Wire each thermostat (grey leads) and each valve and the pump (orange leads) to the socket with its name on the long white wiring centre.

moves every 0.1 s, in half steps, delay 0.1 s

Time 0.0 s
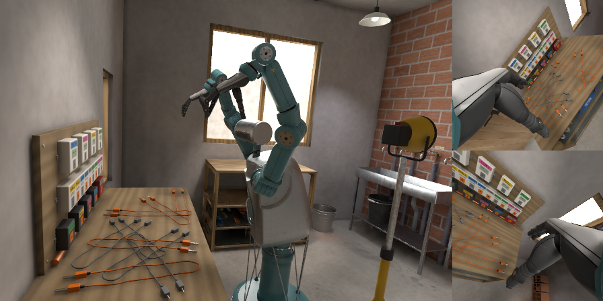C509 R461511582500600500400500502096t515488623i521606624m504606625e512516622 L500506466500600500600500498096t515512623i521394624m504394625e558517477

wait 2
R500502500e494498508 L500502500
Re491494517 Le511496492
Re490490521 Le516494488
Re488488522 Le519492485
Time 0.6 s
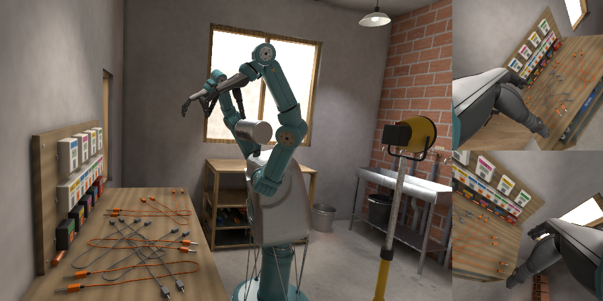C509 R461511582500600500400500502096t515488623i521606624m504606625e511516624 L500506466500600500600500498096t515512623i521394624m504394625e559517477

R497502500e488486525 L499502499e523490483
Re487484527 Le524488482
Re488482528 Le524486479
Re488480528 Le526486478
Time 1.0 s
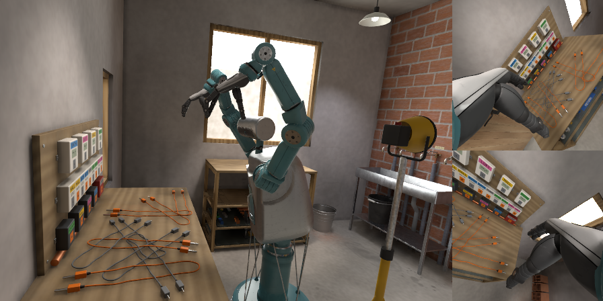C509 R461512582500600500400500503096t515488623i521606624m504606625e508513629 L500506466500600500600500498096t515512623i521394624m504394625e564515473

Re490480527 Le527484476
Re491478525 Le529482478
Re493478524 Le526482478
Re494478523 Le523482478
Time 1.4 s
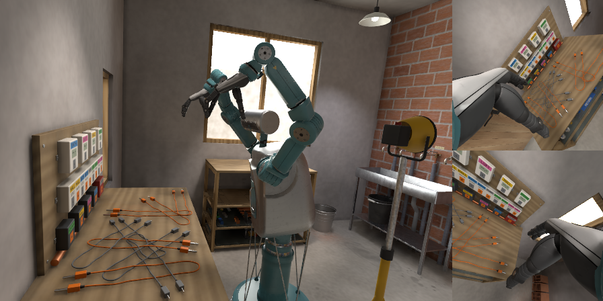C509 R461512582500600500400500503096t515488623i521606624m504606625e506508635 L500506466500600500600500498096t515512623i521394624m504394625e570512469

Re494478520 Le522482479
Re494478520 Le520482481
Re495478518 Le520482481
Re497478517 Le519480482
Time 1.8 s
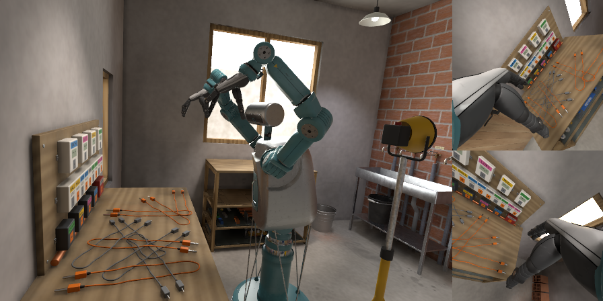C509 R461512582500600500400500502096t515488623i521606624m504606625e505503639 L500506466500600500600500498096t515512623i521394624m504394625e574508464

Re498478516 Le519482482
Re498478516 Le516482482
R500500500e500476514 Le514482483
Re500476514 Le516482485
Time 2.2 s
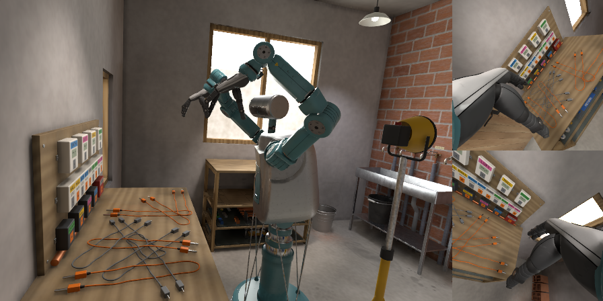C509 R461512582500600500400500503096t515488623i521606624m504606625e504498643 L500506466500600500600500498096t515512623i521394624m504394625e578504460

Re501478513 L500498500e513482485
Re500480511 Le512484486
R500498500e500484508 Le510488490
Re500488506 Le507490493
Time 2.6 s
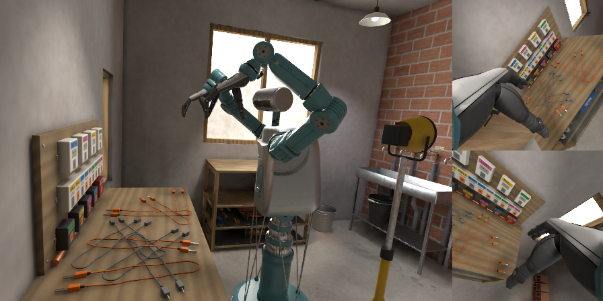C509 R461512582500600500400500502096t515488623i521606624m504606625e505494645 L500506466500600500600500498096t515512623i521394624m504394625e581500457

Re501490504 L501498501e506492494
Le504494496
hold
hold
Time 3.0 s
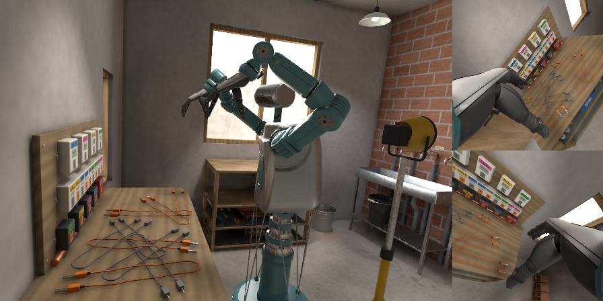C509 R461512582500600500400500503096t515488623i521606624m504606625e505491646 L500506466500600500600500498096t515512623i521394624m504394625e583498456

hold
hold
hold
Rm500499500
Ri498500500m500488501
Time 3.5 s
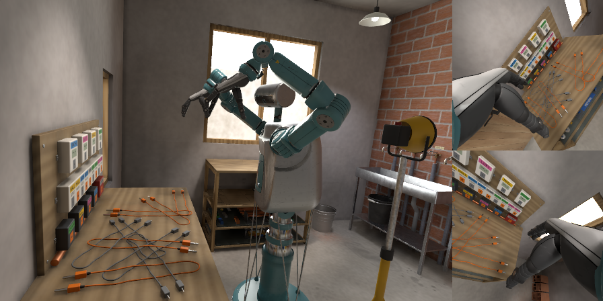C509 R461511582500600500400500502096t515488623i521606624m504606625e505491646 L500506466500600500600500498096t515512623i521394624m504394625e583498456

Ri496500500m500457488
Ri495500500m501442464
Rm502455454
Ri498500500m502479465
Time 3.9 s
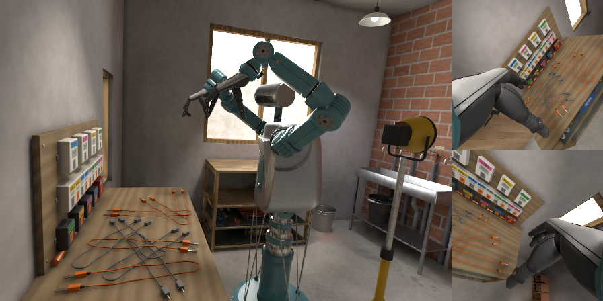C509 R461511582500600500400500502082t515488623i518606624m504564613e505491646 L500506466500600500600500498096t515512623i521394624m504394625e583498456

hold
Rm500498493
Rm500500495
B501502501
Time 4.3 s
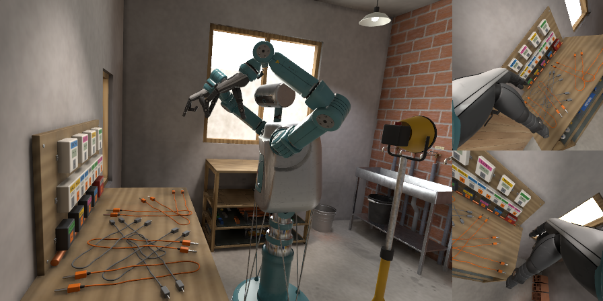C509 R461511582500600500400500502072t515488623i516605624m506543578e505491646 L500506466500600500600500498096t515512623i521394624m504394625e583498456

B505508505
B510518510
B515528515
B520537520
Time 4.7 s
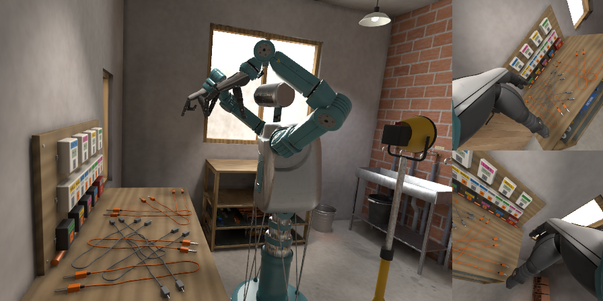C509 R459511577500600499400500501072t515488623i516605624m506544574e501491641 L500505462500600500600500499096t515512623i521394624m504394625e582498452

B524544525
B526550528
B528554530
B530557532
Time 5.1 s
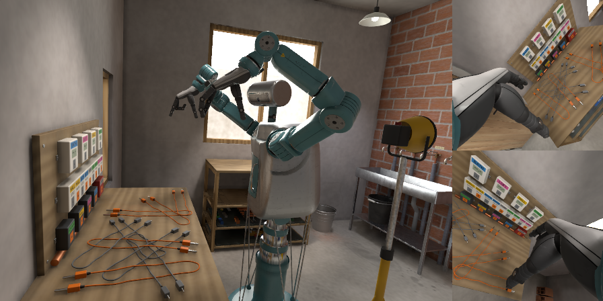C509 R449511549500600500400500494072t515488623i516605624m506544574e487491617 L498506437500600500600500507096t515512623i521394624m504394625e581498434

L500500497 B530557532
R500500500 B530556531
B528553530
B525548527
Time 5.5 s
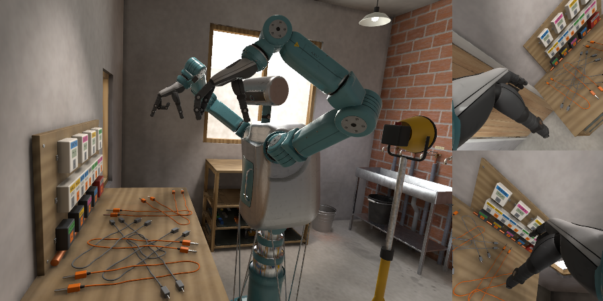C509 R439511510500600500401500484072t515488623i516605624m506544574e471491582 L499506404500600500599500516096t515512623i521394624m504394625e582498409

B522541524
B518534519
B514525514
B509515509
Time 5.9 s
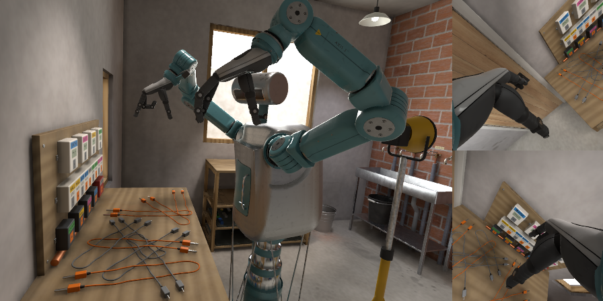C509 R435511480500600500403500477072t515488623i516605624m506544574e461491554 L502506379500600500597500524096t515512623i521394624m504394625e585498390

B503506504
hold
hold
hold
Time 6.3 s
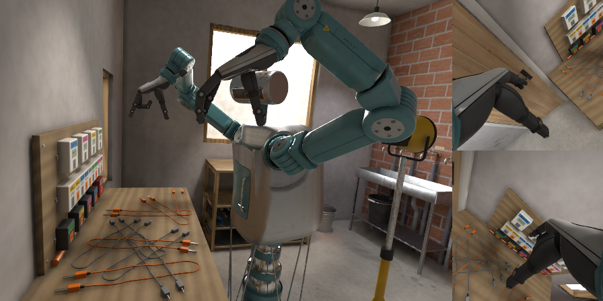C509 R434511474500600500403500475072t515488623i516605624m506544574e459491548 L503506374500600500597500525096t515512623i521394624m504394625e586498386

hold
hold
hold
hold
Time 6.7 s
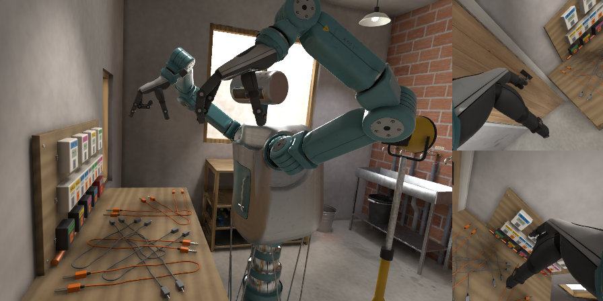C509 R434511474500600500403500475072t515488623i516605624m506544574e459491549 L503506374500600500597500525096t515512623i521394624m504394625e586498387

R500502497499500499500
R506508492496498493500
R513516485489494486500
R519524479483492477500
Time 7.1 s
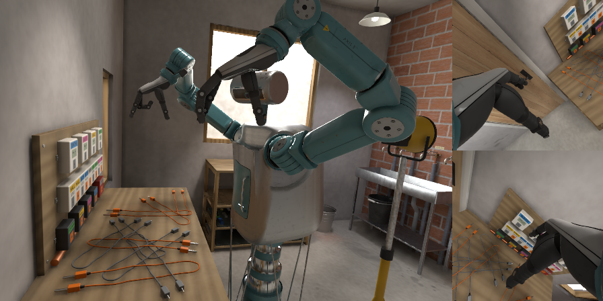C509 R435512473502600498403502474072t515488623i516605624m506544574e458492548 L503506374500600500597500525096t515512623i521394624m504394625e586498387

R527530474479490470500e483526511
R537530467472490463500e481530515
R547526463465490453500e476542515
R556518463461492443500e473552515
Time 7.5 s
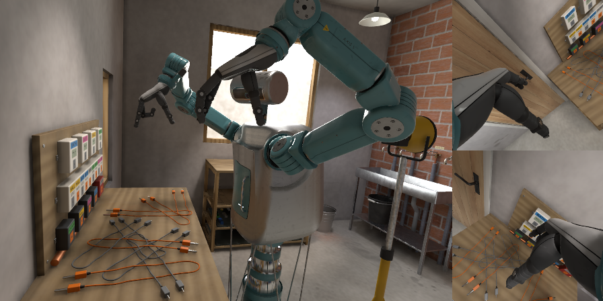C509 R442518467524596484407517466072t515488623i516605624m506544574e455497550 L503506374500600500597500525096t515512623i521394624m504394625e586498387

R560508464457494433500e473560524
R561492468453496426500e473568526
R558470477451500414500e475576532
R547448488449502404500e478582532
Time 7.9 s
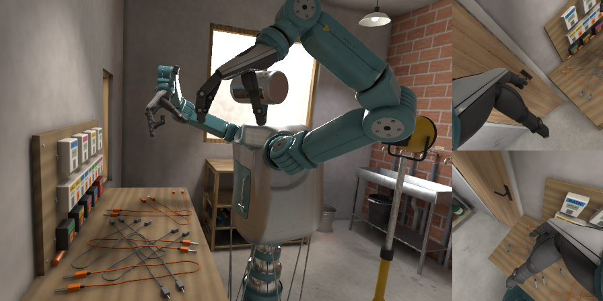C509 R456518458565565460425545452072t515488623i516605624m506544574e449510555 L503506374500600500597500525096t515512623i521394624m504394625e586498387

R525428503451506395500e484588538
R495416518454510386500e489596538
R461408535455512379500e497598540
R424414554458514371500e505602545
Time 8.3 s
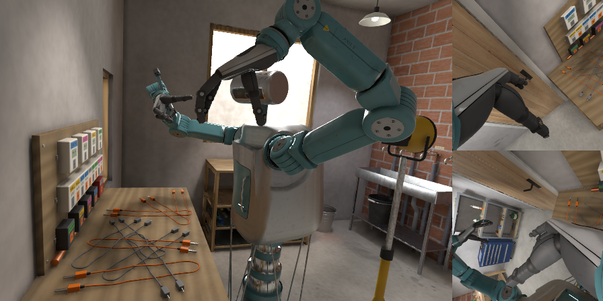C509 R463501458583488446467568434072t515488623i516605624m506544574e445528562 L503506374500600500597500525096t515512623i521394624m504394625e586498387

R386432574461514365500e515604550
R351462591464512359500e523604553
R329504602467510357500e533600554
R316550609470510354500e541596557
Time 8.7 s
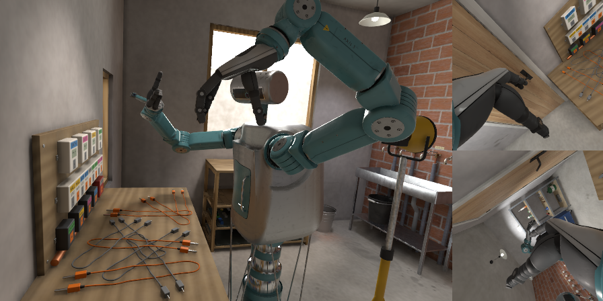C509 R438484473525414455522551417072t515488623i516605624m506544574e448549572 L503506374500600500597500525096t515512623i521394624m504394625e586498386

R320598613471508352500e551588559
R340644613471504352500
R369682610474502355500
R406712602476502357500
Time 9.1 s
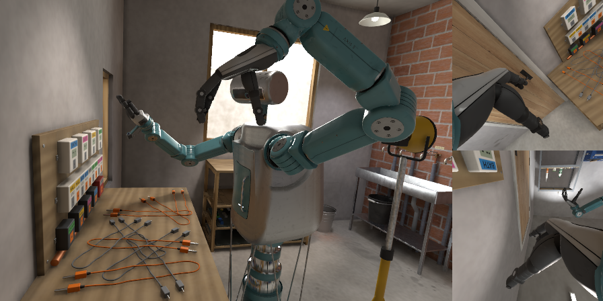C509 R397503497431433473543493410072t515488623i516605624m506544574e458567585 L503506374500600500597500525096t515512623i521394624m504394625e586498387

R450724593477502361500e571550559
R487712593475502368500e570536558
R507672605471506378500e564514560
R516624618465512389500e554494562
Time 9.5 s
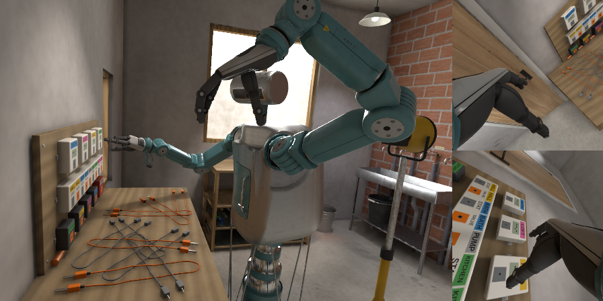C509 R383552518405521478508447415072t515488623i516605624m506544574e473577599 L503506374500600500597500525096t515512623i521394624m504394625e586498387

R526586616461516399500e547484560
R539560604461516407500e542476554
R548538587462514414500e537470550
R555520572466512422500e532468544
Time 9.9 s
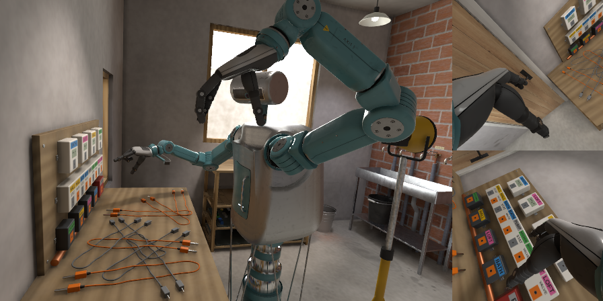C509 R390576542442576471455440434072t515488623i516605624m506544574e484575612 L503506374500600500597500525096t515512623i521394624m504394625e586498387

R557506559470510429500e529468539
R557494548473510437500
R556486538477508444500
R553480526480504450500
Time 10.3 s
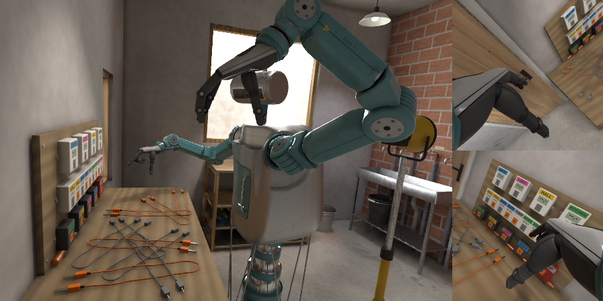C509 R404578555483587454422460451072t515488623i516605624m506544574e491568621 L503506374500600500597500525096t515512623i521394624m504394625e586498387

R548478521482502456500
R541478516485502464500
R534478512489502472500
R527482508492500477500
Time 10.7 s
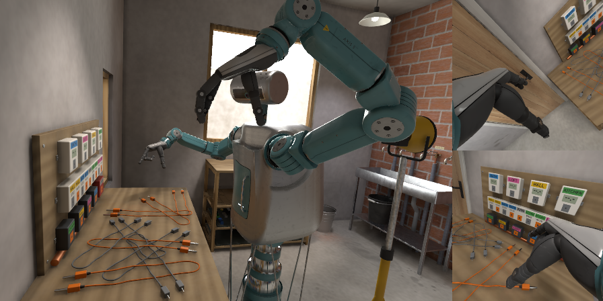C509 R415573559510581443411481458072t515488623i516605624m506544574e494562625 L503506374500600500597500525096t515512623i521394624m504394625e586498386

R520486506495500483500
R511492503496500490500
R506496500
hold
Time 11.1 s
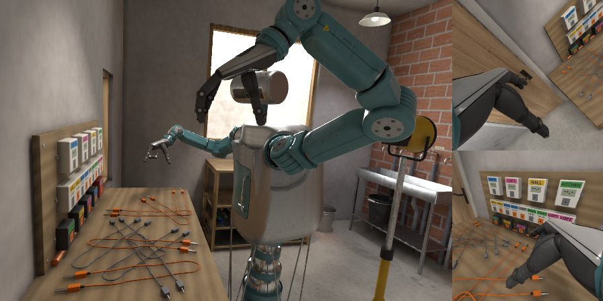C509 R420570561520577439409491459072t515488623i516605624m506544574e495560627 L503506374500600500597500525096t515512623i521394624m504394625e586498386

hold
R494504494499504499500t500501500i500499500
R489508486499510499500t500506502i499494502e500494503
R479516476499520499500t500512501i499489501
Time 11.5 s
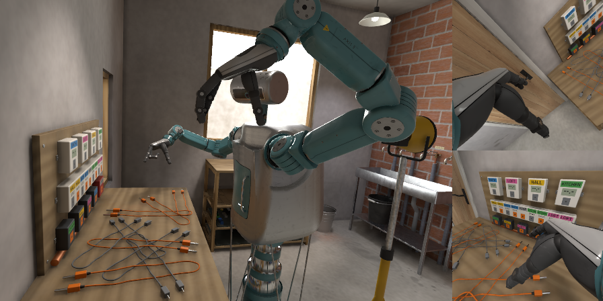C509 R420570560520576438409491460071t515488623i516605624m506544574e495560626 L503506374500600500597500525096t515512623i521394624m504394625e586498387

R472522468497530497500t500515501i500485501
R470526463496534499500i500488500
R468528461496536499500t500510500i500490500
R468528464494536497500t500512500i500488500
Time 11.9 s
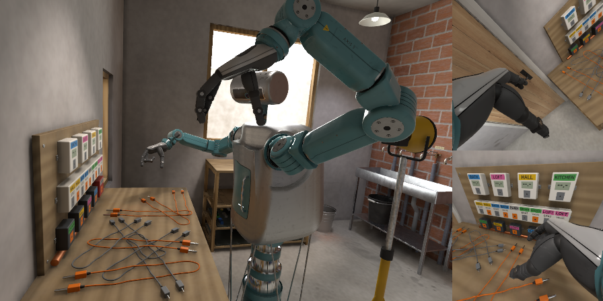C509 R414575554509575434403493478049t515503625i515590625m506544574e494559627 L503506374500600500597500525096t515512623i521394624m504394625e586498387

R469526466494536497500t500512500i500488500
R471526467494538500500t500510500i500489500
R472526468494538500500t500509500i500495500
R472528471494538500500t500503500
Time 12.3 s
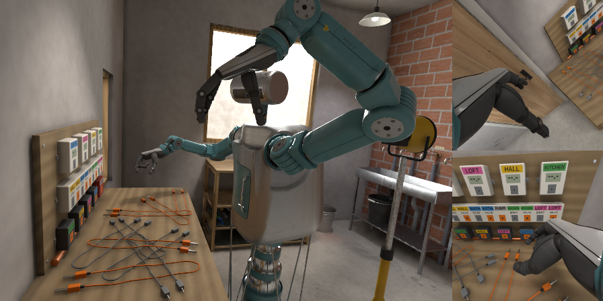C509 R407580546492572431400494505030t515515625i515576626m506544574e491566622 L503506374500600500597500525096t515512623i521394624m504394625e586498387

R472528474494538500500t500506499i501490498m500500499
R476528476494538500500t500501500i500497500m500499500
R479526478496538501500t500506499i500494499m500500499
R481526480496536501500t501517496i501486496m500500498
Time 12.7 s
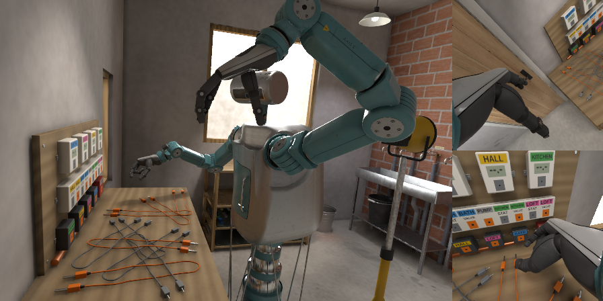C509 R401586540474569433405495532020t515521624i516569625m506544574e489580611 L503506374500600500597500525096t515512623i521394624m504394625e586498387

R482526481496536501500t500501500i500502500m500500501
R483528483496538501500m500500501
R486528483496538501500t499491502
R490526484494538503500
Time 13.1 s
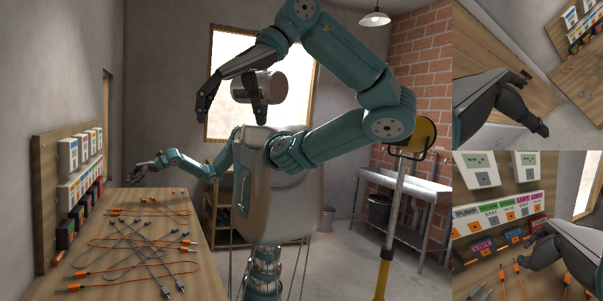C509 R396592536456566440418497557014t515527624i516568625m506543574e488591596 L503506374500600500597500525096t515512623i521394624m504394625e586498387

R493528484496536504500
R496528484497536503500e505526436
R499526484497536503500e502520436
R500526486496538504500e507518435
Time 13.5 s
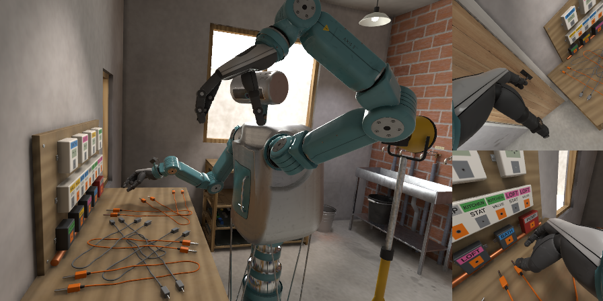C509 R394598533440564452436498577020t515522624i516571625m506543574e489598581 L503506374500600500597500525096t515512623i521394624m504394625e586498387

R502528487496538504500
R506526486497536503500
R509526486497536503500e498506449
R509528486499534504500e488498464
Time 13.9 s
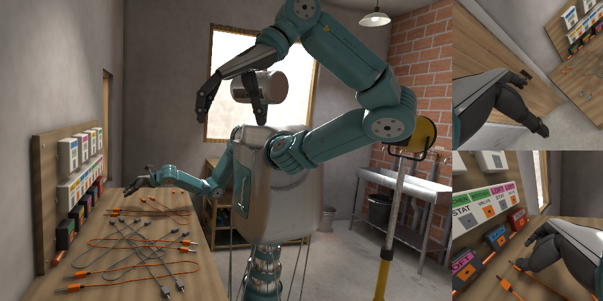C509 R394603531427561468460499591020t515522624i516571625m506543574e491602567 L503506374500600500597500525096t515512623i521394624m504394625e586498386

R507532487499530504500e483494474
R504538490499522504500e486494486
R500542494499514501500e493496490
R496536499
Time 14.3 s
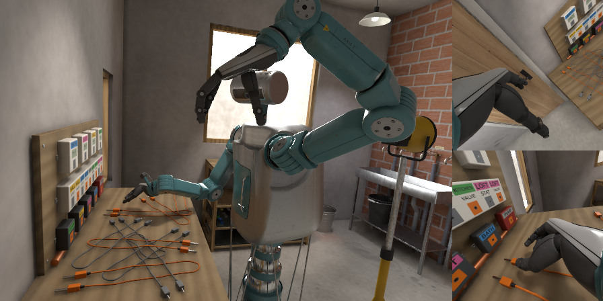C509 R396610528420558484480499598020t515522624i516571625m506543574e488601561 L503506374500600500597500525096t515512623i521394624m504394625e586498387

R496526499
R497514500
hold
hold
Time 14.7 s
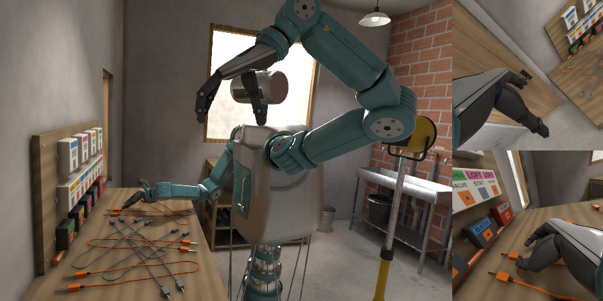C509 R395616528419558486483500599020t515522624i516571625m506543574e488601560 L503506374500600500597500525096t515512623i521394624m504394625e586498387

hold
R493502498
R484504498
R475508497
R472514497
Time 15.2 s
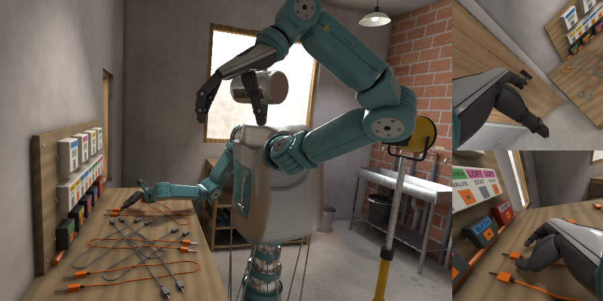C509 R393616528420558486483500599020t515522624i516571625m506543574e487601559 L503506374500600500597500525096t515512623i521394624m504394625e586498387

R475520497
R482524498t500504500i499499500
R489518500t500506500i499496500
R494512500t500506500
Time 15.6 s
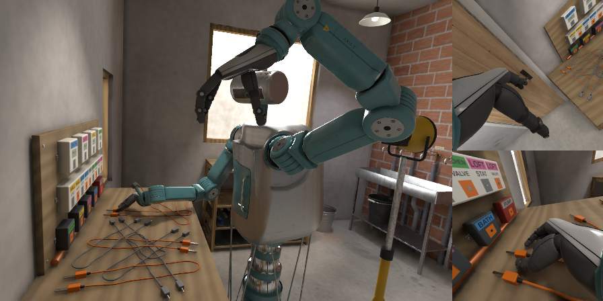C509 R388620527420558486483500599020t515523624i515571625m506543574e485599557 L503506374500600500597500525096t515512623i521394624m504394625e586498386

R499506499t500505500i500496500
R500506500500500500500t499505500i500496500
Ri500495500
Rt499505500
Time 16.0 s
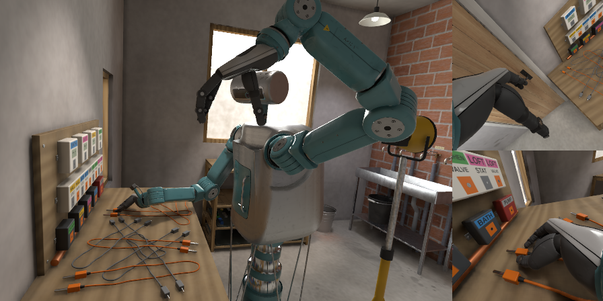C509 R387621527419557486483500599011t516529625i515568625m506543574e484599557 L504506374500600500597500525096t515512623i521394624m504394625e586498386

Rt499505500i500495500
Rt499505500i500495500
Rt499506500i500494500
Rt499506500i501494500
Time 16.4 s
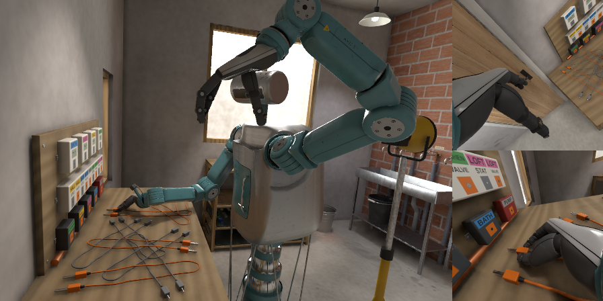C509 R387621527419557486483500599005t516534625i515564626m506543574e484599557 L503506374500600500597500525096t515512623i521394624m504394625e586498386

Rt499507498i501493498
Rt501520492i503480492m500500498
Rt503532484i506469484m500500497
Rt503535481i507466482m500500497
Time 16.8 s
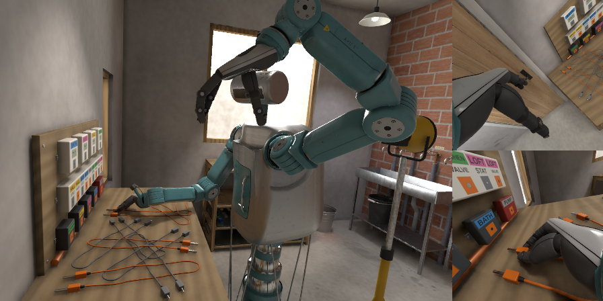C509 R387621527419557486483500598001t517536625i516561626m506543574e484599557 L503506374500600500597500525096t515512623i521394624m504394625e586498386

R503504500t503535482i507466482m500500497
R508496500m500500497
R517484503m500500497
R525466506t503532484i506468484m500500497
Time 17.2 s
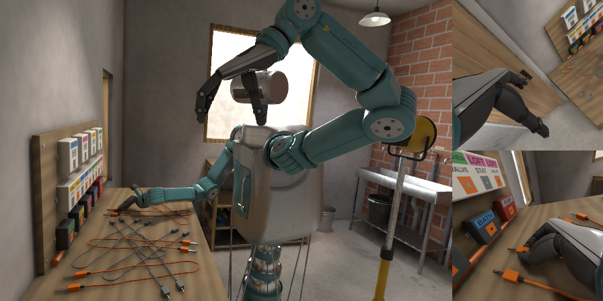C509 R388621527419557486483500598000t516537624i516560625m506544570e485599557 L503506374500600500597500525096t515512623i521394624m504394625e586498386

R531452512t502525489i505475489m500500497e511506526
R524448524494498500500t501518493i503482493m500500497
R511452540487498498500i503481493m500500497
R495466564480496497500i503482494m500500497
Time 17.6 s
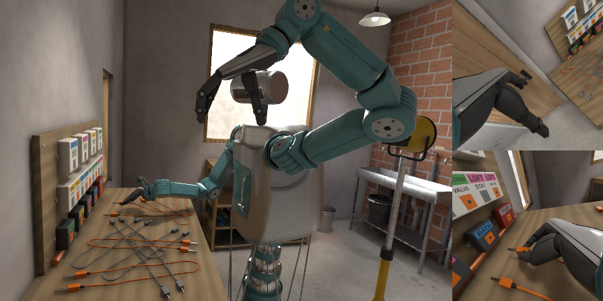C509 R393612530420557484482502598000t516537625i515560625m506544566e487600562 L503506374500600500597500525096t515512623i521394624m504394625e586498387

R479478582473496495500t500517494i503483494
R469488594469494494500m500501498e502490571
R464492598466494494500e499484574
R464496598466494494500e502482568
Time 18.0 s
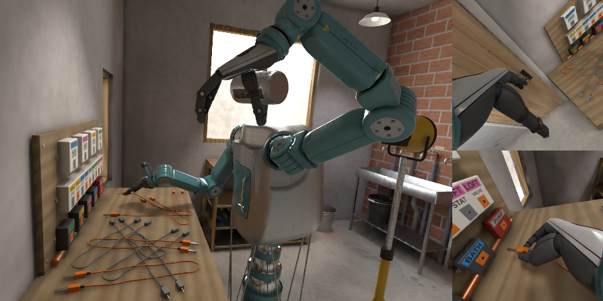C509 R390607546422556471479521596001t516537624i515561626m507544563e488600574 L503506374500600500597500525096t515512623i521394624m504394625e586498387

R466498594468494492500e499480559
R465504581472496494500e495480547
R464514563477496494500
R460518536486498497500t501517494
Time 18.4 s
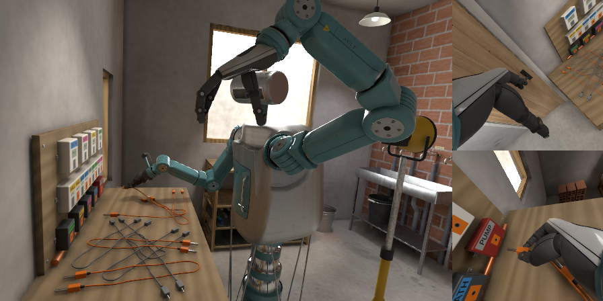C509 R382606565427551455477544587001t516537624i516561626m507545563e488596587 L503506374500600500597500525096t515512623i521394624m504394625e586498387

R456518512493500498500t502519493i504480493
R453514495t502523491i504477491
R455508488t502519493i503481493
R465506490t502517494i501483494
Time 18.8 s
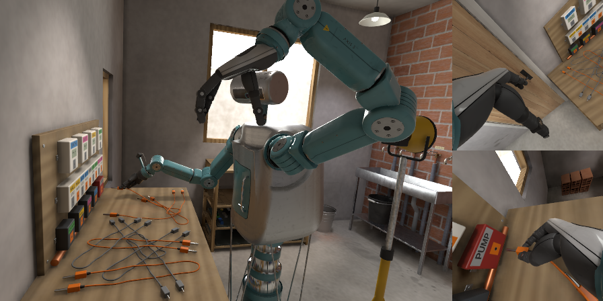C509 R373610569428549451477550583001t516537624i517561626m507545563e482593586 L503506374500600500597500525096t515512623i521394624m504394625e586498387

R477504494
hold
hold
R500500500
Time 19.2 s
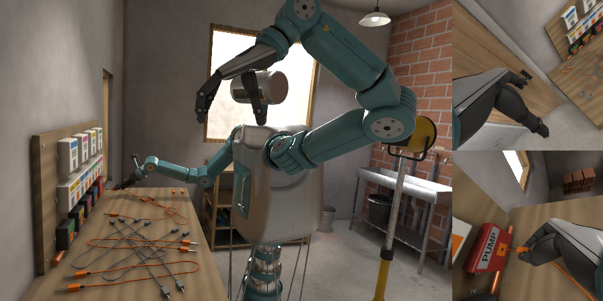C509 R367611567428549451477550584001t516537625i515561626m507545563e478591583 L503506374500600500597500525096t515512623i521394624m504394625e586498387

hold
hold
R494500497
R490498496500498497500
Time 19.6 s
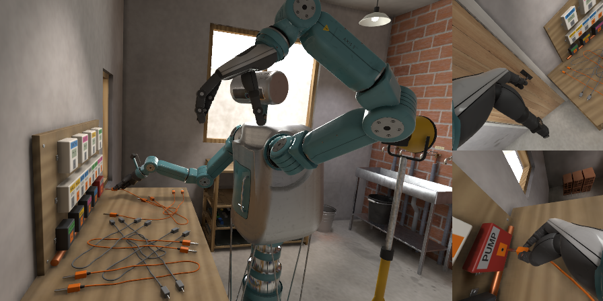C509 R367611567428549451477550584001t516537625i515561626m507545563e478591583 L503506374500600500597500525096t515512623i521394624m504394625e586498387

R487496493501498496500
R486496494501500496500
R486498494501500496500
R487498496
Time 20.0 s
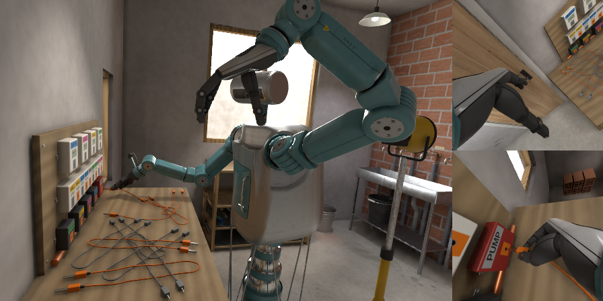C509 R365610566429551451478550584001t516537625i515561626m507545563e475589581 L503506374500600500597500525096t515512623i521394624m504394625e586498387

R490500498
R493500498
hold
hold
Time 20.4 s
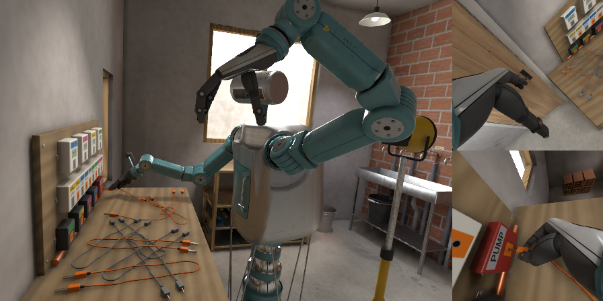C509 R363610566430552451478550584001t516537625i515561626m507545563e472588580 L503506374500600500597500525096t515512623i521394624m504394625e586498387

hold
R496500499
R492500497
R485500495
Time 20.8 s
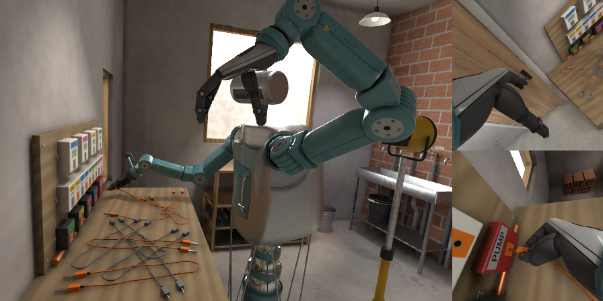C509 R362610565430552451478550584001t516537625i515561626m507545563e472588579 L503506374500600500597500525096t515512623i521394624m504394625e586498387

R480498494
R478498491t503519493i504480493
R476500490t503522491i504477490
R473496490t504526489i504474488
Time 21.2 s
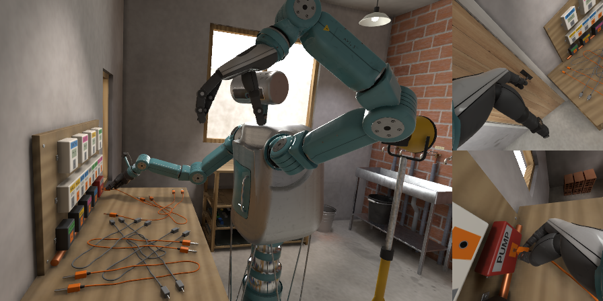C509 R359610565430553451479550584001t515537624i516561626m507545563e469586577 L504506374500600500597500525096t515512623i521394624m504394625e586498387

R469496488t506529487i506471486
R472500488t506532485i506468484
R480496491t505535482i506466482
hold
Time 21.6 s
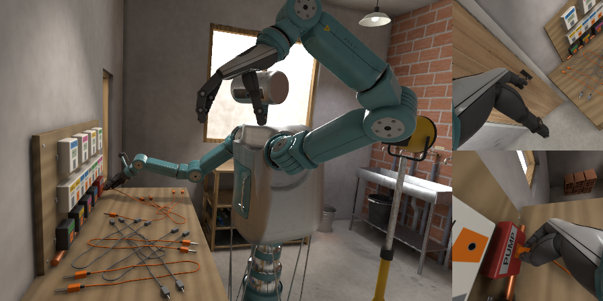C509 R356610564430553452479550584000t513537624i516560625m507545563e466583575 L504506374500600500597500525096t515512623i521394624m504394625e586498387

hold
hold
hold
R494500494e501500507
R504500499
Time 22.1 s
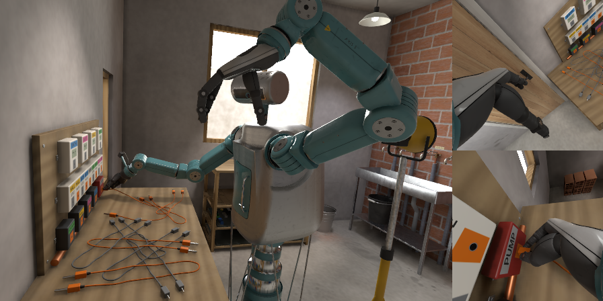C509 R356610564430553452479550584000t512538624i516560625m507545563e466583575 L504506374500600500597500525096t515512623i521394624m504394625e586498387

R504500499
Rt504527488i505473488
Rt501510497i502490497
Rt499500500i500501500
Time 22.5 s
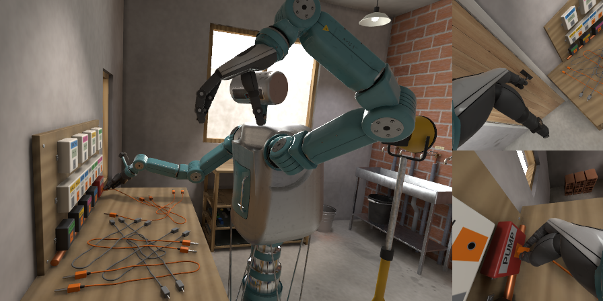C509 R356610564430552451479550584000t514537624i516560625m507545563e467584577 L503506374500600500597500525096t515512623i521394624m504394625e586498387

Rt499499500
Rt499498500i499501500
Rt500498499i500501499
Rt500493499i500504499m500500502
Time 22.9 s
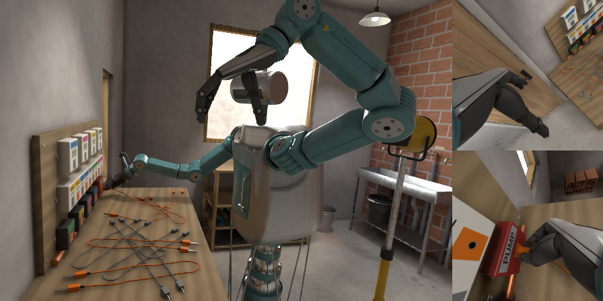C509 R356610564430552451478550584004t513536625i515564626m507545563e467584577 L503506374500600500597500525096t515512623i521394624m504394625e586498387

Rt501490500i500508499
Ri500508500m500499507
Rt502495500i500503500m500500506
Rt501498500i500498500m500500506
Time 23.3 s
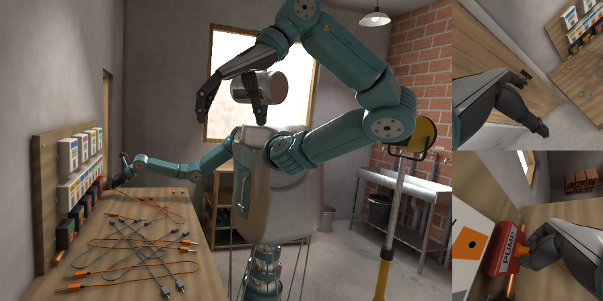C509 R356610564430552451478550584016t514527624i515571625m507544565e467584577 L503506374500600500597500525096t515512623i521394624m504394625e586498387

Rm500500505
Rm500500502
Rm500500502
Rm500500502
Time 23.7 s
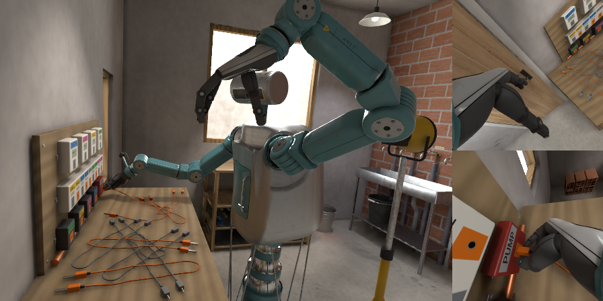C509 R356610564430552451478550584017t515525624i515569625m507544573e467584577 L503506374500600500597500525096t515512623i521394624m504394625e586498387

hold
Li499500500m500507500
Li497500500m500533494
Li495500500m501556473
Li495500500m502551457
Lm503529460
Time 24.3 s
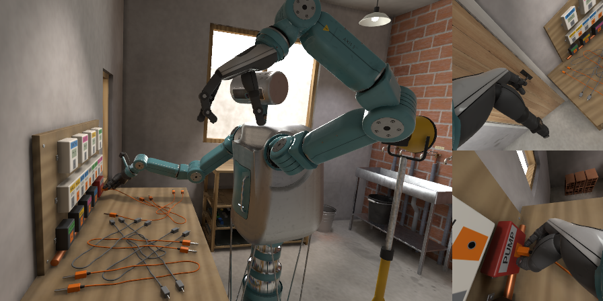C509 R356610564430552451478550584017t515525624i515569625m507544574e467584577 L503506374500600500597500525086t515512623i518395624m504428618e586498387

hold
Lm500503492
Lm500501494
hold
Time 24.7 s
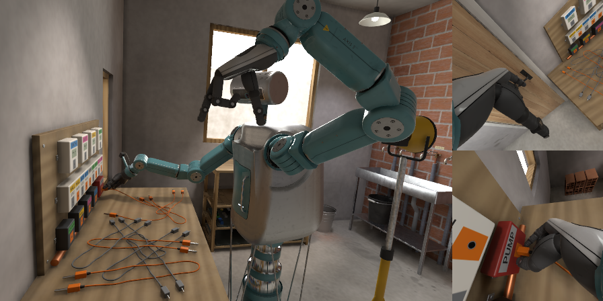C509 R356610564430552451478550584017t515525624i515569625m507544574e467584577 L503506374500600500597500525072t515512623i515395624m506457579e586498387

R506498503
R511492506
R521486513
R529480519
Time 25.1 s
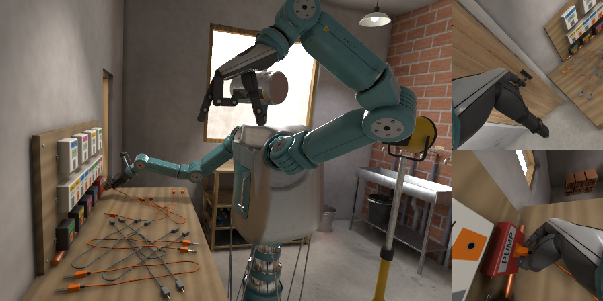C509 R358609564430552451478550584017t515525624i515569625m507544574e468584578 L503506374500600500597500525072t515512623i515395624m506457574e586498387

R545476523
R555474525
R562476526
R560482525e546514542
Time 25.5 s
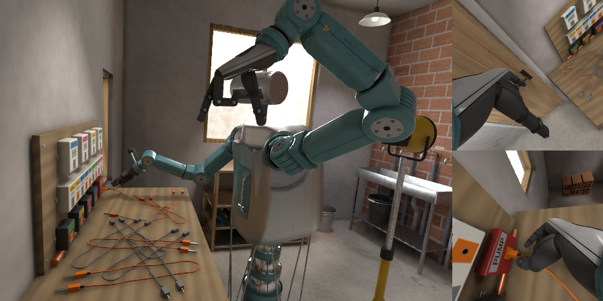C509 R367604569430552451478550584017t515525624i515569625m507544574e475588584 L503506374500600500597500525072t515512623i515395624m506457574e586498387

R548490521
R531496515
R515500507
hold
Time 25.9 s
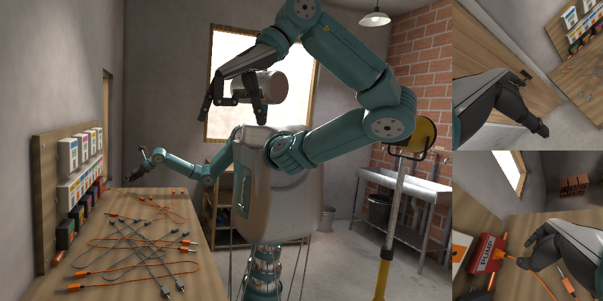C509 R377602573430552451478550584017t515525624i515569625m507544574e483591591 L503506374500600500597500525072t515512623i515395624m506457574e586498387

hold
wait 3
R500500503
hold
hold
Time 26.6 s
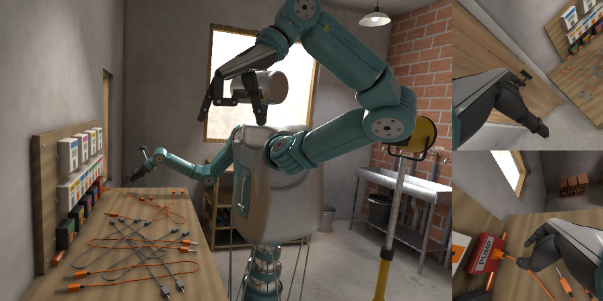C509 R377602574430552451478550584017t515525624i515569625m507544574e483591591 L503506374500600500597500525072t515512623i515395624m506457574e586498387

hold
B499499498
B497496488
B494492474
B491488459
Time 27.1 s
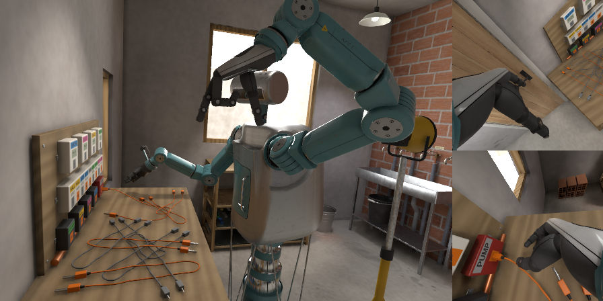C509 R379602577429552452480550584017t515525624i515569625m507544574e485591593 L502506375500600500597500524072t515512623i515395624m506457574e584498387

B487485446
B485482437
B483481432
B483480430
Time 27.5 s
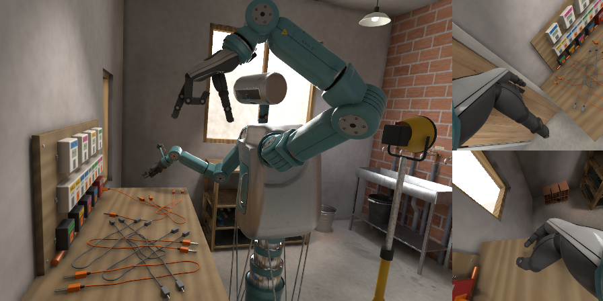C509 R396602611423552464493550586017t515525624i515569625m507544574e503591610 L486506392500600500600500508072t515512623i515395624m506457574e569498391

B484481432
B485482438
B487485446
B490488458
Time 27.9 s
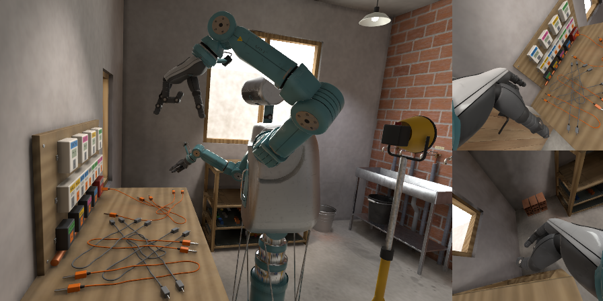C509 R426602651417552480511550586017t515525624i515569625m507544574e530591628 L469506419500600500599500488072t515512623i515395624m506457574e550498400

B494492472
B497497487
hold
hold
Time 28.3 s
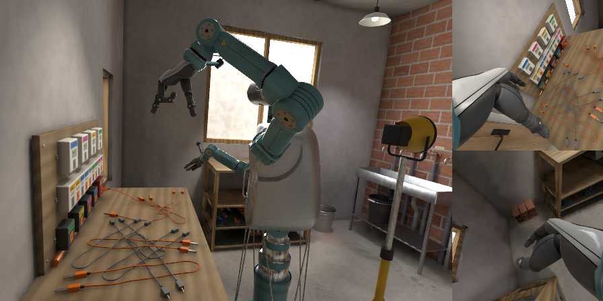C509 R442602667415552488519550585017t515525624i515569625m507544574e544591634 L463506432500600500598500478072t515512623i515395624m506457574e542498405

hold
hold
hold
hold
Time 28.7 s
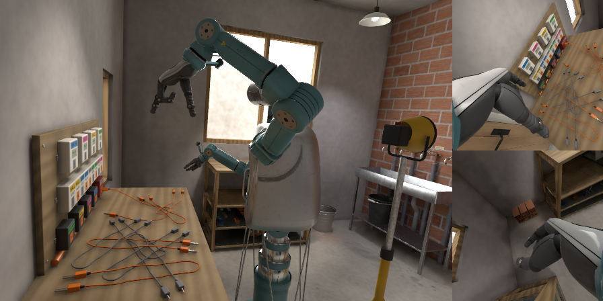C509 R442602666415552488519550585017t515525624i515569625m507544574e544591634 L463506431500600500598500479072t515512623i515395624m506457574e542498405

hold
L499506501500502497500
L494524508500508492500
L490554518503518483500
L490586530506530472500
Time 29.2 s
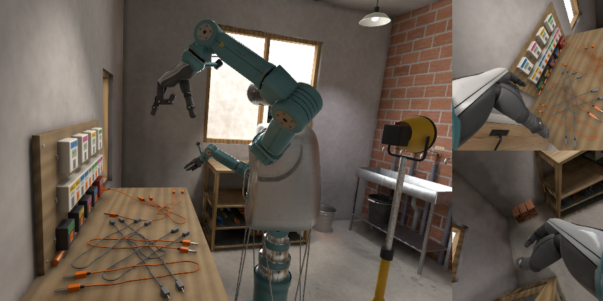C509 R442602666415552488519550585017t515525624i515569625m507544574e544591634 L463508432503600500597497476072t515512623i515395624m506457574e541498405

L494614542509542463500
L505636551513550456500
L520648558519558451500
L540648564525562448500
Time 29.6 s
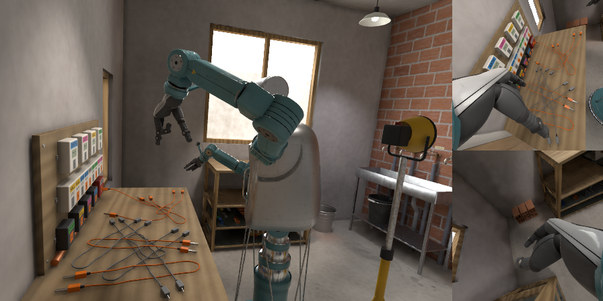C509 R442602666416552488519550585017t515525624i515569625m507544574e544591634 L463531440528596502583477449072t515512623i515395624m506457574e529508401

L558640566532564450500
L572626563538562453500
L580608559542558457500e462610509
L581586552542550463500e479608512
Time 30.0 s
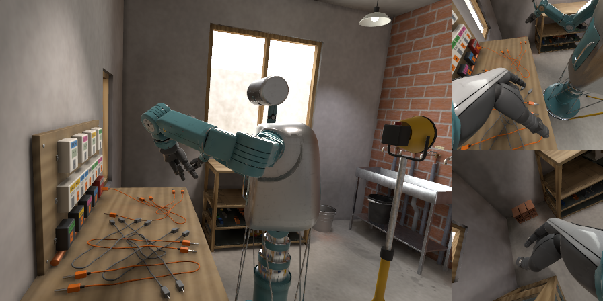C509 R442602666416552488519550585017t515525624i515569625m507544574e544591634 L476561454562578500538470413072t515512623i515395624m506457574e515529400

L574564542539540468500
L562544532534532475500
L548528523527522482500
L528516515517512489500
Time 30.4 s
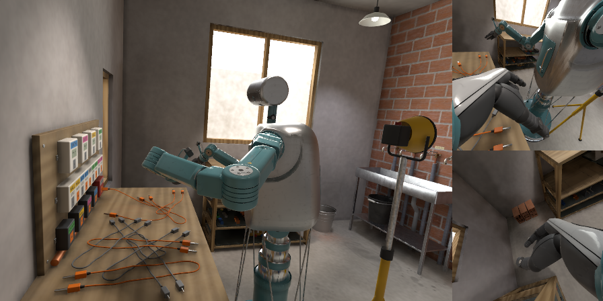C509 R442602666415552488519550585017t515525624i515569625m507544574e544591634 L492575463579561498503493400072t515512623i515395624m506457574e512549402

L511506506
hold
hold
hold
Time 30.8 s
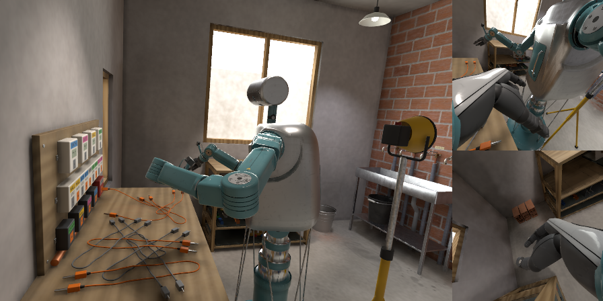C509 R442602666415552488519550585017t515525624i515569625m507544574e544591634 L496577465582557498497500400072t515512623i515395624m506457574e513553403

hold
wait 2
R503498497501494499500 L489510497t500498501i500506502
R504494493504488499500 L476522493t500493502i500513502
R507488490506480497500 L456536487t500488501i500516501
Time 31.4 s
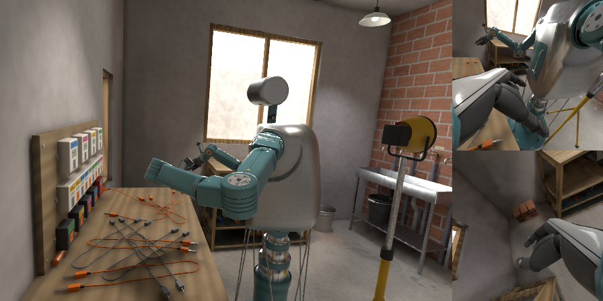C509 R442601666416553486517549586017t515525624i515569625m507544574e544591634 L495578465582558498498500400070t515511623i515398625m506457574e512554404

R509482486507472496500 L441550482t500488501i500512500e466540531
R512480483510468496500 L431560478t500490500i500509500e454524533
R514480480513464496500 L427564476i500511500e447514534
R516478482513464496500 L424566476i500511500e441512540
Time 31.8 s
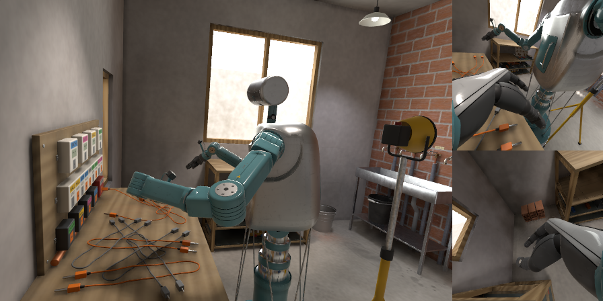C509 R444598662422556473500543590017t515525624i515569625m507544574e548588639 L482589461582557498498501400047t515497626i515414626m506457574e506561409

R516478482511464497500 L425568478t500498498i500511499e438508546
R514478480511464497500 L431566478t500492499i500505500e440504550
R516478479513464499500 L441566479t500490500i500505500e440502553
R517478480513464499500 L461562485t500488500e453508546
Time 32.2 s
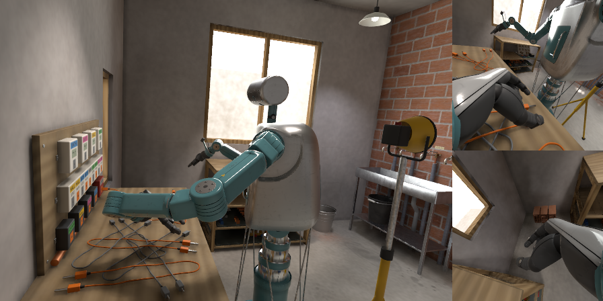C509 R448593658432561459476534591017t515525624i515569625m507544574e554584644 L467603456582557498498501400036t515492624i515426625m506457574e493563419

R517478480511464500500 L479556490t500489500i500503500e471510536
R517478480511464500500 L494542494t500498500i500504500e485510522
R519476482513464502500 L501528499t501488498i502516497m500499498e496508510
R519476479511464503500 L503514500t500497500i499500500m500499500
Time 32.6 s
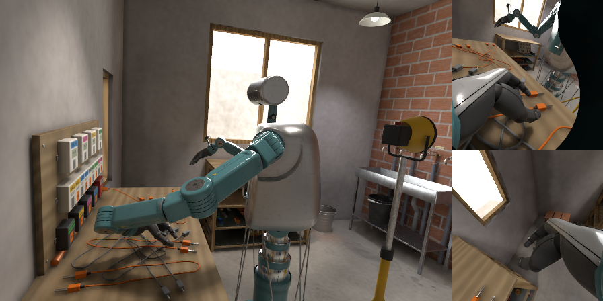C509 R452589653445565448452526584017t515525624i515569625m507544574e559579649 L463614454582557498498500400024t515482624i515430625m506457574e486565427

R517480480510466504500 L501506501t500492499i500504499
R512486489506478503500 Lt500501501i499491501m500500501
R504496496503492500500 L500500500t500501500
L500500500499500499500
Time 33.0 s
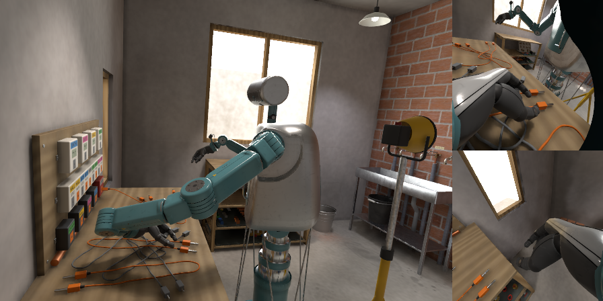C509 R456585649454568443436520574017t515525624i515569625m507544574e562575652 L463615454582558498497500400017t516476624i516432625m506456574e486566427

hold
hold
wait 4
R499500499
hold
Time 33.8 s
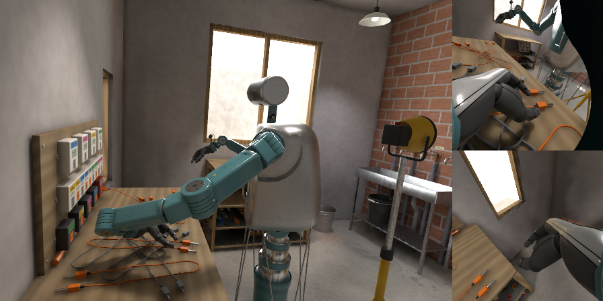C509 R456585649454568443436520574017t515525624i515569625m507544574e562575652 L463615454582557498497499400020t515477624i515428625m506456574e486566428

hold
hold
L507500499501500504500
L517502500501498510500
L528508500501496513500
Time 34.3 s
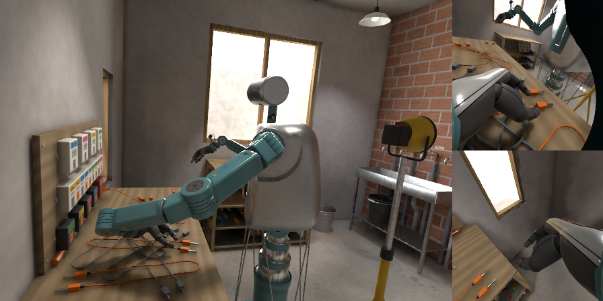C509 R456585649454568443436520574017t515525624i515569625m507544574e562575652 L463615454581558498497500400020t515477624i515428625m506456574e487566427

L534512501501496516500
L528516500501498513500
L520520500501498507500t500498500i500502500
L510520502t500496500i500504500
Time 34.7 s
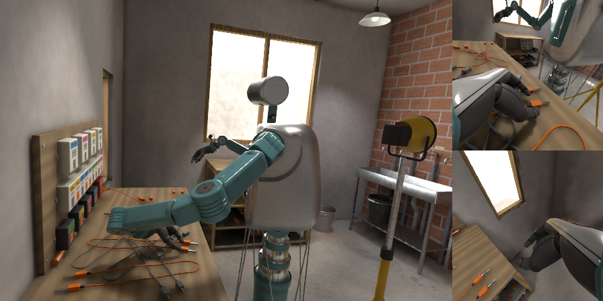C509 R456585649454568443436520574017t515525624i515569625m507544574e562575652 L469618454575566499499500400020t515477624i515428625m506456574e495564418

L506514500
L503508500t500496500i500504500
Li500504500
Lt500497500i500504500
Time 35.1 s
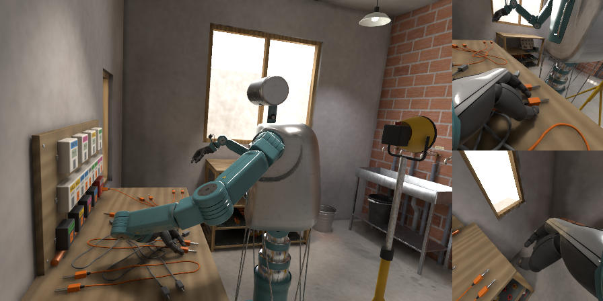C509 R456585649454568443436520574017t515525624i515569625m507544574e562575652 L471621454575567500500500400015t516473624i516432625m506456574e496565417

Lt500497500i500504500
Li500504500
Lt499497500i500504500
Lt499497500i500504500
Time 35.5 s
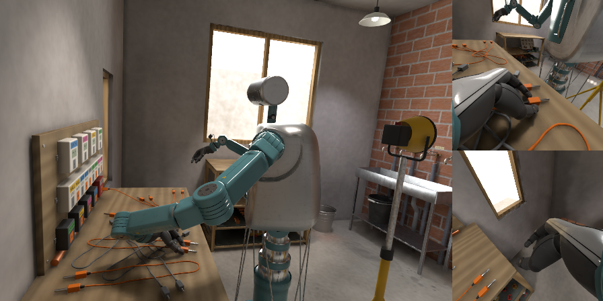C509 R456585649454568443436520574017t515525624i515569625m507544574e562575652 L471621454575567500500500400009t516470624i516437625m506456574e496565417

Lt499497500i500505500
Lt500497500i500505500
Lt501496499i501505498
Lt502482494i503517493m500500498
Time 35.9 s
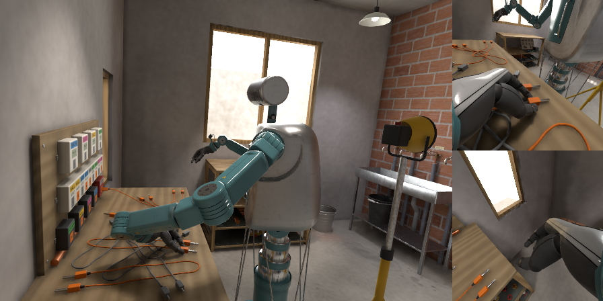C509 R456585649454568443436520574017t515525624i515569625m507544574e562575652 L471621454575567500500500400005t515468624i516441626m506456574e496565417

Lt504470487i506528485m500500497
Lt504466484i506531483
R503498497500498500500 L494492500i507531483m500500497
R506494494501492501500 L486482500m500500497
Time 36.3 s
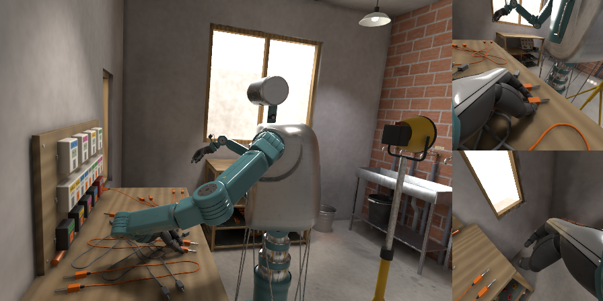C509 R456585649454568443436520574017t515525624i515569625m507544574e562575652 L471621454575567500500500400002t515466624i516443625m506456572e496565417

R510490490506484503500 L476468501m500500497
R514484486510476504500 L465454504499498501500m500500497
R519480482510470504500 L460450511499492501500
R522476482510466507500 L463456522499484499500m500500497
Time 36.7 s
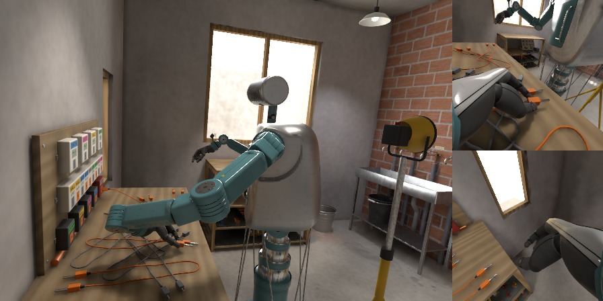C509 R458583647459569441428516568017t515525624i515569625m507544574e563573653 L466614454574567501501500400002t515466624i516443625m507456568e493563418

R523476481510464507500 L470466532499474499500
R523478481510464507500 L472476541499466499500m500500497
R524476479508466509500 L475488543497462497500
R524476479508466509500 L474494545497462497500e512492486
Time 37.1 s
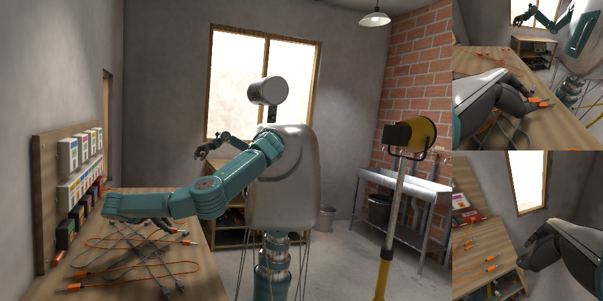C509 R463578643471572437413507548017t515525624i515569625m507544574e565570655 L459607461574566513518499402002t515466624i516443625m507456565e493561418

R524476479508466509500 L472498541499462499500m500499498
R524476479507466510500 L471500539499460499500
R526478481507466510500 L470502538499460499500
R524480482507468510500 L468500533499462499500
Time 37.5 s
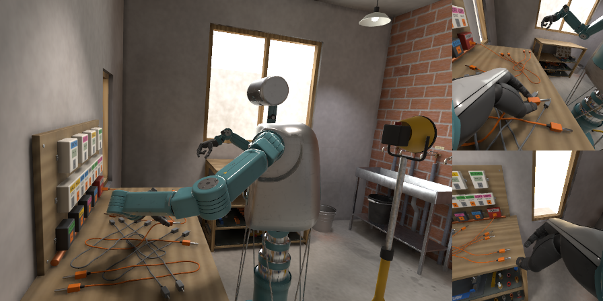C509 R469573638482575436403498525017t515525624i515569625m507544574e566569656 L453606471568566532545496411002t515466624i516443625m507455563e495561415

R520482486504474507500 L467500529499462499500
R513488490503482506500 L466500528499460499500
R507494496 L466500525500460497500
L466500522500462497500
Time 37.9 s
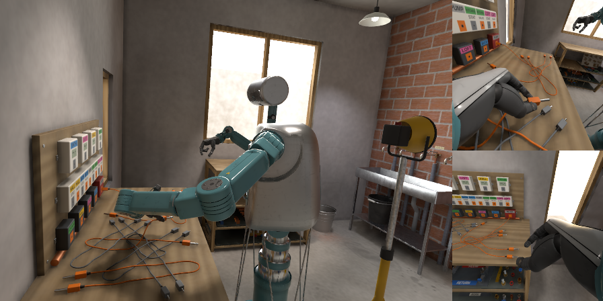C509 R474570635490576436401491506017t515525624i515569625m507544574e566569656 L445606479558565549569494427002t515466624i516443625m507455563e498560413

L466500519500462497500
L464500515500460497500
L464502512500460497500
L466500511500462497500
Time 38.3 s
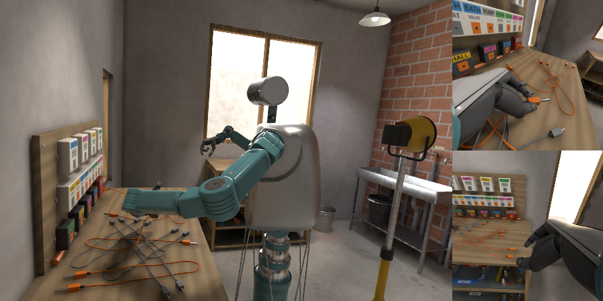C509 R474569635490576436401491505017t515525624i515569625m507544574e566569656 L437606483543564564586492450002t515466624i516443625m507455563e501559411

L466500508500462497500
L466500505499462499500e500478492
L469500502500460497500
L469500499500460497500
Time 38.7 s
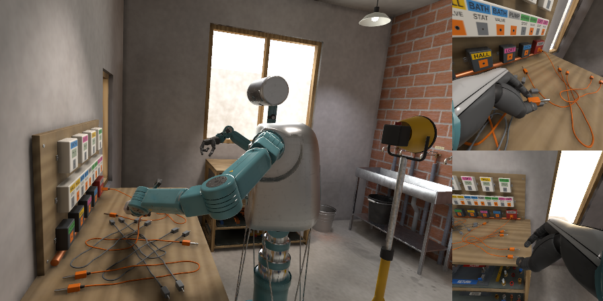C509 R474569635490576436401491505017t515525624i515569625m507544574e566569656 L429606485524563573597490476002t515466624i516443625m507455563e501557410

L470502495500462497500
L472500494501462496500
L475500491501462496500
L478498491503464497500
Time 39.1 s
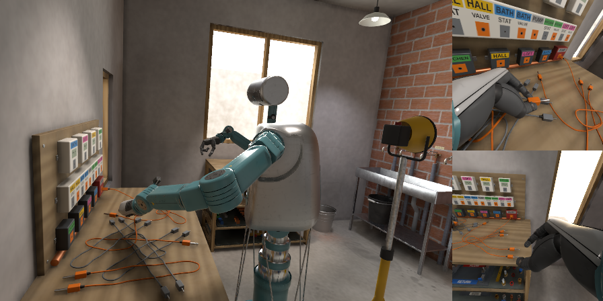C509 R474569635490576436401491505017t515525624i515569625m507544574e566569656 L422606485504563578599488504002t515466624i516443625m507455563e501553409

L478500488501462499500
L478502485501460499500
L478500483503460497500
L481498480503460497500
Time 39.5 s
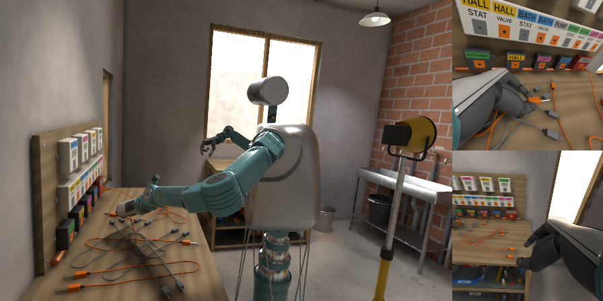C509 R474569635490576436401491505017t515525624i515569625m507544574e566569656 L416606483484562577594486531002t515466624i516443625m507455563e502556409

L485500479501460499500
L488500479503460500500
L489500477503460500500
L493500476504460499500
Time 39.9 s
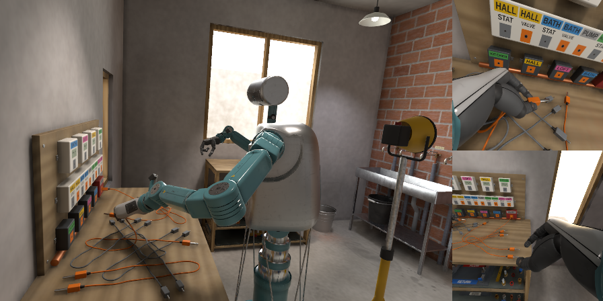C509 R474569635490576436401491505017t515525624i515569625m507544574e566569656 L412606478463561570581484556002t515466624i516443625m507455563e504562411

L496500476504462499500
L499502476501462499500
L502502476501462499500
L505500476503460500500
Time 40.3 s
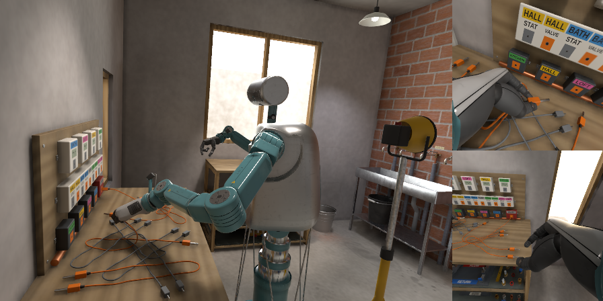C509 R474569635490576436401491505017t515525624i515569625m507544574e566569656 L410606472445559558561482577002t515466624i516443625m507455563e505568414

L509500475503460500500
L512500475503462500500e495520518
L513502476503462500500
L515502478503462500500e501536527
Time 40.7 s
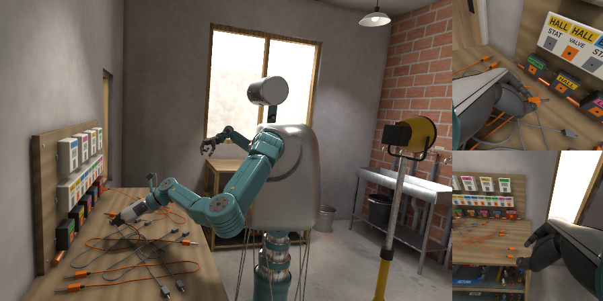C509 R474569635490576436401491505017t515525624i515569625m507544574e566569656 L412606466430558542537479591002t515466624i516443625m507455563e504573417

L516502476503462500500e509550538
L516500476503462500500e512558547
L512502475503460500500e512558555
L506506475503460500500e507556562
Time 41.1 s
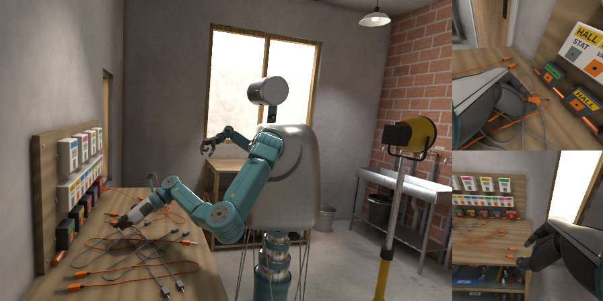C509 R474569635490576436401491505017t515525624i515569625m507544574e566569656 L415606460421557522510477597002t515466624i516443625m507455563e506583425

L498508472503462503500e503546564
L488510473503466503500e495536561
L475510474501472501500e485524556
L462510478500482500500e479514551
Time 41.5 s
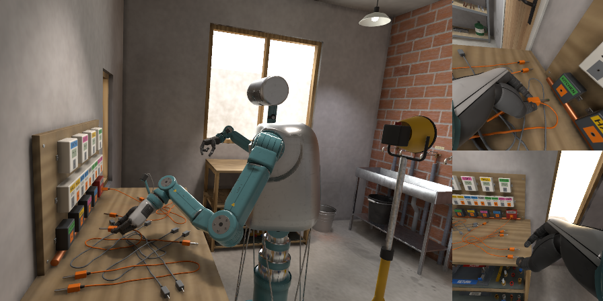C509 R474569635490576436401491505017t515525624i515569625m507544574e566569656 L414607453417556501483474595002t515466624i516443625m507455563e506593438

L455510482500490500500e477504539
L452508485
L458506488
L468504492
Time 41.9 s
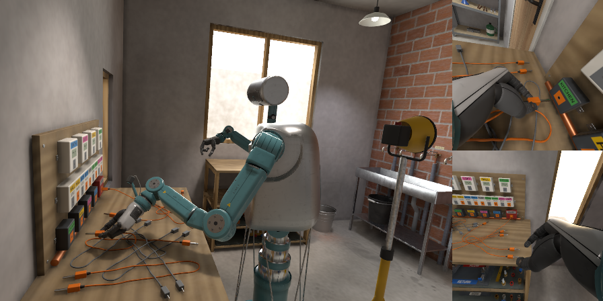C509 R474569635490576436401491505017t515525624i515569625m507544574e566569656 L405610449418556493474474593002t515466624i516443625m507455563e501594446

L482502495
L493500498
hold
hold
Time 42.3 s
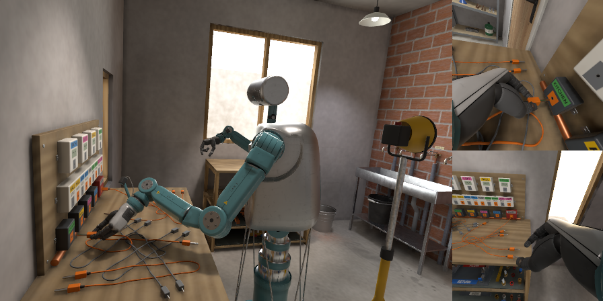C509 R474569635490576436401491505017t515525624i515569625m507544574e566569656 L401610448418556493475474593002t515466624i516443625m507455563e498593448

L496500499500498500500
L492500497500496500500
L489500497500494497500
L486500497500494497500
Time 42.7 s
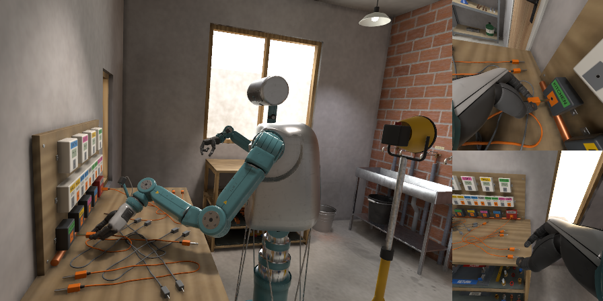C509 R474569635490576436401491505017t515525624i515569625m507544574e566569656 L400610447418556492473474593002t515466624i516443625m507455563e497592448

L486502497
L487500496
L492500497
L494500497
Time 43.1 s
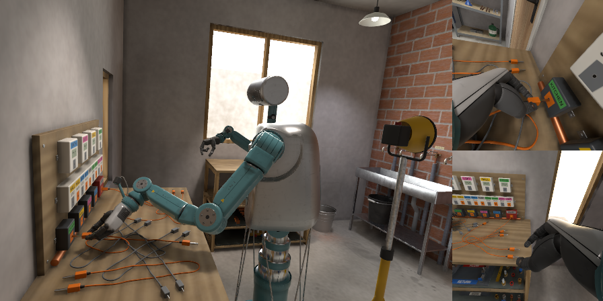C509 R474569635490576436401491505017t515525624i515569625m507544574e566569656 L397610446419557490471475592002t515466624i516443625m507455563e494591450

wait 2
Lt505467484
hold
L499500501
L494500500
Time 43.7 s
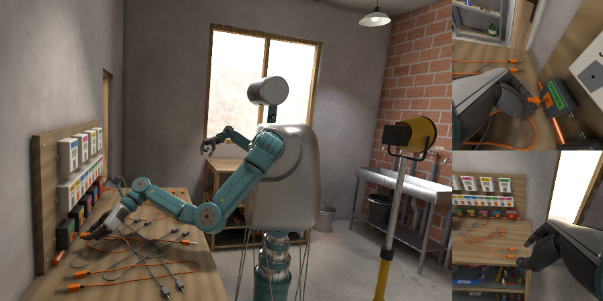C509 R474569635490576436401491505017t515525624i515569625m507544574e566569656 L396610446419557490471475592002t515466624i516443625m507455563e494591450

L490500498
L486498497
L480498497
L476500495
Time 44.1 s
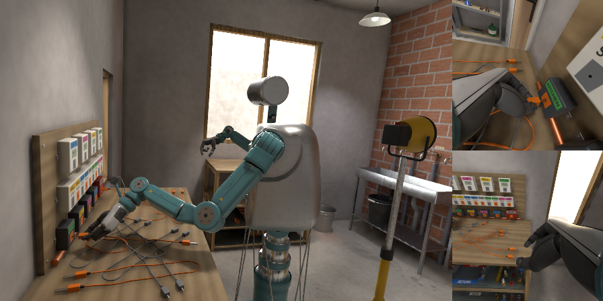C509 R474569635490576436401491505017t515525624i515569625m507544574e566569656 L395610446419557490470475592002t515466624i516443625m507455563e493590451

R499500499 L473500495
L473498495
L469498494
L472498497
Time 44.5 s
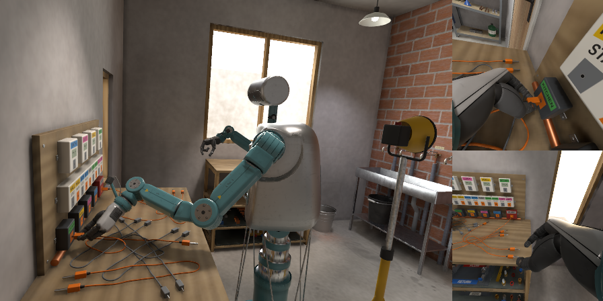C509 R474569635490576436401491505017t515525624i515569625m507544574e566569656 L391610445419558490470475592002t514465623i516442625m507455563e490588453

L479498498
Lt506469485
hold
hold
L494500500
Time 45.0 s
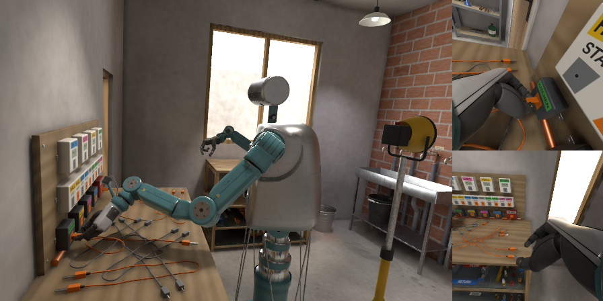C509 R474569635490576436401491505017t515525624i515569625m507544574e566569656 L389610444419558489470475592001t512464623i516441625m507455563e488587454

L504500501
L503500503
L503498503500500500500t504476490i505526488
Lt501491497i502509497e499496493
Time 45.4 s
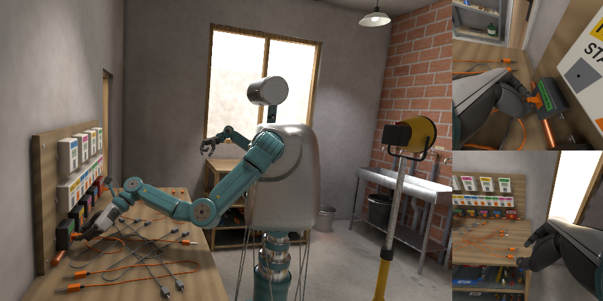C509 R474569635490576436401491505017t515525624i515569625m507544574e566569656 L390610444419557490470475592002t514465623i516442625m507455562e489588453

Lt499500500i500499500
Lt500501500
L501500501t499502500i499499500
Lt500502499i500499499
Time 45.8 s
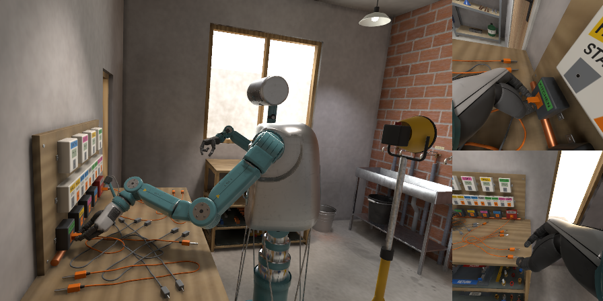C509 R474569635490576436401491505017t515525624i515569625m507544574e566569656 L390610445419557490470474592005t514466623i516439626m507455562e489587452

Lt500506500i500496499m500500502
Lt501508501i500492500
Lm500501507
Lt501504501i499497500m500502508
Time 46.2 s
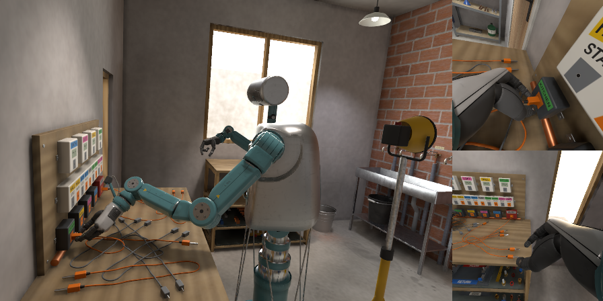C509 R474569635490576436401491505017t515525624i515569625m507544574e566569656 L390610445419557490470474592012t514471623i516435625m507455564e489588452

Lm500501508
Lt501501500m500500502
Lm499500502
Lm499500502
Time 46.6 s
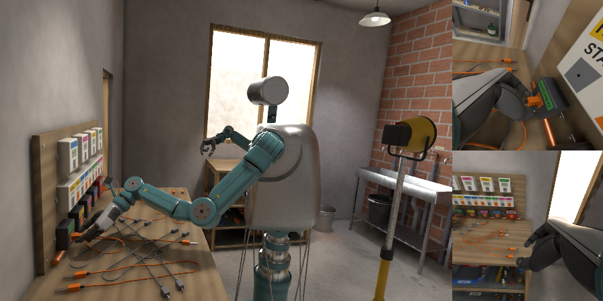C509 R474569635490576436401491505017t515525624i515569625m507544574e566569656 L390610445419558490470474592016t515475624i515431625m506457573e489588452

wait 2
L506494500
L516488502
L532480505
L545474506
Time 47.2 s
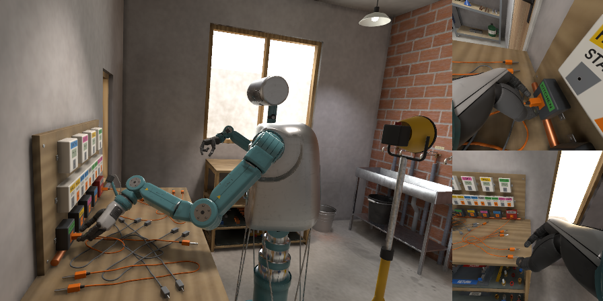C509 R474569635490576436401491505017t515525624i515569625m507544574e566569656 L393609445419558490470474592017t515475624i515431625m506457574e490588451

L559472504497500500500
L568474495496498499500
L564486471490496498500e546524481
L556498449486494497500
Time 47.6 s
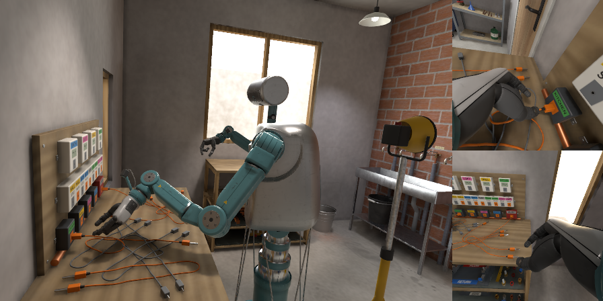C509 R474569635490576436401491505017t515525624i515569625m507544574e566569656 L406603445419558488470477592017t515475624i515431625m506457574e497592447

L545510426482492495500
L535514413479490495500
L528522414479490493500
L523526423480492494500e525490462
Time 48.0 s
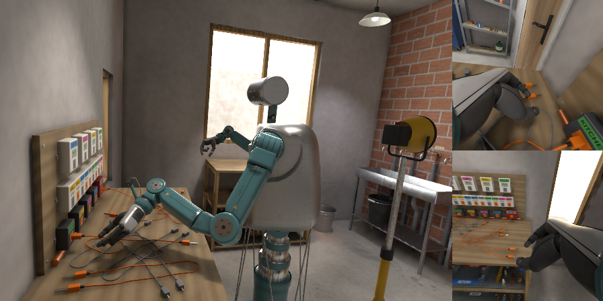C509 R474569635490576436401491505017t515525624i515569625m507544574e566569656 L415605428422558475464491593017t515475624i515431625m506457574e507594439

L512536444486494497500e519492473
L503542463493496498500
L499536482
L497524494
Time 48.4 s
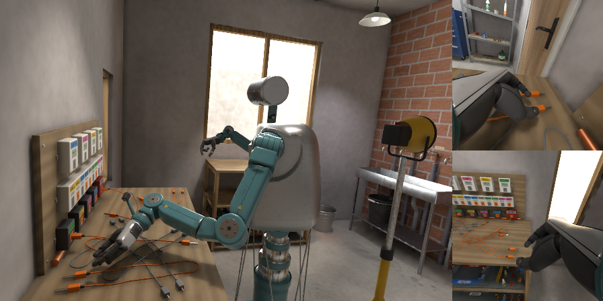C509 R474569635490576436401491505017t515525624i515569625m507544574e566569656 L417613417425557467460500592017t515475624i515431625m506457574e511593434

L497512500
hold
hold
L493502498499500499500
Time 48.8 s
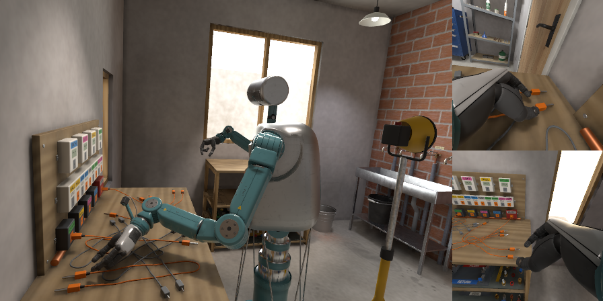C509 R474569635490576436401491505017t515525624i515569625m507544574e566569656 L417615417425557467460500592017t515475624i515431625m506457574e511593435

L487506496
L479512493500498500500
L473516490500498500500
L478522491
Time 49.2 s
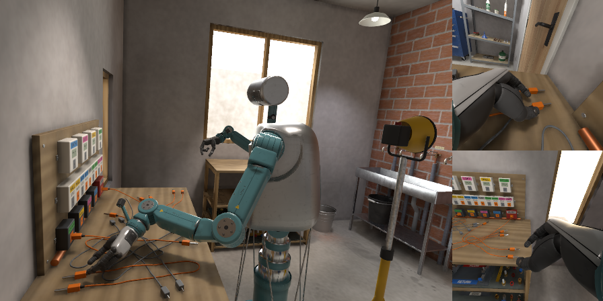C509 R474569635490576436401491505017t515525624i515569625m507544574e566569656 L414617415425557466459500591017t515475624i515431625m506457574e509593436

L485524493t500498500i500502500
L490520496t500496500i500504500
L496512499t500496500
L499506501t500496500i500504500
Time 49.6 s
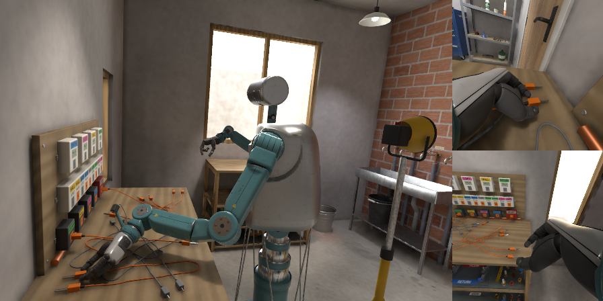C509 R474569635490576436401491505017t515525624i515569625m507544574e566569656 L410621414425557466459501591013t515473624i515433625m506457574e506593438

L500504500t500496500i501504500
Li500504500
Lt499496500i500504500
Lt499496500i500504500
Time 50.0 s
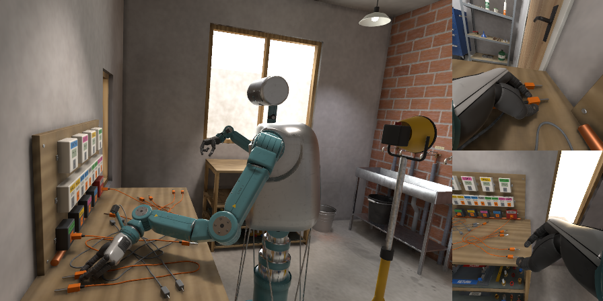C509 R474569635490576436401491505017t515525624i515569625m507544574e566569656 L410621414425557466459500591008t516469624i516437625m506457574e506593439

Lt499496500i500505500
Lt499496500i500505500
Lt500495498i501506498
Lt501482493i503518492m500500498
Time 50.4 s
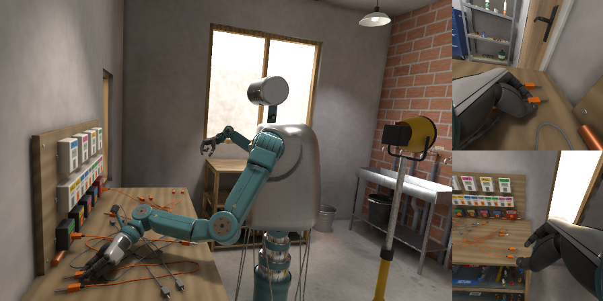C509 R474569635490576436401491505017t515525624i515569625m507544574e566569656 L410621414425557466459501591004t516467625i515440626m506457574e506593439

Lt503470486i506529485m500500497
Lt503466483i506531483
Lt503467484m500500497
L506494503m500500497
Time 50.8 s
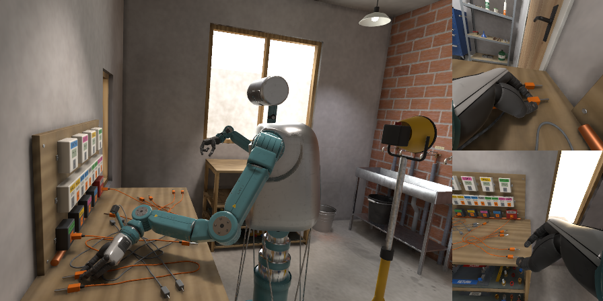C509 R474569635490576436401491505017t515525624i515569625m507544574e566569656 L410622414425557466459500591001t517465624i516442625m506456571e506593439

L511484506t502472488i505527487m500500497
L520466509t501479492i503520492m500500497
L528454515t500486495i502514495m500500497e517496480
L534448526501500501500m500500497e519498482
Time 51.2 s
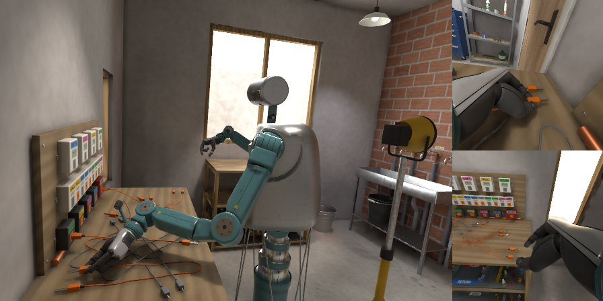C509 R474569635490576436401491505017t515525624i515569625m507544574e566569656 L414617416425558466459500591002t516465624i516441625m506456568e508593438

L536448540501502501500t501483494i503518493m500500497e518508499
L532460561504502501500t502479492i504522491m500500497e516524529
L524474577508504503500t502475490i505525489e515536558
L511486586510506504500t503472487i506527486m500499498e506536575
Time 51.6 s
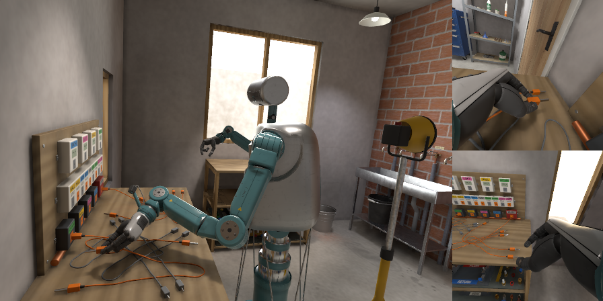C509 R474569635490576436401491505017t515525624i515569625m507544574e566569656 L421607426424558469461497592002t516465624i516441625m506456564e512595438

L498494593510506504500t503469485i506530484e499530582
L486498597510506504500t502473489i505525488e485518573
L479500599511506506500t501481493i503518493m500499499e474504553
L474500597511506506500t501486495i503514495e470498546
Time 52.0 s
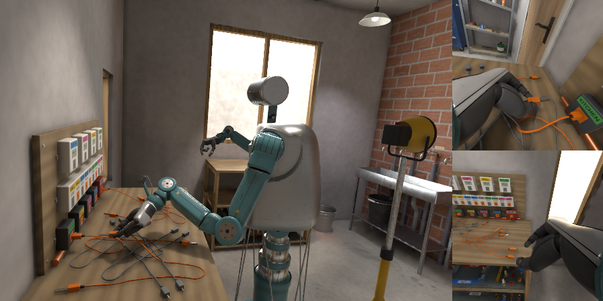C509 R474569635490576436401491505017t515525624i515569625m507544574e566569656 L419606447421557477465489593002t516465624i516442625m506455563e511601454

L474502594511508506500t501485495
L469504591511508503500
L462504590511508503500
L453508576511506503500
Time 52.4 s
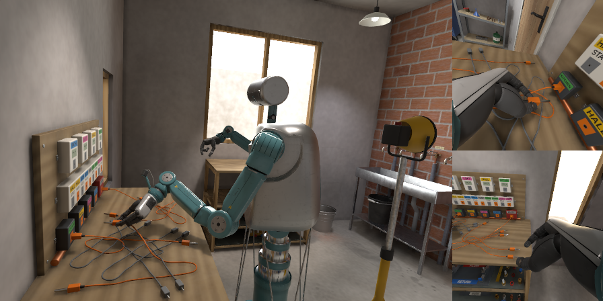C509 R474569635490576436401491505017t515525624i515569625m507544574e566569656 L413606467418556486470480593003t515465624i517441625m506454562e505601465

L447512557508506503500
L444514532506504503500t504482494i502518493m500501501e461476523
L443514510504502501500t504478492i502521491
L448512495t505475489i503525488
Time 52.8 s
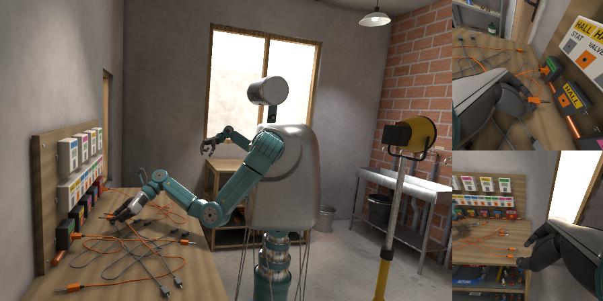C509 R474569635490576436401491505017t515525624i515569625m507544574e566569656 L401609478417555491474475593002t515465624i518441625m506455562e497597475

L452508491t505472487i504528486
L463504491t506469485i507530484
L476502493t505474489i505526488m500500499
L487502496t504482493i504519492m500499499
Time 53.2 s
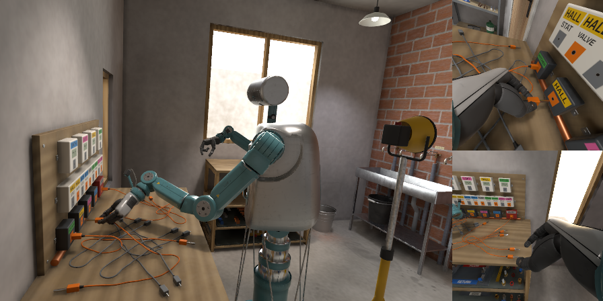C509 R474569635490576436401491505017t515525624i515569625m507544574e566569656 L392610476417555492474474593001t516464624i516441625m506455563e491592476

Lt503486495i503515494
hold
hold
hold
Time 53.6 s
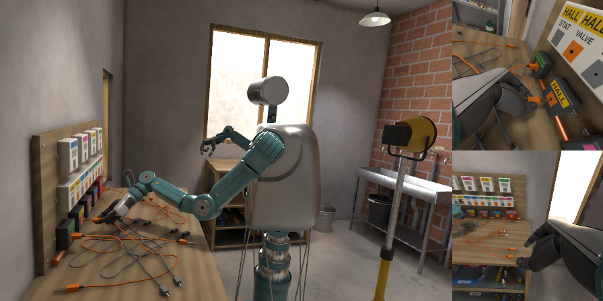C509 R474569635490576436401491505017t515525624i515569625m507544574e566569656 L391611476417555492474474593003t516465624i517440625m506454562e489591477

hold
L499500501500494500500
L496500501501490499500
L491498503500488497500
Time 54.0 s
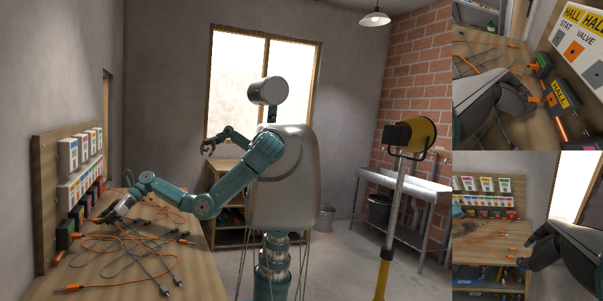C509 R474569635490576436401491505017t515525624i515569625m507544574e566569656 L391611476417555490472474592003t516465624i517440625m506454562e489591477

L492498500499490499500
L490498498500494500500
L490500498
L492498500
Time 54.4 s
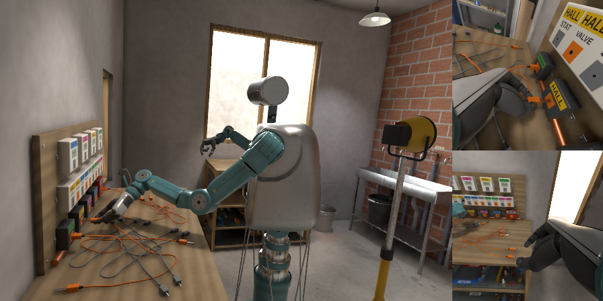C509 R474569635490576436401491505017t515525624i515569625m507544574e566569656 L389610475418556485466474590003t516465624i517440625m506454562e486587480

L494500500
hold
hold
hold
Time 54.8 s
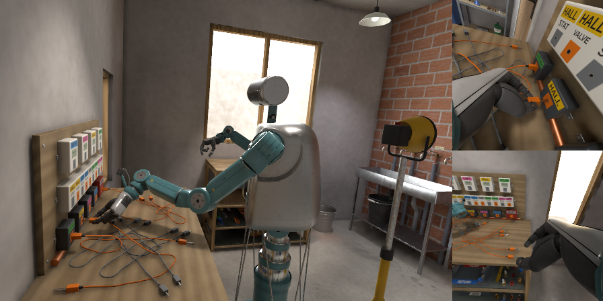C509 R474569635490576436401491505017t515525624i515569625m507544574e566569656 L388610475418556485466474590003t516465624i517440625m506454562e485586480

hold
L496500499
L490500498
L486500497t503486495m500501501
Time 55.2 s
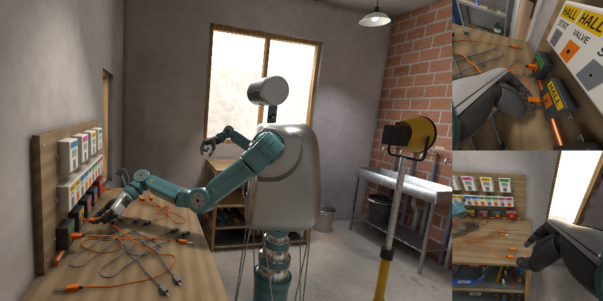C509 R474569635490576436401491505017t515525624i515569625m507544574e566569656 L387610475418556485466474590003t516465624i517440625m506454562e485586481

L480500497
L476498495t504485495i502517494
L473498495t504481493i503521492
L473498495t505478491i504524489
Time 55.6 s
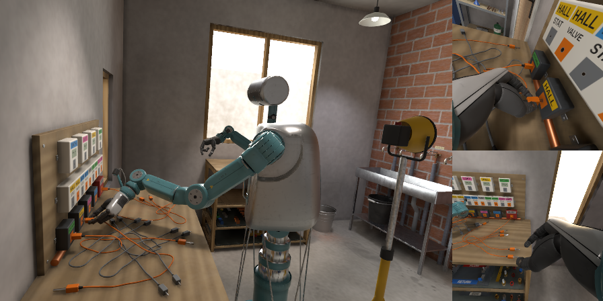C509 R474569635490576436401491505017t515525624i515569625m507544574e566569656 L384610475419556485466474590002t516464623i516440625m506455563e482583481

L469498494t506475489i505528487
L472500494t506473487i505531484
L480498497t506470485i507533482
L480500497t504470485
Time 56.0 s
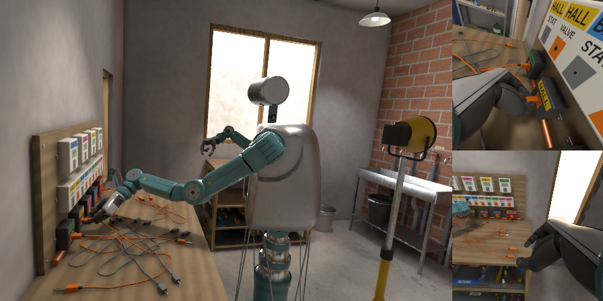C509 R474569635490576436401491505017t515525624i515569625m507544574e566569656 L381610474419556485465474590000t515462623i515439625m506455563e479579482

hold
hold
hold
L494500500
L504500501
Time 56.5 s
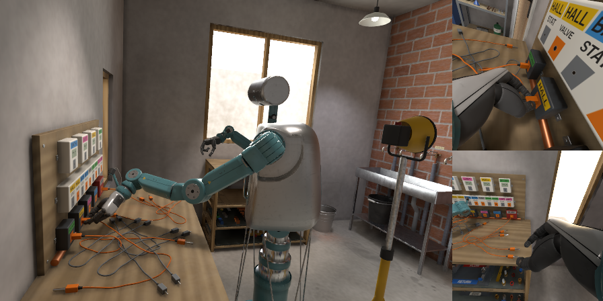C509 R474569635490576436401491505017t515525624i515569625m507544574e566569656 L381610474419556485465474590000t514461622i515439625m506455563e478579483

L504500501
Lt503477490i505527488
L501500501t500492497i501509497
Lt499500500i500499500
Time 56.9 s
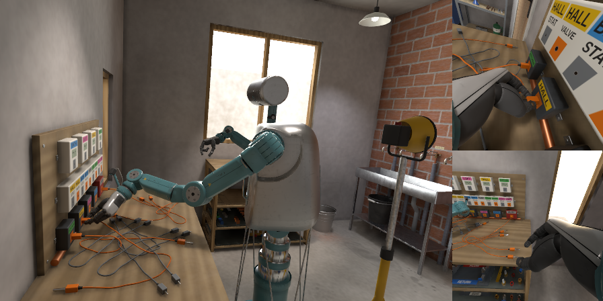C509 R474569635490576436401491505017t515525624i515569625m507544574e566569656 L382610474418556485466474590000t516462623i516439625m506455563e480581482

Lt499501500
Lt500502500i500499500
Li500499500
Lt500507500i500495500m500500502
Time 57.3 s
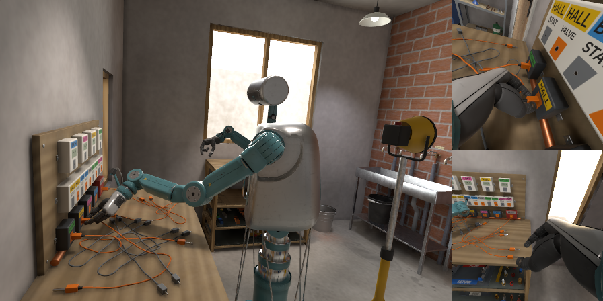C509 R474569635490576436401491505017t515525624i515569625m507544574e566569656 L382610474418556485466474590004t515464623i515436626m506455563e480581482

Lt500509501i500493500
Lt500509501i500495499m500501507
Li500499500m500500506
Lm500500506
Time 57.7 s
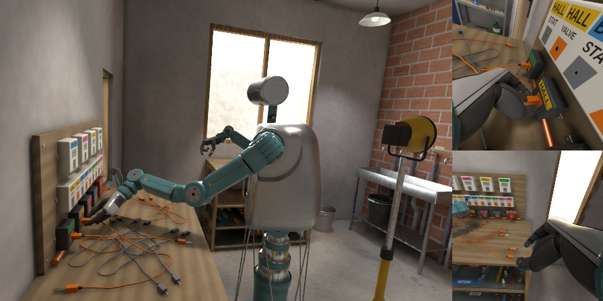C509 R474569635490576436401491505017t515525624i515569625m507544574e566569656 L382610474418556485466474590015t515473624i515430625m506456567e480581482

Lm500500502
Lm500500502
Lm500500502
hold
Lm500500502
L507496502m500500502
L517490503
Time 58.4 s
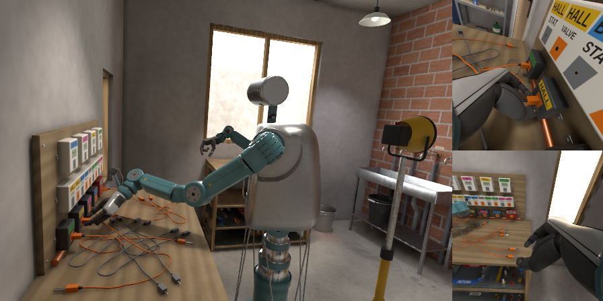C509 R474569635490576436401491505017t515525624i515569625m507544574e566569656 L382610474418556485466474590017t515475624i515431626m506456573e480581482

L531480506
L544472508
L554472512499504499500e533536482
L558474514499508499500
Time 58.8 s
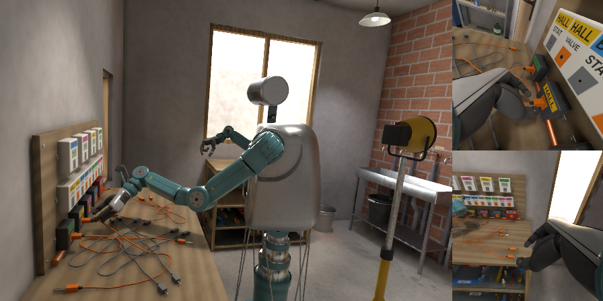C509 R474569635490576436401491505017t515525624i515569625m507544574e566569656 L388606475418556485466474590016t515475624i515431626m506456574e484586481

L548482515496516499500
L535490513494524500500
L522498512493530498500
L511502509493534498500
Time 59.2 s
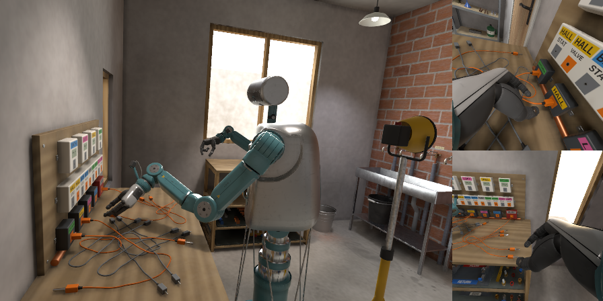C509 R474569635490576436401491505017t515525624i515569625m507544574e566569656 L398602479417556494477476594016t515475624i515431626m506456574e492593476

L501504507492536500500e516510448
L498504507493536501500
L496504507493536501500
L496504507493536501500
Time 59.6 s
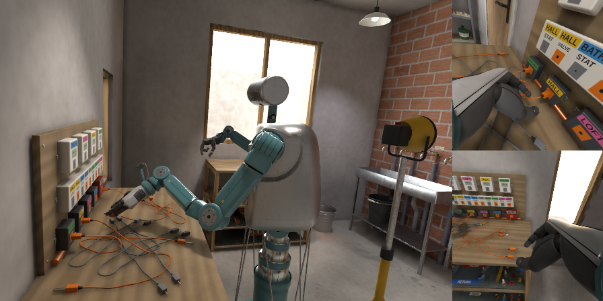C509 R474569635490576436401491505017t515525624i515569625m507544574e566569656 L400603481418557512502482598016t515475624i515431626m506456574e497596466

L496502507493536501500e511498451
L497502508493534501500e509496449
L497504508493536501500
L497502511493536504500
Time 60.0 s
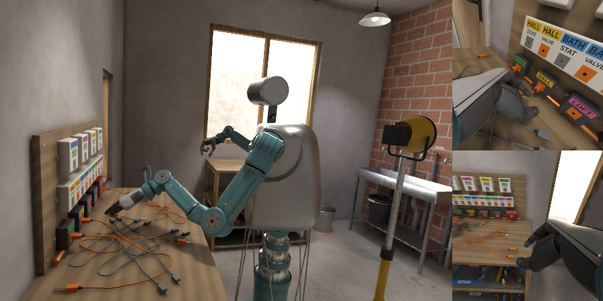C509 R474569635490576436401491505017t515525624i515569625m507544574e566569656 L399603484423557529527488595016t515475624i515431626m506456574e500597456

L498500510493536504500
L501504510494536503500
L501504510496536504500
L501506510494536506500
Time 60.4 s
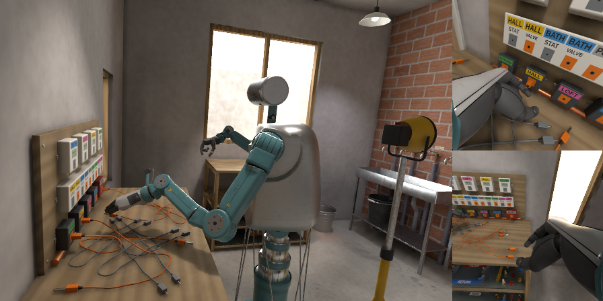C509 R474569635490576436401491505017t515525624i515569625m507544574e566569656 L399604487432558546552494585016t515475624i515431626m506456574e502595446

L501512510494532506500e505480456
L500522511496528504500
L498534510497522503500
L497542508499514501500
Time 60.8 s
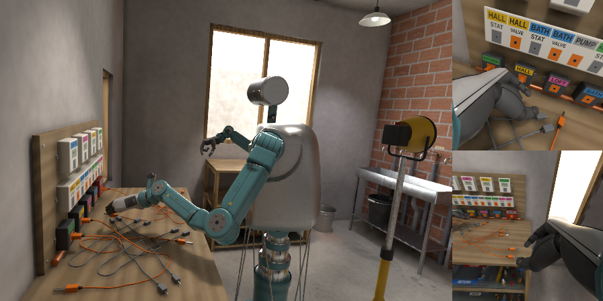C509 R474569635490576436401491505017t515525624i515569625m507544574e566569656 L399607490443557559571499570016t515475624i515431626m506456574e504591438

L494536506
L496524504
L499512504
hold
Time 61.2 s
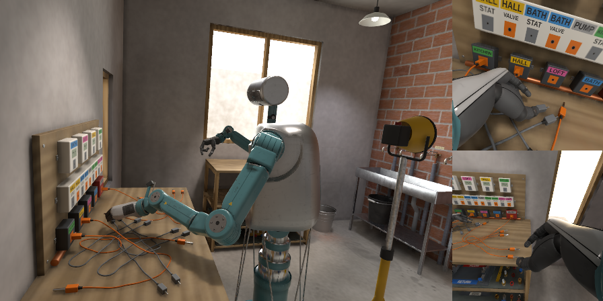C509 R474569635490576436401491505017t515525624i515569625m507544574e566569656 L399614491446557562575500566016t515475624i515431626m506456574e505592438

L500500500
hold
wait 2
L497502503
L491504506
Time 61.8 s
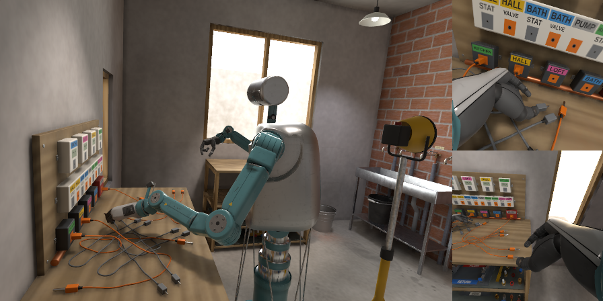C509 R474569635490576436401491505017t515525624i515569625m507544574e566569656 L399615491446557562575500566016t515475624i515431626m506456574e505592439

L486506511
L481510512
L481514515
L483518514
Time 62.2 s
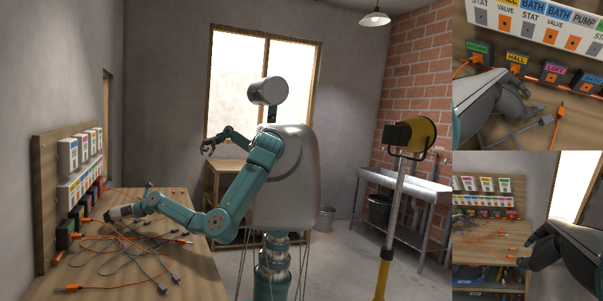C509 R474569635490576436401491505017t515525624i515569625m507544574e566569656 L395616494446557562575500566016t515475624i515431626m506456574e503593442

L487522513
L493520507t500498501i500504500
L496516504t500496501i500506500
L497512500t500496500i500506499
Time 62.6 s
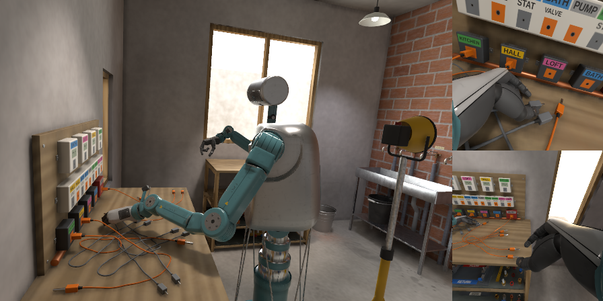C509 R474569635490576436401491505017t515525624i515569625m507544574e566569656 L393620496446557562575500566015t515474625i515432626m506456574e501594446

Lt500494500i500507500
L500502500t499494500i500506500
Lt499495500
Lt499494500i501506500
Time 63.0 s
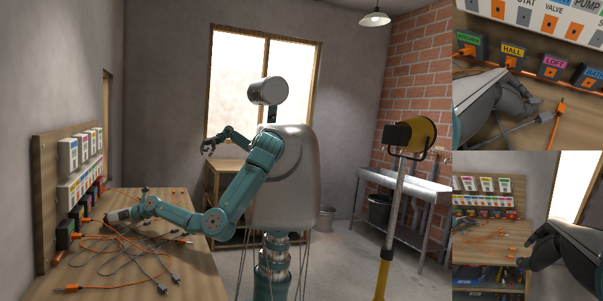C509 R474569635490576436401491505017t515525624i515569625m507544574e566569656 L393621496446557562575500566006t516469625i516440626m506456574e501594447

Lt499492498i501507498
Lt501479492i504520491m500500498
Lt503468484i506531483m500500497
Lt502472488i505527487m500500497
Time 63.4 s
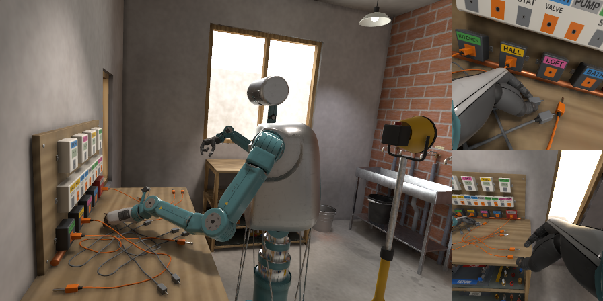C509 R474569635490576436401491505017t515525624i515569625m507544574e566569656 L393621496446557562575500566003t516466625i517442625m506456573e501594447

Lt501480492i502519492m500500497
Lt500484495i502516494m500500497
L501498499m500500497
L504490496m500500497
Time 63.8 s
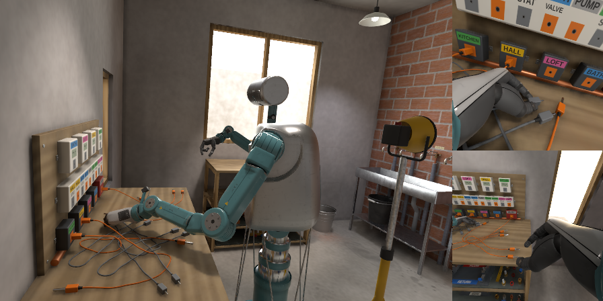C509 R474569635490576436401491505017t515525624i515569625m507544574e566569656 L393621496446557562575500566003t516466624i516442625m506456569e501594447

L509480489e503492477
L519462479t502483494m500500497e508486462
L526446472500498500500e512484455
L530438468503490497500e515488461
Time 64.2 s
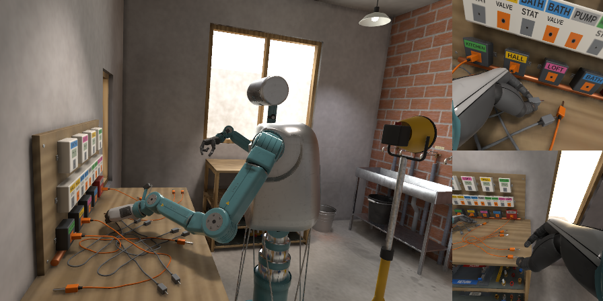C509 R474569635490576436401491505017t515525624i515569625m507544574e566569656 L396615493446557561575500566003t516466624i516442625m507456566e502593443

L535440467506484494500m500500497
L532448467509476492500t502482494i503518493
L529458467511470492500t502478492i504521491m500499498
L527468468514466492500t503475490i505525489
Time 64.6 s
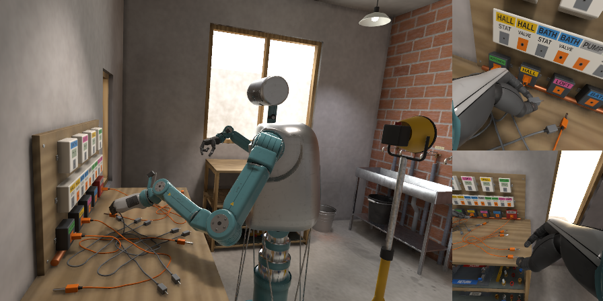C509 R474569635490576436401491505017t515525624i515569625m507544574e566569656 L402603485440557556565493576003t516466624i516442625m507456563e505591436

L525474465514466492500t503472488i505528487
L523474466514466492500t504469485i506530484e501508513
L523474466513464493500t504470486i506529485
L522474468514464495500t504469486i506530484
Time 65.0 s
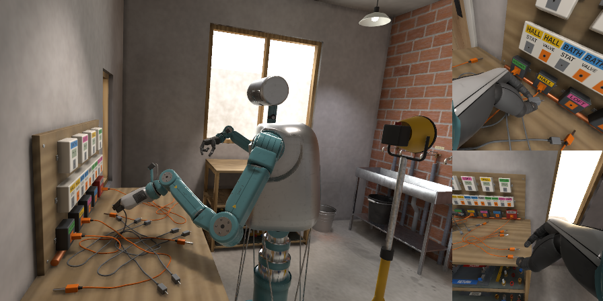C509 R474569635490576436401491505017t515525624i515569625m507544574e566569656 L408597478430555545543481589002t516465624i516442626m507455563e507594439

L520474466516464496500t504466483i507533481
L519474465516466496500t504469486i507531484
L518474466516466496500t503476490i505524489m500500499
L513474468516466499500t502483494i503517493e484500521
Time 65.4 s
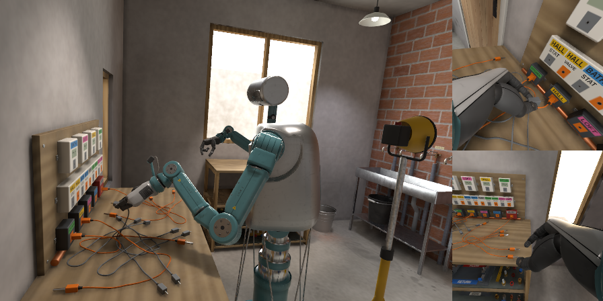C509 R474569635490576436401491505017t515525624i515569625m507544574e566569656 L412592470422553532518469594002t516466624i516443625m507455563e507596443

L508474465516464499500t502484495i503516494e480498519
L496474462516464499500e473494524
L487474460516466502500e466490525
L475476460514468503500e463486522
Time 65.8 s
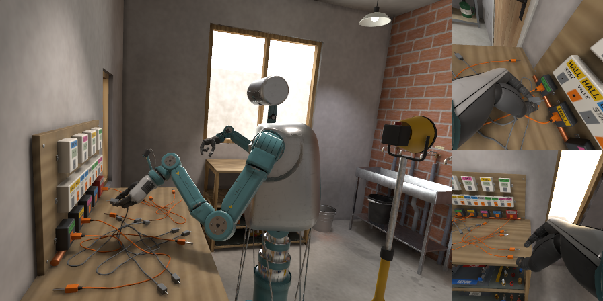C509 R474569635490576436401491505017t515525624i515569625m507544574e566569656 L412586461415550517493458591003t516466624i516442626m507455562e502596448

L465478461511470503500e461482521
L458486468508478503500e463480516
L454496475504488501500e469480511
L451502481503496500500e473480507
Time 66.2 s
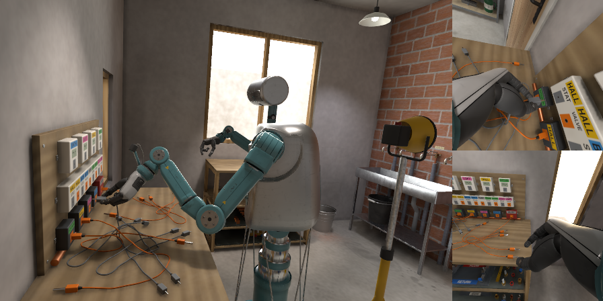C509 R474569635490576436401491505017t515525624i515569625m507544574e566569656 L405582453412548504478451584003t516466625i516442626m507455562e495592452

L452504485e476482504
L462506489t503480493i503520492m500500501
L475504494t503476491i504523490
L489500497t502483494i502516493
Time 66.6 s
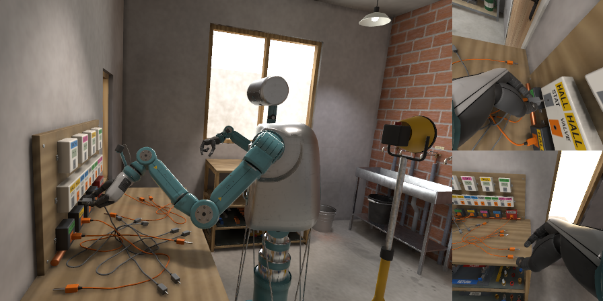C509 R474569635490576436401491505017t515525624i515569625m507544574e566569656 L395583450412548504477450584003t516466625i516442626m507455562e489588454

Li503516494
L500500500t502484494
hold
hold
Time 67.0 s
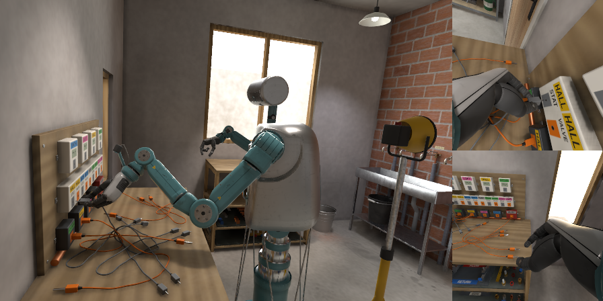C509 R474569635490576436401491505017t515525624i515569625m507544574e566569656 L394583450412548504477450584003t516466624i516442626m507455563e489588454

L499500499500500497500
L496500499501502496500
L492500497503504494500
L490500496502504493500
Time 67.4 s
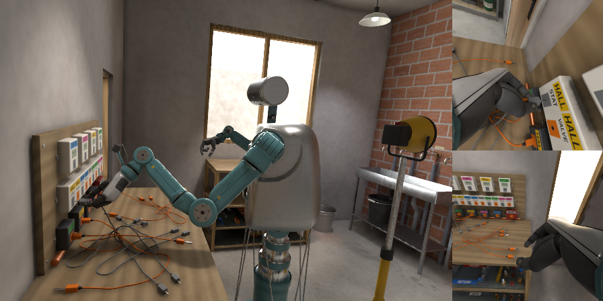C509 R474569635490576436401491505017t515525624i515569625m507544574e566569656 L394583450413549505477450584003t516466624i516442626m507455563e488587454

L490500496
L492500497
L493500498
L494500500
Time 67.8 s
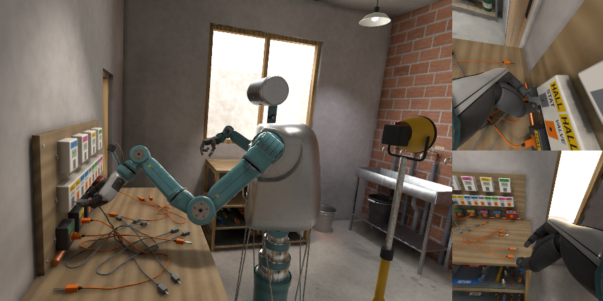C509 R474569635490576436401491505017t515525624i515569625m507544574e566569656 L392583449415552507477450584003t516466624i516442626m507455563e486586454

Lt503483494i503519492
Lt503479492i503522490
Lt504476490i504525488
Lt504473488i502528485
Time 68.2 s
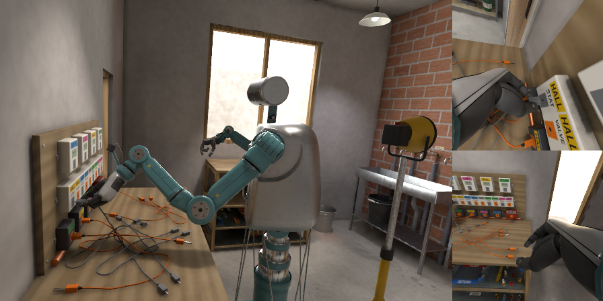C509 R474569635490576436401491505017t515525624i515569625m507544574e566569656 L392584449415552507476451584002t516466624i522443626m507455563e486585454

L496496501t505469486i499531483
L496498501t507466483i504533481
L494500500
L489500500i506532482
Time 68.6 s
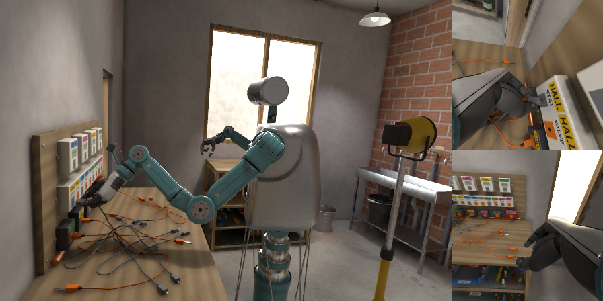C509 R474569635490576436401491505017t515525624i515569625m507544574e566569656 L391583449415552507477450584002t516466624i516443625m507455563e486585454

L480498497
L477498497
L477498497
L476500498
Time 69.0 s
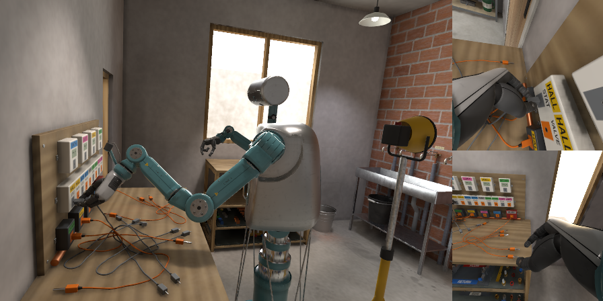C509 R474569635490576436401491505017t515525624i515569625m507544574e566569656 L389583449415552507476451584002t516465624i516442625m507455563e484584455

hold
Lt504467484
L484500498
hold
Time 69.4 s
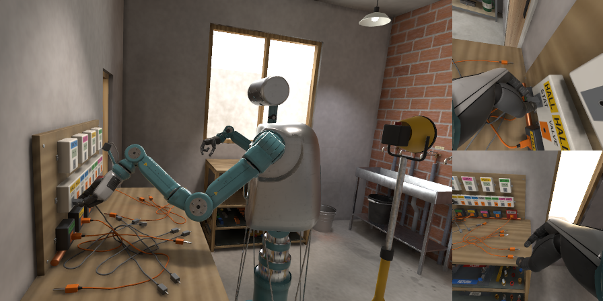C509 R474569635490576436401491505017t515525624i515569625m507544574e566569656 L389583448415552507476451584002t514464623i516442625m507455563e484583455

hold
L493500501
L503500503
L504500501
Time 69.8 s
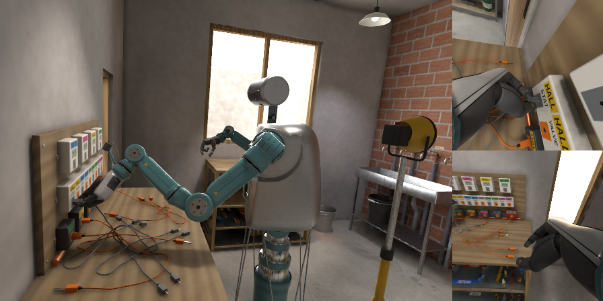C509 R474569635490576436401491505017t515525624i515569625m507544574e566569656 L389583449415552507476450584002t515465623i516442625m507455563e484583455

L503500503t503473489i505528487
Lt501489496i502511496
Lt499500500i500499500
Lt499501500i499499500
Lt499502500i499499500
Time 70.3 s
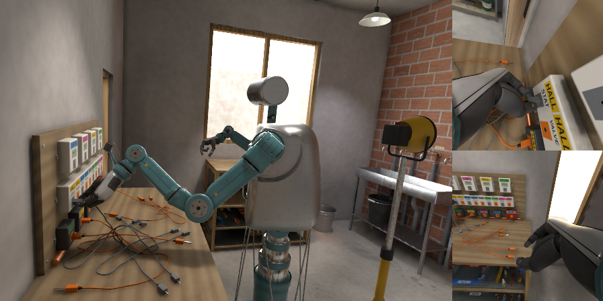C509 R474569635490576436401491505017t515525624i515569625m507544574e566569656 L389583449415552507477450584003t515466624i516440626m507455563e484584455

Lt500502499i500499499
Lt500505499i500496499m500500501
Lt500508500i500492499m500502504
Lt500507501i499492500m500503505
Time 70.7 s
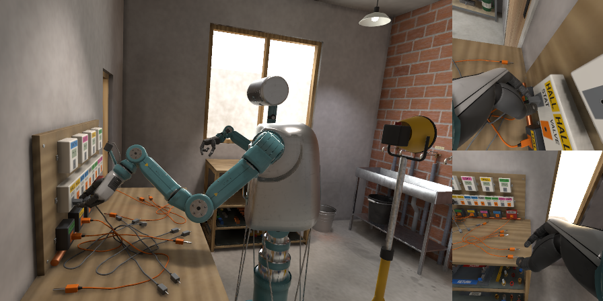C509 R474569635490576436401491505017t515525624i515569625m507544574e566569656 L389583449415552507477450584007t515468623i516437625m507455563e484584455

Li499496500m500501504
Lm500500506
Lm500499506
Lm500500502
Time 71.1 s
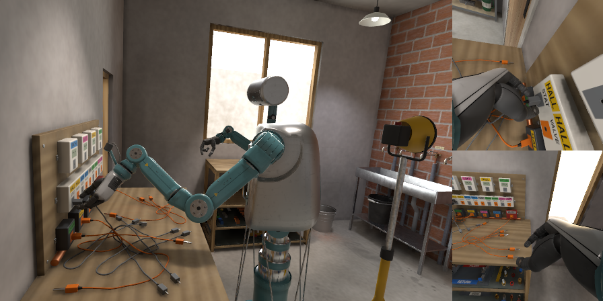C509 R474569635490576436401491505017t515525624i515569625m507544574e566569656 L389583449415552507477450584017t515475624i515430625m507457569e484584455

Lm499500502
Lm499500502
hold
L507496499
L517490497
L533480499e512506486
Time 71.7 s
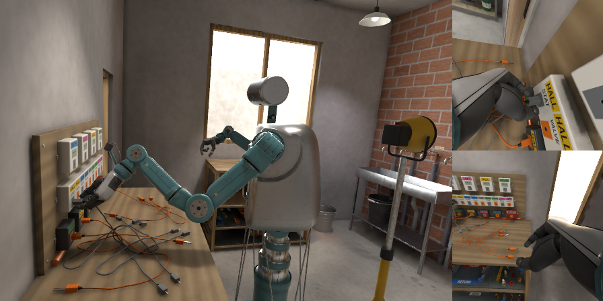C509 R474569635490576436401491505017t515525624i515569625m507544574e566569656 L390583449415552507477450584017t515475624i515430625m506457574e485584455

L548474501e516508482
L564474497499500499500e524514479
L571482490494500497500e532520475
L564502469486502497500e543520461
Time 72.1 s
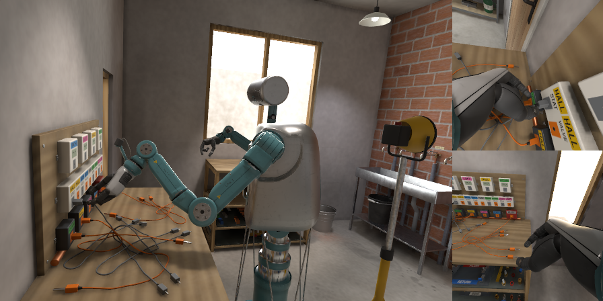C509 R474569635490576436401491505017t515525624i515569625m507544574e566569656 L400578449415552507477451584017t515475624i515430625m506457574e488586451

L552522444482502495500e555520447
L538538424477502494500
L528550414475502494500
L524556413473502495500
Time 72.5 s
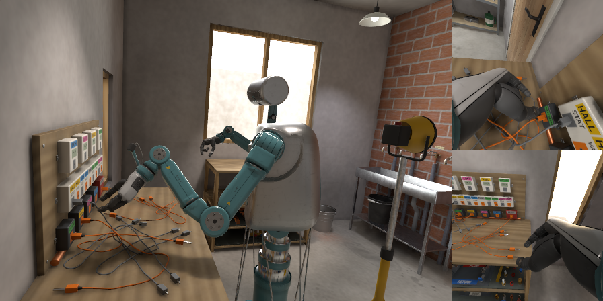C509 R474569635490576436401491505017t515525624i515569625m507544574e566569656 L412582438416555501477462590017t515475624i515430625m506457574e499591441

L524558413473502495500e569502447
L523558414473502495500e566496450
L523560417476500495500e562494457
L521562421476500495500e554494467
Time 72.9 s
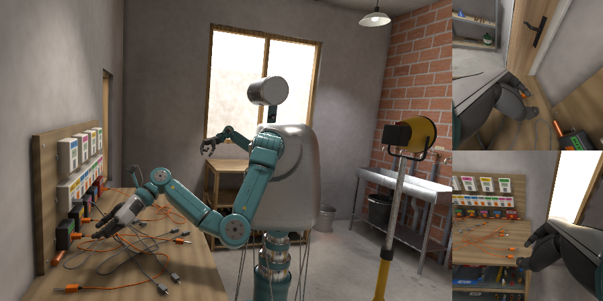C509 R474569635490576436401491505017t515525624i515569625m507544574e566569656 L417594419418557492477482596017t515475624i515430625m506457574e514591430

L517564428477502497500e546494475
L509564446483502497500e531498489
L503562466490500498500e516504499
L499548484
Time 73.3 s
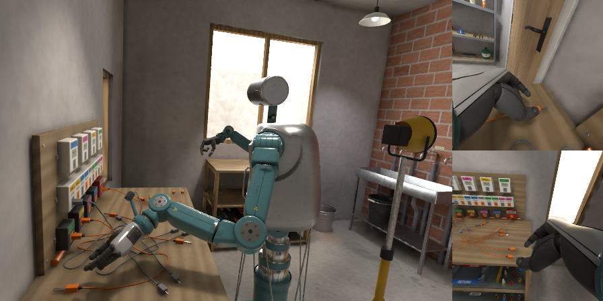C509 R474569635490576436401491505017t515525624i515569625m507544574e566569656 L420607403420558484478498598017t515475624i515430625m506457574e524590425

L497530494
L497514500
hold
hold
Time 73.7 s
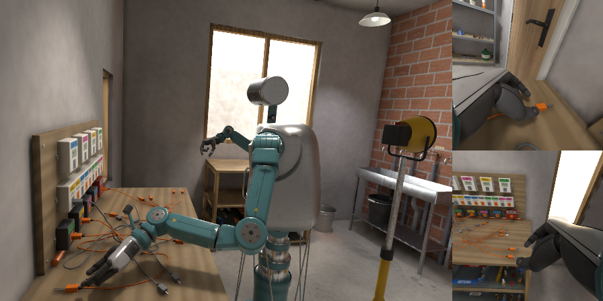C509 R474569635490576436401491505017t515525624i515569625m507544574e566569656 L420615401420557482478499598017t515475624i515430625m506457574e525591426

hold
L493502498499500499500
L485506495
L476510495
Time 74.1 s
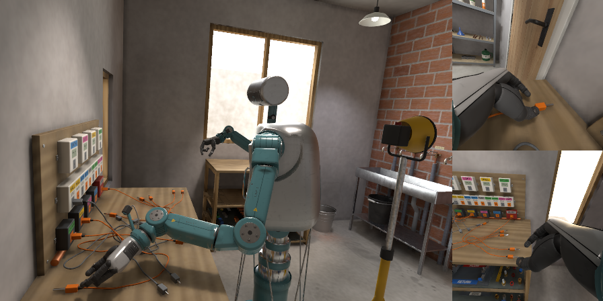C509 R474569635490576436401491505017t515525624i515569625m507544574e566569656 L419615401420558482478500598017t515475624i515430625m506457574e524592426

L470516495
L476522495
L483524497499502501500t500497500i500501500
L492520497t500495500i500504500
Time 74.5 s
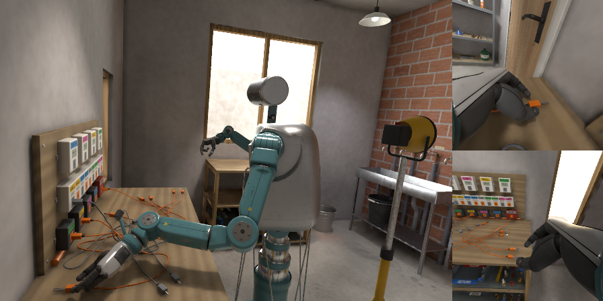C509 R474569635490576436401491505017t515525624i515569625m507544574e566569656 L414619400420558482478500598017t515475624i515430625m506457574e519592428

L496514499500500500500
L497506500t500496500
Lt500496500i500504500
Li500504500
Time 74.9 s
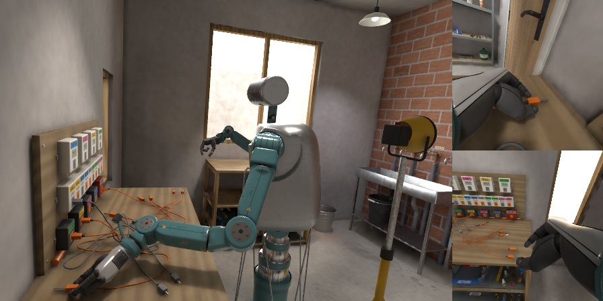C509 R474569635490576436401491505017t515525624i515569625m507544574e566569656 L413621400420557482479500598010t516470624i515434625m506457574e518592430

Lt499496500i500504500
Lt499496500i500504500
Lt499496500i500504500
Lt499495500i500505500
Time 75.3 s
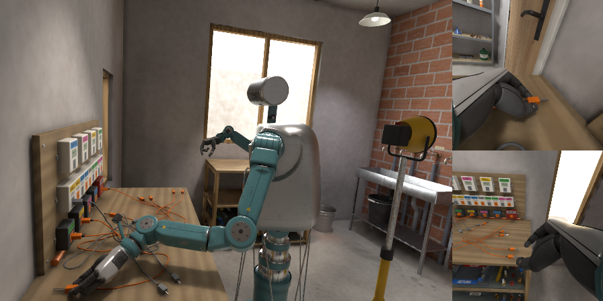C509 R474569635490576436401491505017t515525624i515569625m507544574e566569656 L413621400420557482479500598005t516467625i515438625m506457574e518592430

Lt499499500i500501500
Lt500487495i502513495m500500499
Lt502474489i505525489m500500497
Lt504465482i507533483
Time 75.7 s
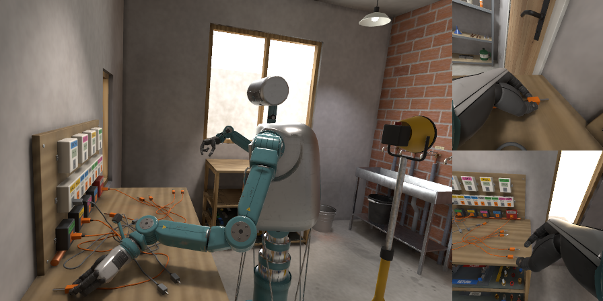C509 R474569635490576436401491505017t515525624i515569625m507544574e566569656 L413622400420557482479500598002t516465624i516440625m506457574e518592430

L506494500t503466483i506531484m500500497
L511484503t503468484m500500497
L521466505t502475489i505524489m500500497e520492481
L532452508t501482493i503518493m500500497e529488475
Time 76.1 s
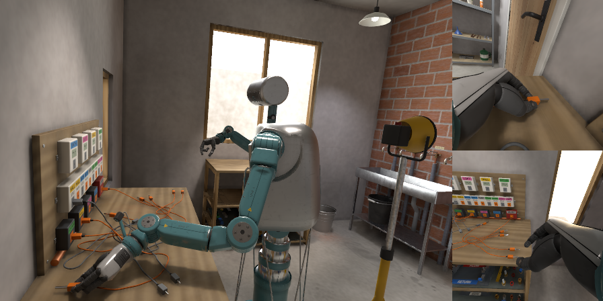C509 R474569635490576436401491505017t515525624i515569625m507544574e566569656 L414619400420558482479500598000t517463624i516440625m506456570e519592429

L538442519503500500500t500485495i502515495m500500497e530492479
L538438533506500500500t501482493i503518493m500500497e527496488
L533440551508500503500t501478491i504522491m500500497e516502499
L529442567513498504500t502474489i505525489m500500497e504508510
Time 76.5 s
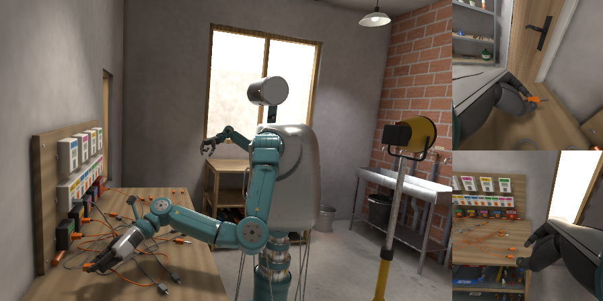C509 R474569635490576436401491505017t515525624i515569625m507544574e566569656 L422607406420558484479498598001t516464624i516440625m506456566e525591425

L520448578517498503500t503471487i506528487e487514521
L508450584517498503500t504468484i506531484m500499498e468516531
L494450586518498505500t504467484i507533483e451514539
L483448586518498505500e437510544
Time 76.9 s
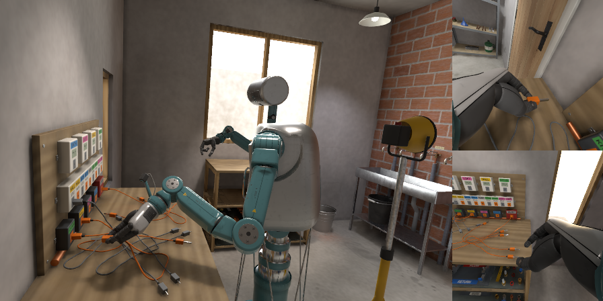C509 R474569635490576436401491505017t515525624i515569625m507544574e566569656 L426596423418557489477486596000t516463624i516440625m506456563e523593429

L479450585520498503500t503469485i506531484e430506551
L477450586521498505500t503475489i505525489m500499499e427502557
L476454587520498506500t502482493i503518493m500499498e430498560
L474460589520498506500t501485495i502515495m500500499e435500574
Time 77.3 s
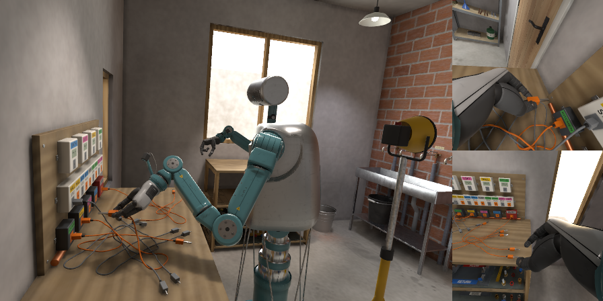C509 R474569635490576436401491505017t515525624i515569625m507544574e566569656 L421585441416555496476471593002t516464624i516440625m506455563e508595439

L472472589521498505500e447506601
L466488589521500505500i503516494e460506603
L456500578518500505500
L447508560515498505500
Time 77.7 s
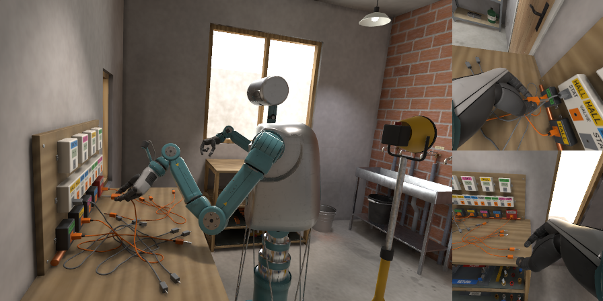C509 R474569635490576436401491505017t515525624i515569625m507544574e566569656 L414580460415552503477457587002t516464624i516440625m506455562e497595458

L440512536511498503500
L440512513506500503500t502481493i503518493m500500501
L446510496t503477491i504522491
L452508488501500501500t503474488i504525488
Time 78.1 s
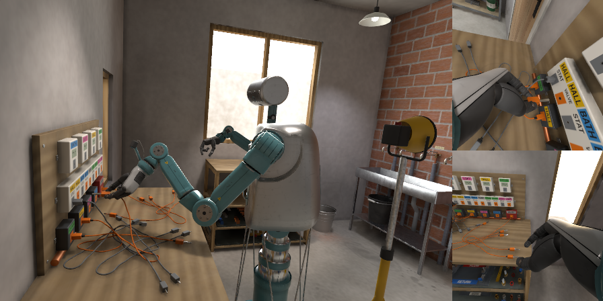C509 R474569635490576436401491505017t515525624i515569625m507544574e566569656 L401582467413550506477450584002t516464624i517440625m506455562e490592468

L462504489t504471487i502529486e483484494
L476504493t507470485i498531483
L487502496t510474488i502527487
Lt510481492i502520492m500500499
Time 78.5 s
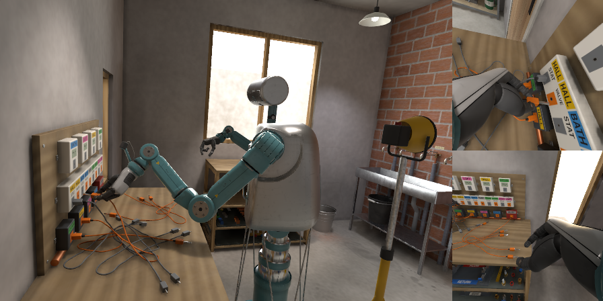C509 R474569635490576436401491505017t515525624i515569625m507544574e566569656 L394583465413549506477450583000t512463624i517440625m506455563e487589467

Lt509485495i502515495
Li502514495
Lt501485495
hold
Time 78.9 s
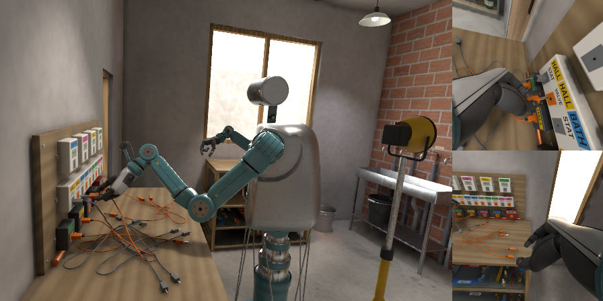C509 R474569635490576436401491505017t515525624i515569625m507544574e566569656 L394583465413549506477450583002t520464624i515440625m506455562e486588467

L500500500500502500500
L500500500500506500500
L499500499500510500500
L496500499500512500500
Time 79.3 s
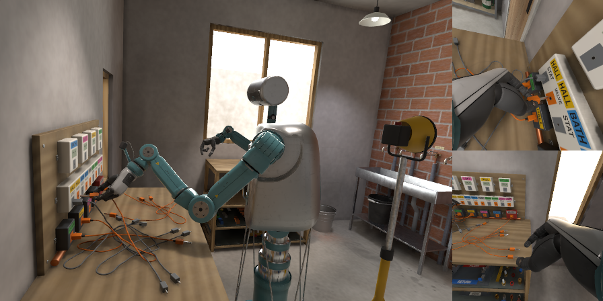C509 R474569635490576436401491505017t515525624i515569625m507544574e566569656 L394583465413549508480450584002t519464624i515440625m506455562e487589467

L492498497500510500500t499485494i503516494m500500501
L490498496
L490500496
L493500498
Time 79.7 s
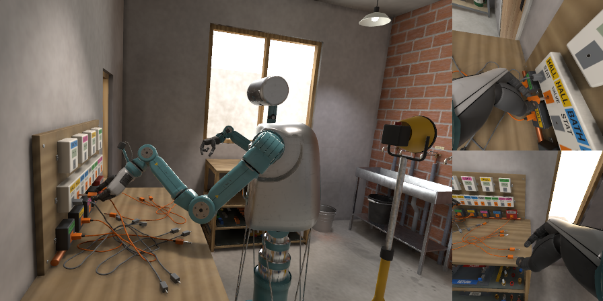C509 R474569635490576436401491505017t515525624i515569625m507544574e566569656 L392583465414549513484450585002t518464624i516440625m506455563e487589465

L494500500
hold
hold
hold
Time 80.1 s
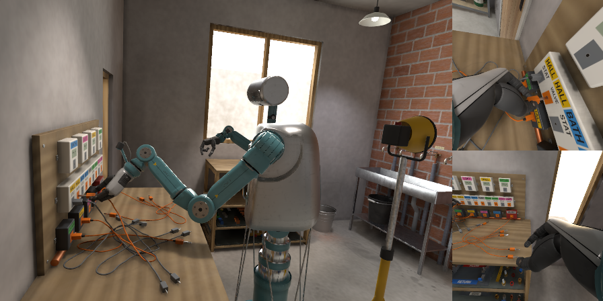C509 R474569635490576436401491505017t515525624i515569625m507544574e566569656 L392583464414549513484450585002t518464624i516440625m506455563e486588465

hold
L494498500
L490498498
L484500498t499485495
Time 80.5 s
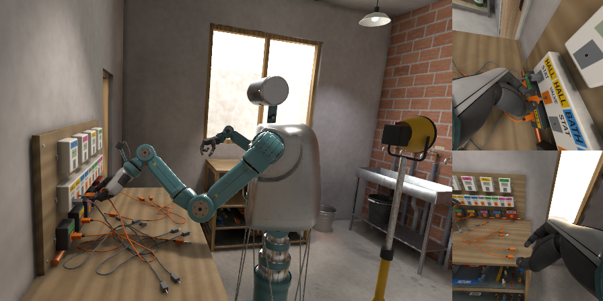C509 R474569635490576436401491505017t515525624i515569625m507544574e566569656 L391583464414549513484450585002t518464624i516440625m506455563e486588465

L480500497t499482493i503519492
L477498497t499483494i503518493
L475500494t500480492i504521491
L473498495t501477491i505524490
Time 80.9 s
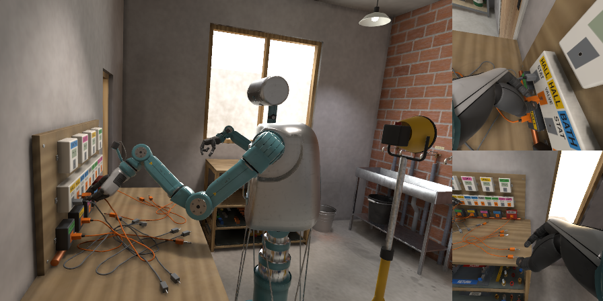C509 R474569635490576436401491505017t515525624i515569625m507544574e566569656 L387583464414550513484450585002t517464624i516440625m506455563e484586466

L470498495t502473488i505527487
L472500497t503470486i506530485
L479498498t504467484i507533483
hold
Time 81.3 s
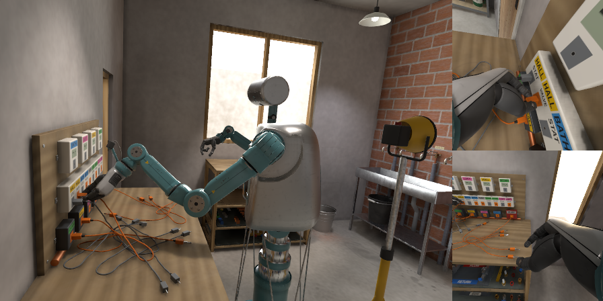C509 R474569635490576436401491505017t515525624i515569625m507544574e566569656 L384583463414550513483450585001t515463624i516440625m506455563e482584466

hold
L496500501
L506500503
L506500503
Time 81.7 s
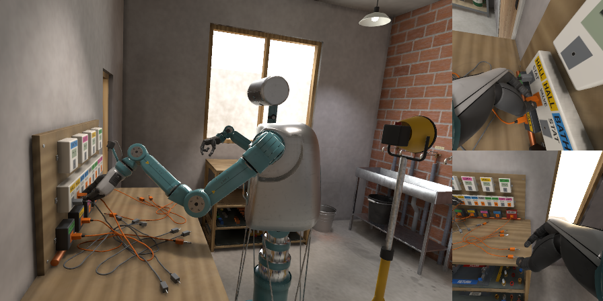C509 R474569635490576436401491505017t515525624i515569625m507544574e566569656 L385583463414550513484450585001t516463624i516440625m506455563e482584466

Lt502475489i505526489
Lt500491497i501509497
Lt499500500i500499500
Lt499501500i500499500
Lt500502500i500499500
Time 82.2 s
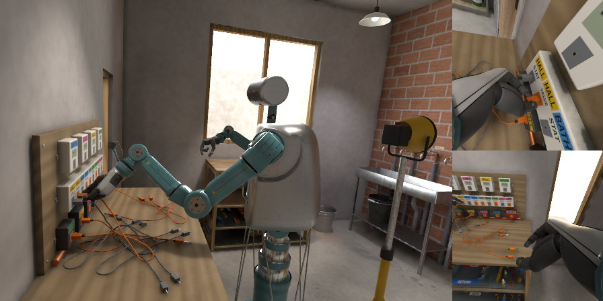C509 R474569635490576436401491505017t515525624i515569625m507544574e566569656 L385583463414549513484450585003t516464624i515438625m506455563e482585466

Lt500503500i500499500
Lt500508500i500496500m500500502
Lt499509500i500492499m500499504
Lt499508500i500494499m500500505
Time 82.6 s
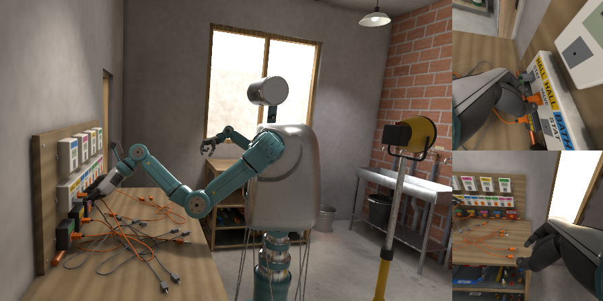C509 R474569635490576436401491505017t515525624i515569625m507544574e566569656 L385583463414549513484450585008t516467624i515435626m506455563e483585466

Li500498500m500502507
Lm500502507
Lm500502505
Lm500500502
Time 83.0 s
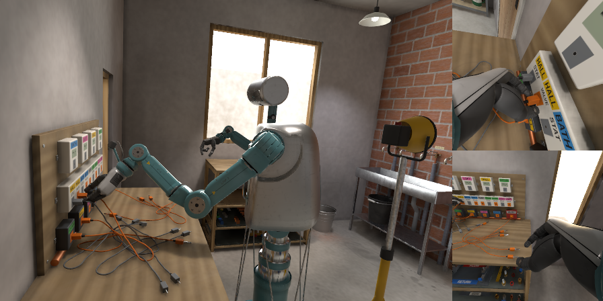C509 R474569635490576436401491505017t515525624i515569625m507544574e566569656 L385583463414549513484450585017t515475624i515430625m506456571e483585466

Li500501500m500500502
hold
L500498500
L507494499
L520490498e506504489
L537482498
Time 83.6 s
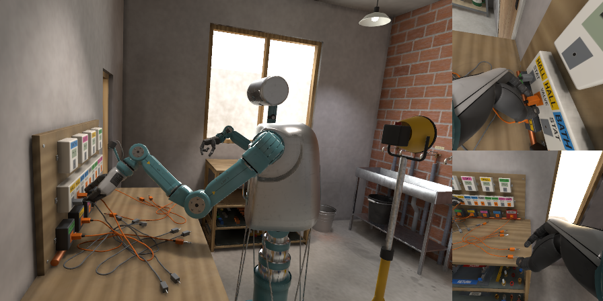C509 R474569635490576436401491505017t515525624i515569625m507544574e566569656 L386582463414549513484450585017t515475624i515431625m506457574e483585466

L551474501
L559474515497504497500
L560480534493508496500
L543496556486512494500
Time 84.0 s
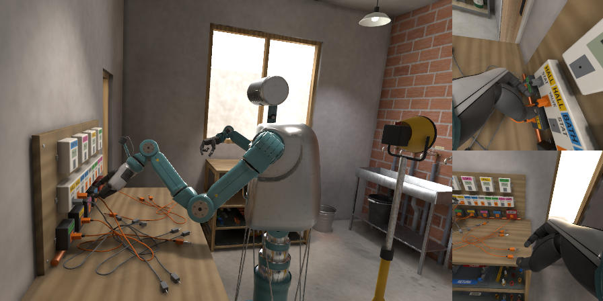C509 R474569635490576436401491505017t515525624i515569625m507544574e566569656 L396577464414550514485451586017t515475624i515431625m506457574e486588464

L523514575479518493500e504506513
L506530586472522491500
L496540588470524492500
L490544590470524492500
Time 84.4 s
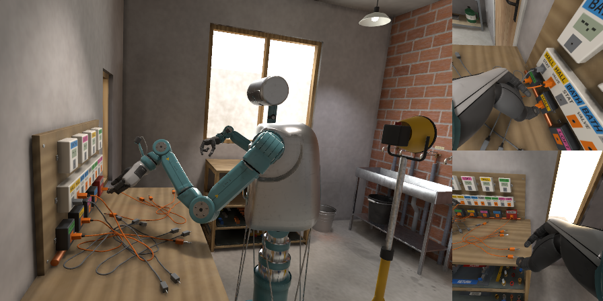C509 R474569635490576436401491505017t515525624i515569625m507544574e566569656 L402580479419556516493465593017t515475624i515431625m506457574e488590467

L489548592470524492500
L490554588472522494500e498498530
L492562580475520497500e501500527
L493572568479518498500e507504524
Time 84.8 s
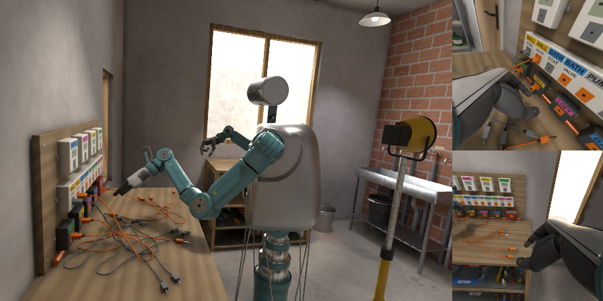C509 R474569635490576436401491505017t515525624i515569625m507544574e566569656 L400591498425564516509486599017t515475624i515431625m506457574e488590474

L493580554483514500500
L492580535489508500500
L491570520494506500500
L493550510
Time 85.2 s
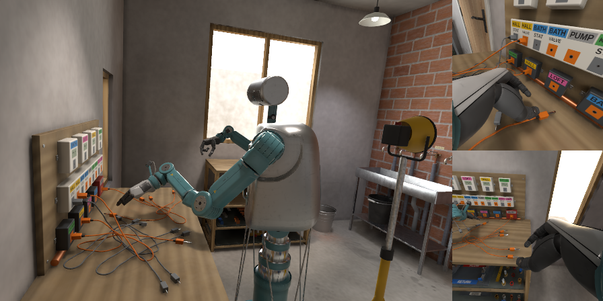C509 R474569635490576436401491505017t515525624i515569625m507544574e566569656 L398607510427567514518499598017t515475624i515431625m506457574e489591479

L494532503
L497514500
hold
hold
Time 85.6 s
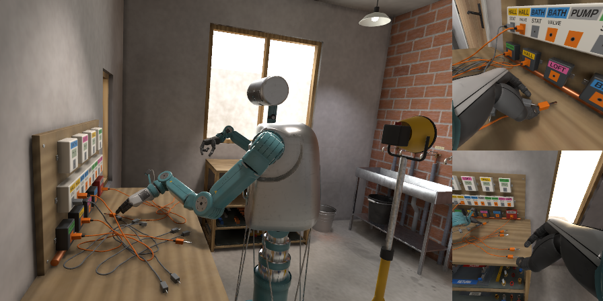C509 R474569635490576436401491505017t515525624i515569625m507544574e566569656 L397615511427567515520500598017t515475624i515431625m506457574e491591481

hold
hold
L493502501
L484506504500498500500
L473512507
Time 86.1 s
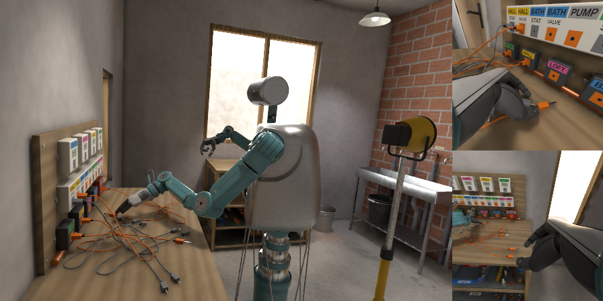C509 R474569635490576436401491505017t515525624i515569625m507544574e566569656 L396615511427567515520500598017t515475624i515431625m506457574e490591481

L469518508499498499500
L473522507
L482524504t500498500i500503500
L490520501t500496500i500505500
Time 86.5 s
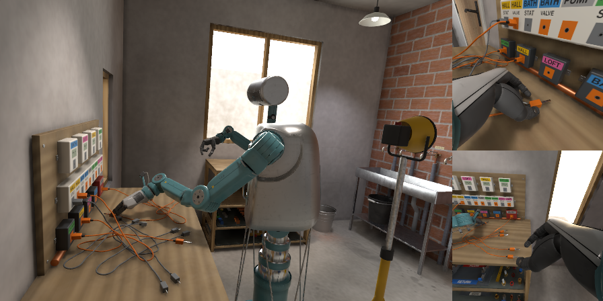C509 R474569635490576436401491505017t515525624i515569625m507544574e566569656 L390619513427567513518501598017t515475624i515431625m506457574e487587486

L496514501t500496500i500505500
Lt500496500i500505500
L500504500t499496500i500505500
Lt499496500i500506500
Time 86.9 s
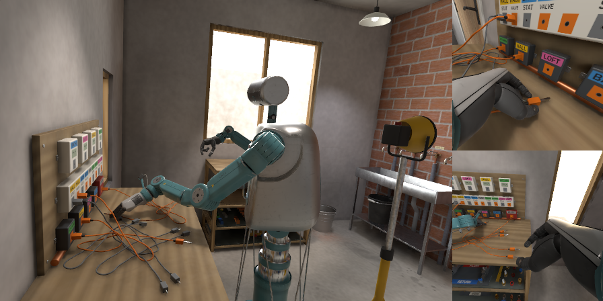C509 R474569635490576436401491505017t515525624i515569625m507544574e566569656 L389621513427567513518500598010t516471624i516436626m506457574e486586487

Lt499496500i500506500
Lt499496500i500506500
Lt499495500i501507500
Lt500493498i502509497m500500499
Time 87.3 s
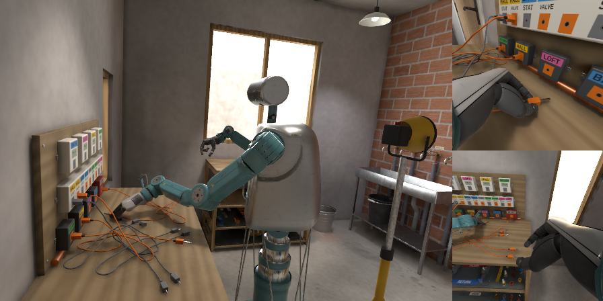C509 R474569635490576436401491505017t515525624i515569625m507544574e566569656 L389621513427567513518501598005t516468625i516441627m506457574e486586487

Lt501480492i504522490m500500497
Lt503468485i506532482
Lt503465483i506533481m500500497
L501502499t503465483i507533481m500500497
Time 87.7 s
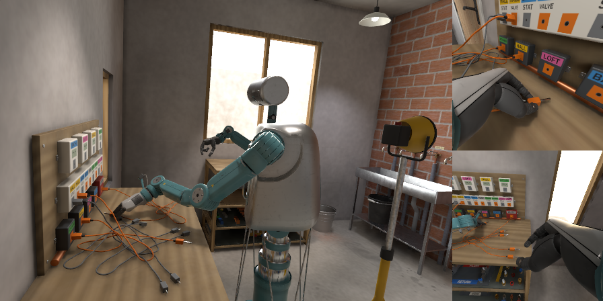C509 R474569635490576436401491505017t515525624i515569625m507544574e566569656 L389621513427567513518500598002t516467624i516444625m506457572e486586487

L507494499m500500497
L516482496t503468485i506531483m500500497
L528460495501498501500t502475490i505525488m500500497e510516473
L538444494503498500500t501482494i503518493m500500497
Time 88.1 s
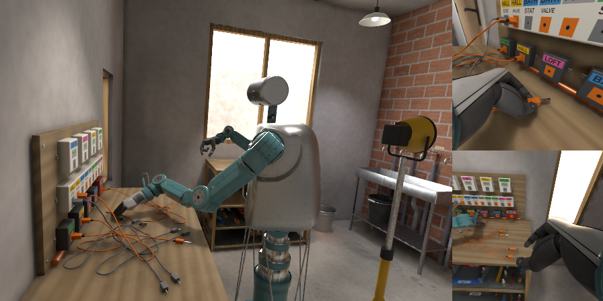C509 R474569635490576436401491505017t515525624i515569625m507544574e566569656 L392618512427567513518500598002t516466624i516443626m506456568e487587486

L541434494509494497500m500500497
L537428495514486497500t502478492i504522490m500500497
L525430498520480498500t503475490i505526488m500500497
L514436500525476498500t503471488i506529486m500499498
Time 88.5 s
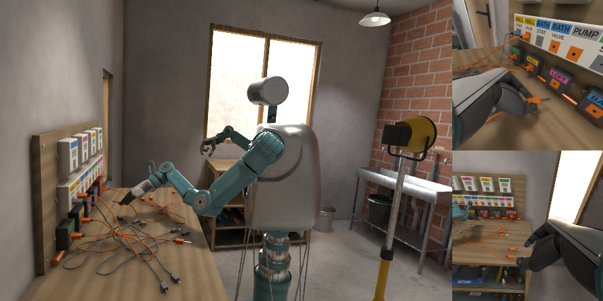C509 R474569635490576436401491505017t515525624i515569625m507544574e566569656 L400604511427567514511492599002t516467624i516443626m507456565e489590482

L507444502530474499500t503473489i504527487m500499498
L504452501530474499500t502480493i503520492e483478522
L499452499530474502500t502483494i503517493m500499499e473472509
L493454496530476502500e473468507
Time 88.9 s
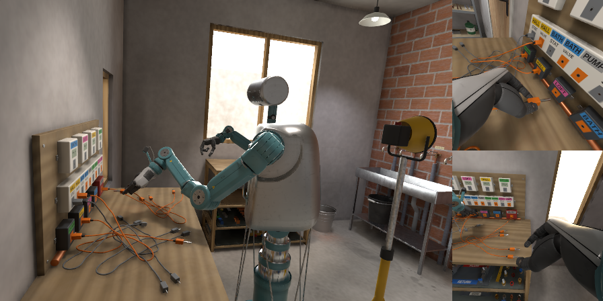C509 R474569635490576436401491505017t515525624i515569625m507544574e566569656 L401592511425564514493471595003t516467624i516443626m507455562e486587488

L482458495528476503500e470464507
L469462494524478505500e467460504
L456474489517484503500e470462504
L448486486510492502500e474464505
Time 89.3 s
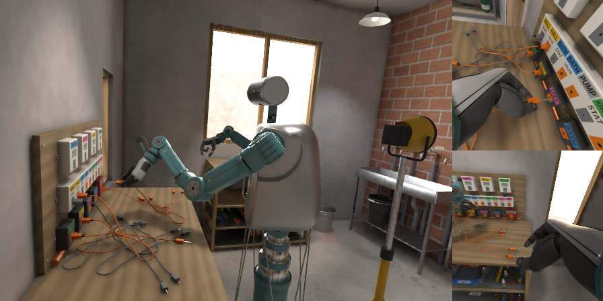C509 R474569635490576436401491505017t515525624i515569625m507544574e566569656 L396583510421559513479453586003t516467624i516443626m507455562e480579489

L447498485504496501500e477468502
L451504486t502480493i504521491
L462506489t503477491i505524489
L475504494t503473489i505527487
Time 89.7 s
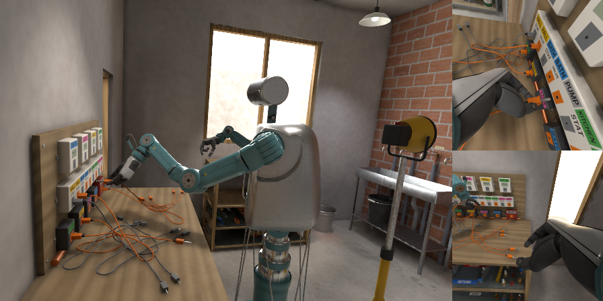C509 R474569635490576436401491505017t515525624i515569625m507544574e566569656 L385583507420559512476450583003t516467624i516443626m507455562e475572490

L487502496t503474490i505526488
Lt502482494i503519493
Lt502484494i503517493
hold
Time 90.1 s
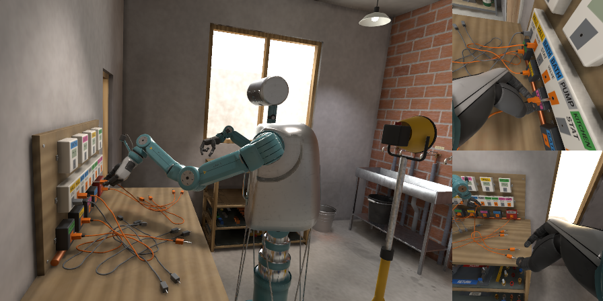C509 R474569635490576436401491505017t515525624i515569625m507544574e566569656 L383584506420558513477450583003t516467624i516443626m507455562e474569490

hold
L496496501501498496500
L493494501503494494500e487472504
L490494501501494496500
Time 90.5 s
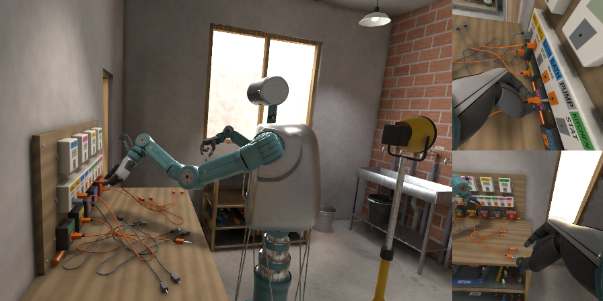C509 R474569635490576436401491505017t515525624i515569625m507544574e566569656 L382583506421560512475450583004t516467624i517443626m507455562e473568490

L489498497500496497500
L490500498
L492498500
hold
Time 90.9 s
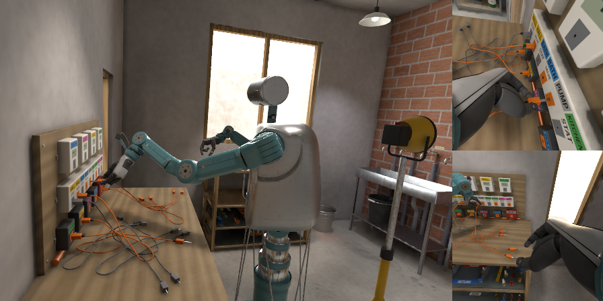C509 R474569635490576436401491505017t515525624i515569625m507544574e566569656 L380583506421561510472450582004t516467624i517443626m507455562e471564491

hold
hold
L496500499
L490500498
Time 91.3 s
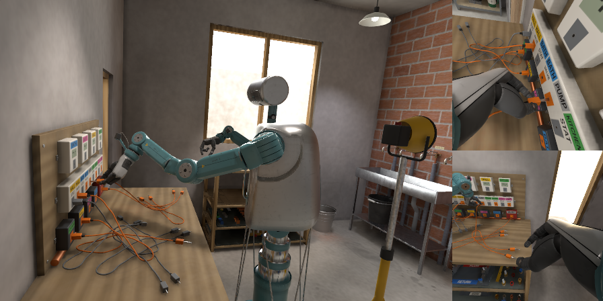C509 R474569635490576436401491505017t515525624i515569625m507544574e566569656 L380583506421561510472450582004t516467624i517443626m507455562e471563491

L484498498t503483495
L480498497
L476498495t503481494i502519493
L472498494t503478492i503523490
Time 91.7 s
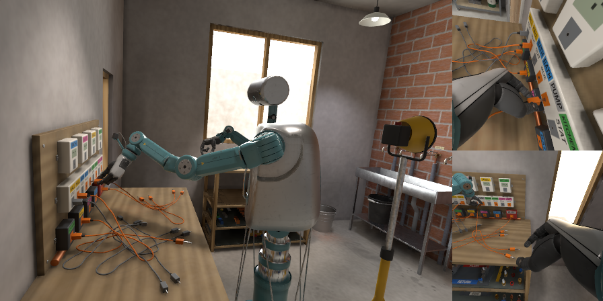C509 R474569635490576436401491505017t515525624i515569625m507544574e566569656 L377583505422561510472450582003t516466624i517442626m507455562e470560492

L472498494t504475490i504526488e486464500
L470498492t506474489i506530485e487460498
L470498492t504471486i506534482e490462501
L480498497t504468484i507536480e494472503
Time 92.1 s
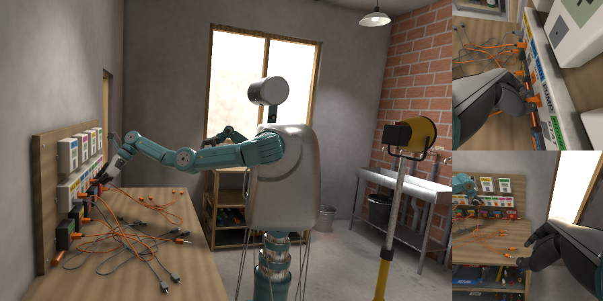C509 R474569635490576436401491505017t515525624i515569625m507544574e566569656 L373583504422562510471450582002t514464624i516441626m507455562e468553492

hold
hold
hold
hold
L494500500
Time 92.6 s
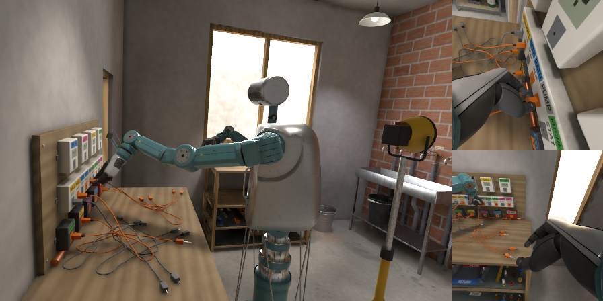C509 R474569635490576436401491505017t515525624i515569625m507544574e566569656 L372582504422562510471450582001t513463623i515441626m507455562e467551493

L504500501
L504500501
Lt504476490i506529487
L501498501t501491497i502510497
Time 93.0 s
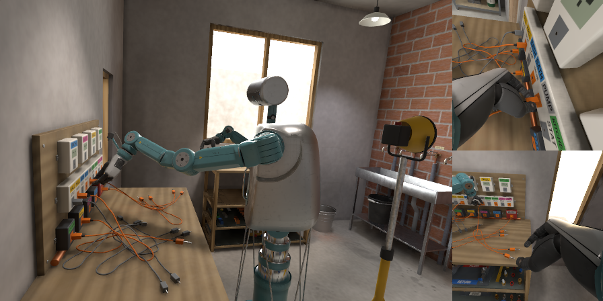C509 R474569635490576436401491505017t515525624i515569625m507544574e566569656 L373582504421561510472450582001t514464623i516441626m507455562e467554491

Lt499500500i500499500
Lt499501500i500499500
Lt499502500i499499500
Lt500502499i500499499
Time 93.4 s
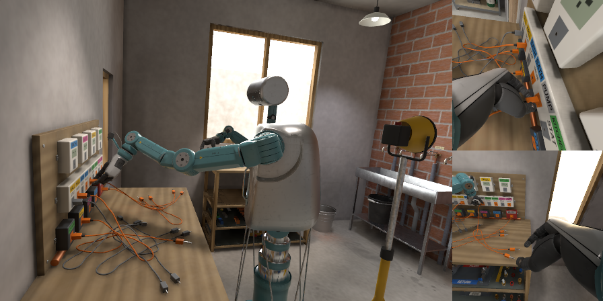C509 R474569635490576436401491505017t515525624i515569625m507544574e566569656 L373582504421561510472450582004t514465624i515438627m507455562e467554491

Lt500506500i499495499m500500502
Lt501509500i500491498m500503504
Lt501507501i500493499m500501505
Lt501505501i500497500m500501508
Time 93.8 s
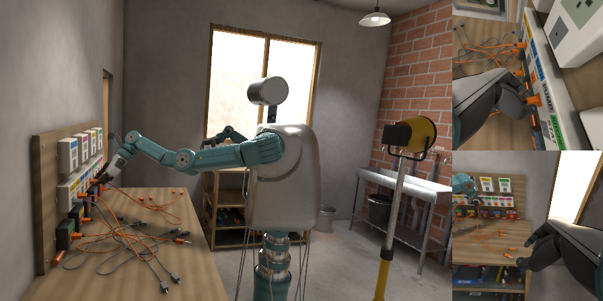C509 R474569635490576436401491505017t515525624i515569625m507544574e566569656 L373582505421561510472450582011t514470623i515433626m507455564e467554491

hold
Li500502500m500500506
Lm500500502
Li500501500m500500502
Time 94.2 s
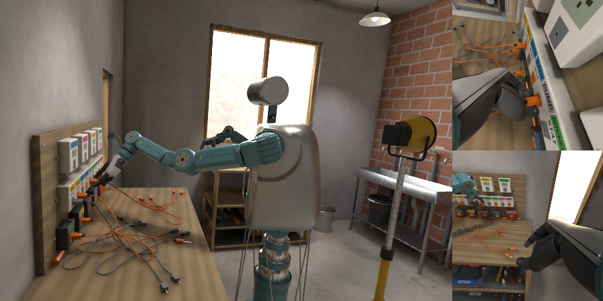C509 R474569635490576436401491505017t515525624i515569625m507544574e566569656 L373582505421561510472450582017t515475624i515430625m507457572e467554491

hold
hold
L507494499
L516488499
L531480498
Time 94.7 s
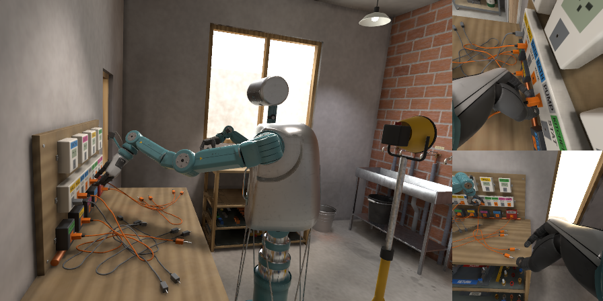C509 R474569635490576436401491505017t515525624i515569625m507544574e566569656 L374581504421561510472450582017t515476624i515431625m507457574e468555491

L545472501
L557470504500504500500
L561474505497508500500
L555484502494518500500
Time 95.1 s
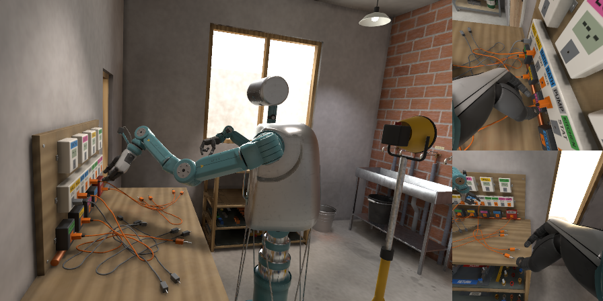C509 R474569635490576436401491505017t515525624i515569625m507544574e566569656 L384576505421561512474450583017t515476624i515431625m507457574e470563487

L542494498494526500500
L530504493493532498500e514534454
R500500500 L520508489492534500500e512528446
L516508488491536503500
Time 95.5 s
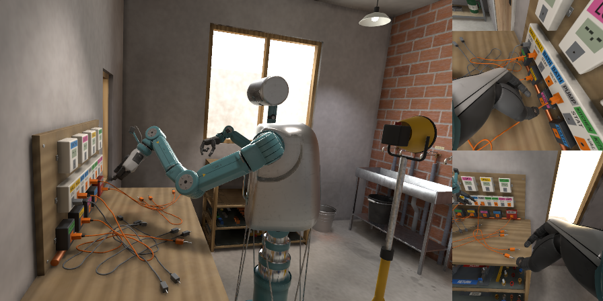C509 R474569635490576436401491505017t515525624i515569625m507544574e566569656 L393575505425562524491454588017t515476624i515431625m507457574e473572479

L513508487491538503500
L513508487491538503500
L513510487493536504500
L513510487493536504500
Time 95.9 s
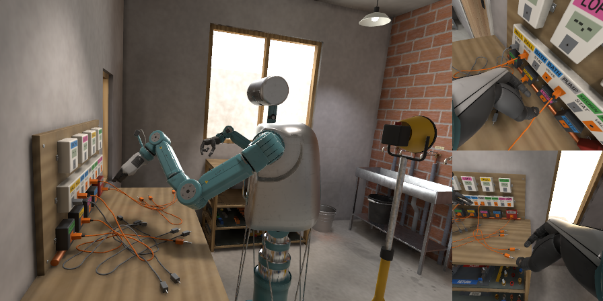C509 R474569635490576436401491505017t515525624i515569625m507544574e566569656 L396577503433562540517460590017t515476624i515431625m507457574e477578468

L513508487493536504500
L512508486494536506500
L510508487494536506500e522508442
L512508489494536506500e522504442
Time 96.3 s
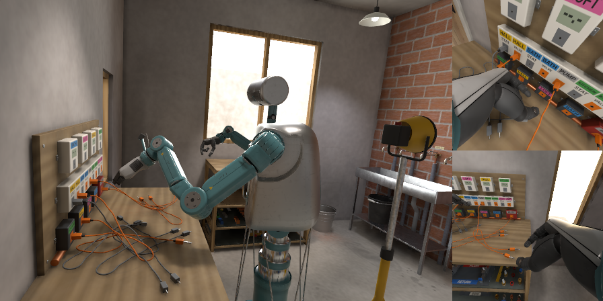C509 R474569635490576436401491505017t515525624i515569625m507544574e566569656 L399578500443562554542466584017t515476624i515431625m507457574e481581457

L512508489494536506500
L510508487496536507500
L510508487496536507500
L512510489497538508500
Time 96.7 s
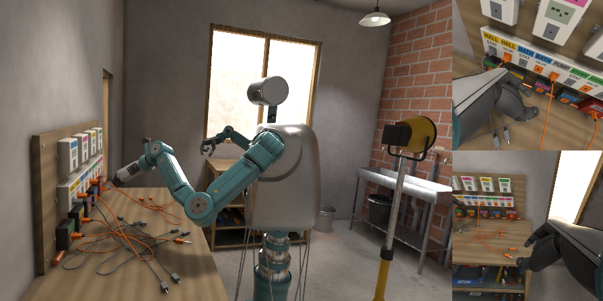C509 R474569635490576436401491505017t515525624i515569625m507544574e566569656 L402580498456562565564472571017t515476624i515431625m507457574e486582446

L512510489497538508500
L510508487498536507500
L510508487498536507500
L512510489498536507500
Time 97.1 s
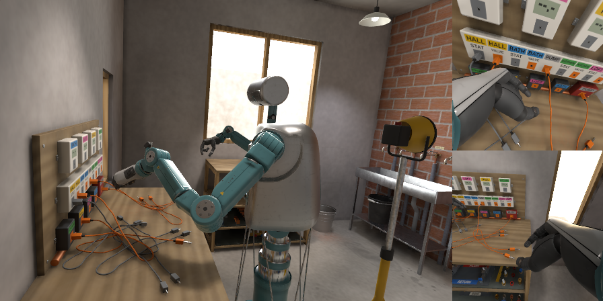C509 R474569635490576436401491505017t515525624i515569625m507544574e566569656 L405582496472562573583477551017t515476624i515431625m507457574e492581436

L512510489500536508500
L512508489500536508500e515480463
L512508489500536508500
L509508489501536510500
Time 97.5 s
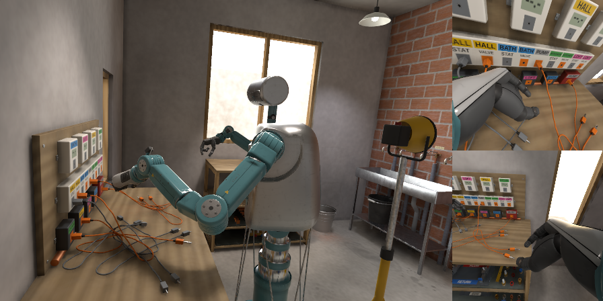C509 R474569635490576436401491505017t515525624i515569625m507544574e566569656 L409584494488561578595483527017t515476624i515431625m507457574e496578428

L510510490503536509500
L510516490501536507500
L510524490501538507500
L509536492503538509500
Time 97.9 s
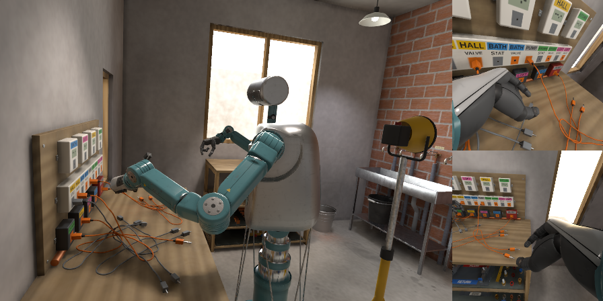C509 R474569635490576436401491505017t515525624i515569625m507544574e566569656 L411587492506560580599489501017t515476624i515431625m507457574e497576424

L506546492504536510500
L503554489504536507500
L500558489504536507500
L496560490504534507500
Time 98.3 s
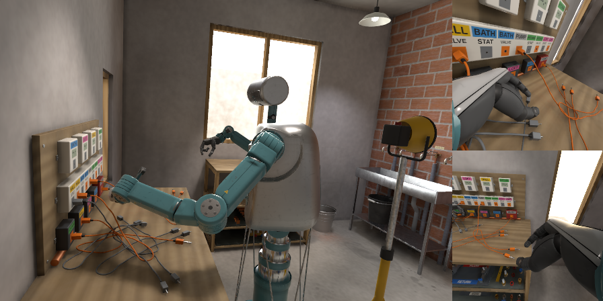C509 R474569635490576436401491505017t515525624i515569625m507544574e566569656 L413597490524558578596495474017t515476624i515431625m507457574e495578428

L496560493504532507500
L499560499503524506500
L503556503500514503500
L504544504499506501500
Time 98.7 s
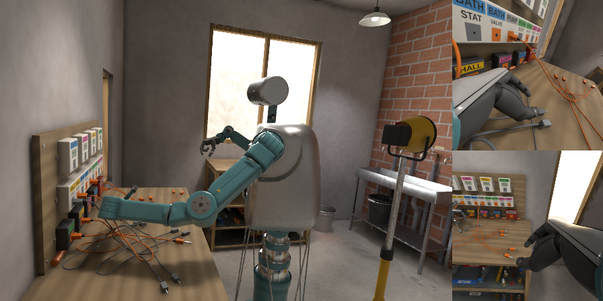C509 R474569635490576436401491505017t515525624i515569625m507544574e566569656 L413610489537557573589500455017t515476624i515431625m507457574e488579438

L503528503
L501514501
hold
hold
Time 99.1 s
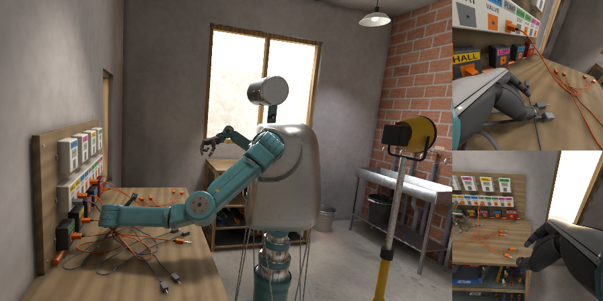C509 R474569635490576436401491505017t515525624i515569625m507544574e566569656 L414615489538557572588500453017t515476624i515431625m507457574e486580441

hold
L500502506
L503504514
L504508524
L504512530501498499500
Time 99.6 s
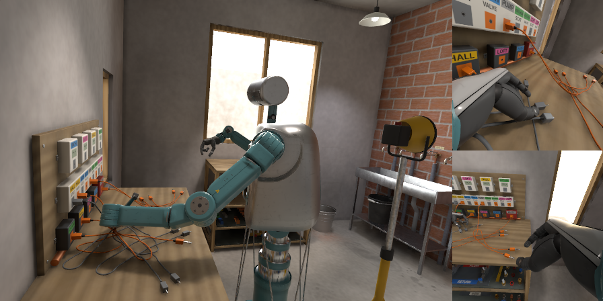C509 R474569635490576436401491505017t515525624i515569625m507544574e566569656 L414616491538558572589500454017t515476624i515431625m507457574e487580441

L505520526
L504524518t500497500i500503500
L503522511t500495500i500505500
L503516506i500506500
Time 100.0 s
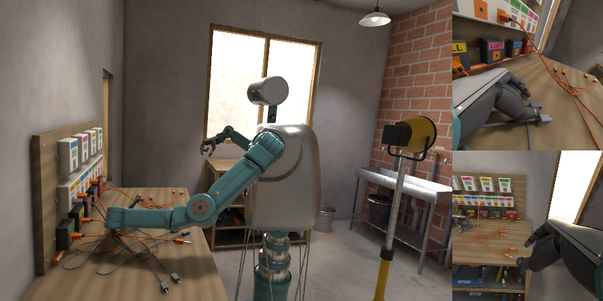C509 R474569635490576436401491505017t515525624i515569625m507544574e566569656 L415620496538557573589500454015t515474624i515432626m507457574e488582444

Lt500495500i500506500
Lt500496500i500506500
Lt500496500i500506500
Lt500496500i501506500
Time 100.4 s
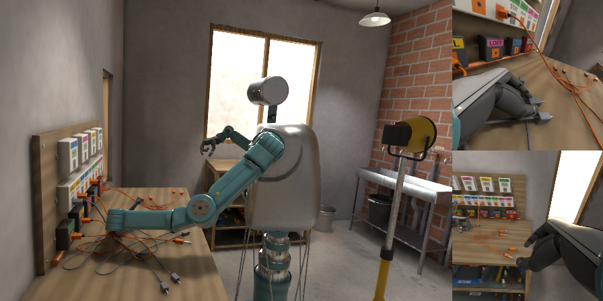C509 R474569635490576436401491505017t515525624i515569625m507544574e566569656 L415621497538557573589500454006t515469624i515439626m507457574e488583445

Lt501500500i500503500
Lt501487496i502514495m500500499
Lt503474490i505525488m500500497
Lt504465483i507533481
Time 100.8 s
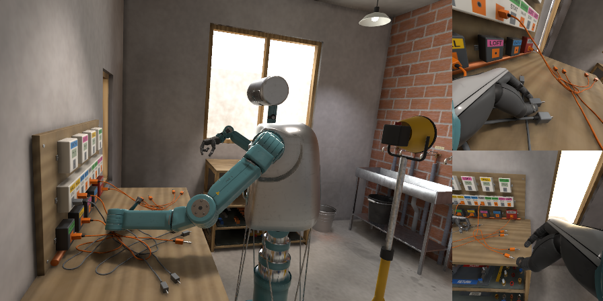C509 R474569635490576436401491505017t515525624i515569625m507544574e566569656 L415621497538557573589500454003t515468624i516443626m507457573e488583445

Lm500500497
Lt505465483i507532482m500500497
Lm500500497
L497490494m500500497
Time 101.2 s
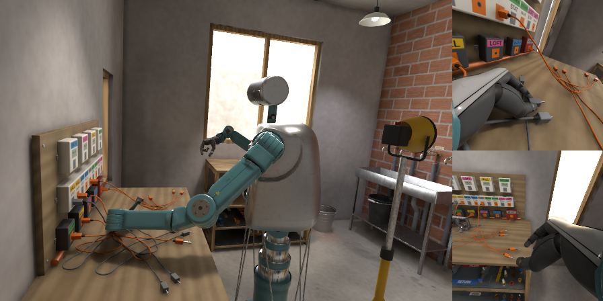C509 R474569635490576436401491505017t515525624i515569625m507544574e566569656 L415621497538557573589500454002t515466624i516443625m507456569e488583445

L493478487
L488462476m500500497
L484448469500498500500
L488440470499490499500
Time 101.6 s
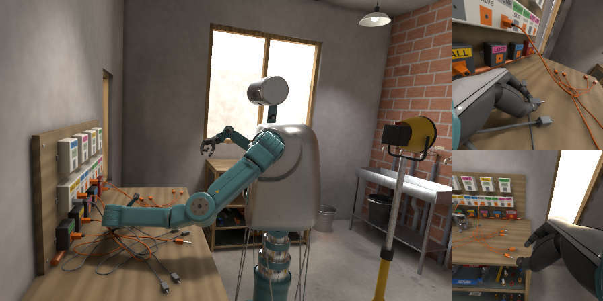C509 R474569635490576436401491505017t515525624i515569625m507544574e566569656 L413615493537557573589500455002t515466624i516443625m507456566e487581443

L493438476499482496500m500499497
L500440486497474494500
L504440493497468491500e541492441
L509442497497464491500
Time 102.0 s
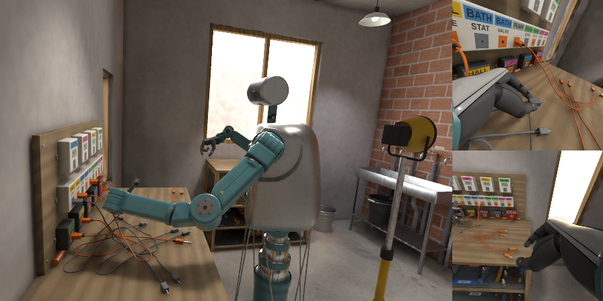C509 R474569635490576436401491505017t515525624i515569625m507544574e566569656 L412602489528557577595496469002t515466624i516443625m507455563e491579435

L509440497500462492500
L506440497502462493500
L503442497502464493500
L501450499503464492500
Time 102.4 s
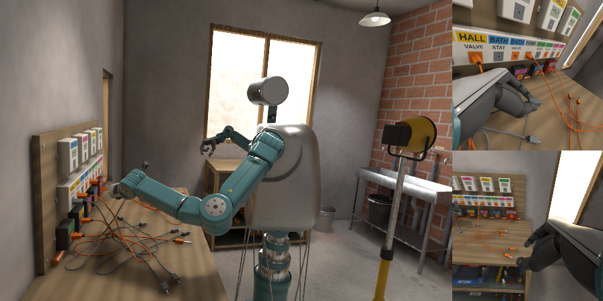C509 R474569635490576436401491505017t515525624i515569625m507544574e566569656 L412589488509557582599491496002t515466624i516443625m507455563e499576423

L500460497503462492500
L499474496503462492500
L499486496504462490500
L500494497504462490500
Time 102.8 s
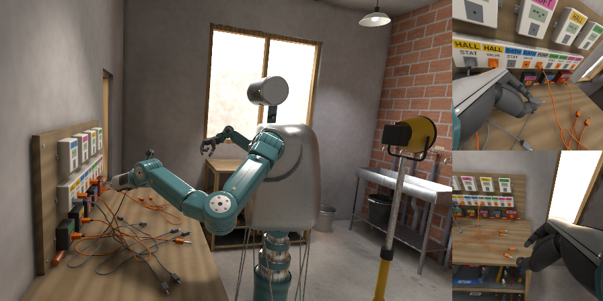C509 R474569635490576436401491505017t515525624i515569625m507544574e566569656 L412582487489556582596485523002t515466624i516443625m507455563e501572418

L499498499503462492500
L497500497503462492500
L497500497504462493500
L499500496504462493500
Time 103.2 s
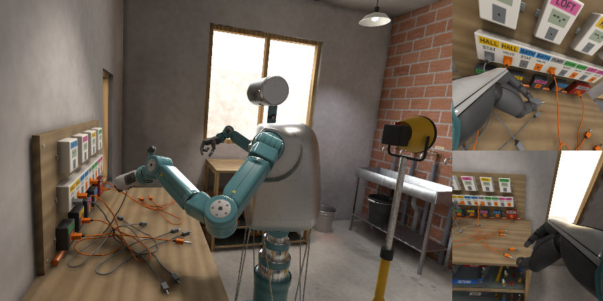C509 R474569635490576436401491505017t515525624i515569625m507544574e566569656 L411581487470555578585478548002t515466624i516443625m507455563e502576421

L500500497504462493500
L499498499507464493500
L497500500507464493500
L499500499506462494500
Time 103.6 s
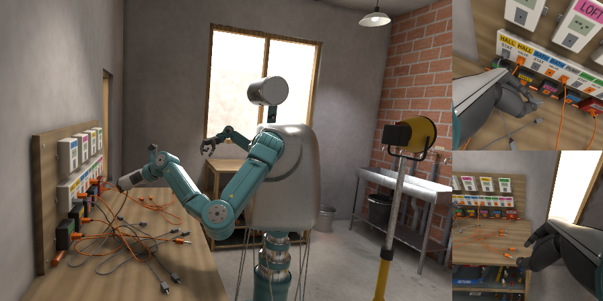C509 R474569635490576436401491505017t515525624i515569625m507544574e566569656 L410581486452553570567471568002t515466624i516443625m507455563e501581427

L499500499506462494500
L499500501507464496500
L499500501507464496500
L497500500507462496500
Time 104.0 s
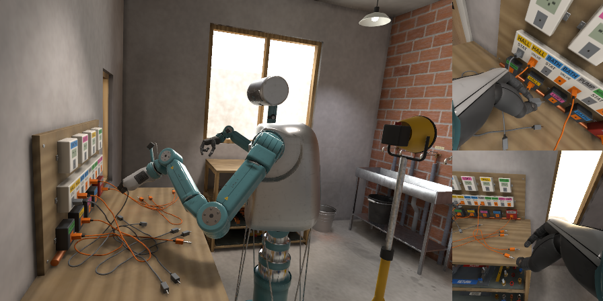C509 R474569635490576436401491505017t515525624i515569625m507544574e566569656 L409581485436552557545466582002t515466624i516443625m507455563e497586436

L497502500507462496500
L496500499507462499500
L493500498507462499500e478502543
L490500498507464499500
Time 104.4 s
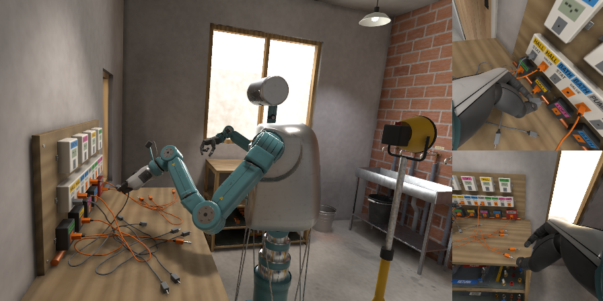C509 R474569635490576436401491505017t515525624i515569625m507544574e566569656 L407581484423551540520460589002t515466624i516443625m507455563e493589446

L486500497507464499500
L483500497508462500500
L480500497508462500500e483502566
L476502495507466502500e487502573
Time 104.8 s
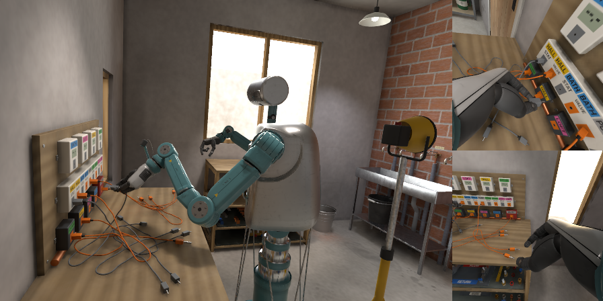C509 R474569635490576436401491505017t515525624i515569625m507544574e566569656 L404581482415549520495454589002t515466624i516443625m507455563e488588456

L473502495507470502500e488498565
L465504492504478501500e482488542
L455506488503486500500
L452508485
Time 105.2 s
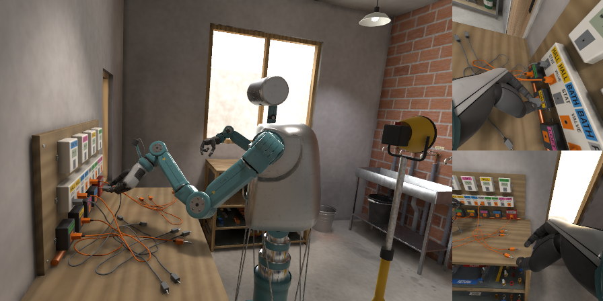C509 R474569635490576436401491505017t515525624i515569625m507544574e566569656 L397582480412548505478451584002t515466624i516443625m507455563e485587469

L454506486
L463504491
L475504494
hold
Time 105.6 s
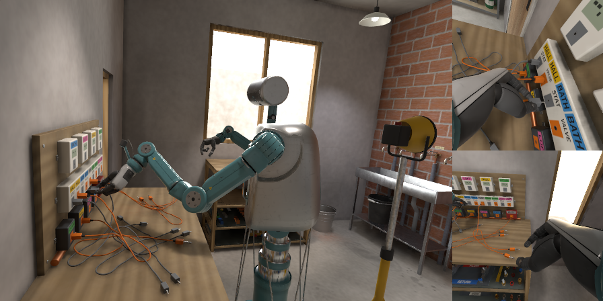C509 R474569635490576436401491505017t515525624i515569625m507544574e566569656 L388583478413548504477450584002t515466624i516443625m507455563e481583471

hold
hold
L496500499501496499500
L493500498501490496500
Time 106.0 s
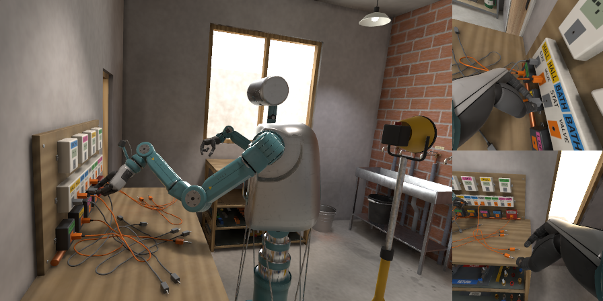C509 R474569635490576436401491505017t515525624i515569625m507544574e566569656 L387583477412548504477450584002t515466624i516443625m507455563e480582471

L490498498
L489498500500496497500
L490498498
L493500498500498500500
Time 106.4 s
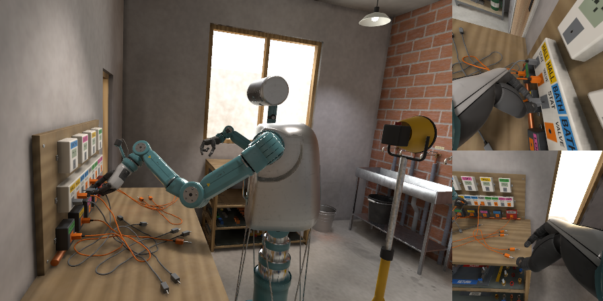C509 R474569635490576436401491505017t515525624i515569625m507544574e566569656 L385583477414550500471450582002t515466624i516443625m507455563e478580473

hold
L496500499
hold
hold
L493500498
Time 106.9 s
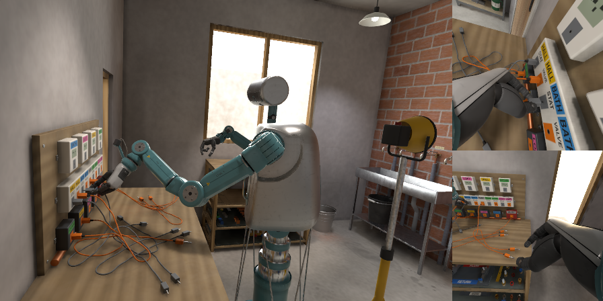C509 R474569635490576436401491505017t515525624i515569625m507544574e566569656 L385583477414550500471450582002t515466624i516443625m507455563e477579474

L487500498
L480498497
L477498497
L475498497
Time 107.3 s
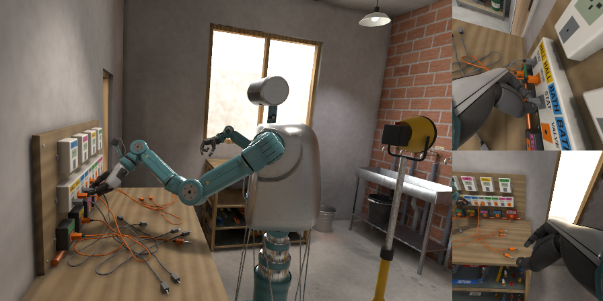C509 R474569635490576436401491505017t515525624i515569625m507544574e566569656 L383583476414551499470451582002t514465624i516443625m507455563e476578474

L475500497
hold
L482500498
hold
hold
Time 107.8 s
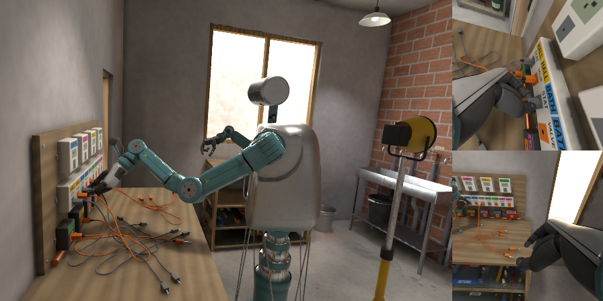C509 R474569635490576436401491505017t515525624i515569625m507544574e566569656 L381582476414551499470451582001t513465623i516442626m507455563e475576475

L494500500
L504500501
L504500501
Lt503475489i505527487
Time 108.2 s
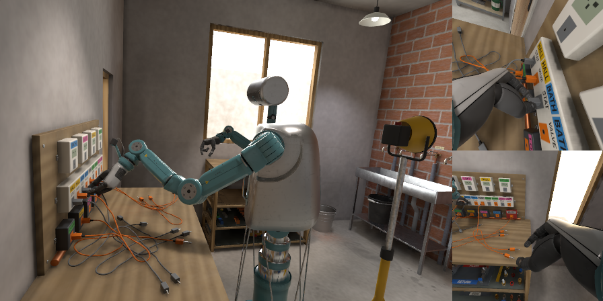C509 R474569635490576436401491505017t515525624i515569625m507544574e566569656 L382583476414550500471450582002t514465623i516442626m507455563e476577475

Lt501491497i502510497
Lt499500500i500499500
Lt499501500i499499500
Lt499501500i499499500
L501500501t500502499i500499499
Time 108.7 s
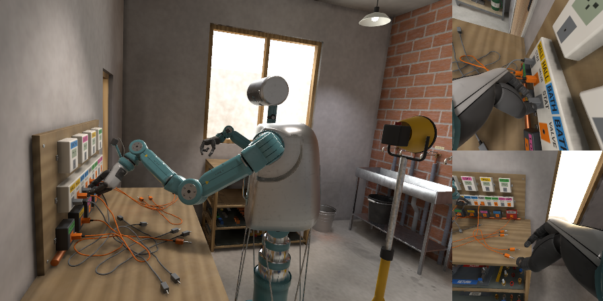C509 R474569635490576436401491505017t515525624i515569625m507544574e566569656 L382582477413550500471450582005t514467624i516439626m507455563e476577474

Lt500505500i499495499m500500502
Lt501509500i500491499
Lt501507501m500501507
Li500496500m499501504
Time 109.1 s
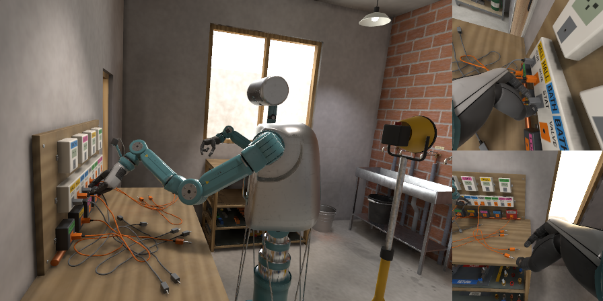C509 R474569635490576436401491505017t515525624i515569625m507544574e566569656 L382582477413550500471450582012t514471624i515435625m507455564e476577474

Lm499500506
Lm499500506
Li500501500m500500505
Lm500500502
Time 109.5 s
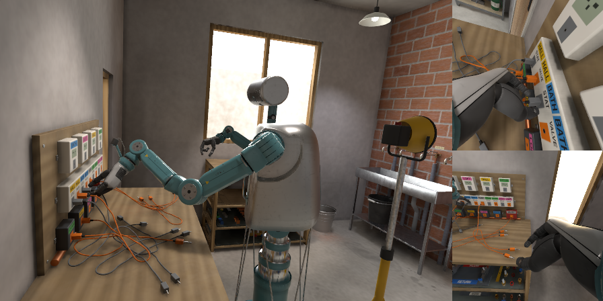C509 R474569635490576436401491505017t515525624i515569625m507544574e566569656 L382582477413550500471450582018t514476624i515430625m506456571e476577474

Lm500500501
L501500499
L508496500
L517490500
L535480502e509510486
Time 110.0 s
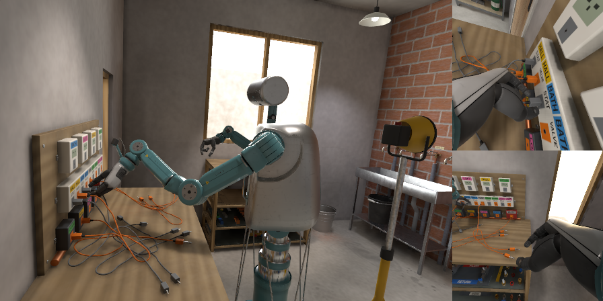C509 R474569635490576436401491505017t515525624i515569625m507544574e566569656 L383582477413550500471450582017t514476624i515431625m506457574e476578474

L552472505
L572470511
L583474520
L593482527e546548550
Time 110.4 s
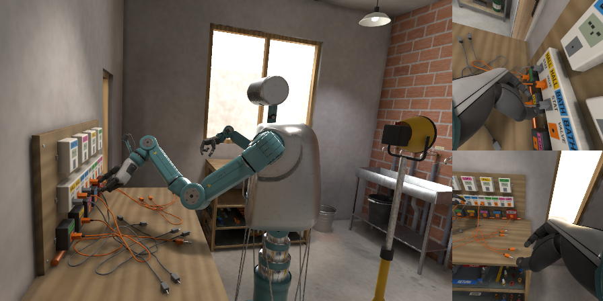C509 R474569635490576436401491505017t515525624i515569625m507544574e566569656 L394577478413550500471450582017t514476624i515431625m506457574e480581472

L599490530e568556596
L601498527e579550602
L593500524e576534585
L570502518e560522559
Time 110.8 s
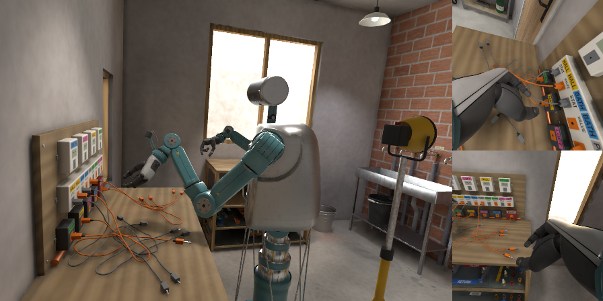C509 R474569635490576436401491505017t515525624i515569625m507544574e566569656 L414574484413550501472450582017t514476624i515431625m506457574e492592487

L546502514e538512536
L524502507e518506519
Le507500507
hold
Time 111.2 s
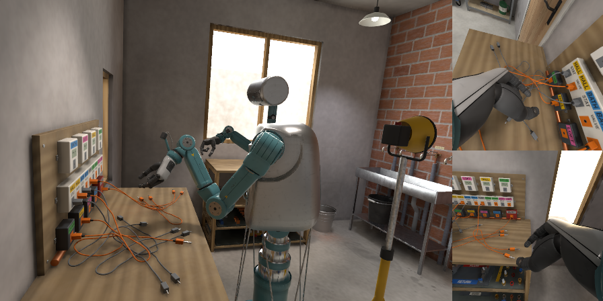C509 R474569635490576436401491505017t515525624i515569625m507544574e566569656 L425574487413550500471450582017t514476624i515431625m506457574e501595495

hold
B501500500
B510499499
B524497498
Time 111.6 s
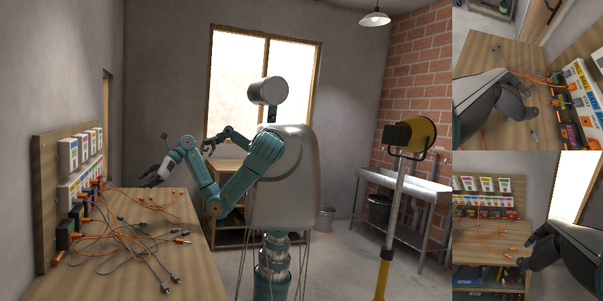C509 R474569635490576436401491505017t515525624i515569625m507544574e566569656 L425574487413550500471450582017t514476624i515431625m506457574e501595496

B538494497
B546493496
B545493496
B536495497
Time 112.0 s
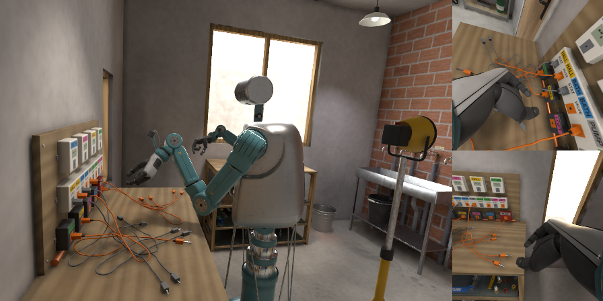C509 R458570642489576436401491506017t515525624i515569625m507544574e553569661 L408574495414550501472450582017t514476624i515431625m506457574e487595501

B520497498
hold
L506496497
hold
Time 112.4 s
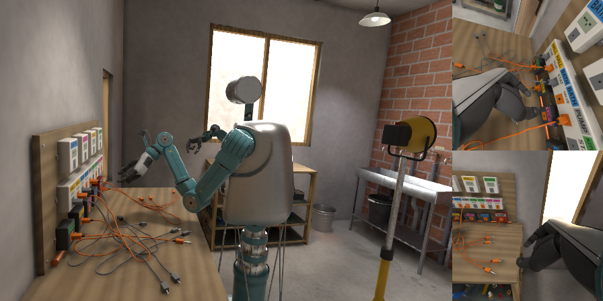C509 R452569646489576436401491506017t515525624i515569625m507544574e544569665 L401574498414550501472450582017t514476624i515431625m506457574e477595506

hold
hold
hold
hold
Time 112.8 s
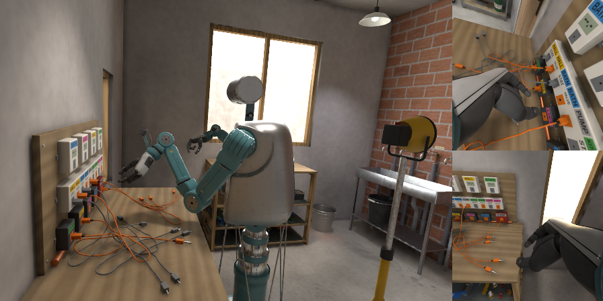C509 R452569645489576436401491506017t515525624i515569625m507544574e544569665 L402574498413550501472450582017t514476624i515431625m506457574e478595505

hold
L496500501500506500500
L493502501497512500500e495504480
L489502500496520499500e491508462
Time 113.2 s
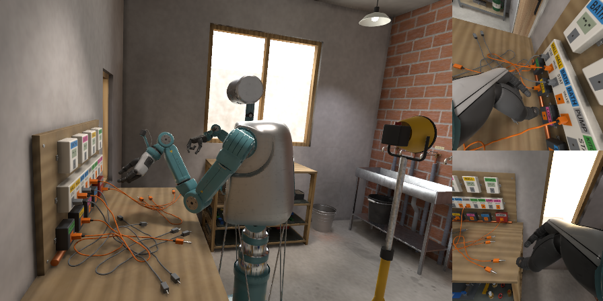C509 R452569645489576436401491506017t515525624i515569625m507544574e544569665 L401574498413550504475450583017t514476624i515431625m506457574e478595505

L484504501496528499500e488508450
L482504504494536500500e490508446
L481504507493538498500e495508455
L484504507493538498500e501508466
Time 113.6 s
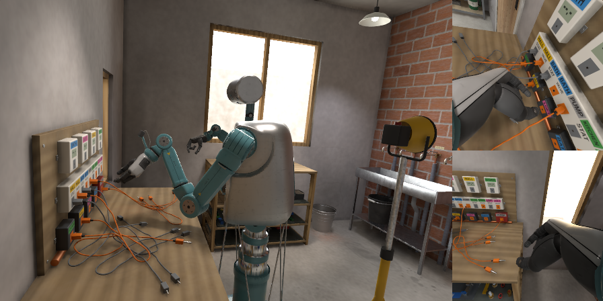C509 R452569645489576436401491506017t515525624i515569625m507544574e544569665 L398575499417551520493454589017t514476624i515431625m506457574e476597496

L486504508493538501500e505508470
L487504507493538501500e506508469
L489502508494538503500e503504466
L491502508494536503500e498502446
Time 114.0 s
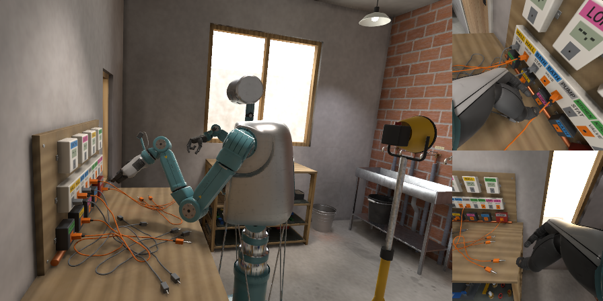C509 R452569645489576436401491506017t515525624i515569625m507544574e544569665 L395576502425553540519459589017t514476624i515431625m506457574e476598489

L494504511494536503500e493498426
L497504511494538503500e494494425
L498504510494538503500e502496442
L500504511494538503500
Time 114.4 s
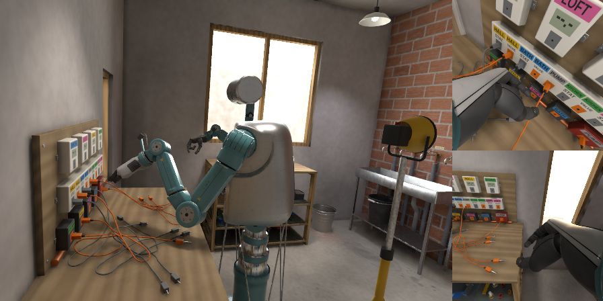C509 R452569645489576436401491506017t515525624i515569625m507544574e544569665 L394577505437554556543464583017t514476624i515431625m506457574e475598475

L503506511494538503500
L504506510496538504500
L506504509497536506500
L506504509497536506500
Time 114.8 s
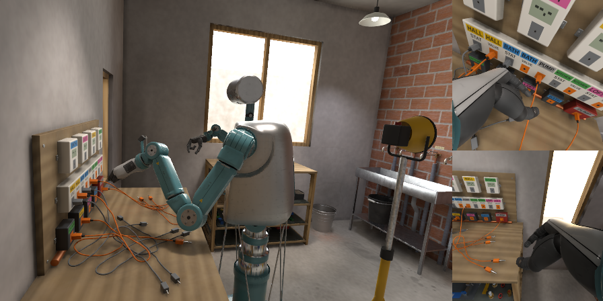C509 R452569645489576436401491506017t515525624i515569625m507544574e544569665 L395578508454555570566468568017t514476624i515431625m506457574e477598467

L508506509494538506500
L511506509494538506500
L513504507497538506500
L514504506498538507500
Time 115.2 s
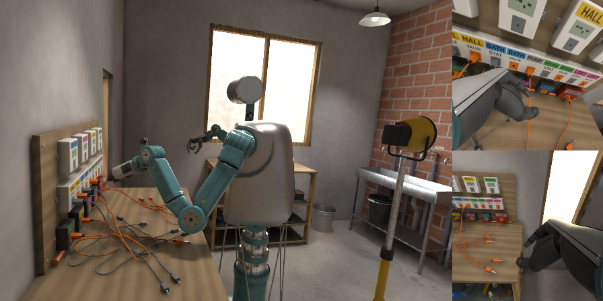C509 R452569645489576436401491506017t515525624i515569625m507544574e544569665 L398579510472556578583473549017t514476624i515431625m506457574e479597461

L517506503498536507500
L517506503498536507500
L517504500498538507500
L517506497500538506500
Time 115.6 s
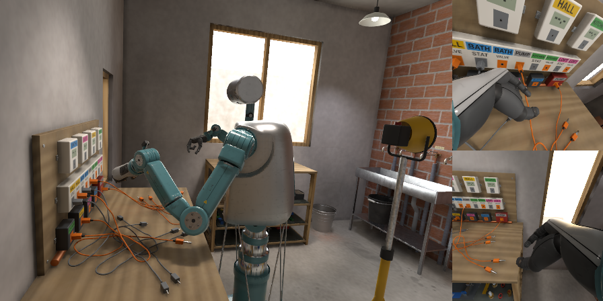C509 R452569645489576436401491506017t515525624i515569625m507544574e544569665 L402580511492556582595479524017t514476624i515431625m506457574e481595454

L517506497500536506500
L514506495500536506500
L513506490500538506500
L510504487501538507500
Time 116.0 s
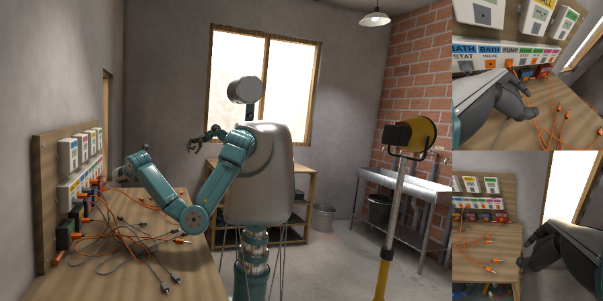C509 R452569645489576436401491506017t515525624i515569625m507544574e544569665 L407582510512556582598483497017t514476624i515431625m506457574e481593449

L507506485501538507500
L507506482501538507500
L507506479501538507500
L507508476501536507500
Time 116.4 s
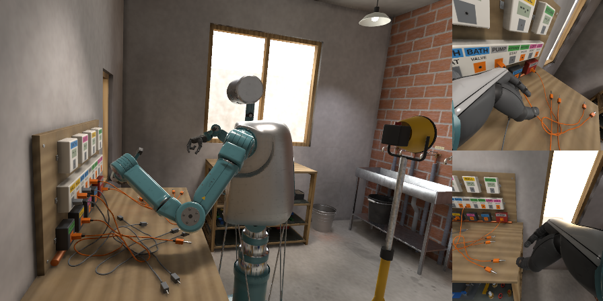C509 R452569645489576436401491506017t515525624i515569625m507544574e544569665 L409583507532557576594488469017t514476624i515431625m506457574e478589446

L508512473503536506500
L508522470503538506500
L508534468503538506500
L509550466504538507500
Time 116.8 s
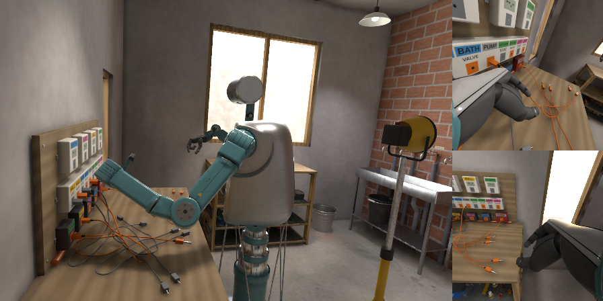C509 R452569645489576436401491506017t515525624i515569625m507544574e544569665 L411587500549557566583493444017t514476624i515431625m506457574e474586445

L508566465506536506500
L508578465504534504500
L508582468503532503500
L509578478501524504500
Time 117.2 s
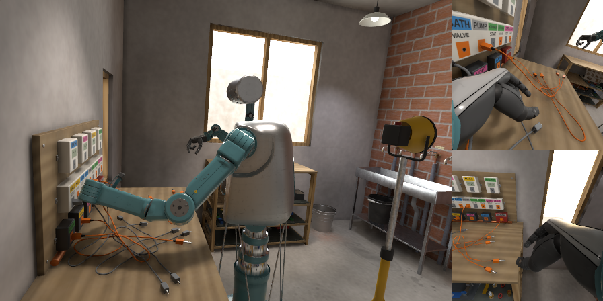C509 R452569645489576436401491506017t515525624i515569625m507544574e544569665 L414601492562557554566499425017t514476624i515431625m506457574e469584446

L499502499500502500500
hold
hold
hold
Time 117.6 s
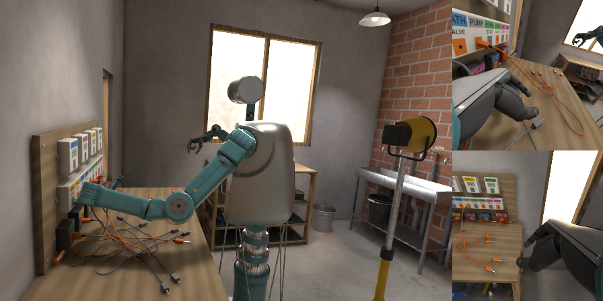C509 R453569646489576436401491506017t515525624i515569625m507544574e544569665 L414601492563557553565500424017t514476624i515431625m506457574e468583447

hold
L503502500500498500500
L510502502500496500500
L520502503500496500500
L525502506499494501500
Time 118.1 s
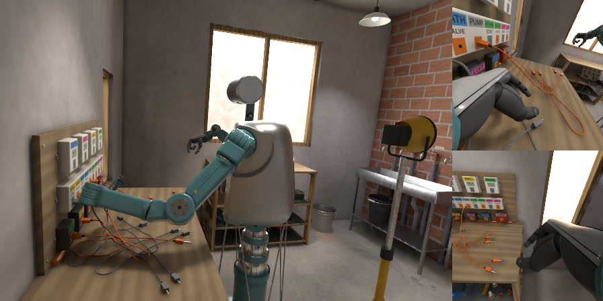C509 R452569645489576436401491506017t515525624i515569625m507544574e544569665 L415601492562557553566499425017t514476624i515431625m506457574e470584446

L521510502494494506500
L513520496491494511500
L504530490488494514500
L496538487487494515500
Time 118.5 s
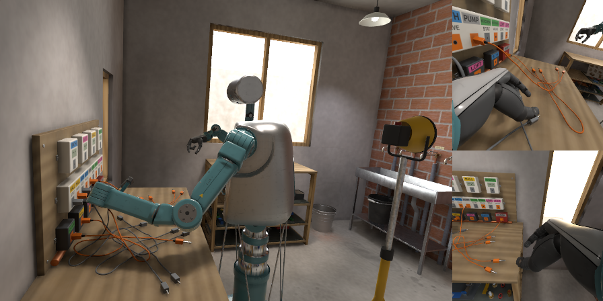C509 R452569645489576436401491506017t515525624i515569625m507544574e544569665 L419603493557562554569499427017t514476624i515431625m506457574e477587444

L493542490490496513500
L496542496
L499532499497500503500
L500520500
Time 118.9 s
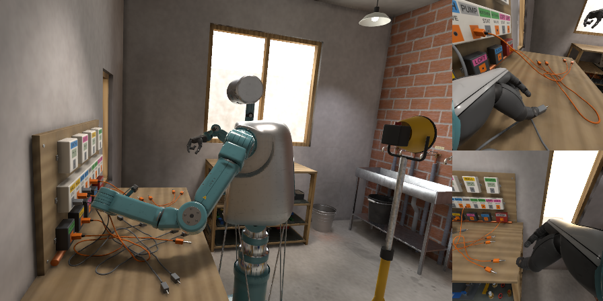C509 R452569645489576436401491506017t515525624i515569625m507544574e544569665 L418612491550570551571500430017t514476624i515431625m506457574e480589443

L500510500
hold
hold
hold
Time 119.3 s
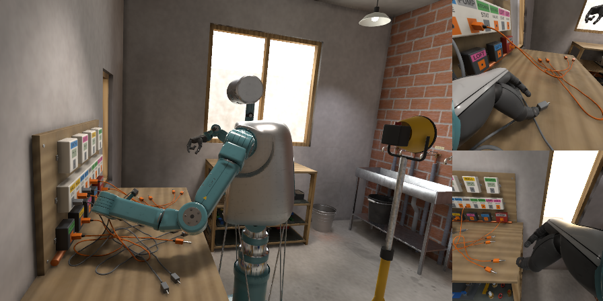C509 R452569645489576436401491506017t515525624i515569625m507544574e544569665 L418615490550571550571500430017t514476624i515431625m506457574e480589443

L503500500500496500500
L506498500500490500500
L510496499500484500500
L514496497500478500500
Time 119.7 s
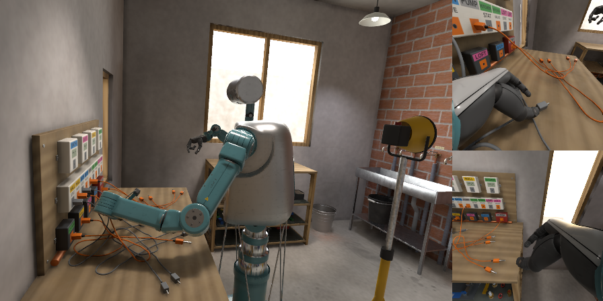C509 R452569645489576436401491506017t515525624i515569625m507544574e544569665 L419615491547571553574500433017t514476624i515431625m506457574e482590443

L518500502500478500500
L518504507501480499500
L513512510501486499500
L511518512500492500500
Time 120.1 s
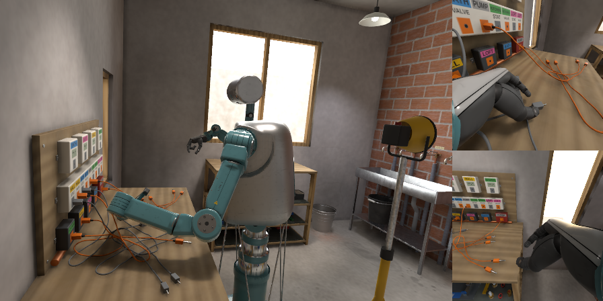C509 R452569645489576436401491506017t515525624i515569625m507544574e544569665 L422615492539570559584500445017t514476624i515431625m506457574e492593441

L508522509
L506522509t501497500i500502500
L503518506t501495500i500504500
L501512501
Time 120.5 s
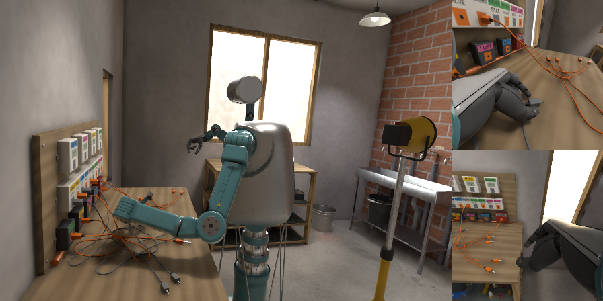C509 R452569645489576436401491506017t515525624i515569625m507544574e544569665 L424620494538571560585500447015t515474624i515432625m506457574e495595442

L500508500t500496500i500504500
Lt500496500i500504500
L500500500t500496500i500504500
Lt500496500i500504500
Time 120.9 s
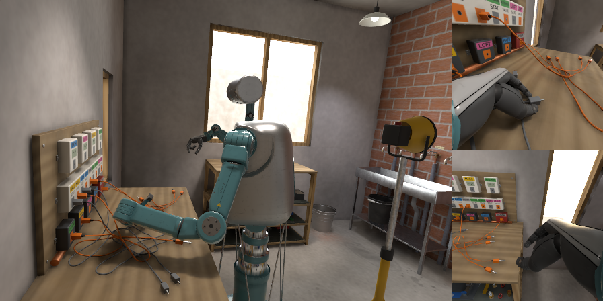C509 R452569645489576436401491506017t515525624i515569625m507544574e544569665 L424621494538571560585500447008t515469624i516436625m506457574e496595442

Lt500496500i500505500
Lt499496500i500505500
Lt500495498i501506498
Lt502481493i503518493m500500498
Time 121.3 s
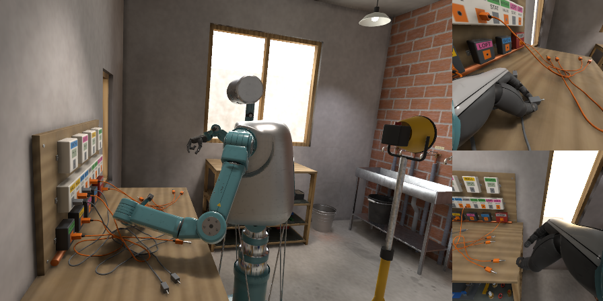C509 R452569645489576436401491506017t515525624i515569625m507544574e544569665 L424621494538571560585500447004t515467625i515440626m506457574e496595442

Lt504470486i506529485m500500497
Lt504466483i506531483
L500498500i506532483m500500497
L497490494m500500497
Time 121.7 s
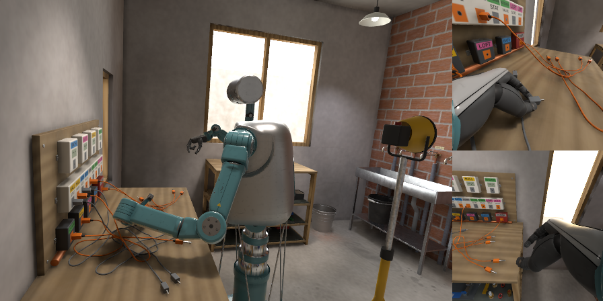C509 R452569645489576436401491506017t515525624i515569625m507544574e544569665 L424621494538571560585500447000t515464624i516441625m506456571e496595442

L493480487i506532483m500500497
L485462479t505468484m500500497
L481446471
L486430474m500500497
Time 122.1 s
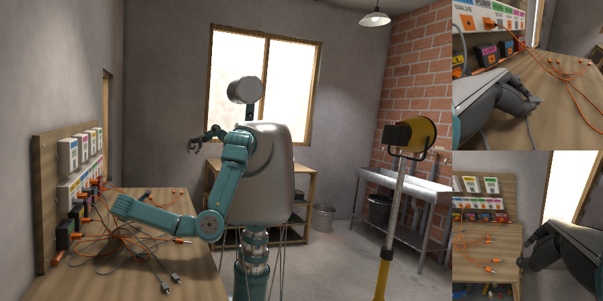C509 R452569645489576436401491506017t515525624i515569625m507544574e544569665 L422615490537571560585500447000t514464624i516441625m506456568e494593441

L496420482
L506412492m500500497
L513414499
L511434503
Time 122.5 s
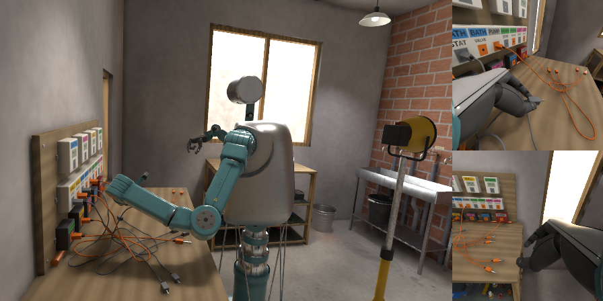C509 R452569645489576436401491506017t515525624i515569625m507544574e544569665 L421597487537571560585500447000t514464624i516441625m506456565e490588436

L508456503t506468484m500499498
L504478501
hold
hold
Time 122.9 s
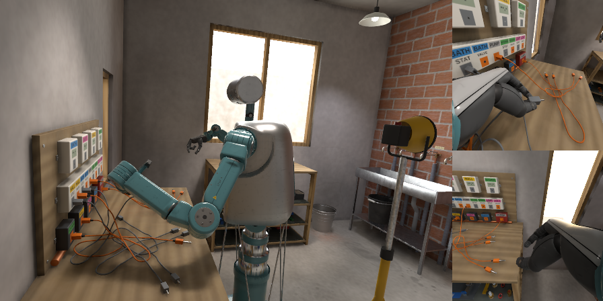C509 R452569645489576436401491506017t515525624i515569625m507544574e544569665 L423589487537571560585500447001t515464624i516441625m506455563e489586433

hold
B500497500
B501486500
B503472501
B504458501
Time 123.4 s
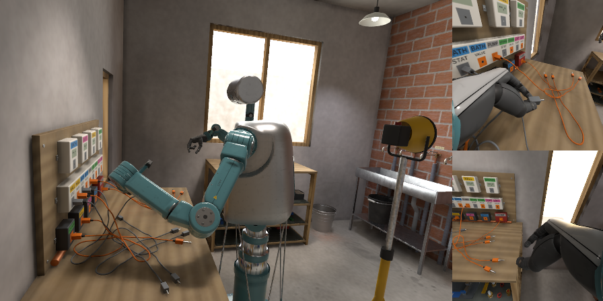C509 R453569648489577437401491506017t515525624i515569625m507544574e545569667 L423589490538570560585500447001t515464624i516441625m506455562e489586435

B504448500
B504443500
B505442501
B505445501
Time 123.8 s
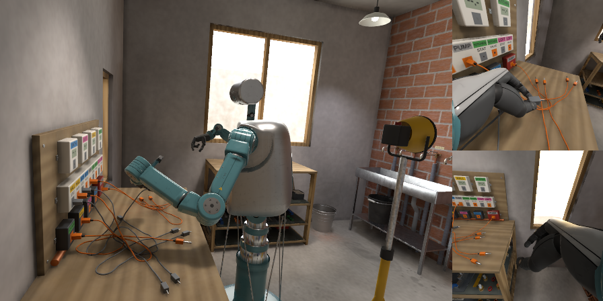C509 R456569672489576436401491506017t515525624i515569625m507544574e548569688 L427589514537571560585500447001t515464624i516441625m506455562e492586457

B504452501
B503462500
B502475500
B501490500
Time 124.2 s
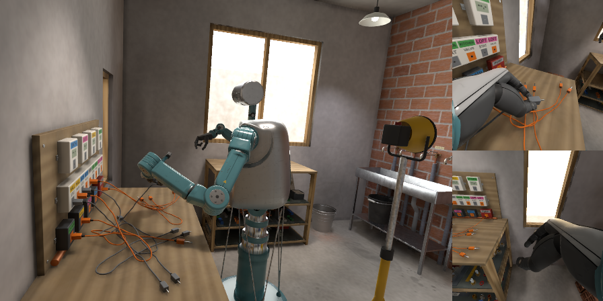C509 R459569692489576436401491506017t515525624i515569625m507544574e551569710 L430589534537571560585500447001t515464624i516441625m506455562e496586478

hold
hold
hold
hold
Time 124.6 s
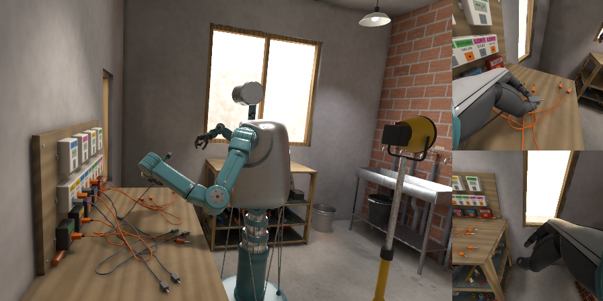C509 R459569692489576436401491506017t515525624i515569625m507544574e551569712 L430589534537571560585500447001t515464624i516441625m506455562e496586480

hold
hold
hold
hold
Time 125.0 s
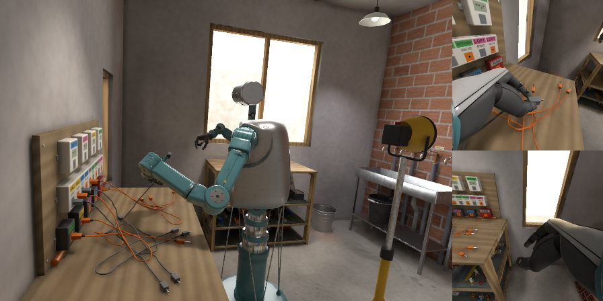C509 R459569692489576436401491506017t515525624i515569625m507544574e551569712 L430589534537571560585500447001t515464624i516441625m506455562e496586480

L497496494499494499500
L495494489500488497500
L489490483500478494500
L485484476499470493500
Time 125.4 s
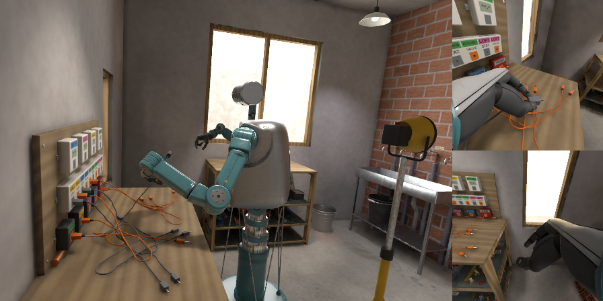C509 R459569693489576436401491506017t515525624i515569625m507544574e551569712 L429588533535570562588499453001t515464624i516441625m506455562e497585480

L484482471499466493500
L484482469500464492500
L484480466500462492500
L484480466502462493500
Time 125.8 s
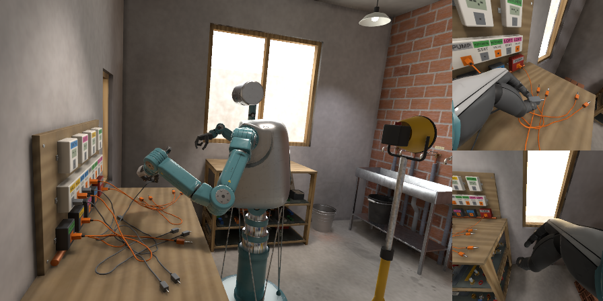C509 R459569693489576436401491506017t515525624i515569625m507544574e551569712 L425584527522568570597493477001t515464624i516441625m506455562e500585478

L484480466502462493500
L485480464503462492500
L486480463503462492500
L486482463503464492500
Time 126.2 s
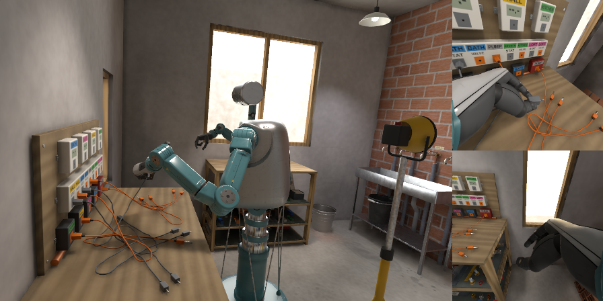C509 R459569693489576436401491506017t515525624i515569625m507544574e551569712 L421580519505566575599487505001t515464624i516441625m506455562e504584476

L486480463504464493500
L488480462504462493500
L491482462504462493500
L491482462504462493500
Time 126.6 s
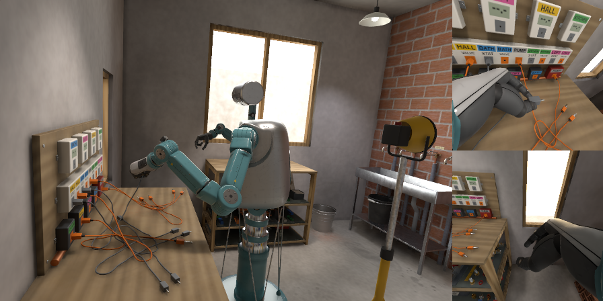C509 R459569693489576436401491506017t515525624i515569625m507544574e551569712 L418576511487564576593481532001t515464624i516441625m506455562e506583474

L491480462506462494500
L491480462506464494500
L492480460507464496500
L492480460507462496500
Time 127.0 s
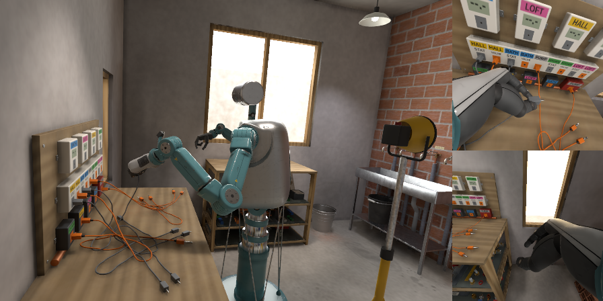C509 R459569693489576436401491506017t515525624i515569625m507544574e551569712 L415571503470562572580475555001t515464624i516441625m506455562e506582474

L494480459507462496500
L495480460507462496500
L496480459507462496500
L496480459509462497500
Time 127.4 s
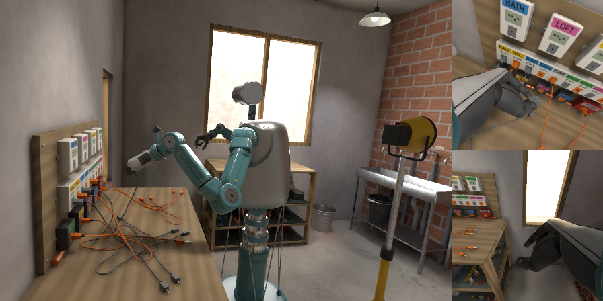C509 R459569693489576436401491506017t515525624i515569625m507544574e551569712 L413567494452559565561469573001t515464624i516441625m506455562e505582473

L498480460509464497500
L498482460507464499500
L499480459507462499500
L501480460508462500500
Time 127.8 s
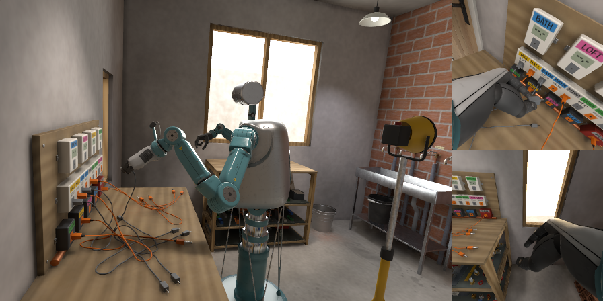C509 R459569693489576436401491506017t515525624i515569625m507544574e551569712 L412563484436556553538464585001t515464624i516441625m506455562e503580472

L502480462508462500500
L502480462508462500500
L499480459508462500500
L496482459507462502500
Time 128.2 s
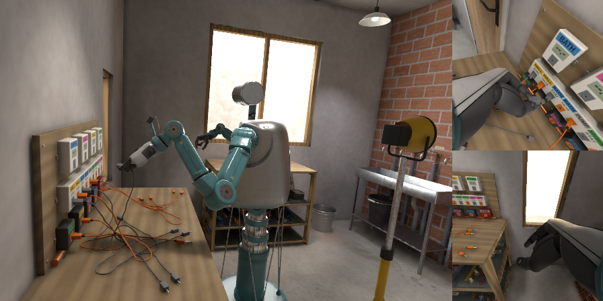C509 R459569693489576436401491506017t515525624i515569625m507544574e551569712 L412558475423553536513458590001t515464624i516441625m506455562e500578472

L489482457507462502500
L484480457507464502500
L475480457506466503500
L468484458506468503500
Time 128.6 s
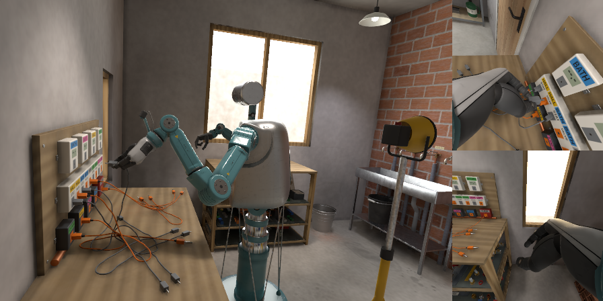C509 R459569693489576436401491506017t515525624i515569625m507544574e551569712 L409554465415550517489453588001t515464624i516441625m506455562e495573470

L461492465506478503500
L455498474503486503500
L451504481
L451506486t507468484e479476498
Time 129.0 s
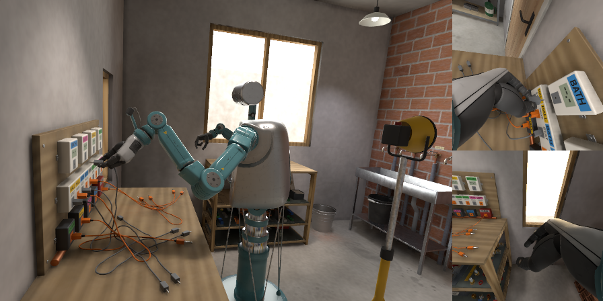C509 R459569693489576436401491506017t515525624i515569625m507544574e551569712 L400552457413548505477450584001t515464624i516441625m506455562e488568470

L462506489e484482498
L476504493
L489500497
Lt503468484
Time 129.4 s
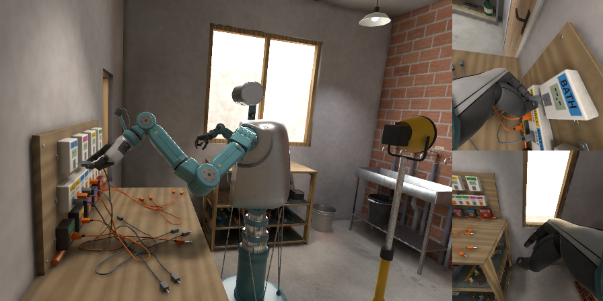C509 R459569693489576436401491506017t515525624i515569625m507544574e551569713 L393553455413548505477450584001t519464624i516441625m506455562e485564470

hold
hold
hold
Lt501468484
L500502500501506499500
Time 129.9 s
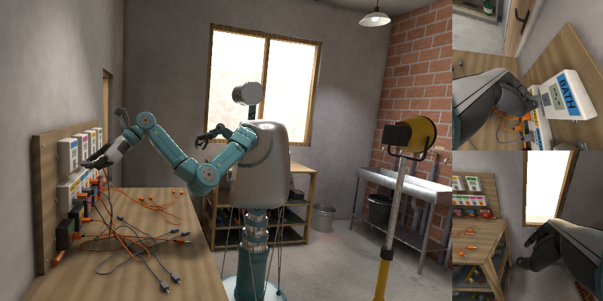C509 R459569693489576436401491506017t515525624i515569625m507544574e551569713 L393553455413548505477450584001t519464624i516441625m506455562e485564470

L497502500501510499500
L496502499500512497500
L494502497499512499500
L492502497
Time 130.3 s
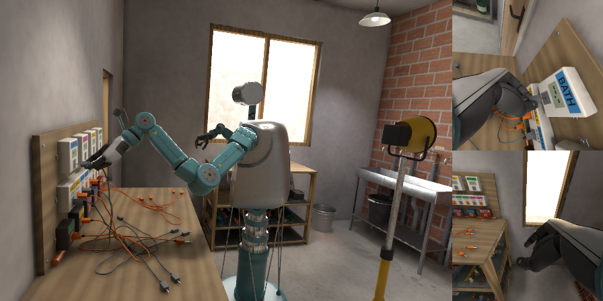C509 R459569693489576436401491506017t515525624i515569625m507544574e551569713 L392554455414549511483450585001t519464624i516441625m506455562e485564470

L490502498
L492500500t501468485i507533482
L496500499
L496500499
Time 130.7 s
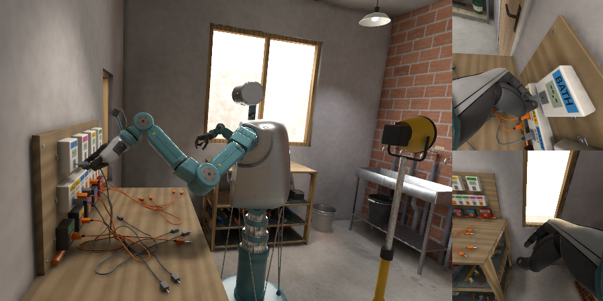C509 R459569693489576436401491506017t515525624i515569625m507544574e551569713 L391554455414549513484450585001t518464624i516441625m506455562e485564470

hold
hold
hold
Lt500468485
L494500500
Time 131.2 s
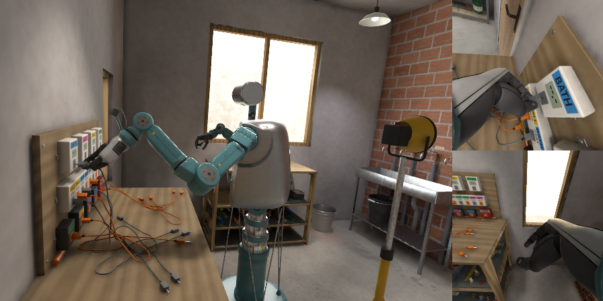C509 R459569693489576436401491506017t515525624i515569625m507544574e551569713 L390554455414549513484450585001t518464624i516441625m506455562e484564470

L489500500
L480500500
L475498500
L477498500
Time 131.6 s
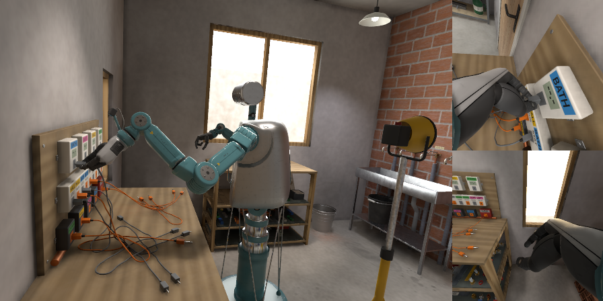C509 R459569693489576436401491506017t515525624i515569625m507544574e551569713 L389554454414550512484450585001t515464624i516441625m506455562e483563470

L476500501
L480500502501502501500
Lt505467484i507532483
hold
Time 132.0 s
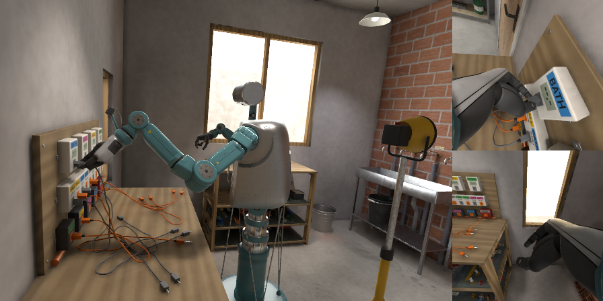C509 R459569693489576436401491506017t515525624i515569625m507544574e551569713 L387553454414550512483450585001t514464624i516441625m506455562e481562471

hold
L496502504
L504502504
L504500504
Lt503474489i505525489
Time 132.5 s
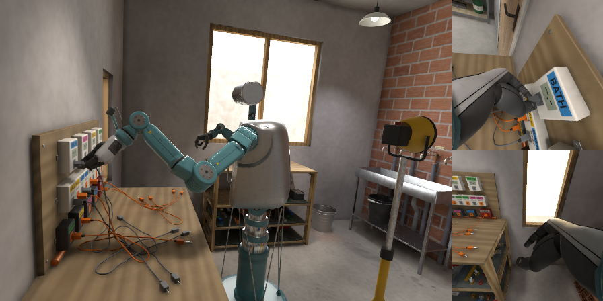C509 R459569693489576436401491506017t515525624i515569625m507544574e551569712 L388554454414550513484450585001t515464624i516441625m506455562e482562471

L501500504t500491497i501509497
Lt499501500i500499500
Lt499501500i500499500
Lt499502500i500499500
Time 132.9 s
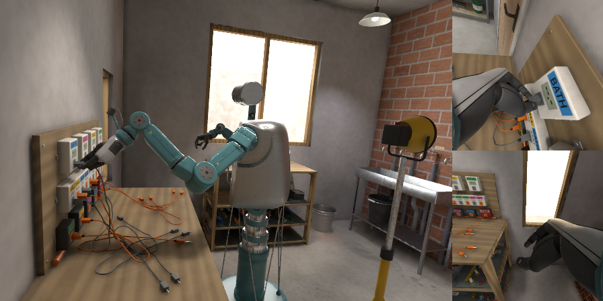C509 R459569693489576436401491506017t515525624i515569625m507544574e551569712 L388554454414549513484450585003t516465624i515439625m506455562e482562470

Lt499502500i500499500
Lt500507500i500496500m500500502
Lt500509500i500492499
Lt500507500i500492499m500501507
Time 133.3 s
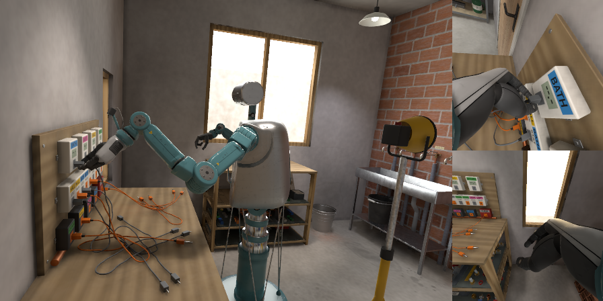C509 R459569693489576436401491506017t515525624i515569625m507544574e551569713 L388554455414549513484450585008t515468624i515437626m506455563e483563470

Li500497500m500501504
Lm500501508
hold
Lm500500505
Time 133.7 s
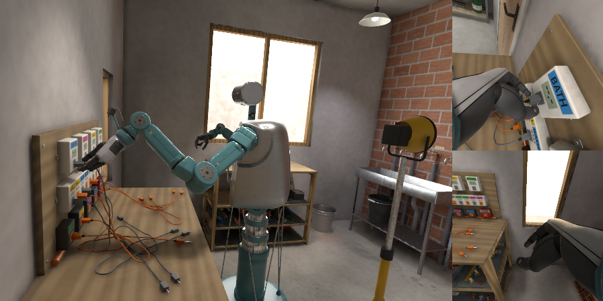C509 R459569693489576436401491506017t515525624i515569625m507544574e551569713 L388554455414549513484450585017t515475624i515430625m506456569e483563470

hold
hold
L507496499
L518490499
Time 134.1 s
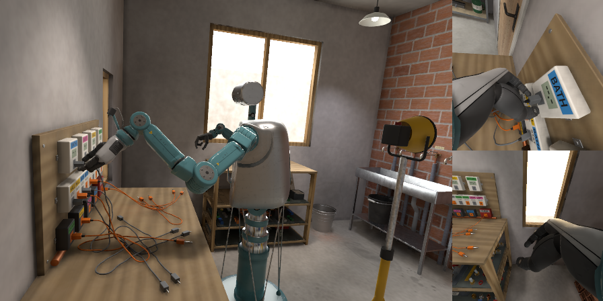C509 R459569693489576436401491506017t515525624i515569625m507544574e551569713 L388554455414549513484450585017t515475624i516431625m506456574e483563470

L537480498e521496485
L551474501
L559474515499504499500
L556480532496512499500
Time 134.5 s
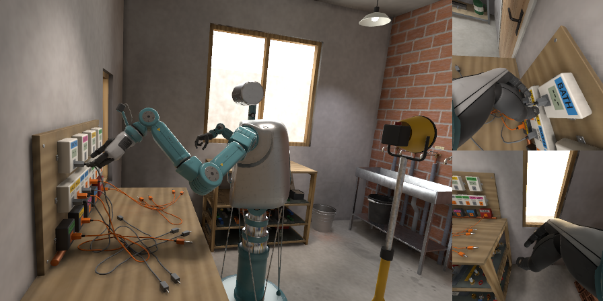C509 R459569693489576436401491506017t515525624i515569625m507544574e551569713 L397549455414549513485450585017t515475624i516431625m506456574e487563468

L540496556493522498500
L524516574493528498500
L511532586492534500500
L506542589490538501500e521536513
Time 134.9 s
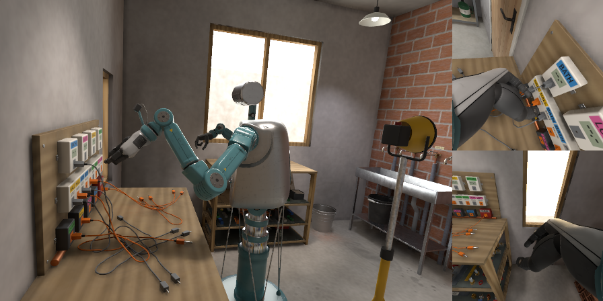C509 R459569693489576436401491506017t515525624i515569625m507544574e551569712 L405550468417551525499454589017t515475624i516431625m506456574e491568469

L507546591489538500500
L511546592490538501500
L511546592491538503500
L513546594491538503500
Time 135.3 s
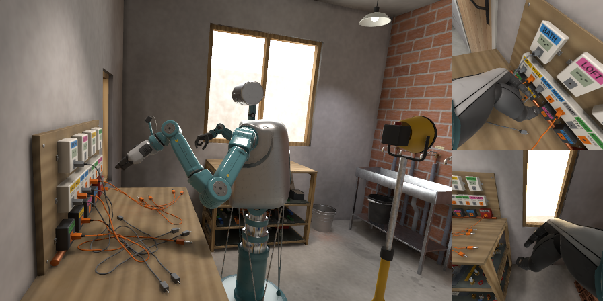C509 R459569693489576436401491506017t515525624i515569625m507544574e551569713 L407559489426553543525462589017t515475624i516431625m506456574e495576472

L514546595490538504500e527526513
L515546594490538504500
L520546592491538506500
L520544592493538504500
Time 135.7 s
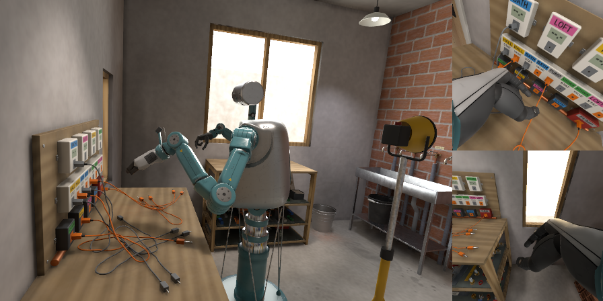C509 R459569693489576436401491506017t515525624i515569625m507544574e551569712 L410570510439555557549470581017t515475624i516431625m506456574e501582475

L521544594493538504500
L524544594493536507500e521516510
L527544591494536508500
L530542591494538508500
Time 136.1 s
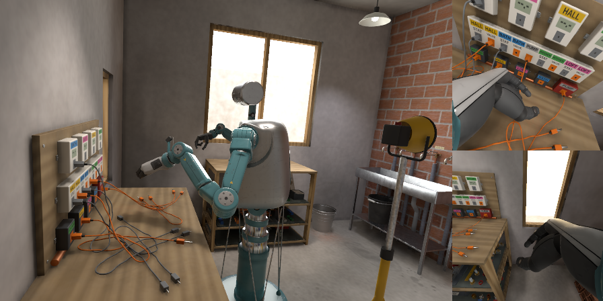C509 R459569693489576436401491506017t515525624i515569625m507544574e551569712 L416579530454556569571477566017t515475624i516431625m506456574e505587478

L530544591494536508500
L532544591494536508500
L535542591497536508500
L537542590497536508500
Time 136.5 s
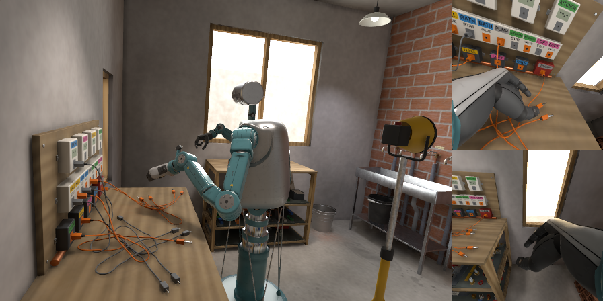C509 R459569693489576436401491506017t515525624i515569625m507544574e551569712 L423589551470557577588484546017t515475624i516431625m506456574e509591482

L538542588497536508500e503508511
L540542587497538508500e497508511
L542542587498538510500e497510514
L544544586498536510500e495512518
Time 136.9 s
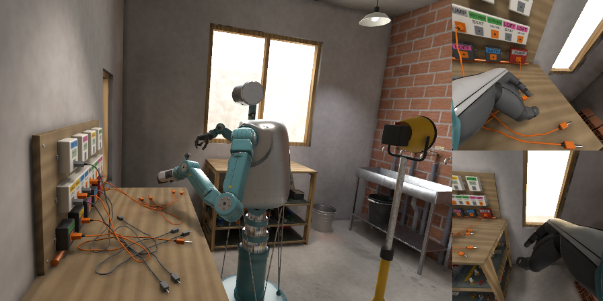C509 R459569693489576436401491506017t515525624i515569625m507544574e551569712 L432598570488557581598491520017t515475624i516431625m506456574e509594485

L545544581498534510500e494510517
L541544574500532508500e493510518
L532548559501524507500e497510517
L522550540501516504500e501510516
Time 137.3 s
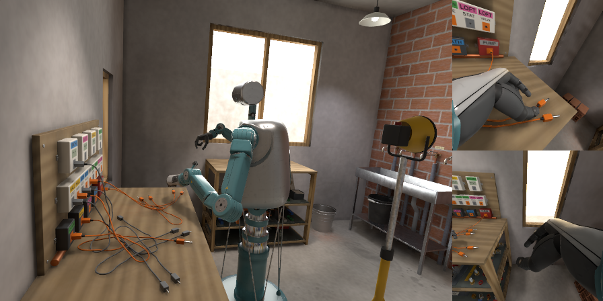C509 R459569693489576436401491506017t515525624i515569625m507544574e551569712 L442607587504558582600499496017t515475624i516431625m506456574e508596490

L511542523e504508510
L504528510e504506507
L500514503e503502503
Le501500501
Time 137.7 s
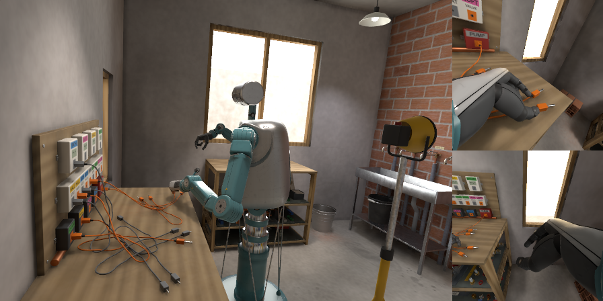C509 R459569693489576436401491506017t515525624i515569625m507544574e551569712 L444615592507557582600500491017t515475624i516431625m506456574e509598492

hold
hold
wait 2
L501502507
L503504514
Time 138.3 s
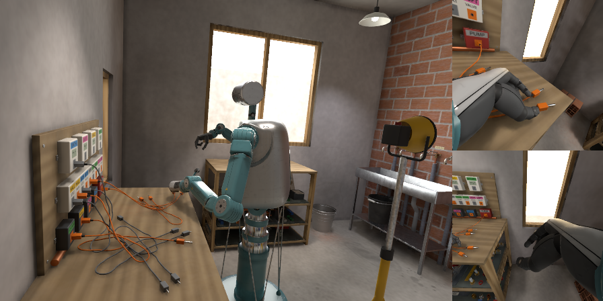C509 R459569693489576436401491506017t515525624i515569625m507544574e551569712 L444615592507557582600500491017t515475624i516431625m506456574e509598492

L504508524
L505514531
L504520527
L503524517t500498500i500503500
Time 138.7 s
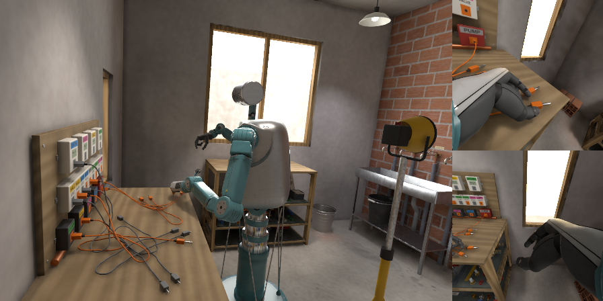C509 R459569693489576436401491506017t515525624i515569625m507544574e551569712 L445618597507557582600500491017t515475624i516431625m506456574e510601497

L501520510t500496500i500505500
L503514506t500496500
L500506503t500496500i500505500
L500504500t500496500i500505500
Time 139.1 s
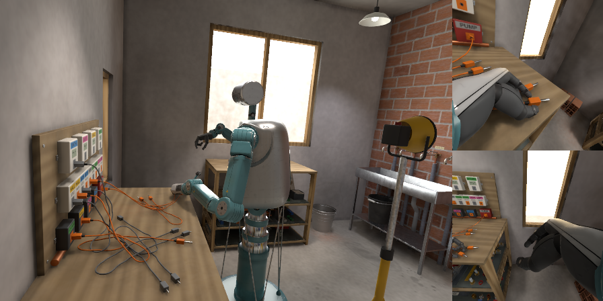C509 R459569693489576436401491506017t515525624i515569625m507544574e551569712 L445621599507557582600500491011t515472624i516435625m506456574e511602500

Li500505500
Lt499496500i500505500
Lt499496500i500506500
Lt499496500i500506500
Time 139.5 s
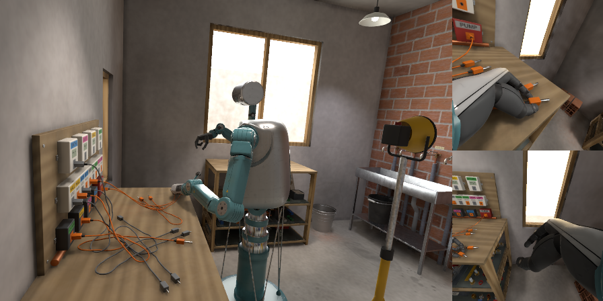C509 R459569693489576436401491506017t515525624i515569625m507544574e551569712 L445621599507557582600500491006t516469624i516440626m506456574e511602500

L500502500t500494498i501508497
Lt502480493i504520491m500500498
Lt503468485i506530483m500500497
Lt503465483i506532482m500500497
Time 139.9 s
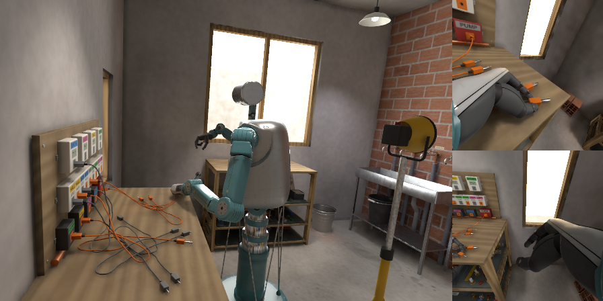C509 R459569693489576436401491506017t515525624i515569625m507544574e551569712 L445622599507557582600500491003t516467624i517443625m506456573e511602500

L499498499t502472488i504526487m500500497
L499490493t501480492i503519491m500500497
L499478484t500485495i502514494m500500497
L498462475t501485495m500500497
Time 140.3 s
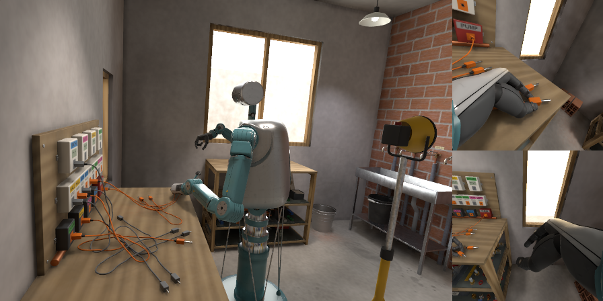C509 R459569693489576436401491506017t515525624i515569625m507544574e551569712 L445620598507558581600500491002t516466624i519443625m506456569e511602500

L494450465500498500500i500515494m500500497
L485446462500490500500
L477452461500482497500t503485495m500500497
L464464465501474496500
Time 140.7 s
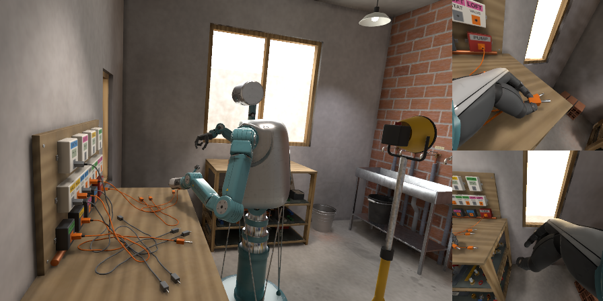C509 R459569693489576436401491506017t515525624i515569625m507544574e551569712 L443610591503558582600499496003t515467624i517442625m506456566e510599494

L455476468501468496500
L452484468501464496500m500499498
L454488467499462496500t503483494i502517493
L455490468500460494500
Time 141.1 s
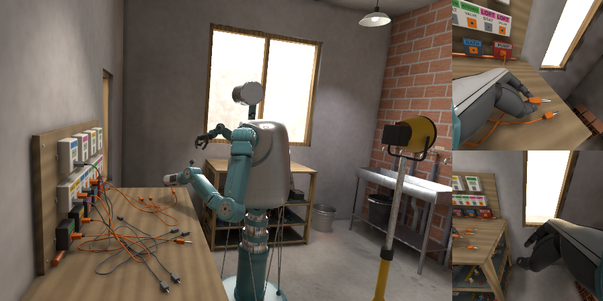C509 R459569693489576436401491506017t515525624i515569625m507544574e551569712 L433605583486557581598496520003t516467624i517442625m506456563e512602499

L455490468501460496500e506518550
L457492467501462496500t503480492i502521491
L458492465501462496500t503481493i501519492
L458492465501462496500t503485495i501515494e491510545
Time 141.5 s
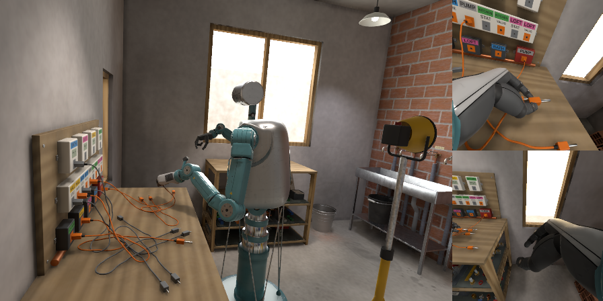C509 R459569693489576436401491506017t515525624i515569625m507544574e551569712 L422603576465557574588492547003t516466624i516442625m506455562e514606510

L461492465503462497500t502484494i503517493e478504527
L462492464503462497500t502485495i503515494e471500519
L462490464503462497500t501485495e464496512
L464490465504462496500e456492504
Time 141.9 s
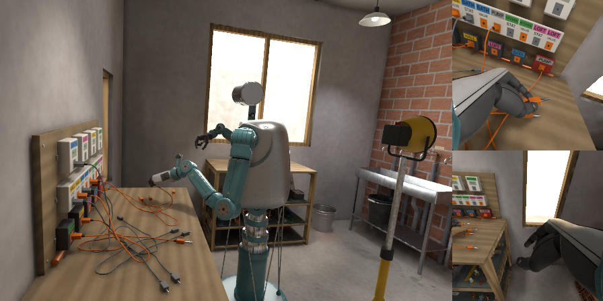C509 R459569693489576436401491506017t515525624i515569625m507544574e551569713 L413601567447557563571488570003t518467624i516442625m507455562e510607517

L465490464504462496500e457492508
L467490463503462497500e457490511
L468490464503462497500e460490516
L469492466504462499500e461490521
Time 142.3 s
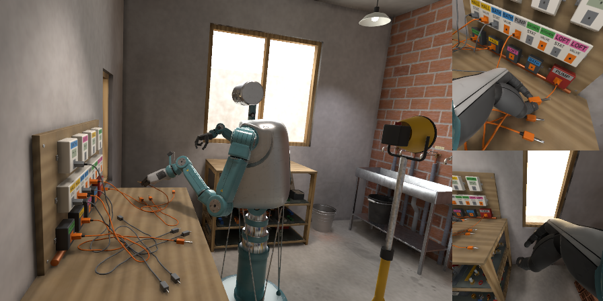C509 R459569693489576436401491506017t515525624i515569625m507544574e551569712 L405599559433556548548485586003t518467624i517442625m506455562e501605518

L471492467506462497500e459488515
L472492466504462499500e456484512
L474492464504462499500e455482508
L475500466504462499500e462484515
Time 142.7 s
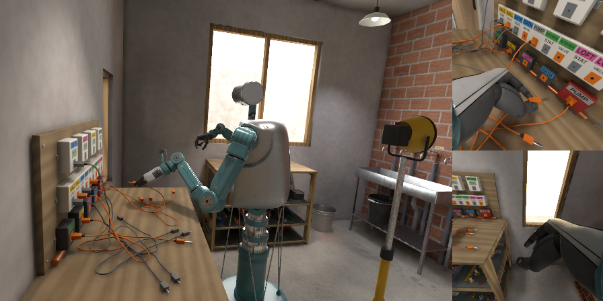C509 R459569693489576436401491506017t515525624i515569625m507544574e551569712 L399597551422556529522481596003t518467624i517442625m506455562e492602521

L475510468504462499500e471488525
L476524470506462500500
L475536468506464500500
L472544468506466500500
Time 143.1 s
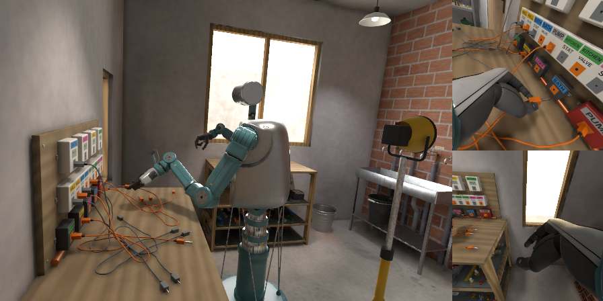C509 R459569693489576436401491506017t515525624i515569625m507544574e551569712 L393600543417555508494477597003t518467624i517442625m506455562e486600526

L469542471503470500500
L462534475503478500500
L454524481501486501500t500482493i502519492
L451516481t501478492i503522491
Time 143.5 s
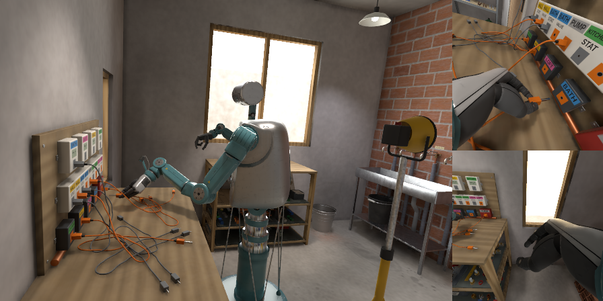C509 R459569693489576436401491506017t515525624i515569625m507544574e551569712 L386609536417555494476474594003t518467624i516442625m506455562e481597532

L452508485t502475490i505525489
L463504491t503472488i506528486
L477502494t502473488i504527486
L489502497t501480492i504520491m500499499
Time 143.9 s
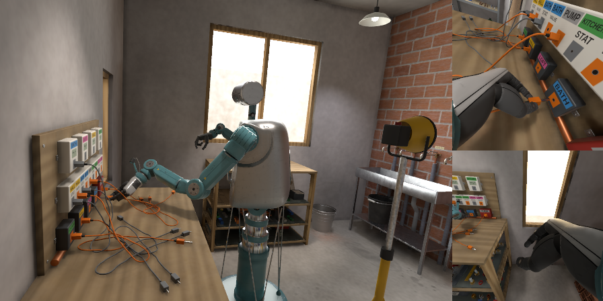C509 R459569693489576436401491506017t515525624i515569625m507544574e551569712 L377610533417555492474474593002t517466624i516443625m507455562e475593533

Lt500486495i502515494
Li502515494
Lm500500501
hold
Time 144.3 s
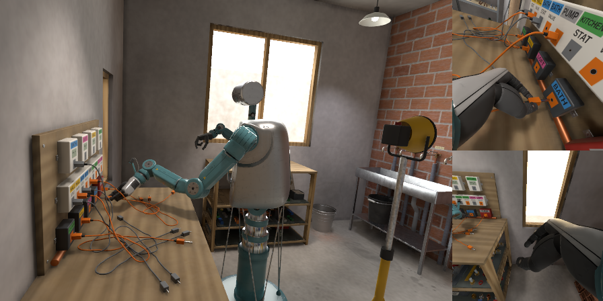C509 R459569693489576436401491506017t515525624i515569625m507544574e551569712 L376611533417555492474474593004t516467624i516442625m507454562e474592533

L497498500500498497500
L493498501501496496500
L489498503501498496500
L489500500
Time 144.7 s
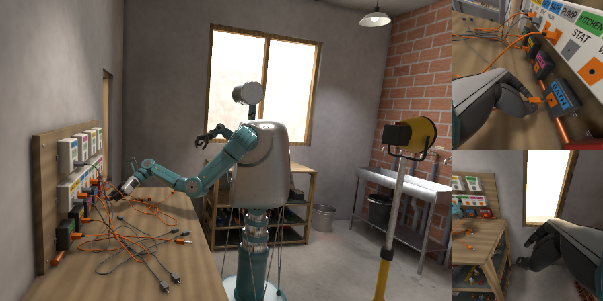C509 R459569693489576436401491506017t515525624i515569625m507544574e551569712 L375610533418556491472474593004t516467624i516442625m507454563e473591534

L489498497
L492500497
hold
hold
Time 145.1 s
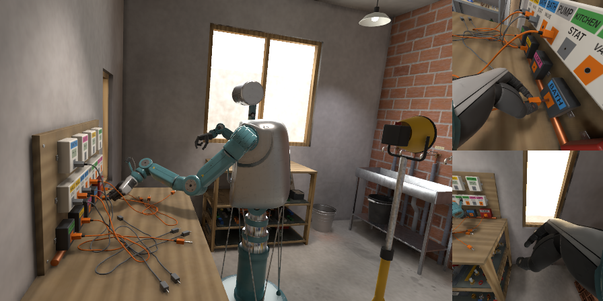C509 R459569693489576436401491506017t515525624i515569625m507544574e551569712 L373610533418557491472475593004t516467624i516442625m507454563e471589535

hold
L494500500
L490500498
L484500498
L480498497
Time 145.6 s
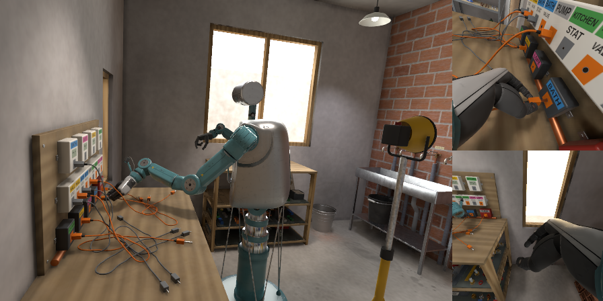C509 R459569693489576436401491506017t515525624i515569625m507544574e551569712 L371610533418557491472475593004t516467624i516442625m507454563e470589535

L477498494t502483494i503517493
L475500494t503480493i504521491
L473500495t503477491i504524489
L470498495501500501500t505474489i506527487
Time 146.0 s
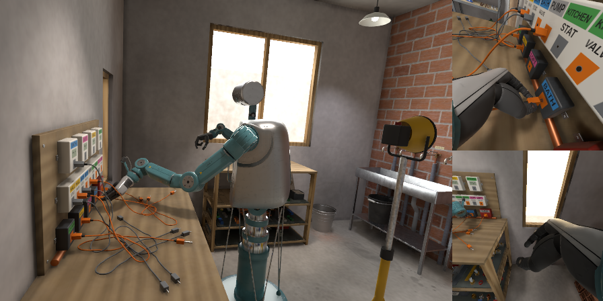C509 R459569693489576436401491506017t515525624i515569625m507544574e551569712 L368610532419557491472475593003t515466623i516442625m507454563e467586536

L470500495t505471487i506530485
L477498497t506468485i507533482
Lt505469485
Lt505469485
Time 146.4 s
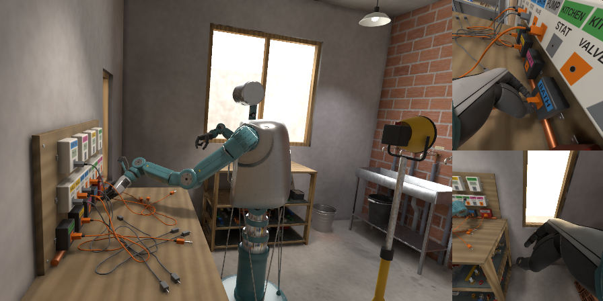C509 R459569693489576436401491506017t515525624i515569625m507544574e551569712 L366610531419558491471474592002t514465623i516442625m507454563e465583537

hold
hold
L494500500
L504500501
L504500501e503506492
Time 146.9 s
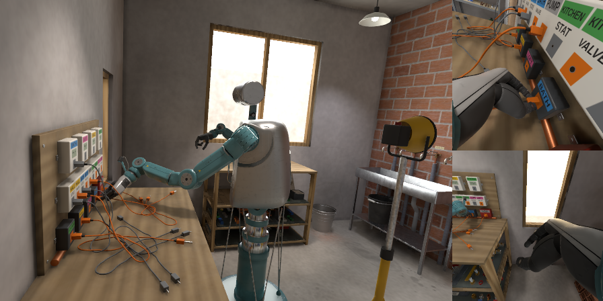C509 R459569693489576436401491506017t515525624i515569625m507544574e551569712 L366610531419557491471474592002t514465623i516442625m507454563e465584537

Lt503476490i505526488
Lt500491497i501509497
Lt499500500i500499500
Lt500501500i500499500
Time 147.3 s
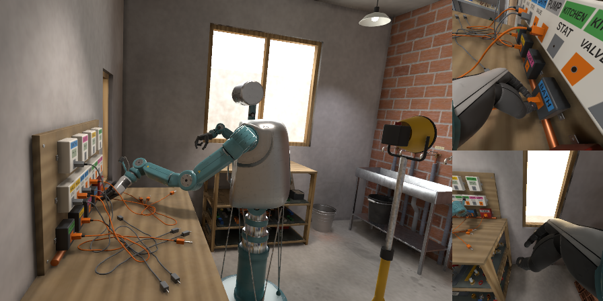C509 R459569693489576436401491506017t515525624i515569625m507544574e551569712 L366610531418557491472474592003t515465623i516441625m507454563e466584535

L501500501t500502500i500499500
Lt500502499i500499499
Lt500506500i500495499m500501502
Lt500507500i499491499m500502506
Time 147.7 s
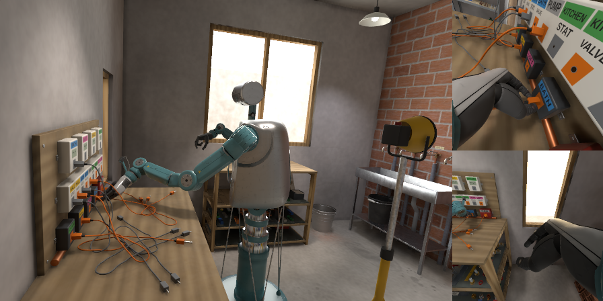C509 R459569693489576436401491506017t515525624i515569625m507544574e551569712 L367610531418557491472474592006t515468623i516438626m507454563e466584535

Lt500506501m500501504
Li500496500m500501507
Li500500501
Lm500500505
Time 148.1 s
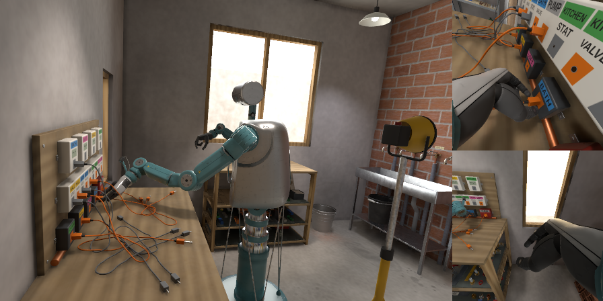C509 R459569693489576436401491506017t515525624i515569625m507544574e551569712 L367610532418557492472474592017t514474624i515430625m507456568e466584535

hold
Lm500500502
hold
L501498501m500500501
L507494502
L518490502
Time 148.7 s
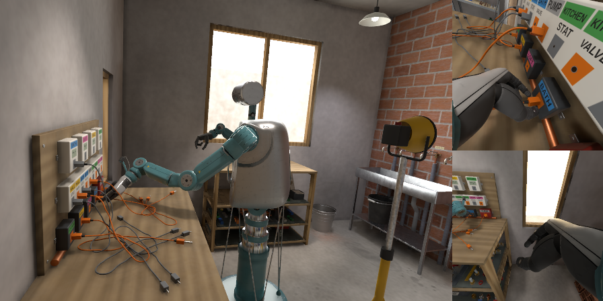C509 R459569693489576436401491506017t515525624i515569625m507544574e551569712 L367610532418557491472474592016t514475624i515431626m507457573e466584535

L537482503
L552476508t501498501i500504500
L570480515t501496501i500507500
L585484521
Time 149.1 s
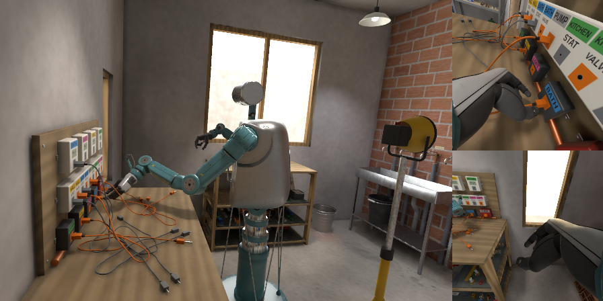C509 R459569693489576436401491506017t515525624i515569625m507544574e551569712 L374606533418557492472474592016t515475624i515432626m507456574e471589534

L587480518497502500500t500494500i500507500e551538484
L582472510496508499500t500494500i501507500
L562454493496518499500t500494500i501507500
L543438475493526498500t500494500i501507500
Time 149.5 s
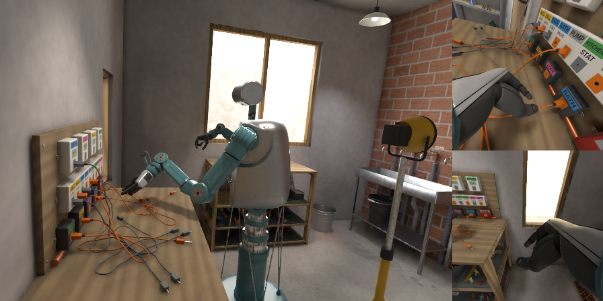C509 R459569693489576436401491506017t515525624i515569625m507544574e551569712 L392602536418557493475475594006t515469625i515440626m507456574e482598531

L528438462492532500500t500494499i501507499
L521452455492534500500t500494499e517500422
L518468455490536501500t500495500
L516482454490538501500t500496500
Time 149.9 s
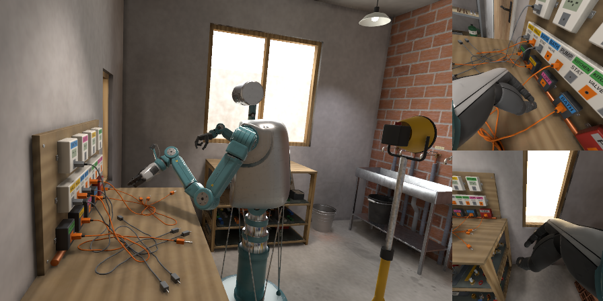C509 R459569693489576436401491506017t515525624i515569625m507544574e551569712 L399590530419558509496480598000t515462624i517448626m507456574e486599518

L518490452490538501500
L519494454490538501500t500495498i501505498m500500499
L519502454491538503500t500496498m500500497
L518510455491538506500e572472408
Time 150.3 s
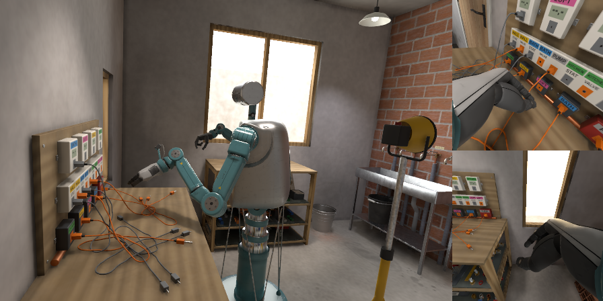C509 R459569693489576436401491506017t515525624i515569625m507544574e551569712 L403587521423558527524487596000t515460625i517448626m507456574e496598499

L518526455491538506500m500500497
L518544455491536506500m500500497
L516558456494536506500
L515568458494534506500
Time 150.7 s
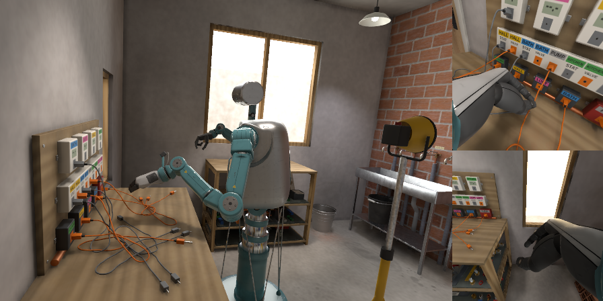C509 R459569693489576436401491506017t515525624i515569625m507544574e551569712 L408593512431558544550495586000t515460624i517449625m507456570e514592482

L510570468494528506500t500497499
L505568479497520506500i500504499e529482484
L495560489e506496497
L486548491e493506507
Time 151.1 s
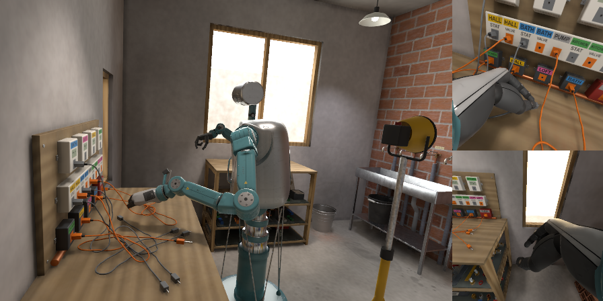C509 R459569693489576436401491506017t515525624i515569625m507544574e551569712 L410607505440558555567500574000t515460624i517449625m507456569e525585474

L479530487500500500500i501504499e484504504
L476516478i501503499e480498497
L481508480t500501499i500498500m500500501
L486502486t500510500i499488501m500500504
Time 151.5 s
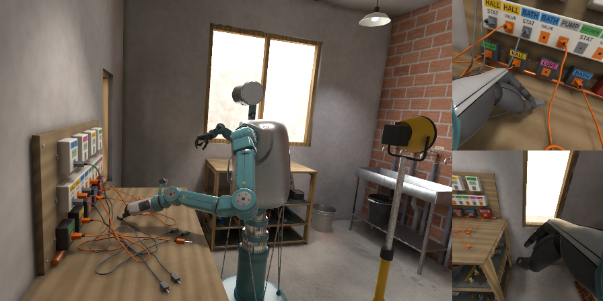C509 R459569693489576436401491506017t515525624i515569625m507544574e551569712 L407615502440557556568500573000t515460624i517449625m507456569e523585475

L493500493t500515500i498480501m499500505
Li498484500m499500505
Lm500500502
Lm500500501
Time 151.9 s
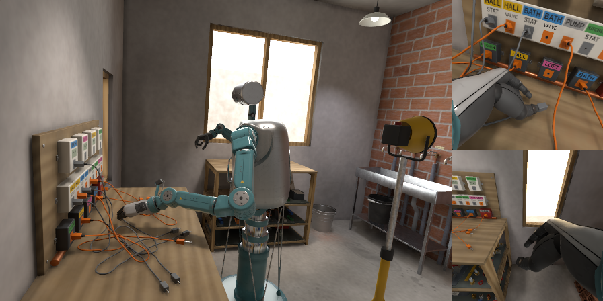C509 R459569693489576436401491506017t515525624i515569625m507544574e551569712 L405615500440557556568500573013t515473624i515433626m506456573e521585474

hold
hold
L494502506
L490506513500496500500
L483512520500494500500
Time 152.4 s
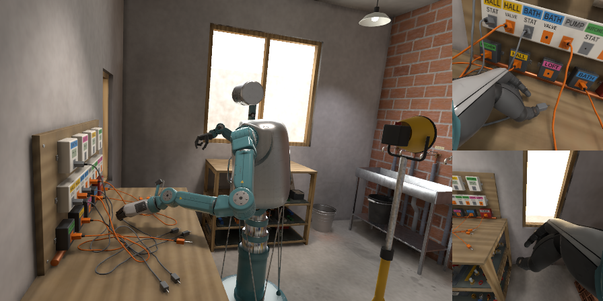C509 R459569693489576436401491506017t515525624i515569625m507544574e551569712 L404615500440557556568500573018t515476624i515430626m506456574e520585474

L480518525500494500500
L481522521
L487524515499496499500
L493520507
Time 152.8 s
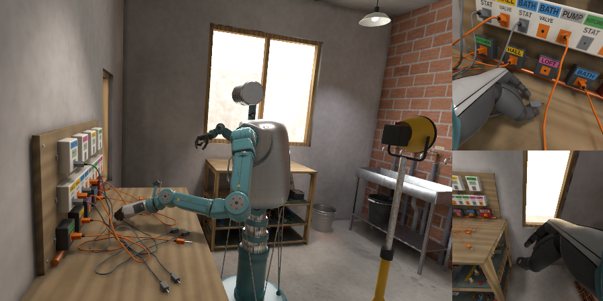C509 R459569693489576436401491506017t515525624i515569625m507544574e551569712 L400618505438557554565500576018t515476624i515430626m506456574e517591481

L496514504500500500500
L497508500
hold
hold
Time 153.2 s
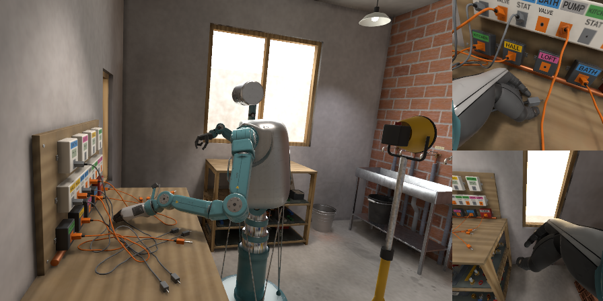C509 R459569693489576436401491506017t515525624i515569625m507544574e551569712 L399621506438558553565500576018t515476624i515431626m506456574e516593483

L501504499t500495500i500505500
L501506499500498500500
Li500506500
Lt499496500i500507499
Li500507499
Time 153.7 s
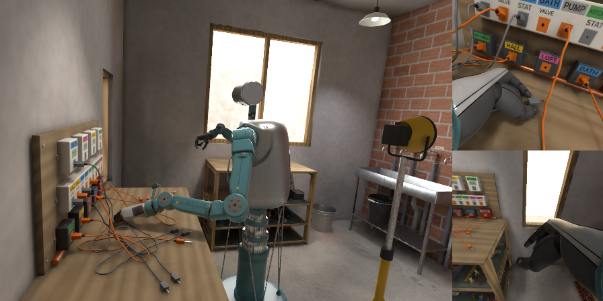C509 R459569693489576436401491506017t515525624i515569625m507544574e551569712 L399621506437557552564501577012t516472624i515433626m506456574e516594484

Lt499497500i500507499
Lt499496500i500505500
Li500504500
Lt499498500i501505500
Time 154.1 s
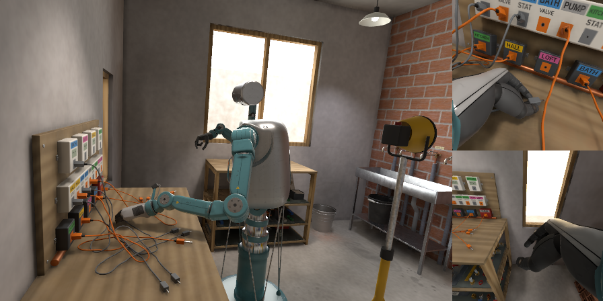C509 R459569693489576436401491506017t515525624i515569625m507544574e551569712 L399622506437557552564500577006t516469624i516440625m506456574e516594484

Lt500488496i502512496m500500499
Lt501475490i504524489m500500497
Lt503465483i507532481
L501502499i506531482m500500497
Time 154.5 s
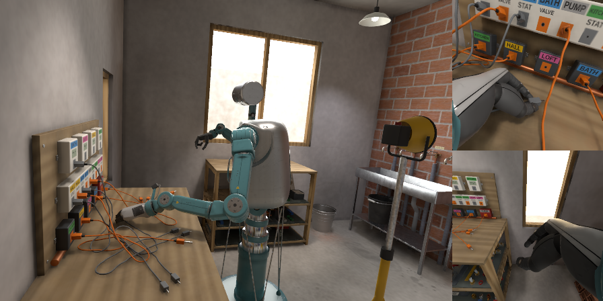C509 R459569693489576436401491506017t515525624i515569625m507544574e551569712 L399622506437557552564500577003t517467624i517443625m506456573e516594484

L506494494t502466484i505532482m500500497
L510484490m500500497
L517464483t502469486i506530484m500500497
L526446478t502476490i505524489m500500497e519464456
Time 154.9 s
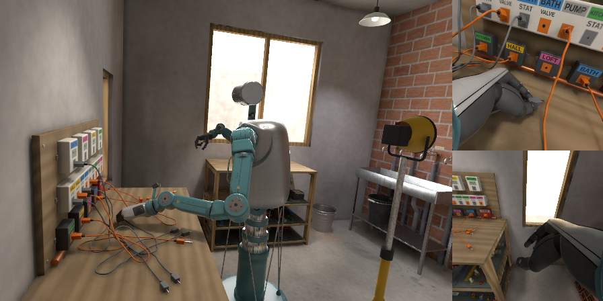C509 R459569693489576436401491506017t515525624i515569625m507544574e551569712 L400620505437558552564500577002t516466624i516443625m506456569e517593483

L527430476t501483494i503517493m500500497
L523418481t501484495i503516494m500500497
L516410490500496500500m500500497
L508408500500492500500m500500497
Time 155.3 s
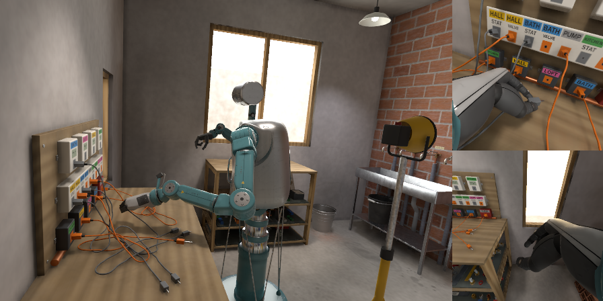C509 R459569693489576436401491506017t515525624i515569625m507544574e551569712 L406606500437558552564500577003t516467624i516443625m506456566e522585474

L497410514500482500500e466494497
L488416528500474500500m500499498e439508512
L482426536500468500500t502482494i503518493
L482436539501464499500t502479492i503521491
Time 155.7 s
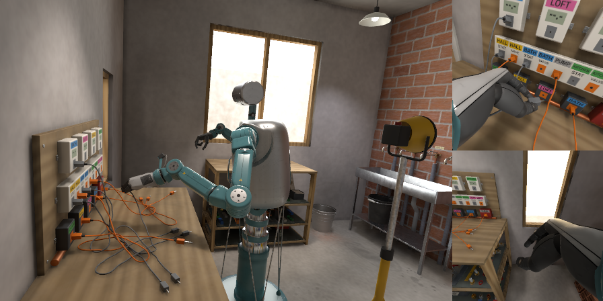C509 R459569693489576436401491506017t515525624i515569625m507544574e551569712 L405587502431558544554500584003t516467624i517442625m506456563e515583473

L484444541500464500500t503475490i504525488
L487448544500464500500t504472488i502528486
L487450544500462500500t506474489i501527486
L487450544500464500500t506479493i503521491
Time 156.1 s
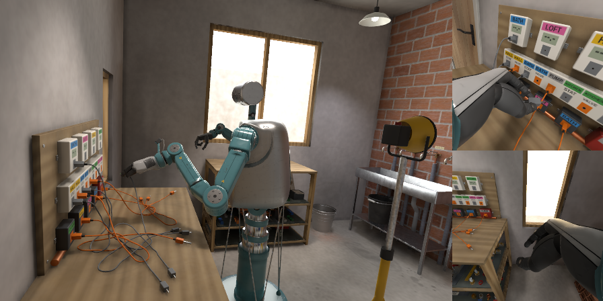C509 R459569693489576436401491506017t515525624i515569625m507544574e551569712 L402574510422557525530500595002t514466624i517443625m506455562e494587484

L488454539500468500500t505484495i503516494
L490458535500470500500t503484495e431496589
L485460534500470500500e447514635
L472458538501468499500e451506656
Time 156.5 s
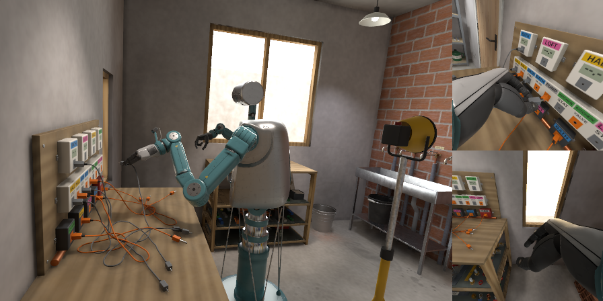C509 R459569693489577436401491506017t515525624i515569625m507544574e551569712 L399564518418557504505500600003t517467624i517442626m506455562e475586501

L460456536500466500500t502481493i502519492e451480642
L447458529499468501500t503477491i503523489e450456604
L442468517500476500500t503474489i504526487
L442482506500484500500t504471487i506529485
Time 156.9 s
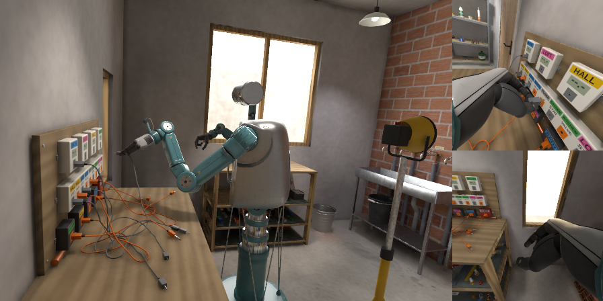C509 R459569693489576436401491506017t515525624i515569625m507544574e551569712 L391555525419557485481500598003t517466624i516443625m506455562e464583530

L445496495500492500500t504467485i506531483
L448504489
L456506489t504468485
L470504492i506532483
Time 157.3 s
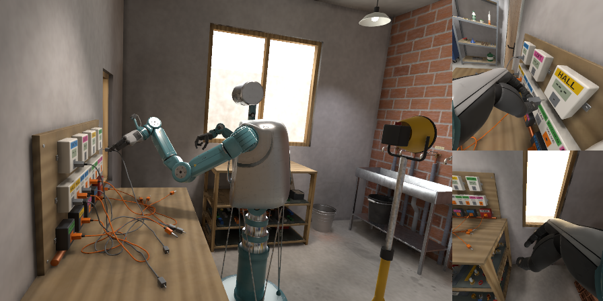C509 R459569693489576436401491506017t515525624i515569625m507544574e551569712 L379553524421558479474500596002t517466624i516443625m506455562e458575535

L482502495499500501500t503475490i504525488
L492502497t502482493i503518492m500499499
Lt502485495i503516494
hold
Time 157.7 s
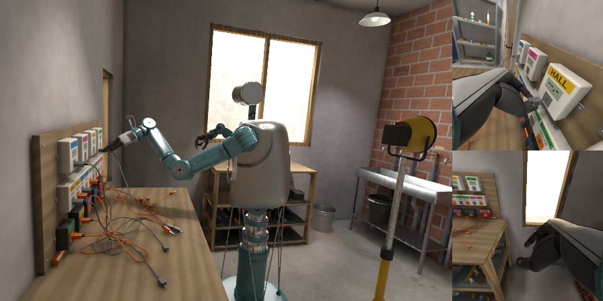C509 R459569693489576436401491506017t515525624i515569625m507544574e551569712 L374554523421557478474500596003t517466624i517442626m506455562e457573535

Li501517493m500501501
hold
hold
L499498501501496496500
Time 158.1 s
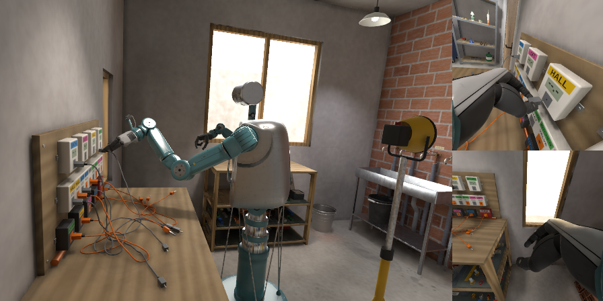C509 R459569693489576436401491506017t515525624i515569625m507544574e551569712 L374554523421557478474500597003t517466624i516442625m506455562e457573535

L497496503503492492500
L494496503504488487500
L493496501503488486500
L492496500502492490500
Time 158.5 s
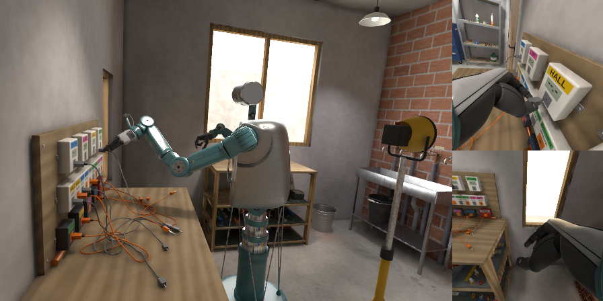C509 R459569693489576436401491506017t515525624i515569625m507544574e551569712 L374553523425562476469500595003t517467624i516442625m506455562e455569537

L490500498
L492500497
L494500497
Lt502481493i503519492
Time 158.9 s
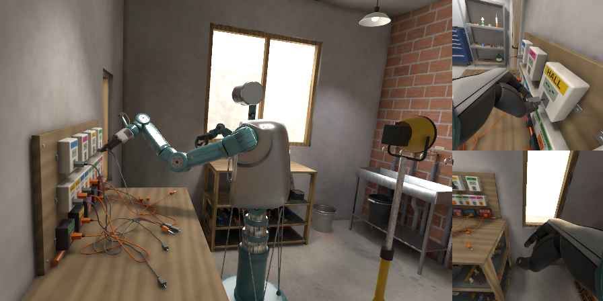C509 R459569693489576436401491506017t515525624i515569625m507544574e551569712 L372553523429565473465501594003t517467624i516442625m506455562e453565539

Lt502484495i503516494
L499500499t503481493i504519492
Lt503477491i504523490
Lt504474489i504526487
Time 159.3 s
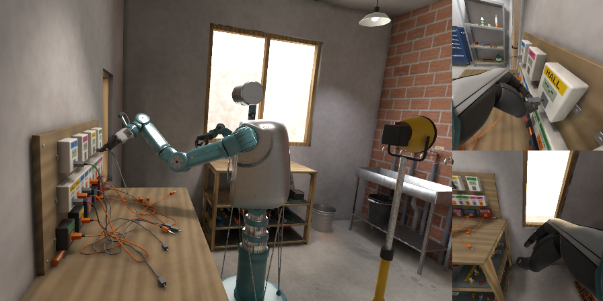C509 R459569693489576436401491506017t515525624i515569625m507544574e551569712 L372553523429565474466501594003t516466624i517442626m506455562e453565539

L496500501t504470486i503531483
L492500500t505469486i504532482
L487500498t505471487i505530484
L480502497t506468485i507533482
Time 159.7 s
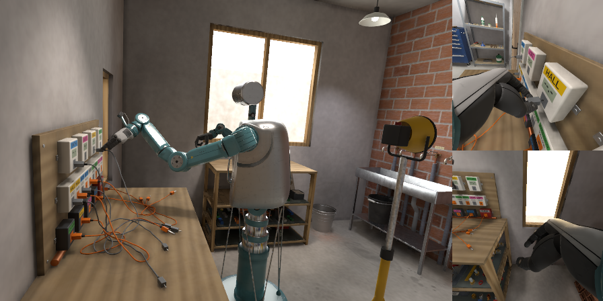C509 R459569693489576436401491506017t515525624i515569625m507544574e551569712 L371553523429565473466501594002t516466624i516442625m506455562e452564539

L476504498t506467484
L476502498i507533481
L476502498
L482504498
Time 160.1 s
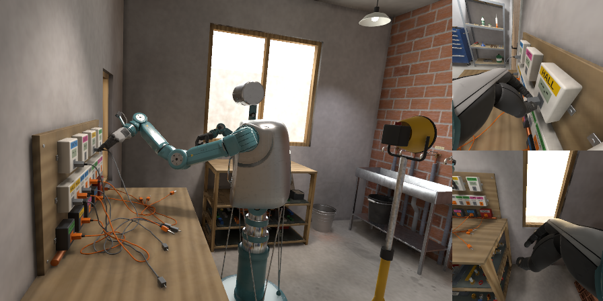C509 R459569693489576436401491506017t515525624i515569625m507544574e551569712 L369553522429565473465501594002t515465624i516442625m506455562e451561540

Lt505469485
hold
hold
L496502501
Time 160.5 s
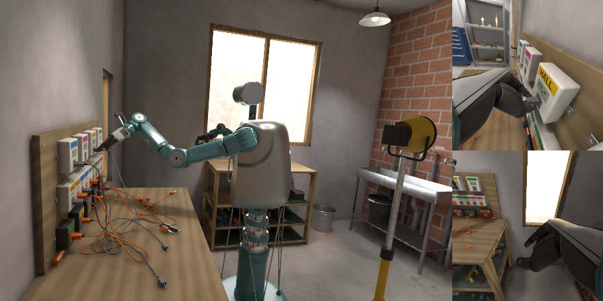C509 R459569693489576436401491506017t515525624i515569625m507544574e551569712 L368553522429565473465501594001t514464623i516441626m506455562e451561540

L506502503
L506502503
Lt503475490i505527488
Lt500491497i501510497
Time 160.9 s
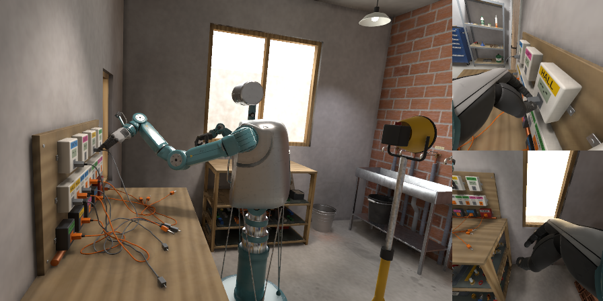C509 R459569692489576436401491506017t515525624i515569625m507544574e551569712 L369553522429565473465501594001t515464623i516441625m506455562e452562539

Lt499500500i500499500
Lt499501500i500499500
Lt499502500i500499500
Lt499502499i499499499
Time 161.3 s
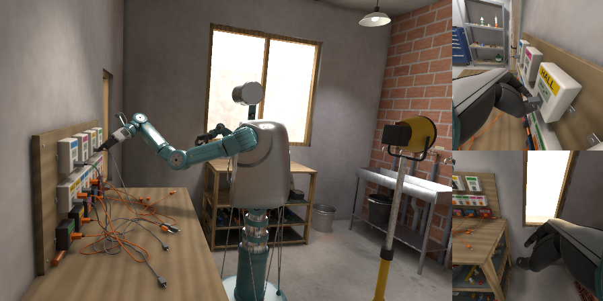C509 R459569693489576436401491506017t515525624i515569625m507544574e551569712 L369553522429565473465501594004t515466624i516438626m506455562e452562539

Lt500506500i500496499m500500502
Lt500508500i499492499
Lm500501507
Li500496500m500501504
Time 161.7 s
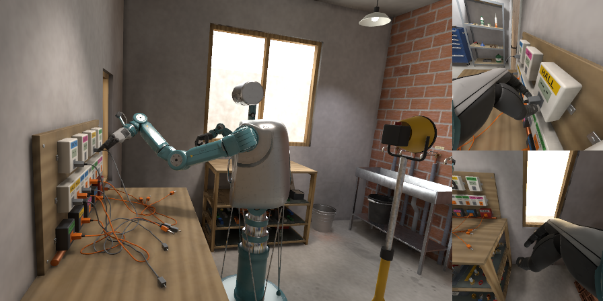C509 R459569693489576436401491506017t515525624i515569625m507544574e551569712 L369553523429565474466501594011t515471624i515434625m506455564e452563540

Lm500501507
Lt500501501i500501500m500500505
Li500501500m500500505
hold
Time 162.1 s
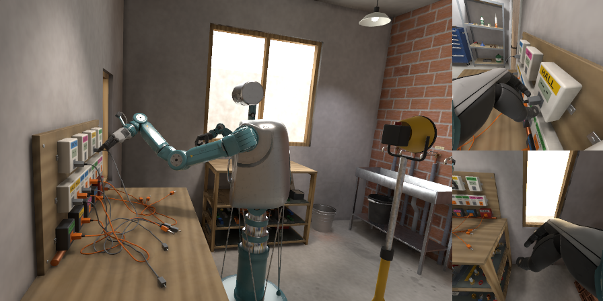C509 R459569693489576436401491506017t515525624i515569625m507544574e551569712 L369553523429565474466501594017t514475624i515430625m506457571e452563540

Lt501500500m500500502
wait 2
L506494503
L514486506
L530476510
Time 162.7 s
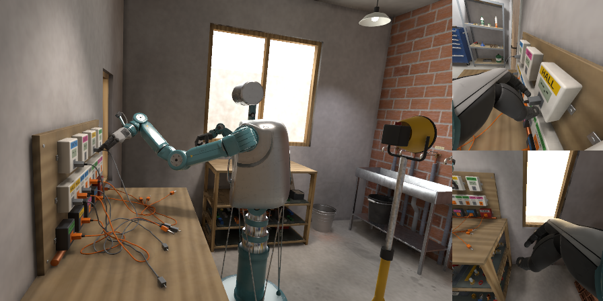C509 R459569693489576436401491506017t515525624i515569625m507544574e551569712 L370553523429565473465501594017t515475624i515431625m506457574e452563540

L545470515
L559472521500504500500e514524514
L572484525500508500500e528542534
L582506530500514500500e545562538
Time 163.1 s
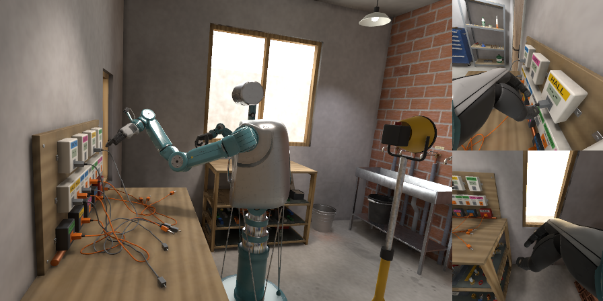C509 R459569693489576436401491506017t515525624i515569625m507544574e551569712 L379547526428565474467500594017t515475624i515431625m506457574e453565541

L586528531499522501500e558576528
L584544533499528501500
L580554534500532503500
L574558537500536503500e574576479
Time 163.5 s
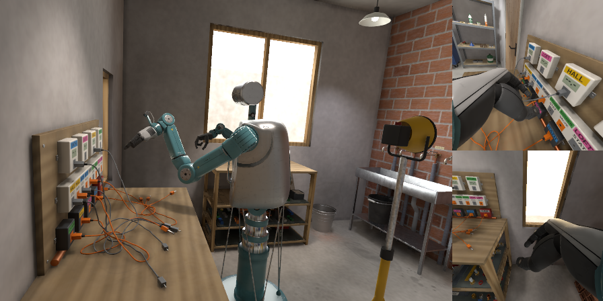C509 R459569693489576436401491506017t515525624i515569625m507544574e551569712 L396551533424564486482500598017t515475624i515431625m506457574e465581547

L572560537499536501500e578570472
L565560532500538500500e583564470
L555560531501538501500e585558467
L543560528500538503500e581550452
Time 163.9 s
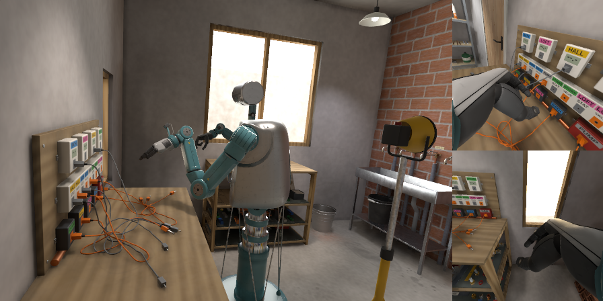C509 R459569693489576436401491506017t515525624i515569625m507544574e551569712 L411564541422562507509500600017t515475624i515431625m506457574e482596542

L535560525500536503500e577540439
L524560522501538501500e576530435
L512560521501538501500e566518422
L500560517501538501500e557508417
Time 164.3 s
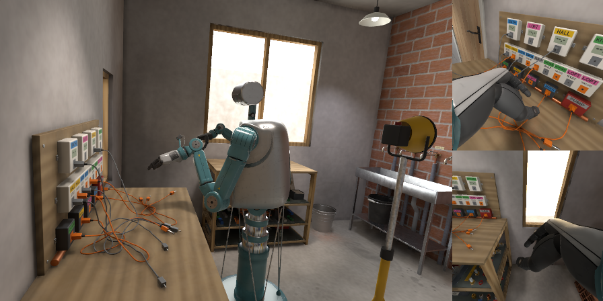C509 R459569693489576436401491506017t515525624i515569625m507544574e551569712 L419576548426561528536501593017t515475624i515431625m506457574e499605530

L491560514501538501500e551500420
L481560510501538501500e539494423
L473558509503538503500e525488425
L465558506503538503500e511482428
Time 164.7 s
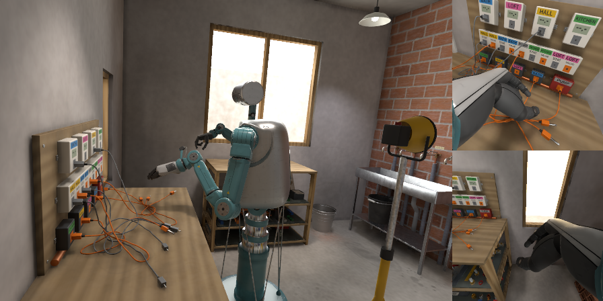C509 R459569693489576436401491506017t515525624i515569625m507544574e551569712 L418589552436560548561501579017t515475624i515431625m506457574e510606513

L457558505501536501500e495476432
L455560502501534501500
L455560502501532501500
L462558504501524501500
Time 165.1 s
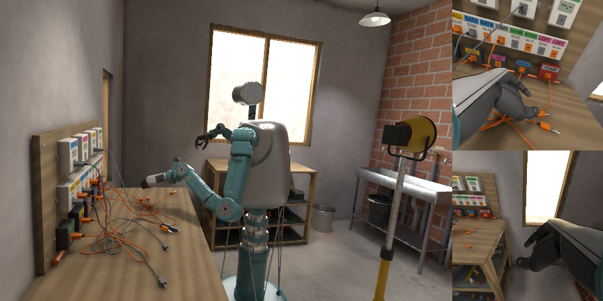C509 R459569693489576436401491506017t515525624i515569625m507544574e551569712 L411602554451558565580500560017t515475624i515431625m506457574e510601499

L472552505501514501500
L486540505
L494528506
L497514503500500500500
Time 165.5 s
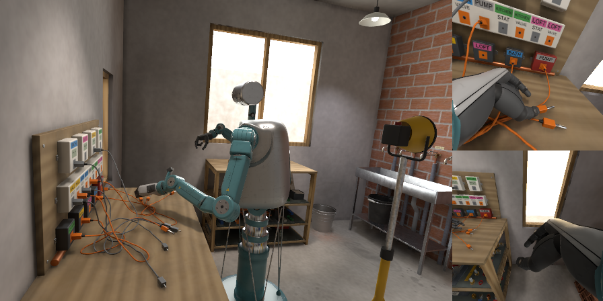C509 R459569693489576436401491506017t515525624i515569625m507544574e551569712 L405613556459557571587500550017t515475624i515431625m506457574e507599495

hold
L500500500
L500500500
hold
L497502503
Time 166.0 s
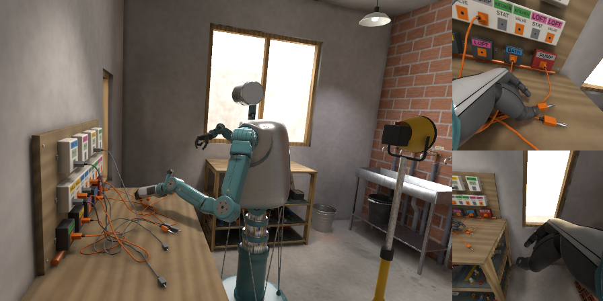C509 R459569693489576436401491506017t515525624i515569625m507544574e551569712 L405615556459557571587500550017t515475624i515431625m506457574e508600496

L493504507
L487506515
L483508520
L484514521
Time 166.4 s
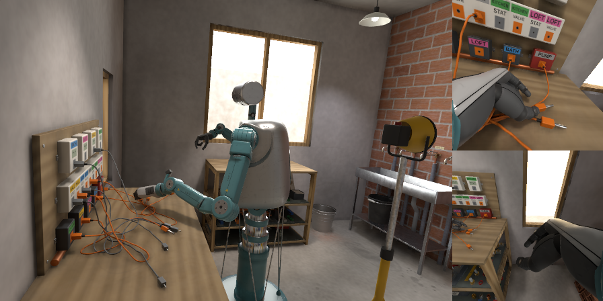C509 R459569693489576436401491506017t515525624i515569625m507544574e551569712 L403616558459557571587500550017t515475624i515431625m506457574e506600498

L486516520
L488520514499502499500
L493522510t500498500i500502500
L497518506500500500500t500495500i500504500
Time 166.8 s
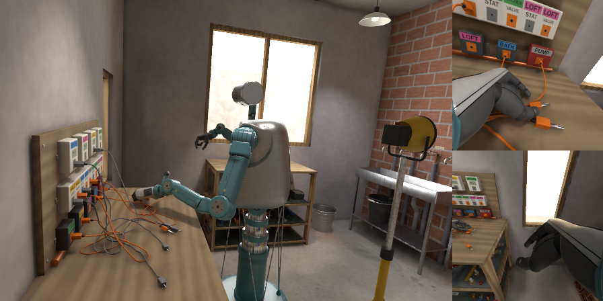C509 R459569693489576436401491506017t515525624i515569625m507544574e551569712 L400620562460558571587500549017t515475624i515431625m506457574e503601502

L499512501i500504500
Lt500496500i500504500
Lt499496500i500504500
Lt499496500i500505500
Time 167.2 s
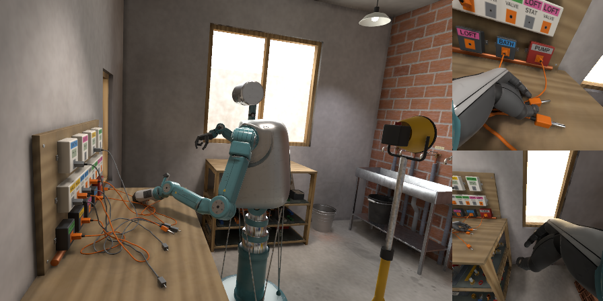C509 R459569693489576436401491506017t515525624i515569625m507544574e551569712 L400621562460557571587500549010t516471624i515435625m506457574e503602504

Lt499496500i500505500
Lt499495500i500505500
Lt499500500i501506500
Li501507500
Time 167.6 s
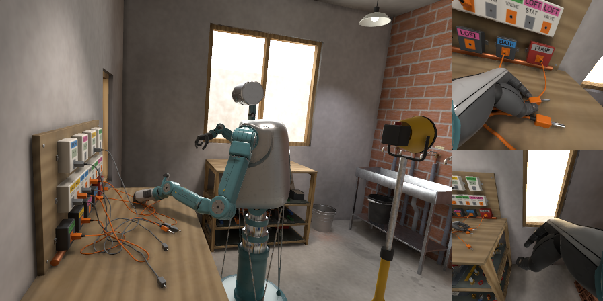C509 R459569693489576436401491506017t515525624i515569625m507544574e551569712 L400621562460557571587500549005t516467625i515438626m506457574e503602503

Li501508499
Lt499497499i500505499
Lt500483495i502516494m500500498
Lt502470489i505527487m500500497
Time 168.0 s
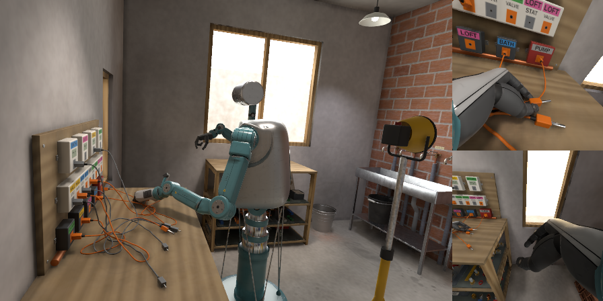C509 R459569693489576436401491506017t515525624i515569625m507544574e551569712 L400621562460557571587500549005t516469625i516442626m506457574e503602503

Lt504462482i508535479m500500497
Lm500500497
L501502501i507535480m500500497
Lm500500497
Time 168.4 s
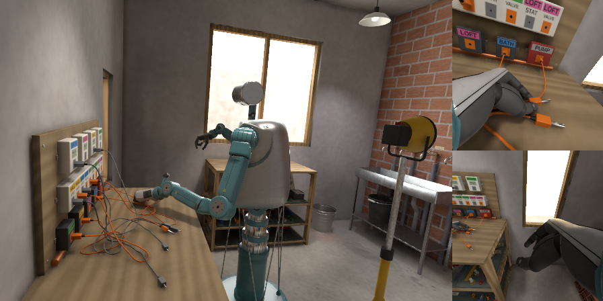C509 R459569693489576436401491506017t515525624i515569625m507544574e551569712 L400622562460557571587500549002t516466624i516443626m506456570e504602504

L503500497m500500497
L506498492
L512492480t503468485i506532483m500500497
L517486469t501475490i504526488m500500497e511488462
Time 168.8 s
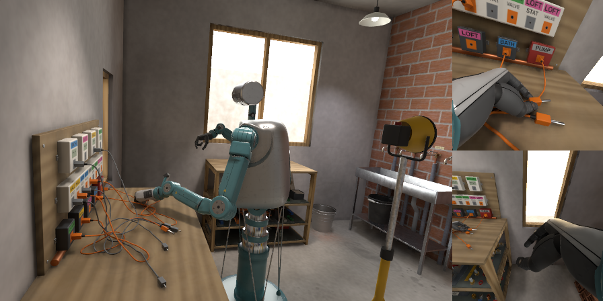C509 R459569693489576436401491506017t515525624i515569625m507544574e551569712 L401621561460558571587500549002t516466624i516443626m507456567e504602503

L520478461t501482494i503519493m500500497
L521470458m500500497
L522462459m500499498
L520460464t501481494
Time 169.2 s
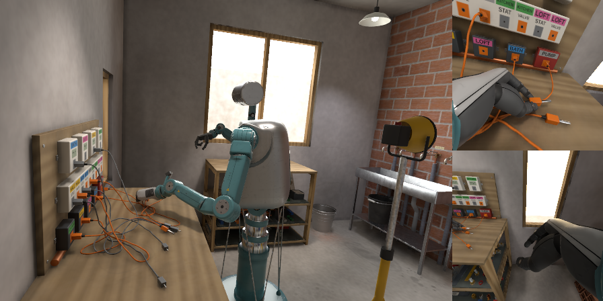C509 R459569693489576436401491506017t515525624i515569625m507544574e551569713 L405616553460558571587500549002t516467625i517442626m507456564e507599494

L515468472
L510478482
L506488492
L501496496
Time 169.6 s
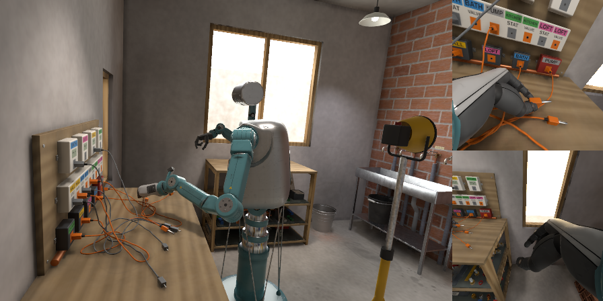C509 R459569693489576436401491506017t515525624i515569625m507544574e551569713 L408610547460557571587500549003t515466625i517443626m507455563e510595487

hold
L500500500
hold
hold
hold
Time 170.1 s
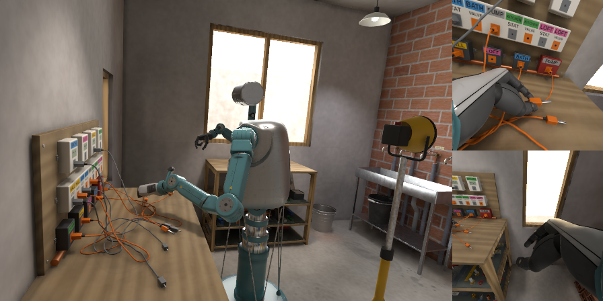C509 R459569693489576436401491506017t515525624i515569625m507544574e551569713 L408610547460557571587500549003t515466625i517442626m507455563e510595486

hold
L500486494500494500500
L500468486501488499500
L499444476503480497500
L498424469503474494500e483500508
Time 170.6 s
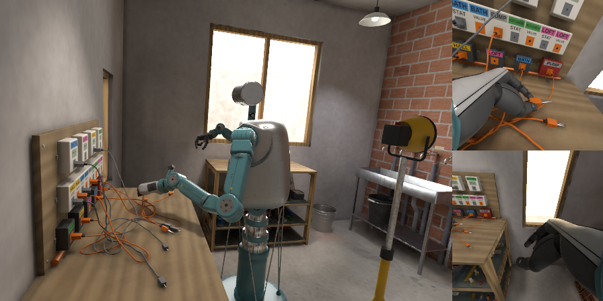C509 R459569693489576436401491506017t515525624i515569625m507544574e551569713 L408606546457557570585499553003t515466625i517442626m507455563e511595487

L498410466503468494500t503481493e467500512
L496404462504464496500t504479492i503521491e453500518
L496402462506464494500t504476491i503524489e440498522
L496402462506464494500t504473489i503528487e429490524
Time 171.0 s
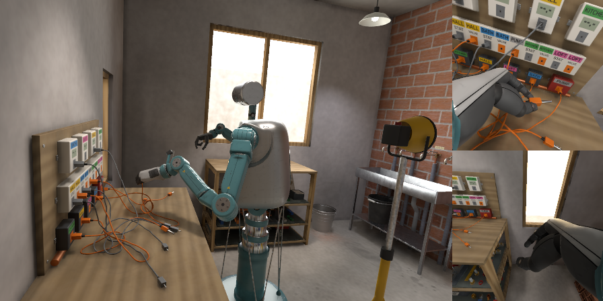C509 R459569693489576436401491506017t515525624i515569625m507544574e551569712 L407588538444557560571495571003t515466625i518442627m507455563e504596490

L496408462504464496500t505469487i503531484e422484526
L498416460504464496500t506466484i505534482e420478524
L498434460507464496500t506463482i506536479e429476524
L496454462507464496500e443478522
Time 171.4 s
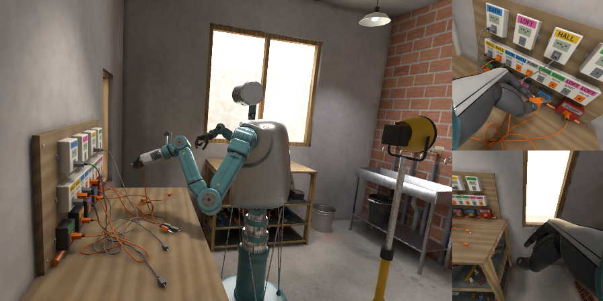C509 R459569693489576436401491506017t515525624i515569625m507544574e551569712 L406568529432557546549489586002t515466625i516443626m507455563e488592495

L495488460506462497500e471490516
L495518460506462497500t505469487i506530485m500499499e497504511
L496552462506462497500t504476491i504523490e522518509
L496578462507464499500t503481494i503518493e539528509
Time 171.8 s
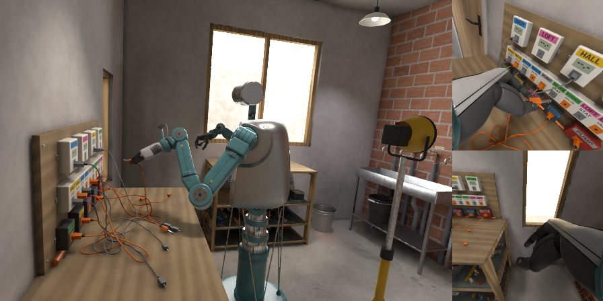C509 R459569693489576436401491506017t515525624i515569625m507544574e551569712 L405564520422556529524484596002t515466625i516443626m507455563e482590498

L495592463506466500500e549534508
L495598466506468500500e548530512
L496600467506468500500e545526515
L496600470506470500500e539524518
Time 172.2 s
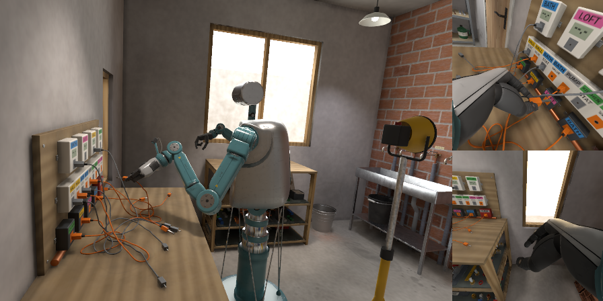C509 R459569693489576436401491506017t515525624i515569625m507544574e551569712 L404583511418556511499479598004t516467625i517443626m507454562e491596501

L492596472504474501500t501480493i502520492m500501501e528520520
L485588476504476501500t501478492i502522491e515514521
L472568480503482500500t501480493i503520492
L458546485503490500500t502477491i503523490
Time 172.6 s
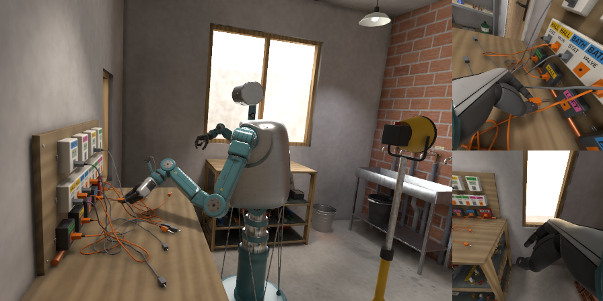C509 R459569693489576436401491506017t515525624i515569625m507544574e551569712 L402603504416555496479475595003t516467625i517443626m507455563e497601505

L448526492t504473490i501526488
L443514499500498500500t505470488i506530486
L448504506t505467485i506533483
L456500509t505468486i506532484
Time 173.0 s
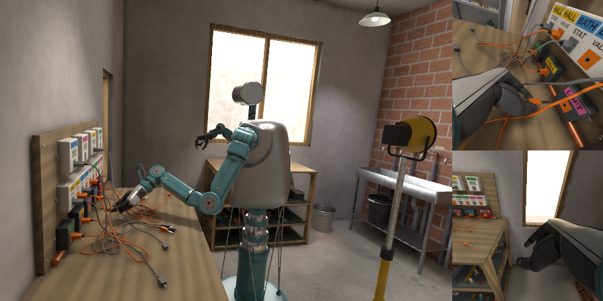C509 R459569693489576436401491506017t515525624i515569625m507544574e551569712 L391610502417555492474474593002t514466625i516443626m507455563e490599509

L470500509t504475491i505525489m500499499
L481500507t503480493i503520492
L491500503
hold
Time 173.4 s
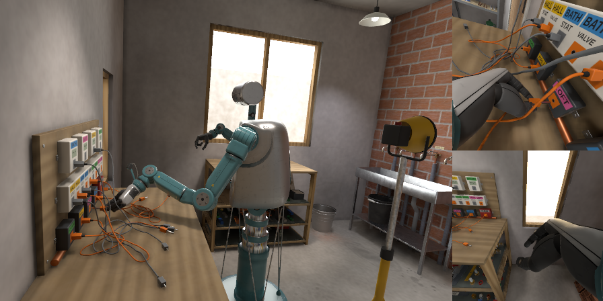C509 R459569693489576436401491506017t515525624i515569625m507544574e551569712 L384611504417555492474474593003t513467625i516443626m507454562e485597513

hold
hold
hold
hold
hold
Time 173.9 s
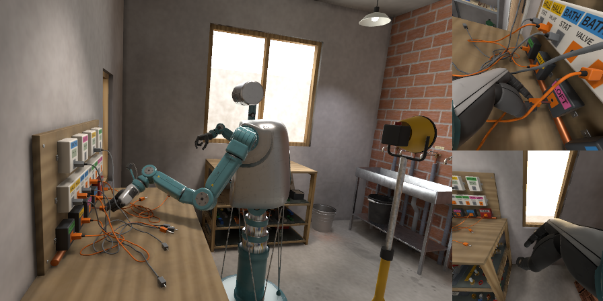C509 R459569693489576436401491506017t515525624i515569625m507544574e551569712 L384610504417555492474474593003t513467625i516443626m507454562e484597513

hold
hold
L499500501500494497500e489494503
L497498503501486496500
L493496504501484496500
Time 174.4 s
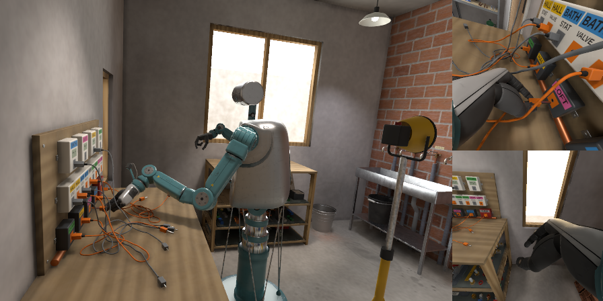C509 R459569693489576436401491506017t515525624i515569625m507544574e551569712 L384611504417555491473474593003t513467625i516443626m507454562e483597513

L491496506501484496500
L491498503500490497500
L490500498500496500500
L492500497
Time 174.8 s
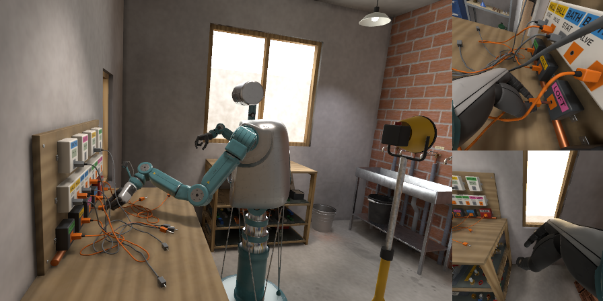C509 R459569693489576436401491506017t515525624i515569625m507544574e551569712 L382610504420558483462475589003t513467625i516443626m507454562e478594517

L493500498
hold
hold
hold
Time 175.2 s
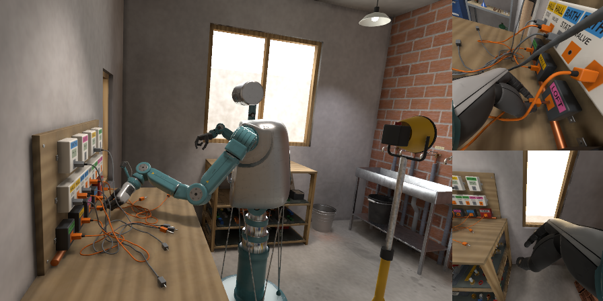C509 R459569693489576436401491506017t515525624i515569625m507544574e551569712 L381610504420557482462474589003t513467625i516443626m507454562e477594518

L496500499
L490500498
L483498497
L480500497
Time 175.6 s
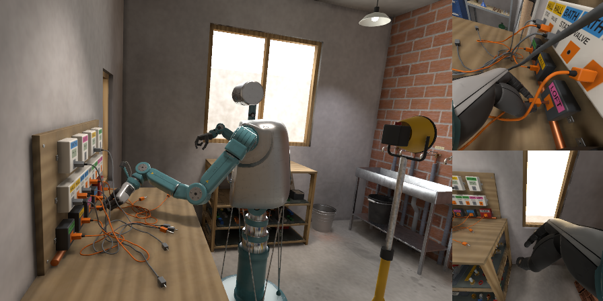C509 R459569693489576436401491506017t515525624i515569625m507544574e551569712 L380610504420557482462474589003t513467625i516443626m507454562e477593518

L477500497t504478492i504522491m500501501
L473500495t505475491i505526489
L473498495t505471489i505529487
L470498495t506468487i506532484
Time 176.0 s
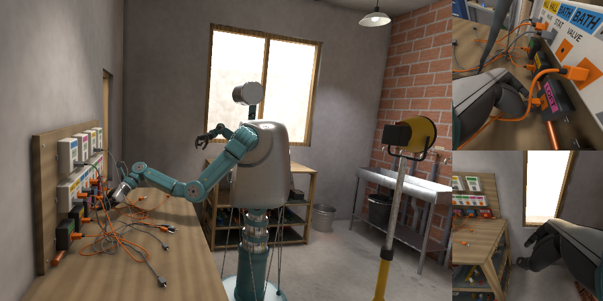C509 R459569693489576436401491506017t515525624i515569625m507544574e551569712 L377610503420558482462475589002t512466625i516443626m507455563e474591519

L473500495t507466484i507536481
L479500498t508463482i508539478
hold
Lt509464482
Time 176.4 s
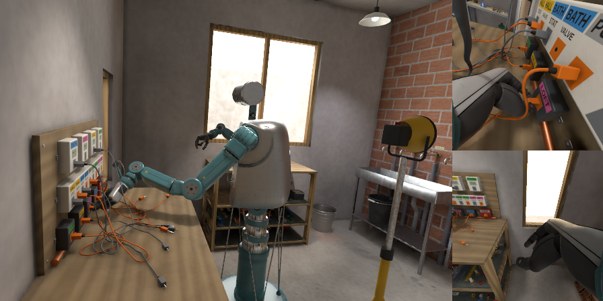C509 R459569693489576436401491506017t515525624i515569625m507544574e551569712 L374610502420558482461475589000t510464624i516442627m507455563e471589520

hold
hold
L494500500
L506500503
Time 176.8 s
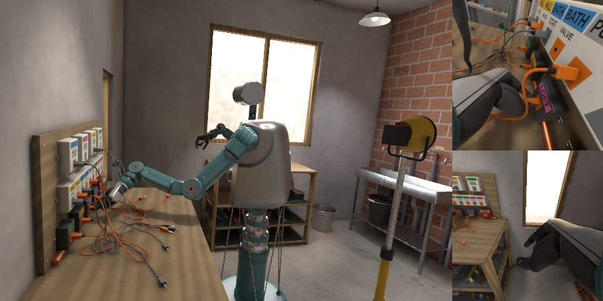C509 R459569693489576436401491506017t515525624i515569625m507544574e551569712 L374610502420558482461475589000t510464624i516442627m507455563e471589520

L506500503
Lt508464483i508538479
Lt506474489i505529486m500500502
Lt504495497i501507496m500500504
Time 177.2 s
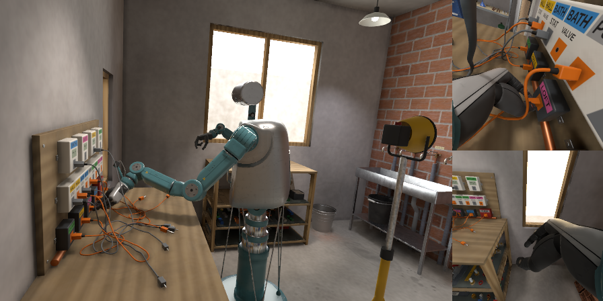C509 R459569693489576436401491506017t515525624i515569625m507544574e551569712 L374610502420557482462475589001t511464624i516442627m507455563e472590519

Lt504509500i499490499m500502508
Lt503511500i498489499m500501509
Lt503511500i499489499
Lt502509500i500494499m500500502
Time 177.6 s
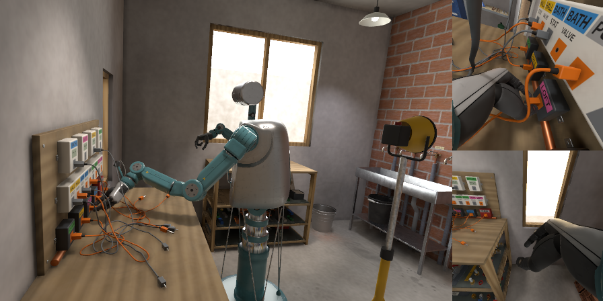C509 R459569693489576436401491506017t515525624i515569625m507544574e551569712 L375609503420557482462474589013t515473624i515433626m507457572e472590519

Li500499500m499500502
hold
Lt500501500
hold
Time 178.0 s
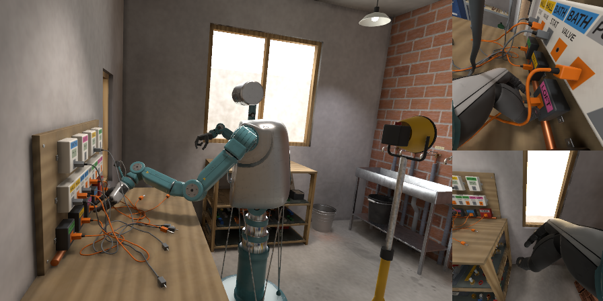C509 R459569693489576436401491506017t515525624i515569625m507544574e551569712 L375610503420557482462474589021t516479624i515430625m506457574e472590519

Lt500499500
Lt500498501
Lt499498501
L507496502t499497500
L517488503
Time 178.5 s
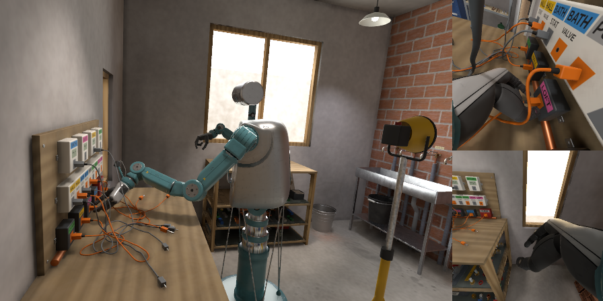C509 R459569693489576436401491506017t515525624i515569625m507544574e551569712 L375610503420557482462474589019t516478625i515430625m506457574e473590519

L534480506
L551476512e530520485
L570482518e543526484
L583486523e558536500
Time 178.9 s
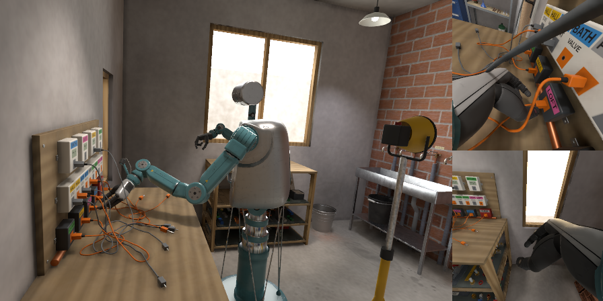C509 R459569693489576436401491506017t515525624i515569625m507544574e551569712 L382606504420557483462474589017t515475624i515430625m506457574e477594518

L589484526500504500500e565540512
L584480530499508499500e562534510
L566470531497516500500e552524511
L545458532496526499500e537516506
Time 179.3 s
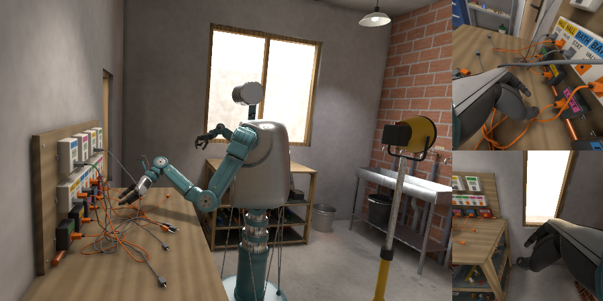C509 R459569693489576436401491506017t515525624i515569625m507544574e551569712 L400602510419557485465475590017t515475624i515430625m506457574e490601518

L531448532496532499500
L522444534496536499500e511504495
L516446534494538500500e508504503
L515448533494538500500
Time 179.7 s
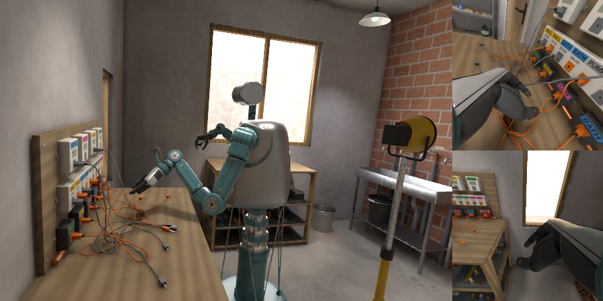C509 R459569693489576436401491506017t515525624i515569625m507544574e551569712 L407592518418558502486478596017t515475624i515430625m506457574e495603518

L514448531496538501500
L511452531496538501500
L509464530496538501500
L508476531496540501500
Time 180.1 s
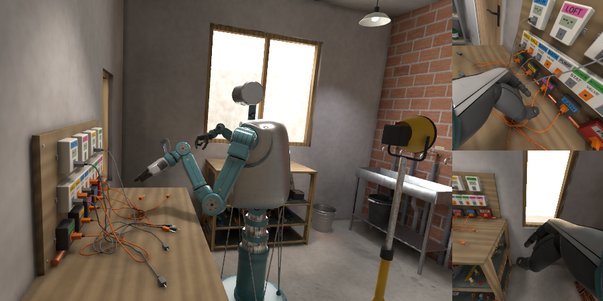C509 R459569693489576436401491506017t515525624i515569625m507544574e551569712 L411581526422558522514481597017t515475624i515430625m506457574e495603516

L505488531496540501500
L502498528497538503500e516498468
L500502528497538503500e518496464
L497504528496538504500
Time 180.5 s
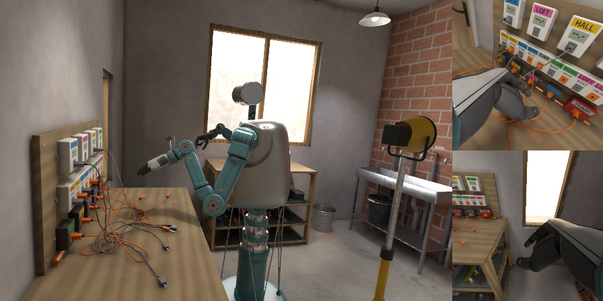C509 R459569693489576436401491506017t515525624i515569625m507544574e551569712 L412578533430558542542485590017t515475624i515430625m506457574e496602511

L494504528496538504500
L491506528497538503500
L487508527497538503500
L485514525499538504500
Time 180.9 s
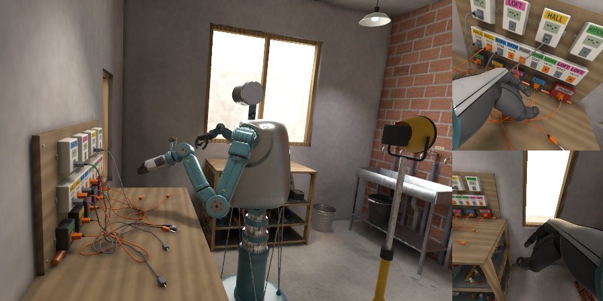C509 R459569693489576436401491506017t515525624i515569625m507544574e551569712 L411578540443558559565489575017t515475624i515430625m506457574e499601505

L483524525499538504500
L480534525499538504500
L477542525497538506500
L476546526497538506500
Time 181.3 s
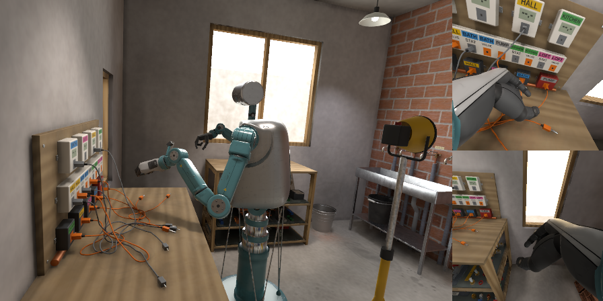C509 R459569693489576436401491506017t515525624i515569625m507544574e551569712 L408583546461558571584492553017t515475624i515430625m506457574e500599499

L474550525499538504500
L473550524500538506500
L470552524500538506500
L468554525500538506500
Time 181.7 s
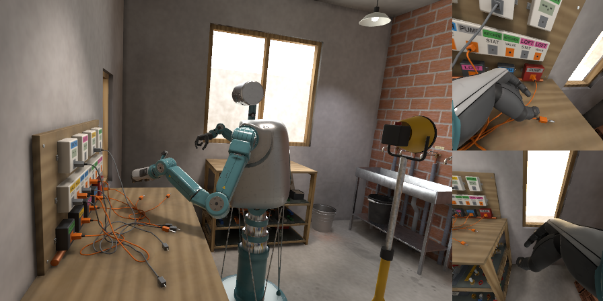C509 R459569693489576436401491506017t515525624i515569625m507544574e551569712 L403594552480558579596496527017t515475624i515430625m506457574e498596493

L470556524500536503500
L471554522500532503500
L478554521501524504500
L487554518500516503500
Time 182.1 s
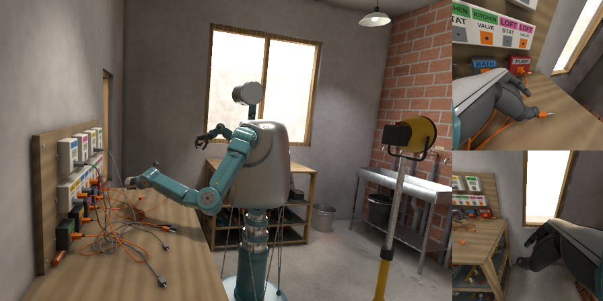C509 R459569693489576436401491506017t515525624i515569625m507544574e551569712 L398605557500557582600498501017t515475624i515430625m506457574e489591493

L496544513
L500528508
L501514504
hold
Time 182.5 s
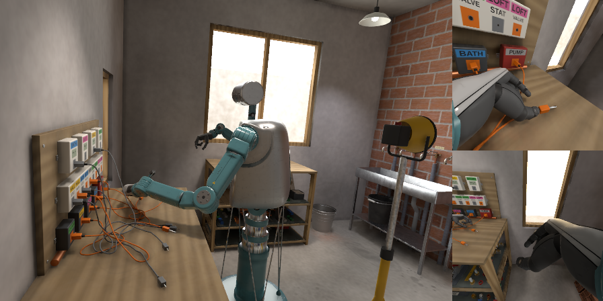C509 R459569693489576436401491506017t515525624i515569625m507544574e551569712 L396615560505557582600500494017t515475624i515430625m506457574e487592497

hold
hold
L501500504
L503502511
L505506520
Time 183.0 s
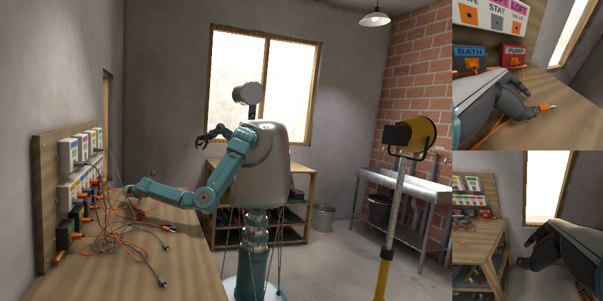C509 R459569693489576436401491506017t515525624i515569625m507544574e551569712 L396615560505557582600500494017t515475624i515430625m506457574e487593497

L507510527
L507514530
L505516528
L502520520501500501500
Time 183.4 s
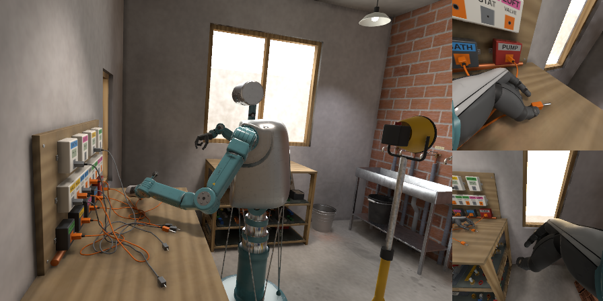C509 R459569693489576436401491506017t515525624i515569625m507544574e551569712 L397618566505557582600500494017t515475624i515430625m506457574e487594500

L503520511t500498500i500503500
L503516506t500496500i500505500
L501512504t500496500i500505500
Lt500496500i500505500
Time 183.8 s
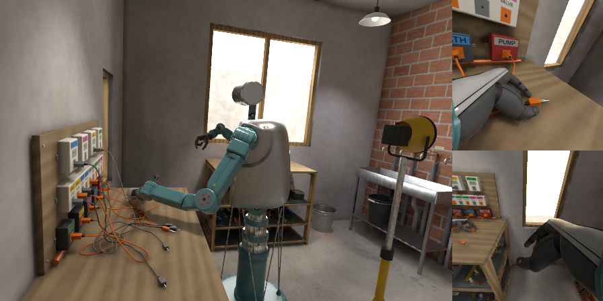C509 R459569693489576436401491506017t515525624i515569625m507544574e551569712 L398621568505557582600500494013t515473624i515433626m506457574e488596502

Lt499496500i500505500
Lt499496500i500506500
Lt499496500i500506500
Lt499496500i500506500
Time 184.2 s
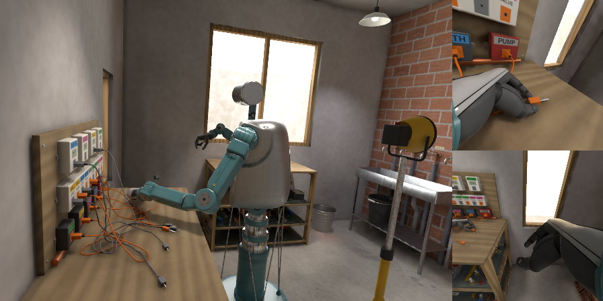C509 R459569693489576436401491506017t515525624i515569625m507544574e551569712 L398622569505557582600500494006t516469624i516439626m506457575e488596503

Lt499495500i501507500
Lt500493498i502509497m500500499
Lt501480492i504521490m500500497
L500502500t503468485i506531482
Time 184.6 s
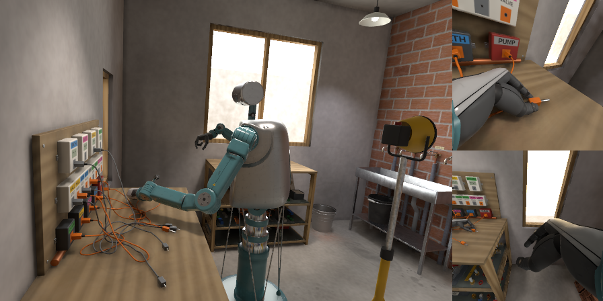C509 R459569693489576436401491506017t515525624i515569625m507544574e551569712 L398622569505557582600500494004t516468625i516442626m506457574e488596503

Lt503465483i506532481m501500497
L499500499t502468486i505529485m501500497
L499490493t502475491i504523490m500500497
L499478484t501483494i503516494m500500497
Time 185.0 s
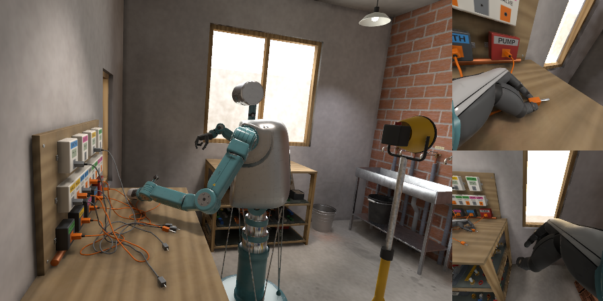C509 R459569693489576436401491506017t515525624i515569625m507544574e551569712 L398622568505557582600500494002t516467624i516443625m507456570e488596503

L498460475i503516494m500500497
L495446466499498499500t501484494m500500497
L493434470500492497500
L490430479500484494500m500500497
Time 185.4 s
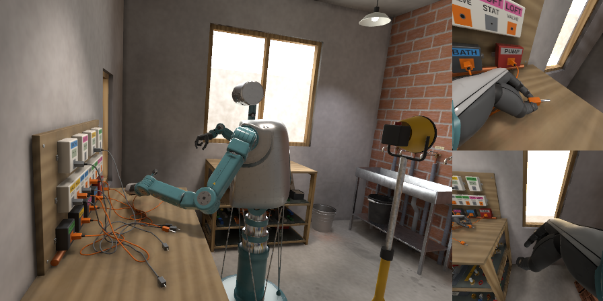C509 R459569693489576436401491506017t515525624i515569625m507544574e551569712 L397612563504557582600500496002t516466624i517442626m506456567e488593498

L487428493500474492500
L484428504500468492500
L486430508502464490500t503481493i503521491m500499498
L486432508503462492500t504477491i504524489
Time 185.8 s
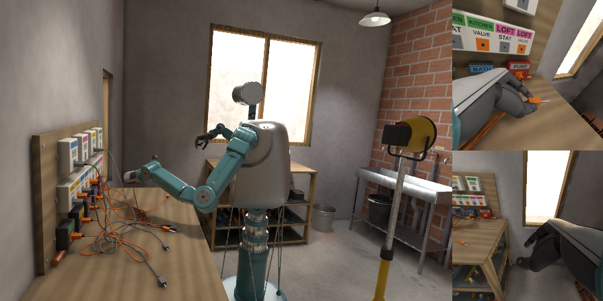C509 R459569693489576436401491506017t515525624i515569625m507544574e551569712 L394597561491558581599494515002t515466624i517442626m507456564e486592496

L486434508504462490500t504474490i504527487
L487438507504462490500t504471488i506530485
L487440507504462490500t504468485i507532482
L490444507504462490500t505466484i507534481
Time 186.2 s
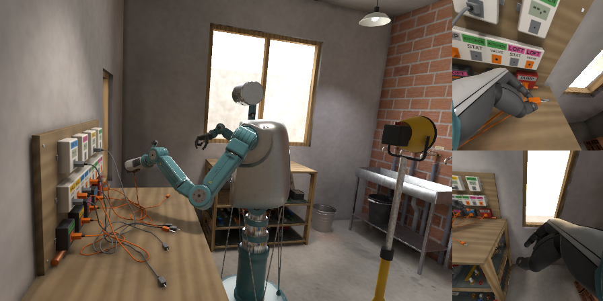C509 R459569693489576436401491506017t515525624i515569625m507544574e551569712 L390583563472557578590487542002t516466624i516443626m507455563e481592504

L490450507506462492500
L493456507506464492500
L493468507506464492500t504469486i506531484
L494480506507462493500t503476490i505525488m500499499
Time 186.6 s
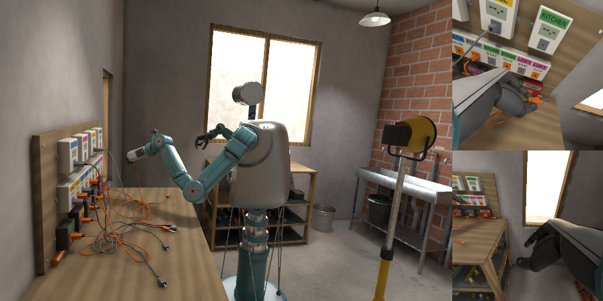C509 R459569693489576436401491506017t515525624i515569625m507544574e551569712 L388572564455556570574479564002t516466624i516443626m507455563e474591515

L496494507507462493500t502483494i503518493
L496504507507464493500t503485495i503517494e491496539
L497510508507464493500e488492522
L498512507509464494500i503517493e488490517
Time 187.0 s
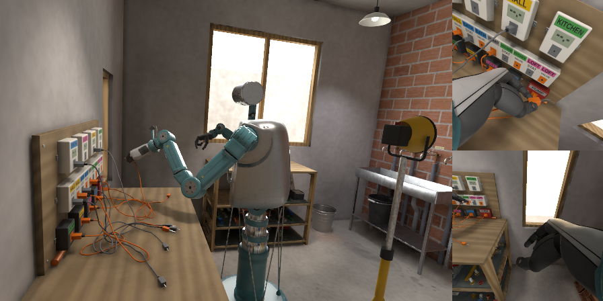C509 R459569693489576436401491506017t515525624i515569625m507544574e551569712 L386572564440555558552471580003t516466624i516442626m507454562e471590525

L500514506509462497500e487488513
L501516507509462497500t501484495e488490520
L501516507510464496500e492494532
L500518508510464496500e498496544
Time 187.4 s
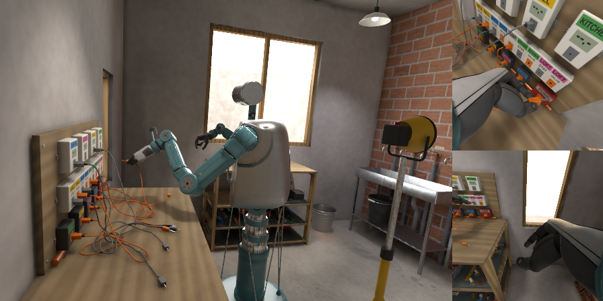C509 R459569693489576436401491506017t515525624i515569625m507544574e551569712 L386575565427553543527464589004t517467624i516443626m507454562e468587529

L500516508510462499500e499494545
L500516508510462499500
L496516507510464499500
L486516505510464499500
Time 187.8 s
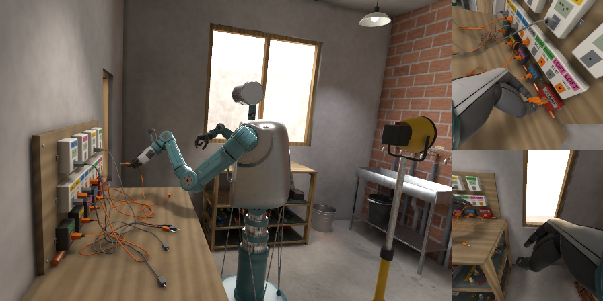C509 R459569693489576436401491506017t515525624i515569625m507544574e551569712 L385578566418551526502457590004t516467624i516443626m507454562e468586538

L477516502508466500500
L472516500508470500500e483472525
L463512497507478502500e477470514
L455510491504486501500e477470508
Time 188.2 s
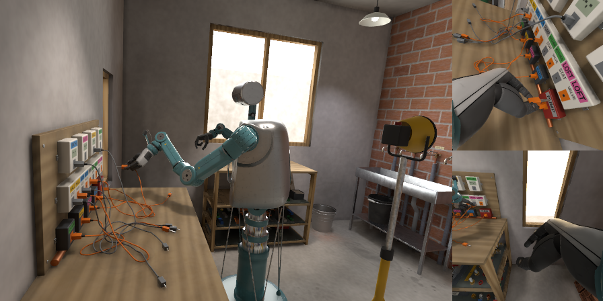C509 R459569693489576436401491506017t515525624i515569625m507544574e551569712 L380581566414550509481451585004t516467624i516443626m507454562e466582546

L451510489
L452508488t503480493i504520492m500501501
L462506489500500500500t503476491i504523490
L476502493t503473489i503527487
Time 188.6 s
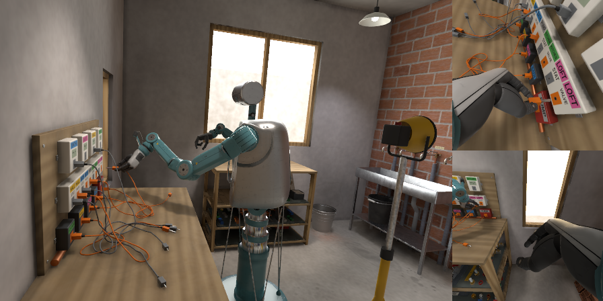C509 R459569693489576436401491506017t515525624i515569625m507544574e551569712 L370583563413550506477450584003t516466624i521443626m507455562e461576547

L489500497t504481493i498521491m500500499
Lt506485495i500517493
Li501517493
hold
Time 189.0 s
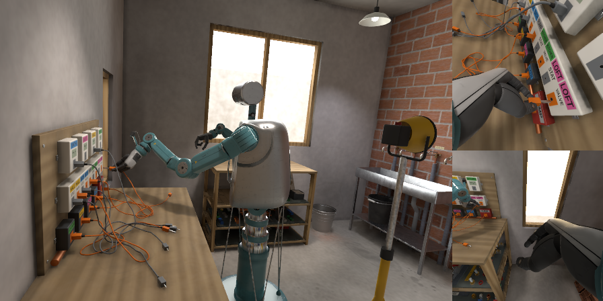C509 R459569693489576436401491506017t515525624i515569625m507544574e551569712 L367583563413549506477450584003t516466624i518442626m507455562e460574547

hold
hold
L497500500500502500500
L493498498500504500500
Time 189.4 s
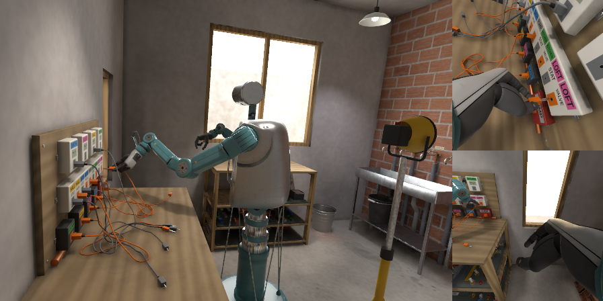C509 R459569693489576436401491506017t515525624i515569625m507544574e551569712 L367583563413549506477450584003t518466624i516442626m507455562e460574547

L492498497500504500500
L490498496
L490498496t500484495m500500501
L492498497
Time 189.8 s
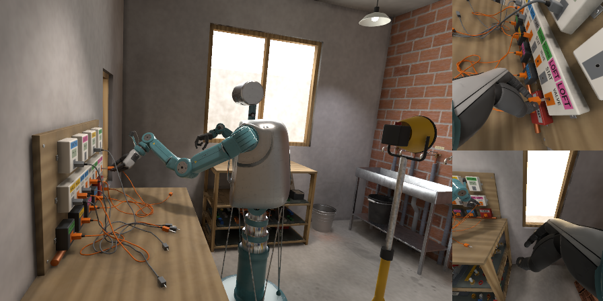C509 R459569693489576436401491506017t515525624i515569625m507544574e551569712 L365583562413549508479450584003t518466624i516442626m507455562e459573547

hold
hold
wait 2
L497500500
L492500500
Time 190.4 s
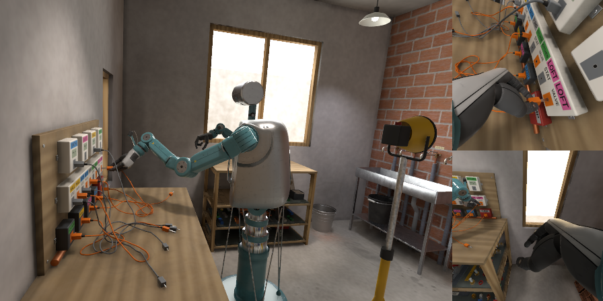C509 R459569693489576436401491506017t515525624i515569625m507544574e551569712 L365583562413549508479450584003t517467624i516442626m507455562e459572547

L484500498
L480500497
L477498494t501482494i503518493
L475498494t502479492i504522491
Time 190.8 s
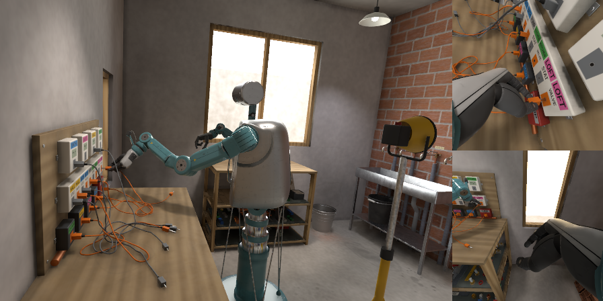C509 R459569693489576436401491506017t515525624i515569625m507544574e551569712 L362583561414550508479451584003t517467624i516442626m507455563e458570547

L473498495500502503500t503475490i505525489
L469498494t505472488i506528486
L472500494t505470486i507532483
L479498498t505467484i508535481
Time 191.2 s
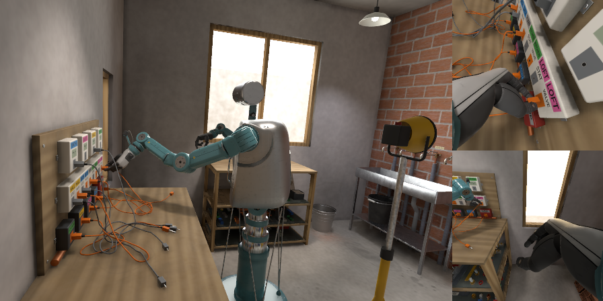C509 R459569693489576436401491506017t515525624i515569625m507544574e551569712 L358583560413549508480450584002t516465624i516442626m507455563e456567548

Lt504468484
hold
hold
L494500500
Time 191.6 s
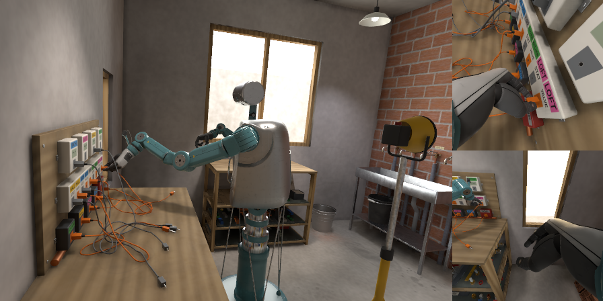C509 R459569693489576436401491506017t515525624i515569625m507544574e551569712 L358583560414550508479450584001t515464623i516441626m507455563e455566548

L504500501
L504500501
L503500503500500500500t502475490i505527487
Lt500491497i501510497
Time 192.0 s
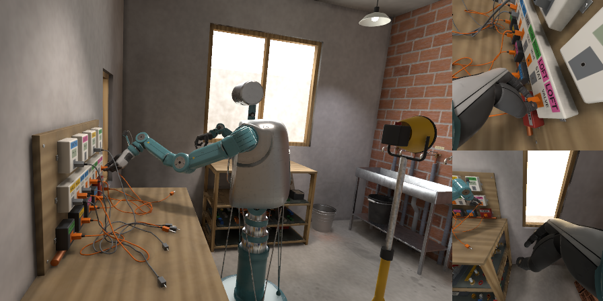C509 R459569693489576436401491506017t515525624i515569625m507544574e551569712 L358583560413549508480450584002t516465624i516442626m507455563e456568548

Lt499500500i500499500
Lt500501500
Lt500502500i500499500
L501500501t500502499i500499499
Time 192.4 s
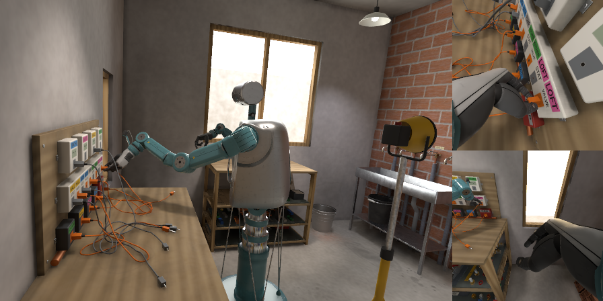C509 R459569693489576436401491506017t515525624i515569625m507544574e551569712 L359583561413549508480450584005t516467624i515439626m507455563e456567548

Lt499506500i499495499m500500502
Lt499508500i499490499
Lm500501507
Li500496500m500501504
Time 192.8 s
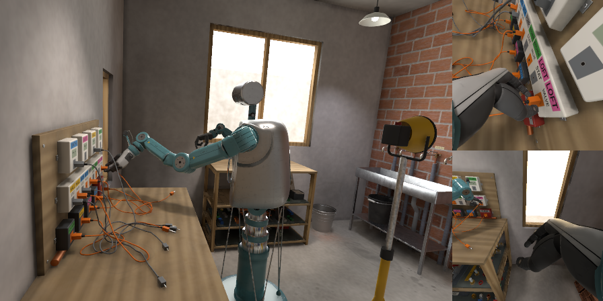C509 R459569693489576436401491506017t515525624i515569625m507544574e551569712 L359583561413549508480450584015t515473624i515432625m507455564e456567548

Li500501500m500501507
Lm500500505
Lt500500501m499500505
hold
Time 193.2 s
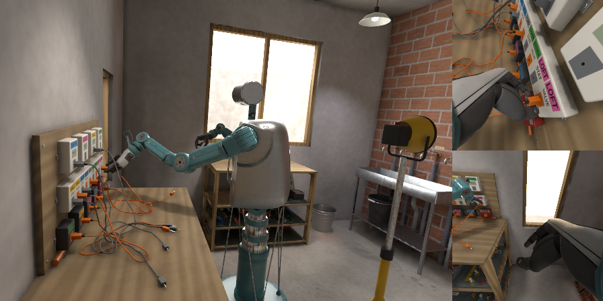C509 R459569693489576436401491506017t515525624i515569625m507544574e551569712 L359583561413549508480450584017t515475624i515431625m507457572e456568548

hold
L507496499m500500501
L520490498
L537480498
L549472502
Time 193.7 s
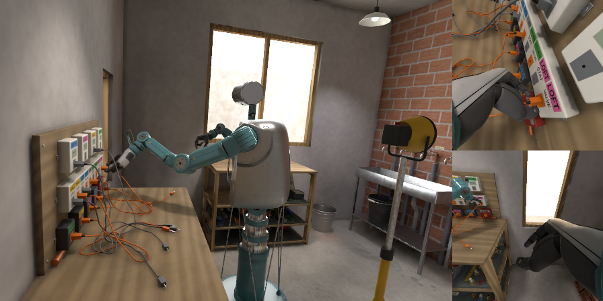C509 R459569693489576436401491506017t515525624i515569625m507544574e551569712 L361582561413549508480450584017t515475625i515431625m506457574e457569547

L559470507497504500500e516532485
L561470511497510500500e516532482
L551476512496520499500e516530479
L538486513493530498500e515528475
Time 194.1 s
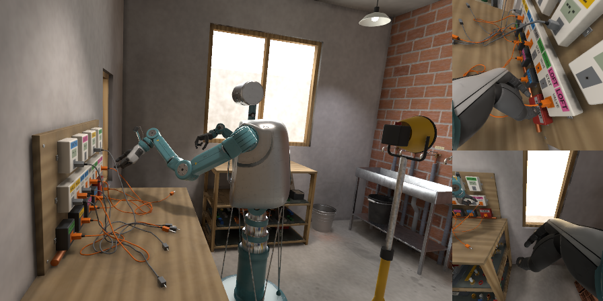C509 R459569693489576436401491506017t515525624i515569625m507544574e551569712 L372576562413549511483451586017t515475625i515431625m506457574e461576544

L529498513490534498500e516528468
L525506512490536498500
L522510512490538501500
L522514512490538501500
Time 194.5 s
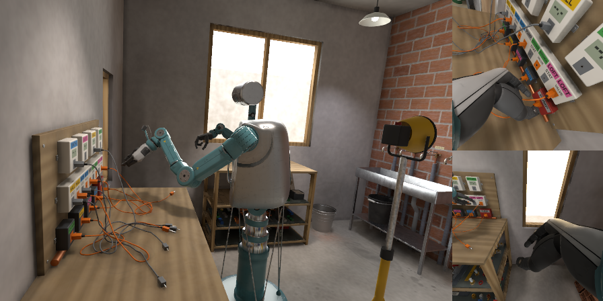C509 R459569693489576436401491506017t515525624i515569625m507544574e551569712 L380574565419551528504457590017t515475625i515431625m506457574e464582538

L522518512490538501500
L525518512491538503500
L525520512491538503500e523522452
L527522513491536503500e522518451
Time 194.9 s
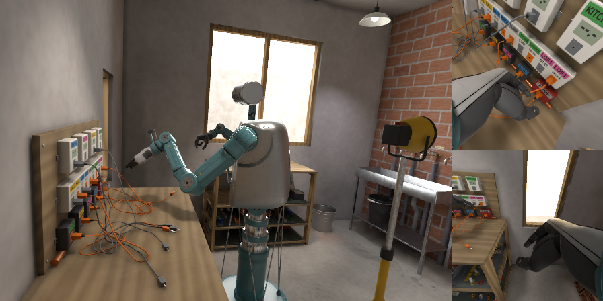C509 R459569693489576436401491506017t515525624i515569625m507544574e551569712 L385578569428553546530463588017t515475625i515431625m506457574e469588530

L527524513491536506500
L529526513491538506500
L529526513493538504500
L529526513493538504500
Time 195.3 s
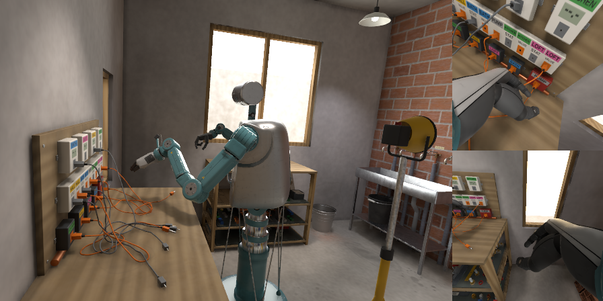C509 R459569693489576436401491506017t515525624i515569625m507544574e551569712 L392583572441554560554471579017t515475625i515431625m506457574e474592519

L531528515493538507500
L534528515494538508500e525502445
L535526513496538507500
L535526513496538507500
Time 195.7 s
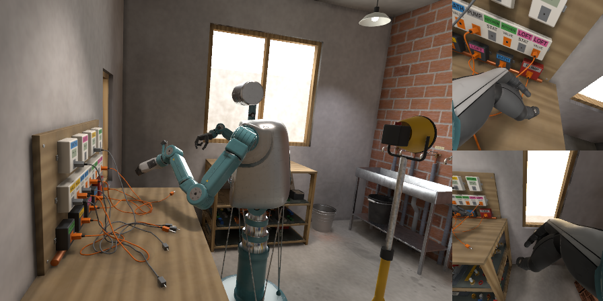C509 R459569693489576436401491506017t515525624i515569625m507544574e551569712 L399589576458555572575478562017t515475625i515431625m506457574e480594509

L535526513494538508500
L537526512494538508500
L538528513497536508500
L539528512497536508500
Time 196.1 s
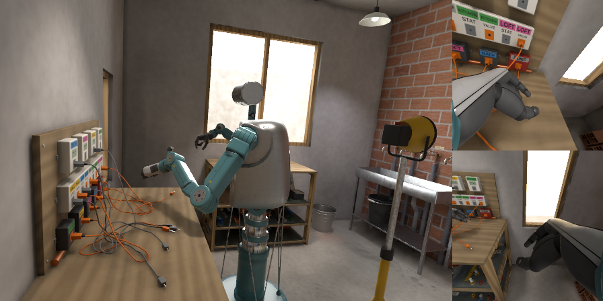C509 R459569693489576436401491506017t515525624i515569625m507544574e551569712 L408595579476557579591485539017t515475625i515431625m506457574e485592499

L541526511498538510500
L541526511498538510500
L541526511500538508500e499468456
L544528511500538508500e494464459
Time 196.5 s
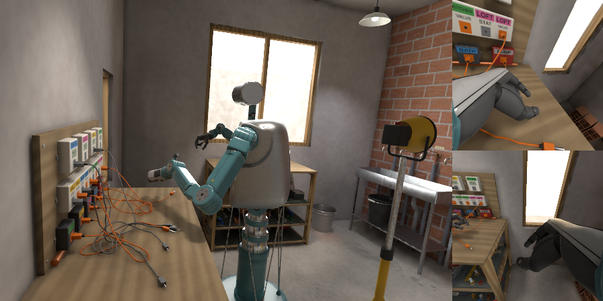C509 R459569693489576436401491506017t515525624i515569625m507544574e551569712 L417601582494557582599492513017t515475625i515431625m506457574e489589489

L542528509500536508500
L538532511500532508500
L528538509500524506500
L520542509500516503500
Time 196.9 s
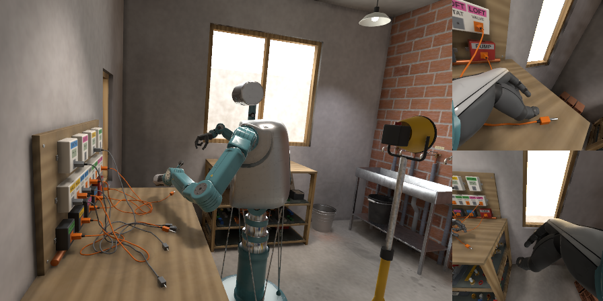C509 R459569693489576436401491506017t515525624i515569625m507544574e551569713 L427607584512557581599499487017t515475625i515431625m506457574e487582482

L511536509
L504528507
L501516504
hold
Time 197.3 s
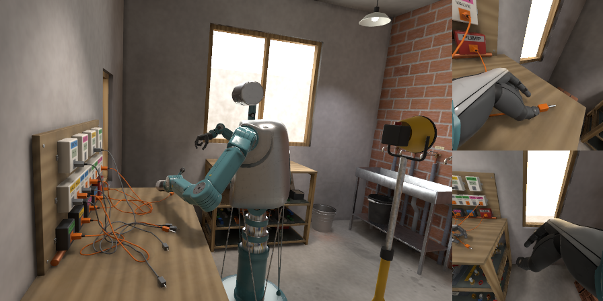C509 R459569693489576436401491506017t515525624i515569625m507544574e551569713 L430615586517558580598500480017t515475625i515431625m506457574e487583483

hold
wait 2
L501502507
L504504516
L507510527
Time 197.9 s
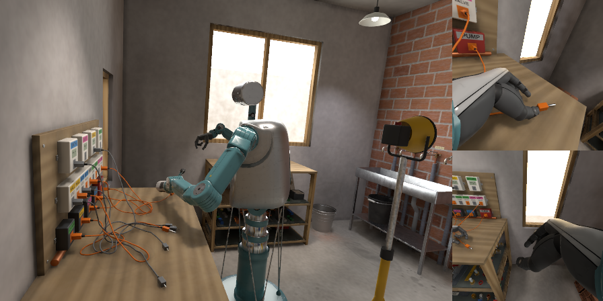C509 R459569693489576436401491506017t515525624i515569625m507544574e551569713 L430615587517558580598500480017t515475625i515431625m506457574e487583483

L509514533
L509520530
L507524521t500496500i500503500
L504522513t500494500i500505500
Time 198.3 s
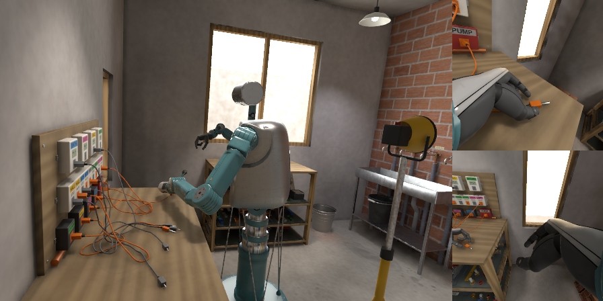C509 R459569693489576436401491506017t515525624i515569625m507544574e551569713 L432619593517558580598500480016t515475625i515431625m506457574e488588489

L501516507t500494500i500505500
Lt500494500i500506500
Lt500495500i501506500
L499504499500500500500t500494500i501506500
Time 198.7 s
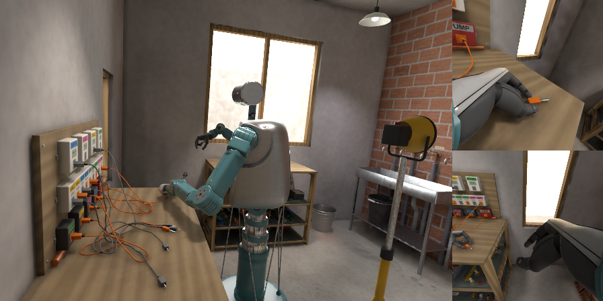C509 R459569693489576436401491506017t515525624i515569625m507544574e551569713 L432621595517557580598500480007t516468625i515437626m506457574e489590491

Lt499494500i501506500
L500502500t499493498i501507498
Lt500480492i503519492m500500497
Lt502468484i506530484
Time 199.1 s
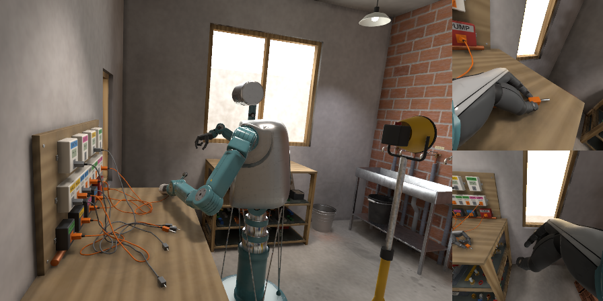C509 R459569693489576436401491506017t515525624i515569625m507544574e551569713 L432621594517557580598500480003t517466625i516440626m506457574e489590491

Lt503464482i507533482m500500497
Lm500500497
Lm500500497
L500500497m500500497
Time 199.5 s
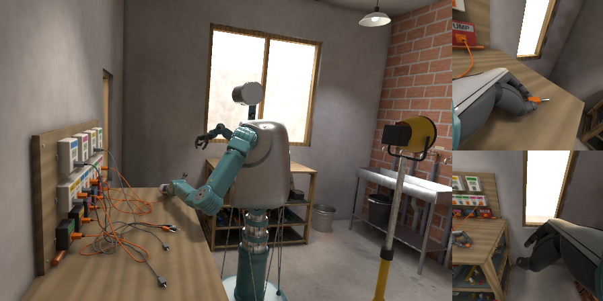C509 R459569693489576436401491506017t515525624i515569625m507544574e551569713 L432622595517557580598500480001t517464624i516441625m506456570e489590491

L499492493m500500497
L496478484t502468484i506531484m500500497
L493460473t501475489i504524489m500500497
L492446460500498500500t500482494i503517494m500500497
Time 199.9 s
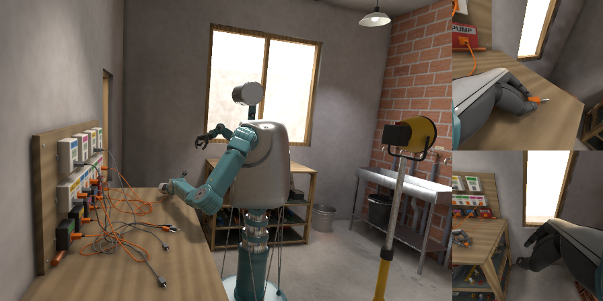C509 R459569693489576436401491506017t515525624i515569625m507544574e551569713 L431619592517557580598500480001t516464624i516441625m506456567e488589489

L489444452500490497500t501484494i502516494m500500497
L488448447500482494500
L487454446500474492500t503483494m500499498
L485458445500466492500
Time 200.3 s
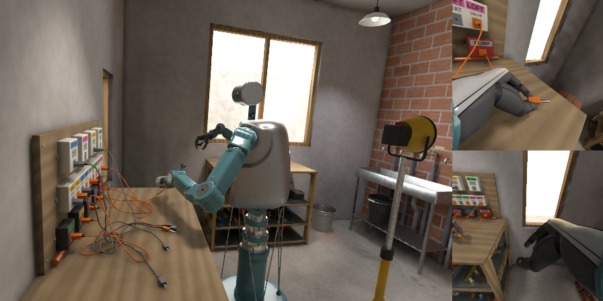C509 R459569693489576436401491506017t515525624i515569625m507544574e551569713 L429607582510557581599497489002t515465624i517441626m506456563e490583481

L484460443500462492500t503481494i502519493
L484460443500462492500t503478492i503522491
L485460445502462490500t504474489i504525489e521496488
L485462445502462490500t504471487i504528486
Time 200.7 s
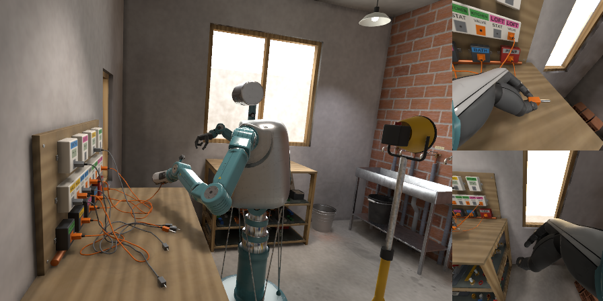C509 R459569693489576436401491506017t515525624i515569625m507544574e551569712 L425598569492557582598491517002t515464624i519441626m506455562e497583478

L484462443503462492500t505473488i502527487
L485462445504462490500t505472487i505528486
L485462445504462490500t505468485i506531485
L485462445503462492500t504466483i507533482
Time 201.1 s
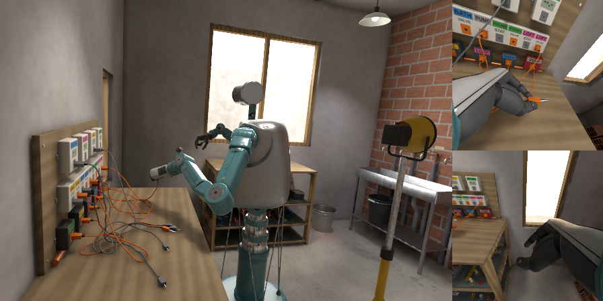C509 R459569693489576436401491506017t515525624i515569625m507544574e551569712 L421590557473556578589483543001t517464624i516441625m506455562e500583476

L485462445504464493500
L484460446506464492500e484496501
L484462446506462492500t504469485i507531484e476494504
L484460446506462494500t503472487i506528486e476496507
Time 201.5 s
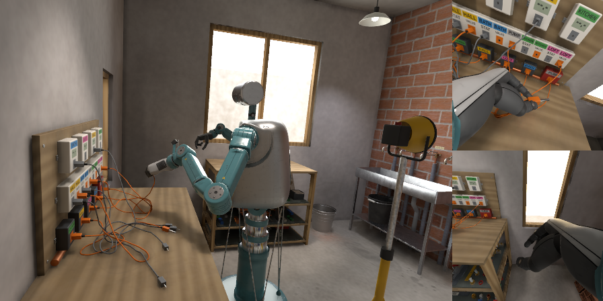C509 R459569693489576436401491506017t515525624i515569625m507544574e551569712 L417581545455555570572476565001t517464624i516441625m506455562e499583477

L484462446507462493500t502477491i504523490e473496509
L484462446507462493500t502478491i504522490
L484462446507462493500t502482493i503519492
L482460447507462496500t502484494i498517493
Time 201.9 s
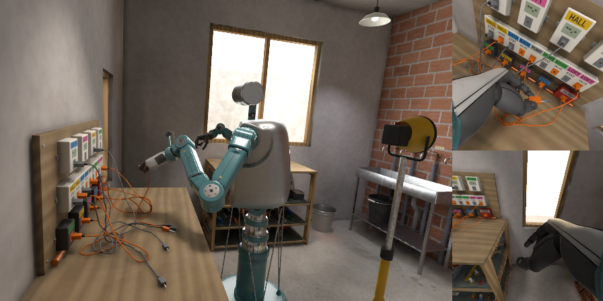C509 R459569693489576436401491506017t515525624i515569625m507544574e551569712 L413573532440554558550469581001t516464624i522441626m506455562e493582478

L482462447509462497500t504484495i496518493
L484466446509462497500t505484494i500517493
L484472446509462497500
L482482447509462497500e474486508
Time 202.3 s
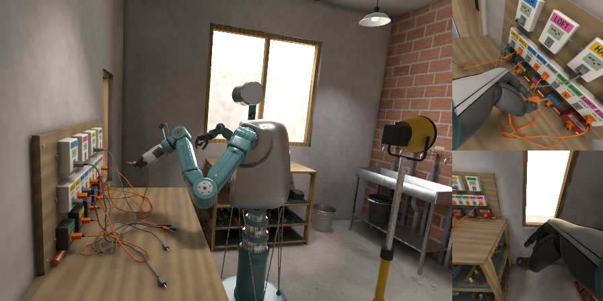C509 R459569693489576436401491506017t515525624i515569625m507544574e551569712 L409565520426552543525462589002t518465624i516441625m506455562e486580481

L482498447509462497500e484492504
L482514447510462499500e496502504
L481534449508462500500t500483494i503516494
L480550450508464500500
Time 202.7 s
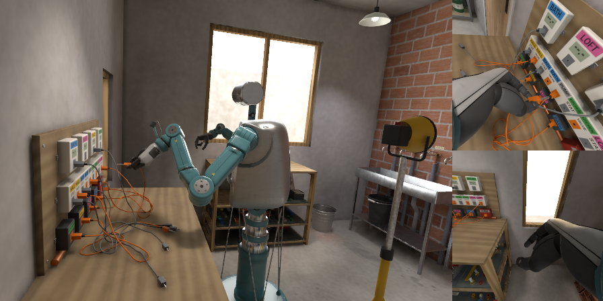C509 R459569693489576436401491506017t515525624i515569625m507544574e551569712 L405566508418551525499455589002t519465624i516441625m506455562e482579483

L477562453507468502500
L470566457507472502500
L461556465504480501500t500481493i503518493
L455538474501488501500t500478491i503521491e491500508
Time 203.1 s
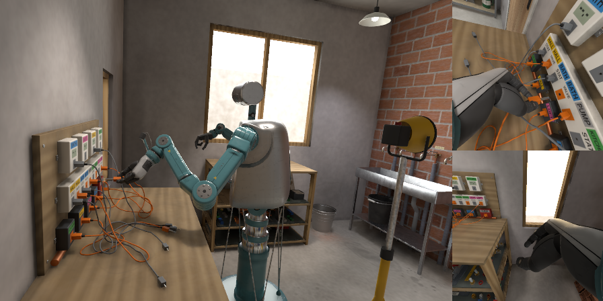C509 R459569693489576436401491506017t515525624i515569625m507544574e551569712 L399579497414550508479450584002t519465624i516441625m506455562e485584485

L451522481t500475490i504525489e481492507
L452512485t501471488i505528487e477490508
L462506489t501468485i506530484
L475502494t502466483i507533482
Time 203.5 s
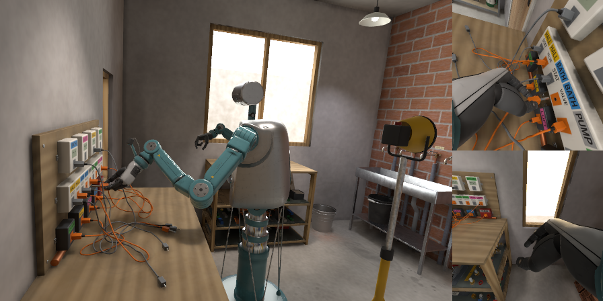C509 R459569693489576436401491506017t515525624i515569625m507544574e551569712 L389583493413549505477450583001t518464624i516441625m506455562e482583487

L489500497t501472487i505528486
Lt500479492i504521491m500499499
L500500500t499485495i503517494
hold
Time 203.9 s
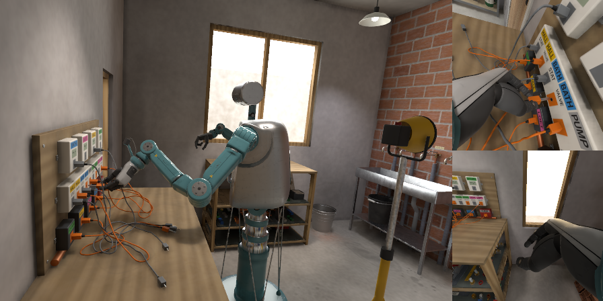C509 R459569693489576436401491506017t515525624i515569625m507544574e551569712 L387583493413549506477450583002t517464624i521441626m506455562e480582488

Lt502484495m500500501
hold
Lt504483494
L499498501500498497500
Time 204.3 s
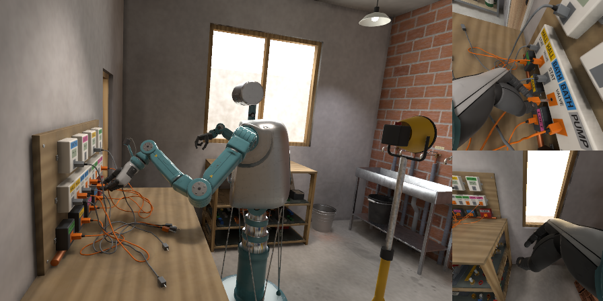C509 R459569693489576436401491506017t515525624i515569625m507544574e551569712 L387584493413549506477450583003t515465625i516441626m506454562e480582488

L497496503502494493500
L496496501503490492500
L493496501503488492500
L490496501503490492500
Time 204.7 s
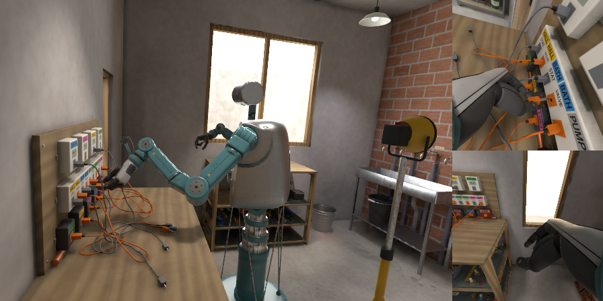C509 R459569693489576436401491506017t515525624i515569625m507544574e551569712 L386583493415553502470450581003t517465625i516441626m506454562e477581490

L489496500
L490500498
L492500497t502482493i503519493
Lt502478492i504522491
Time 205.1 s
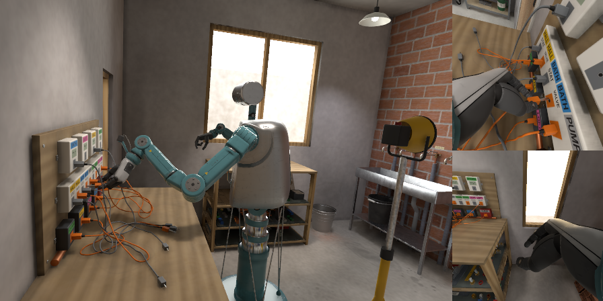C509 R459569693489576436401491506017t515525624i515569625m507544574e551569713 L385582493417556500466450580002t517465625i516441626m506454562e474580493

Lt503475490i505525489
Lt504472487i505528486
Lt504469485i505532483
L493502498t505466483i507534482
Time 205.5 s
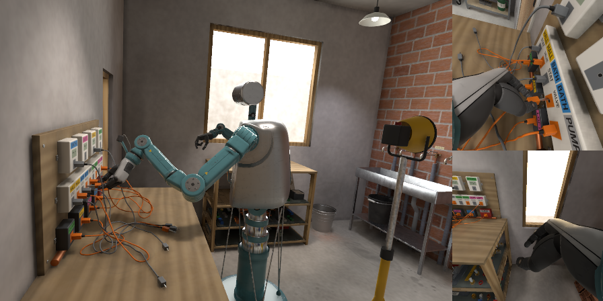C509 R459569693489576436401491506017t515525624i515569625m507544574e551569712 L384582493417556500466450580002t516464624i516441625m506454563e473580493

hold
L497502500
L500502500
L504502501
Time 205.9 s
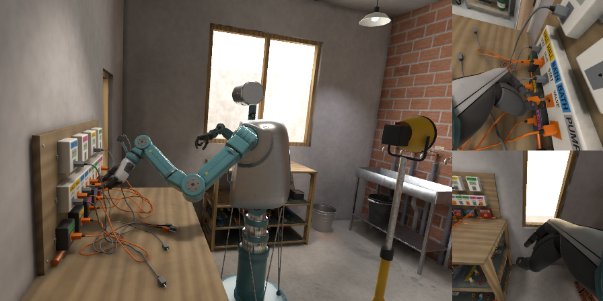C509 R459569693489576436401491506017t515525624i515569625m507544574e551569712 L385582493417556500466450580002t517464624i516441625m506454563e473580493

L508500503
L510500502t504469485i507531484
L507500502t503476490i505525489m500500499
Lt501483494i503518493
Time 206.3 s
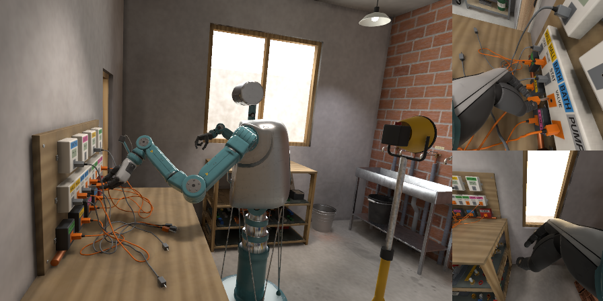C509 R459569693489576436401491506017t515525624i515569625m507544574e551569712 L386583493417556500466450580002t517464624i516441625m506454562e474580492

L500500500t501484495i503517494
hold
Lt501483494m500500501
L500502500499504501500
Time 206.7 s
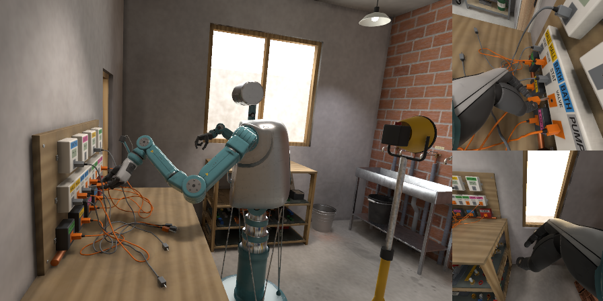C509 R459569693489576436401491506017t515525624i515569625m507544574e551569712 L386583493417556500466450580003t517465625i516441626m506454562e475581492

L500502497499510504500
L499502496498514507500
L496502496498518510500e526502475
L493504496497514508500
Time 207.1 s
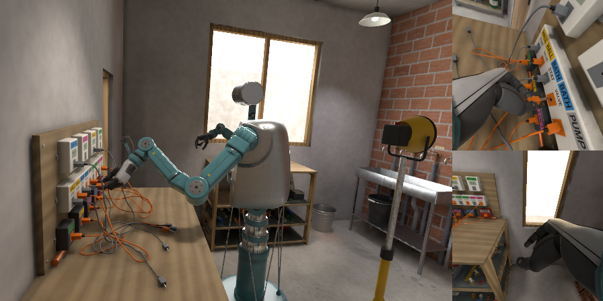C509 R459569693489576436401491506017t515525624i515569625m507544574e551569712 L386583493415553506475450583003t517465625i516441626m506454562e477581490

L492500494499506504500
L492500497
L492500500
L494500500
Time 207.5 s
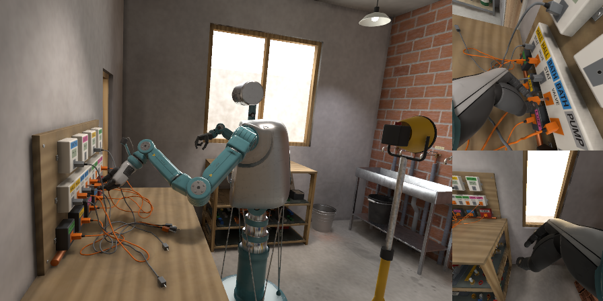C509 R459569693489576436401491506017t515525624i515569625m507544574e551569712 L384583492414550509480450584003t517465625i516441626m506454562e479581488

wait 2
L500500500
hold
L497500500
L493500498
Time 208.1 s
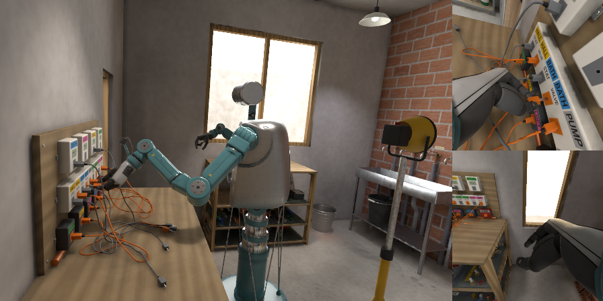C509 R459569693489576436401491506017t515525624i515569625m507544574e551569712 L384583492414550509480450584003t517465625i516441626m506454562e479581488

L489500497
L485500495
L479500495t500482493i503519492
L475498494t501478491i504522490
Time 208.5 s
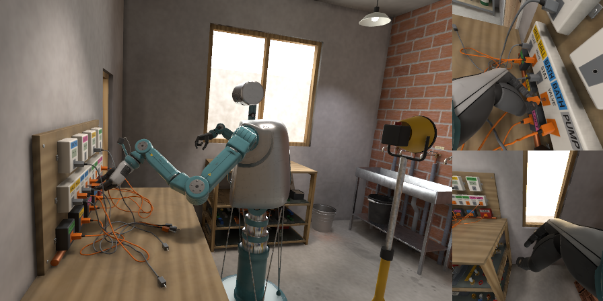C509 R459569693489576436401491506017t515525624i515569625m507544574e551569712 L381583492414550509480450584002t516465625i516441626m506454562e478581489

L475500494t502475489i505526488
L472498494t504472488i506528487
L470500495t505469485i506531484
L476500498t506466483i507534482
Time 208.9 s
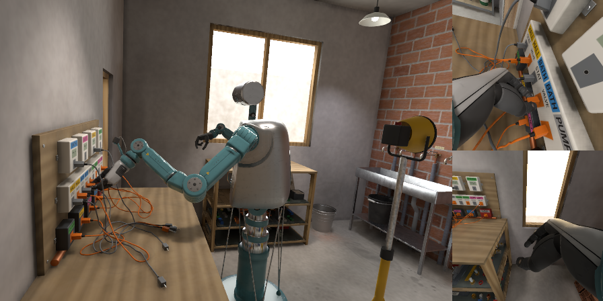C509 R459569693489576436401491506017t515525624i515569625m507544574e551569712 L377583490414551509479450584002t515464624i516441625m506454563e475579490

L482500498t505465483i507533482
L480500497500502503500t505466483
hold
hold
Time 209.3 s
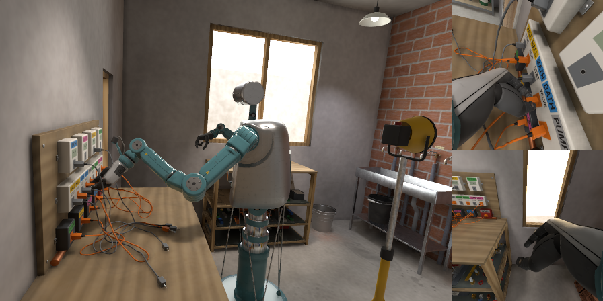C509 R459569693489576436401491506017t515525624i515569625m507544574e551569712 L377583490415551509479450584001t513464624i516441625m506454563e474579491

L494500500
L504500501
L504500501
L503500503t504473488i505526488
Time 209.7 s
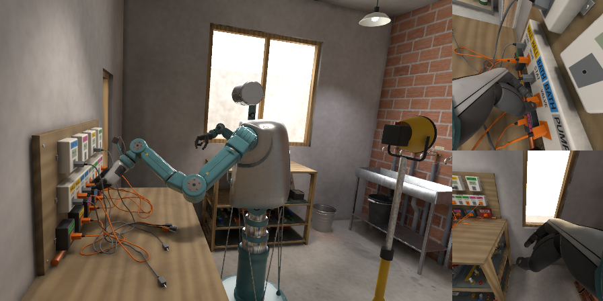C509 R459569693489576436401491506017t515525624i515569625m507544574e551569712 L377583490414550509480450584002t514464624i516441625m506454563e475579490

Lt501490497i502509497
Lt499500500i500499500
Lt499501500
Lt499502500i499499500
Lt500502499i500499499
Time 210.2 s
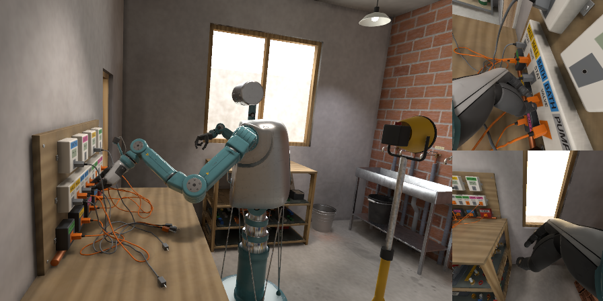C509 R459569693489576436401491506017t515525624i515569625m507544574e551569712 L377583491414550510480450584004t514465624i516438626m506454563e475579490

Lt500507499i500495499m500500502
Lt501509500i500491500m500502506
Lm500501504
Li500498500m500501507
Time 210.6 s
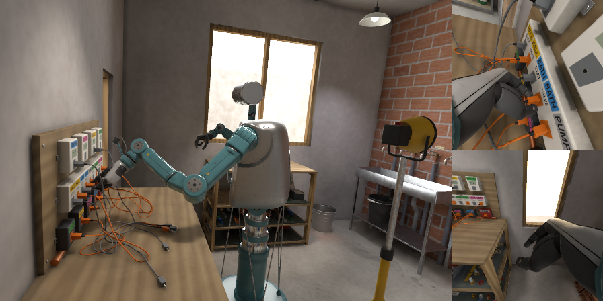C509 R459569693489576436401491506017t515525624i515569625m507544574e551569712 L377583491414550510480450584012t514471624i516433625m506455565e475580490

Lm500500506
hold
Lm500500503
hold
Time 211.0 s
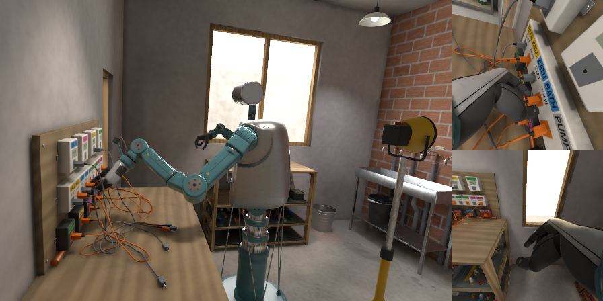C509 R459569693489576436401491506017t515525624i515569625m507544574e551569712 L378583491414550510480450584017t515475624i516431625m506456572e475580490

hold
L507496499m500500501e503494492
L516490499
L533484499
L548480501
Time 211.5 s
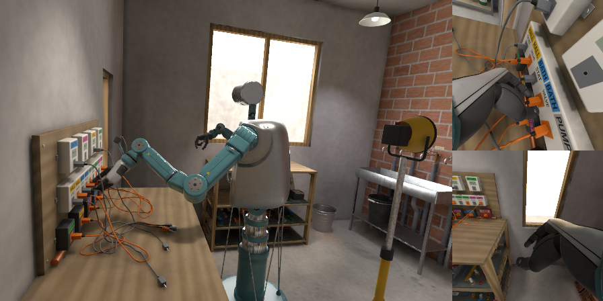C509 R459569693489576436401491506017t515525624i515569625m507544574e551569712 L379582491414550510480450584017t515475624i516431625m507456574e476579489

L565482507
L576486513e540512475
L582490518e543512475
L582494521e541514482
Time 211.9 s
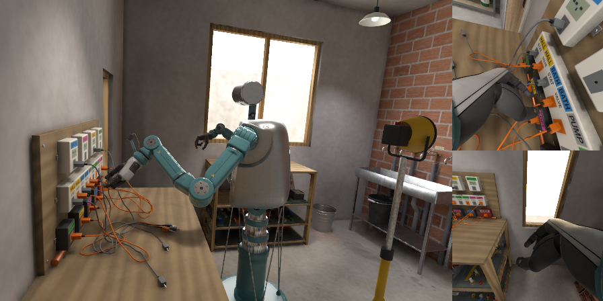C509 R459569693489576436401491506017t515525624i515569625m507544574e551569712 L392578492414550510480450584017t515475624i516431625m507456574e483581484

L563496517e531512489
L541498511
L520500506
hold
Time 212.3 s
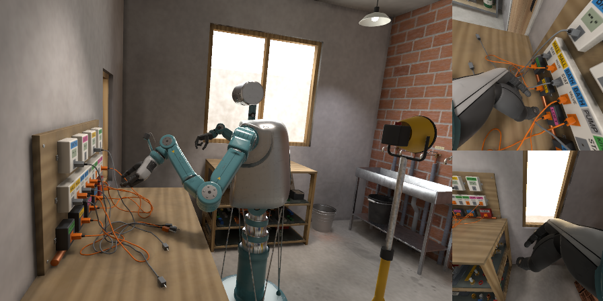C509 R459569693489576436401491506017t515525624i515569625m507544574e551569712 L406577496414550510480450584017t515475624i516431625m507456574e490584482

hold
hold
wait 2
B500503505
B500507514
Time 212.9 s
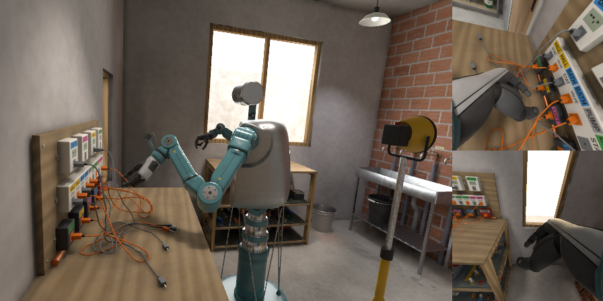C509 R459569693489576436401491506017t515525624i515569625m507544574e551569712 L407577496414550510480450584017t515475624i516431625m507456574e490584482

B500511524
B499515533
B499519542
B499523550
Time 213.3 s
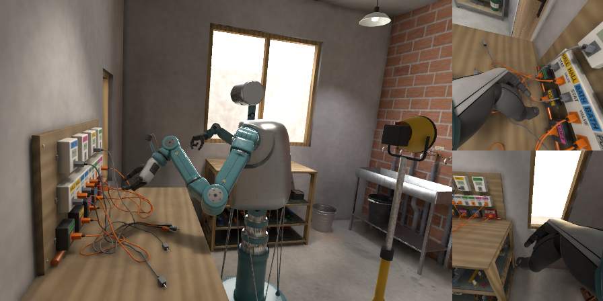C509 R451569682494576436400491499017t515525624i515569625m507544574e541569708 L412577482414550504475450583017t515475624i516431625m507456574e497584473

B498526558
B498529564
B498532569
B498533573
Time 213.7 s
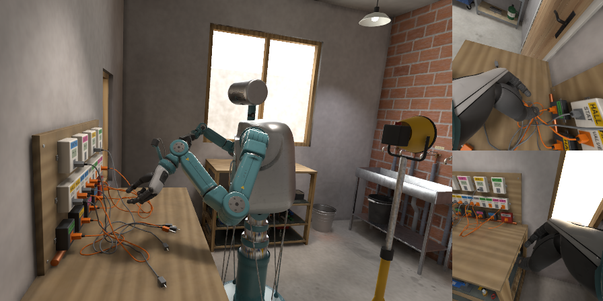C509 R434569652505576436402491482017t515525624i515569625m507544574e518569693 L430577448414550489461450577017t515475624i516431625m507456574e515584454

B497534577
B497535579
B497536579
B497536578
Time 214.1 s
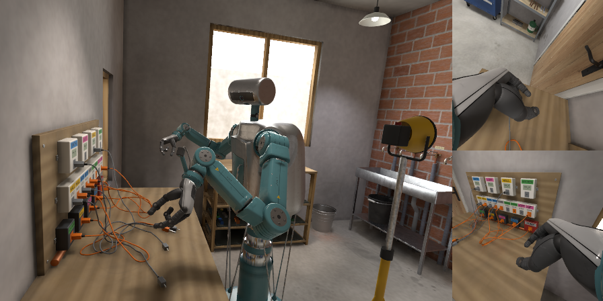C509 R419569607520576439409491460017t515525624i515569625m507544574e492569667 L463577409419550469444450566017t515475624i516431625m507456574e545584434

B497535577
B497533574
B498531569
B498529564
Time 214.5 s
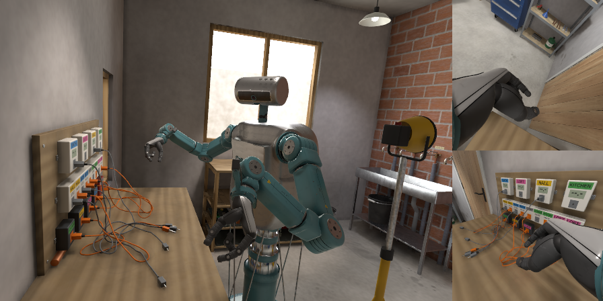C509 R416569560534576445421491439017t515525624i515569625m507544574e472569635 L506577377429550451430450551017t515475624i516431625m507456574e579584421

B498526558
B499523550
B499519542
B499515533
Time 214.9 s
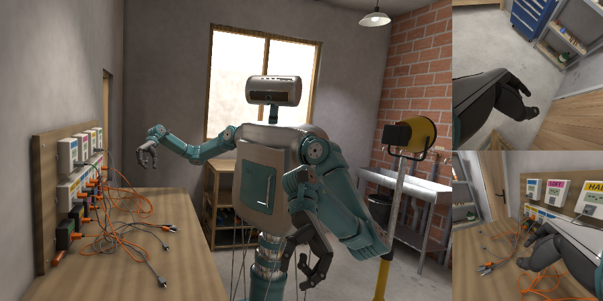C509 R421569524543577452433491426017t515525624i515569625m507544574e463569608 L543577361439550439422450537017t515475624i516431625m507456574e606584417

B500511524
B500507515
hold
hold
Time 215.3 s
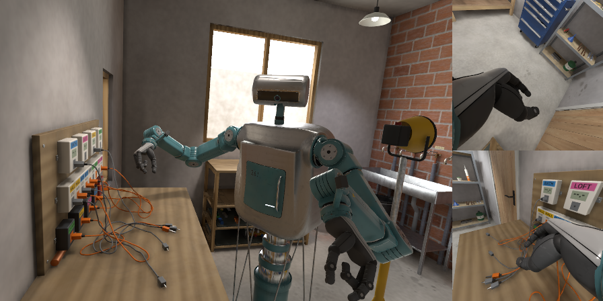C509 R426569509547577456439491421017t515525624i515569625m507544574e460569596 L559577355444550434419450531017t515475624i516431625m507456574e618584417

hold
hold
hold
hold
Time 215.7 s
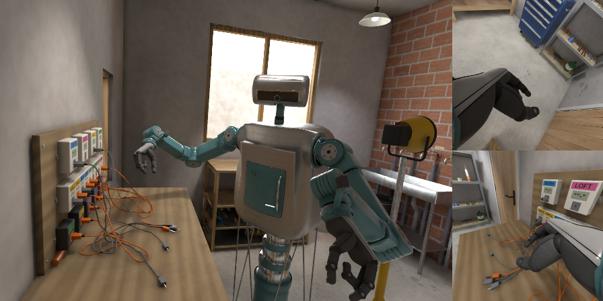C509 R425569509547576456439491421017t515525624i515569625m507544574e460569596 L559577356444550434419450531017t515475624i516431625m507456574e618584417

hold
R503508494499494499500 L497500500499506499500
R509520489499488496500 L496498501500512497500
R513534482499480493500 L491498503500520494500
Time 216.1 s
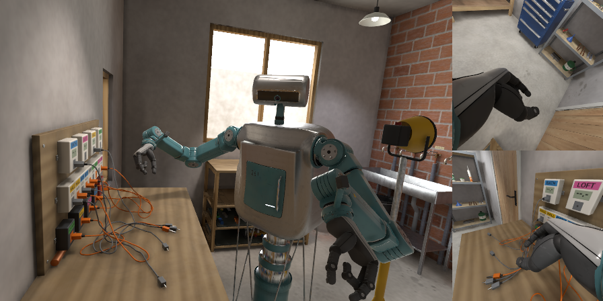C509 R426571508549576457442491419017t515525624i515569625m507544574e460569596 L559577356442550436420451533017t515475624i516431625m507456574e618584417

R519546476497472489500 L487496504500528492500
R522554473499466487500 L486496505499534490500
R523558472499464487500 L486496505497536491500
R523558472499464487500 L486496505496538490500e532482502
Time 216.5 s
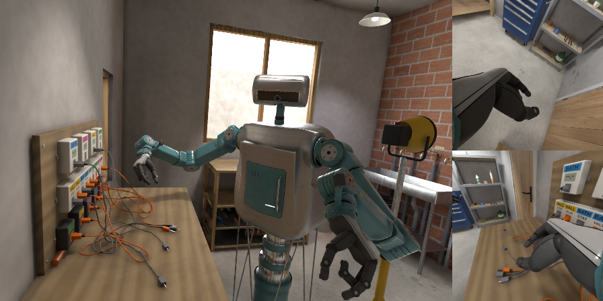C509 R431580503563571468460494409017t515525624i515569625m507544574e458573589 L556576357433554449426456550017t515475624i516431625m507456574e622582417

R523560475500464486500 L484496507496538490500e533480499
R520562478502466487500 L486496508496536490500
R517566478502466487500 L486496508494536491500
R514572480503466489500 L486494508494538491500
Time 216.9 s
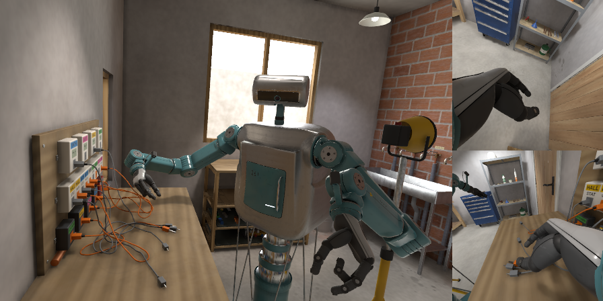C509 R436593499576564486485497401017t515525624i515569625m507544574e456577576 L552576359426558466439463570017t515475624i516431625m507456574e628578417

R513578482503468489500 L486494508494538491500
R512576486503478492500 L487496510494536491500
R511568492504486496500 L488496511493536493500
R509550497 L487496513492536494500
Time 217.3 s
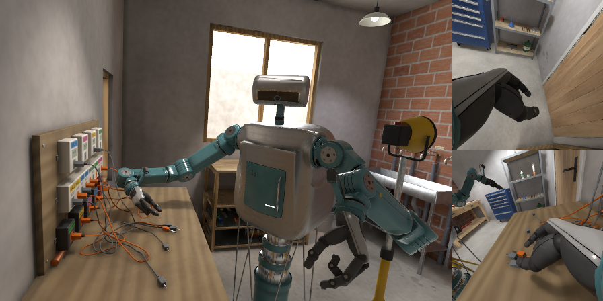C509 R439609496582557504505499400017t515525624i515569625m507544574e454579560 L549575362423562485458469586017t515475624i516431625m507456574e633575418

R504532499 L488494511492534494500
R501516501 L493496507496522496500
hold
hold
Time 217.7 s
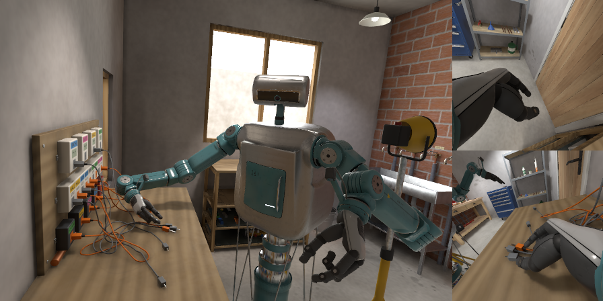C509 R440615496582557506507500400017t515525624i515569625m507544574e455580557 L547574364424564498475474594017t515475624i516431625m507456574e635573418

hold
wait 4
R500504506499496499500
R501508507499494499500
R504516507500492500500
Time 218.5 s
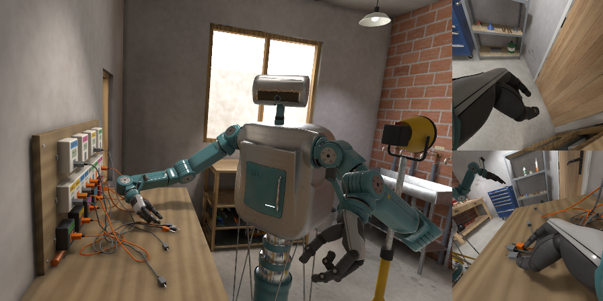C509 R440616497582557506508500400017t515525624i515569625m507544574e454580557 L547574364423564498475474593017t515475624i516431625m507456574e635573418

R507522507500492500500
R507520502
R507516493
R513510490
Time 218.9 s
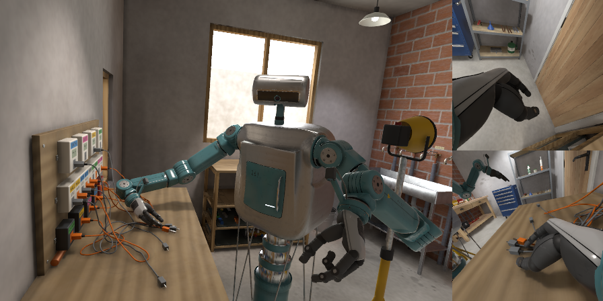C509 R441620498582557510512500401017t515525624i515569625m507544574e455580555 L547574364423564498475474593017t515475624i516431625m507456574e635573418

R517506492
R521504496
R521502502
R517502503i500500501
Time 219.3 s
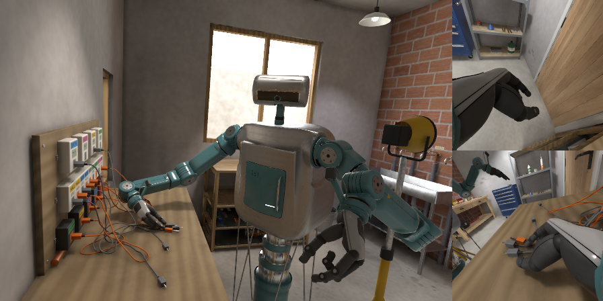C509 R445621496582557510512500401017t515525624i515569625m507544574e456582556 L547574364423564498475474593017t515475624i516431625m507456574e635573418

R511502503
R507502502
Ri499500500
hold
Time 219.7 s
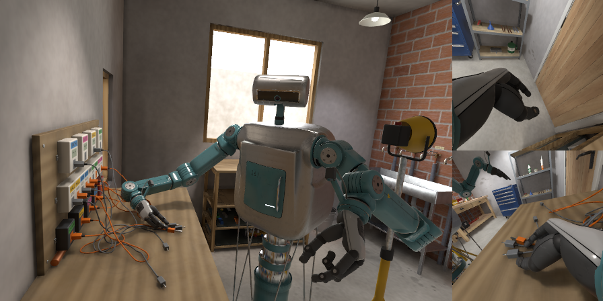C509 R447621497582557509512499401016t515525624i516569626m507544574e458584558 L547574364423564498475474593017t515475624i516431625m507456574e635573418

hold
R507502502500490500500
R513504502500482500500
R516506502501476501500
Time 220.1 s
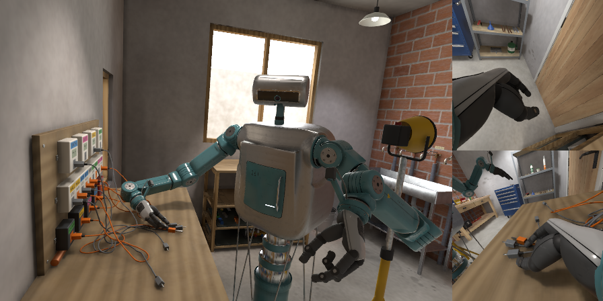C509 R448621497581557513516499401017t515525624i515569626m507544574e458584558 L547574364423564497475474593017t515475624i516431625m507456574e635573418

R520506503501472501500t501502500i500496500
R520506503503472500500t500504500i500494500
R517508503503476500500e493488476
R511508503t500504500i500494500
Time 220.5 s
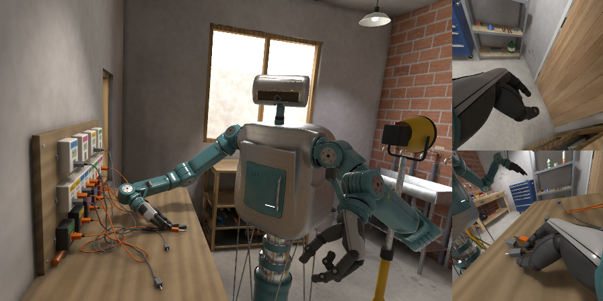C509 R451621498577557527534499406012t515527624i515565626m507544574e456582552 L547574364423564497475474593017t515475624i516431625m507456574e635573418

Rt500503500i500494500
Rt500503500i500494500
R504506504503498500500t500503500i500499499
Rt500504500
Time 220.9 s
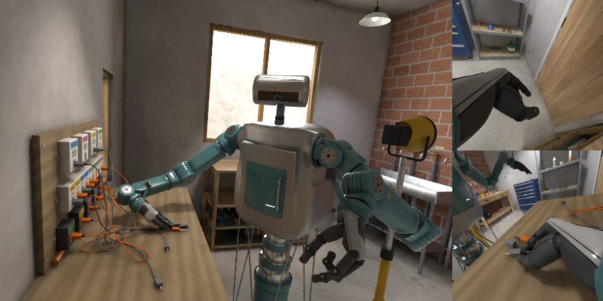C509 R452621498576557529537499407007t515531624i515561627m507544574e456581550 L547574364423564498475474593017t515475624i516431625m507456574e635573418

Rt500504500
Rt500504500
Rt500504500
Rt500504500i499500500
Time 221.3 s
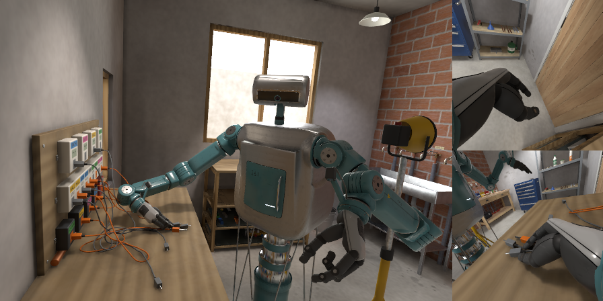C509 R452621498576557530537499407003t515535624i516562625m507544574e456581550 L547574364423564498475474593017t515475624i516431625m507456574e635573418

Rt500504500
Rt500504500
Rt500504500
Rt500504500
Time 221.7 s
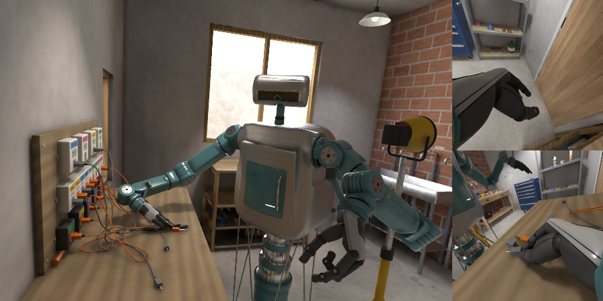C509 R452621498576557530537499407000t515540624i515563625m507544574e456581550 L547574364423564498475474593017t515475624i516431625m507456574e635573418

Rt500505500
Rt500498501i500498500
Rt500485500i500504500
Rt500481499i500507500
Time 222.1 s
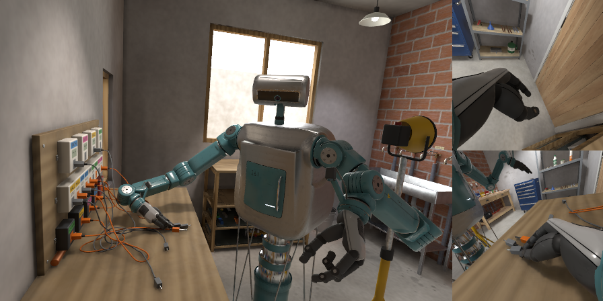C509 R452621498576557530537499407000t515541625i515562626m507544574e456581550 L547574364423564498475474593017t515475624i516431625m507456574e635573418

Rt500485499i500508500
R503506503i499509500
Rt500498500
Ri499508501
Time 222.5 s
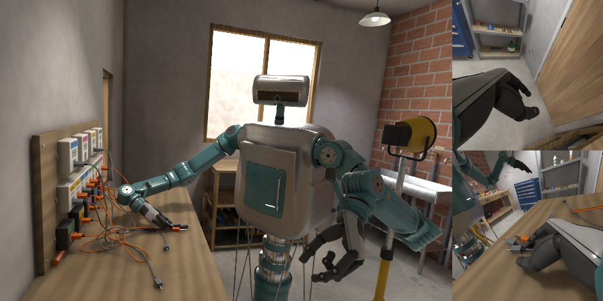C509 R452621498576557530537500407015t515525624i516566624m507544574e456581550 L547574364423564498475474593017t515475624i516431625m507456574e635573418

Ri498508501
R501504499i498508502
R501498499i498508502
R500490497i498508502e493494507
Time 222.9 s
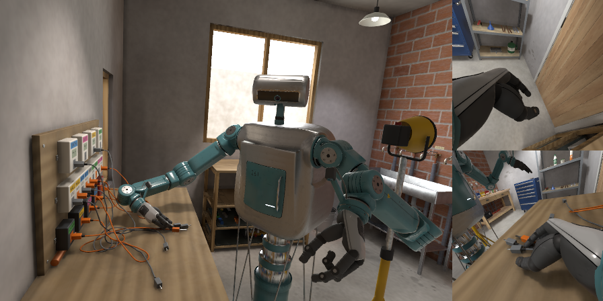C509 R452621498576557531537500407016t515525624i516568625m507544574e456581550 L547574364423564497475474593017t515475624i516431625m507456574e635573418

R496480493500504503500e490490515
R495472489499510504500i499500500e493492521
R496476482498518507500i501495499e500500528
R498486477498524510500e505506537
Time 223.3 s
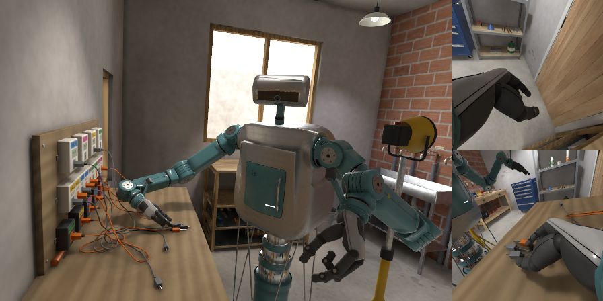C509 R451617496576559527533500406020t515525624i514574626m507544574e454579553 L547574364423564497475474593017t515475624i516431625m507456574e635573418

R499492473497528511500i501496499
R499494473497528511500i500498500
R500496480497522508500
R499498487497514506500
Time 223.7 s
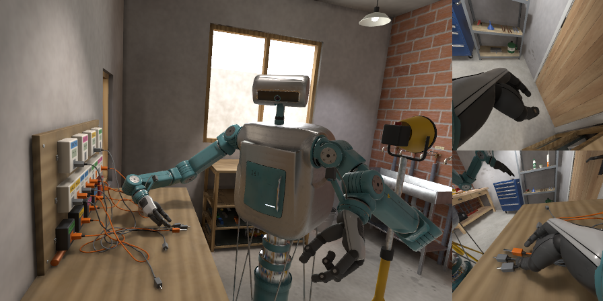C509 R451615490575566511514501401017t515525624i515570625m507544574e456581561 L547574364423564498475474593017t515475624i516431625m507456574e635573418

R502500493500508503500
hold
R500500500
hold
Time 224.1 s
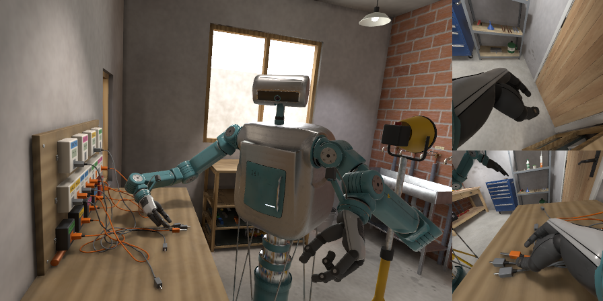C509 R451615489574567507509501400017t515525624i515569626m507544574e457582563 L547574364423564498475474593017t515475624i516431625m507456574e635573418

hold
R507502496500494500500
R514504492499490501500
R523508489497484500500
R526514489499482499500
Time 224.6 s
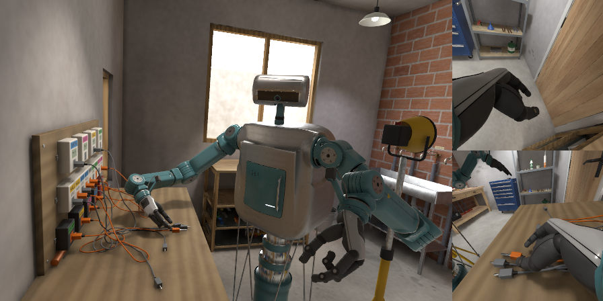C509 R453616488573568510514500401017t515525624i515569626m507544574e457582562 L547574364423564498475474593017t515475624i516431625m507456574e635573418

R520520492500488500500
R511524495500494500500
R506522500
R503514500500498500500
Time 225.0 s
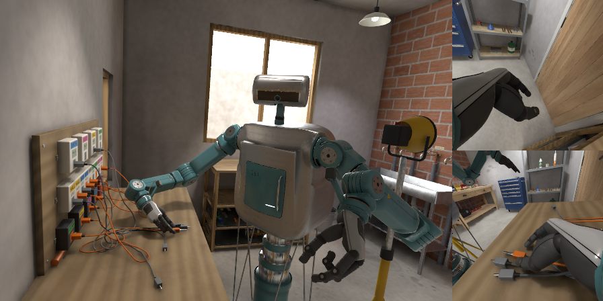C509 R457620487572567516522500402017t515525624i515569626m507544574e458583558 L547574364423564497475474593017t515475624i516431625m507456574e635573418

R500508500
hold
hold
R503506500t498501500i500497500
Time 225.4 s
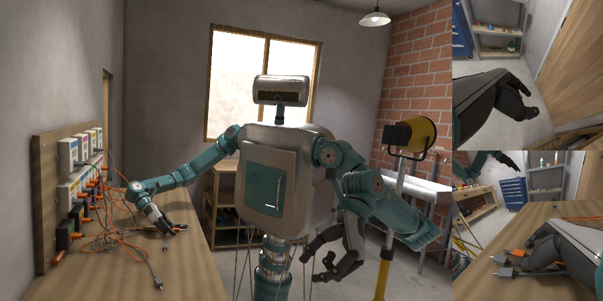C509 R457621487572567517522500403017t516525624i515569626m507544574e458584557 L547574364423564497475474593017t515475624i516431625m507456574e635573418

Rt499504500i500494500
R504506501
Rt499505500i500494500
Rt499504500i500493500
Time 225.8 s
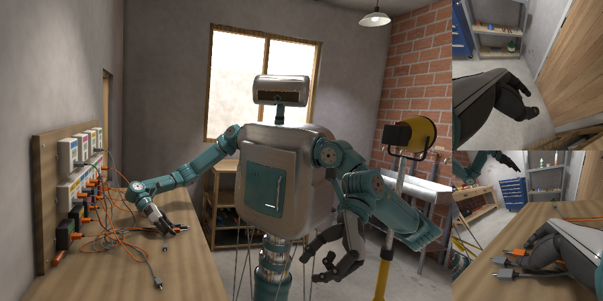C509 R457621486572567516522499403012t516527624i515565626m507544574e458584557 L547574364423564498475474593017t515475624i516431625m507456574e635573418

Rt499504500
Rt499505500i501492499
Rt499505500i501491499
Rt499505500
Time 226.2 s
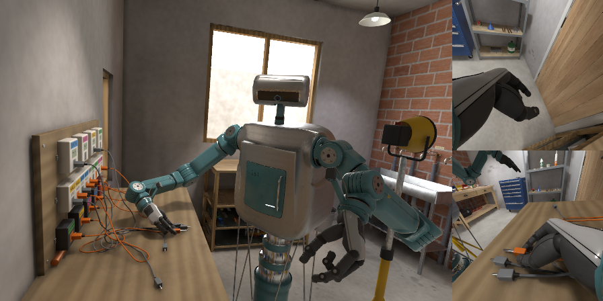C509 R457621486572567516522499403005t517531625i516559626m507544574e458584557 L547574364423564498475474593017t515475624i516431625m507456574e635573418

Rt499507498i501492497
Rt500520492i503479490m500499497
Rt502532485i506468483m500500497
Rt503535483i507467482m500500497
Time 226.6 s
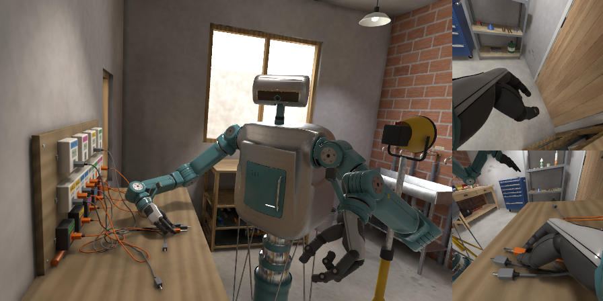C509 R457621486572567516522499403003t517532625i516557625m507544573e458584557 L547574364423564498475474593017t515475624i516431625m507456574e635573418

Rt503535483i507467482m500500497
Rm500500497
R494498500m500500497 L499500501500504500500
R487488498 L497500503499510499500
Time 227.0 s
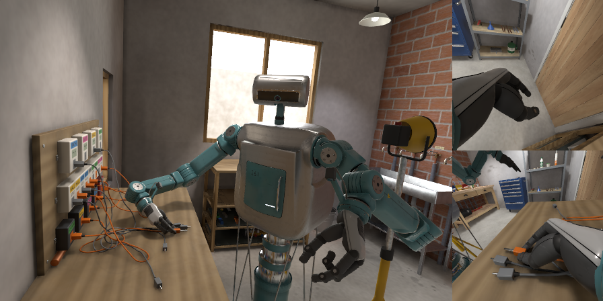C509 R457621487572567516522499403002t517534624i516557625m507544569e458584557 L547574364423564498476474594017t515475624i516431625m507456574e635573418

R476468495500502500500t502533484m500500497 L494498506494518497500
R466448494t501526489i505473487m500500497 L493496510493526496500e513486499
R460430499503508500500t500519493i504480491m500500497 L491496511492530497500e513484499
R463420505503514500500t500515495i503483493m500500497 L490494513490534496500
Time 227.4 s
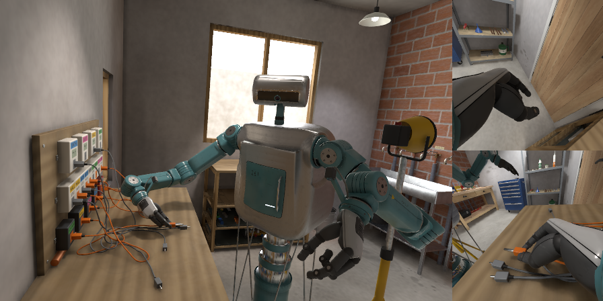C509 R451613485573567515521500402002t517534624i516557626m507544566e455581555 L546574366425566507490478597017t515475624i516431625m507456574e637572418

R469412516504522501500m500500497 L490496515490536496500
R473408524506530500500m500501498 L490494515490536498500
R477412528507536499500t501517494 L490494515490536498500
R475420529507538499500t501520493i503481492 L491494517490536498500
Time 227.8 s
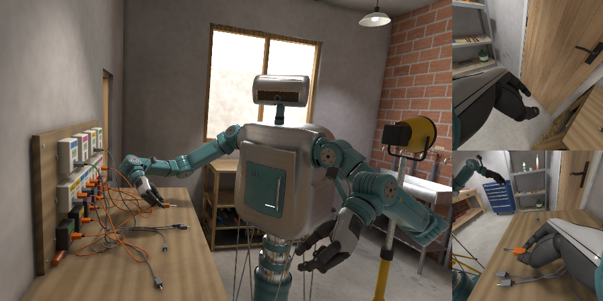C509 R445594489574567504502504400003t516533624i516557626m507545563e452576563 L544573370431569521515485598017t515475624i516431625m507456574e639569417

R475436529504538499500t501517494i503483493 L491496517490536498500
R475454529504538499500 L493494515489536500500
R475470532506538497500e509474567 L494494517489536500500
R475478532506538497500 L495494518490536501500
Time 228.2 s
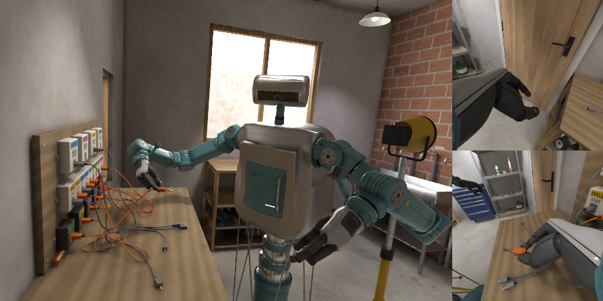C509 R439582494573567486474508404003t516533624i516557626m507545563e451571577 L543572374439572533541493591017t515475624i516431625m507456574e639567416

R477482531506538497500 L495496518490536501500
R477484531507538496500 L495496518489536503500
R475486529504538496500 L495494518489536503500
R477486531504538496500 L497494520490536504500
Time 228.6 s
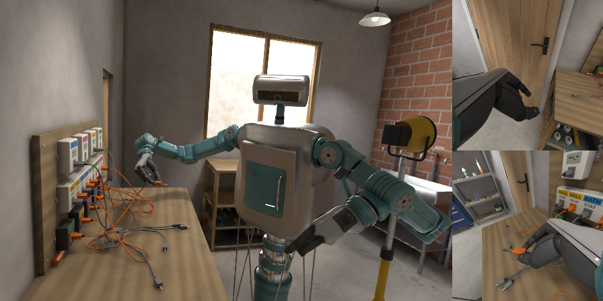C509 R434578500568566469448513416003t516533624i517557626m507545563e454565590 L542571378448574542563500577017t515475624i516431625m507456574e638566415

R477484531504538496500 L498494518490534504500
R477484531504538496500 L500496517493532504500
R478484529504538496500 L500496514494526503500
R478484529506538494500 L498498510494518503500
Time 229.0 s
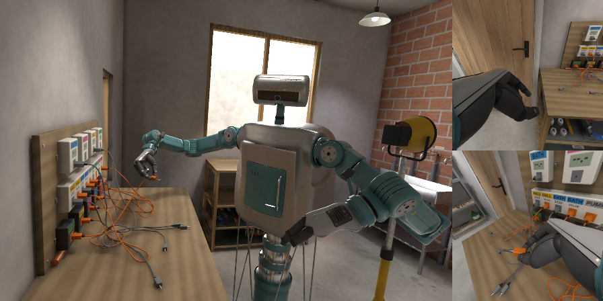C509 R428574506559566452427517434003t516533624i517557626m507545563e459557602 L542570383457576549580507559017t515475624i516431625m507456574e635565413

R478484529506538494500
R478484529503538494500 L499500501500504500500
R478484529503538494500
R478486529503538494500t503516495 L500500500500500500500
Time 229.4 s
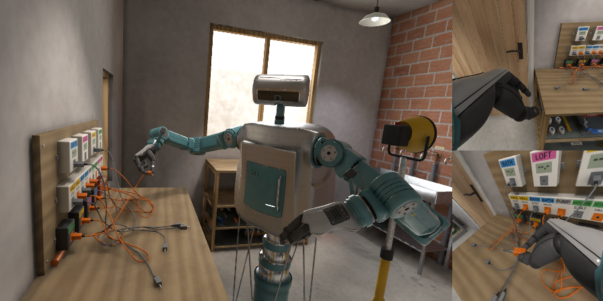C509 R423571512546565439412522458003t516533624i517557626m507545563e463555608 L542569384460576551584509554017t515475624i516431625m507456574e634566412

R478484529503538494500
R478484529502538493500
R478484529502538493500
R480484528500538494500
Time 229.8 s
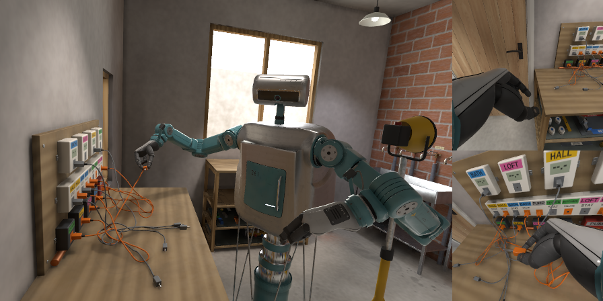C509 R418567518530564429405527485003t516533624i517557626m507545563e467558610 L542569383459576550584509554017t515475624i516431625m507456574e634566412

R480484528500538494500
R478484527500538494500
R478484527500538494500
R480484528499538493500
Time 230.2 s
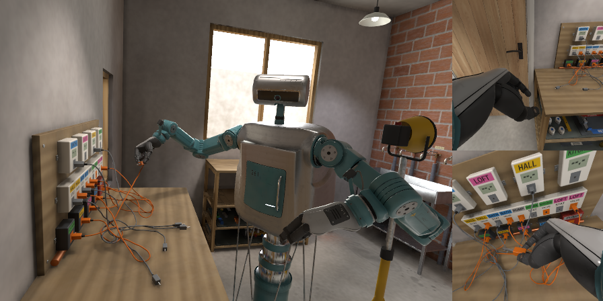C509 R412564524512563423406531512003t517533624i517557626m507545563e469559611 L542569383459576551584509554017t515475624i516431625m507456574e634566412

R480484528499538493500
R480484525499538493500
R480484525499538496500
R478484527499540496500t502518494
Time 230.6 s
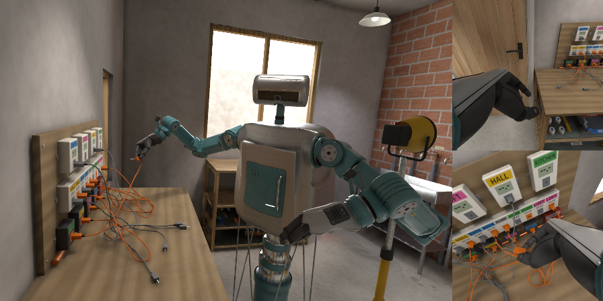C509 R407560529493562422415536537003t517533624i517557626m507545563e468558611 L542569383459576551584509554017t515475624i516431625m507456574e634566412

R478484527497538494500t503521492i503480491
R480484525497538494500t503525490i504476489
R480486525496538496500t503528488i504473487
R480486525496538496500t504531486i506470485
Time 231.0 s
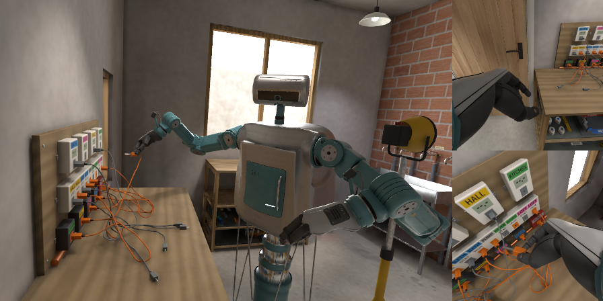C509 R402557535473561426430540559003t517533624i516557625m507545563e466554611 L542569383459576551584509554017t515475624i516431625m507456574e634566412

R478502527496538496500t502527488i505473487
R478520527496538496500t501520493i503480492m500500499e494486500
R480546525494538497500t500515495i503483494e503494506
R478568524494538497500e506504506
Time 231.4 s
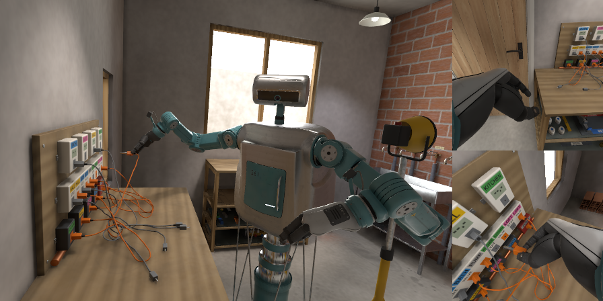C509 R396559541454560434450545575003t518534624i516558626m507545562e464551610 L542569383459576551584509554017t515475624i516431625m507456574e634566412

R478584521494536497500
R477588519496534499500i503483493m500500501
R470578509496528499500t500517494i503482493e490512487
R459558498496518499500t500520493i504479491e481518474
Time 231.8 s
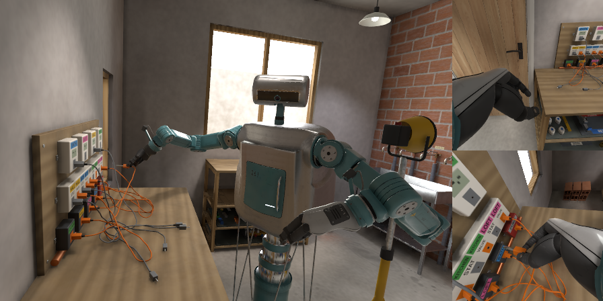C509 R391577546440558446472548583003t518533624i516557626m507545562e464552610 L542569383459576550584509554017t515475624i516431625m507456574e634566412

R452536485497510500500t501524491i505476489e475526463 L500500500
R449518477t501528488i505472486e473540451
R454508470t502531486i507469484e475552443
R462504467t501527489i505473487
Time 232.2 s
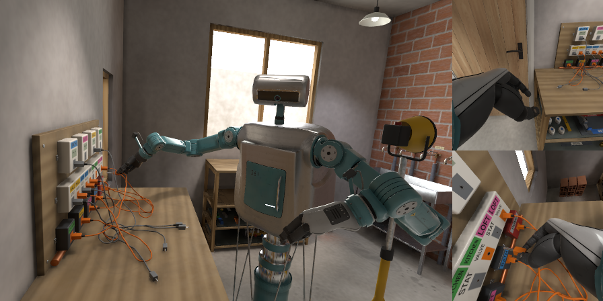C509 R380583542436557449478550584003t518534624i516557626m507545563e459557603 L542569384459576550584509554017t515475624i516431625m507456574e634566412

R474500473t500519493i504480491m500500499
R485500481t499516495i503483494
R493500490i503483493
hold
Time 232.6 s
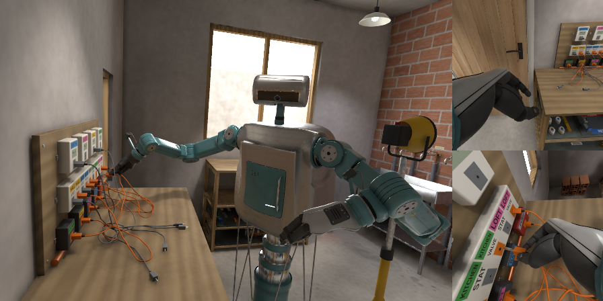C509 R375584537436557449477550584003t517533624i516557626m507545562e456563594 L542569384459576550584509554017t515475624i516431625m507456574e634566412

R500500500
R500500500
hold
R496498499500500497500
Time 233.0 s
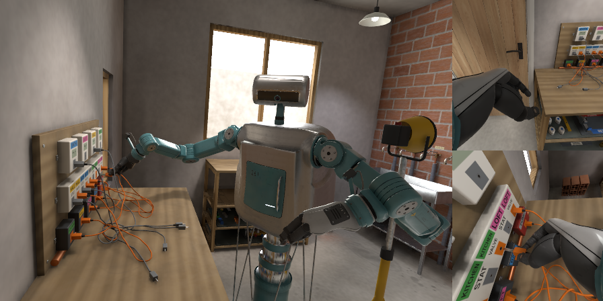C509 R375584537436557449477550584003t517533625i516557626m507545562e455564593 L542569384459576550584509554017t515475624i516431625m507456574e634566412

R494496497502500493500
R490494496502500493500
R487496496501500496500
R489498497
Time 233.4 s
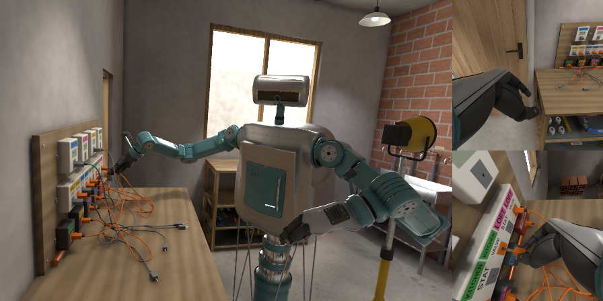C509 R374583536439560449479550584003t517533625i516557626m507545562e454563591 L542569383459576551584509554017t515475624i516431625m507456574e634566412

R492500497
hold
R497500500
hold
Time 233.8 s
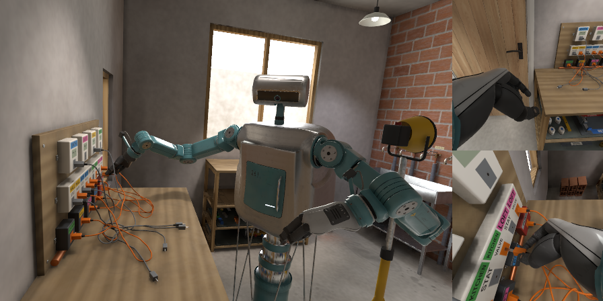C509 R372583536439561449479550584003t517533625i516557626m507545562e453564589 L542569384459576551584509554017t515475624i516431625m507456574e634566412

R500500500
hold
hold
R496500499
R492500497
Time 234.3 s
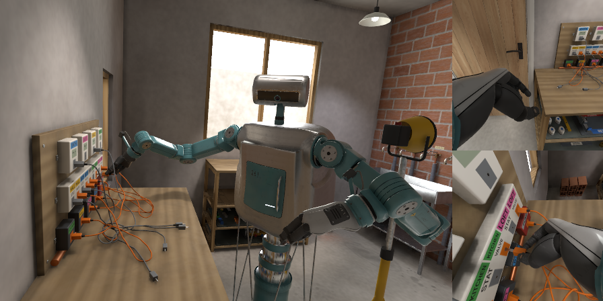C509 R372583536439561449479550584003t517533625i516557626m507545562e453564589 L542569384459576551584509554017t515475624i516431625m507456574e634566412

R486500494
R482498493
R476498493t502519493i503482493m500500501
R475500491t503523492i504479491
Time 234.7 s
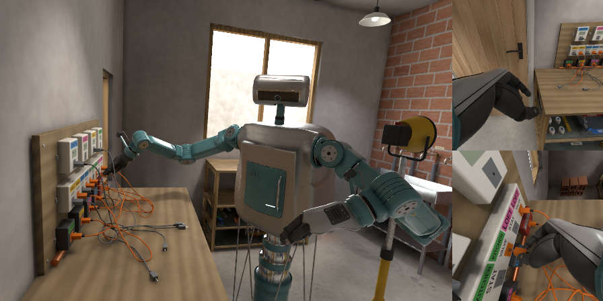C509 R369583535439561449480550584003t516533624i516557626m507545562e452564587 L542569384459576550584509554017t515475624i516431625m507456574e634566412

R475498491t504526490i504475489
R472498491t506528488i506472486
R473500490t507531486i507469484
R480500491t507534484i508466481
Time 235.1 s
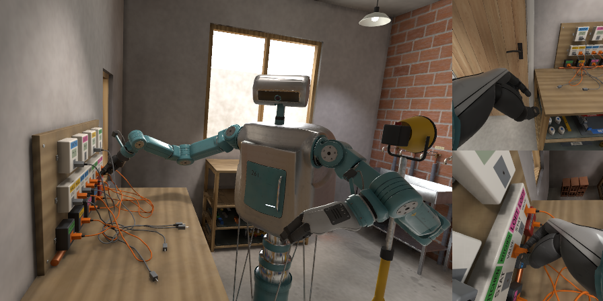C509 R365583534439561450480550585002t514534624i516558626m507545563e450564583 L542569384459576550584509554017t515475624i516431625m507456574e634566412

Rt505533484i507465480
R483500494
hold
R483502494500500503500
hold
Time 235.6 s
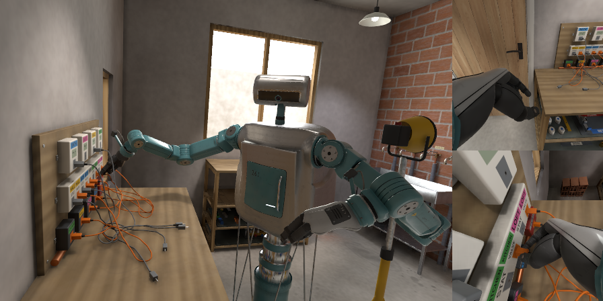C509 R365583534439562450480550585002t513535624i516558626m507545563e450564582 L542569384459576550584509554017t515475624i516431625m507456574e634566412

hold
R494502497
R506500500
hold
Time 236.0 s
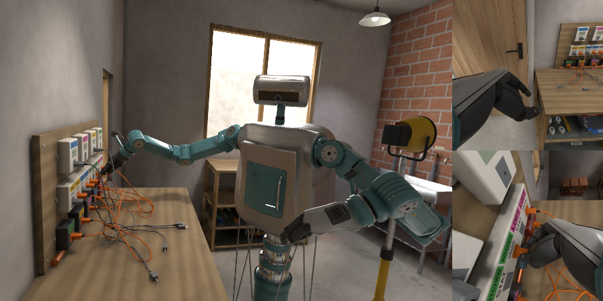C509 R365583534439561450480549585002t513535624i516558626m507545563e450564582 L542569384459576550584509554017t515475624i516431625m507456574e634566412

R501500499500500500500t504525490i505473487
Rt500509497i501490497
Rt499500500i500501500
R501500499t499499500i500501500
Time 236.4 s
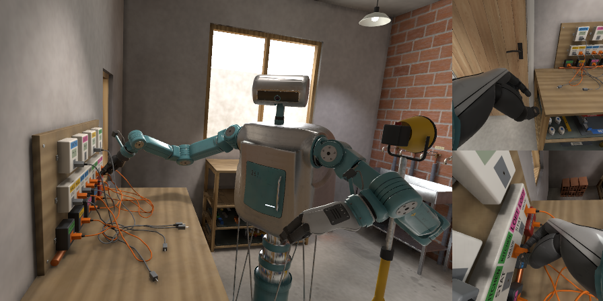C509 R366583534439561450480549585003t514534624i516559626m507545563e450564583 L542569384459576550584509554017t515475624i516431625m507456574e634566412

Rt500498500i500501500
Rt500498499i500501499
Rt500495500i499505499m500500502
Rt501491500i499510499m500501504
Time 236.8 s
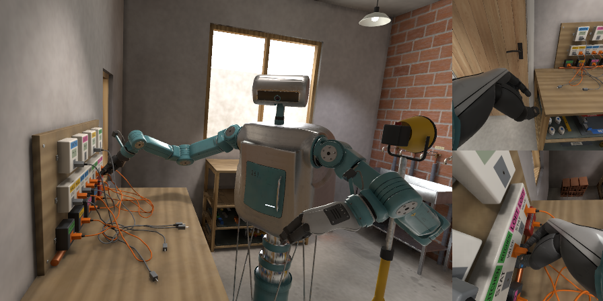C509 R366583534439561450480549585007t514532624i516561626m507545563e450564583 L542569384459576550584509554017t515475624i516431625m507456574e634566412

Rt501494501m499500505
Ri500504500m499498508
hold
Rt501500500m500500503
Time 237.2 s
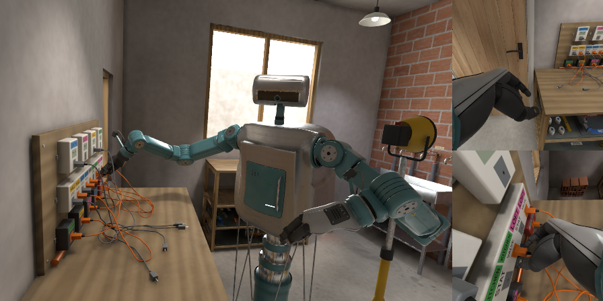C509 R366583534439561450480549585017t514525624i515570625m506544570e450564583 L542569384459576550584509554017t515475624i516431625m507456574e634566412

Rm500500502
Rm500500502
Rm500500502
R501498501
R506494506m500500501
R513488510
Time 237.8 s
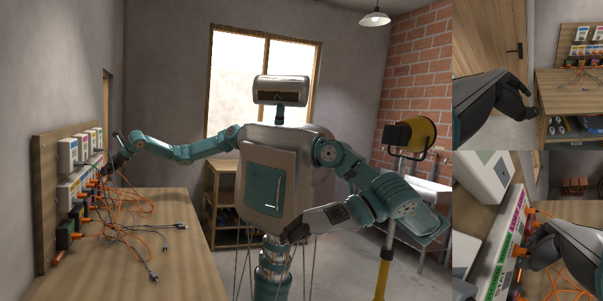C509 R366582534439561450480549585016t515525624i515569625m506544574e450564583 L542569383459576551584509554017t515475624i516431625m507456574e634566412

R528482517e508484534
R543476525
R563478528
R580484528
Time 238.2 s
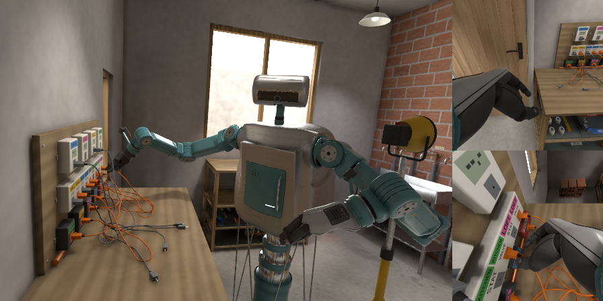C509 R373578538438561450480549585016t515525624i515569625m506543574e452562590 L542569384459576551584509554017t515475624i516431625m507456574e634566412

R586482523500496500500
R580474514501492499500
R559456501503482500500
R537440486504474501500
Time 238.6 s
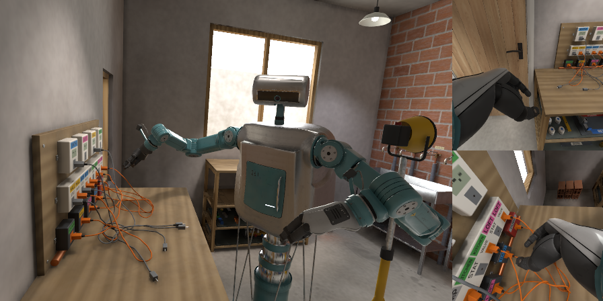C509 R391573542440561448476549584016t515525624i515569625m506543574e459557602 L542569384459576551584509554017t515475624i516431625m507456574e634566412

R520440478506468503500
R510450470504464504500
R509470469504462504500
R510486468504462504500e504500504
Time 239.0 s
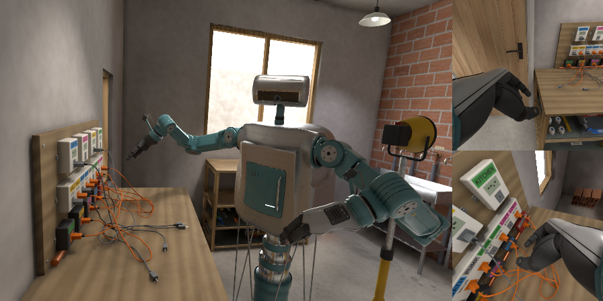C509 R395561537453561437455545577016t515525624i515569625m506543574e459554604 L542569384459576551584509554017t515475624i516431625m507456574e634566412

R510498468504462504500e507508504
R510502468503462506500e508514503
R513506468503462506500
R513508468503462506500
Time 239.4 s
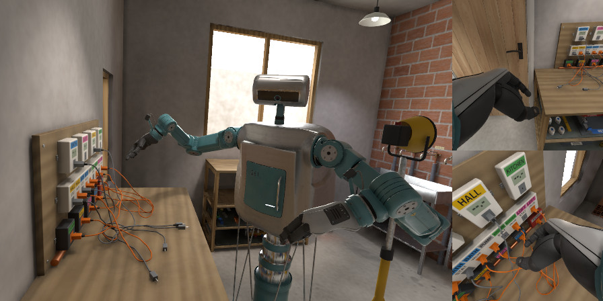C509 R398561529470562428433541563016t515525624i515569625m506543574e460555605 L542569384459576550584509554017t515475624i516431625m507456574e634566412

R515508469501462507500
R515506469500462506500
R517506469500462506500
R517508469500462506500
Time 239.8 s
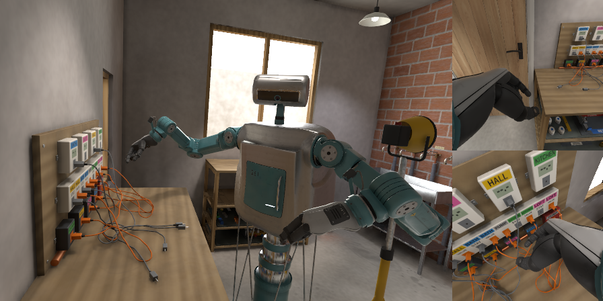C509 R402562522489562422417537541016t515525624i515569625m506543574e462558605 L542569384459576551584509554017t515475624i516431625m507456574e634566412

R519508471501462507500
R519508471501462507500
R520512469498462507500
R522516471497462506500
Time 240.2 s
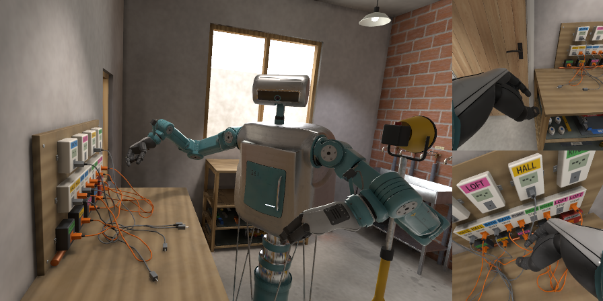C509 R407564516508563422407532516016t515525624i515569625m506543574e462560605 L542569384459576551584509554017t515475624i516431625m507456574e634566412

R522520473497464506500
R522522473497464506500
R523522475497462506500
R526524475497462506500
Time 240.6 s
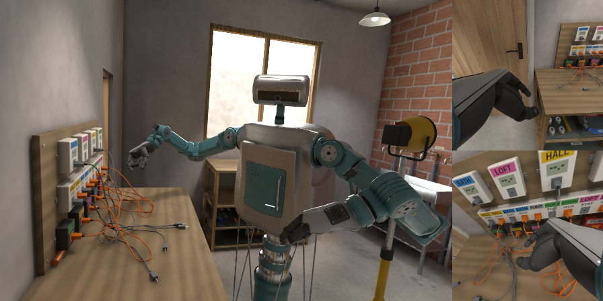C509 R413569510526562426405528489016t515525624i515569625m506543574e463563603 L542569384459576550584509554017t515475624i516431625m507456574e634566412

R526524475497462506500
R524522476497462506500
R524522479496462507500
R527524479494462506500
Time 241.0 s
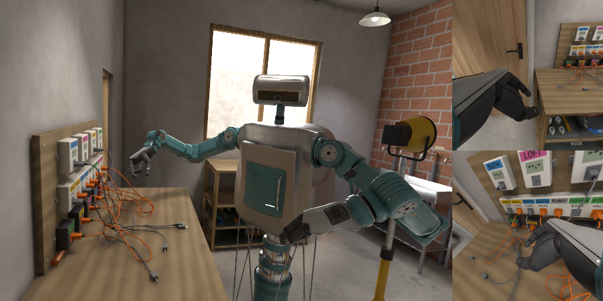C509 R419574505544562434410523462016t515525624i515569625m506543574e462565601 L542569384459576550584509554017t515475624i516431625m507456574e634566412

R527524479496462504500
R527524482496462504500
R527524482494464503500
R529524484494464503500
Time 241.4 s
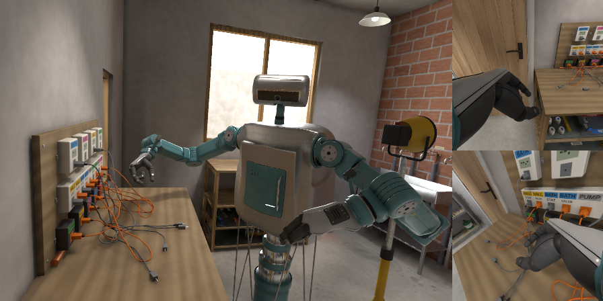C509 R426579501559561447424519438016t515525624i515569625m506543574e460568596 L542569383459576550584509554017t515475624i516431625m507456574e634566412

R529524486494462503500
R527524488494462503500
R527524488494462503500
R527522488494462503500
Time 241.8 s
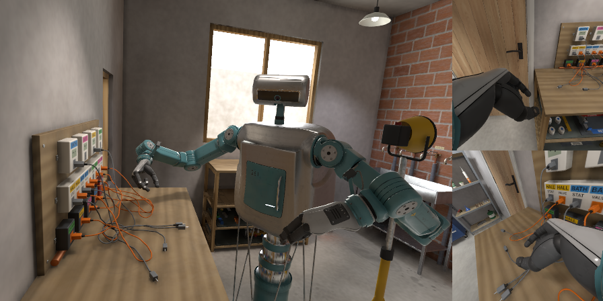C509 R432584499570560462444514418016t515525624i515569625m506543574e459572589 L542569384459576550584509554017t515475624i516431625m507456574e634566412

R527522491493462501500
R526524492493462501500
R526526492494462500500
R527528493494464500500
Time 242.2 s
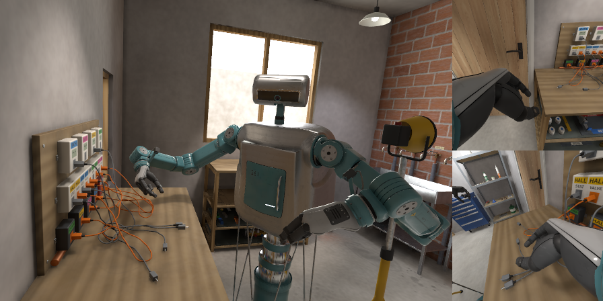C509 R438589498578559480469509405016t515525624i515569625m506543574e457576581 L542569384459576550584509554017t515475624i516431625m507456574e634566412

R526530495494464500500
R524534496494462500500
R523540498493462498500
R521544499493462498500
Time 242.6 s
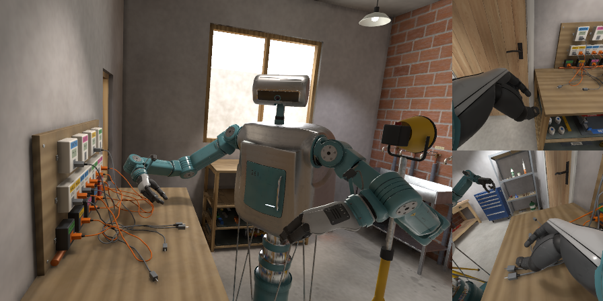C509 R444596497581559500497505400016t515525624i515569625m506543574e455578571 L542569384459576550584509554017t515475624i516431625m507456574e634566412

R521550499496464499500
R520554500496468499500
R518556502497476500500
R516554502499486499500
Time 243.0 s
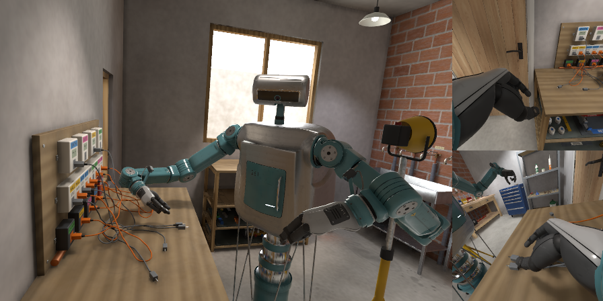C509 R448607498580557518522500402016t515525624i515569625m506543574e455580561 L542569383459576550584509554017t515475624i516431625m507456574e634566412

R510544502500494500500
R506530503
hold
R501504499
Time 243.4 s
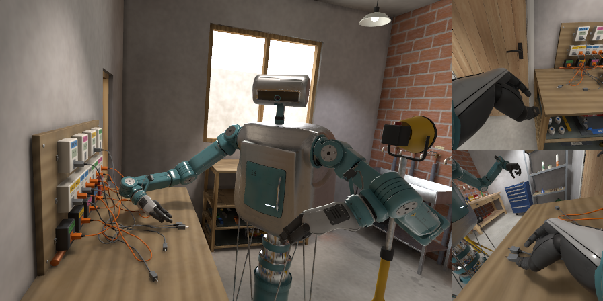C509 R450615499579557521526500403016t515525624i515569625m506543574e456582558 L542569384459576550584509554017t515475624i516431625m507456574e634566412

hold
R500500500
hold
R500504506500498500500
R504508510500496500500
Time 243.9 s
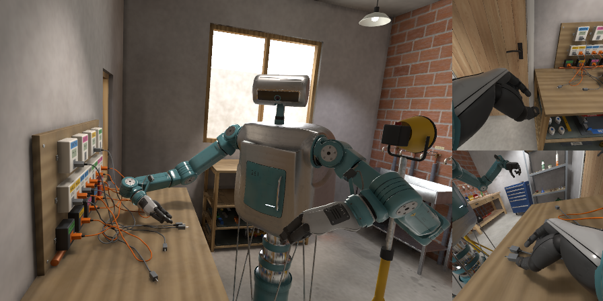C509 R450615499579558521526500403016t515525624i515569625m506543574e456582558 L542569384459576551584509554017t515475624i516431625m507456574e634566412

R505516514500494500500
R507522516500494500500
R507522507500496500500
R509518497500498500500
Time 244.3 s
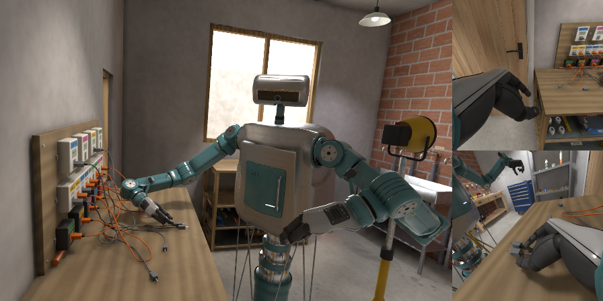C509 R451618502578558524529500404016t515525624i515569625m506543574e457582558 L542569384459576551584509554017t515475624i516431625m507456574e634566412

R511512492
R516508490
R517504495
R520502500
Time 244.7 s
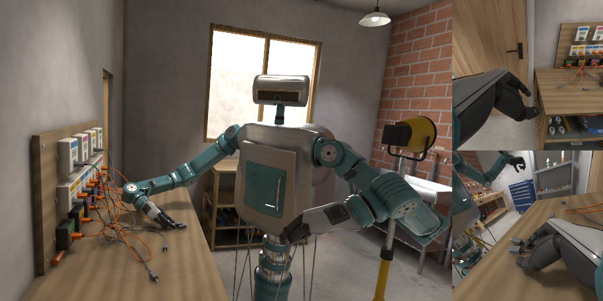C509 R454621500578557525530500405016t515525624i515569625m506543574e458584558 L542569384459576551584509554017t515475624i516431625m507456574e634566412

R515502505
R510502504
R506502503
Rt499499500
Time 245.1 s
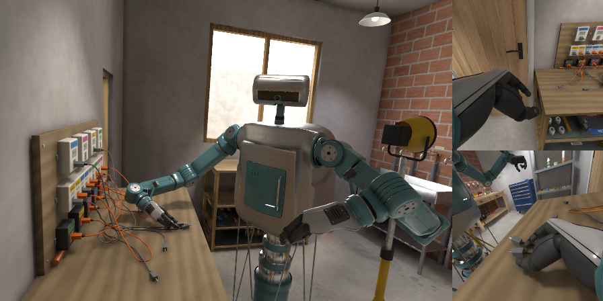C509 R457621501578558525530500405016t516525624i515569625m506543574e459585560 L542569384459576551584509554017t515475624i516431625m507456574e634566412

Ri499499500
hold
R503502500500498500500t498499500
R504502501500492500500
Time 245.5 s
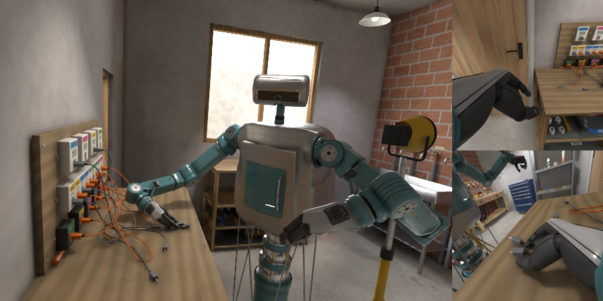C509 R457621501578558524530500405016t516525624i515569625m506543574e460585560 L542569384459576551584509554017t515475624i516431625m507456574e634566412

R507502502501486499500t499502500i500497500
R508504500501484499500t499504500i500494500e490492481
R507504499500484500500t500504500
R504504501500490500500t499505500i500494500
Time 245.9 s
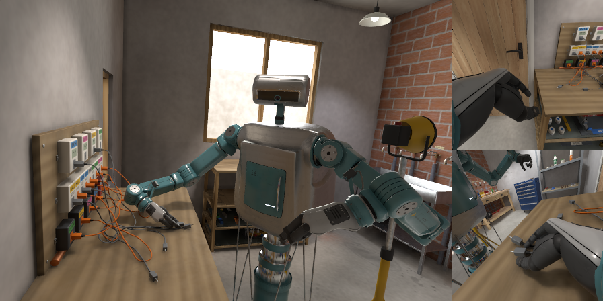C509 R458621501576557531538500407014t516526624i515566626m506543574e459584558 L542569384459576551584509554017t515475624i516431625m507456574e634566412

Rt499505500i500494500
Ri501494500
Rt499504500i501493500
Rt499505500i501493500
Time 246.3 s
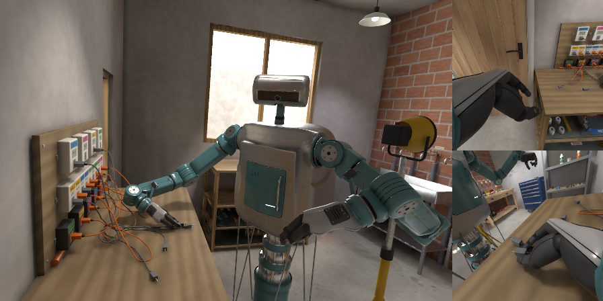C509 R459621501575557534541499409006t516531625i515561626m506543574e458584556 L542569384459576550584509554017t515475624i516431625m507456574e634566412

Rt499506498i501492497
Rt501519493i504480491m500500497
Rt502531486i506469483
Rt503535484i506467481m500500497
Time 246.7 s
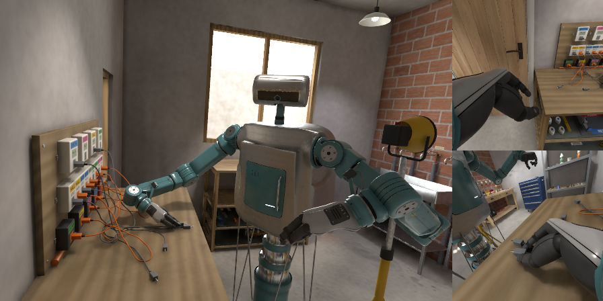C509 R458621501575557534542500409003t517532625i517557626m506543574e458584556 L542569384459576550584509554017t515475624i516431625m507456574e634566412

Rt503535484i503467481m500500497
Ri506467481m500500497
Rm500500497
Rm500500497
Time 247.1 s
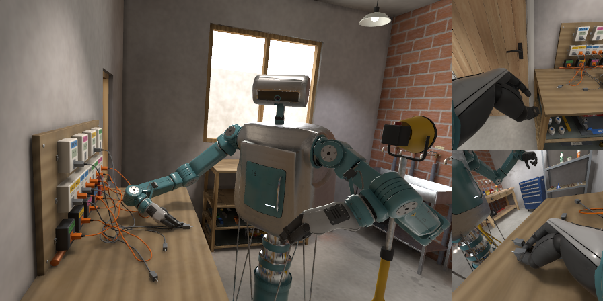C509 R459622501575557534542500409002t517533624i516556625m506544570e458584556 L542569384459576550584509554017t515475624i516431625m507456574e634566412

R497494497e492492500
R489484494m500500497e484482498
R478466488t503531486i506471484m500500497e480476491
R469450485t502524491i504477490m500500497e482478481
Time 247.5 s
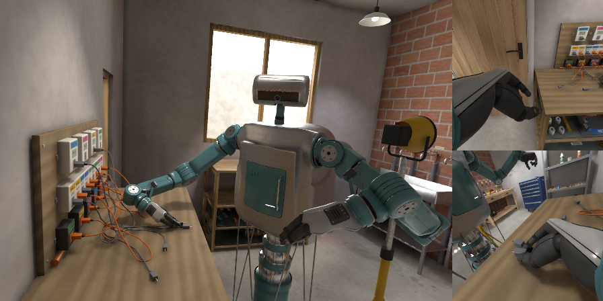C509 R458620501575557534542500409002t516533624i516556625m506544567e456582556 L542569384459576550584509554017t515475624i516431625m507456574e634566412

R468436481500508500500t501516495i503484494m500500497
R473424478500516500500m500501498
R482418478500524500500i502483493
R489416477500532500500
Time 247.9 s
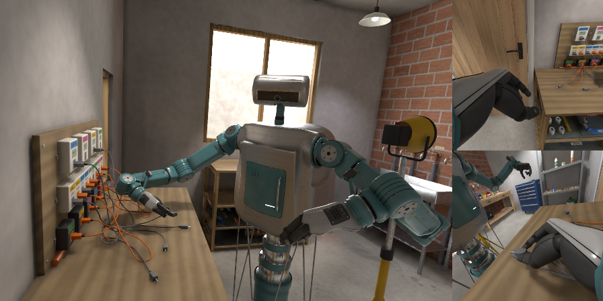C509 R452607497576557530536500407003t516533624i517557626m506544563e453578554 L542569383459576551584509554017t515475624i516431625m507456574e634566412

R490418479500538500500t502519493i503481492
R488418479499540499500t502523491i504478490
R485424479499540499500t503526489i504474487
R485430479499540499500t503523491i502476489
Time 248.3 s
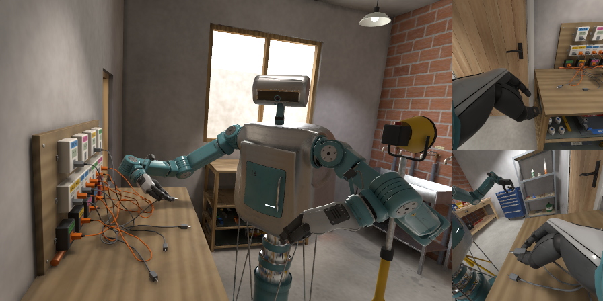C509 R449589491581558509511500401003t516533624i519557626m506545563e452576563 L542569384459576551584509554017t515475624i516431625m507456574e634566412

R483440480500540500500t504524491i505476489
R481450480500538500500t502516495i503483493
R479464481499538499500
R479478481499540499500t502516495
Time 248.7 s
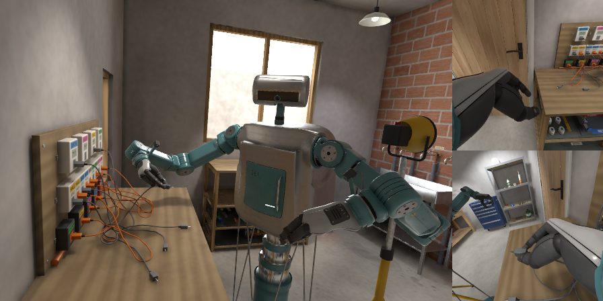C509 R445576485580558485482500402003t516533624i516557626m506545563e451573570 L542569384459576551584509554017t515475624i516431625m507456574e634566412

R478486485500540500500
R479488487500538500500e506492535
R476488487500538500500
R476490490500540500500
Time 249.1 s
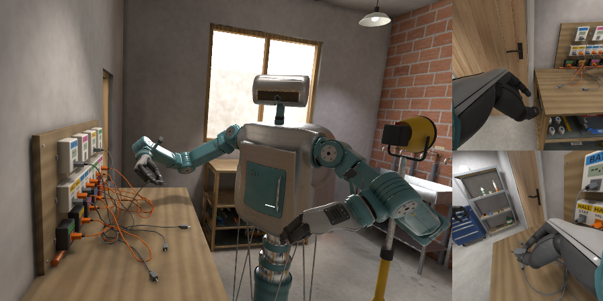C509 R440572481573558463454500411003t516532624i516556626m506545563e453573576 L542569384459576551584509554017t515475624i516431625m507456574e634566412

R476490490499540499500
R475490491499538499500
R475488494500538500500
R476488495500540500500
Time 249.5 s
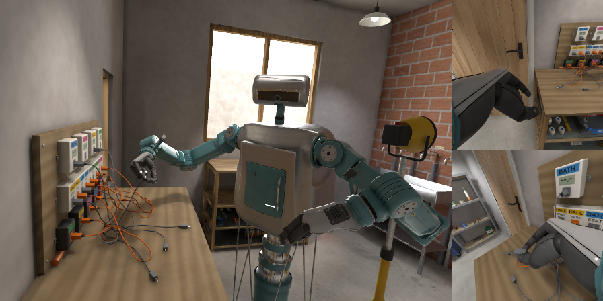C509 R435569478559557443431500428003t516532624i516556625m506545563e454571582 L542569384459576551584509554017t515475624i516431625m507456574e634566412

R475490497500540500500
R475490497500538500500
R475490500500538500500
R476490501500540500500
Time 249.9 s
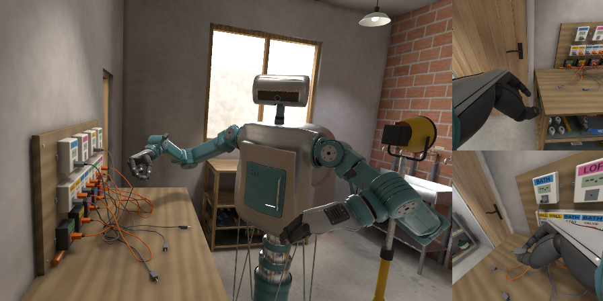C509 R428567477541557429413500450003t516532624i516556625m506545563e455570586 L542569384459576551584509554017t515475624i516431625m507456574e634566412

R477488502500540500500
R476488504500540500500
R476488507500540500500
R477488508500540500500
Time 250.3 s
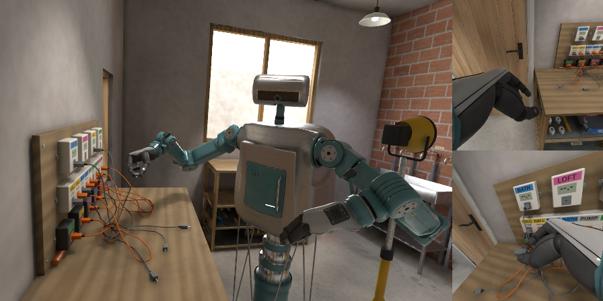C509 R422564477518557420403500478003t516532624i516556625m506545563e455572583 L542569384459576551584509554017t515475624i516431625m507456574e634566412

R479488510500540500500
R479488510500538500500
R480490511500538500500
R483490511500540500500
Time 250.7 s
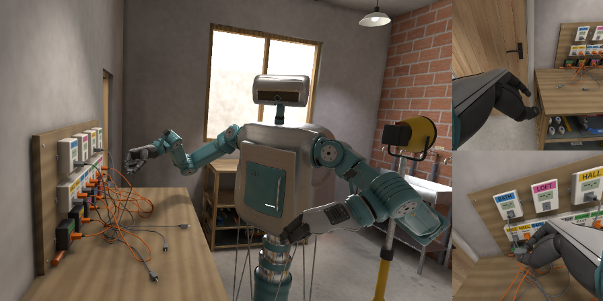C509 R417562479494557418400500507003t516532624i516556625m506545563e455576577 L542569384459576550584509554017t515475624i516431625m507456574e634566412

R484488512501540501500t503518494
R486488514503538500500i503484494
R486490514501538499500
R486490517500540500500t502517495
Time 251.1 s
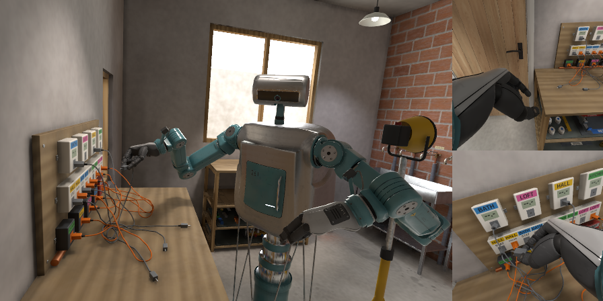C509 R412559482471557423406500535003t516532624i516557626m506545563e454578567 L542569384459576550584509554017t515475624i516431625m507456574e634566412

R488488517500540500500
R491488517500538500500t502517494i502483493e489490457
R491490514500534500500
R493492513500530500500
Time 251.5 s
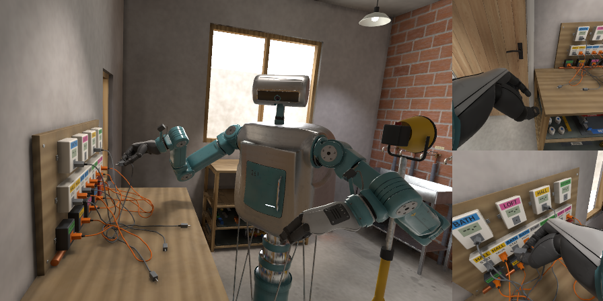C509 R409557486450557435420500561003t516533624i516557626m506545563e453577557 L542569383459576550584509554017t515475624i516431625m507456574e634566412

R496490507500524500500e528528434
R491490511500528500500t502516495e554550406
R484494515501536499500t502518494i503482493e557540401
R479492515503540500500t502522492i504478490e542516414
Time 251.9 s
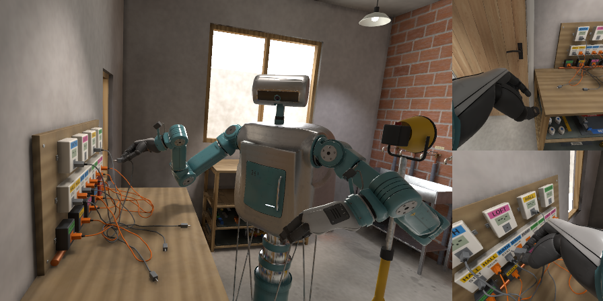C509 R407555489438557446435501576003t517533624i516557626m506545563e457582544 L542569384459576550584509554017t515475624i516431625m507456574e634566412

R473490512501540501500t503525490i505475488e525496428
R467490509500538500500t503528488i506472486e512484444
R463490505500534500500t502527489i504474487e501474455
R458494499501528501500t502519493i504481492m500501499
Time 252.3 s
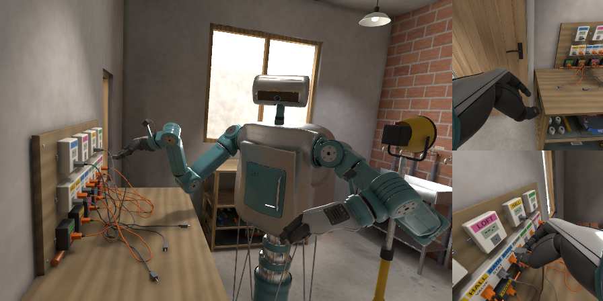C509 R401553492426558466459500591003t517533624i516556626m506545563e464582528 L542569384459576550584509554017t515475624i516431625m507456574e634566412

R453500495501518501500t501516495i503484494
R449504491500508500500i500483493
R449506488t504519493i496479490m500500501
R458506488t506523491i501476488
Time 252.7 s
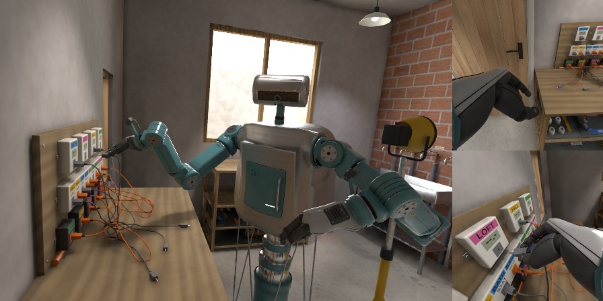C509 R391553492421558478473500596003t514533624i520557626m506546562e462576523 L542569383459576550584509554017t515475624i516431625m507456574e634566412

R469504491t506527489i503473487
R482502495t505525490i504476489
Rt503518494i502483493m500500499
Rt502516495i502484494
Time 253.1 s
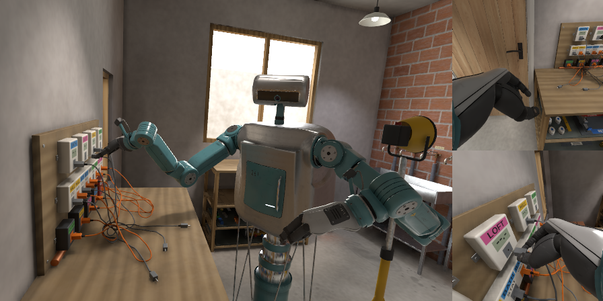C509 R384554490421558478473500596003t517533624i516556626m506545563e460573521 L542569384459576550584509554017t515475624i516431625m507456574e634566412

hold
hold
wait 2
R497498500501498496500
R493496501502496493500
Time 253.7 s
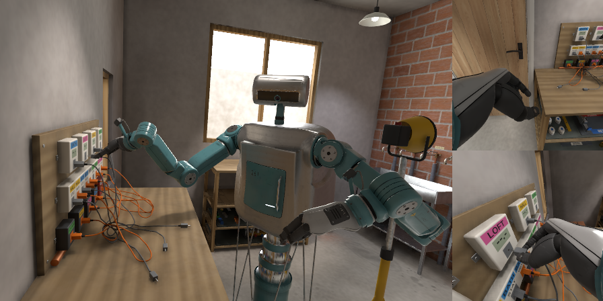C509 R383554490421558478473500596004t518533624i516557626m506545562e460573521 L542569384459576551584509554017t515475624i516431625m507456574e634566412

R490496501502496493500
R489498500
R489500497501498499500
R492500497
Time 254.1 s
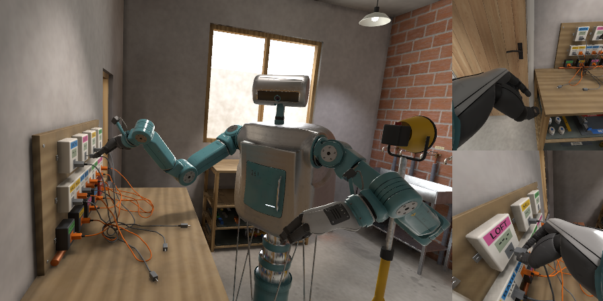C509 R382553490424561477470500596004t518533624i516557626m506545562e459571521 L542569384459576550584509554017t515475624i516431625m507456574e634566412

hold
Rt501518493i504482492m500500501
Rt501522492i504478490
Rt501525490i504475488
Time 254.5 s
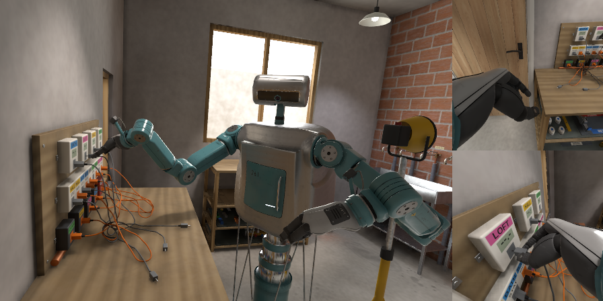C509 R381553489425561476470500595004t517533624i516557626m506545562e459571521 L542569384459576550584509554017t515475624i516431625m507456574e634566412

Rt502528488i503471485
R497500497t503530486i504469483
R494500497t504532485i506468482
R489502494t504530487i506470484
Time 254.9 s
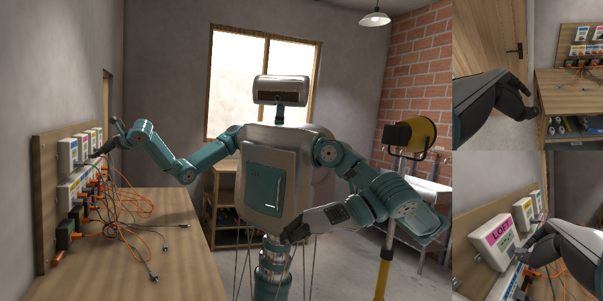C509 R381553490425561476470500595003t516533624i516557625m506545563e459571521 L542569384459576550584509554017t515475624i516431625m507456574e634566412

R483502491t504533484i507467481
R479502490i507466481
R480500491
R480502491
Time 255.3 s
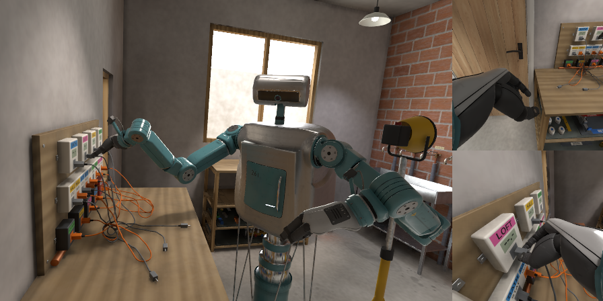C509 R379553489425562477470500595002t516534624i516557625m506545563e458569520 L542569384459576550584509554017t515475624i516431625m507456574e634566412

hold
R487502493
hold
hold
R497502497
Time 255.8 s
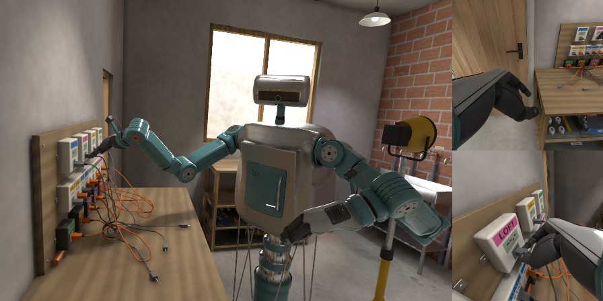C509 R378553488425562477471500596002t515534624i516557626m506545563e458568519 L542569384459576550584509554017t515475624i516431625m507456574e634566412

R506502500
R506502500
R504500499t501526489i505473487
Rt500509497i502490497
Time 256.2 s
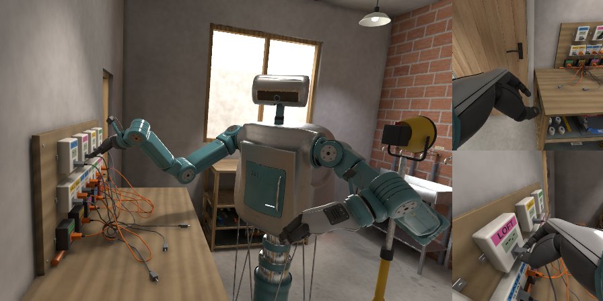C509 R378553489425561476470500595002t517534624i516557626m506545563e458569520 L542569384459576551584509554017t515475624i516431625m507456574e633566412

Rt499500500i500501500
Rt499499500
Rt499498500i499501500
Rt499498499i499501499
Rt499494500i499505499m500499502
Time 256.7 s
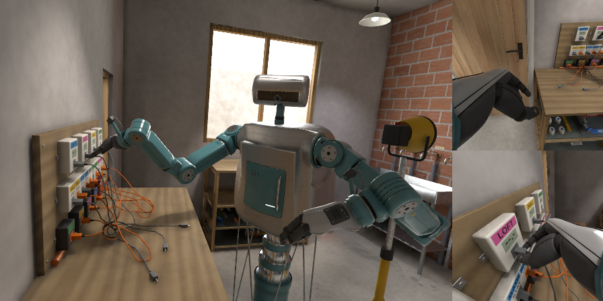C509 R379553488425561476470500595006t517532624i516560626m506546563e459569520 L542569384459576550584509554017t515475624i516431625m507456574e634566412

Rt499492500i499510499m500501504
Rt499495500m500500505
Rt500497500i500505500m500499508
hold
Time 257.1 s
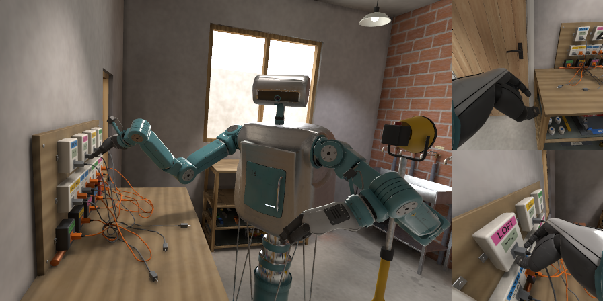C509 R379553488425561476470500595017t515525624i515568625m507546566e459570520 L542569384459576551584509554017t515475624i516431625m507456574e634566412

Ri500499500m500500503
Ri500499500m500500502
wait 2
R507494502m500500502
R517486506
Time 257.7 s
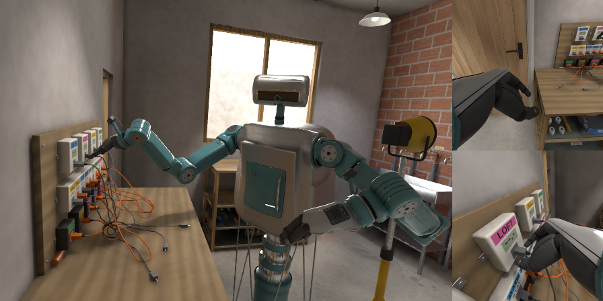C509 R379553488425561476470500595017t515524624i515569625m507544573e459570520 L542569384459576551584509554017t515475624i516431625m507456574e634566412

R532476510
R546470514e498506507
R558470514500496500500
R558476514500490500500
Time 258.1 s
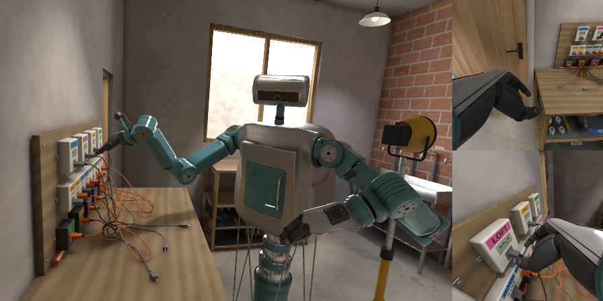C509 R385549490425561476470500595017t515524624i515569625m507544574e459571520 L542569384459576551584509554017t515475624i516431625m507456574e634566412

R548488506500480500500
R534500498500470500500
R521510493500464500500
R514514489500462500500
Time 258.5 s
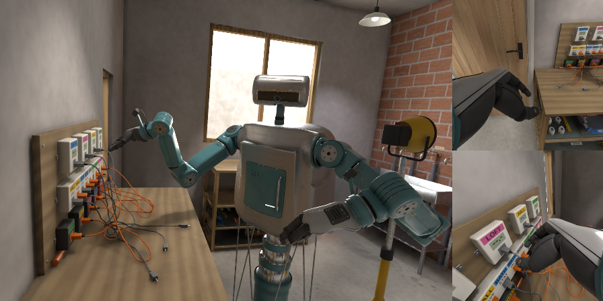C509 R396546491429561465456500590017t515524624i515569625m507544574e460575524 L542569384459576551584509554017t515475624i516431625m507456574e634566412

R510514487500462500500
R509514486500462500500
R512516486499462501500
R513518487499462501500
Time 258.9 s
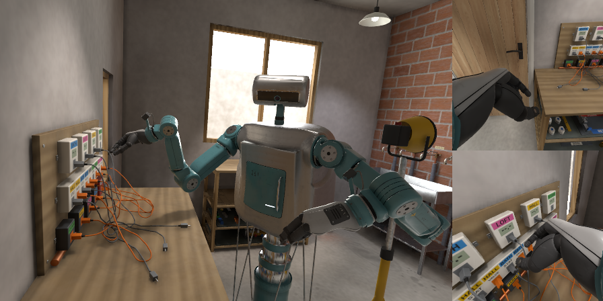C509 R399549488441561447433500574017t515524624i515569625m507544574e463582529 L542569383459576551584509554017t515475624i516431625m507456574e634566412

R514518486500460500500
R514518486500460500500
R517518489499462501500e508518534
R520518489499462501500e506518535
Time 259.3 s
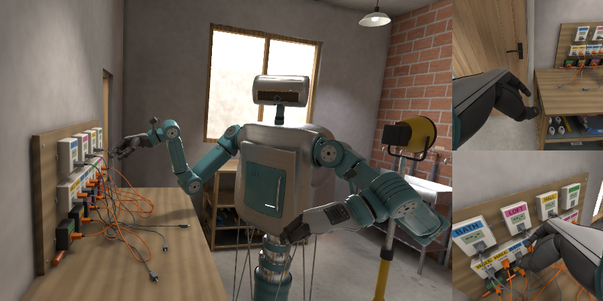C509 R403553484459560432414500551017t515524624i515569625m507544574e465587535 L542569384459576551584509554017t515475624i516431625m507456574e634566412

R520518489499462499500e508516531
R521518490499462499500
R523518492500460500500
R524520491500460500500
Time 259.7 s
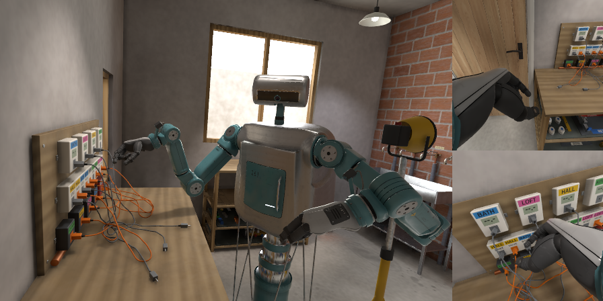C509 R408556482480560422403500525017t515524624i515569625m507544574e467590542 L542569383459576550584509554017t515475624i516431625m507456574e634566412

R526522492499462501500
R527526493500462500500
R527526496499460499500
R528524498499460499500
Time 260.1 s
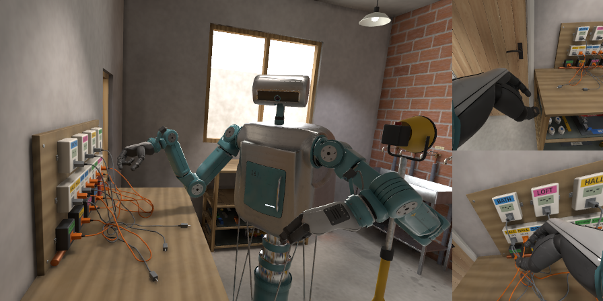C509 R415561480503560420400500497017t515524624i515569625m507544574e469593548 L542569384459576551584509554017t515475624i516431625m507456574e634566412

R530524499500462500500
R530526499500462500500
R531526501499460499500
R531524501499460499500
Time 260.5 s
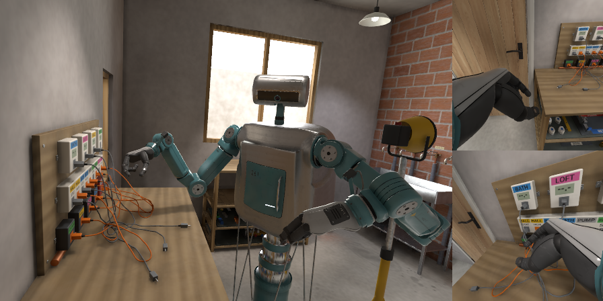C509 R422567480526559424405500468017t515524624i515569625m507544574e470594554 L542569384459576551584509554017t515475624i516431625m507456574e634566412

R531526503500462500500
R532526505500462500500
R532524508499462499500
R531524509499460499500
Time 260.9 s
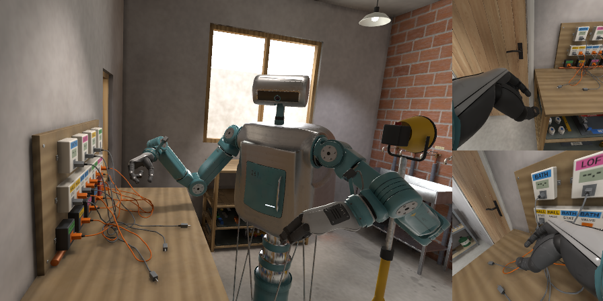C509 R430572481547559434418500442017t515524624i515569625m507544574e470594557 L542569384459576551584509554017t515475624i516431625m507456574e634566412

R531526512500460500500
R531526512500462500500
R532526513500462500500
R531526515500462500500
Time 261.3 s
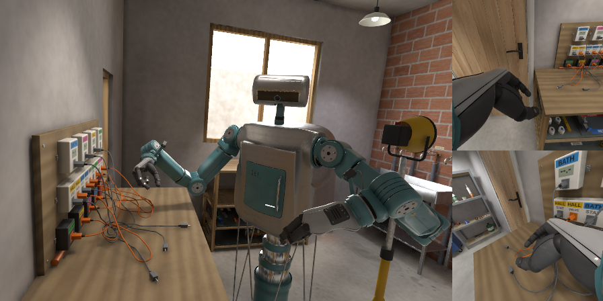C509 R437577484564558450438499421017t515524624i515569625m507544574e469594559 L542569384459576551584509554017t515475624i516431625m507456574e634566412

R529528516500460500500
R531534517500460500500e486488514
R529542519501462499500e485486522
R527550522501462499500e487486524
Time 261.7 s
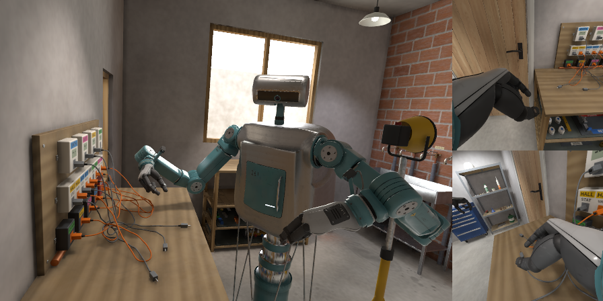C509 R444584488576558470464499407017t515524624i515569625m507544574e467592560 L542569383459576551584509554017t515475624i516431625m507456574e634566412

R527558522500460500500e487488518
R527566522500462500500e486486517
R525572523500464500500e486484517
R522574523500468500500e491490506
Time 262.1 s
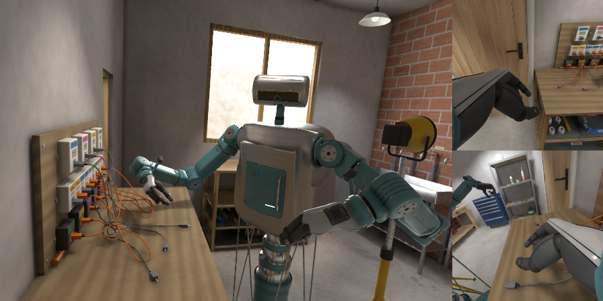C509 R450596493582558493492499400017t515524624i515569625m507544574e464589565 L542569383459576551584509554017t515475624i516431625m507456574e634566412

R520572517500476500500e500500494
R518564510500484500500e507508490
R513548504
R507530502501498501500
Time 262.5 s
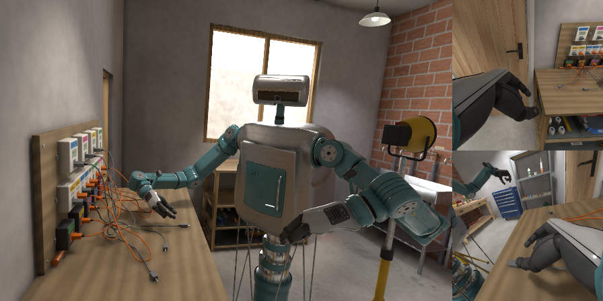C509 R455611498582557508511499401017t515524624i515569625m507544574e464589565 L542569383459576550584509554017t515475624i516431625m507456574e634566412

R503514500
hold
R500500500500500500500
hold
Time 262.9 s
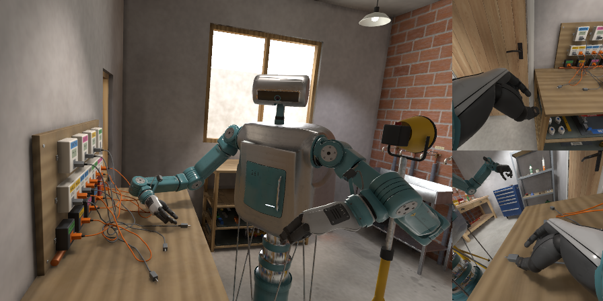C509 R456615498581557509512500401017t515524624i515569625m507544574e465590564 L542569384459576551584509554017t515475624i516431625m507456574e634566412

hold
R506500500500498500500
R514504503500496500500
R524510505500494500500
R528516506500494500500
R524522505501494499500
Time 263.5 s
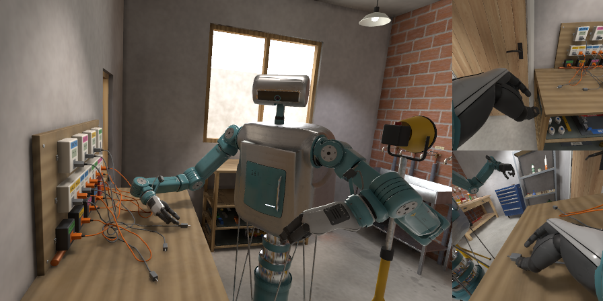C509 R459616499581558512514500401017t515524624i515569625m507544574e466590565 L542569384459576551584509554017t515475624i516431625m507456574e634566412

R517524503t500501500i500498500
R510520502t500504500i500495500
R504514501
Ri500495500
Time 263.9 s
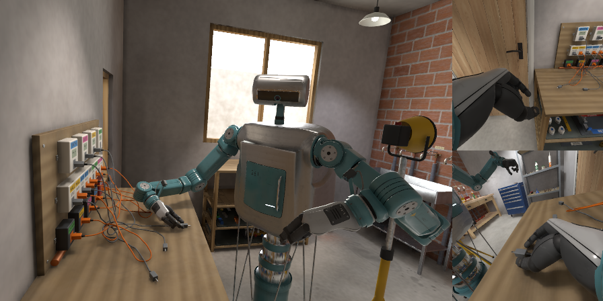C509 R463621500581557514517500401015t516525624i515567625m507544574e468592566 L542569383459576551584509554017t515475624i516431625m507456574e634566412

Rt499503500i500495500
Ri500495500
Rt500503501i501494500
Rt500503500i501494500
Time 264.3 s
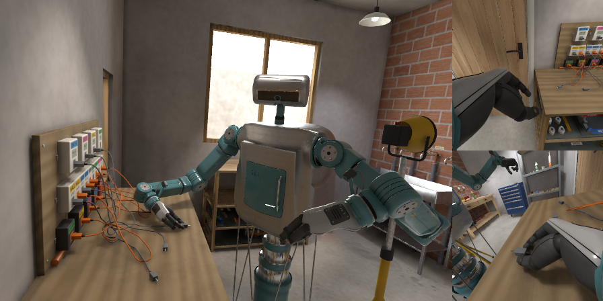C509 R463621500581557514517500401009t516529624i515562626m507544574e468592566 L542569384459576550584509554017t515475624i516431625m507456574e634566412

Rt500504500i501494500
Rt499501500i500499500
Rt500514496i502487495m500500498
Rt501524491i504477489m500500497
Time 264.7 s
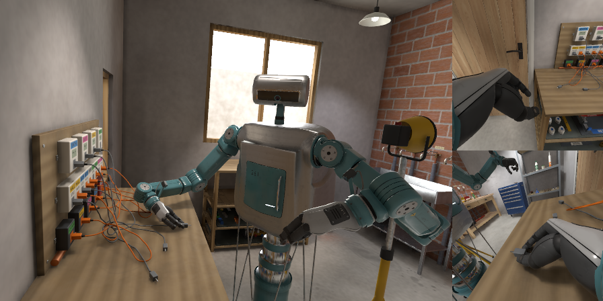C509 R463621500581557514517500401006t516530625i516558626m507544574e468592566 L542569384459576551584509554017t515475624i516431625m507456574e634566412

Rt501518494i503484493
Rt501516495m500500497
R493490498i502485494m500500497
R484478498m500500497
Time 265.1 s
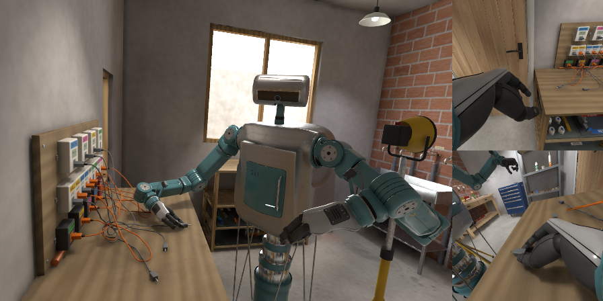C509 R463621500581557514517500401003t516532624i517556625m507544571e468592566 L542569384459576551584509554017t515475624i516431625m507456574e634566412

R473460495m500500497
R463446494500502500500e463470502
R460438497501510501500m500500497e466466514
R463436499503520500500e478476521
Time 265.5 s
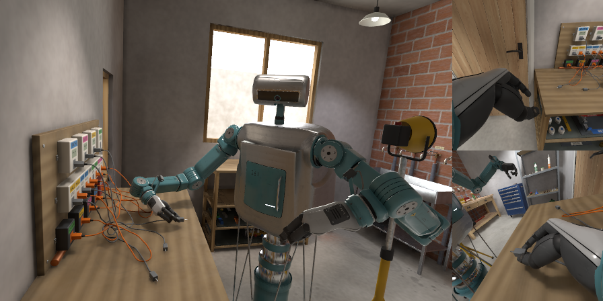C509 R457614499581557514516500401003t516532624i517557625m507544568e463588565 L542569383459576550584509554017t515475624i516431625m507456574e634566412

R469436502504528499500m500500497
R472442505506534500500
R470448507506538500500m500501497
R472452508506538497500
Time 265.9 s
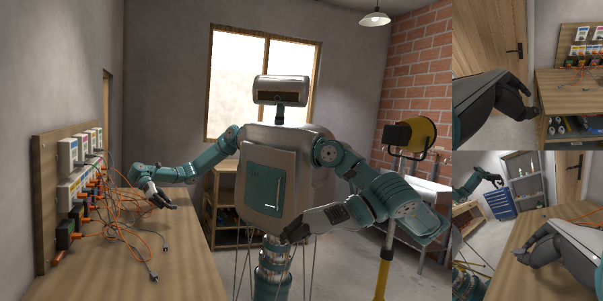C509 R450600499582557500497503400003t516532624i517557625m507544565e460584571 L542569383459576551584509554017t515475624i516431625m507456574e634566412

R472456511506538497500
R470458509506538497500
R469462511506540497500
R469464514506540497500
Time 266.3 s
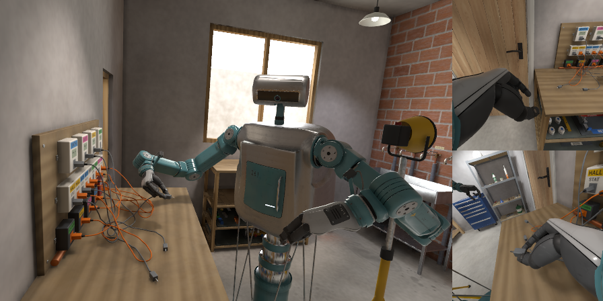C509 R444590500580557479469508405004t516532624i517557625m507545563e461582581 L542569384459576551584509554017t515475624i516431625m507456574e634566412

R470468515506538497500
R467470515504538496500
R467472515504538496500
R467474518504538496500
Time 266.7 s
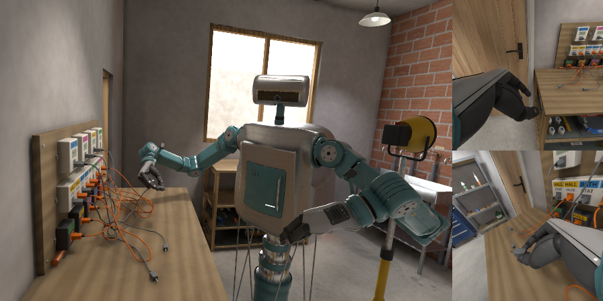C509 R436583502572556459443513419004t516532624i517557625m507545563e464579589 L542569384459576551584509554017t515475624i516431625m507456574e634566412

R469476519504538496500
R467478521506538494500
R467476521504538493500
R467476521503538494500
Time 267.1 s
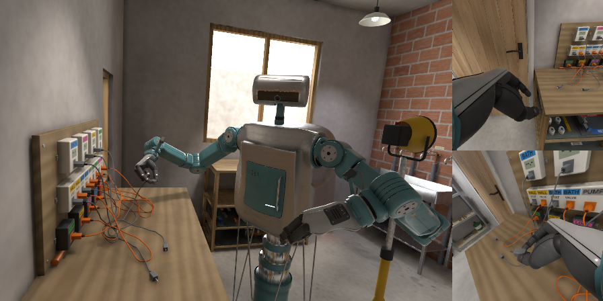C509 R429578505559556442423518438004t516532624i517557625m507545563e466576596 L542569384459576551584509554017t515475624i516431625m507456574e634566412

R467476523503538494500
R467476526503538494500t503516495i502485494
R468476528502538493500
R468476528502538493500
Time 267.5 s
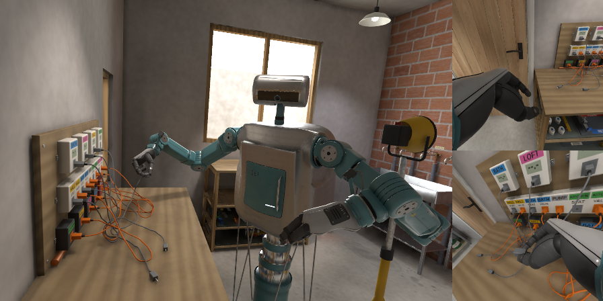C509 R421573510543555429410523463004t516532624i516557625m507545563e468574600 L542569384459576551584509554017t515475624i516431625m507456574e634566412

R470476529502538493500
R470476529502538493500
R471476531500538494500
R471476531500540494500
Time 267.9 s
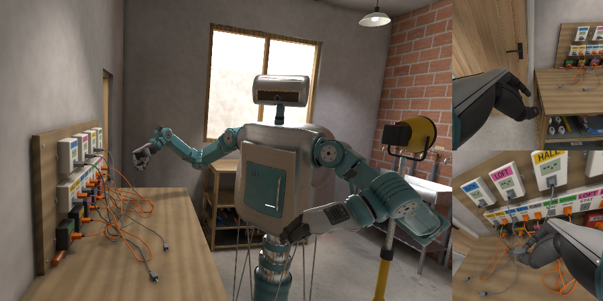C509 R414567516525554419405528490004t516532624i516557625m507545563e469573603 L542569384459576551584509554017t515475624i516431625m507456574e634566412

R473478532500540494500
R471476533499538493500
R473476535499538493500
R475476535499538493500
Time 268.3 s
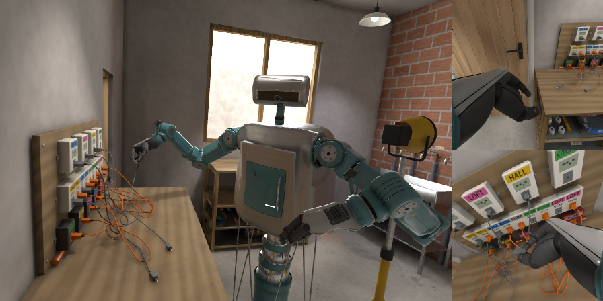C509 R406562523503553415407532517004t517532624i516557625m507545563e469571604 L542569384459576551584509554017t515475624i516431625m507456574e634566412

R477476536499538493500
R477476536497538494500
R477476536497538494500
R477476536497538494500
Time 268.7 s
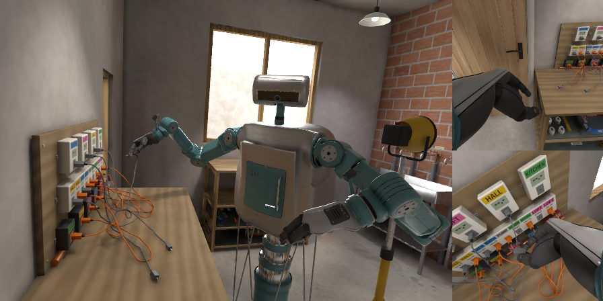C509 R400557530481552417417537542004t517532624i516557625m507545563e467568604 L542569384459576551584509554017t515475624i516431625m507456574e634566412

R480482536497538494500
R481488538496538496500
R481500538496538496500
R480514536496538496500
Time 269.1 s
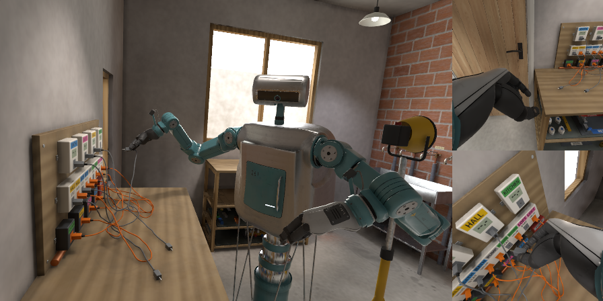C509 R395553539460551423434542562004t517532624i516557625m507545563e465565604 L542569383459576551584509554017t515475624i516431625m507456574e634566412

R477532536496538496500
R475550535496538496500
R473568532496536496500t501516495
R470580526494532497500
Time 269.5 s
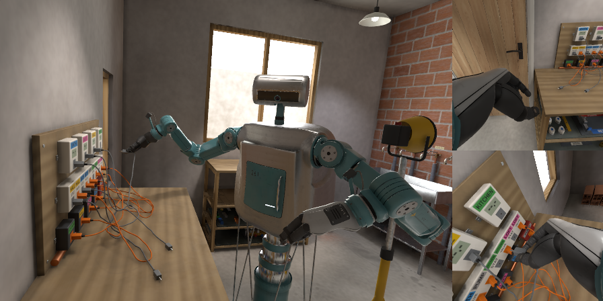C509 R389559547442550436455546576004t517532624i516557625m507545563e465567604 L542569384459576551584509554017t515475624i516431625m507456574e634566412

R466586519496528499500
R462582512497524500500
R456562506497516500500t500517494i503483493
R452542499499510499500
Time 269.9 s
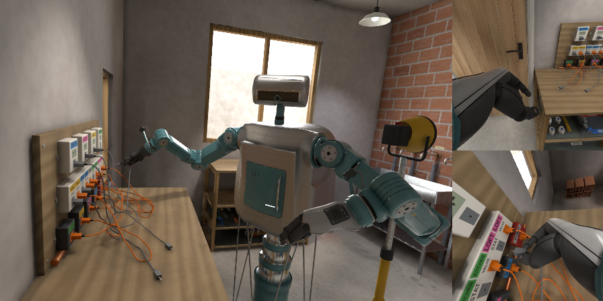C509 R381577552430549448473549583004t517532624i516557625m507545563e468574600 L542569384459576550584509554017t515475624i516431625m507456574e634566412

R449522491t501521492i504480491
R451510486t502524490i505477489
R462504489t502527489i505473487
R475502494t502526490i505475488
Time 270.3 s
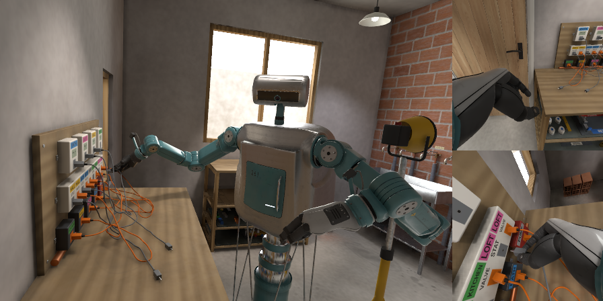C509 R371583550428549451477550583003t517533624i516557625m507545563e463574595 L542569384459576550584509554017t515475624i516431625m507456574e634566412

Rt501518494i504481492m500500499
R497500500t500515495i502485494
R500500500
Rt503515495i497484493
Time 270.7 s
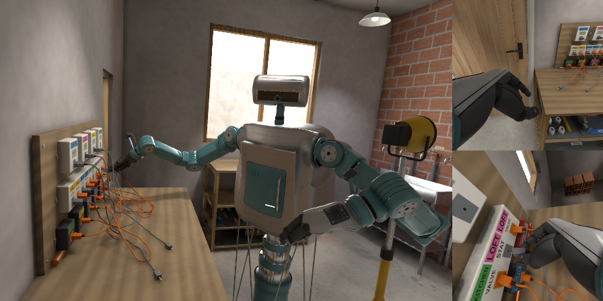C509 R367583550428549451477550583003t515533624i522556626m507545562e461573593 L542569384459576550584509554017t515475624i516431625m507456574e634566412

hold
hold
Ri503485494m500500501
R499500499
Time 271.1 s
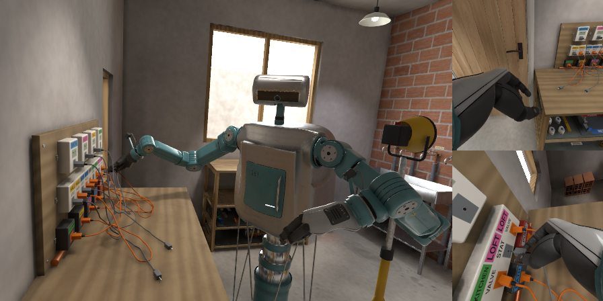C509 R367583550428549451477550583004t516533624i516557625m507545562e461573593 L542569384459576550584509554017t515475624i516431625m507456574e634566412

R496500499500502494500
R492500497503504492500
R489498497502504493500
R489498497
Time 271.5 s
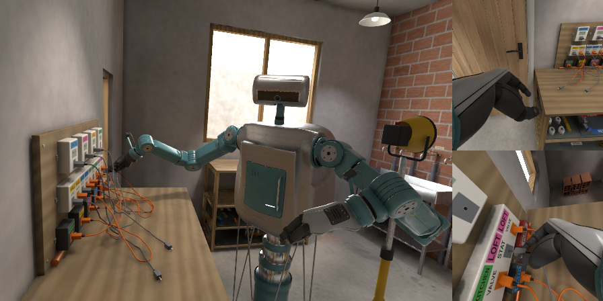C509 R366583549429552452480550584003t516533624i517557625m507545562e460573591 L542569384459576550584509554017t515475624i516431625m507456574e634566412

R492500497
R493500498
Rt502516495i502482493
Rt503520493i503479491
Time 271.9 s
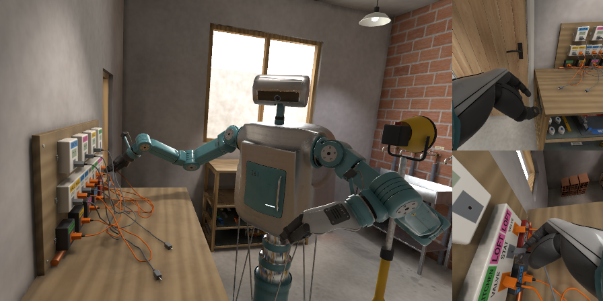C509 R365583549429553453481551584003t516533624i517557625m507545562e458572589 L542569384459576550584509554017t515475624i516431625m507456574e634566412

Rt503523491i504476489
Rt504527489i505473487
R496502499t505531485i507469483
R492502497t505533485i507468482
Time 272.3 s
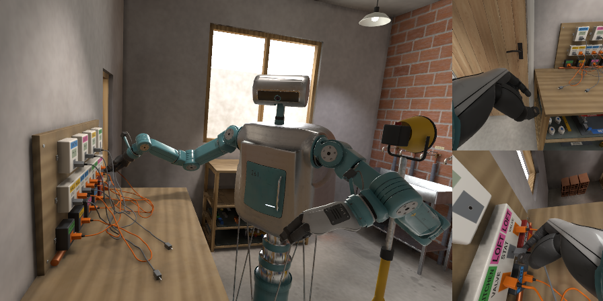C509 R365583549429552452481551584003t516533624i516557625m507545562e458572589 L542569384459576550584509554017t515475624i516431625m507456574e634566412

R486500494t505532485
R479498493
R478498491
R476498490
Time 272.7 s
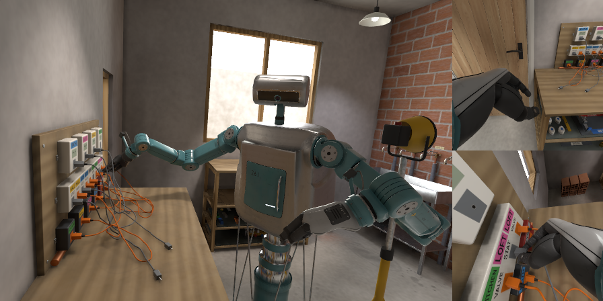C509 R363583548430553453481551584002t515534623i516557625m507545562e457572588 L542569384459576550584509554017t515475624i516431625m507456574e634566412

R480500491
Rt505531485i507467481
R485500493
hold
hold
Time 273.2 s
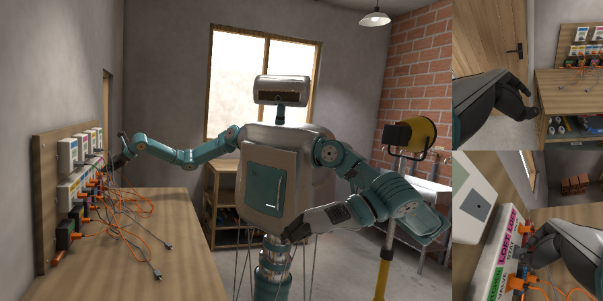C509 R362583548430553453482550584002t514535623i516558625m507545562e456571586 L542569384459576550584509554017t515475624i516431625m507456574e634566412

R496500496e500494506
R506500500
R506500500501498501500
Rt503524490i505474487
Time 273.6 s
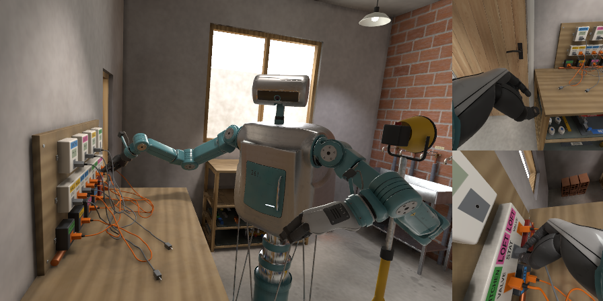C509 R362583548429553453481550584002t515535623i516558625m507545563e456571587 L542569384459576550584509554017t515475624i516431625m507456574e634566412

Rt500509497i501491497
Rt499500500i500501500
Rt499499500i500501500
Rt499498500i500501500
Rt500498499i500501499
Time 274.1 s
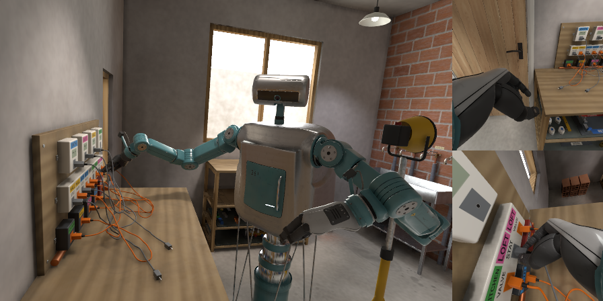C509 R362583548430553453481550585005t515533624i516561626m507545563e456571588 L542569384459576550584509554017t515475624i516431625m507456574e634566412

Rt500494500i499505499m500500502
Rt500492500i499509499
Rt500494501m500499507
Ri500504500m500497506
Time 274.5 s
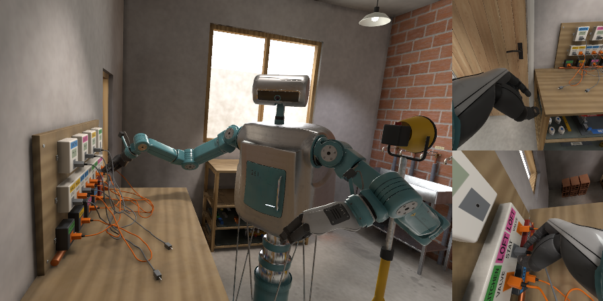C509 R363583548430553453481550584012t515528623i515565625m507545564e456571588 L542569384459576551584509554017t515475624i516431625m507456574e634566412

Rm499499508
hold
hold
R507496504m500500502
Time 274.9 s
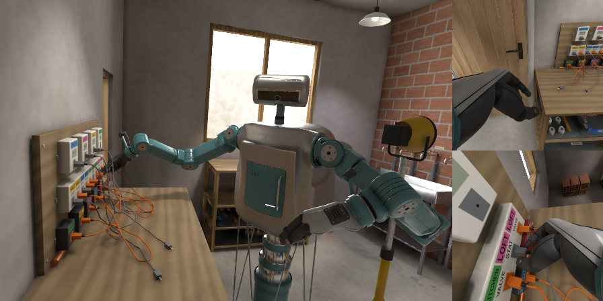C509 R363583548430553453481550584017t514525624i515570625m506543572e456571588 L542569384459576551584509554017t515475624i516431625m507456574e634566412

R515490510
R531482517m500500501
R548480523
R567480527
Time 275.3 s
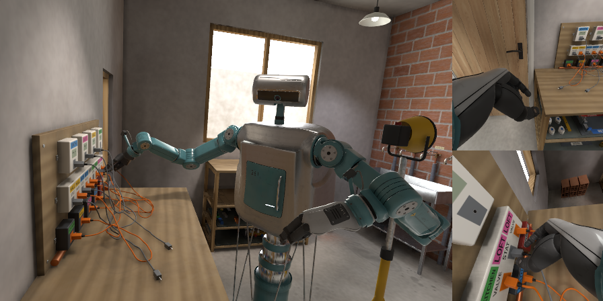C509 R366581550430553453481550584017t514525624i515570625m506543574e458570591 L542569383459576551584509554017t515475624i516431625m507456574e634566412

R583484525
R589484517500498500500
R585478504501494499500e538514530
R565466478503484500500e512496516
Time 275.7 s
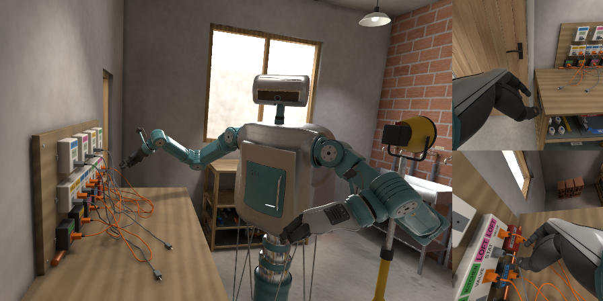C509 R382577555430552452480550584017t514525624i515570625m506543574e467574600 L542569384459576551584509554017t515475624i516431625m507456574e634566412

R546454453507476502500e489480505
R534448431508468503500e470468498
R528454420508464503500e463462494
R527466413507462504500e466466491
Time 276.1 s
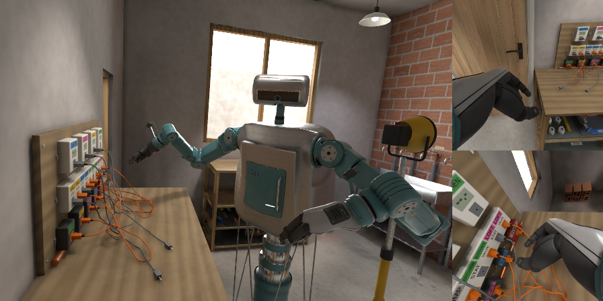C509 R394568546437554444466546582017t514525624i515570625m506543574e466570602 L542569384459576550584509554017t515475624i516431625m507456574e634566412

R527480413506462506500
R528496411507462507500
R530506410507462507500
R531510411506462506500
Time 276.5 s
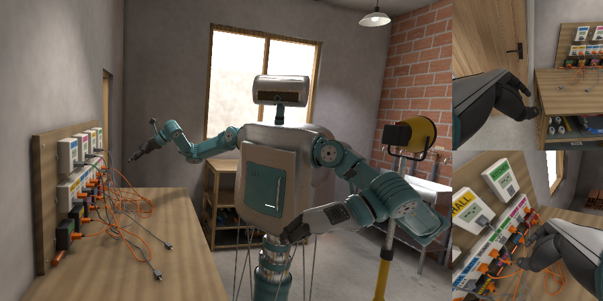C509 R401563527452555432443539572017t514525624i515570625m506543574e460564599 L542569384459576550584509554017t515475624i516431625m507456574e634566412

R531510411504462507500
R531512411506460509500
R534512411504462510500e485512464
R535512413503462509500
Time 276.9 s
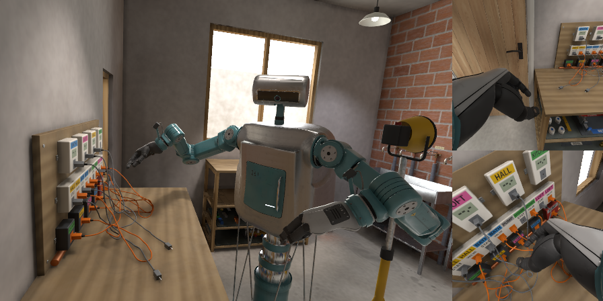C509 R408566507470557423423532555017t514525624i515570625m506543574e456565592 L542569384459576550584509554017t515475624i516431625m507456574e634566412

R535510413503462509500
R535510413503462509500
R537512414501462510500
R540512414501462510500
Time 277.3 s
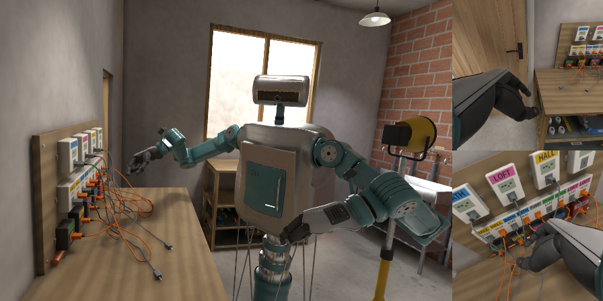C509 R417568488488557419409525532017t514525624i515570625m506543574e453570583 L542569384459576550584509554017t515475624i516431625m507456574e634566412

R540512414500462508500
R541510416498462510500e495512455
R541512419498464510500e496510456
R541516419498464510500e499512453
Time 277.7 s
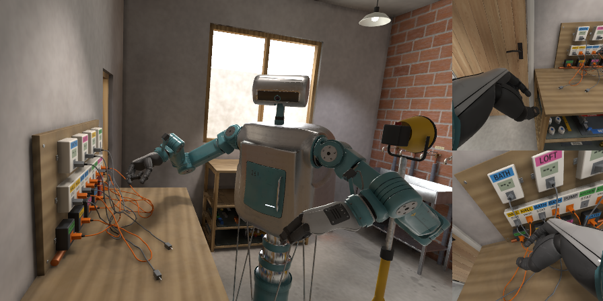C509 R426571470507558419402518504017t514525624i515570625m506543574e452574572 L542569383459576550584509554017t515475624i516431625m507456574e634566412

R542522417497462508500e502514453
R544532419496462510500e505516456
R544542422496464510500
R544552424497464508500
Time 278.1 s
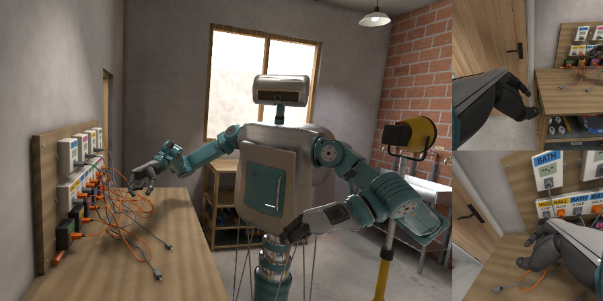C509 R436575452525557422403511477017t514525624i515570625m506543574e452577562 L542569384459576550584509554017t515475624i516431625m507456574e634566412

R542560429496466507500
R539572434496468507500
R533582443494472506500
R528588454496478504500
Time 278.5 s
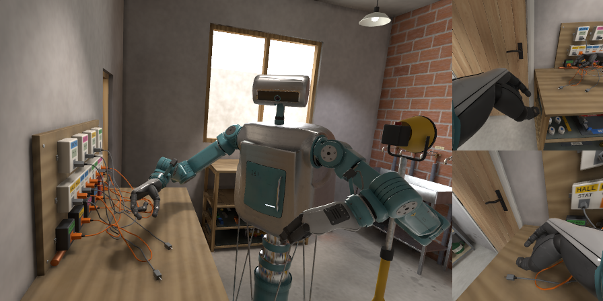C509 R446588436541558429412504453017t514525624i515570625m506543574e455580552 L542569384459576550584509554017t515475624i516431625m507456574e634566412

R523592464497484503500
R520584472497488503500e515512478
R514572480499492501500
R507550487
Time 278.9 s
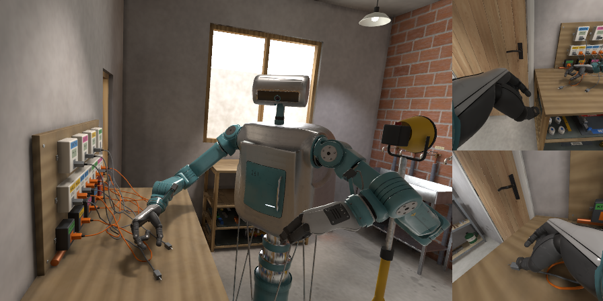C509 R452607428549557434419500441017t514525624i515570625m506543574e459584547 L542569383459576550584509554017t515475624i516431625m507456574e634566412

R504532493
R501516499
hold
hold
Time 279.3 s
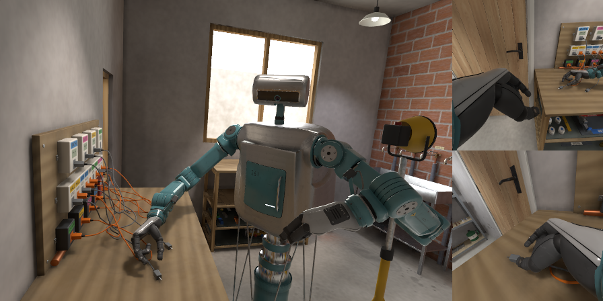C509 R454615426550557435420500440017t514525624i515570625m506543574e461585544 L542569383459576550584509554017t515475624i516431625m507456574e634566412

hold
R504502493
R509506489
R514512483500502500500
R516518479
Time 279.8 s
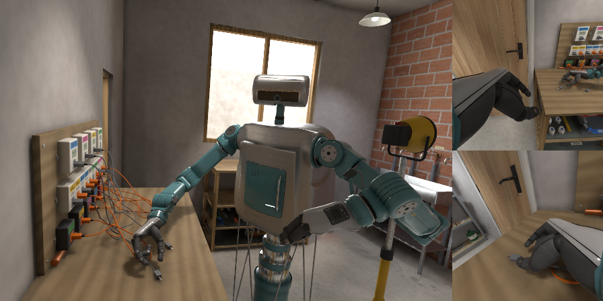C509 R454615425550557435420500440017t514525624i515570625m506543574e461586543 L542569384459576551584509554017t515475624i516431625m507456574e634566412

R514524480
R512526486t501502500i500499500
R507522493t501504500i500496500
R503514497
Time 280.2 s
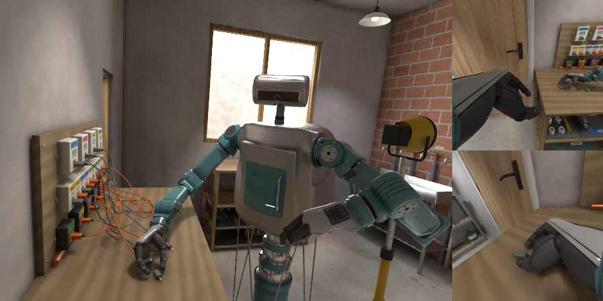C509 R457620421549557434420500440016t515525624i515570625m506543574e465588539 L542569383459576551584509554017t515475624i516431625m507456574e634566412

Rt500503500i500496500
Rt500503500i500496500
R500502500i500496500
Rt499503500i500496500
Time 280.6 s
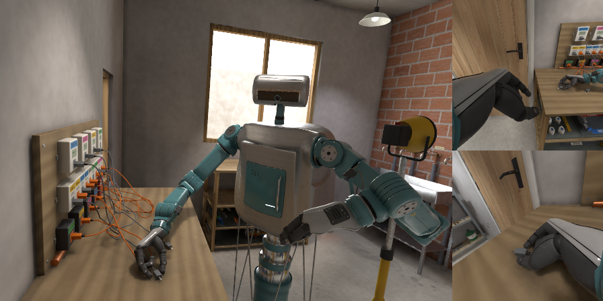C509 R458621421549557434420500440010t516529624i515565625m506543574e466588539 L542569384459576550584509554017t515475624i516431625m507456574e634566412

Rt499503500i500496500
Rt499503500i500496500
Rt499504500i500496500
Rt499504500i500495500
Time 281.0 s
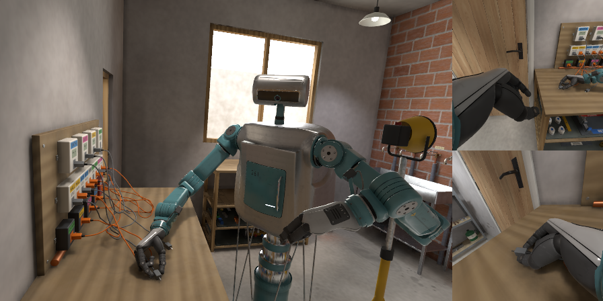C509 R458621421549557434420500440006t516532624i516561625m506543574e466588539 L542569384459576550584509554017t515475624i516431625m507456574e634566412

Rt500505498i501494498
Rt501518493i503482492m500500497
R500500500t503530486i506471485
R496490504t502526489i505476489m500500497
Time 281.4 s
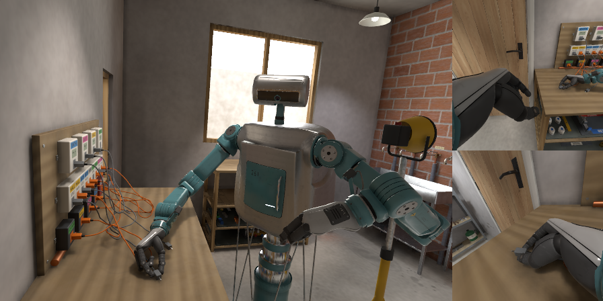C509 R458622421549557434420500440003t516533624i516558625m506543574e466588539 L542569384459576551584509554017t515475624i516431625m507456574e634566412

R490478513t501518493i503483493m500500497
R483460522t500514495i502487495m500500497
R480444531500502500500m500500497
R480428536500506500500m500500497
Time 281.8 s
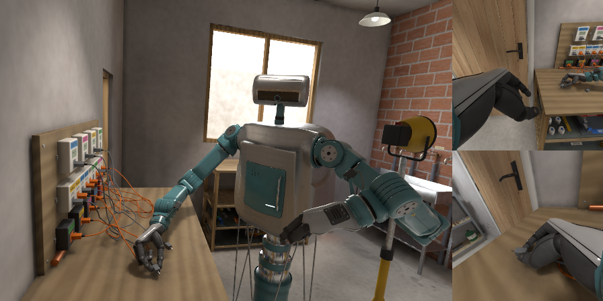C509 R456617424549557434420500440002t516534624i516558625m506544570e464587542 L542569383459576551584509554017t515475624i516431625m507456574e634566412

R481418538501510499500e478486538
R484414541503516497500t501516495i503484494m500500497e482488534
R485416545503522494500t502520493i504481492m500500497e491494531
R485432553503528492500t502516495i503484494m500500497e499502531
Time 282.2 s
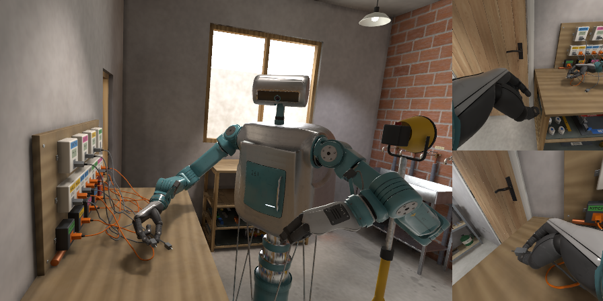C509 R451600432544558431415501447002t516534624i516558625m506544567e459585550 L542569384459576551584509554017t515475624i516431625m507456574e634566412

R483446561503532492500t502519493i502481492m500501497e504506535
R482460565503536492500t502522491i501477489e506508535
R479468568502538490500t503526489i504474488
R479474570502536490500t504529487i506471486
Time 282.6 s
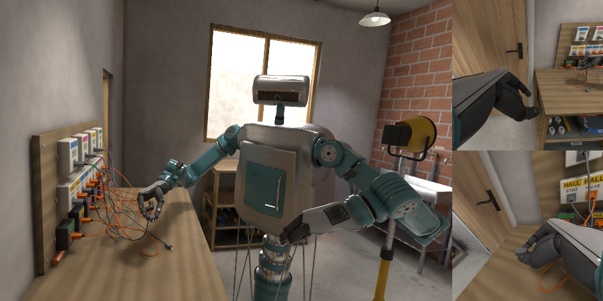C509 R447588444530557423405508469002t516534624i516558625m506545563e460586557 L542569384459576551584509554017t515475624i516431625m507456574e634566412

R478476572502536490500t505532485i505468483
R475476572502538490500i506469483
R475476572502538490500
R473476570500536489500e501496524
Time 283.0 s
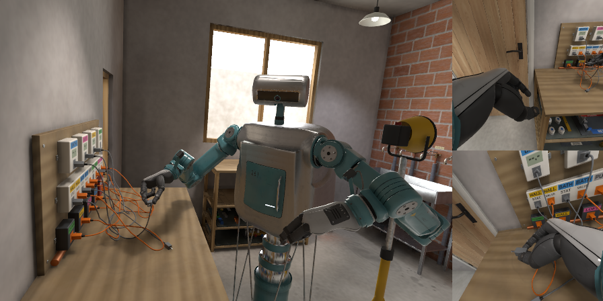C509 R441582459512556418401515496002t516535624i516558625m506545562e462587564 L542569384459576551584509554017t515475624i516431625m507456574e634566412

R471478570499536490500e498494524
R469478572499538490500e498494521
R469476572499538490500e498494516
R465476570497538491500e497494514
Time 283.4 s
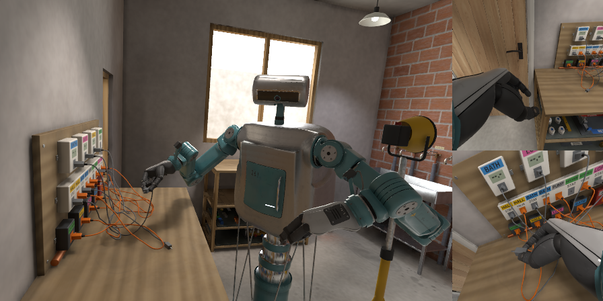C509 R434576475493554416405523523002t516535624i516558625m506545562e462586569 L542569384459576551584509554017t515475624i516431625m507456574e634566412

R462476570496538490500e496494513
R462476570496538490500e496492510
R461476569496536490500e494490508
R458476569494536491500e494490508
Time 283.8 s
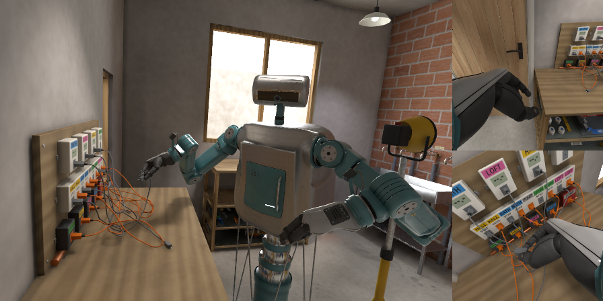C509 R426571490474553419417530547002t516535624i516558625m506545562e461585572 L542569384459576551584509554017t515475624i516431625m507456574e634566412

R456476570493538493500t505529486i506471485e493490507
R455480569494538494500t504524490i505476489e493492507
R455486569494538494500t503520492i504480491e497494508
R454502567492538494500t501514495i502486494e505498514
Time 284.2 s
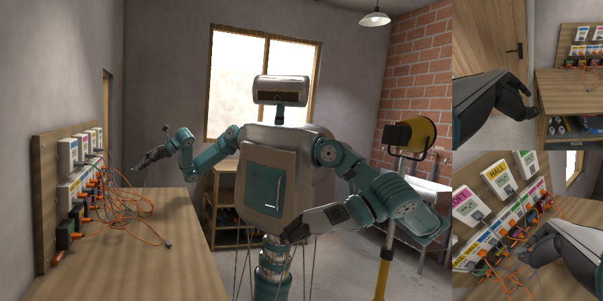C509 R416566506455551427435537566002t517535624i516558625m506545562e460583575 L542569384459576551584509554017t515475624i516431625m507456574e634566412

R452518569492538494500e514506520
R449534566493538496500t501513496i498485494e521512522
R447544560493536496500t502513496e524514519
R441550551492532497500t502515495i503484494e520514512
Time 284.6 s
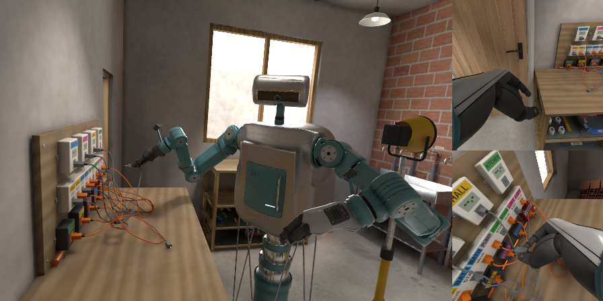C509 R405569521439550438457544579003t517534624i516559625m506545562e463584579 L542569384459576551584509554017t515475624i516431625m507456574e634566412

R436550540493528498500t502515495i503485495e513512502
R433542520496522499500t501518493i503483493e500504489
R434532500497514500500t501521492i503479491e488498479
R438520485t502525490i504476489
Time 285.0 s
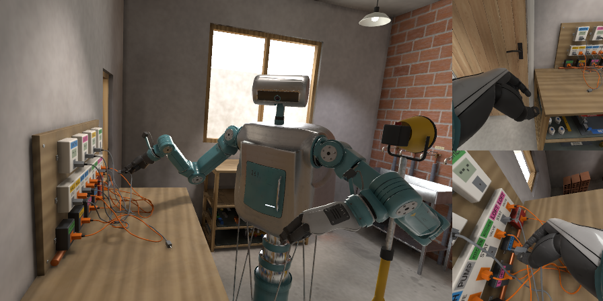C509 R391579529428548450475549583003t517534624i516558625m506545562e465586579 L542569384459576550584509554017t515475624i516431625m507456574e634566412

R445512472t502527488i505473487
R455504468t503531486i506470485
R467502468t503532485i507469483
R478500477t502529487i505471485
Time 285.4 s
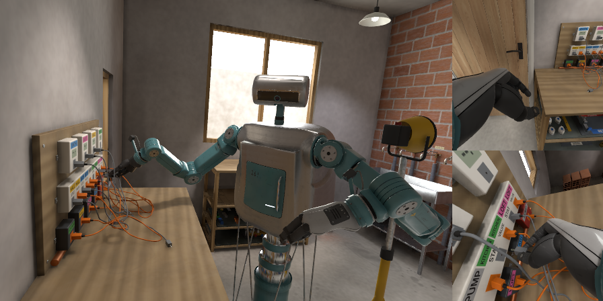C509 R379582525427548451477549584002t517535624i516558625m506545562e461585572 L542569384459576550584509554017t515475624i516431625m507456574e634566412

R486500486t501524491i505476490m500501499
R494500491t500516495i503483494
Rt500515495i503484494
Rt500516495i503483494
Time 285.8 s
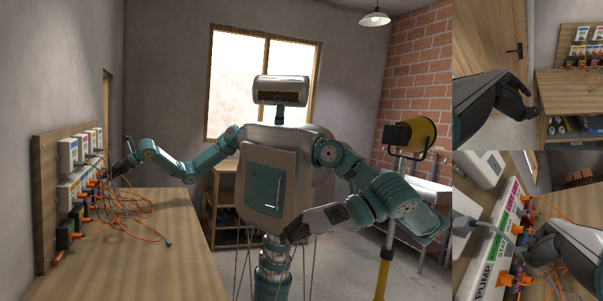C509 R375582521427548451477549584002t517535624i516559625m506546562e459584568 L542569384459576550584509554017t515475624i516431625m507456574e634566412

Rm500499501
hold
hold
hold
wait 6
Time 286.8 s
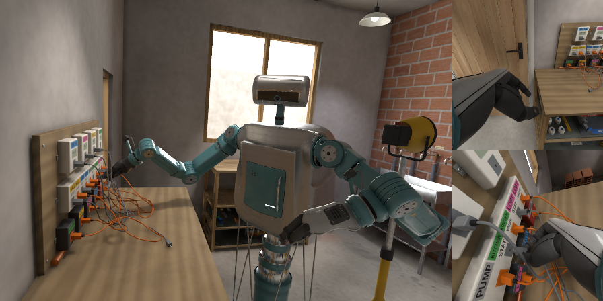C509 R375582521427548451477549584002t517534624i516559626m506545562e459584568 L542569384459576551584509554017t515475624i516431625m507456574e634566412

hold
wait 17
R497500500502498493500
R496500501503498486500
R493500501505496485500
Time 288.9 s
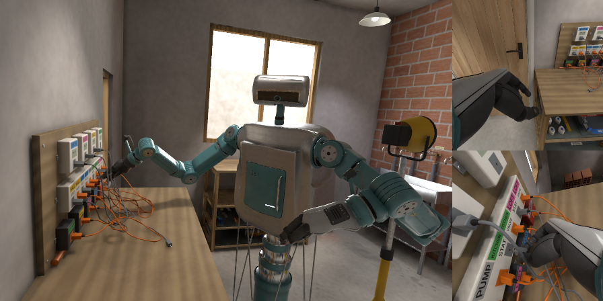C509 R375582521429550451477550584002t517534624i516559626m506545562e458583567 L542569384459576550584509554017t515475624i516431625m507456574e634566412

R492500500505494485500
R489500500503496489500
R487500498
R490500498e493490498
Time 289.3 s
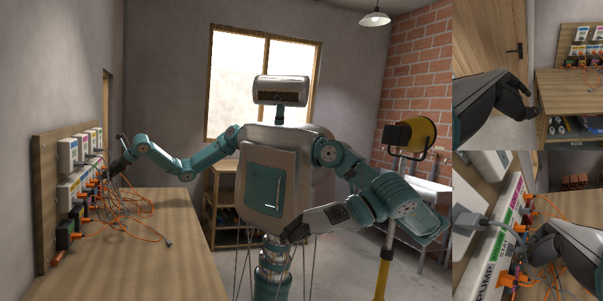C509 R373583521435558451480549585002t516534624i516559626m506545562e455580565 L542569384459576550584509554017t515475624i516431625m507456574e634566412

R494500497
hold
R497500500t502520492i504479491
R497500500t502524490i505475489
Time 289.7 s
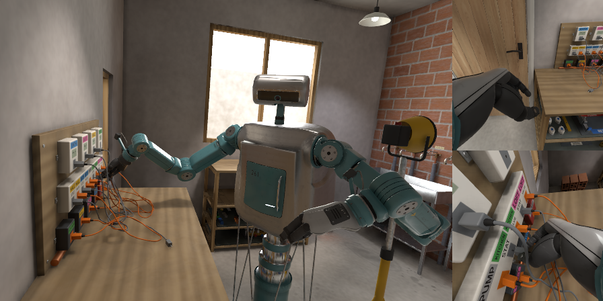C509 R372583520435558451480549585002t516535624i516559626m506545562e454579565 L542569384459576550584509554017t515475624i516431625m507456574e634566412

Rt502527489i504472487
R499498499500500500500t503530486i504469484
R497500497t503524490i505475489
R493500496t502519493i504479492m500501500
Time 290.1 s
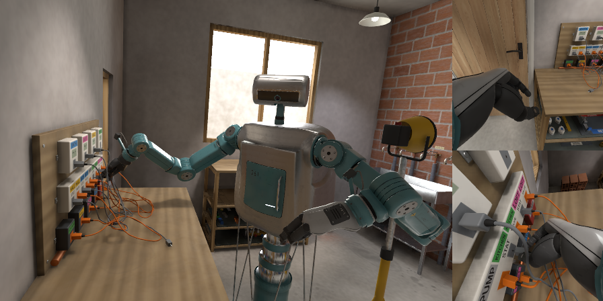C509 R372583520435558451480549585002t515535624i516559626m506545562e454579564 L542569384459576551584509554017t515475624i516431625m507456574e634566412

R487498496t502518494i504480493
R480498491t502521492i503476490
R480498488t504525490i498473487
R480498488t507528488i501470485
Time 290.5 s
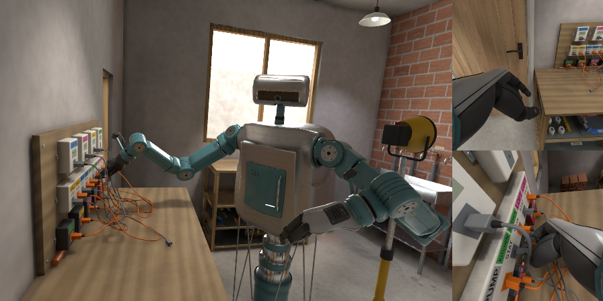C509 R370582520435559451481549585001t511536624i519558626m506546562e453578563 L542569384459576550584509554017t515475624i516431625m507456574e634566412

R483502488t509531486i505467483
Rt510534484i506464480
R490502490
Rt510535483
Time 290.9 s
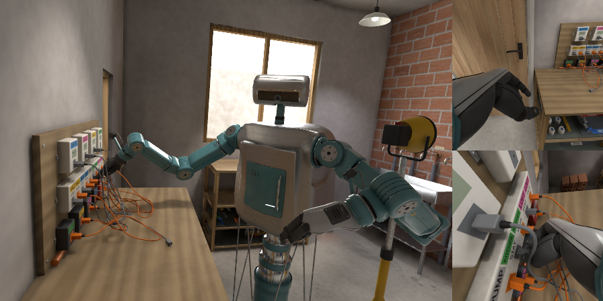C509 R368582519435559451481549585001t509536624i516558626m506546562e453577562 L542569384459576550584509554017t515475624i516431625m507456574e634566412

hold
R496502493
R503500497
R507500499
hold
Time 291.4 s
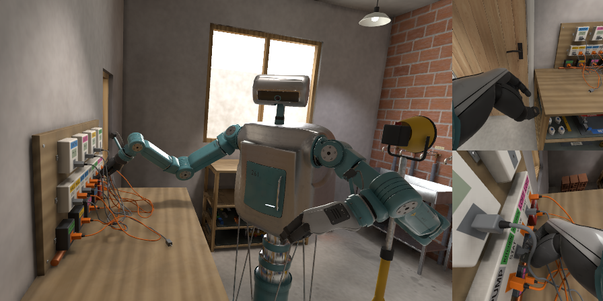C509 R369582519435558451481549585001t510536624i516558626m506546562e453577562 L542569384459576550584509554017t515475624i516431625m507456574e634566412

R504500499t508532485i506467482m500499501
Rt506517493i503481491m500499504
Rt505498499i500502498m500498508
Rt505490501i499510500
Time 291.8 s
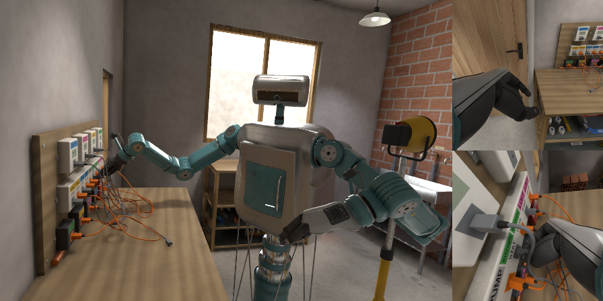C509 R369582520435558451480549585002t511535624i516558626m506544565e453578562 L542569384459576550584509554017t515475624i516431625m507456574e634566412

Rt505489501i499511500
Rt502490501i498510500m500500502
Rt500496500i499504500m500500502
Ri499500500m500500502
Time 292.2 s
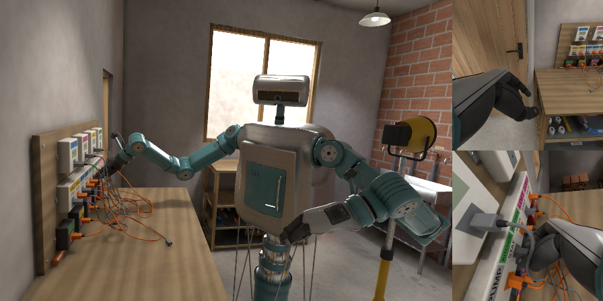C509 R369582519435558451480549585018t516524625i515570625m507543571e453578562 L542569384459576550584509554017t515475624i516431625m507456574e634566412

Ri500498500m500500502
Rt500501500m500500502
Rm500500502
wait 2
R507494504
R514488509
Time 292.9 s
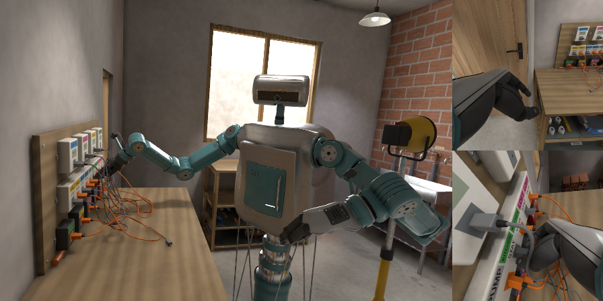C509 R369582519435558451480549585016t515525624i515569625m507543574e453578562 L542569384459576551584509554017t515475624i516431625m507456574e634566412

R528482517
R542478523
R563480528e516512540
R579482527e522516543
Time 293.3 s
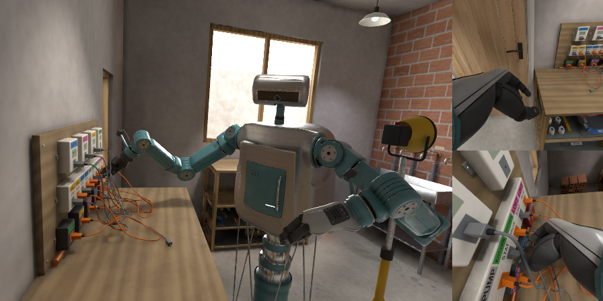C509 R375579523435558451480549585016t515525624i515569625m507543574e455579566 L542569384459576551584509554017t515475624i516431625m507456574e634566412

R586484523501498499500e525518537
R583480514503492500500e515498547
R568468498504484501500e490462565
R550456482506476503500e475438560
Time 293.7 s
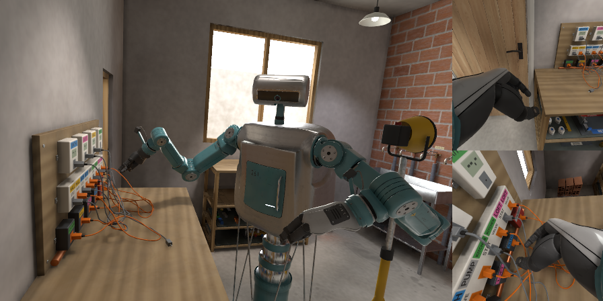C509 R393574528436558450478549584016t515525624i515569625m507543574e459581576 L542569383459576551584509554017t515475624i516431625m507456574e634566412

R534458472508468503500e478450535
R527466465508464503500e487472513
R526486461507464504500e497490508
R525504459507464507500
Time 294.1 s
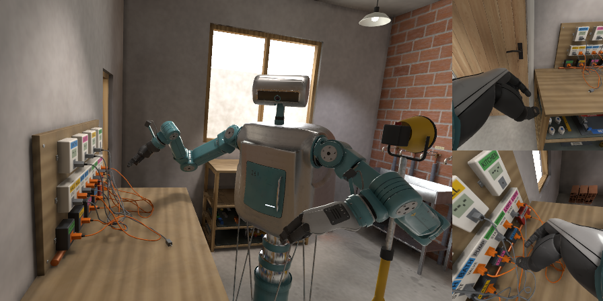C509 R402566522446559440459543580016t515525624i515569625m507543574e455572584 L542569384459576550584509554017t515475624i516431625m507456574e634566412

R526516461507462507500
R526520461506462509500
R528520459504462507500
R529520461504464507500
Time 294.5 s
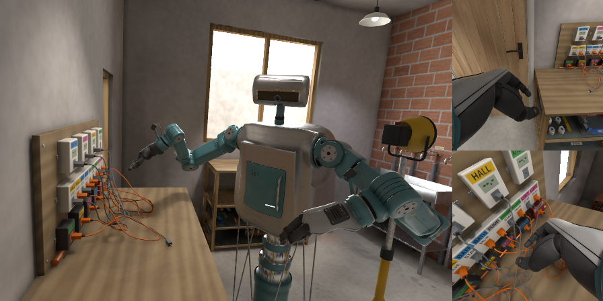C509 R408569513460560430436536568016t515525624i515569625m507543574e457572587 L542569384459576551584509554017t515475624i516431625m507456574e634566412

R529520461504464510500
R530520459504464510500
R532520461503464509500e512500519
R532522461501462510500e511498520
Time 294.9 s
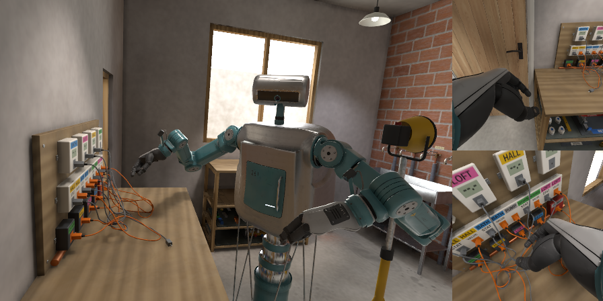C509 R415573504476561424418529549016t515525624i515569625m507543574e460574590 L542569384459576551584509554017t515475624i516431625m507456574e634566412

R533520462501462510500e511500517
R535520461501464510500e511504512
R535520461498464510500e511502512
R536522462498464510500
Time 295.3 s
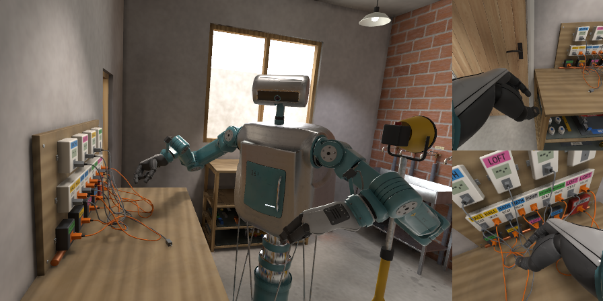C509 R423577496493561421406522525016t515525624i515569625m507543574e462574593 L542569383459576550584509554017t515475624i516431625m507456574e634566412

R537524464498464510500
R539528462498464510500
R540532464496462510500
R539536465496462510500
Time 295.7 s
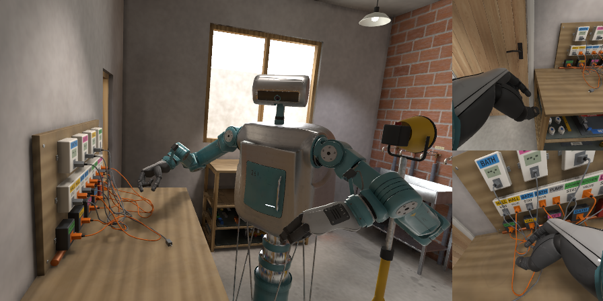C509 R432583488510560421401515498016t515525624i515569625m507543574e464575594 L542569384459576551584509554017t515475624i516431625m507456574e634566412

R540538467496464507500
R540538467496464507500
R542542468494464508500
R540548470494466508500
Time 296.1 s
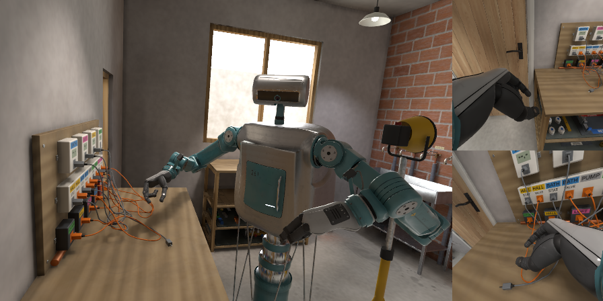C509 R441591480528559424405508471016t515525624i515569625m507543574e465576595 L542569384459576550584509554017t515475624i516431625m507456574e634566412

R537562472494470506500
R533572477494474506500
R524574482496482504500
R517566486499488501500
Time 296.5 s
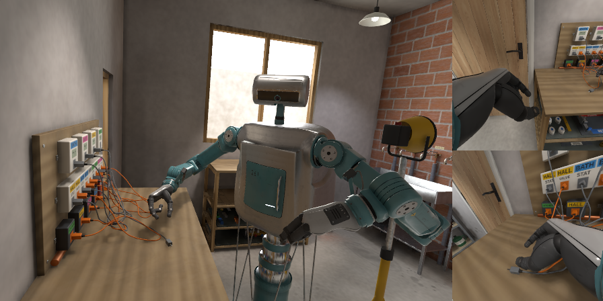C509 R450603474542557430414501450016t515525624i515569625m507543574e465578592 L542569384459576550584509554017t515475624i516431625m507456574e634566412

R511548492
R506530494
R503516497
hold
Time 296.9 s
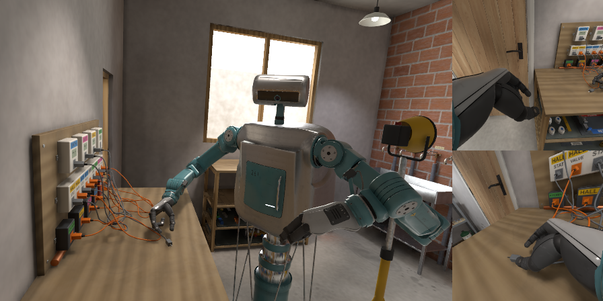C509 R453614472545557432417500445016t515525624i515569625m507543574e466581590 L542569384459576550584509554017t515475624i516431625m507456574e634566412

hold
hold
R503502494
R506504489499500501500
R509510483
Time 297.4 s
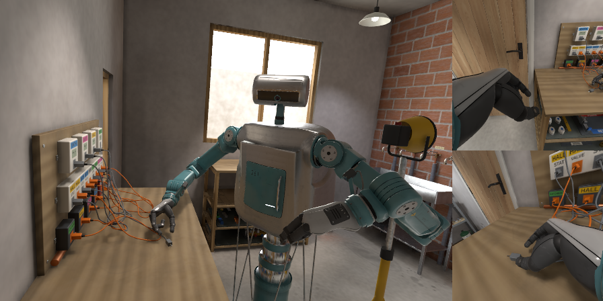C509 R453615472545557432416501445016t515525624i515569625m507543574e467582589 L542569384459576550584509554017t515475624i516431625m507456574e634566412

R510518479501498501500
R510522482
R509522486t499502500i500498500
R504520493t499505500i500496500
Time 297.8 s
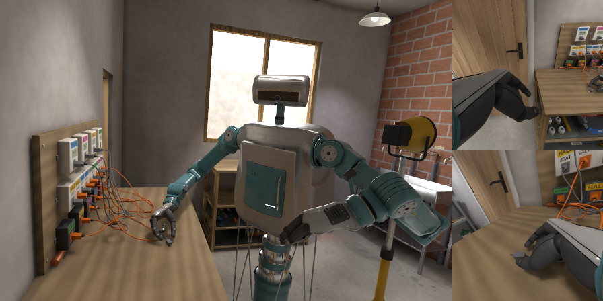C509 R455618468545558432417500444016t515525624i515569625m507543574e468586585 L542569383459576551584509554017t515475624i516431625m507456574e634566412

R503514497t500505500i500496500
Rt500505500i500496500
Rt500504500i500496500
Rt499504500i500496500
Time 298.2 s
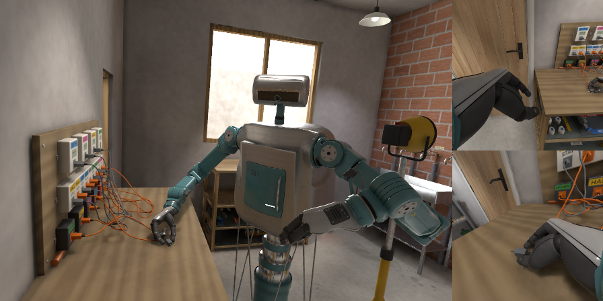C509 R456621467545558432417500444010t516530624i515565625m507543574e469587584 L542569384459576550584509554017t515475624i516431625m507456574e634566412

Rt499504500i500495500
Rt499505500i500495500
Rt499505500i501495500
R499502499t500507498i501494498
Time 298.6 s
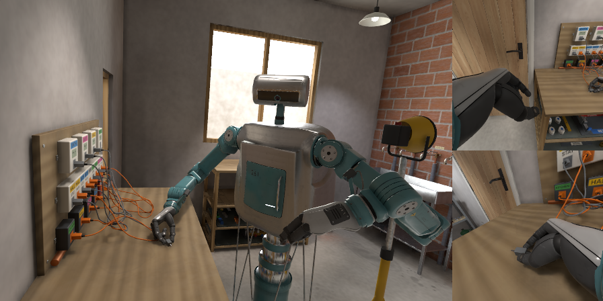C509 R456621467545558432417500444004t516533625i515561626m507543574e469587584 L542569384459576550584509554017t515475624i516431625m507456574e634566412

Rt501520492i503481492m500500498
Rt503532485i506470485m500500497
Rt502532485i506470485m500500497
R500500500t501523490i504477490m500500497
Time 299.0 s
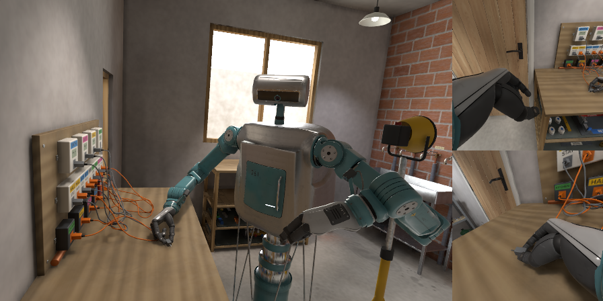C509 R456621467545558432417500444001t517535624i516559625m507543572e469587584 L542569384459576551584509554017t515475624i516431625m507456574e634566412

R497492506t500516494i503484494m500500497
R493480513t500514495i502485494m500500497e487480515
R485460522m500500497
R478444529499502499500
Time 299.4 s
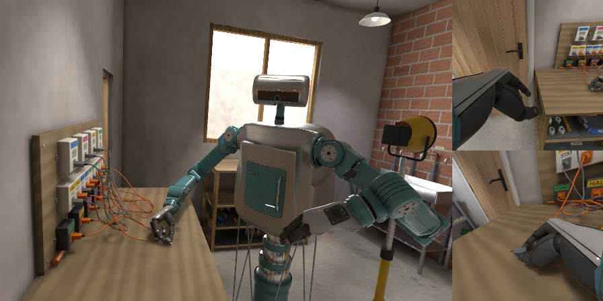C509 R455620468545558432417500444001t515535624i517559625m507543569e468586585 L542569383459576551584509554017t515475624i516431625m507456574e634566412

R474432534499506499500t503515495m500500497
R471424533501508499500
R466416531503514497500m500500497
R461416529503522494500
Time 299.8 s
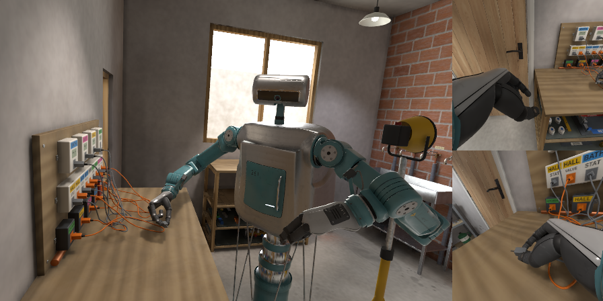C509 R449606475543558431415501448002t516535624i517559625m507544566e464577593 L542569384459576551584509554017t515475624i516431625m507456574e634566412

R457424533503528492500t502517494i502483494m500501498
R451430539503532492500t503520492i503480492
R447438546503534492500t503524490i503477490m500501499e494462528
R444444549502534490500t504527488i504474487
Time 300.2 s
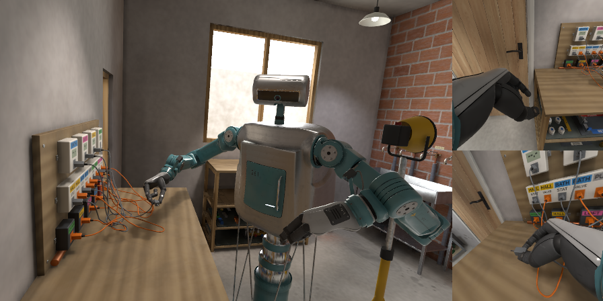C509 R440589482532557425406506465002t516535624i517559625m507544563e463570598 L542569384459576551584509554017t515475624i516431625m507456574e634566412

R445450550502536490500t503525489i501474487
R450456551502536490500t504521491i499477489
R450460554502536490500t505523490
R451464556502536490500t506526488i503474487
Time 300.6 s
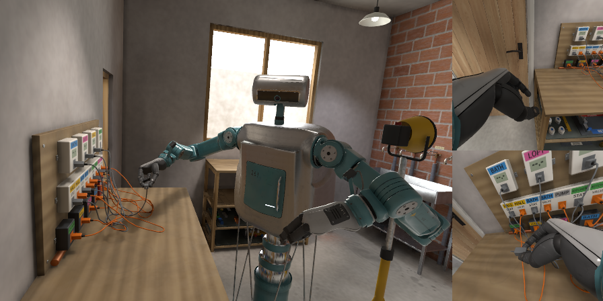C509 R427578493515557419401514491001t515536624i518559625m507545563e462562603 L542569384459576551584509554017t515475624i516431625m507456574e634566412

R452466557499536490500t506529486i500470484
R454468559499536490500t507532484i501467481
R455468560499538490500i506468483
R457466562499538490500i506469483
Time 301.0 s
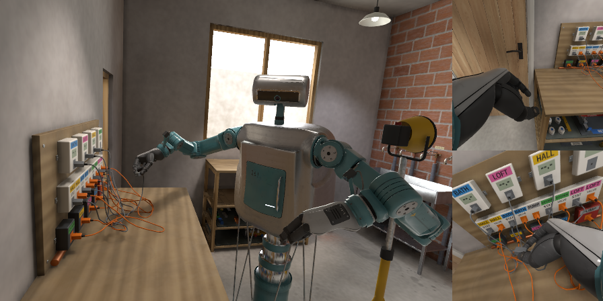C509 R416570505498556417404521517001t517536624i516559625m507545563e464560607 L542569384459576551584509554017t515475624i516431625m507456574e634566412

R459466562497536491500i506469483
R461466563496536490500e501494504
R464466563496536490500e499490504
R465466564496536493500e499488504
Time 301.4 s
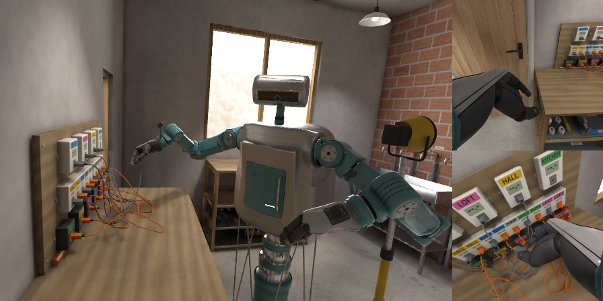C509 R406563518479555419414529542001t519536624i516559625m507545563e465560607 L542569384459576551584509554017t515475624i516431625m507456574e634566412

R466466566496538493500t501529486i506471485e497492503
R469468566494538491500t500522491i504478490m500501499
R471472565493536493500t499515495i503484494
R472478566493536493500t498514495i502485494
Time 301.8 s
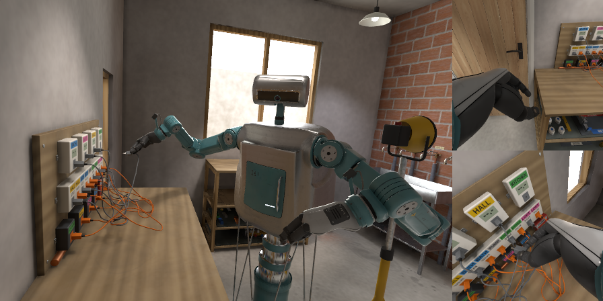C509 R398556533461554425431536562001t520536624i516559625m507545562e465559608 L542569384459576551584509554017t515475624i516431625m507456574e634566412

R472486566493536493500
R472494566493536496500t500517494i502483493
R466498563493538496500t500515495i503485494
R459498559493538496500m500500501e493484501
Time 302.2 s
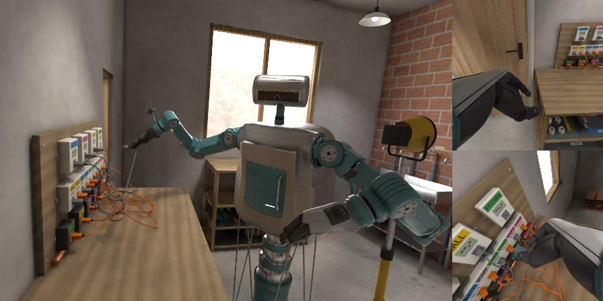C509 R392552547445552435451543576003t518535624i516559625m507546562e465559607 L542569383459576551584509554017t515475624i516431625m507456574e634566412

R447498551493534496500t500517494i503484494e487472501
R440500541494528497500t500521492i503481492e483462500
R439502523496520499500t501524490i504477490e482452501
R439504506497512500500t501527488i504474488e480444500
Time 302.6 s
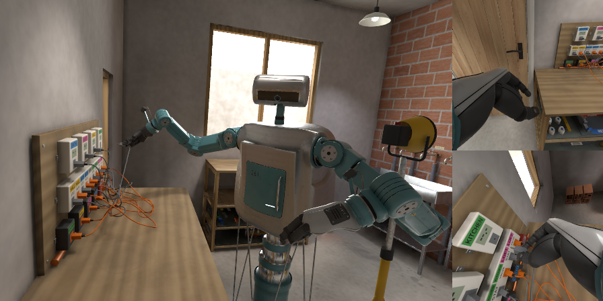C509 R380552559432551447472549583003t518535624i517559625m507546563e462554607 L542569383459576550584509554017t515475624i516431625m507456574e634566412

R444504493t502530486i506472486
R451506489t502533484i507469483
R463504491500500500500
R477502494
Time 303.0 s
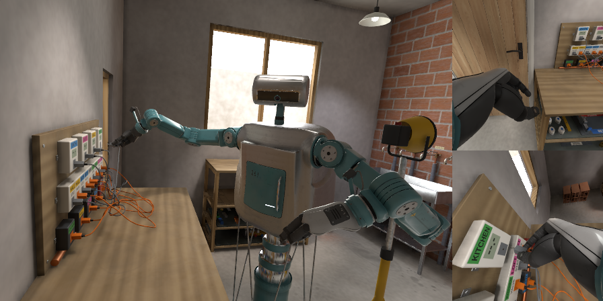C509 R368553559429550451477550584002t518535624i516559625m507546563e458541607 L542569383459576551584509554017t515475624i516431625m507456574e634566412

R490502496
R497502500
Rt501530486i506471485
R500500500t499523491i504478490m500500499
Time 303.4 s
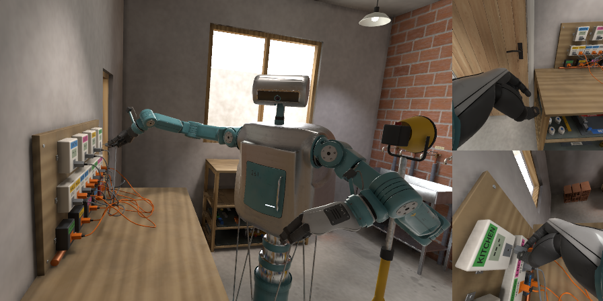C509 R365554558429550451477550584002t518535624i516558625m507546563e457533607 L542569383459576551584509554017t515475624i516431625m507456574e634566412

Rt499515494i503484494
R499500499500496497500t498514495i502485495
R497498500500490494500
R496498501502484490500m500500501
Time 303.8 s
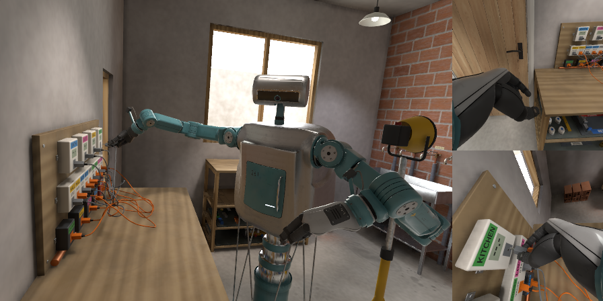C509 R365554558430550450477550583003t517535624i517559625m507546562e457533607 L542569383459576551584509554017t515475624i516431625m507456574e634566412

R493498501504478487500
R492496500504480487500t501517494i503484493
R492498500503486492500t501521492i503481491
R492498500t502524490i504478489
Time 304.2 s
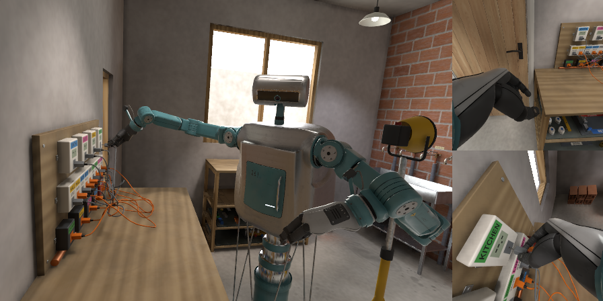C509 R364554557441557442470551581003t516534624i516558625m507546562e457528607 L542569384459576550584509554017t515475624i516431625m507456574e634566412

R490500498i504478491
R490500498t501521493i503482493
R492498497t501517494i501485494
Rt503520493i503480492
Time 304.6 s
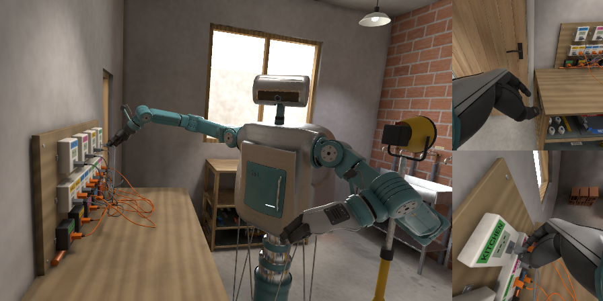C509 R363554557444558441469550580002t515535624i517559625m507546563e457523605 L542569384459576551584509554017t515475624i516431625m507456574e634566412

Rt504524490i504477490
R494500500500498500500t506527488i503474487
Rt508530487i501471485
Rt510533484i503469482
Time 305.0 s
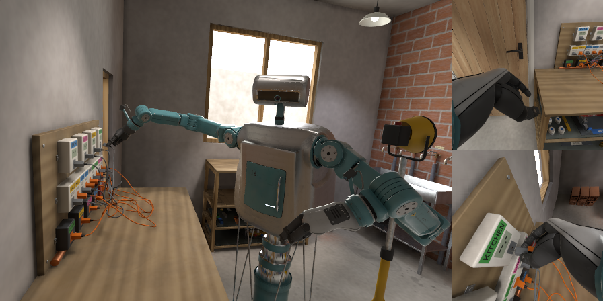C509 R362553557444558441468551580001t512536623i520558625m507546563e457522605 L542569384459576550584509554017t515475624i516431625m507456574e634566412

R500500500t511533484i505469483
Ri506470484
R501502501t511534483
R506500503
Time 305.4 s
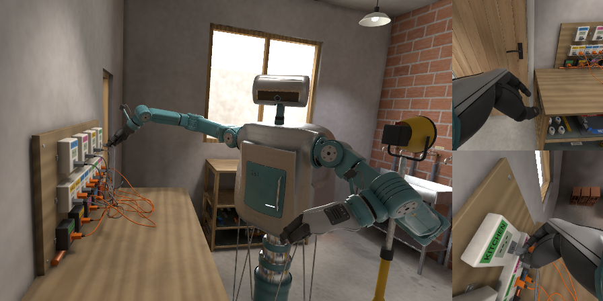C509 R362553557444558441468551580002t512535624i516558625m507546563e457522605 L542569384459576551584509554017t515475624i516431625m507456574e634566412

R508500503
R510500504t508530486i505474487
R508500503t504522491i504480491m500500499
R507500502t501515495i502487495
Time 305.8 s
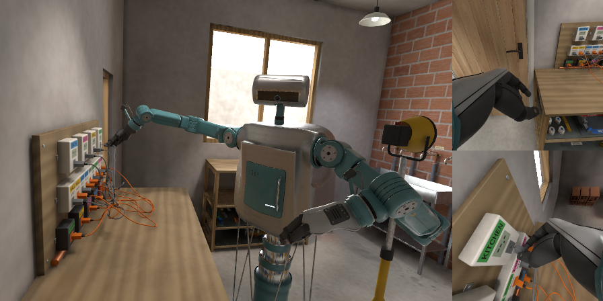C509 R364553558444558441468551580002t519535624i516558625m507546563e457526606 L542569384459576551584509554017t515475624i516431625m507456574e634566412

Ri501486495
Ri499485494
Rm500500501
hold
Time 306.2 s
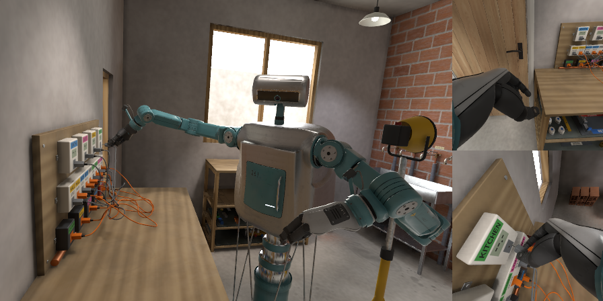C509 R364553558444558441468551580003t519534624i516559625m507546562e457529607 L542569384459576551584509554017t515475624i516431625m507456574e634566412

R500500500
hold
R507500502
R515500505
R530502508t499516495i502486495
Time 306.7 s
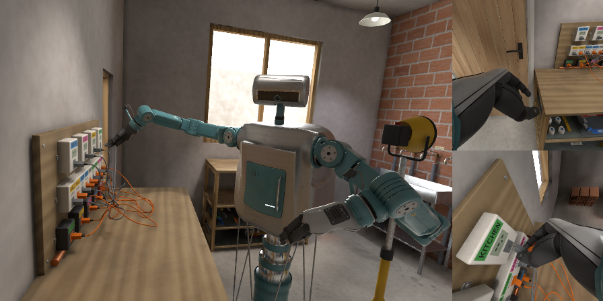C509 R365553558444558441468550580003t519534624i516559625m507546563e457531607 L542569383459576551584509554017t515475624i516431625m507456574e634566412

R542506512i502485494
R556516521506496500500t500520493i503482493
R565530529510494499500t501523491i504478491
R567544538514492500500t501527488i505475488
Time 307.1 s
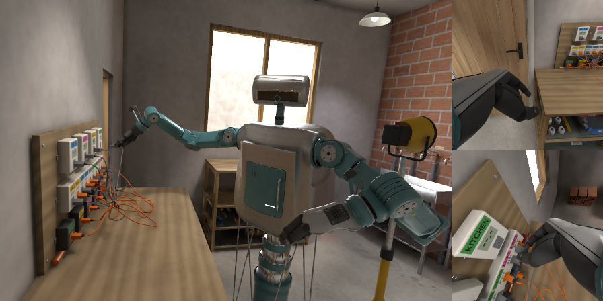C509 R374555560445559441467550580003t518535624i516559625m507546563e459551606 L542569383459576551584509554017t515475624i516431625m507456574e634566412

R567556541518490499500t502530486i506472486
R570562544520488498500t502533484i506469483
R571562545521488499500i507468483
R571562545521488499500e585556518
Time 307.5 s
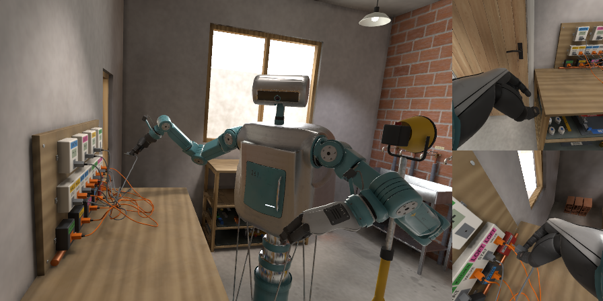C509 R388566569449566444461540583002t519535624i516559625m507546563e471569607 L542569383459576551584509554017t515475624i516431625m507456574e634566412

R570562544521488499500e589544520
R570562544520490500500e594538517
R570562544520490500500e602534513
R570560546521490499500e607526510
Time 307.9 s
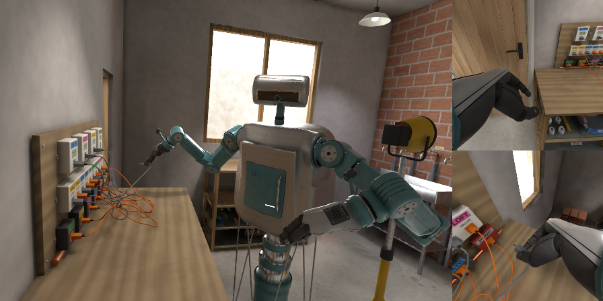C509 R404580579453574451454527585002t521535624i516558625m507546563e490579611 L542569383459576551584509554017t515475624i516431625m507456574e634566412

R570560546521490499500t497534483e612516506
R570562546520490500500e617510501
R570562549520490500500t492533484i506471484e622502494
R569562548520490500500e619494488
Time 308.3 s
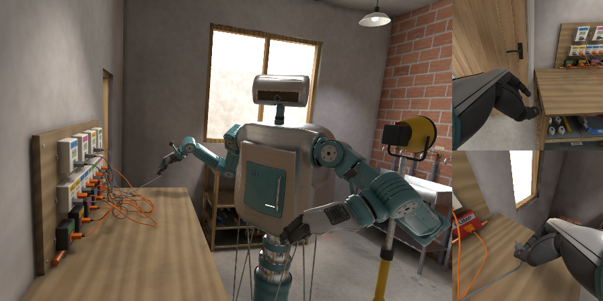C509 R419593588456580460448514584001t527535624i516556624m507546563e514584612 L542569383459576551584509554017t515475624i516431625m507456574e634566412

R564564546518490502500t487532484e611488482
R552562536516492502500t485531485i506472484e589492477
R538558528511496500500e564496477
R521554519t483527486i506472483e537502481
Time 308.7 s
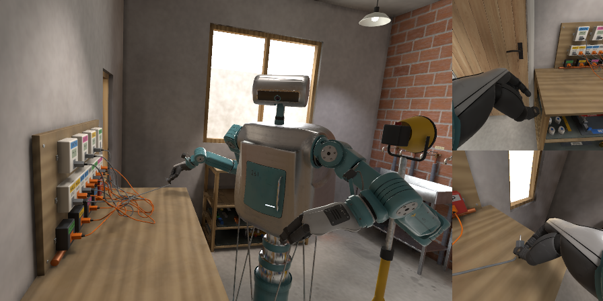C509 R432606597457584468443502582000t531540622i516554624m507546563e537583609 L542570383459576551584509554017t515475624i516431625m507456574e634566412

R508550511t482525487i506472483e517506483
R501544504t481525487e507510485
R500540503t480525487e506510486
R500532503t479525487e504508490
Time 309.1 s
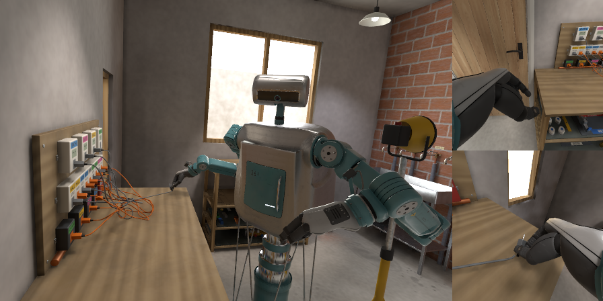C509 R435616599457585469442501582000t532541621i516554624m507546563e542584604 L542569383459576550584509554017t515475624i516431625m507456574e634566412

R500522503t478525487i506470482
R500514503t477525487
hold
hold
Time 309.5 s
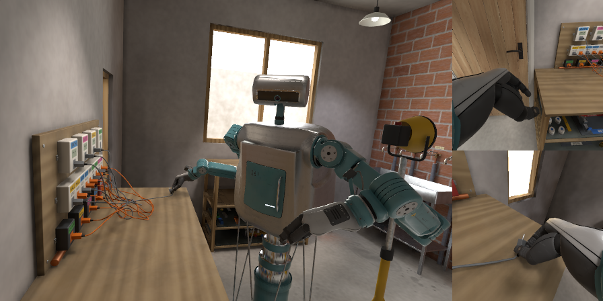C509 R435621599457585469442501582000t532541622i516556624m507546563e543585603 L542569383459576551584509554017t515475624i516431625m507456574e634566412

Rt482524488i506471483
Rt492511496i503486494
Rt500501500i500499500
Rt499500500i500501500
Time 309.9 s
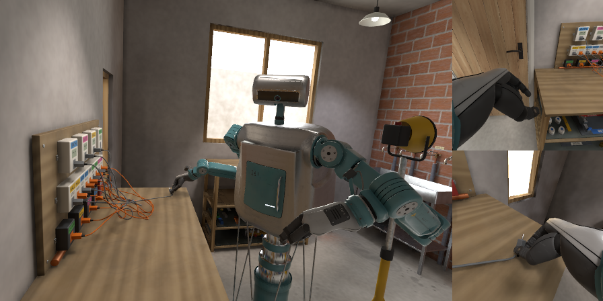C509 R435621599457585469442501582000t532540622i516556625m507546563e543585602 L542569383459576551584509554017t515475624i516431625m507456574e634566412

Rt498499500i500502500
Rt496498500i500502499
Rt496495501i500505500m500499502
Rt490487502i499511500m500498506
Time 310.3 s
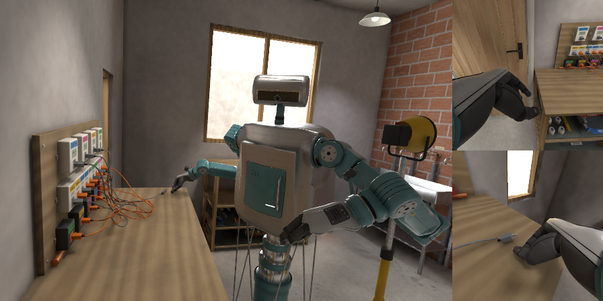C509 R435621600458585470443500582000t532539622i516558624m507546563e543585603 L542569384459576551584509554017t515475624i516431625m507456574e634566412

Rt488487502i499511501m500499504
Rt488489502m499499507
Rt492494501m499500506
Ri500503501
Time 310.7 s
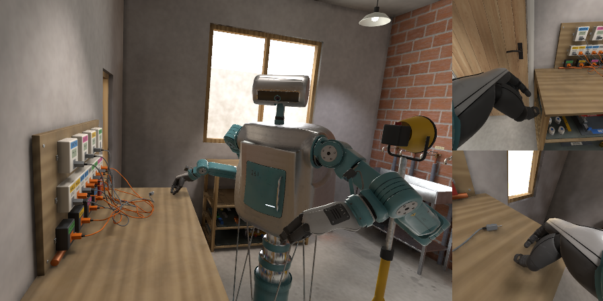C509 R435621599458585469442501582016t521526624i515568625m507544568e542585603 L542569384459576551584509554017t515475624i516431625m507456574e634566412

Rt498499500
Rt498499500i499503500m500500502
Ri499502500
Ri499502500
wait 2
R501498501
R503492503
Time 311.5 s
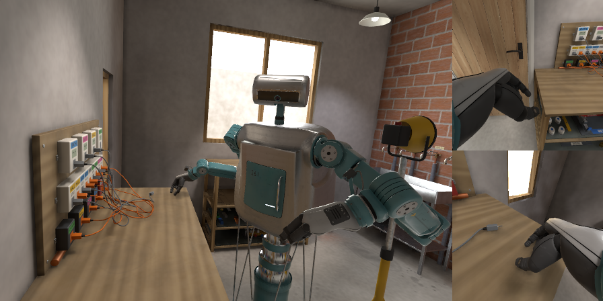C509 R435621599458585469442501582020t516523624i515571625m506543574e542585603 L542569383459576551584509554017t515475624i516431625m507456574e634566412

R506482506
R510472507i500499500
R513468507
R513468507
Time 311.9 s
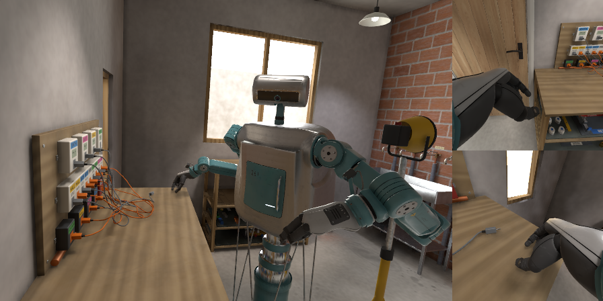C509 R436616601458585469442501582020t515523624i515572626m506544574e544583604 L542569384459576551584509554017t515475624i516431625m507456574e634566412

R510472507i500499500
R507480504
R503490503
R501498501
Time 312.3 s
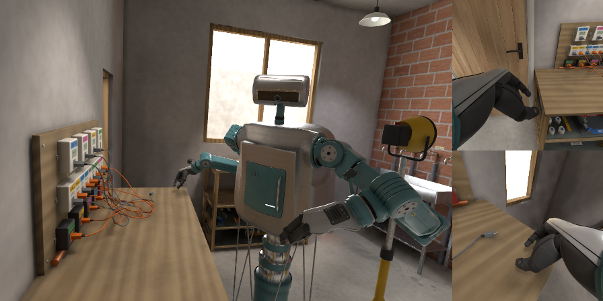C509 R438611602458585469442501582020t515523624i515571626m506544574e545580606 L542569384459576550584509554017t515475624i516431625m507456574e634566412

hold
hold
R500490500
R500480500
R500474500
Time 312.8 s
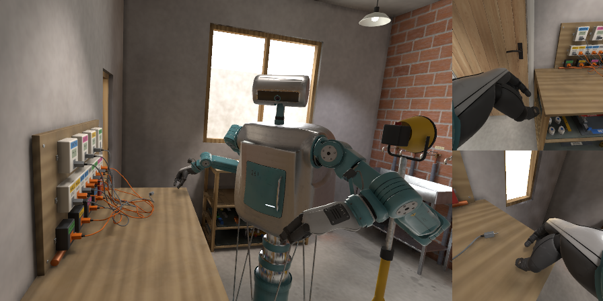C509 R438610602458585469442501582020t515523624i515571626m506544574e545580607 L542569384459576551584509554017t515475624i516431625m507456574e634566412

R500476500e497486514
R500486500
hold
hold
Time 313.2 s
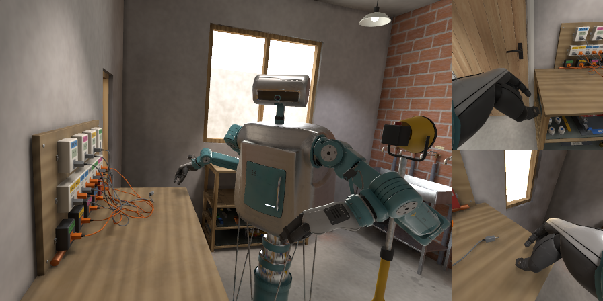C509 R438606602458585469442501582020t515523624i515571626m506544574e545577609 L542569384459576550584509554017t515475624i516431625m507456574e634565412

hold
B500497498
B500489491
B500478481
B499467471
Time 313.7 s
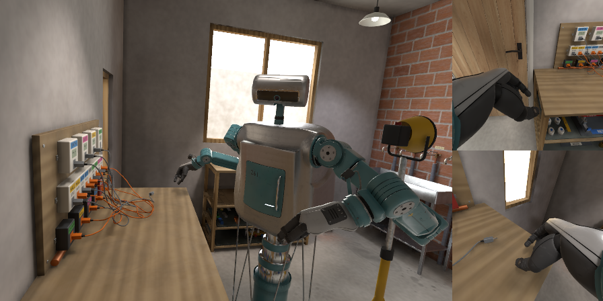C509 R438605604457585470443500582020t515523624i515571626m506544574e544577611 L539569385460576551584509553017t515475624i516431625m507456574e631566412

R497502503 B499458463
B499449456
B498443451
B497438447
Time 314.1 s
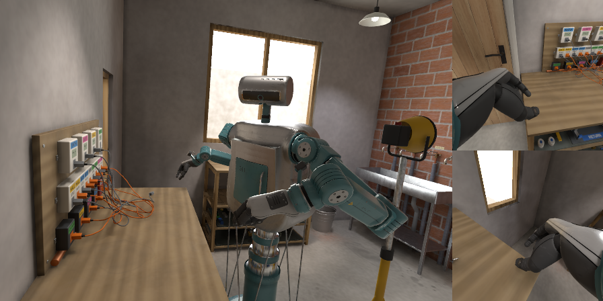C509 R436605632454585475453500588020t515523624i515571626m506544574e542577626 L513569402466576555590509544017t515475624i516431625m507456574e607566420

B497436444
B497435443
B497437445
B497441449
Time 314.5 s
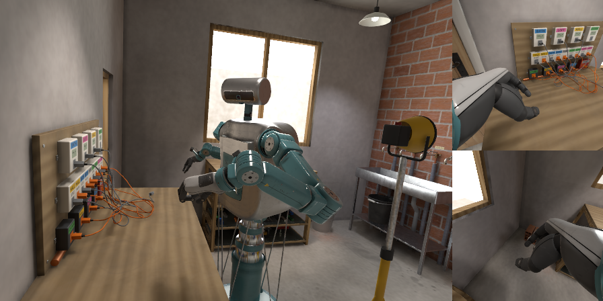C509 R438606675451585483468501595020t515523624i515571626m506544574e543577651 L475569436476576560596509528017t515475624i516431625m507456574e571565437

B498446453
B498453459
B499462467
B500473476
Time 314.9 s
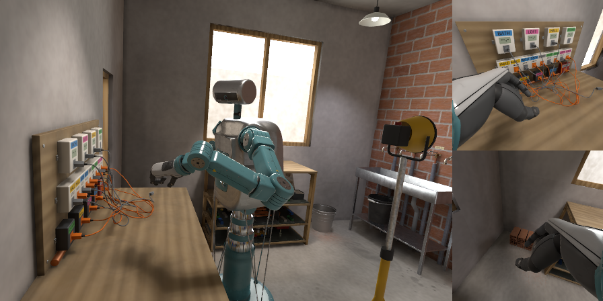C509 R447606711449585490482501598020t515523624i515571626m506544574e546577672 L448569470485576563599509513017t515475624i516431625m507456574e543565456

B500484485
hold
hold
hold
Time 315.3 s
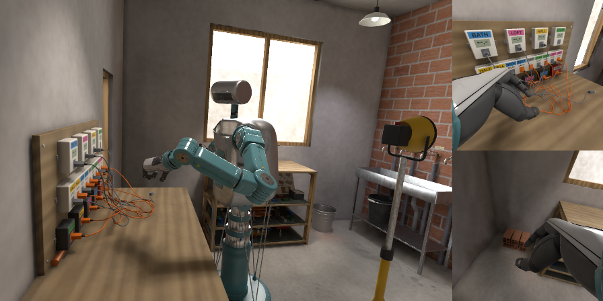C509 R451606723448585493487501599020t515523624i515571626m506544574e548577679 L439569482488576563599509508017t515475624i516431625m507456574e534565463

hold
hold
hold
hold
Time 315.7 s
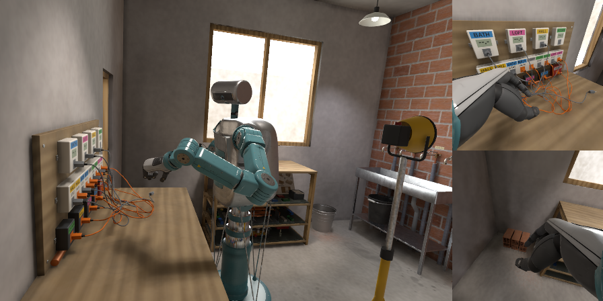C509 R451606723448585493487501599020t515523624i515571626m506544574e548577679 L440569481488576564599509509017t515475624i516431625m507456574e534566463

L494502514
L488506531503502500500
L479510556504506499500
L470512576506508497500
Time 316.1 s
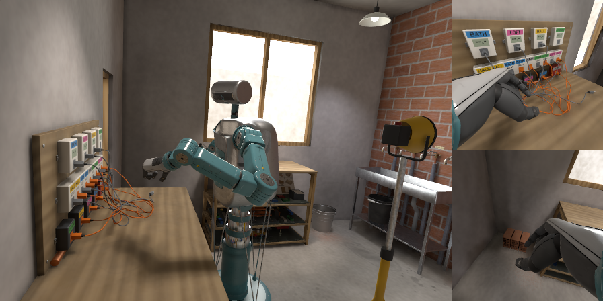C509 R451606723448585493487501599020t515523624i515571626m506544574e548577679 L439570484488576564599509508017t515475624i516431625m507456574e533566463

L466514589507508499500
L463514594507508499500
L464516596509508497500
L463516597509508497500
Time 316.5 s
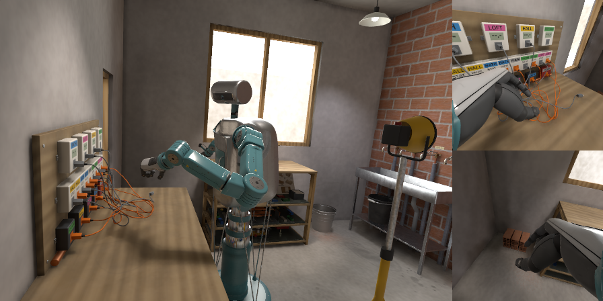C509 R451606723448585493487501599020t515523624i515571626m506544574e548577679 L432573503494573568600507502017t515475624i516431625m507456574e525570465

L463516597507508499500
L463516597507508499500
L466516597509508497500
L466516597509508497500
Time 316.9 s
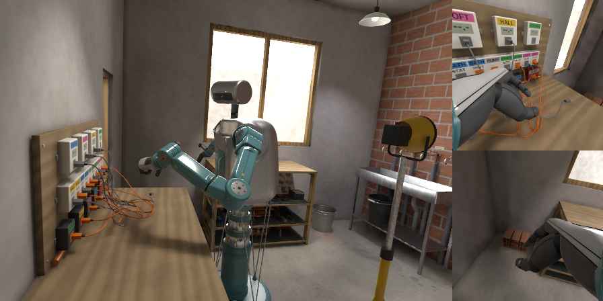C509 R451606723448585493487501599020t515523624i515571626m506544574e548577679 L424576524500569572600505496017t515475624i516431625m507456574e512577471

L463516597509508497500
L463518597507508499500
L464518596506508497500
L464520593507508496500
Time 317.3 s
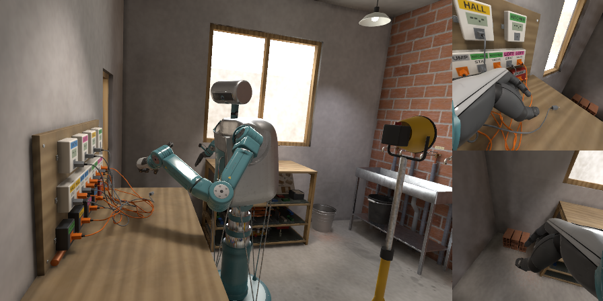C509 R451606723448585493487501599020t515523624i515571626m506544574e548577679 L416580545506564576599503490017t515475624i516431625m507456574e498582482

L466530589507508496500
L469544583506508497500
L473560573506506500500
L478576560504504499500
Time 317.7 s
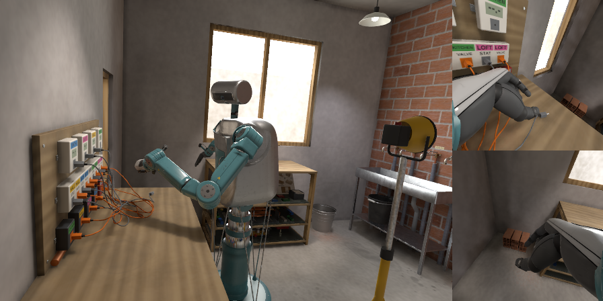C509 R451606723448585493487501599020t515523624i515571626m506544574e548577679 L409586564513560579599501483017t515475624i516431625m507456574e488586494

L482584551504502499500
L485584545504502499500
L490578535501502499500
L494568525
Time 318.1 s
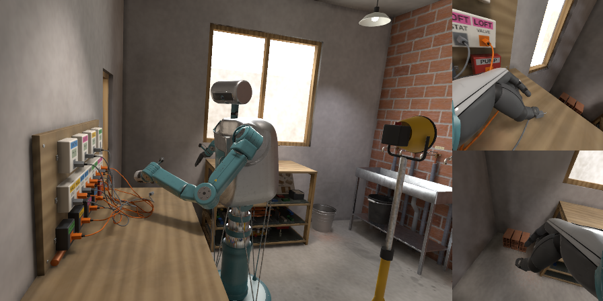C509 R451606723448585493487501599020t515523624i515571626m506544574e548577679 L405603576516557580598500480017t515475624i516431625m507456574e487591505

L498548516500500500500
L500528508
L501514501
hold
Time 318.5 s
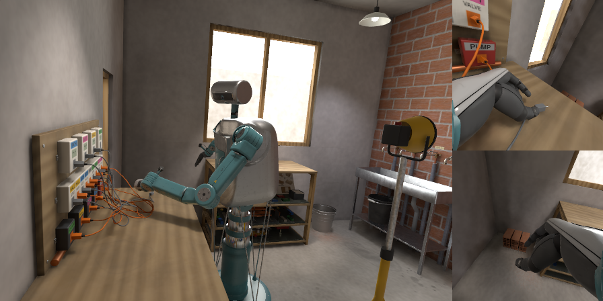C509 R451606723448585493487501599020t515523624i515571626m506544574e548577679 L404614580517557580598500479017t515475624i516431625m507456574e487593510

L500500500
hold
hold
L501502507
L503506514
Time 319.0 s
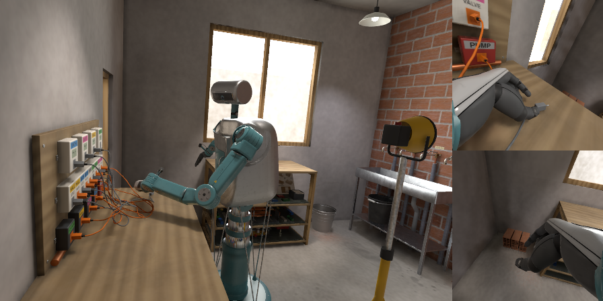C509 R451606723448585493487501599020t515523624i515571626m506544574e548577679 L404614580517557580598500480017t515475624i516431625m507456574e487593510

L505512523
L504518527
L504524524
L503524517t500497500i499501500
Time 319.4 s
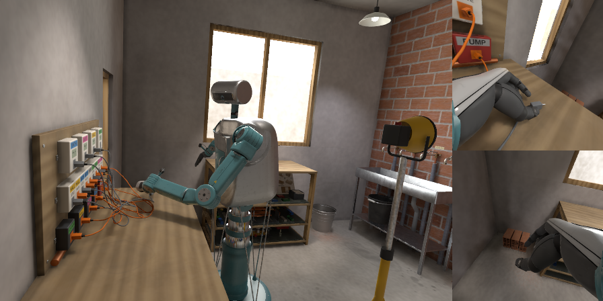C509 R451606723448585493487501599020t515523624i515571626m506544574e548577679 L405617585517557580598500479017t515475624i516431625m507456574e487594513

L503520509t500495500i499503500
L501514504
Lt500496500i500504500
Lt500496500i500504500
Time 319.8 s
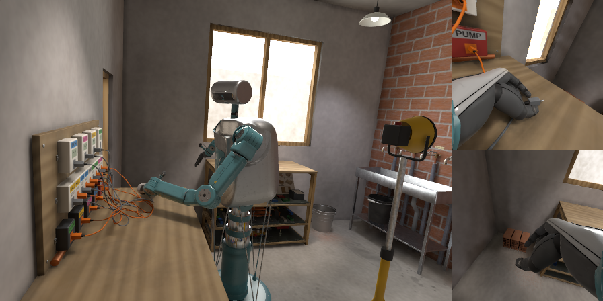C509 R451606723448585493487501599020t515523624i515571626m506544574e548577679 L406621587517557580598500480012t515472624i515433625m507456574e488595515

Li501504500
Lt500496500i501504500
Lt500496500i501504500
Lt500496500i500504500
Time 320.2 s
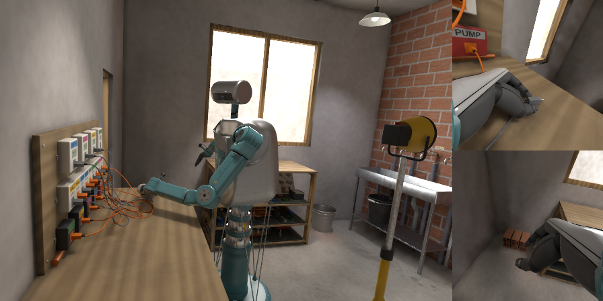C509 R451606723448585493487501599020t515523624i515571626m506544574e548577679 L406621587517557580598500480006t515468624i516437625m507456574e488595515

Lt500495498i500505498
Lt502482493i503518493m500500497
Lt503470486i505528486
Lt504467484i506530485m500500497
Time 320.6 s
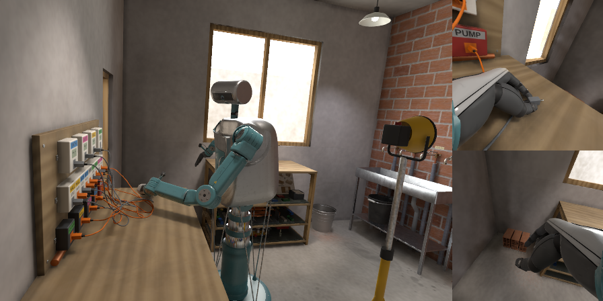C509 R451606723448585493487501599020t515523624i515571626m506544574e548577679 L406621587517557580598500480003t515466624i516440625m507456574e488595515

Li505530484m500500497
Lm500500497
L499494496t506469485m500500497
L497484489m500500497
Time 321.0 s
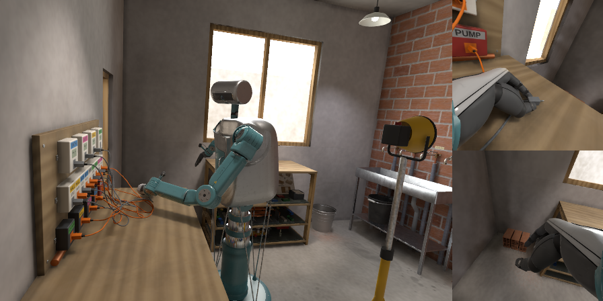C509 R451606723448585493487501599020t515523624i515571626m506544574e548577679 L406621587517557580598500480001t514464623i516441624m507456570e488595515

L495468477i505530485m500500497
L492452466500498500500t506476490i504523490m500500497
L488436464500492497500t505483494i502516494m500500497
L485426470500486494500t505486496i502513496m500500497
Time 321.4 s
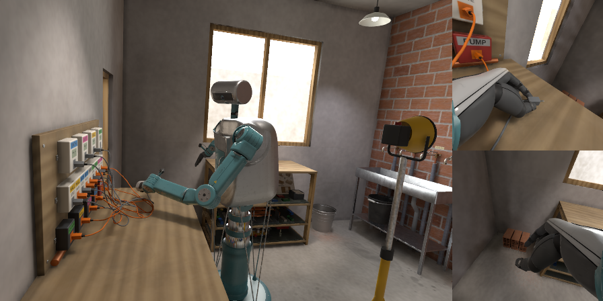C509 R451606723448585493487501599020t515523624i515571626m506544574e548577679 L405615583516557580598500480001t514464623i516441624m507456566e487594511

L485420479499478490500t504486495
L483416486499472487500m500499498
L483420491500466486500t503483493i503516494
L483426494503464486500t503480492i504519492e479480495
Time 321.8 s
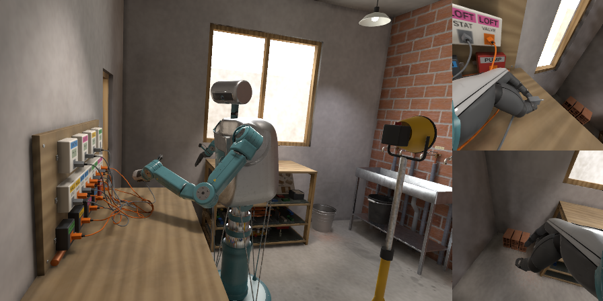C509 R451606723448585493487501599020t515523624i515571626m506544574e548577679 L401598578507557582600493495002t516465624i516440625m507456563e485591507

L483438494503464486500t503476490i504523490e476480495
L483452491503464486500t503473488i504526488e477482500
L485464493504466487500t504470486i502529485e479482498
L486472491504466487500t508470485i501530484e480480497
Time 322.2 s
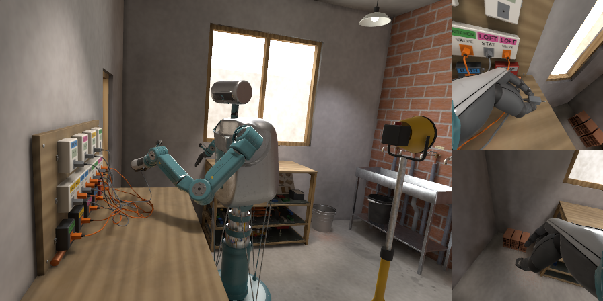C509 R451606723448585493487501599020t515523624i515571626m506544574e548577679 L397585576491556582596483522001t513464623i521441625m507455562e480587507

L487478490506464486500t509476490i502523489e480480497
L489478491507464487500t509483494i502516494m500499499e480480500
L489478491507464487500t508486495i501512495m500500499e477476497
L489478491509464489500t507486495i500513495e475468494
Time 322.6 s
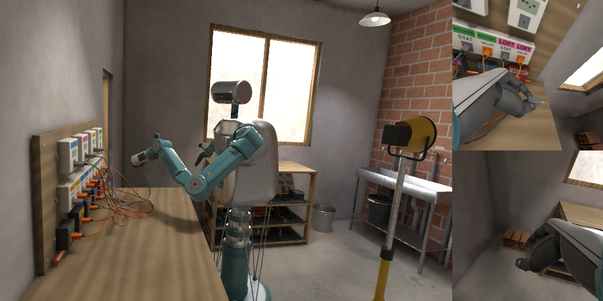C509 R451606723448585493487501599020t515523624i515571626m506544574e548577679 L393579574475554580585473545002t513464624i518441625m507455562e476583506

L490478490509464489500m500500501e477474500
L490478490509466489500e480484517
L492478491510466490500t501487495e483492528
L492476491511464492500e483494531
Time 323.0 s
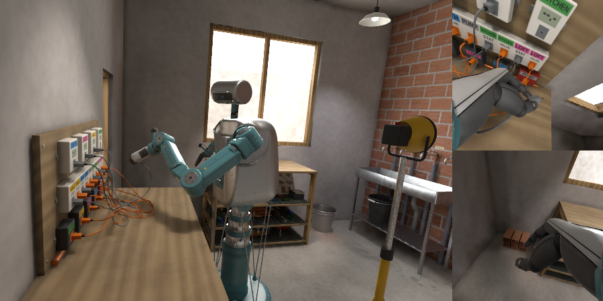C509 R451606723448585493487501599020t515523624i515571626m506544574e548577679 L391574572459552575568463563002t518464624i516440625m507455562e472578507

L494478491511464492500e478484521
L494478491511464492500e477474514
L493476490511466492500e480478519
L494476491513466493500e483486528
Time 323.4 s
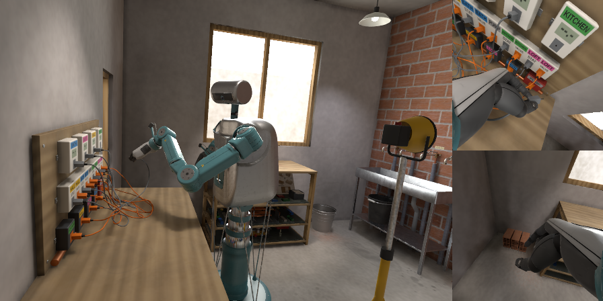C509 R451606723448585493487501599020t515523624i515571626m506544574e548577679 L388569569443549566547454575003t518465624i516440625m507454562e467575511

L496478493514464495500t500486495e484490532
L496478493513464496500
L496476493513464496500
L496476493514464497500e484480529
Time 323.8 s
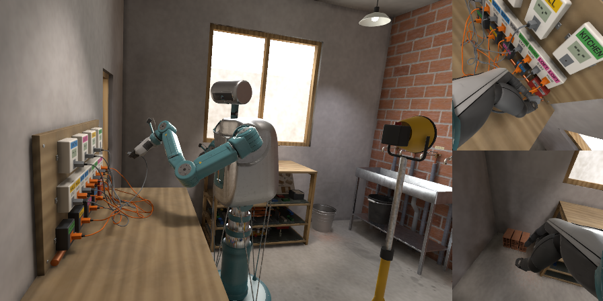C509 R451606723448585493487501599020t515523624i515571626m506544574e548577679 L387564567429545554525444579003t517465623i516440625m507454562e464572518

L493476493513466499500e480468514
L492476491513466499500e477458505
L485476490514464500500e477454505
L478474488513464502500e481464521
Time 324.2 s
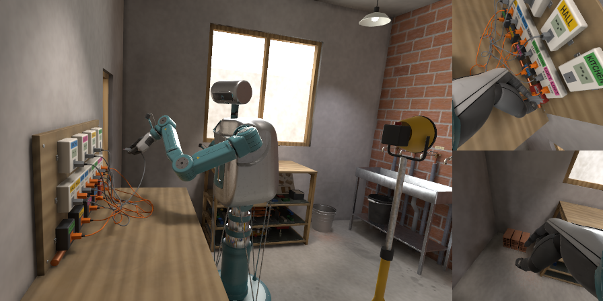C509 R451606723448585493487501599020t515523624i515571626m506544574e548577679 L385558564417542538503436577003t516464623i516440625m507454562e460566521

L472476485513466502500e489482541
L468480487513470502500e493492554
L461490485510478502500i502515495e495490544
L455498485504486501500t501482494i503518493e494484525
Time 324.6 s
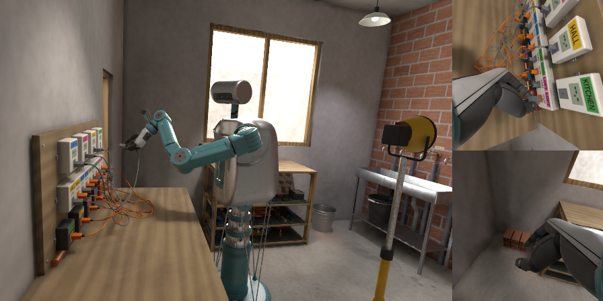C509 R451606723448585493487501599020t515523624i515571626m506544574e548577679 L379553561410538520486429569003t516464623i516440625m507454562e457560529

L452502485501492501500t501485495i503516494e491478511
L451506486t501483494i503518493e490476504
L459504489t503479492i504522491e493478501
L472502494t504476490i505525489e496484499
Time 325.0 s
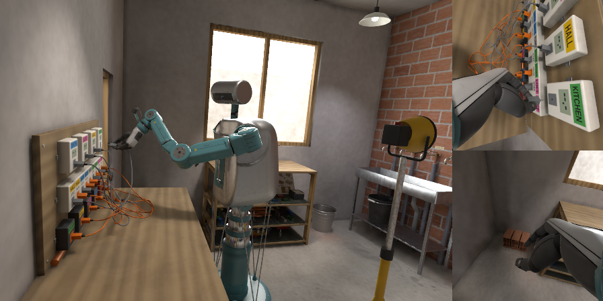C509 R451606723448585493487501599020t515523624i515571626m506544574e548577679 L369554558408537514481427566002t515464624i516440625m507454562e455556533

L486502497t504474489i505526488
Lt503481493i503519492
Lt502487495i502513495m500500499
Lt503487495
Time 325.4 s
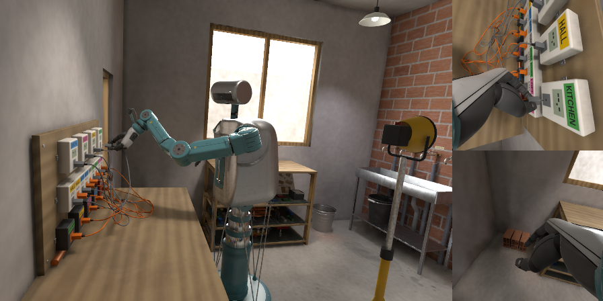C509 R451606723448585493487501599020t515523624i515571626m506544574e548577679 L365554557408537515481427566002t515464624i516440625m507454562e454554533

Lm500501500
hold
hold
hold
hold
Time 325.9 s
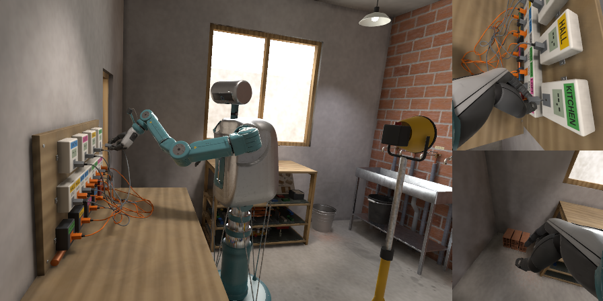C509 R451606723448585493487501599020t515523624i515571626m506544574e548577679 L365554557408537515481427566002t515465624i516440625m507455562e454554533

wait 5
L496498499501500496500
L492496497503500492500
L490496498502500493500e494472500
L487498498501500496500e494474497
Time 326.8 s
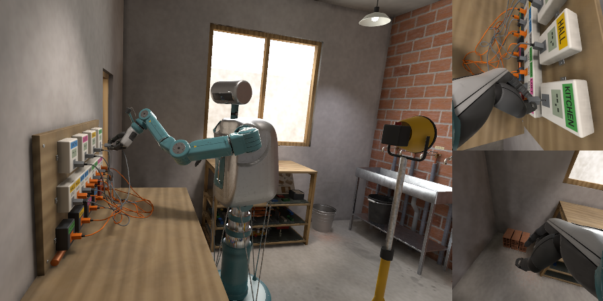C509 R451606723448585493487501599020t515523624i515571626m506544574e548577679 L364554556409539515479427565002t515465624i516440625m507455562e454552533

L489500497e497484497
L493500498
L496500499t503484495i503515495
Lt503481493i503519493
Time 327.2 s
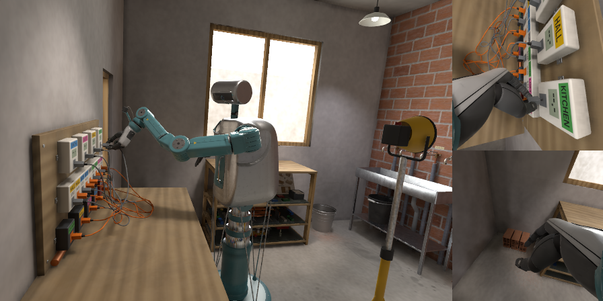C509 R451606723448585493487501599020t515523624i515571626m506544574e548577679 L362554556410541515478427565002t515465623i516440625m507455562e453548533

Lt503478491i504522490
Lt504475489i505526488
L496500499t505471486i506530485
L493500498t505469485i505531484
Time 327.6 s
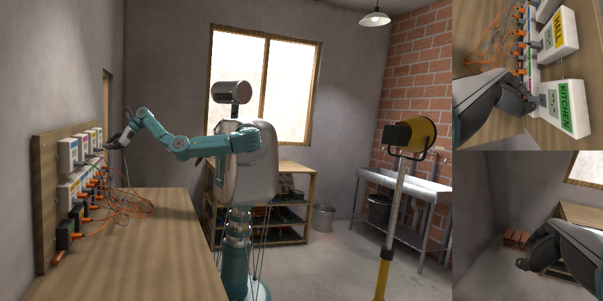C509 R451606723448585493487501599020t515523624i515571626m506544574e548577679 L362554556410541515478427565001t515464623i517440625m507455562e453548533

L487500498t506469485
L480498497
L476496498e496472504
L475496497
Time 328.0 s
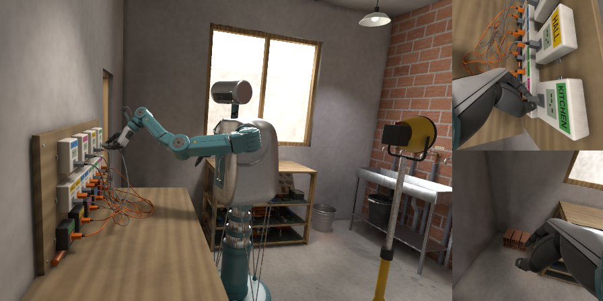C509 R451606723448585493487501599020t515523624i515571626m506544574e548577679 L361554556410541515477427564000t514463623i516440625m507455562e453547534

L476498495
hold
hold
hold
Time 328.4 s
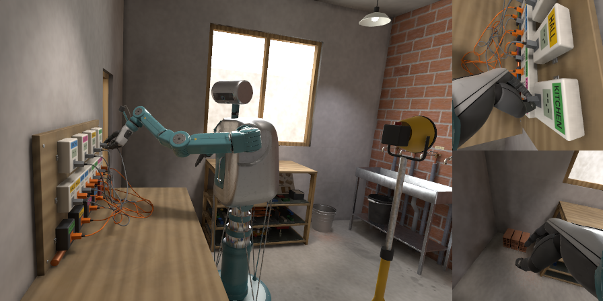C509 R451606723448585493487501599020t515523624i515571626m506544574e548577679 L359553555410542515477427564000t513463623i516440625m507455562e452544534

L493500501
L503500503
L504498501
L503498503t503476490i504524490
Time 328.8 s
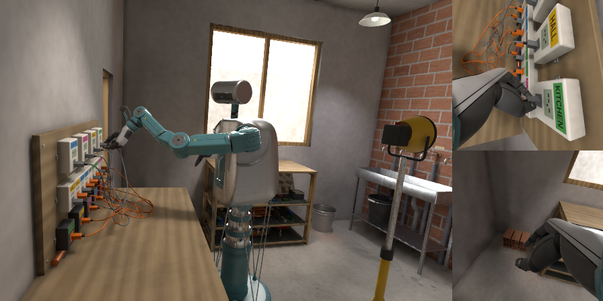C509 R451606723448585493487501599020t515523624i515571626m506544574e548577679 L360553555410541515477427564001t515463623i516440625m507455562e453545533

Lt501491497i501508497
Lt499500500i500499500
Lt500501500
Lt500502500i500499500
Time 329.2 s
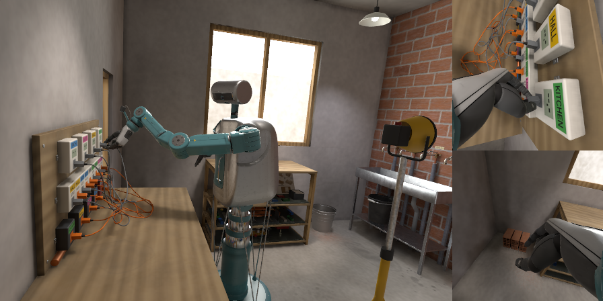C509 R451606723448585493487501599020t515523624i515571626m506544574e548577679 L360553555410541515478427565003t514464623i516438625m507455562e453545533

Lt500502500i500499500
Lt500507500i500495500m500500502
Lt501509501i500493500m500501506
Li500493500m500502507
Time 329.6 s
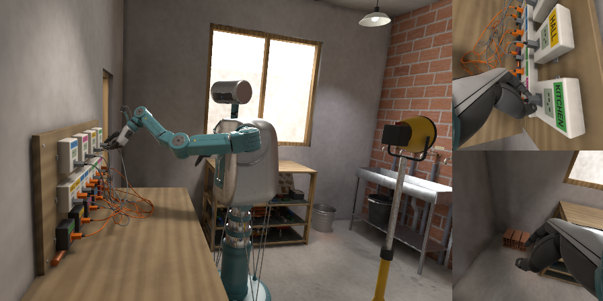C509 R451606723448585493487501599020t515523624i515571626m506544574e548577679 L360553556410541515478427565009t514469623i516434625m507455563e453545533

Li500498500m499501507
Lt500502500i499501500m499500506
hold
Lt500501500
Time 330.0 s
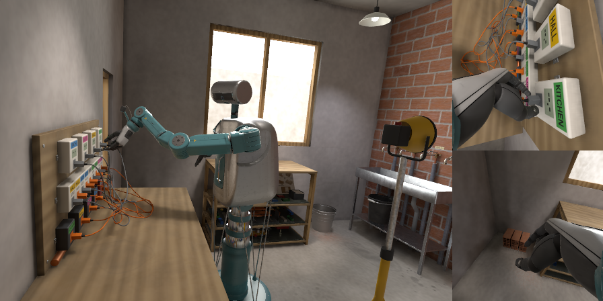C509 R451606723448585493487501599020t515523624i515571626m506544574e548577679 L360553556410541515478427565016t515474624i515430625m506457572e453545533

Li500501500m500499502
hold
Lt500504500i500498500m500500501
L507496499t500509500i500492500
L517492497t500514500i500486500
L533486496t501512500i500488500e503522489
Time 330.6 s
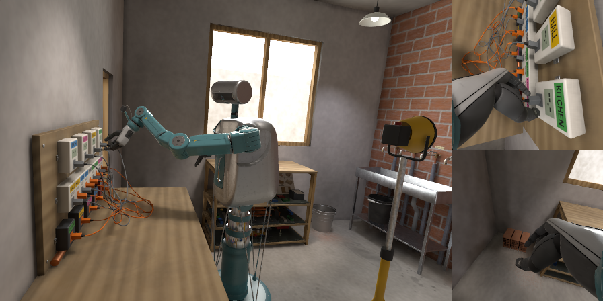C509 R451606723448585493487501599020t515523624i515571626m506544574e548577679 L361552556410541515478427565024t515480624i515426625m506457574e453545533

L547480497e506528486
L557474498499502499500t500504500
L562472501496508499500i500499500
L559474498493514498500e505508462
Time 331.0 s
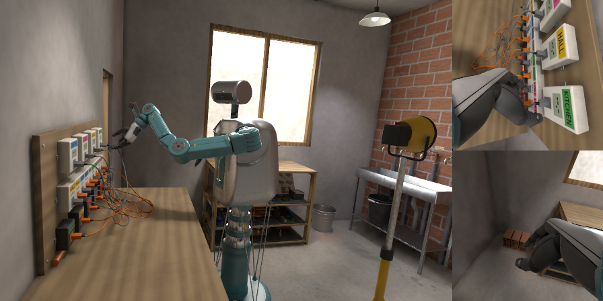C509 R451606723448585493487501599020t515523624i515571626m506544574e548577679 L371548555410541516479427565039t515490624i515416625m506457574e454550530

L552478491489522497500e502498448
L543480484486528497500e504492441
L537484481485532495500e508488436
L536484479483534497500e510488438
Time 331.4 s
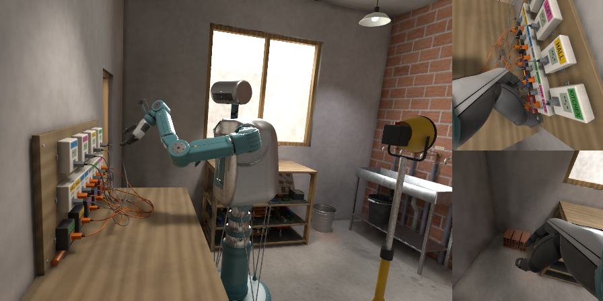C509 R451606723448585493487501599020t515523624i515571626m506544574e548577679 L382543553415544528490434574040t515491624i515416625m506457574e455551520

L536486479483534500500e514494442
L536488479483532500500e515490441
L534486481484532501500e518482438
L531486481484532501500e519486445
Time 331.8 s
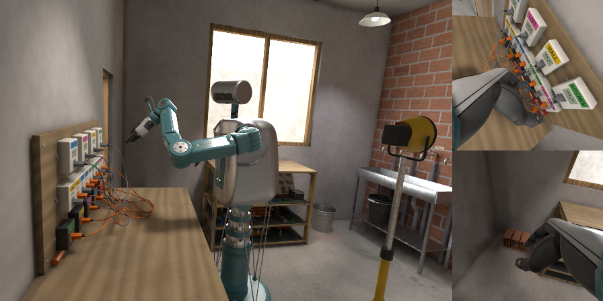C509 R451606723448585493487501599020t515523624i515571626m506544574e548577679 L390541550423549542509444582040t515491624i515416625m506457574e458549506

L530486482487528501500e518492455
L523490486490520501500
L514494492493514501500
hold
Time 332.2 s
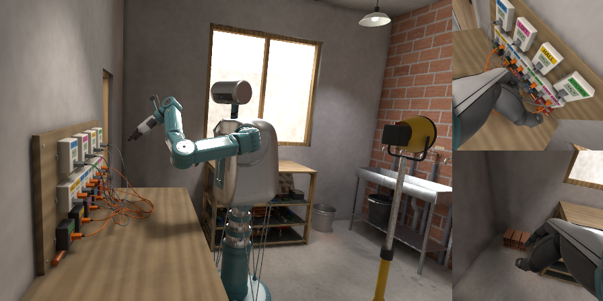C509 R451606723448585493487501599020t515523624i515571626m506544574e548577679 L396538547431552550524452584040t515491624i515416625m506457574e461547496

hold
hold
L502504484500498500500t500497500i500503500
L503508466500494500500t500491500i500508500
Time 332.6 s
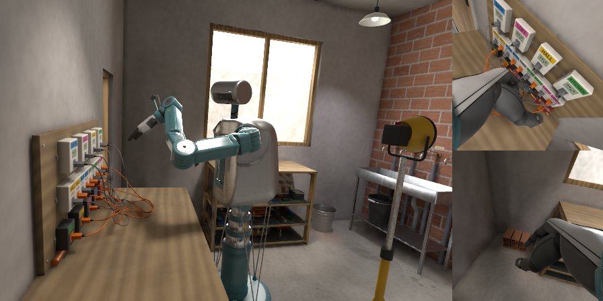C509 R451606723448585493487501599020t515523624i515571626m506544574e548577679 L397538546432553551526452584040t515491624i515416625m506457574e462547495

L505514439501490501500t500488500i500512500
L507520418501486501500t500489500i500512500
L510524404501482499500t500491500i500505500
L510524398500482500500t500498500i500504500e552514444
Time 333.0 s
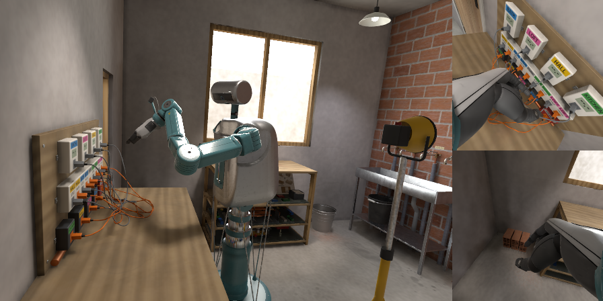C509 R451606723448585493487501599020t515523624i515571626m506544574e548577679 L398542532428552546519452585022t515479624i515428626m506457574e467551488

L509524397500482500500t500497500e556512443
L512524397501482501500i500505499e557516450
L512524397501480501500t501489497i501513497m500500498e556514454
L510524398500480500500t500497499i500503499m500499500e556506457
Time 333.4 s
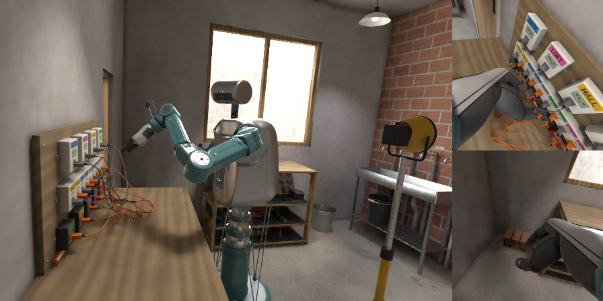C509 R451606723448585493487501599020t515523624i515571626m506544574e548577679 L400547509422551536508451587017t515476624i515432625m506457574e479554477

L510524398500482500500t500501500i499497501m500500501
L513524398501482501500i499493502
L513524398501482501500t500503501m500500501
L512526400500480500500i500499500
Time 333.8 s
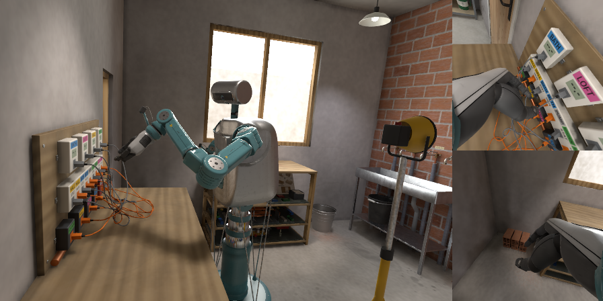C509 R451606723448585493487501599020t515523624i515571626m506544574e548577679 L403552487418551525496450587015t515474624i515432626m506457574e491556469

L512532403500482500500
L511540405500482500500e550502480
L511554414499484501500e553506482
L510568427500486503500e545512489
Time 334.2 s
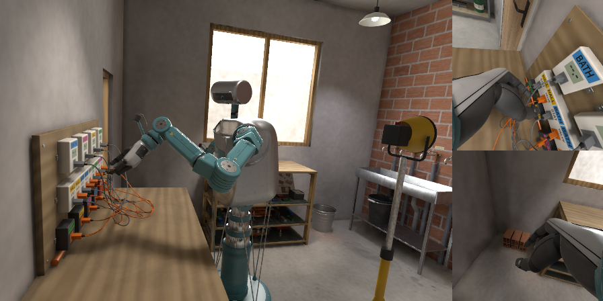C509 R451606723448585493487501599020t515523624i515571626m506544574e548577679 L405560466415550514485450585016t515475624i515432625m506456574e502557464

L507576438501488501500
L501576446500490500500
L487562460500492500500
L471542473
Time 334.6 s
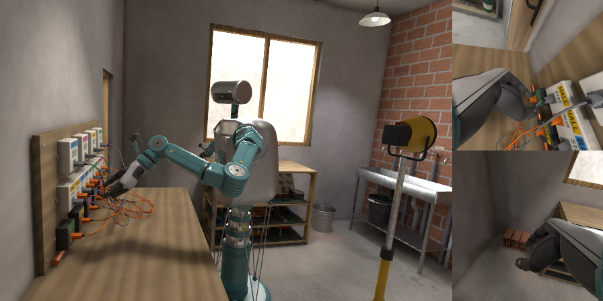C509 R451606723448585493487501599020t515523624i515571626m506544574e548577679 L406575452414550508478450584016t515475624i515432625m506456575e510560463

L461522482
L456510489
L463504494
L475502497
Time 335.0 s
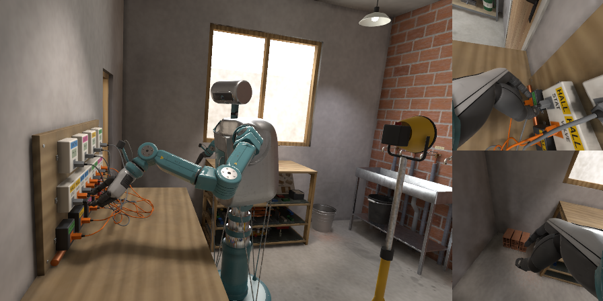C509 R451606723448585493487501599020t515523624i515571626m506544574e548577679 L398580449414550507478450583016t515475624i515432625m506456575e504563466

hold
hold
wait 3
L500500497
hold
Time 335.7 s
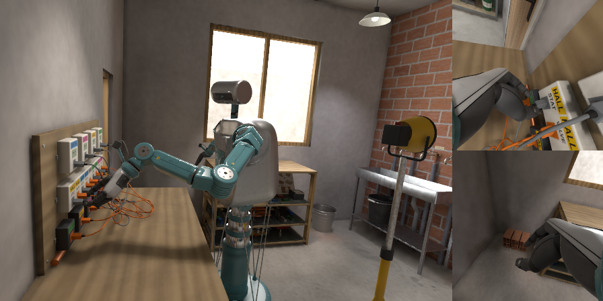C509 R451606723448585493487501599020t515523624i515571626m506544574e548577679 L396580448414550507478450583016t515475624i515432625m506456575e501564467

hold
hold
L497500500
L493502501
L487506504
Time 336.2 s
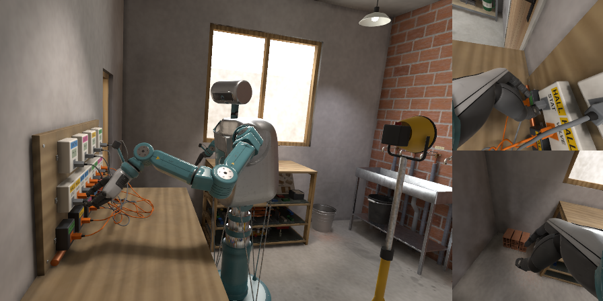C509 R451606723448585493487501599020t515523624i515571626m506544574e548577679 L395580448414550507477450583016t515475624i515432625m506456575e501564467

L482510504
L479512504
L480512502t500497500i500503500
L484510501t500495500i500505500
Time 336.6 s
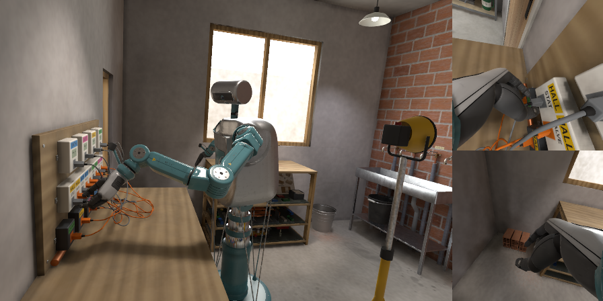C509 R451606723448585493487501599020t515523624i515571626m506544574e548577679 L391582449414550507478450583016t515475624i515432625m506456575e498564469

L489506500t500495500
Lt500496500i500505500
Lt500496500i500505500
Lt500496500i500505500
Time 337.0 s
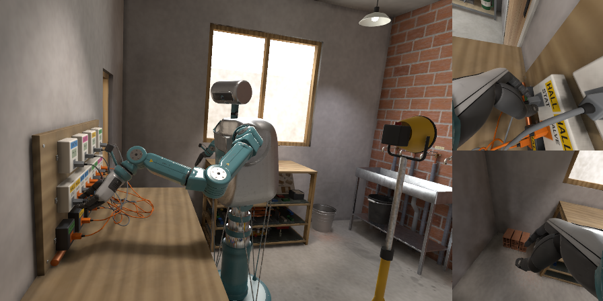C509 R451606723448585493487501599020t515523624i515571626m506544574e548577679 L389583449414550507478450583008t515470624i515437626m506456574e495565470

Lt500496500i501505500
Lt500496500i500501500
Lt501489496i502513495m500500498
Lt502476490i504525489m500500497
Lt504467483i507534481m500500497
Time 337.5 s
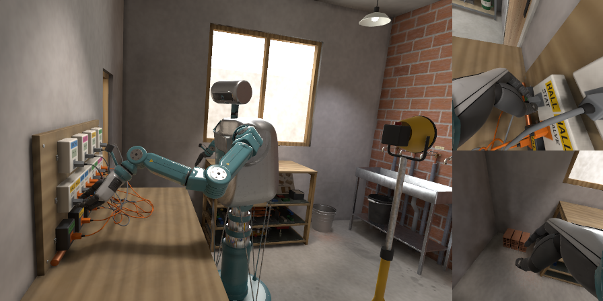C509 R451606723448585493487501599020t515523624i515571626m506544574e548577679 L389583449414550507478450583003t515466625i516440626m506456574e495565470

Li506532482m500500497
Li505534482m500500497
Lt504468485i506533482m500500497
Lm500500497
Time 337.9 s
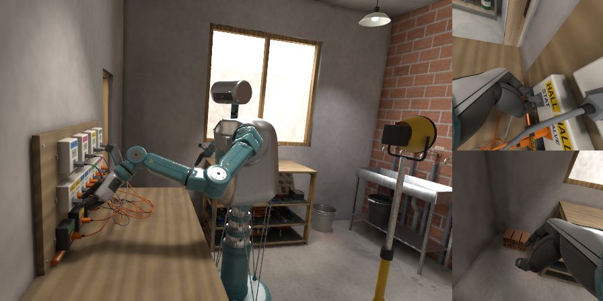C509 R451606723448585493487501599020t515523624i515571626m506544574e548577679 L389583449414550507477450583001t515465623i516442625m506456570e495565470

L497498500
L492498500m500500497
L487498501
L482496501
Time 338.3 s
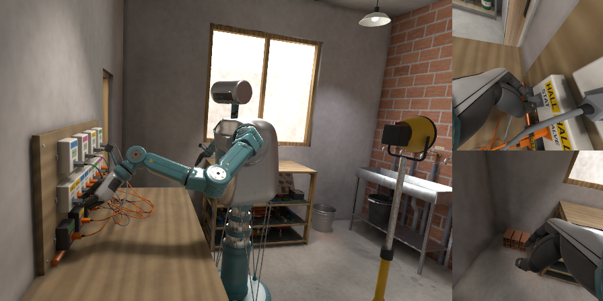C509 R451606723448585493487501599020t515523624i515571626m506544574e548577679 L389583449414550507477450583001t515465623i516442625m506456567e495565471

L482496501m500500497e486492503
Le490492501
hold
hold
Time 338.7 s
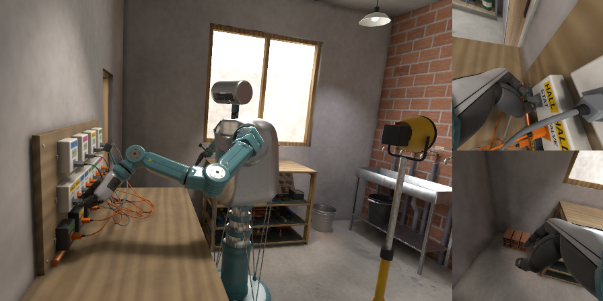C509 R451606723448585493487501599020t515523624i515571626m506544574e548577679 L389583449414551506476450583001t513464623i516441625m506456564e494564471

hold
L494498503
L504498504
L504498504
L503498506t503475490i505526488m500499499
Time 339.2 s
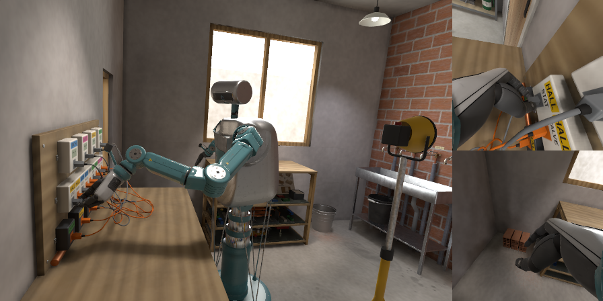C509 R451606723448585493487501599020t515523624i515571626m506544574e548577679 L389583449414550506477450583001t514464623i516441625m506456563e495564470

Lt500491497i501509497m500499500
Lt499500500i500499500m500501500
Lt499501500i500499500m500501501
Lt499502500i500499500
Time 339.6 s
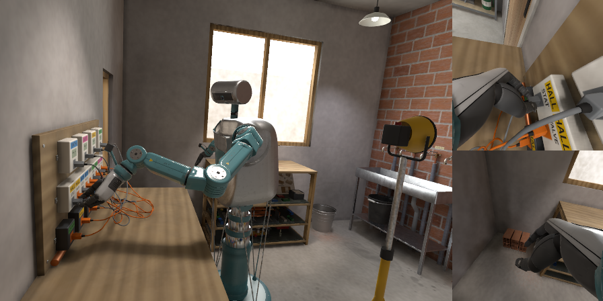C509 R451606723448585493487501599020t515523624i515571626m506544574e548577679 L389583449414550506477450583003t515465624i515439626m506455563e495564470

L501500501t500503499i500500499
Lt500506500i500497499m500500501
Lt501508500i500493499m500500505
Lt501507501i500492500m500500504
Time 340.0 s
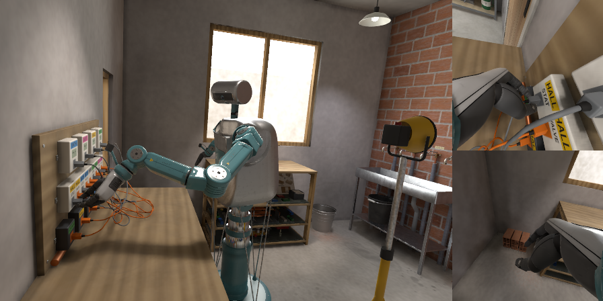C509 R451606723448585493487501599020t515523624i515571626m506544574e548577679 L389583449413550507478450583007t514468623i515437625m506456564e496564470

Li500496500m500500507
Lm500500506
Li500501500m500500505
hold
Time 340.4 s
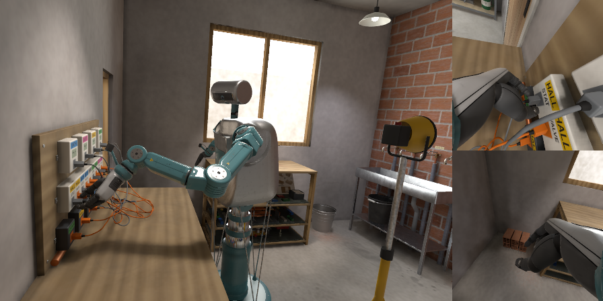C509 R451606723448585493487501599020t515523624i515571626m506544574e548577679 L390583449413550507478450583017t515475624i515430625m507457571e496564470

Lm500500502
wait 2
Le497512508
Le493524518
Le490530524
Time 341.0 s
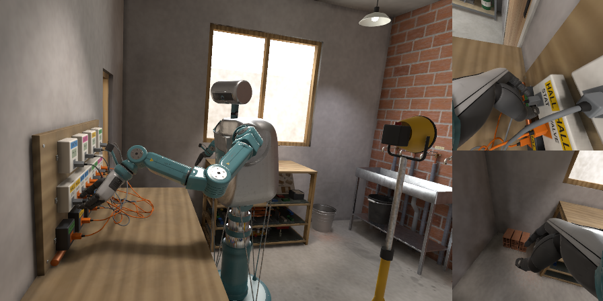C509 R451606723448585493487501599020t515523624i515571626m506544574e548577679 L390583449414550507478450584017t515475624i515431625m507457574e495565471

Le488530525
L503500497t500506500i500495500e493526521
L509494497t500512500i500489500e500518511
L521488499t500515500i500486500e511512500
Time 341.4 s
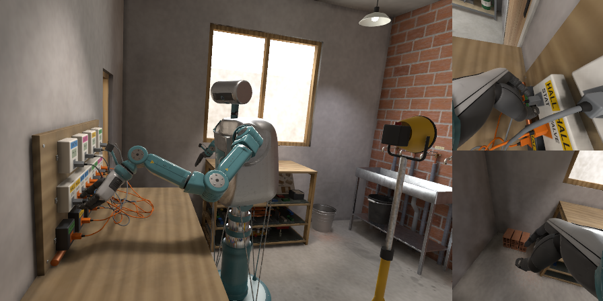C509 R451606723448585493487501599020t515523624i515571626m506544574e548577679 L390583449414550507478450583018t515476624i515430625m507457574e493571475

L537482501e528506489
L554482504e543504481
L568484510t500502500e558506477
L580488517e570508474
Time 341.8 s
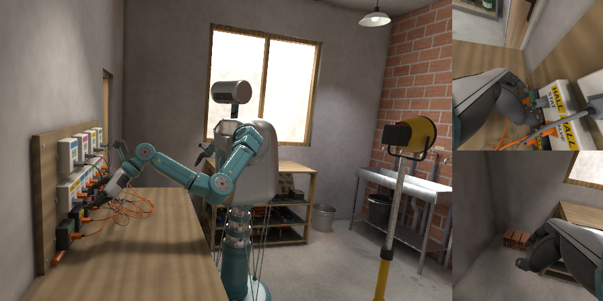C509 R451606723448585493487501599020t515523624i515571626m506544574e548577679 L397580449413550506477450583039t515490624i515416625m507457574e499573474

L587490521e580506476
L593490524e584500477
L596486527e585492482
L596484527e585488484
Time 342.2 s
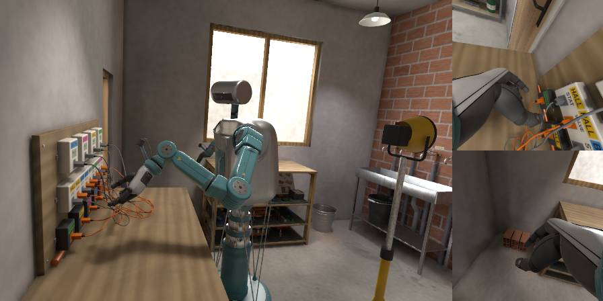C509 R451606723448585493487501599020t515523624i515571626m506544574e548577679 L416577454413549506477450584040t515491624i515416625m507457575e516574469

L594480526e581486489
L590478524e576488496
L583478523e568494504
L572482520e555502511
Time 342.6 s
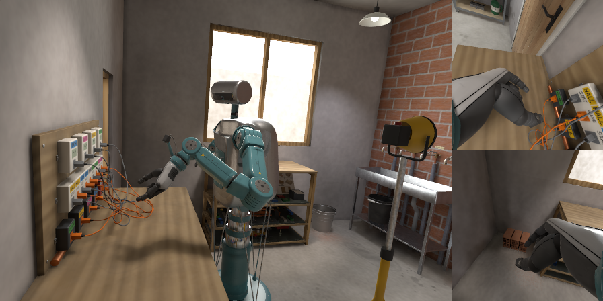C509 R451606723448585493487501599020t515523624i515571626m506544574e548577679 L436573459413549506478450583040t515491624i515416625m507457575e534572467

L551488515
L530494508
L513498502
hold
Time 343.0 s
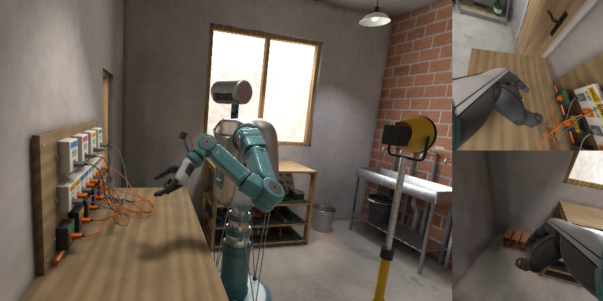C509 R451606723448585493487501599020t515523624i515571626m506544574e548577679 L447570463413550507478450583040t515491624i515416625m507457575e542573469

hold
L487496504497496503500t500497500i500503500
L473490512494492508500t500492500i500508500
L451482525491490517500t500488500i500512500
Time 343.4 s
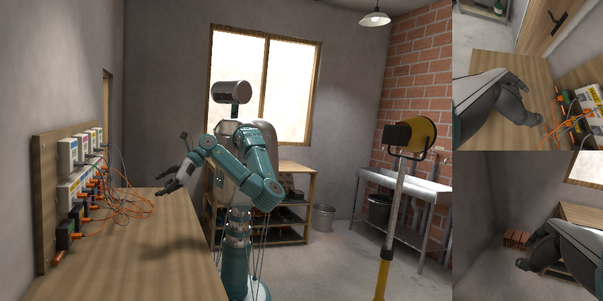C509 R451606723448585493487501599020t515523624i515571626m506544574e548577679 L447570463413549505477450584039t515490624i515416625m507457575e541573469

L436480537490488521500t500489500i500512500
L426480550490488521500t500491500i500505500
L421482562491490517500t500498500i500504500
L425488575496494510500t500497500e373554559
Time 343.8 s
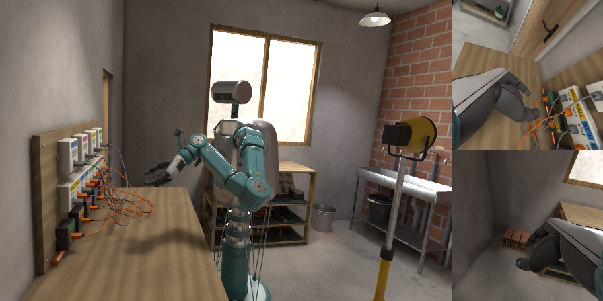C509 R451606723448585493487501599020t515523624i515571626m506544574e548577679 L434565470407537494476453585021t515478624i515429625m507457574e526574468

L429494585t500498499i500505499m500500499e375564587
L433500589501504499500t501487497i501513497m500500497e388556603
L439504590503506494500t500497500i500502500m499500500e402542609
L443510591504506490500t501492499i501507499m500500499e416530612
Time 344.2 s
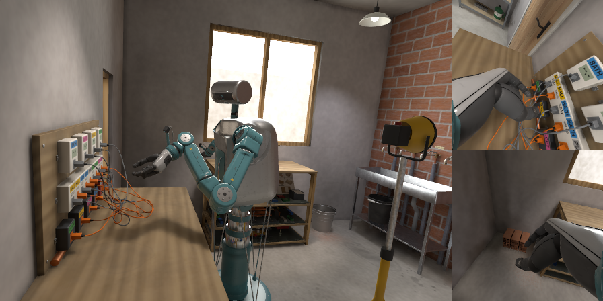C509 R451606723448585493487501599020t515523624i515571626m506544574e548577679 L418563487406533492476454585013t515473624i516435624m507457573e500585484

L446514591506506489500t500506502i499493502m500500502e429522613
L449522588507508487500t500505501e445512601
L453532587507508487500e460504580
L458542580507508487500
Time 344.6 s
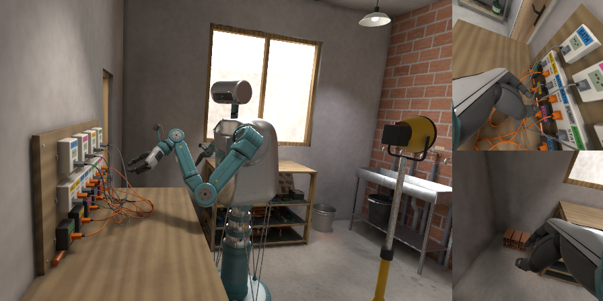C509 R451606723448585493487501599020t515523624i515571626m506544574e548577679 L407567506409542498476452585013t516473624i516434625m506457574e484590507

L462548570506508489500
L472540552503506492500
L484526532503504494500
L493514515
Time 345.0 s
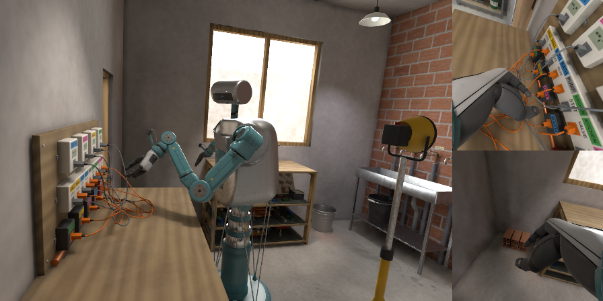C509 R451606723448585493487501599020t515523624i515571626m506544574e548577679 L399576521413549504476451584016t515475624i515432626m506457575e480590518

hold
hold
hold
L511494503t500505500i500495500
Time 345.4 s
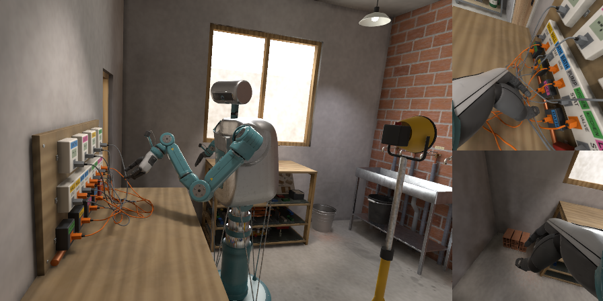C509 R451606723448585493487501599020t515523624i515571626m506544574e548577679 L398578524413550505477450584016t515475624i515431626m506457575e480591519

L527488508t500510500i500490500
L548480515t500515500i500485500e522524565
L566474519e536534621
L570474518e538524622
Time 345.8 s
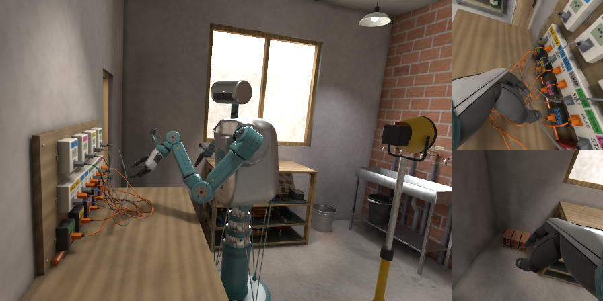C509 R451606723448585493487501599020t515523624i515571626m506544574e548577679 L405574526413550506477450584033t515486625i515420626m506457575e482593525

L545484509e523508573
hold
hold
hold
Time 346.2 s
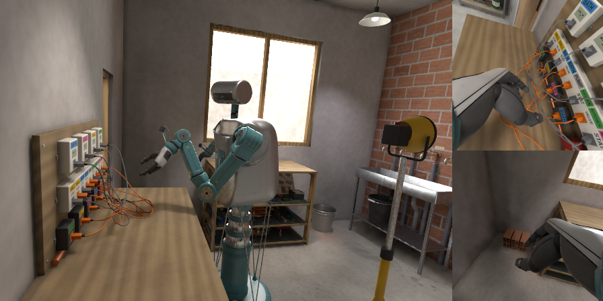C509 R451606723448585493487501599020t515523624i515571626m506544574e548577679 L413572528413550506477450584039t515490624i515416626m506457575e487596541

hold
hold
hold
hold
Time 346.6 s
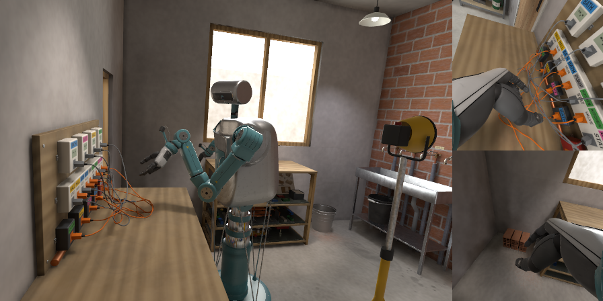C509 R451606723448585493487501599020t515523624i515571626m506544574e548577679 L413572528413550505477450584039t515490624i515416626m506457575e487596541

hold
hold
hold
hold
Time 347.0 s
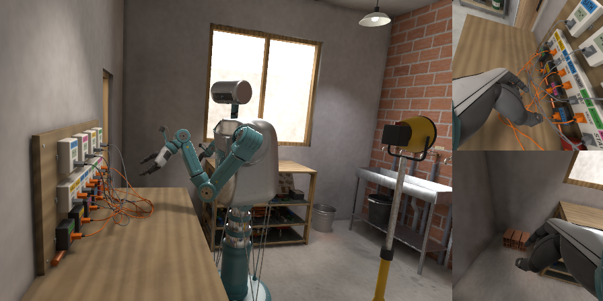C509 R451606723448585493487501599020t515523624i515571626m506544574e548577679 L413572528413550505477450584039t515490624i515416626m506457575e487596541

done
